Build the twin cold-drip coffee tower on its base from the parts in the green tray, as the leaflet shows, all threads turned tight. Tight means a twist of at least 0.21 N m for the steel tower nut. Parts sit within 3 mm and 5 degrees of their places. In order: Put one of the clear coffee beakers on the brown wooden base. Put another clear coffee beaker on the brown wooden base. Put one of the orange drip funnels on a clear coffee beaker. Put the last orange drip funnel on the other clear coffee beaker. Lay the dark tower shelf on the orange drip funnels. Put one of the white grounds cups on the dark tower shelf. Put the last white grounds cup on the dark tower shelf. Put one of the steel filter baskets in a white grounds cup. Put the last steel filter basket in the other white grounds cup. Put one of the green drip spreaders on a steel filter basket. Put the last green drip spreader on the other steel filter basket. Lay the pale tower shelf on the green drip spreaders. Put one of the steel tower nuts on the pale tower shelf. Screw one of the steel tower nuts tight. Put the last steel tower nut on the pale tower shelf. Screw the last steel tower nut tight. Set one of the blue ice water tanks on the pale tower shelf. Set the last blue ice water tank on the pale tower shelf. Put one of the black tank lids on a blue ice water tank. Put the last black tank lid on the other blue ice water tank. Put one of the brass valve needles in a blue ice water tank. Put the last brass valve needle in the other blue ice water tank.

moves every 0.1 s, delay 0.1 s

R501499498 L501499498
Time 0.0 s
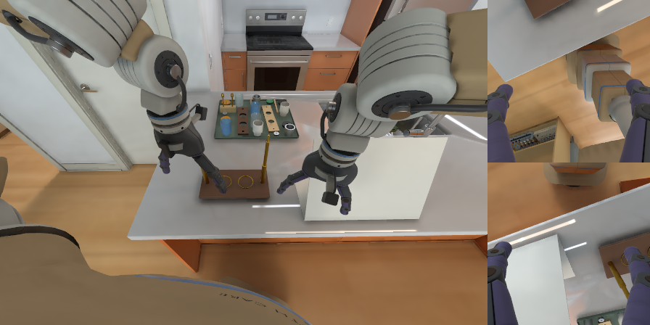C549 R540592303500600500406500535126t500426646i500574647e581506270 L472580309500600500594500465126t500575646i500426647e419497313 E521548

E510498
E535494
E569488
E600483
L500498498 E618480
E616481
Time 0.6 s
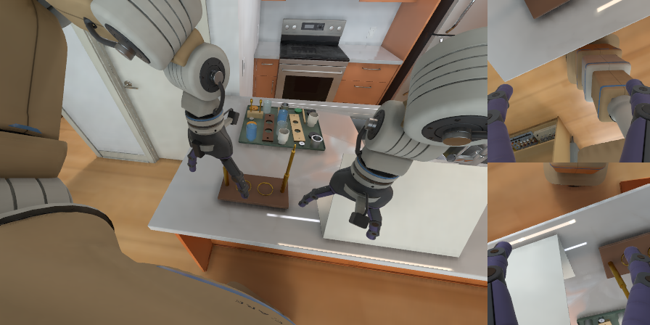C546 R555593292500600500416500555126t500426646i500574647e587506251 L489580313500600500584500445126t500575646i500426647e439498329 E534546

E594484
E557490
hold
hold
hold
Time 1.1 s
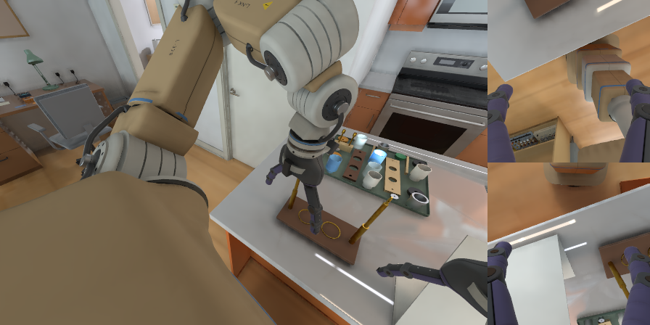C542 R577594262500600500448500586126t500426646i500574647e588508211 L526582309500600500552500414126t500575646i500426647e488500345 E560541

hold
hold
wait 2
B498501498
B496504496
B493506493
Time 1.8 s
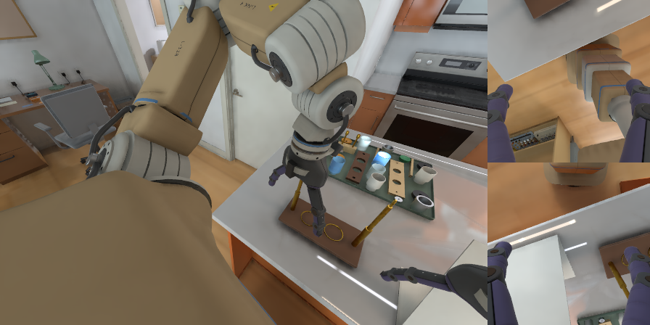C542 R577595261500600500449500586126t500426646i500574647e588508210 L527582308500600500551500414126t500575646i500426647e489500345 E560541

B491509489
B488512486
B485514483
B482516480
B479519478
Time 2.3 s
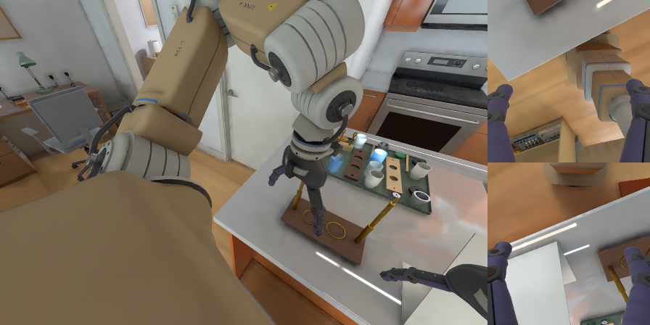C542 R577594261500600500449500586126t500426646i500574647e589508210 L527582308500600500551500414126t500575646i500426647e489500345 E560541

B477522475
B475524472
B473526470
B470528467
B468530464
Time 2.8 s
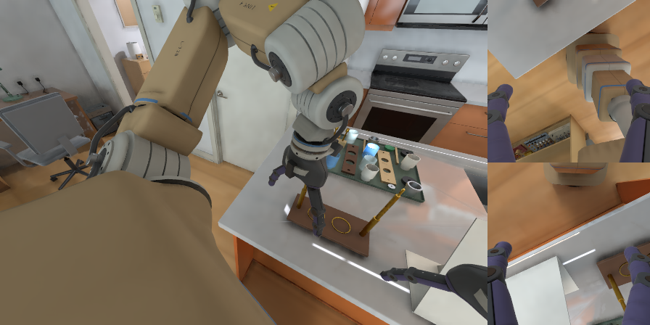C542 R577594261500600500449500586126t500426646i500574647e590508211 L527582308500600500551500414126t500575646i500426647e490500345 E560541

B466532462
B464535460
B463537458
B461538456
B459540454
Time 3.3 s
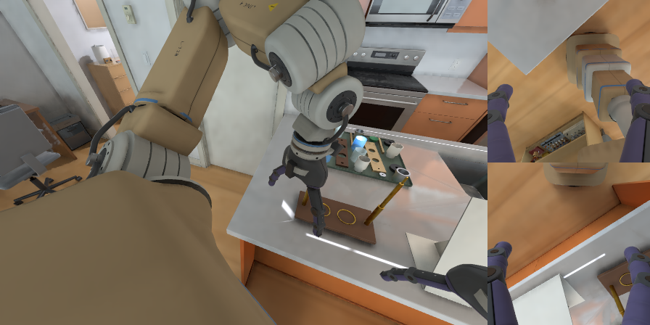C542 R577594261500600500449500586126t500426646i500574647e591508211 L527582308500600500551500414126t500575646i500426647e490500345 E560541

B458541452
B457543451
B456543450
B454545448
B454545448
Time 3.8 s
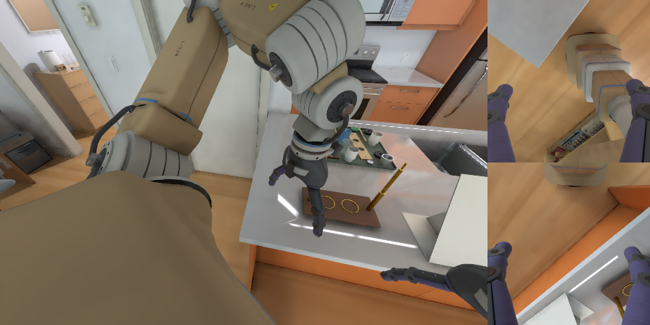C542 R577594261500600500449500586126t500426646i500574647e592508211 L527582308500600500551500414126t500575646i500426647e490500345 E560541

B453546447
B453546447
B454546448
B452548446
B453547446
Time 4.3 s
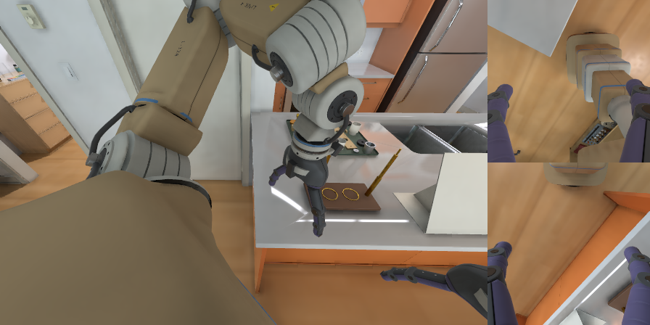C542 R577595261500600500449500586126t500426646i500574647e592508212 L527582309500600500551500414126t500575646i500426647e490500345 E560541

B453546446
B452547446
B453547447
B454546447
B455545448
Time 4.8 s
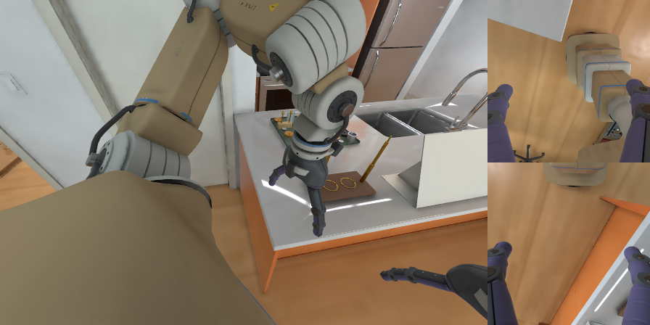C542 R577594261500600500449500586126t500426646i500574647e592508212 L527582309500600500551500414126t500575646i500426647e490500345 E560541

B456543450
B457542451
B458542452
B460539455
B460539456
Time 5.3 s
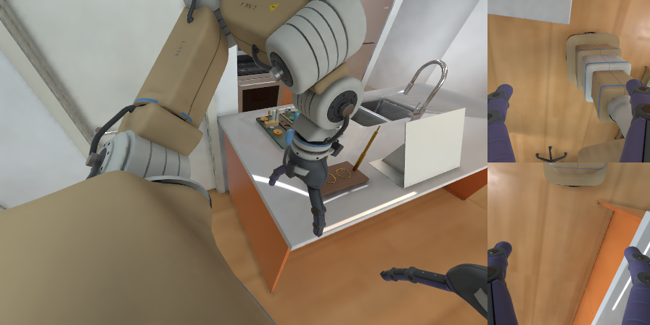C542 R578594261500600500449500586126t500426646i500574647e592508211 L527582309500600500551500414126t500575646i500426647e491500345 E560541

B462537457
B463536458
B465534461
B467531464
B470529466
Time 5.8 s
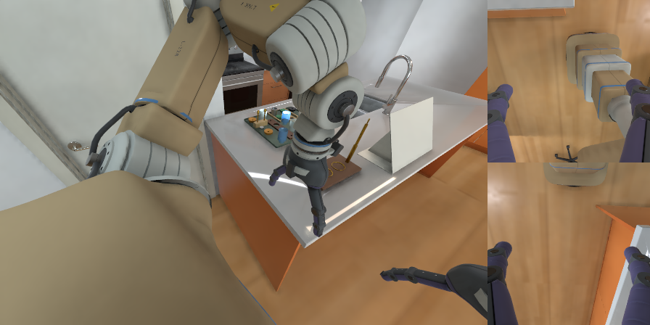C542 R578594261500600500449500586126t500426646i500574647e591508211 L527582308500600500551500414126t500575646i500426647e491500345 E560541

B472527468
B474525471
B476522474
B478521476
B482517480
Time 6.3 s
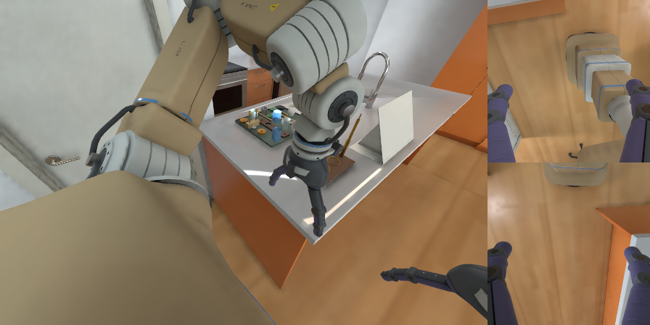C542 R578594261500600500449500586126t500426646i500574647e590508210 L527582308500600500551500414126t500575646i500426647e490500345 E560541

B485515482
B487513485
B489510488
B492507491
B495504494
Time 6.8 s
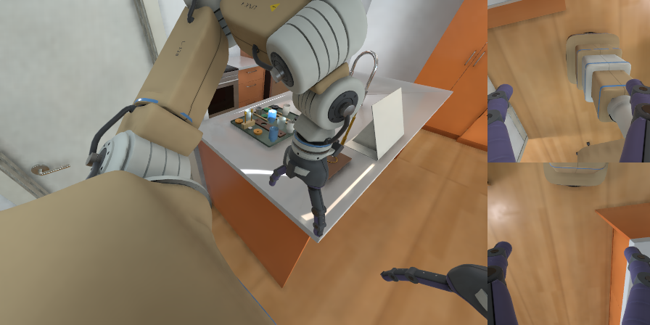C542 R578594261500600500449500586126t500426646i500574647e589508210 L528582308500600500551500414126t500575646i500426647e490500345 E560541

hold
hold
hold
hold
hold
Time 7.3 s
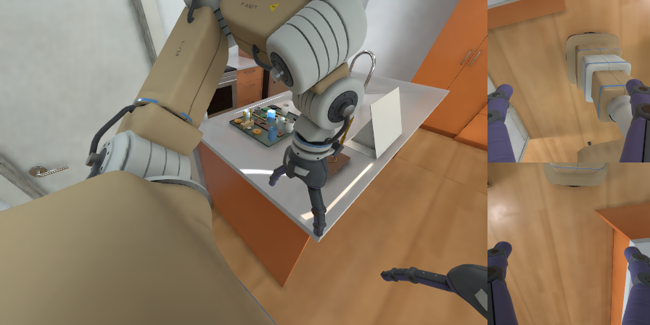C542 R578595261500600500449500586126t500426646i500574647e588508210 L527582308500600500551500414126t500575646i500426647e489500345 E560541

hold
hold
hold
hold
B499502498
B498506496
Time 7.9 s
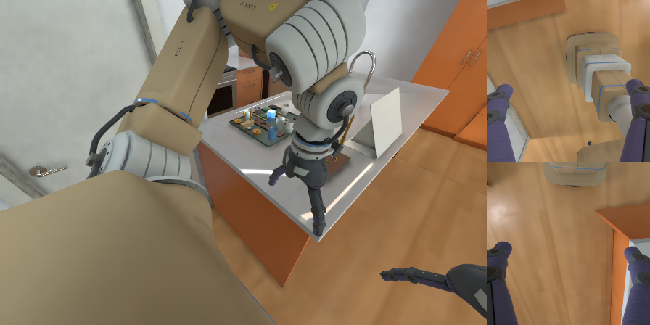C542 R577594261500600500449500586126t500426646i500574647e588508210 L527582308500600500551500414126t500575646i500426647e489500345 E560541

B496510492
B494514488
B492519484
B491523481
B489528478
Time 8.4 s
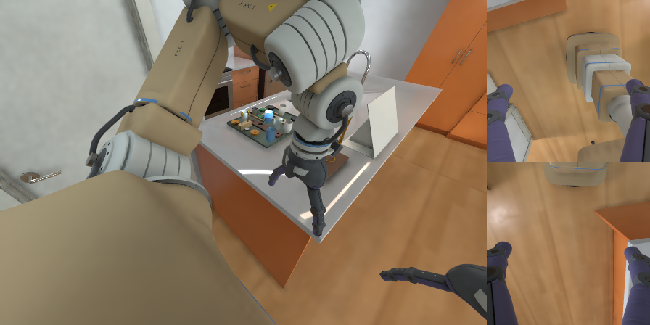C542 R577594261500600500449500586126t500426646i500574647e588508210 L527582308500600500551500414126t500575646i500426647e489500346 E560541

B488532475
B486535472
B485538469
B484543465
B483545464
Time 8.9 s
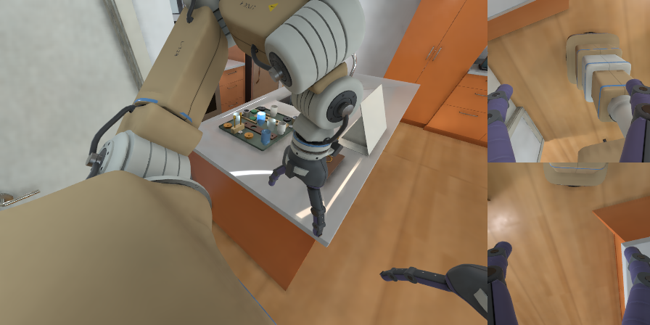C542 R577595261500600500449500586126t500426646i500574647e588508210 L527582308500600500551500414126t500575646i500426647e489500346 E560541

B482548462
B481550460
B480552458
B480555456
B479557454
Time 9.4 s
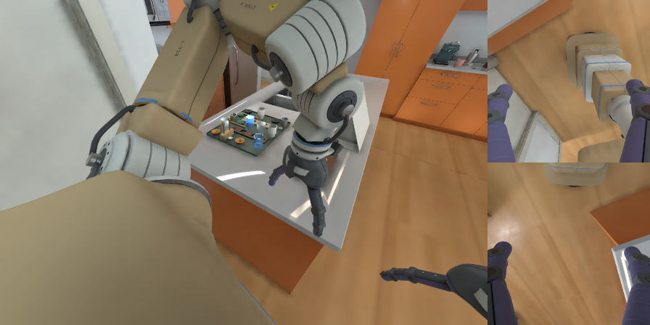C542 R577594261500600500449500586126t500426646i500574647e588508210 L527582308500600500551500414126t500575646i500426647e489500345 E560541

B479557454
B479558453
B479559453
B478558454
B478557454
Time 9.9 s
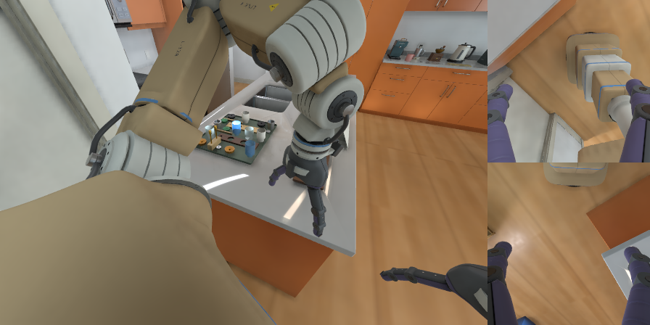C542 R578594261500600500449500586126t500426646i500574647e588508210 L527582309500600500551500414126t500575646i500426647e490500345 E560541

B478559453
B479558454
B480555456
B481552458
B481551460
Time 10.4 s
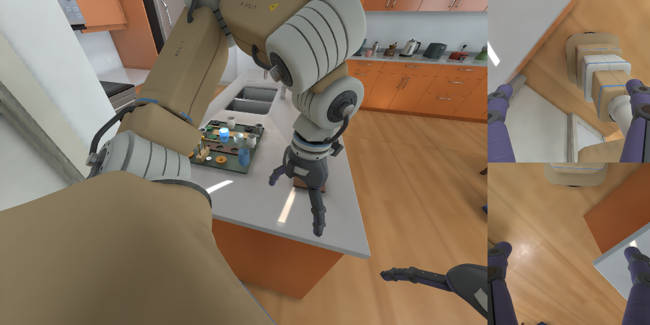C542 R578594261500600500449500586126t500426646i500574647e589508210 L528582308500600500551500414126t500575646i500426647e490500345 E560541

B482550460
B483547462
B484543465
B485539469
B486537470
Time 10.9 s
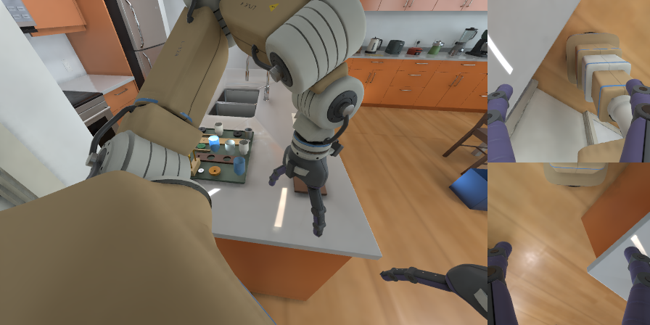C542 R578594261500600500449500586126t500426646i500574647e589508210 L527582308500600500551500414126t500575646i500426647e490500345 E560541

B487532474
B488529477
B491524481
B492521483
B494516487
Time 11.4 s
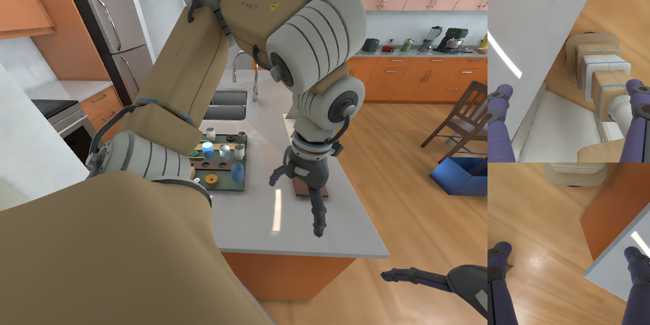C542 R578594261500600500449500586126t500426646i500574647e589508210 L528582308500600500551500414126t500575646i500426647e490500345 E560541

B495511491
B497506495
hold
hold
hold
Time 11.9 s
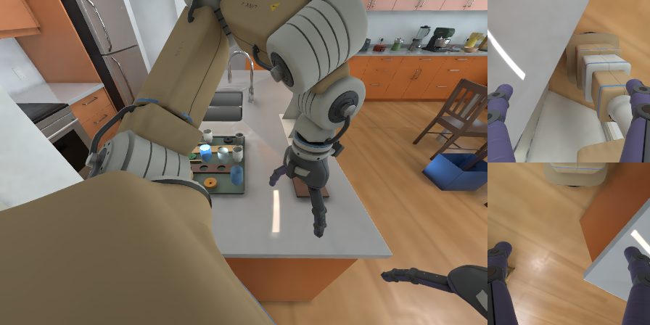C542 R578594261500600500449500586126t500426646i500574647e589508210 L528582308500600500551500414126t500575646i500426647e490500345 E560541

hold
hold
hold
hold
hold
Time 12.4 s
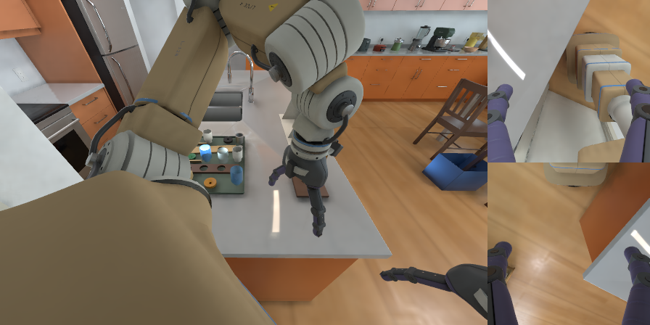C542 R577594261500600500449500586126t500426646i500574647e588508210 L527582308500600500551500414126t500575646i500426647e489500345 E560541

hold
L505498498500498498500
L518496496499495495500
L534493495498491490500
L551490494497486485500
L566486495496481480500
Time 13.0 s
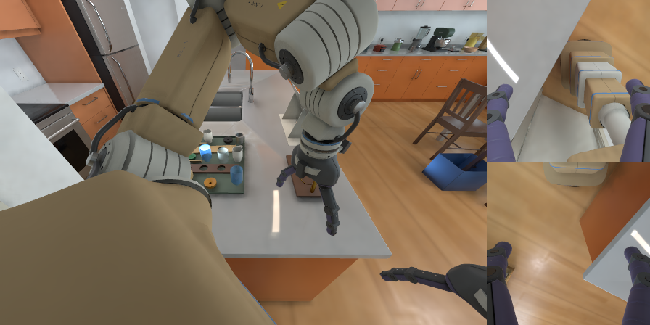C542 R577594261500600500449500586126t500426646i500574647e588508210 L535581308507600498556495418126t500575646i500426647e492500345 E560541

L581479498495475476500
L591472503493471472500
L597465511491467468500
L600458520489463465500
L597451531488459463500
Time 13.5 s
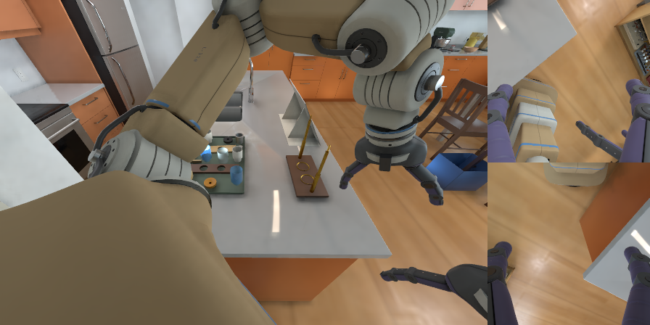C542 R577594261500600500449500586126t500426646i500574647e588508210 L578569310547588501577459451126t500575646i500426647e502503341 E560541

L588448542487457461500
L574447551486457460500
L557449559487457460500e527520486
L540452564488457461500e527522484
L523458566489458461500
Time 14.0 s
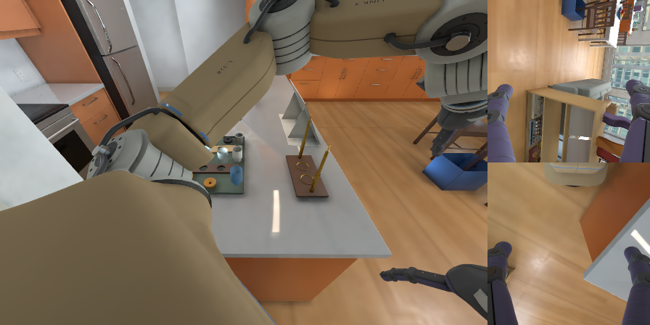C542 R577594261500600500449500586126t500426646i500574647e588508210 L621543334580548535545412518126t500575646i500426647e516509333 E560541

L506466561492461463500
L492473555494464467500
L483479547496468470500
L477485538499472474500
L476490529500476479500
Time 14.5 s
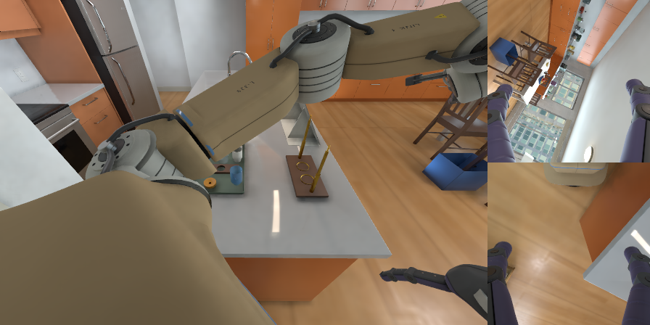C542 R577594261500600500449500586126t500426646i500574647e588508210 L623526366559513579469413538126t500575646i500426647e526517325 E560541

L479494520501482484500
L483497512501488489500
L489497505501493494500
hold
hold
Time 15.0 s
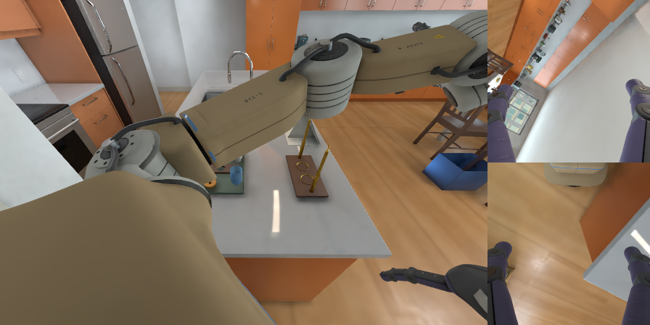C542 R577594261500600500449500586126t500426646i500574647e588508210 L614523377536501593439425524126t500575646i500426647e529521321 E560541

hold
hold
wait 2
L496498498
L495498497
hold
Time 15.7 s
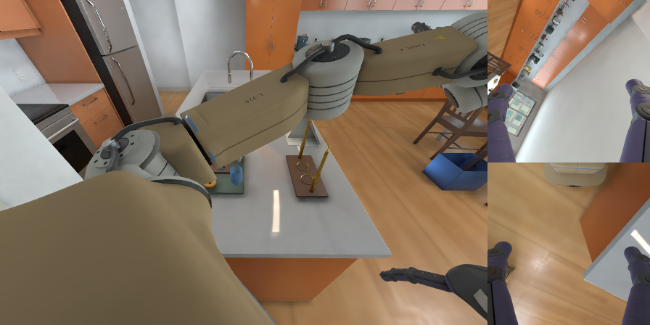C542 R577594261500600500449500586126t500426646i500574647e588508210 L614523377535500594438425523126t500575646i500426647e529521321 E560541

hold
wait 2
L498498498499500500500
L497499500498500499500
L496499503496500496500
L495500508493500494500
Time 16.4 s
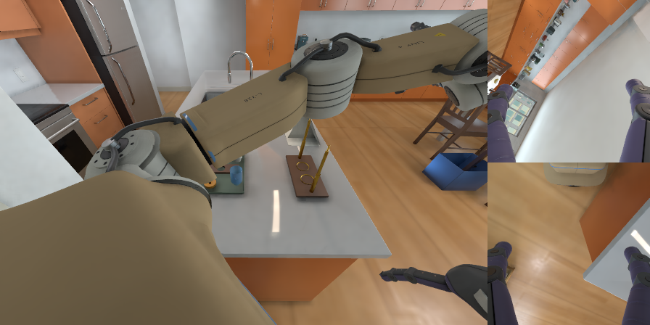C542 R577594261500600500449500586126t500426646i500574647e588508210 L613523377535502594438426525126t500575646i500426647e529521321 E560541

L494500512490499491500
L492500516487499488500e496502509
L490500518484498486500e494503512
L488499523482498484500e492503515
L485498528480497481500e491502516
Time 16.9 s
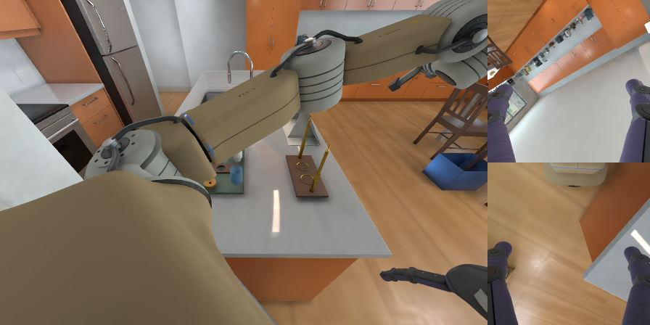C542 R577594261500600500449500586126t500426646i500574647e588508210 L611524385535515592424447537126t500575646i500426647e527521326 E560541

L482498532479495478500e489503517
L479496535478494476500e487503518
L473495542477493473500e484503522
L468494546476492471500e482504523
L461493551476489468500e480505523
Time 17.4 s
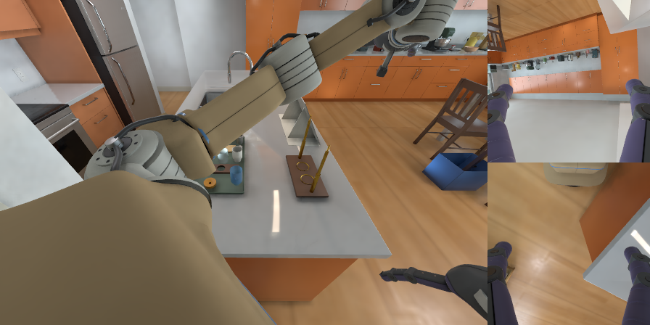C542 R577594261500600500449500586126t500426646i500574647e588508210 L600524405537536586408500539126t500575646i500426647e520522336 E560541

L454494555476487466500e477505523
L447496556477486466500e475506523
L439497558477484464500e473507523
L431500559477482463500e470508521
L423504558478481463500e470507522
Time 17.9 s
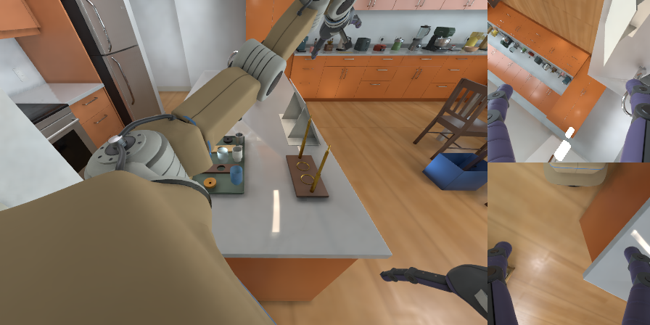C542 R577594261500600500449500586126t500426646i500574647e588508209 L574522435543547577425566501126t500575646i500426647e506525348 E560541

L417508556479480463500e467507519
L412512551480478463500e467508517
L408516545481477464500e465509515
L405520540482477464500e463509512
L407523532484477465500e464510511
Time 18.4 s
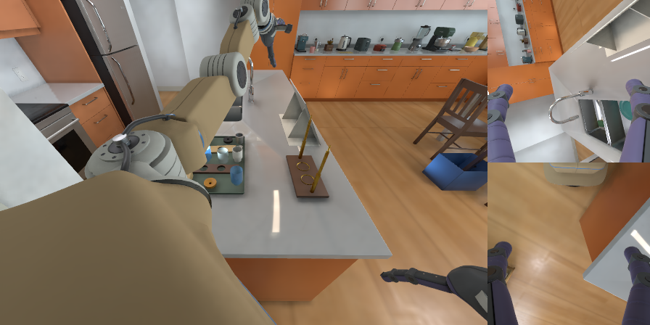C542 R577595261500600500449500586126t500426646i500574647e589508209 L529529464545546576490588453126t500575646i500426647e488530358 E560541

L410526524485478466500e465511509
L411528518485478467500e465509505
L416528512486479468500e465507503
L422528506488480470500e468509503
L429526501489482472500e469508499
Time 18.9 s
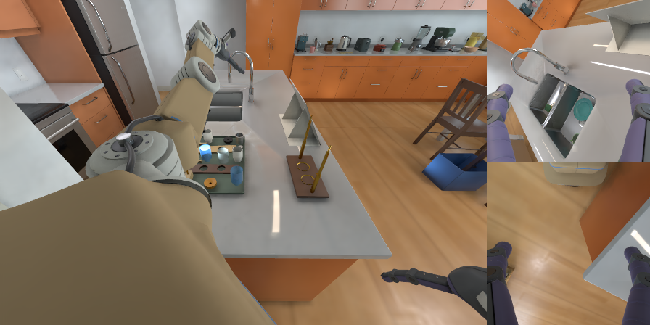C542 R578595261500600500449500586126t500426646i500574647e589508209 L483544476541540582557558442126t500575646i500426647e470535362 E560541

L438525497490484474500e471507498
L444521494491485476500e474505497
L453519492493487479500e480505497
L461515491494489482500
L468512491495491484500
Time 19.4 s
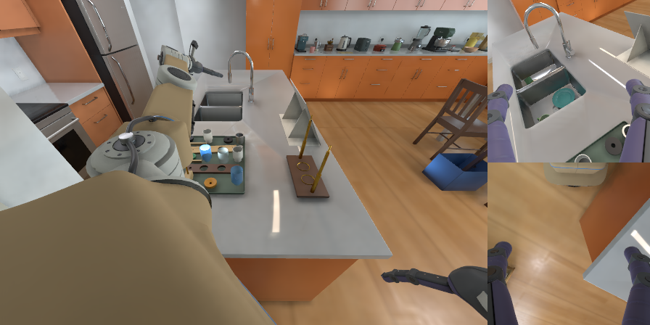C542 R578594261500600500449500586126t500426646i500574647e589508209 L454556476536535586588517456126t500575646i500426647e456539361 E560541

L474509491496492487500
L480507492497494489500
L486504493498496492500
L490502494498497495500
hold
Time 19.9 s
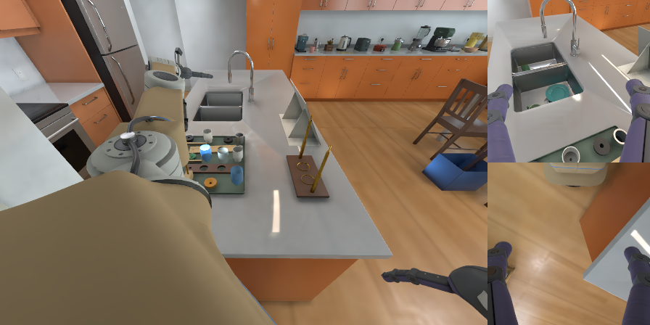C542 R578594261500600500449500586126t500426646i500574647e589508209 L442561474534533588594495466126t500575646i500426647e450541360 E560541

hold
hold
hold
L500498495
L497496496501498499500
L491493499501494496500
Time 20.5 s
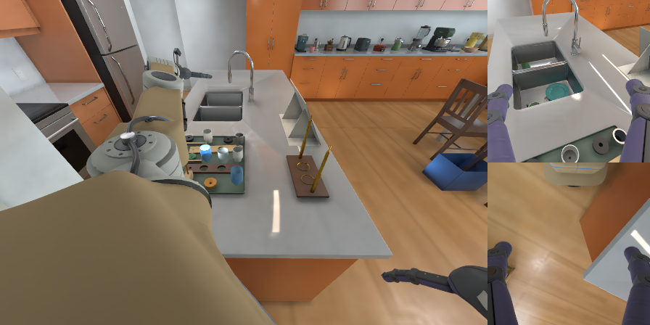C542 R578594261500600500449500586126t500426646i500574647e589508209 L441561474533533588594494467126t500575646i500426647e449541360 E560541

L482489502501487493500
L470487504501480489500e500495500
L460488502501473485500e502491500
L451493497499468481500e503489500
L448503489495465478500e505490501
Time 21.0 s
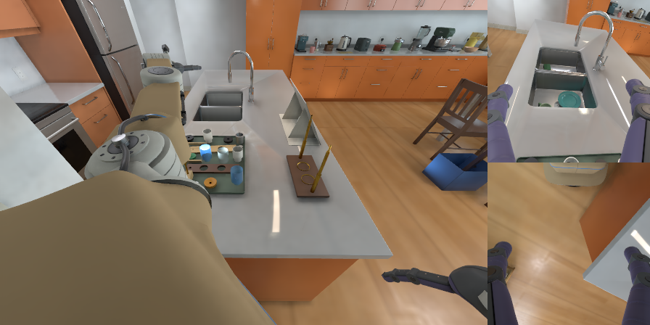C542 R578594261500600500449500586126t500426646i500574647e589508209 L426556477509528596597476498126t500575646i500426647e450537360 E560541

L449515479490462475500e504488501
L457530468486461473500e505486500
L471542456481462471500e504484500
L490549446475466470500e502483497
L509550438471471471500e498481496
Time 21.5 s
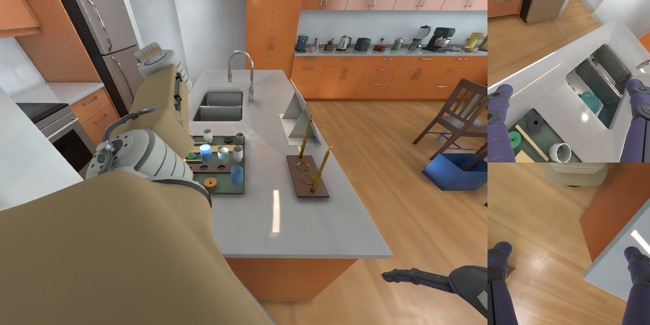C542 R578594261500600500449500586126t500426646i500574647e589508209 L404572463468555578557445562126t500575646i500426647e454531360 E560541

L527546434469477472500e497481495
L540536433468484475500e495483495
L546525434468490478500
L546513439471495482500
L541505446475499485500
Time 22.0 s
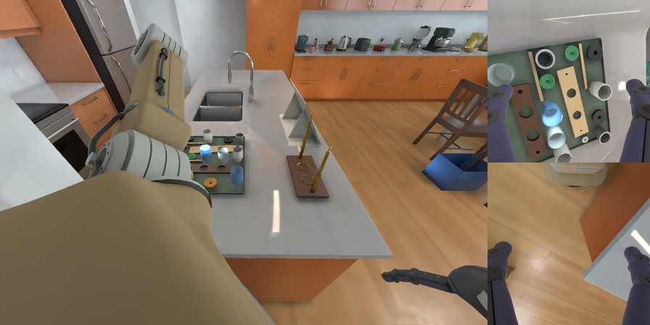C542 R578595261500600500449500586126t500426646i500574647e589508209 L421592431484594529512473596126t500575646i500426647e455520358 E560541

L534498454479501488500
L525495464484502491500
L516495475489502494500
L508497486
L502499493497501499500
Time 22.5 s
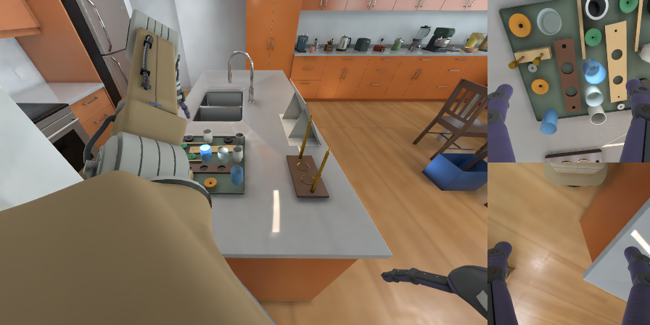C542 R578595261500600500449500586126t500426646i500574647e589508209 L435592413500600501511499599126t500575646i500426647e453515356 E560541

L500499496
hold
hold
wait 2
L502498497
hold
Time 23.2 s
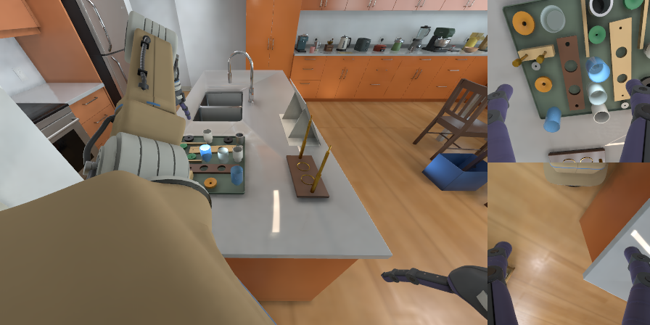C542 R578595261500600500449500586126t500426646i500574647e589508209 L435592413500600500511500599126t500575646i500426647e452515355 E560541

L501498497
L500498497
hold
Lt500498500i500502500
L494502495t500488500i500512500
L486507493
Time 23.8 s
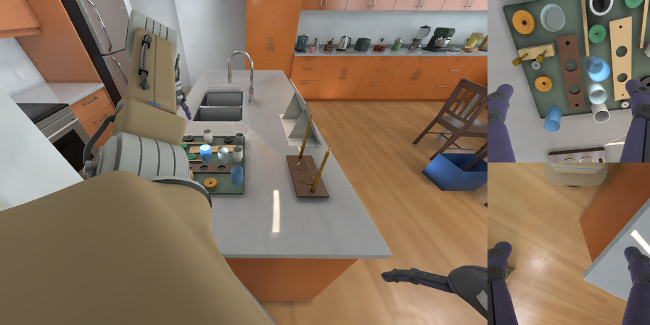C542 R578595261500600500449500586126t500426646i500574647e589508209 L436592412500600500511500599126t500573646i500427647e452515355 E560541

L476513490t500489500i500511500
L470518488500501500500t500493500i500510500
L468520487t500494500i500511500
L469519487501501500500t500495500i500511500
L473515489501501500500t500494500i500511500
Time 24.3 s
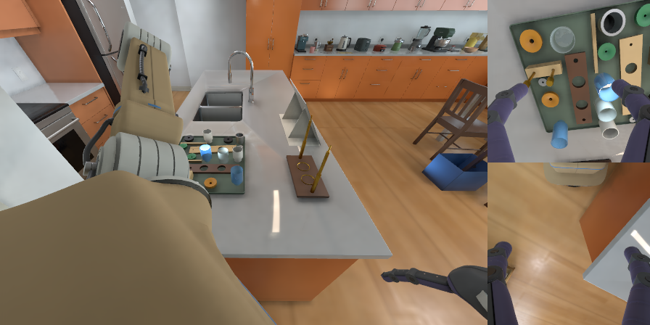C542 R578594261500600500449500586126t500426646i500574647e589508209 L422601408500600499512501599095t500557646i500446647e447519356 E560541

L479511491t500493500i500504500
L488506494t500493500i500504500
Lt500492500i500504500
L499499497t500503500i500502500
Lt500493500i500517498
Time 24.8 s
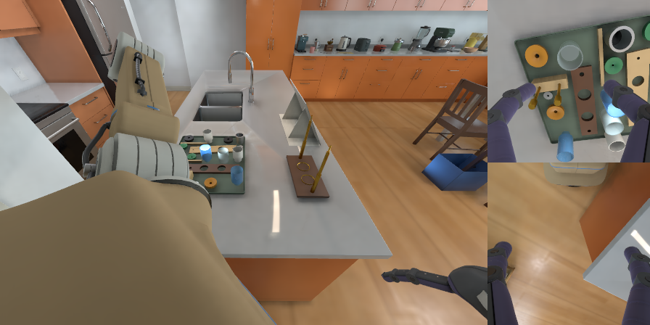C542 R578595261500600500449500586126t500426646i500574647e590508209 L415606405500600500513500599076t500547646i500454647e442523355 E560541

Lt500498500i500502500
R499500498 L500499498
R499505498e504518504 L500504498t500499499e501506500
R499514498e508536505 L500513497e501513500
R500522498e508545506 L500520497e501520500
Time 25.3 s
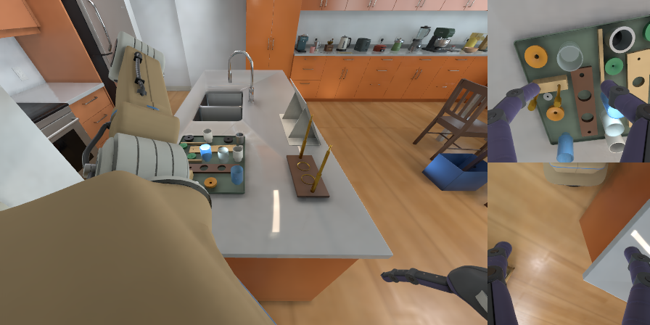C542 R578595261500600500449500586126t500426646i500574647e590509209 L415606406500600500513500599071t500545646i500458647e442522355 E560541

R500523498e504539506 L500522498e500522500
R499521498e500529504 L500520498e500522500
R499515498e497518503 L500515498e500518500
Re497509503
hold
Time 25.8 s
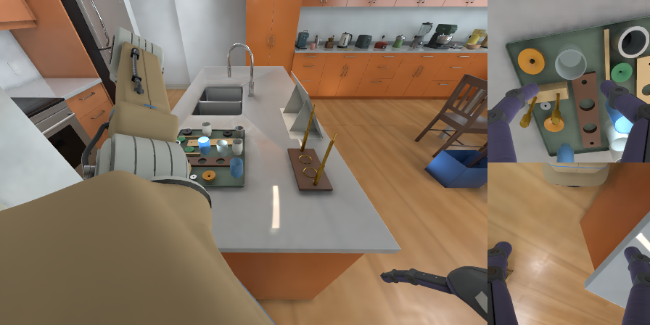C542 R578594260500600500449500586126t500426646i500574647e593516210 L414606405500600500513500599070t500544646i500457647e442520355 E560541

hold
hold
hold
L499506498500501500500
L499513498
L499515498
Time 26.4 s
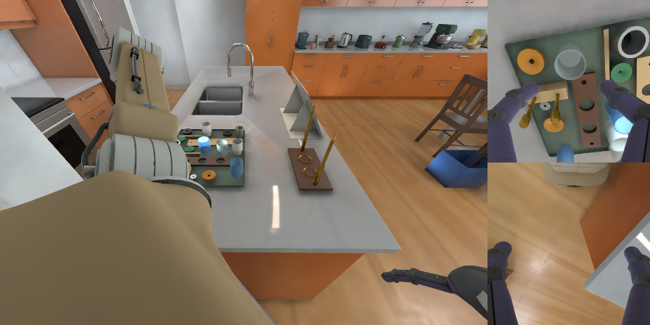C542 R578594261500600500449500586126t500426646i500574647e593516210 L414607405500600500513500599070t500544646i500457647e442521355 E560541

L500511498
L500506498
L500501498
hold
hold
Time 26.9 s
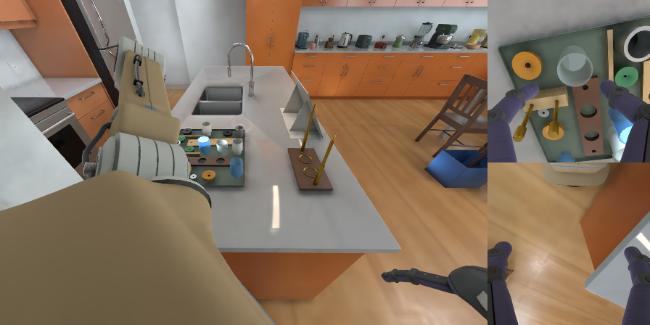C542 R578594261500600500449500586126t500426646i500574647e593516210 L414612405500600500514500599070t500544646i500457647e442525356 E560541

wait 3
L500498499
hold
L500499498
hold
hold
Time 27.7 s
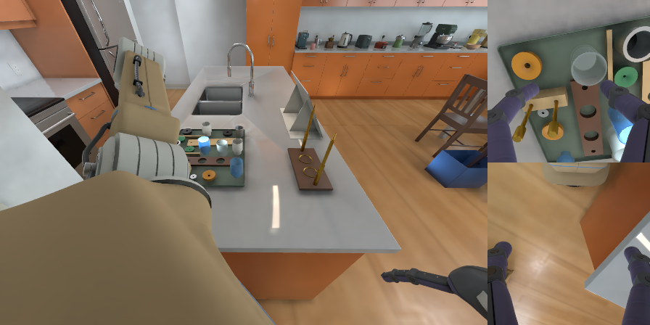C542 R578594261500600500449500586126t500426646i500574647e593516210 L414612406500600500514500599070t500544646i500457647e442525356 E560541

L509500500500502500500
L518502503500503500500
L521503504500503500500
L517503502500502500500
L510501500501502500500
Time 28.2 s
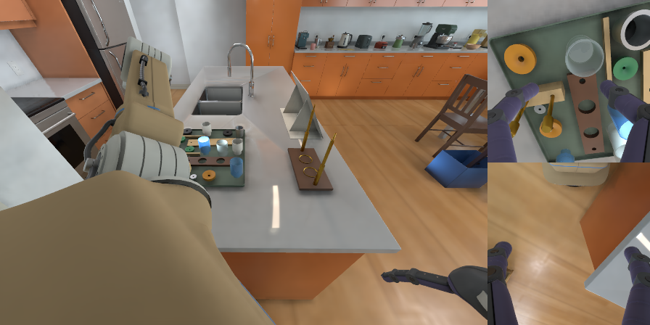C542 R578594261500600500449500586126t500426646i500574647e593516210 L420614407500600500517500599070t500544646i500457647e446525357 E560541

hold
R499499498 L500498498
hold
B499501500
B494504500
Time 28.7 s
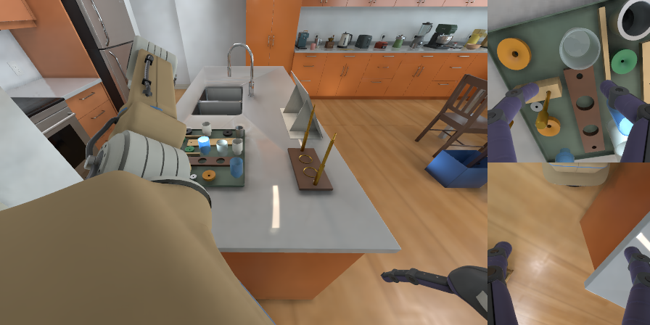C542 R578594261500600500449500586126t500426646i500574647e593516210 L423615408500600500518500598070t500544646i500457647e448525358 E560541

B484510499
B473517499
B466522498
B465523498
B469520499
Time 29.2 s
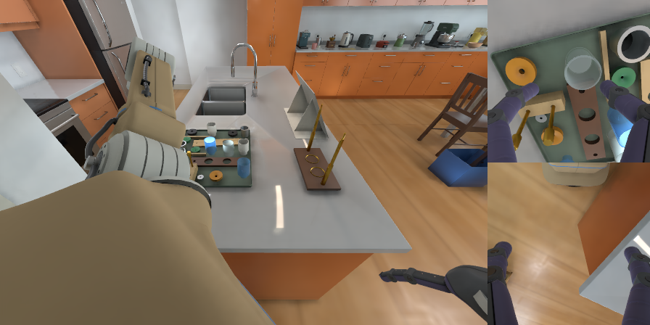C542 R577594261500600500449500586126t500426646i500574647e591516211 L421615408500600500518500598070t500544646i500457647e446525358 E560541

B477515500
B488508500
hold
hold
hold
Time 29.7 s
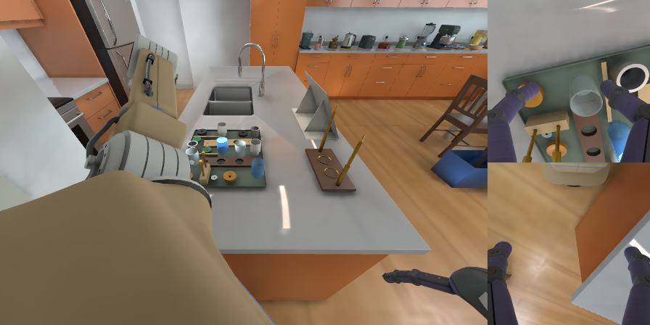C542 R579595260500600500449500586126t500426646i500574647e594516210 L424614408500600500519500598070t500544646i500457647e450524358 E560541

hold
hold
L499498498500500500500
hold
hold
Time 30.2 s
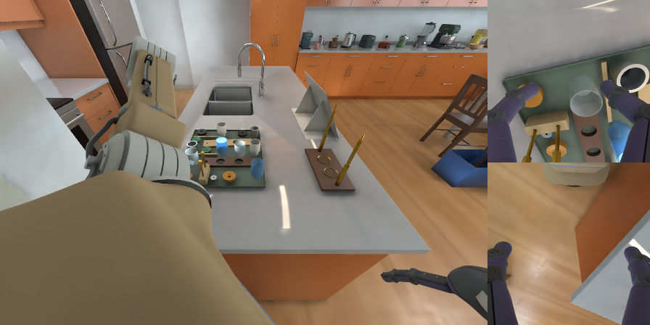C542 R578594261500600500449500586126t500426646i500574647e593516210 L423615408500600500518500598070t500544646i500457647e448525358 E560541

hold
hold
L509496500500501500500
L521493503500503500500
L531490506500505500500
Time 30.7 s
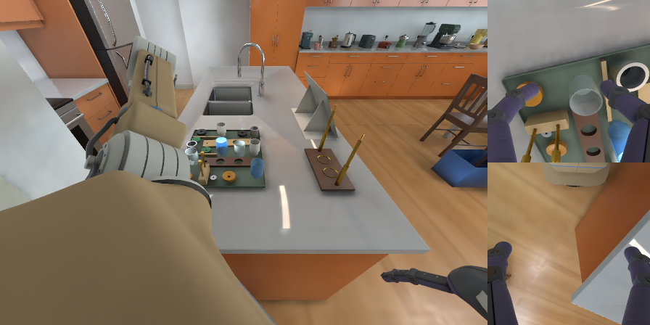C542 R578594261500600500449500586126t500426646i500574647e593516210 L424614408500600500519500598070t500544646i500457647e449524358 E560541

L534491506500505500500
L525499504500503500500
L515506502500502499500
L505505499
L501501498
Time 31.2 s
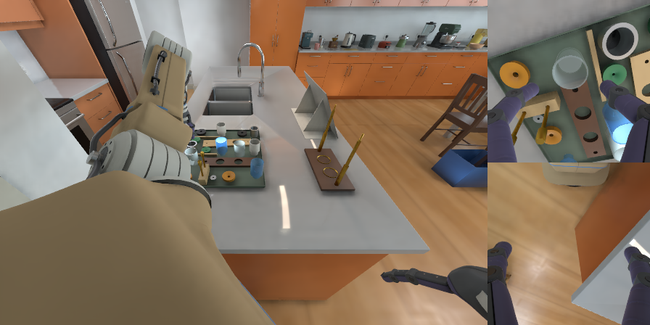C542 R578595261500600500449500586126t500426646i500574647e592516210 L437613412500600500525500597070t500544646i500457647e456523359 E560541

hold
hold
L499506498
L499516498
L498524498500500501500
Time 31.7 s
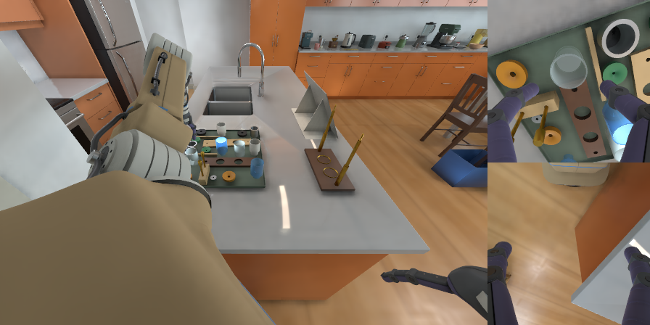C542 R578595261500600500449500586126t500426646i500574647e593516210 L438615412500600500526500597070t500544646i500457647e456525360 E560541

L498526498
L499523498
L500517498
L500508498
hold
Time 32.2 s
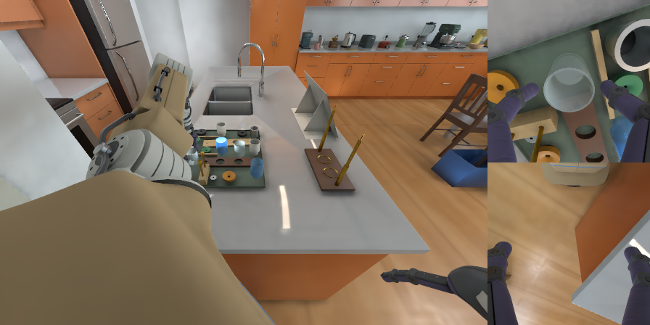C542 R578595261500600500449500586126t500426646i500574647e593516210 L437628412500600499526501597070t500544646i500457647e456533361 E560541

hold
L500498497
Lt500495501i500505500
hold
Lt500495500
Lt500495500i500505500
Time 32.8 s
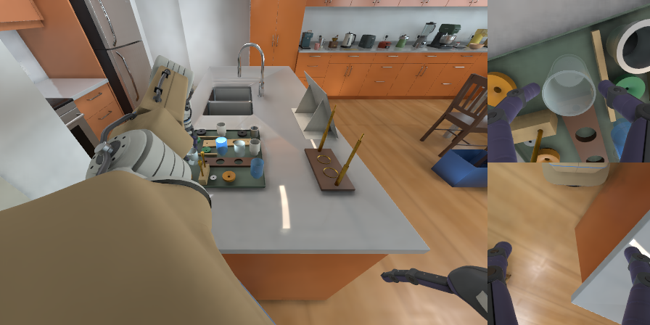C542 R578595261500600500449500586126t500426646i500574647e593516210 L437629412499600500526500597064t500541646i500460647e455534361 E560541

Lt500495500i500505500
Lt500495500i500505500
Lt500495500i500505500
Lt500499500i500505500
Lt500497499i500505499
Lt500490498i500515497
Lt500483496i500523493
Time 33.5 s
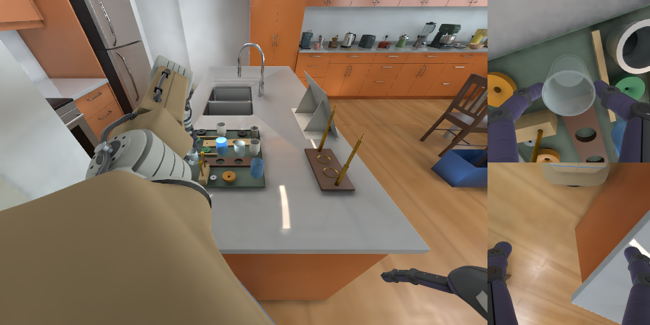C542 R578595261500600500449500586126t500426646i500574647e593516210 L437629412500600500526500597050t500534646i500467647e455534361 E560541

Lt500482496i500525493
Lt500481495i500526492
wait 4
L500497497
hold
hold
hold
L501487498
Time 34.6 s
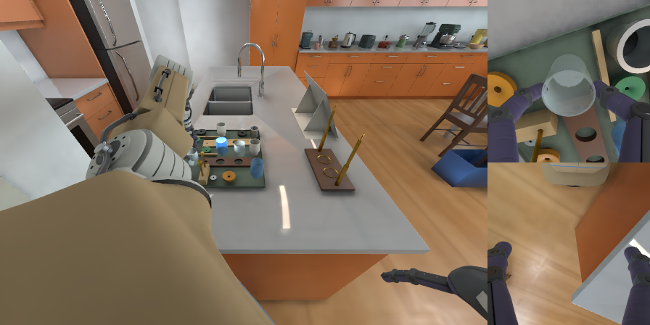C542 R578595261500600500449500586126t500426646i500574647e593516210 L437629412500600500526500597049t500533646i500468646e456534361 E560541

L503475497
L511466497
L519461496
L526460496
L529460496500501500500
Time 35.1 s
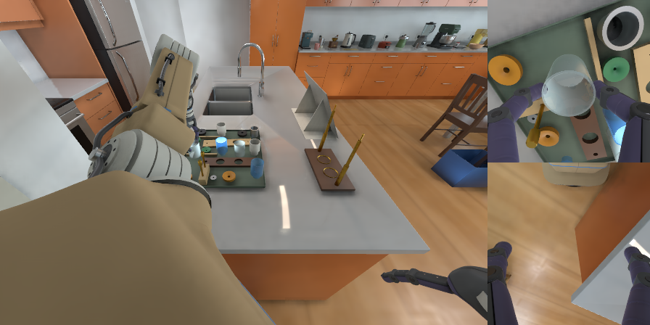C542 R578595260500600500449500586126t500426646i500574647e593516210 L443615412500600500526500597049t500533646i500467646e461524360 E560541

L528464496
L525467497
L521472497
L515479497
L508488497
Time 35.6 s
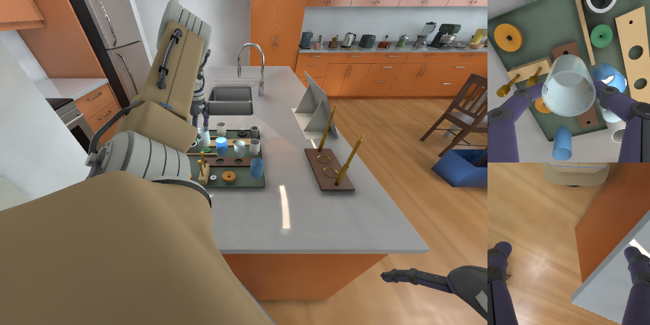C542 R578595261500600500449500586126t500426646i500574647e592516210 L456599412499600501526500596049t500533646i500468646e470512356 E560541

hold
hold
hold
hold
hold
B503499498
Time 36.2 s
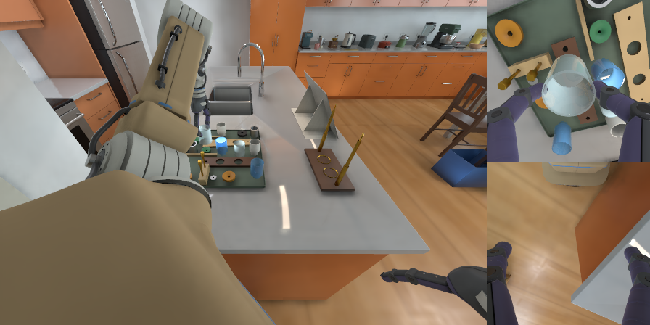C542 R578595261500600500449500586126t500426646i500574647e592516210 L457597411500600500526500596049t500533646i500468646e471510355 E560541

B510497493
B517495488
B524493484
B530491480
B535489476
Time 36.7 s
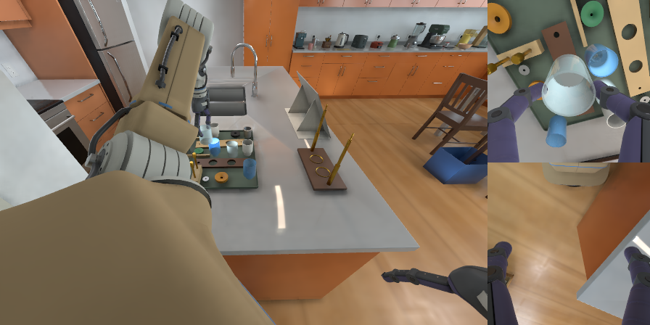C542 R578595261500600500449500586126t500426646i500574647e593516210 L458597412500600500526500596049t500533646i500468646e472510355 E560541

B539488473
B542487471
B544487470
B545486469
B545486469
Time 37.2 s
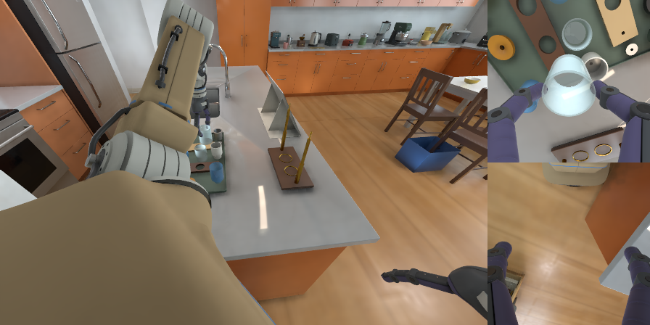C542 R578595261500600500449500586126t500426646i500574647e593516210 L457597411500600500526500596049t500533646i500468646e471510355 E560541

B542487472
B538488474
B534489476
B529491480
B522494485
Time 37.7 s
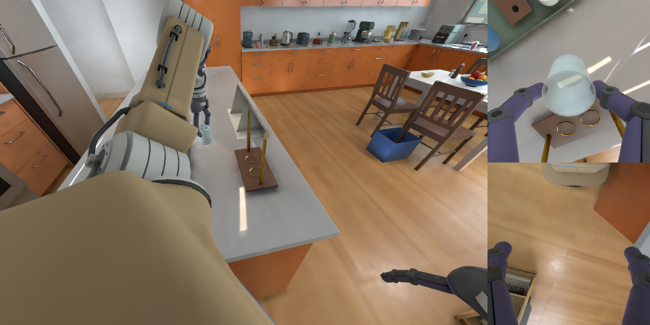C542 R577595260500600500449500586126t500426646i500574647e592516210 L457597411499600500526500596049t500533646i500468646e470510355 E560541

B515496490
B508498495
hold
hold
hold
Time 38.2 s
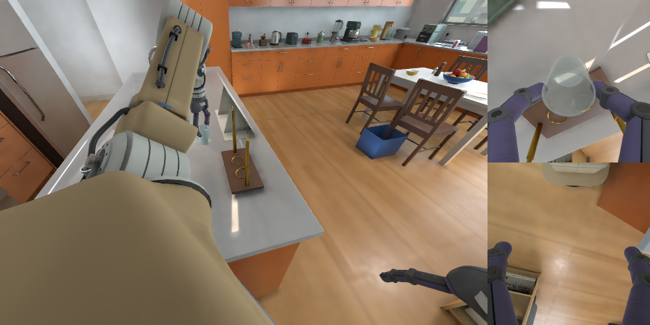C542 R577594260500600500449500586126t500426646i500574647e592516210 L456597411500600500526500596049t500533646i500468646e470510355 E560541

hold
L503499498
L513502494
L525507490
L539511487
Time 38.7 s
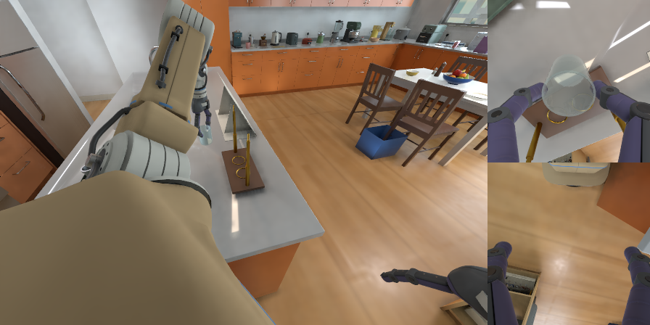C542 R578595261500600500449500586126t500426646i500574647e593516210 L459598411500600500526500596049t500533646i500468646e472510355 E560541

L547514485
L551516484
L551517486
L547518495
L539519506
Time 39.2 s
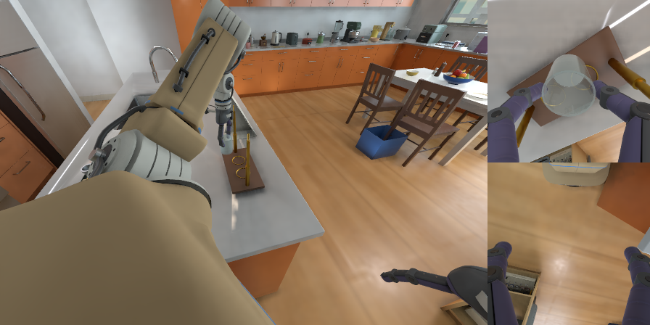C542 R578595261500600500449500586126t500426646i500574647e592516210 L483607405499600500526500596049t500533646i500468646e490511352 E560541

L523518513
L509515514
L501508509
hold
hold
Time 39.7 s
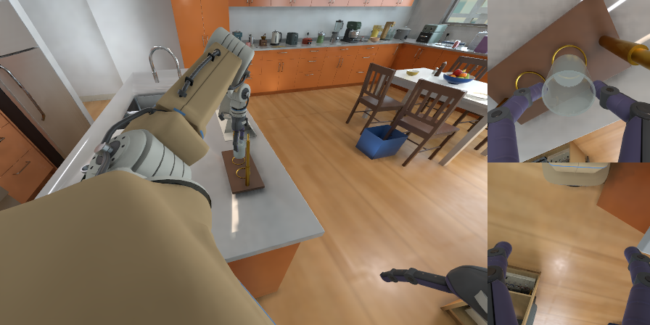C542 R577594261500600500449500586126t500426646i500574647e592516210 L494616410499600500526501596049t500533646i500468646e490522355 E560541

hold
L498502498
L496507499
L495509500
L496510499
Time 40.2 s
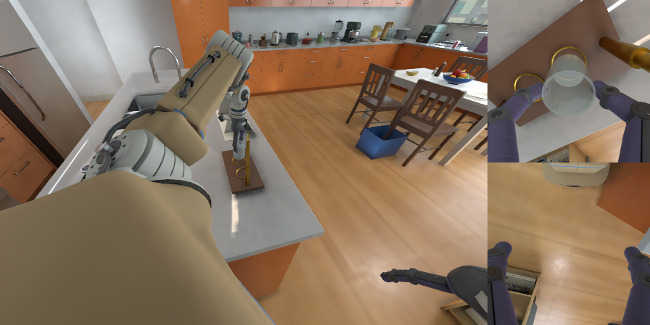C542 R577595261500600500449500586126t500426646i500574647e592516210 L493618411499600500526500596049t500533646i500468646e490523356 E560541

L498509498
L500506498
hold
hold
hold
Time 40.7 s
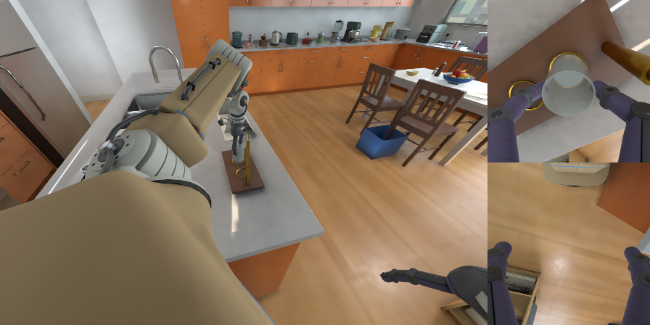C542 R577595261500600500449500586126t500426646i500574647e592516210 L493623411499600500526500596049t500533646i500468646e490526357 E560541

L500500496
L500502496
L500502497
L500502498
hold
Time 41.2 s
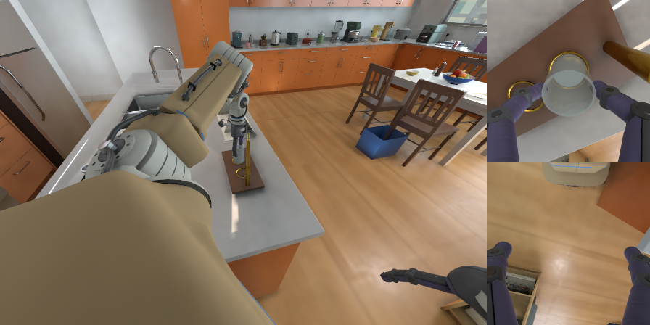C542 R577595261500600500449500586126t500426646i500574647e592516210 L493624411500600500526500596049t500533646i500468646e490527357 E560541

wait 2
L500498497t500486497i500520495
Lt500495499i500507499
Lt500501500i500499500
Lt500503500i500497500
Lt500505500i500495500
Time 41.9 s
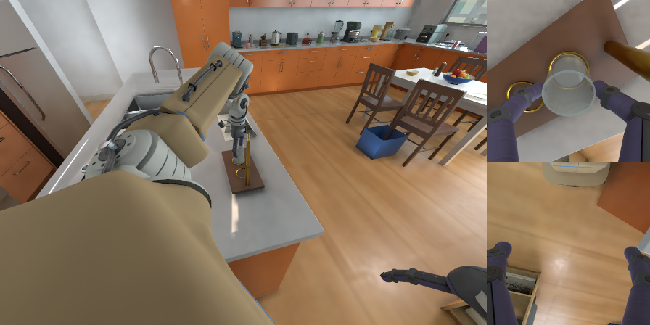C542 R577595261500600500449500586126t500426646i500574647e592516210 L493625410500600500526500596052t500535646i500466647e490527357 E560541

Lt500511500i500489500
L499498498t500509500i500491500
Lt500505500i500494500
hold
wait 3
L499496497
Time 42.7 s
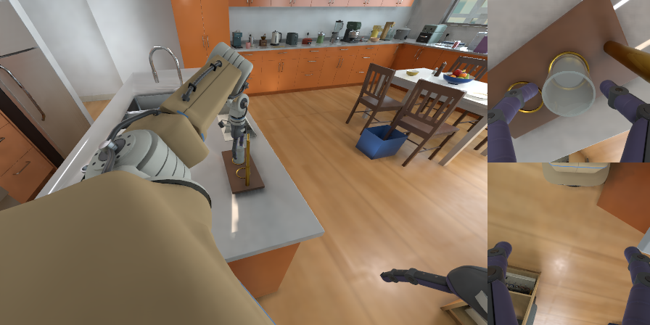C542 R577595261500600500449500586126t500426646i500574647e592516210 L493625411500600500526500596071t500544646i500456647e490528357 E560541

L499487497
L497478496
L488475487e504482494
L477478479e506480492
L465484483
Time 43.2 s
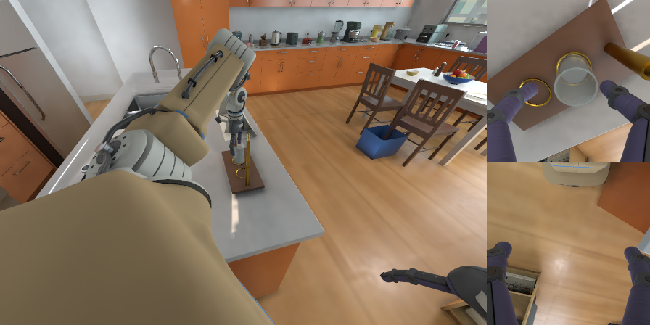C542 R577595261500600500449500586126t500426646i500574647e592516210 L490617408500600501526500596071t500544646i500456647e491522355 E560541

L456489493
L454493502499499500500
L459494507
L467495507
L476495505
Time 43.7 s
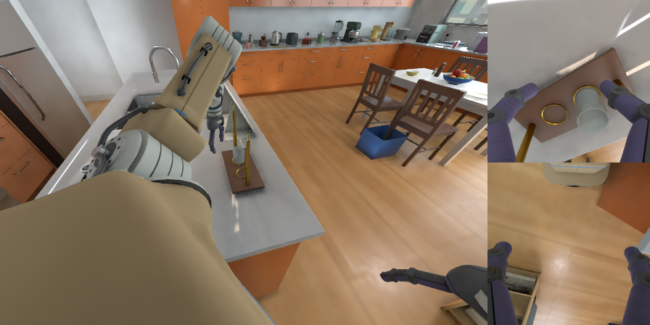C542 R577594261500600500449500586126t500426646i500574647e592516210 L469613407500600500526500597071t500544646i500456647e484517356 E560541

L487496501
hold
hold
hold
hold
hold
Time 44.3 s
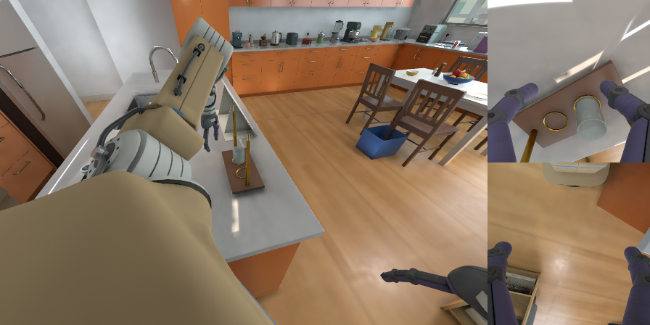C542 R578595261500600500449500586126t500426646i500574647e592516210 L465612408500600500526500597071t500544646i500456647e479518357 E560541

L500498499
hold
hold
hold
B496501500
B484504500
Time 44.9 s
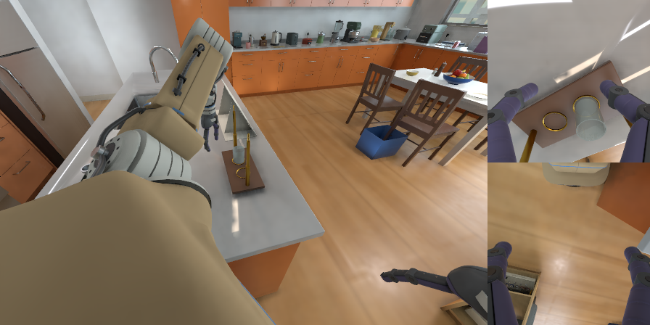C542 R577595261500600500449500586126t500426646i500574647e592516210 L465612409500600500526500597071t500544646i500456647e479518357 E560541

B469509500
B458512500
B456512500
B460511500
B475507500
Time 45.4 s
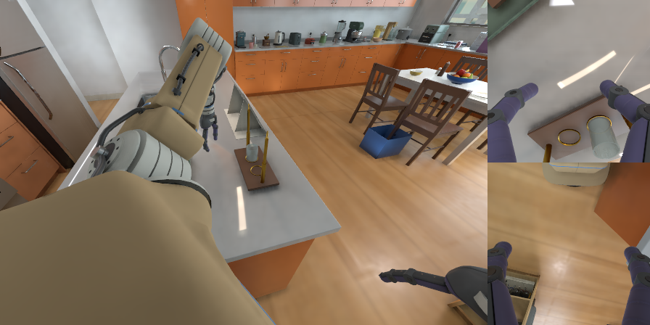C542 R577594261501600500449500586126t500426646i500574647e595516211 L464612408500600500525500597071t500544646i500456647e482518358 E560541

hold
hold
L503499499
hold
hold
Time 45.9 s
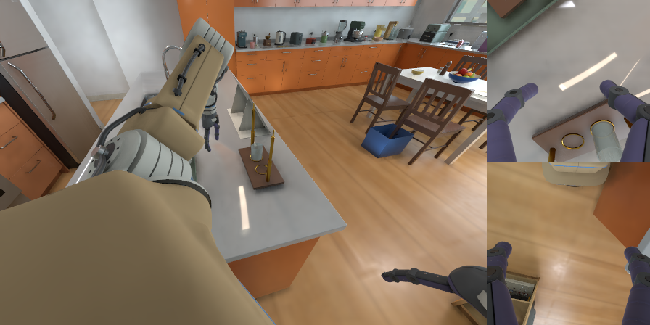C542 R578595261499600500449500586126t500426646i500574647e591516210 L465612409499600500526500597071t500544646i500456647e478518357 E560541

hold
hold
hold
hold
hold
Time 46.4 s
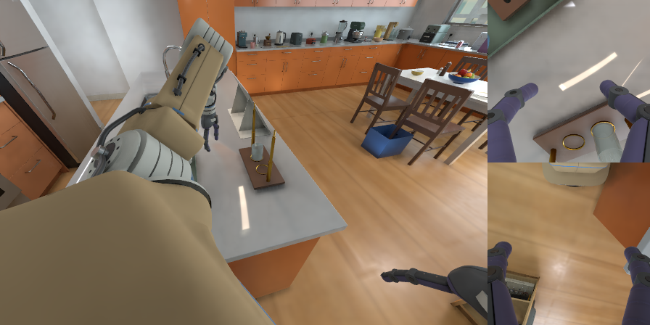C542 R578595261500600500449500586126t500426646i500574647e592516210 L465612409500600500526500597071t500544646i500456647e479518357 E560541

L486499497
L472500496
L459501496
L452501495
L446502494
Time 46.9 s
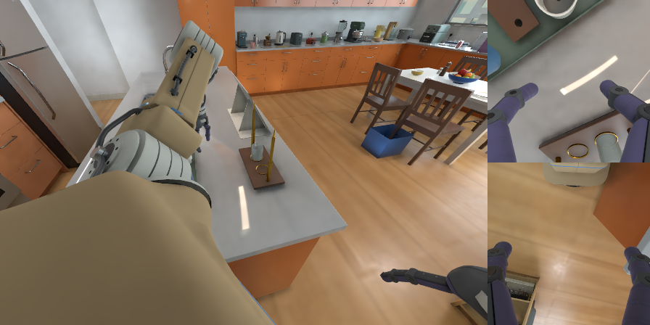C542 R577594261500600500449500586126t500426646i500574647e592516210 L452613408500600500526500597071t500544646i500456647e474519358 E560541

L446502495
L447502495
L446502495
L448502495
L452504495
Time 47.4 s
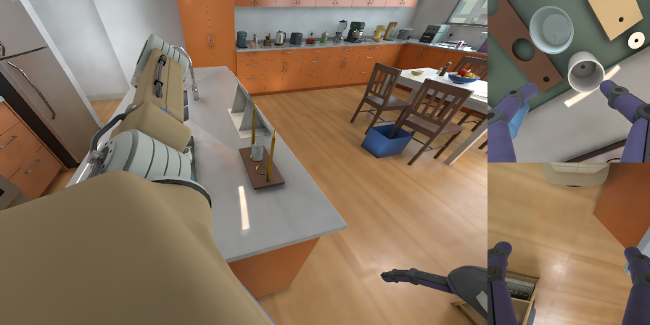C542 R578594261500600500449500586126t500426646i500574647e593516210 L425615406500600500526500597071t500544646i500456647e453524359 E560541

L465509496
L479512497
L491508498
hold
hold
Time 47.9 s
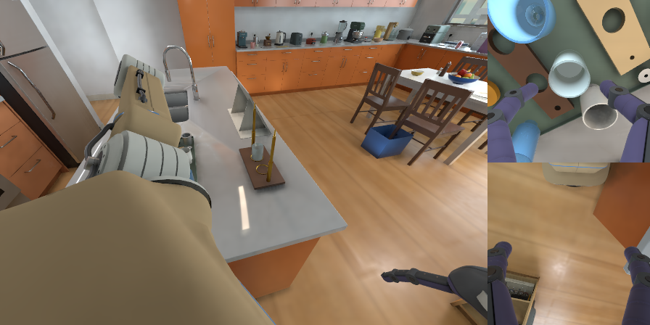C542 R578594261500600500449500586126t500426646i500574647e593516210 L412620405500600500526500597071t500544646i500456647e439533356 E560541

hold
hold
hold
L499498497
hold
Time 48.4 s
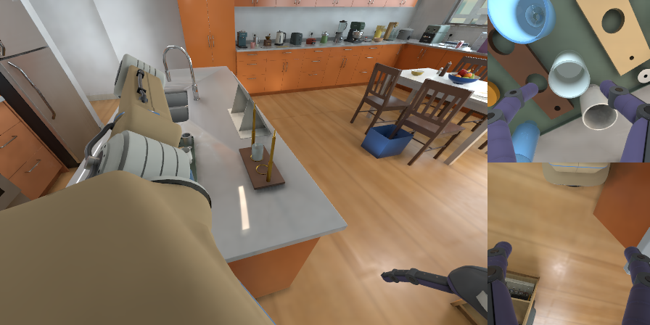C542 R578594261500600500449500586126t500426646i500574647e593516210 L412620405500600500526500597071t500544646i500456647e439533356 E560541

hold
L500498497
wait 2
L501508498
L502517498500501500500
L501521498
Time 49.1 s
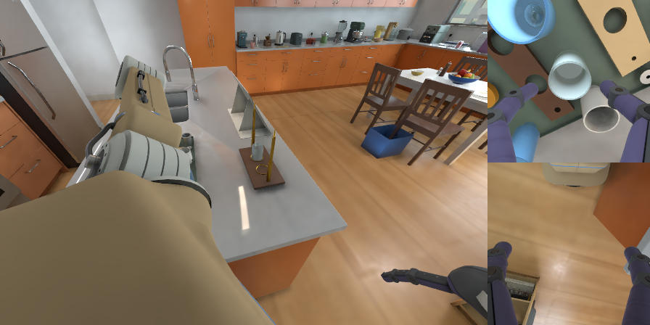C542 R578595261500600500449500586126t500426646i500574647e593516210 L412622405500600500526500597071t500544646i500456647e439534356 E560541

L500518498
L499510498
hold
hold
hold
hold
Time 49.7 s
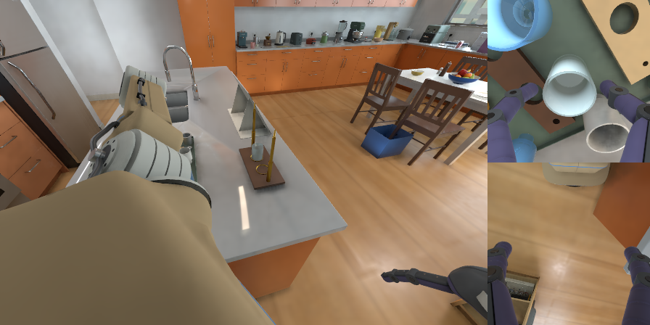C542 R578594261500600500449500586126t500426646i500574647e593516210 L412629405500600500526500596071t500544646i500456647e439538356 E560541

Lt500495500i500505500
hold
Lt500495500i500505500
Lt500495500i500505500
Lt500495500i500505500
Lt500495500i500505500
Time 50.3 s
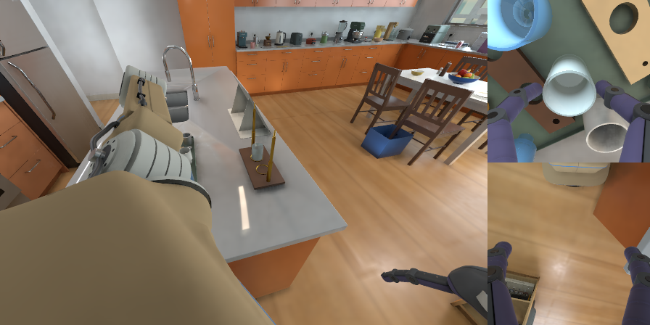C542 R578595261500600500449500586126t500426646i500574647e593516210 L412629405500600500526500596059t500538646i500462647e439538356 E560541

Lt500495500i500505500
Lt500495500i500505500
Lt500499500i500502500
Lt500493499i500511498
L500498497t500487497i500520495
Lt500482495i500526492
Li500525493
Lt500482495i500526493
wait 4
L501497498
hold
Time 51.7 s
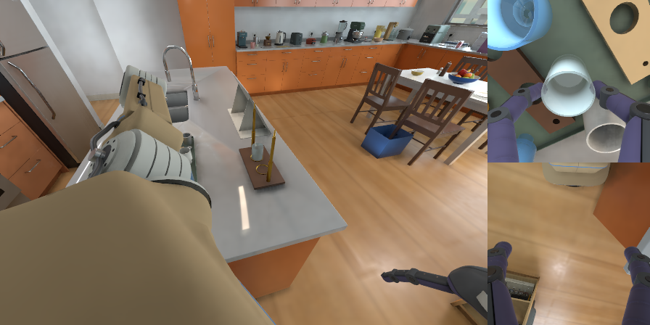C542 R578594261500600500449500586126t500426646i500574647e593516210 L412629405500600500526500596049t500533646i500467646e439538356 E560541

hold
hold
L500483497
L500467497
L502452497
L505446496
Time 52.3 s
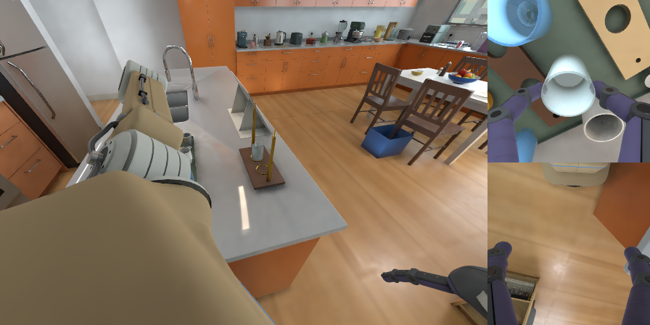C542 R578594261500600500449500586126t500426646i500574647e593516210 L412623405500600500526500596049t500533646i500467646e440534356 E560541

L518451495
L534462493
L548481492
L556497492
L560505491
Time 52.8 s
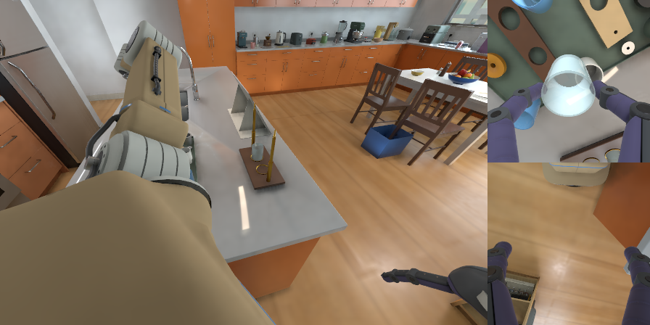C542 R578595261500600500449500586126t500426646i500574647e593516210 L424603404499600501526499597049t500533646i500467646e454518357 E560541

L557506491
L557506491500500499500
L556505491
L558505491
L557505492
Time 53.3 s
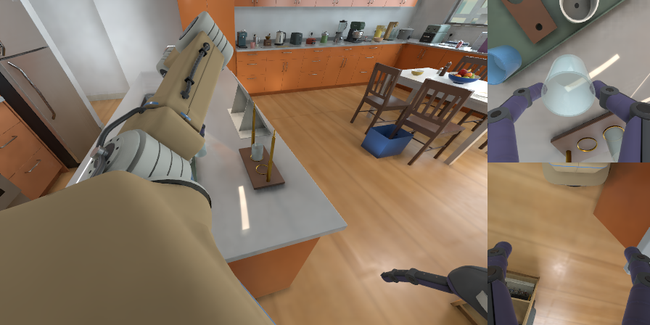C542 R578594261500600500449500586126t500426646i500574647e592516210 L455607401500600501526499596049t500533646i500467646e482515356 E560541

L557505493
L556505492
L557505492
L557505492
L558505493
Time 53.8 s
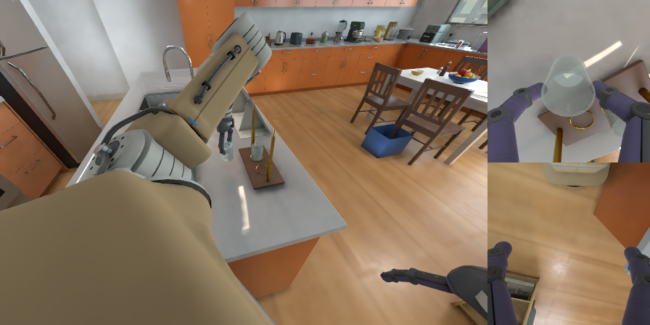C542 R577595261500600500449500586126t500426646i500574647e592516210 L484611398500600500526500597049t500533646i500467646e500516349 E560541

L556505493
L556505493
L551505492
L541507493
L525509496500499499500
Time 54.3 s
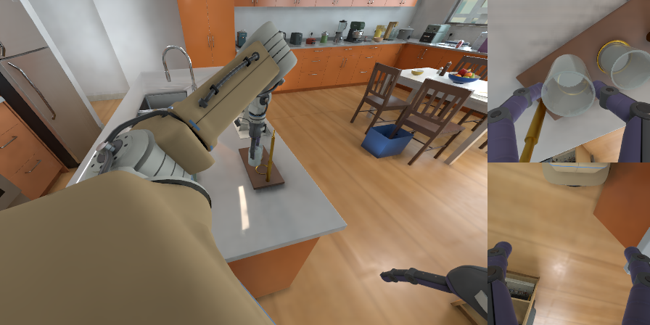C542 R577594261500600500449500586126t500426646i500574647e592516211 L514615395500600500526500596049t500533646i500467646e510519344 E560541

L512506497
hold
hold
hold
hold
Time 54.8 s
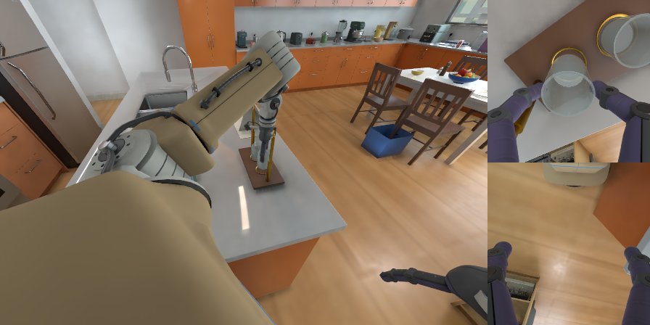C542 R577594261500600500449500586126t500426646i500574647e592516211 L521618395500600500525500597049t500533646i500467646e512522343 E560541

hold
L499498499
L498499499
hold
hold
hold
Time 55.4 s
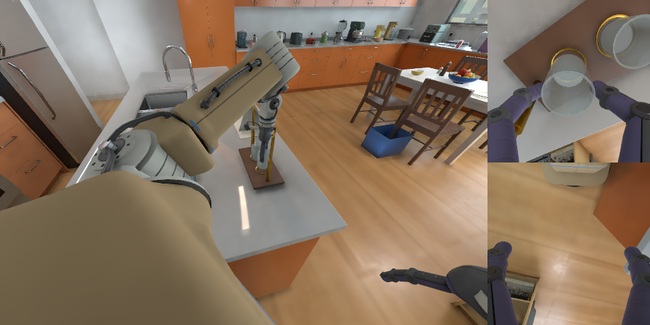C542 R577595261500600500449500586126t500426646i500574647e592516211 L521618395500600500526500597049t500533646i500467646e511522344 E560541

L499502498
L499506498
L499510498
L499511498501500500500
L499509498
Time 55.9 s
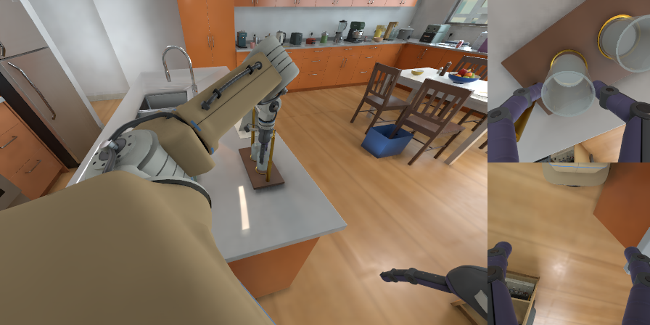C542 R577594261500600500449500586126t500426646i500574647e592516211 L521621395500600500525500597049t500533646i500467646e512524344 E560541

L500506498
L500502498
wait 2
L499498498t500487497i500520495
Lt500495499i500507499
Lt500501500i500499500
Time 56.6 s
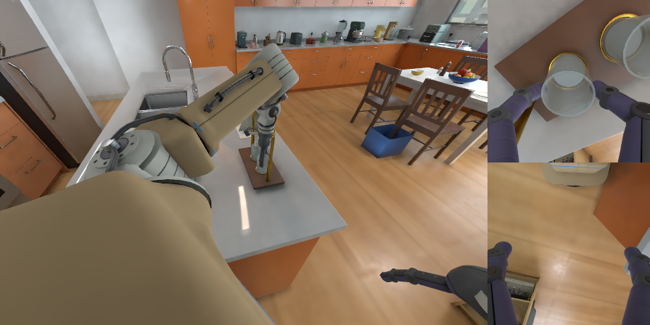C542 R577594261500600500449500586126t500426646i500574647e592516211 L521624395500600501526499597049t500533646i500467646e512527345 E560541

Lt500503500i500497500
Lt500505500i500495500
Lt500512500i500489500
Li500491500
Lt500507500i500494500
Lt500501500
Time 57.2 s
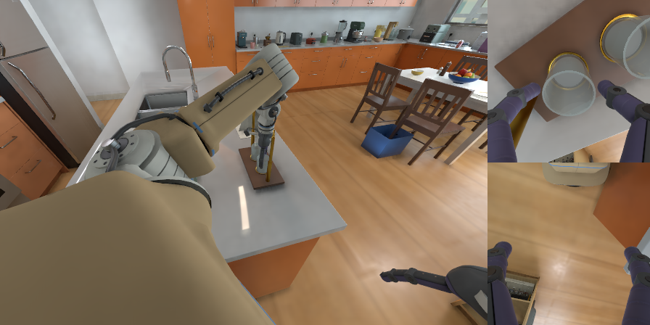C542 R577595261500600500449500586126t500426646i500574647e592516211 L521624395500600501526499597070t500544646i500457647e512527345 E560541

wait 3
L499496498
L499485498
L497473497
L485467493500502500500
L470469488500503500500
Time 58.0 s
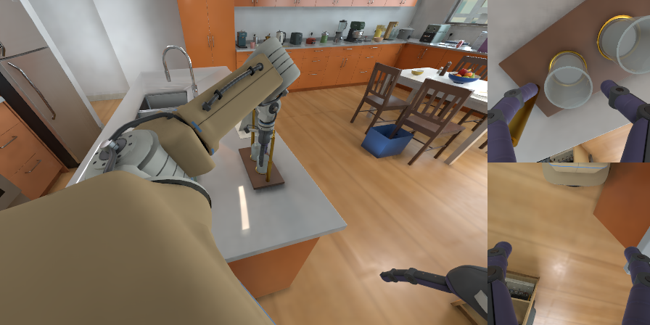C542 R577595261500600500449500586126t500426646i500574647e592516210 L520619395500600501525499597073t500545646i500456647e512523343 E560541

L458480485499504500500
L450492483499505501500
L446499482499506501500
L447500482500506501500
L446500482500506500500
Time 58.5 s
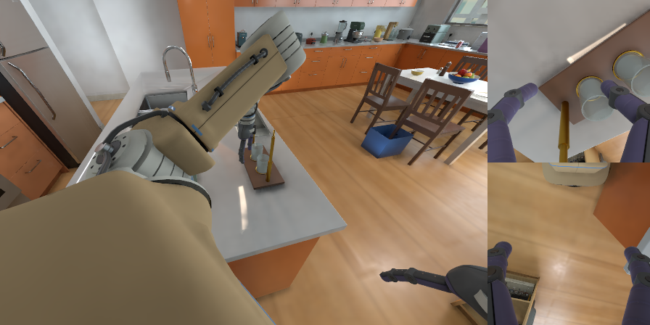C542 R577595261500600500449500586126t500426646i500574647e592516211 L499612388501600501533499594073t500545646i500456647e512515340 E560541

L446501482500505501500
L447501482499505501500
L447500482499506501500
L448500482500506500500
L448501482500505501500
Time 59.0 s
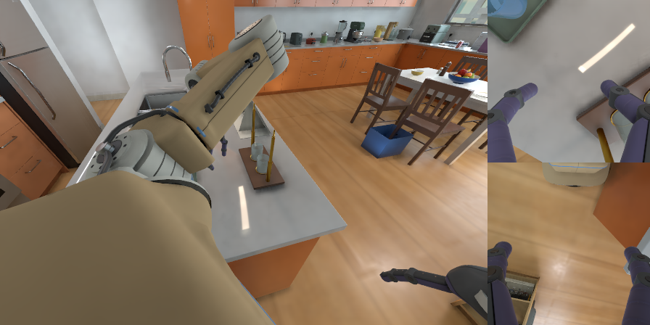C542 R577595261500600500449500586126t500426646i500574647e592516211 L471613379501600500543499591073t500545646i500456647e505516346 E560541

L447501482500505501500
L447500482499506501500
L447500482499506500500
L448500482500505500500
L446500482500505500500
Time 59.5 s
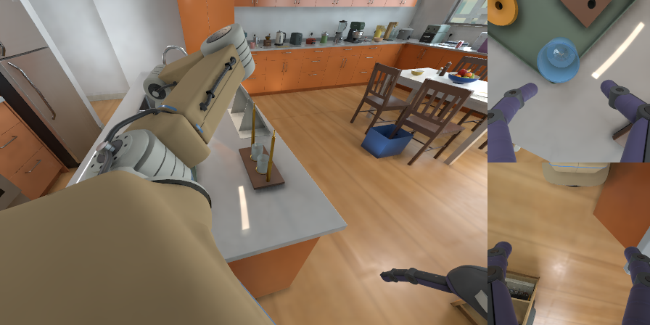C542 R577595261500600500449500586126t500426646i500574647e592516211 L445614371500600500551500586073t500545646i500456647e489520355 E560541

L447501482500506501500
L448505483500506501500e454507507
L452510484500505500500e453503503
L463525487500503500500e460509502
L479537492501502501500e471515501
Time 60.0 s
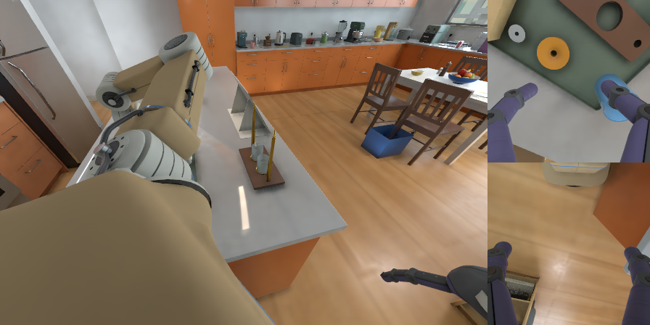C542 R578595261500600500449500586126t500426646i500574647e593516211 L418617362501600500560500580073t500545646i500456647e465523360 E560541

L492535497501501501500e483515501
L498527499e490512501
L500514498
hold
L501499498
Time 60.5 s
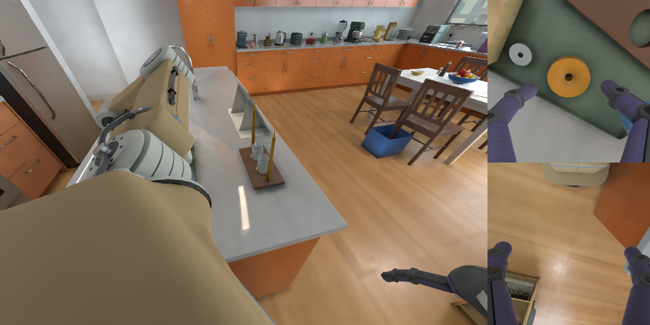C542 R578595261500600500449500586126t500426646i500574647e593516210 L412632360500600500561500579073t500545646i500456647e455529360 E560541

hold
L500500499
L499506499
L499513499
L500516498
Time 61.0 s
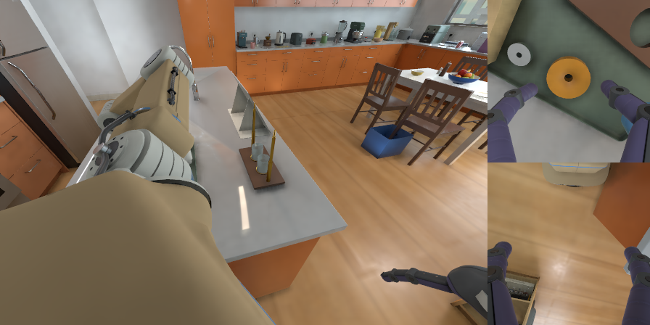C542 R578595261500600500449500586126t500426646i500574647e593516211 L412634360500600500561500579073t500545646i500456647e455530360 E560541

L500514499
L500508499
hold
hold
hold
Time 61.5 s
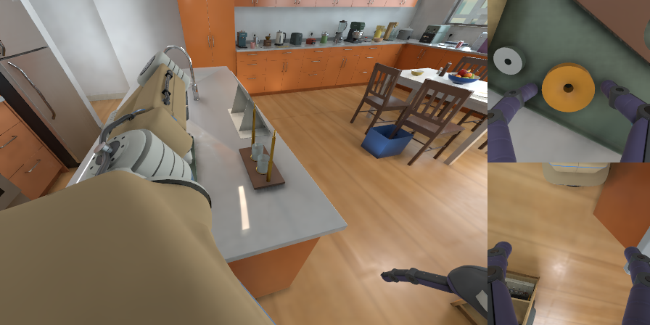C542 R578595261500600500449500586126t500426646i500574647e593516211 L413640360500600500561500579073t500545646i500456647e452532360 E560541

Lt500495500i500505500
hold
Lt500495500i500505500
Lt500495500i500505500
Lt500495500i500505500
Lt500495500i500505500
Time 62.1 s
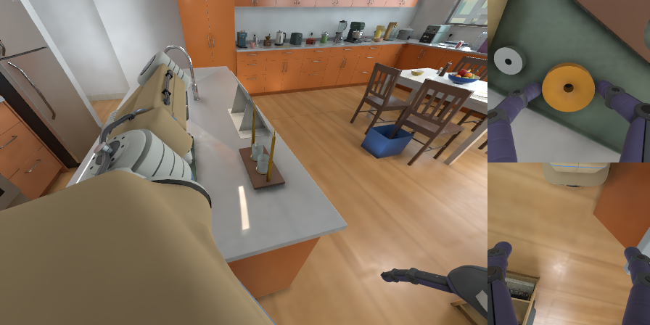C542 R578595261500600500449500586126t500426646i500574647e593516211 L413640360500600500561500579060t500539646i500462647e452532360 E560541

Lt500495500i500505500
Lt500495500i500505500
Lt500497499i500505499
Lt500491498i500515497
Lt500485496i500524494
Lt500483496i500525493
Lt500482496i500526493
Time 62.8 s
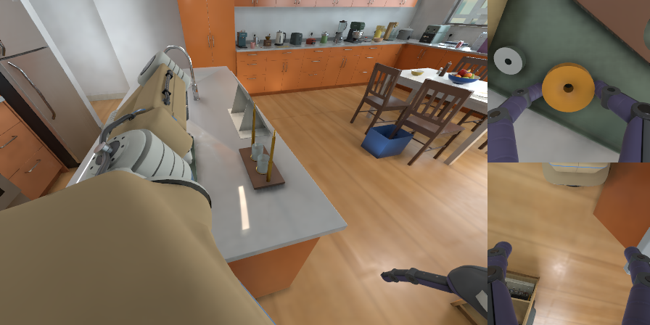C542 R578595261500600500449500586126t500426646i500574647e593516211 L413640360500600500561500579052t500534646i500466646e452532360 E560541

hold
hold
L500485498
L500470498
L501456499
L503450500
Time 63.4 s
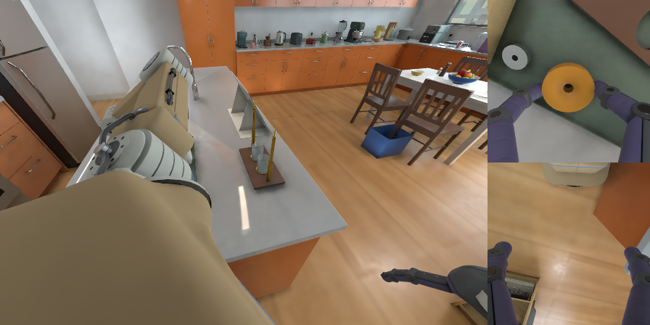C542 R578594261500600500449500586126t500426646i500574647e593516210 L413634360500600500561500579051t500534646i500466646e455530360 E560541

L512451505
L524458511
L537471518
L545486521
L549494524
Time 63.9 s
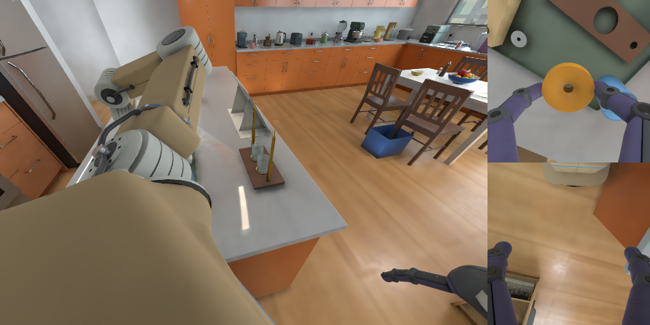C542 R578595261500600500449500586126t500426646i500574647e593516211 L422613365500600500561500579051t500534646i500466646e470520359 E560541

L548497523
L550497524
L550497524
L550497523
L549497522
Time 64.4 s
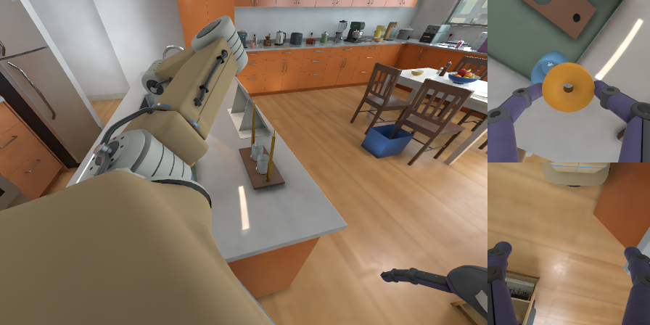C542 R578595261500600500449500586126t500426646i500574647e592516211 L447612379500600500561500579051t500534646i500466646e489516354 E560541

L550496520
L551496516
L554497510
L554497505e520496486
L555497503
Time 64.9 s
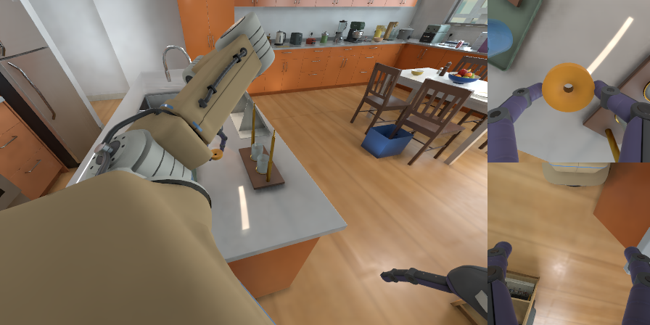C542 R577594261500600500449500586126t500426646i500574647e592516210 L474611389500600500561501579051t500534646i500466646e502515348 E560541

L555496502
L556497501
L555497501
L553498501
L551499501
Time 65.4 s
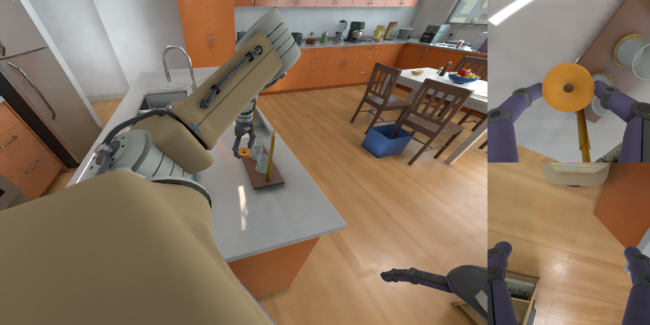C542 R577594261500600500449500586126t500426646i500574647e592516211 L503610391499600500561500579051t500534646i500466646e511515341 E560541

L539502500
L525505500
L511504499500499499500
hold
hold
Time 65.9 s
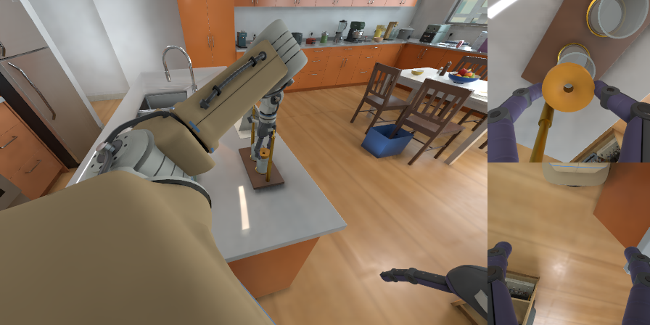C542 R577594261500600500449500586126t500426646i500574647e592516211 L520612392500600500561501580051t500534646i500466646e513518341 E560541

hold
L500501501501501500500
L500506505
L499510506501500500500
L499512504
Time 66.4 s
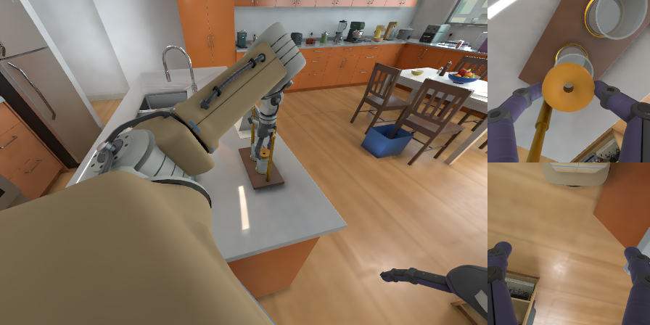C542 R577594261500600500449500586126t500426646i500574647e592516211 L521614394500600500561500579051t500534646i500466646e513520342 E560541

L499510501501500500500
L500508499
L500503498501500500500
hold
hold
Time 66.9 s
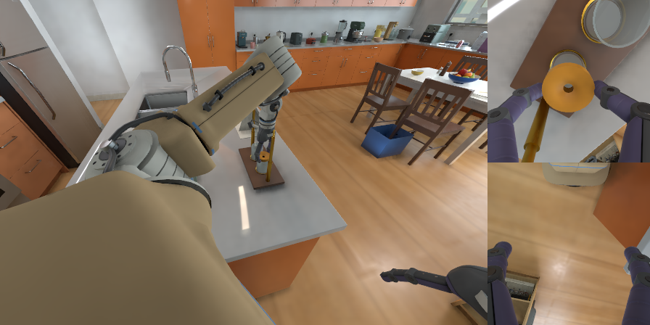C542 R577594261500600500449500586126t500426646i500574647e592516211 L521619395500600501561499579051t500534646i500466646e513524343 E560541

Lt500491499i500513498
Lt500501500i500501500
Lt500502500i500498500
Lt500504500i500496500
Lt500509500i500491500
Lt500509500i500491500
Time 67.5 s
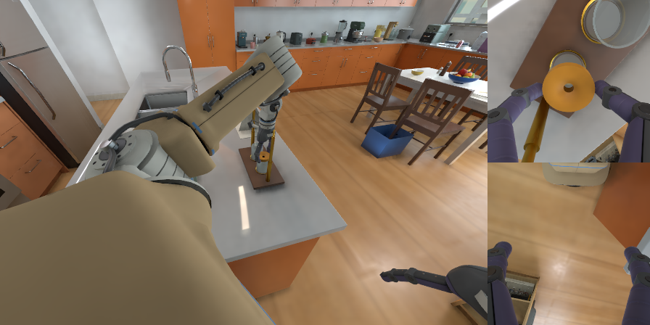C542 R577594261500600500449500586126t500426646i500574647e592516211 L521619395500600501561499579056t500537646i500464646e513524343 E560541

Lt500506500i500494500
L499499498
hold
hold
L498492497
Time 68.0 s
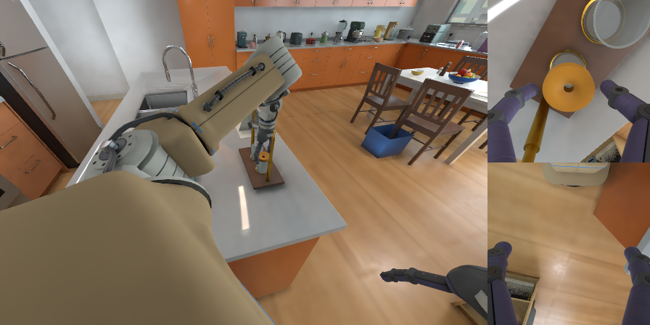C542 R577594261500600500449500586126t500426646i500574647e592516211 L521619395500600501561499579071t500545646i500457647e513524343 E560541

L494482495
L484478490
L470482483500499500500
L459487478
L455491476499499500500e500486493
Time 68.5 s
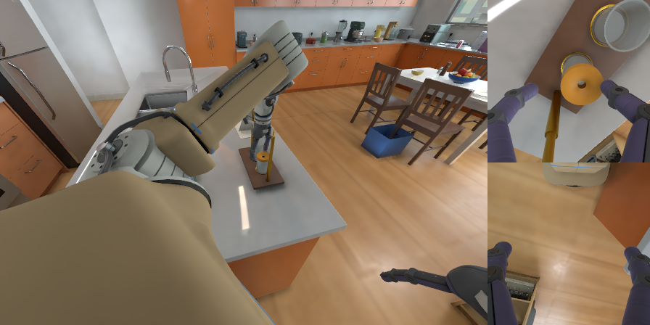C542 R577594261500600500449500586126t500426646i500574647e592516211 L514613392500600502560499580071t500545646i500457647e514517340 E560541

L453493476499499501500e497488496
L453494476499499501500
L453494476499499501500
L453493476499498501500
L455493476
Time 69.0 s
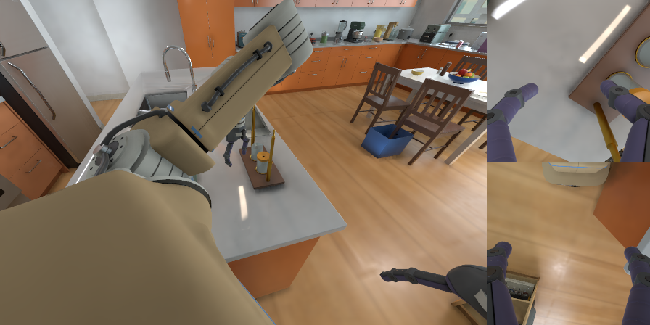C542 R577594261500600500449500586126t500426646i500574647e592516211 L491609380500600501559499581071t500545646i500457647e513511337 E560541

L456494477
L462495480500499500500
L470495484
L481496489499499501500
L491498494
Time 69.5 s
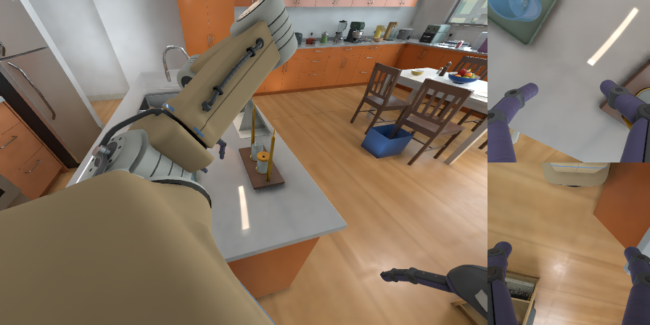C542 R577594261500600500449500586126t500426646i500574647e592516211 L471607370500600502557498582071t500545646i500457647e508509341 E560541

hold
hold
L499498498
B496500500
B484500500
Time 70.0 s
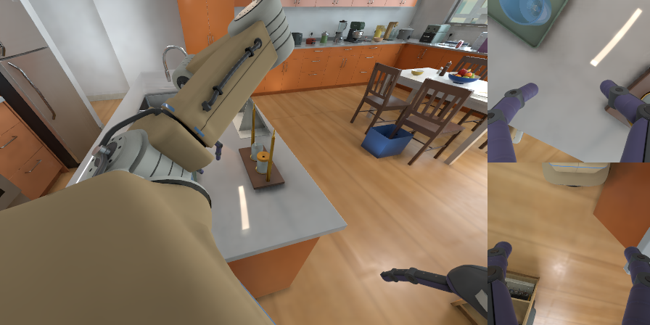C542 R577594261500600500449500586126t500426646i500574647e592516211 L468607369499600500557500582071t500545646i500457647e507509341 E560541

B469500500
B456500499
B447500499
B444499500
B448499500
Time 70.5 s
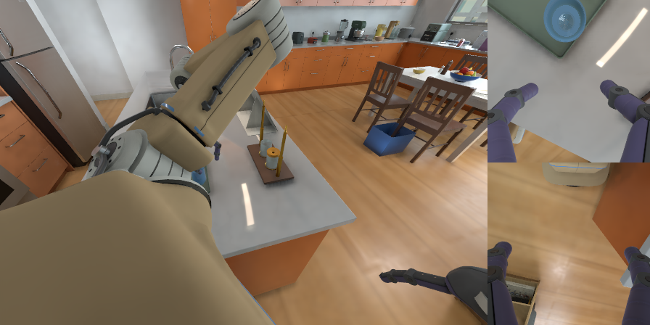C542 R576594260500600500449500586126t500426646i500574647e591516210 L467607368499600500557500582071t500545646i500457647e506509341 E560541

B458500500
B473500500
hold
hold
hold
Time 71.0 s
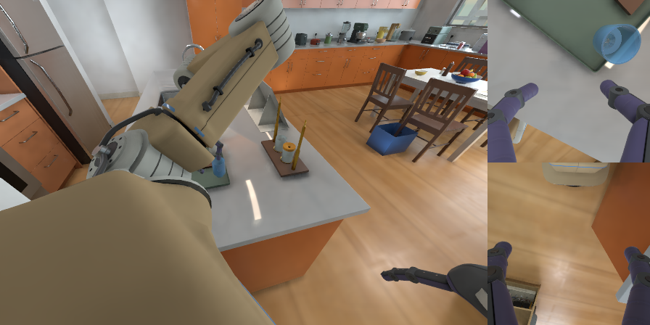C542 R578594261500600500449500586126t500426646i500574647e594516212 L470607369499600501557500582071t500545646i500457647e509509342 E560541

hold
hold
hold
hold
hold
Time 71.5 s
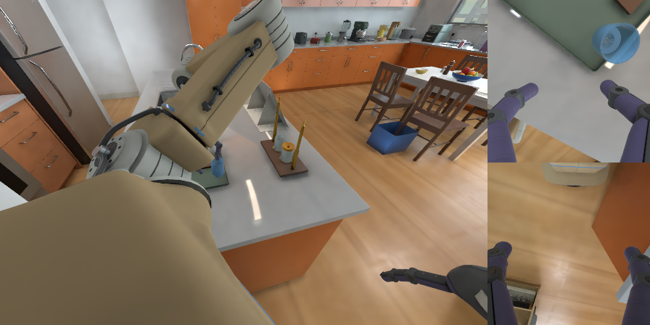C542 R577594261500600500449500586126t500426646i500574647e592516211 L468607369499600500557500582071t500545646i500457647e507509341 E560541

hold
hold
L486498497t500498500i500502500
L471498497500499500500t500496500i500506500
L457499496500498500500t500499500i500501500
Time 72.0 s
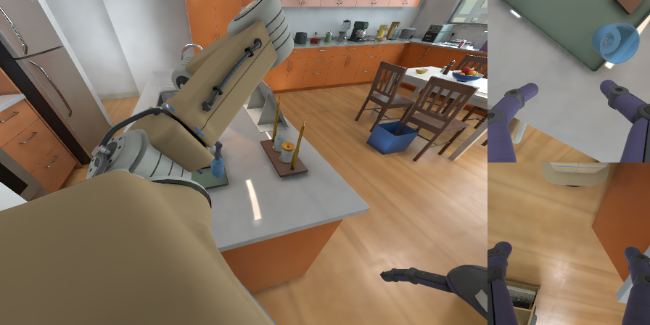C542 R577594261500600500449500586126t500426646i500574647e592516211 L467607369499600500557500582071t500544646i500457647e506509342 E560541

L449499496t500493499i500511499
L445498495500498500500t500501500i500499500
L444498495t500501500
L445498495500498500500
L445498495t500501500
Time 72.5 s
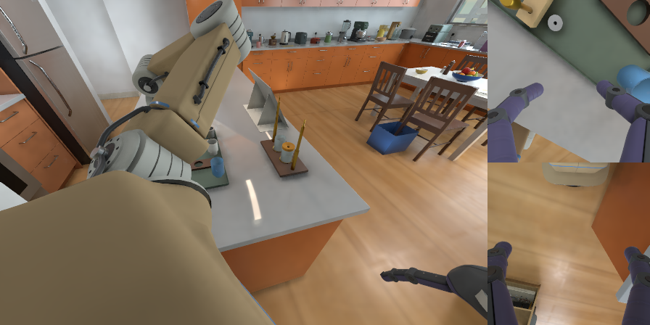C542 R577594261500600500449500586126t500426646i500574647e592516211 L441607367500600500554500584063t500541646i500461646e487511353 E560541

L445499495501498500500
L443499495501498500500i500499500
L445499496
L446503495500498501500
L453516495
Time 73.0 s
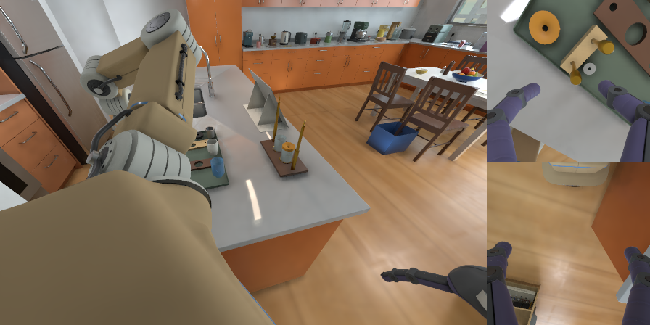C542 R578594261500600500449500586126t500426646i500574647e593516211 L412607365501600500552500586067t500542646i500459647e460515357 E560541

L462530496
L478541498501499500500
L491546499
L499539499
L501529499
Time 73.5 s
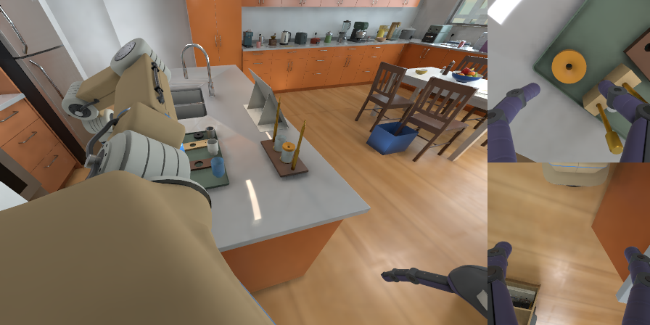C542 R578594261500600500449500586126t500426646i500574647e593516211 L397624364501600499550500587067t500542646i500459647e443527356 E560541

L501514499
hold
hold
hold
hold
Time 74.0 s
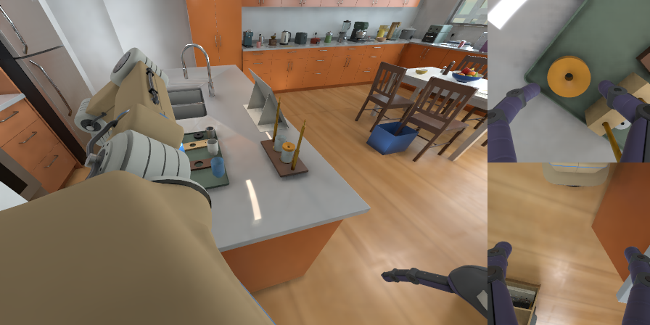C542 R578594261500600500449500586126t500426646i500574647e593516211 L397632364500600500550500587067t500542646i500459647e440530356 E560541

hold
L499506499
L499514499500500501500
L499517499
L500514499
L500507499
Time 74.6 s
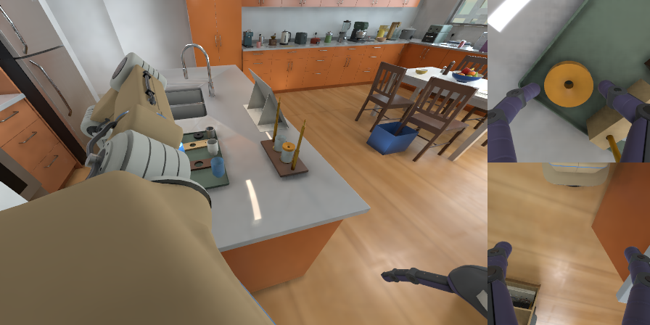C542 R578594261500600500449500586126t500426646i500574647e593516211 L397638364500600500550501587067t500542646i500459647e439532356 E560541

hold
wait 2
L499499498t500495500i500505500
hold
Lt500495500i500505500
Lt500495500i500505500
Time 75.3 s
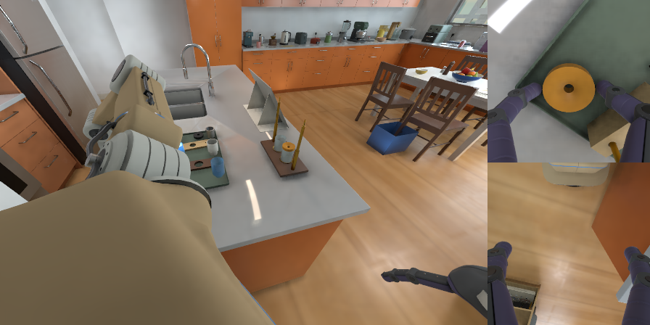C542 R578594261500600500449500586126t500426646i500574647e593516211 L396639364499600500550500587061t500539646i500462647e438533356 E560541

Lt500495500i500505500
Lt500499500i500505500
Lt500495499i500509499
Lt500488498i500518496
Lt500482496i500525493
hold
Lt500481495i500526493
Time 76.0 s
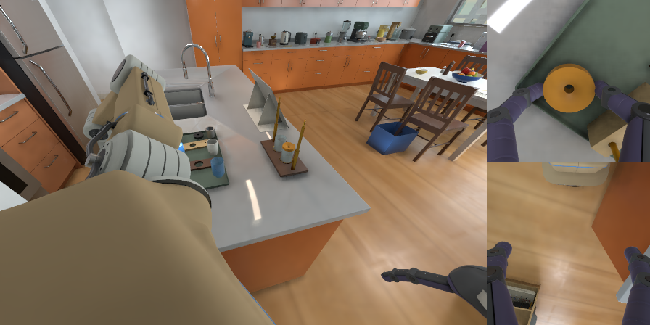C542 R578594261500600500449500586126t500426646i500574647e593516211 L397639364499600500550500587052t500535646i500466646e438533356 E560541

hold
Lt500482496
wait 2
L500485499
L500470499
L500456498
L500449498e512478500
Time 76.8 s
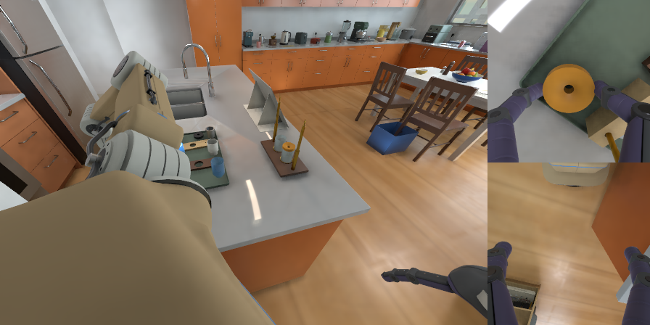C542 R578594261500600500449500586126t500426646i500574647e593516210 L397634364499600500550500587052t500534646i500466646e441531356 E560541

L502446499
L506446502
L518455510500500499500
L531467518
L541479524
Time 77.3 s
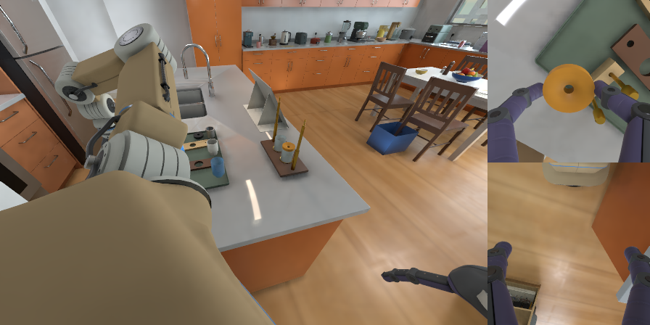C542 R578594261500600500449500586126t500426646i500574647e593516211 L400608366499600500550500587052t500534646i500466646e450518356 E560541

L545489526
L547495527
L547495527
L545495526
L542495525
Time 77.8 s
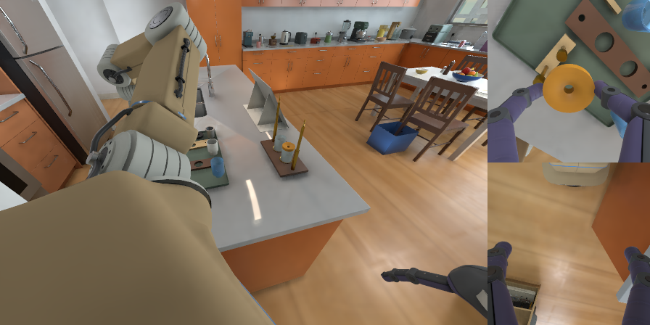C542 R578594261500600500449500586126t500426646i500574647e592516210 L423603380499600500550500587052t500534646i500466646e467512356 E560541

L536496521
L525497514501500499500
L513497507
hold
hold
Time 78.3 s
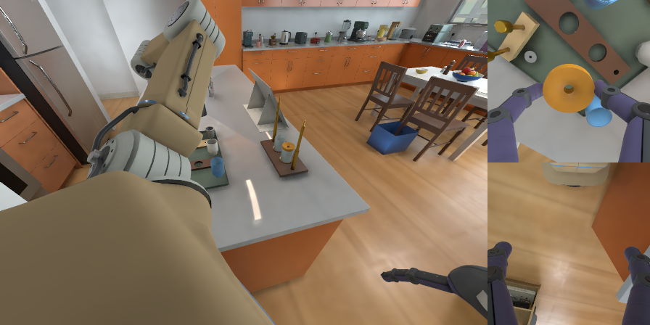C542 R578594261500600500449500586126t500426646i500574647e592516210 L438602390500600500550500587052t500534646i500466646e476510355 E560541

hold
B501500499
B505504492
B514509479
B525515464
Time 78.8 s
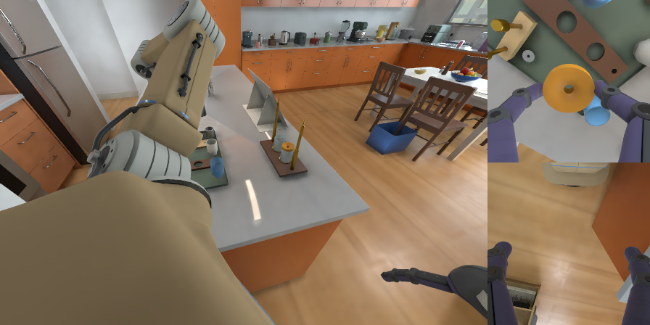C542 R578594261500600500449500586126t500426646i500574647e593516211 L439601391500600501550499587052t500534646i500466646e476510356 E560541

B533519453
B537522446
B538522445
B535521449
B528517459
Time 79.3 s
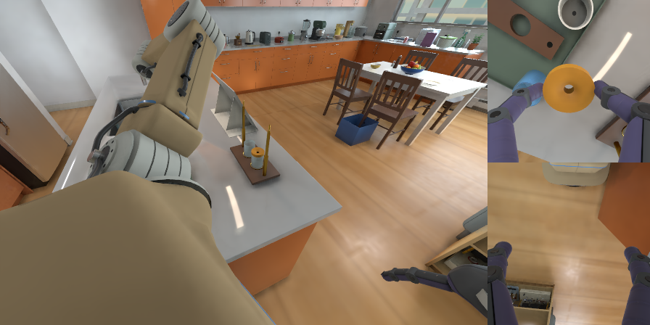C542 R578594261500600499449500586126t500426646i500574647e592516210 L439602391500600500550500587052t500534646i500466646e476510354 E560541

B519511472
hold
hold
hold
hold
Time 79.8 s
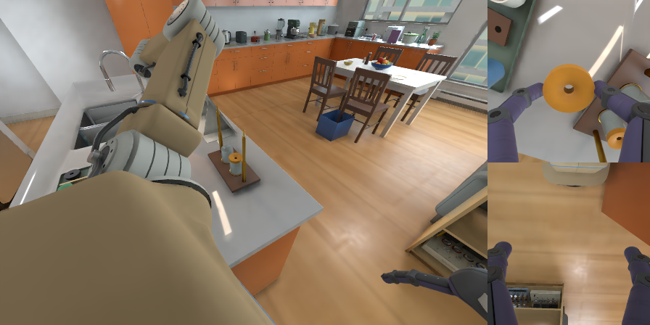C542 R577594260500600500449500586126t500426646i500574647e592516209 L438601390500600501550499587052t500534646i500466646e475510354 E560541

hold
hold
hold
hold
L512500503
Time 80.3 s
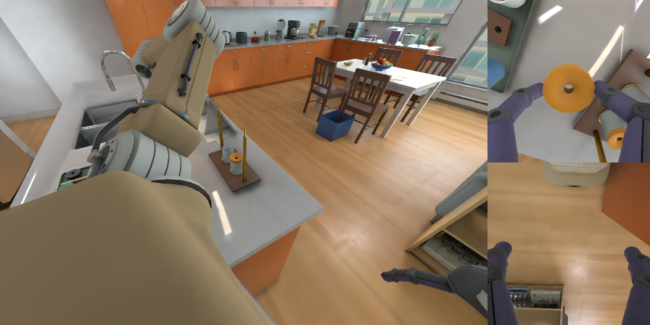C542 R578594261500600500449500586126t500426646i500574647e592516210 L438602391500600500550500587052t500534646i500466646e475510355 E560541

L527503510
L542506516
L548507518
L552507519
L551506519
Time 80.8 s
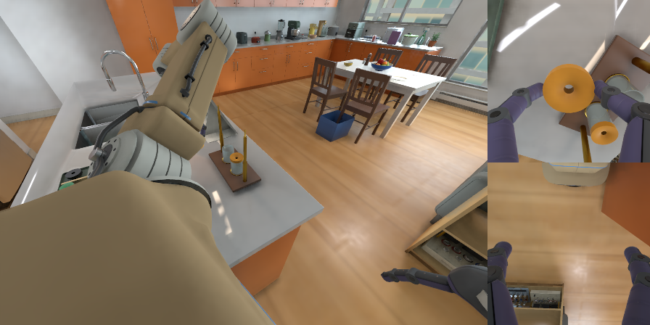C542 R578594261500600500449500586126t500426646i500574647e592516210 L454604397500600500550500587052t500534646i500466646e482512354 E560541

L551507519
L547507518
L537509514500501499500
L524510508
L511507503
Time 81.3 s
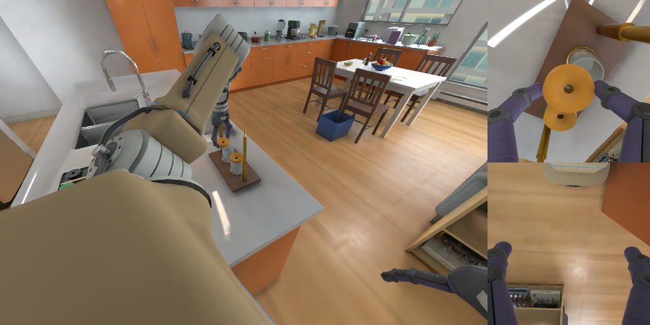C542 R577594261500600500449500586126t500426646i500574647e592516210 L478609407500600500550500587052t500534646i500466646e488517355 E560541

hold
hold
hold
hold
hold
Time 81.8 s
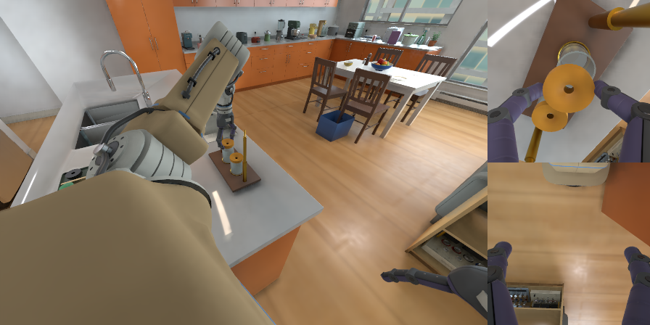C542 R577594261500600500449500586126t500426646i500574647e592516210 L481612409500600500550500586052t500534646i500466646e488519356 E560541

hold
L500498498
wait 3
L499502501
L498507504501500501500
L498511506
L498513505
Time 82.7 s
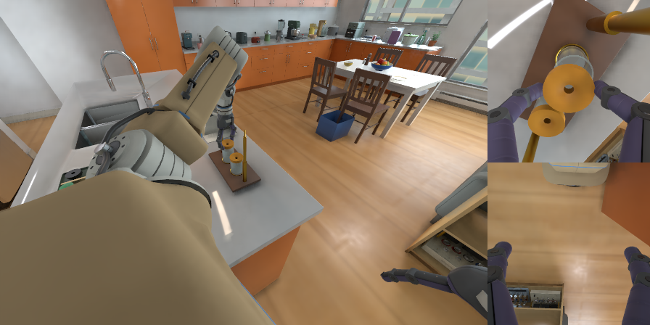C542 R577594261500600500449500586126t500426646i500574647e592516210 L481614411499600500550500586052t500534646i500466646e487521356 E560541

L498511502
L499509499
hold
hold
hold
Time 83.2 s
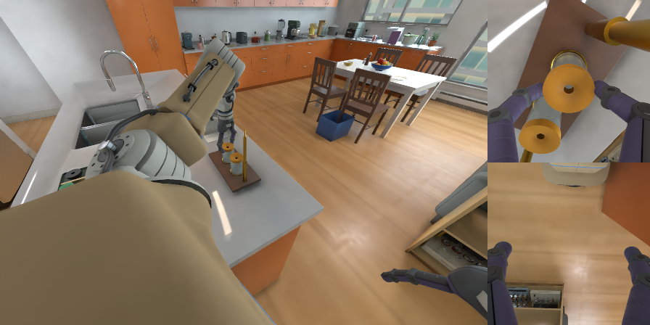C542 R577594261500600500449500586126t500426646i500574647e592516210 L481619412499600501550500586052t500534646i500466646e486526358 E560541

hold
Lt500486497i500520495
Lt500495499i500507499
Lt500501500i500499500
Lt500503500i500497500
Lt500505500i500495500
Lt500509500i500491500
Lt500507500i500493500
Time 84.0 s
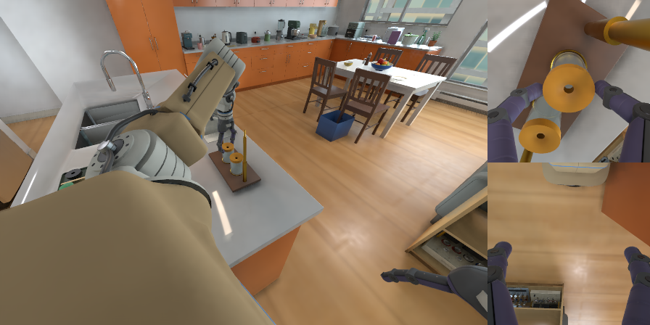C542 R577594261500600500449500586126t500426646i500574647e592516210 L481619412499600501550500586058t500538646i500463646e486526358 E560541

Lt500504500
Li500499500
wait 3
L499497497
L496488496
L491479493
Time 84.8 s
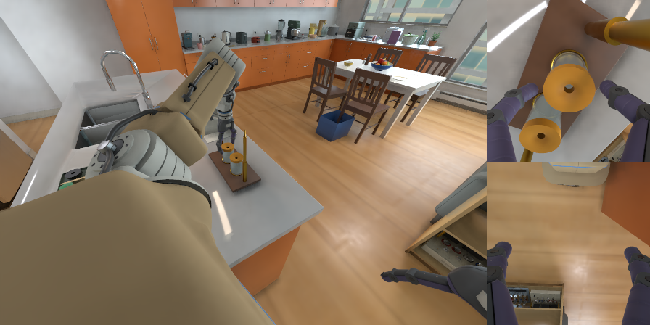C542 R577594261500600500449500586126t500426646i500574647e592516210 L480619412500600501550500586071t500544646i500457646e486526358 E560541

L478479485
L464485477
L456489474
L455492473
L456495474e489494501
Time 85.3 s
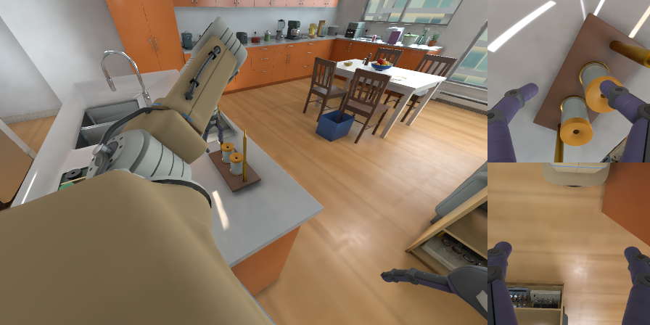C542 R577594261500600500449500586126t500426646i500574647e592516211 L465611403500600501550499586071t500544646i500457646e486518356 E560541

L460498476499500501500
L472506482
L485512489
L494509495
hold
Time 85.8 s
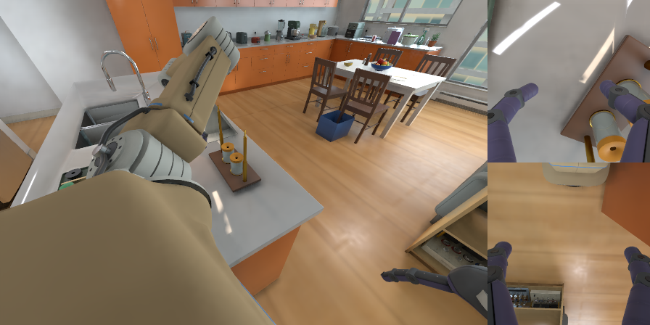C542 R578594261500600500449500586126t500426646i500574647e592516211 L450614394499600500550500586071t500544646i500457646e483517356 E560541

hold
hold
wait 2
B491501499
B479503498
B472505497
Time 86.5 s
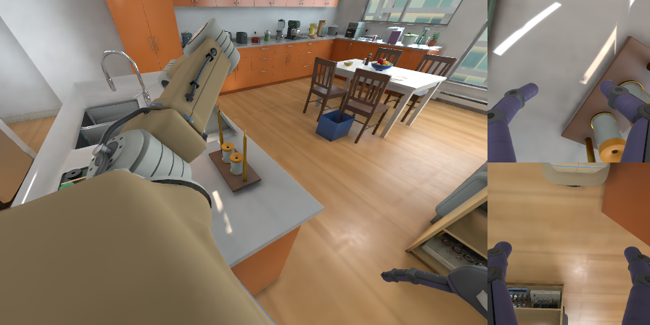C542 R577594261500600500449500586126t500426646i500574647e591516210 L450614394499600500550501586071t500544646i500457646e482518356 E560541

B475504498
hold
hold
hold
hold
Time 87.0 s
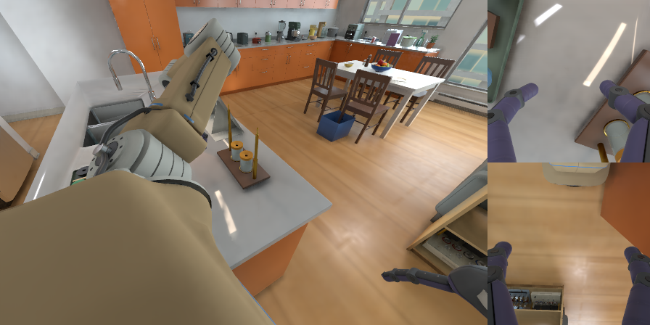C542 R579594261500600500449500586126t500426646i500574647e594516211 L451614395499600501551500586071t500544646i500457646e485518357 E560541

hold
hold
hold
hold
L499499498t500499500i500501500
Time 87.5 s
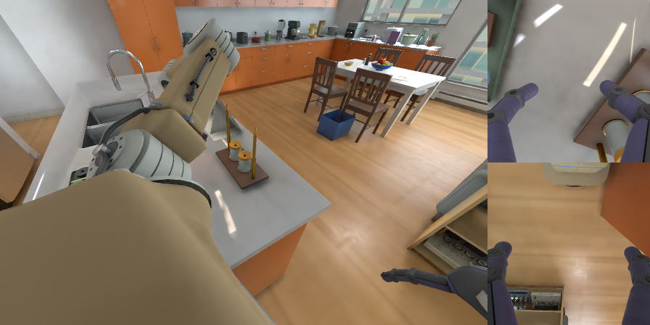C542 R578594261500600500449500586126t500426646i500574647e593516211 L450614394499600500550500586071t500544646i500457646e483518357 E560541

L490501492500502500500t500495500i500505500
L479503485500505500500
L467506478500508500500t500495500i500505500
L460508474500510500500t500496500i500506500
L458509472500510500500t500499500i500501500
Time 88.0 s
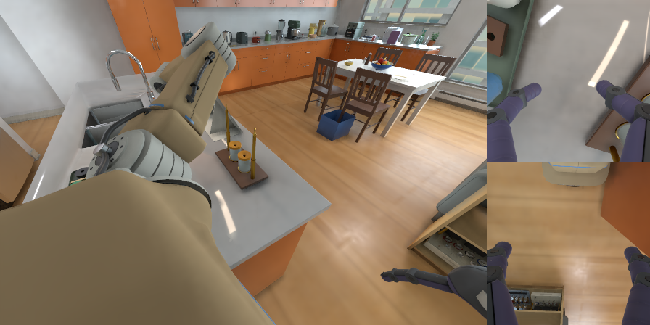C542 R577594261500600500449500586126t500426646i500574647e592516210 L442616390499600500556500583062t500540646i500461646e480520358 E560541

L458509472500510500500t500493499i500510499
L458509471500510500500t500501500i500499500
L456509471500511500500t500501500
L457509471500511500500
L457509471500511500500
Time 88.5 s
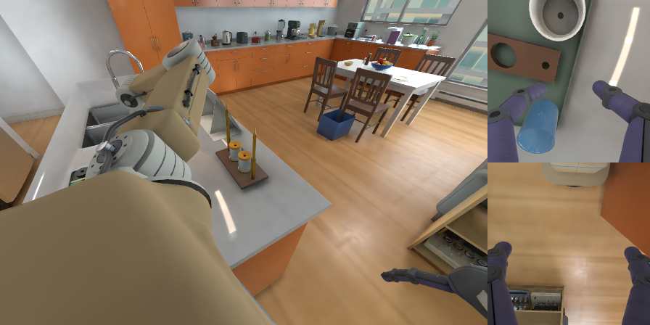C542 R578594261500600500449500586126t500426646i500574647e592516210 L421622375499600500571500571055t500537646i500465646e467527361 E560541

L457509471500511500500
L457509472500510500500
L459509473500510500500
L463510475500509500500
L473513481500507501500
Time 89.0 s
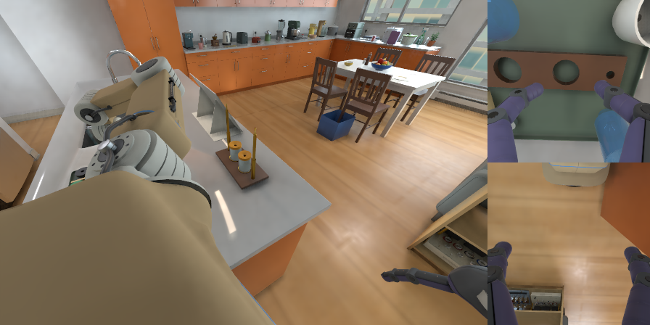C542 R578594261500600500449500586126t500426646i500574647e593516210 L399627361500600500583500556058t500538646i500463646e447535359 E560541

L485514489
L494508495
hold
L500499499
hold
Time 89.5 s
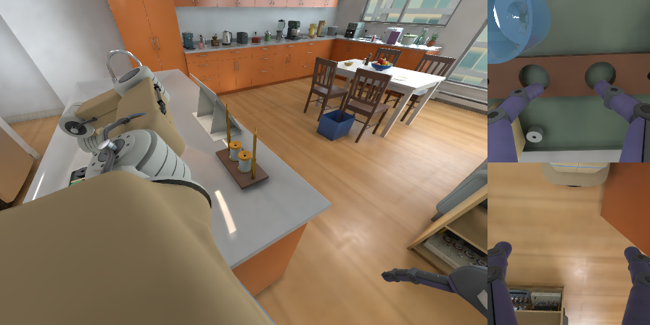C542 R578594261500600500449500586126t500426646i500574647e593516211 L391633356500600500586500551058t500538646i500463646e439538356 E560541

L499500498
L499507498501501499500
L498514498
L499516499
L499515498
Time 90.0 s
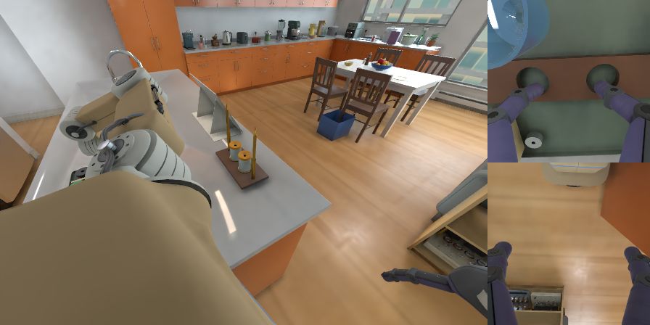C542 R578594261500600500449500586126t500426646i500574647e593516211 L391636356500600501587499550058t500538646i500463646e437539356 E560541

L500508499
hold
L500500499
hold
Lt500495501i500505501
hold
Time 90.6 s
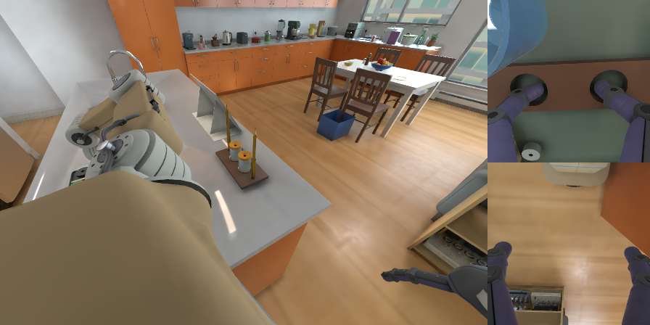C542 R578594261500600500449500586126t500426646i500574647e593516211 L391640356500600500587500550058t500538646i500463646e435540355 E560541

Lt500495500
Lt500494500i500505500
L501501499t500494500i500505500
Lt500495500i500505500
Lt500494500i500505500
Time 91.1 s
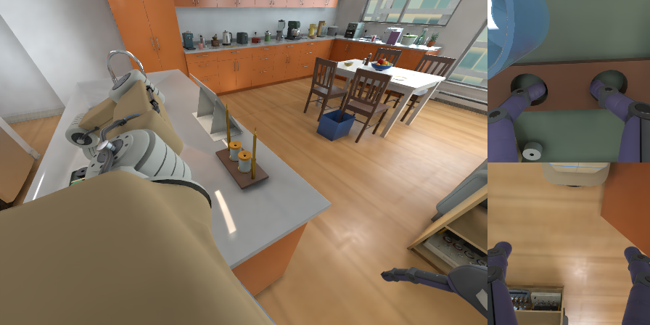C542 R578594261500600500449500586126t500426646i500574647e592516211 L391640356500600500587500550049t500531646i500465647e435540355 E560541

Lt500494500i500505500
Lt500499500i500501500
Lt500493498i500510498
Lt500487496i500519496
Lt500482494i500526493
hold
Lt500483495i500525493
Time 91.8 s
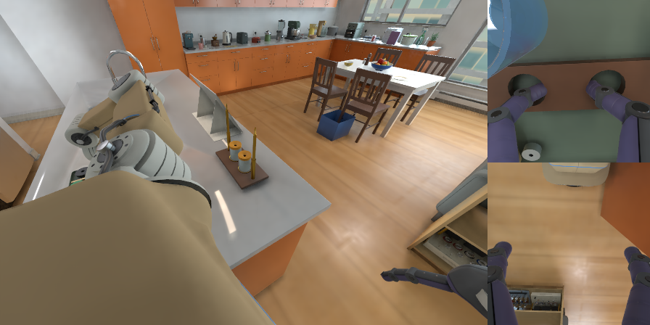C542 R578594261500600500449500586126t500426646i500574647e592516211 L391640356500600501587500550042t500527646i500468646e435540355 E560541

hold
hold
L501487499
L501472499
L502458499500501500500
L507451501500503500500e516484505
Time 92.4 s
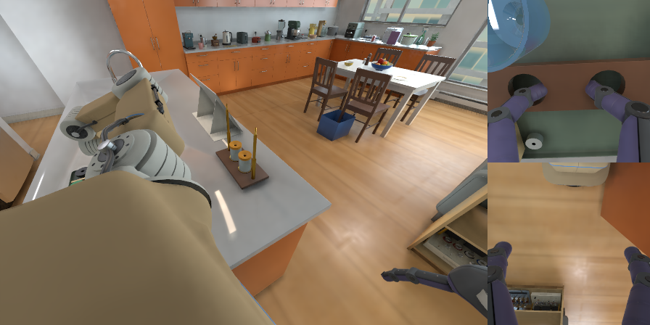C542 R578594261500600500449500586126t500426646i500574647e593516211 L391633356500600501587500550041t500526646i500468646e438539356 E560541

L519453506500509500500e523476506
L530460512500514499500e530467505
L536469515500517499500e533464502
L538474516500518499500e533465499
L538475516500519499500e535471498
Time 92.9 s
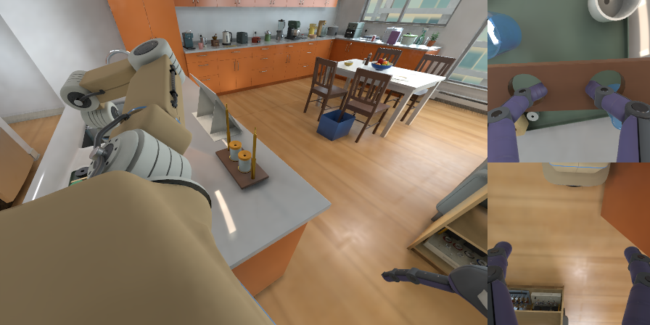C542 R578594261500600500449500586126t500426646i500574647e593516211 L404613362500600501595500531041t500526646i500468646e451525359 E560541

L540476517499519500500e536473495
R499499498 L540476516499519500500e535474492
L540476516500519500500
L538476516500519499500
L538477516500518499500
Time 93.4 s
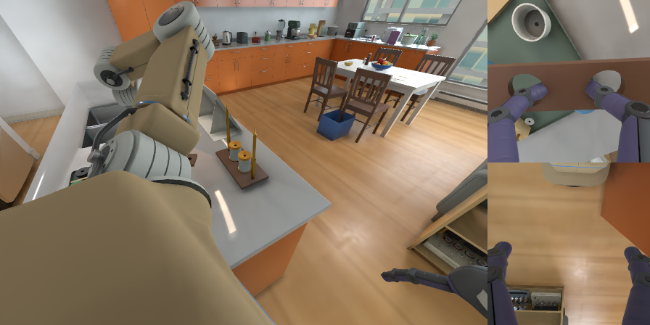C542 R578594261500600500449500586126t500426646i500574647e592516211 L425602372500600501600500496041t500526646i500468646e470512356 E560541

L539477517500518499500e527484488
L539476517500519500500e524480484
L540475517500519500500
L539476516500518500500
L539476516500518499500
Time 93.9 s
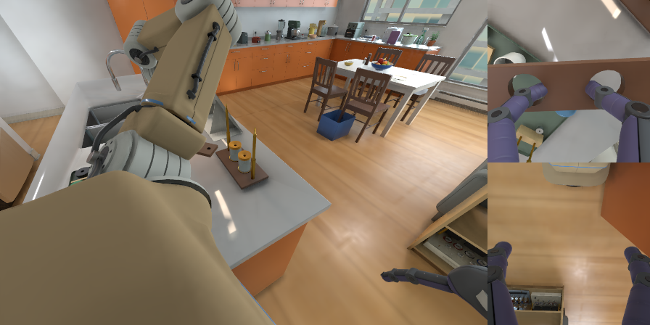C542 R578594261500600500449500586126t500426646i500574647e592516211 L445590382500600501593500464041t500526646i500468646e485503349 E560541

L539476517500519499500e508485486
L539477517500519499500e504484487
L539476516500519500500e503489490
L539476516500519500500e501493493
L539476516501519500500e494491495
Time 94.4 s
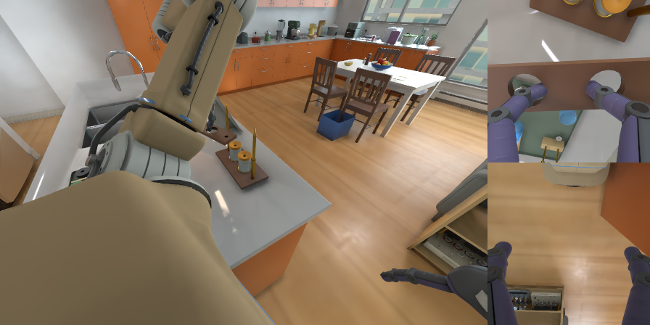C542 R577594261500600500449500586126t500426646i500574647e592516211 L466579391500600500575500434041t500526646i500468646e490497343 E560541

L537476516501518499500e490492498
L536477515501517499500e488497503
L529482512500514499500e488502506
L521487508500510499500
L511492503
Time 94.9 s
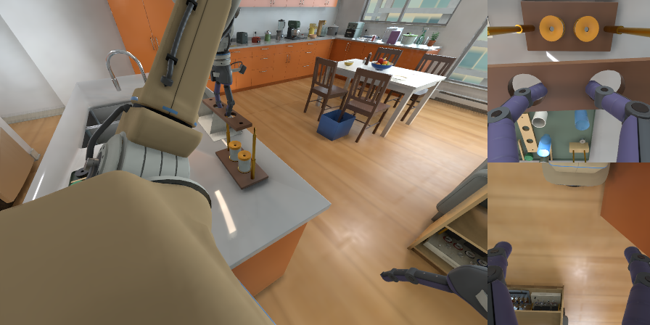C542 R577594261500600500449500586126t500426646i500574647e592516211 L483569400500600500553500415041t500526646i500468646e486494342 E560541

L503496500501502500500
hold
L499498497
L500498498
L505500500
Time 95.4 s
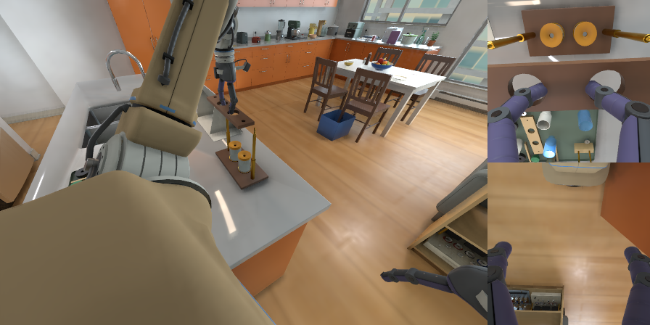C542 R577594261500600500449500586126t500426646i500574647e592516210 L485567401500600500550500414041t500526646i500468646e485494342 E560541

L511501503
L516501505
L519502506
L517509506
L512515504
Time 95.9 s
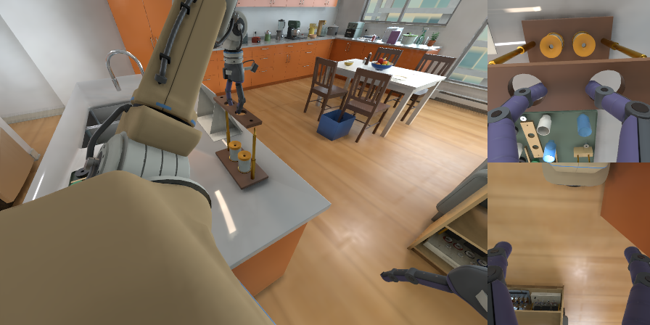C542 R577594261500600500449500586126t500426646i500574647e592516210 L492569404500600500550500414041t500526646i500468646e485497345 E560541

L506517501
L502516499
L500512497
L499508497
L499503497
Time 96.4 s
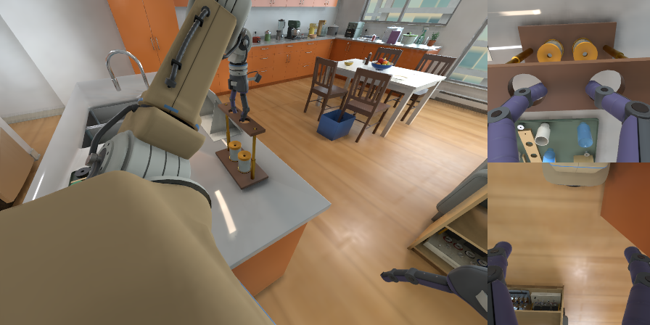C542 R577594261500600500449500586126t500426646i500574647e592516210 L495578405500600500550500414041t500526646i500468646e488502347 E560541

L499500498
hold
hold
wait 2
L499498496
hold
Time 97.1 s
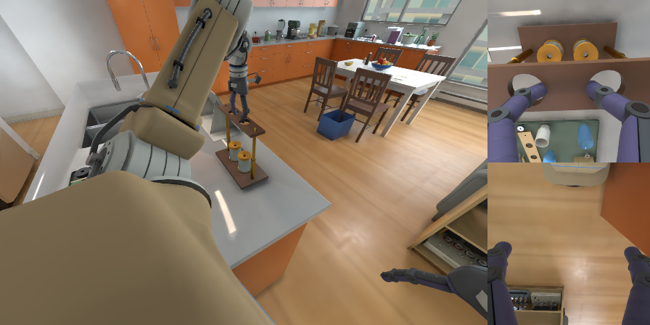C542 R577594261500600500449500586126t500426646i500574647e592516210 L495579405500600500550500414041t500526646i500468646e489502347 E560541

hold
hold
L499500498499501500500
L499501498
L499502498
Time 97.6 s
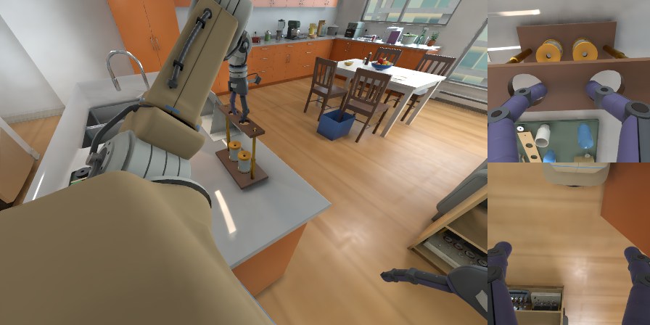C542 R577594261500600500449500586126t500426646i500574647e592516211 L495579405500600500550500413041t500526646i500468646e489503347 E560541

L499502497
L499502497
L500501497
L499500498
hold
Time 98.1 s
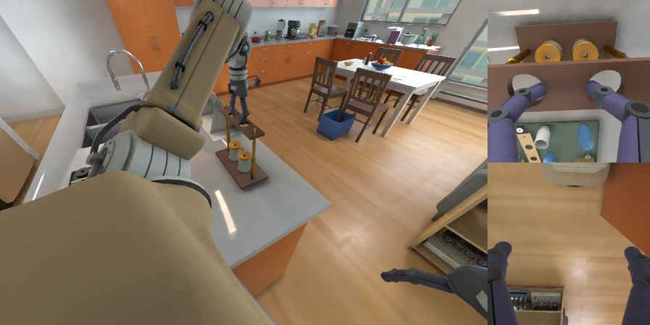C542 R577594261500600500449500586126t500426646i500574647e592516210 L495581405500600500550500413041t500526646i500468646e489504348 E560541

hold
hold
L500504497
L499511497
L499517497
L499521498
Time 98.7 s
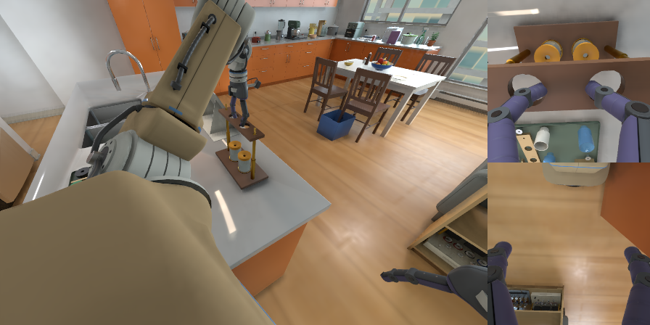C542 R577594261500600500449500586126t500426646i500574647e592516210 L495584405500600499550500413041t500526646i500468646e490505348 E560541

L499526498
L499528497
L499529497
L499528498
L499524498
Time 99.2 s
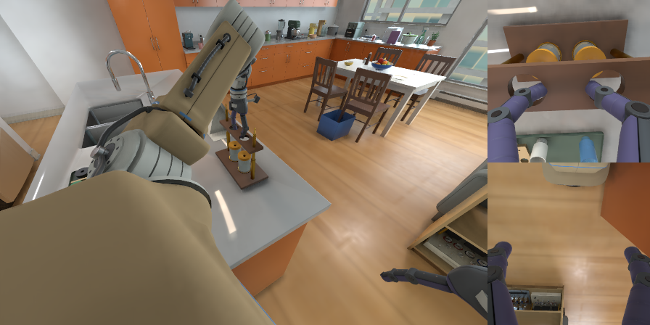C542 R577594261500600500449500586126t500426646i500574647e592516210 L495598405500600499550499413041t500526646i500468646e495513350 E560541

L499520497
L499515497
L499510498
hold
hold
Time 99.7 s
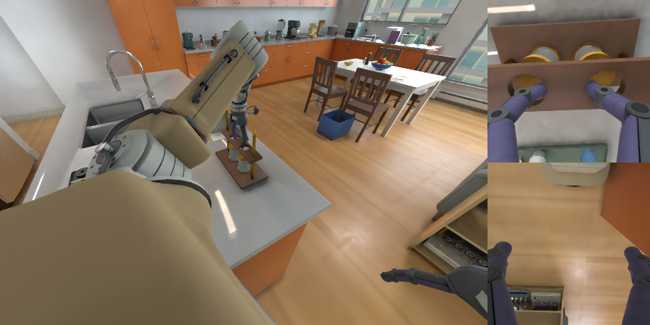C542 R577594261500600500449500586126t500426646i500574647e592516210 L495609405500600499550499413041t500526646i500468646e497519352 E560541

hold
L499499498t500488496i500519495
Lt500496499i500507499
Lt500501500i500499500
Lt500503500i500497500
Lt500505500i500495500
Lt500516500i500486500
L500498497i500489501
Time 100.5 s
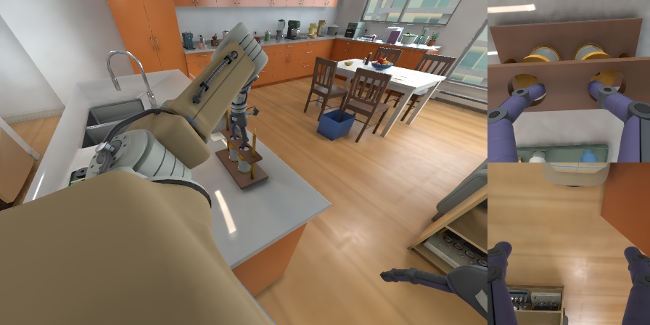C542 R577594261500600500449500586126t500426646i500574647e592516211 L494609405500600499550500413050t500531646i500465646e497520352 E560541

Lt500510500i500494500
hold
Li500502500
Li500501500
hold
L498496498
L494488497500499500500
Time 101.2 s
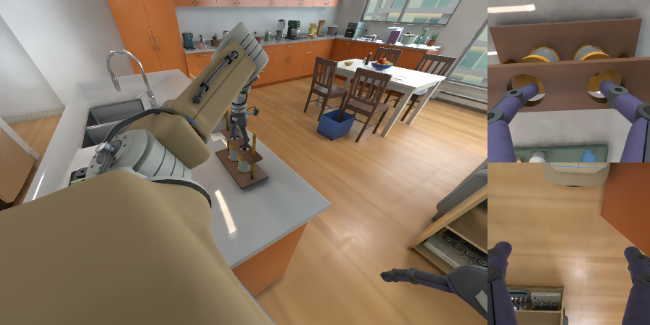C542 R577594261500600500449500586126t500426646i500574647e592516210 L495609405500600499550500413070t500544646i500457646e497519352 E560541

L486480495500497500500e493486498
L469485492500494500500e491486498
L452495489500492500500e488493502
L444503488500491500500e485500506
L443506488500490501500e482502508
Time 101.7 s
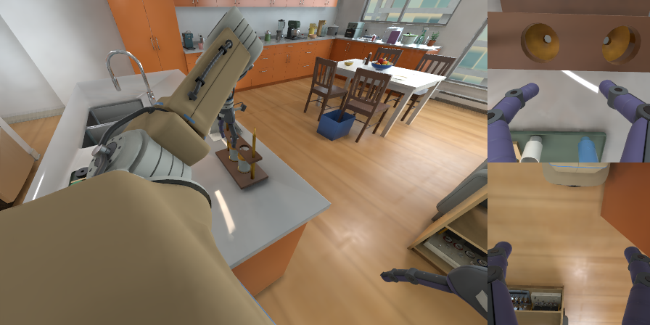C542 R577594261500600500449500586126t500426646i500574647e592516211 L480604402500600500557500418070t500544646i500457646e494514351 E560541

L444506489500490501500
L443506488500490501500
L444506488500491500500
L444506488500491500500
L443506488500490501500
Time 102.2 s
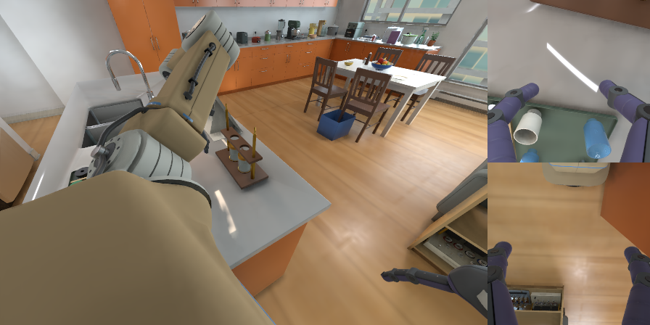C542 R577594261500600500449500586126t500426646i500574647e592516210 L451608397500600500570500429070t500544646i500457646e483515356 E560541

L443506488500490501500
L444505488500490500500
L443506488501490500500
L445506489501490501500
L448507489501491501500e456511498
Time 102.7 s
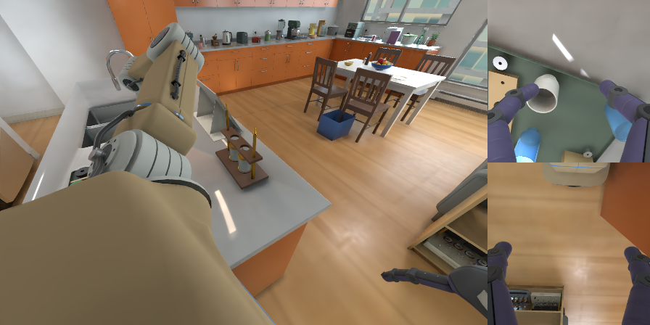C542 R578594261500600500449500586126t500426646i500574647e592516210 L421612391500600500582500443070t500544646i500457646e463520359 E560541

L463511491500494500500e466511497
L477514494500496500500
L490509497
hold
L500498498501500501500
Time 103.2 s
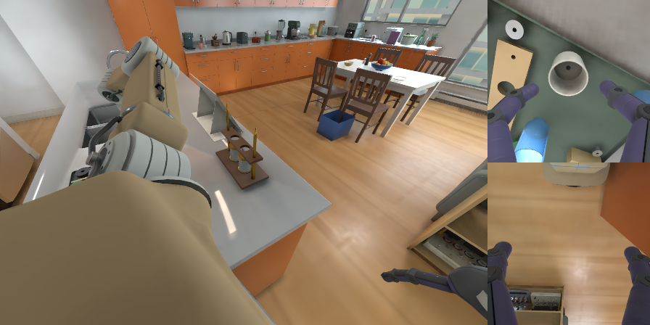C542 R578594261500600500449500586126t500426646i500574647e593516210 L408618389500600499587499450070t500544646i500457646e448525358 E560541

hold
hold
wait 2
L500498499
L500498500
hold
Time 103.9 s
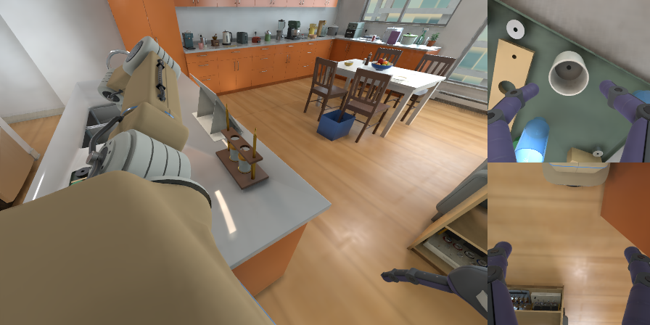C542 R578594261500600500449500586126t500426646i500574647e593516210 L408618389499600500587500450070t500544646i500457646e448525358 E560541

hold
hold
L500508497
L500518497500500499500
L500522497
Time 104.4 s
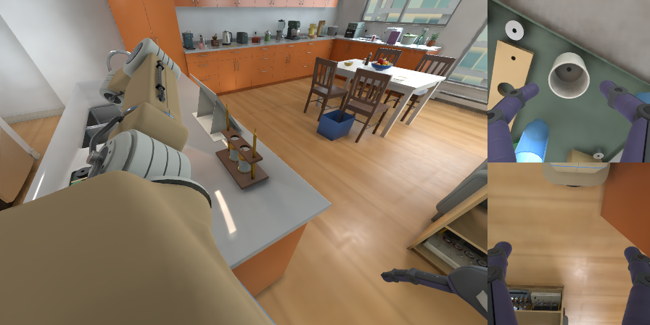C542 R578594261500600500449500586126t500426646i500574647e593516210 L408621389500600500587500450070t500544646i500457646e448526358 E560541

L499519498
L499511498
hold
L500498498
hold
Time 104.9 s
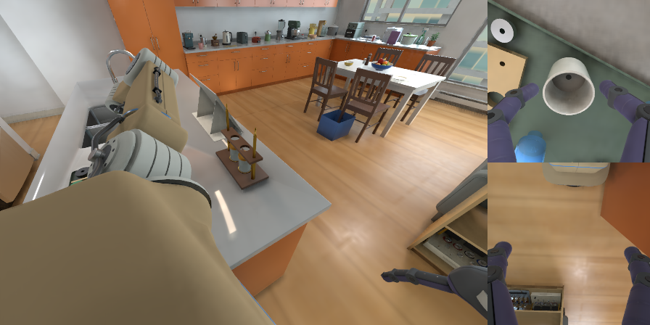C542 R578594261500600500449500586126t500426646i500574647e593516210 L408628389500600500587500450070t500544646i500457646e446531358 E560541

Lt500495500i500505500
hold
Lt500495500i500505500
Lt500495500i500505500
Lt500495500i500505500
Lt500495500i500505500
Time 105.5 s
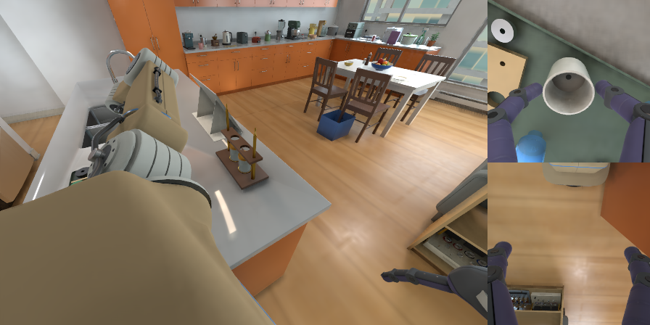C542 R578594261500600500449500586126t500426646i500574647e593516210 L408628389500600500587500450059t500538646i500462646e446531358 E560541

Lt500495500i500505500
Lt500495500i500505500
Lt500497499
Lt500491498i500514497
Lt500485496i500523494
Lt500483496i500525493
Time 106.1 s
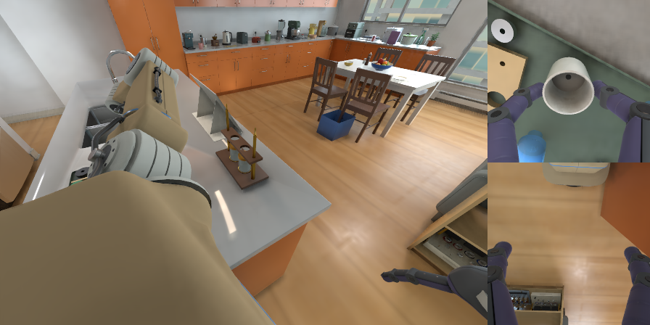C542 R578594261500600500449500586126t500426646i500574647e593516210 L408628389500600500587500450049t500533646i500467647e446530358 E560541

Lt500482495i500526492
Li500525493
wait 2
L503485498
L508472499
L523466500
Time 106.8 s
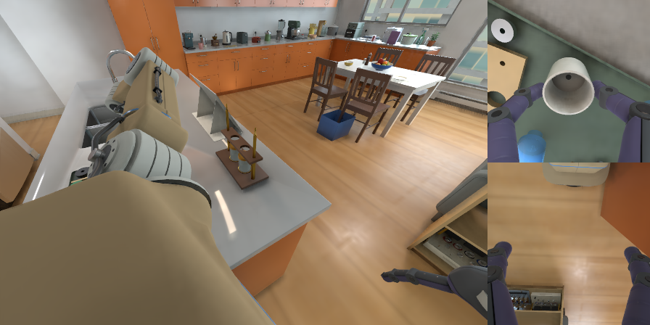C542 R578594261500600500449500586126t500426646i500574647e593516210 L408626389500600500587500450047t500532646i500468646e447529358 E560541

L538466502
L547468503
L548471502e539476495
L550472502e539477492
L549473502e536480490
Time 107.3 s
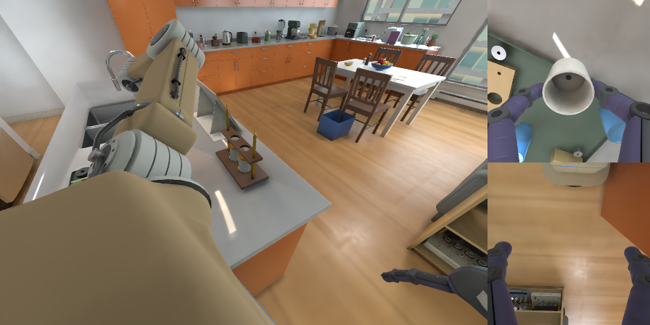C542 R578594261500600500449500586126t500426646i500574647e593516210 L427610391500600501587500450047t500532646i500468646e466517358 E560541

L550473503e534481488
L550472503e531482486
L549472503e528483484
L549472503e525484483
L549473502e522486484
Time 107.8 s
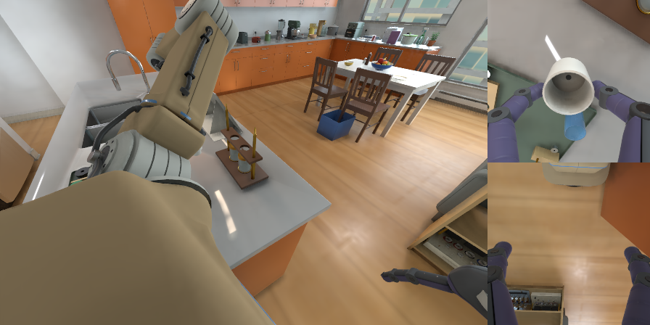C542 R578594261500600500449500586126t500426646i500574647e592516210 L453596393500600500587500450047t500532646i500468646e484506351 E560541

L550475502500501500500e519487484
L552479501
L554484500
L552491499
L550497498
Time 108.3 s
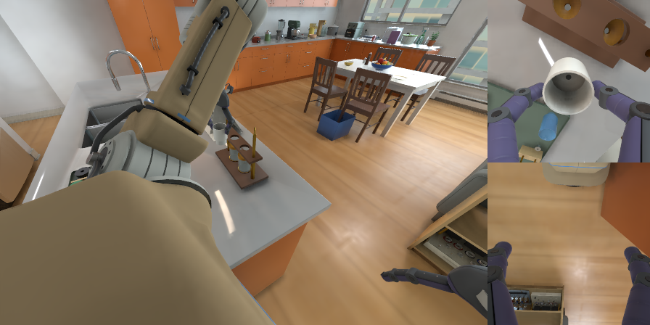C542 R577594261500600500449500586126t500426646i500574647e592516211 L480586395499600500586501450047t500532646i500468646e495500342 E560541

L538502498
L525506498
L511504498
L503500498
hold
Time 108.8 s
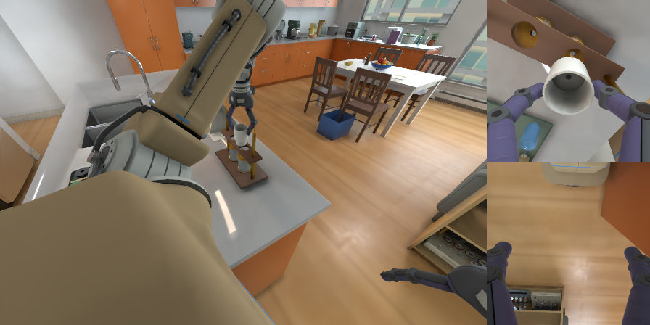C542 R577594261500600500449500586126t500426646i500574647e592516211 L497587395499600500586501450047t500532646i500468646e501501340 E560541

hold
L502502498
L505506499
L506510499
L506511499
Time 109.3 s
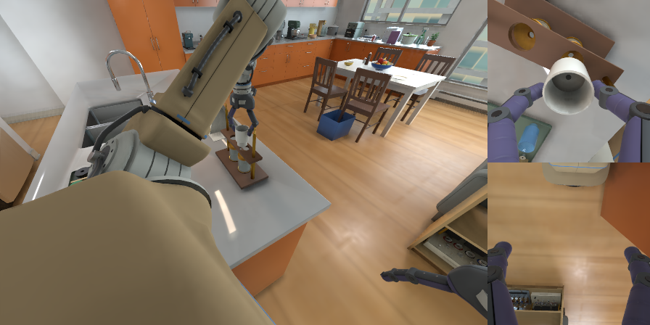C542 R577594261500600500449500586126t500426646i500574647e592516211 L498589396500600500586500450047t500532646i500468646e502502340 E560541

L503509499
L501507498
hold
L499500498
hold
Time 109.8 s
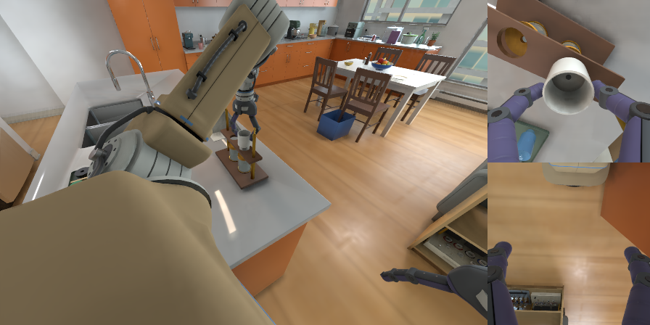C542 R577594261500600500449500586126t500426646i500574647e592516210 L500594396500600500586500450047t500532646i500468646e503506341 E560541

hold
L500503498
L500508498
L500510498
L499508498
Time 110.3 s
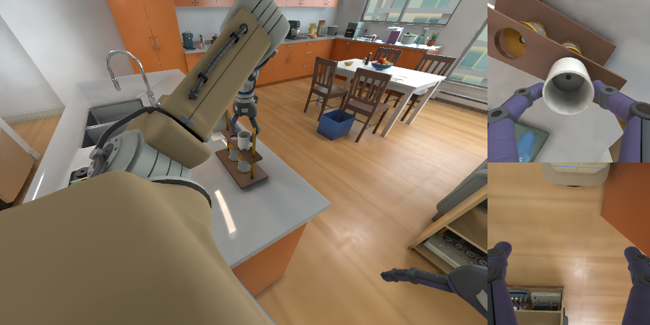C542 R577594261500600500449500586126t500426646i500574647e592516211 L500596396500600500586500450047t500532646i500468646e504507342 E560541

L499504498
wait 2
Lt500491498i500514497
Lt500501500i500501500
Lt500502500i500498500
Lt500504500i500496500
Lt500509500i500491500
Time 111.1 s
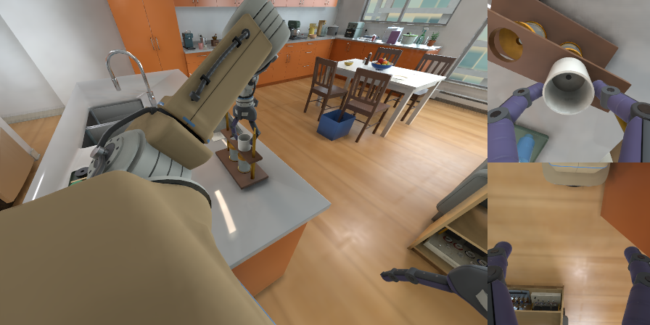C542 R577594261500600500449500586126t500426646i500574647e592516211 L500599396500600500586500450052t500534646i500466647e505509343 E560541

Lt500510500i500490500
Lt500507500i500493500
Li500498500
hold
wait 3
L499492498
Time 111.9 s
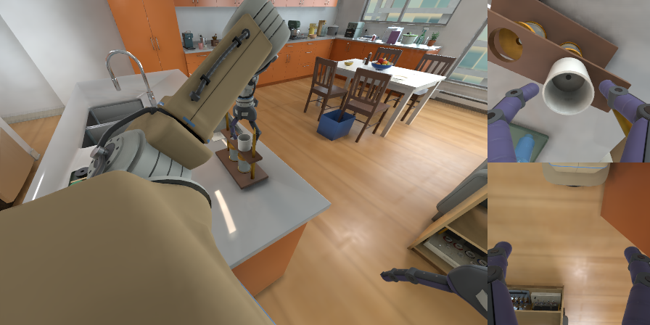C542 R577594261500600500449500586126t500426646i500574647e592516211 L500599396500600500586500450069t500543646i500457647e505509343 E560541

L499480498
L492471499501497500500
L479469501502493499500e484480497
L465478504503490498500
L454492507504487498500
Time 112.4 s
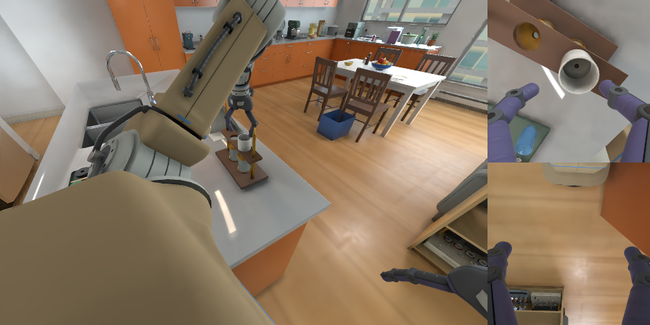C542 R577594261500600500449500586126t500426646i500574647e592516211 L494588397501600502589500455069t500543646i500458647e501503341 E560541

L450505508504485498500
L448508508505484499500
L449508508505484499500
L451506507505485499500
L457505506505487500500
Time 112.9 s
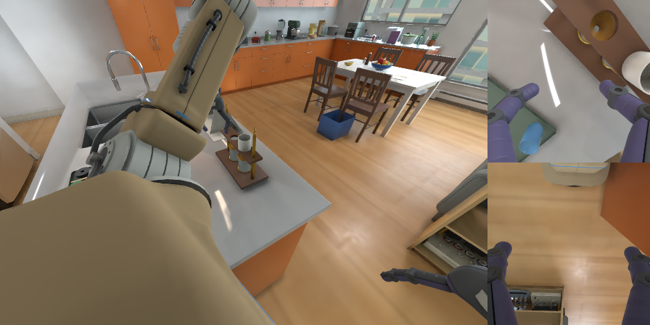C542 R577594261500600500449500586126t500426646i500574647e592516211 L469591402503599510598500481069t500543646i500458647e491501346 E560541

L466504504504490500500
L479503502503494500500
L491500500
hold
hold
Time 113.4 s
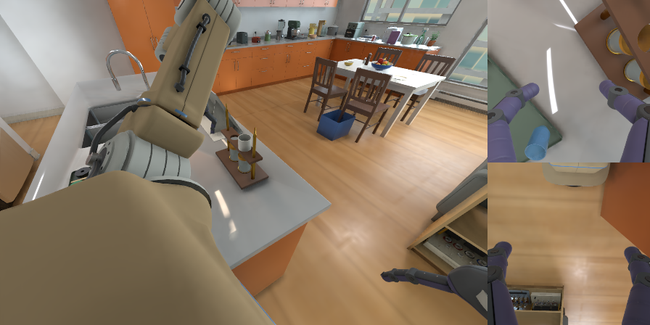C542 R578594261500600500449500586126t500426646i500574647e592516210 L457593404501599516600500493069t500543646i500458647e484503349 E560541

hold
B499500500
B491500500
B477500500
B462500500
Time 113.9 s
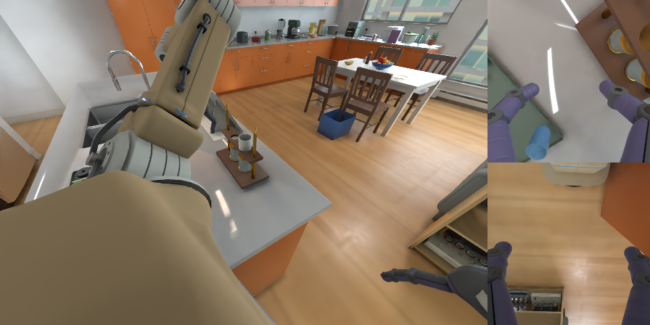C542 R577594260500600499449500586126t500426646i500574647e592516210 L456594404501599515600500493069t500543646i500458647e484503349 E560541

B450499500
B444499501
B445499501
B452500500
B464500500
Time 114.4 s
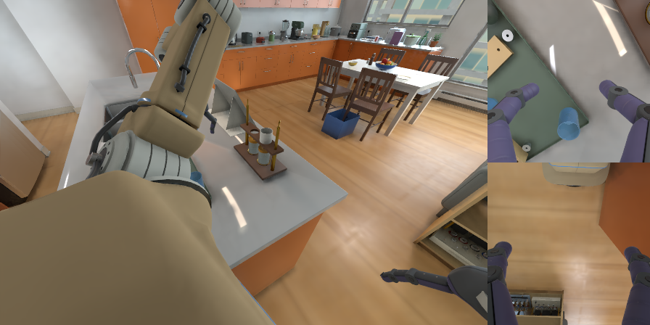C542 R578594261500600500449500586126t500426646i500574647e596516212 L457593404501599516600500493069t500543646i500458647e487503351 E560541

B482500500
hold
hold
hold
L497498497
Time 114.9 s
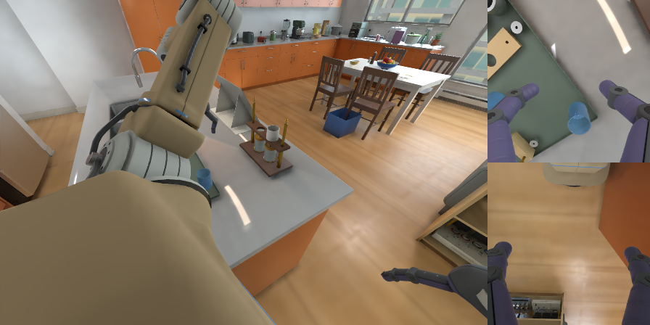C542 R578594261500600500449500586126t500426646i500574647e592516210 L457594404501599516600500493069t500543646i500458647e484503349 E560541

hold
hold
hold
hold
hold
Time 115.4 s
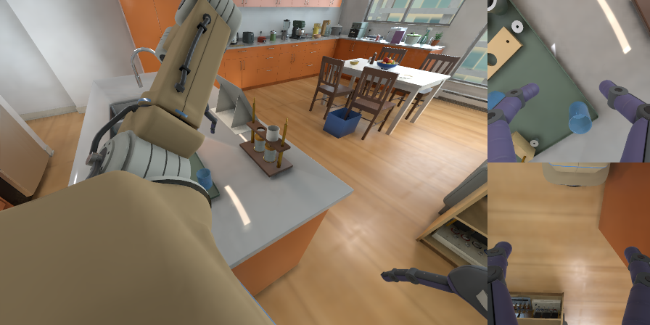C542 R578594261500600500449500586126t500426646i500574647e592516211 L457593404501599516600500493069t500543646i500458647e484503349 E560541

hold
L487501500501496500500
L474505503503492500500
L462508506504489500500
L455510507505487500500
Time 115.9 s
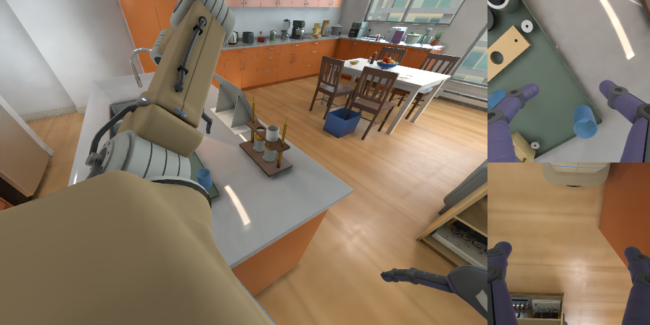C542 R577594261500600500449500586126t500426646i500574647e592516211 L450595406500598518600500500069t500543646i500458647e481504350 E560541

L451511508506485500500
L451511508506485501500
L451511508506485501500
L450511508506485502500
L450511509505484502500
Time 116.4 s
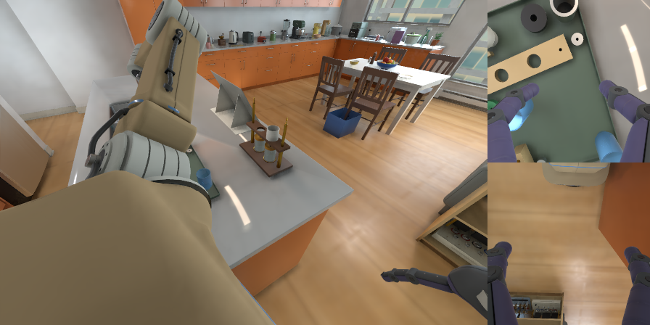C542 R578594261500600500449500586126t500426646i500574647e592516210 L425602411493596526596499527069t500543646i500458647e467510355 E560541

L451511509505485502500
L450512509506484503500
L451511508506485503500
L451511508506485503500
L451511509505485504500
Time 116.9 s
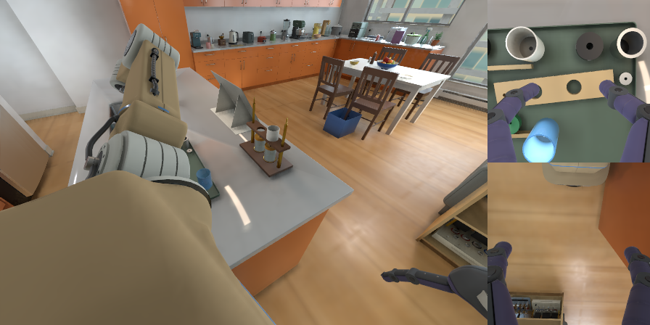C542 R578594261500600500449500586126t500426646i500574647e593516210 L399609416482594530585500552069t500543646i500458647e450520357 E560541

L451512509505485504500
L456512508505486504500
L469513505504490503500
L481513502503494502500
L492507500
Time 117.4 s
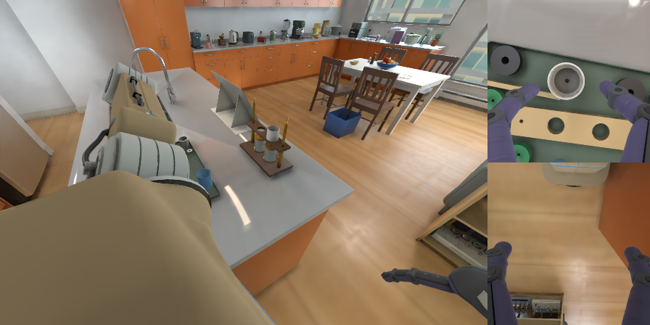C542 R578594261500600500449500586126t500426646i500574647e593516210 L378617420470590530571500570069t500543646i500458647e434536353 E560541

hold
hold
hold
L500498498500500500500
L500500498
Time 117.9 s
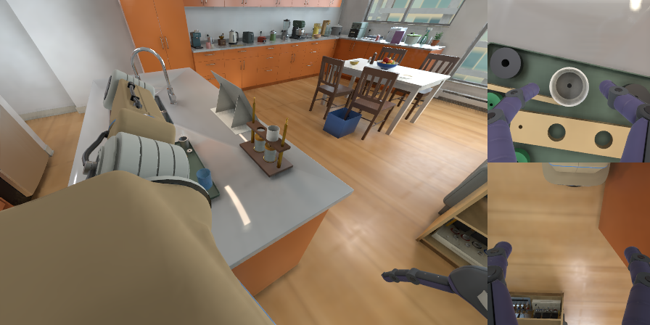C542 R578594261500600500449500586126t500426646i500574647e593516210 L377618420469590531571500571069t500543646i500458647e432540353 E560541

L500508499
L500517498
L499520498
L500518497
L500510496500500500500
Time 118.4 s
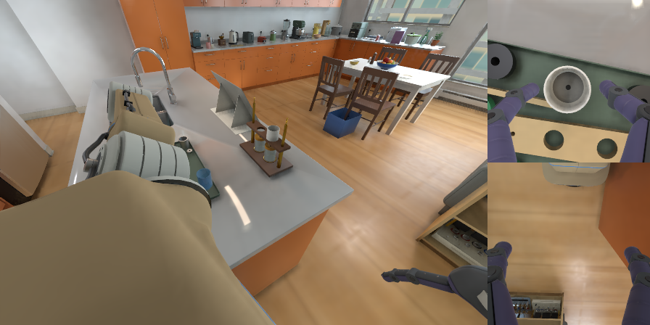C542 R578594261500600500449500586126t500426646i500574647e593516210 L377626421469590531571500571069t500543646i500458647e430545352 E560541

hold
hold
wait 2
Lt500495500i500505500
hold
Lt500495500i500505500
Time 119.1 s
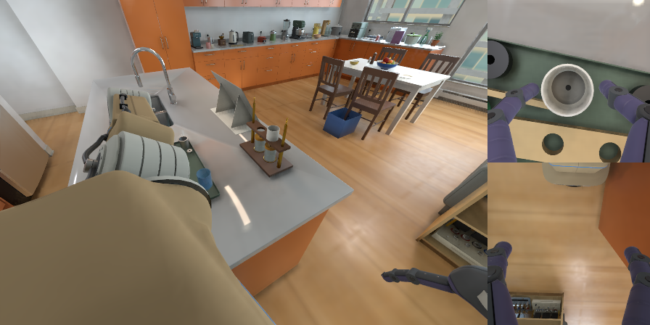C542 R578594261500600500449500586126t500426646i500574647e593516210 L377628421469590530571500571068t500543646i500458647e430547351 E560541

Lt500495500i500505500
Lt500495500i500505500
Lt500495500i500505500
Lt500495500i500505500
Lt500495500i500501500
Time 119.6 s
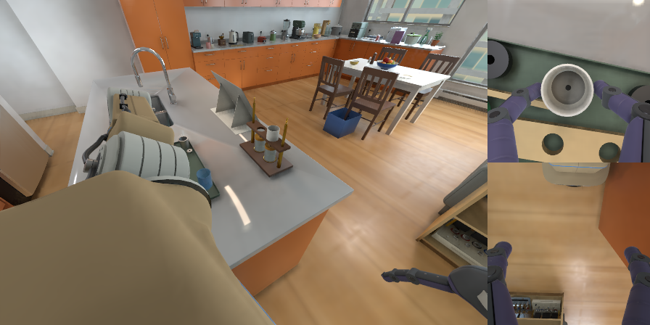C542 R578594261500600500449500586126t500426646i500574647e593516210 L377628421469590530571500571053t500535646i500465647e430547351 E560541

Lt500499500i500501500
Lt500494499i500511498
Lt500488497i500521495
Lt500484496i500527492
Lt500484496i500525493
Lt500482496i500526493
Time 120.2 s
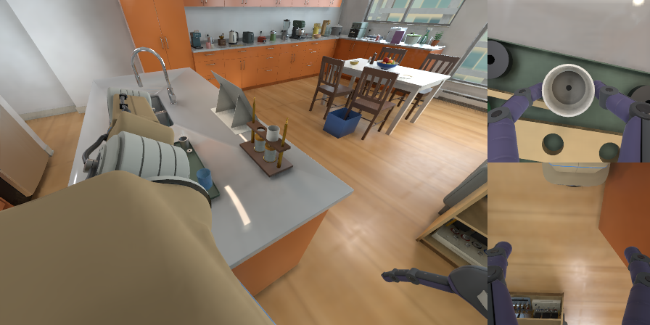C542 R578594261500600500449500586126t500426646i500574647e593516210 L377628421469590530571500571047t500532646i500468646e430547351 E560541

Lt500482495i500525493
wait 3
L503484497
L509473497500501500500
L524469497500502500500
L540473497500503500500
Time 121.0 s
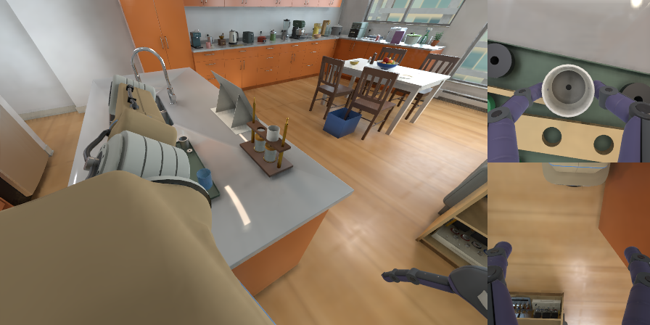C542 R578594261500600500449500586126t500426646i500574647e593516210 L379622421469590531571500570047t500532646i500468646e432542353 E560541

L551478498500504500500e540459511
L554483498499505499500
L553484498499505499500
L552485498499504500500
L553484499500504500500
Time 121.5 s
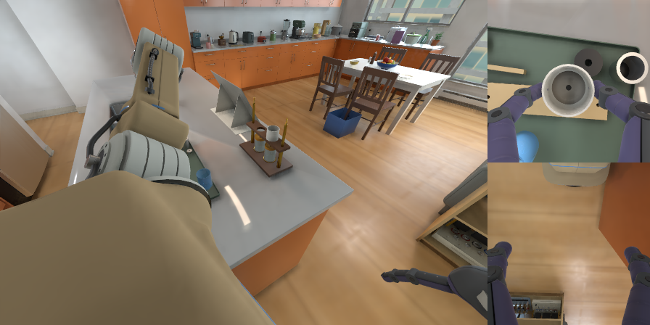C542 R578594261500600500449500586126t500426646i500574647e593516210 L405613421472590534576500565047t500532646i500468646e453521358 E560541

L553484499500504500500
L553484499499505499500
L553484499499505499500
L552484499499504500500e529487491
L551485499500504500500
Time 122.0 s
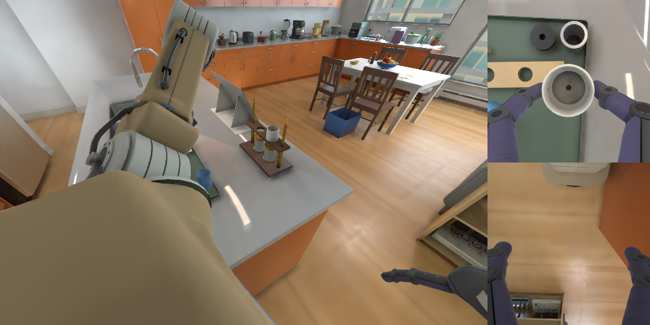C542 R578594261500600500449500586126t500426646i500574647e592516210 L433606422475590536581500558047t500532646i500468646e473511355 E560541

L551485499500504500500
L553484499500505500500
L552484499500504499500
L553483499500504499500
L552484499500504500500
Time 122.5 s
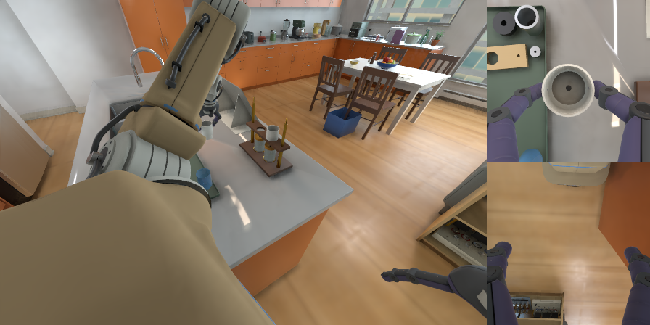C542 R577594261500600500449500586126t500426646i500574647e592516210 L461598423477590538585500552047t500532646i500468646e488505349 E560541

L551485499500505500500e520498490
L552484499500505500500e517499491
L551484500500504499500e517501491
L552484499500504499500e521506491
L553484499500505500500e521509492
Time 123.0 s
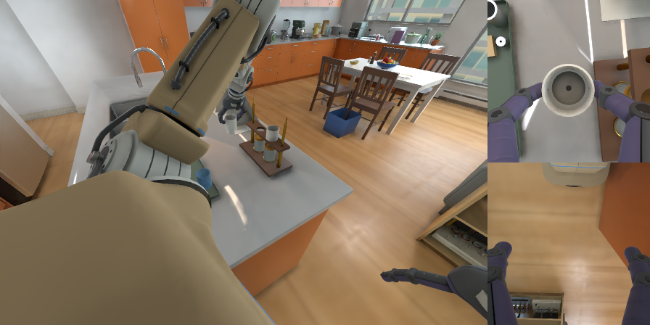C542 R577594261500600500449500586126t500426646i500574647e592516210 L488591424480590539589500545047t500532646i500468646e500503342 E560541

L551485499500505500500e520512494
L548486499500504499500
L537493499500503499500
L522500498500502500500
L510501498e506512503
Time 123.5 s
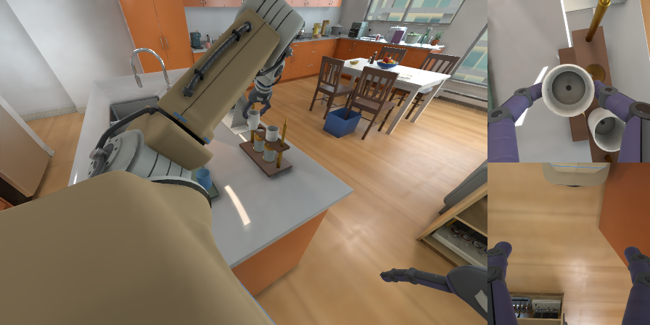C542 R577594261500600500449500586126t500426646i500574647e592516211 L511587424483590540592500539047t500532646i500468646e508507339 E560541

L503499498
L500498498
hold
hold
hold
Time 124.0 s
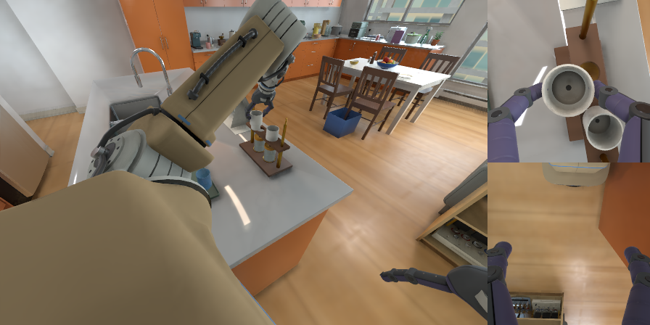C542 R577594261500600500449500586126t500426646i500574647e592516211 L513587424483590540592500539047t500532646i500468646e510509339 E560541

hold
hold
L499497497
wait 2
L499498498
L500499500
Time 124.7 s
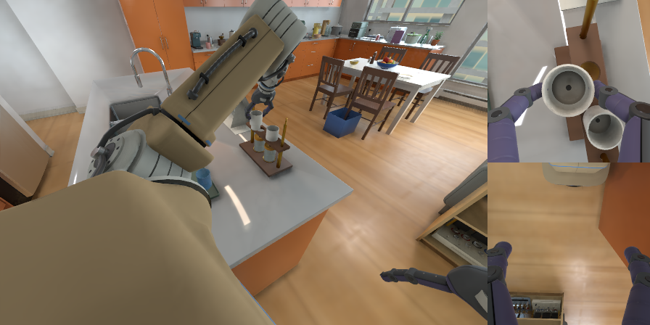C542 R577594261500600500449500586126t500426646i500574647e592516211 L513587424483590540592500539047t500532646i500468646e510509338 E560541

L503500503
L505502506
L508503509
L509504512
L510505513
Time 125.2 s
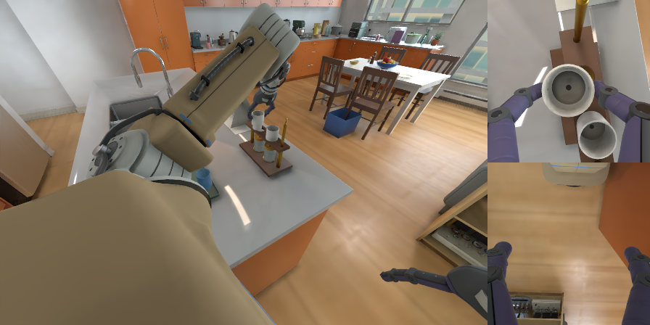C542 R577594261500600500449500586126t500426646i500574647e592516211 L516589428483590540592500539047t500532646i500468646e509513342 E560541

L509506511
L507507508
L504507504
L501506500
L499503498
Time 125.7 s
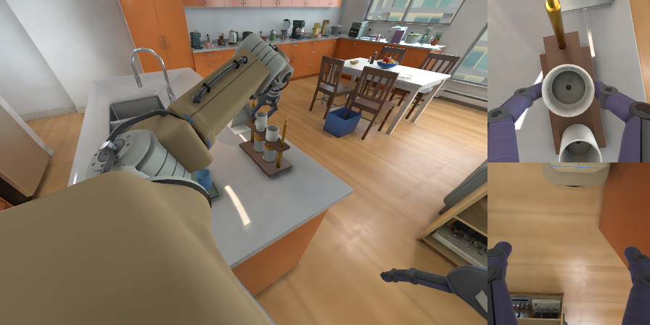C542 R577594261500600500449500586126t500426646i500574647e592516210 L520594434483590540592500539047t500532646i500468646e506523348 E560541

L499501497
hold
hold
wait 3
L499497496
hold
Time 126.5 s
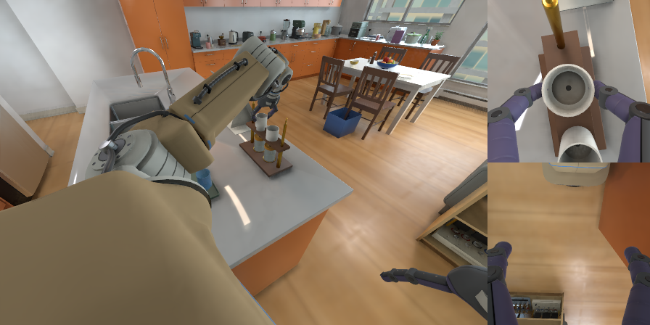C542 R577594261500600500449500586126t500426646i500574647e592516210 L520595434483590540592500539047t500532646i500468646e506524349 E560541

L499497496
hold
hold
L499503497
L499509497
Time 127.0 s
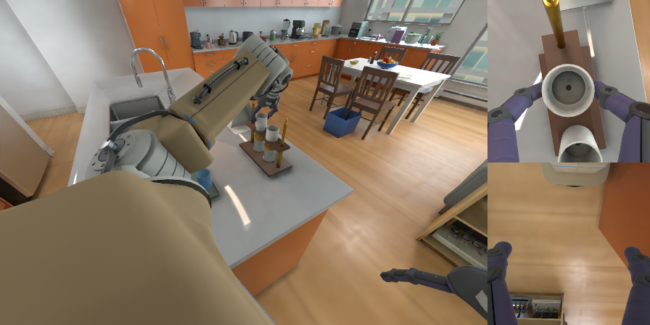C542 R577594261500600500449500586126t500426646i500574647e592516210 L520595433483590540592500539047t500532646i500468646e506524348 E560541

L498511497e498516505
L499508497
L499504496
L499500496
hold
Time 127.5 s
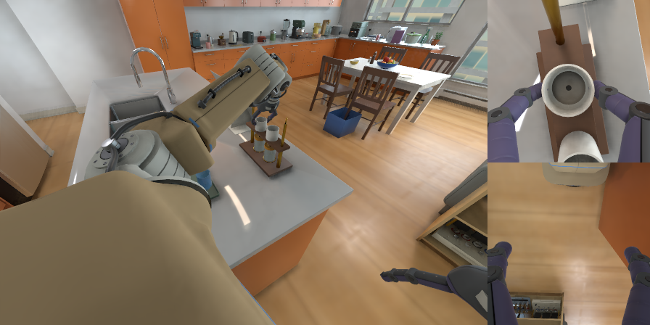C542 R577594261500600500449500586126t500426646i500574647e592516210 L520600433483590540592500539047t500531646i500468646e506528349 E560541

hold
Lt500487497i500519496
Lt500495499i500507499
Lt500501500i500499500
Lt500503500i500497500
Lt500505500i500495500
Lt500511500i500490500
Li500492500
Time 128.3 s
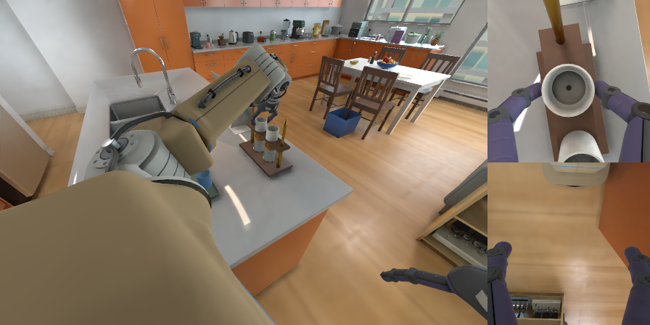C542 R577594261500600500449500586126t500426646i500574647e592516211 L520600433483590540592500539055t500536646i500464647e506528349 E560541

L499498497t500506500i500495500
Lt500501500
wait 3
L499496497
L499485497
L496473496
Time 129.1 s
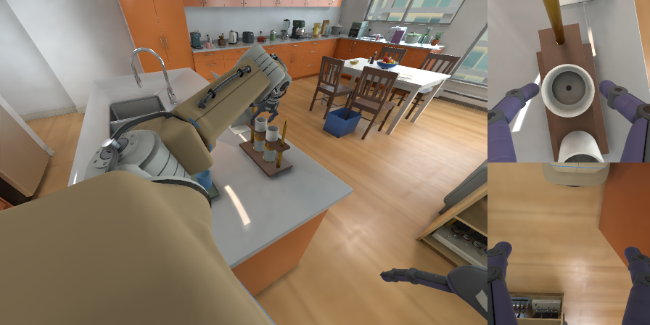C542 R577594261500600500449500586126t500426646i500574647e592516210 L520600433483590540592500539069t500543646i500458647e506528349 E560541

L484468492499500499500
L470471488498500499500
L457484485497500499500
L451498483496500499500
L447505482495500499500
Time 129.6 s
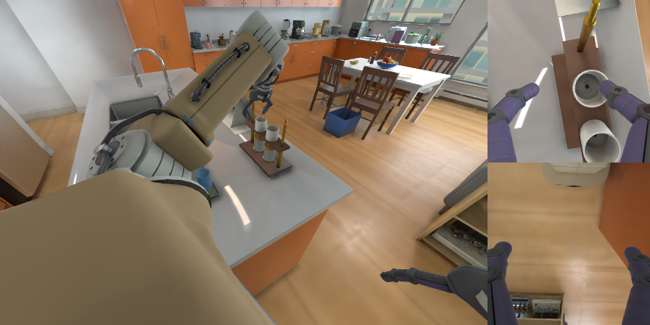C542 R577594261500600500449500586126t500426646i500574647e592516211 L509588430485591538592499538069t500543646i500458647e505514345 E560541

L448506482495500499500
L448506482495500498500
L448506482495500498500
L450507483496500499500e481495509
L453510484496500499500
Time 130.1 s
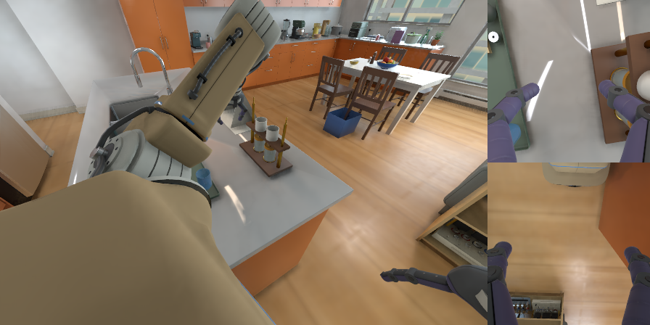C542 R577594261500600500449500586126t500426646i500574647e592516211 L482592421488594531593499538069t500543646i500458647e500508345 E560541

L467513488
L483515493498499500500
L494510496
L498503498
hold
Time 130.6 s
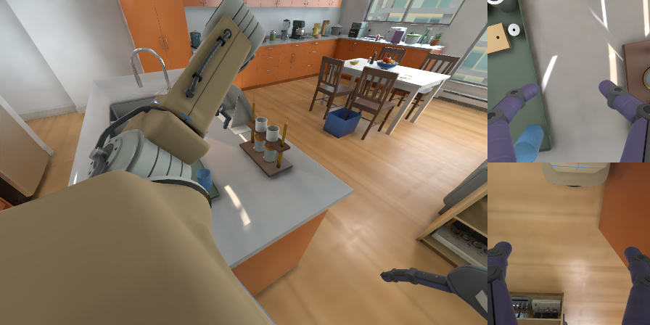C542 R577594261500600500449500586126t500426646i500574647e592516210 L468599417489596526592500538069t500543646i500458647e495509349 E560541

hold
hold
hold
L500498499
hold
L500499499
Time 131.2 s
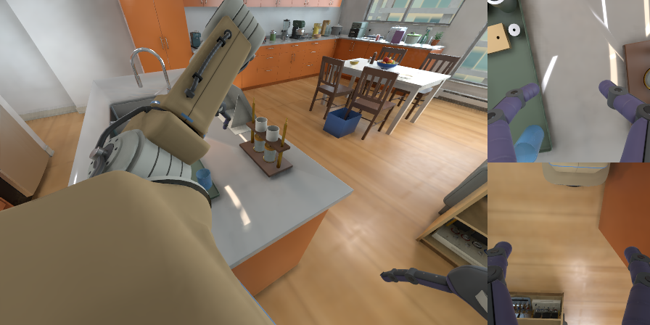C542 R577594261500600500449500586126t500426646i500574647e592516211 L468599417489596526592500538069t500543646i500458647e495509349 E560541

hold
hold
hold
B498499505
B494496518
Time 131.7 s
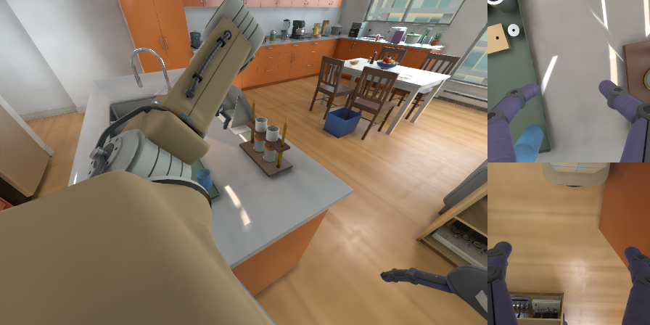C542 R577594261500600500449500586126t500426646i500574647e592516210 L468599417489596526592500538069t500543646i500458647e495510349 E560541

B489492536
B484488551
B481486559
B480485561
B483487556
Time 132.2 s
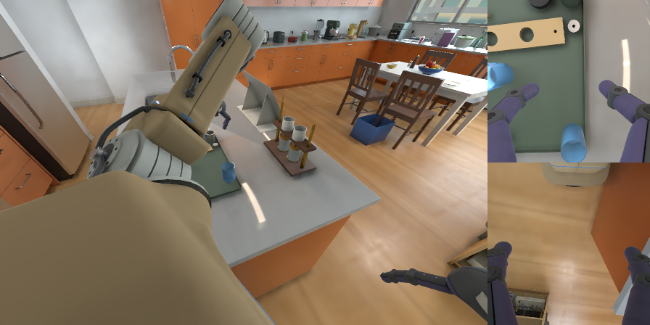C542 R577594260500600500449500586126t500426646i500574647e593516209 L468599417489596526592500539069t500543646i500458647e498509350 E560541

B487490542
L502499500 B492495524
hold
hold
hold
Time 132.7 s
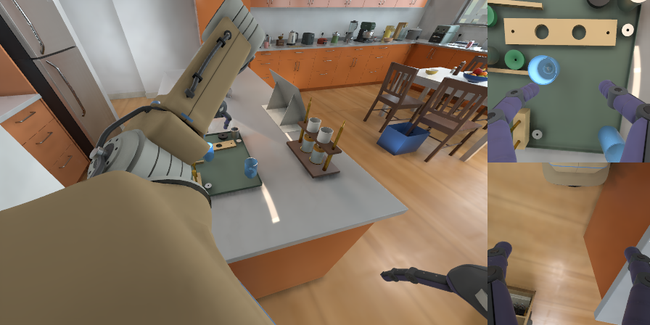C542 R578594261500600500449500586126t500426646i500574647e592516211 L469599418489596526592500538069t500543646i500458647e495510349 E560541

hold
L496498497
L486503496498500499500
L473509496496500498500
L461514495494500498500
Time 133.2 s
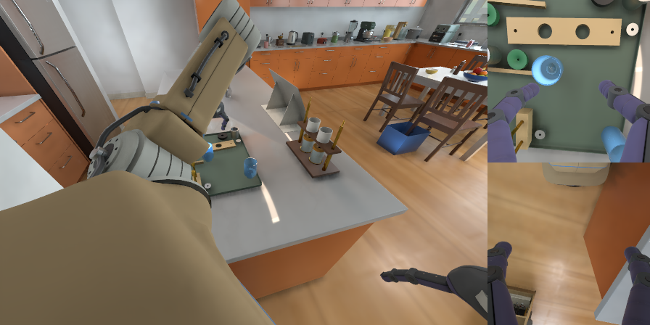C542 R577594261500600500449500586126t500426646i500574647e592516211 L465601417490596525592500539069t500543646i500458647e493510350 E560541

L452517494493500497500
L448518493493500497500
L448518492493500497500
L446519492493500497500
L447519493493500496500
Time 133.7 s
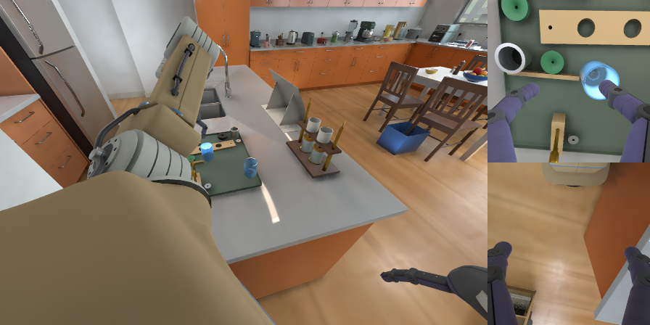C542 R577594261500600500449500586126t500426646i500574647e592516210 L440611414495599512592500539069t500543646i500458647e472518358 E560541

L449519493493500497500
L452520493494500497500
L465519495496501498500
L479517496498500499500
L492509497
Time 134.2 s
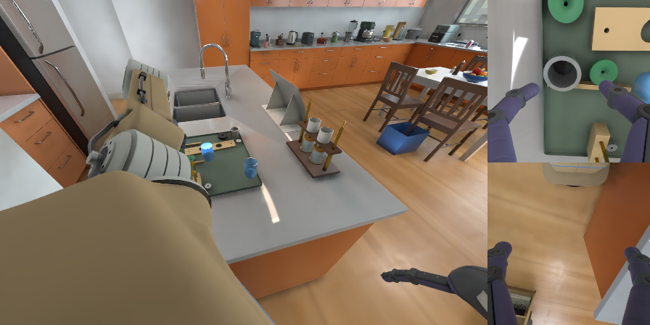C542 R578594261500600500449500586126t500426646i500574647e593516210 L418622411500600500593500538069t500543646i500458647e442535357 E560541

hold
L500498498
hold
hold
hold
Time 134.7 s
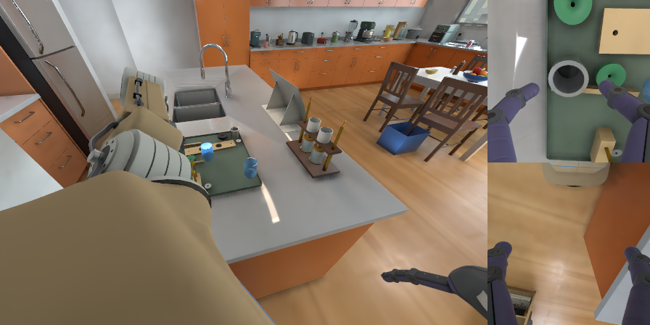C542 R578594261500600500449500586126t500426646i500574647e593516210 L416624411500600500592500538069t500543646i500458647e439539356 E560541

hold
L500497496
L500496495
hold
hold
L500498497
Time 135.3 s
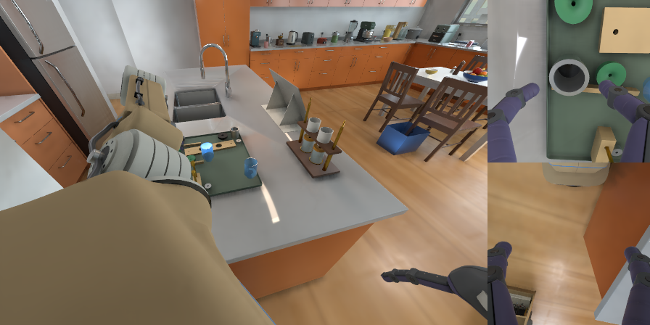C542 R578594261500600500449500586126t500426646i500574647e593516210 L416624410500600500592500538069t500543646i500458647e439538356 E560541

hold
L500502497
L500510498
L501515498
L500515498
L500511497500500500500
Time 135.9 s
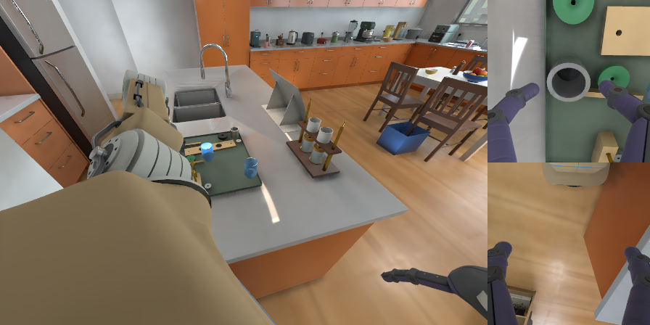C542 R578594261500600500449500586126t500426646i500574647e593516210 L417628411500600500592500538069t500543646i500458647e439540356 E560541

L500504497
hold
hold
hold
Lt500495500i500505500
hold
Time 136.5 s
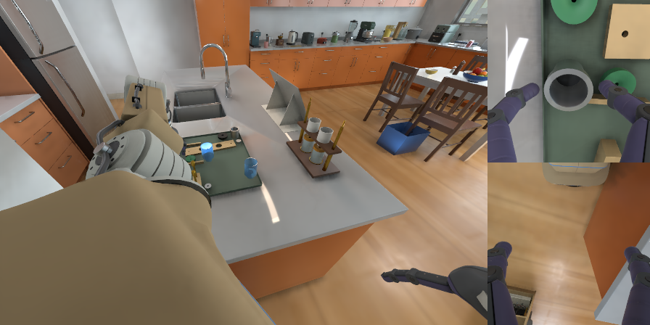C542 R578594261500600500449500586126t500426646i500574647e593516210 L416632411500600500592500538069t500543646i500458647e439542356 E560541

Lt500495500i500505500
Lt500495500i500505500
Lt500495500i500505500
Lt500495500i500505500
Lt500495500i500505500
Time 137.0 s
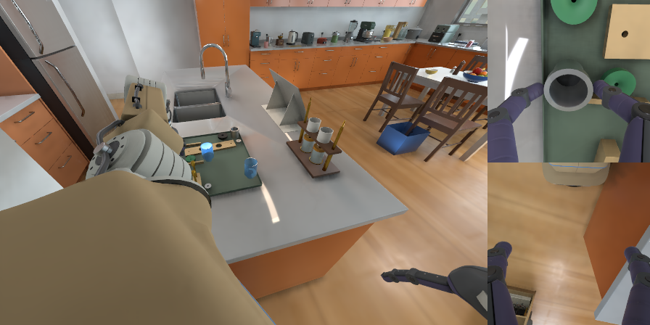C542 R578594261500600500449500586126t500426646i500574647e593516210 L416632411500600500592500538053t500535646i500465647e439542356 E560541

Lt500495500i500505500
Lt500497499i500505499
Lt500491498i500515497
Lt500485496i500524493
Lt500483496i500525493
Lt500482495i500526492
Li500525493
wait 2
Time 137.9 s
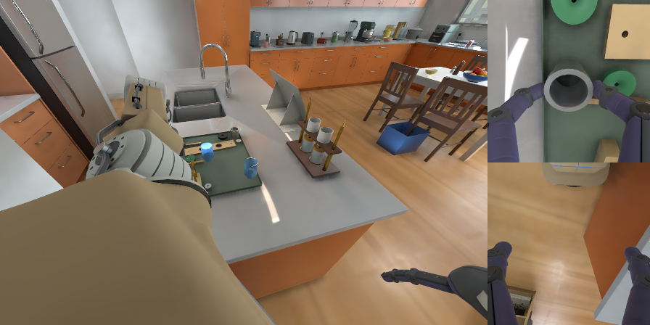C542 R578594261500600500449500586126t500426646i500574647e593516210 L416632411500600500592500538047t500532646i500468646e439542356 E560541

L500483497
L503468497
L514458495500501500500
L525456491e527462506
L538459489e542456506
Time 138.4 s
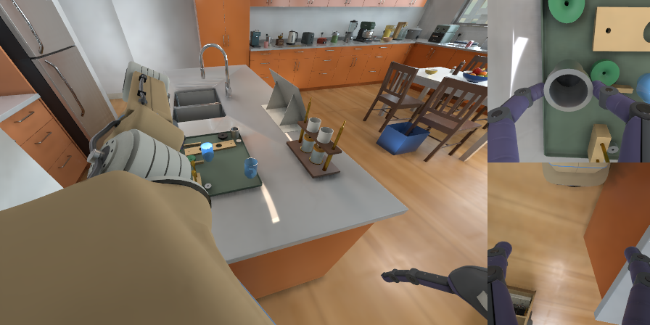C542 R578594261500600500449500586126t500426646i500574647e593516210 L420620411500600500593500538047t500532646i500468646e441536357 E560541

L546467488
L551470488
L551472488
L551474489
L551474489
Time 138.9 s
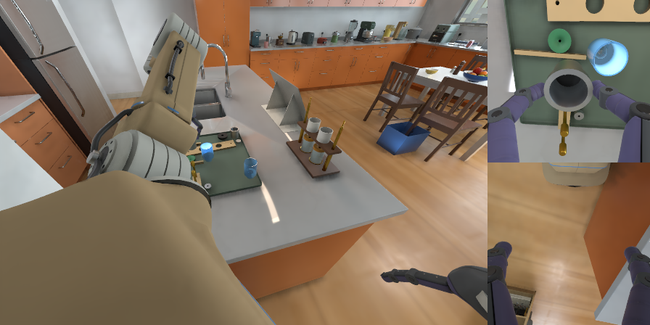C542 R578595261500600500449500586126t500426646i500574647e592516210 L444604406500600501593500538047t500532646i500468646e466516358 E560541

L551473488
L552472488
L550473489
L549474490
L550473489
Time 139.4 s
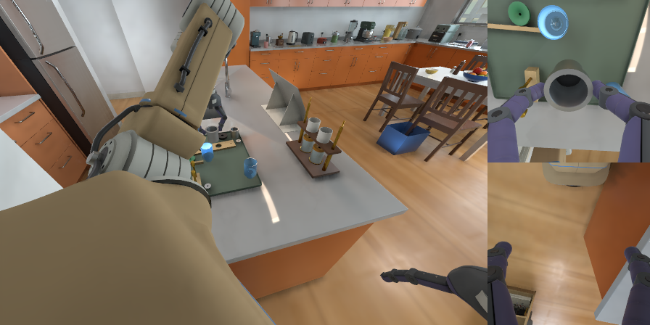C542 R577595261500600500449500586126t500426646i500574647e592516211 L470590402500600500593500538047t500532646i500468646e485505350 E560541

L550473489
L548474490
L546475490
L539479492
L527485493
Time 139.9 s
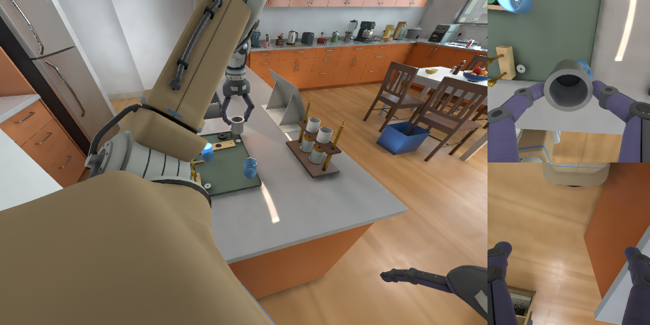C542 R577594261500600500449500586126t500426646i500574647e592516211 L495578398500600500593500538047t500532646i500468646e494498341 E560541

L514490496
hold
hold
hold
L500499497
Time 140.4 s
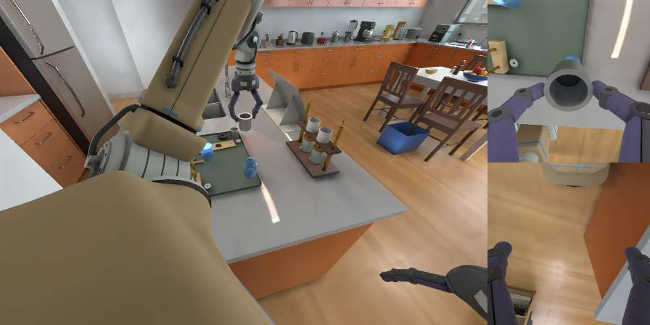C542 R577594261500600500449500586126t500426646i500574647e592516211 L501575397500600500593500538047t500532646i500468646e495496339 E560541

hold
B501500499
B506500495
B514501489
B522501483
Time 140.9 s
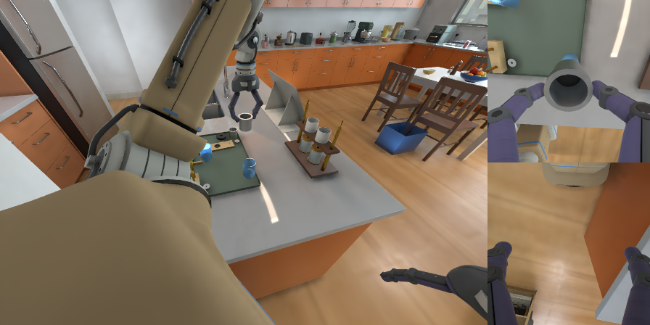C542 R578594261500600500449500586126t500426646i500574647e592516211 L501575397500600500593500538047t500532646i500468646e495496339 E560541

B528501477
B533501473
B537502469
L498497497501499500500 B541501466
B542501465
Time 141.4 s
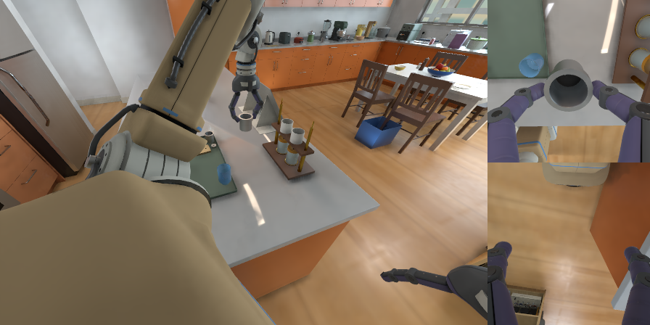C542 R578595261500600500449500586126t500426646i500574647e591516211 L501575397500600500593500538047t500532646i500468646e492496338 E560541

L500498498500500500500 B541501466
B540502467
B536501471
B533501474
B526501479
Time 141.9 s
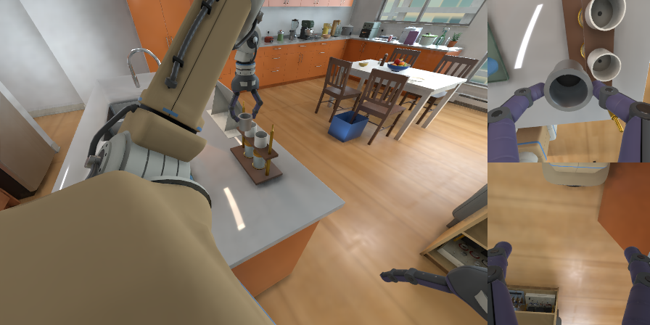C542 R577594260500600500449500586126t500426646i500574647e590516210 L501575397500600500592500538047t500532646i500468646e492496338 E560541

B519501484
B512501490
hold
hold
hold
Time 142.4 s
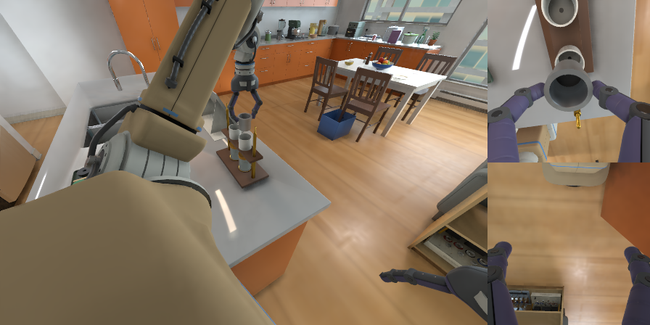C542 R577594260500600500449500586126t500426646i500574647e591516210 L500575397500600500592500538047t500532646i500468646e494496339 E560541

hold
L501499498
hold
hold
hold
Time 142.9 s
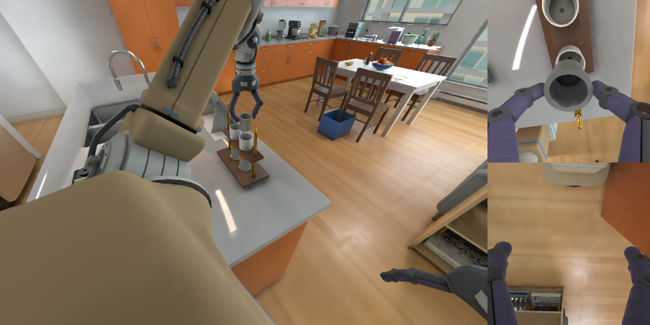C542 R577595261500600500449500586126t500426646i500574647e592516211 L501575397500600500592500538047t500532646i500468646e495496339 E560541

L500506499
L501512500
L501509499
L500503498
hold
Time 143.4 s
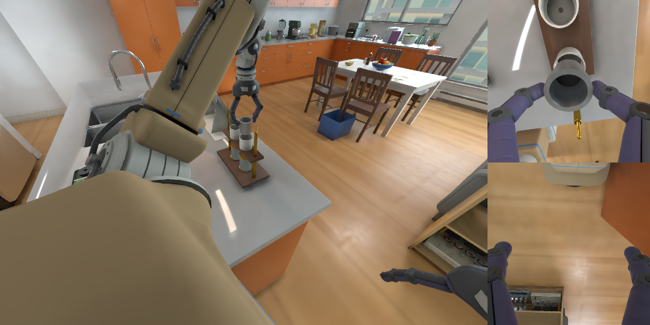C542 R577594261500600500449500586126t500426646i500574647e592516211 L501579398500600500592500538047t500532646i500468646e496498340 E560541

hold
hold
hold
L500498499
L500499500
hold
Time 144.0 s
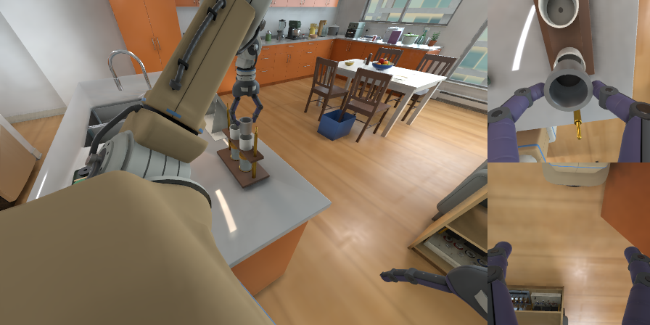C542 R577594261500600500449500586126t500426646i500574647e592516211 L501579398500600500592500538047t500532646i500468646e496498340 E560541

hold
hold
L499502497
L500506497
L500510497
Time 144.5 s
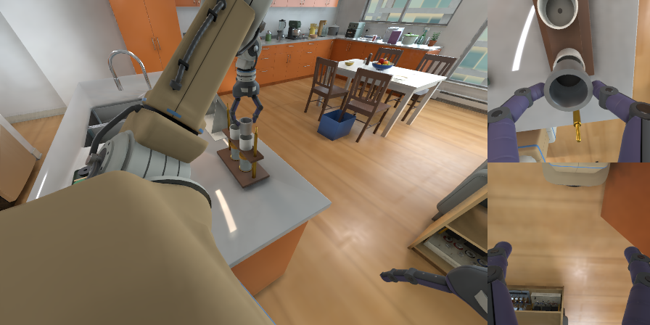C542 R577594261500600500449500586126t500426646i500574647e592516211 L501580398500600500592500538047t500532646i500468646e497499341 E560541

L499511497
L499509498
L499506498
L500503498
hold
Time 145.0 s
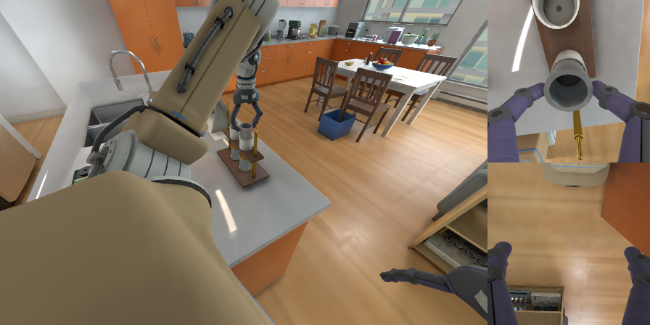C542 R577594261500600500449500586126t500426646i500574647e592516211 L501586398500600500592500538047t500532646i500468646e499501341 E560541

hold
hold
L499503497
L499509497
L499514498
L499516498
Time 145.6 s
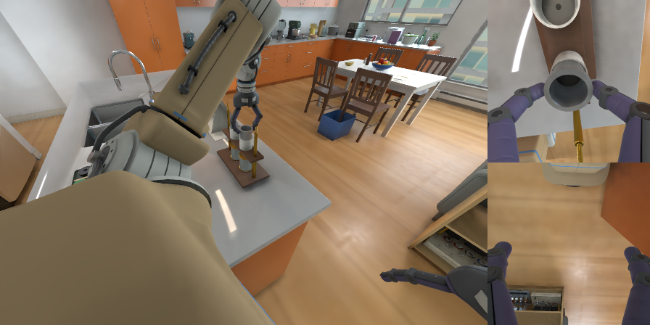C542 R577594261500600500449500586126t500426646i500574647e592516211 L502589398500600500592500538047t500532646i500468646e500503342 E560541

L499514498
L499510498
L499504498
hold
hold
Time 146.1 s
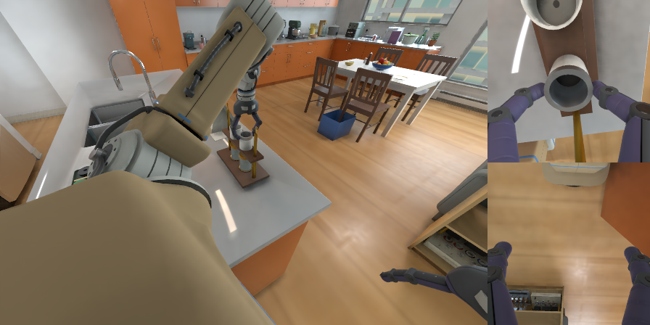C542 R577594261500600500449500586126t500426646i500574647e592516211 L502595398500600500592500538047t500532646i500468646e502506343 E560541

Lt500487497i500519495
Lt500495499i500507499
Lt500501500i500499500
Lt500503500i500497500
L500499498t500505500i500495500
Lt500510500i500490500
hold
Lt500506500i500494500
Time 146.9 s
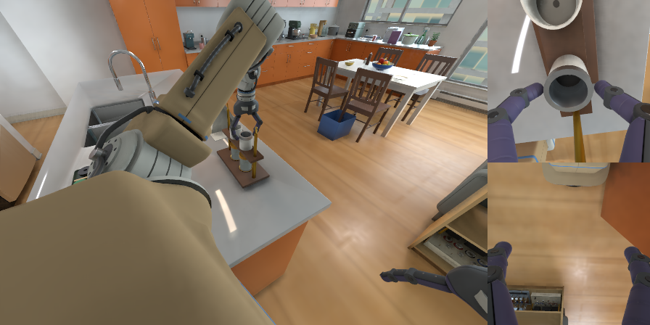C542 R577594261500600500449500586126t500426646i500574647e592516211 L502595398500600500592500538062t500540646i500461647e502507343 E560541

Lt500501500i500498500
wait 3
L498496498
L495487500
L488478504
L474481513
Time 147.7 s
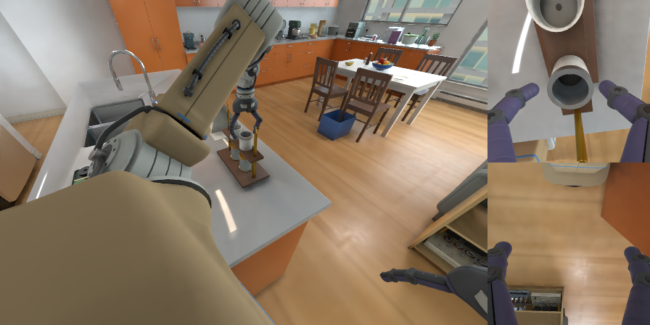C542 R577594261500600500449500586126t500426646i500574647e592516211 L500592399500600500592500538069t500543646i500458647e501506343 E560541

L459489522
L450495527
L449498527
L450501524502500501500
L450504521503500501500
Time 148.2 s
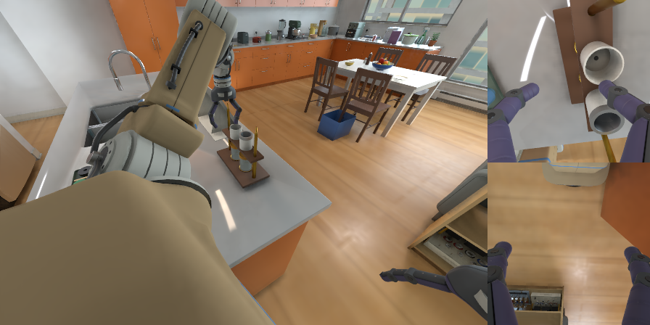C542 R577594261500600500449500586126t500426646i500574647e592516210 L479588411500600500592500538069t500543646i500458647e482508352 E560541

L448508516505500502500
L448513511506500502500
L447517508508500503500
L446519506509500504500
L447519505509500504500
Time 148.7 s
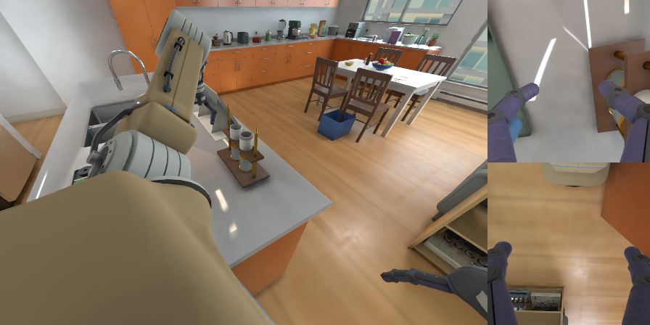C542 R578594261500600500449500586126t500426646i500574647e593516210 L451595419497600509592500538069t500543646i500457647e468515357 E560541

L448518505508500504500
L448519505508500504500
L448519505509500503500
L447519505509500503500
L447519505509500504500
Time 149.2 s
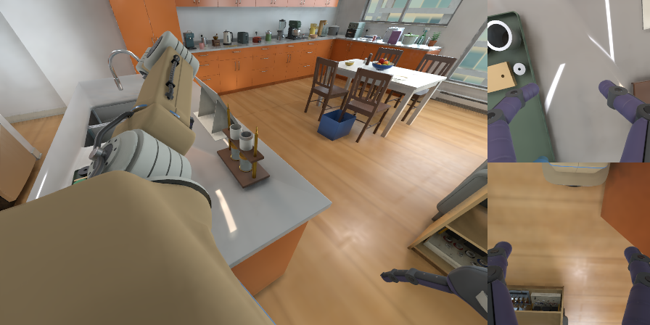C542 R578594261500600500449500586126t500426646i500574647e593516210 L424606423491597523593500538069t500543646i500457647e459523359 E560541

L447519505509500504500
L448519505509500504500
L450519506509500503500
L453520505508500503500
L464519503507499502500
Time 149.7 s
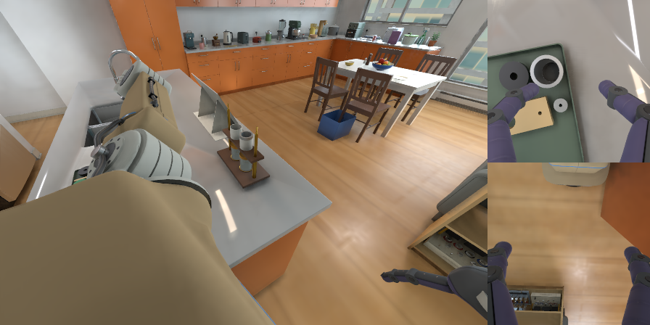C542 R578594261500600500449500586126t500426646i500574647e593516210 L397617427485592536593500538069t500543646i500457647e440536357 E560541

L478516501
L492509500503500501500
hold
hold
hold
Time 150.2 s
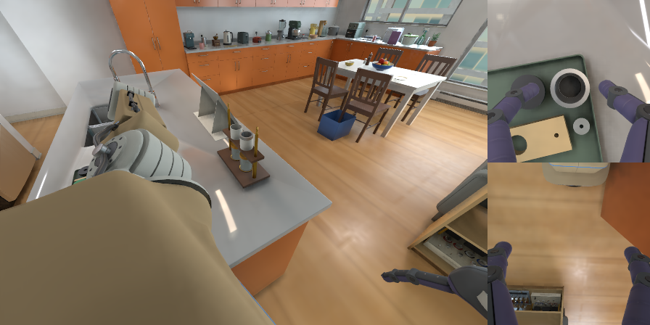C542 R578595261500600500449500586126t500426646i500574647e593516210 L389624428483590540593500538069t500543646i500457647e431545352 E560541

hold
hold
L501497496
L501496496
L501496496
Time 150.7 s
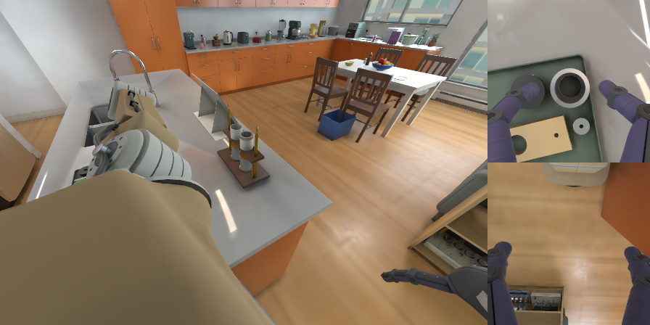C542 R578594261500600500449500586126t500426646i500574647e593516210 L389624428483590541593500538069t500543646i500457647e431545352 E560541

hold
hold
hold
L501505497
L501513497
L501516497500499499500
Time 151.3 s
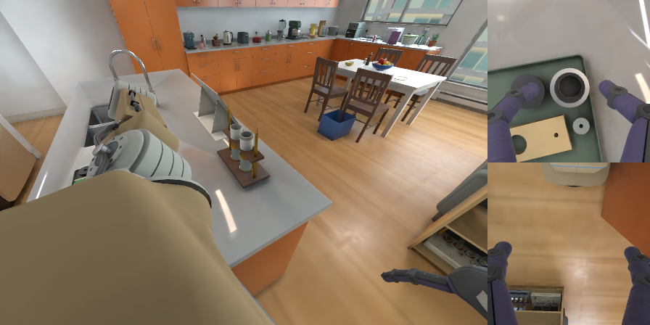C542 R578594261500600500449500586126t500426646i500574647e593516210 L389625428483590541593500538069t500543646i500457647e431545352 E560541

L501514496
L501507496500500500500
R500499498
hold
hold
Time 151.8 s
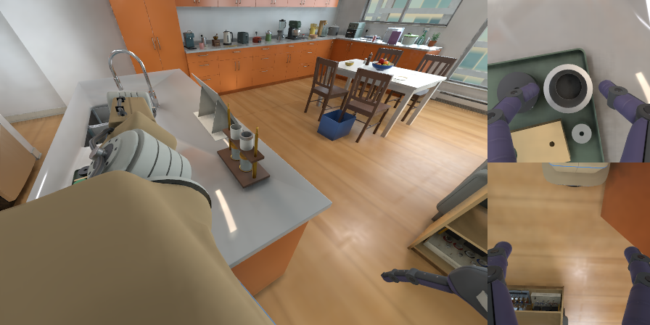C542 R578594261500600500449500586126t500426646i500574647e593516210 L390632428484590540592500538069t500543646i500457647e430548351 E560541

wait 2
Lt500495500i500505500
hold
Lt500495500i500505500
Lt500495500i500505500
Lt500495500i500505500
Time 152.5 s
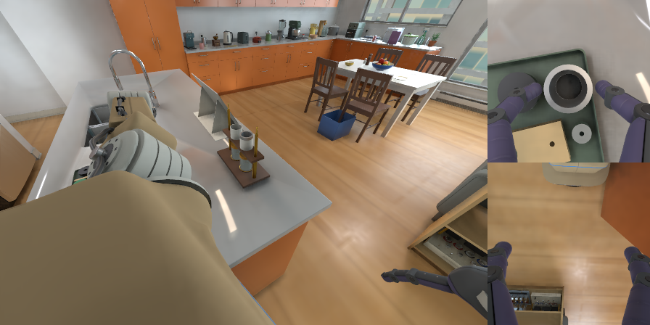C542 R578595261500600500449500586126t500426646i500574647e593516210 L390632428484590540592500538060t500538646i500462647e430548352 E560541

Lt500495500i500505500
Lt500495500i500505500
Lt500495500i500505500
Lt500497499i500505499
Lt500491498i500515497
Lt500485496i500524493
Lt500484496i500525493
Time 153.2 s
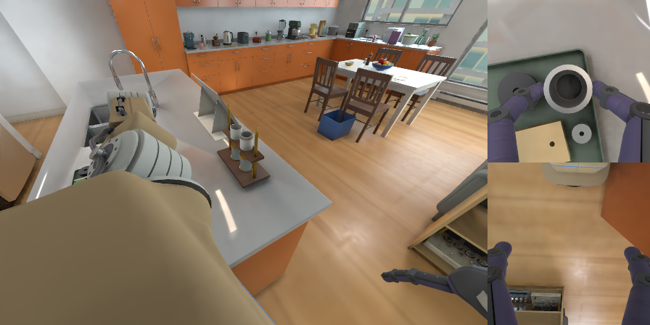C542 R578595261500600500449500586126t500426646i500574647e593516210 L390632428484590540592500538048t500532646i500467646e430548352 E560541

Lt500482496i500525493
Lt500482495
hold
Li500525493
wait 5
L503483496
L508471496
L524466493e533467517
L539465492e550459520
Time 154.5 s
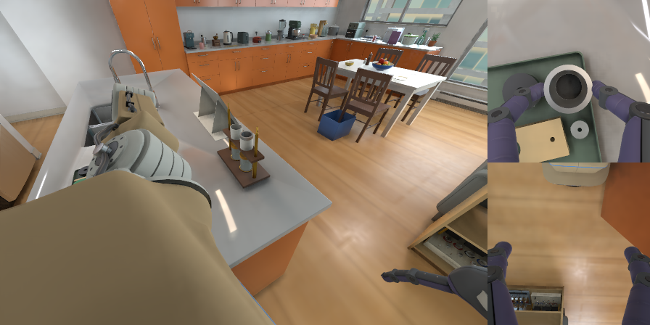C542 R578594261500600500449500586126t500426646i500574647e593516210 L391627428483590541592500538047t500532646i500468646e433545353 E560541

L547463492
L548469491499500500500
L549470492
L548471493
L549471493
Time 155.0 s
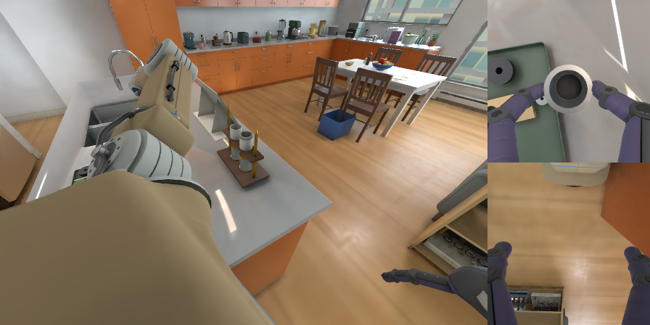C542 R578594261500600500449500586126t500426646i500574647e592516210 L413610425483590541592500538047t500532646i500468646e460525360 E560541

L550471493
L550472493
L549472494
L549471494
L549471494
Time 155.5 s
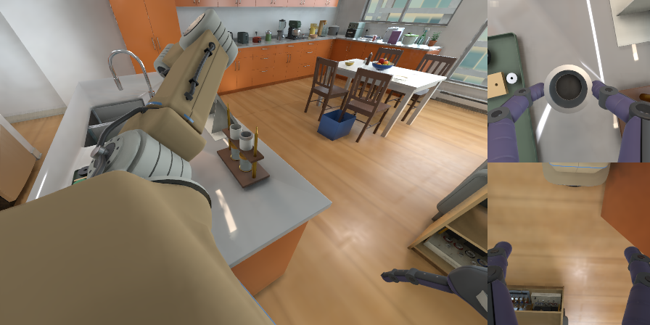C542 R578594261500600500449500586126t500426646i500574647e592516210 L439596423483590541592500538047t500532646i500468646e484514355 E560541

L549471495
L549471496
L547473497
L545475498
L535484498
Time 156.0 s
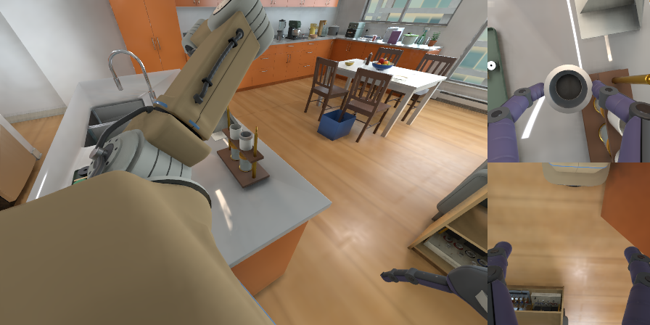C542 R577594261500600500449500586126t500426646i500574647e592516211 L464582422483590540592500538047t500532646i500468646e500506344 E560541

L523493498
L511498498
hold
L500498498
hold
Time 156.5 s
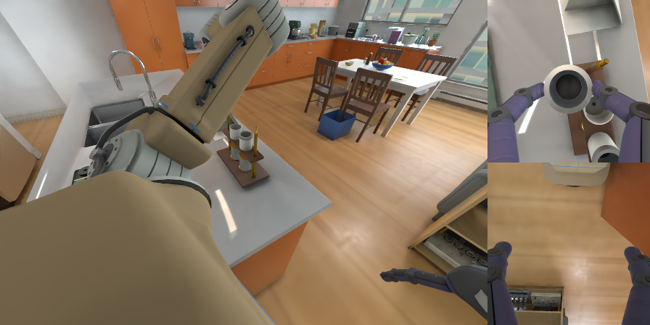C542 R577594261500600500449500586126t500426646i500574647e592516211 L475579422483590540592500538047t500532646i500468646e504505341 E560541

hold
hold
L499499499
L498499500
hold
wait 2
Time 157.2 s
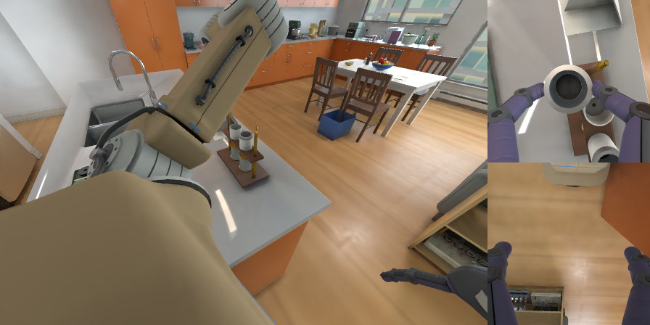C542 R577594261500600500449500586126t500426646i500574647e592516211 L475579422483590540592500538047t500532646i500468646e503505341 E560541

L505500496
L510501494
L516502492
L520502491
L522503490
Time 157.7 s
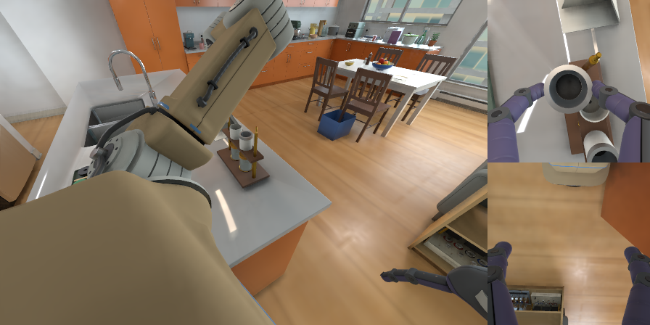C542 R577594261500600500449500586126t500426646i500574647e592516211 L479580421484590540592500538047t500532646i500468646e506506339 E560541

L523504490
L521505491
L517506492
L509506495
L503506497
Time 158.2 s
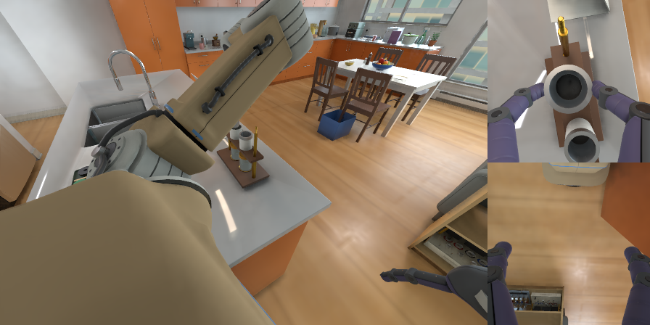C542 R577594261500600500449500586126t500426646i500574647e592516211 L490583417483590540592500538047t500532646i500468646e513508335 E560541

L499504498
L499501498
hold
hold
L500503498
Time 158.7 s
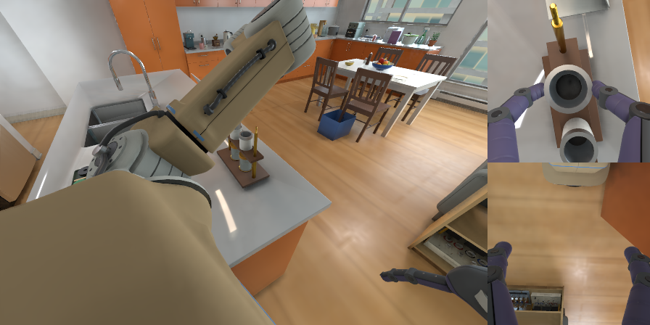C542 R577594261500600500449500586126t500426646i500574647e592516211 L491586417483590540592500538047t500532646i500468646e514509335 E560541

L500509498
L499514498
L499515498
L499513498e500507505
L500510498
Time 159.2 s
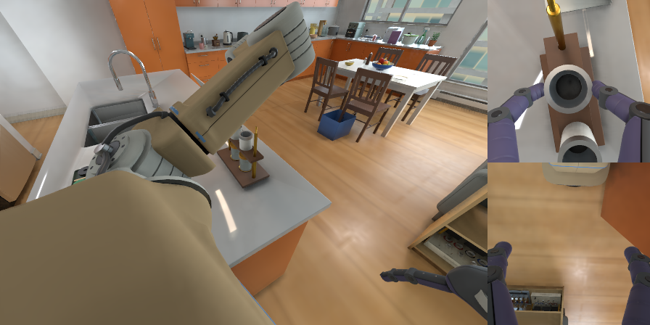C542 R577594261500600500449500586126t500426646i500574647e592516211 L491592417483590540592500538047t500532646i500468646e515512336 E560541

L500504498
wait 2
Lt500491498i500513497
Lt500500499i500501500
Lt500502500i500498500
Lt500504500i500496500
Lt500509500i500492500
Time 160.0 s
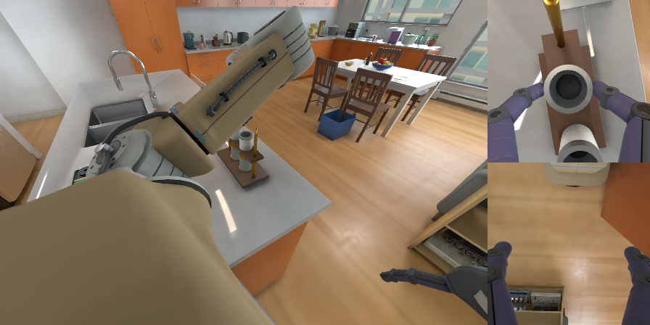C542 R577595261500600500449500586126t500426646i500574647e592516211 L491595417483590540592500538050t500533645i500466646e515514337 E560541

Lt500509500i500491500
Lt500506500i500494500
Li500498500
hold
hold
L498493498
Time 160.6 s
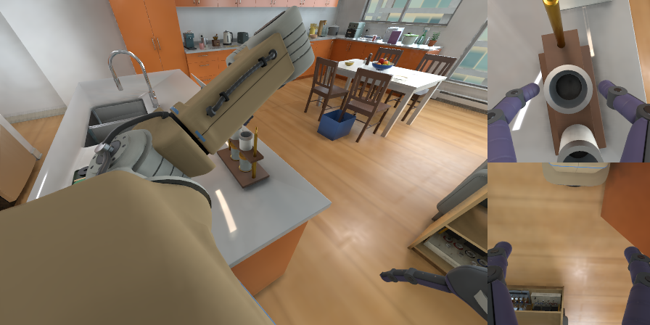C542 R577595261500600500449500586126t500426646i500574647e592516211 L491595417483590540592500538067t500542646i500458646e515514337 E560541

L495482497499500500500
L485477494498498499500
L470479489496496498500
L457485486495495498500
L452489484494494498500
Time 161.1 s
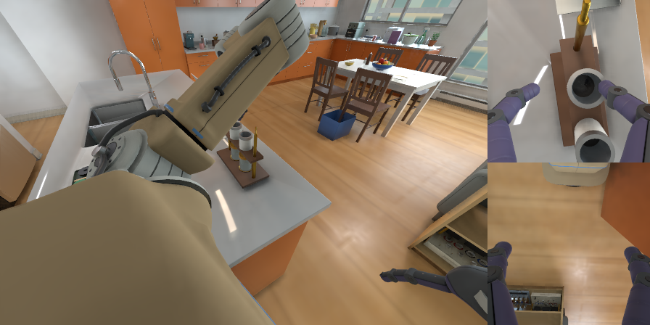C542 R577595261500600500449500586126t500426646i500574647e592516211 L482587414484592536591500541067t500542646i500458646e511508337 E560541

L453492485493494497500
L455494485494494497500
L463500487495495498500
L478508491497497499500e485500509
L491510496e493503506
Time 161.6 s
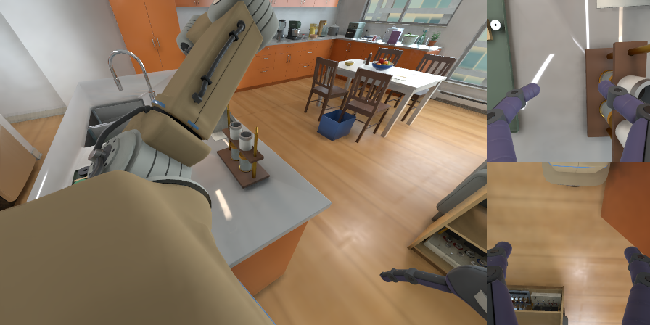C542 R577595261500600500449500586126t500426646i500574647e592516211 L461586408485596526587500550067t500542646i500458646e500503343 E560541

Le498504504
L499500498
hold
hold
B497500500
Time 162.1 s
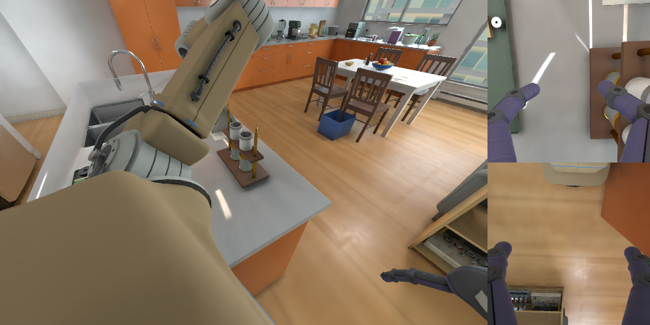C542 R577595261500600500449500586126t500426646i500574647e592516211 L460588407485596525586500550067t500542646i500458646e498504344 E560541

B487500500
B474500500
B460501499
B449501499
L498498497500500499500 B441501500
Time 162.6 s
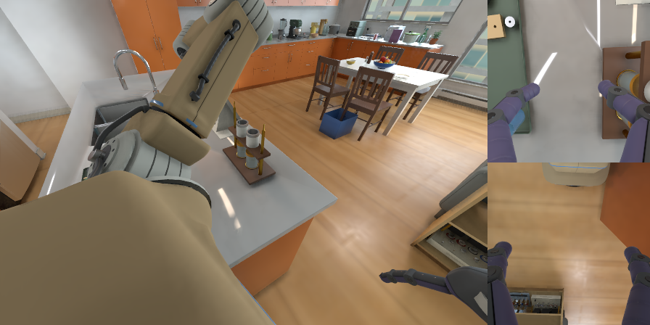C542 R576594260500600500449500586126t500426646i500574647e593516211 L458588407485596525586500550067t500542646i500458646e498503344 E560541

B436501500
B436501500
B439501500
B446501500
B454500499
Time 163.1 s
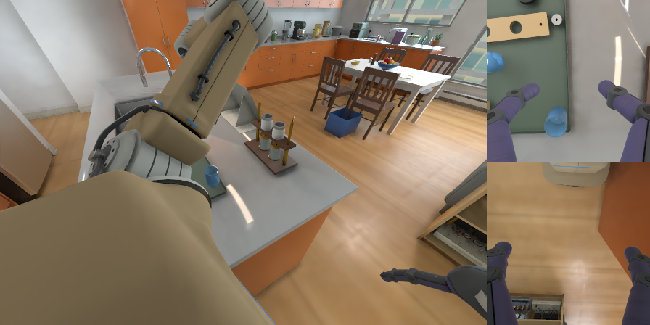C542 R578594261500600500449500586126t500426646i500574647e595516212 L460588407486596525586500550067t500542646i500458646e501504346 E560541

B467500500
B482500500
hold
hold
hold
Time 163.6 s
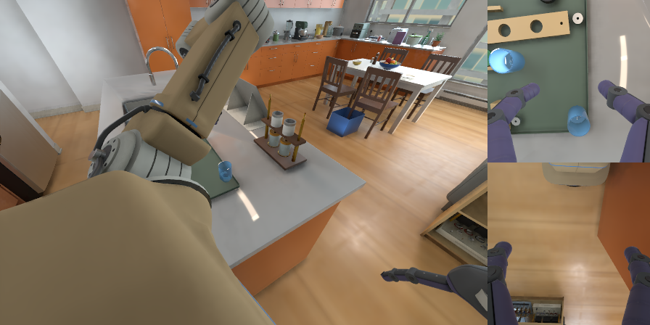C542 R578595261500600500449500586126t500426646i500574647e593516211 L461588408486596525586500550067t500542646i500458646e499504344 E560541

hold
hold
hold
hold
hold
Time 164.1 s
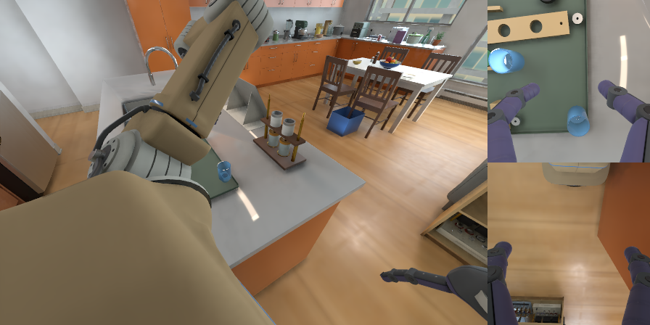C542 R578594261500600500449500586126t500426646i500574647e592516211 L460588407486596525586500550067t500542646i500458646e498503344 E560541

hold
hold
L487503494499498499500t500495500i500505500
L474509491497497498500i500506500
L461515488496496497500i500504500
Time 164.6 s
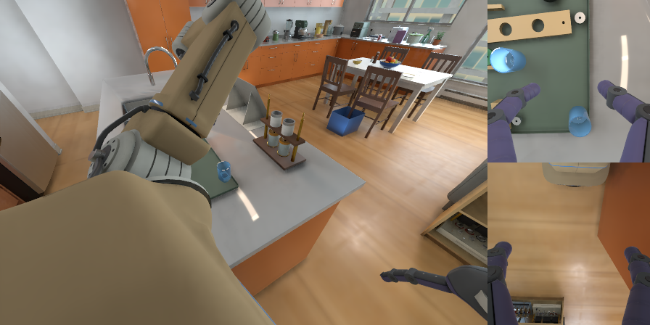C542 R577595261500600500449500586126t500426646i500574647e592516211 L457590406486596523585500552063t500540646i500460646e496504345 E560541

L454519485495495497500t500494500i500509499
L450520483494494496500t500500501i500501500
L451519484494494496500
L450520484495493496500t500502500
L451520484495493496500
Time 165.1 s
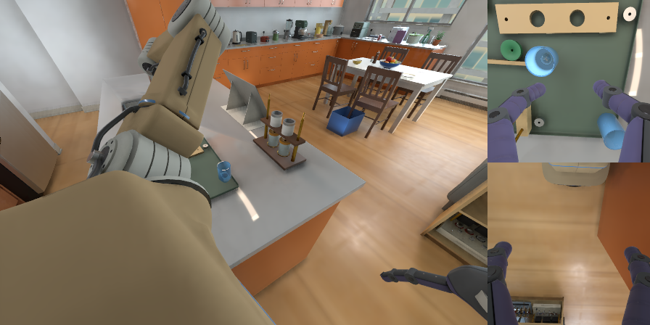C542 R578595261500600500449500586126t500426646i500574647e592516210 L433600399491599512580500560055t500537646i500465646e479508353 E560541

L450520483495494496500
L450520484495494496500
L452524484495494496500
L457528486496495496500
L469537489498496497500
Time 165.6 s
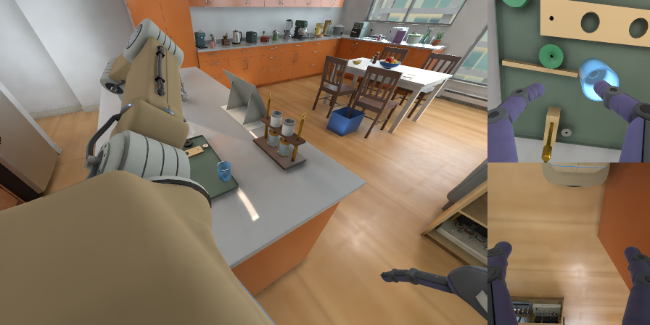C542 R578595261500600500449500586126t500426646i500574647e593516210 L408613391498600502573500569056t500537646i500464646e452518357 E560541

L483542493499498499500
L493539496
L498528498
L499515498
hold
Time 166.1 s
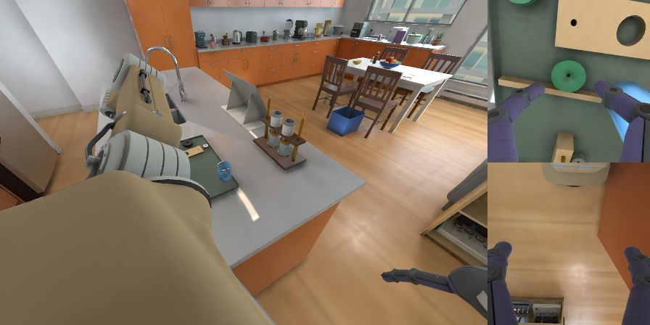C542 R578595261500600500449500586126t500426646i500574647e593516210 L402632388500600499571500570056t500537646i500464646e439532356 E560541

hold
hold
L500505500500495500500
L500513500500491500500
L500515499501492500500
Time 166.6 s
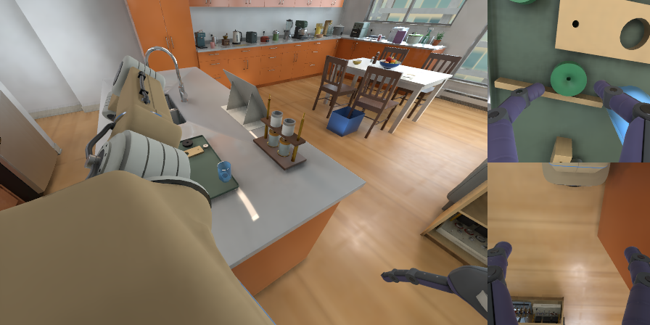C542 R578595261500600500449500586126t500426646i500574647e593516211 L402634389500600500568500574056t500537646i500464646e438534356 E560541

L500513498
L500507498
hold
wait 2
Lt500495500i500505500
hold
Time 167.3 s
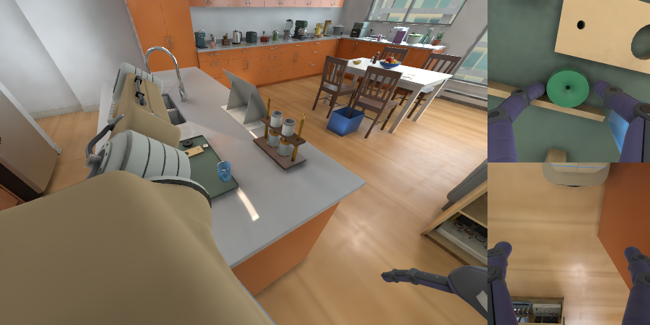C542 R578595261500600500449500586126t500426646i500574647e593516210 L402639389500600500564500577056t500537646i500464646e437537355 E560541

Lt500495500
Lt500495500i500505500
Lt500495500i500505500
Lt500495500
Lt500497499i500505499
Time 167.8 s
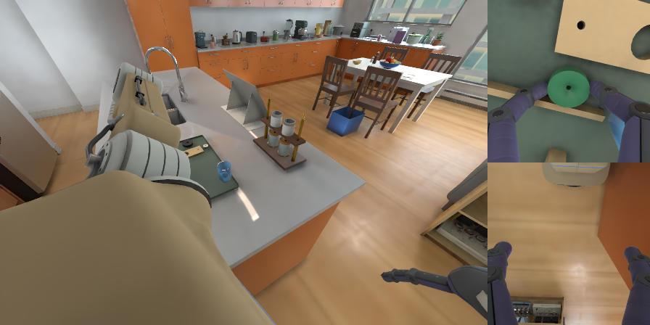C542 R578595261500600500449500586126t500426646i500574647e593516210 L402639389500600501564500577043t500530646i500470647e437537355 E560541

Lt500491498i500514497
Lt500486496i500523493
Lt500484495i500525492
Lt500482495i500525492
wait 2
L500486498i500525492
L500473499
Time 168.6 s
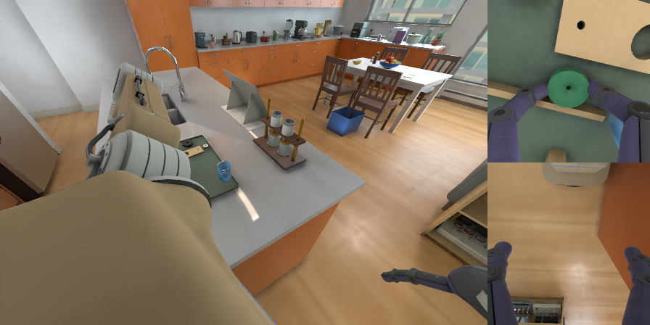C542 R578595261500600500449500586126t500426646i500574647e593516210 L402639389500600501564500577040t500529646i500472646e437537355 E560541

L503461499
L506456500e511474500
L515454502
L525459504
L534463507499500500500
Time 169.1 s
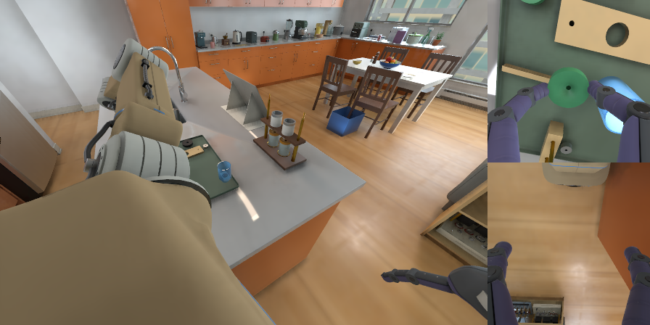C542 R578594261500600500449500586126t500426646i500574647e593516210 L405621390500600501564499577040t500528646i500472646e443524356 E560541

L539469508
L540473508499499500500
L537475507
L530479506
L521485504
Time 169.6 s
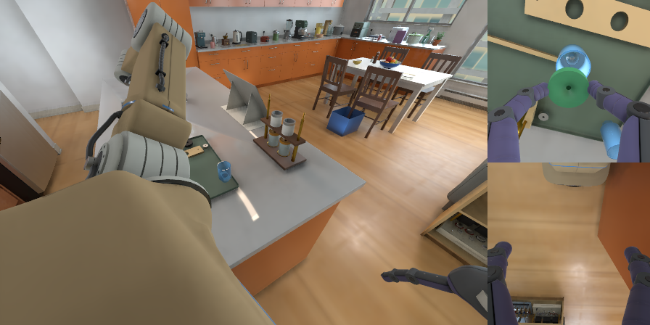C542 R578594261500600500449500586126t500426646i500574647e592516210 L424605395499600500563500577040t500528646i500472646e460512355 E560541

L511491501
hold
L499499498500500499500
hold
hold
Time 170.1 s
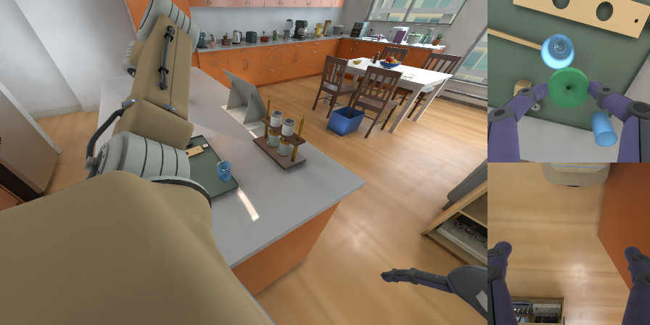C542 R578594261500600500449500586126t500426646i500574647e592516210 L429601396500600500563500577040t500528646i500472646e463509355 E560541

hold
B503500500
B509500500
L501498499 B516500500
B521500500
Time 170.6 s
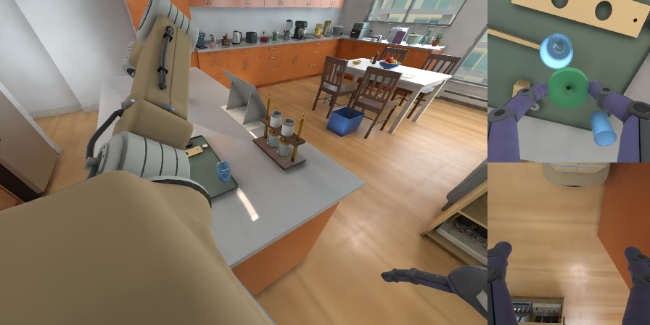C542 R578594261500600500449500586126t500426646i500574647e593516211 L430602396500600500563500577040t500528646i500472646e463509355 E560541

B528500500
B533500501
B538500501
B540499500
B544499500
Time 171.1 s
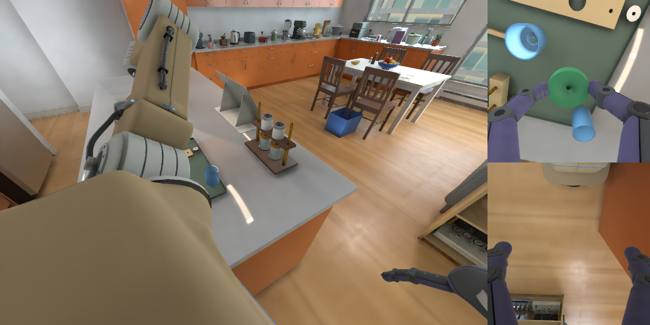C542 R578595261500600500449500586126t500426646i500574647e593516211 L430601396500600500563500577040t500528646i500472646e463509355 E560541

B547500500
B547500500
B547500500
B547500501
B544499501
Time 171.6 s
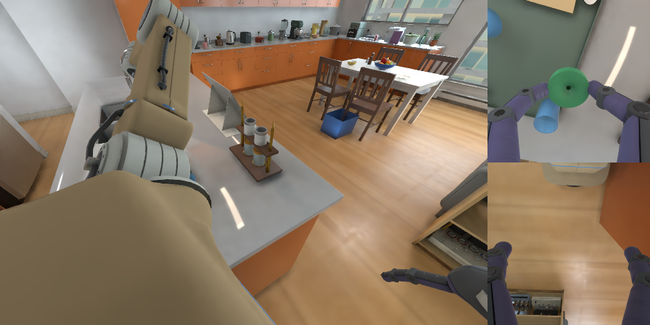C542 R578594261500600500449500586126t500426646i500574647e593516210 L429601396500600500563500577040t500528646i500472646e463509355 E560541

B541499500
B537500500
B533500500
B528500500
B522500500
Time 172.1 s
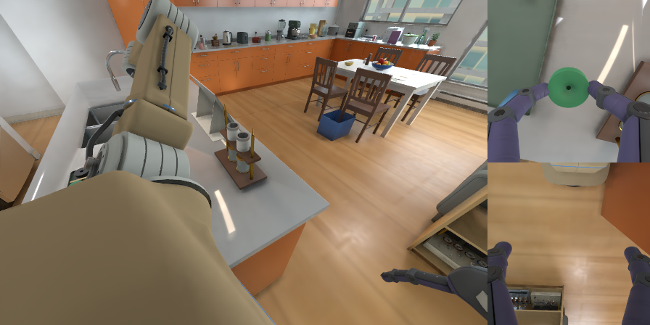C542 R577594261500600500449500586126t500426646i500574647e592516210 L429601396500600500563500577040t500528646i500472646e462509354 E560541

B515500500
B508500500
hold
hold
hold
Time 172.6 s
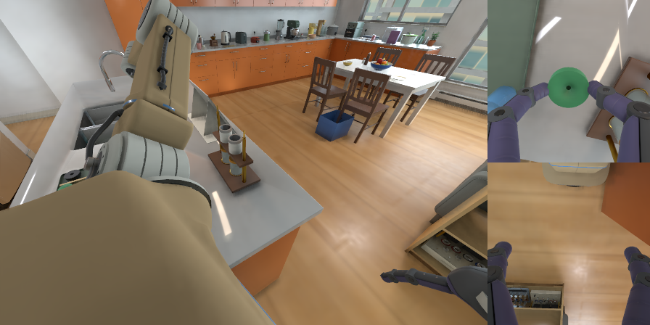C542 R577594260500600500449500586126t500426646i500574647e592516210 L429601396500600500563500577040t500528646i500472646e462509354 E560541

hold
hold
hold
hold
L503485499
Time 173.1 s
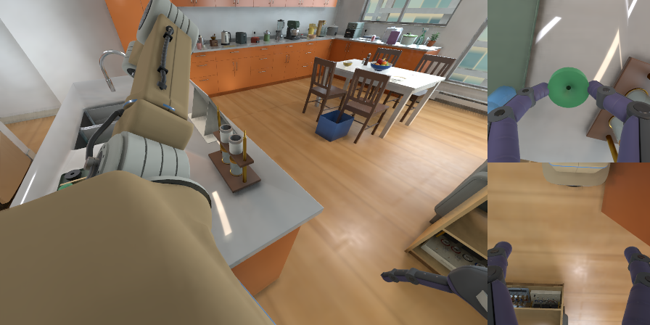C542 R578594261500600500449500586126t500426646i500574647e592516210 L429601396500600500563500577040t500528646i500472646e462509355 E560541

L510473501
L527471505
L544476509500499500500
L553481511
L554484512500499500500
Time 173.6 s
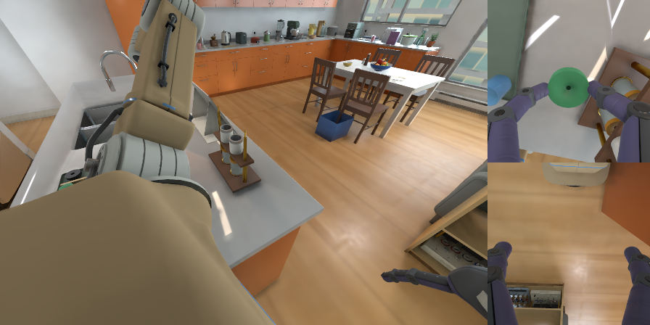C542 R578594261500600500449500586126t500426646i500574647e593516211 L440592399500600500563500578040t500528646i500472646e469503352 E560541

L554484512
L553485512500499499500
L554485512500499499500
L550487510
L541492508
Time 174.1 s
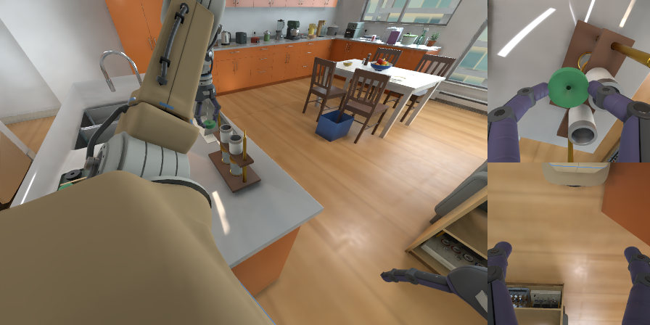C542 R578594261500600500449500586126t500426646i500574647e592516210 L468584407499600500562501579040t500528646i500472646e478501349 E560541

L527499505500499499500
L513502502
hold
hold
hold
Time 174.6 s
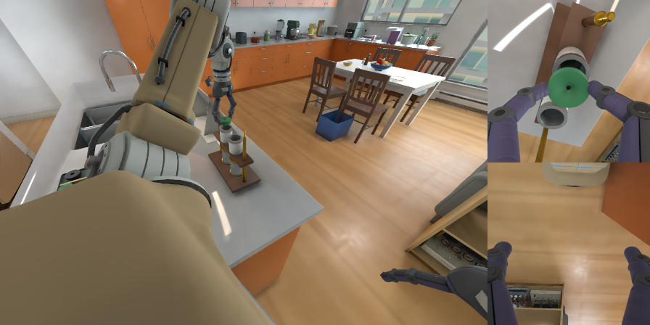C542 R577594261500600500449500586126t500426646i500574647e592516210 L481584410500600499561501579040t500528646i500472646e480503350 E560541

L499502499501500500500
L499507501
L499511501501500500500
L499512500
L499510499
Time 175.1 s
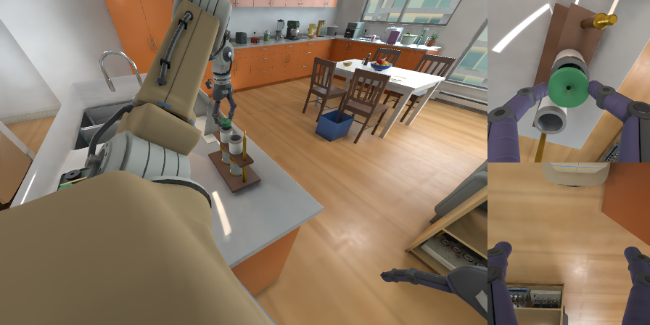C542 R577594261500600500449500586126t500426646i500574647e592516210 L481587411500600500561500579040t500528646i500472646e481505351 E560541

L499507498
L499503498
hold
hold
Lt500487497i500519495
Lt500496499i500507499
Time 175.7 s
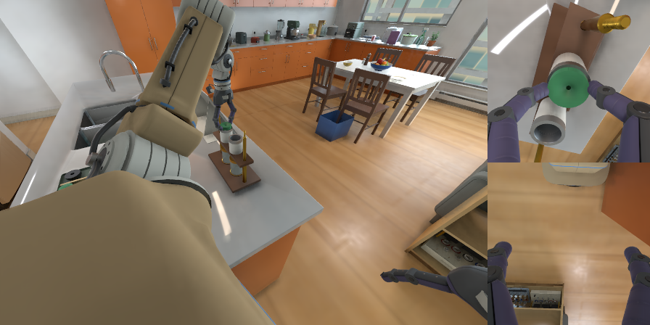C542 R577594261500600500449500586126t500426646i500574647e592516210 L480591411500600501561499579041t500529646i500471647e482506352 E560541

Lt500501500i500499500
Lt500503500i500497500
L500499498t500505500i500495500
Lt500509500i500491500
hold
Lt500505500i500495500
hold
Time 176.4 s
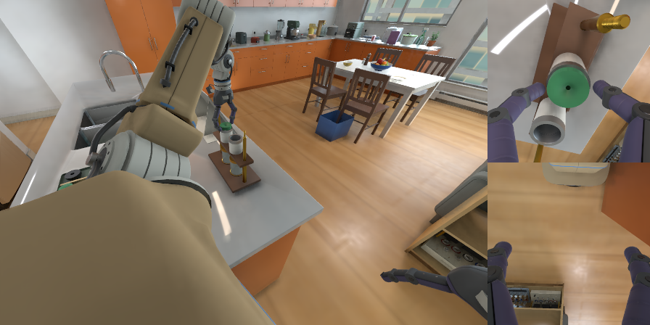C542 R577594261500600500449500586126t500426646i500574647e592516210 L481591411500600501561499579058t500538646i500463647e482507352 E560541

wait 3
L499496497
L496488496501500500500
L491480494501499501500
L479480488502497502500
L465487483503496504500
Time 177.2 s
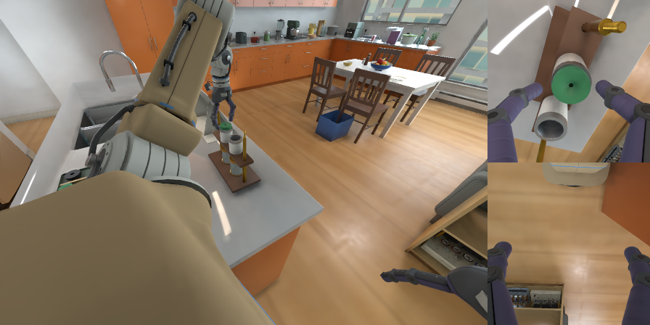C542 R577594261500600500449500586126t500426646i500574647e592516210 L479587411499600502560499580061t500539646i500462647e481504350 E560541

L459493481503495505500
L460498482503495506500
L473507488502496504500
L486513493
L495509496
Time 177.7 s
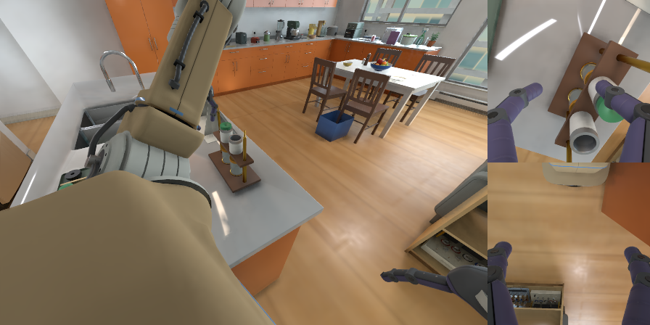C542 R578594261500600500449500586126t500426646i500574647e592516211 L461585404492599507554498584061t500539646i500462647e486499346 E560541

L498502498500500501500
hold
hold
hold
B494500500
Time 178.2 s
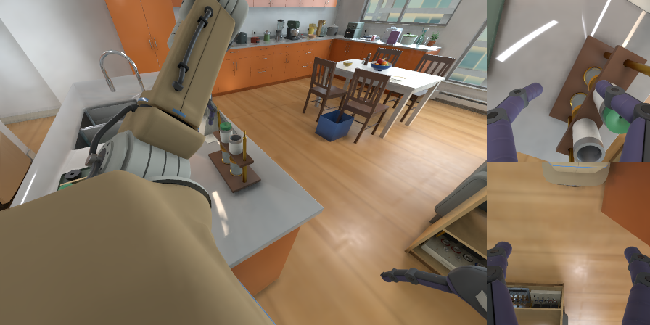C542 R578594261500600500449500586126t500426646i500574647e592516211 L460588403491599506553499585061t500539646i500462647e487501347 E560541

B482500500
B469500500
B457500500
B448500500
L499498497 B441500500
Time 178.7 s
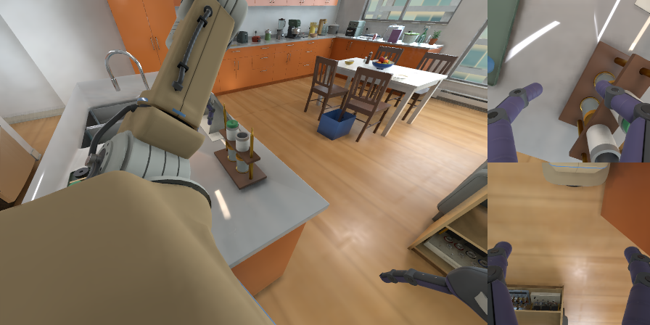C542 R576594260500600500449500586126t500426646i500574647e591516209 L459588402491599506553500585061t500539646i500462647e485500345 E560541

B435500500
B433500500
B436500501
B438500501
B446500500
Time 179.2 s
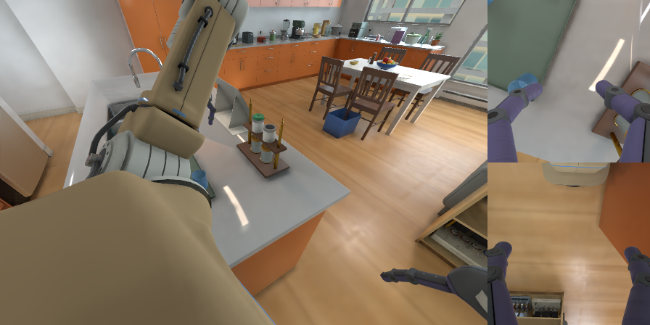C542 R577594261500600500449500586126t500426646i500574647e592516211 L460588403491599506553499585061t500539646i500462647e487501347 E560541

B455500500
B467500500
B479500500
hold
hold
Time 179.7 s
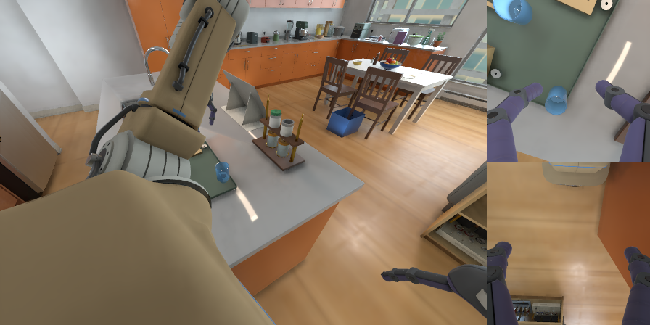C542 R578594261500600500449500586126t500426646i500574647e593516211 L461588403491599506553499585061t500539646i500462647e488501347 E560541

hold
hold
hold
hold
hold
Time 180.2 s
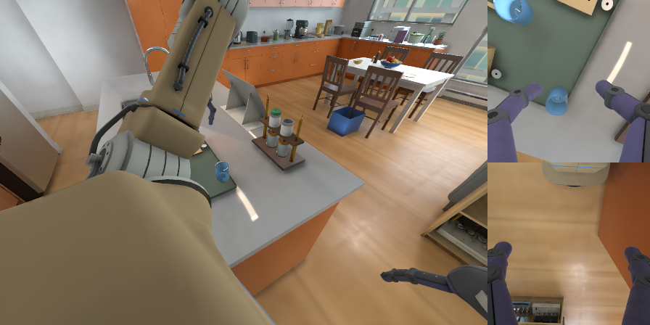C542 R577594261500600500449500586126t500426646i500574647e592516210 L460588403491599506553499585061t500539646i500462647e487501346 E560541

hold
hold
hold
L488503498t500498500i500502500
L475509497501499501500t500496499i500506499
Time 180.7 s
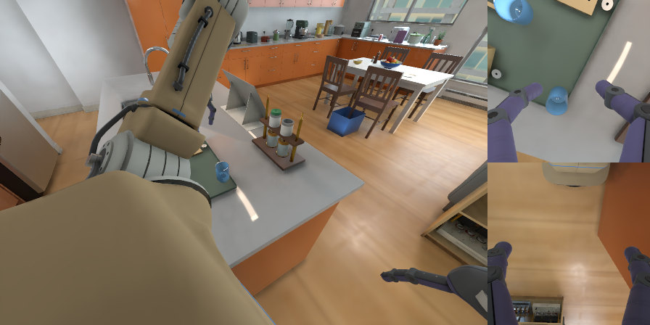C542 R577594261500600500449500586126t500426646i500574647e592516210 L460588403491599506553499585061t500539646i500462647e487501346 E560541

L463515497502498502500t500499500i500501500
L456518497502497503500t500493499i500510498
L453520497502497503500t500500501i500498501
L452521497502497503500i500498500
L451520496502497503500i500495501
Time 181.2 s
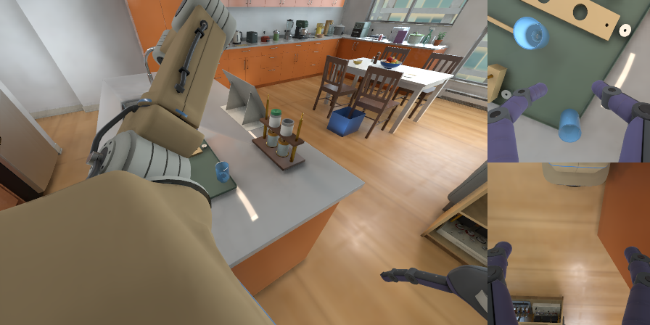C542 R577594261500600500449500586126t500426646i500574647e592516211 L442596402488599508550499586049t500534645i500468646e480506352 E560541

L452520496502497503500t500502500
L453519497502498503500
L452520497502498503500
L452520497502497503500
L451520497502497503500
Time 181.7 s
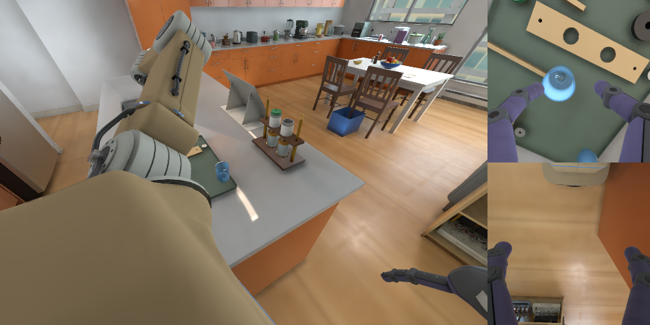C542 R578594261500600500449500586126t500426646i500574647e593516210 L417608401483598510546500589057t500537646i500464647e466516358 E560541

L452520497502497503500
L452520497502497503500
L453520497502498503500
L454519498502498503500
L455520498502497503500
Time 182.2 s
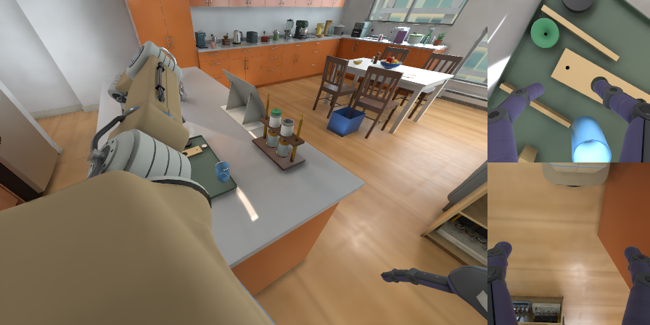C542 R578594261500600500449500586126t500426646i500574647e593516210 L392619400477597510542500591057t500537646i500464647e447529358 E560541

L457520497502497503500
L470519498
L483517498502499502500
L493509499
hold
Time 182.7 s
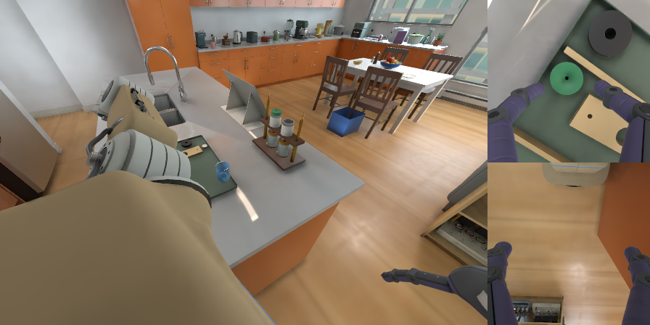C542 R578594261500600500449500586126t500426646i500574647e593516210 L374631400473596511538500592057t500537646i500464647e430543352 E560541

hold
L500498498
L498498496500501500500t500501500i500499500
L493499489500505500500
L488499481500508500500
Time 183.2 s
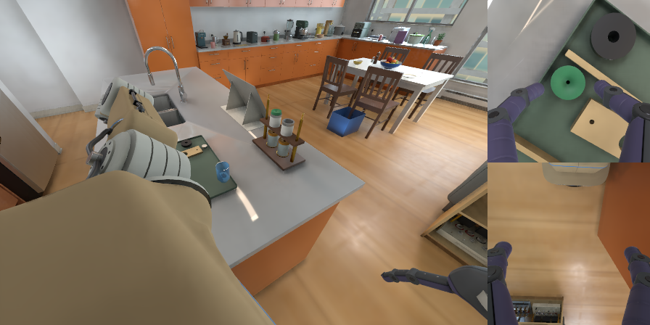C542 R578594261500600500449500586126t500426646i500574647e593516210 L373632400473595512539500592057t500537646i500464647e429544351 E560541

L487501478500509500500
L489502480500508500500
L494502488
L498500494
hold
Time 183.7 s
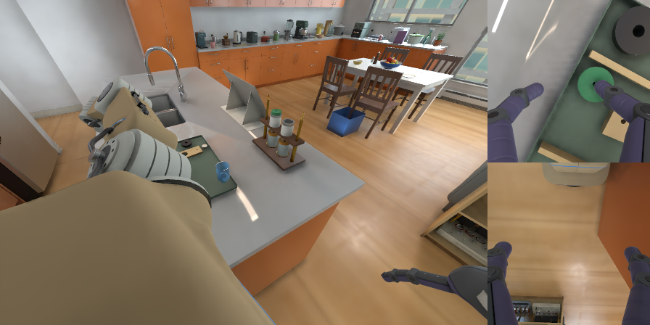C542 R578594261500600500449500586126t500426646i500574647e593516211 L368633392474595515550500587059t500538646i500463647e428544351 E560541

hold
L500501498
L500505498500501499500
L500507498
L501507498
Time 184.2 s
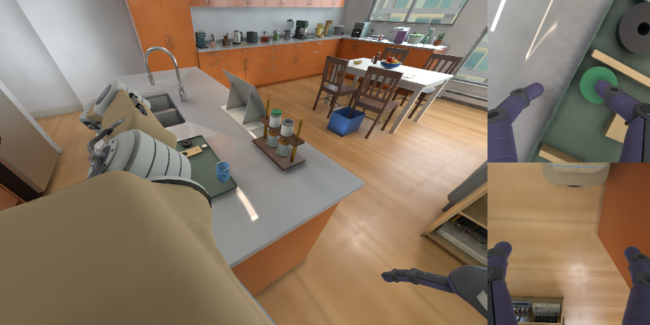C542 R578594261500600500449500586126t500426646i500574647e593516210 L368635392475596515551500586059t500538646i500463647e427545350 E560541

L502506498
L503505498
L505502498
L508501497
L508500497
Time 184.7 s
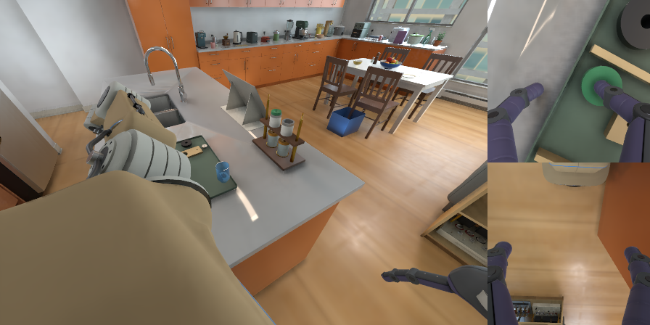C542 R578594261500600500449500586126t500426646i500574647e593516211 L369637392475596516551499586058t500537646i500463647e427545350 E560541

L508499497
L506496497
L503493497
L500490498
L500489498
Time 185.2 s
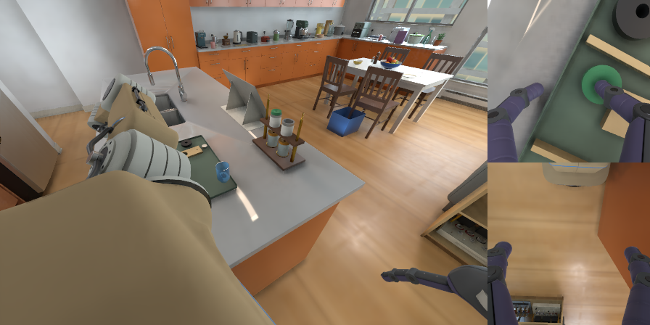C542 R578594261500600500449500586126t500426646i500574647e593516210 L372636391475596515551500586059t500538646i500463647e431542352 E560541

L500489498
L500489498
L500489499
L500490498
L500493498
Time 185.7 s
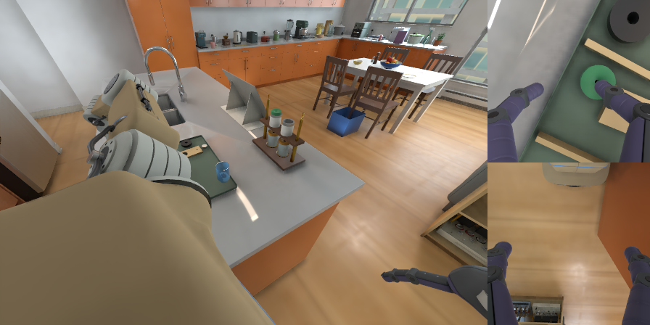C542 R578594261500600500449500586126t500426646i500574647e593516210 L372631391475596515551500586059t500538646i500463647e432540353 E560541

hold
hold
hold
L504496505500497500500t500502500i500498500
L508493512500494500500
L511493518500491500500i500498500
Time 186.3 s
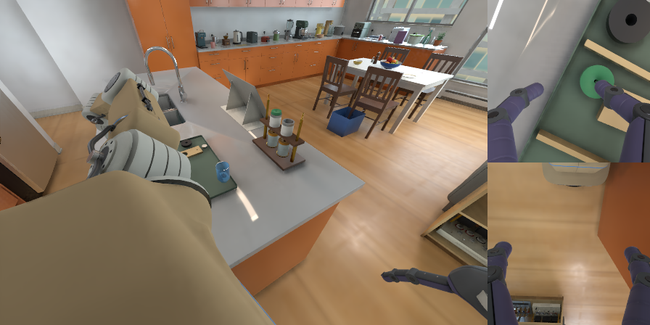C542 R578594261500600500449500586126t500426646i500574647e593516211 L373630392475596514549500587059t500538646i500463647e433539353 E560541

L512495519500491500500
L508502512500494500500
L503508503
L500507498501499500500
hold
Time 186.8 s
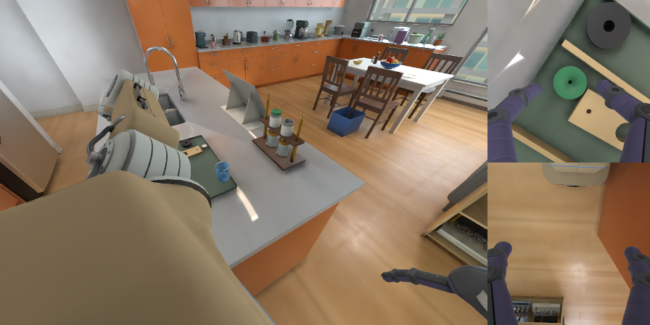C542 R578594261500600500449500586126t500426646i500574647e593516210 L377631399473596511539500592062t500540646i500461647e433540353 E560541

L500498498
hold
L500499499500501500500
L500506500500505500500
L500513500500508501500
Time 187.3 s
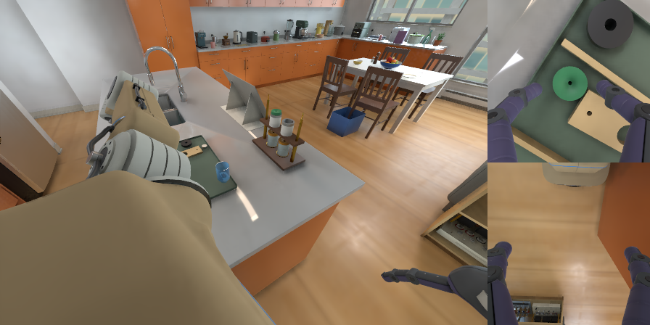C542 R578594261500600500449500586126t500426646i500574647e593516210 L377632400473596512540500592062t500540646i500461647e433541353 E560541

L499515500500506501500
L499513499
L500507498
hold
hold
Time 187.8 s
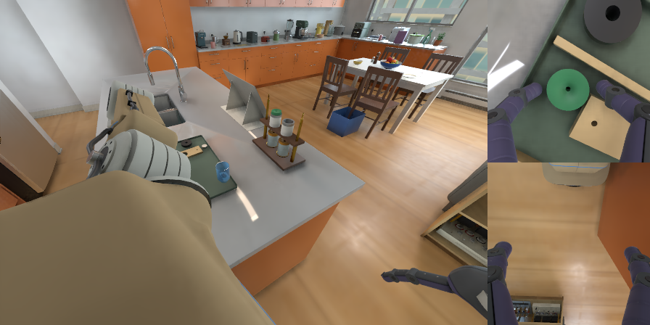C542 R578594261500600500449500586126t500426646i500574647e593516210 L377639400474596513546500589062t500540646i500461647e430545352 E560541

hold
L500498498t500495500i500505500
hold
Lt500495500i500505500
Lt500495500i500505500
Lt500495500i500505500
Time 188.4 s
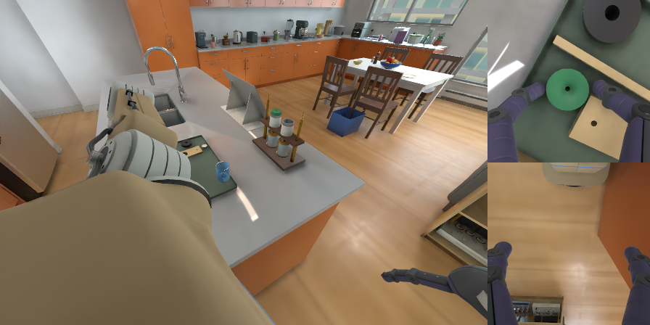C542 R578594261500600500449500586126t500426646i500574647e593516210 L377639400473596513546500589054t500536646i500465647e431545352 E560541

Lt500495500i500505500
Lt500495500i500505500
Lt500495500i500505500
Lt500497499i500506499
Lt500491497i500515496
Lt500485495i500524492
Lt500483495i500525492
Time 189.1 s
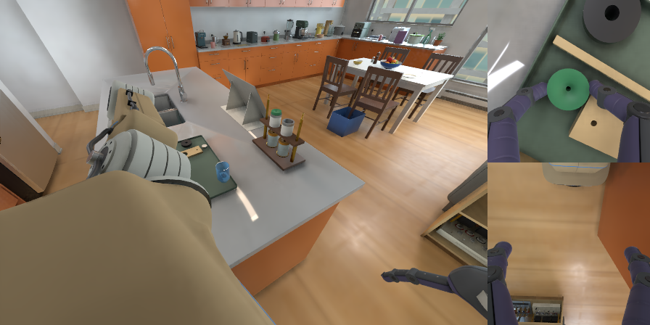C542 R578594261500600500449500586126t500426646i500574647e593516210 L377639400473596513546500589043t500530646i500470647e431545352 E560541

Lt500483495i500525492
hold
hold
L503485499501501500500
L508473500
L523469505500503500500
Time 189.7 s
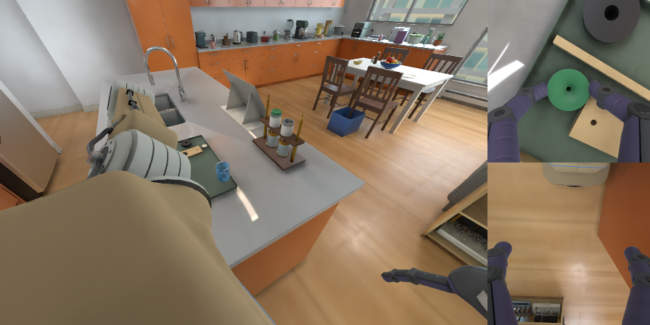C542 R578594261500600500449500586126t500426646i500574647e593516210 L377637400473595514546500589041t500529646i500472646e432543353 E560541

L538471510499506500500
L547476513499507499500
L550479515500507499500
L549480515500507500500e533479505
L550479515500507500500
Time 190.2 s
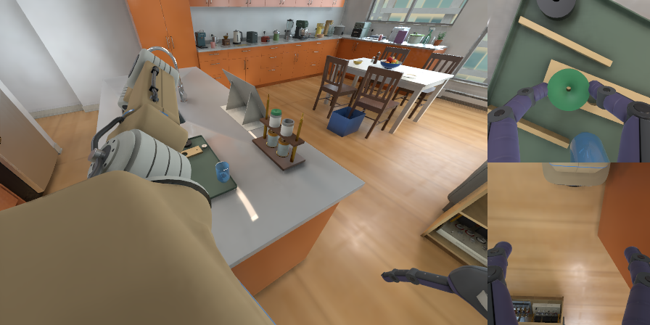C542 R578595261500600500449500586126t500426646i500574647e593516210 L396625407475595517554500584041t500529646i500472646e448530359 E560541

L550480513499507499500
L551480512499507499500
L550480508500507500500
L550480502500507500500
L552480497500507500500
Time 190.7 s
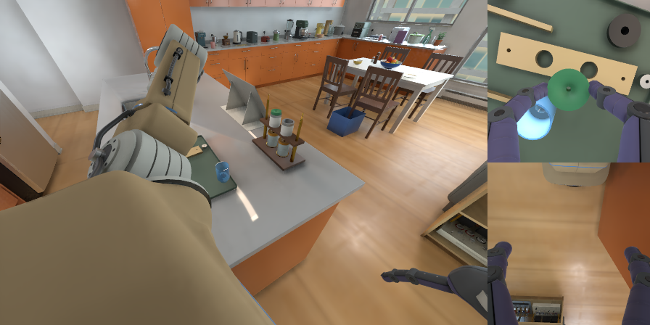C542 R578594261500600500449500586126t500426646i500574647e593516210 L422615414477595520565500576041t500529646i500472646e467520359 E560541

L551480493500507500500e534481488
L551480491500507499500
L552479491499507499500
L550480491499507500500
L552480491500507500500
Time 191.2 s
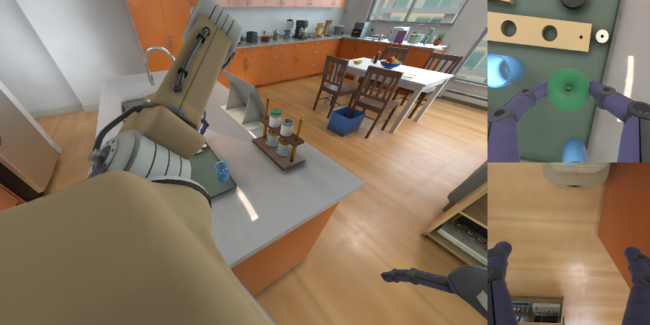C542 R578594261500600500449500586126t500426646i500574647e592516210 L449605412480595523574499567041t500529646i500472646e486509352 E560541

L550481491500507500500
L548481491499507500500
L539484492499506499500
L527489494500504499500
L514493496
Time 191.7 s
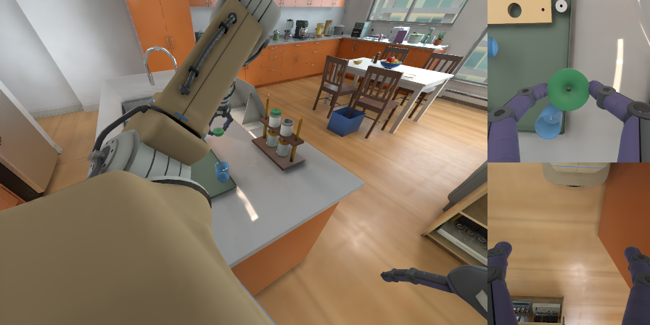C542 R577594261500600500449500586126t500426646i500574647e592516211 L474596409483595525582500558041t500529646i500472646e500503342 E560541

hold
L500498499
hold
hold
B506500500
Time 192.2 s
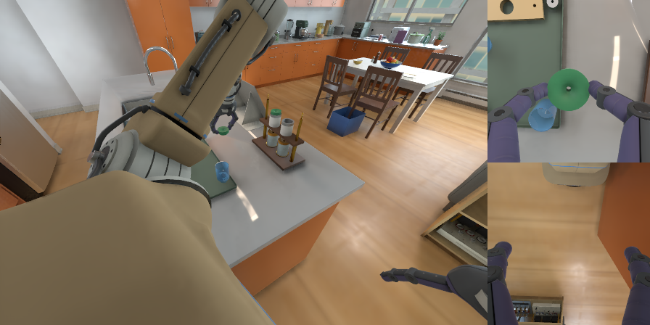C542 R577594261500600500449500586126t500426646i500574647e592516211 L478595409484595525583499556041t500529646i500472646e502502340 E560541

B515500500
B524500500
B530500500
B533500500
B531500500
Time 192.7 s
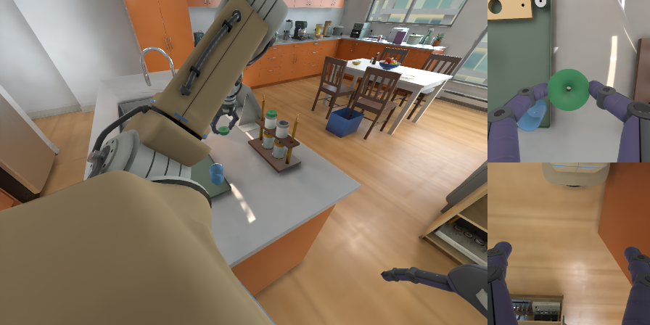C542 R578594261500600500449500586126t500426646i500574647e592516211 L479595409484595525583499556041t500529646i500472646e503502340 E560541

B524500500
B515500500
hold
hold
hold
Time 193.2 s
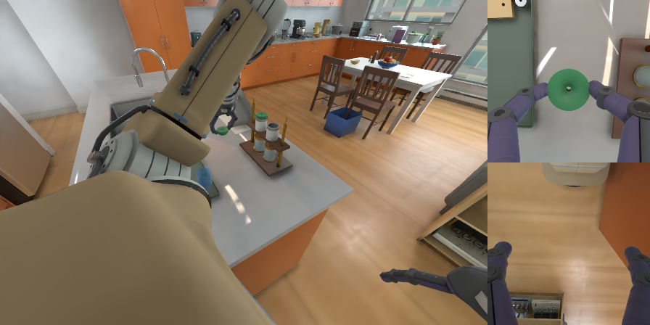C542 R577594260500600500449500586126t500426646i500574647e591516210 L477595408484595525583499556041t500529646i500472646e501502339 E560541

hold
hold
L514494500500502500500
L527489501500504500500
L540485502500505500500
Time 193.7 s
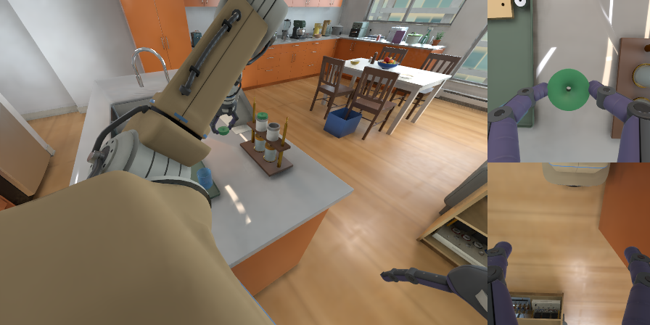C542 R577594261500600500449500586126t500426646i500574647e592516210 L480594409484595525583499556041t500529646i500472646e502502339 E560541

L548483503500506500500
L554481503500507500500
L553482503500508500500
L553482504500508500500
L549484504500507499500
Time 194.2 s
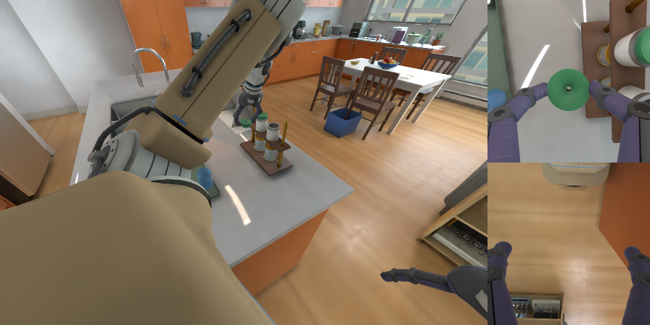C542 R577594261500600500449500586126t500426646i500574647e592516211 L505587412486595527589500546041t500529646i500472646e508502336 E560541

L539491502500505499500
L525498500500503500500
L512500499500502500500
hold
hold
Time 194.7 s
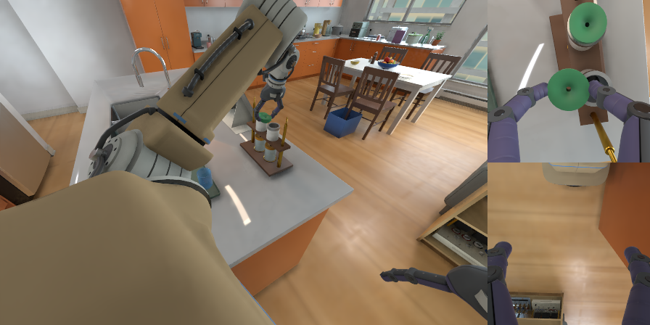C542 R577594261500600500449500586126t500426646i500574647e592516211 L522583414488595527592501538041t500529646i500472646e509506337 E560541

hold
L504500499
L510503500
L514505500
L516506500
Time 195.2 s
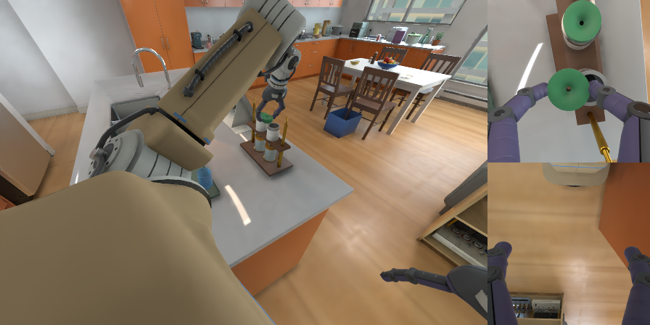C542 R577594261500600500449500586126t500426646i500574647e592516211 L524584414488596527592500538041t500529646i500472646e509508338 E560541

L515508500
L512510500
L506509499
L502508498
hold
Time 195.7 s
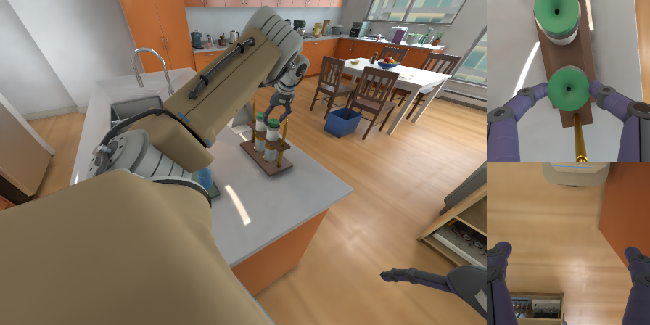C542 R577594261500600500449500586126t500426646i500574647e592516211 L531590415488596527592501538041t500529646i500472646e510514341 E560541

L499500497
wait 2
L499499498
Lt500487497i500519495
Lt500496499i500507499
Lt500501500i500499500
Lt500503500i500497500
Lt500505500i500495500
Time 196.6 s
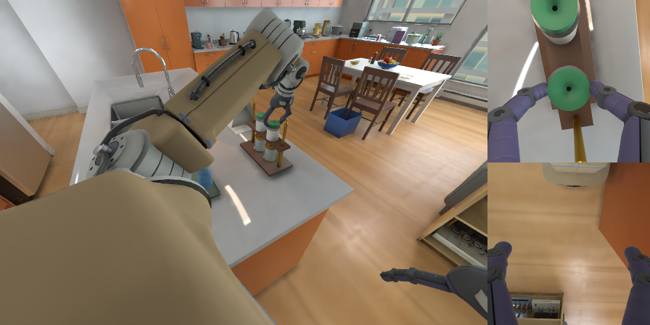C542 R577594261500600500449500586126t500426646i500574647e592516211 L531591415488596527592500538043t500530646i500471646e511515341 E560541

Lt500512500i500487500
hold
Lt500507500i500492500
hold
hold
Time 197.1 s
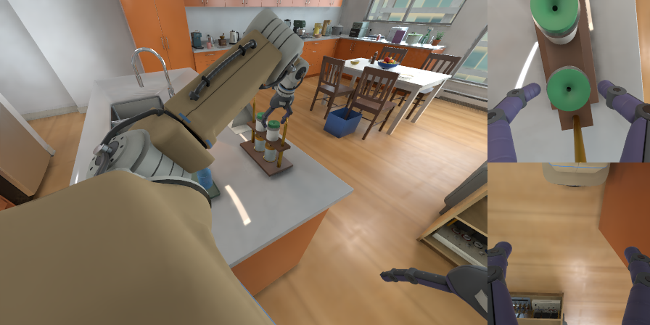C542 R577594261500600500449500586126t500426646i500574647e592516211 L531591415489596527592500538067t500542646i500459646e511515341 E560541

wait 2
L499496497
L499485497
L496474497
L482472497500499500500
L466478496499499500500
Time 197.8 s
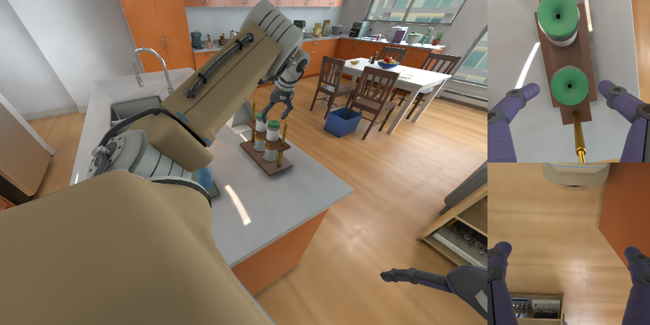C542 R577594261500600500449500586126t500426646i500574647e592516211 L530585415489596527592500538067t500542646i500458646e510512340 E560541

L454493496499498499500
L450508496498498499500
L448514496498498500500
L448515496498497500500
L448515495
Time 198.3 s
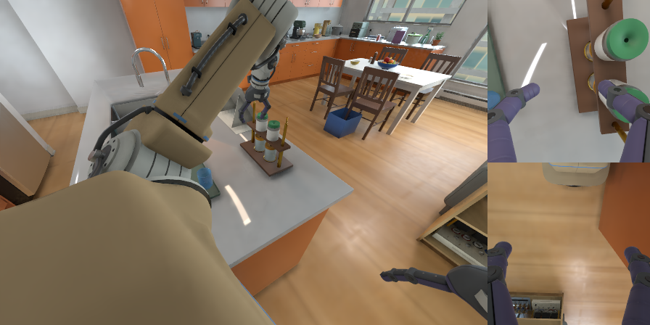C542 R577594261500600500449500586126t500426646i500574647e592516211 L506586414489596524591500541067t500542646i500458646e506504339 E560541

L447516496499497500500
L448515496499498500500
L448515496498498499500
L447515496498497499500
L448515496
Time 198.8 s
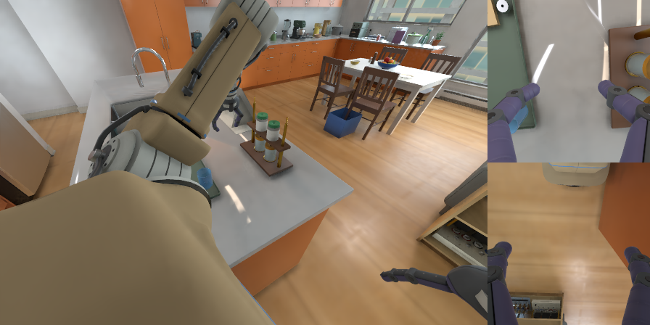C542 R577594261500600500449500586126t500426646i500574647e592516211 L479595412490597521589500545067t500542646i500458646e499505344 E560541

L448515496499498500500
L449515496499498500500
L448516496499497499500e468511517
L447516496499497499500e464511516
L448515496499498499500
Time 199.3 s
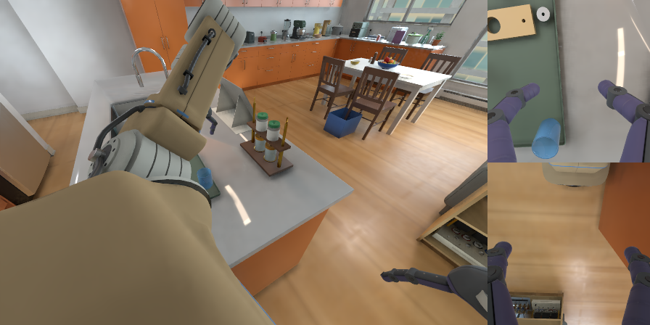C542 R577594261500600500449500586126t500426646i500574647e592516210 L452604411490598518587500549067t500542646i500458646e486510352 E560541

L447515496499498500500
L449515496499498500500
L447515496499497499500
L447515496499497499500
L447516496
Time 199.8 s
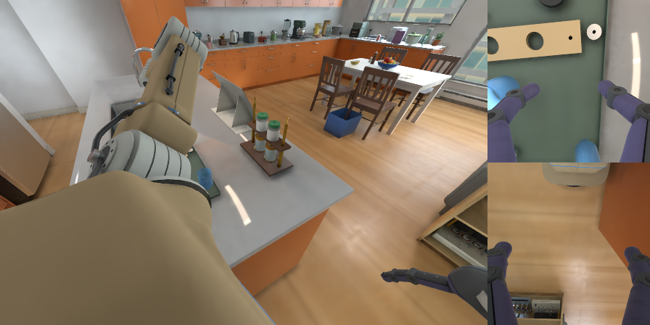C542 R578594261500600500449500586126t500426646i500574647e592516210 L425613409491599515585500553067t500542646i500458646e465518358 E560541

L448516496499498500500
L450517496499498499500
L456524496500498499500
L466530497
L480530498501499500500
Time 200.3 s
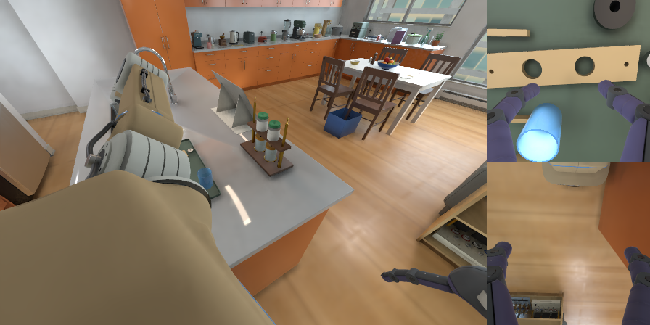C542 R578594261500600500449500586126t500426646i500574647e593516210 L400624408492599512583500555067t500542646i500458646e440532356 E560541

L493524499
L500512499
L501503498
hold
hold
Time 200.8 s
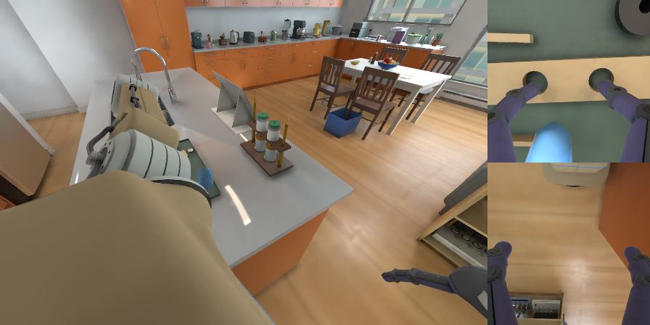C542 R578594261500600500449500586126t500426646i500574647e593516210 L397634408492599512583500556067t500542646i500458646e433542354 E560541

hold
hold
hold
L501497497
hold
hold
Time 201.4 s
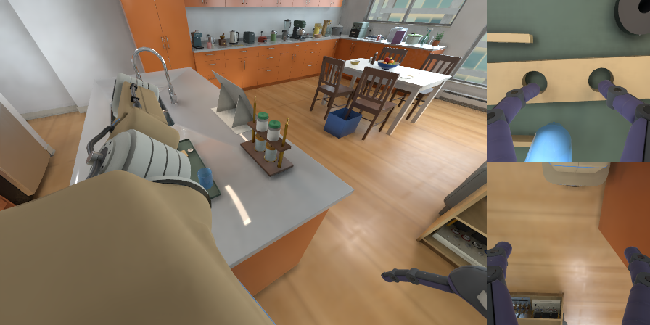C542 R578594261500600500449500586126t500426646i500574647e593516210 L398633408492599513583499556067t500542646i500458646e434541354 E560541

hold
L499504498
L498512498499499501500
L498515497
L499512497
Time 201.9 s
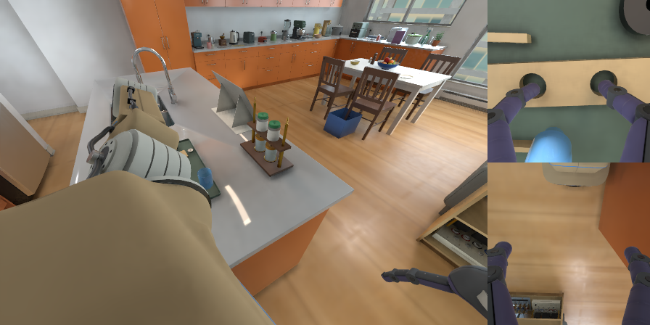C542 R578594261500600500449500586126t500426646i500574647e593516210 L397637408491599512582500557067t500542646i500458646e433543354 E560541

L500506498
L500500497501500500500
Li500501500
hold
Lt500495500i500505500
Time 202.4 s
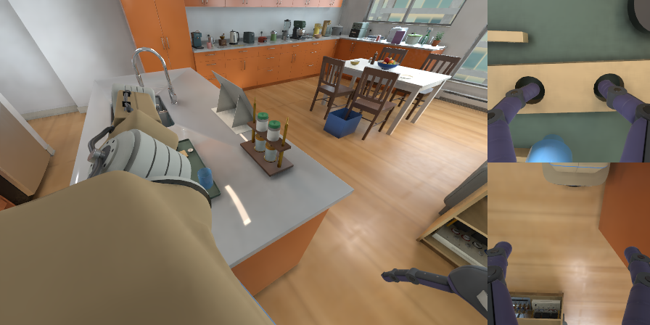C542 R578594261500600500449500586126t500426646i500574647e593516211 L397640408491599512582501557067t500542646i500458646e432545353 E560541

hold
hold
Lt500495500i500505500
Lt500495500i500505500
Lt500495500
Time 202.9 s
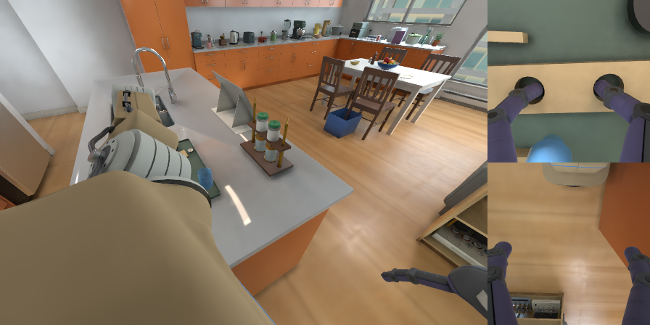C542 R578594261500600500449500586126t500426646i500574647e593516211 L397640408491599512582500557058t500537646i500463646e432545353 E560541

L500498497t500495500i500505500
Lt500495500i500505500
Lt500499500i500501500
Lt500493499i500510499
Lt500487497i500520496
Lt500482496i500526494
L500498497t500483496
Lt500482495i500526493
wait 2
L500485497
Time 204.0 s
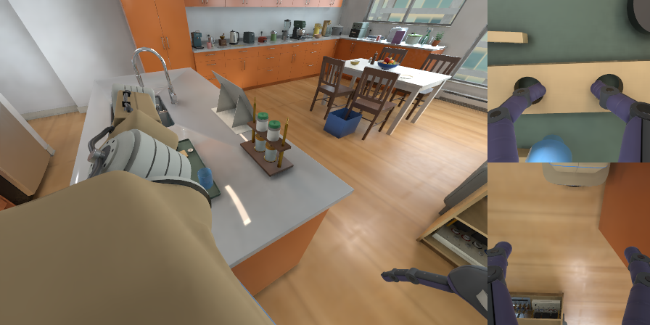C542 R578594261500600500449500586126t500426646i500574647e593516211 L397640408491599512582500557049t500533646i500467646e432545353 E560541

L501471498
L507458499500497500500
L514452499500493500500
L523452500500488499500
L530454503500484499500e528462505
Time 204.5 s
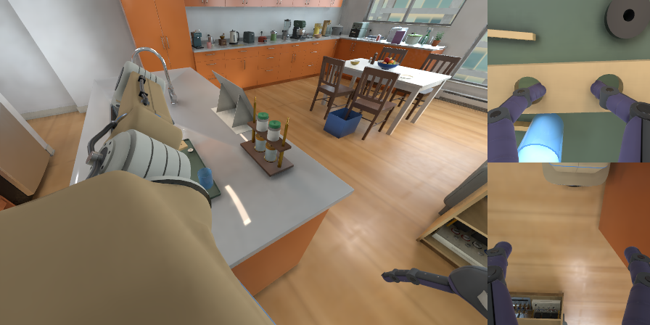C542 R578594261500600500449500586126t500426646i500574647e593516210 L401624409490599512578500562049t500533646i500467646e438536356 E560541

L533458504499482500500
L534459504499481500500
L533460504499481500500
L533460505500481499500
L534459505500481499500
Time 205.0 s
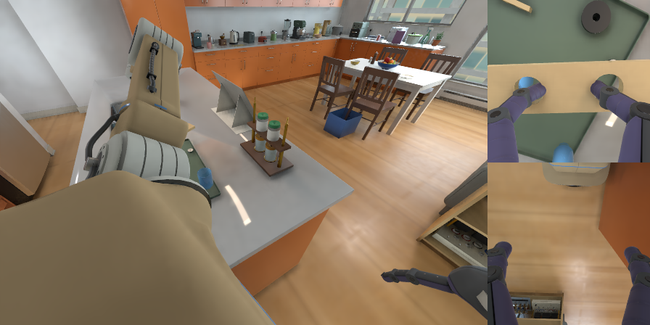C542 R578594261500600500449500586126t500426646i500574647e593516210 L417603412487599508554500584049t500533646i500467646e453518357 E560541

L533460504500482500500
L533461504499482500500
L533461505499482500500
L533461505500482500500
L532461505500482500500
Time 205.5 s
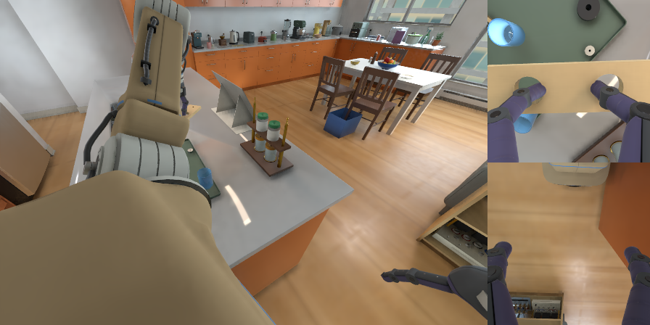C542 R578594261500600500449500586126t500426646i500574647e592516210 L434584416485599503524500597049t500533646i500467646e461507353 E560541

L532461505500482499500
L529465504500483499500
L525471502500486499500
L518478501500490500500
L509488499500495500500
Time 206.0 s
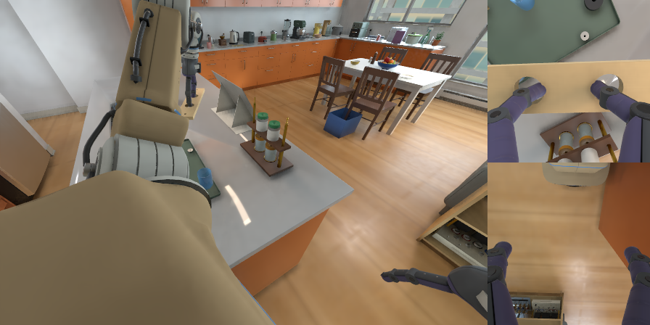C542 R578594261500600500449500586126t500426646i500574647e592516210 L449567419485599499495500600049t500533646i500467646e463504352 E560541

hold
hold
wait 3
L499499497
hold
hold
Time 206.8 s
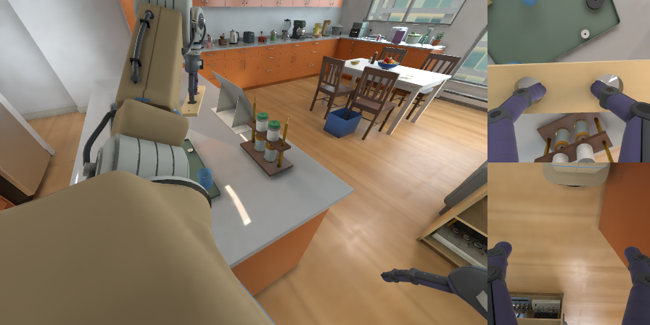C542 R578594261500600500449500586126t500426646i500574647e592516210 L451565419485599499492500600049t500533646i500467646e464504352 E560541

hold
B502500500
B506500500
B513500500
B520500499
B526499499
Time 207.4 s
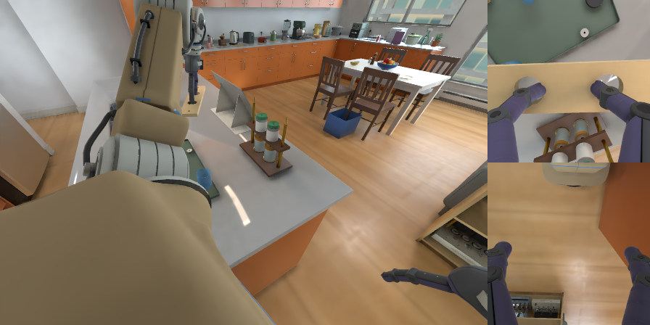C542 R578594261500600500449500586126t500426646i500574647e593516211 L451565419486599499492500600049t500533646i500467646e465504353 E560541

B532499499
B537500499
B541500499
B544499499
B545499499
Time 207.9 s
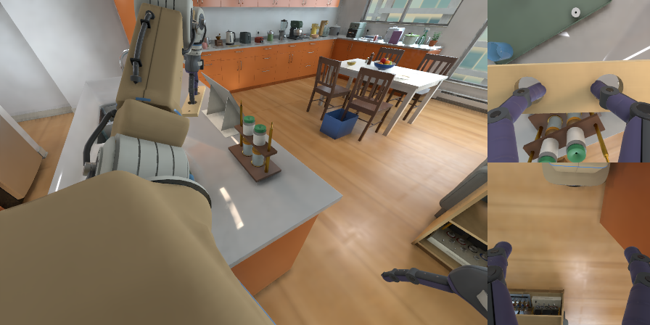C542 R578594261500600500449500586126t500426646i500574647e593516211 L451565419485599499492500600049t500533646i500467646e464505352 E560541

B545500499
B544500499
B542499499
B538499499
B534500499
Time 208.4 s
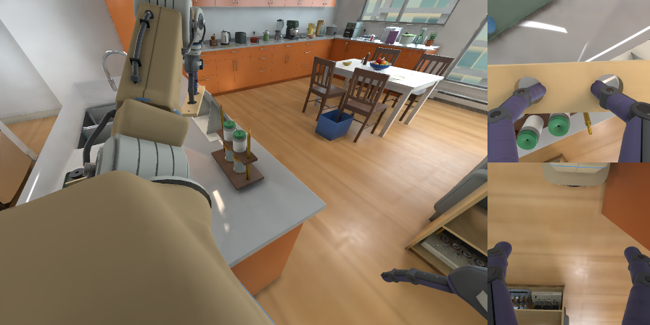C542 R578594260500600500449500586126t500426646i500574647e592516210 L450565419485599499492500600049t500533646i500467646e464504352 E560541

B529500499
B522499499
B515500499
B508500500
hold
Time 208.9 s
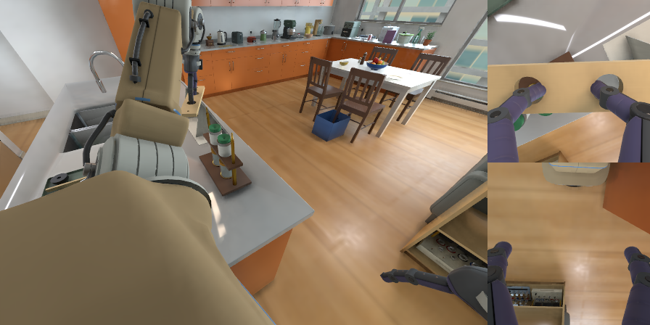C542 R577594260500600500449500586126t500426646i500574647e592516210 L450565419485599499492500600049t500533646i500467646e463504351 E560541

hold
hold
hold
L503499497500499500500
L510499493500496500500
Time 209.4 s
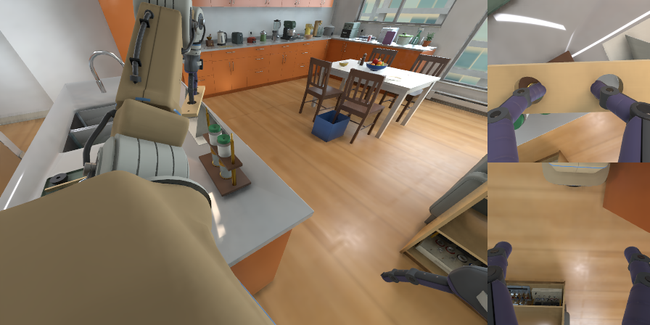C542 R578594261500600500449500586126t500426646i500574647e593516210 L451565419485599499492500600049t500533646i500467646e464504352 E560541

L520499488500493500500
L531499483500489500500
L539500480500486500500
L541501478500485500500
L542501478500484500500
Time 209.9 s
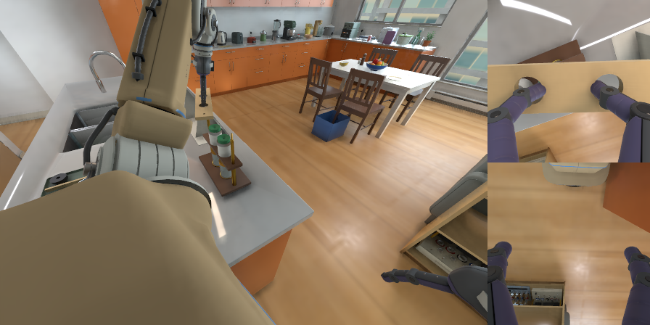C542 R578594261500600500449500586126t500426646i500574647e593516210 L463566414485599497477500597049t500533646i500467646e472498348 E560541

L542501479500484500500
L539500480500486499500
L531500483500489499500
L522499487500492499500
L511499493500495500500
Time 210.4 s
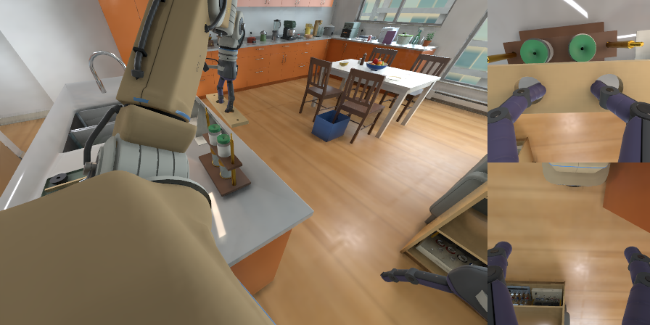C542 R577594261500600500449500586126t500426646i500574647e592516210 L483568405487599494453499588049t500533646i500467646e482493342 E560541

hold
hold
L499498498499500499500
hold
hold
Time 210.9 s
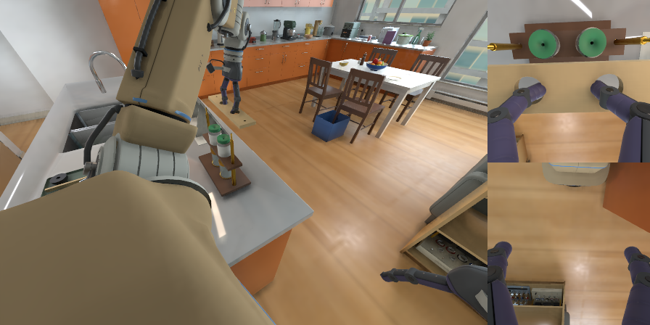C542 R577594261500600500449500586126t500426646i500574647e592516211 L486568404487599493449500586049t500533646i500467646e483493342 E560541

hold
hold
L500497498
hold
hold
L499498498
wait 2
L494498495
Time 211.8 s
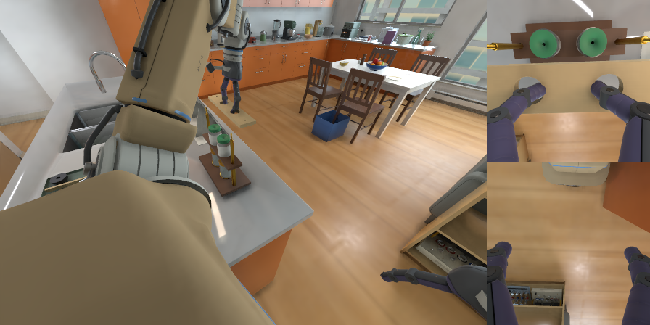C542 R577594261500600500449500586126t500426646i500574647e592516210 L486568404487599492449500586049t500533646i500467646e482493342 E560541

L487499492
L481500488
L479502486
L480502487
L483503489
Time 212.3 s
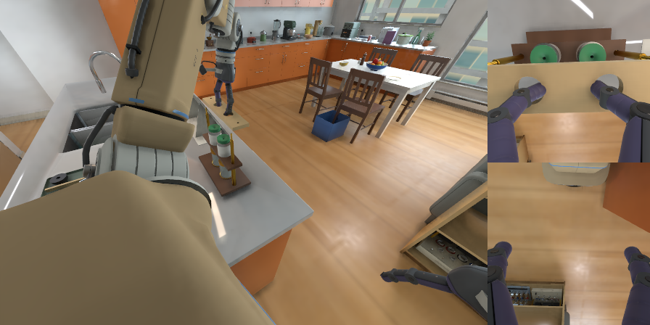C542 R577594261500600500449500586126t500426646i500574647e592516211 L479569400488599492449500586049t500533646i500467646e480490339 E560541

L489505493
L495507496
hold
hold
hold
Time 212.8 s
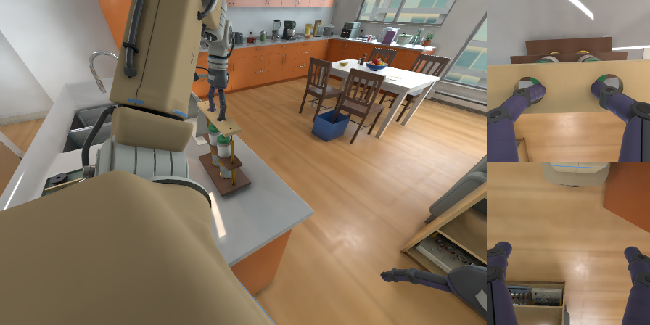C542 R578594261500600500449500586126t500426646i500574647e592516211 L475572397488599492449501586049t500533646i500467646e479488338 E560541

hold
L500500498
L500501498
L500502498
L499502498
L499502498
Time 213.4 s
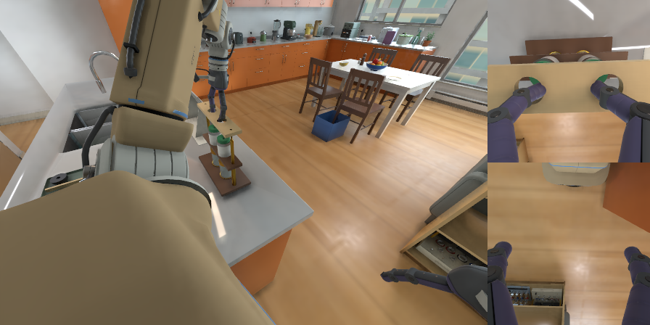C542 R577594261500600500449500586126t500426646i500574647e592516211 L475573397487599492449500586049t500533646i500467646e480489338 E560541

L499501498
L500500498
hold
hold
hold
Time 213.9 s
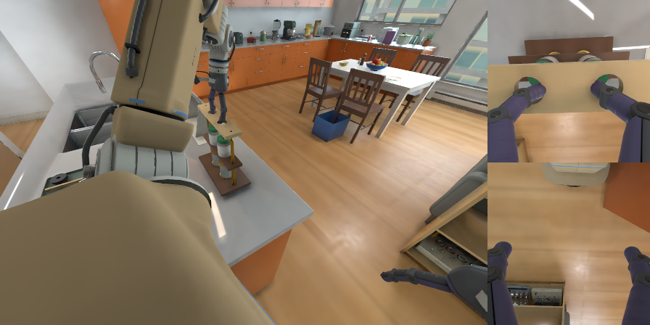C542 R577594261500600500449500586126t500426646i500574647e592516211 L475574397487599492449500586049t500533646i500467646e480489339 E560541

L499502498
L499506498
L500508498
L500509498
L499507498
L499505498
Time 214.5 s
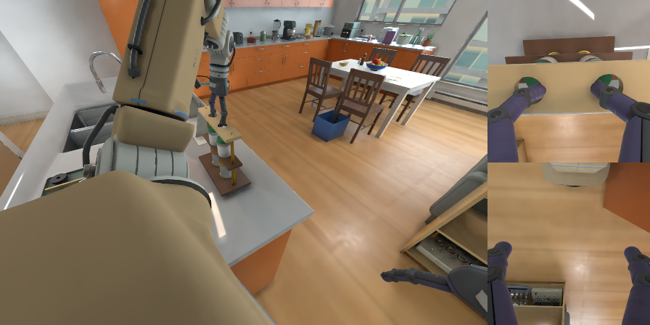C542 R577594261500600500449500586126t500426646i500574647e592516211 L475578397487599492449500586049t500533646i500467646e480490340 E560541

hold
L500500498
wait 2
Lt500491498i500514497
Lt500499500i500501500
Lt500502500i500498500
Lt500504500i500496500
Lt500508500i500493500
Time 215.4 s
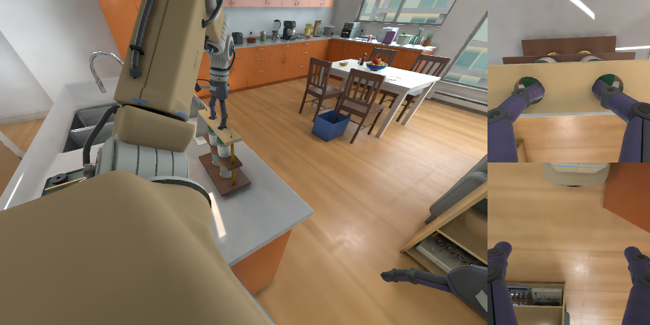C542 R577594261500600500449500586126t500426646i500574647e592516211 L475580397487599492449500586053t500535646i500465646e480491341 E560541

Lt500508500i500493500
Lt500505500i500496500
hold
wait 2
L497493498
L492484498500500501500
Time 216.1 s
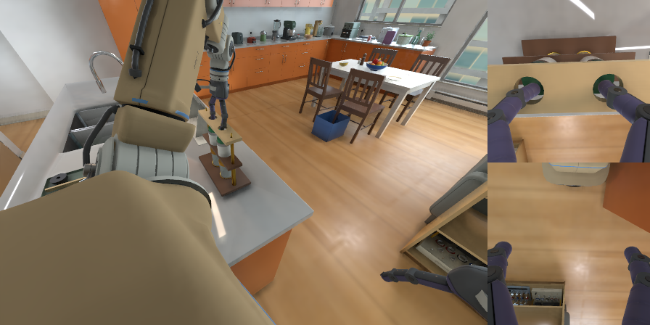C542 R577594261500600500449500586126t500426646i500574647e592516211 L475580397487599492449500586067t500542646i500459646e480491340 E560541

L479483499499501502500
L462494501498503503500
L450504502498504503500
L445510502498504504500
L446511502498504504500
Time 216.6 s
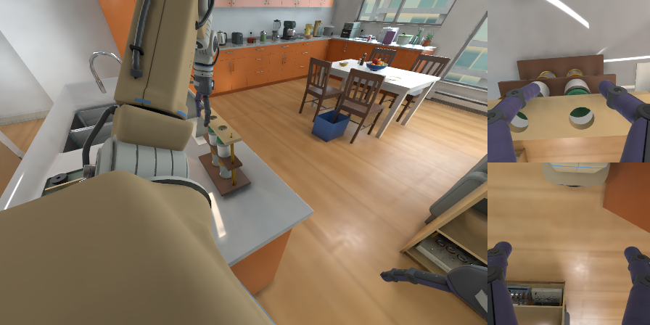C542 R577594261500600500449500586126t500426646i500574647e592516211 L458577398483598490453501588067t500542646i500459646e477491342 E560541

L447510502499504504500
L448510501499504505500
L447510501499504505500
L447511501499505505500
L446511501499505505500
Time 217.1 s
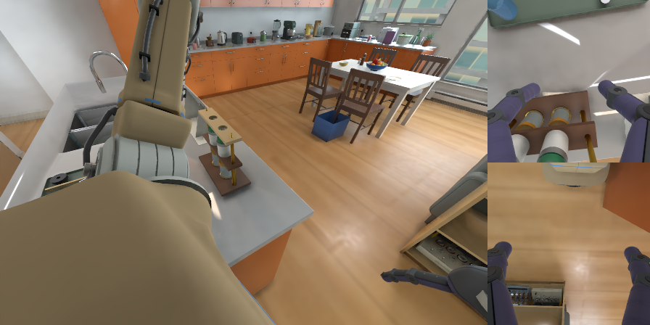C542 R578594261500600500449500586126t500426646i500574647e592516210 L430584400476596488459501591067t500542646i500459646e469498348 E560541

L446511502499504505500
L446510502499504504500
L447510502499504504500
L448510502500504505500
L448511501500505505500
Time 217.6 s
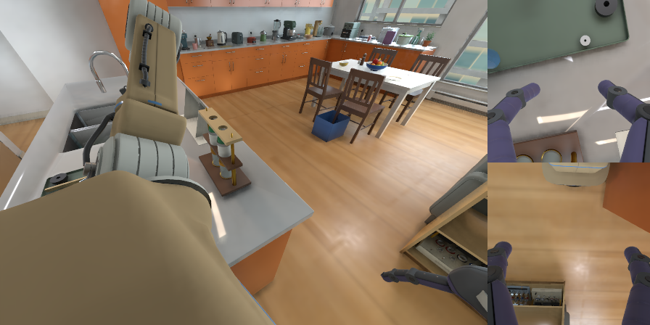C542 R578594261500600500449500586126t500426646i500574647e593516210 L402590401468594487466501594067t500542646i500459646e456509354 E560541

L449510501500505505500
L455509501500504504500
L465506501500503503500
L478503500
L490501499501501502500
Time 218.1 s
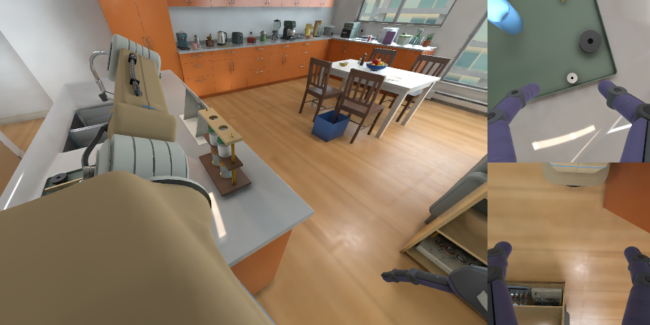C542 R578594261500600500449500586126t500426646i500574647e593516210 L380595402462592488473501596067t500542646i500459646e440524354 E560541

hold
hold
hold
hold
hold
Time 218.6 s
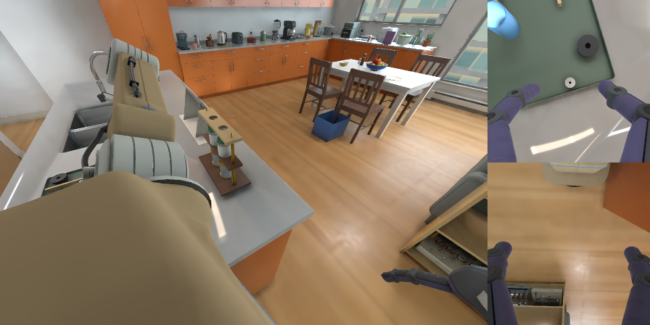C542 R578594261500600500449500586126t500426646i500574647e593516210 L379596403460591489473500596067t500542646i500459646e438526354 E560541

R499502498e498504502 L500502497e499508500
R500509498e498510502 L500508497e499514500
R500517498e498518503 L500516497e499522501
R500523498e499523503 L501522498e499527501
R499528498e500528504 L500527498e498531501
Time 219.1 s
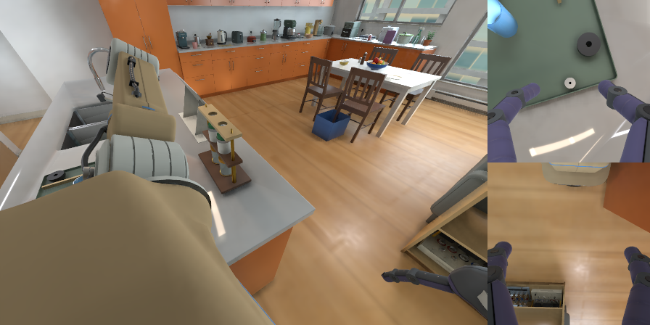C542 R578594261500600500449500586126t500426646i500574647e593515210 L378596403460591489473500596067t500542646i500459646e439524354 E560541

R499527498e500526503 L500526498e498530501
R499524498e499524503 L500523498500500500500e499528501
R500521498e499522503 L500521497e499526501
R500520498e499521503 L500519497e499525500
R499519499e499521503 L500518497e499524500
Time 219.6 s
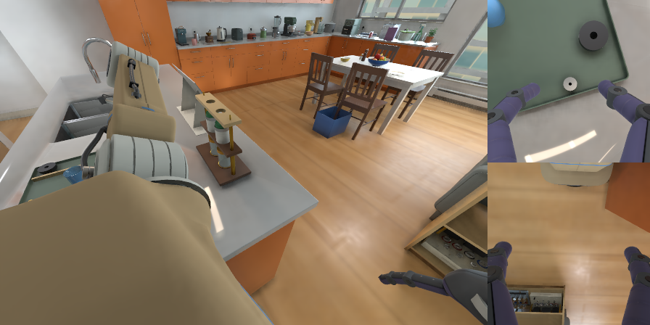C542 R577596260500600500449500586126t500426646i500574647e593516210 L378598403460591489473500596067t500542646i500459646e438526354 E560541

R499519498e499521503 L500519497e499525500
R499520498e499522503 L500520498e499526501
R500519498e499521502 L500519498e499525500
R500514499e498518502 L500514498e499522500
R499507499 L500507497e499515500
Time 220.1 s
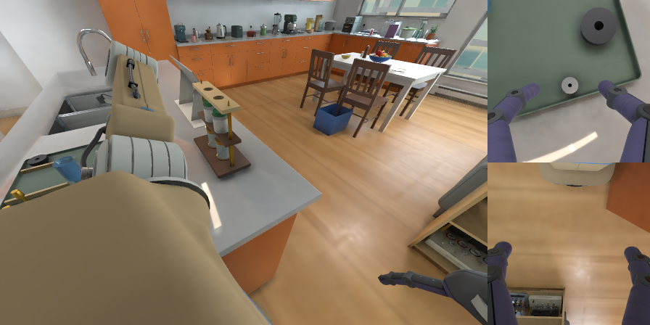C542 R577596260500600500449500586126t500426646i500574647e593516210 L377597402460591489473500596067t500542646i500459646e438525354 E560541

R499502498 Le499508500
hold
hold
hold
L500500498t500499500i500501500
L500506499t500488500i500512500
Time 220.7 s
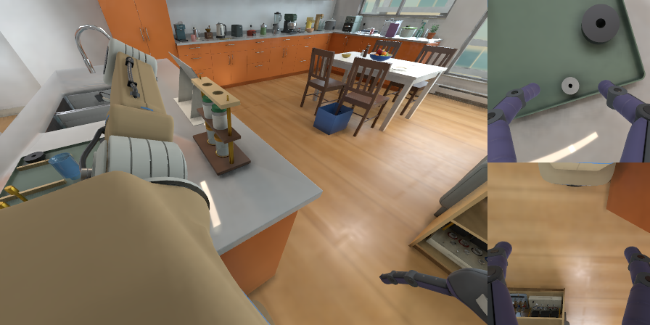C542 R576594260500600500449500586126t500426646i500574647e592516210 L377595402460591489473500596067t500542646i500459646e437526354 E560541

L500512499
L500515499t500488500i500512500
L500512499t500498500i500504500
L500506498t500492499i500511498
Lt500498500i500503500
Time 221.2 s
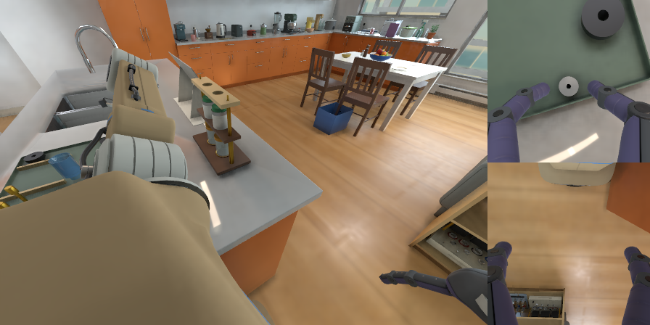C542 R576594260500600500449500586126t500426646i500574647e592516210 L377601403460591489473500596042t500530646i500471646e437530354 E560541

Lt500491498i500512497
Lt500501501i500498501
L499500498500499500500
L499506498500496499500
L499513498500493499500
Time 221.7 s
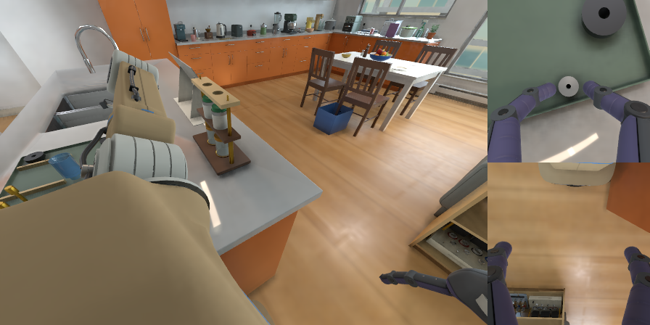C542 R576594260500600500449500586126t500426646i500574647e592516210 L377602403460591489473500596033t500526646i500476646e436531354 E560541

L500516498501494500500
L499513497501497500500
L500506496
hold
hold
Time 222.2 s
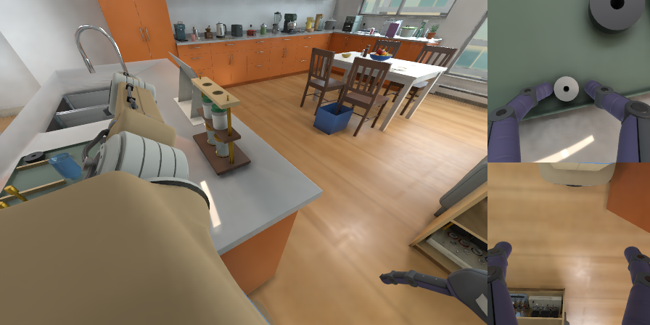C542 R577594260500600500449500586126t500426646i500574647e593516210 L377609403462591486465500594036t500527646i500474646e432541353 E560541

hold
Lt500494499i500504500
Lt500494500
Li500505500
Lt500495500i500504500
Lt500495500i500504500
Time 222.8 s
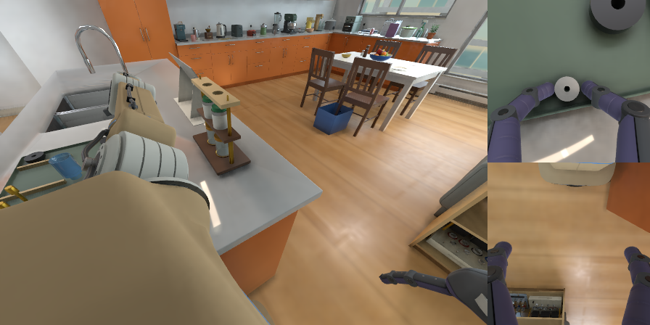C542 R576594260500600500449500586126t500426646i500574647e592516210 L377609403462592486465500594029t500522646i500477646e432541353 E560541

Lt500494500i500505500
Lt500495500
Lt500494498i500508498
Lt500489495i500517493
Lt500484492i500524489
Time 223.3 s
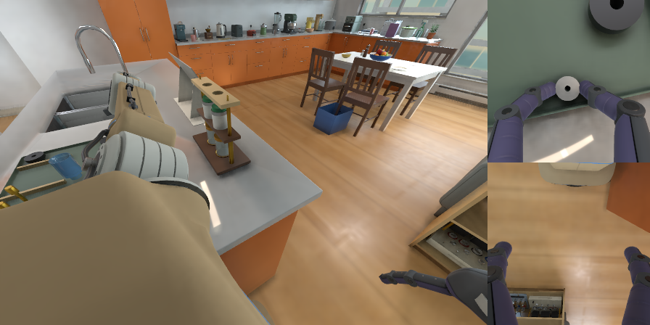C542 R576594260500600500449500586126t500426646i500574647e592516210 L377609403462591487465499594023t500519647i500479647e432541353 E560541

hold
Lt500483493
Lt500484494i500523491
hold
hold
L503488497
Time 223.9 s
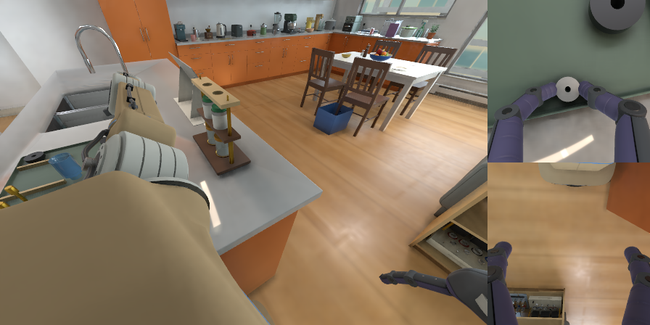C542 R576594260500600500449500586126t500426646i500574647e592516210 L377609403462592486465500594020t500518645i500481646e432541353 E560541

L506477497
L518470500500501500500
L532471502500502500500t500486495i500521492
L542476505499503500500t500484494i500523491
L545480506499503500500
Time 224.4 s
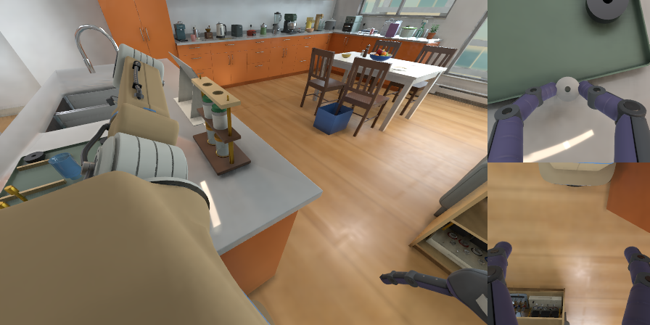C542 R577594260500600500449500586126t500426646i500574647e593516210 L386598405462592487467499595020t500518646i500481646e440528356 E560541

L543483506499503500500
L540484506499503499500i500524490
L533486504500502499500
L524489502500501499500
L513494500t500489496i500517494
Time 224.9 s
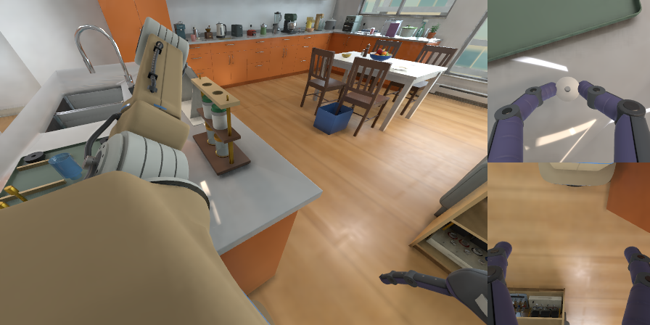C542 R576594260500600500449500586126t500426646i500574647e592516210 L406591409461591489472500596020t500517646i500481646e456518357 E560541

L504497499t500493498i500511497
hold
hold
hold
R500496498e498496502 L500495498e499500501
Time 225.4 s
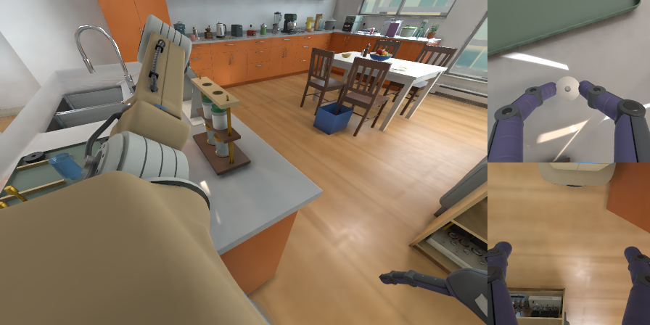C542 R576594260500600500449500586126t500426646i500574647e592516210 L408590409462592488472501596021t500518646i500480646e458517357 E560541

R500490499e498490502 L500489498e499495501
R500484499e497485502 L500483498e499489501
R499479498e497482502 L499479497e498485501
R499474498e497478502 L500474497e498481500
R499473498e497476502 L500472498e498480500
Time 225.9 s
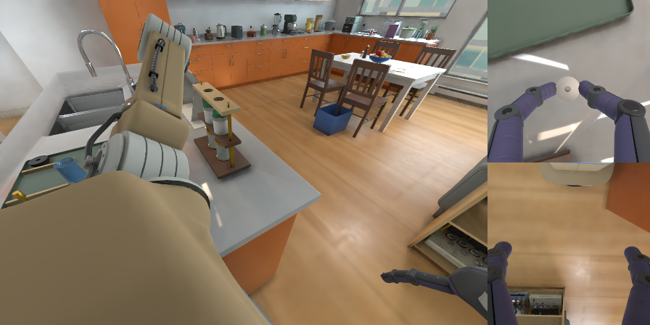C542 R577593260500600500449500586126t500426646i500574647e592517210 L409589409462592488472501596021t500518646i500480646e458517357 E560541

R499476498e497477502 L500475498e498481501
R499476498e497477502 L500475498e498481501
R500478498e498479502 L499477498e499483501
R500480498e498481502 L499479498e499484501
R500479498e498481503 L500479498e499484501
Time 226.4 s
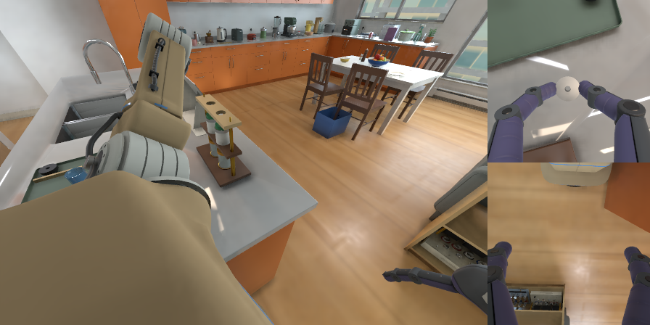C542 R577592260500600500449500586126t500426646i500574647e592516210 L409589410462592488472501596021t500518646i500480646e458517357 E560541

R499479499e498480503 L500478498e499484501
R499478499e497479503 L500477497e499483501
R499480498e498481503 L500479497e499484501
R499479498e498480502 L500478498e499484501
R500481498e498482502 L500480498e498485501
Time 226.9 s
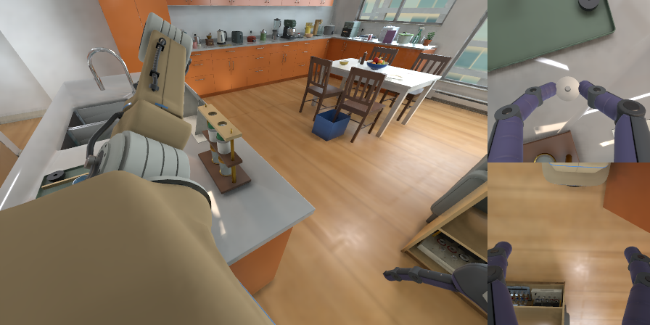C542 R578592261500600500449500586126t500426646i500574647e592516210 L410589410461592488472501596021t500518646i500480646e459517357 E560541

R500480498e498482502 L500479498e498485501
R499480498e498482503 L500479497e499485502
R499479498e498481503 L499478497e499484502
R499479498e498480503 L499478498e499484501
R500480498e498481503 L500479498e499485501
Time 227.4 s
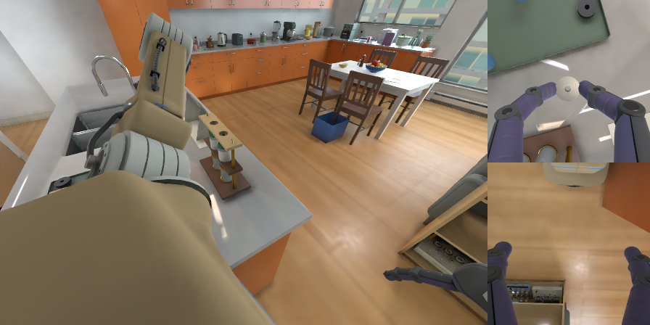C542 R578592261500600500449500586126t500426646i500574647e592516210 L410588410461591488472500596021t500518646i500480646e459517357 E560541

R500484498e499483503 L500483497e499487502
R499489498e500487503 L500488497e499491503
Le498497502
hold
hold
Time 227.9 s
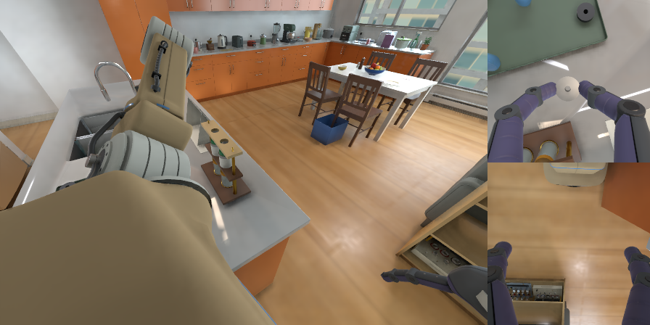C542 R578595261500600500449500586126t500426646i500574647e593516210 L410591410461592488472501596021t500518646i500480646e459517358 E560541

hold
hold
L511495500500501500500
L524492503500502501500
L537489505500503501500
L545488506500503500500
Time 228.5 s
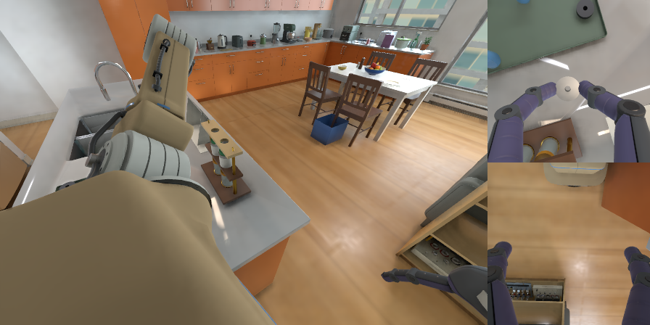C542 R578594261500600500449500586126t500426646i500574647e593516210 L415590411461591489474501596021t500518646i500480646e462516357 E560541

L548488507500503499500
L549487508500504500500
L547487507500504500500t500492497i500512496
L549487507500503500500i500511496
L549488507500503499500i500512496
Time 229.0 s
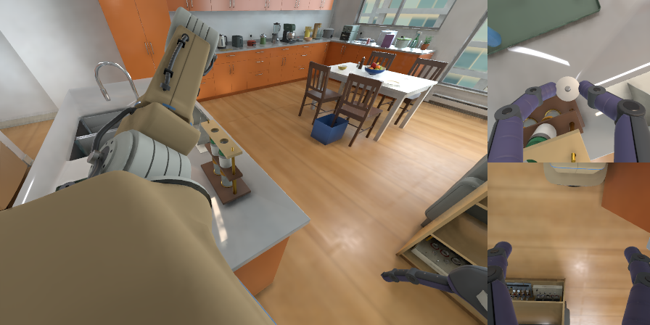C542 R578594261500600500449500586126t500426646i500574647e592516210 L439584417459591491480500598021t500518646i500480646e474514356 E560541

L548488508500503499500i500511496
L546489507500503500500t500491496i500514495
L542493505500503500500t500489496i500516494
L530502502t500488495i500518493
L514510499501501499500t500486495i500521492
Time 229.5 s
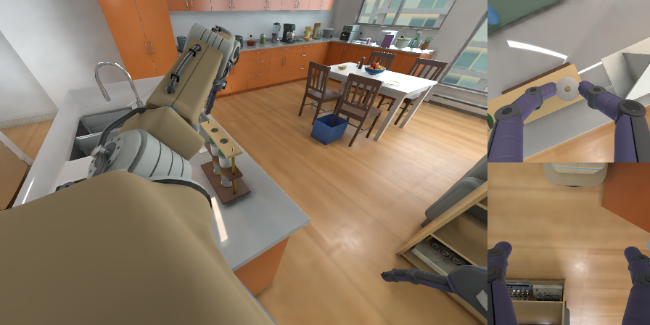C542 R578594261500600500449500586126t500426646i500574647e592516210 L464579422459591494485500599021t500518646i500480646e480521358 E560541

L504509497t500488495i500518493
L500502496t500489496i500515495
Lt500491497i500513496
Lt500493498i500511497
R500499498
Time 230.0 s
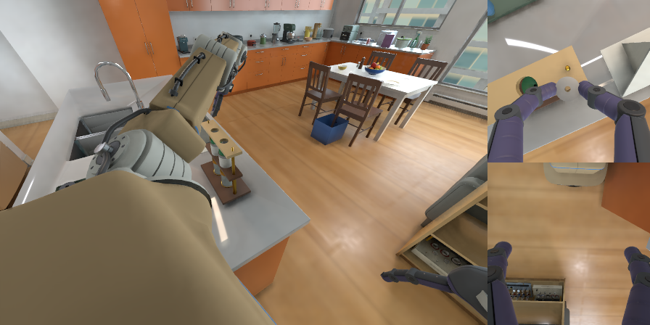C542 R578594261500600500449500586126t500426646i500574647e592516210 L468583423459591495486500599021t500518646i500480646e482524358 E560541

hold
L499498495
L498498494
hold
hold
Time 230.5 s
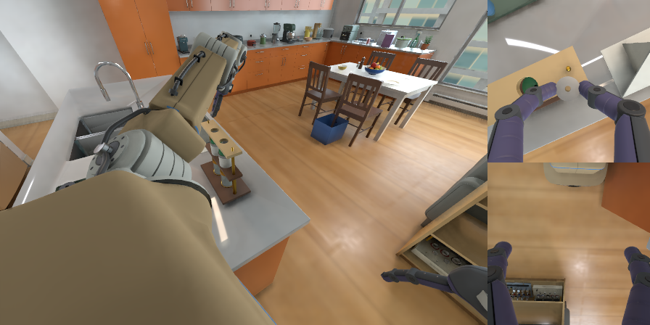C542 R578594261500600500449500586126t500426646i500574647e592516210 L468583423459591494486500599021t500518646i500480646e482523358 E560541

hold
L495500496
L490502495
L486504495
L486504496
L489505496
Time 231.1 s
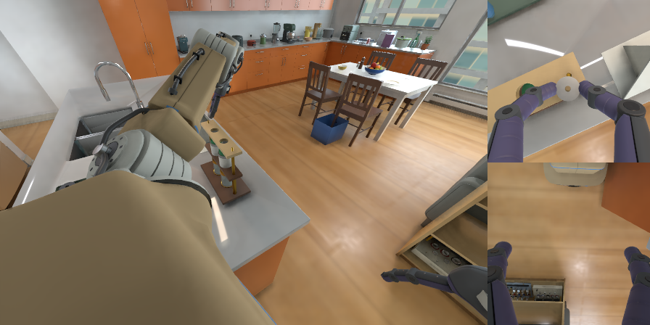C542 R578594261500600500449500586126t500426646i500574647e592516210 L464584422459591495486500599021t500518646i500480646e481521358 E560541

L494505497
L498503496
hold
hold
hold
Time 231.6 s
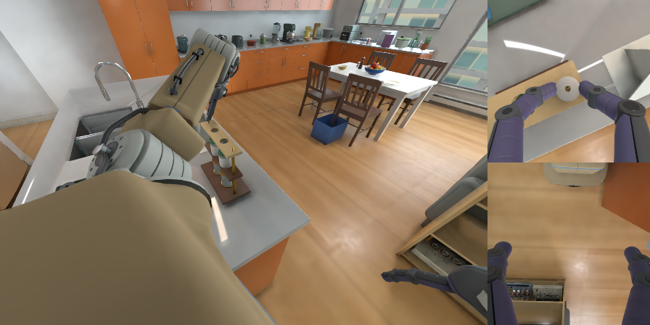C542 R578594261500600500449500586126t500426646i500574647e592516210 L462587422459591495486500599021t500518646i500480646e481522358 E560541

hold
L499498497
L499500497
L499502497499501500500
L499503496
L499504496
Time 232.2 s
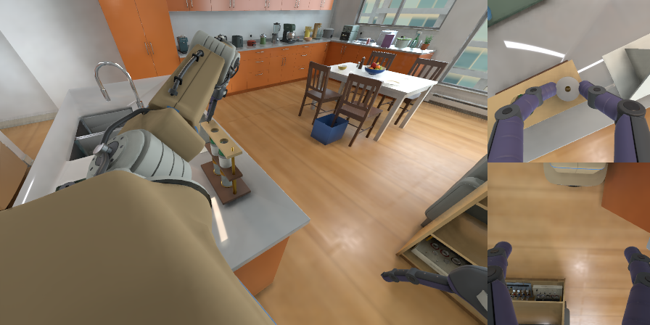C542 R578594261500600500449500586126t500426646i500574647e592516210 L462588423459591494487501599021t500518646i500480646e481523358 E560541

L500504496
L500503497
L500501497
hold
Lt500491497i500514495
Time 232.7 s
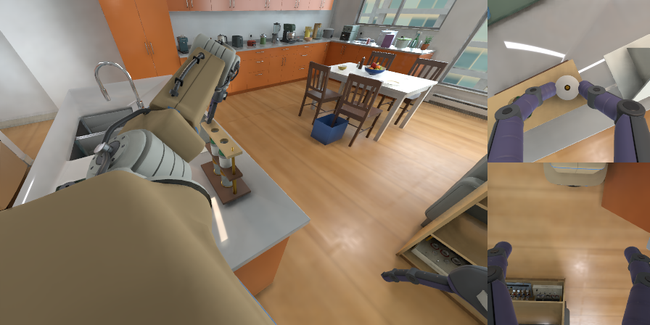C542 R578594261500600500449500586126t500426646i500574647e592516210 L462590422459591494487501599021t500518646i500480647e481524359 E560541

Lt500489496i500517494
Lt500491497i500514495
Lt500497499i500505499
Lt500502500i500499500
Lt500504500i500497500
Lt500505500i500495500
Lt500510500i500491500
Lt500508500i500493500
Lt500505500i500497500
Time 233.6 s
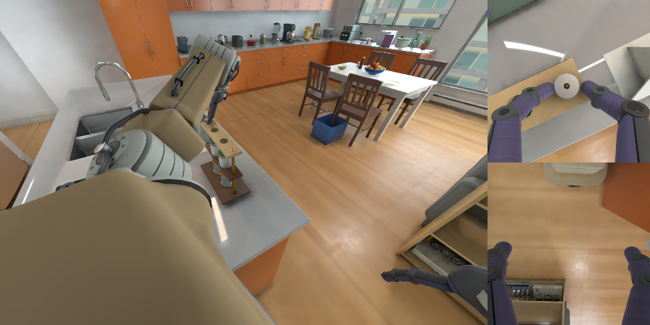C542 R578594261500600500449500586126t500426646i500574647e592516210 L462590422459591494487501599032t500524646i500475647e481524359 E560541

hold
hold
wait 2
L499498496500500499500
L499498496501500495500
L498498496502500490500
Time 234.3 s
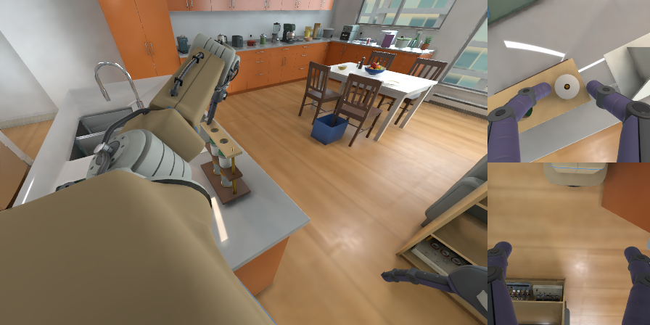C542 R578594261500600500449500586126t500426646i500574647e592516210 L462590422460592494487501599040t500529646i500472647e480524359 E560541

L497497497502500486500
L496497497502500483500
L496497497503500482500
L497497496503500482500
L498497496502500485500
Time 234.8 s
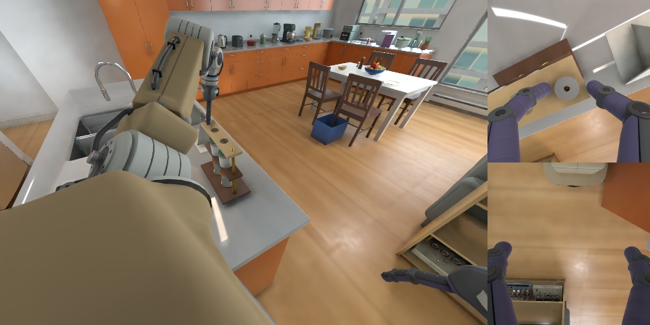C542 R578594261500600500449500586126t500426646i500574647e592516210 L461590422487599498487500599040t500529646i500472647e471516357 E560541

L499498497502500489500
hold
L499498497501500498500
L500498497
hold
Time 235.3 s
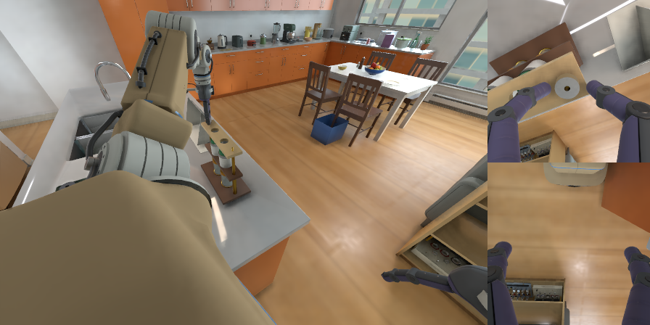C542 R578594261500600500449500586126t500426646i500574647e592516210 L461590422500600501487499599040t500529646i500472647e464513356 E560541

hold
hold
hold
L500498498
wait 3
L499498497500499500500t500497499i500505499
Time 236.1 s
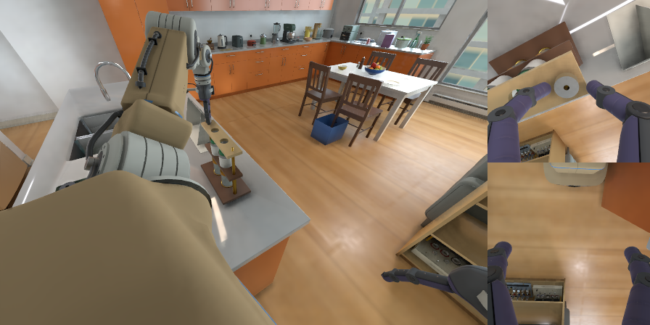C542 R578594261500600500449500586126t500426646i500574647e592516210 L461590423500600501487499599040t500529646i500472647e464513356 E560541

L499498497500494500500t500493498i500511497
L499498497500477500500t500497499i500505499
L500498498500460500500t500501500i500499500
L500498498500451500500t500503501i500496501
L500498497500448500500
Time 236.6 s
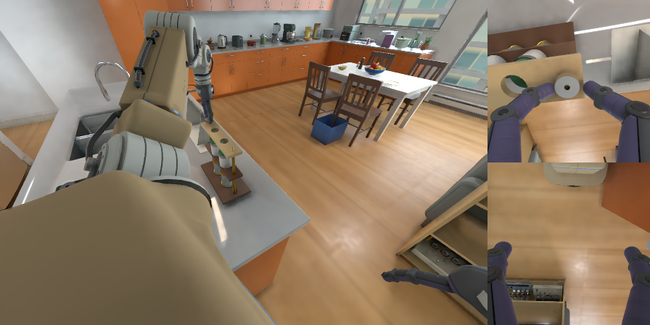C542 R578594261500600500449500586126t500426646i500574647e592516210 L461590423500600500449500586032t500525645i500476646e464513356 E560541

L500498497500449500500
L500498497500449500500
L499499497500448500500
L499498497500449500500
L499498497500449500500e501504502
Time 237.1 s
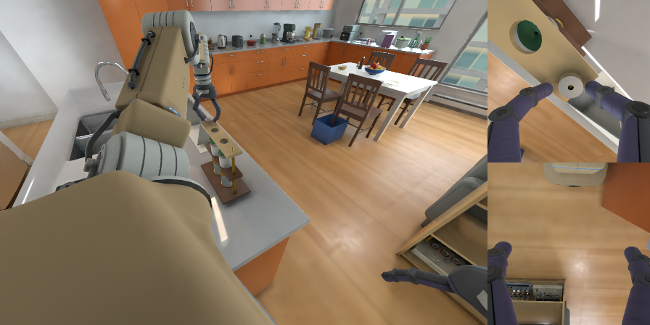C542 R578594261500600500449500586126t500426646i500574647e592516210 L461590423500600500401500510036t500527646i500474646e464512356 E560541

L499498497500448500500
L500498497500447500500e501503501
L500498497500448500500
L499498497500448500500
L499498497500449499500
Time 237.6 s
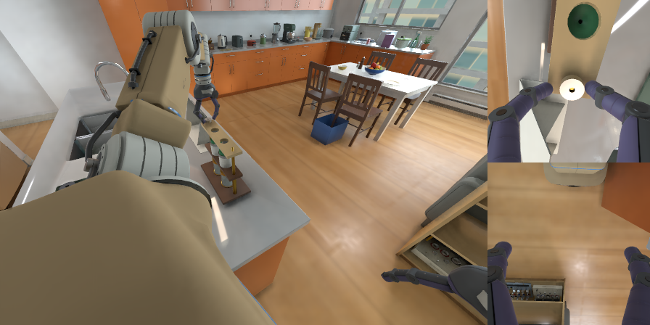C542 R578594261500600500449500586126t500426646i500574647e592516210 L461590423500600500433500425036t500527646i500474646e464512356 E560541

L500498497500448499500
L500498497500451500500
L500498498500470500500
L499498497500488500500
hold
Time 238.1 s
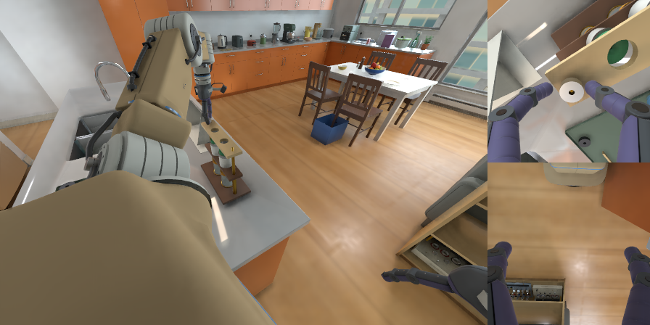C542 R578594261500600500449500586126t500426646i500574647e592516210 L461590423500600500501500400036t500527646i500474646e464514357 E560541

hold
Lt500495500i500505500
hold
hold
Lt500495500i500505500
Lt500501500i500505500
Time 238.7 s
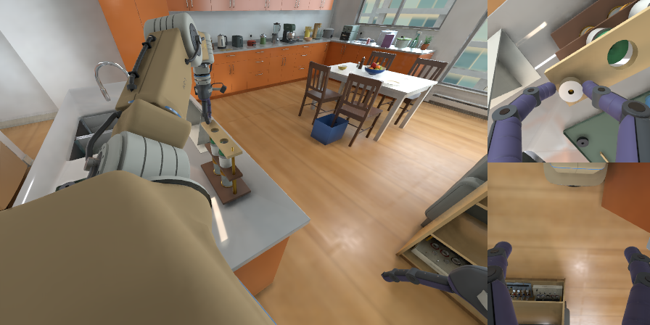C542 R578594261500600500449500586126t500426646i500574647e592516210 L461590422500600500501500400028t500523646i500478646e464514357 E560541

L499499497t500501500
L499499497501504500500i500505500
L499499497501523500500i500505500
L500498497500544500500t500494498i500508497
L500498497500554500500t500487496i500516493
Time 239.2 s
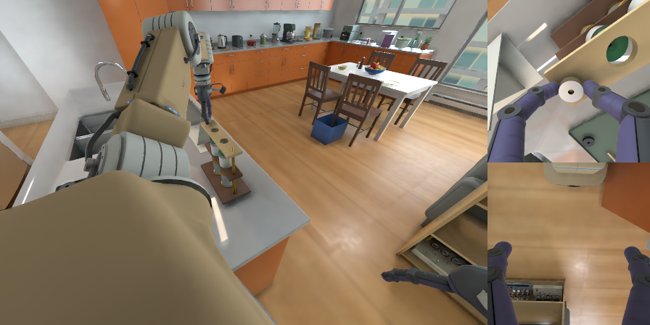C542 R578594261500600500449500586126t500426646i500574647e592516210 L461590422500600501488501401024t500524646i500483647e464513356 E560541

L499498497500556500500t500482493i500523488
L499498497501557500500t500483494i500522490
L499498498501558500500t500483494i500522490
L499497498501558500500
L499498499500556500500
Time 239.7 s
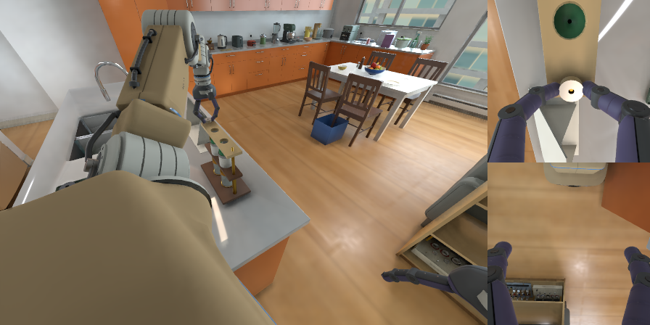C542 R578594261500600500449500586126t500426646i500574647e592516210 L461590422500600500410500457021t500522646i500484646e464512356 E560541

L499498499500557500500i500523490
L499498499501557500500
L499498499501558500500e495515505
L500498500501556500500
L500498500501556500500
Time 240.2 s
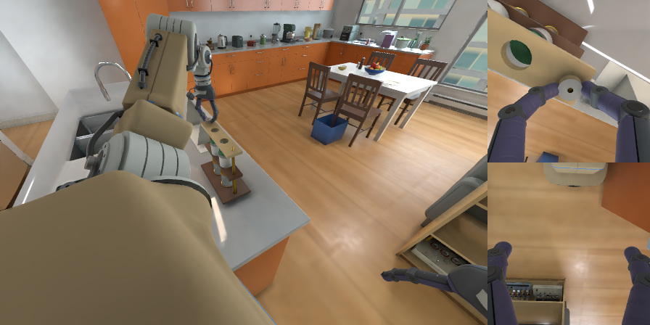C542 R578594261500600500449500586126t500426646i500574647e592516211 L461590422500600500417500556020t500521645i500484646e463515358 E560541

L500498500501558500500
L500498498500486500500
hold
Lt500487495i500526488
L500498498
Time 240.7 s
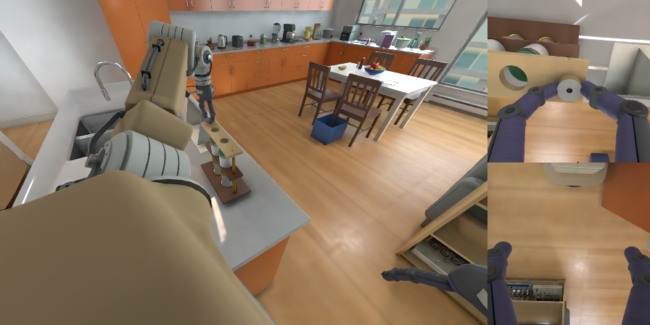C542 R578594261500600500449500586126t500426646i500574647e592516211 L461590422500600499436500577020t500520645i500483647e462517358 E560541

hold
hold
L500498498501498500500t500491497i500517494
L500498498501493500500t500498499i500504499
L500498498501474500500t500502500i500499500
L500498498500455500500t500503500i500497500
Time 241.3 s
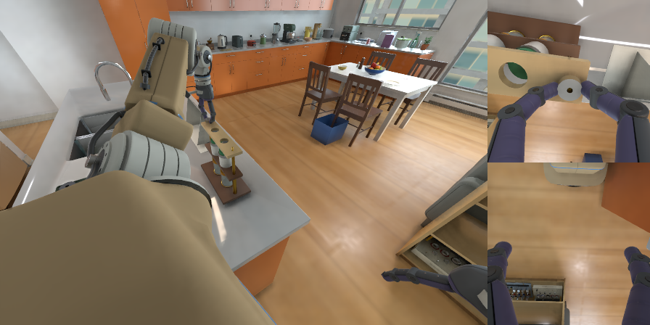C542 R578594261500600500449500586126t500426646i500574647e592516210 L461590422500600500433500574021t500521646i500483647e463516358 E560541

L500498498500445500500t500506500i500492500
L499498497500443500500t500507500i500491499
L499498496500442500500i500493499
L500498497500442500500t500501500i500497500
L500498498501443501500t500498500
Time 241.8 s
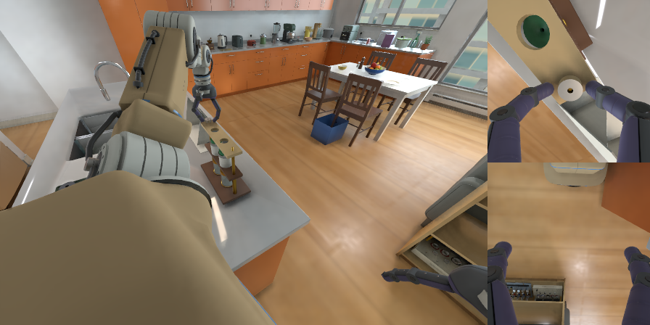C542 R578594261500600500449500586126t500426646i500574647e592516210 L461590422500600499400500490038t500528646i500474646e464512356 E560541

L500498497500443501500
L500498497500444500500i500501500
L499498497500443500500
L499498497500444501500
L499498497500448501500
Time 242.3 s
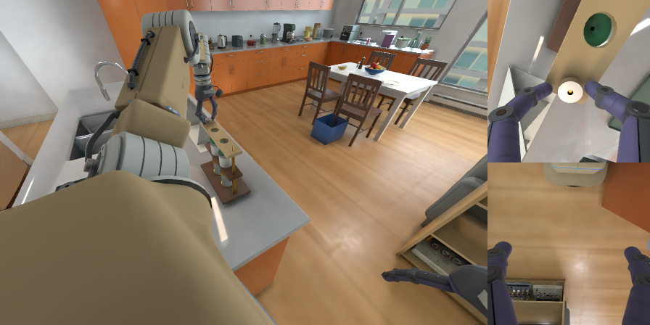C542 R578594261500600500449500586126t500426646i500574647e592516210 L461590422500600500458500409036t500526646i500473647e464512356 E560541

L499498497501466500500
L499498498501487500500
hold
hold
L500498497t500496500i500505500
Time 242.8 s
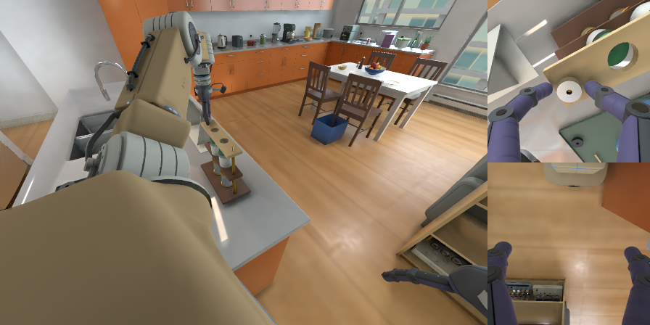C542 R578594261500600500449500586126t500426646i500574647e592516210 L461590422500600500507500400036t500526646i500474647e464513357 E560541

hold
L499498497500500500500t500496500i500505500
Lt500496500i500505500
L498498497t500496500i500505500
Lt500496500i500505500
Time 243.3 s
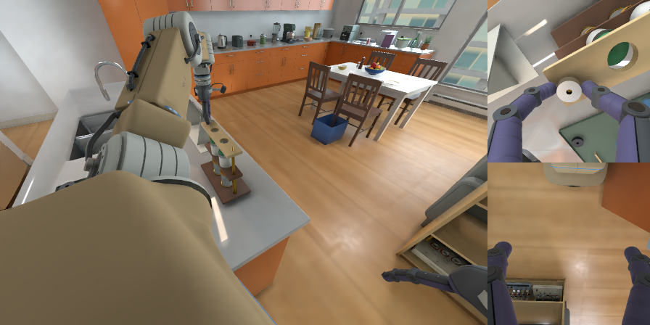C542 R578594261500600500449500586126t500426646i500574647e592516210 L461590422500600500506500400026t500522646i500479647e464513357 E560541

L499497496500504500500t500501500i500501500
L499498496500523500500t500495498i500509497
L499498497500544500500t500489495i500518492
L499498497500555500500t500484494i500525489
L500498497500558500500
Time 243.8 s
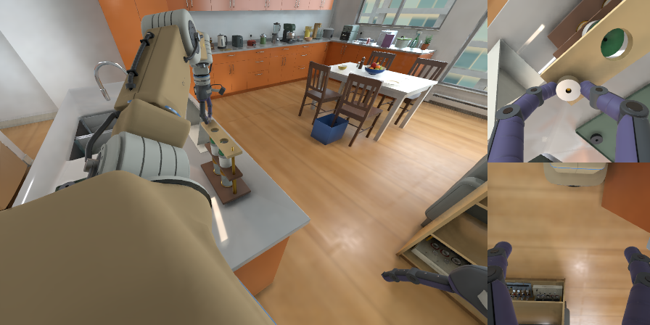C542 R578594261500600500449500586126t500426646i500574647e592516210 L461590422500600500476500403022t500520645i500481647e464512356 E560541

L500497497500556500500
L499497497500556500500
L499498497500558499500
L499498497500557499500
L499498497500558500500
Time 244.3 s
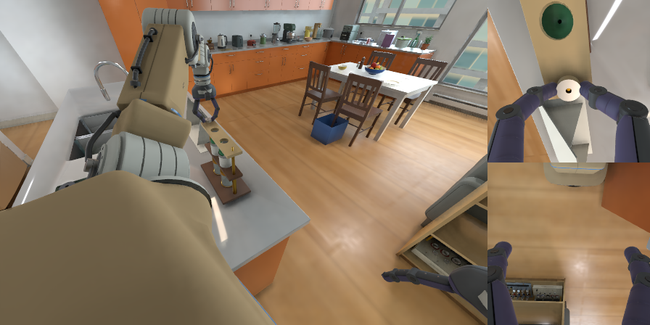C542 R578594261500600500449500586126t500426646i500574647e592516210 L461590422500600500404500471020t500519645i500482646e464511355 E560541

L500498497500556500500
L500498497500557500500e496516506
L499498497500556500500
L499498496500557500500
L499498497500557499500
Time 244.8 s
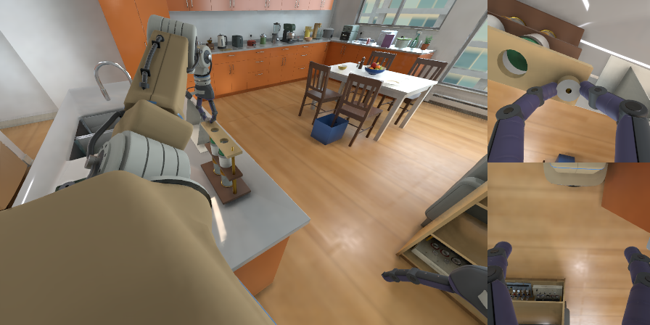C542 R578594261500600500449500586126t500426646i500574647e592516210 L461590422499600500426499567020t500519645i500482646e463516357 E560541

L499498497500557499500
L499498496500557500500
L499498496500556500500
L499498497500557500500e496511503
L499498497500557499500e497506501
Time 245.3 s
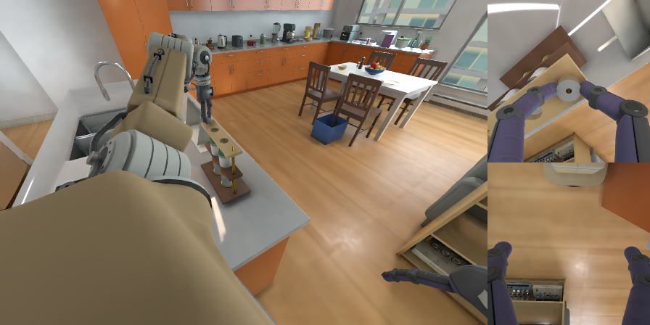C542 R578594261500600500449500586126t500426646i500574647e592516210 L461590422499600500519500598020t500519645i500482646e459523359 E560541

L499498497500557499500e500503501
L499498497500557500500e501502501
L499498497500556500500e502501501
L500498497500557500500e502500500
L500498497500557500500
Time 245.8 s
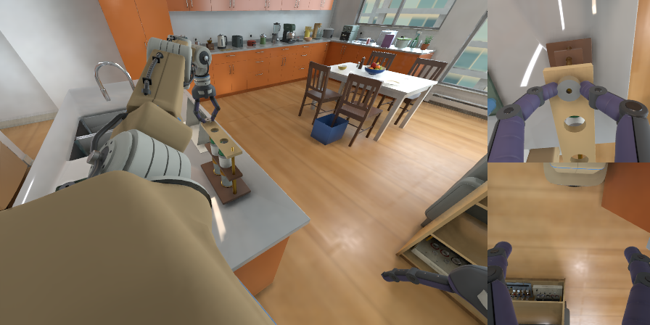C542 R578594261500600500449500586126t500426646i500574647e592516210 L460590422500600500594501534020t500519645i500482646e458524360 E560541

L499498497500557500500e501503501
L499498497500556500500e501500500
L500498496500557500500e502499500
L500498497500558499500e500502500
L500498497500557499500e499503500
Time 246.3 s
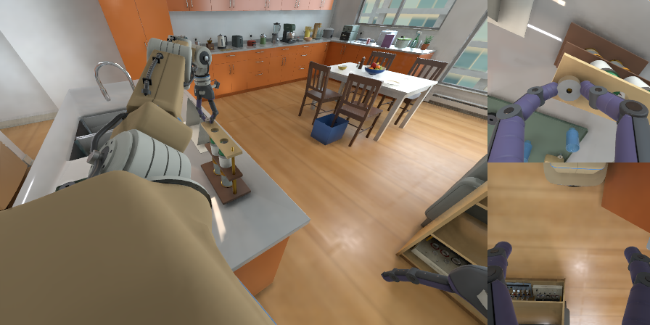C542 R578594261500600500449500586126t500426646i500574647e592516210 L460591422499600500578500438020t500519645i500482646e458525360 E560541

L500498496500553500500e501501500
L500498496501534500500e501500500
Le501500500
L499498496500502500500
hold
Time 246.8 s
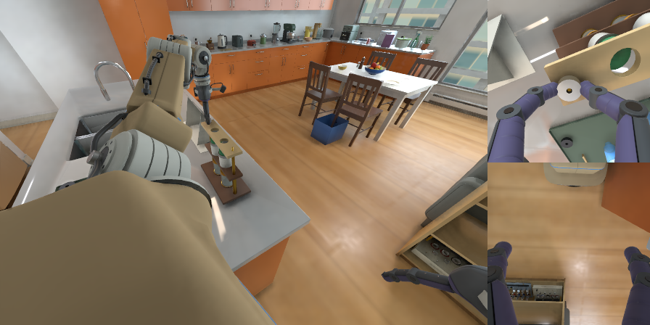C542 R578594261500600500449500586126t500426646i500574647e592516210 L461590422500600500518500402020t500519645i500482646e458524359 E560541

hold
L500498496500499500500t500488496i500517494
L500498496500494500500t500496499i500506498
L500498496501476500500t500501500i500499500
L500498496501456500500t500503500i500497500
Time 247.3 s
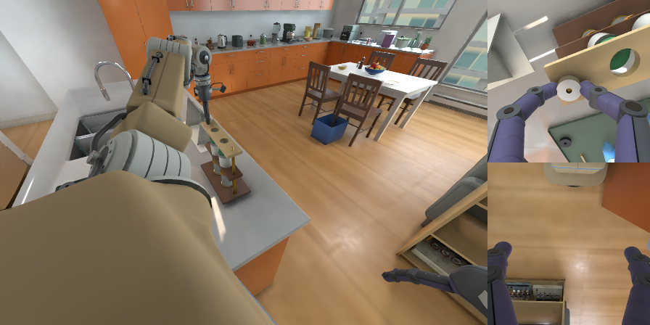C542 R578594261500600500449500586126t500426646i500574647e593516210 L461590422500600499521499402021t500519646i500482647e458524359 E560541

L500498497500445500500t500505500i500496500
L499498497500444500500t500507500i500493500
L499498497501443500500t500505500i500494499
L499498497501444501500t500502500i500496500
L500498497500444501500i500499500
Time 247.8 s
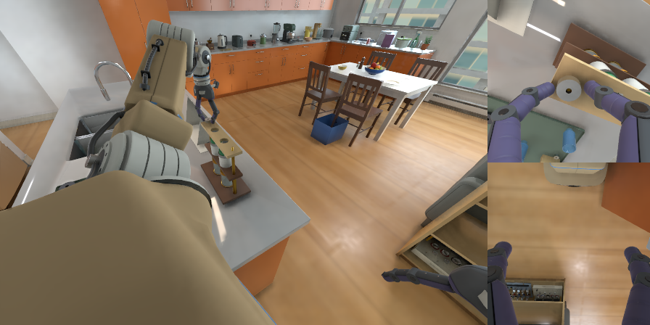C542 R578594261500600500449500586126t500426646i500574647e592516210 L461590422500600500591500458035t500527646i500475647e462516357 E560541

L500498497500445500500
L500498497501444500500
L500498497501443501500
L500497498500443501500
L500497498500444500500
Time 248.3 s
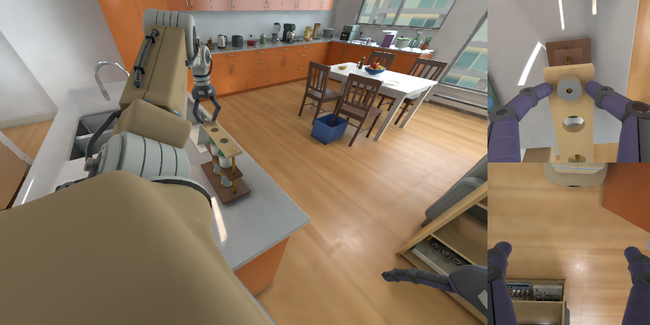C542 R578594261500600500449500586126t500426646i500574647e592516210 L461590422500600500583500555036t500527646i500474647e464512356 E560541

L499498498500445500500
L499499497500443501500
L499498497500444501500
L500498497501443501500
L500498497501444500500e501502501
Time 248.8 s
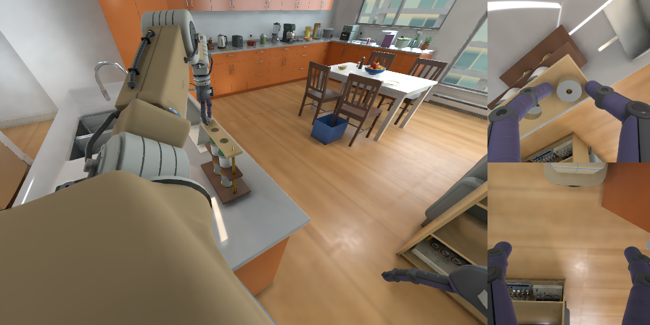C542 R578594261500600500449500586126t500426646i500574647e592516210 L461590422500600500497500600036t500527646i500474647e464512356 E560541

L500498497500444500500
L499498497500444500500e502504502
L499498497500443500500
L499498497500444500500e501503501
L500498497500443500500
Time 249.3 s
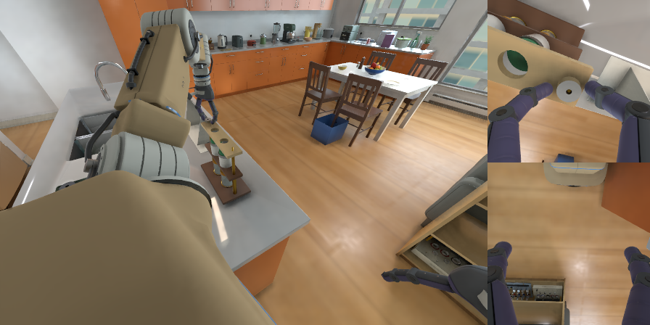C542 R578594261500600500449500586126t500426646i500574647e592516210 L461590422500600500413500550036t500527646i500474647e464512356 E560541

L499498497500442500500
L500498498501443500500e500504502
L499499497500442500500
L499498497500443500500e501503501
L499498497500442500500
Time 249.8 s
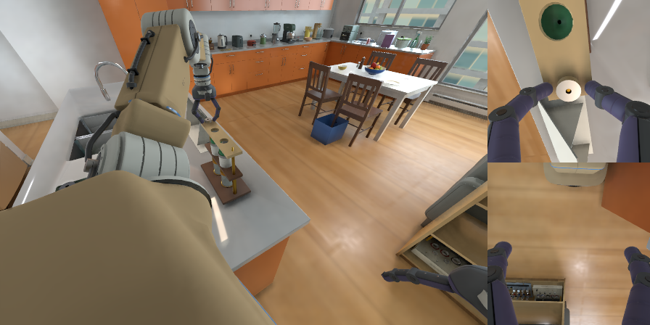C542 R578594261500600500449500586126t500426646i500574647e592516210 L461591422499600500412499452036t500527646i500474647e464512356 E560541

L500498497501442500500
L500498497501443499500
L499498497500448500500
L499498497500466500500
hold
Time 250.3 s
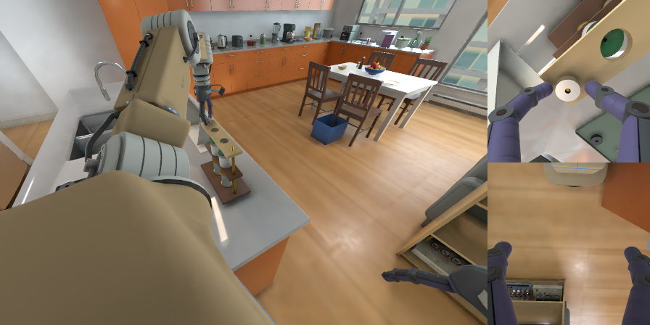C542 R578594261500600500449500586126t500426646i500574647e592516210 L460590422500600500494500400036t500527646i500474647e464513356 E560541

hold
L500498497500500500500
hold
hold
Lt500496500i500505500
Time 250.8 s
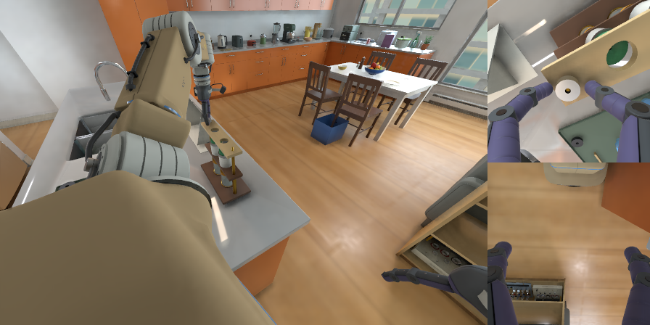C542 R578594261500600500449500586126t500426646i500574647e592516210 L461590422500600500506500400036t500527646i500474647e464513357 E560541

hold
Lt500496500i500505500
Lt500496500i500505500
Lt500496500i500505500
L499498498t500496500i500500499
L499498497500505500500t500498499i500505498
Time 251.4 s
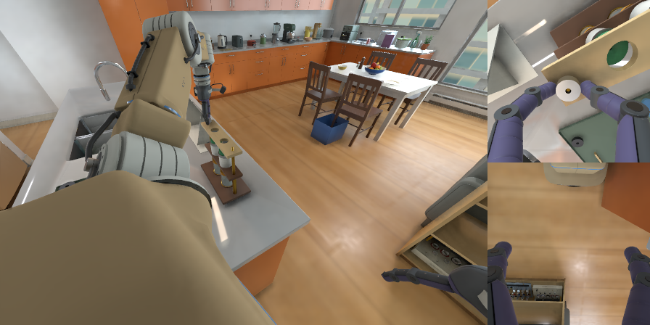C542 R578594261500600500449500586126t500426646i500574647e592516210 L461590422500600500506500400025t500521646i500479647e464513356 E560541

L499498497500523500500t500492497i500514495
L499498498500544500500t500486494i500523491
L499498497500555500500t500485494i500525490
L500498497500557500500t500485494
L500498496500557499500
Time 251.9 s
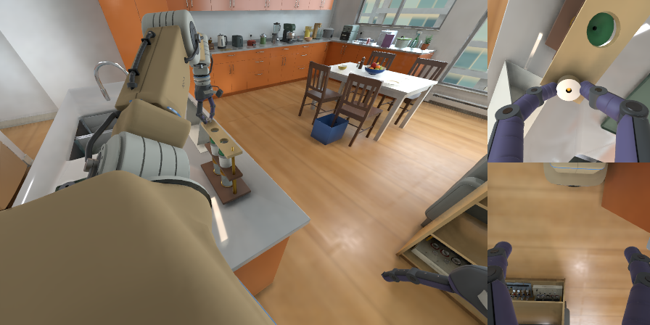C542 R578594261500600500449500586126t500426646i500574647e592516210 L460590422499600500447499415021t500519645i500482646e464512356 E560541

L499498496500558499500i500522491
L499498497500557500500
L499498497500556500500
L499498497500557500500
L499498496500557500500
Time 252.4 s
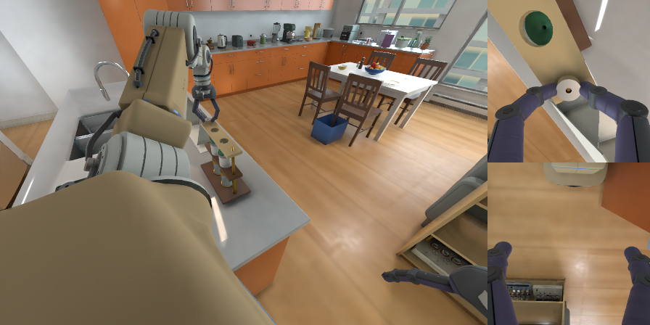C542 R578594261500600500449500586126t500426646i500574647e592516210 L460590422500600500400500502020t500519645i500482646e464512356 E560541

L499498497500557500500e496514505
L499498497500557500500
L499498497500557500500
L499498497500556499500e490520506
L499498497500556499500
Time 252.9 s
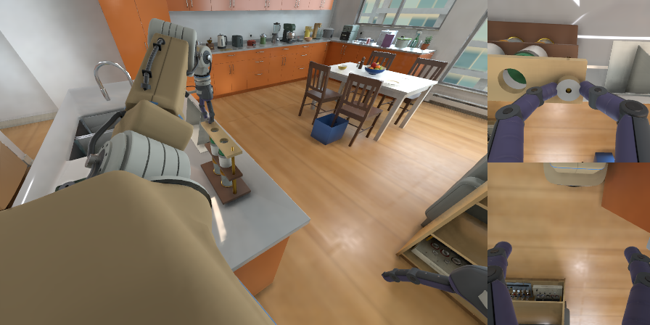C542 R578594261500600500449500586126t500426646i500574647e592516210 L461590422499600500450500587020t500519645i500482646e462517358 E560541

L498498497500556500500
L499498497500557500500
L499498497500556500500e495511502
L499498497500556499500e498505501
L499498497500556499500e500501500
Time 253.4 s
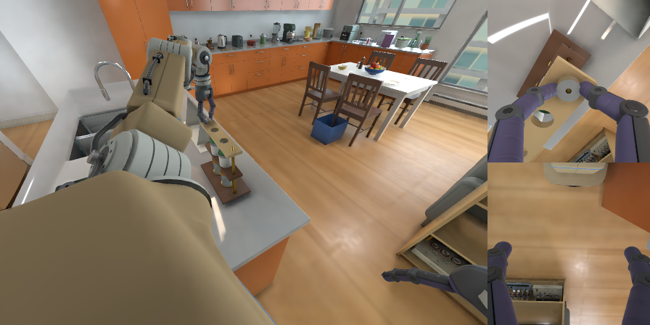C542 R578594261500600500449500586126t500426646i500574647e592516210 L461590422499600500548501588020t500519645i500482646e458525360 E560541

L499498497500557499500e500501500
L499498497501558500500e501500500
L499498497501558500500e500503501
L499498497500557500500e501503501
L499498497500557500500e500502500
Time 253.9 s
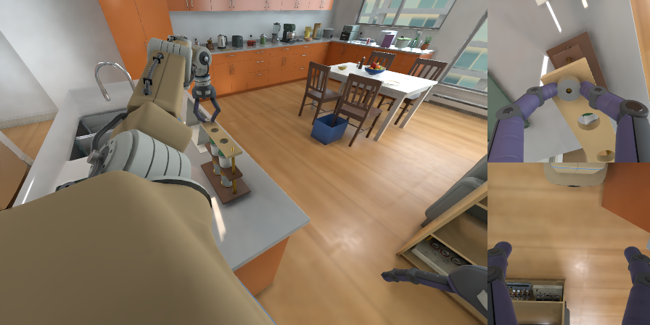C542 R578594261500600500449500586126t500426646i500574647e592516210 L460591422499600500600501504020t500519645i500482646e458525360 E560541

L499498497500557500500e501501500
L499498497500557500500e500502500
L500498497500557500500e501503501
L500498497500557499500e500501500
L500498497500554499500e501500500
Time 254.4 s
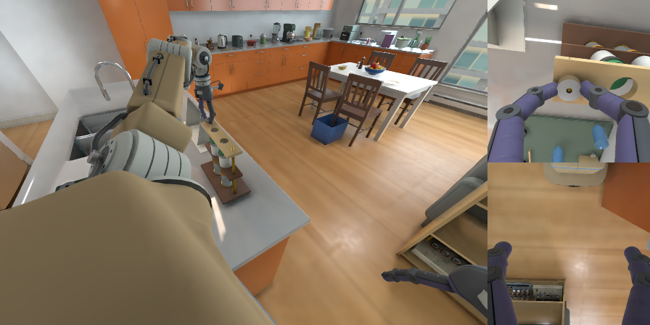C542 R578594261500600500449500586126t500426646i500574647e592516210 L460591422499600500555500417020t500519645i500482646e458525360 E560541

L499498497500535500500
hold
hold
hold
Lt500488496i500516494
L500498496500494500500t500496499i500506499
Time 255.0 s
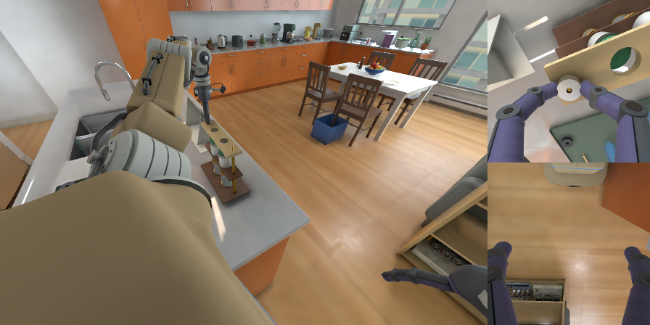C542 R578594261500600500449500586126t500426646i500574647e592516210 L460591422500600500518500402020t500519645i500482646e458525360 E560541

L500498496500475500500t500501500i500499500
L500498497501456500500t500503500i500497500
L500498497501445500500t500505500i500495500
L500498497501443500500
L500498496500443500500
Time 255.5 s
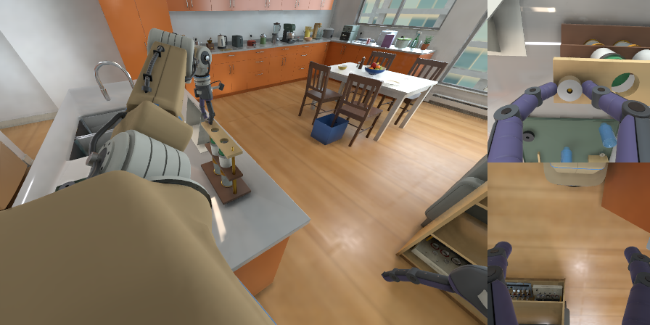C542 R578594261500600500449500586126t500426646i500574647e592516210 L461591422500600500565500424027t500523646i500479646e461520359 E560541

L499498496500443500500i500497500
L499498497500444501500t500501500
L500498498501444501500
L500498497501445501500i500499500
L500498497501444500500t500501500
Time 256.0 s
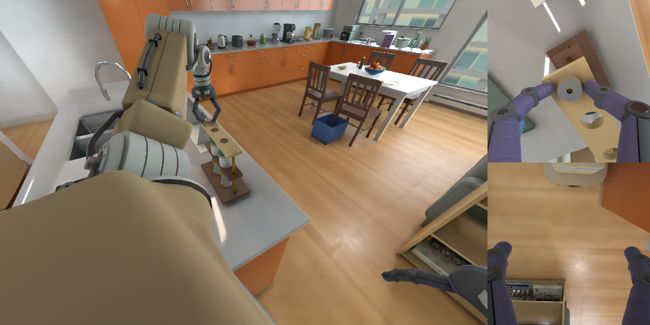C542 R578594261500600500449500586126t500426646i500574647e592516210 L461591422500600500599500517034t500526646i500475646e463514357 E560541

L499498498500444500500
L500498498500443500500
L500498497500443501500
L500498497500444501500
L499498497500444501500
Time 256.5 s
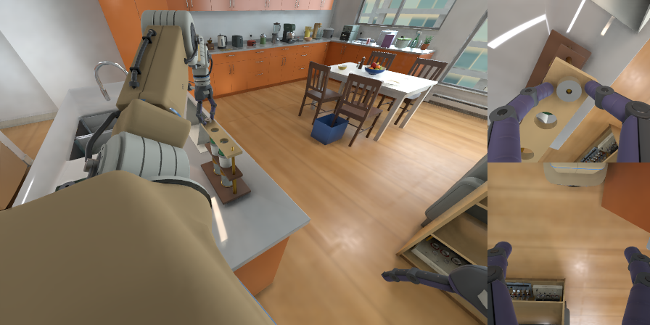C542 R578594261500600500449500586126t500426646i500574647e592516210 L461591422500600500537500593035t500526646i500475647e464512356 E560541

L499498497501443500500
L499498497501444500500e501503501
L499498497500445500500e502503501
L500498497499444500500
L500498498500444500500e502504502
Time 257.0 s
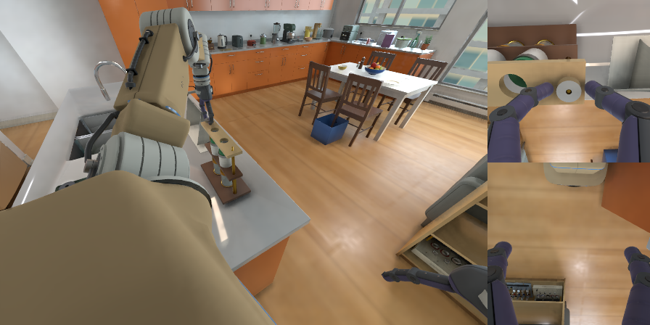C542 R578594261500600500449500586126t500426646i500574647e592516210 L460590422500600500440500580035t500527646i500475647e463512356 E560541

L500498498500442500500
L499498497500443500500
L499498497500443500500e501504501
L499498497500444500500
L499498496500444500500
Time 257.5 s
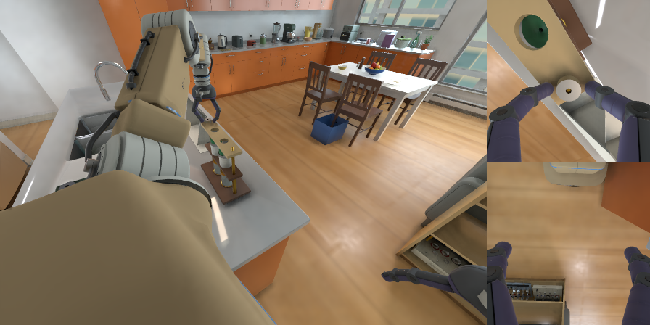C542 R578594261500600500449500586126t500426646i500574647e592516210 L460591422500600500401500490035t500527646i500475647e464512356 E560541

L500498497501443500500e501504502
L500498498501444500500
L500498498500444500500e501505502
L499499497500444500500
L499498496500447500500
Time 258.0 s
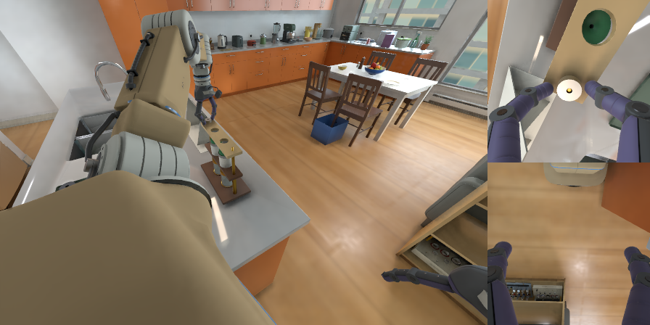C542 R578594261500600500449500586126t500426646i500574647e592516210 L461591422500600500456500410035t500527646i500475647e464513356 E560541

L500498497501466499500
L500498497500487500500
L500498497500498500500
hold
hold
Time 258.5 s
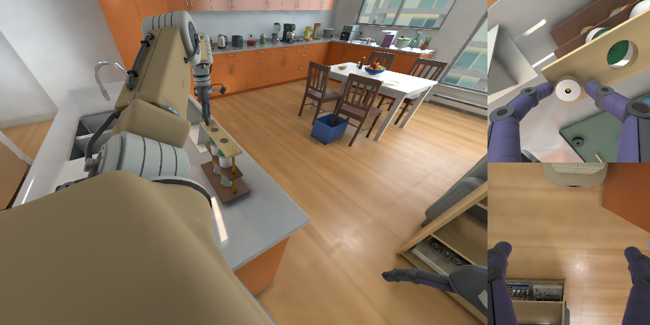C542 R578594261500600500449500586126t500426646i500574647e592516210 L461591422500600500506500400035t500527646i500475647e464513356 E560541

Lt500496500i500505500
hold
Lt500496500
L499498498t500496500i500505500
Lt500496500i500505500
L499497497t500496500i500505500
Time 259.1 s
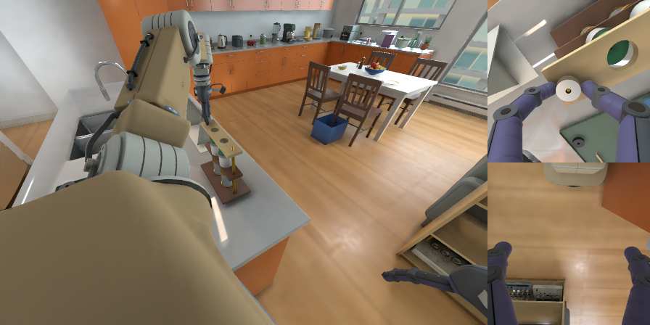C542 R578594261500600500449500586126t500426646i500574647e592516210 L461591422500600500505500400026t500522646i500479647e464513356 E560541

L499497497500504500500t500498499i500504498
L499498497500523500500t500492497i500514495
L499498497500543500500t500486494i500522490
L499498497500555500500t500485494i500524490
L499498497500556500500t500484494
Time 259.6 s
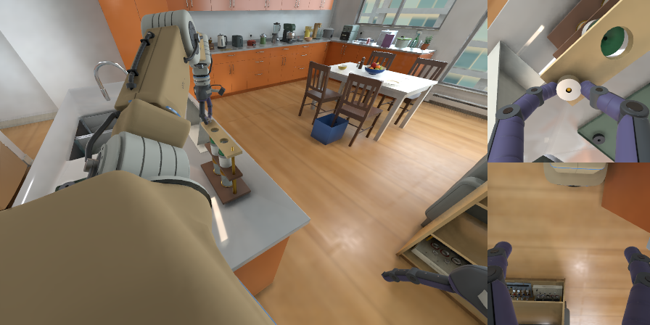C542 R578594261500600500449500586126t500426646i500574647e592516210 L460590422500600500474500404022t500520645i500482646e464512356 E560541

L499497496500557500500
L499497496500557500500i500524490
L499498497500557500500t500486495
L499498497500557500500
L499497496500556500500
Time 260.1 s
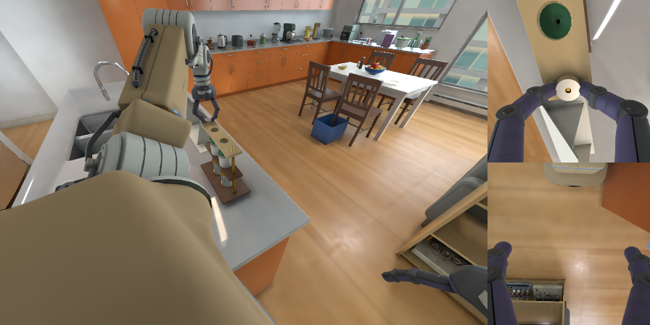C542 R578594260500600500449500586126t500426646i500574647e592516210 L460591422499600500404499473021t500519645i500481646e464512356 E560541

L499498496500556500500
L499498497500557500500
L498498496499557500500
L498498496499558500500
L498498497500556500500
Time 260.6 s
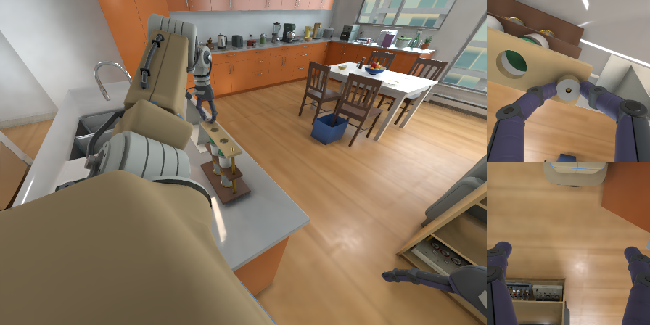C542 R578594260500600500449500586126t500426646i500574647e592516210 L461591422499600500427500568021t500519645i500482646e463516357 E560541

L498498497500556499500e489522506
L498498496500557500500
L498498497500556500500
L498498497500557500500e496510502
L498498497500556499500e498504501
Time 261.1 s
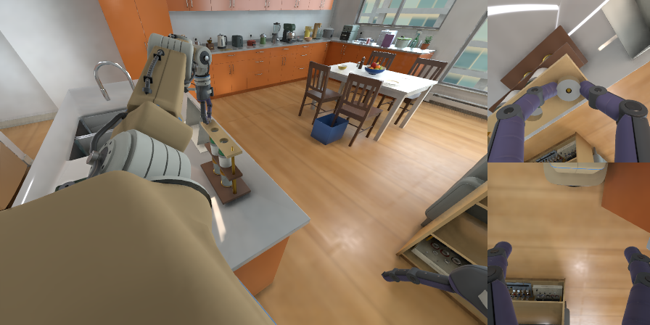C542 R578594261500600500449500586126t500426646i500574647e592516210 L461590422499600500521500598021t500519645i500482646e458524359 E560541

L498498497500557499500e500502501
L498498497500557500500e501502501
L498498497501556500500e501502501
L499498497501555500500e500504501
L499498497500556500500e501503501
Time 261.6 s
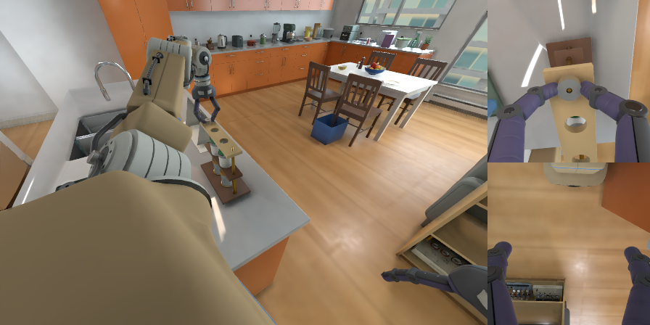C542 R578594261500600500449500586126t500426646i500574647e592516210 L460591422500600500594500533020t500520646i500482646e458524360 E560541

L499498498500556500500e501501500
L499498497500557500500e501501500
L499498497500558500500e500504501
L499498497500557500500e499503500
L499498497500557500500e501501500
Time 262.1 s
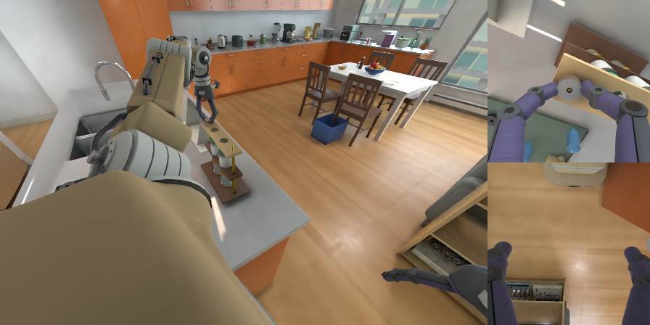C542 R578594261500600500449500586126t500426646i500574647e592516210 L460591422500600500578500437020t500520646i500483646e458525360 E560541

L499498497500553500500e501499499
L499498497500534500500
L499498496501513500500
hold
L499498496500500500500
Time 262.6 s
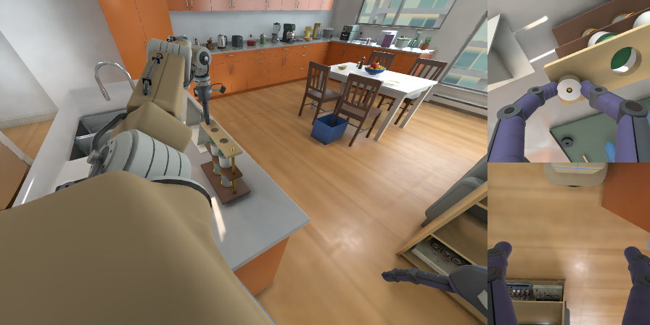C542 R578594261500600500449500586126t500426646i500574647e592516210 L460591422500600500517500401020t500520646i500483646e458525360 E560541

hold
hold
L499498496500499500500t500488495i500517493
L499498496500494500500t500496499i500506498
L499498497501475500500t500501500i500499500
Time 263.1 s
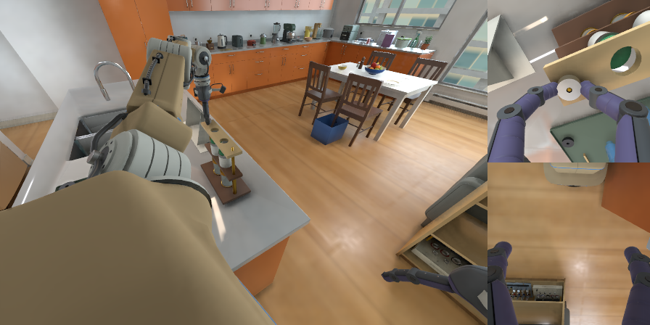C542 R578594261500600500449500586126t500426646i500574647e592516210 L460591422500600500517500401021t500520646i500482646e458525359 E560541

L500498497501455500500t500503500i500497500
L500498497501446500500t500505500i500495500
L501498497500443500500t500507500i500492500
L500498497500443500500t500506500i500493500
L499498497501444500500t500502500i500496500
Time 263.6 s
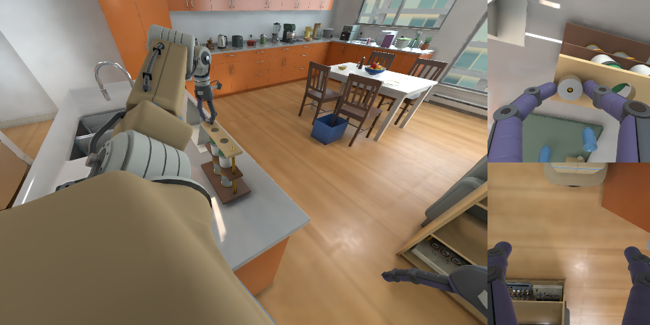C542 R578594261500600500449500586126t500426646i500574647e592516210 L460591422500600500579500439031t500525646i500478647e461518358 E560541

L500498497501443501500t500499500
L500498497500444501500
L500498497500444500500
L500498497501444500500
L499498497501444501500
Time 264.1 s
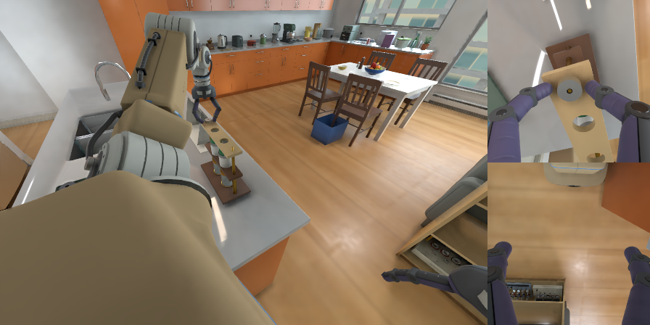C542 R578594261500600500449500586126t500426646i500574647e592516210 L460591422500600500593500536037t500527646i500474647e463513356 E560541

L500497497500444501500
L500497497500443500500
L500498498500444500500
L499499498500443500500
L499499497500443501500
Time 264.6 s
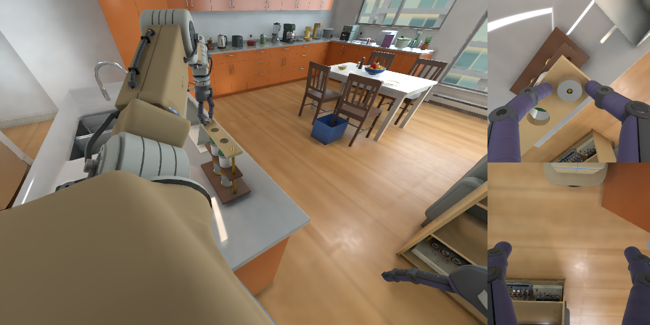C542 R578594261500600500449500586126t500426646i500574647e592516210 L460591422500600500518500598036t500527646i500474647e463512356 E560541

L499498497500444501500e502503501
L500498497500444501500
L500498497500443500500
L500498498501444500500e500504502
L499498497500444500500
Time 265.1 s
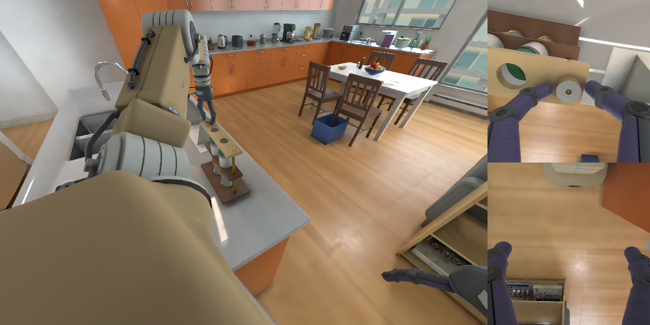C542 R578594261500600500449500586126t500426646i500574647e592516210 L460591422500600500425500566036t500527646i500474647e464512356 E560541

L499498497500444500500
L499498497500443500500e500504501
L500498497500443500500
L500498496500444500500
L500498497501443500500e500503501
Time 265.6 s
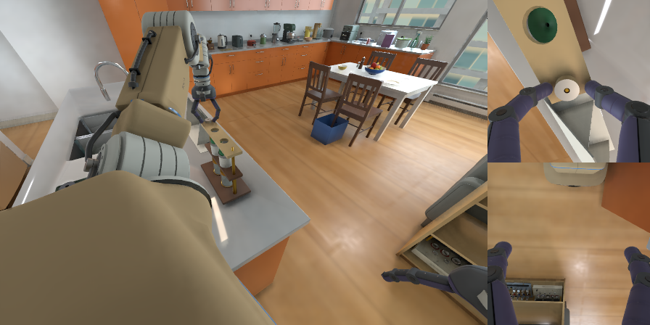C542 R578594261500600500449500586126t500426646i500574647e592516210 L460591422499600499404499471036t500527646i500474647e464512356 E560541

L499498497501444500500
L499498497501443500500
L500498498500444499500
L500498497500447500500
L499498497500465500500
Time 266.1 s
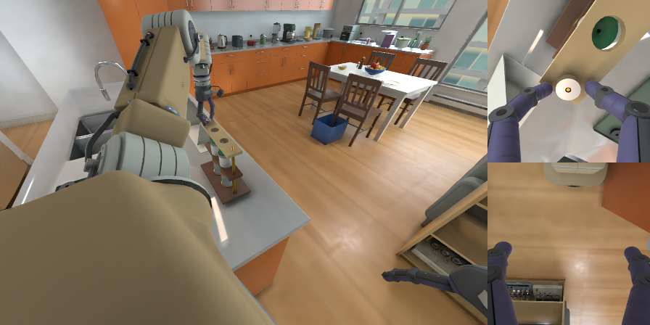C542 R578594261500600500449500586126t500426646i500574647e592516210 L460591422500600500474500403036t500527646i500474647e464513356 E560541

hold
hold
hold
Lt500495500i500505500
hold
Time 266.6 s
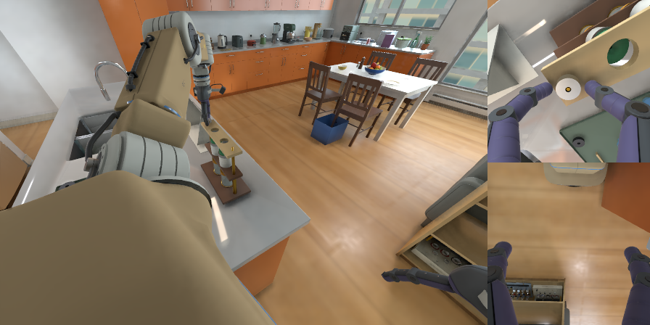C542 R578594261500600500449500586126t500426646i500574647e592516210 L460591422500600500505500400036t500527646i500474647e464514357 E560541

L500498497t500495500i500505500
Lt500495500i500505500
L500497497t500495500i500505500
Lt500499500i500501500
L500497497500512500500t500494498i500509497
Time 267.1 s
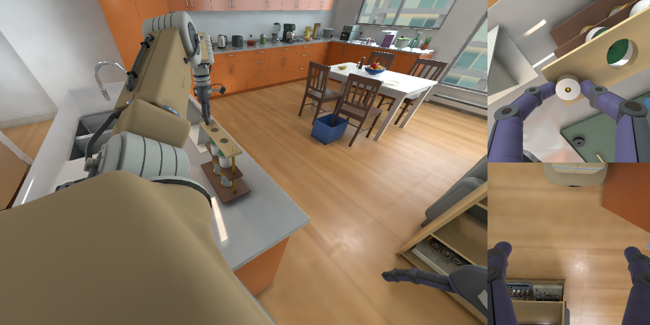C542 R578594261500600500449500586126t500426646i500574647e592516210 L460590422500600500505500400025t500520647i500479647e464513357 E560541

L500498498500534500500t500488495i500518493
L500498497500551500500t500483493i500525489
L500498497500556500500i500523490
L500498497500556500500i500523490
L500497497500556499500t500484494
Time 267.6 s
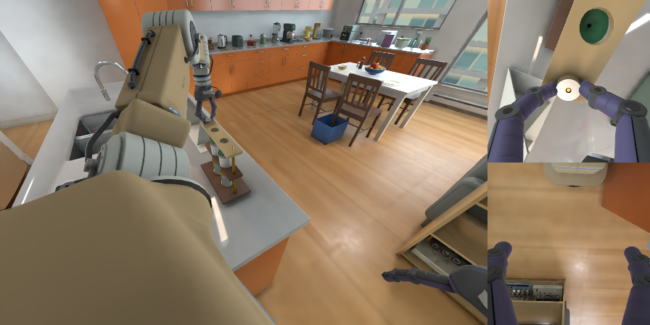C542 R578594261500600500449500586126t500426646i500574647e592516210 L461591422499600500437499422020t500519646i500481646e464512356 E560541

L500497497500557499500
L499498497500557500500
L500498497500558500500
L500498497500556500500
L499498496500557499500
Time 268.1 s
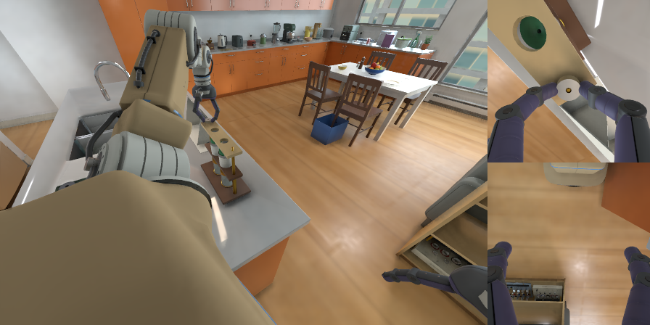C542 R578594261500600500449500586126t500426646i500574647e592516210 L461591422499600500401499514020t500518646i500482646e464512356 E560541

L499498496500557499500e494516506
L499498496500556500500
L499498496500557500500
L500498496500556499500
L499498496500557499500
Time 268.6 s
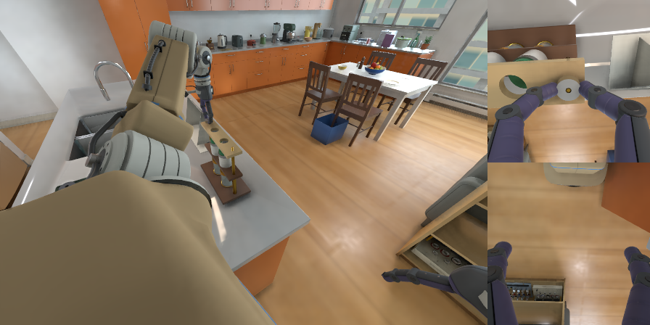C542 R578594260500600500449500586126t500426646i500574647e592516210 L461591422499600500461500592020t500518646i500482646e462518358 E560541

L499498496500556500500
L499498496500557500500
L499498496500556500500e496510502
L499498496500557500500e500503501
L499498496500557500500e502501501
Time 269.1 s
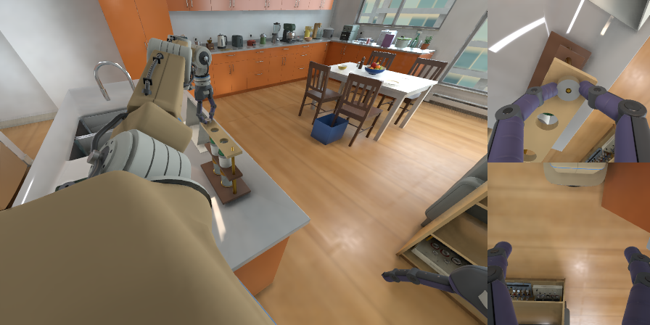C542 R578594261500600500449500586126t500426646i500574647e592516210 L461591422499600500558500581020t500518646i500482646e458525359 E560541

L499498497500556500500e500502500
L499498497500556500500e500502500
L499498497500557500500e501501500
L499498497500557500500e501500500
L499498497500557500500e501502501
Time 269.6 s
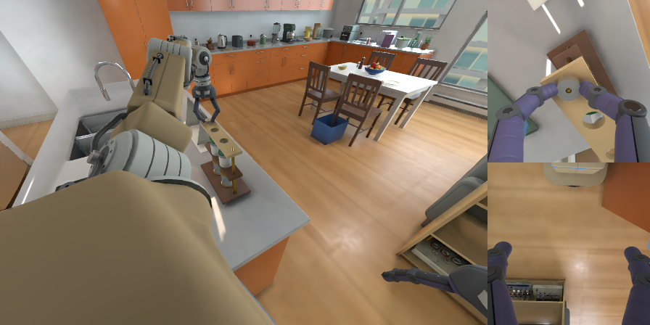C542 R578594261500600500449500586126t500426646i500574647e592516210 L460591422500600500600500493020t500519646i500482646e458525360 E560541

L499498497500557500500e501502501
L499498497500556500500e501501500
L499498497500557500500e501501500
L499498497500557500500e501503501
L499498497500545500500
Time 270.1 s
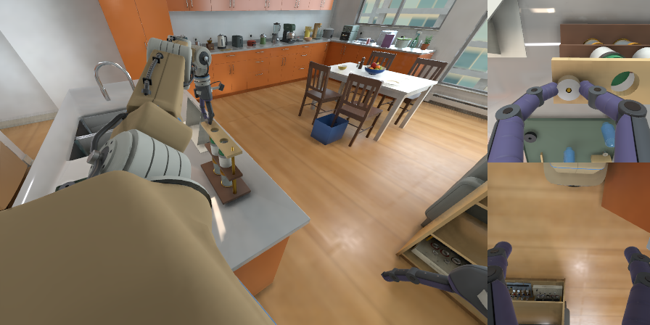C542 R578594261500600500449500586126t500426646i500574647e592516210 L460591422500600500545500411020t500519646i500482646e458525360 E560541

L500498497500523500500
hold
hold
hold
L500498497500499500500t500492497i500511496
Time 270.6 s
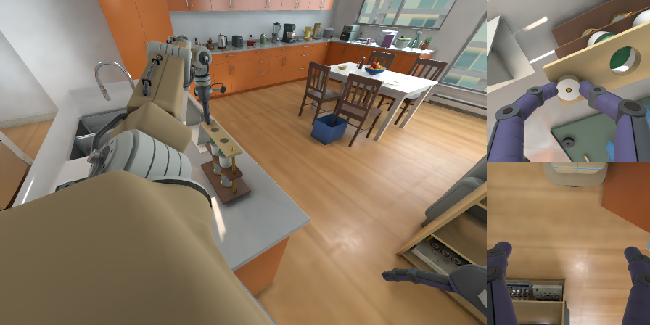C542 R578594261500600500449500586126t500426646i500574647e592516210 L461591422500600500516500401020t500519646i500482646e458526360 E560541

L500498497500494500500t500501500i500501500
L500498497501478500500t500502500i500498500
L500498496501460500500t500504500i500496500
L500498496501451500500t500506500i500493500
L499498497500449500500t500506500i500493500
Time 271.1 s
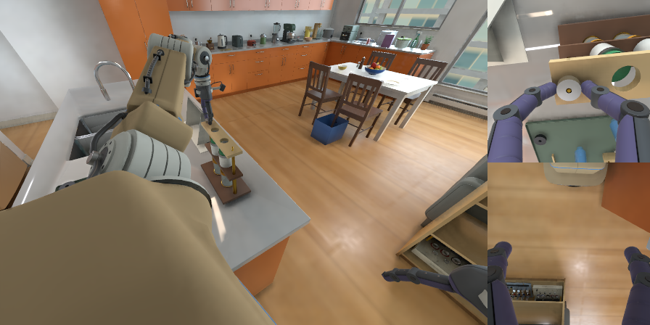C542 R578594261500600500449500586126t500426646i500574647e592516210 L461591422500600500553500415027t500522646i500478646e459523359 E560541

L499498497500449500500t500504500i500496500
L500498497501449500500t500501500
L500498497501450501500
L500497497500449501500
L500498497500449500500
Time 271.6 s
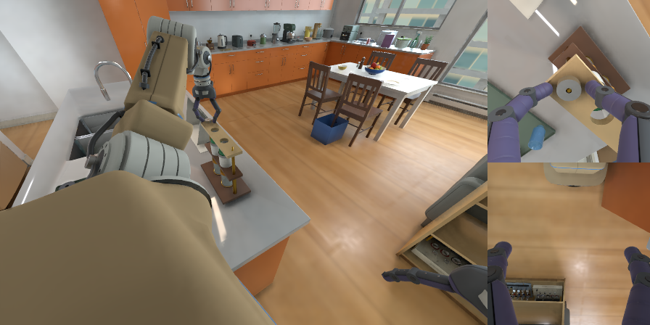C542 R578594261500600500449500586126t500426646i500574647e592516210 L461591422500600500600500492037t500527646i500474646e463516357 E560541

L499498497501450500500
L499498497501450501500
L500498497500449501500
L500498497500449500500
L500498497500452500500
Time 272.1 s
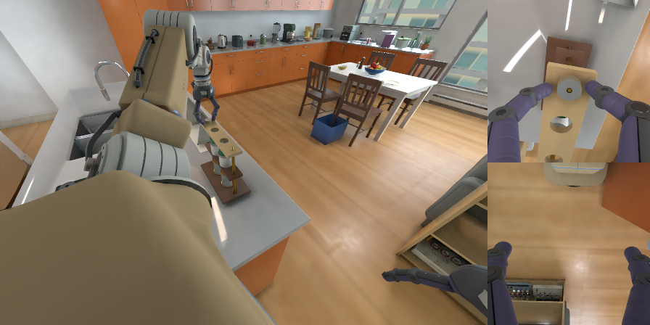C542 R578594261500600500449500586126t500426646i500574647e592516210 L461591422500600499566501575037t500527646i500474646e464512356 E560541

L499498498501470500500
hold
L500498497500499501500
L500498497
L500498497500500500500
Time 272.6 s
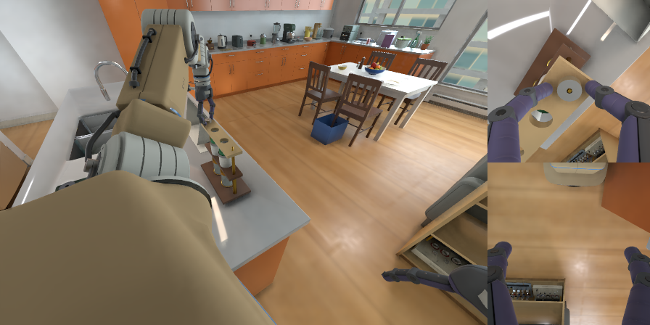C542 R578594261500600500449500586126t500426646i500574647e592516210 L461591422500600500535500594037t500527646i500474646e464512356 E560541

hold
hold
Lt500495500i500504500
hold
L500497498t500495500
Lt500495500i500504501
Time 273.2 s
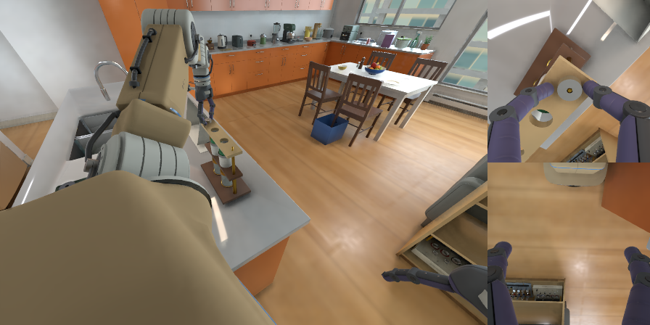C542 R578594261500600500449500586126t500426646i500574647e592516210 L461591422500600500535500594031t500523646i500476646e464512356 E560541

L499497498t500495500i500504501
Lt500499500i500504500
L499498498500504500500
L499498498500521500500t500493497i500510496
L499498498500540500500t500486495i500518493
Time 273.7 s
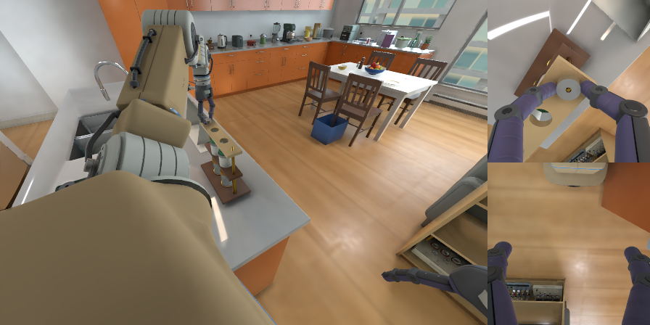C542 R578594261500600500449500586126t500426646i500574647e592516210 L461590422500600500537500593025t500521647i500479647e464512356 E560541

L499498497500550500500t500483494i500522491
L500498497500553500500t500483493i500523490
L500498497500552500500t500485494i500520492e499507503
L499498497500552499500t500484494i500523491
L499498497500552499500
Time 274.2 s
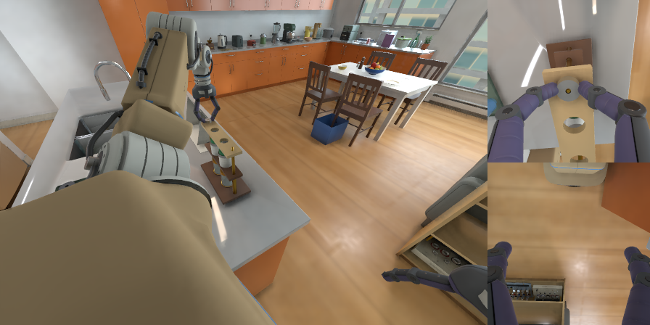C542 R578594261500600500449500586126t500426646i500574647e592516210 L461590422499600500594501535020t500518646i500481646e464514356 E560541

L499498497500484500500
hold
L500498493500480500500
hold
hold
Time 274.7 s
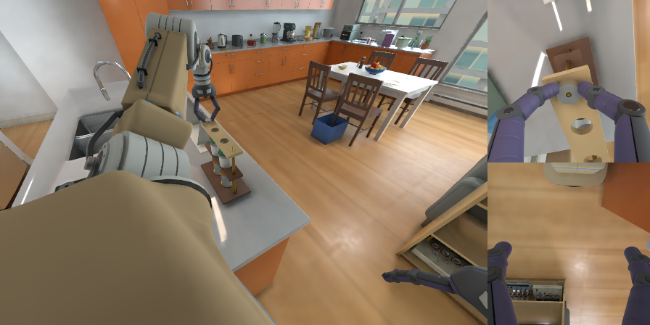C542 R578594260500600500449500586126t500426646i500574647e593516209 L461590422499600500596501529019t500518646i500482646e464514356 E560541

L501498493499500500500t500479490i500530485
L501498493499504500500t500473485i500538477
L500498493499508500500t500472485
L500498492500509500500t500472485i500540477
L500498492500509500500i500539477
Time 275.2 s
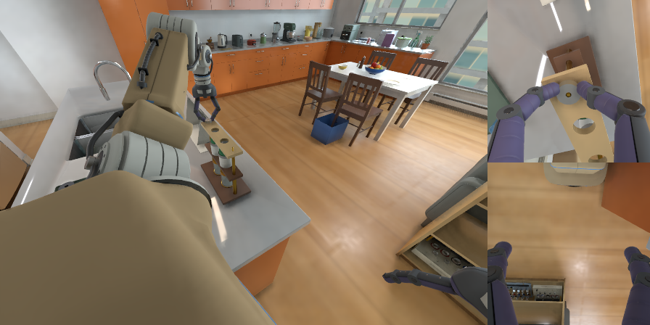C542 R578594260500600500449500586126t500426646i500574647e593516209 L461590422499600500598501521017t500517645i500483646e464514356 E560541

L500498492499510500500
L501498493499511500500
L501497493499511500500
L501497493499510499500
L500497492499510499500
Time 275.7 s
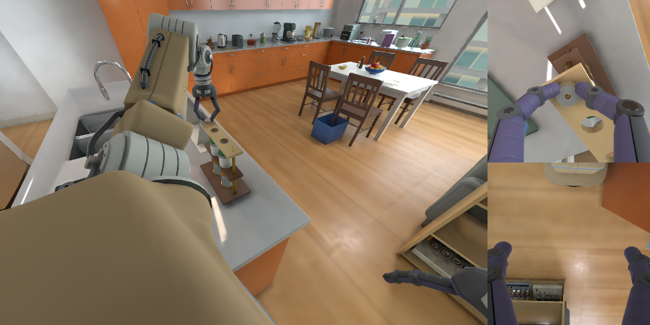C542 R578594260500600500449500586126t500426646i500574647e593516208 L461591422498600500600502502015t500515645i500483645e464515356 E560541

L500497492500511500500
L500497492500511500500
L501497492499511500500
L500498491498511500500t500479488
L499497499502496500500t500484492i500529482
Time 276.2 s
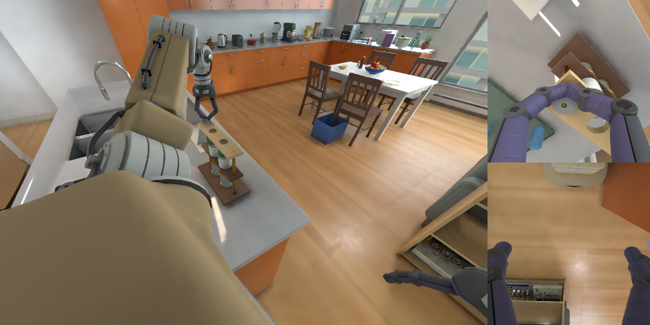C542 R578594260500600500449500586126t500426646i500574647e593516208 L461590422499600500598501483000t500504640i500494642e463515356 E560541

hold
hold
Lt500483490i500531480
Lt500482490
hold
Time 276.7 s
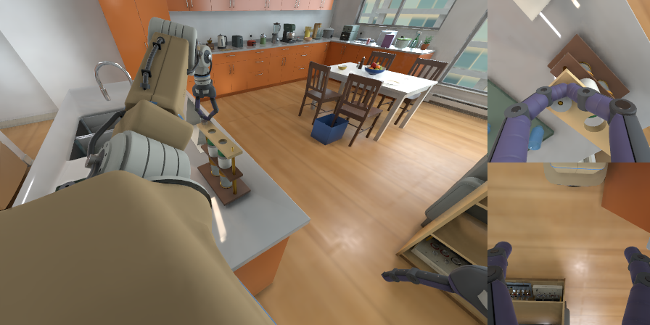C542 R578594261500600500449500586126t500426646i500574647e592516210 L460590423499600501599502486000t500504641i500494643e463516358 E560541

Lt500485491i500527482
Lt500508504i500494503
L500498496500499500500t500524504i500479504
L500498496500498500500t500525504i500478504
L499499496500484500500t500518501i500479502
L498499496501463499500t500506500i500484501
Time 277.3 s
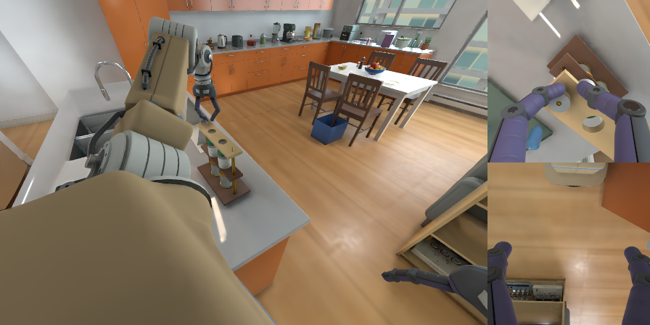C542 R578594261500600500449500586126t500426646i500574647e592516210 L461590423499600501599502487022t500522646i500484646e463516357 E560541

L499498497501450499500i500494500
L500498497501446499500t500499500i500499500
L501498497501444499500i500505499
L502497497501444500500i500508499
L503497497501459500500i500513498
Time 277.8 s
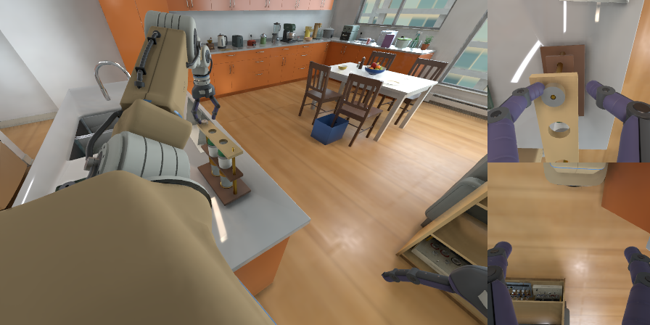C542 R578594261500600500449500586126t500426646i500574647e593516210 L460590423499600501576500565048t500528646i500464648e464513356 E560541

L504497497501480500500t500499501i500516498
Li500518497
Lt500499500i500519497
Li500520497
Li500521496
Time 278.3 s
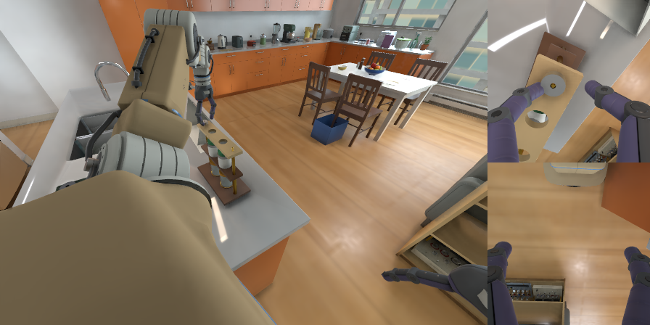C542 R578594261500600500449500586126t500426646i500574647e592516211 L460590423498600501546500589045t500527646i500465648e464512356 E560541

Li500522495
Lt500496500i500507498
L502498502i500503498
L502499502t500496500i500502499
L502499500t500496500i500502499
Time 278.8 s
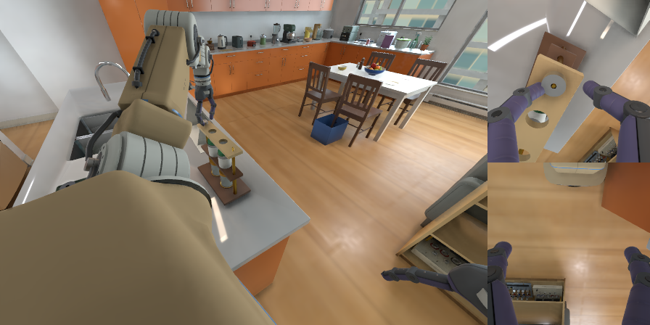C542 R578594261500600500449500586126t500426646i500574647e592516211 L460590423498600501546500589043t500524646i500464647e465512357 E560541

Lt500496500i500501499
Lt500496500i500500499
L500498498t500496500
Lt500496500i500501500
Lt500496500i500501500
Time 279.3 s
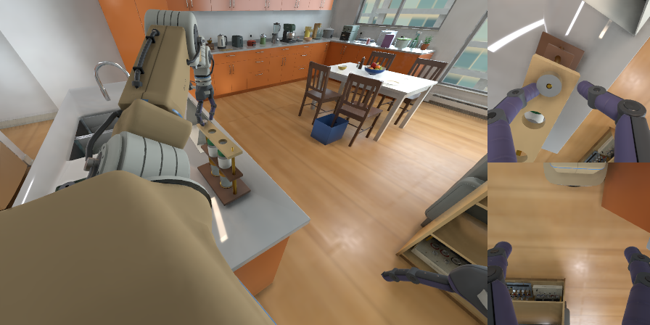C542 R578594261500600500449500586126t500426646i500574647e592516210 L461591423498600502547499588041t500517646i500460646e465512356 E560541

Lt500496500
Lt500496500i500501500
Lt500496500
Lt500496500
Lt500496500
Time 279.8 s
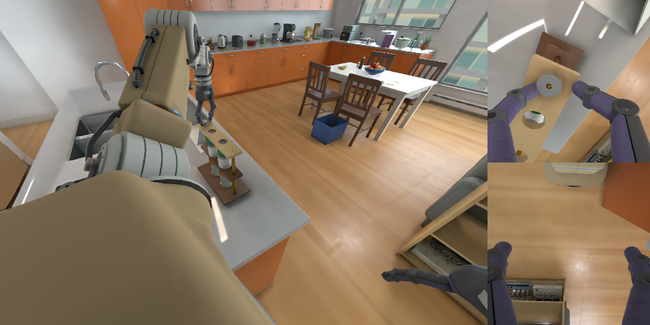C542 R578594261500600500449500586126t500426646i500574647e592516210 L461591423498600502547499588035t500511646i500459647e465512356 E560541

Lt500496500
Lt500496500
Lt500499500i500503500
Lt500493496i500516498
Lt500484490i500532492
Lt500476484i500546484
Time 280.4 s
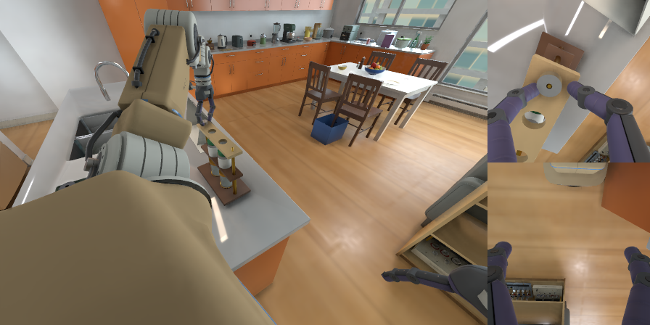C542 R578594261500600500449500586126t500426646i500574647e592516210 L461591423498600502547499588028t500506645i500460647e465512356 E560541

Lt500482487
L499498498500500500500t500480488i500544483
L499498499
Lt500481489
hold
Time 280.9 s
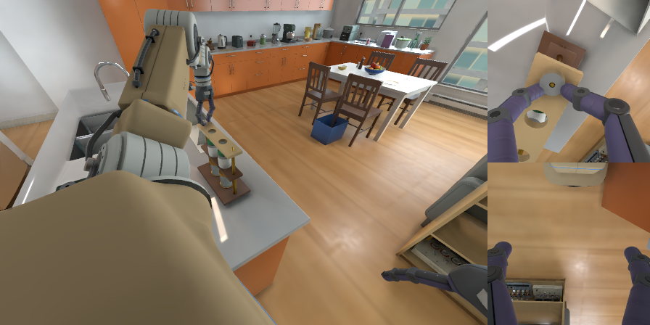C542 R578594261500600500449500586126t500426646i500574647e592516211 L461591422498600501547500588016t500498642i500466646e464512356 E560541

hold
Lt500489493i500527492
Lt500498499i500505500
Lt500502500i500498500
Lt500504500i500497500
Lt500513501i500494500
Lt500540503i500481500
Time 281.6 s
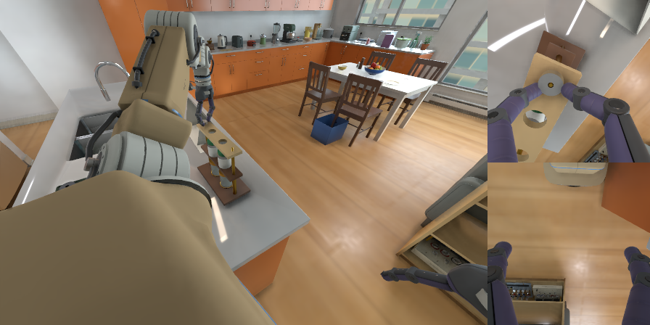C542 R578594261500600500449500586126t500426646i500574647e592516211 L461591423498600501547500588022t500500642i500462646e464512356 E560541

Lt500536504i500476499
Lt500530502i500476498
Li500490499
Li500505500
Li500513501
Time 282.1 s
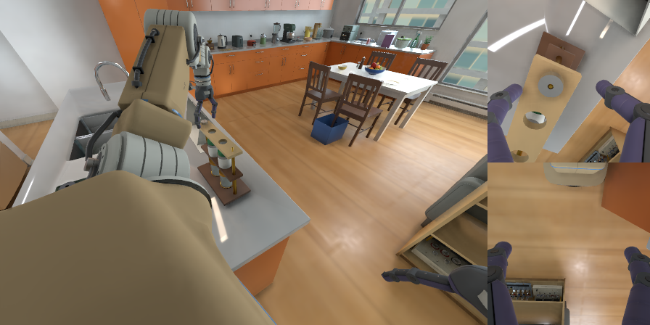C542 R578594261500600500449500586126t500426646i500574647e592516210 L461591423498600501547500588088t500541646i500437646e464512356 E560541

Lt500501500i500515501
Li500513500
Li500510500
Li500506500
hold
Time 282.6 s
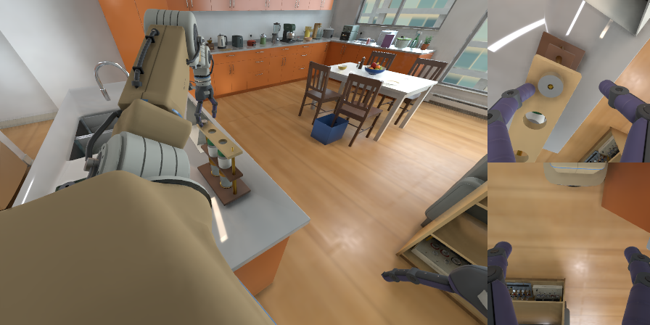C542 R578594261500600500449500586126t500426646i500574647e592516210 L461591423498600501547500588072t500543646i500454646e464512356 E560541

hold
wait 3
L496498494500500499500t500491500i500510500
L493497491499501498500t500488500i500512500
L492497490t500488500i500512500
L492497490t500497499i500505499
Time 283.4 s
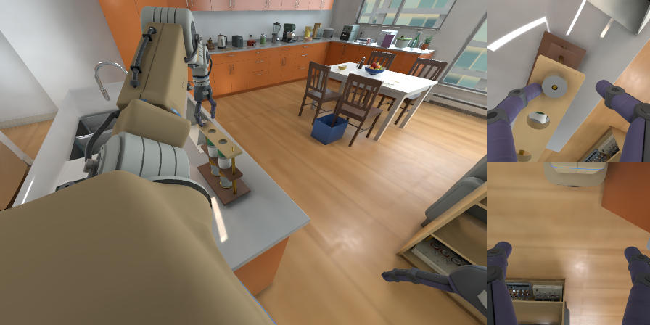C542 R578594261500600500449500586126t500426646i500574647e592516210 L459591421500600501547500588057t500537646i500463647e463511355 E560541

L494498493t500487497i500519495
Lt500495499i500507499
Lt500484496i500521494
Lt500504502i500494503
L500498497t500499502i500495502
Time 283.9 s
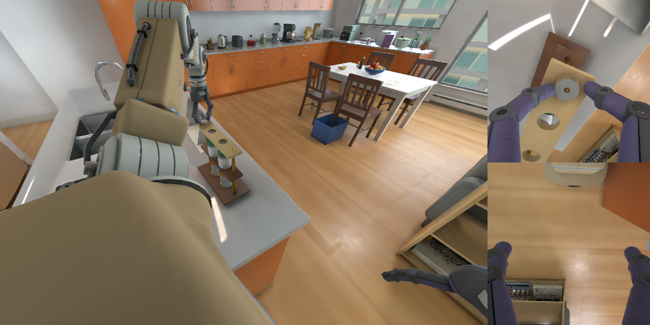C542 R578594261500600500449500586126t500426646i500574647e592516210 L457590419500600500547500588029t500524644i500478644e462509354 E560541

Lt500505502i500497502
Lt500490497i500516495
L499499497t500478491i500533486
Lt500497501i500499501
Lt500499501i500505500
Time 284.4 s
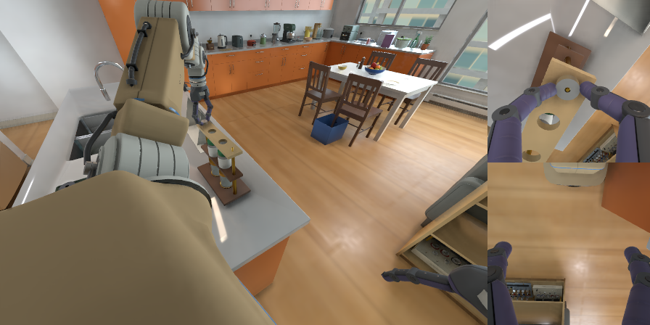C542 R578594261500600500449500586126t500426646i500574647e592516210 L457591419500600500547500588022t500519644i500480645e462509354 E560541

Lt500488496i500520493
Lt500477489i500536481
Lt500474487i500539478
Lt500473486i500540477
L499498498500504500500i500539478
L499498498500508500500t500474487
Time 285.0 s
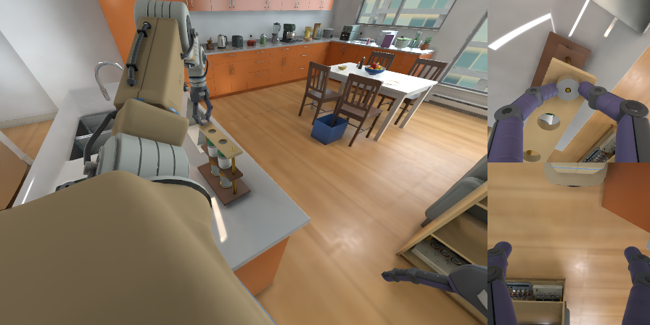C542 R578594261500600500449500586126t500426646i500574647e592516210 L457591419500600500547500588020t500518644i500481645e462509354 E560541

L499498497500509500500
L499498497501509500500
L500498498501507500500
L500498498500505500500
L499498498500504500500
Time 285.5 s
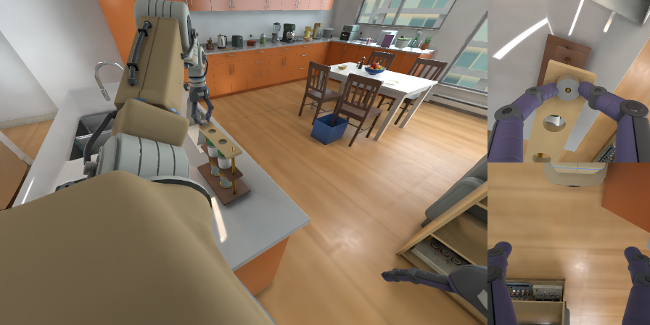C542 R578594261500600500449500586126t500426646i500574647e592516210 L457591419500600500558500581020t500518645i500481645e462508354 E560541

L499498498500504500500
L499498498500504500500
L499498498500504500500
L499498498501504500500
L499498498501504500500
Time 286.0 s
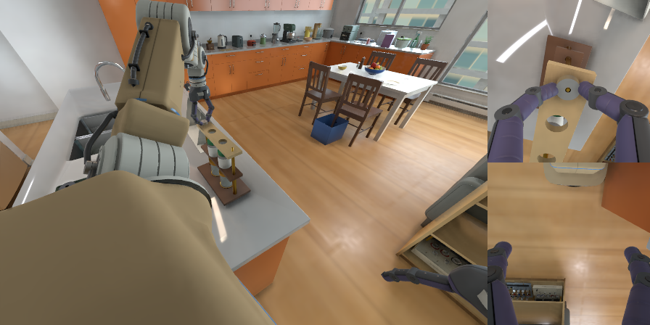C542 R578594261500600500449500586126t500426646i500574647e592516210 L457591419500600500562500578020t500518645i500481645e462509355 E560541

L499498498500504500500
L499498498500504500500
L499498498500504500500
L499498498500504500500
L499498498500504500500
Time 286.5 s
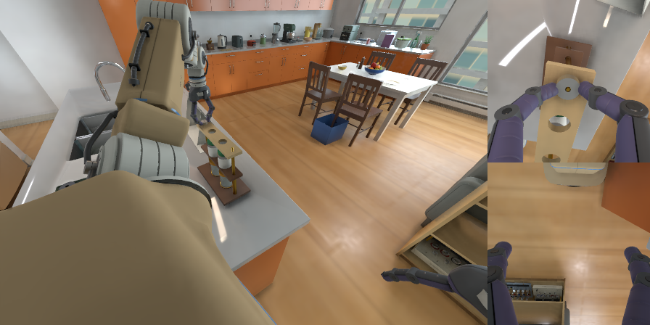C542 R578594261500600500449500586126t500426646i500574647e592516211 L457591419500600500567500575020t500518645i500481645e462509355 E560541

L499498498500500500500
hold
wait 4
L499498498500500500500
hold
hold
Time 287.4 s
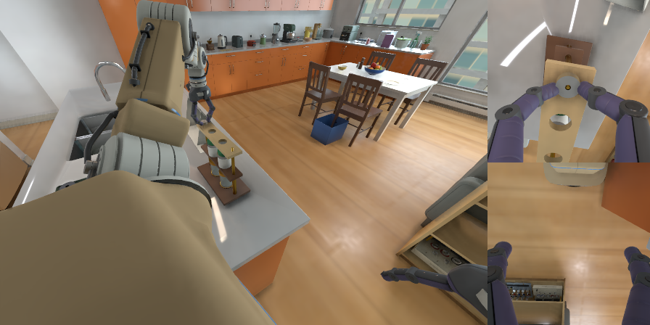C542 R578594261500600500449500586126t500426646i500574647e592516211 L458591419500600499568501573018t500517644i500482645e462509355 E560541

hold
hold
Lt500487495i500521492
Lt500501500i500501500
Lt500502500i500498500
Lt500504500i500496500
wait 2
L500498497
hold
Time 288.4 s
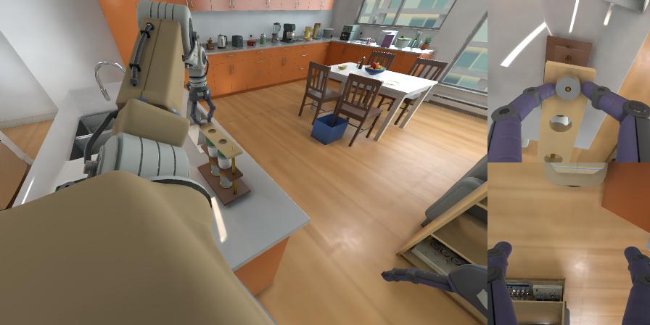C542 R578594261500600500449500586126t500426646i500574647e592516210 L458591419500600499568501573027t500522645i500478646e463509354 E560541

Li500499500
L498498499t500502500i500498500
L497498500501500500500t500503501i500497501
L496498500t500503501
hold
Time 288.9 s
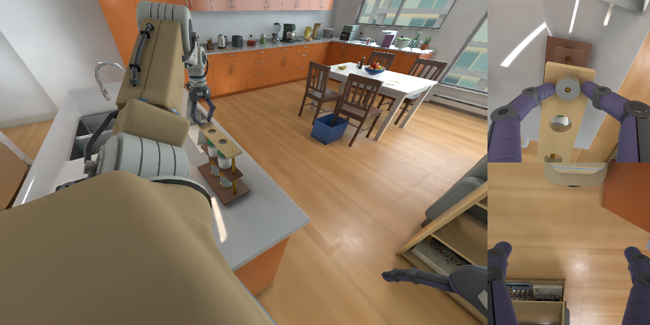C542 R578594261500600500449500586126t500426646i500574647e592516210 L457591419500600499568500573030t500523645i500476646e462509355 E560541

Lt500502501
hold
hold
L501498497t500495500i500505500
L501498496
L501498496t500494500i500505500
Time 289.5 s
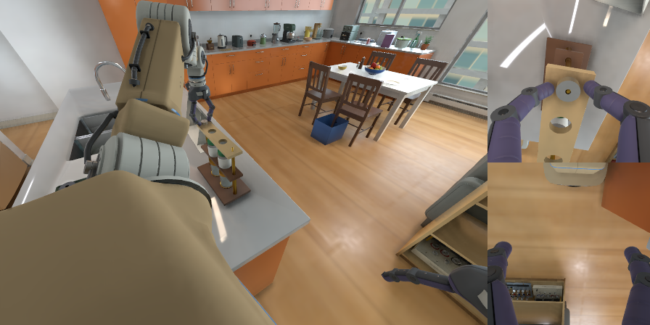C542 R578594261500600500449500586126t500426646i500574647e592516210 L457591419500600500568500573030t500524646i500477647e462509355 E560541

Lt500495500i500505500
Lt500495498i500508497
Lt500483493i500525489
Lt500473486i500540477
Lt500470483i500543473
Lt500470484
Li500543474
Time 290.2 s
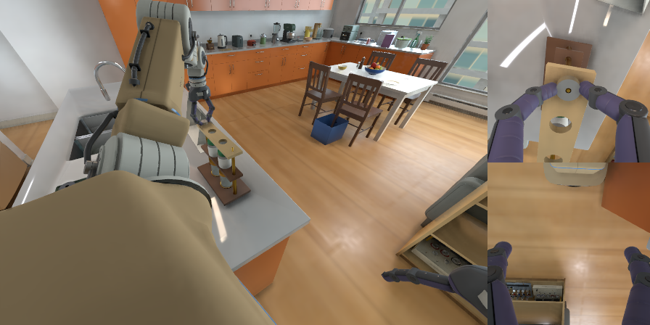C542 R578594261500600500449500586126t500426646i500574647e592516210 L457591419500600500568500574021t500518645i500481646e463509354 E560541

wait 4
L499496498
hold
hold
hold
L500496497500501500500t500476489i500537480
L500496497500503500500t500481492i500530486
L500496497500504500500t500478490i500534482
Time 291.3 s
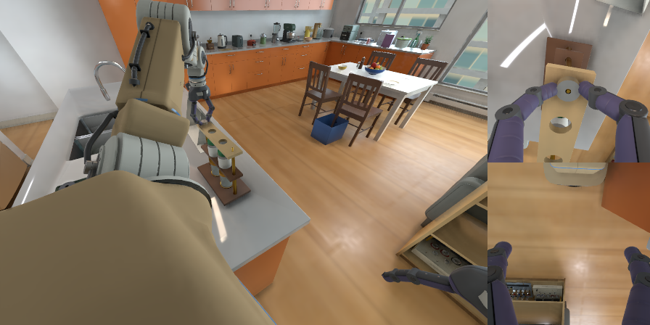C542 R578594260500600500449500586126t500426646i500574647e593516210 L457591419500600499568501573021t500518645i500481646e463509354 E560541

L500497497500504500500t500475488i500538479
L500497497500503500500t500472485i500541475
L500497497501503500500t500470484i500543473
L500497497501503500500t500475488i500538479
L500496497500503499500t500474487i500540477
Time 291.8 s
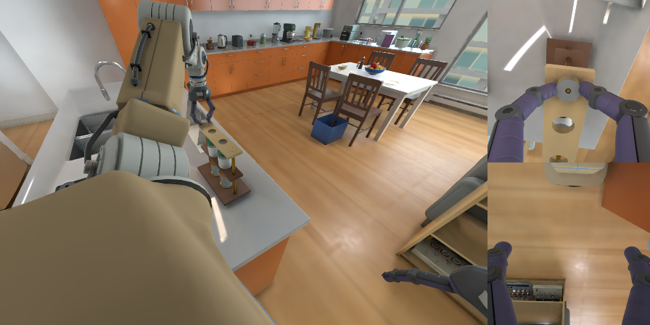C542 R578594260500600500449500586126t500426646i500574647e593516210 L457591419500600500572501569021t500518645i500481646e463509354 E560541

L500496497500504499500t500479491i500533484
L500497498500504500500t500481492i500530486
L500497497t500478490i500534482
Lt500475488i500538479
Lt500473487i500539477
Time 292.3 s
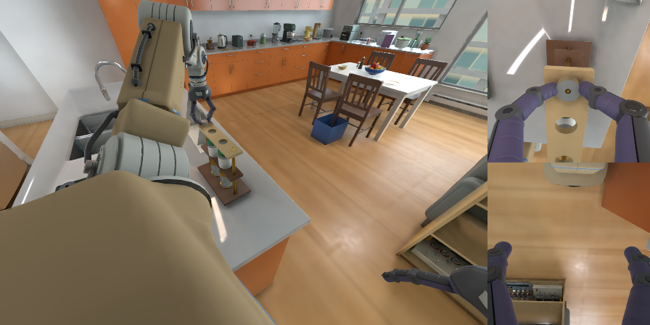C542 R578594260500600500449500586126t500426646i500574647e593516210 L457591419500600499576501565021t500519645i500481646e463509354 E560541

Lt500471485i500543474
hold
L500497497500504500500
L500497497500509500500
L500497497500511500500
L500497497501511499500
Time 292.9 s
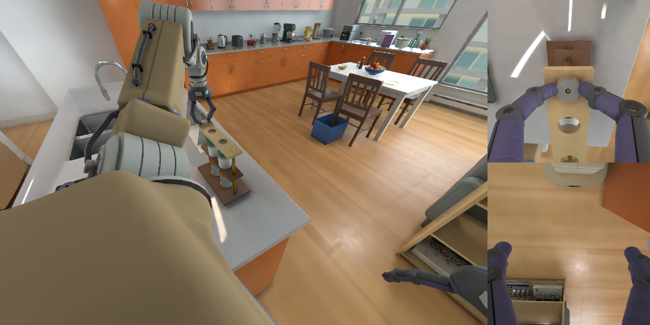C542 R578594260500600500449500586126t500426646i500574647e593516210 L457591419500600499581501558020t500518645i500482646e463510355 E560541

L499497497501507499500
L499497498500503500500
hold
hold
L500496497
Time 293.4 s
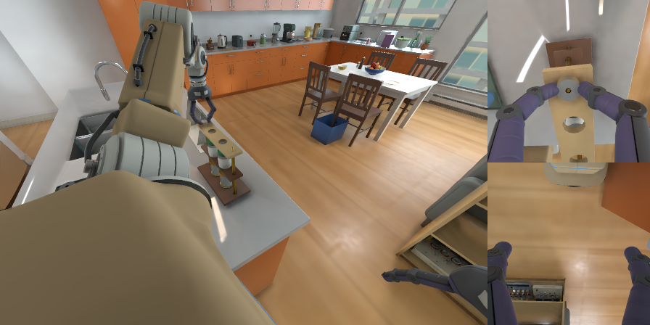C542 R578594261500600500449500586126t500426646i500574647e592516210 L457591419500600499586501551019t500518645i500482646e463510355 E560541

L500495497
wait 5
L500494498
hold
hold
L500494497
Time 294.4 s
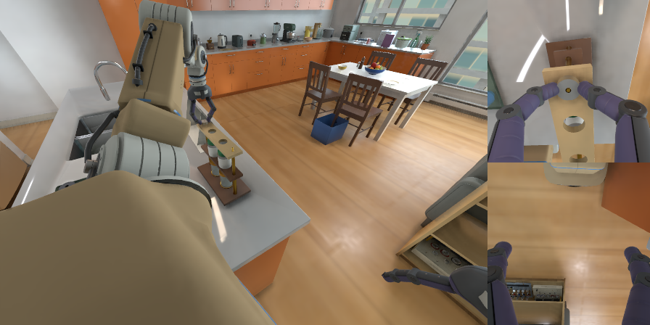C542 R578594260500600500449500586126t500426646i500574647e593516210 L457590419500600499586501551019t500518645i500482646e463510354 E560541

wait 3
L500496497
L500498497501501500500
L500498497500506500500
L499498498500512500500
L499498498500515500500
L500498497500515499500
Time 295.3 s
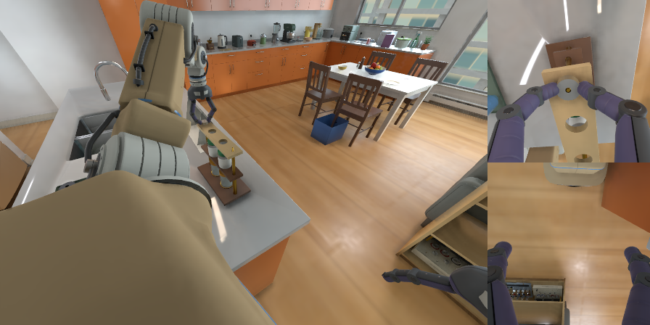C542 R578594260500600500449500586126t500426646i500574647e593516210 L457590419500600500590501544019t500518645i500482646e463510355 E560541

L500498497500515499500
L500498497500515500500
L500498497500510500500
hold
L500498498500498500500
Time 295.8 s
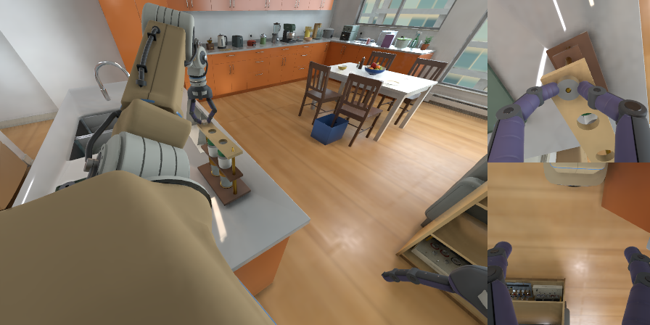C542 R578594261500600500449500586126t500426646i500574647e593516210 L457590419500600499598500521019t500518645i500482646e463511355 E560541

hold
hold
hold
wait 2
L500498497501502500500
L500498497501508500500
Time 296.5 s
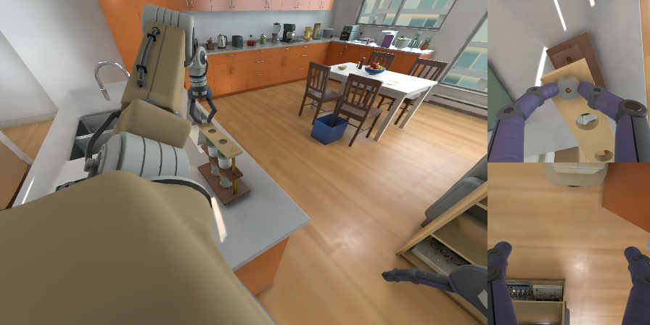C542 R578594261500600500449500586126t500426646i500574647e593516210 L457590419500600499597501524019t500518645i500482646e463511356 E560541

L500498498500515500500
L500498498500519500500
L500498497500521499500
L500498497500521499500
L499498498500519500500
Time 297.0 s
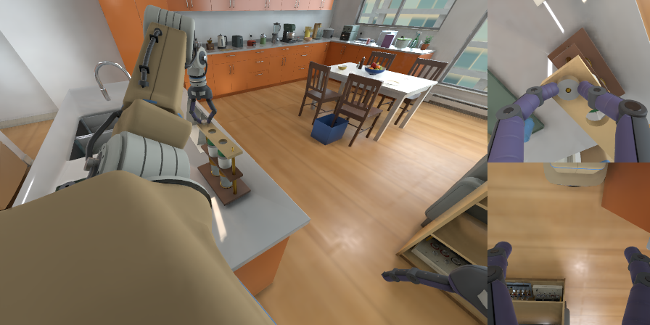C542 R578594261500600500449500586126t500426646i500574647e593516210 L457590419500600500600500496020t500518645i500482646e463512356 E560541

L500498498500513500500
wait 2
Lt500478490i500534482
Lt500492497i500513496
Lt500501500i500499500
Lt500503500i500497500
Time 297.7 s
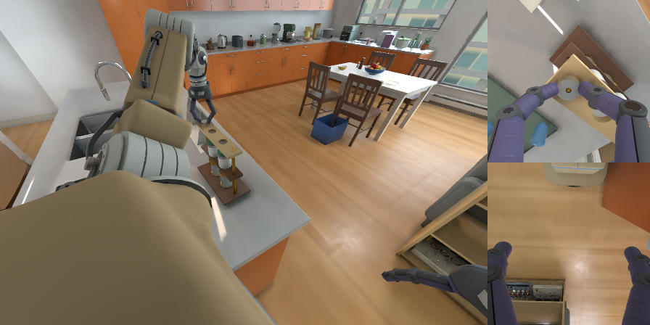C542 R578594261500600500449500586126t500426646i500574647e592516210 L457590419500600499598500483020t500518645i500481646e462513357 E560541

Lt500505500i500496500
Lt500510500i500492499
L499498496i500492500
Lt500505501i500495500
hold
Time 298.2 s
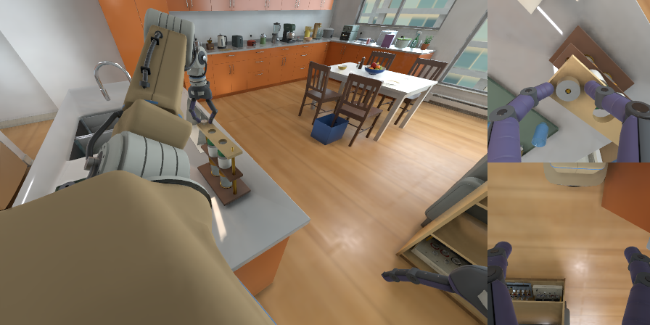C542 R578594261500600500449500586126t500426646i500574647e592516210 L457590419500600500598500482038t500528645i500473646e462513356 E560541

hold
L499497497
L497488495500498500500
L495479491500495500500
L490480484500489500500
L486485479500484500500
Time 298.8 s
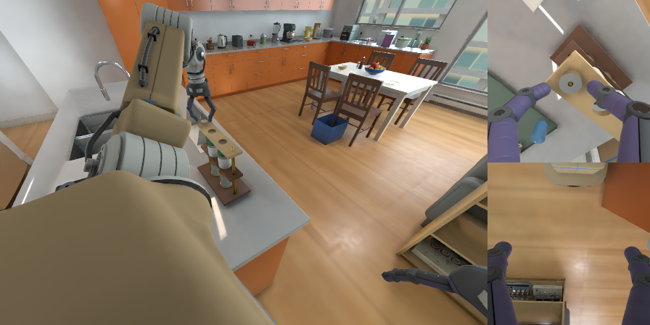C542 R578594261500600500449500586126t500426646i500574647e592516210 L456586418500600500599500485041t500529646i500471646e462510355 E560541

L483489476500482500500
L482491475500481500500
L482492476500481500500
L482492476500482501500
L482491476499482501500
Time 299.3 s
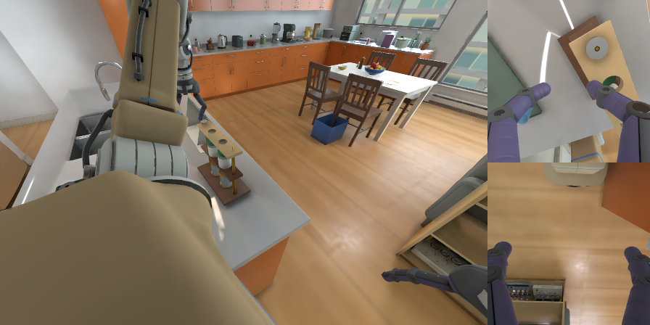C542 R578594261500600500449500586126t500426646i500574647e592516210 L448581407501600500599499516041t500529646i500471646e463498348 E560541

L484491477499483500500
L487493482499486500500
L490495487500490500500
L494497492500494500500
hold
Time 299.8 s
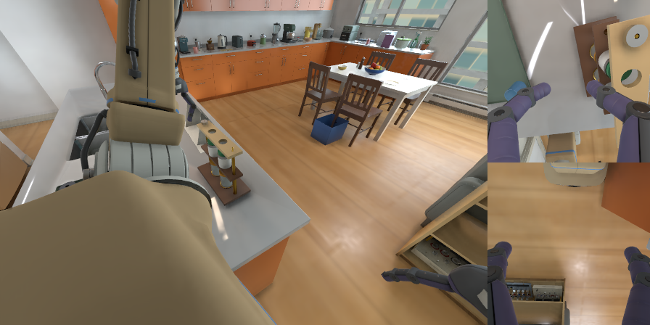C542 R578594261500600500449500586126t500426646i500574647e592516211 L441578398501600500591499542041t500529646i500471646e463492343 E560541

hold
L500498498
hold
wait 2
L500499499
hold
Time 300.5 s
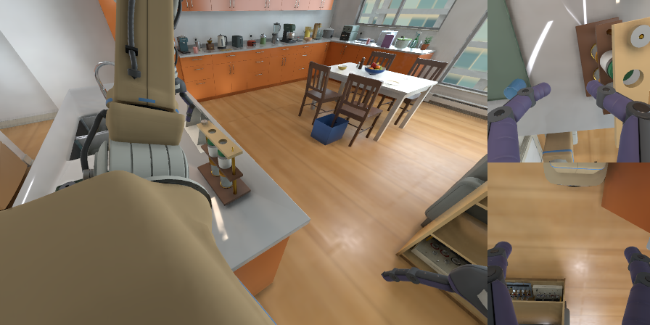C542 R578594261500600500449500586126t500426646i500574647e592516210 L440578397501600500590500544041t500529646i500471646e463491342 E560541

hold
hold
B498499505
B493497518
B487494535
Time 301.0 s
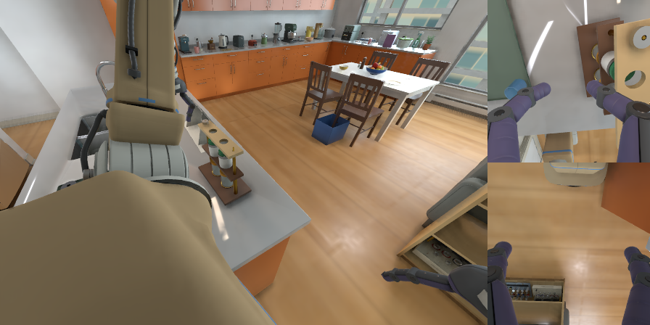C542 R578594261500600500449500586126t500426646i500574647e592516210 L440578397500600500590500544041t500529646i500471646e464492343 E560541

B482490550
B479488561
B478488562
B480490556
B484492543
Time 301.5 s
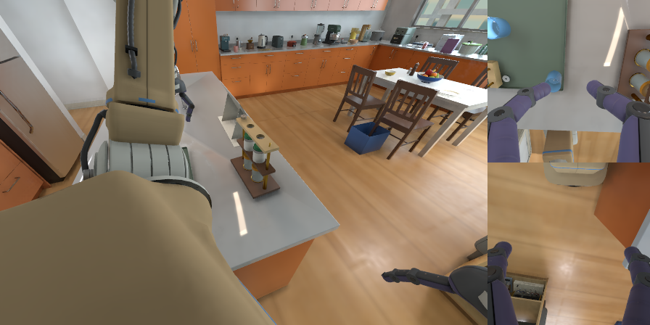C542 R578594261500600500449500586126t500426646i500574647e594516209 L440578397501600500590499544041t500529646i500471646e467491344 E560541

B491495524
hold
hold
hold
hold
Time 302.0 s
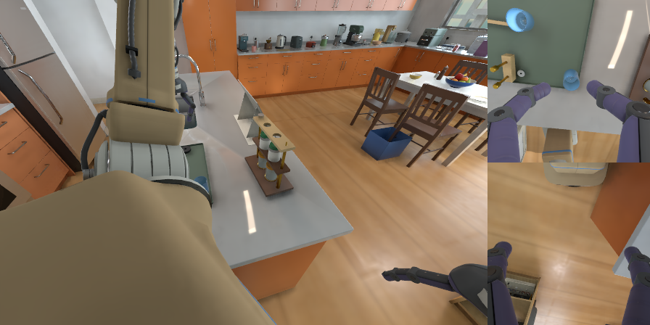C542 R578594261500600500449500586126t500426646i500574647e592516211 L441578398500600500590500544041t500529646i500471646e463492343 E560541

L497498496500500500500
hold
hold
hold
hold
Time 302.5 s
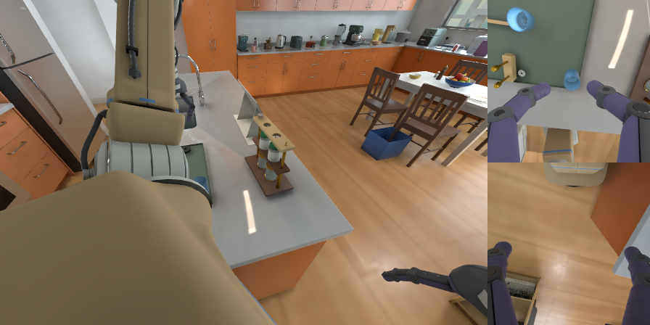C542 R578594261500600500449500586126t500426646i500574647e593516211 L440578397500600500590500544041t500529646i500471646e464492343 E560541

hold
L495507492500495500500t500498500i500501500
L490516486500490500500t500494498i500508498
L486524481500486500500t500499500i500501500
L484530478501484500500t500493498i500509498
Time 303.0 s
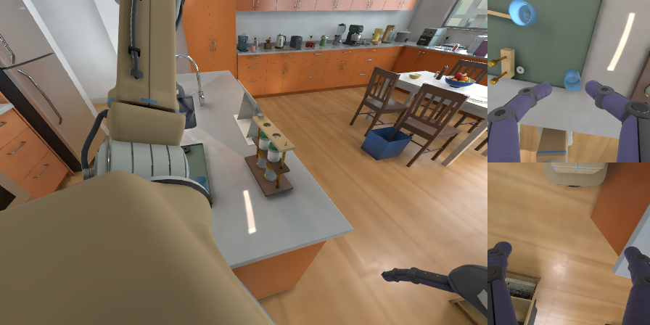C542 R578594261500600500449500586126t500426646i500574647e592516210 L438583394500600500585500552034t500526646i500475646e464492343 E560541

L483533477501482500500t500502501i500498501
L482533476500481500500
L481534475500481500500
L482534475500481501500
L483533476500481501500
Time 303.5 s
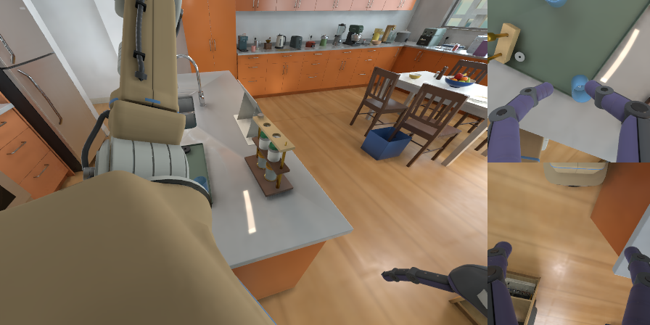C542 R578594261500600500449500586126t500426646i500574647e592516211 L429601383501600500564499577036t500527646i500474646e461496346 E560541

L483533476500481500500
L482533476500481500500e486521512
L482534476500482500500
L482534476500482501500
L482534476501481501500
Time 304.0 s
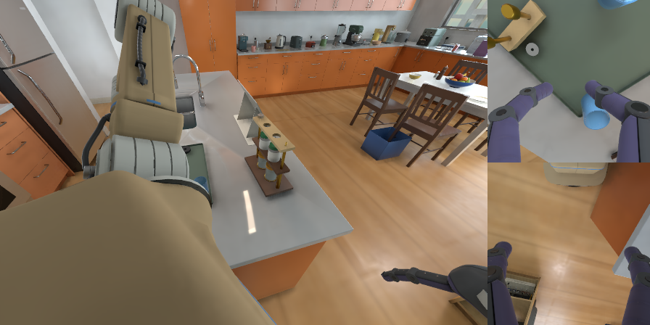C542 R578594261500600500449500586126t500426646i500574647e593516211 L420620371501600500534500594037t500527646i500474646e454506352 E560541

L483533476501481500500e483529508
L483533476500481500500
L482534476500481501500
L484532478500483501500
L488529483501488500500
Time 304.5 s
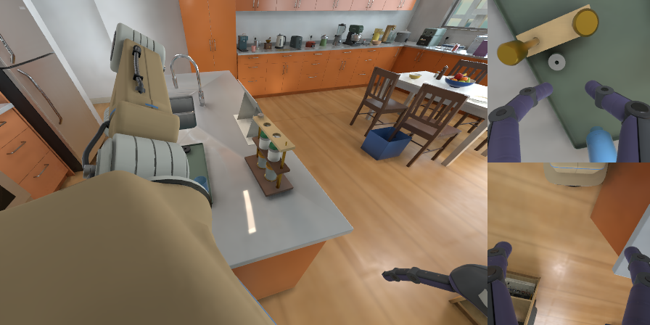C542 R578594261500600500449500586126t500426646i500574647e593516210 L412638359500600500501500600037t500527646i500474646e444520355 E560541

L493523490501493500500
L497514495
hold
hold
L500498499500500500500
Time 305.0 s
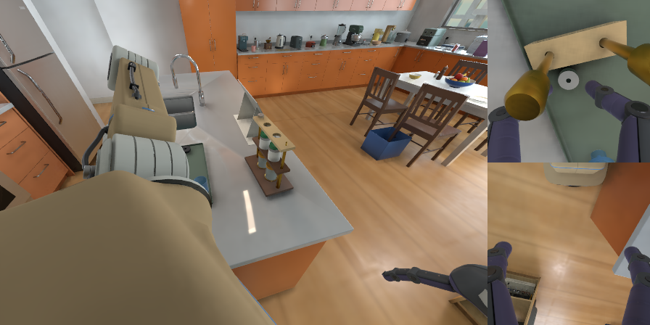C542 R578594261500600500449500586126t500426646i500574647e593516210 L409647356500600500492500600037t500527646i500474646e438528355 E560541

hold
hold
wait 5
L500506500500504500500
L500513500500508500500
L499515498500506500500
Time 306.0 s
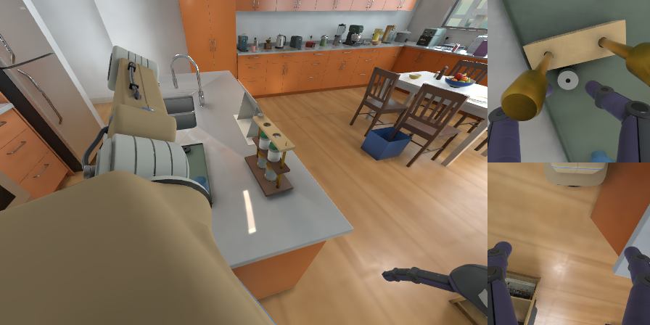C542 R578594261500600500449500586126t500426646i500574647e593516211 L409648357500600500494500600037t500527646i500474646e437529355 E560541

L499513498
L500507498
hold
L500499499
hold
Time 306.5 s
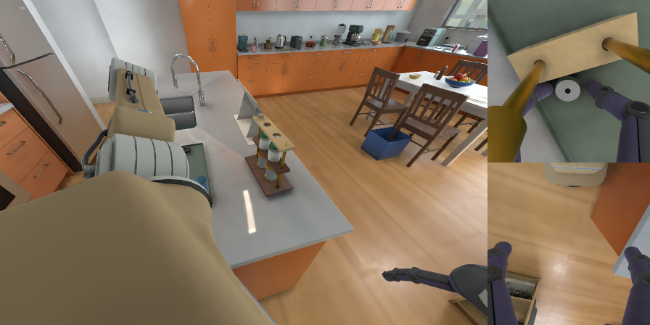C542 R578594261500600500449500586126t500426646i500574647e593516211 L409654356500600500499500600037t500527646i500474646e435534354 E560541

Lt500494500i500505500
hold
hold
Lt500494500i500505500
Lt500495500i500505500
Lt500499500i500501500
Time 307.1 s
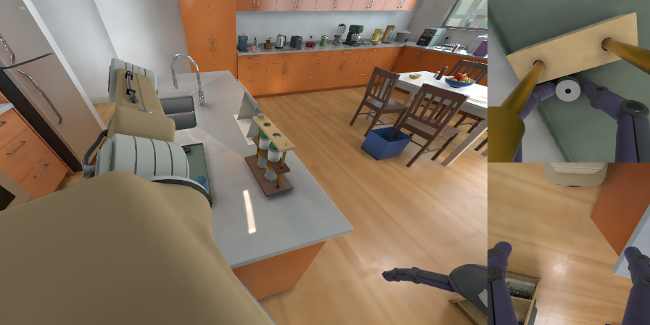C542 R578594261500600500449500586126t500426646i500574647e593516211 L409654357500600500499500600026t500521646i500478647e435534354 E560541

Lt500494498i500509497
Lt500488495i500518493
Lt500483493i500524490
hold
Lt500484493i500524490
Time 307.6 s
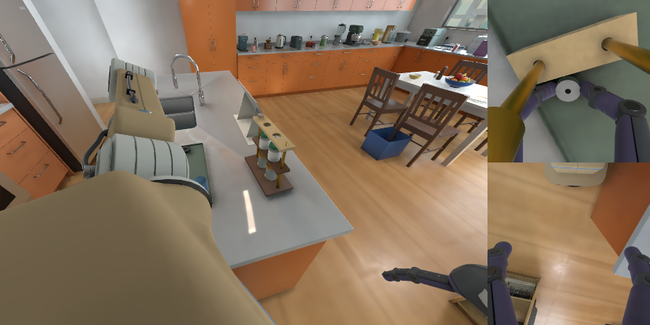C542 R578594261500600500449500586126t500426646i500574647e593516211 L409654356500600500499500600021t500518646i500480646e435534354 E560541

hold
hold
L502485499
L507473500
L521467502
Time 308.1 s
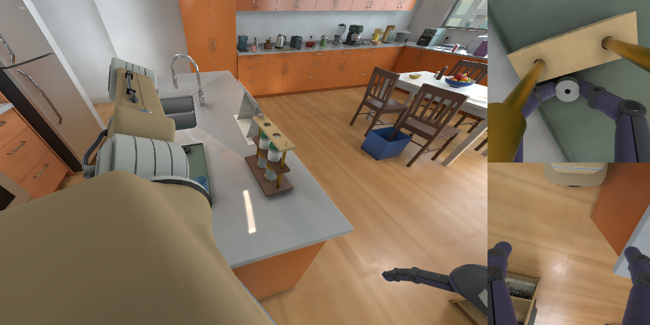C542 R578594261500600500449500586126t500426646i500574647e593516210 L410652357500600500499500600021t500518645i500481646e436532354 E560541

L535467504
L544470506
L547472507
L548473507500499500500e527468494
L547473507e526469492
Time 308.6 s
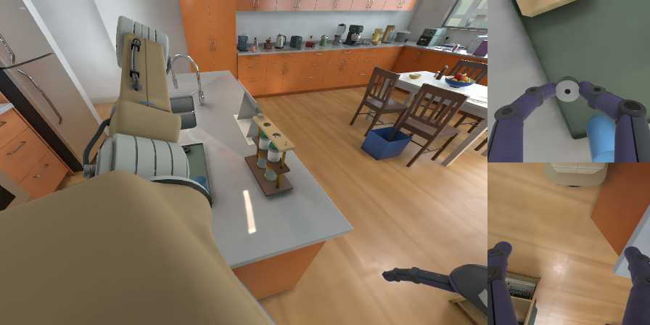C542 R578594261500600500449500586126t500426646i500574647e592516211 L427637360500600500499500600021t500518645i500481646e449515355 E560541

L547474507499499499500
L548473507499499499500
L547474506
L547473506
L548473507500499500500
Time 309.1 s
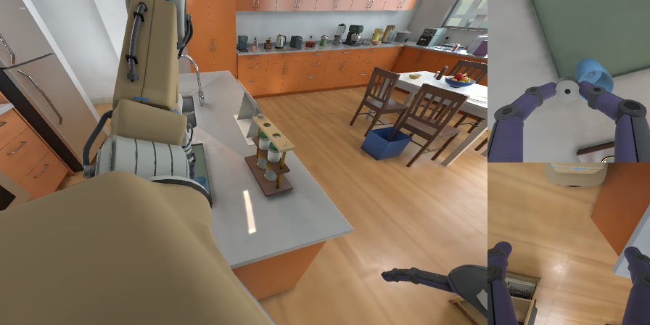C542 R578594261500600500449500586126t500426646i500574647e592516211 L452624364500600500497500600021t500518645i500481646e464500349 E560541

L547474507
L547474507500499499500e534486482
L547473507e538489480
L547473507e543493478
L549473507500499499500e541496477
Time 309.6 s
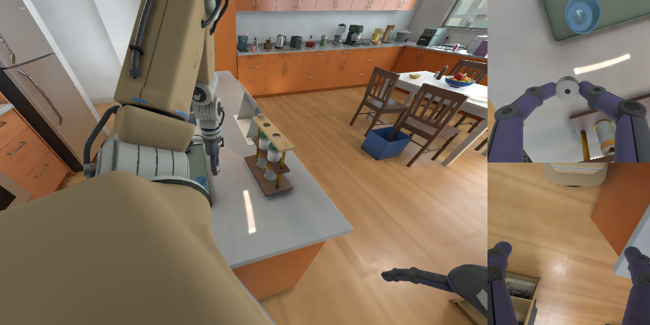C542 R578594261500600500449500586126t500426646i500574647e592516211 L476611369500600500495500600021t500518645i500481646e482491340 E560541

L548474506e538500478
L547473507e536503479
L546473507e533506482
L547473507500499499500e528509485
L547474507e522510490
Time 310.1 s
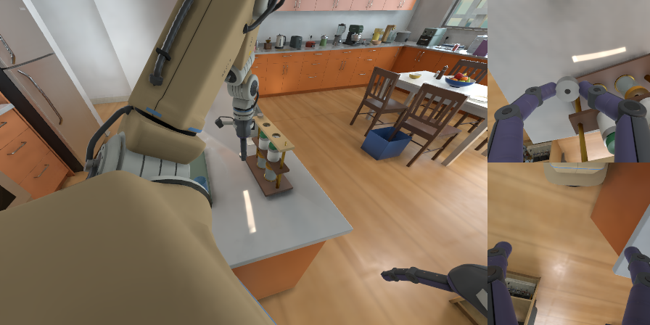C542 R578594261500600500449500586126t500426646i500574647e592516211 L502598373500600500495499600021t500518645i500481646e502490327 E560541

L547474507e515509495
L547473507500499499500e510508501
L546473506e506510506
L546475506e505514512
L543479506500499499500e503517518
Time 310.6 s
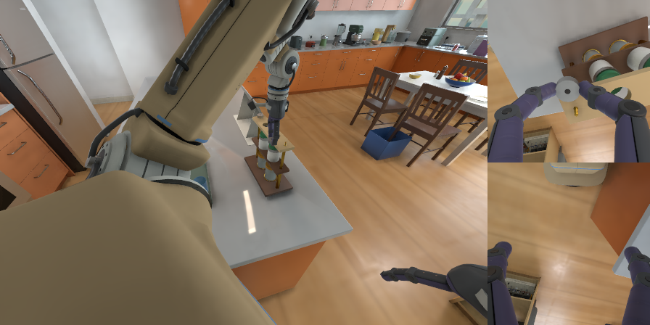C542 R577594261500600500449500586126t500426646i500574647e592516211 L527584378500600500493500600021t500518645i500481646e510494324 E560541

L530493504
L517505502
L506506499
L501502498
hold
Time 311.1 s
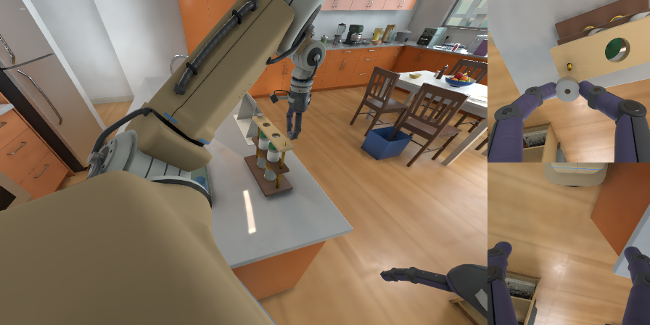C542 R577594261500600500449500586126t500426646i500574647e591516211 L541582380500600500492500600021t500518645i500481646e512500329 E560541

hold
hold
L499498498500500500500
L498499498
L495502499
L492505499
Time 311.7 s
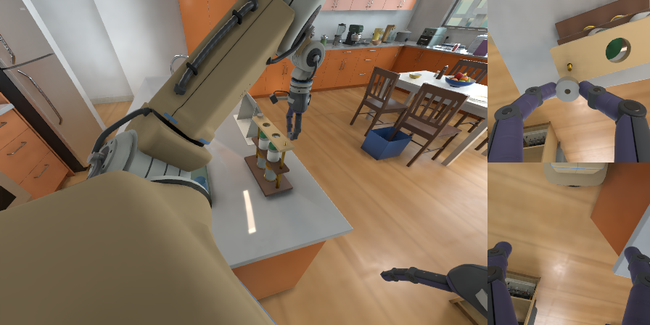C542 R577594261500600500449500586126t500426646i500574647e591516211 L540582381500600500492500600021t500518645i500481646e512500329 E560541

L491506500500500501500
L493506499
L496506499
L498504498
hold
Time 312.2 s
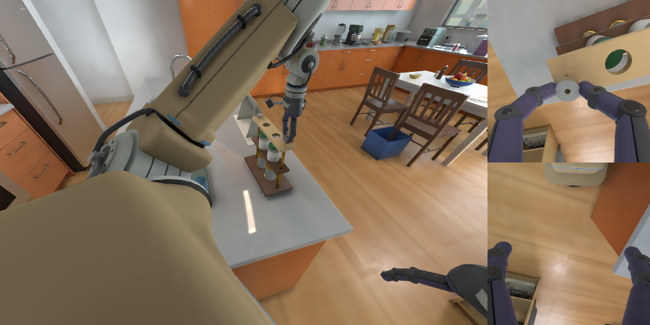C542 R577594261500600500449500586126t500426646i500574647e592516211 L537586381499600500492500600021t500518645i500481646e513501329 E560541

hold
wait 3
L499499497
hold
L498498497
hold
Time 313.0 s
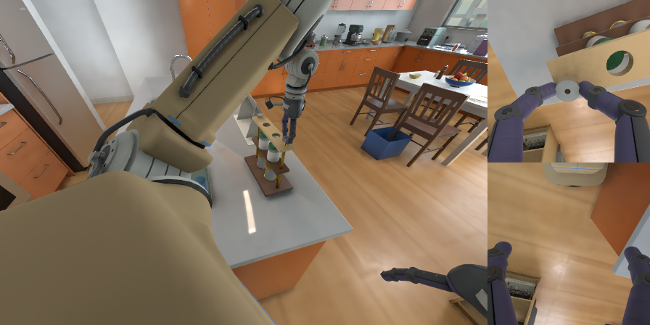C542 R577594261500600500449500586126t500426646i500574647e592516211 L537587381499600500492500600021t500518645i500481646e514501329 E560541

hold
L500499498
L500501498
L499503498
L499503498
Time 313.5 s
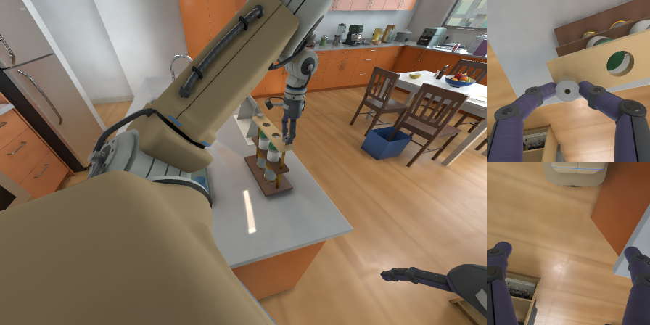C542 R577594261500600500449500586126t500426646i500574647e592516211 L537587381499600500492500600021t500518645i500481646e514502329 E560541

L499503498
L499504497
L499504497
hold
L499499498
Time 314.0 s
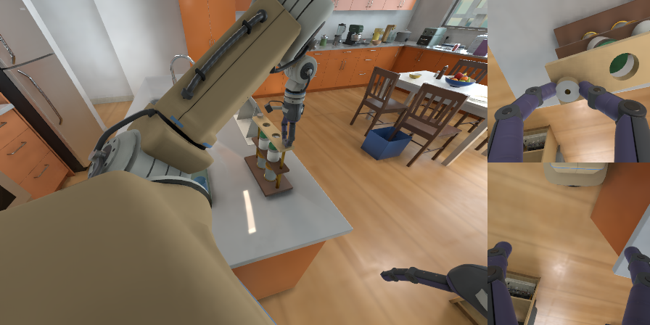C542 R577594261500600500449500586126t500426646i500574647e591516211 L537590381499600500492500600021t500518645i500481646e515503329 E560541

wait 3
L499498497
L499498497500513500500
L500498497500534500500
L499498497500549500500
L499498497500554500500
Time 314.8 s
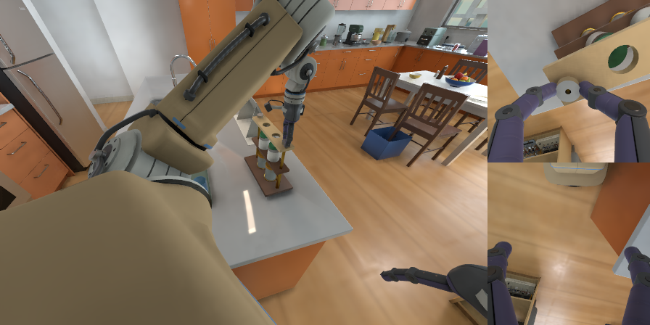C542 R577594261500600500449500586126t500426646i500574647e592516211 L537590381499600500514500599020t500518645i500481646e516504329 E560541

L499498497500556500500
L499498497500555500500
L499499497500556500500e502508505
L498498498500557500500e499504505
L498498498500555500500e498502505
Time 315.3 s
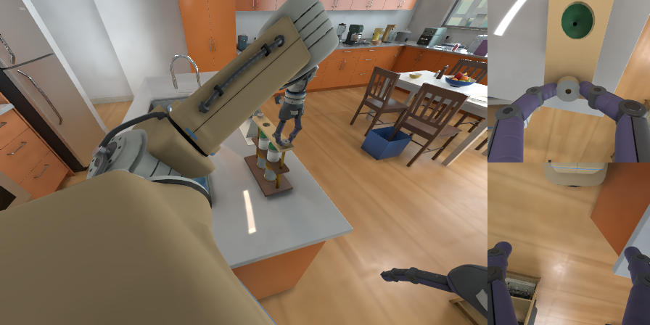C542 R577594261500600500449500586126t500426646i500574647e591516210 L537590381499600500591501542020t500518646i500481646e519509328 E560541

L498499498500556500500e498502504
L498498498500556500500e498502504
L498498498500556500500e499503504
L498499498500556500500e499503504
L498499498500556500500e498501505
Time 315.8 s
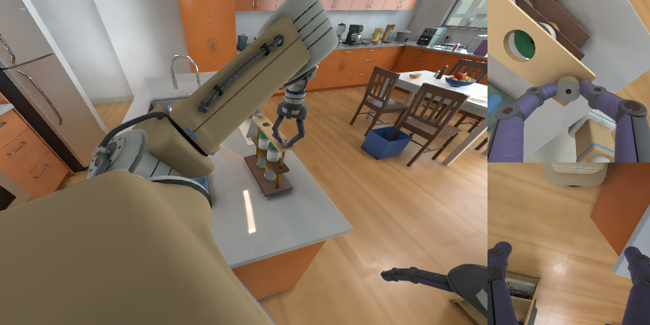C542 R577594261500600500449500586126t500426646i500574647e591516211 L537590381500600500584500446020t500519646i500482646e519509329 E560541

L498498498500555500500e498502505
L498498498500555500500e499503504
L498499498500556500500e499503504
L498499498500555500500e499502504
L498498498500555500500e499502504
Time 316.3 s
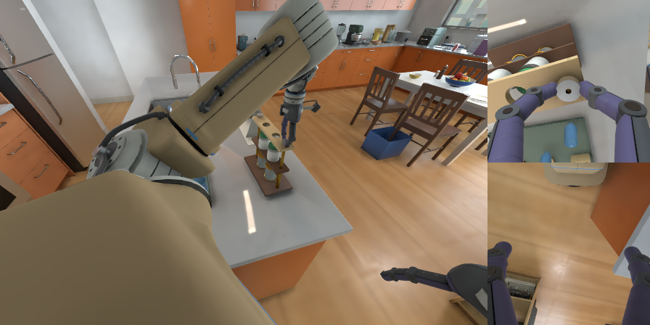C542 R577594261500600500449500586126t500426646i500574647e591516211 L537590381500600500500500400020t500518646i500482646e519509329 E560541

L499498498500557500500e499503504
L499499498500556500500e499503504
L499499499500555500500
L499498498500543500500
L499498498500523500500
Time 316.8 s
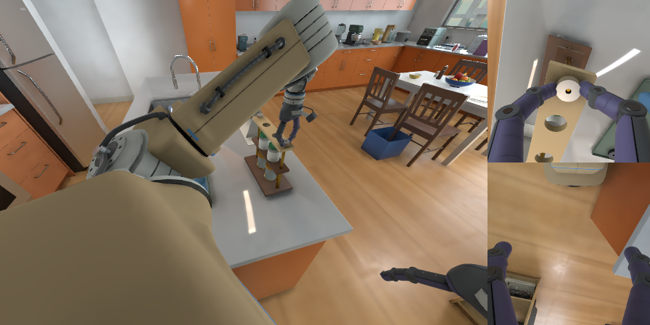C542 R577594261500600500449500586126t500426646i500574647e591516211 L537590381500600500416500446020t500518646i500482646e519510329 E560541

L499499498500507500500
hold
hold
L499499498500498500500t500492498i500512496
L499499498500494500500t500501500i500501500
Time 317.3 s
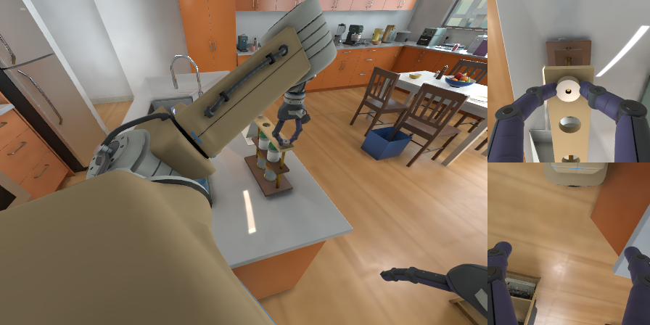C542 R577594261500600500449500586126t500426646i500574647e591516211 L537590381500600500407500464020t500518646i500481646e520511330 E560541

L499498498501476500500t500502500i500498500e496495502
L499499498501456500500t500504500i500496500
L499499498500446500500t500505500i500494500
L499498498500442500500t500506500i500494500
L499498498500443500500t500504500i500496500e491489502
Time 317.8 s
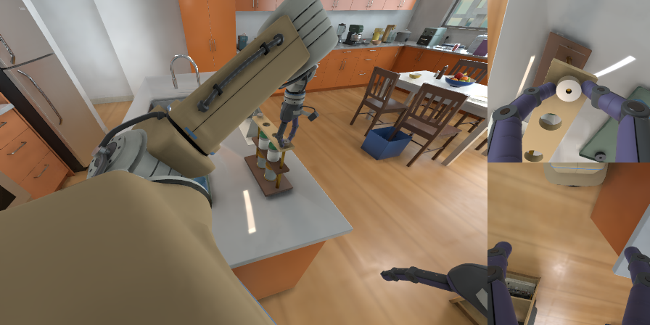C542 R577594261500600500449500586126t500426646i500574647e591516211 L537590381500600500438500421029t500523646i500478646e518508329 E560541

L499498497501443500500
L499498497501444500500
L499498497501443500500e499501502
L499498498500444500500
L500498498500443500500e500503503
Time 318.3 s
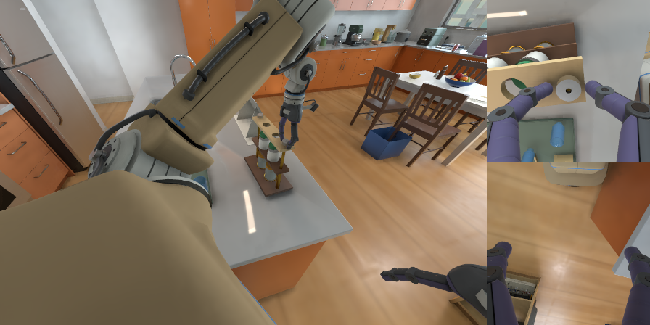C542 R577594261500600500449500586126t500426646i500574647e592516211 L537590381500600500535500406037t500527646i500474646e515504329 E560541

L499498498501444500500e501503503
L499498498501444500500e501503502
L499498498500443500500e500504503
L499498498500442500500
L499499498500443500500e499502503
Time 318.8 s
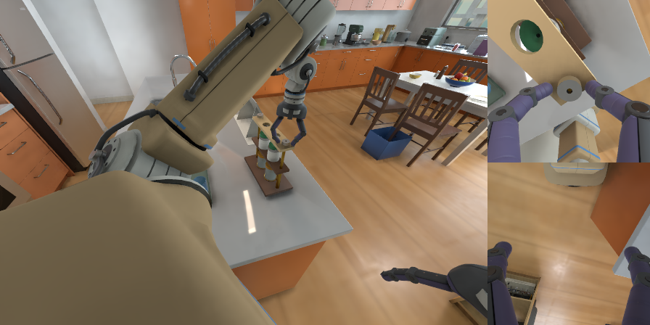C542 R577594261500600500449500586126t500426646i500574647e591516211 L537590381500600500598500481037t500527646i500474646e515504329 E560541

L499499498501443500500e501504502
L500498498501443500500e501504502
L500498497500443500500
L499498497500443500500e499502504
L498499498500443500500e501504504
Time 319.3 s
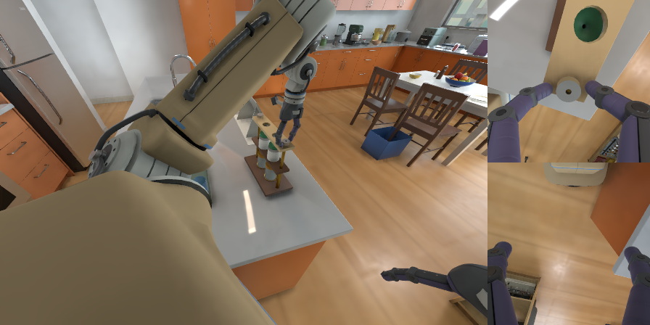C542 R577594261500600500449500586126t500426646i500574647e591516211 L537590381500600500568500574037t500527646i500474646e515503329 E560541

L499499498500443500500e501504503
L500498498500442500500e499503504
L500498498500443500500
L499498498500444500500e499503503
L499498498500444500500e501504503
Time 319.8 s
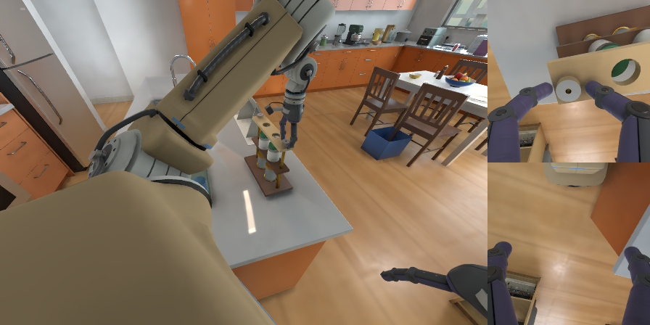C542 R577594261500600500449500586126t500426646i500574647e591516211 L537590381500600500471500596037t500527646i500474646e515503329 E560541

L499499498500444500500e501504503
L499499498500442500500
L499499498500443500500
L499498498500443500500
L499498497501447500500
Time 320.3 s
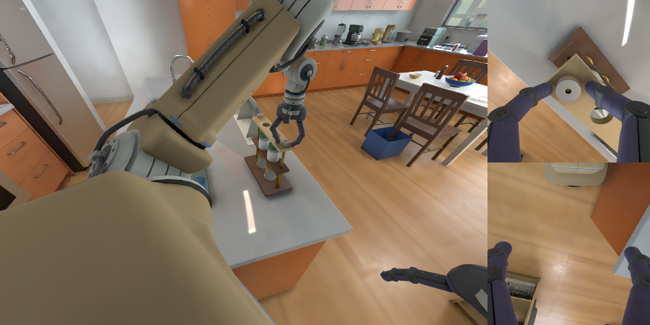C542 R577594261500600500449500586126t500426646i500574647e591516211 L537591381500600500403500526037t500527646i500474646e514502329 E560541

L499498498501466500500
hold
L499498498500498500500
hold
Lt500495500i500504500
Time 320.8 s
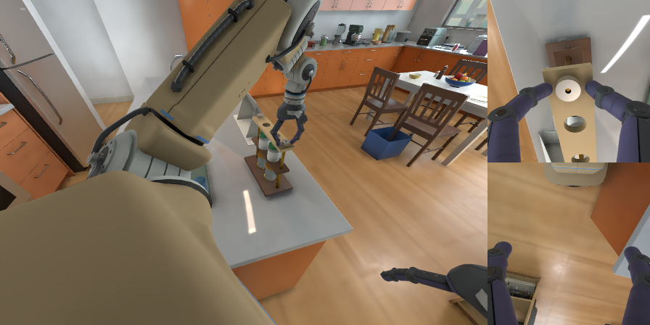C542 R577594261500600500449500586126t500426646i500574647e592516211 L537591381500600500403500475037t500527646i500474646e512500329 E560541

hold
Lt500495500i500504500
Lt500495500i500504500
L499497498t500495500i500504500
Lt500495500i500504500
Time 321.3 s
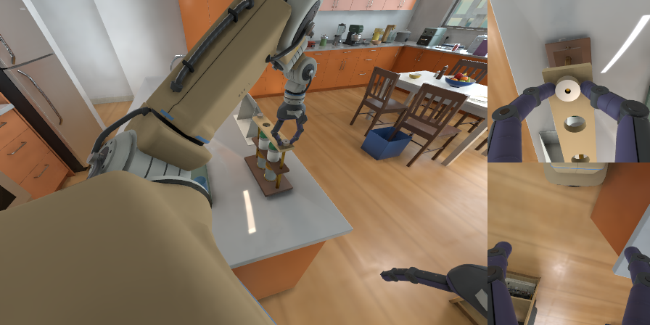C542 R577594261500600500449500586126t500426646i500574647e592516211 L537590381500600500403500475025t500520646i500478646e512500329 E560541

L499497498500504500500t500499500i500500501
L499498498500523500500t500494497i500509497
L499498498500544500500t500488495i500518493
L500499498500555500500t500484493i500525489
L500499498500557500500
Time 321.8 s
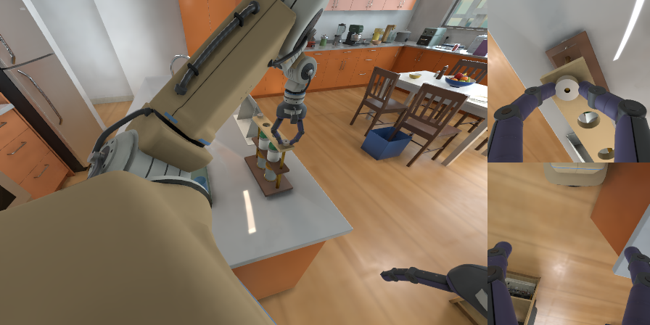C542 R577594261500600500449500586126t500426646i500574647e592516211 L537590381500600500401500517021t500518646i500480646e513501329 E560541

L499498497500557500500t500484493
L499498497500556500500t500484494
L499498497500557500500
L499498497500557500500
L498498497500558500500
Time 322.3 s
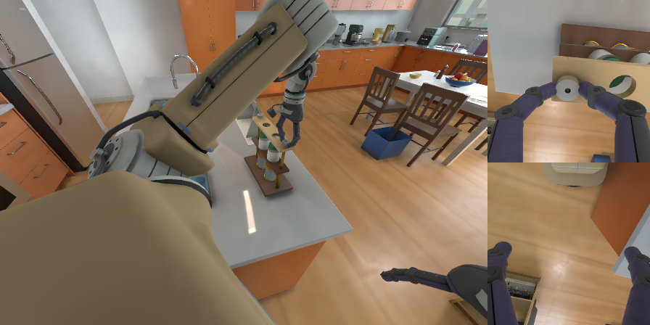C542 R577594261500600500449500586126t500426646i500574647e591516210 L537590381500600500463500593020t500518646i500481646e517506328 E560541

L498498497500557500500
L498498497500557501500e500506506
L498498497500557501500e497501505
L498498497500557500500
L497498498500557500500e498502505
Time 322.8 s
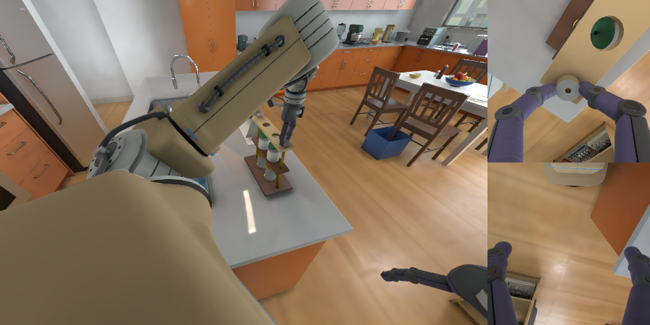C542 R577594261500600500449500586126t500426646i500574647e591516210 L537590381500600500561500579020t500518646i500481646e519509328 E560541

L498499498500556500500e496499506
L498498498500556500500e497500504
L497498498500557500500e498502504
L498499498500557501500e499503504
L498498498500556501500e498502505
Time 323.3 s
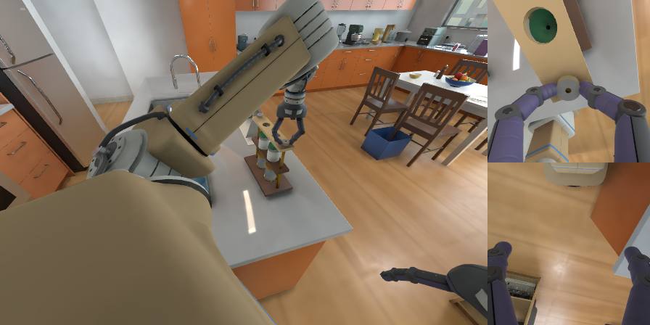C542 R577594261500600500449500586126t500426646i500574647e591516211 L537590381500600500599500489020t500518646i500481646e519509329 E560541

L498498498500557500500e498502504
L498499499500556500500e499503503
L498498499500557500500e498501504
L498498499500558500500e498502505
L498499499500556500500e499503503
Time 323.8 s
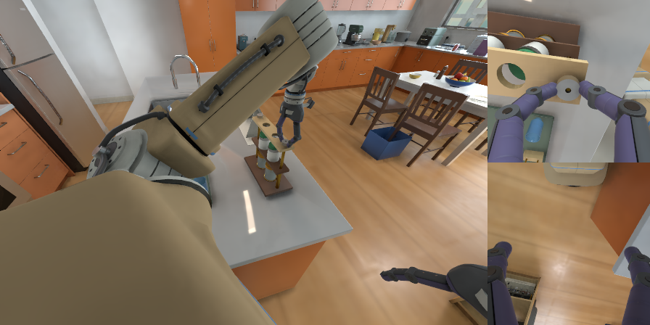C542 R577594261500600500449500586126t500426646i500574647e591516211 L537590381500600500541500409020t500518646i500481646e519509329 E560541

L498499499500556500500e499502502
L498498498500557500500e499502503
L499498499500557500500e499503503
L499499498500557500500e500503502
L499499498500557500500
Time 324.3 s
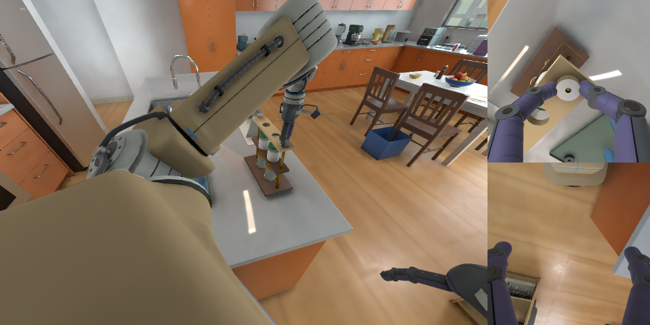C542 R577594261500600500449500586126t500426646i500574647e591516211 L537590381500600500444499417020t500518646i500481646e519509329 E560541

L499498498500553500500e502508503
L499498498500535500500
hold
hold
hold
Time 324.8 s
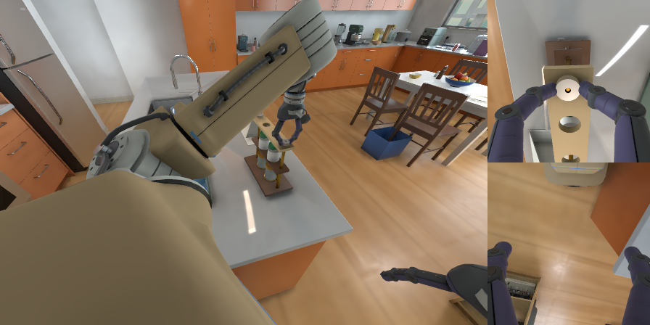C542 R577594261500600500449500586126t500426646i500574647e591516211 L537590381499600500407499464020t500518646i500481646e520511329 E560541

Lt500492497i500512496
L499498498501494500500t500501500i500501500
L499499498501475500500t500502500i500498500
L499499498500456500500t500504500i500496500e493492502
L499498498500446500500t500507500i500494500
L499498497500444500500t500507500i500493500
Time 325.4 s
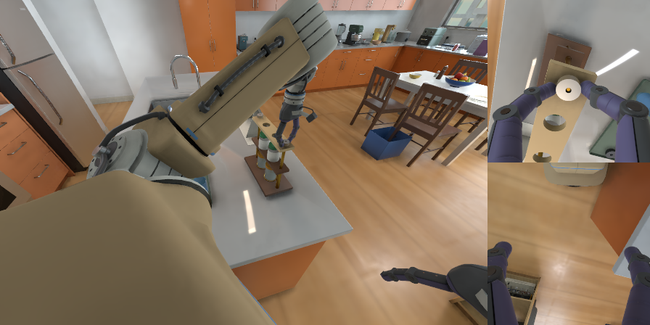C542 R577594261500600500449500586126t500426646i500574647e591516211 L537591381499600500430499428027t500521646i500478646e519509329 E560541

L499498497501444500500t500504500i500497500
L499498498501443500500
L499498498501443500500
L499498498501444500500e497499502
L499498498501444500500e500502502
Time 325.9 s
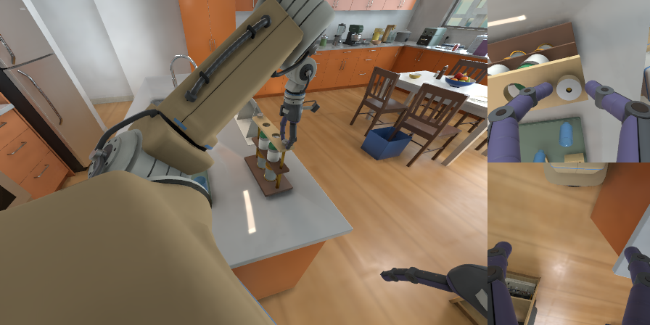C542 R577594261500600500449500586126t500426646i500574647e591516211 L537590381499600500525500403036t500527646i500474646e516504329 E560541

L499498498501444500500
L499499498500444500500e499502503
L499499498500444500500
L499498498501443500500e501504502
L499498497501443500500e502504501
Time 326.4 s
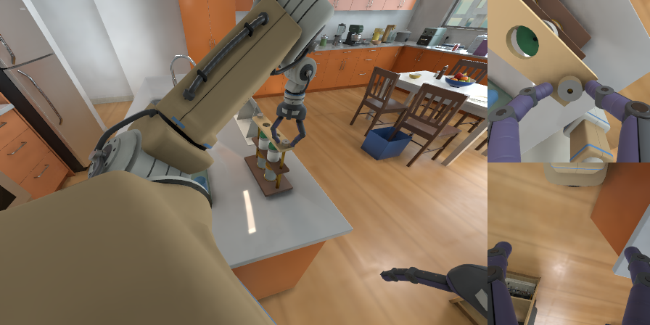C542 R577594261500600500449500586126t500426646i500574647e591516211 L537591381499600499596500470036t500527646i500474646e515504329 E560541

L500498497501443500500e501503502
L500498498500442500500e498501504
L499498498500443500500e498502504
L499499498500443500500e499503503
L499499498501443500500e500503502
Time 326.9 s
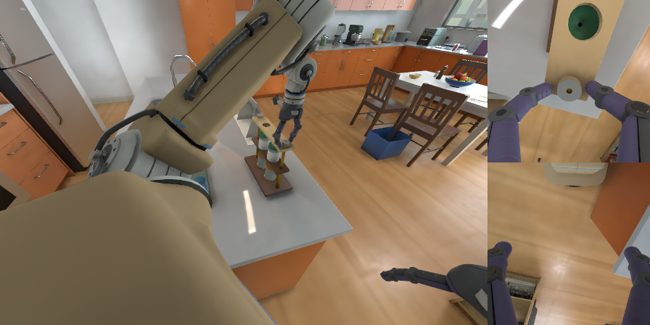C542 R577594261500600500449500586126t500426646i500574647e592516211 L537590381499600500575501567036t500527646i500474646e515503329 E560541

L499498498501444500500e500503503
L499498498500444500500e500503503
L499498498500444500500e500503504
L499498498500443500500
L499499498500444500500e498502503
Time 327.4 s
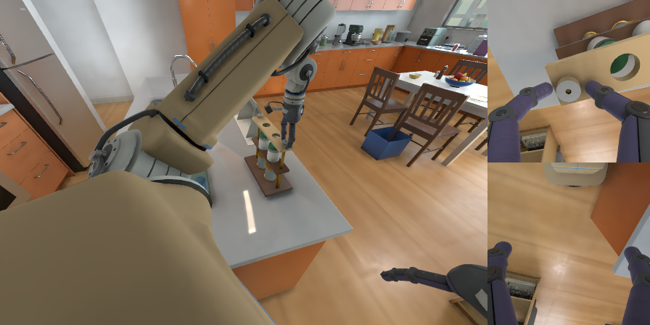C542 R577594261500600500449500586126t500426646i500574647e592516211 L537591381499600500482500598036t500527646i500474646e515504329 E560541

L499498498500444500500e500504503
L499499497500444500500e501504502
L500498498501443500500
L499498498501443500500
L499498498500444500500
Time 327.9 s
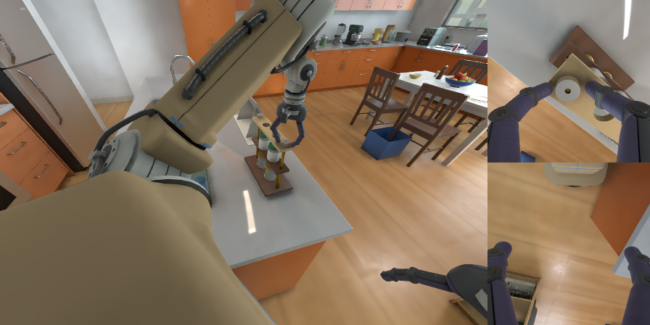C542 R577594261500600500449500586126t500426646i500574647e591516211 L537590381499600500407499536036t500527646i500474646e515503329 E560541

L499499498500447500500
L499498498500466500500
hold
hold
hold
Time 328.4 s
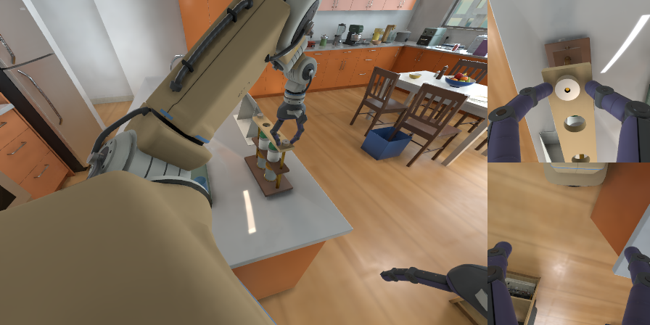C542 R577594261500600500449500586126t500426646i500574647e592516211 L537590381499600500403499476036t500527646i500474646e511500329 E560541

Lt500495500i500504500
L499499498
Lt500495500i500504500
Lt500495500i500504500
Lt500495500i500504500
L500498498t500495500i500505500
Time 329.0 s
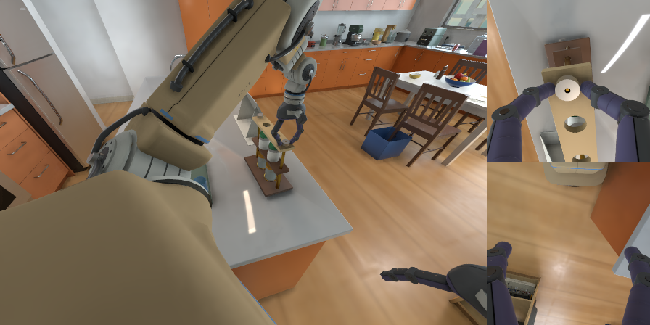C542 R577594261500600500449500586126t500426646i500574647e592516211 L537591381499600500403499476027t500521646i500478646e512500329 E560541

L500498498500512500500t500497499i500505499
L500499498500534500500t500491496i500514495
L500499498500550500500t500485493i500522491
L500499497500557500500t500484493i500523490
L499498497500557499500t500483493i500523490
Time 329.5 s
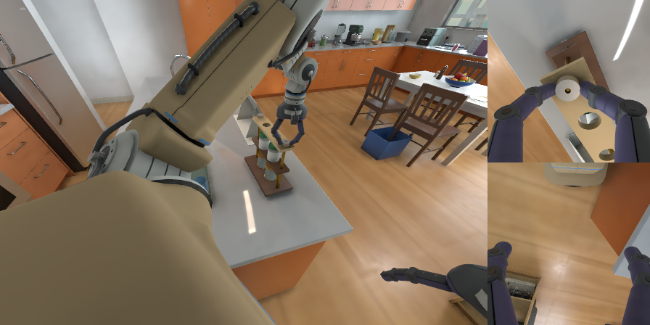C542 R577594261500600500449500586126t500426646i500574647e592516211 L537591381499600500402499518022t500519646i500480646e514502329 E560541

L499498497500557500500
L499498497500557500500
L499498497500557500500
L499498497500557500500
L499498497500557500500
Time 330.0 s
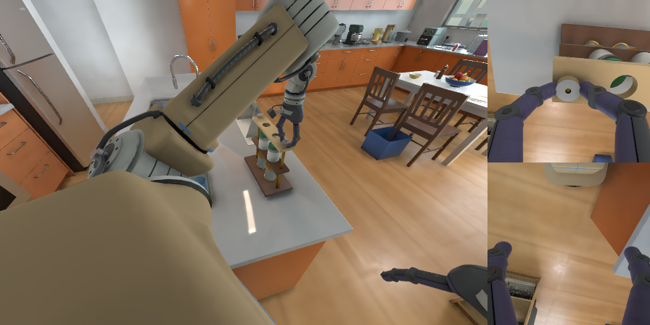C542 R577594261500600500449500586126t500426646i500574647e592516210 L537591381500600500464500593021t500518646i500481646e518506328 E560541

L499498497500557500500e501509506
L498498497500557501500e499505507
L498498497500557500500e498502505
L498498498500558500500e498502505
L498498498500556500500e498502505
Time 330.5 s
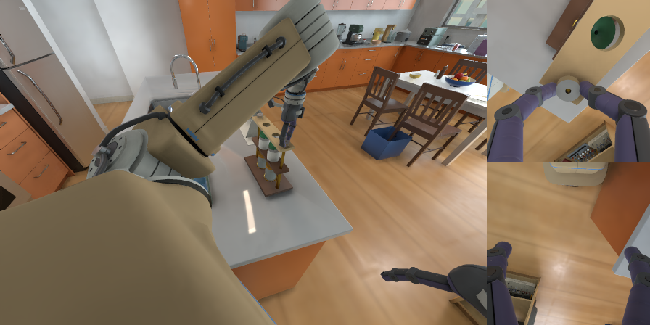C542 R577594261500600500449500586126t500426646i500574647e591516210 L537591381500600500562500579021t500518646i500481646e519509328 E560541

L498498498500558500500e497501505
L498498498500557500500e498502504
L498498498500556500500e498502504
L498498498500557500500e499502503
L498498498500557500500e499502503
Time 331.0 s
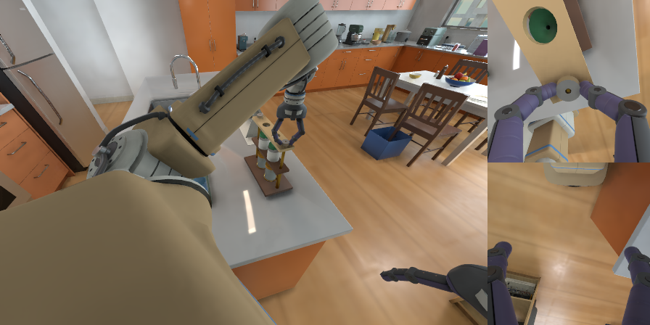C542 R577594261500600500449500586126t500426646i500574647e591516211 L537591381500600500599500489021t500518646i500481646e519509329 E560541

L498498498500557500500e499503503
L498498498500557500500e499503503
L498498498500557500500e499502503
L499498498500557500500e498501503
L499498499500558500500e498502502
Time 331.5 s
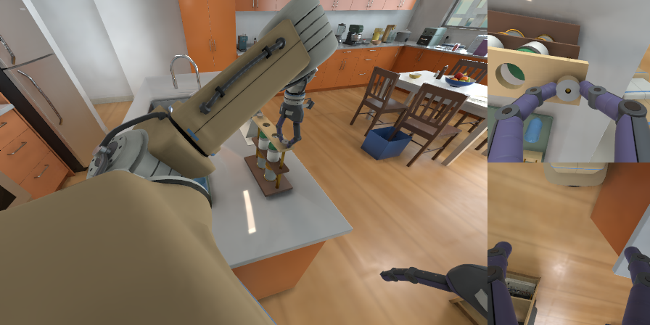C542 R577594261500600500449500586126t500426646i500574647e591516211 L537591381500600500542500409021t500518646i500481646e519510329 E560541

L499498498500556500500e498502503
L499498498500557500500e499502503
L499498498500556500500e499502503
L499498498500558500500
L499498498500558500500e501507504
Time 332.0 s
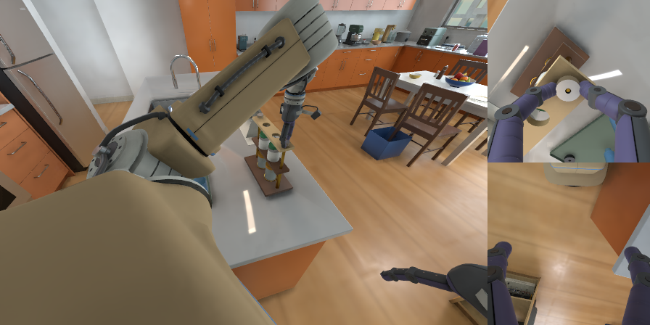C542 R577594261500600500449500586126t500426646i500574647e591516211 L537591381499600500444500417021t500518646i500481646e519509329 E560541

L499498498500545500500
L499498498500522500500
L499498498500506500500
hold
hold
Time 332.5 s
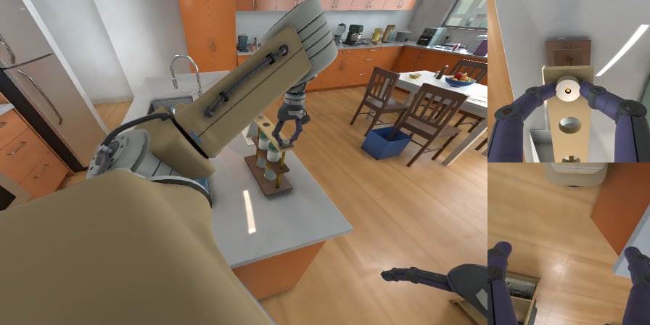C542 R577594261500600500449500586126t500426646i500574647e591516211 L537591381499600500406499465021t500518646i500481646e520511329 E560541

L499498498500499500500t500492497i500512496
L499498498500494500500t500501500i500501500
L499498498500476500500t500502500i500498500
L499499497501456500500t500504500i500496500e495491501
L499499497501446500500t500506500i500494500
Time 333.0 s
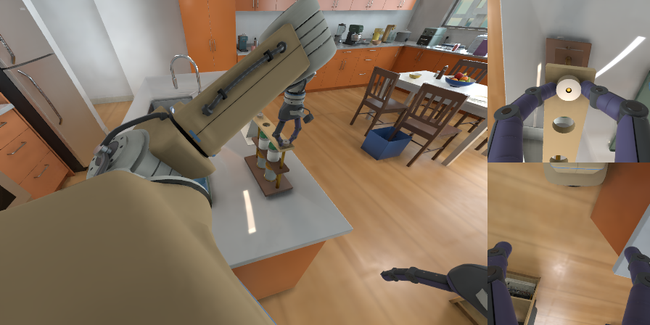C542 R577594261500600500449500586126t500426646i500574647e591516211 L537591381499600500417499444024t500521646i500480646e519511330 E560541

L499498497501444500500t500507500i500494500
L499498498500443500500t500504500i500497500
L499498498500444500500t500501500
L499498498501443500500
L499498497501442500500e498498501
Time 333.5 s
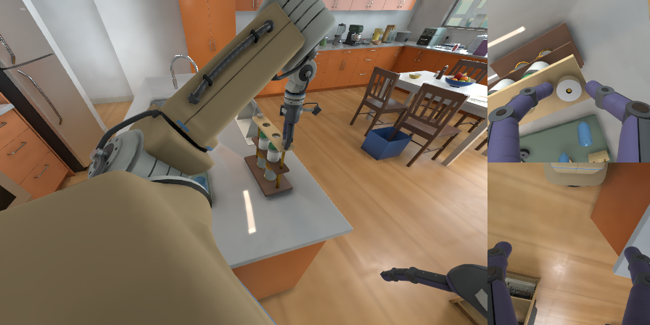C542 R577594261500600500449500586126t500426646i500574647e591516211 L537591381499600499503499400036t500527646i500474646e516505329 E560541

L500498498501442500500
L499499498501443500500e500503503
L499498498501443500500e501504502
L499498498500443500500
L499498498500442500500e499503504
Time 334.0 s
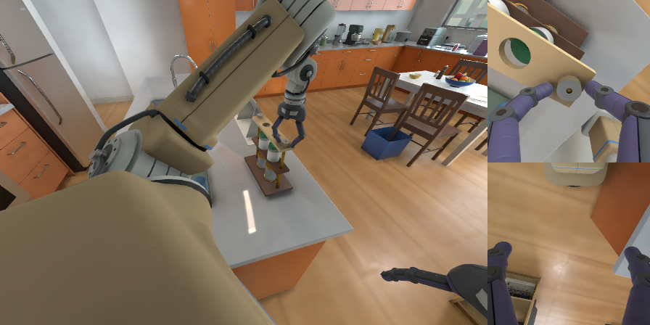C542 R577594261500600500449500586126t500426646i500574647e591516211 L537591381499600500587501451036t500527646i500474646e516504329 E560541

L499498498501443500500
L500499497501444500500e501502501
L499499497500443500500e501505503
L499498498500443500500
L499498498500443500500e499502503
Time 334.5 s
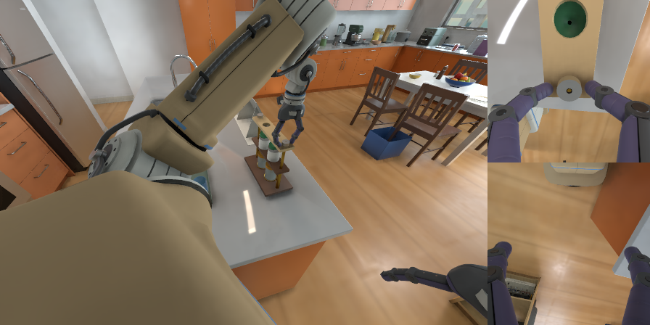C542 R577594261500600500449500586126t500426646i500574647e592516211 L537591381499600500587501549036t500527646i500474646e516504329 E560541

L499498498500443500500e500503503
L499498498501443500500e501504503
L499499498501444500500e499502503
L499499498500443500500e499503503
L499498498500443500500
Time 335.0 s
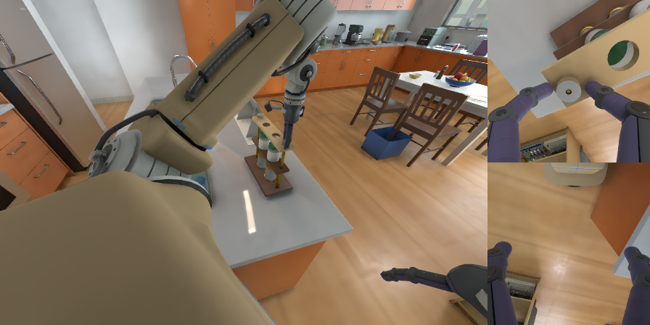C542 R577594261500600500449500586126t500426646i500574647e591516211 L537591381500600500503500600036t500527646i500474646e516504328 E560541

L499498498500443500500e499503504
L499498498500443500500e500504503
L500499497500444500500e501504503
L500498498500443500500
L499498498500444500500
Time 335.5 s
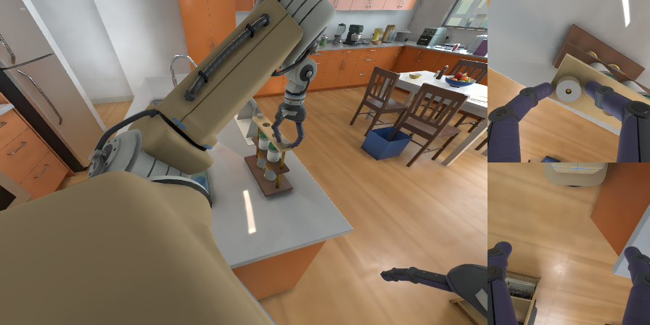C542 R577594261500600500449500586126t500426646i500574647e592516211 L537591381499600500416500555036t500527646i500474646e516504329 E560541

L498498498501443500500
L499499497501447500500
L499498498500467500500
L499498498500487500500
hold
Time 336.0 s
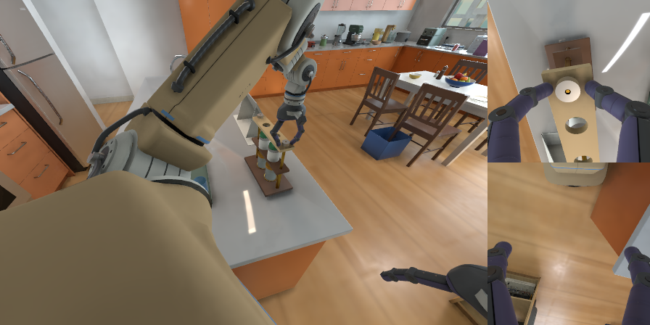C542 R577594261500600500449500586126t500426646i500574647e592516211 L537591381499600500403499477036t500527646i500474646e512500330 E560541

hold
Lt500495500i500504500
hold
hold
Lt500495500i500504500
L500497498t500495500i500504500
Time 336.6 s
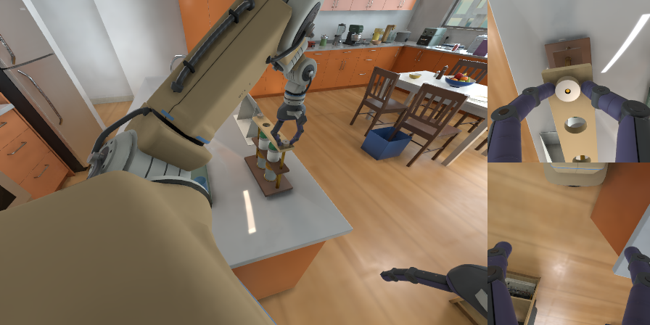C542 R577594261500600500449500586126t500426646i500574647e592516211 L537591381499600500403499477028t500522646i500477646e512500329 E560541

Li500501500
L499497498500504500500t500497499i500505499
L499498498500523500500t500491496i500514495
L500498498500544500500t500485493i500523491
L500498498500554500500t500485493i500523490
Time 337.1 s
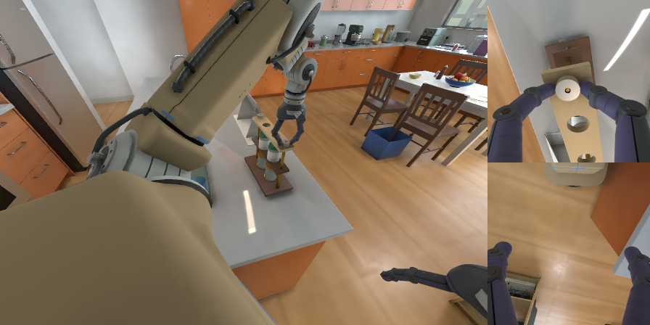C542 R577594261500600500449500586126t500426646i500574647e592516211 L537591381499600500401499490024t500519646i500479646e512500329 E560541

L499498498500557500500t500484494i500522491
L499498498500557500500
L499498498500556500500
L499498498500557500500
L499498498500557500500
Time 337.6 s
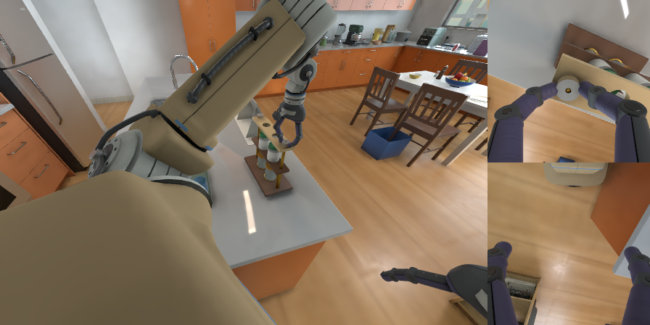C542 R577594261500600500449500586126t500426646i500574647e592516211 L537591381500600500438499578020t500518645i500481646e517505328 E560541

L499498497500556500500
L499498497499558500500
L499498497499558500500e499506505
L499499497500558500500e498501504
L498498497500557500500
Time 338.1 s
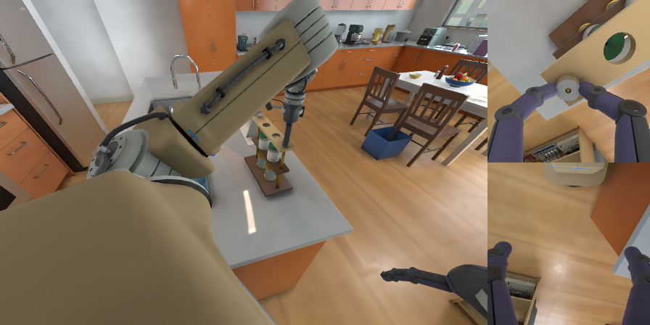C542 R577594261500600500449500586126t500426646i500574647e592516210 L537591381500600500535500594020t500518646i500481646e519510329 E560541

L499498497500557500500e498502504
L499499498500557500500e497500503
L498498498500556500500e497500504
L498498497500557500500e499502503
L498499498500558500500e499503503
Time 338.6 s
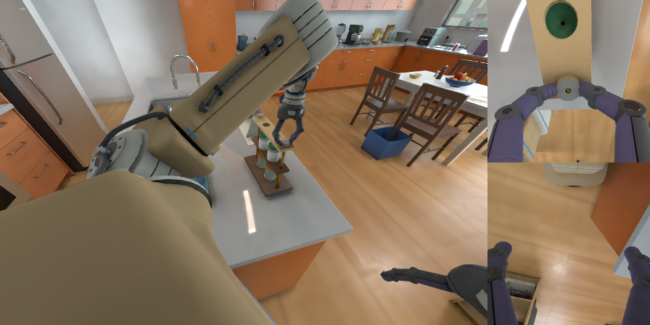C542 R577594261500600500449500586126t500426646i500574647e592516211 L538591381500600500598500519020t500518646i500481646e519509329 E560541

L498499498500557500500e499503503
L498498498500557500500e499503504
L498498498500557500500e499503504
L498499498500556500500e498501503
L498499498500556500500e498501503
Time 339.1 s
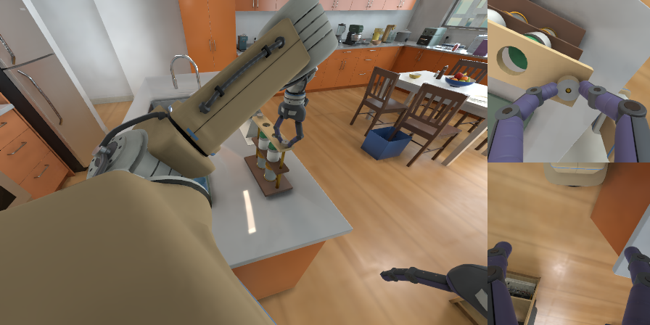C542 R577594261500600500449500586126t500426646i500574647e591516211 L537591381500600500566500425020t500518646i500481646e519509329 E560541

L498498498500557500500e499503503
L499498498500557500500e500503503
L499499498500557500500e499502503
L499499498500558500500e499502503
L499498498500557500500e499503503
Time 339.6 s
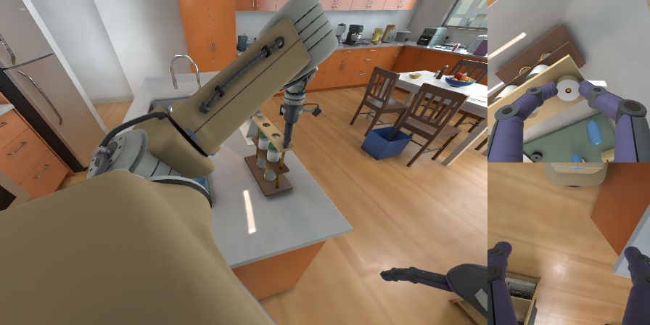C542 R577594261500600500449500586126t500426646i500574647e591516211 L537591381500600500471500404020t500518646i500481646e519509329 E560541

L499499498500558500500
L499499498500554500500e502508504
L499498498500534500500
L499498498500513500500
hold
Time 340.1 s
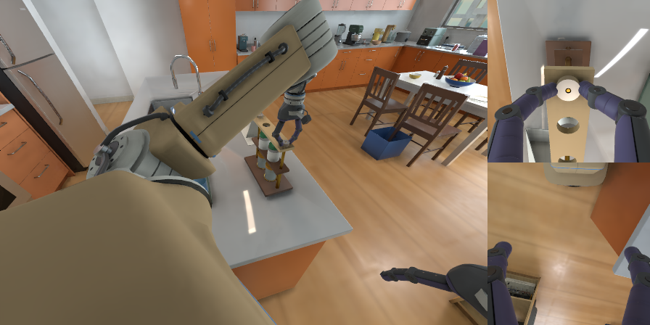C542 R577594261500600500449500586126t500426646i500574647e591516211 L537591381500600500407500463020t500518646i500481646e520511329 E560541

hold
L499499498500498500500t500488495i500516494
L499499498500494500500t500496499i500506499
L499498498501476500500t500501500i500499500
L499499498501456500500t500503500i500497500
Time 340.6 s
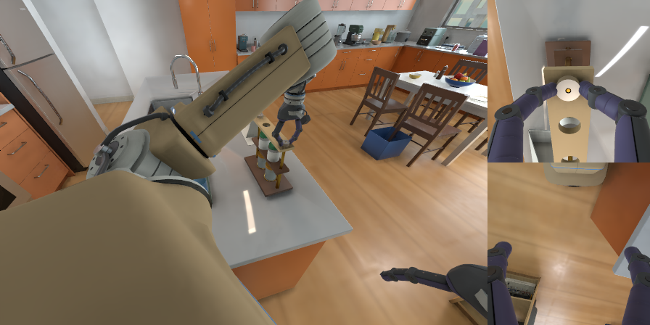C542 R577594261500600500449500586126t500426646i500574647e592516211 L537591381500600500407499462021t500519646i500481646e520511330 E560541

L499499498500445500500t500505500i500495500e492491502
L499498498500443500500t500507500i500494500
L499498498501443500500t500506500i500496500
L499498497501444500500t500503500
L500498497501442500500
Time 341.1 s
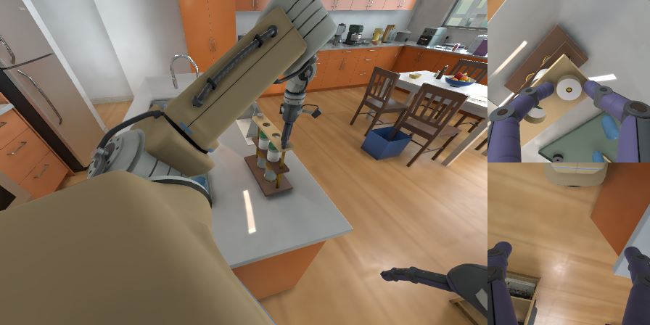C542 R577594261500600500449500586126t500426646i500574647e592516211 L537591381499600500472499404035t500526646i500475646e517506329 E560541

L499498498500442500500t500499500e496498502
L499498498501443500500e499501503
L499499498501443500500e500502502
L499499498501444500500e500502502
L499498498500443500500e499502503
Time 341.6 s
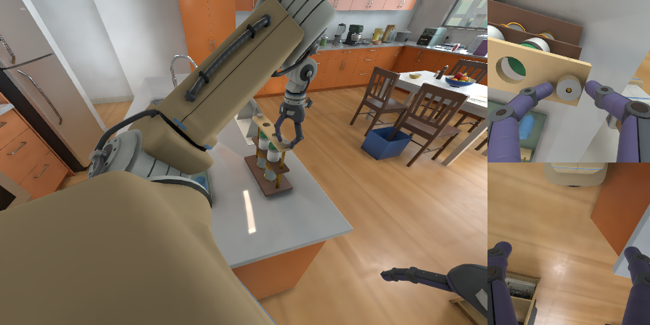C542 R577594261500600500449500586126t500426646i500574647e592516211 L537591381499600500568500427036t500527646i500474646e516504329 E560541

L499498498500443500500e500503503
L499498498500443500500e499503503
L499499498501444500500e500503502
L499498498501442500500
L500498498501443500500e499502503
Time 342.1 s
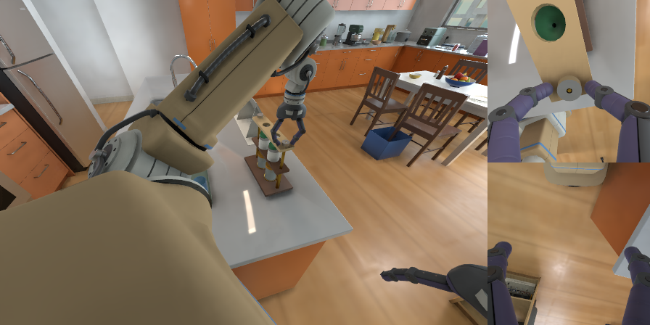C542 R577594261500600500449500586126t500426646i500574647e592516211 L537591381500600500598501520036t500526646i500474646e516504329 E560541

L499498498500443500500e500504504
L499499497500444500500e501504503
L499498498500443500500e500503503
L499498498500444500500e500504503
L499498498500444500500e500504503
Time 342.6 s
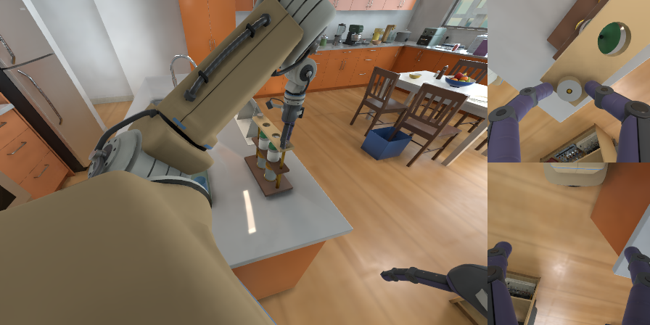C542 R577594261500600500449500586126t500426646i500574647e592516211 L537591381500600500533500594036t500526646i500474646e516504329 E560541

L499499498500444500500
L500499498500444500500e497500503
L499498498501442500500e500502503
L499498498501443500500e501504502
L499498497500444500500
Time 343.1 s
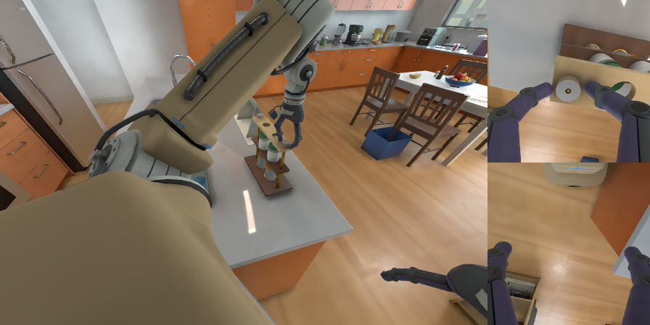C542 R577594261500600500449500586126t500426646i500574647e592516211 L537591381500600500437500577036t500526646i500474646e515504329 E560541

L499498498500443500500
L499498498500443500500
L499499498500446500500
L500498498501466500500
L500498497501488500500
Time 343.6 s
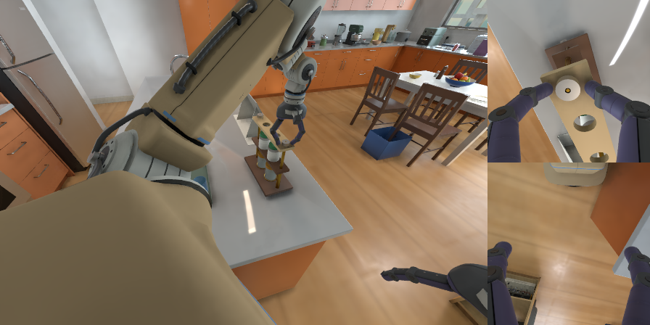C542 R577594261500600500449500586126t500426646i500574647e591516211 L537591381499600500401499488036t500526646i500474646e512500330 E560541

hold
hold
Lt500495500i500504500
hold
L499498499t500495500
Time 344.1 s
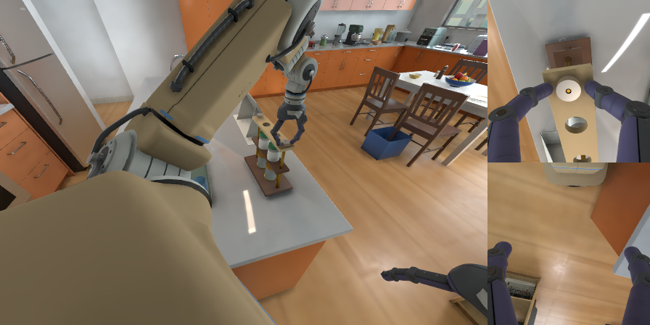C542 R577594261500600500449500586126t500426646i500574647e591516211 L537591381499600500403499477035t500526646i500474646e512500329 E560541

Lt500495500i500504500
L499498498t500495500i500504500
L499497498t500498500i500504500
L499497498500504500500i500501500
L499498498500523500500t500493497i500510497
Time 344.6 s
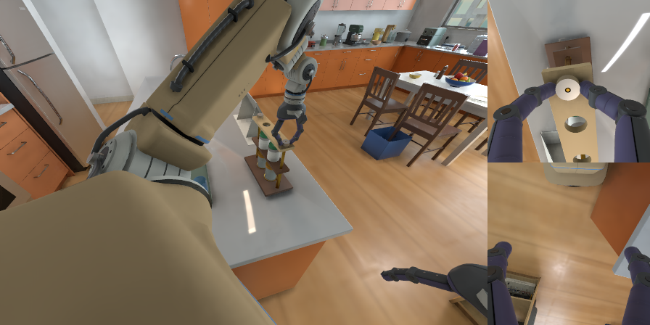C542 R577594261500600500449500586126t500426646i500574647e592516211 L537590381499600500403499477024t500520647i500479647e512500329 E560541

L499498498500544500500t500486495i500518493
L499498498500555500500t500483493i500524490
L499498498500557500500
L499498498500557500500t500484493i500524490
L499498497500558500500
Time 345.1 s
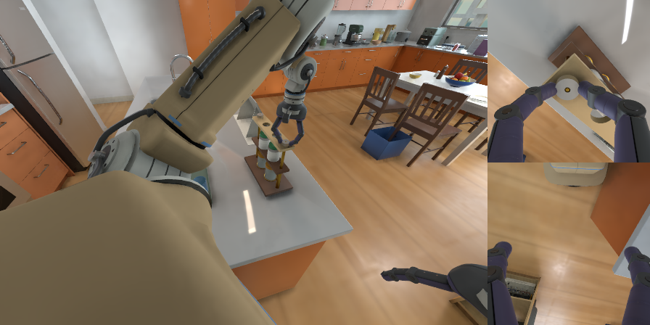C542 R577594261500600500449500586126t500426646i500574647e591516211 L537590381500600500412500547021t500518646i500480646e515503328 E560541

L499498497499557500500
L499498497499558500500
L498498497500556500500
L498498497500557500500
L498498497500556500500e501506504
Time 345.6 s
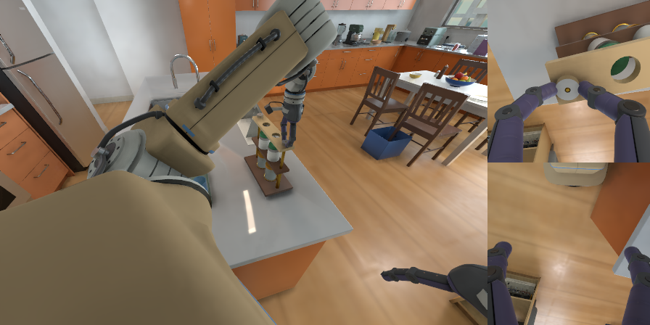C542 R577594261500600500449500586126t500426646i500574647e591515210 L537590381500600500496500600021t500518646i500481646e518508329 E560541

L498498498500557500500e499503504
L498498498500556500500e498501503
L498498498500557500500e498501503
L497498498500557500500e498501503
L497498498500557500500e498502503
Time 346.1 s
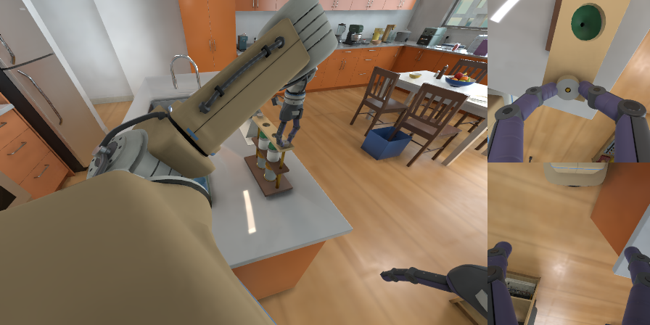C542 R577594261500600500449500586126t500426646i500574647e591516211 L537591381500600500583500556021t500518646i500481646e519509329 E560541

L498498498500557500500e498502503
L498498499500557500500e499503502
L498498499500558500500e499502503
L498498499500557500500e498501502
L498498499500557500500e498501502
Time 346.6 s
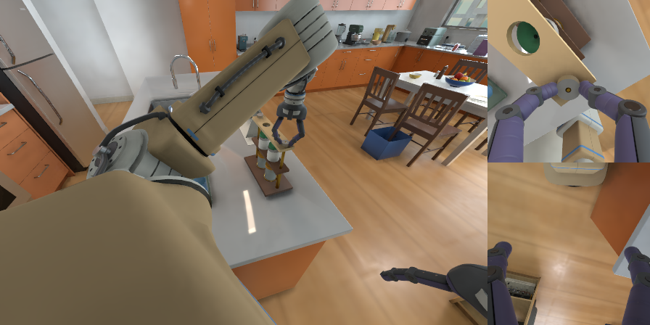C542 R577594261500600500449500586126t500426646i500574647e591516211 L537591381500600500591500458021t500518646i500481646e519510329 E560541

L498498499500556500500e498501503
L498498499500558500500e499502503
L501498499501483499500e499502503
hold
L503498499
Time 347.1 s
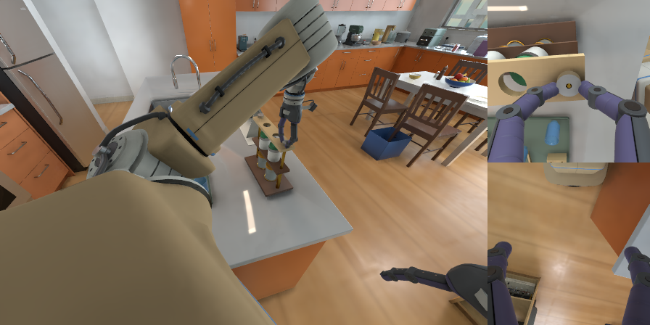C542 R577594261500600500449500586126t500426646i500574647e592516211 L537591381499600500546500411018t500518646i500483646e520509329 E560541

L502499500500498500500t500484494i500518492
hold
L499498498
hold
hold
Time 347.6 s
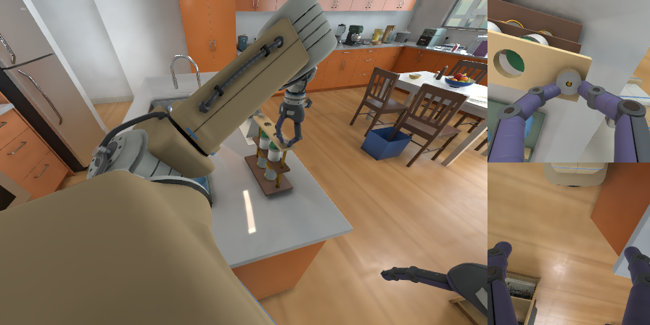C542 R578594261500600500449500586126t500426646i500574647e592516211 L537590380499600499561500420016t500517645i500484645e519509329 E560541

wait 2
L501498500t500492497i500510496
Lt500501500i500501500
Lt500502500i500498500
Lt500504500i500496500
Lt500507500i500493500
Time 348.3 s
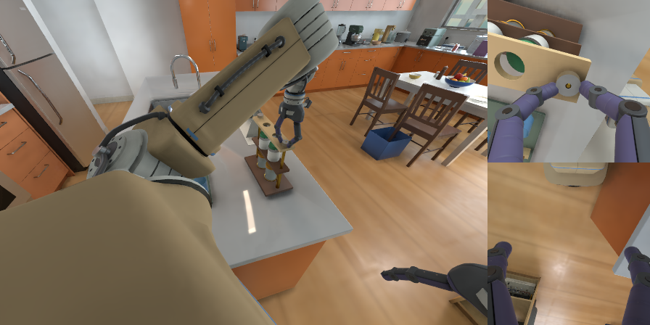C542 R578594261500600500449500586126t500426646i500574647e592516211 L537590380499600499561500421022t500520646i500481646e519509329 E560541

Lt500508500i500492500
Lt500507500
Lt500503500i500497501
L499499498t500499500i500500501
L500499499t500499500
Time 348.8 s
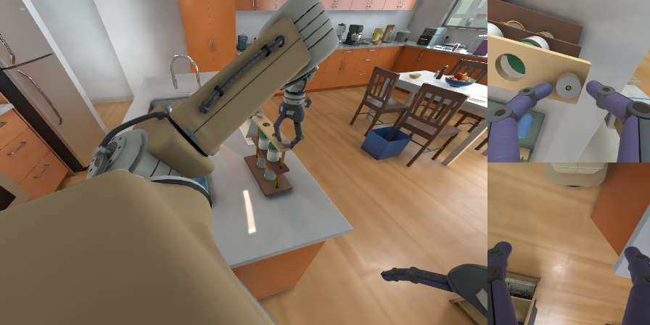C542 R577594261500600500449500586126t500426646i500574647e591516211 L537590380500600500561500421039t500528646i500473646e519509329 E560541

L500499499
hold
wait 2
Lt500495500i500506500
L500498498
hold
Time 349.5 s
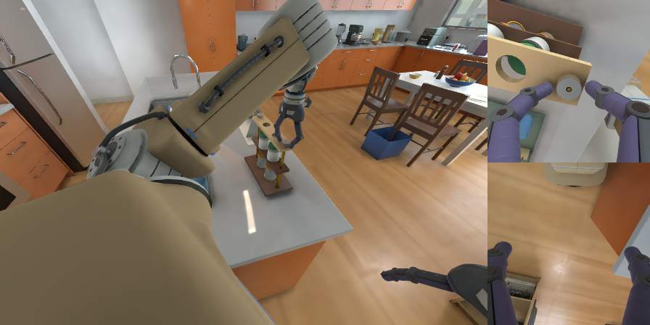C542 R577594261500600500449500586126t500426646i500574647e591516211 L537590381500600500561500421035t500526646i500474647e519509329 E560541

Lt500495500i500506500
Lt500495500i500506500
Lt500498500i500501500
Lt500489496i500518493
Lt500478490i500534482
Lt500469483i500545471
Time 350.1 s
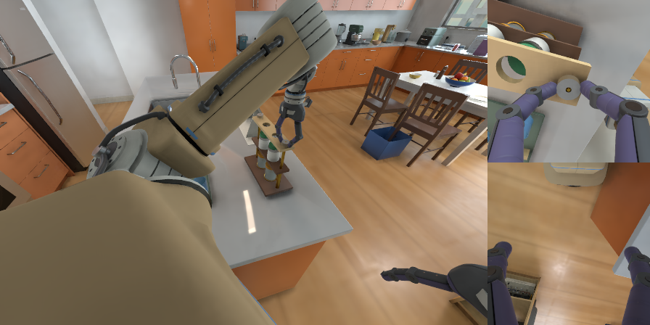C542 R577594261500600500449500586126t500426646i500574647e591516211 L537590381500600500562500421023t500520646i500481647e519509329 E560541

Lt500470484i500543473
Lt500470484i500543473
hold
L499498498500502500500
L499498498500507500500
L499498498500512500500
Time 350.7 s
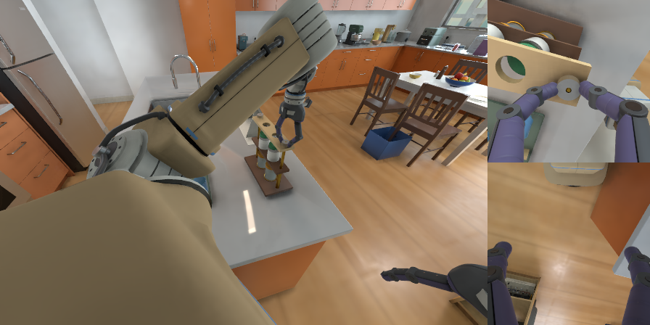C542 R577594261500600500449500586126t500426646i500574647e591516211 L537591381499600499561500421020t500519645i500482646e519509329 E560541

L499498498501516500500e498499502
L499498498500516500500
L499498498500516500500
L501498499500516499500
L502498499500516499500
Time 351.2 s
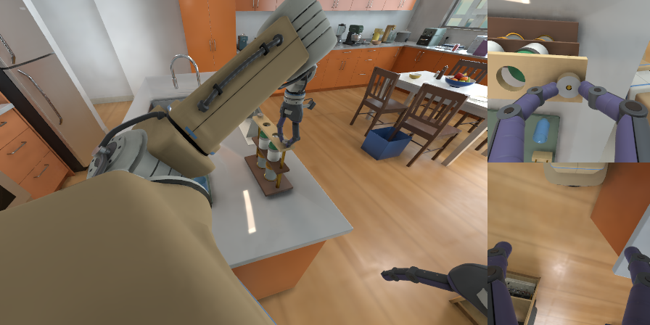C542 R577594261500600500449500586126t500426646i500574647e592515211 L537590381499600499541500409019t500518645i500482646e519509329 E560541

L502498498500514500500e498499502
L501498498500509500500
hold
hold
hold
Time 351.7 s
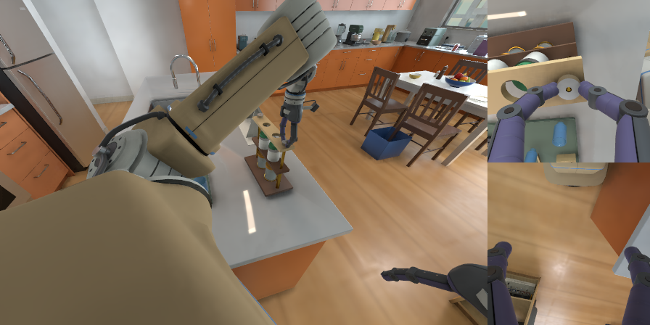C542 R577594261500600500449500586126t500426646i500574647e592516211 L537591381499600499522500403019t500518645i500483646e519509329 E560541

L500498498501508499500
L500498498500516499500
L500498498500520500500e499502503
L499498497500520500500
L498498497500520500500
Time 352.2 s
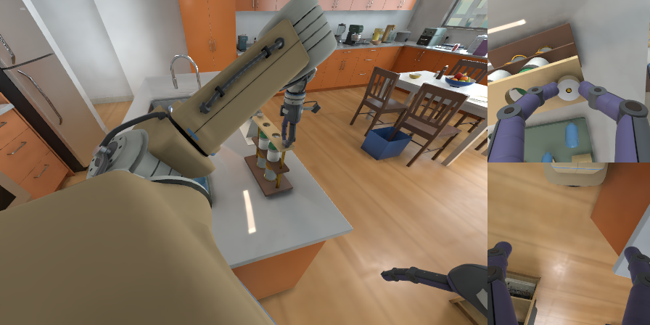C542 R577594261500600500449500586126t500426646i500574647e592516211 L538591381500600500505500400019t500518645i500483646e519509329 E560541

L498498497500519500500
L499498498500515500500e497501504
L499498497500493500500e498501503
hold
hold
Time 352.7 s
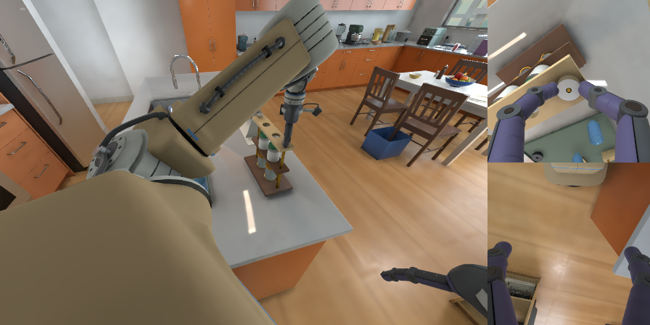C542 R577594261500600500449500586126t500426646i500574647e591516211 L537591381500600500486500401019t500518645i500482646e519509329 E560541

hold
hold
L499498498500504500500
L499498498500507500500
hold
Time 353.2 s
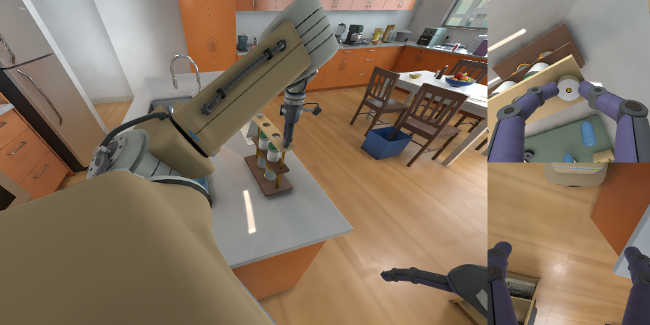C542 R577594261500600500449500586126t500426646i500574647e592516211 L538591381500600500488500401019t500518645i500483646e520510329 E560541

hold
L499498497500501500500
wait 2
L499498497500504500500e497498502
L499498497500507500500e496497503
L499498498500506500500
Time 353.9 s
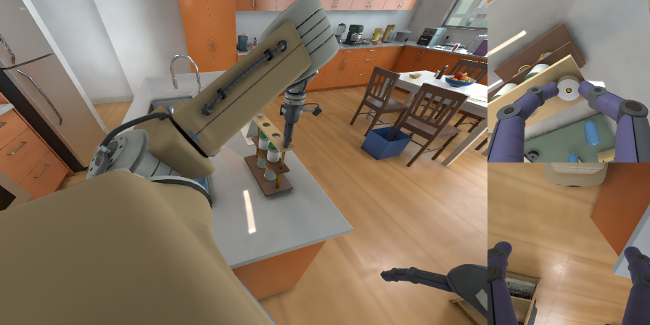C542 R577594261500600500449500586126t500426646i500574647e591516211 L537591381500600500484500401019t500518645i500482646e520510328 E560541

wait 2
Lt500477490i500534482
Lt500492497i500513496
Lt500501500i500499500
Lt500503500i500497500
Lt500505500i500496500
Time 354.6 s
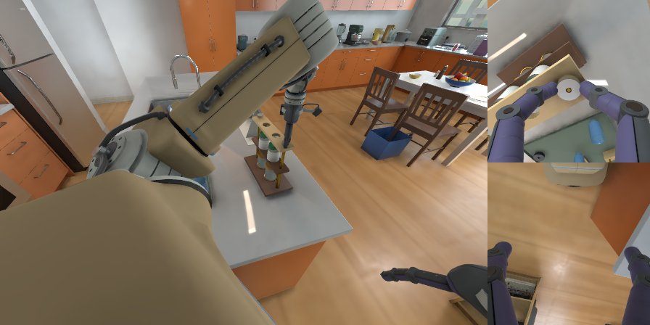C542 R577594261500600500449500586126t500426646i500574647e592516211 L538591381500600500479500402023t500520645i500480647e519509329 E560541

Lt500518500i500482499
Lt500525500i500474499
Lt500518501i500479500
Li500489500
hold
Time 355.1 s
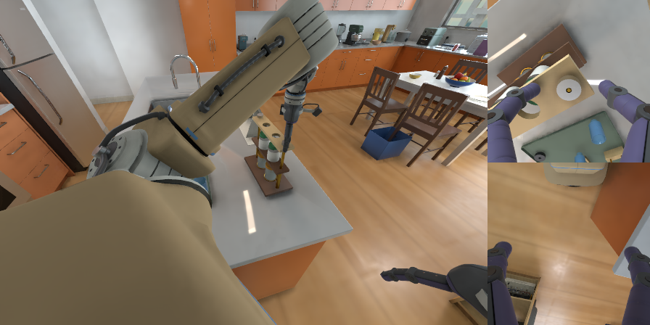C542 R577594261500600500449500586126t500426646i500574647e591516211 L538591381500600500479500402070t500544646i500457646e519509329 E560541

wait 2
L498497498
L493490498500498500500
L485483500500495500500
L472488503500489500500
L459498506500484500500
L453504508500482500500
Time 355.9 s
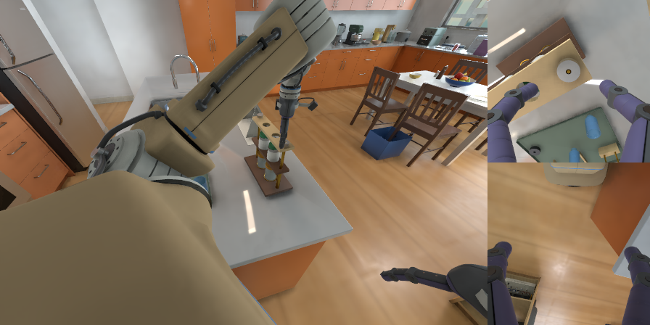C542 R577594261500600500449500586126t500426646i500574647e591516211 L531587382500600500486500401071t500544646i500456646e517506329 E560541

L451506509500481500500
L452506508500481500500
L452506508500481501500
L454507508500482501500
L456510507500483501500e484502517
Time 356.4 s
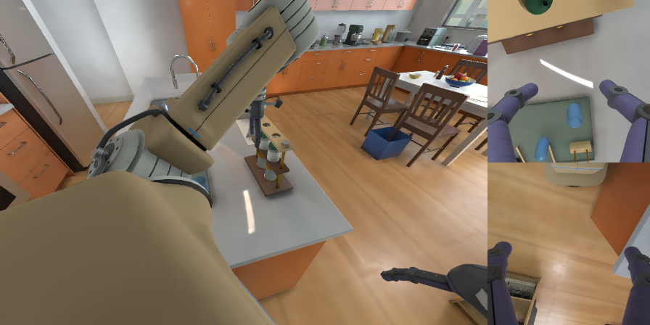C542 R577594261500600500449500586126t500426646i500574647e592516211 L507590387501600500520500402071t500544646i500456646e512505334 E560541

L469514504500488500500
L484516501501494500500
L494511499
hold
L500498498500500501500
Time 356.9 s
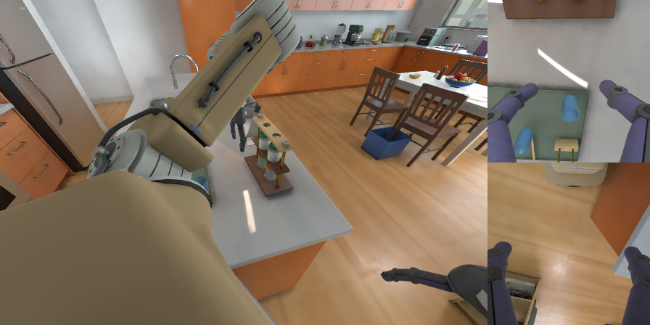C542 R578594261500600500449500586126t500426646i500574647e592516210 L494598390500600500538500407071t500544646i500456646e509508339 E560541

hold
hold
B499500500
B491502501
B480505502
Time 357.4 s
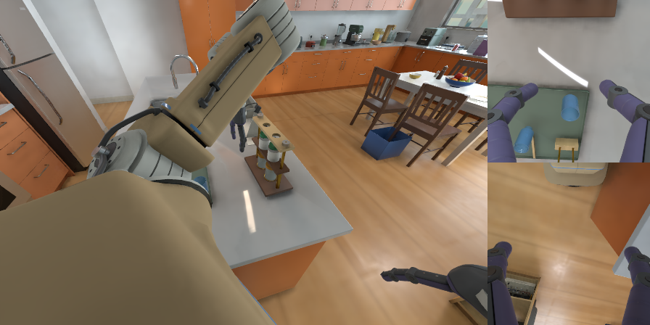C542 R577594261500600500449500586126t500426646i500574647e592516211 L494598390500600500538500407071t500544646i500456646e508508339 E560541

B474507503
B479505503
hold
hold
hold
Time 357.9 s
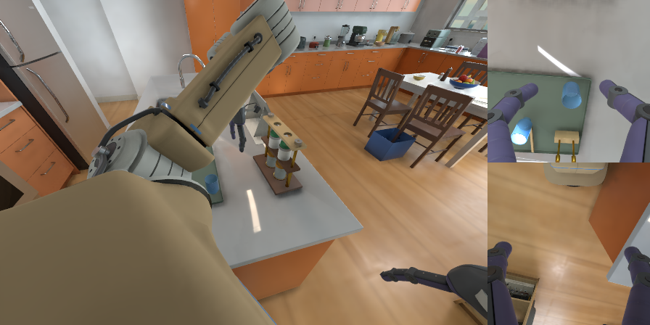C542 R578594261501600500449501586126t500426646i500574647e595516211 L494597390500600500538500407071t500544646i500456646e511508340 E560541

hold
hold
hold
hold
hold
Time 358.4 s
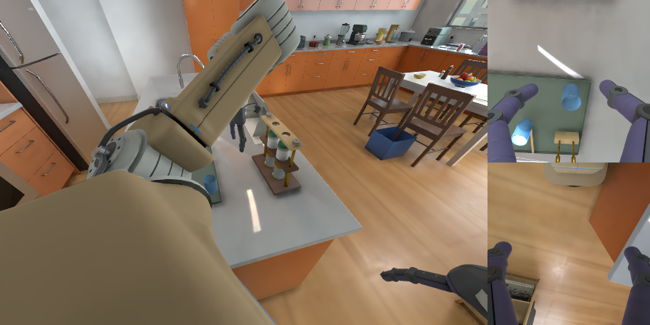C542 R577594261500600500449500586126t500426646i500574647e592516211 L493598390500600500538500407071t500544646i500456646e508508339 E560541

hold
hold
L487502500500495500500
L472507503500490500500
L460511506500485500500
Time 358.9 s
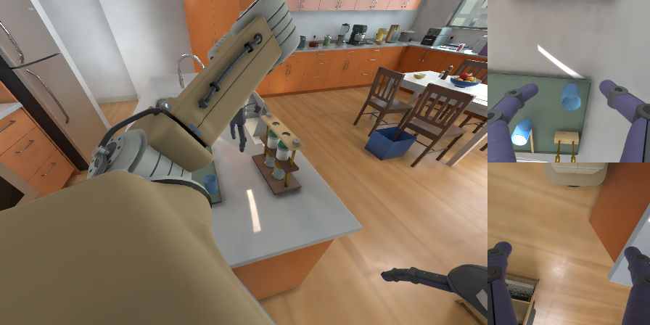C542 R577594261500600500449500586126t500426646i500574647e591516211 L492598390499600500540500408071t500544646i500456646e507508340 E560541

L454513508500482500500
L451515508501480500500
L449515508501480500500
L450515508501480500500
L450515508501480500500
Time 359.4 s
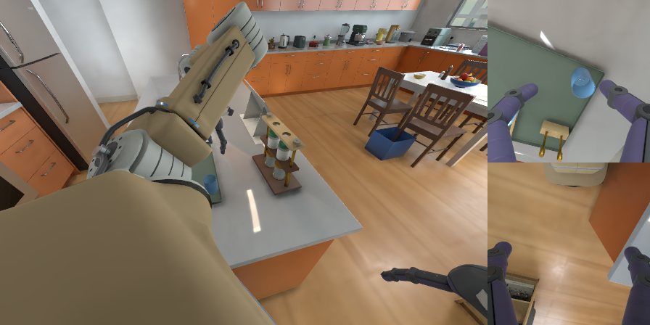C542 R578594261500600500449500586126t500426646i500574647e592516210 L469606394500600500567500425071t500544646i500456646e495513351 E560541

L449515508500480500500
L450515508500480500500
L451515508501480500500e454511510
L450515508501480501500
L451514508501481501500
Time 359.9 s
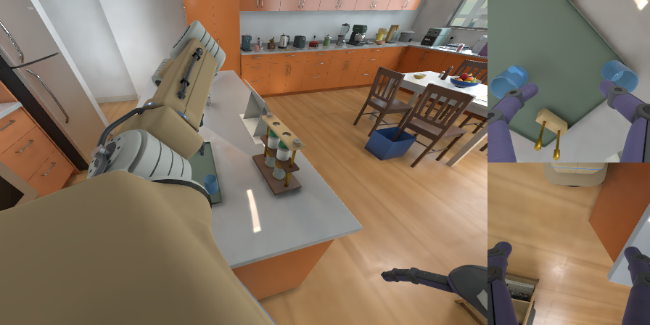C542 R578594261500600500449500586126t500426646i500574647e592516210 L443615399500600499589499454071t500544646i500456646e472519359 E560541

L449515509501480501500
L452515508501481500500
L454515507501482500500
L467517505502487500500
L479517503502492500500
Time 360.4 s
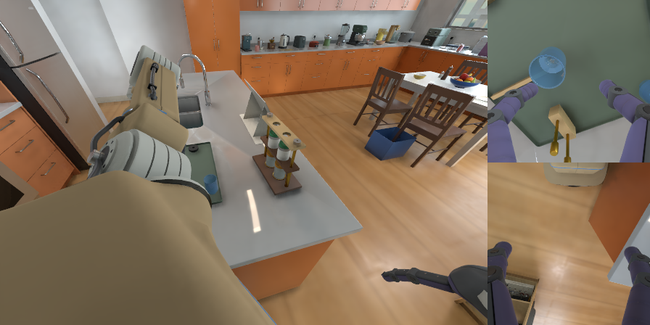C542 R578594261500600500449500586126t500426646i500574647e593516210 L418624404500600499599499487071t500544646i500456646e445531358 E560541

L491509501501496501500
hold
hold
hold
hold
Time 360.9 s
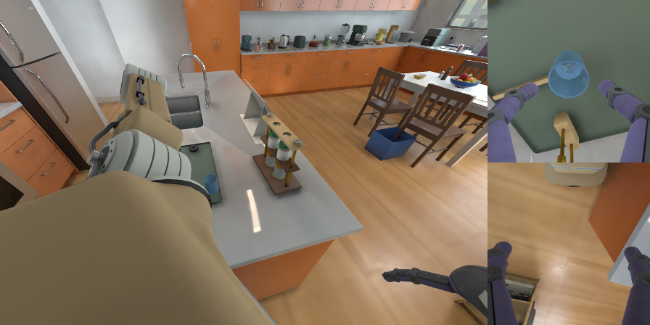C542 R578594261500600500449500586126t500426646i500574647e593516210 L413629405500600500600500495071t500544646i500456646e439537356 E560541

hold
L500508497
L500517496500501500500
L499521496
L500517497
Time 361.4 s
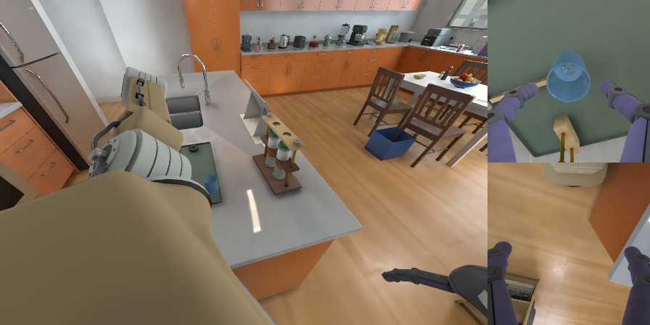C542 R578594261500600500449500586126t500426646i500574647e593516210 L413633405500600500600500495071t500544646i500456646e439539356 E560541

L500509497501500500500
hold
hold
hold
hold
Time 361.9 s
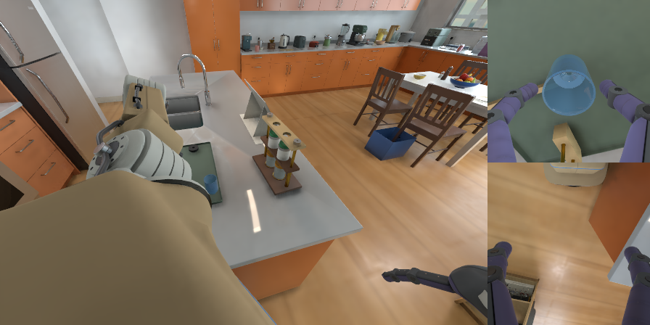C542 R578594261500600500449500586126t500426646i500574647e593516210 L413638405500600500600500494071t500544646i500456646e438542356 E560541

hold
L501496497
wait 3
Lt500495500i500505500
hold
Li500505500
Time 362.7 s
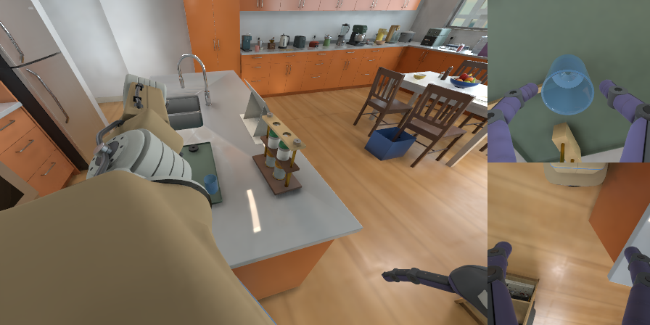C542 R578594261500600500449500586126t500426646i500574647e593516210 L413638405500600500600500494070t500543646i500457646e439542356 E560541

Lt500495500i500505500
Lt500495500i500505500
Lt500495500i500505500
Lt500495500i500505500
Lt500494500i500505500
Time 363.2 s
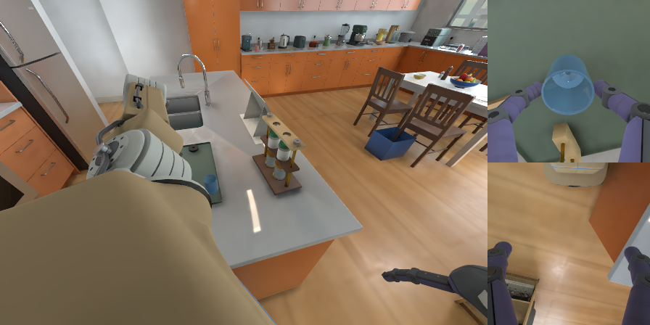C542 R578594261500600500449500586126t500426646i500574647e593516210 L413638405500600500600500494054t500535646i500464647e439542356 E560541

Lt500497499
Lt500491497i500514497
Lt500485496i500524494
Lt500483496i500526493
Lt500482496i500526493
hold
Li500526493
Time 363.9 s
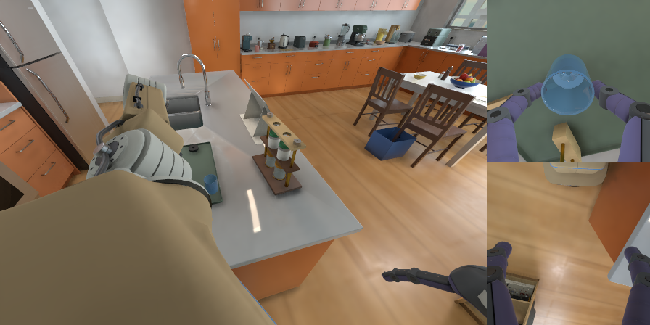C542 R578594261500600500449500586126t500426646i500574647e593516210 L413638405500600500600500494049t500532646i500466646e439542356 E560541

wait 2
L502484497
L506471496
L518461496
L529457494
L536456494
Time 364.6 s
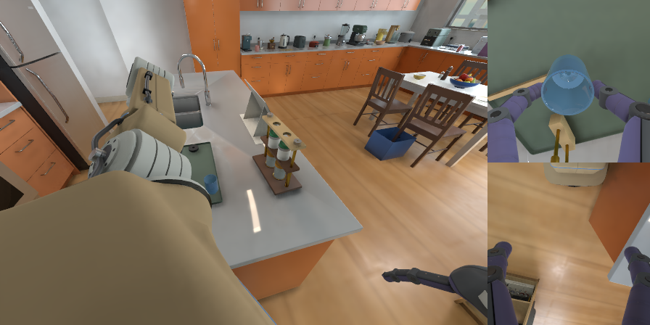C542 R578594261500600500449500586126t500426646i500574647e593516210 L418627405500600501600500494049t500532646i500466646e444534358 E560541

L539458493
L539460493e532467496
L540460494e530467492
L539460494
L540459494
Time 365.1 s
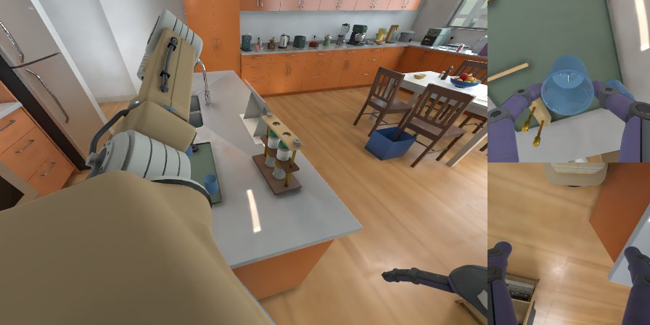C542 R578594261500600500449500586126t500426646i500574647e593516210 L437606403500600501600500495049t500532646i500466646e463515357 E560541

L540460494
L539461494
L539461494
L540459494
L539460494
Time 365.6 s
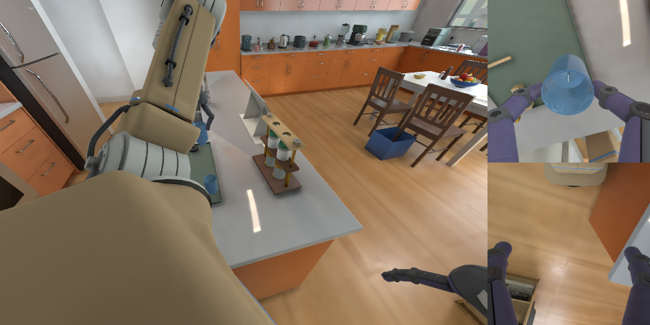C542 R578594261500600500449500586126t500426646i500574647e592516210 L458586401500600501600501495049t500532646i500466646e477501349 E560541

L539460494
L538461494
L535464495
L529469495
L520478496
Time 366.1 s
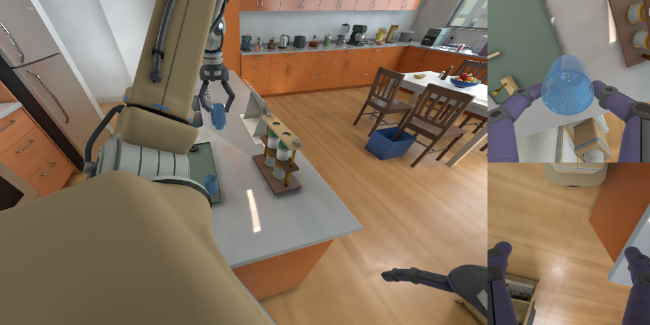C542 R578594261500600500449500586126t500426646i500574647e592516211 L478567400499600501600501494049t500532646i500466646e482491340 E560541

L511487497
hold
hold
hold
hold
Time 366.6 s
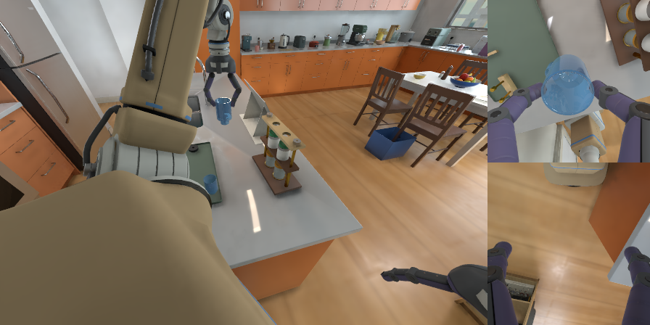C542 R578594261500600500449500586126t500426646i500574647e592516211 L482563399500600500600500494049t500532646i500466646e481489338 E560541

hold
hold
L499500498
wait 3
B500500499
B503499490
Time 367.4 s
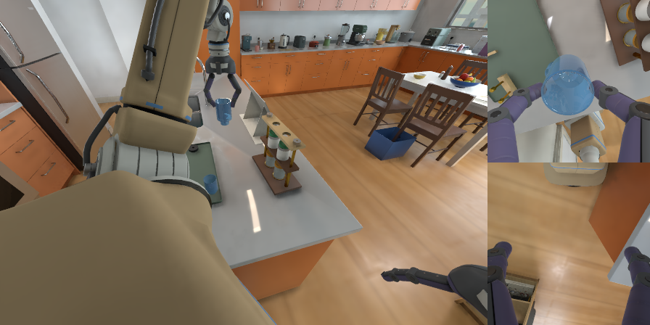C542 R578594261500600500449500586126t500426646i500574647e592516210 L482563399500600500600500494049t500532646i500466646e481489338 E560541

B508497473
B513495455
B515494443
B517493439
B516493442
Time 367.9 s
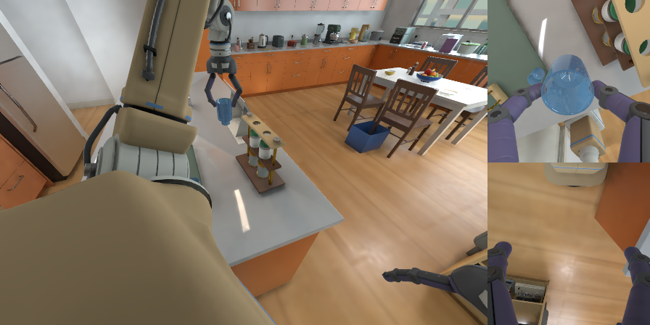C542 R579594261500600500449500586126t500426646i500574647e593516210 L483563399500600500600500494049t500532646i500466646e483489338 E560541

B513494453
B509497469
hold
L497499499
hold
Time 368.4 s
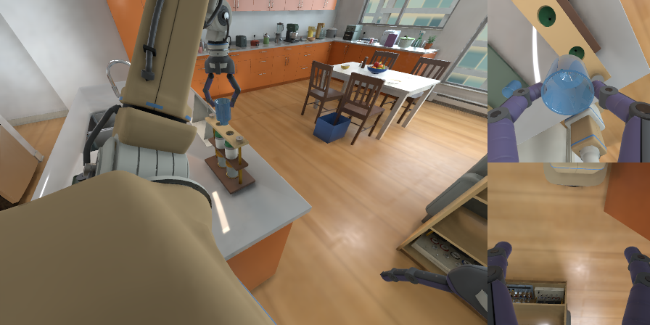C542 R577594261500600500449500586126t500426646i500574647e591516211 L481563399500600500600500494049t500532646i500466646e480489339 E560541

hold
hold
R501499498 L503504497
L503511497
L501514497
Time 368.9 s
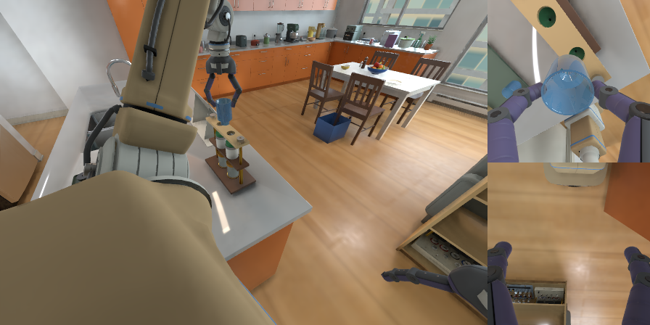C542 R578594261500600500449500586126t500426646i500574647e592516211 L482564399500600500600500494049t500532646i500466646e482489338 E560541

L500511498
L499506498
hold
hold
L500498497
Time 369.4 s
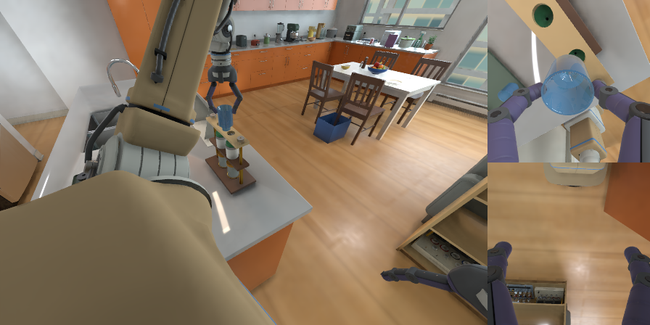C542 R578594261500600500449500586126t500426646i500574647e592516210 L483569399500600500600500494049t500532646i500466646e485491339 E560541

hold
L503501500
L507505502
L509509503
L510510503
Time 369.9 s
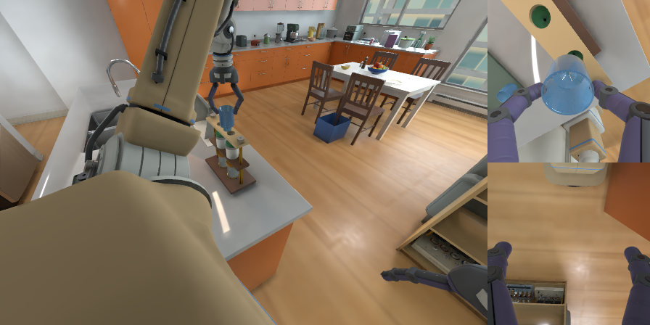C542 R578594261500600500449500586126t500426646i500574647e592516211 L484570400500600500600500494049t500532646i500466646e486492340 E560541

L506510501
L502508499
L499504498
hold
hold
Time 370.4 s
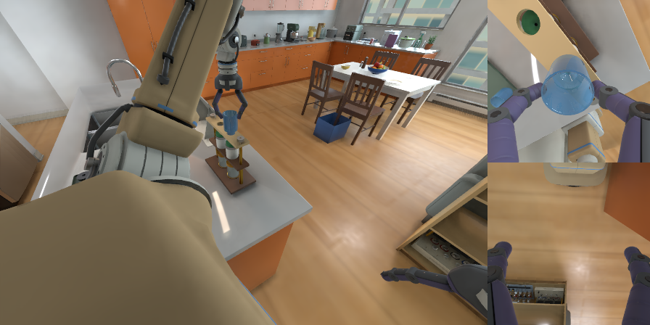C542 R577594261500600500449500586126t500426646i500574647e592516210 L487576401500600500600500494049t500532646i500466646e488495342 E560541

hold
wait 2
L501498498
L501497498
hold
hold
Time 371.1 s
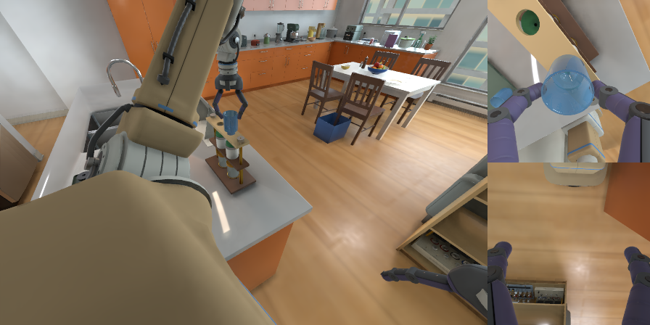C542 R578594261500600500449500586126t500426646i500574647e592516211 L487576401500600500600500494049t500532646i500466646e488495342 E560541

hold
L499504498
L499509497
L499510497
L499508498
hold
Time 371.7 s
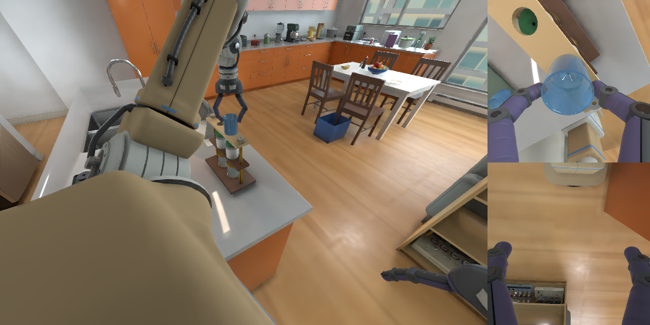C542 R578594261500600500449500586126t500426646i500574647e592516211 L487579401500600500600500494049t500532646i500466646e489497342 E560541

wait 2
Lt500491498i500514497
Lt500501500i500501500
Lt500502500i500498500
Lt500504500i500496500
Lt500511500i500490500
Lt500511500i500490500
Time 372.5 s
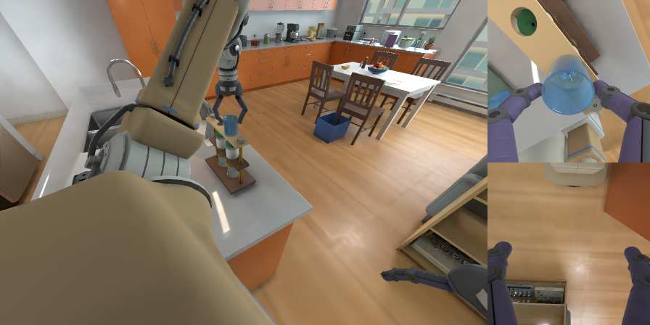C542 R578594261500600500449500586126t500426646i500574647e592516211 L487580401500600500600500494054t500535646i500464647e489497343 E560541

Lt500507500i500494500
hold
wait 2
L499492497
L498480495
L493475484
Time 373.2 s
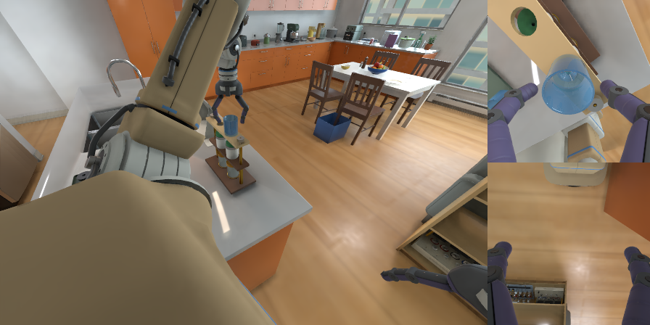C542 R577594261500600500449500586126t500426646i500574647e592516211 L487579401500600500600500494072t500545646i500456647e489497343 E560541

L485481468
L477491456
L471501454e518490478
L466512460e513498489
L462522469e507506503
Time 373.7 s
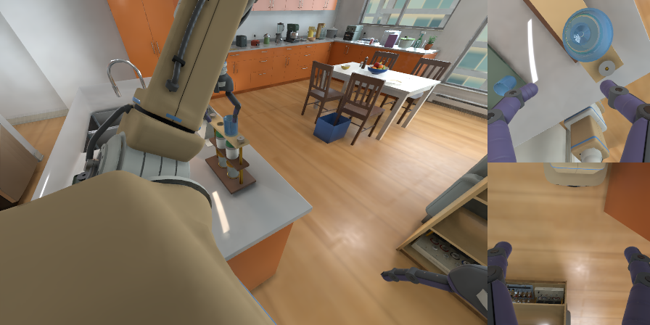C542 R578594261500600500449500586126t500426646i500574647e592516211 L479573386500600501600500494072t500544646i500456647e495489332 E560541

L460529478e501512514
L458533482499500501500
L459533484
L460532484
L460532484
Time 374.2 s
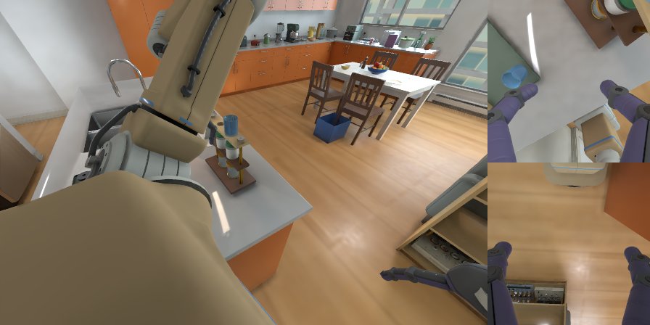C542 R577594261500600500449500586126t500426646i500574647e592516211 L459588375500600500600500494072t500544646i500456647e494494338 E560541

L459533484
L459533485
L459533484e467521522
L460532484
L461531485
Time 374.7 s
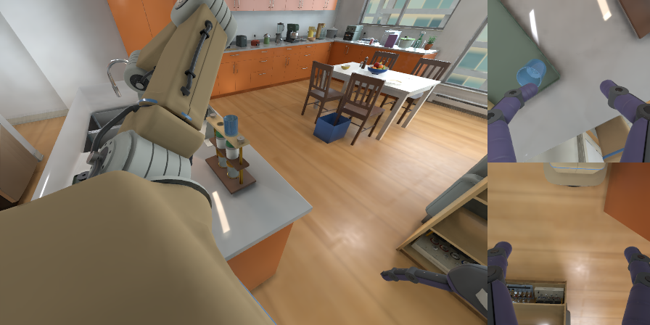C542 R578594261500600500449500586126t500426646i500574647e592516211 L438606367500600500600500494072t500544646i500456647e480505351 E560541

L461532485
L462533486
L469530488
L481524492
L490516495
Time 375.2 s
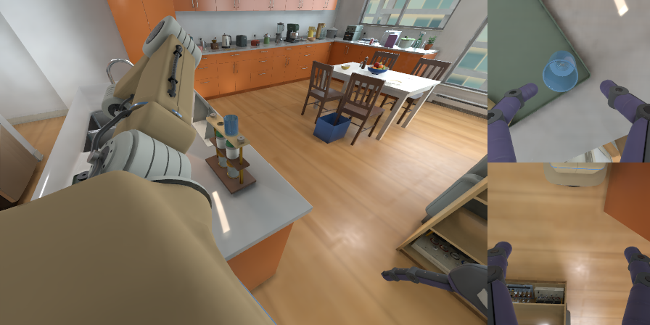C542 R578594261500600500449500586126t500426646i500574647e593516211 L419624361500600500600500494072t500544646i500456647e461518358 E560541

L497506497
hold
hold
L500499499
hold
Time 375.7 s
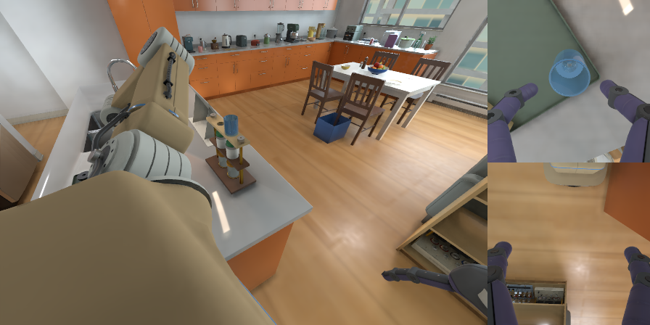C542 R578594261500600500449500586126t500426646i500574647e592516211 L416628360500600500600500494072t500544646i500456647e457522359 E560541

hold
hold
hold
L500498499
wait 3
L500508498
L501518498
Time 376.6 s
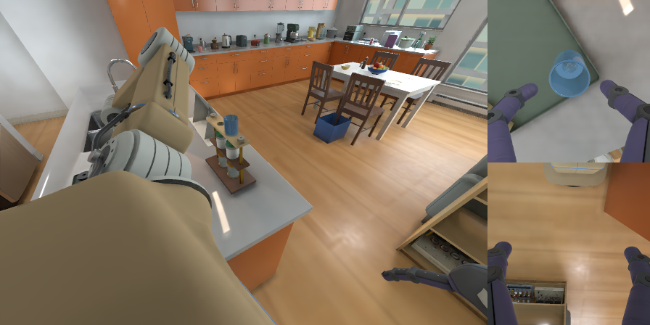C542 R578594261500600500449500586126t500426646i500574647e592516211 L417628360500600500600500494072t500544646i500456647e457522359 E560541

L500522498
L499518499
L500510498
L500502498
hold
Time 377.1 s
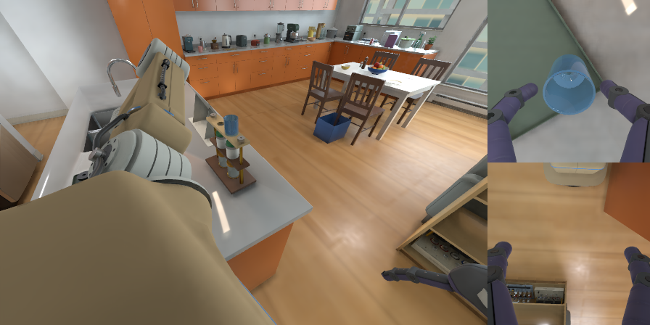C542 R578594261500600500449500586126t500426646i500574647e593516211 L417638360500600500600500494072t500544646i500456647e454526359 E560541

hold
Lt500495500i500505500
R499499498
Lt500495500i500505500
Lt500495500i500505500
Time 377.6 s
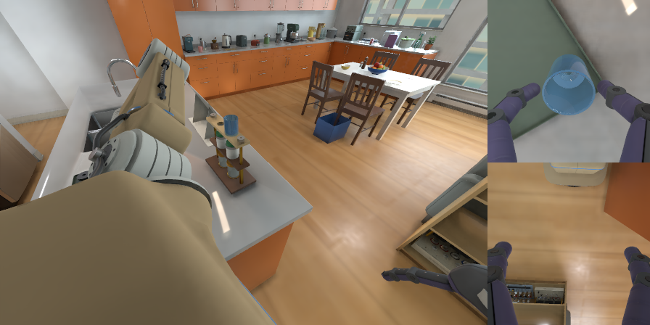C542 R578594261500600500449500586126t500426646i500574647e592516211 L417638360500600500600500494064t500540646i500460647e453526359 E560541

Lt500495500i500505500
Lt500495500i500505500
Lt500495500i500505500
Lt500495500i500505500
Lt500497499i500505499
Lt500491498i500515497
Lt500485496i500524494
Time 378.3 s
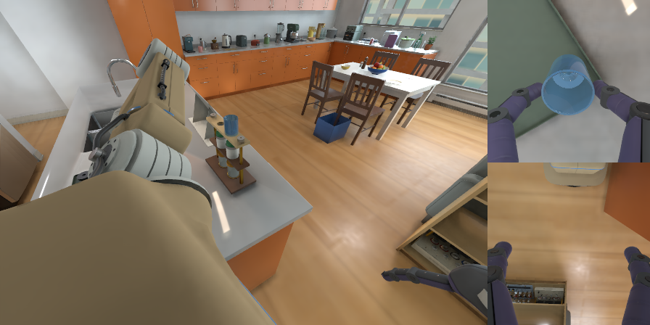C542 R578594261500600500449500586126t500426646i500574647e592516211 L417638360500600500600500494053t500534646i500465647e453526359 E560541

Lt500483496i500525493
Lt500482495i500526493
L500498499
hold
Lt500482496
hold
L500496498
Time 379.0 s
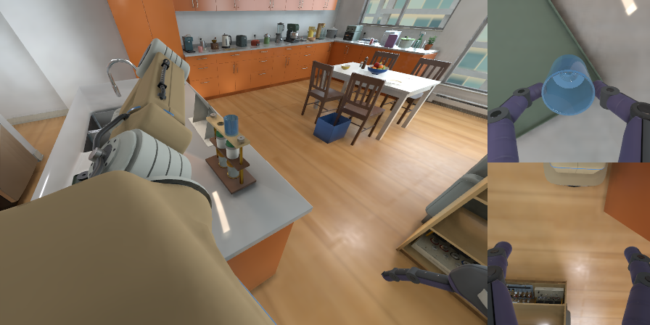C542 R578594261500600500449500586126t500426646i500574647e592516211 L417638360500600500600500494050t500533646i500467646e453526359 E560541

L501485499
L503473502
L510462510
L516457518e524472494
L520456524
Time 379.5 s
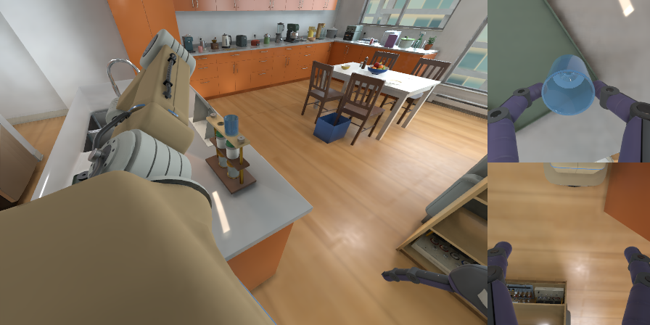C542 R578594261500600500449500586126t500426646i500574647e593516211 L419629362500600500600500494050t500533646i500467646e459521359 E560541

L522457526
L523458526
L523457527
L523458526
L523457527
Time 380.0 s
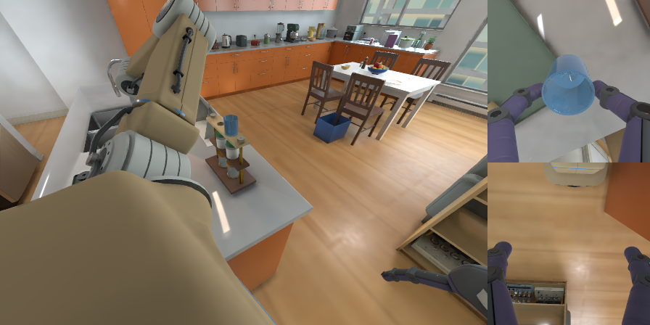C542 R578594261500600500449500586126t500426646i500574647e592516211 L430607376499600500600501494050t500533646i500467646e472507354 E560541

L523457527
L523458526
L523458526500501499500
L523458526
L524458527
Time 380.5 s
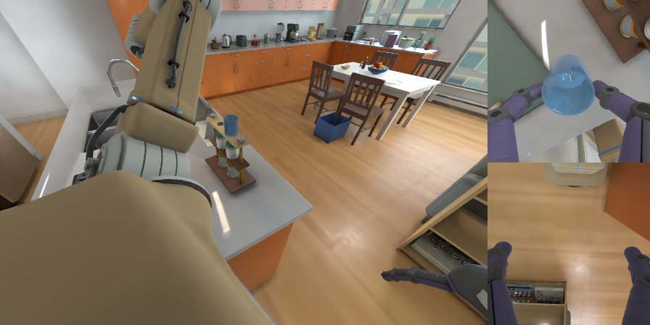C542 R578594261500600500449500586126t500426646i500574647e592516211 L442585391500600500600500494050t500533646i500467646e475497347 E560541

L526461527
L531468528
L536476529
L539487529
L540495527
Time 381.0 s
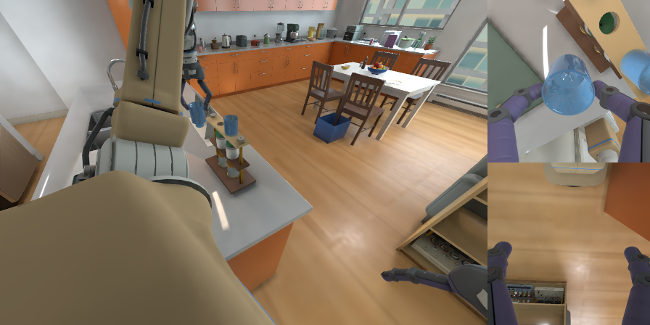C542 R578594261500600500449500586126t500426646i500574647e592516211 L458568407500600499600500493050t500533646i500467646e466496346 E560541

L531502519
L520506511
L509505504
L503501499
hold
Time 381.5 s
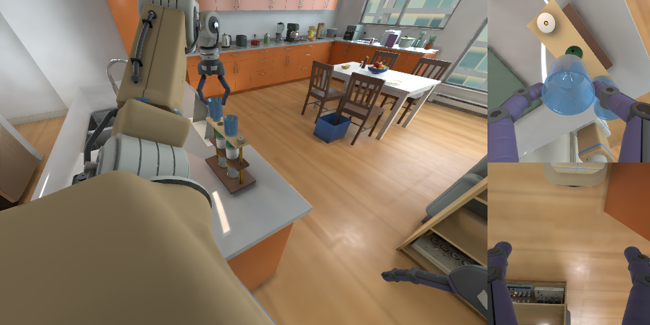C542 R578594261500600500449500586126t500426646i500574647e592516210 L471569416500600499600500494050t500533646i500467646e466505352 E560541

hold
hold
hold
L499499497
L499499496
hold
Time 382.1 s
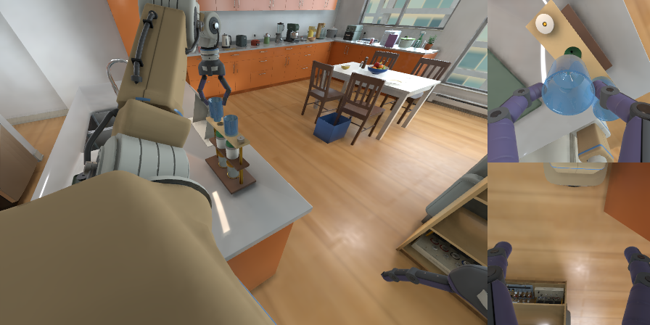C542 R578594261500600500449500586126t500426646i500574647e592516210 L472569416500600500600500494050t500533646i500467646e466504352 E560541

hold
hold
L502502500
L505506504500500501500
L506509506
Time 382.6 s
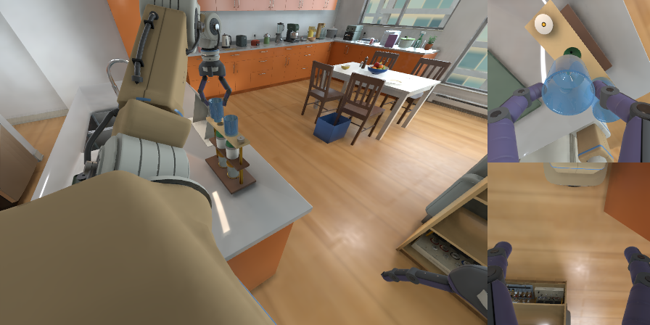C542 R578594261500600500449500586126t500426646i500574647e592516210 L472570417500600500600500493050t500533646i500467646e466505352 E560541

L505510506501500501500
L503510502
L501507498
L500503497
hold
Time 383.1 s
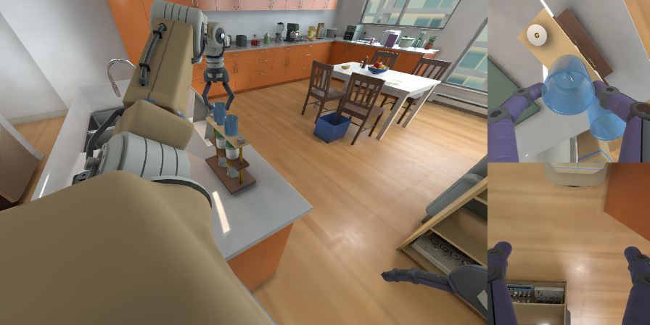C542 R578594261500600500449500586126t500426646i500574647e592516210 L474576420499600500600501493050t500533646i500467646e468510355 E560541

L499499497
hold
hold
L500503496
L500508496501500499500
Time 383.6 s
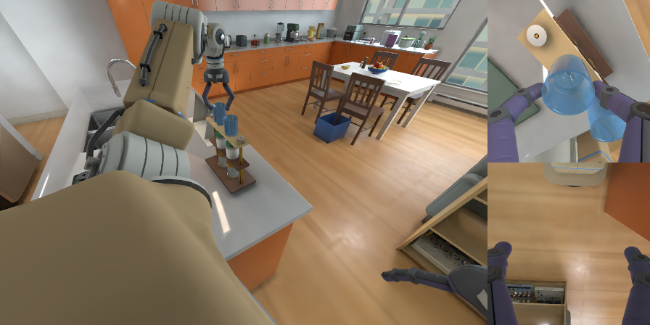C542 R578594261500600500449500586126t500426646i500574647e592516210 L474576420499600500600501493050t500533646i500467646e468510355 E560541

L499510497
L499507497
L499504497
hold
hold
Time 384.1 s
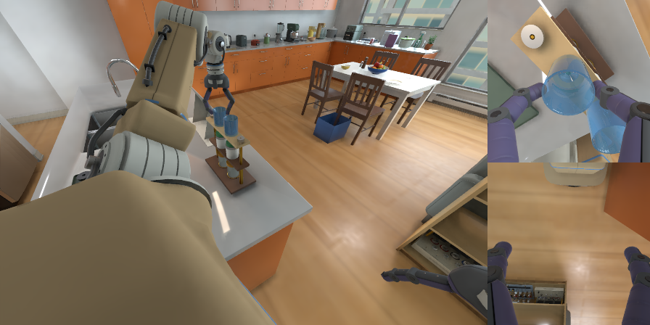C542 R578594261500600500449500586126t500426646i500574647e592516210 L474580420500600501600500493050t500533646i500467646e469511355 E560541

Lt500487497i500520495
Lt500495499i500507499
Lt500501500i500499500
Lt500503500i500497500
Lt500505500i500495500
Lt500511500i500489500
Li500491500
Lt500506500i500494500
hold
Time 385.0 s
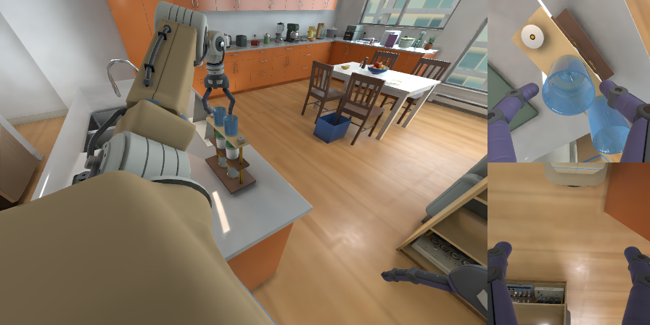C542 R578594261500600500449500586126t500426646i500574647e592516210 L474580420500600501600500494072t500545646i500456646e469511355 E560541

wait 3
L500496497
L500486497
L497475497500499500500
L487470497501497500500
L474471498503494500500
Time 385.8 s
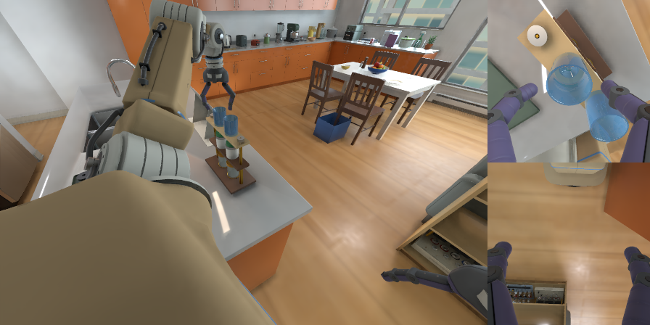C542 R578594261500600500449500586126t500426646i500574647e592516210 L473574420500600501600500494073t500545646i500456646e468509355 E560541

L461483499505490500500
L453496499507488500500
L452504499507488501500
L454505500507488502500
L463503500505491502500
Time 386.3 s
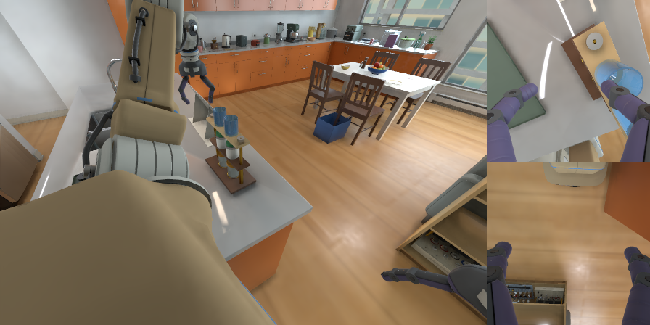C542 R578594261500600500449500586126t500426646i500574647e592516210 L452570421499599511599500513073t500545646i500456646e461503351 E560541

L473502499504494501500
L486500498
L495499497501498501500
hold
hold
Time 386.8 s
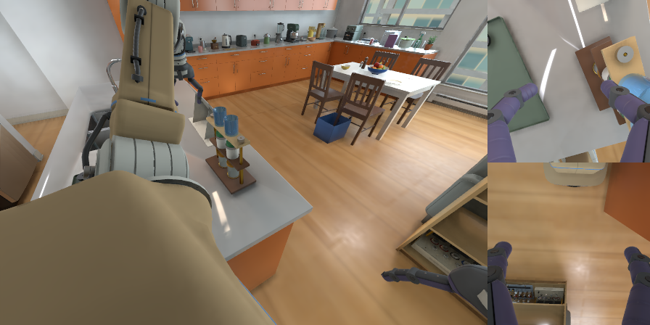C542 R578594261500600500449500586126t500426646i500574647e593516210 L443571422496599516598500522073t500545646i500456646e458502350 E560541

hold
B493504499
B481510498
B470515498
B462519498
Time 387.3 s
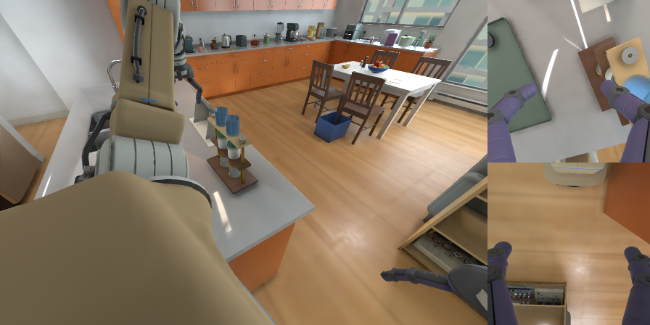C542 R577594261499600500449500586126t500426646i500574647e592516210 L441571421495599516598501522073t500545646i500456646e457502350 E560541

B461520498
B465518498
B475513499
B486507500
hold
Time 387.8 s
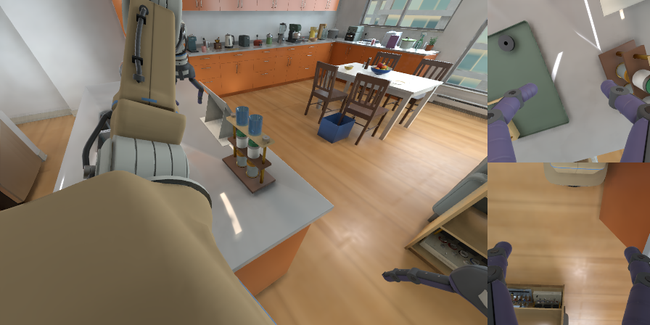C542 R579594261500600500449500586126t500426646i500574647e595516210 L444571422496599516598500522073t500545646i500456646e462502350 E560541

hold
hold
hold
hold
hold
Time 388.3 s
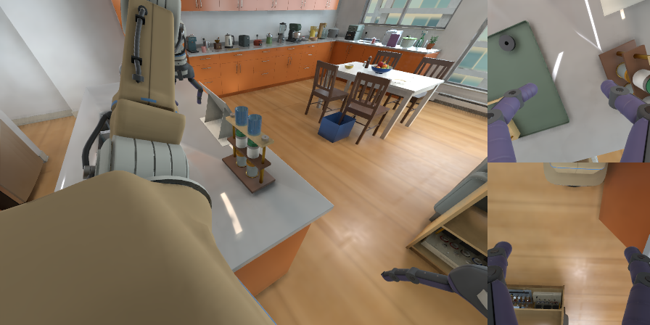C542 R578594261500600500449500586126t500426646i500574647e592516210 L442571422496599515598501522073t500545646i500456646e458502350 E560541

hold
hold
hold
hold
R499500498 L499500497
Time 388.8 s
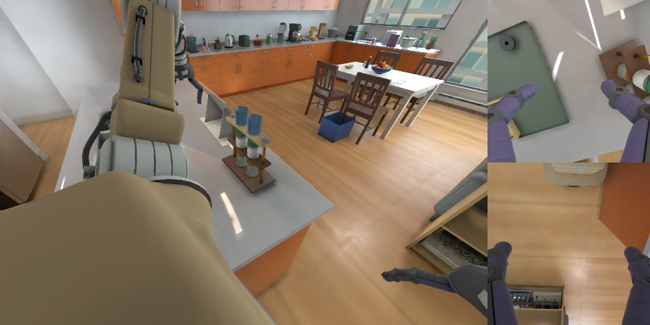C542 R578594261500600500449500586126t500426646i500574647e592516210 L443571422496599516598501522073t500545646i500456646e458502350 E560541

R499504498e498506502 L499504497e498509502
R499511498e498513502 L500510498e498517503
R500517498e498519503 L500517498e498524503
R500523498e499523503 L500522498e499527503
R499527498e500526503 L499527497e500528504
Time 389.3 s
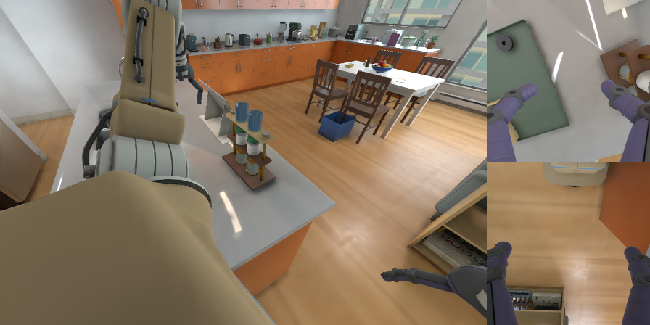C542 R578594261500600500449500586126t500426646i500574647e592515210 L443572422496599516598501522073t500545646i500456646e458502351 E560541

R499523498e499523503 L500523497e500526503
R499521498e499522503 L500520497e499525502
R499521498e499522502 L500519497e498525502
R500521498e499522502 L499520498e498525502
R500520498e499521502 L499519498e498525502
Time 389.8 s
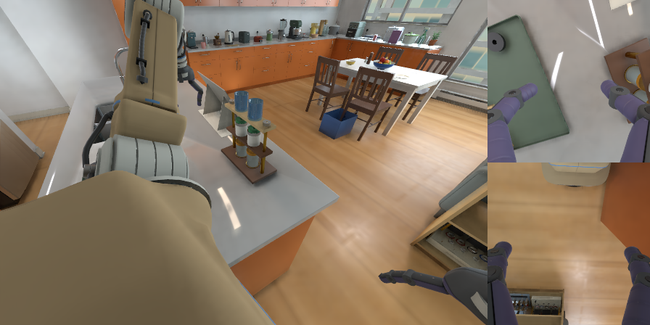C542 R577596261500600500449500586126t500426646i500574647e593516211 L442573421496599516598501522073t500545646i500456646e459503351 E560541

R499520498e499521502 L500519497e499525502
R499519498e499521503 L500519497e499525502
R500519498e499521503 L500519498e499524502
R500519498e499521503 L499519498e498524502
R499518498e499520503 L500518498e498524502
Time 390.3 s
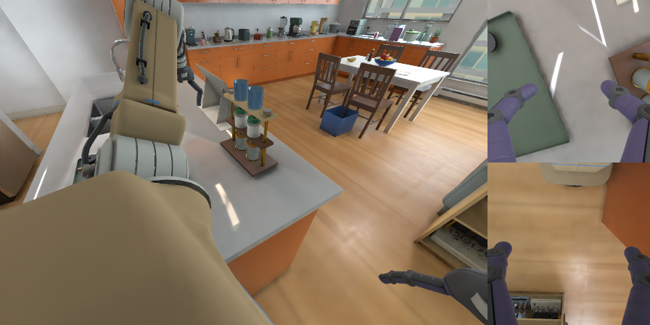C542 R577596260500600500449500586126t500426646i500574647e593516210 L442573421496599516598501522073t500545646i500456646e458503351 E560541

R499517499e498519502 L500517497e499523502
R499515498e498518502 L500515497e498523501
R500509498e498512502 L500508498e496518500
hold
L499499497
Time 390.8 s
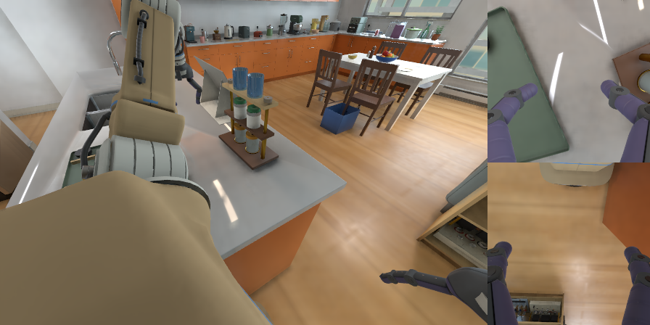C542 R577594260500600500449500586126t500426646i500574647e592515210 L442571421496599516598501522073t500545646i500456646e457503351 E560541

hold
hold
R499499499
L495502498501499500500
L484508499502496500500
L471515499504493501500
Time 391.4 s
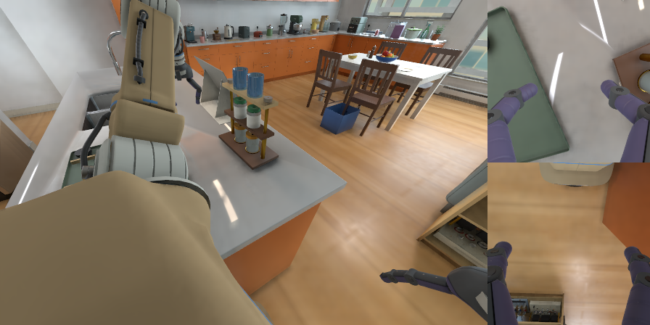C542 R577594260500600500449500586126t500426646i500574647e592516210 L441571421496599516597500522073t500545646i500456646e457504351 E560541

L460521500506490502500
L455524501507489502500
L451526501507488503500
L450527501507488503500
L450527501507487503500
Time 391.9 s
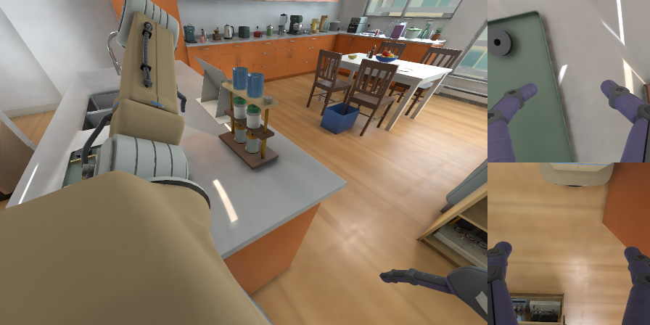C542 R577594260500600500449500586126t500426646i500574647e592516210 L421583422490597524592500539073t500545646i500456646e453509353 E560541

L450527502507487504500
L451526502506488504500
L452526502506488504500
L453527502506488504500
L459526501506490504500
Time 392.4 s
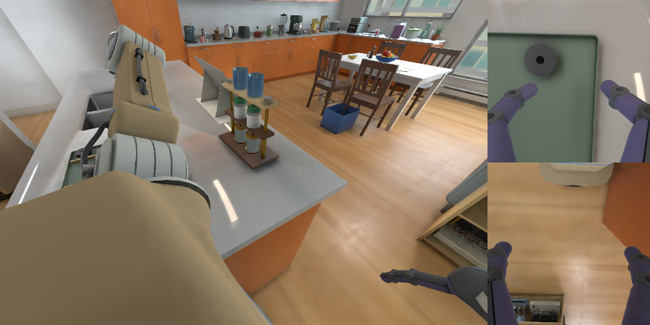C542 R577594260500600500449500586126t500426646i500574647e592516210 L395598424479593530581500558073t500545646i500456646e441522355 E560541

L471524500505493503500
L484518500503496502500
L494508499
L498500498501499501500
hold
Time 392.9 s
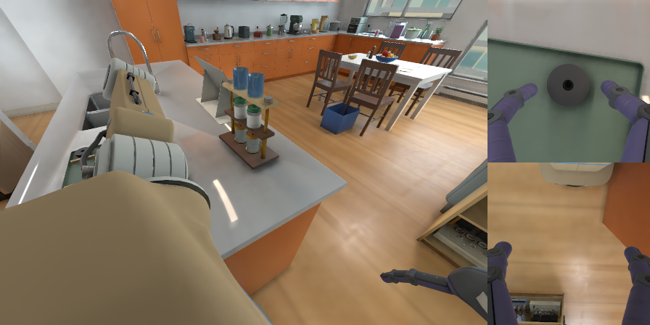C542 R577594260500600500449500586126t500426646i500574647e593516210 L382609425472590532574500567073t500545646i500456646e434534353 E560541

L500498498
hold
L500501498
L500508499
L500514499
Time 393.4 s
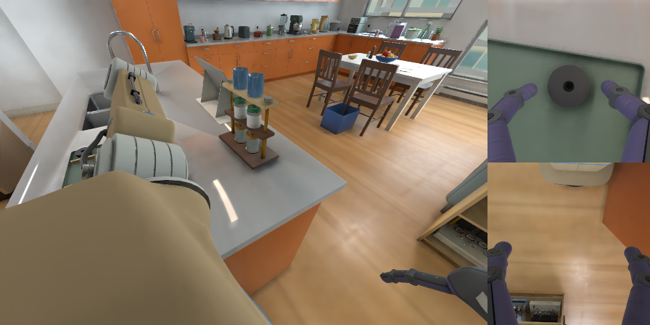C542 R577594260500600500449500586126t500426646i500574647e592516210 L382609425471590532574500567073t500545646i500456646e434534354 E560541

L499515498
L499511498
hold
hold
hold
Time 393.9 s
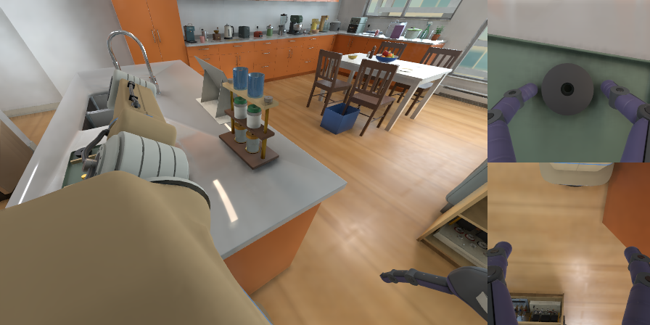C542 R577594260500600500449500586126t500426646i500574647e592516210 L382616425471590532574500567073t500545646i500456646e433540353 E560541

L500498497
Lt500496500i500504500
Lt500495500i500505500
Lt500495500i500505500
Lt500495500i500505500
Lt500495500i500505500
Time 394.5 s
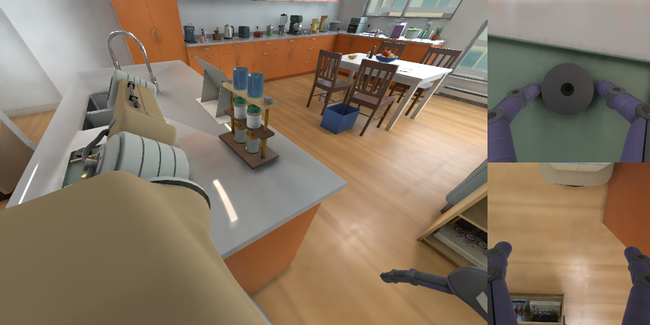C542 R577594260500600500449500586126t500426646i500574647e592516210 L382616425471590532574500567064t500541646i500460646e433540353 E560541

Lt500495500i500505500
Lt500495500i500505500
Lt500495500i500505500
Li500507499
Lt500490498i500517497
Lt500484496i500526493
Lt500483496
Lt500482495i500526493
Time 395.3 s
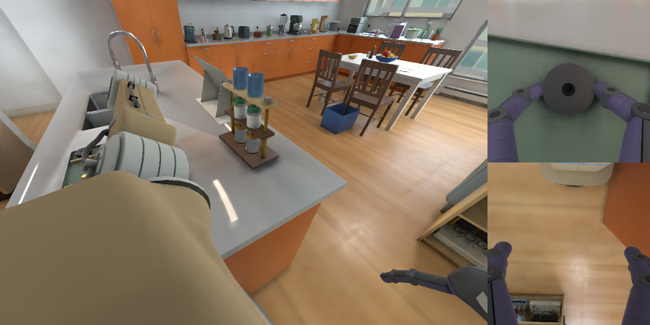C542 R577594260500600500449500586126t500426646i500574647e592516210 L382616425471590532574500567052t500534646i500466646e433540353 E560541

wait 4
L500496497
hold
hold
hold
L501485497
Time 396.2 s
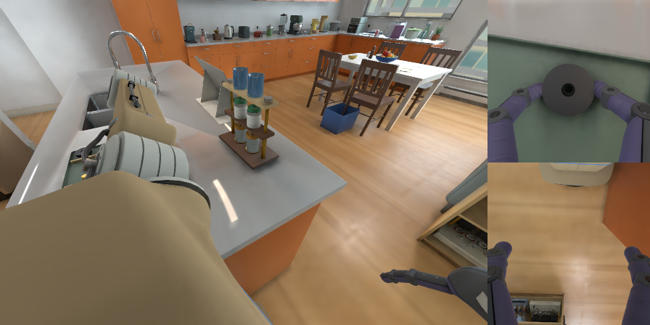C542 R577594260500600500449500586126t500426646i500574647e592516210 L382616425471590532574500567052t500534646i500466646e433539353 E560541

L505471497500501500500
L517461497500502500500
L529459496500502500500
L537459495499503500500
L539461495499503500500
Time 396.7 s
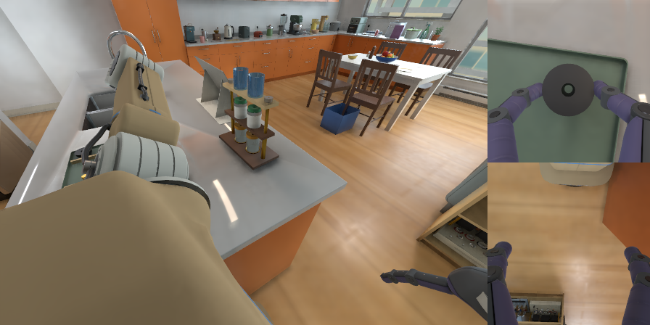C542 R577594260500600500449500586126t500426646i500574647e593516210 L388602425471590534576499565052t500534646i500466646e442526356 E560541

L540461496499504500500e535466497
L540462496499504500500
L540462496499503499500
L540461496499503500500
L540461497499504500500
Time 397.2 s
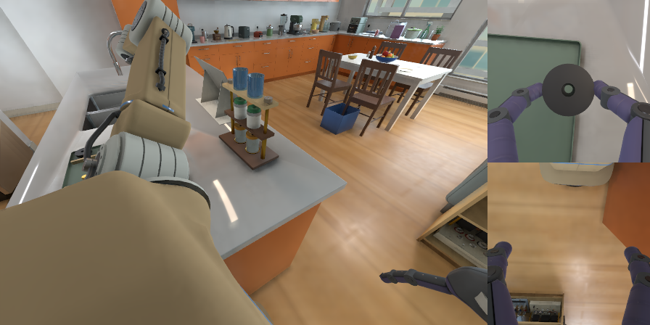C542 R577594260500600500449500586126t500426646i500574647e592516210 L409583424473590535579500561052t500534646i500466646e461509354 E560541

L540462497500504500500
L540462496500503499500
L540461496499503499500
L539461496499503500500
L540462497500504500500
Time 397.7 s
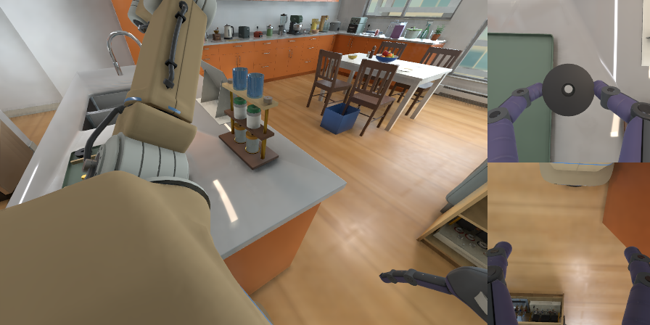C542 R577594260500600500449500586126t500426646i500574647e592516210 L430564423476590536583500556052t500534646i500466646e474497347 E560541

L540462497500504500500
L539461496499504499500
L539461496499503499500
L539461496500503500500
L541463497500504500500
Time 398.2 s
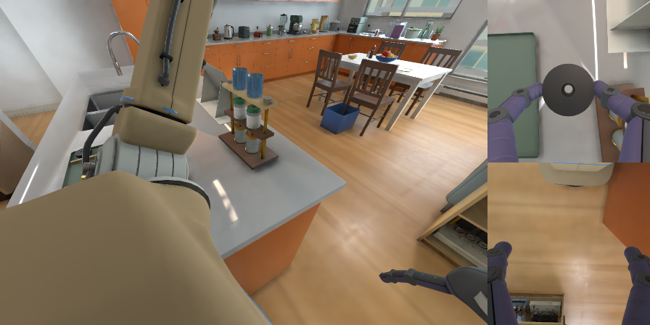C542 R577594260500600500449500586126t500426646i500574647e592516210 L450544423478590537586500550052t500534646i500466646e479490339 E560541

L542465497
L546471498500502499500
L549479499500502499500
L550489500500502500500
L548496501
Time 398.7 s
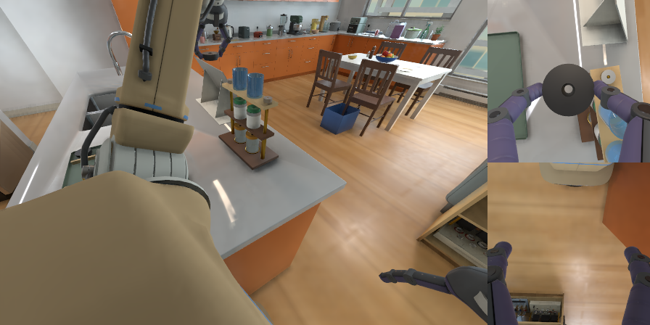C542 R576594260500600500449500586126t500426646i500574647e592516211 L474529423480590538589500546052t500534646i500466646e479488337 E560541

L537503500
L524507499
L511505498
L502501498
hold
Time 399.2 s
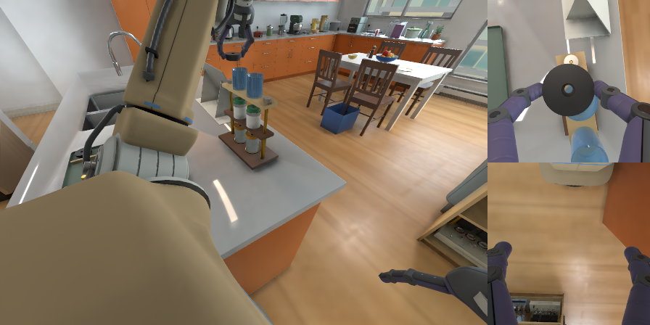C542 R576594260500600500449500586126t500426646i500574647e591516210 L491530424480590538589501545052t500534646i500466646e485492340 E560541

hold
hold
hold
L499499497
L498500497
hold
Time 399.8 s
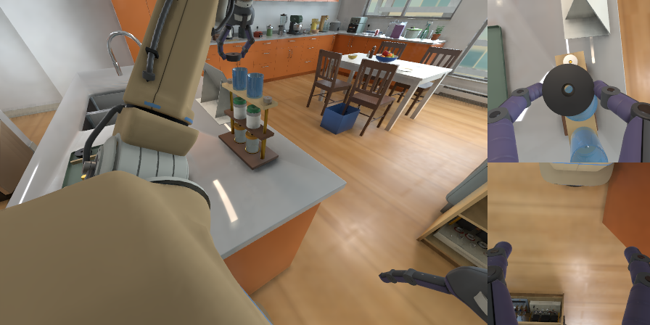C542 R576594260500600500449500586126t500426646i500574647e592516210 L491531424480590539589500545052t500534646i500466646e485492340 E560541

hold
hold
L503501495
L507503493
L510505491
L511507490
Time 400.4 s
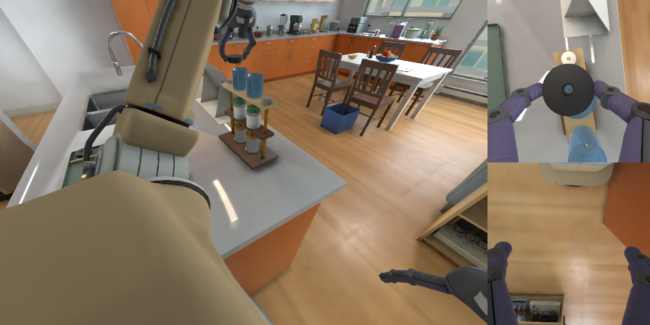C542 R576594260500600500449500586126t500426646i500574647e592516210 L493532423480590539589500545052t500534646i500466646e486491339 E560541

L509509491
L506510493
L502510496
L500508497
hold
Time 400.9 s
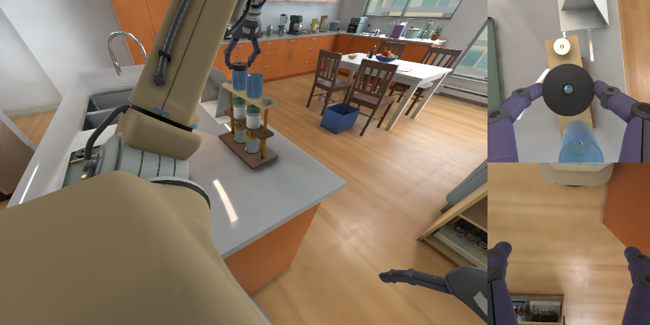C542 R576594260500600500449500586126t500426646i500574647e591516211 L496538421480590539589501545052t500534646i500466646e492491335 E560541

hold
L499498497
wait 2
Lt500487498i500520496
Lt500496499i500507499
Lt500501500i500499500
Lt500503500i500497500
Lt500504500i500495500
Lt500509500i500491500
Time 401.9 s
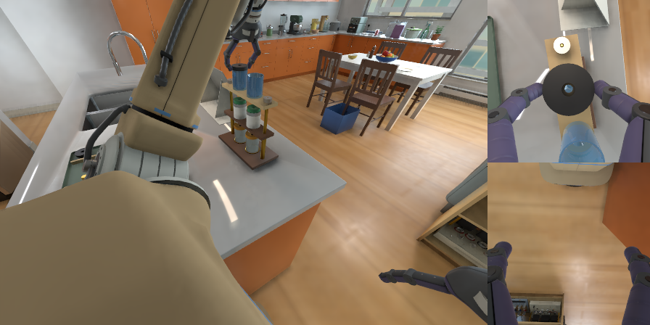C542 R576594260500600500449500586126t500426646i500574647e592516210 L496538421480590539589500545056t500536646i500464646e493491335 E560541

Li500493500
Lt500505500i500496500
Lt500501500
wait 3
L499497499
L497489501500499500500
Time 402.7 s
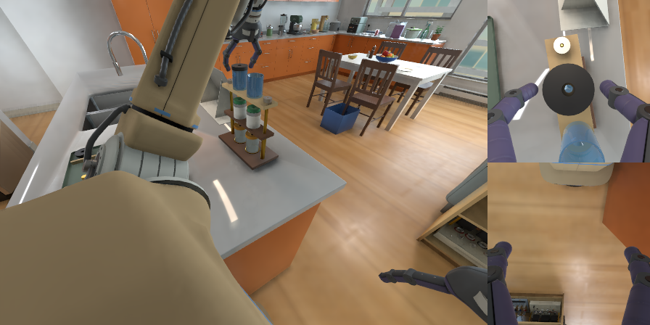C542 R576594260500600500449500586126t500426646i500574647e591516210 L496538421480590539589500545071t500544646i500456647e493491335 E560541

L493483506501498500500
L483491516501495500500
L472506525502493501500
L462516523502491501500
L458518513502491501500
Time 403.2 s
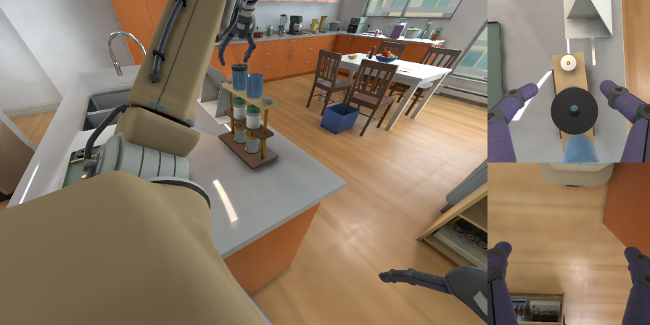C542 R576594260500600500449500586126t500426646i500574647e591516211 L489536428477590538586500551071t500544646i500456647e486496343 E560541

L455516502503491501500
L457513496503492501500
L466510494502494501500
L474508496501495501500
L485504497
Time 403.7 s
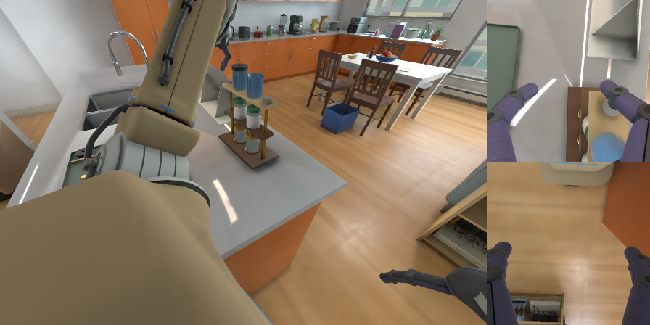C542 R576594260500600500449500586126t500426646i500574647e592516210 L469544431471588537578499563071t500544646i500456647e484496344 E560541

hold
hold
hold
hold
B499500500
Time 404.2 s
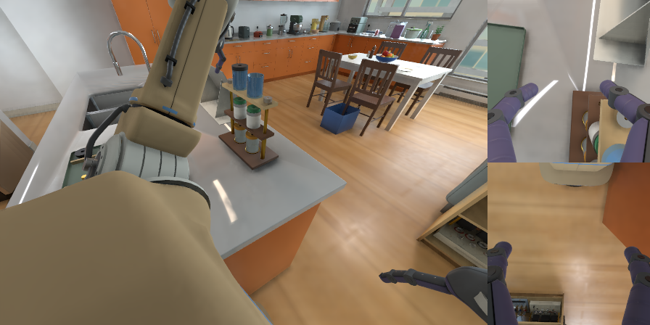C542 R576594260500600500449500586126t500426646i500574647e592516210 L465546430469588537576500565071t500544646i500456647e484496343 E560541

B492500500
B479500499
B464500499
B452500499
R497498496 B444500499
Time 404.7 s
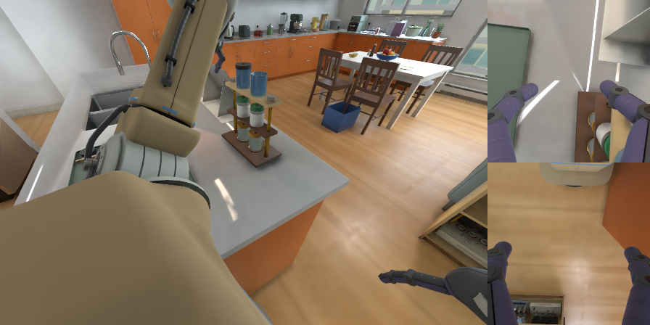C542 R575594260500600500449500586126t500426646i500574647e590515209 L464546430469588536576500565071t500544646i500456647e482495342 E560541

B441499499
B442499499
B445500499
B454500499
B468500499
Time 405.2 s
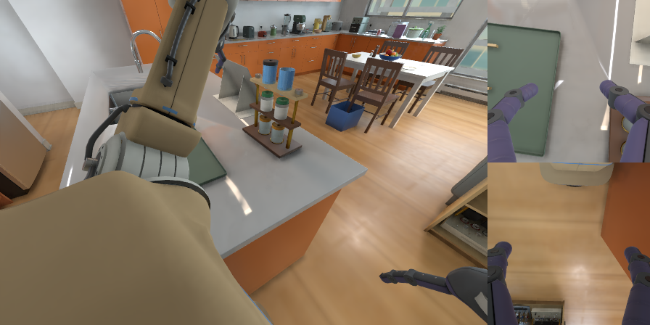C542 R577594260500600500449500586126t500426646i500574647e592516211 L465546430469588537576500565071t500544646i500456647e484496344 E560541

B482500499
hold
hold
hold
hold
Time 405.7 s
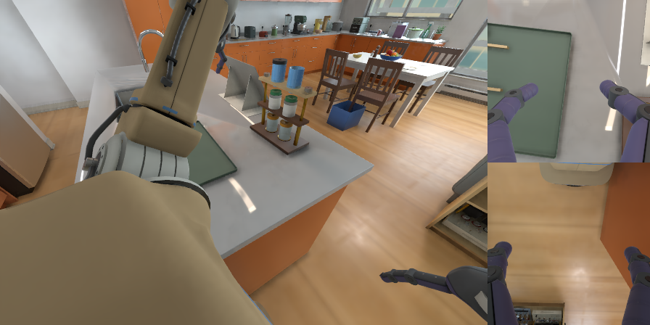C542 R577594260500600500449500586126t500426646i500574647e592516210 L466546431469588537576500565071t500544646i500456647e484496344 E560541

R497498497 L484504495501499500500t500498500i500502500
L474513495501497500500t500495500i500506500
L463521494501495501500t500499500i500501500
L456525494501494501500t500499500i500501500
L451526493501494501500t500501500i500499500
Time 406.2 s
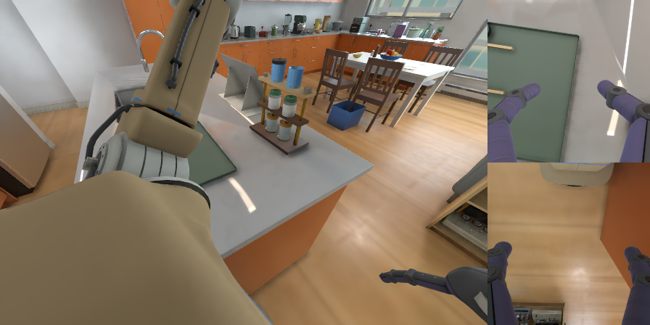C542 R577594260500600500449500586126t500426646i500574647e592516210 L456551429467587536574500567065t500541646i500460647e485496344 E560541

L450527492501494501500
L451526492501494501500
L450527492501494502500
L451527493502494502500
L450527493502493502500
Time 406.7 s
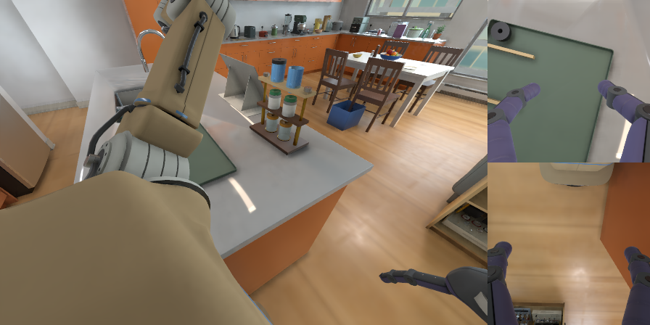C542 R577594260500600500449500586126t500426646i500574647e592516210 L431566426462586533566500575066t500542646i500459647e481502349 E560541

L451526494501494501500
L451526493501494501500
L450527493501494501500
L450527493501494502500
L452526494502494502500
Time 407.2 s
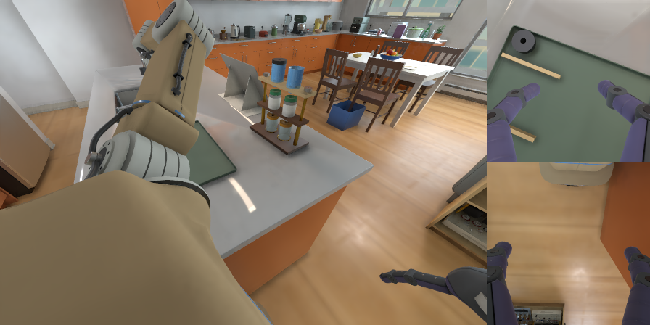C542 R577594260500600500449500586126t500426646i500574647e592516210 L404581423457585530557500582066t500542646i500459647e468512356 E560541

L451527493502494502500
L451527493502494501500
L451526493501494501500
L453526493501494501500
L456527494502495502500
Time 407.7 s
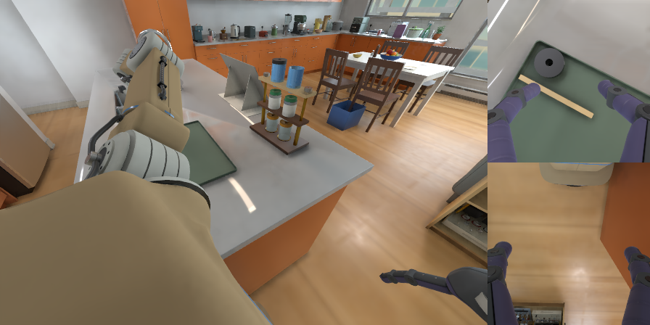C542 R577594260500600500449500586126t500426646i500574647e592516210 L379596420452584526548500588066t500542646i500459647e448525358 E560541

L468525496502497502500
L481520497501498501500
L492510498
hold
L500497498
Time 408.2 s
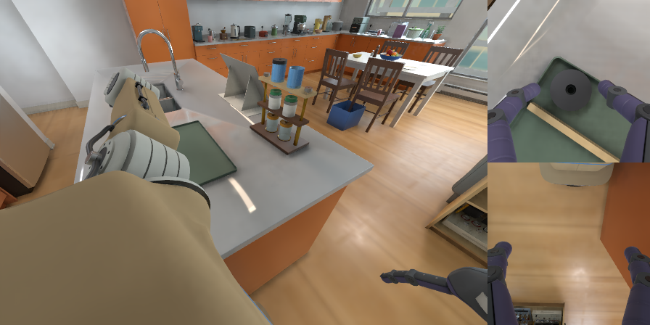C542 R577594260500600500449500586126t500426646i500574647e593516210 L365609419449583523542500591066t500542646i500459647e433540354 E560541

hold
L500499497
L501505497501504500500
L501512498501508500500
L501514498
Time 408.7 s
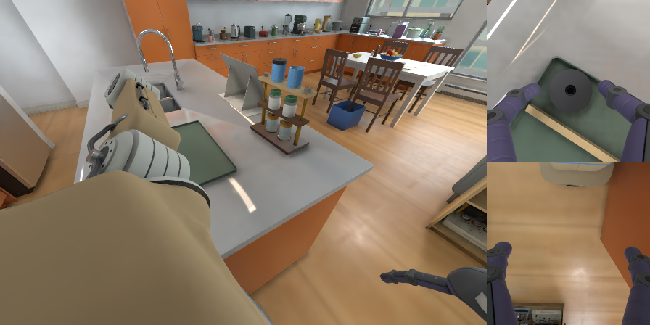C542 R577594260500600500449500586126t500426646i500574647e593516210 L365611419450582526546500589066t500542646i500459647e434540354 E560541

L500513497500503500500
L500507498
hold
hold
hold
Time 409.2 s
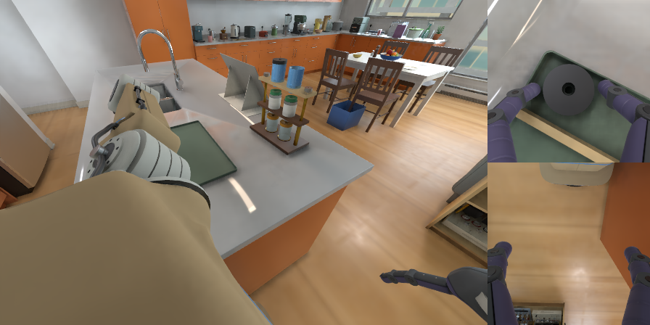C542 R577594260500600500449500586126t500426646i500574647e593516210 L365616419451582528549500587066t500542646i500459647e433542354 E560541

hold
hold
L501496497
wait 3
Lt500495500i500505500
hold
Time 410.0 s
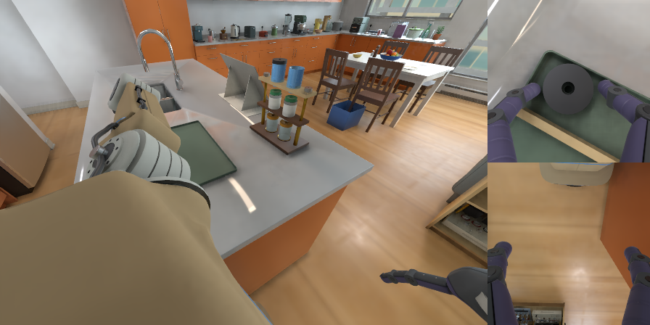C542 R577594260500600500449500586126t500426646i500574647e593516210 L365615419451582528549500587066t500542646i500459647e434542354 E560541

Lt500495500i500505500
Lt500495500i500505500
Lt500495500i500505500
Lt500495500i500505500
Lt500497499i500506499
Lt500491498i500516497
Lt500484496i500525493
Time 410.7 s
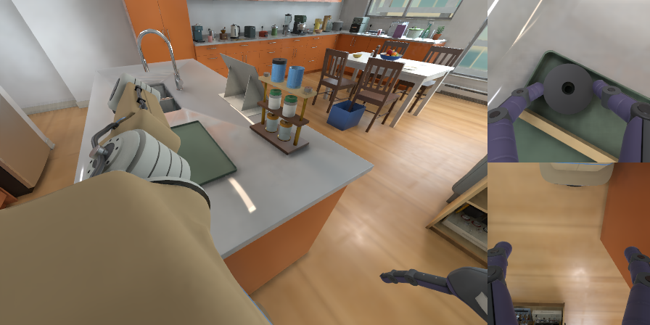C542 R577594260500600500449500586126t500426646i500574647e593516210 L365615419451582528549500587054t500535646i500465647e433542354 E560541

Lt500483496i500525493
Lt500481496i500525493
hold
hold
L504485497
L510474497500501500500
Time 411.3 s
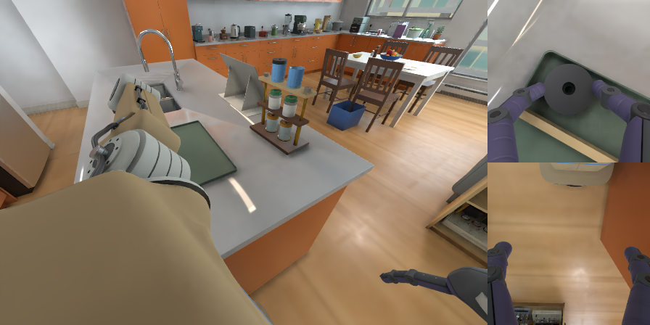C542 R577594260500600500449500586126t500426646i500574647e593516210 L365615419451582528549500587051t500534646i500467646e433542354 E560541

L526472498500503500500
L541478499500505500500e543469512
L551483500500507500500
L553487500499507500500
L553489500499507500500
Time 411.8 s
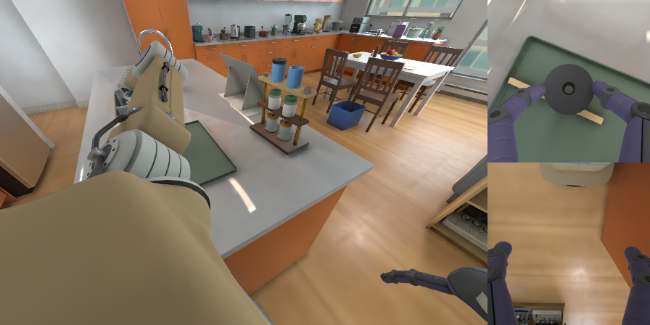C542 R577594260500600500449500586126t500426646i500574647e592516210 L383604420453582533556499583051t500534646i500467646e452527359 E560541

L555490500499507499500
L554490500499507499500
L553489500499508500500
L551489501499507500500
L550490501499507500500
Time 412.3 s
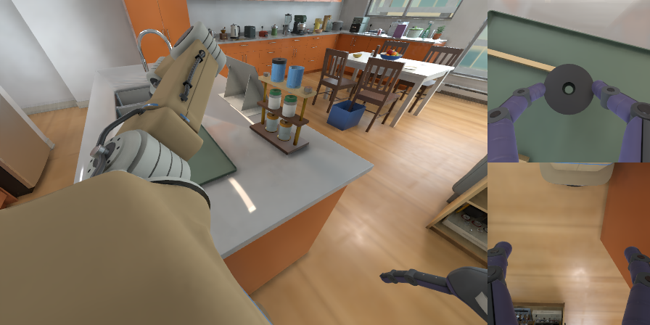C542 R577594260500600500449500586126t500426646i500574647e592516210 L411599421458582539567500574051t500534646i500467646e475519358 E560541

L541491500500505500500e525491491
L528493499500504500500e516493493
L515495499
hold
hold
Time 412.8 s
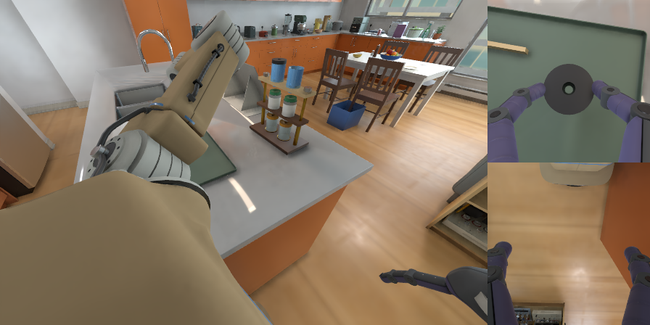C542 R577594260500600500449500586126t500426646i500574647e592516210 L427596422460582541572500569051t500534646i500467646e488515354 E560541

hold
hold
hold
L499499499
hold
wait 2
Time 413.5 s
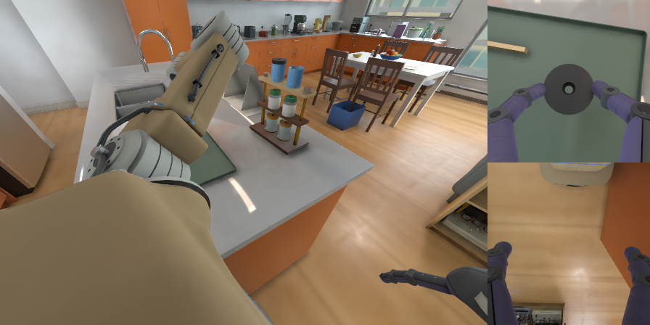C542 R577594260500600500449500586126t500426646i500574647e592516210 L427597423461582541572500569051t500534646i500467646e488515354 E560541

hold
R499496498e499498502 L499495498e501502502
R499491498e499493502 L499490499e503501502
R500485498e498487502 L500484499e504497502
R500480498e498482502 L500479498e504492502
R499475498e497477502 L500474498e503488502
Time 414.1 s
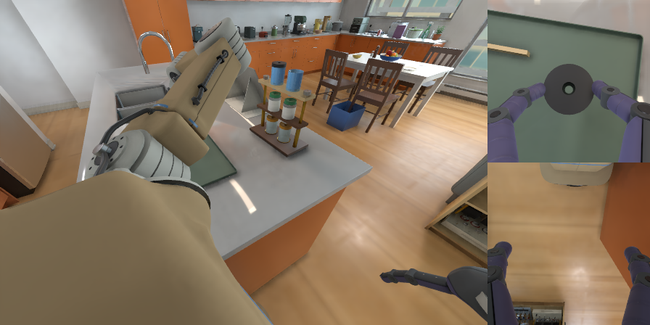C542 R577594260500600500449500586126t500426646i500574647e592517210 L427596423461582541572500569051t500534646i500467646e489518354 E560541

R499471498e497475502 L500471498e502485501
R499473498e497476502 L499472498e501484501
R499475498e497477502 L499474498e500484501
R500479498e498480502 L500478499e500486502
R500478499e498480502 L500478499e500485502
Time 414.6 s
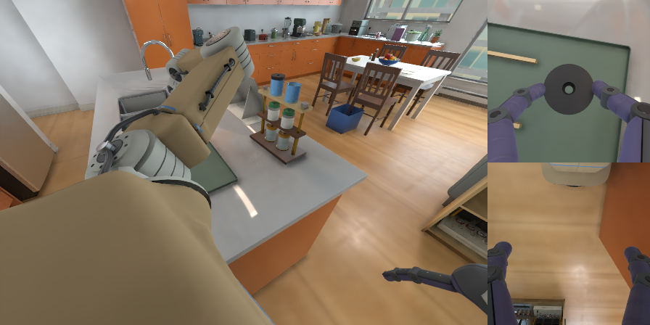C542 R577592260500600500449500586126t500426646i500574647e592516210 L427595423461582541572500569051t500534646i500467646e491521355 E560541

R500478499e498480502 L500477498e500485502
R499479498e498480502 L499477498e500485501
R499480498e498481502 L499479498e500486502
R499478498e498480502 L499478498e499485502
R499479498e498481502 L500479498e500485501
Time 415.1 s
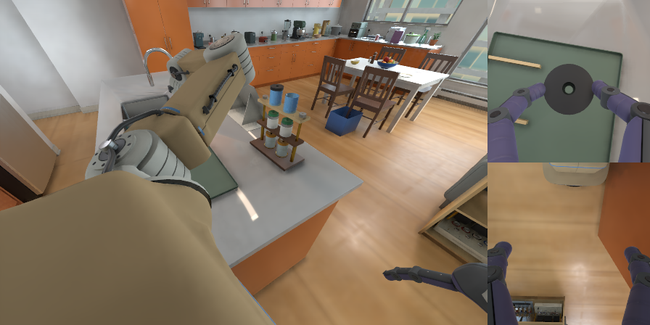C542 R578592261500600500449500586126t500426646i500574647e592516210 L427595423461582541572500569051t500534646i500467646e492524355 E560541

R499480498e498481502 L500479498e500486501
R500482498e499482502 L499480498e500487502
R500479498e499480503 L499478498e500485502
R499476498e499478502 L500475498e499483502
R499476498e498478502 L500474498e500483501
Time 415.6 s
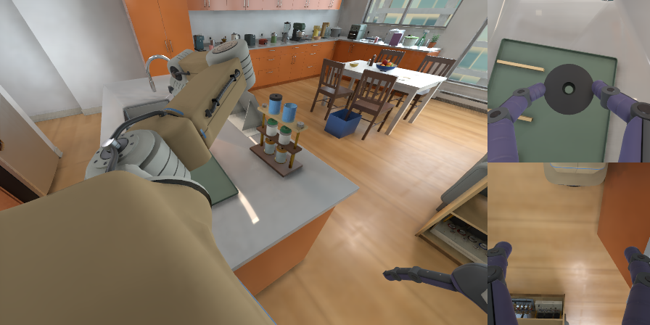C542 R578593261500600500449500586126t500426646i500574647e592516210 L428595423461582541572500569051t500534646i500467646e493526356 E560541

R499478498e498480502 L500477498e499485501
R499480498e498481502 L499479498e499487502
R499482498e499482503 L499482498e499489502
R499486498e500485503 L500486498e500491502
R499492498e500491503 L500491498e500497501
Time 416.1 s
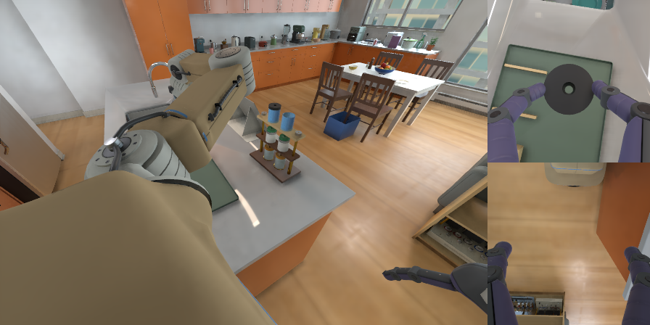C542 R578593261500600500449500586126t500426646i500574647e592516210 L428596423461582541572500569051t500534646i500467646e493529356 E560541

Le500502501
hold
hold
hold
hold
L513494498500502500500
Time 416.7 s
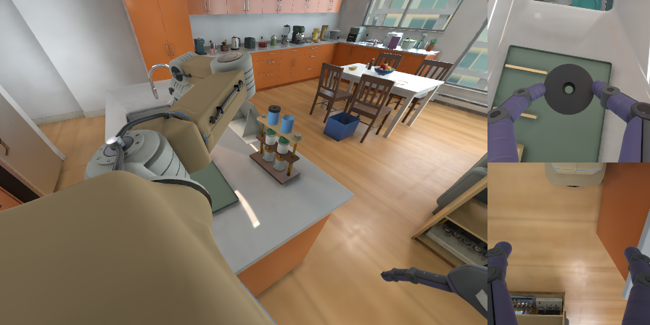C542 R578594261500600500449500586126t500426646i500574647e592516210 L428597423461582541572500569051t500534646i500467646e494530356 E560541

R500498498 L528491499500505500500
L542489500500507500500
L550488500500509500500
L553487499500509500500
L553487499500509499500
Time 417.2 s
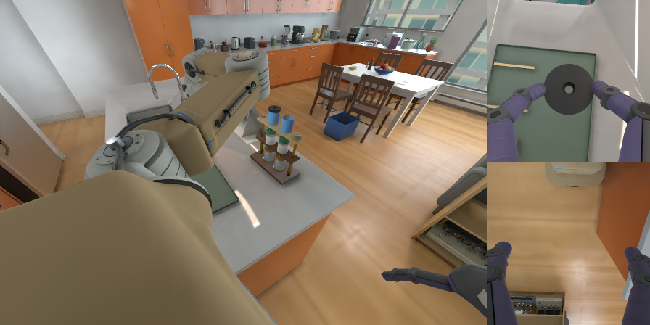C542 R578594261500600500449500586126t500426646i500574647e592516210 L444593424465582545579500562051t500534646i500467646e504528351 E560541

L554486500500509499500
L553486501499510500500
L555486501499510500500
L554487500500509500500
L554487499500509499500
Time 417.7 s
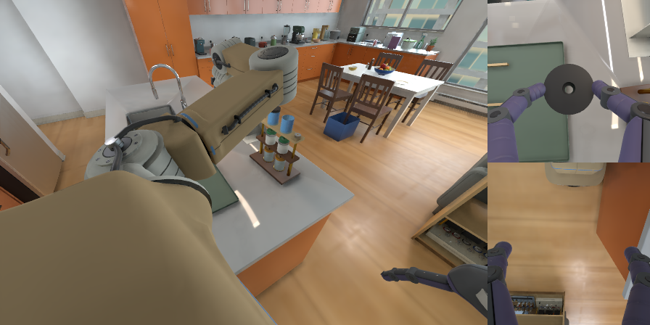C542 R578594261500600500449500586126t500426646i500574647e592516211 L472587426473583549588500548051t500534646i500467646e515525342 E560541

L554487500500510499500
L554486500500510500500
L552487500500509500500
L554487500500509499500
L554488500500509499500
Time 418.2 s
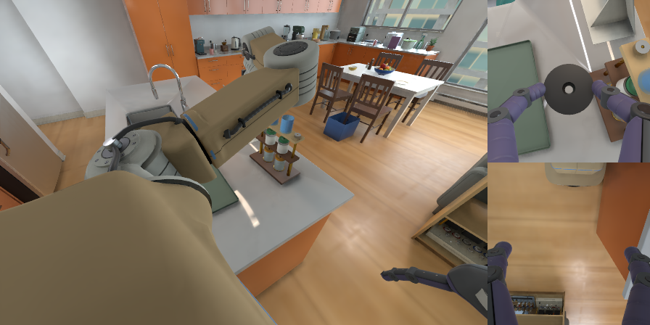C542 R577594261500600500449500586126t500426646i500574647e592516211 L501581427481583553595500533051t500534646i500467646e521523335 E560541

L554490501501507500500
L555492501500505500500
L554496501500503499500
R499499498 L551499502500502499500e474508530
L538502501501501499500e477516527
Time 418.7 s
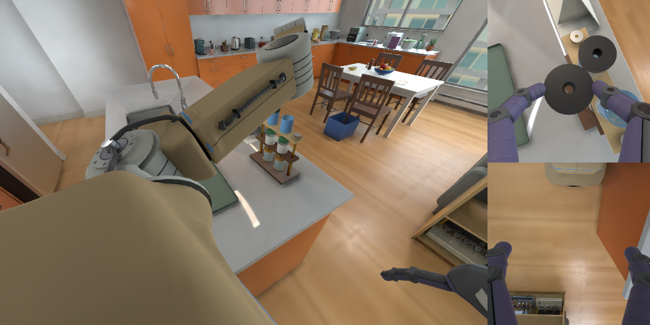C542 R577594261500600500449500586126t500426646i500574647e591516211 L530578429487583554597501523051t500534646i500467646e517521338 E560541

L524502500
L511503498
hold
hold
hold
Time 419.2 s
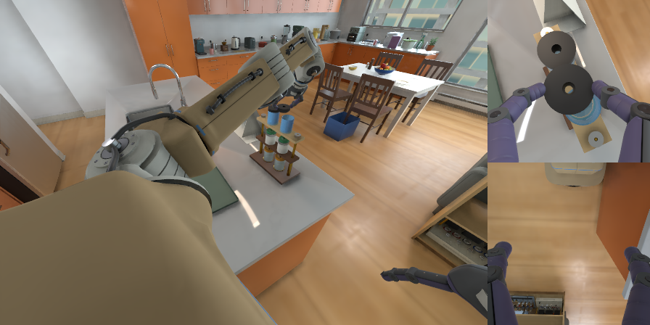C542 R577594261500600500449500586126t500426646i500574647e592516210 L542580430487583555598500522051t500534646i500467646e511526346 E560541

hold
hold
L501501493
L504503490
L508505487
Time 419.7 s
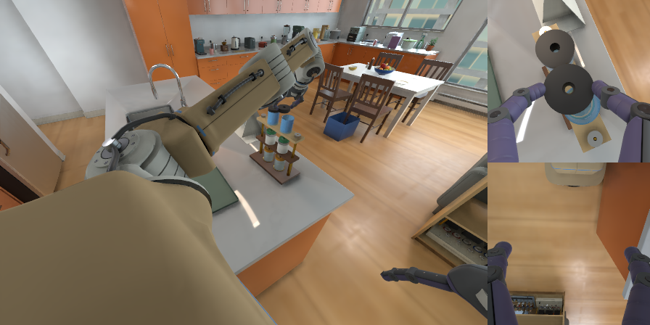C542 R577594261500600500449500586126t500426646i500574647e592516210 L543580430488583555598500522051t500534646i500467646e511526345 E560541

L509506486
L507509488
L504511491
L500510494
L499507495
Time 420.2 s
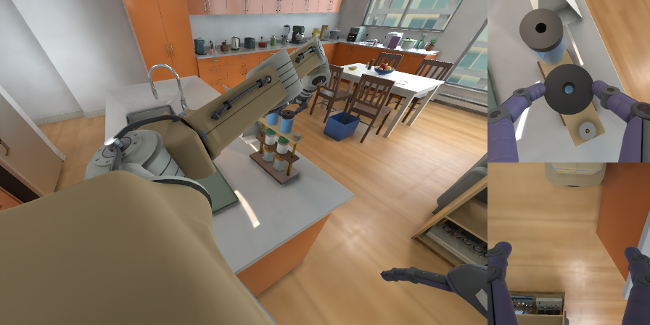C542 R577594261500600500449500586126t500426646i500574647e591516211 L548586426488583555598500522051t500534646i500467646e514529343 E560541

hold
L498500495
hold
hold
hold
hold
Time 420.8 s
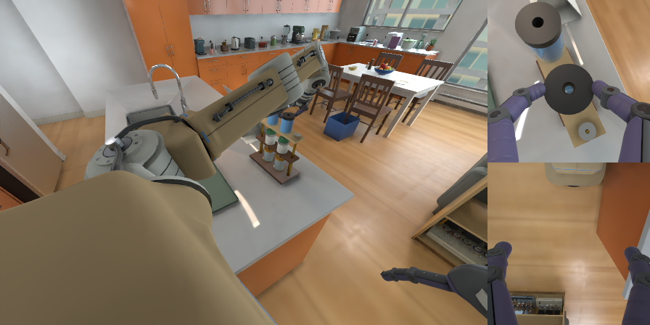C542 R577594261500600500449500586126t500426646i500574647e591516211 L548587426488583555598500522051t500534646i500467646e515530343 E560541

Lt500491498i500513498
Lt500499500i500501500
Lt500502500i500498500
Lt500504500i500496500
Lt500509500i500491500
Lt500509500i500491500
Lt500506500i500494500
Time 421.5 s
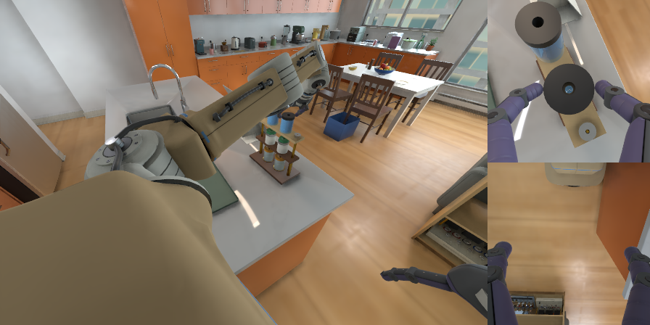C542 R577594261500600500449500586126t500426646i500574647e591516211 L548587426488583555598500522064t500541646i500460646e515530343 E560541

L497498496
hold
hold
L498492496
L498480496
L497477496
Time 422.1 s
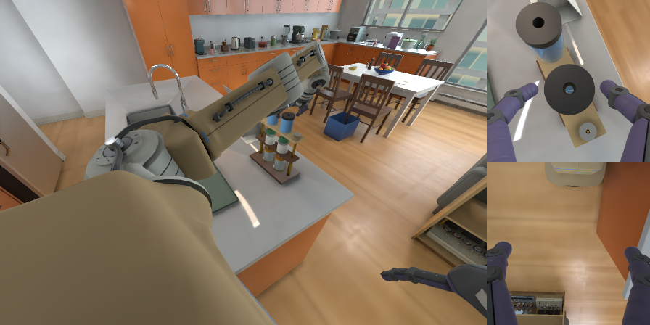C542 R577594261500600500449500586126t500426646i500574647e591516211 L548587426488583555598500522071t500544646i500457646e515529343 E560541

L497486495
hold
hold
hold
hold
L492500484t500494500i500506500e516491481
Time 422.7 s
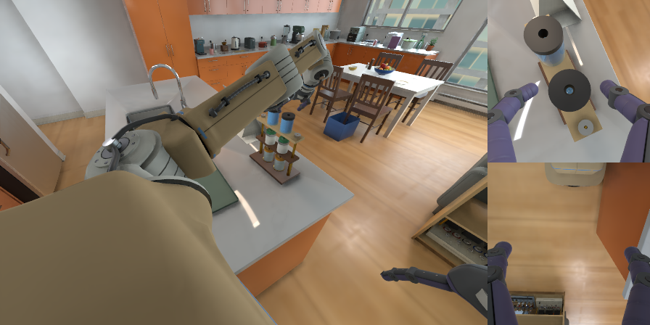C542 R577594261500600500449500586126t500426646i500574647e591516211 L548581426488583555598500522071t500544646i500457646e514526343 E560541

L485500470t500488500i500512500e535484456
L478497458500500500500t500488500i500512500
L474499453499500500500t500488500i500512500
L466504456497499500500t500492500i500508500
L457510462495499500500t500496499i500507499
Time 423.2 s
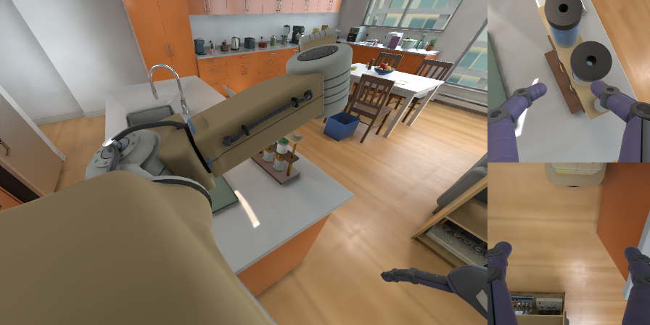C542 R577594261500600500449500586126t500426646i500574647e591516211 L541581412489583555598499521047t500532646i500468647e530523320 E560541

L451517470494499500500t500498500i500502500
L450520476492500500500t500498500i500503500
L449521478491500500500t500491498i500511497e498501507
L449520479492499499500t500499500i500501500e496500512
L449520479492499499500t500493499i500510498e495501516
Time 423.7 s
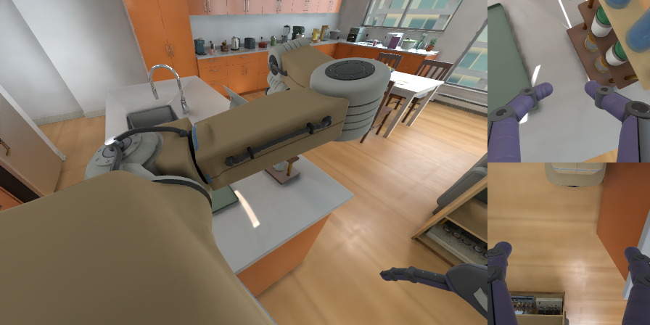C542 R577594261500600500449500586126t500426646i500574647e591516211 L517590397491588546598499521033t500525646i500476646e534525312 E560541

L449520479492500499500t500502502i500497502e492502522
L450520479492500499500t500501501e490501525
L449520479492500499500
L449519480492500499500
L449519480492500499500e477496536
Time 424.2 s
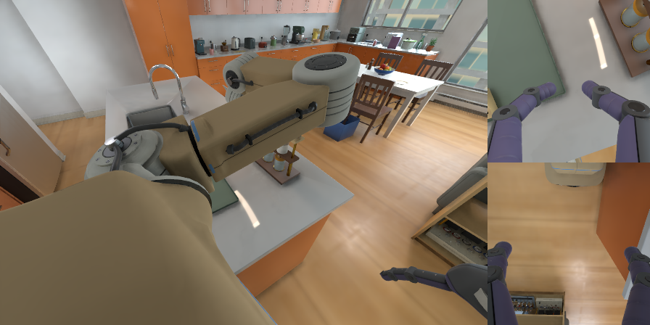C542 R577594261500600500449500586126t500426646i500574647e591516211 L492601387493594534598499521030t500524646i500477647e530525323 E560541

L450519480493500499500e472493536
L450519478492500499500e467498538
L450519479492500499500
L449519479492499499500e458506538
L449519480493499499500e453501534
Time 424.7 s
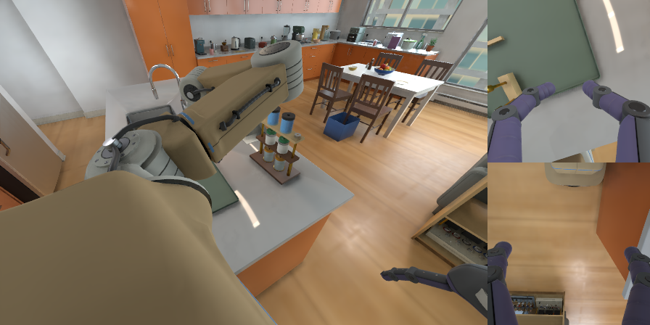C542 R578594261500600500449500586126t500426646i500574647e592516211 L466612376496598521598499521031t500524646i500477647e514524343 E560541

L450519479493500499500e449505531
L450519479493500499500e449513527
L449519479492500499500e449517523
L451520480493500499500
L453520481493500499500
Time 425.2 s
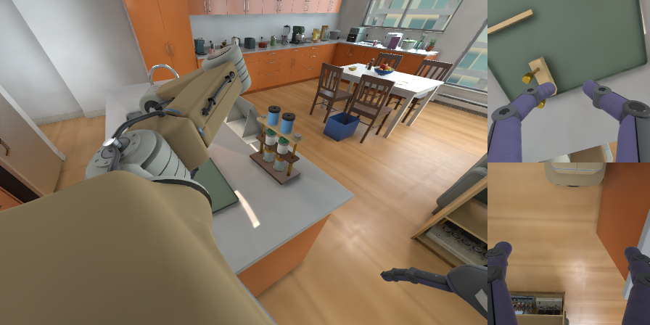C542 R578595261500600500449500586126t500426646i500574647e592516211 L440624366499600508598500522031t500524646i500477647e487529358 E560541

L465519485495500499500
L478518490497500500500
L491512494
L497504497
hold
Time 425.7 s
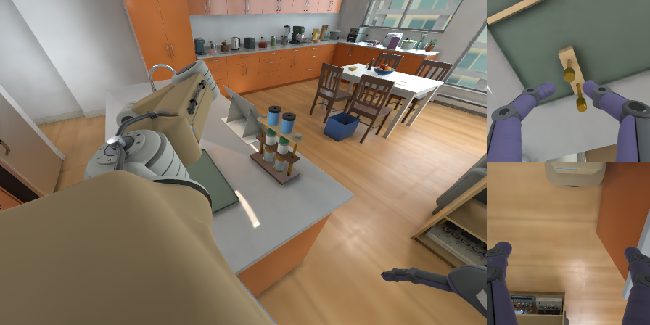C542 R578595261500600500449500586126t500426646i500574647e593516210 L425634359500600500598500522031t500524646i500477647e470536362 E560541

hold
L500506500
L501514502
L501517501
L500515500
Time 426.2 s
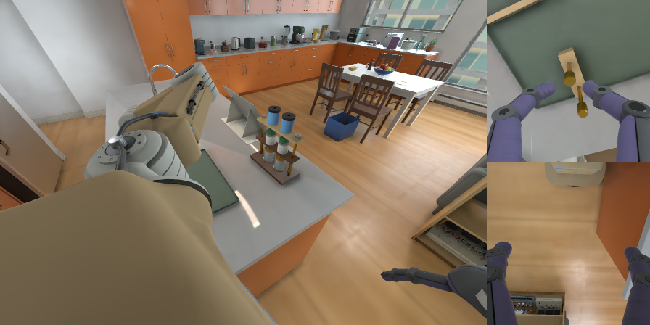C542 R578595261500600500449500586126t500426646i500574647e592516211 L425637360500600500598500522031t500524646i500477647e469538362 E560541

L499508498
hold
hold
hold
Lt500495500i500505500
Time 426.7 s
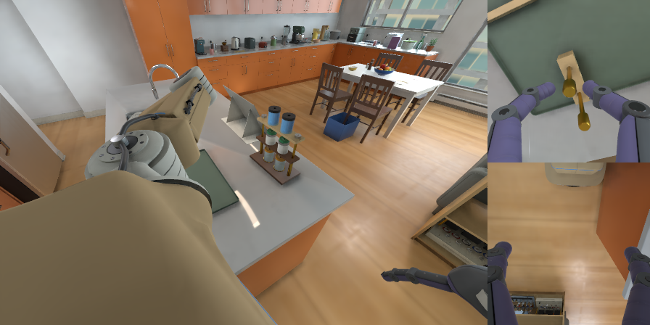C542 R578595261500600500449500586126t500426646i500574647e593516211 L425642360500600500598500522031t500524646i500477647e468540362 E560541

hold
Lt500495500i500505500
Lt500495500i500506500
Lt500495500i500505500
Lt500495500i500505500
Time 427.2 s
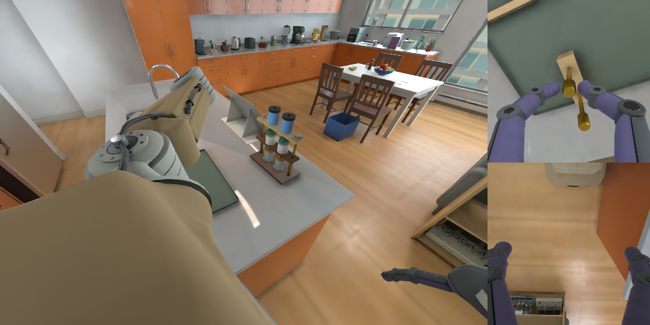C542 R578595261500600500449500586126t500426646i500574647e593516211 L425642360500600500598500522018t500517646i500483647e468540362 E560541

Lt500495500i500506500
Lt500497499i500505498
Lt500492496i500513494
L500499499t500486493i500522489
Lt500484492i500523488
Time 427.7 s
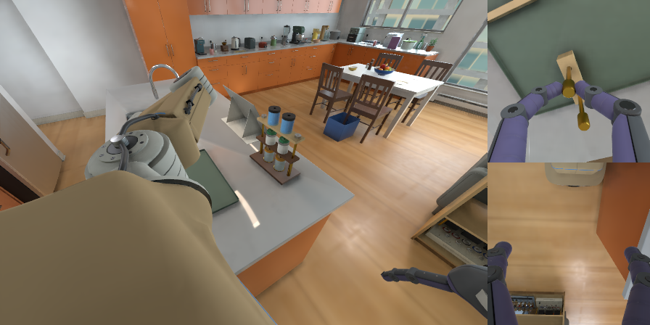C542 R578595261500600500449500586126t500426646i500574647e593516211 L425642360500600500598500522011t500514646i500486646e468540362 E560541

Lt500484493i500523489
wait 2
E500492
E500468
E500438
E500416
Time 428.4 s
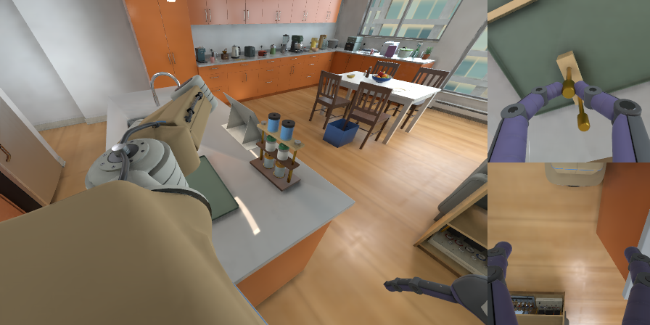C538 R578596260500600500449500586126t500426646i500574647e593518210 L425643360500600500598500522010t500513645i500487646e468541362 E560538

E500415
E500436
hold
hold
hold
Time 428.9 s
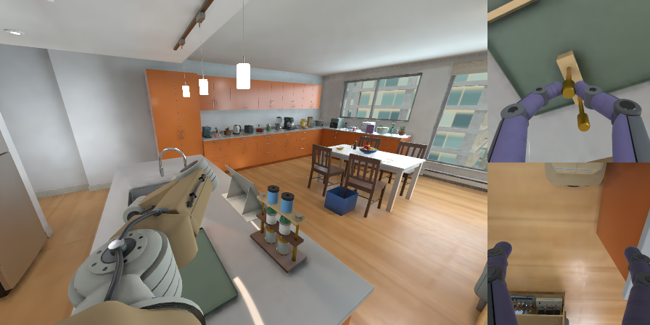C518 R578604258500600500450500586126t500426646i500574647e592525208 L426651358500600500598500521010t500513645i500487646e468549360 E560518

hold
hold
hold
L500492498
L500487498
L500484498
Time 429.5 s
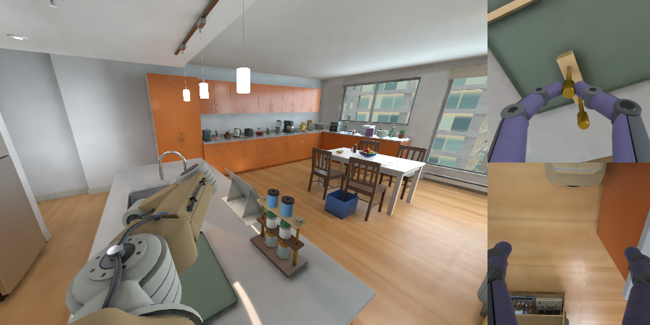C518 R578604258500600500450500586126t500426646i500574647e592526208 L426650358500600500598500521010t500513645i500487646e469549360 E560517

L499484498
L500484498
L500484499
L500483499
L499480498
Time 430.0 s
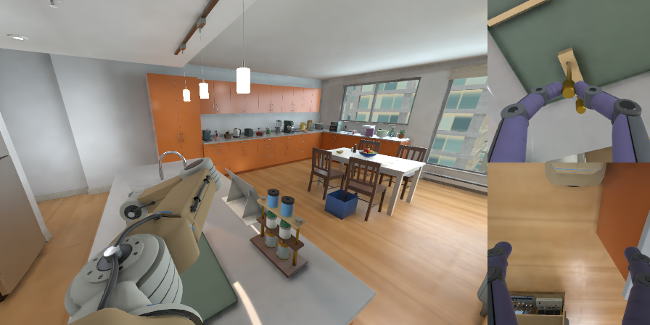C518 R578604258500600500450500586126t500426646i500574647e592526208 L426642358500600500598500521010t500513645i500487646e471546360 E560517

L501469500e506480497
L505459503e508463493
L511452509e514459490
L516451514e518458486
L522452521e520460483
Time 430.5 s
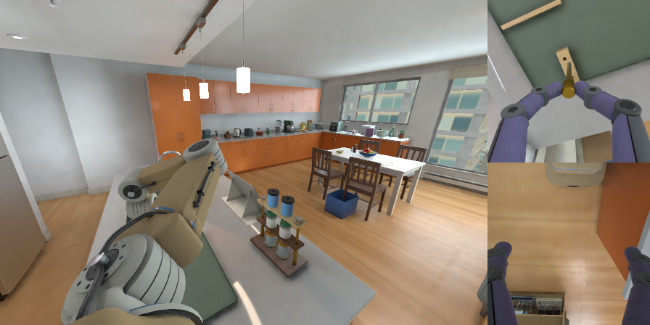C518 R578604258500600500450500586126t500426646i500574647e592525208 L429623361500600500598500521010t500513645i500487646e476532358 E560517

L525455525e521466482
L526458526
L527458526e513473482
L528457526e506469479
L527457526e500472481
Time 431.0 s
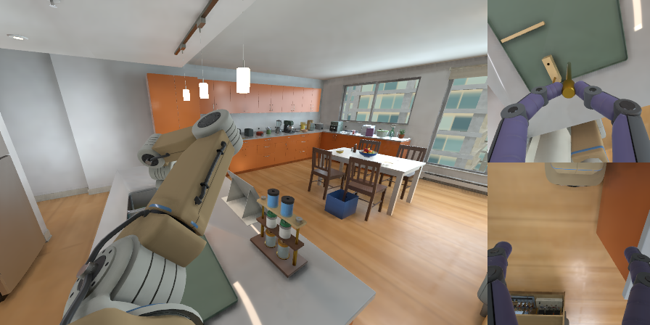C518 R578604258500600500450500586126t500426646i500574647e592525208 L442601375500600500598500521010t500513645i500487646e486515348 E560517

L526458525e496478485
L527458526
L527458526
L528458526500501499500
L527459525
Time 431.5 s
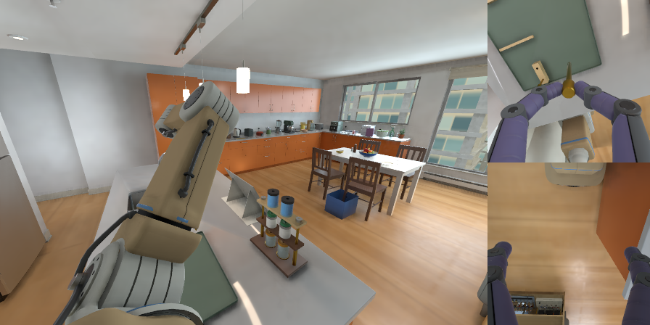C518 R578604259500600500450500586126t500426646i500574647e592525208 L457579390499600500598501521010t500513645i500487646e483503340 E560517

L525462523
L520468519
L515476514
L508486506
hold
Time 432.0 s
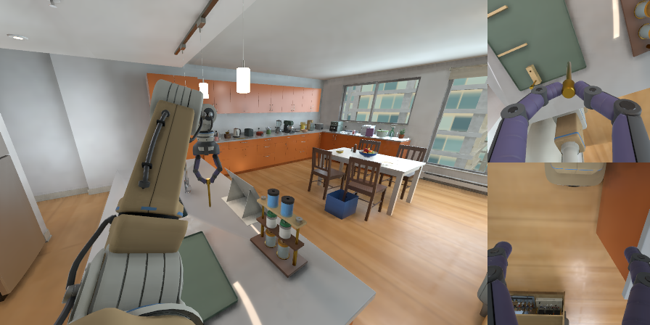C518 R578604258500600500450500586126t500426646i500574647e592525208 L468564401500600500598500520010t500513645i500487646e467500340 E560517

hold
hold
hold
L499499498
hold
B505500500
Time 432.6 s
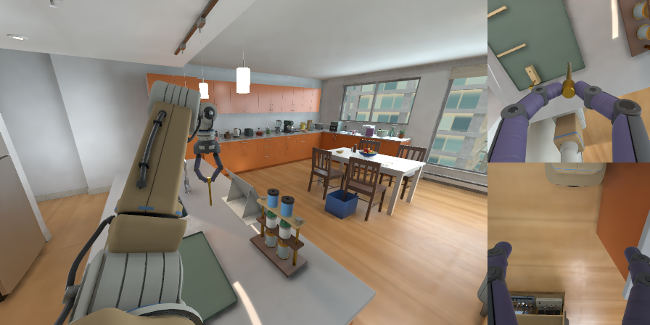C518 R578604258500600500450500586126t500426646i500574647e592525208 L468563401500600500598500520010t500513645i500487646e466501341 E560517

B511500500
B517500501
B522501501
B528501501
B532500501
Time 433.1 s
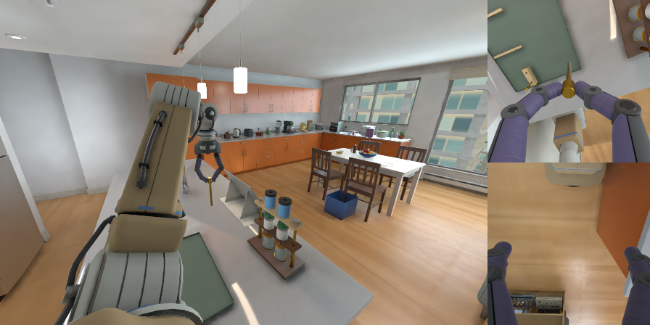C518 R579604259500600500450500587126t500426646i500574647e593526209 L469563401500600500598500520010t500513645i500487646e467501341 E560517

B537500501
B540501501
B542501501
B543501501
B546501501
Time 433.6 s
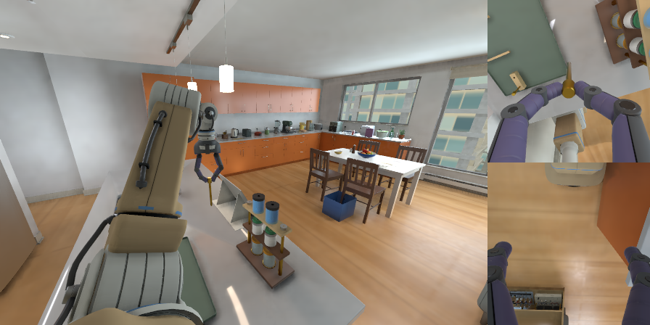C518 R578604259500600500450500586126t500426646i500574647e592525208 L468563401500600500598500520010t500513645i500487646e466501341 E560517

B545500501
B545500501
B542501501
B541501501
B537501501
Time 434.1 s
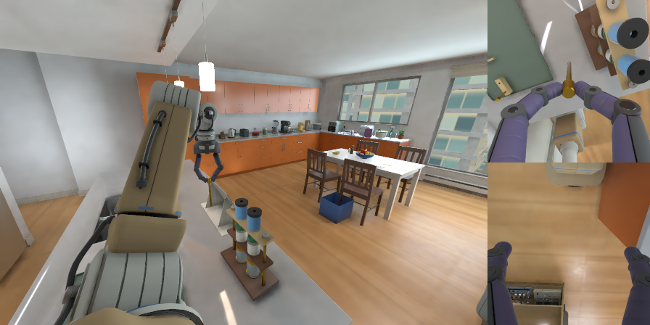C518 R578604258500600500450500586126t500426646i500574647e592525208 L468563401500600500598500520010t500513645i500487646e466501340 E560517

B533500501
B529500501
B524500501
B518501501
B512501500
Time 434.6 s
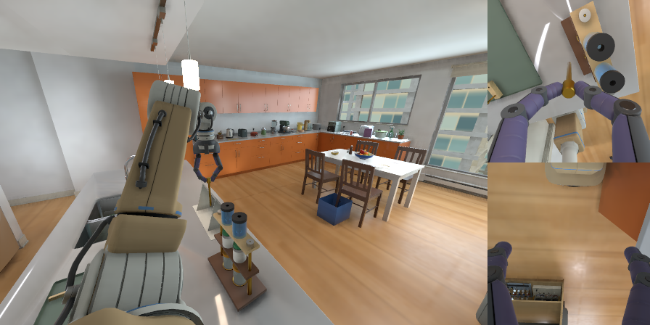C518 R578604258500600500450500586126t500426646i500574647e592525207 L467563401500600500598500520010t500513645i500487646e465501340 E560517

hold
hold
hold
hold
hold
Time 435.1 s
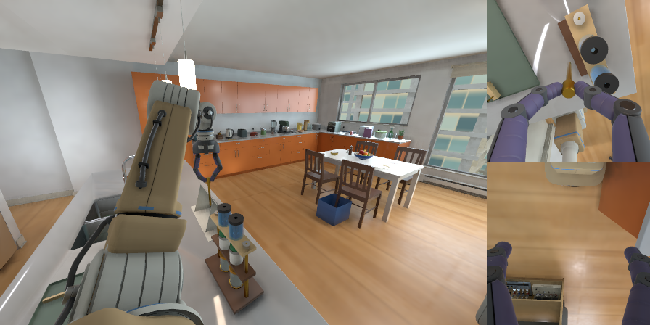C518 R578604258500600500450500586126t500426646i500574647e592525208 L467563401501600500598500520010t500513645i500487646e466501340 E560517

hold
hold
hold
hold
hold
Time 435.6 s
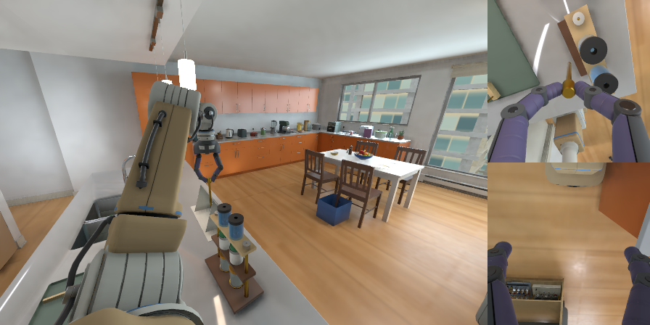C518 R578604258500600500450500586126t500426646i500574647e592525208 L468563401500600500598500520010t500513645i500487646e466501340 E560517

hold
L502501497
L503503497
L502502497
hold
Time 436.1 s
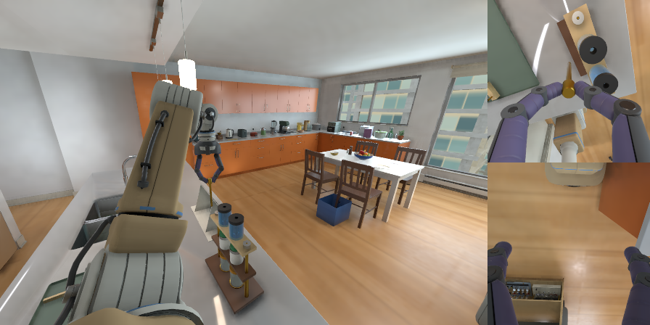C518 R578604258500600500450500586126t500426646i500574647e592525208 L469564401500600500598500520010t500513645i500487646e467501341 E560517

hold
hold
hold
L500499497
L500500497
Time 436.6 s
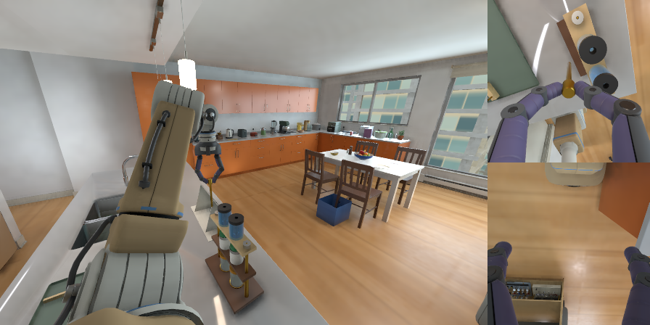C518 R578604258500600500450500586126t500426646i500574647e592525208 L469565401500600500598500520010t500513645i500487646e468501341 E560517

hold
hold
hold
L504498499501500501500
L509498502
L514498505501500501500
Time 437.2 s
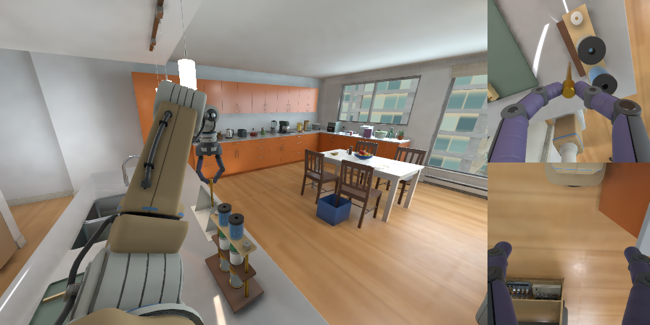C518 R578604258500600500450500586126t500426646i500574647e592525208 L470565401500600500598500520010t500513645i500487646e469501341 E560517

L516499507501500501500
L517499508
L518499508502500500500
L514503505
L509507502501500500500
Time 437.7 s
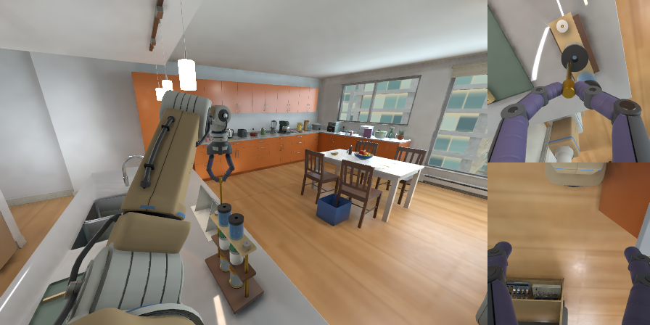C518 R578604258500600500450500586126t500426646i500574647e592525208 L479565406498600502598501520010t500513645i500487646e470504343 E560517

L504509500
L501507498
L499504497
hold
hold
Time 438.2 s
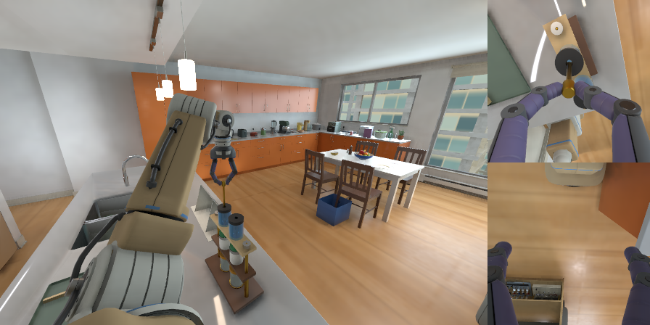C518 R578604258500600500450500586126t500426646i500574647e592525208 L480569407498600502598501520010t500513645i500487646e473506345 E560517

hold
L499503497
L499509497
L500514498
L500517498
L499520497
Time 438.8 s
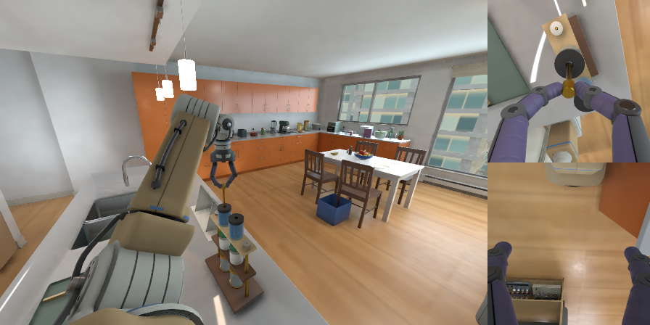C518 R578604258500600500450500586126t500426646i500574647e592525208 L480573407498600502598501520010t500513645i500487646e475507345 E560517

L499521497500500499500
L499522497
L499522497
L499520497
L499516497
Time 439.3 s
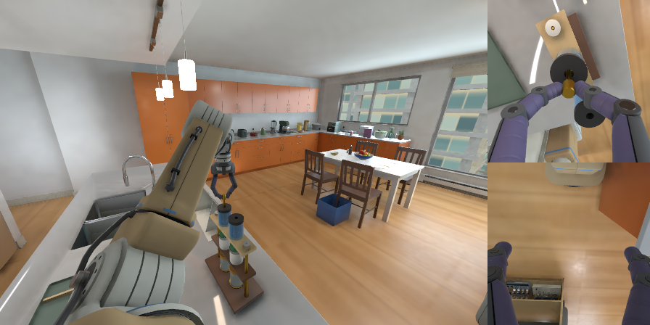C518 R578604258500600500450500586126t500426646i500574647e592525208 L480585407499600501598501520010t500513645i500487646e480511347 E560517

L500511498
L500508497
L499504497
hold
hold
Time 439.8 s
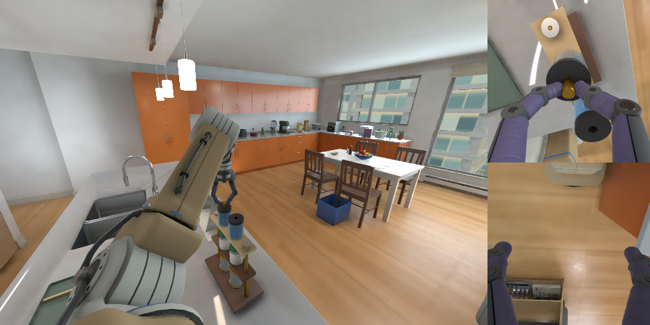C518 R578604258500600500450500586126t500426646i500574647e592525208 L480592407499600502598501520010t500513645i500487646e484513348 E560517

hold
Lt500492497i500512496
Lt500501500i500501500
Lt500502500i500498500
Lt500504500i500496500
Lt500508500i500491500
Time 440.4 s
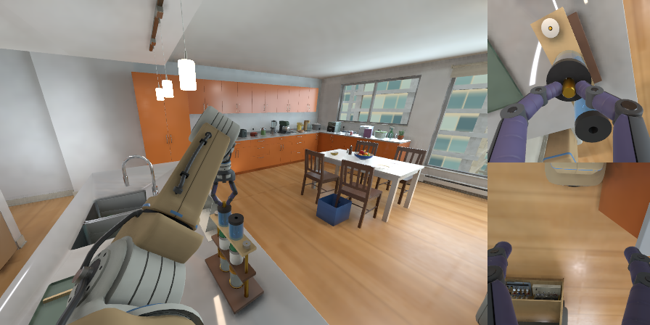C518 R578604258500600500450500586126t500426646i500574647e592525208 L480592407499600502598501520014t500516646i500485647e483513348 E560517

Lt500509500i500491500
Lt500506500i500494500
hold
hold
hold
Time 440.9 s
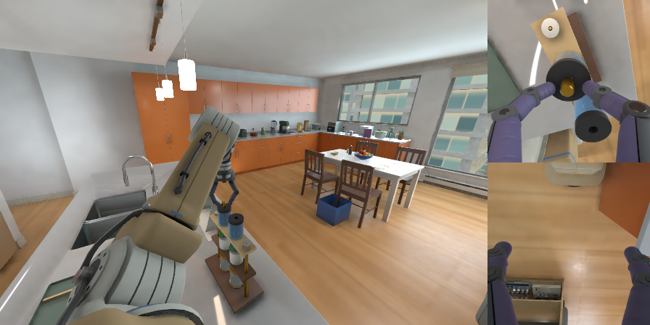C518 R578604258500600500450500586126t500426646i500574647e592525208 L480592407499600502598501520031t500524646i500477647e483513348 E560517

hold
hold
L498492497
L496480495
L485478488
L469488477
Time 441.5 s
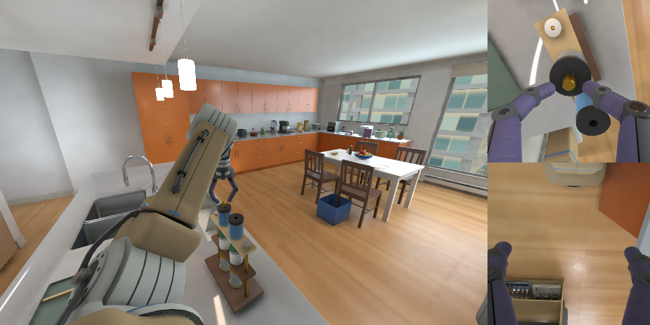C518 R578604258500600500450500586126t500426646i500574647e592525208 L479587407499600502598501520031t500524646i500477647e482512347 E560517

L459506470
L459521470
L461531473
L465534476
L470530478
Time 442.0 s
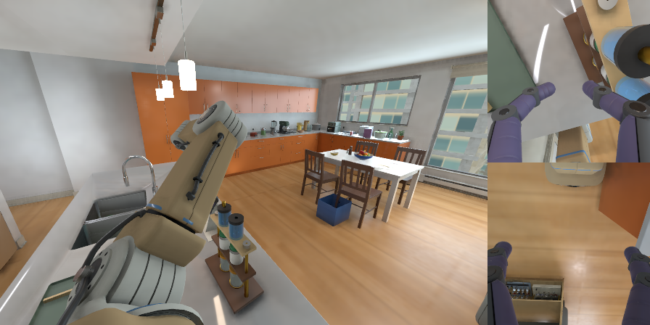C518 R578604259500600500450500586126t500426646i500574647e592525208 L460596394500600502598500520031t500524646i500477647e487511345 E560517

L476523482
L484514487
L493506493
hold
L500498498
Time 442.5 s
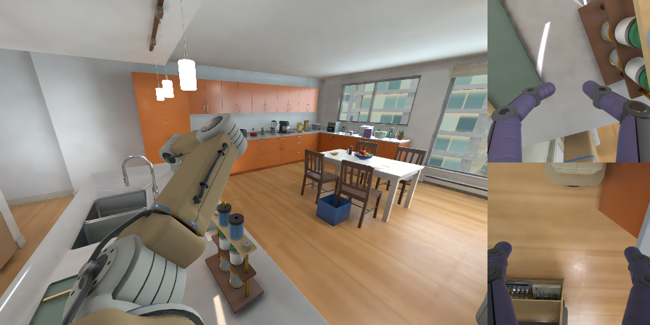C518 R578604258500600500450500586126t500426646i500574647e592525208 L451605388499600502598500520031t500524646i500477647e488517349 E560517

hold
B498499505
B493496518
B487492536
B482488552
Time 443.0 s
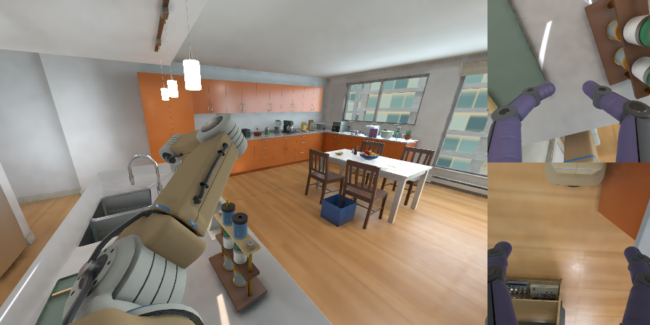C518 R577604258500600500450500586126t500426646i500574647e591525206 L451605387499600502598501520031t500524646i500477647e489517349 E560517

B479485560
B479485560
B481488553
B486492539
B493496518
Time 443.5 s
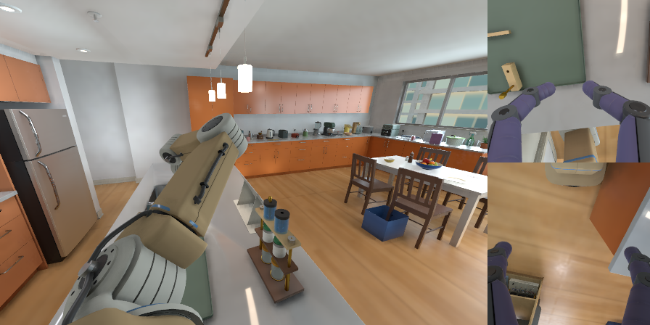C518 R578604259500600500450500586126t500426646i500574647e593525208 L452605388499600502598500520031t500524646i500477647e491517351 E560517

hold
hold
hold
hold
L489505489
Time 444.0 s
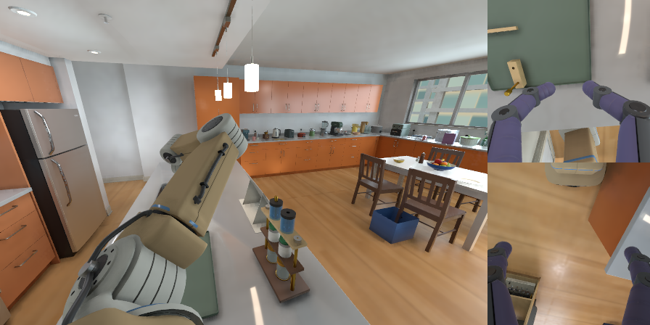C518 R578604258500600500450500586126t500426646i500574647e592525208 L451605388499600502598501520031t500524646i500477647e488517348 E560517

L481513482
L474520476
L469524472
L466526469499500500500
L465526467
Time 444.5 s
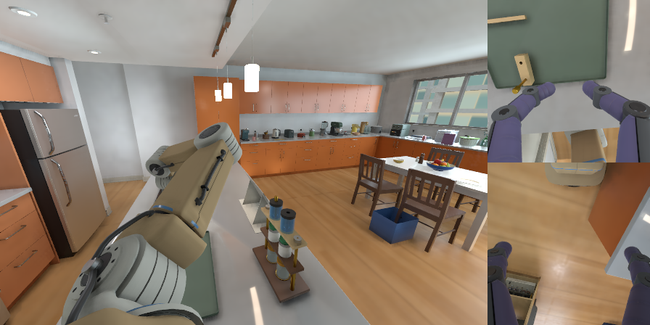C518 R578604258500600500450500586126t500426646i500574647e592525208 L440615378499600502598500520031t500524646i500477647e485522352 E560517

L465527467
L465527468
L466526468
L465527468
L466527469500499500500
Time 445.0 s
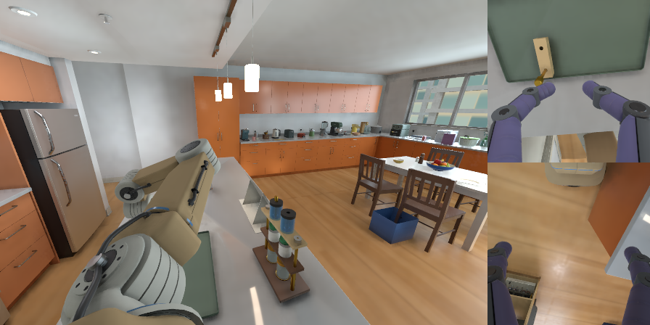C518 R578604258500600500450500586126t500426646i500574647e592525208 L422629362500600501598500520031t500524646i500477647e471533358 E560517

L469526471
L478523479500500500500
L488520488
L495511495500500500500
hold
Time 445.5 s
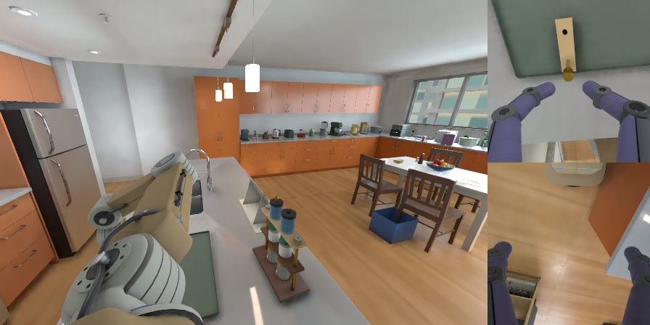C518 R578604259500600500450500586126t500426646i500574647e593525208 L411643352500600500598500521031t500524646i500477647e455541359 E560517

L500498498
hold
R499499498 L500500498
L500508500
L500516501
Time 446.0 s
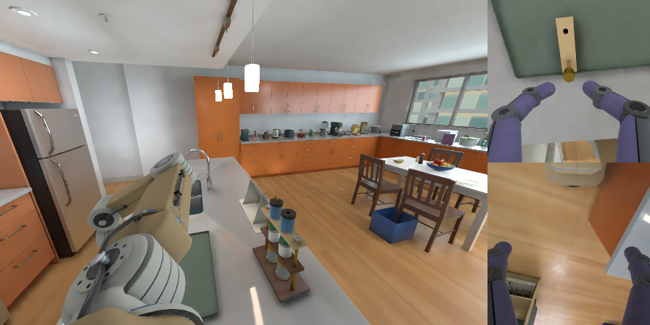C518 R578604259500600500450500586126t500426646i500574647e592525208 L411643352500600500598500521031t500524646i500477647e454542359 E560517

L500518501
L500516499
L500510498
hold
hold
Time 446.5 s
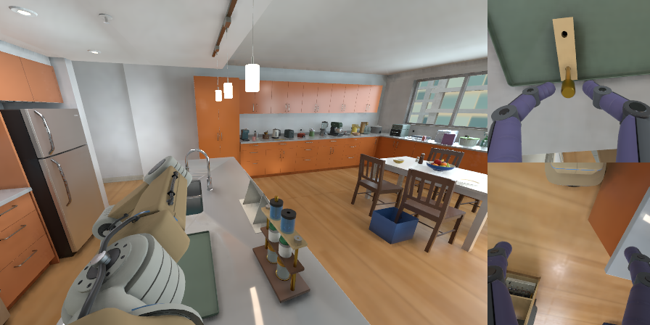C518 R578604259500600500450500586126t500426646i500574647e593526208 L411652352500600500598500521031t500524646i500477647e450545358 E560517

hold
hold
hold
L498498499
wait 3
Lt500495500i500505500
hold
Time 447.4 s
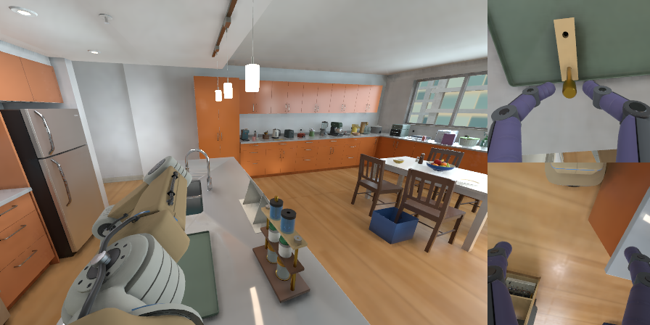C518 R578604259500600500450500586126t500426646i500574647e592525208 L411651352500600500598500521031t500524646i500477647e450545358 E560517

Li500505500
Lt500495500i500505500
Lt500496500i500505500
Lt500495500i500505500
Lt500495500i500505500
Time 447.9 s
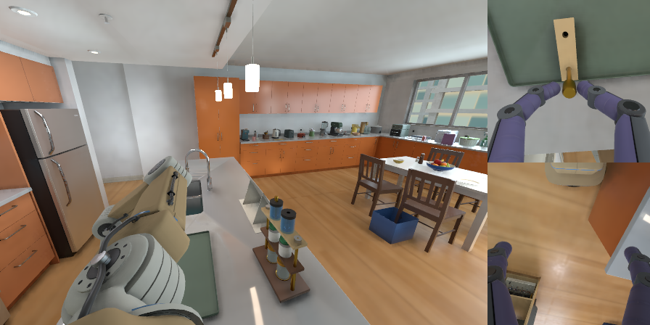C518 R578604259500600500450500586126t500426646i500574647e592525208 L411651352500600500598500521017t500517646i500483647e450545358 E560517

Lt500498500i500502500
Lt500495498i500509496
L500499498t500490495i500518491
Lt500485492i500525487
Lt500485493i500523489
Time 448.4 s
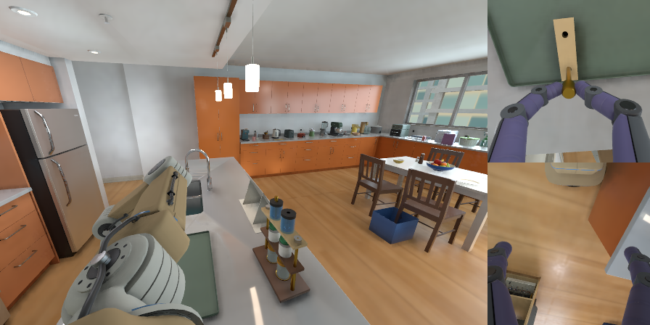C518 R578604259500600500450500586126t500426646i500574647e592526208 L411652352500600500598500521011t500514646i500487646e450545358 E560517

Lt500485493
hold
hold
L500492499
L500487499
L500484498
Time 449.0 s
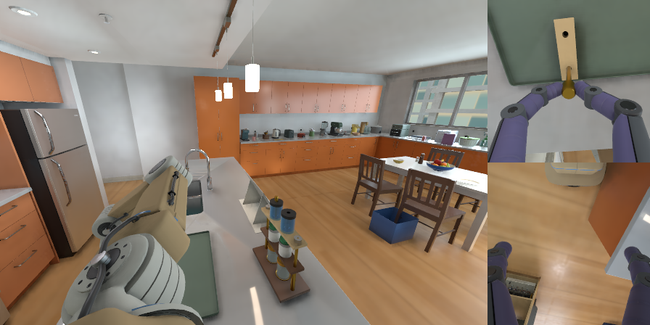C518 R578604259500600500450500586126t500426646i500574647e593526208 L411650352500600500598500521010t500514645i500487646e451545358 E560517

L500484498
L499484498
L499485499
L499483499
L500480499
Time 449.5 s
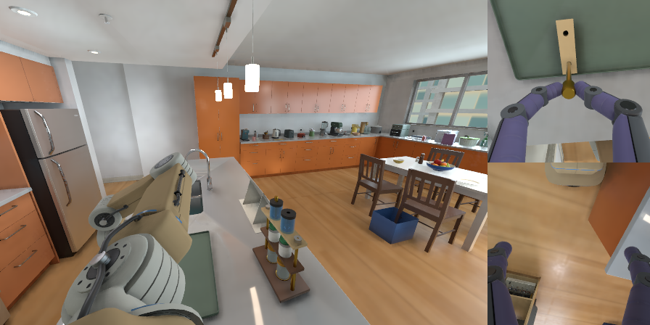C518 R578604259500600500450500586126t500426646i500574647e592525208 L411643352500600500598500521010t500514645i500487646e454542359 E560517

L503470499e511488500
L508460501e517481499
L517456504e525472497
L527455507e533467494
L536459510e539462489
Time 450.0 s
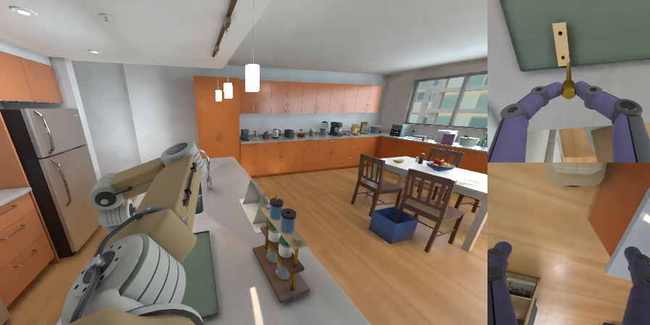C518 R578604258500600500450500586126t500426646i500574647e593526208 L416625354500600501598500521010t500514645i500487646e462534358 E560517

L541463512e543466486
L542465513e544474484
L542467513e543479482
L543467513499500499500e541479478
L543467513e534472472
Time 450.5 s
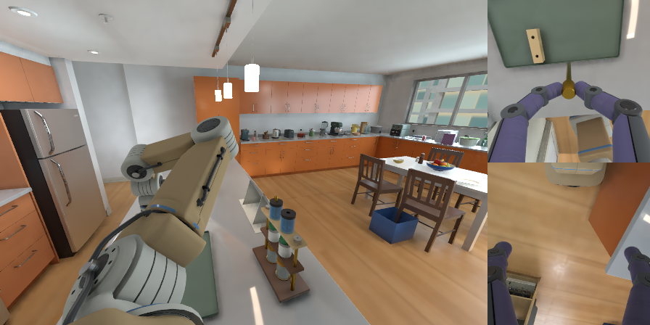C518 R578604259500600500450500586126t500426646i500574647e592526208 L437607361499600501598500521010t500514645i500487646e484518351 E560517

L543466513e529472469
L543466513e526478471
L544466513e523483473
L544466513e516483473
L544466513e507478472
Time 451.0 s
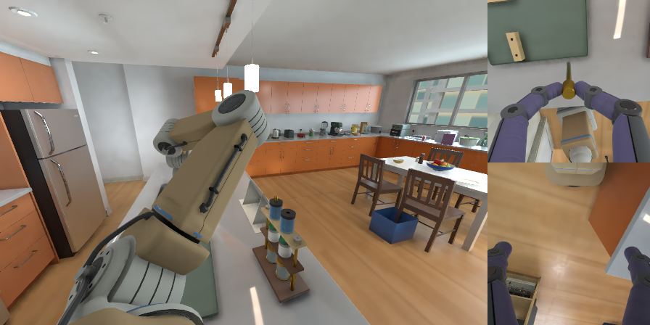C518 R578604259500600500450500586126t500426646i500574647e592526208 L460590369500600500598500521010t500514645i500487646e499507336 E560517

L542467513e500479475
L542466513e496483481
L542466513500501500500e493487487
L542467512e486485491
L540470512500500499500e480485495
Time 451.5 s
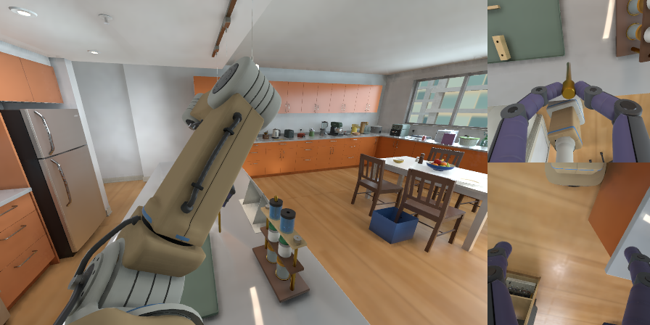C518 R578604259500600500450500586126t500426646i500574647e592525208 L482573377499600500598501520010t500514645i500487646e500497324 E560517

L532475509
L523481506
L512489502
hold
hold
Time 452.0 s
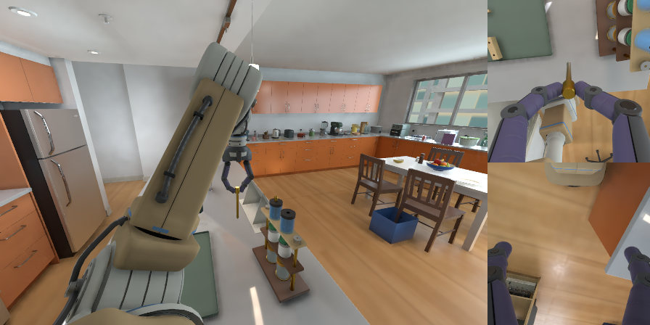C518 R578604259500600500450500586126t500426646i500574647e592525208 L495564381500600499598501520010t500514645i500487646e493492323 E560517

hold
L499498498
hold
B504499501
B512496501
B520494501
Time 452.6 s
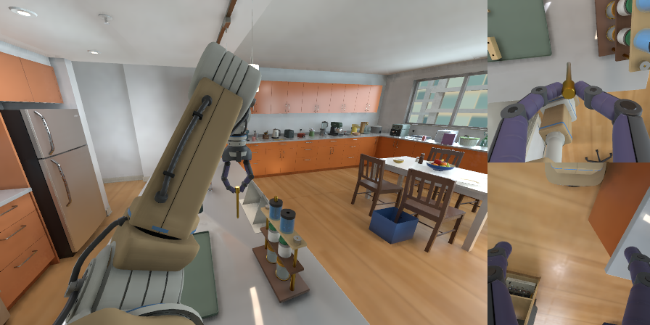C518 R578604259500600500450500586126t500426646i500574647e592525208 L495564381500600500598500520010t500514645i500487646e493492323 E560517

B528492501
B534490501
B537489501
B539489502
B538489502
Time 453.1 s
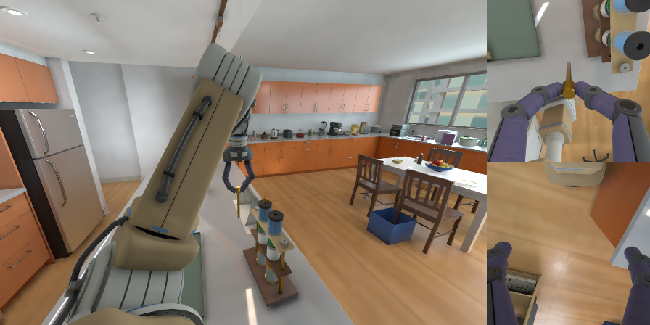C518 R578604259500600500450500587126t500426646i500574647e592526208 L496564382500600499598500520010t500514645i500487646e493492323 E560517

B534490501
B528491501
B521493501
B513496500
hold
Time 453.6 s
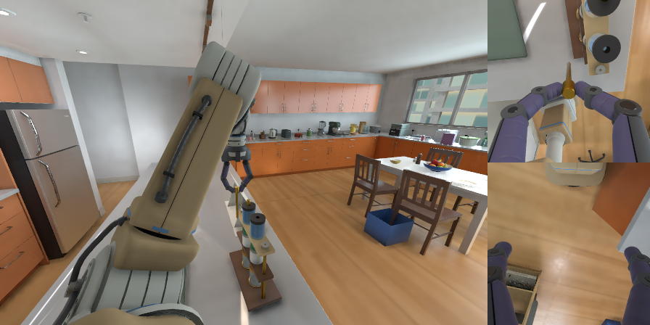C518 R577604258500600500450500586126t500426646i500574647e590525208 L494564381500600499598500520010t500514645i500487646e491492322 E560517

hold
hold
hold
hold
hold
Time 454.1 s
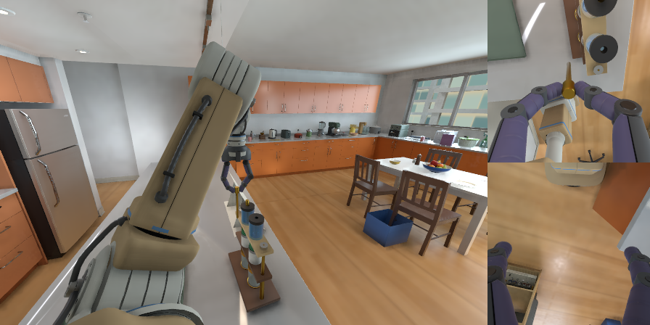C518 R578604259500600500450500586126t500426646i500574647e592525208 L495564381500600499598500520010t500514645i500487646e493492323 E560517

hold
hold
L499500497
L500501496501500500500
R500499498
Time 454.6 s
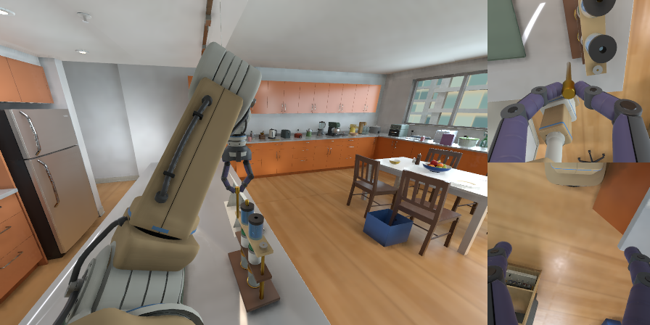C518 R578604259500600500450500586126t500426646i500574647e592525208 L495564381500600499598500520010t500514645i500487646e493492323 E560517

hold
hold
hold
L503498500
L508498502
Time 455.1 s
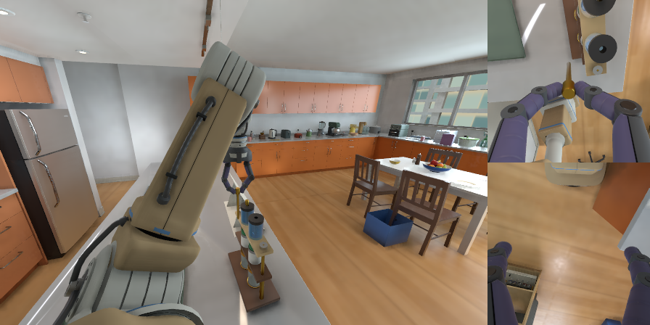C518 R578604259500600500450500586126t500426646i500574647e592525208 L495565381500600500598500520010t500514645i500487646e494492322 E560517

L513499505501500500500
L516499506
L519499507501500500500
L521499508
L520499508
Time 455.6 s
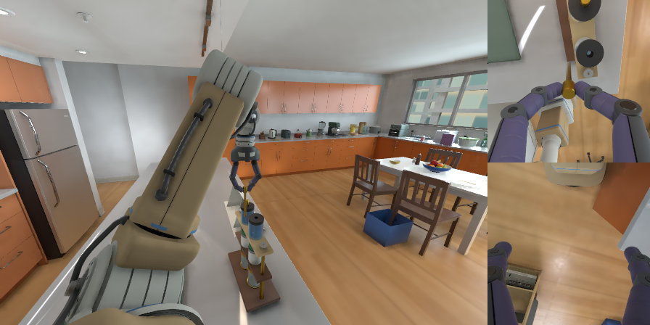C518 R578604259500600500450500586126t500426646i500574647e592525208 L503565385500600501598500520010t500514645i500487646e493494325 E560517

L519499508
L515503506
L509508502
L504510499
L500508498
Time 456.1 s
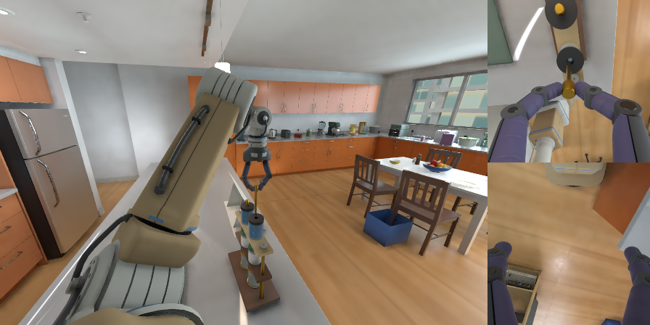C518 R578604259500600500450500586126t500426646i500574647e592525208 L511567389499600501598500520010t500514645i500487646e493498331 E560517

hold
L499500498501500500500
hold
hold
L499498497
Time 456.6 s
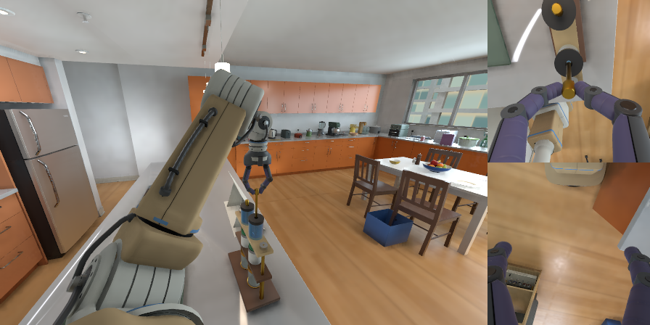C518 R578604259500600500450500586126t500426646i500574647e592525208 L512570389500600502598500520010t500514645i500487646e495499330 E560517

hold
L499501497
L499506497
L499511498
L499515498
L499519498
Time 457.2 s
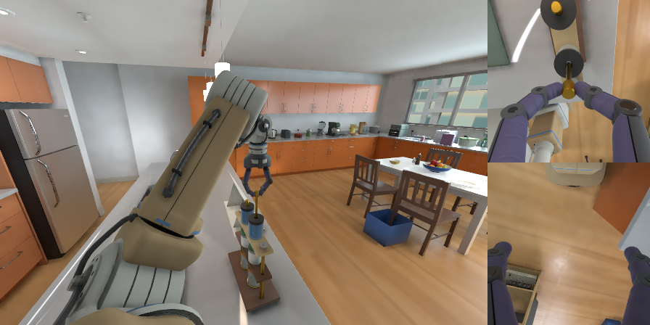C518 R578604259500600500450500586126t500426646i500574647e592525208 L512572389500600502598500520010t500514645i500487646e497499330 E560517

L499522497
L499523497
L499522497
L499520497
L499518498
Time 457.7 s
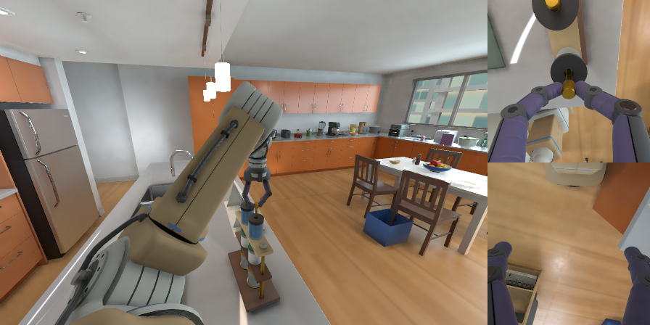C518 R578604259500600500450500586126t500426646i500574647e592525208 L512584389500600502598500520010t500514645i500487646e503504331 E560517

L500515498
L500510498t500484493i500522491
L499505497
hold
L499499498
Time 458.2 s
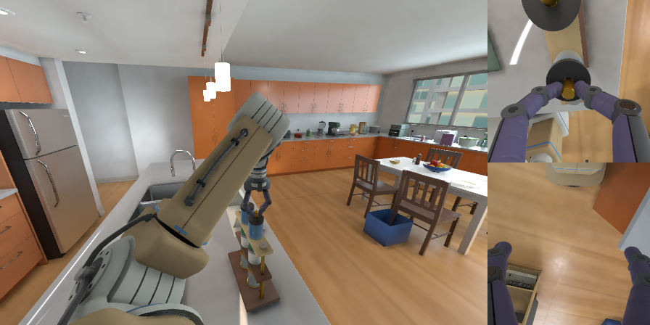C518 R578604259500600500450500586126t500426646i500574647e592525208 L512592389500600502598500520010t500513645i500487646e506508331 E560517

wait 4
L500498498
hold
L500498498
hold
hold
Lt500492497i500512496
Lt500500499i500501500
Lt500502500i500498500
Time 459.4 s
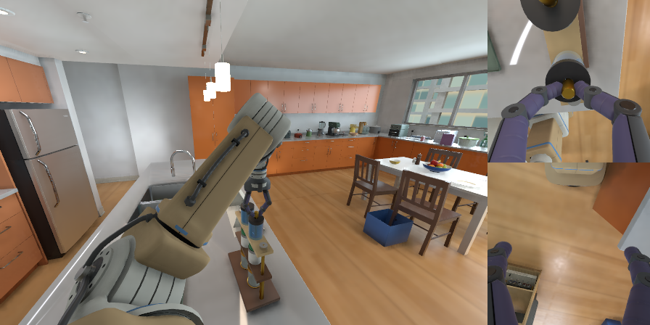C518 R578604259500600500450500586126t500426646i500574647e592525208 L512592389500600502598500520010t500513645i500487647e507508332 E560517

Lt500504500i500496500
Lt500508500i500491499
Lt500508500
Lt500505500i500494500
Li500498500
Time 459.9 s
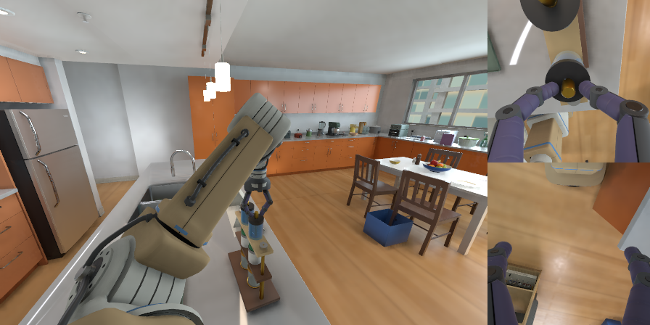C518 R578604259500600500450500586126t500426646i500574647e592525208 L512592389500600502598500520025t500521646i500479646e507508332 E560517

hold
hold
L498491497
L497478496
L486472491
L468478482
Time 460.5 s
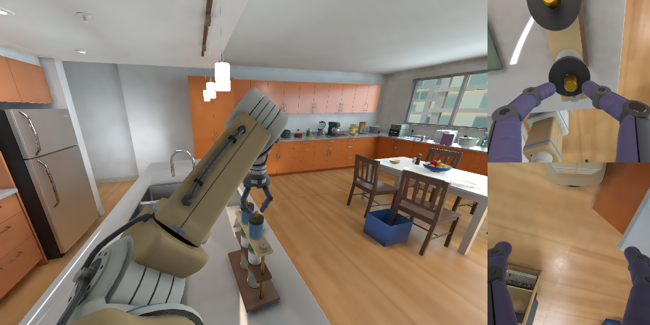C518 R578604258500600500450500586126t500426646i500574647e591525208 L511587389500600502598500520029t500523646i500477646e505506331 E560517

L454488475
L449496473499500500500e499491489
L447500472e498493493
L447502473e498496497
L447502473e497498501
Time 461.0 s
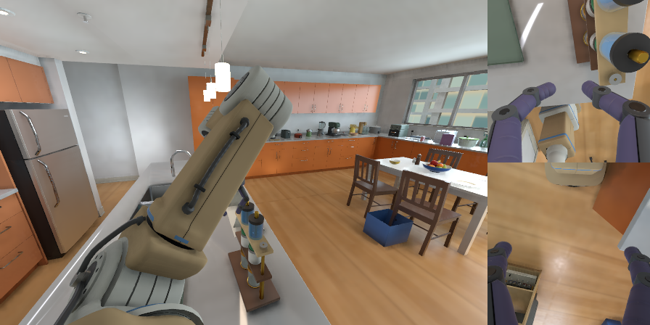C518 R578604259500600500450500586126t500426646i500574647e592526209 L487583377501600502598499520029t500523646i500477646e505500324 E560517

L448502473e494499504
L455501476
L464501480
L477500487
L489499493499500501500
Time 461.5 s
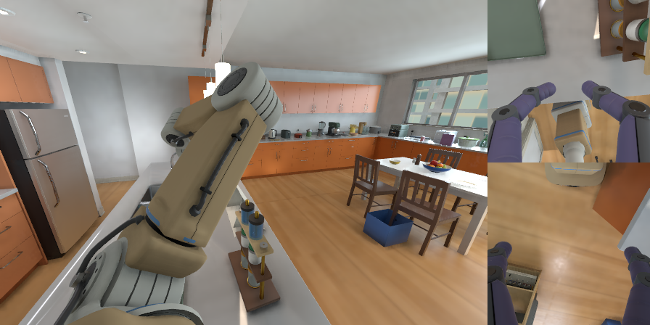C518 R578604259500600500450500586126t500426646i500574647e592526209 L465585366501600502598499520029t500523646i500477646e502498325 E560517

hold
L499498498
hold
hold
hold
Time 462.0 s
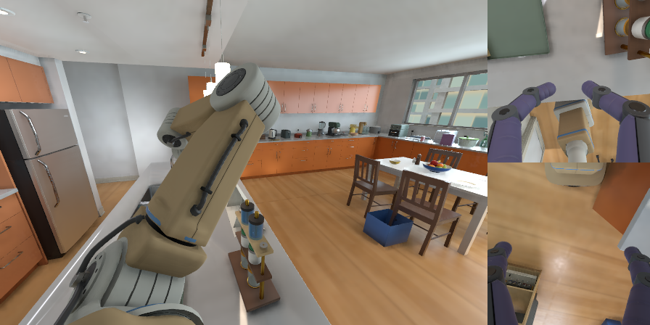C518 R578604259500600500450500586126t500426646i500574647e592526208 L464585365500600501598500520029t500523646i500477646e501498325 E560517

hold
hold
hold
hold
hold
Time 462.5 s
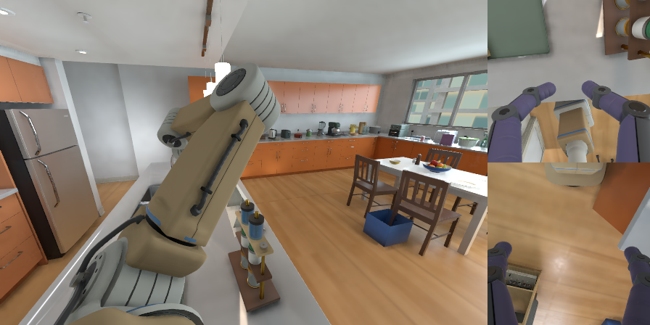C518 R578604259500600500450500586126t500426646i500574647e592525208 L464585365500600501598500520029t500523646i500477646e501498325 E560517

done
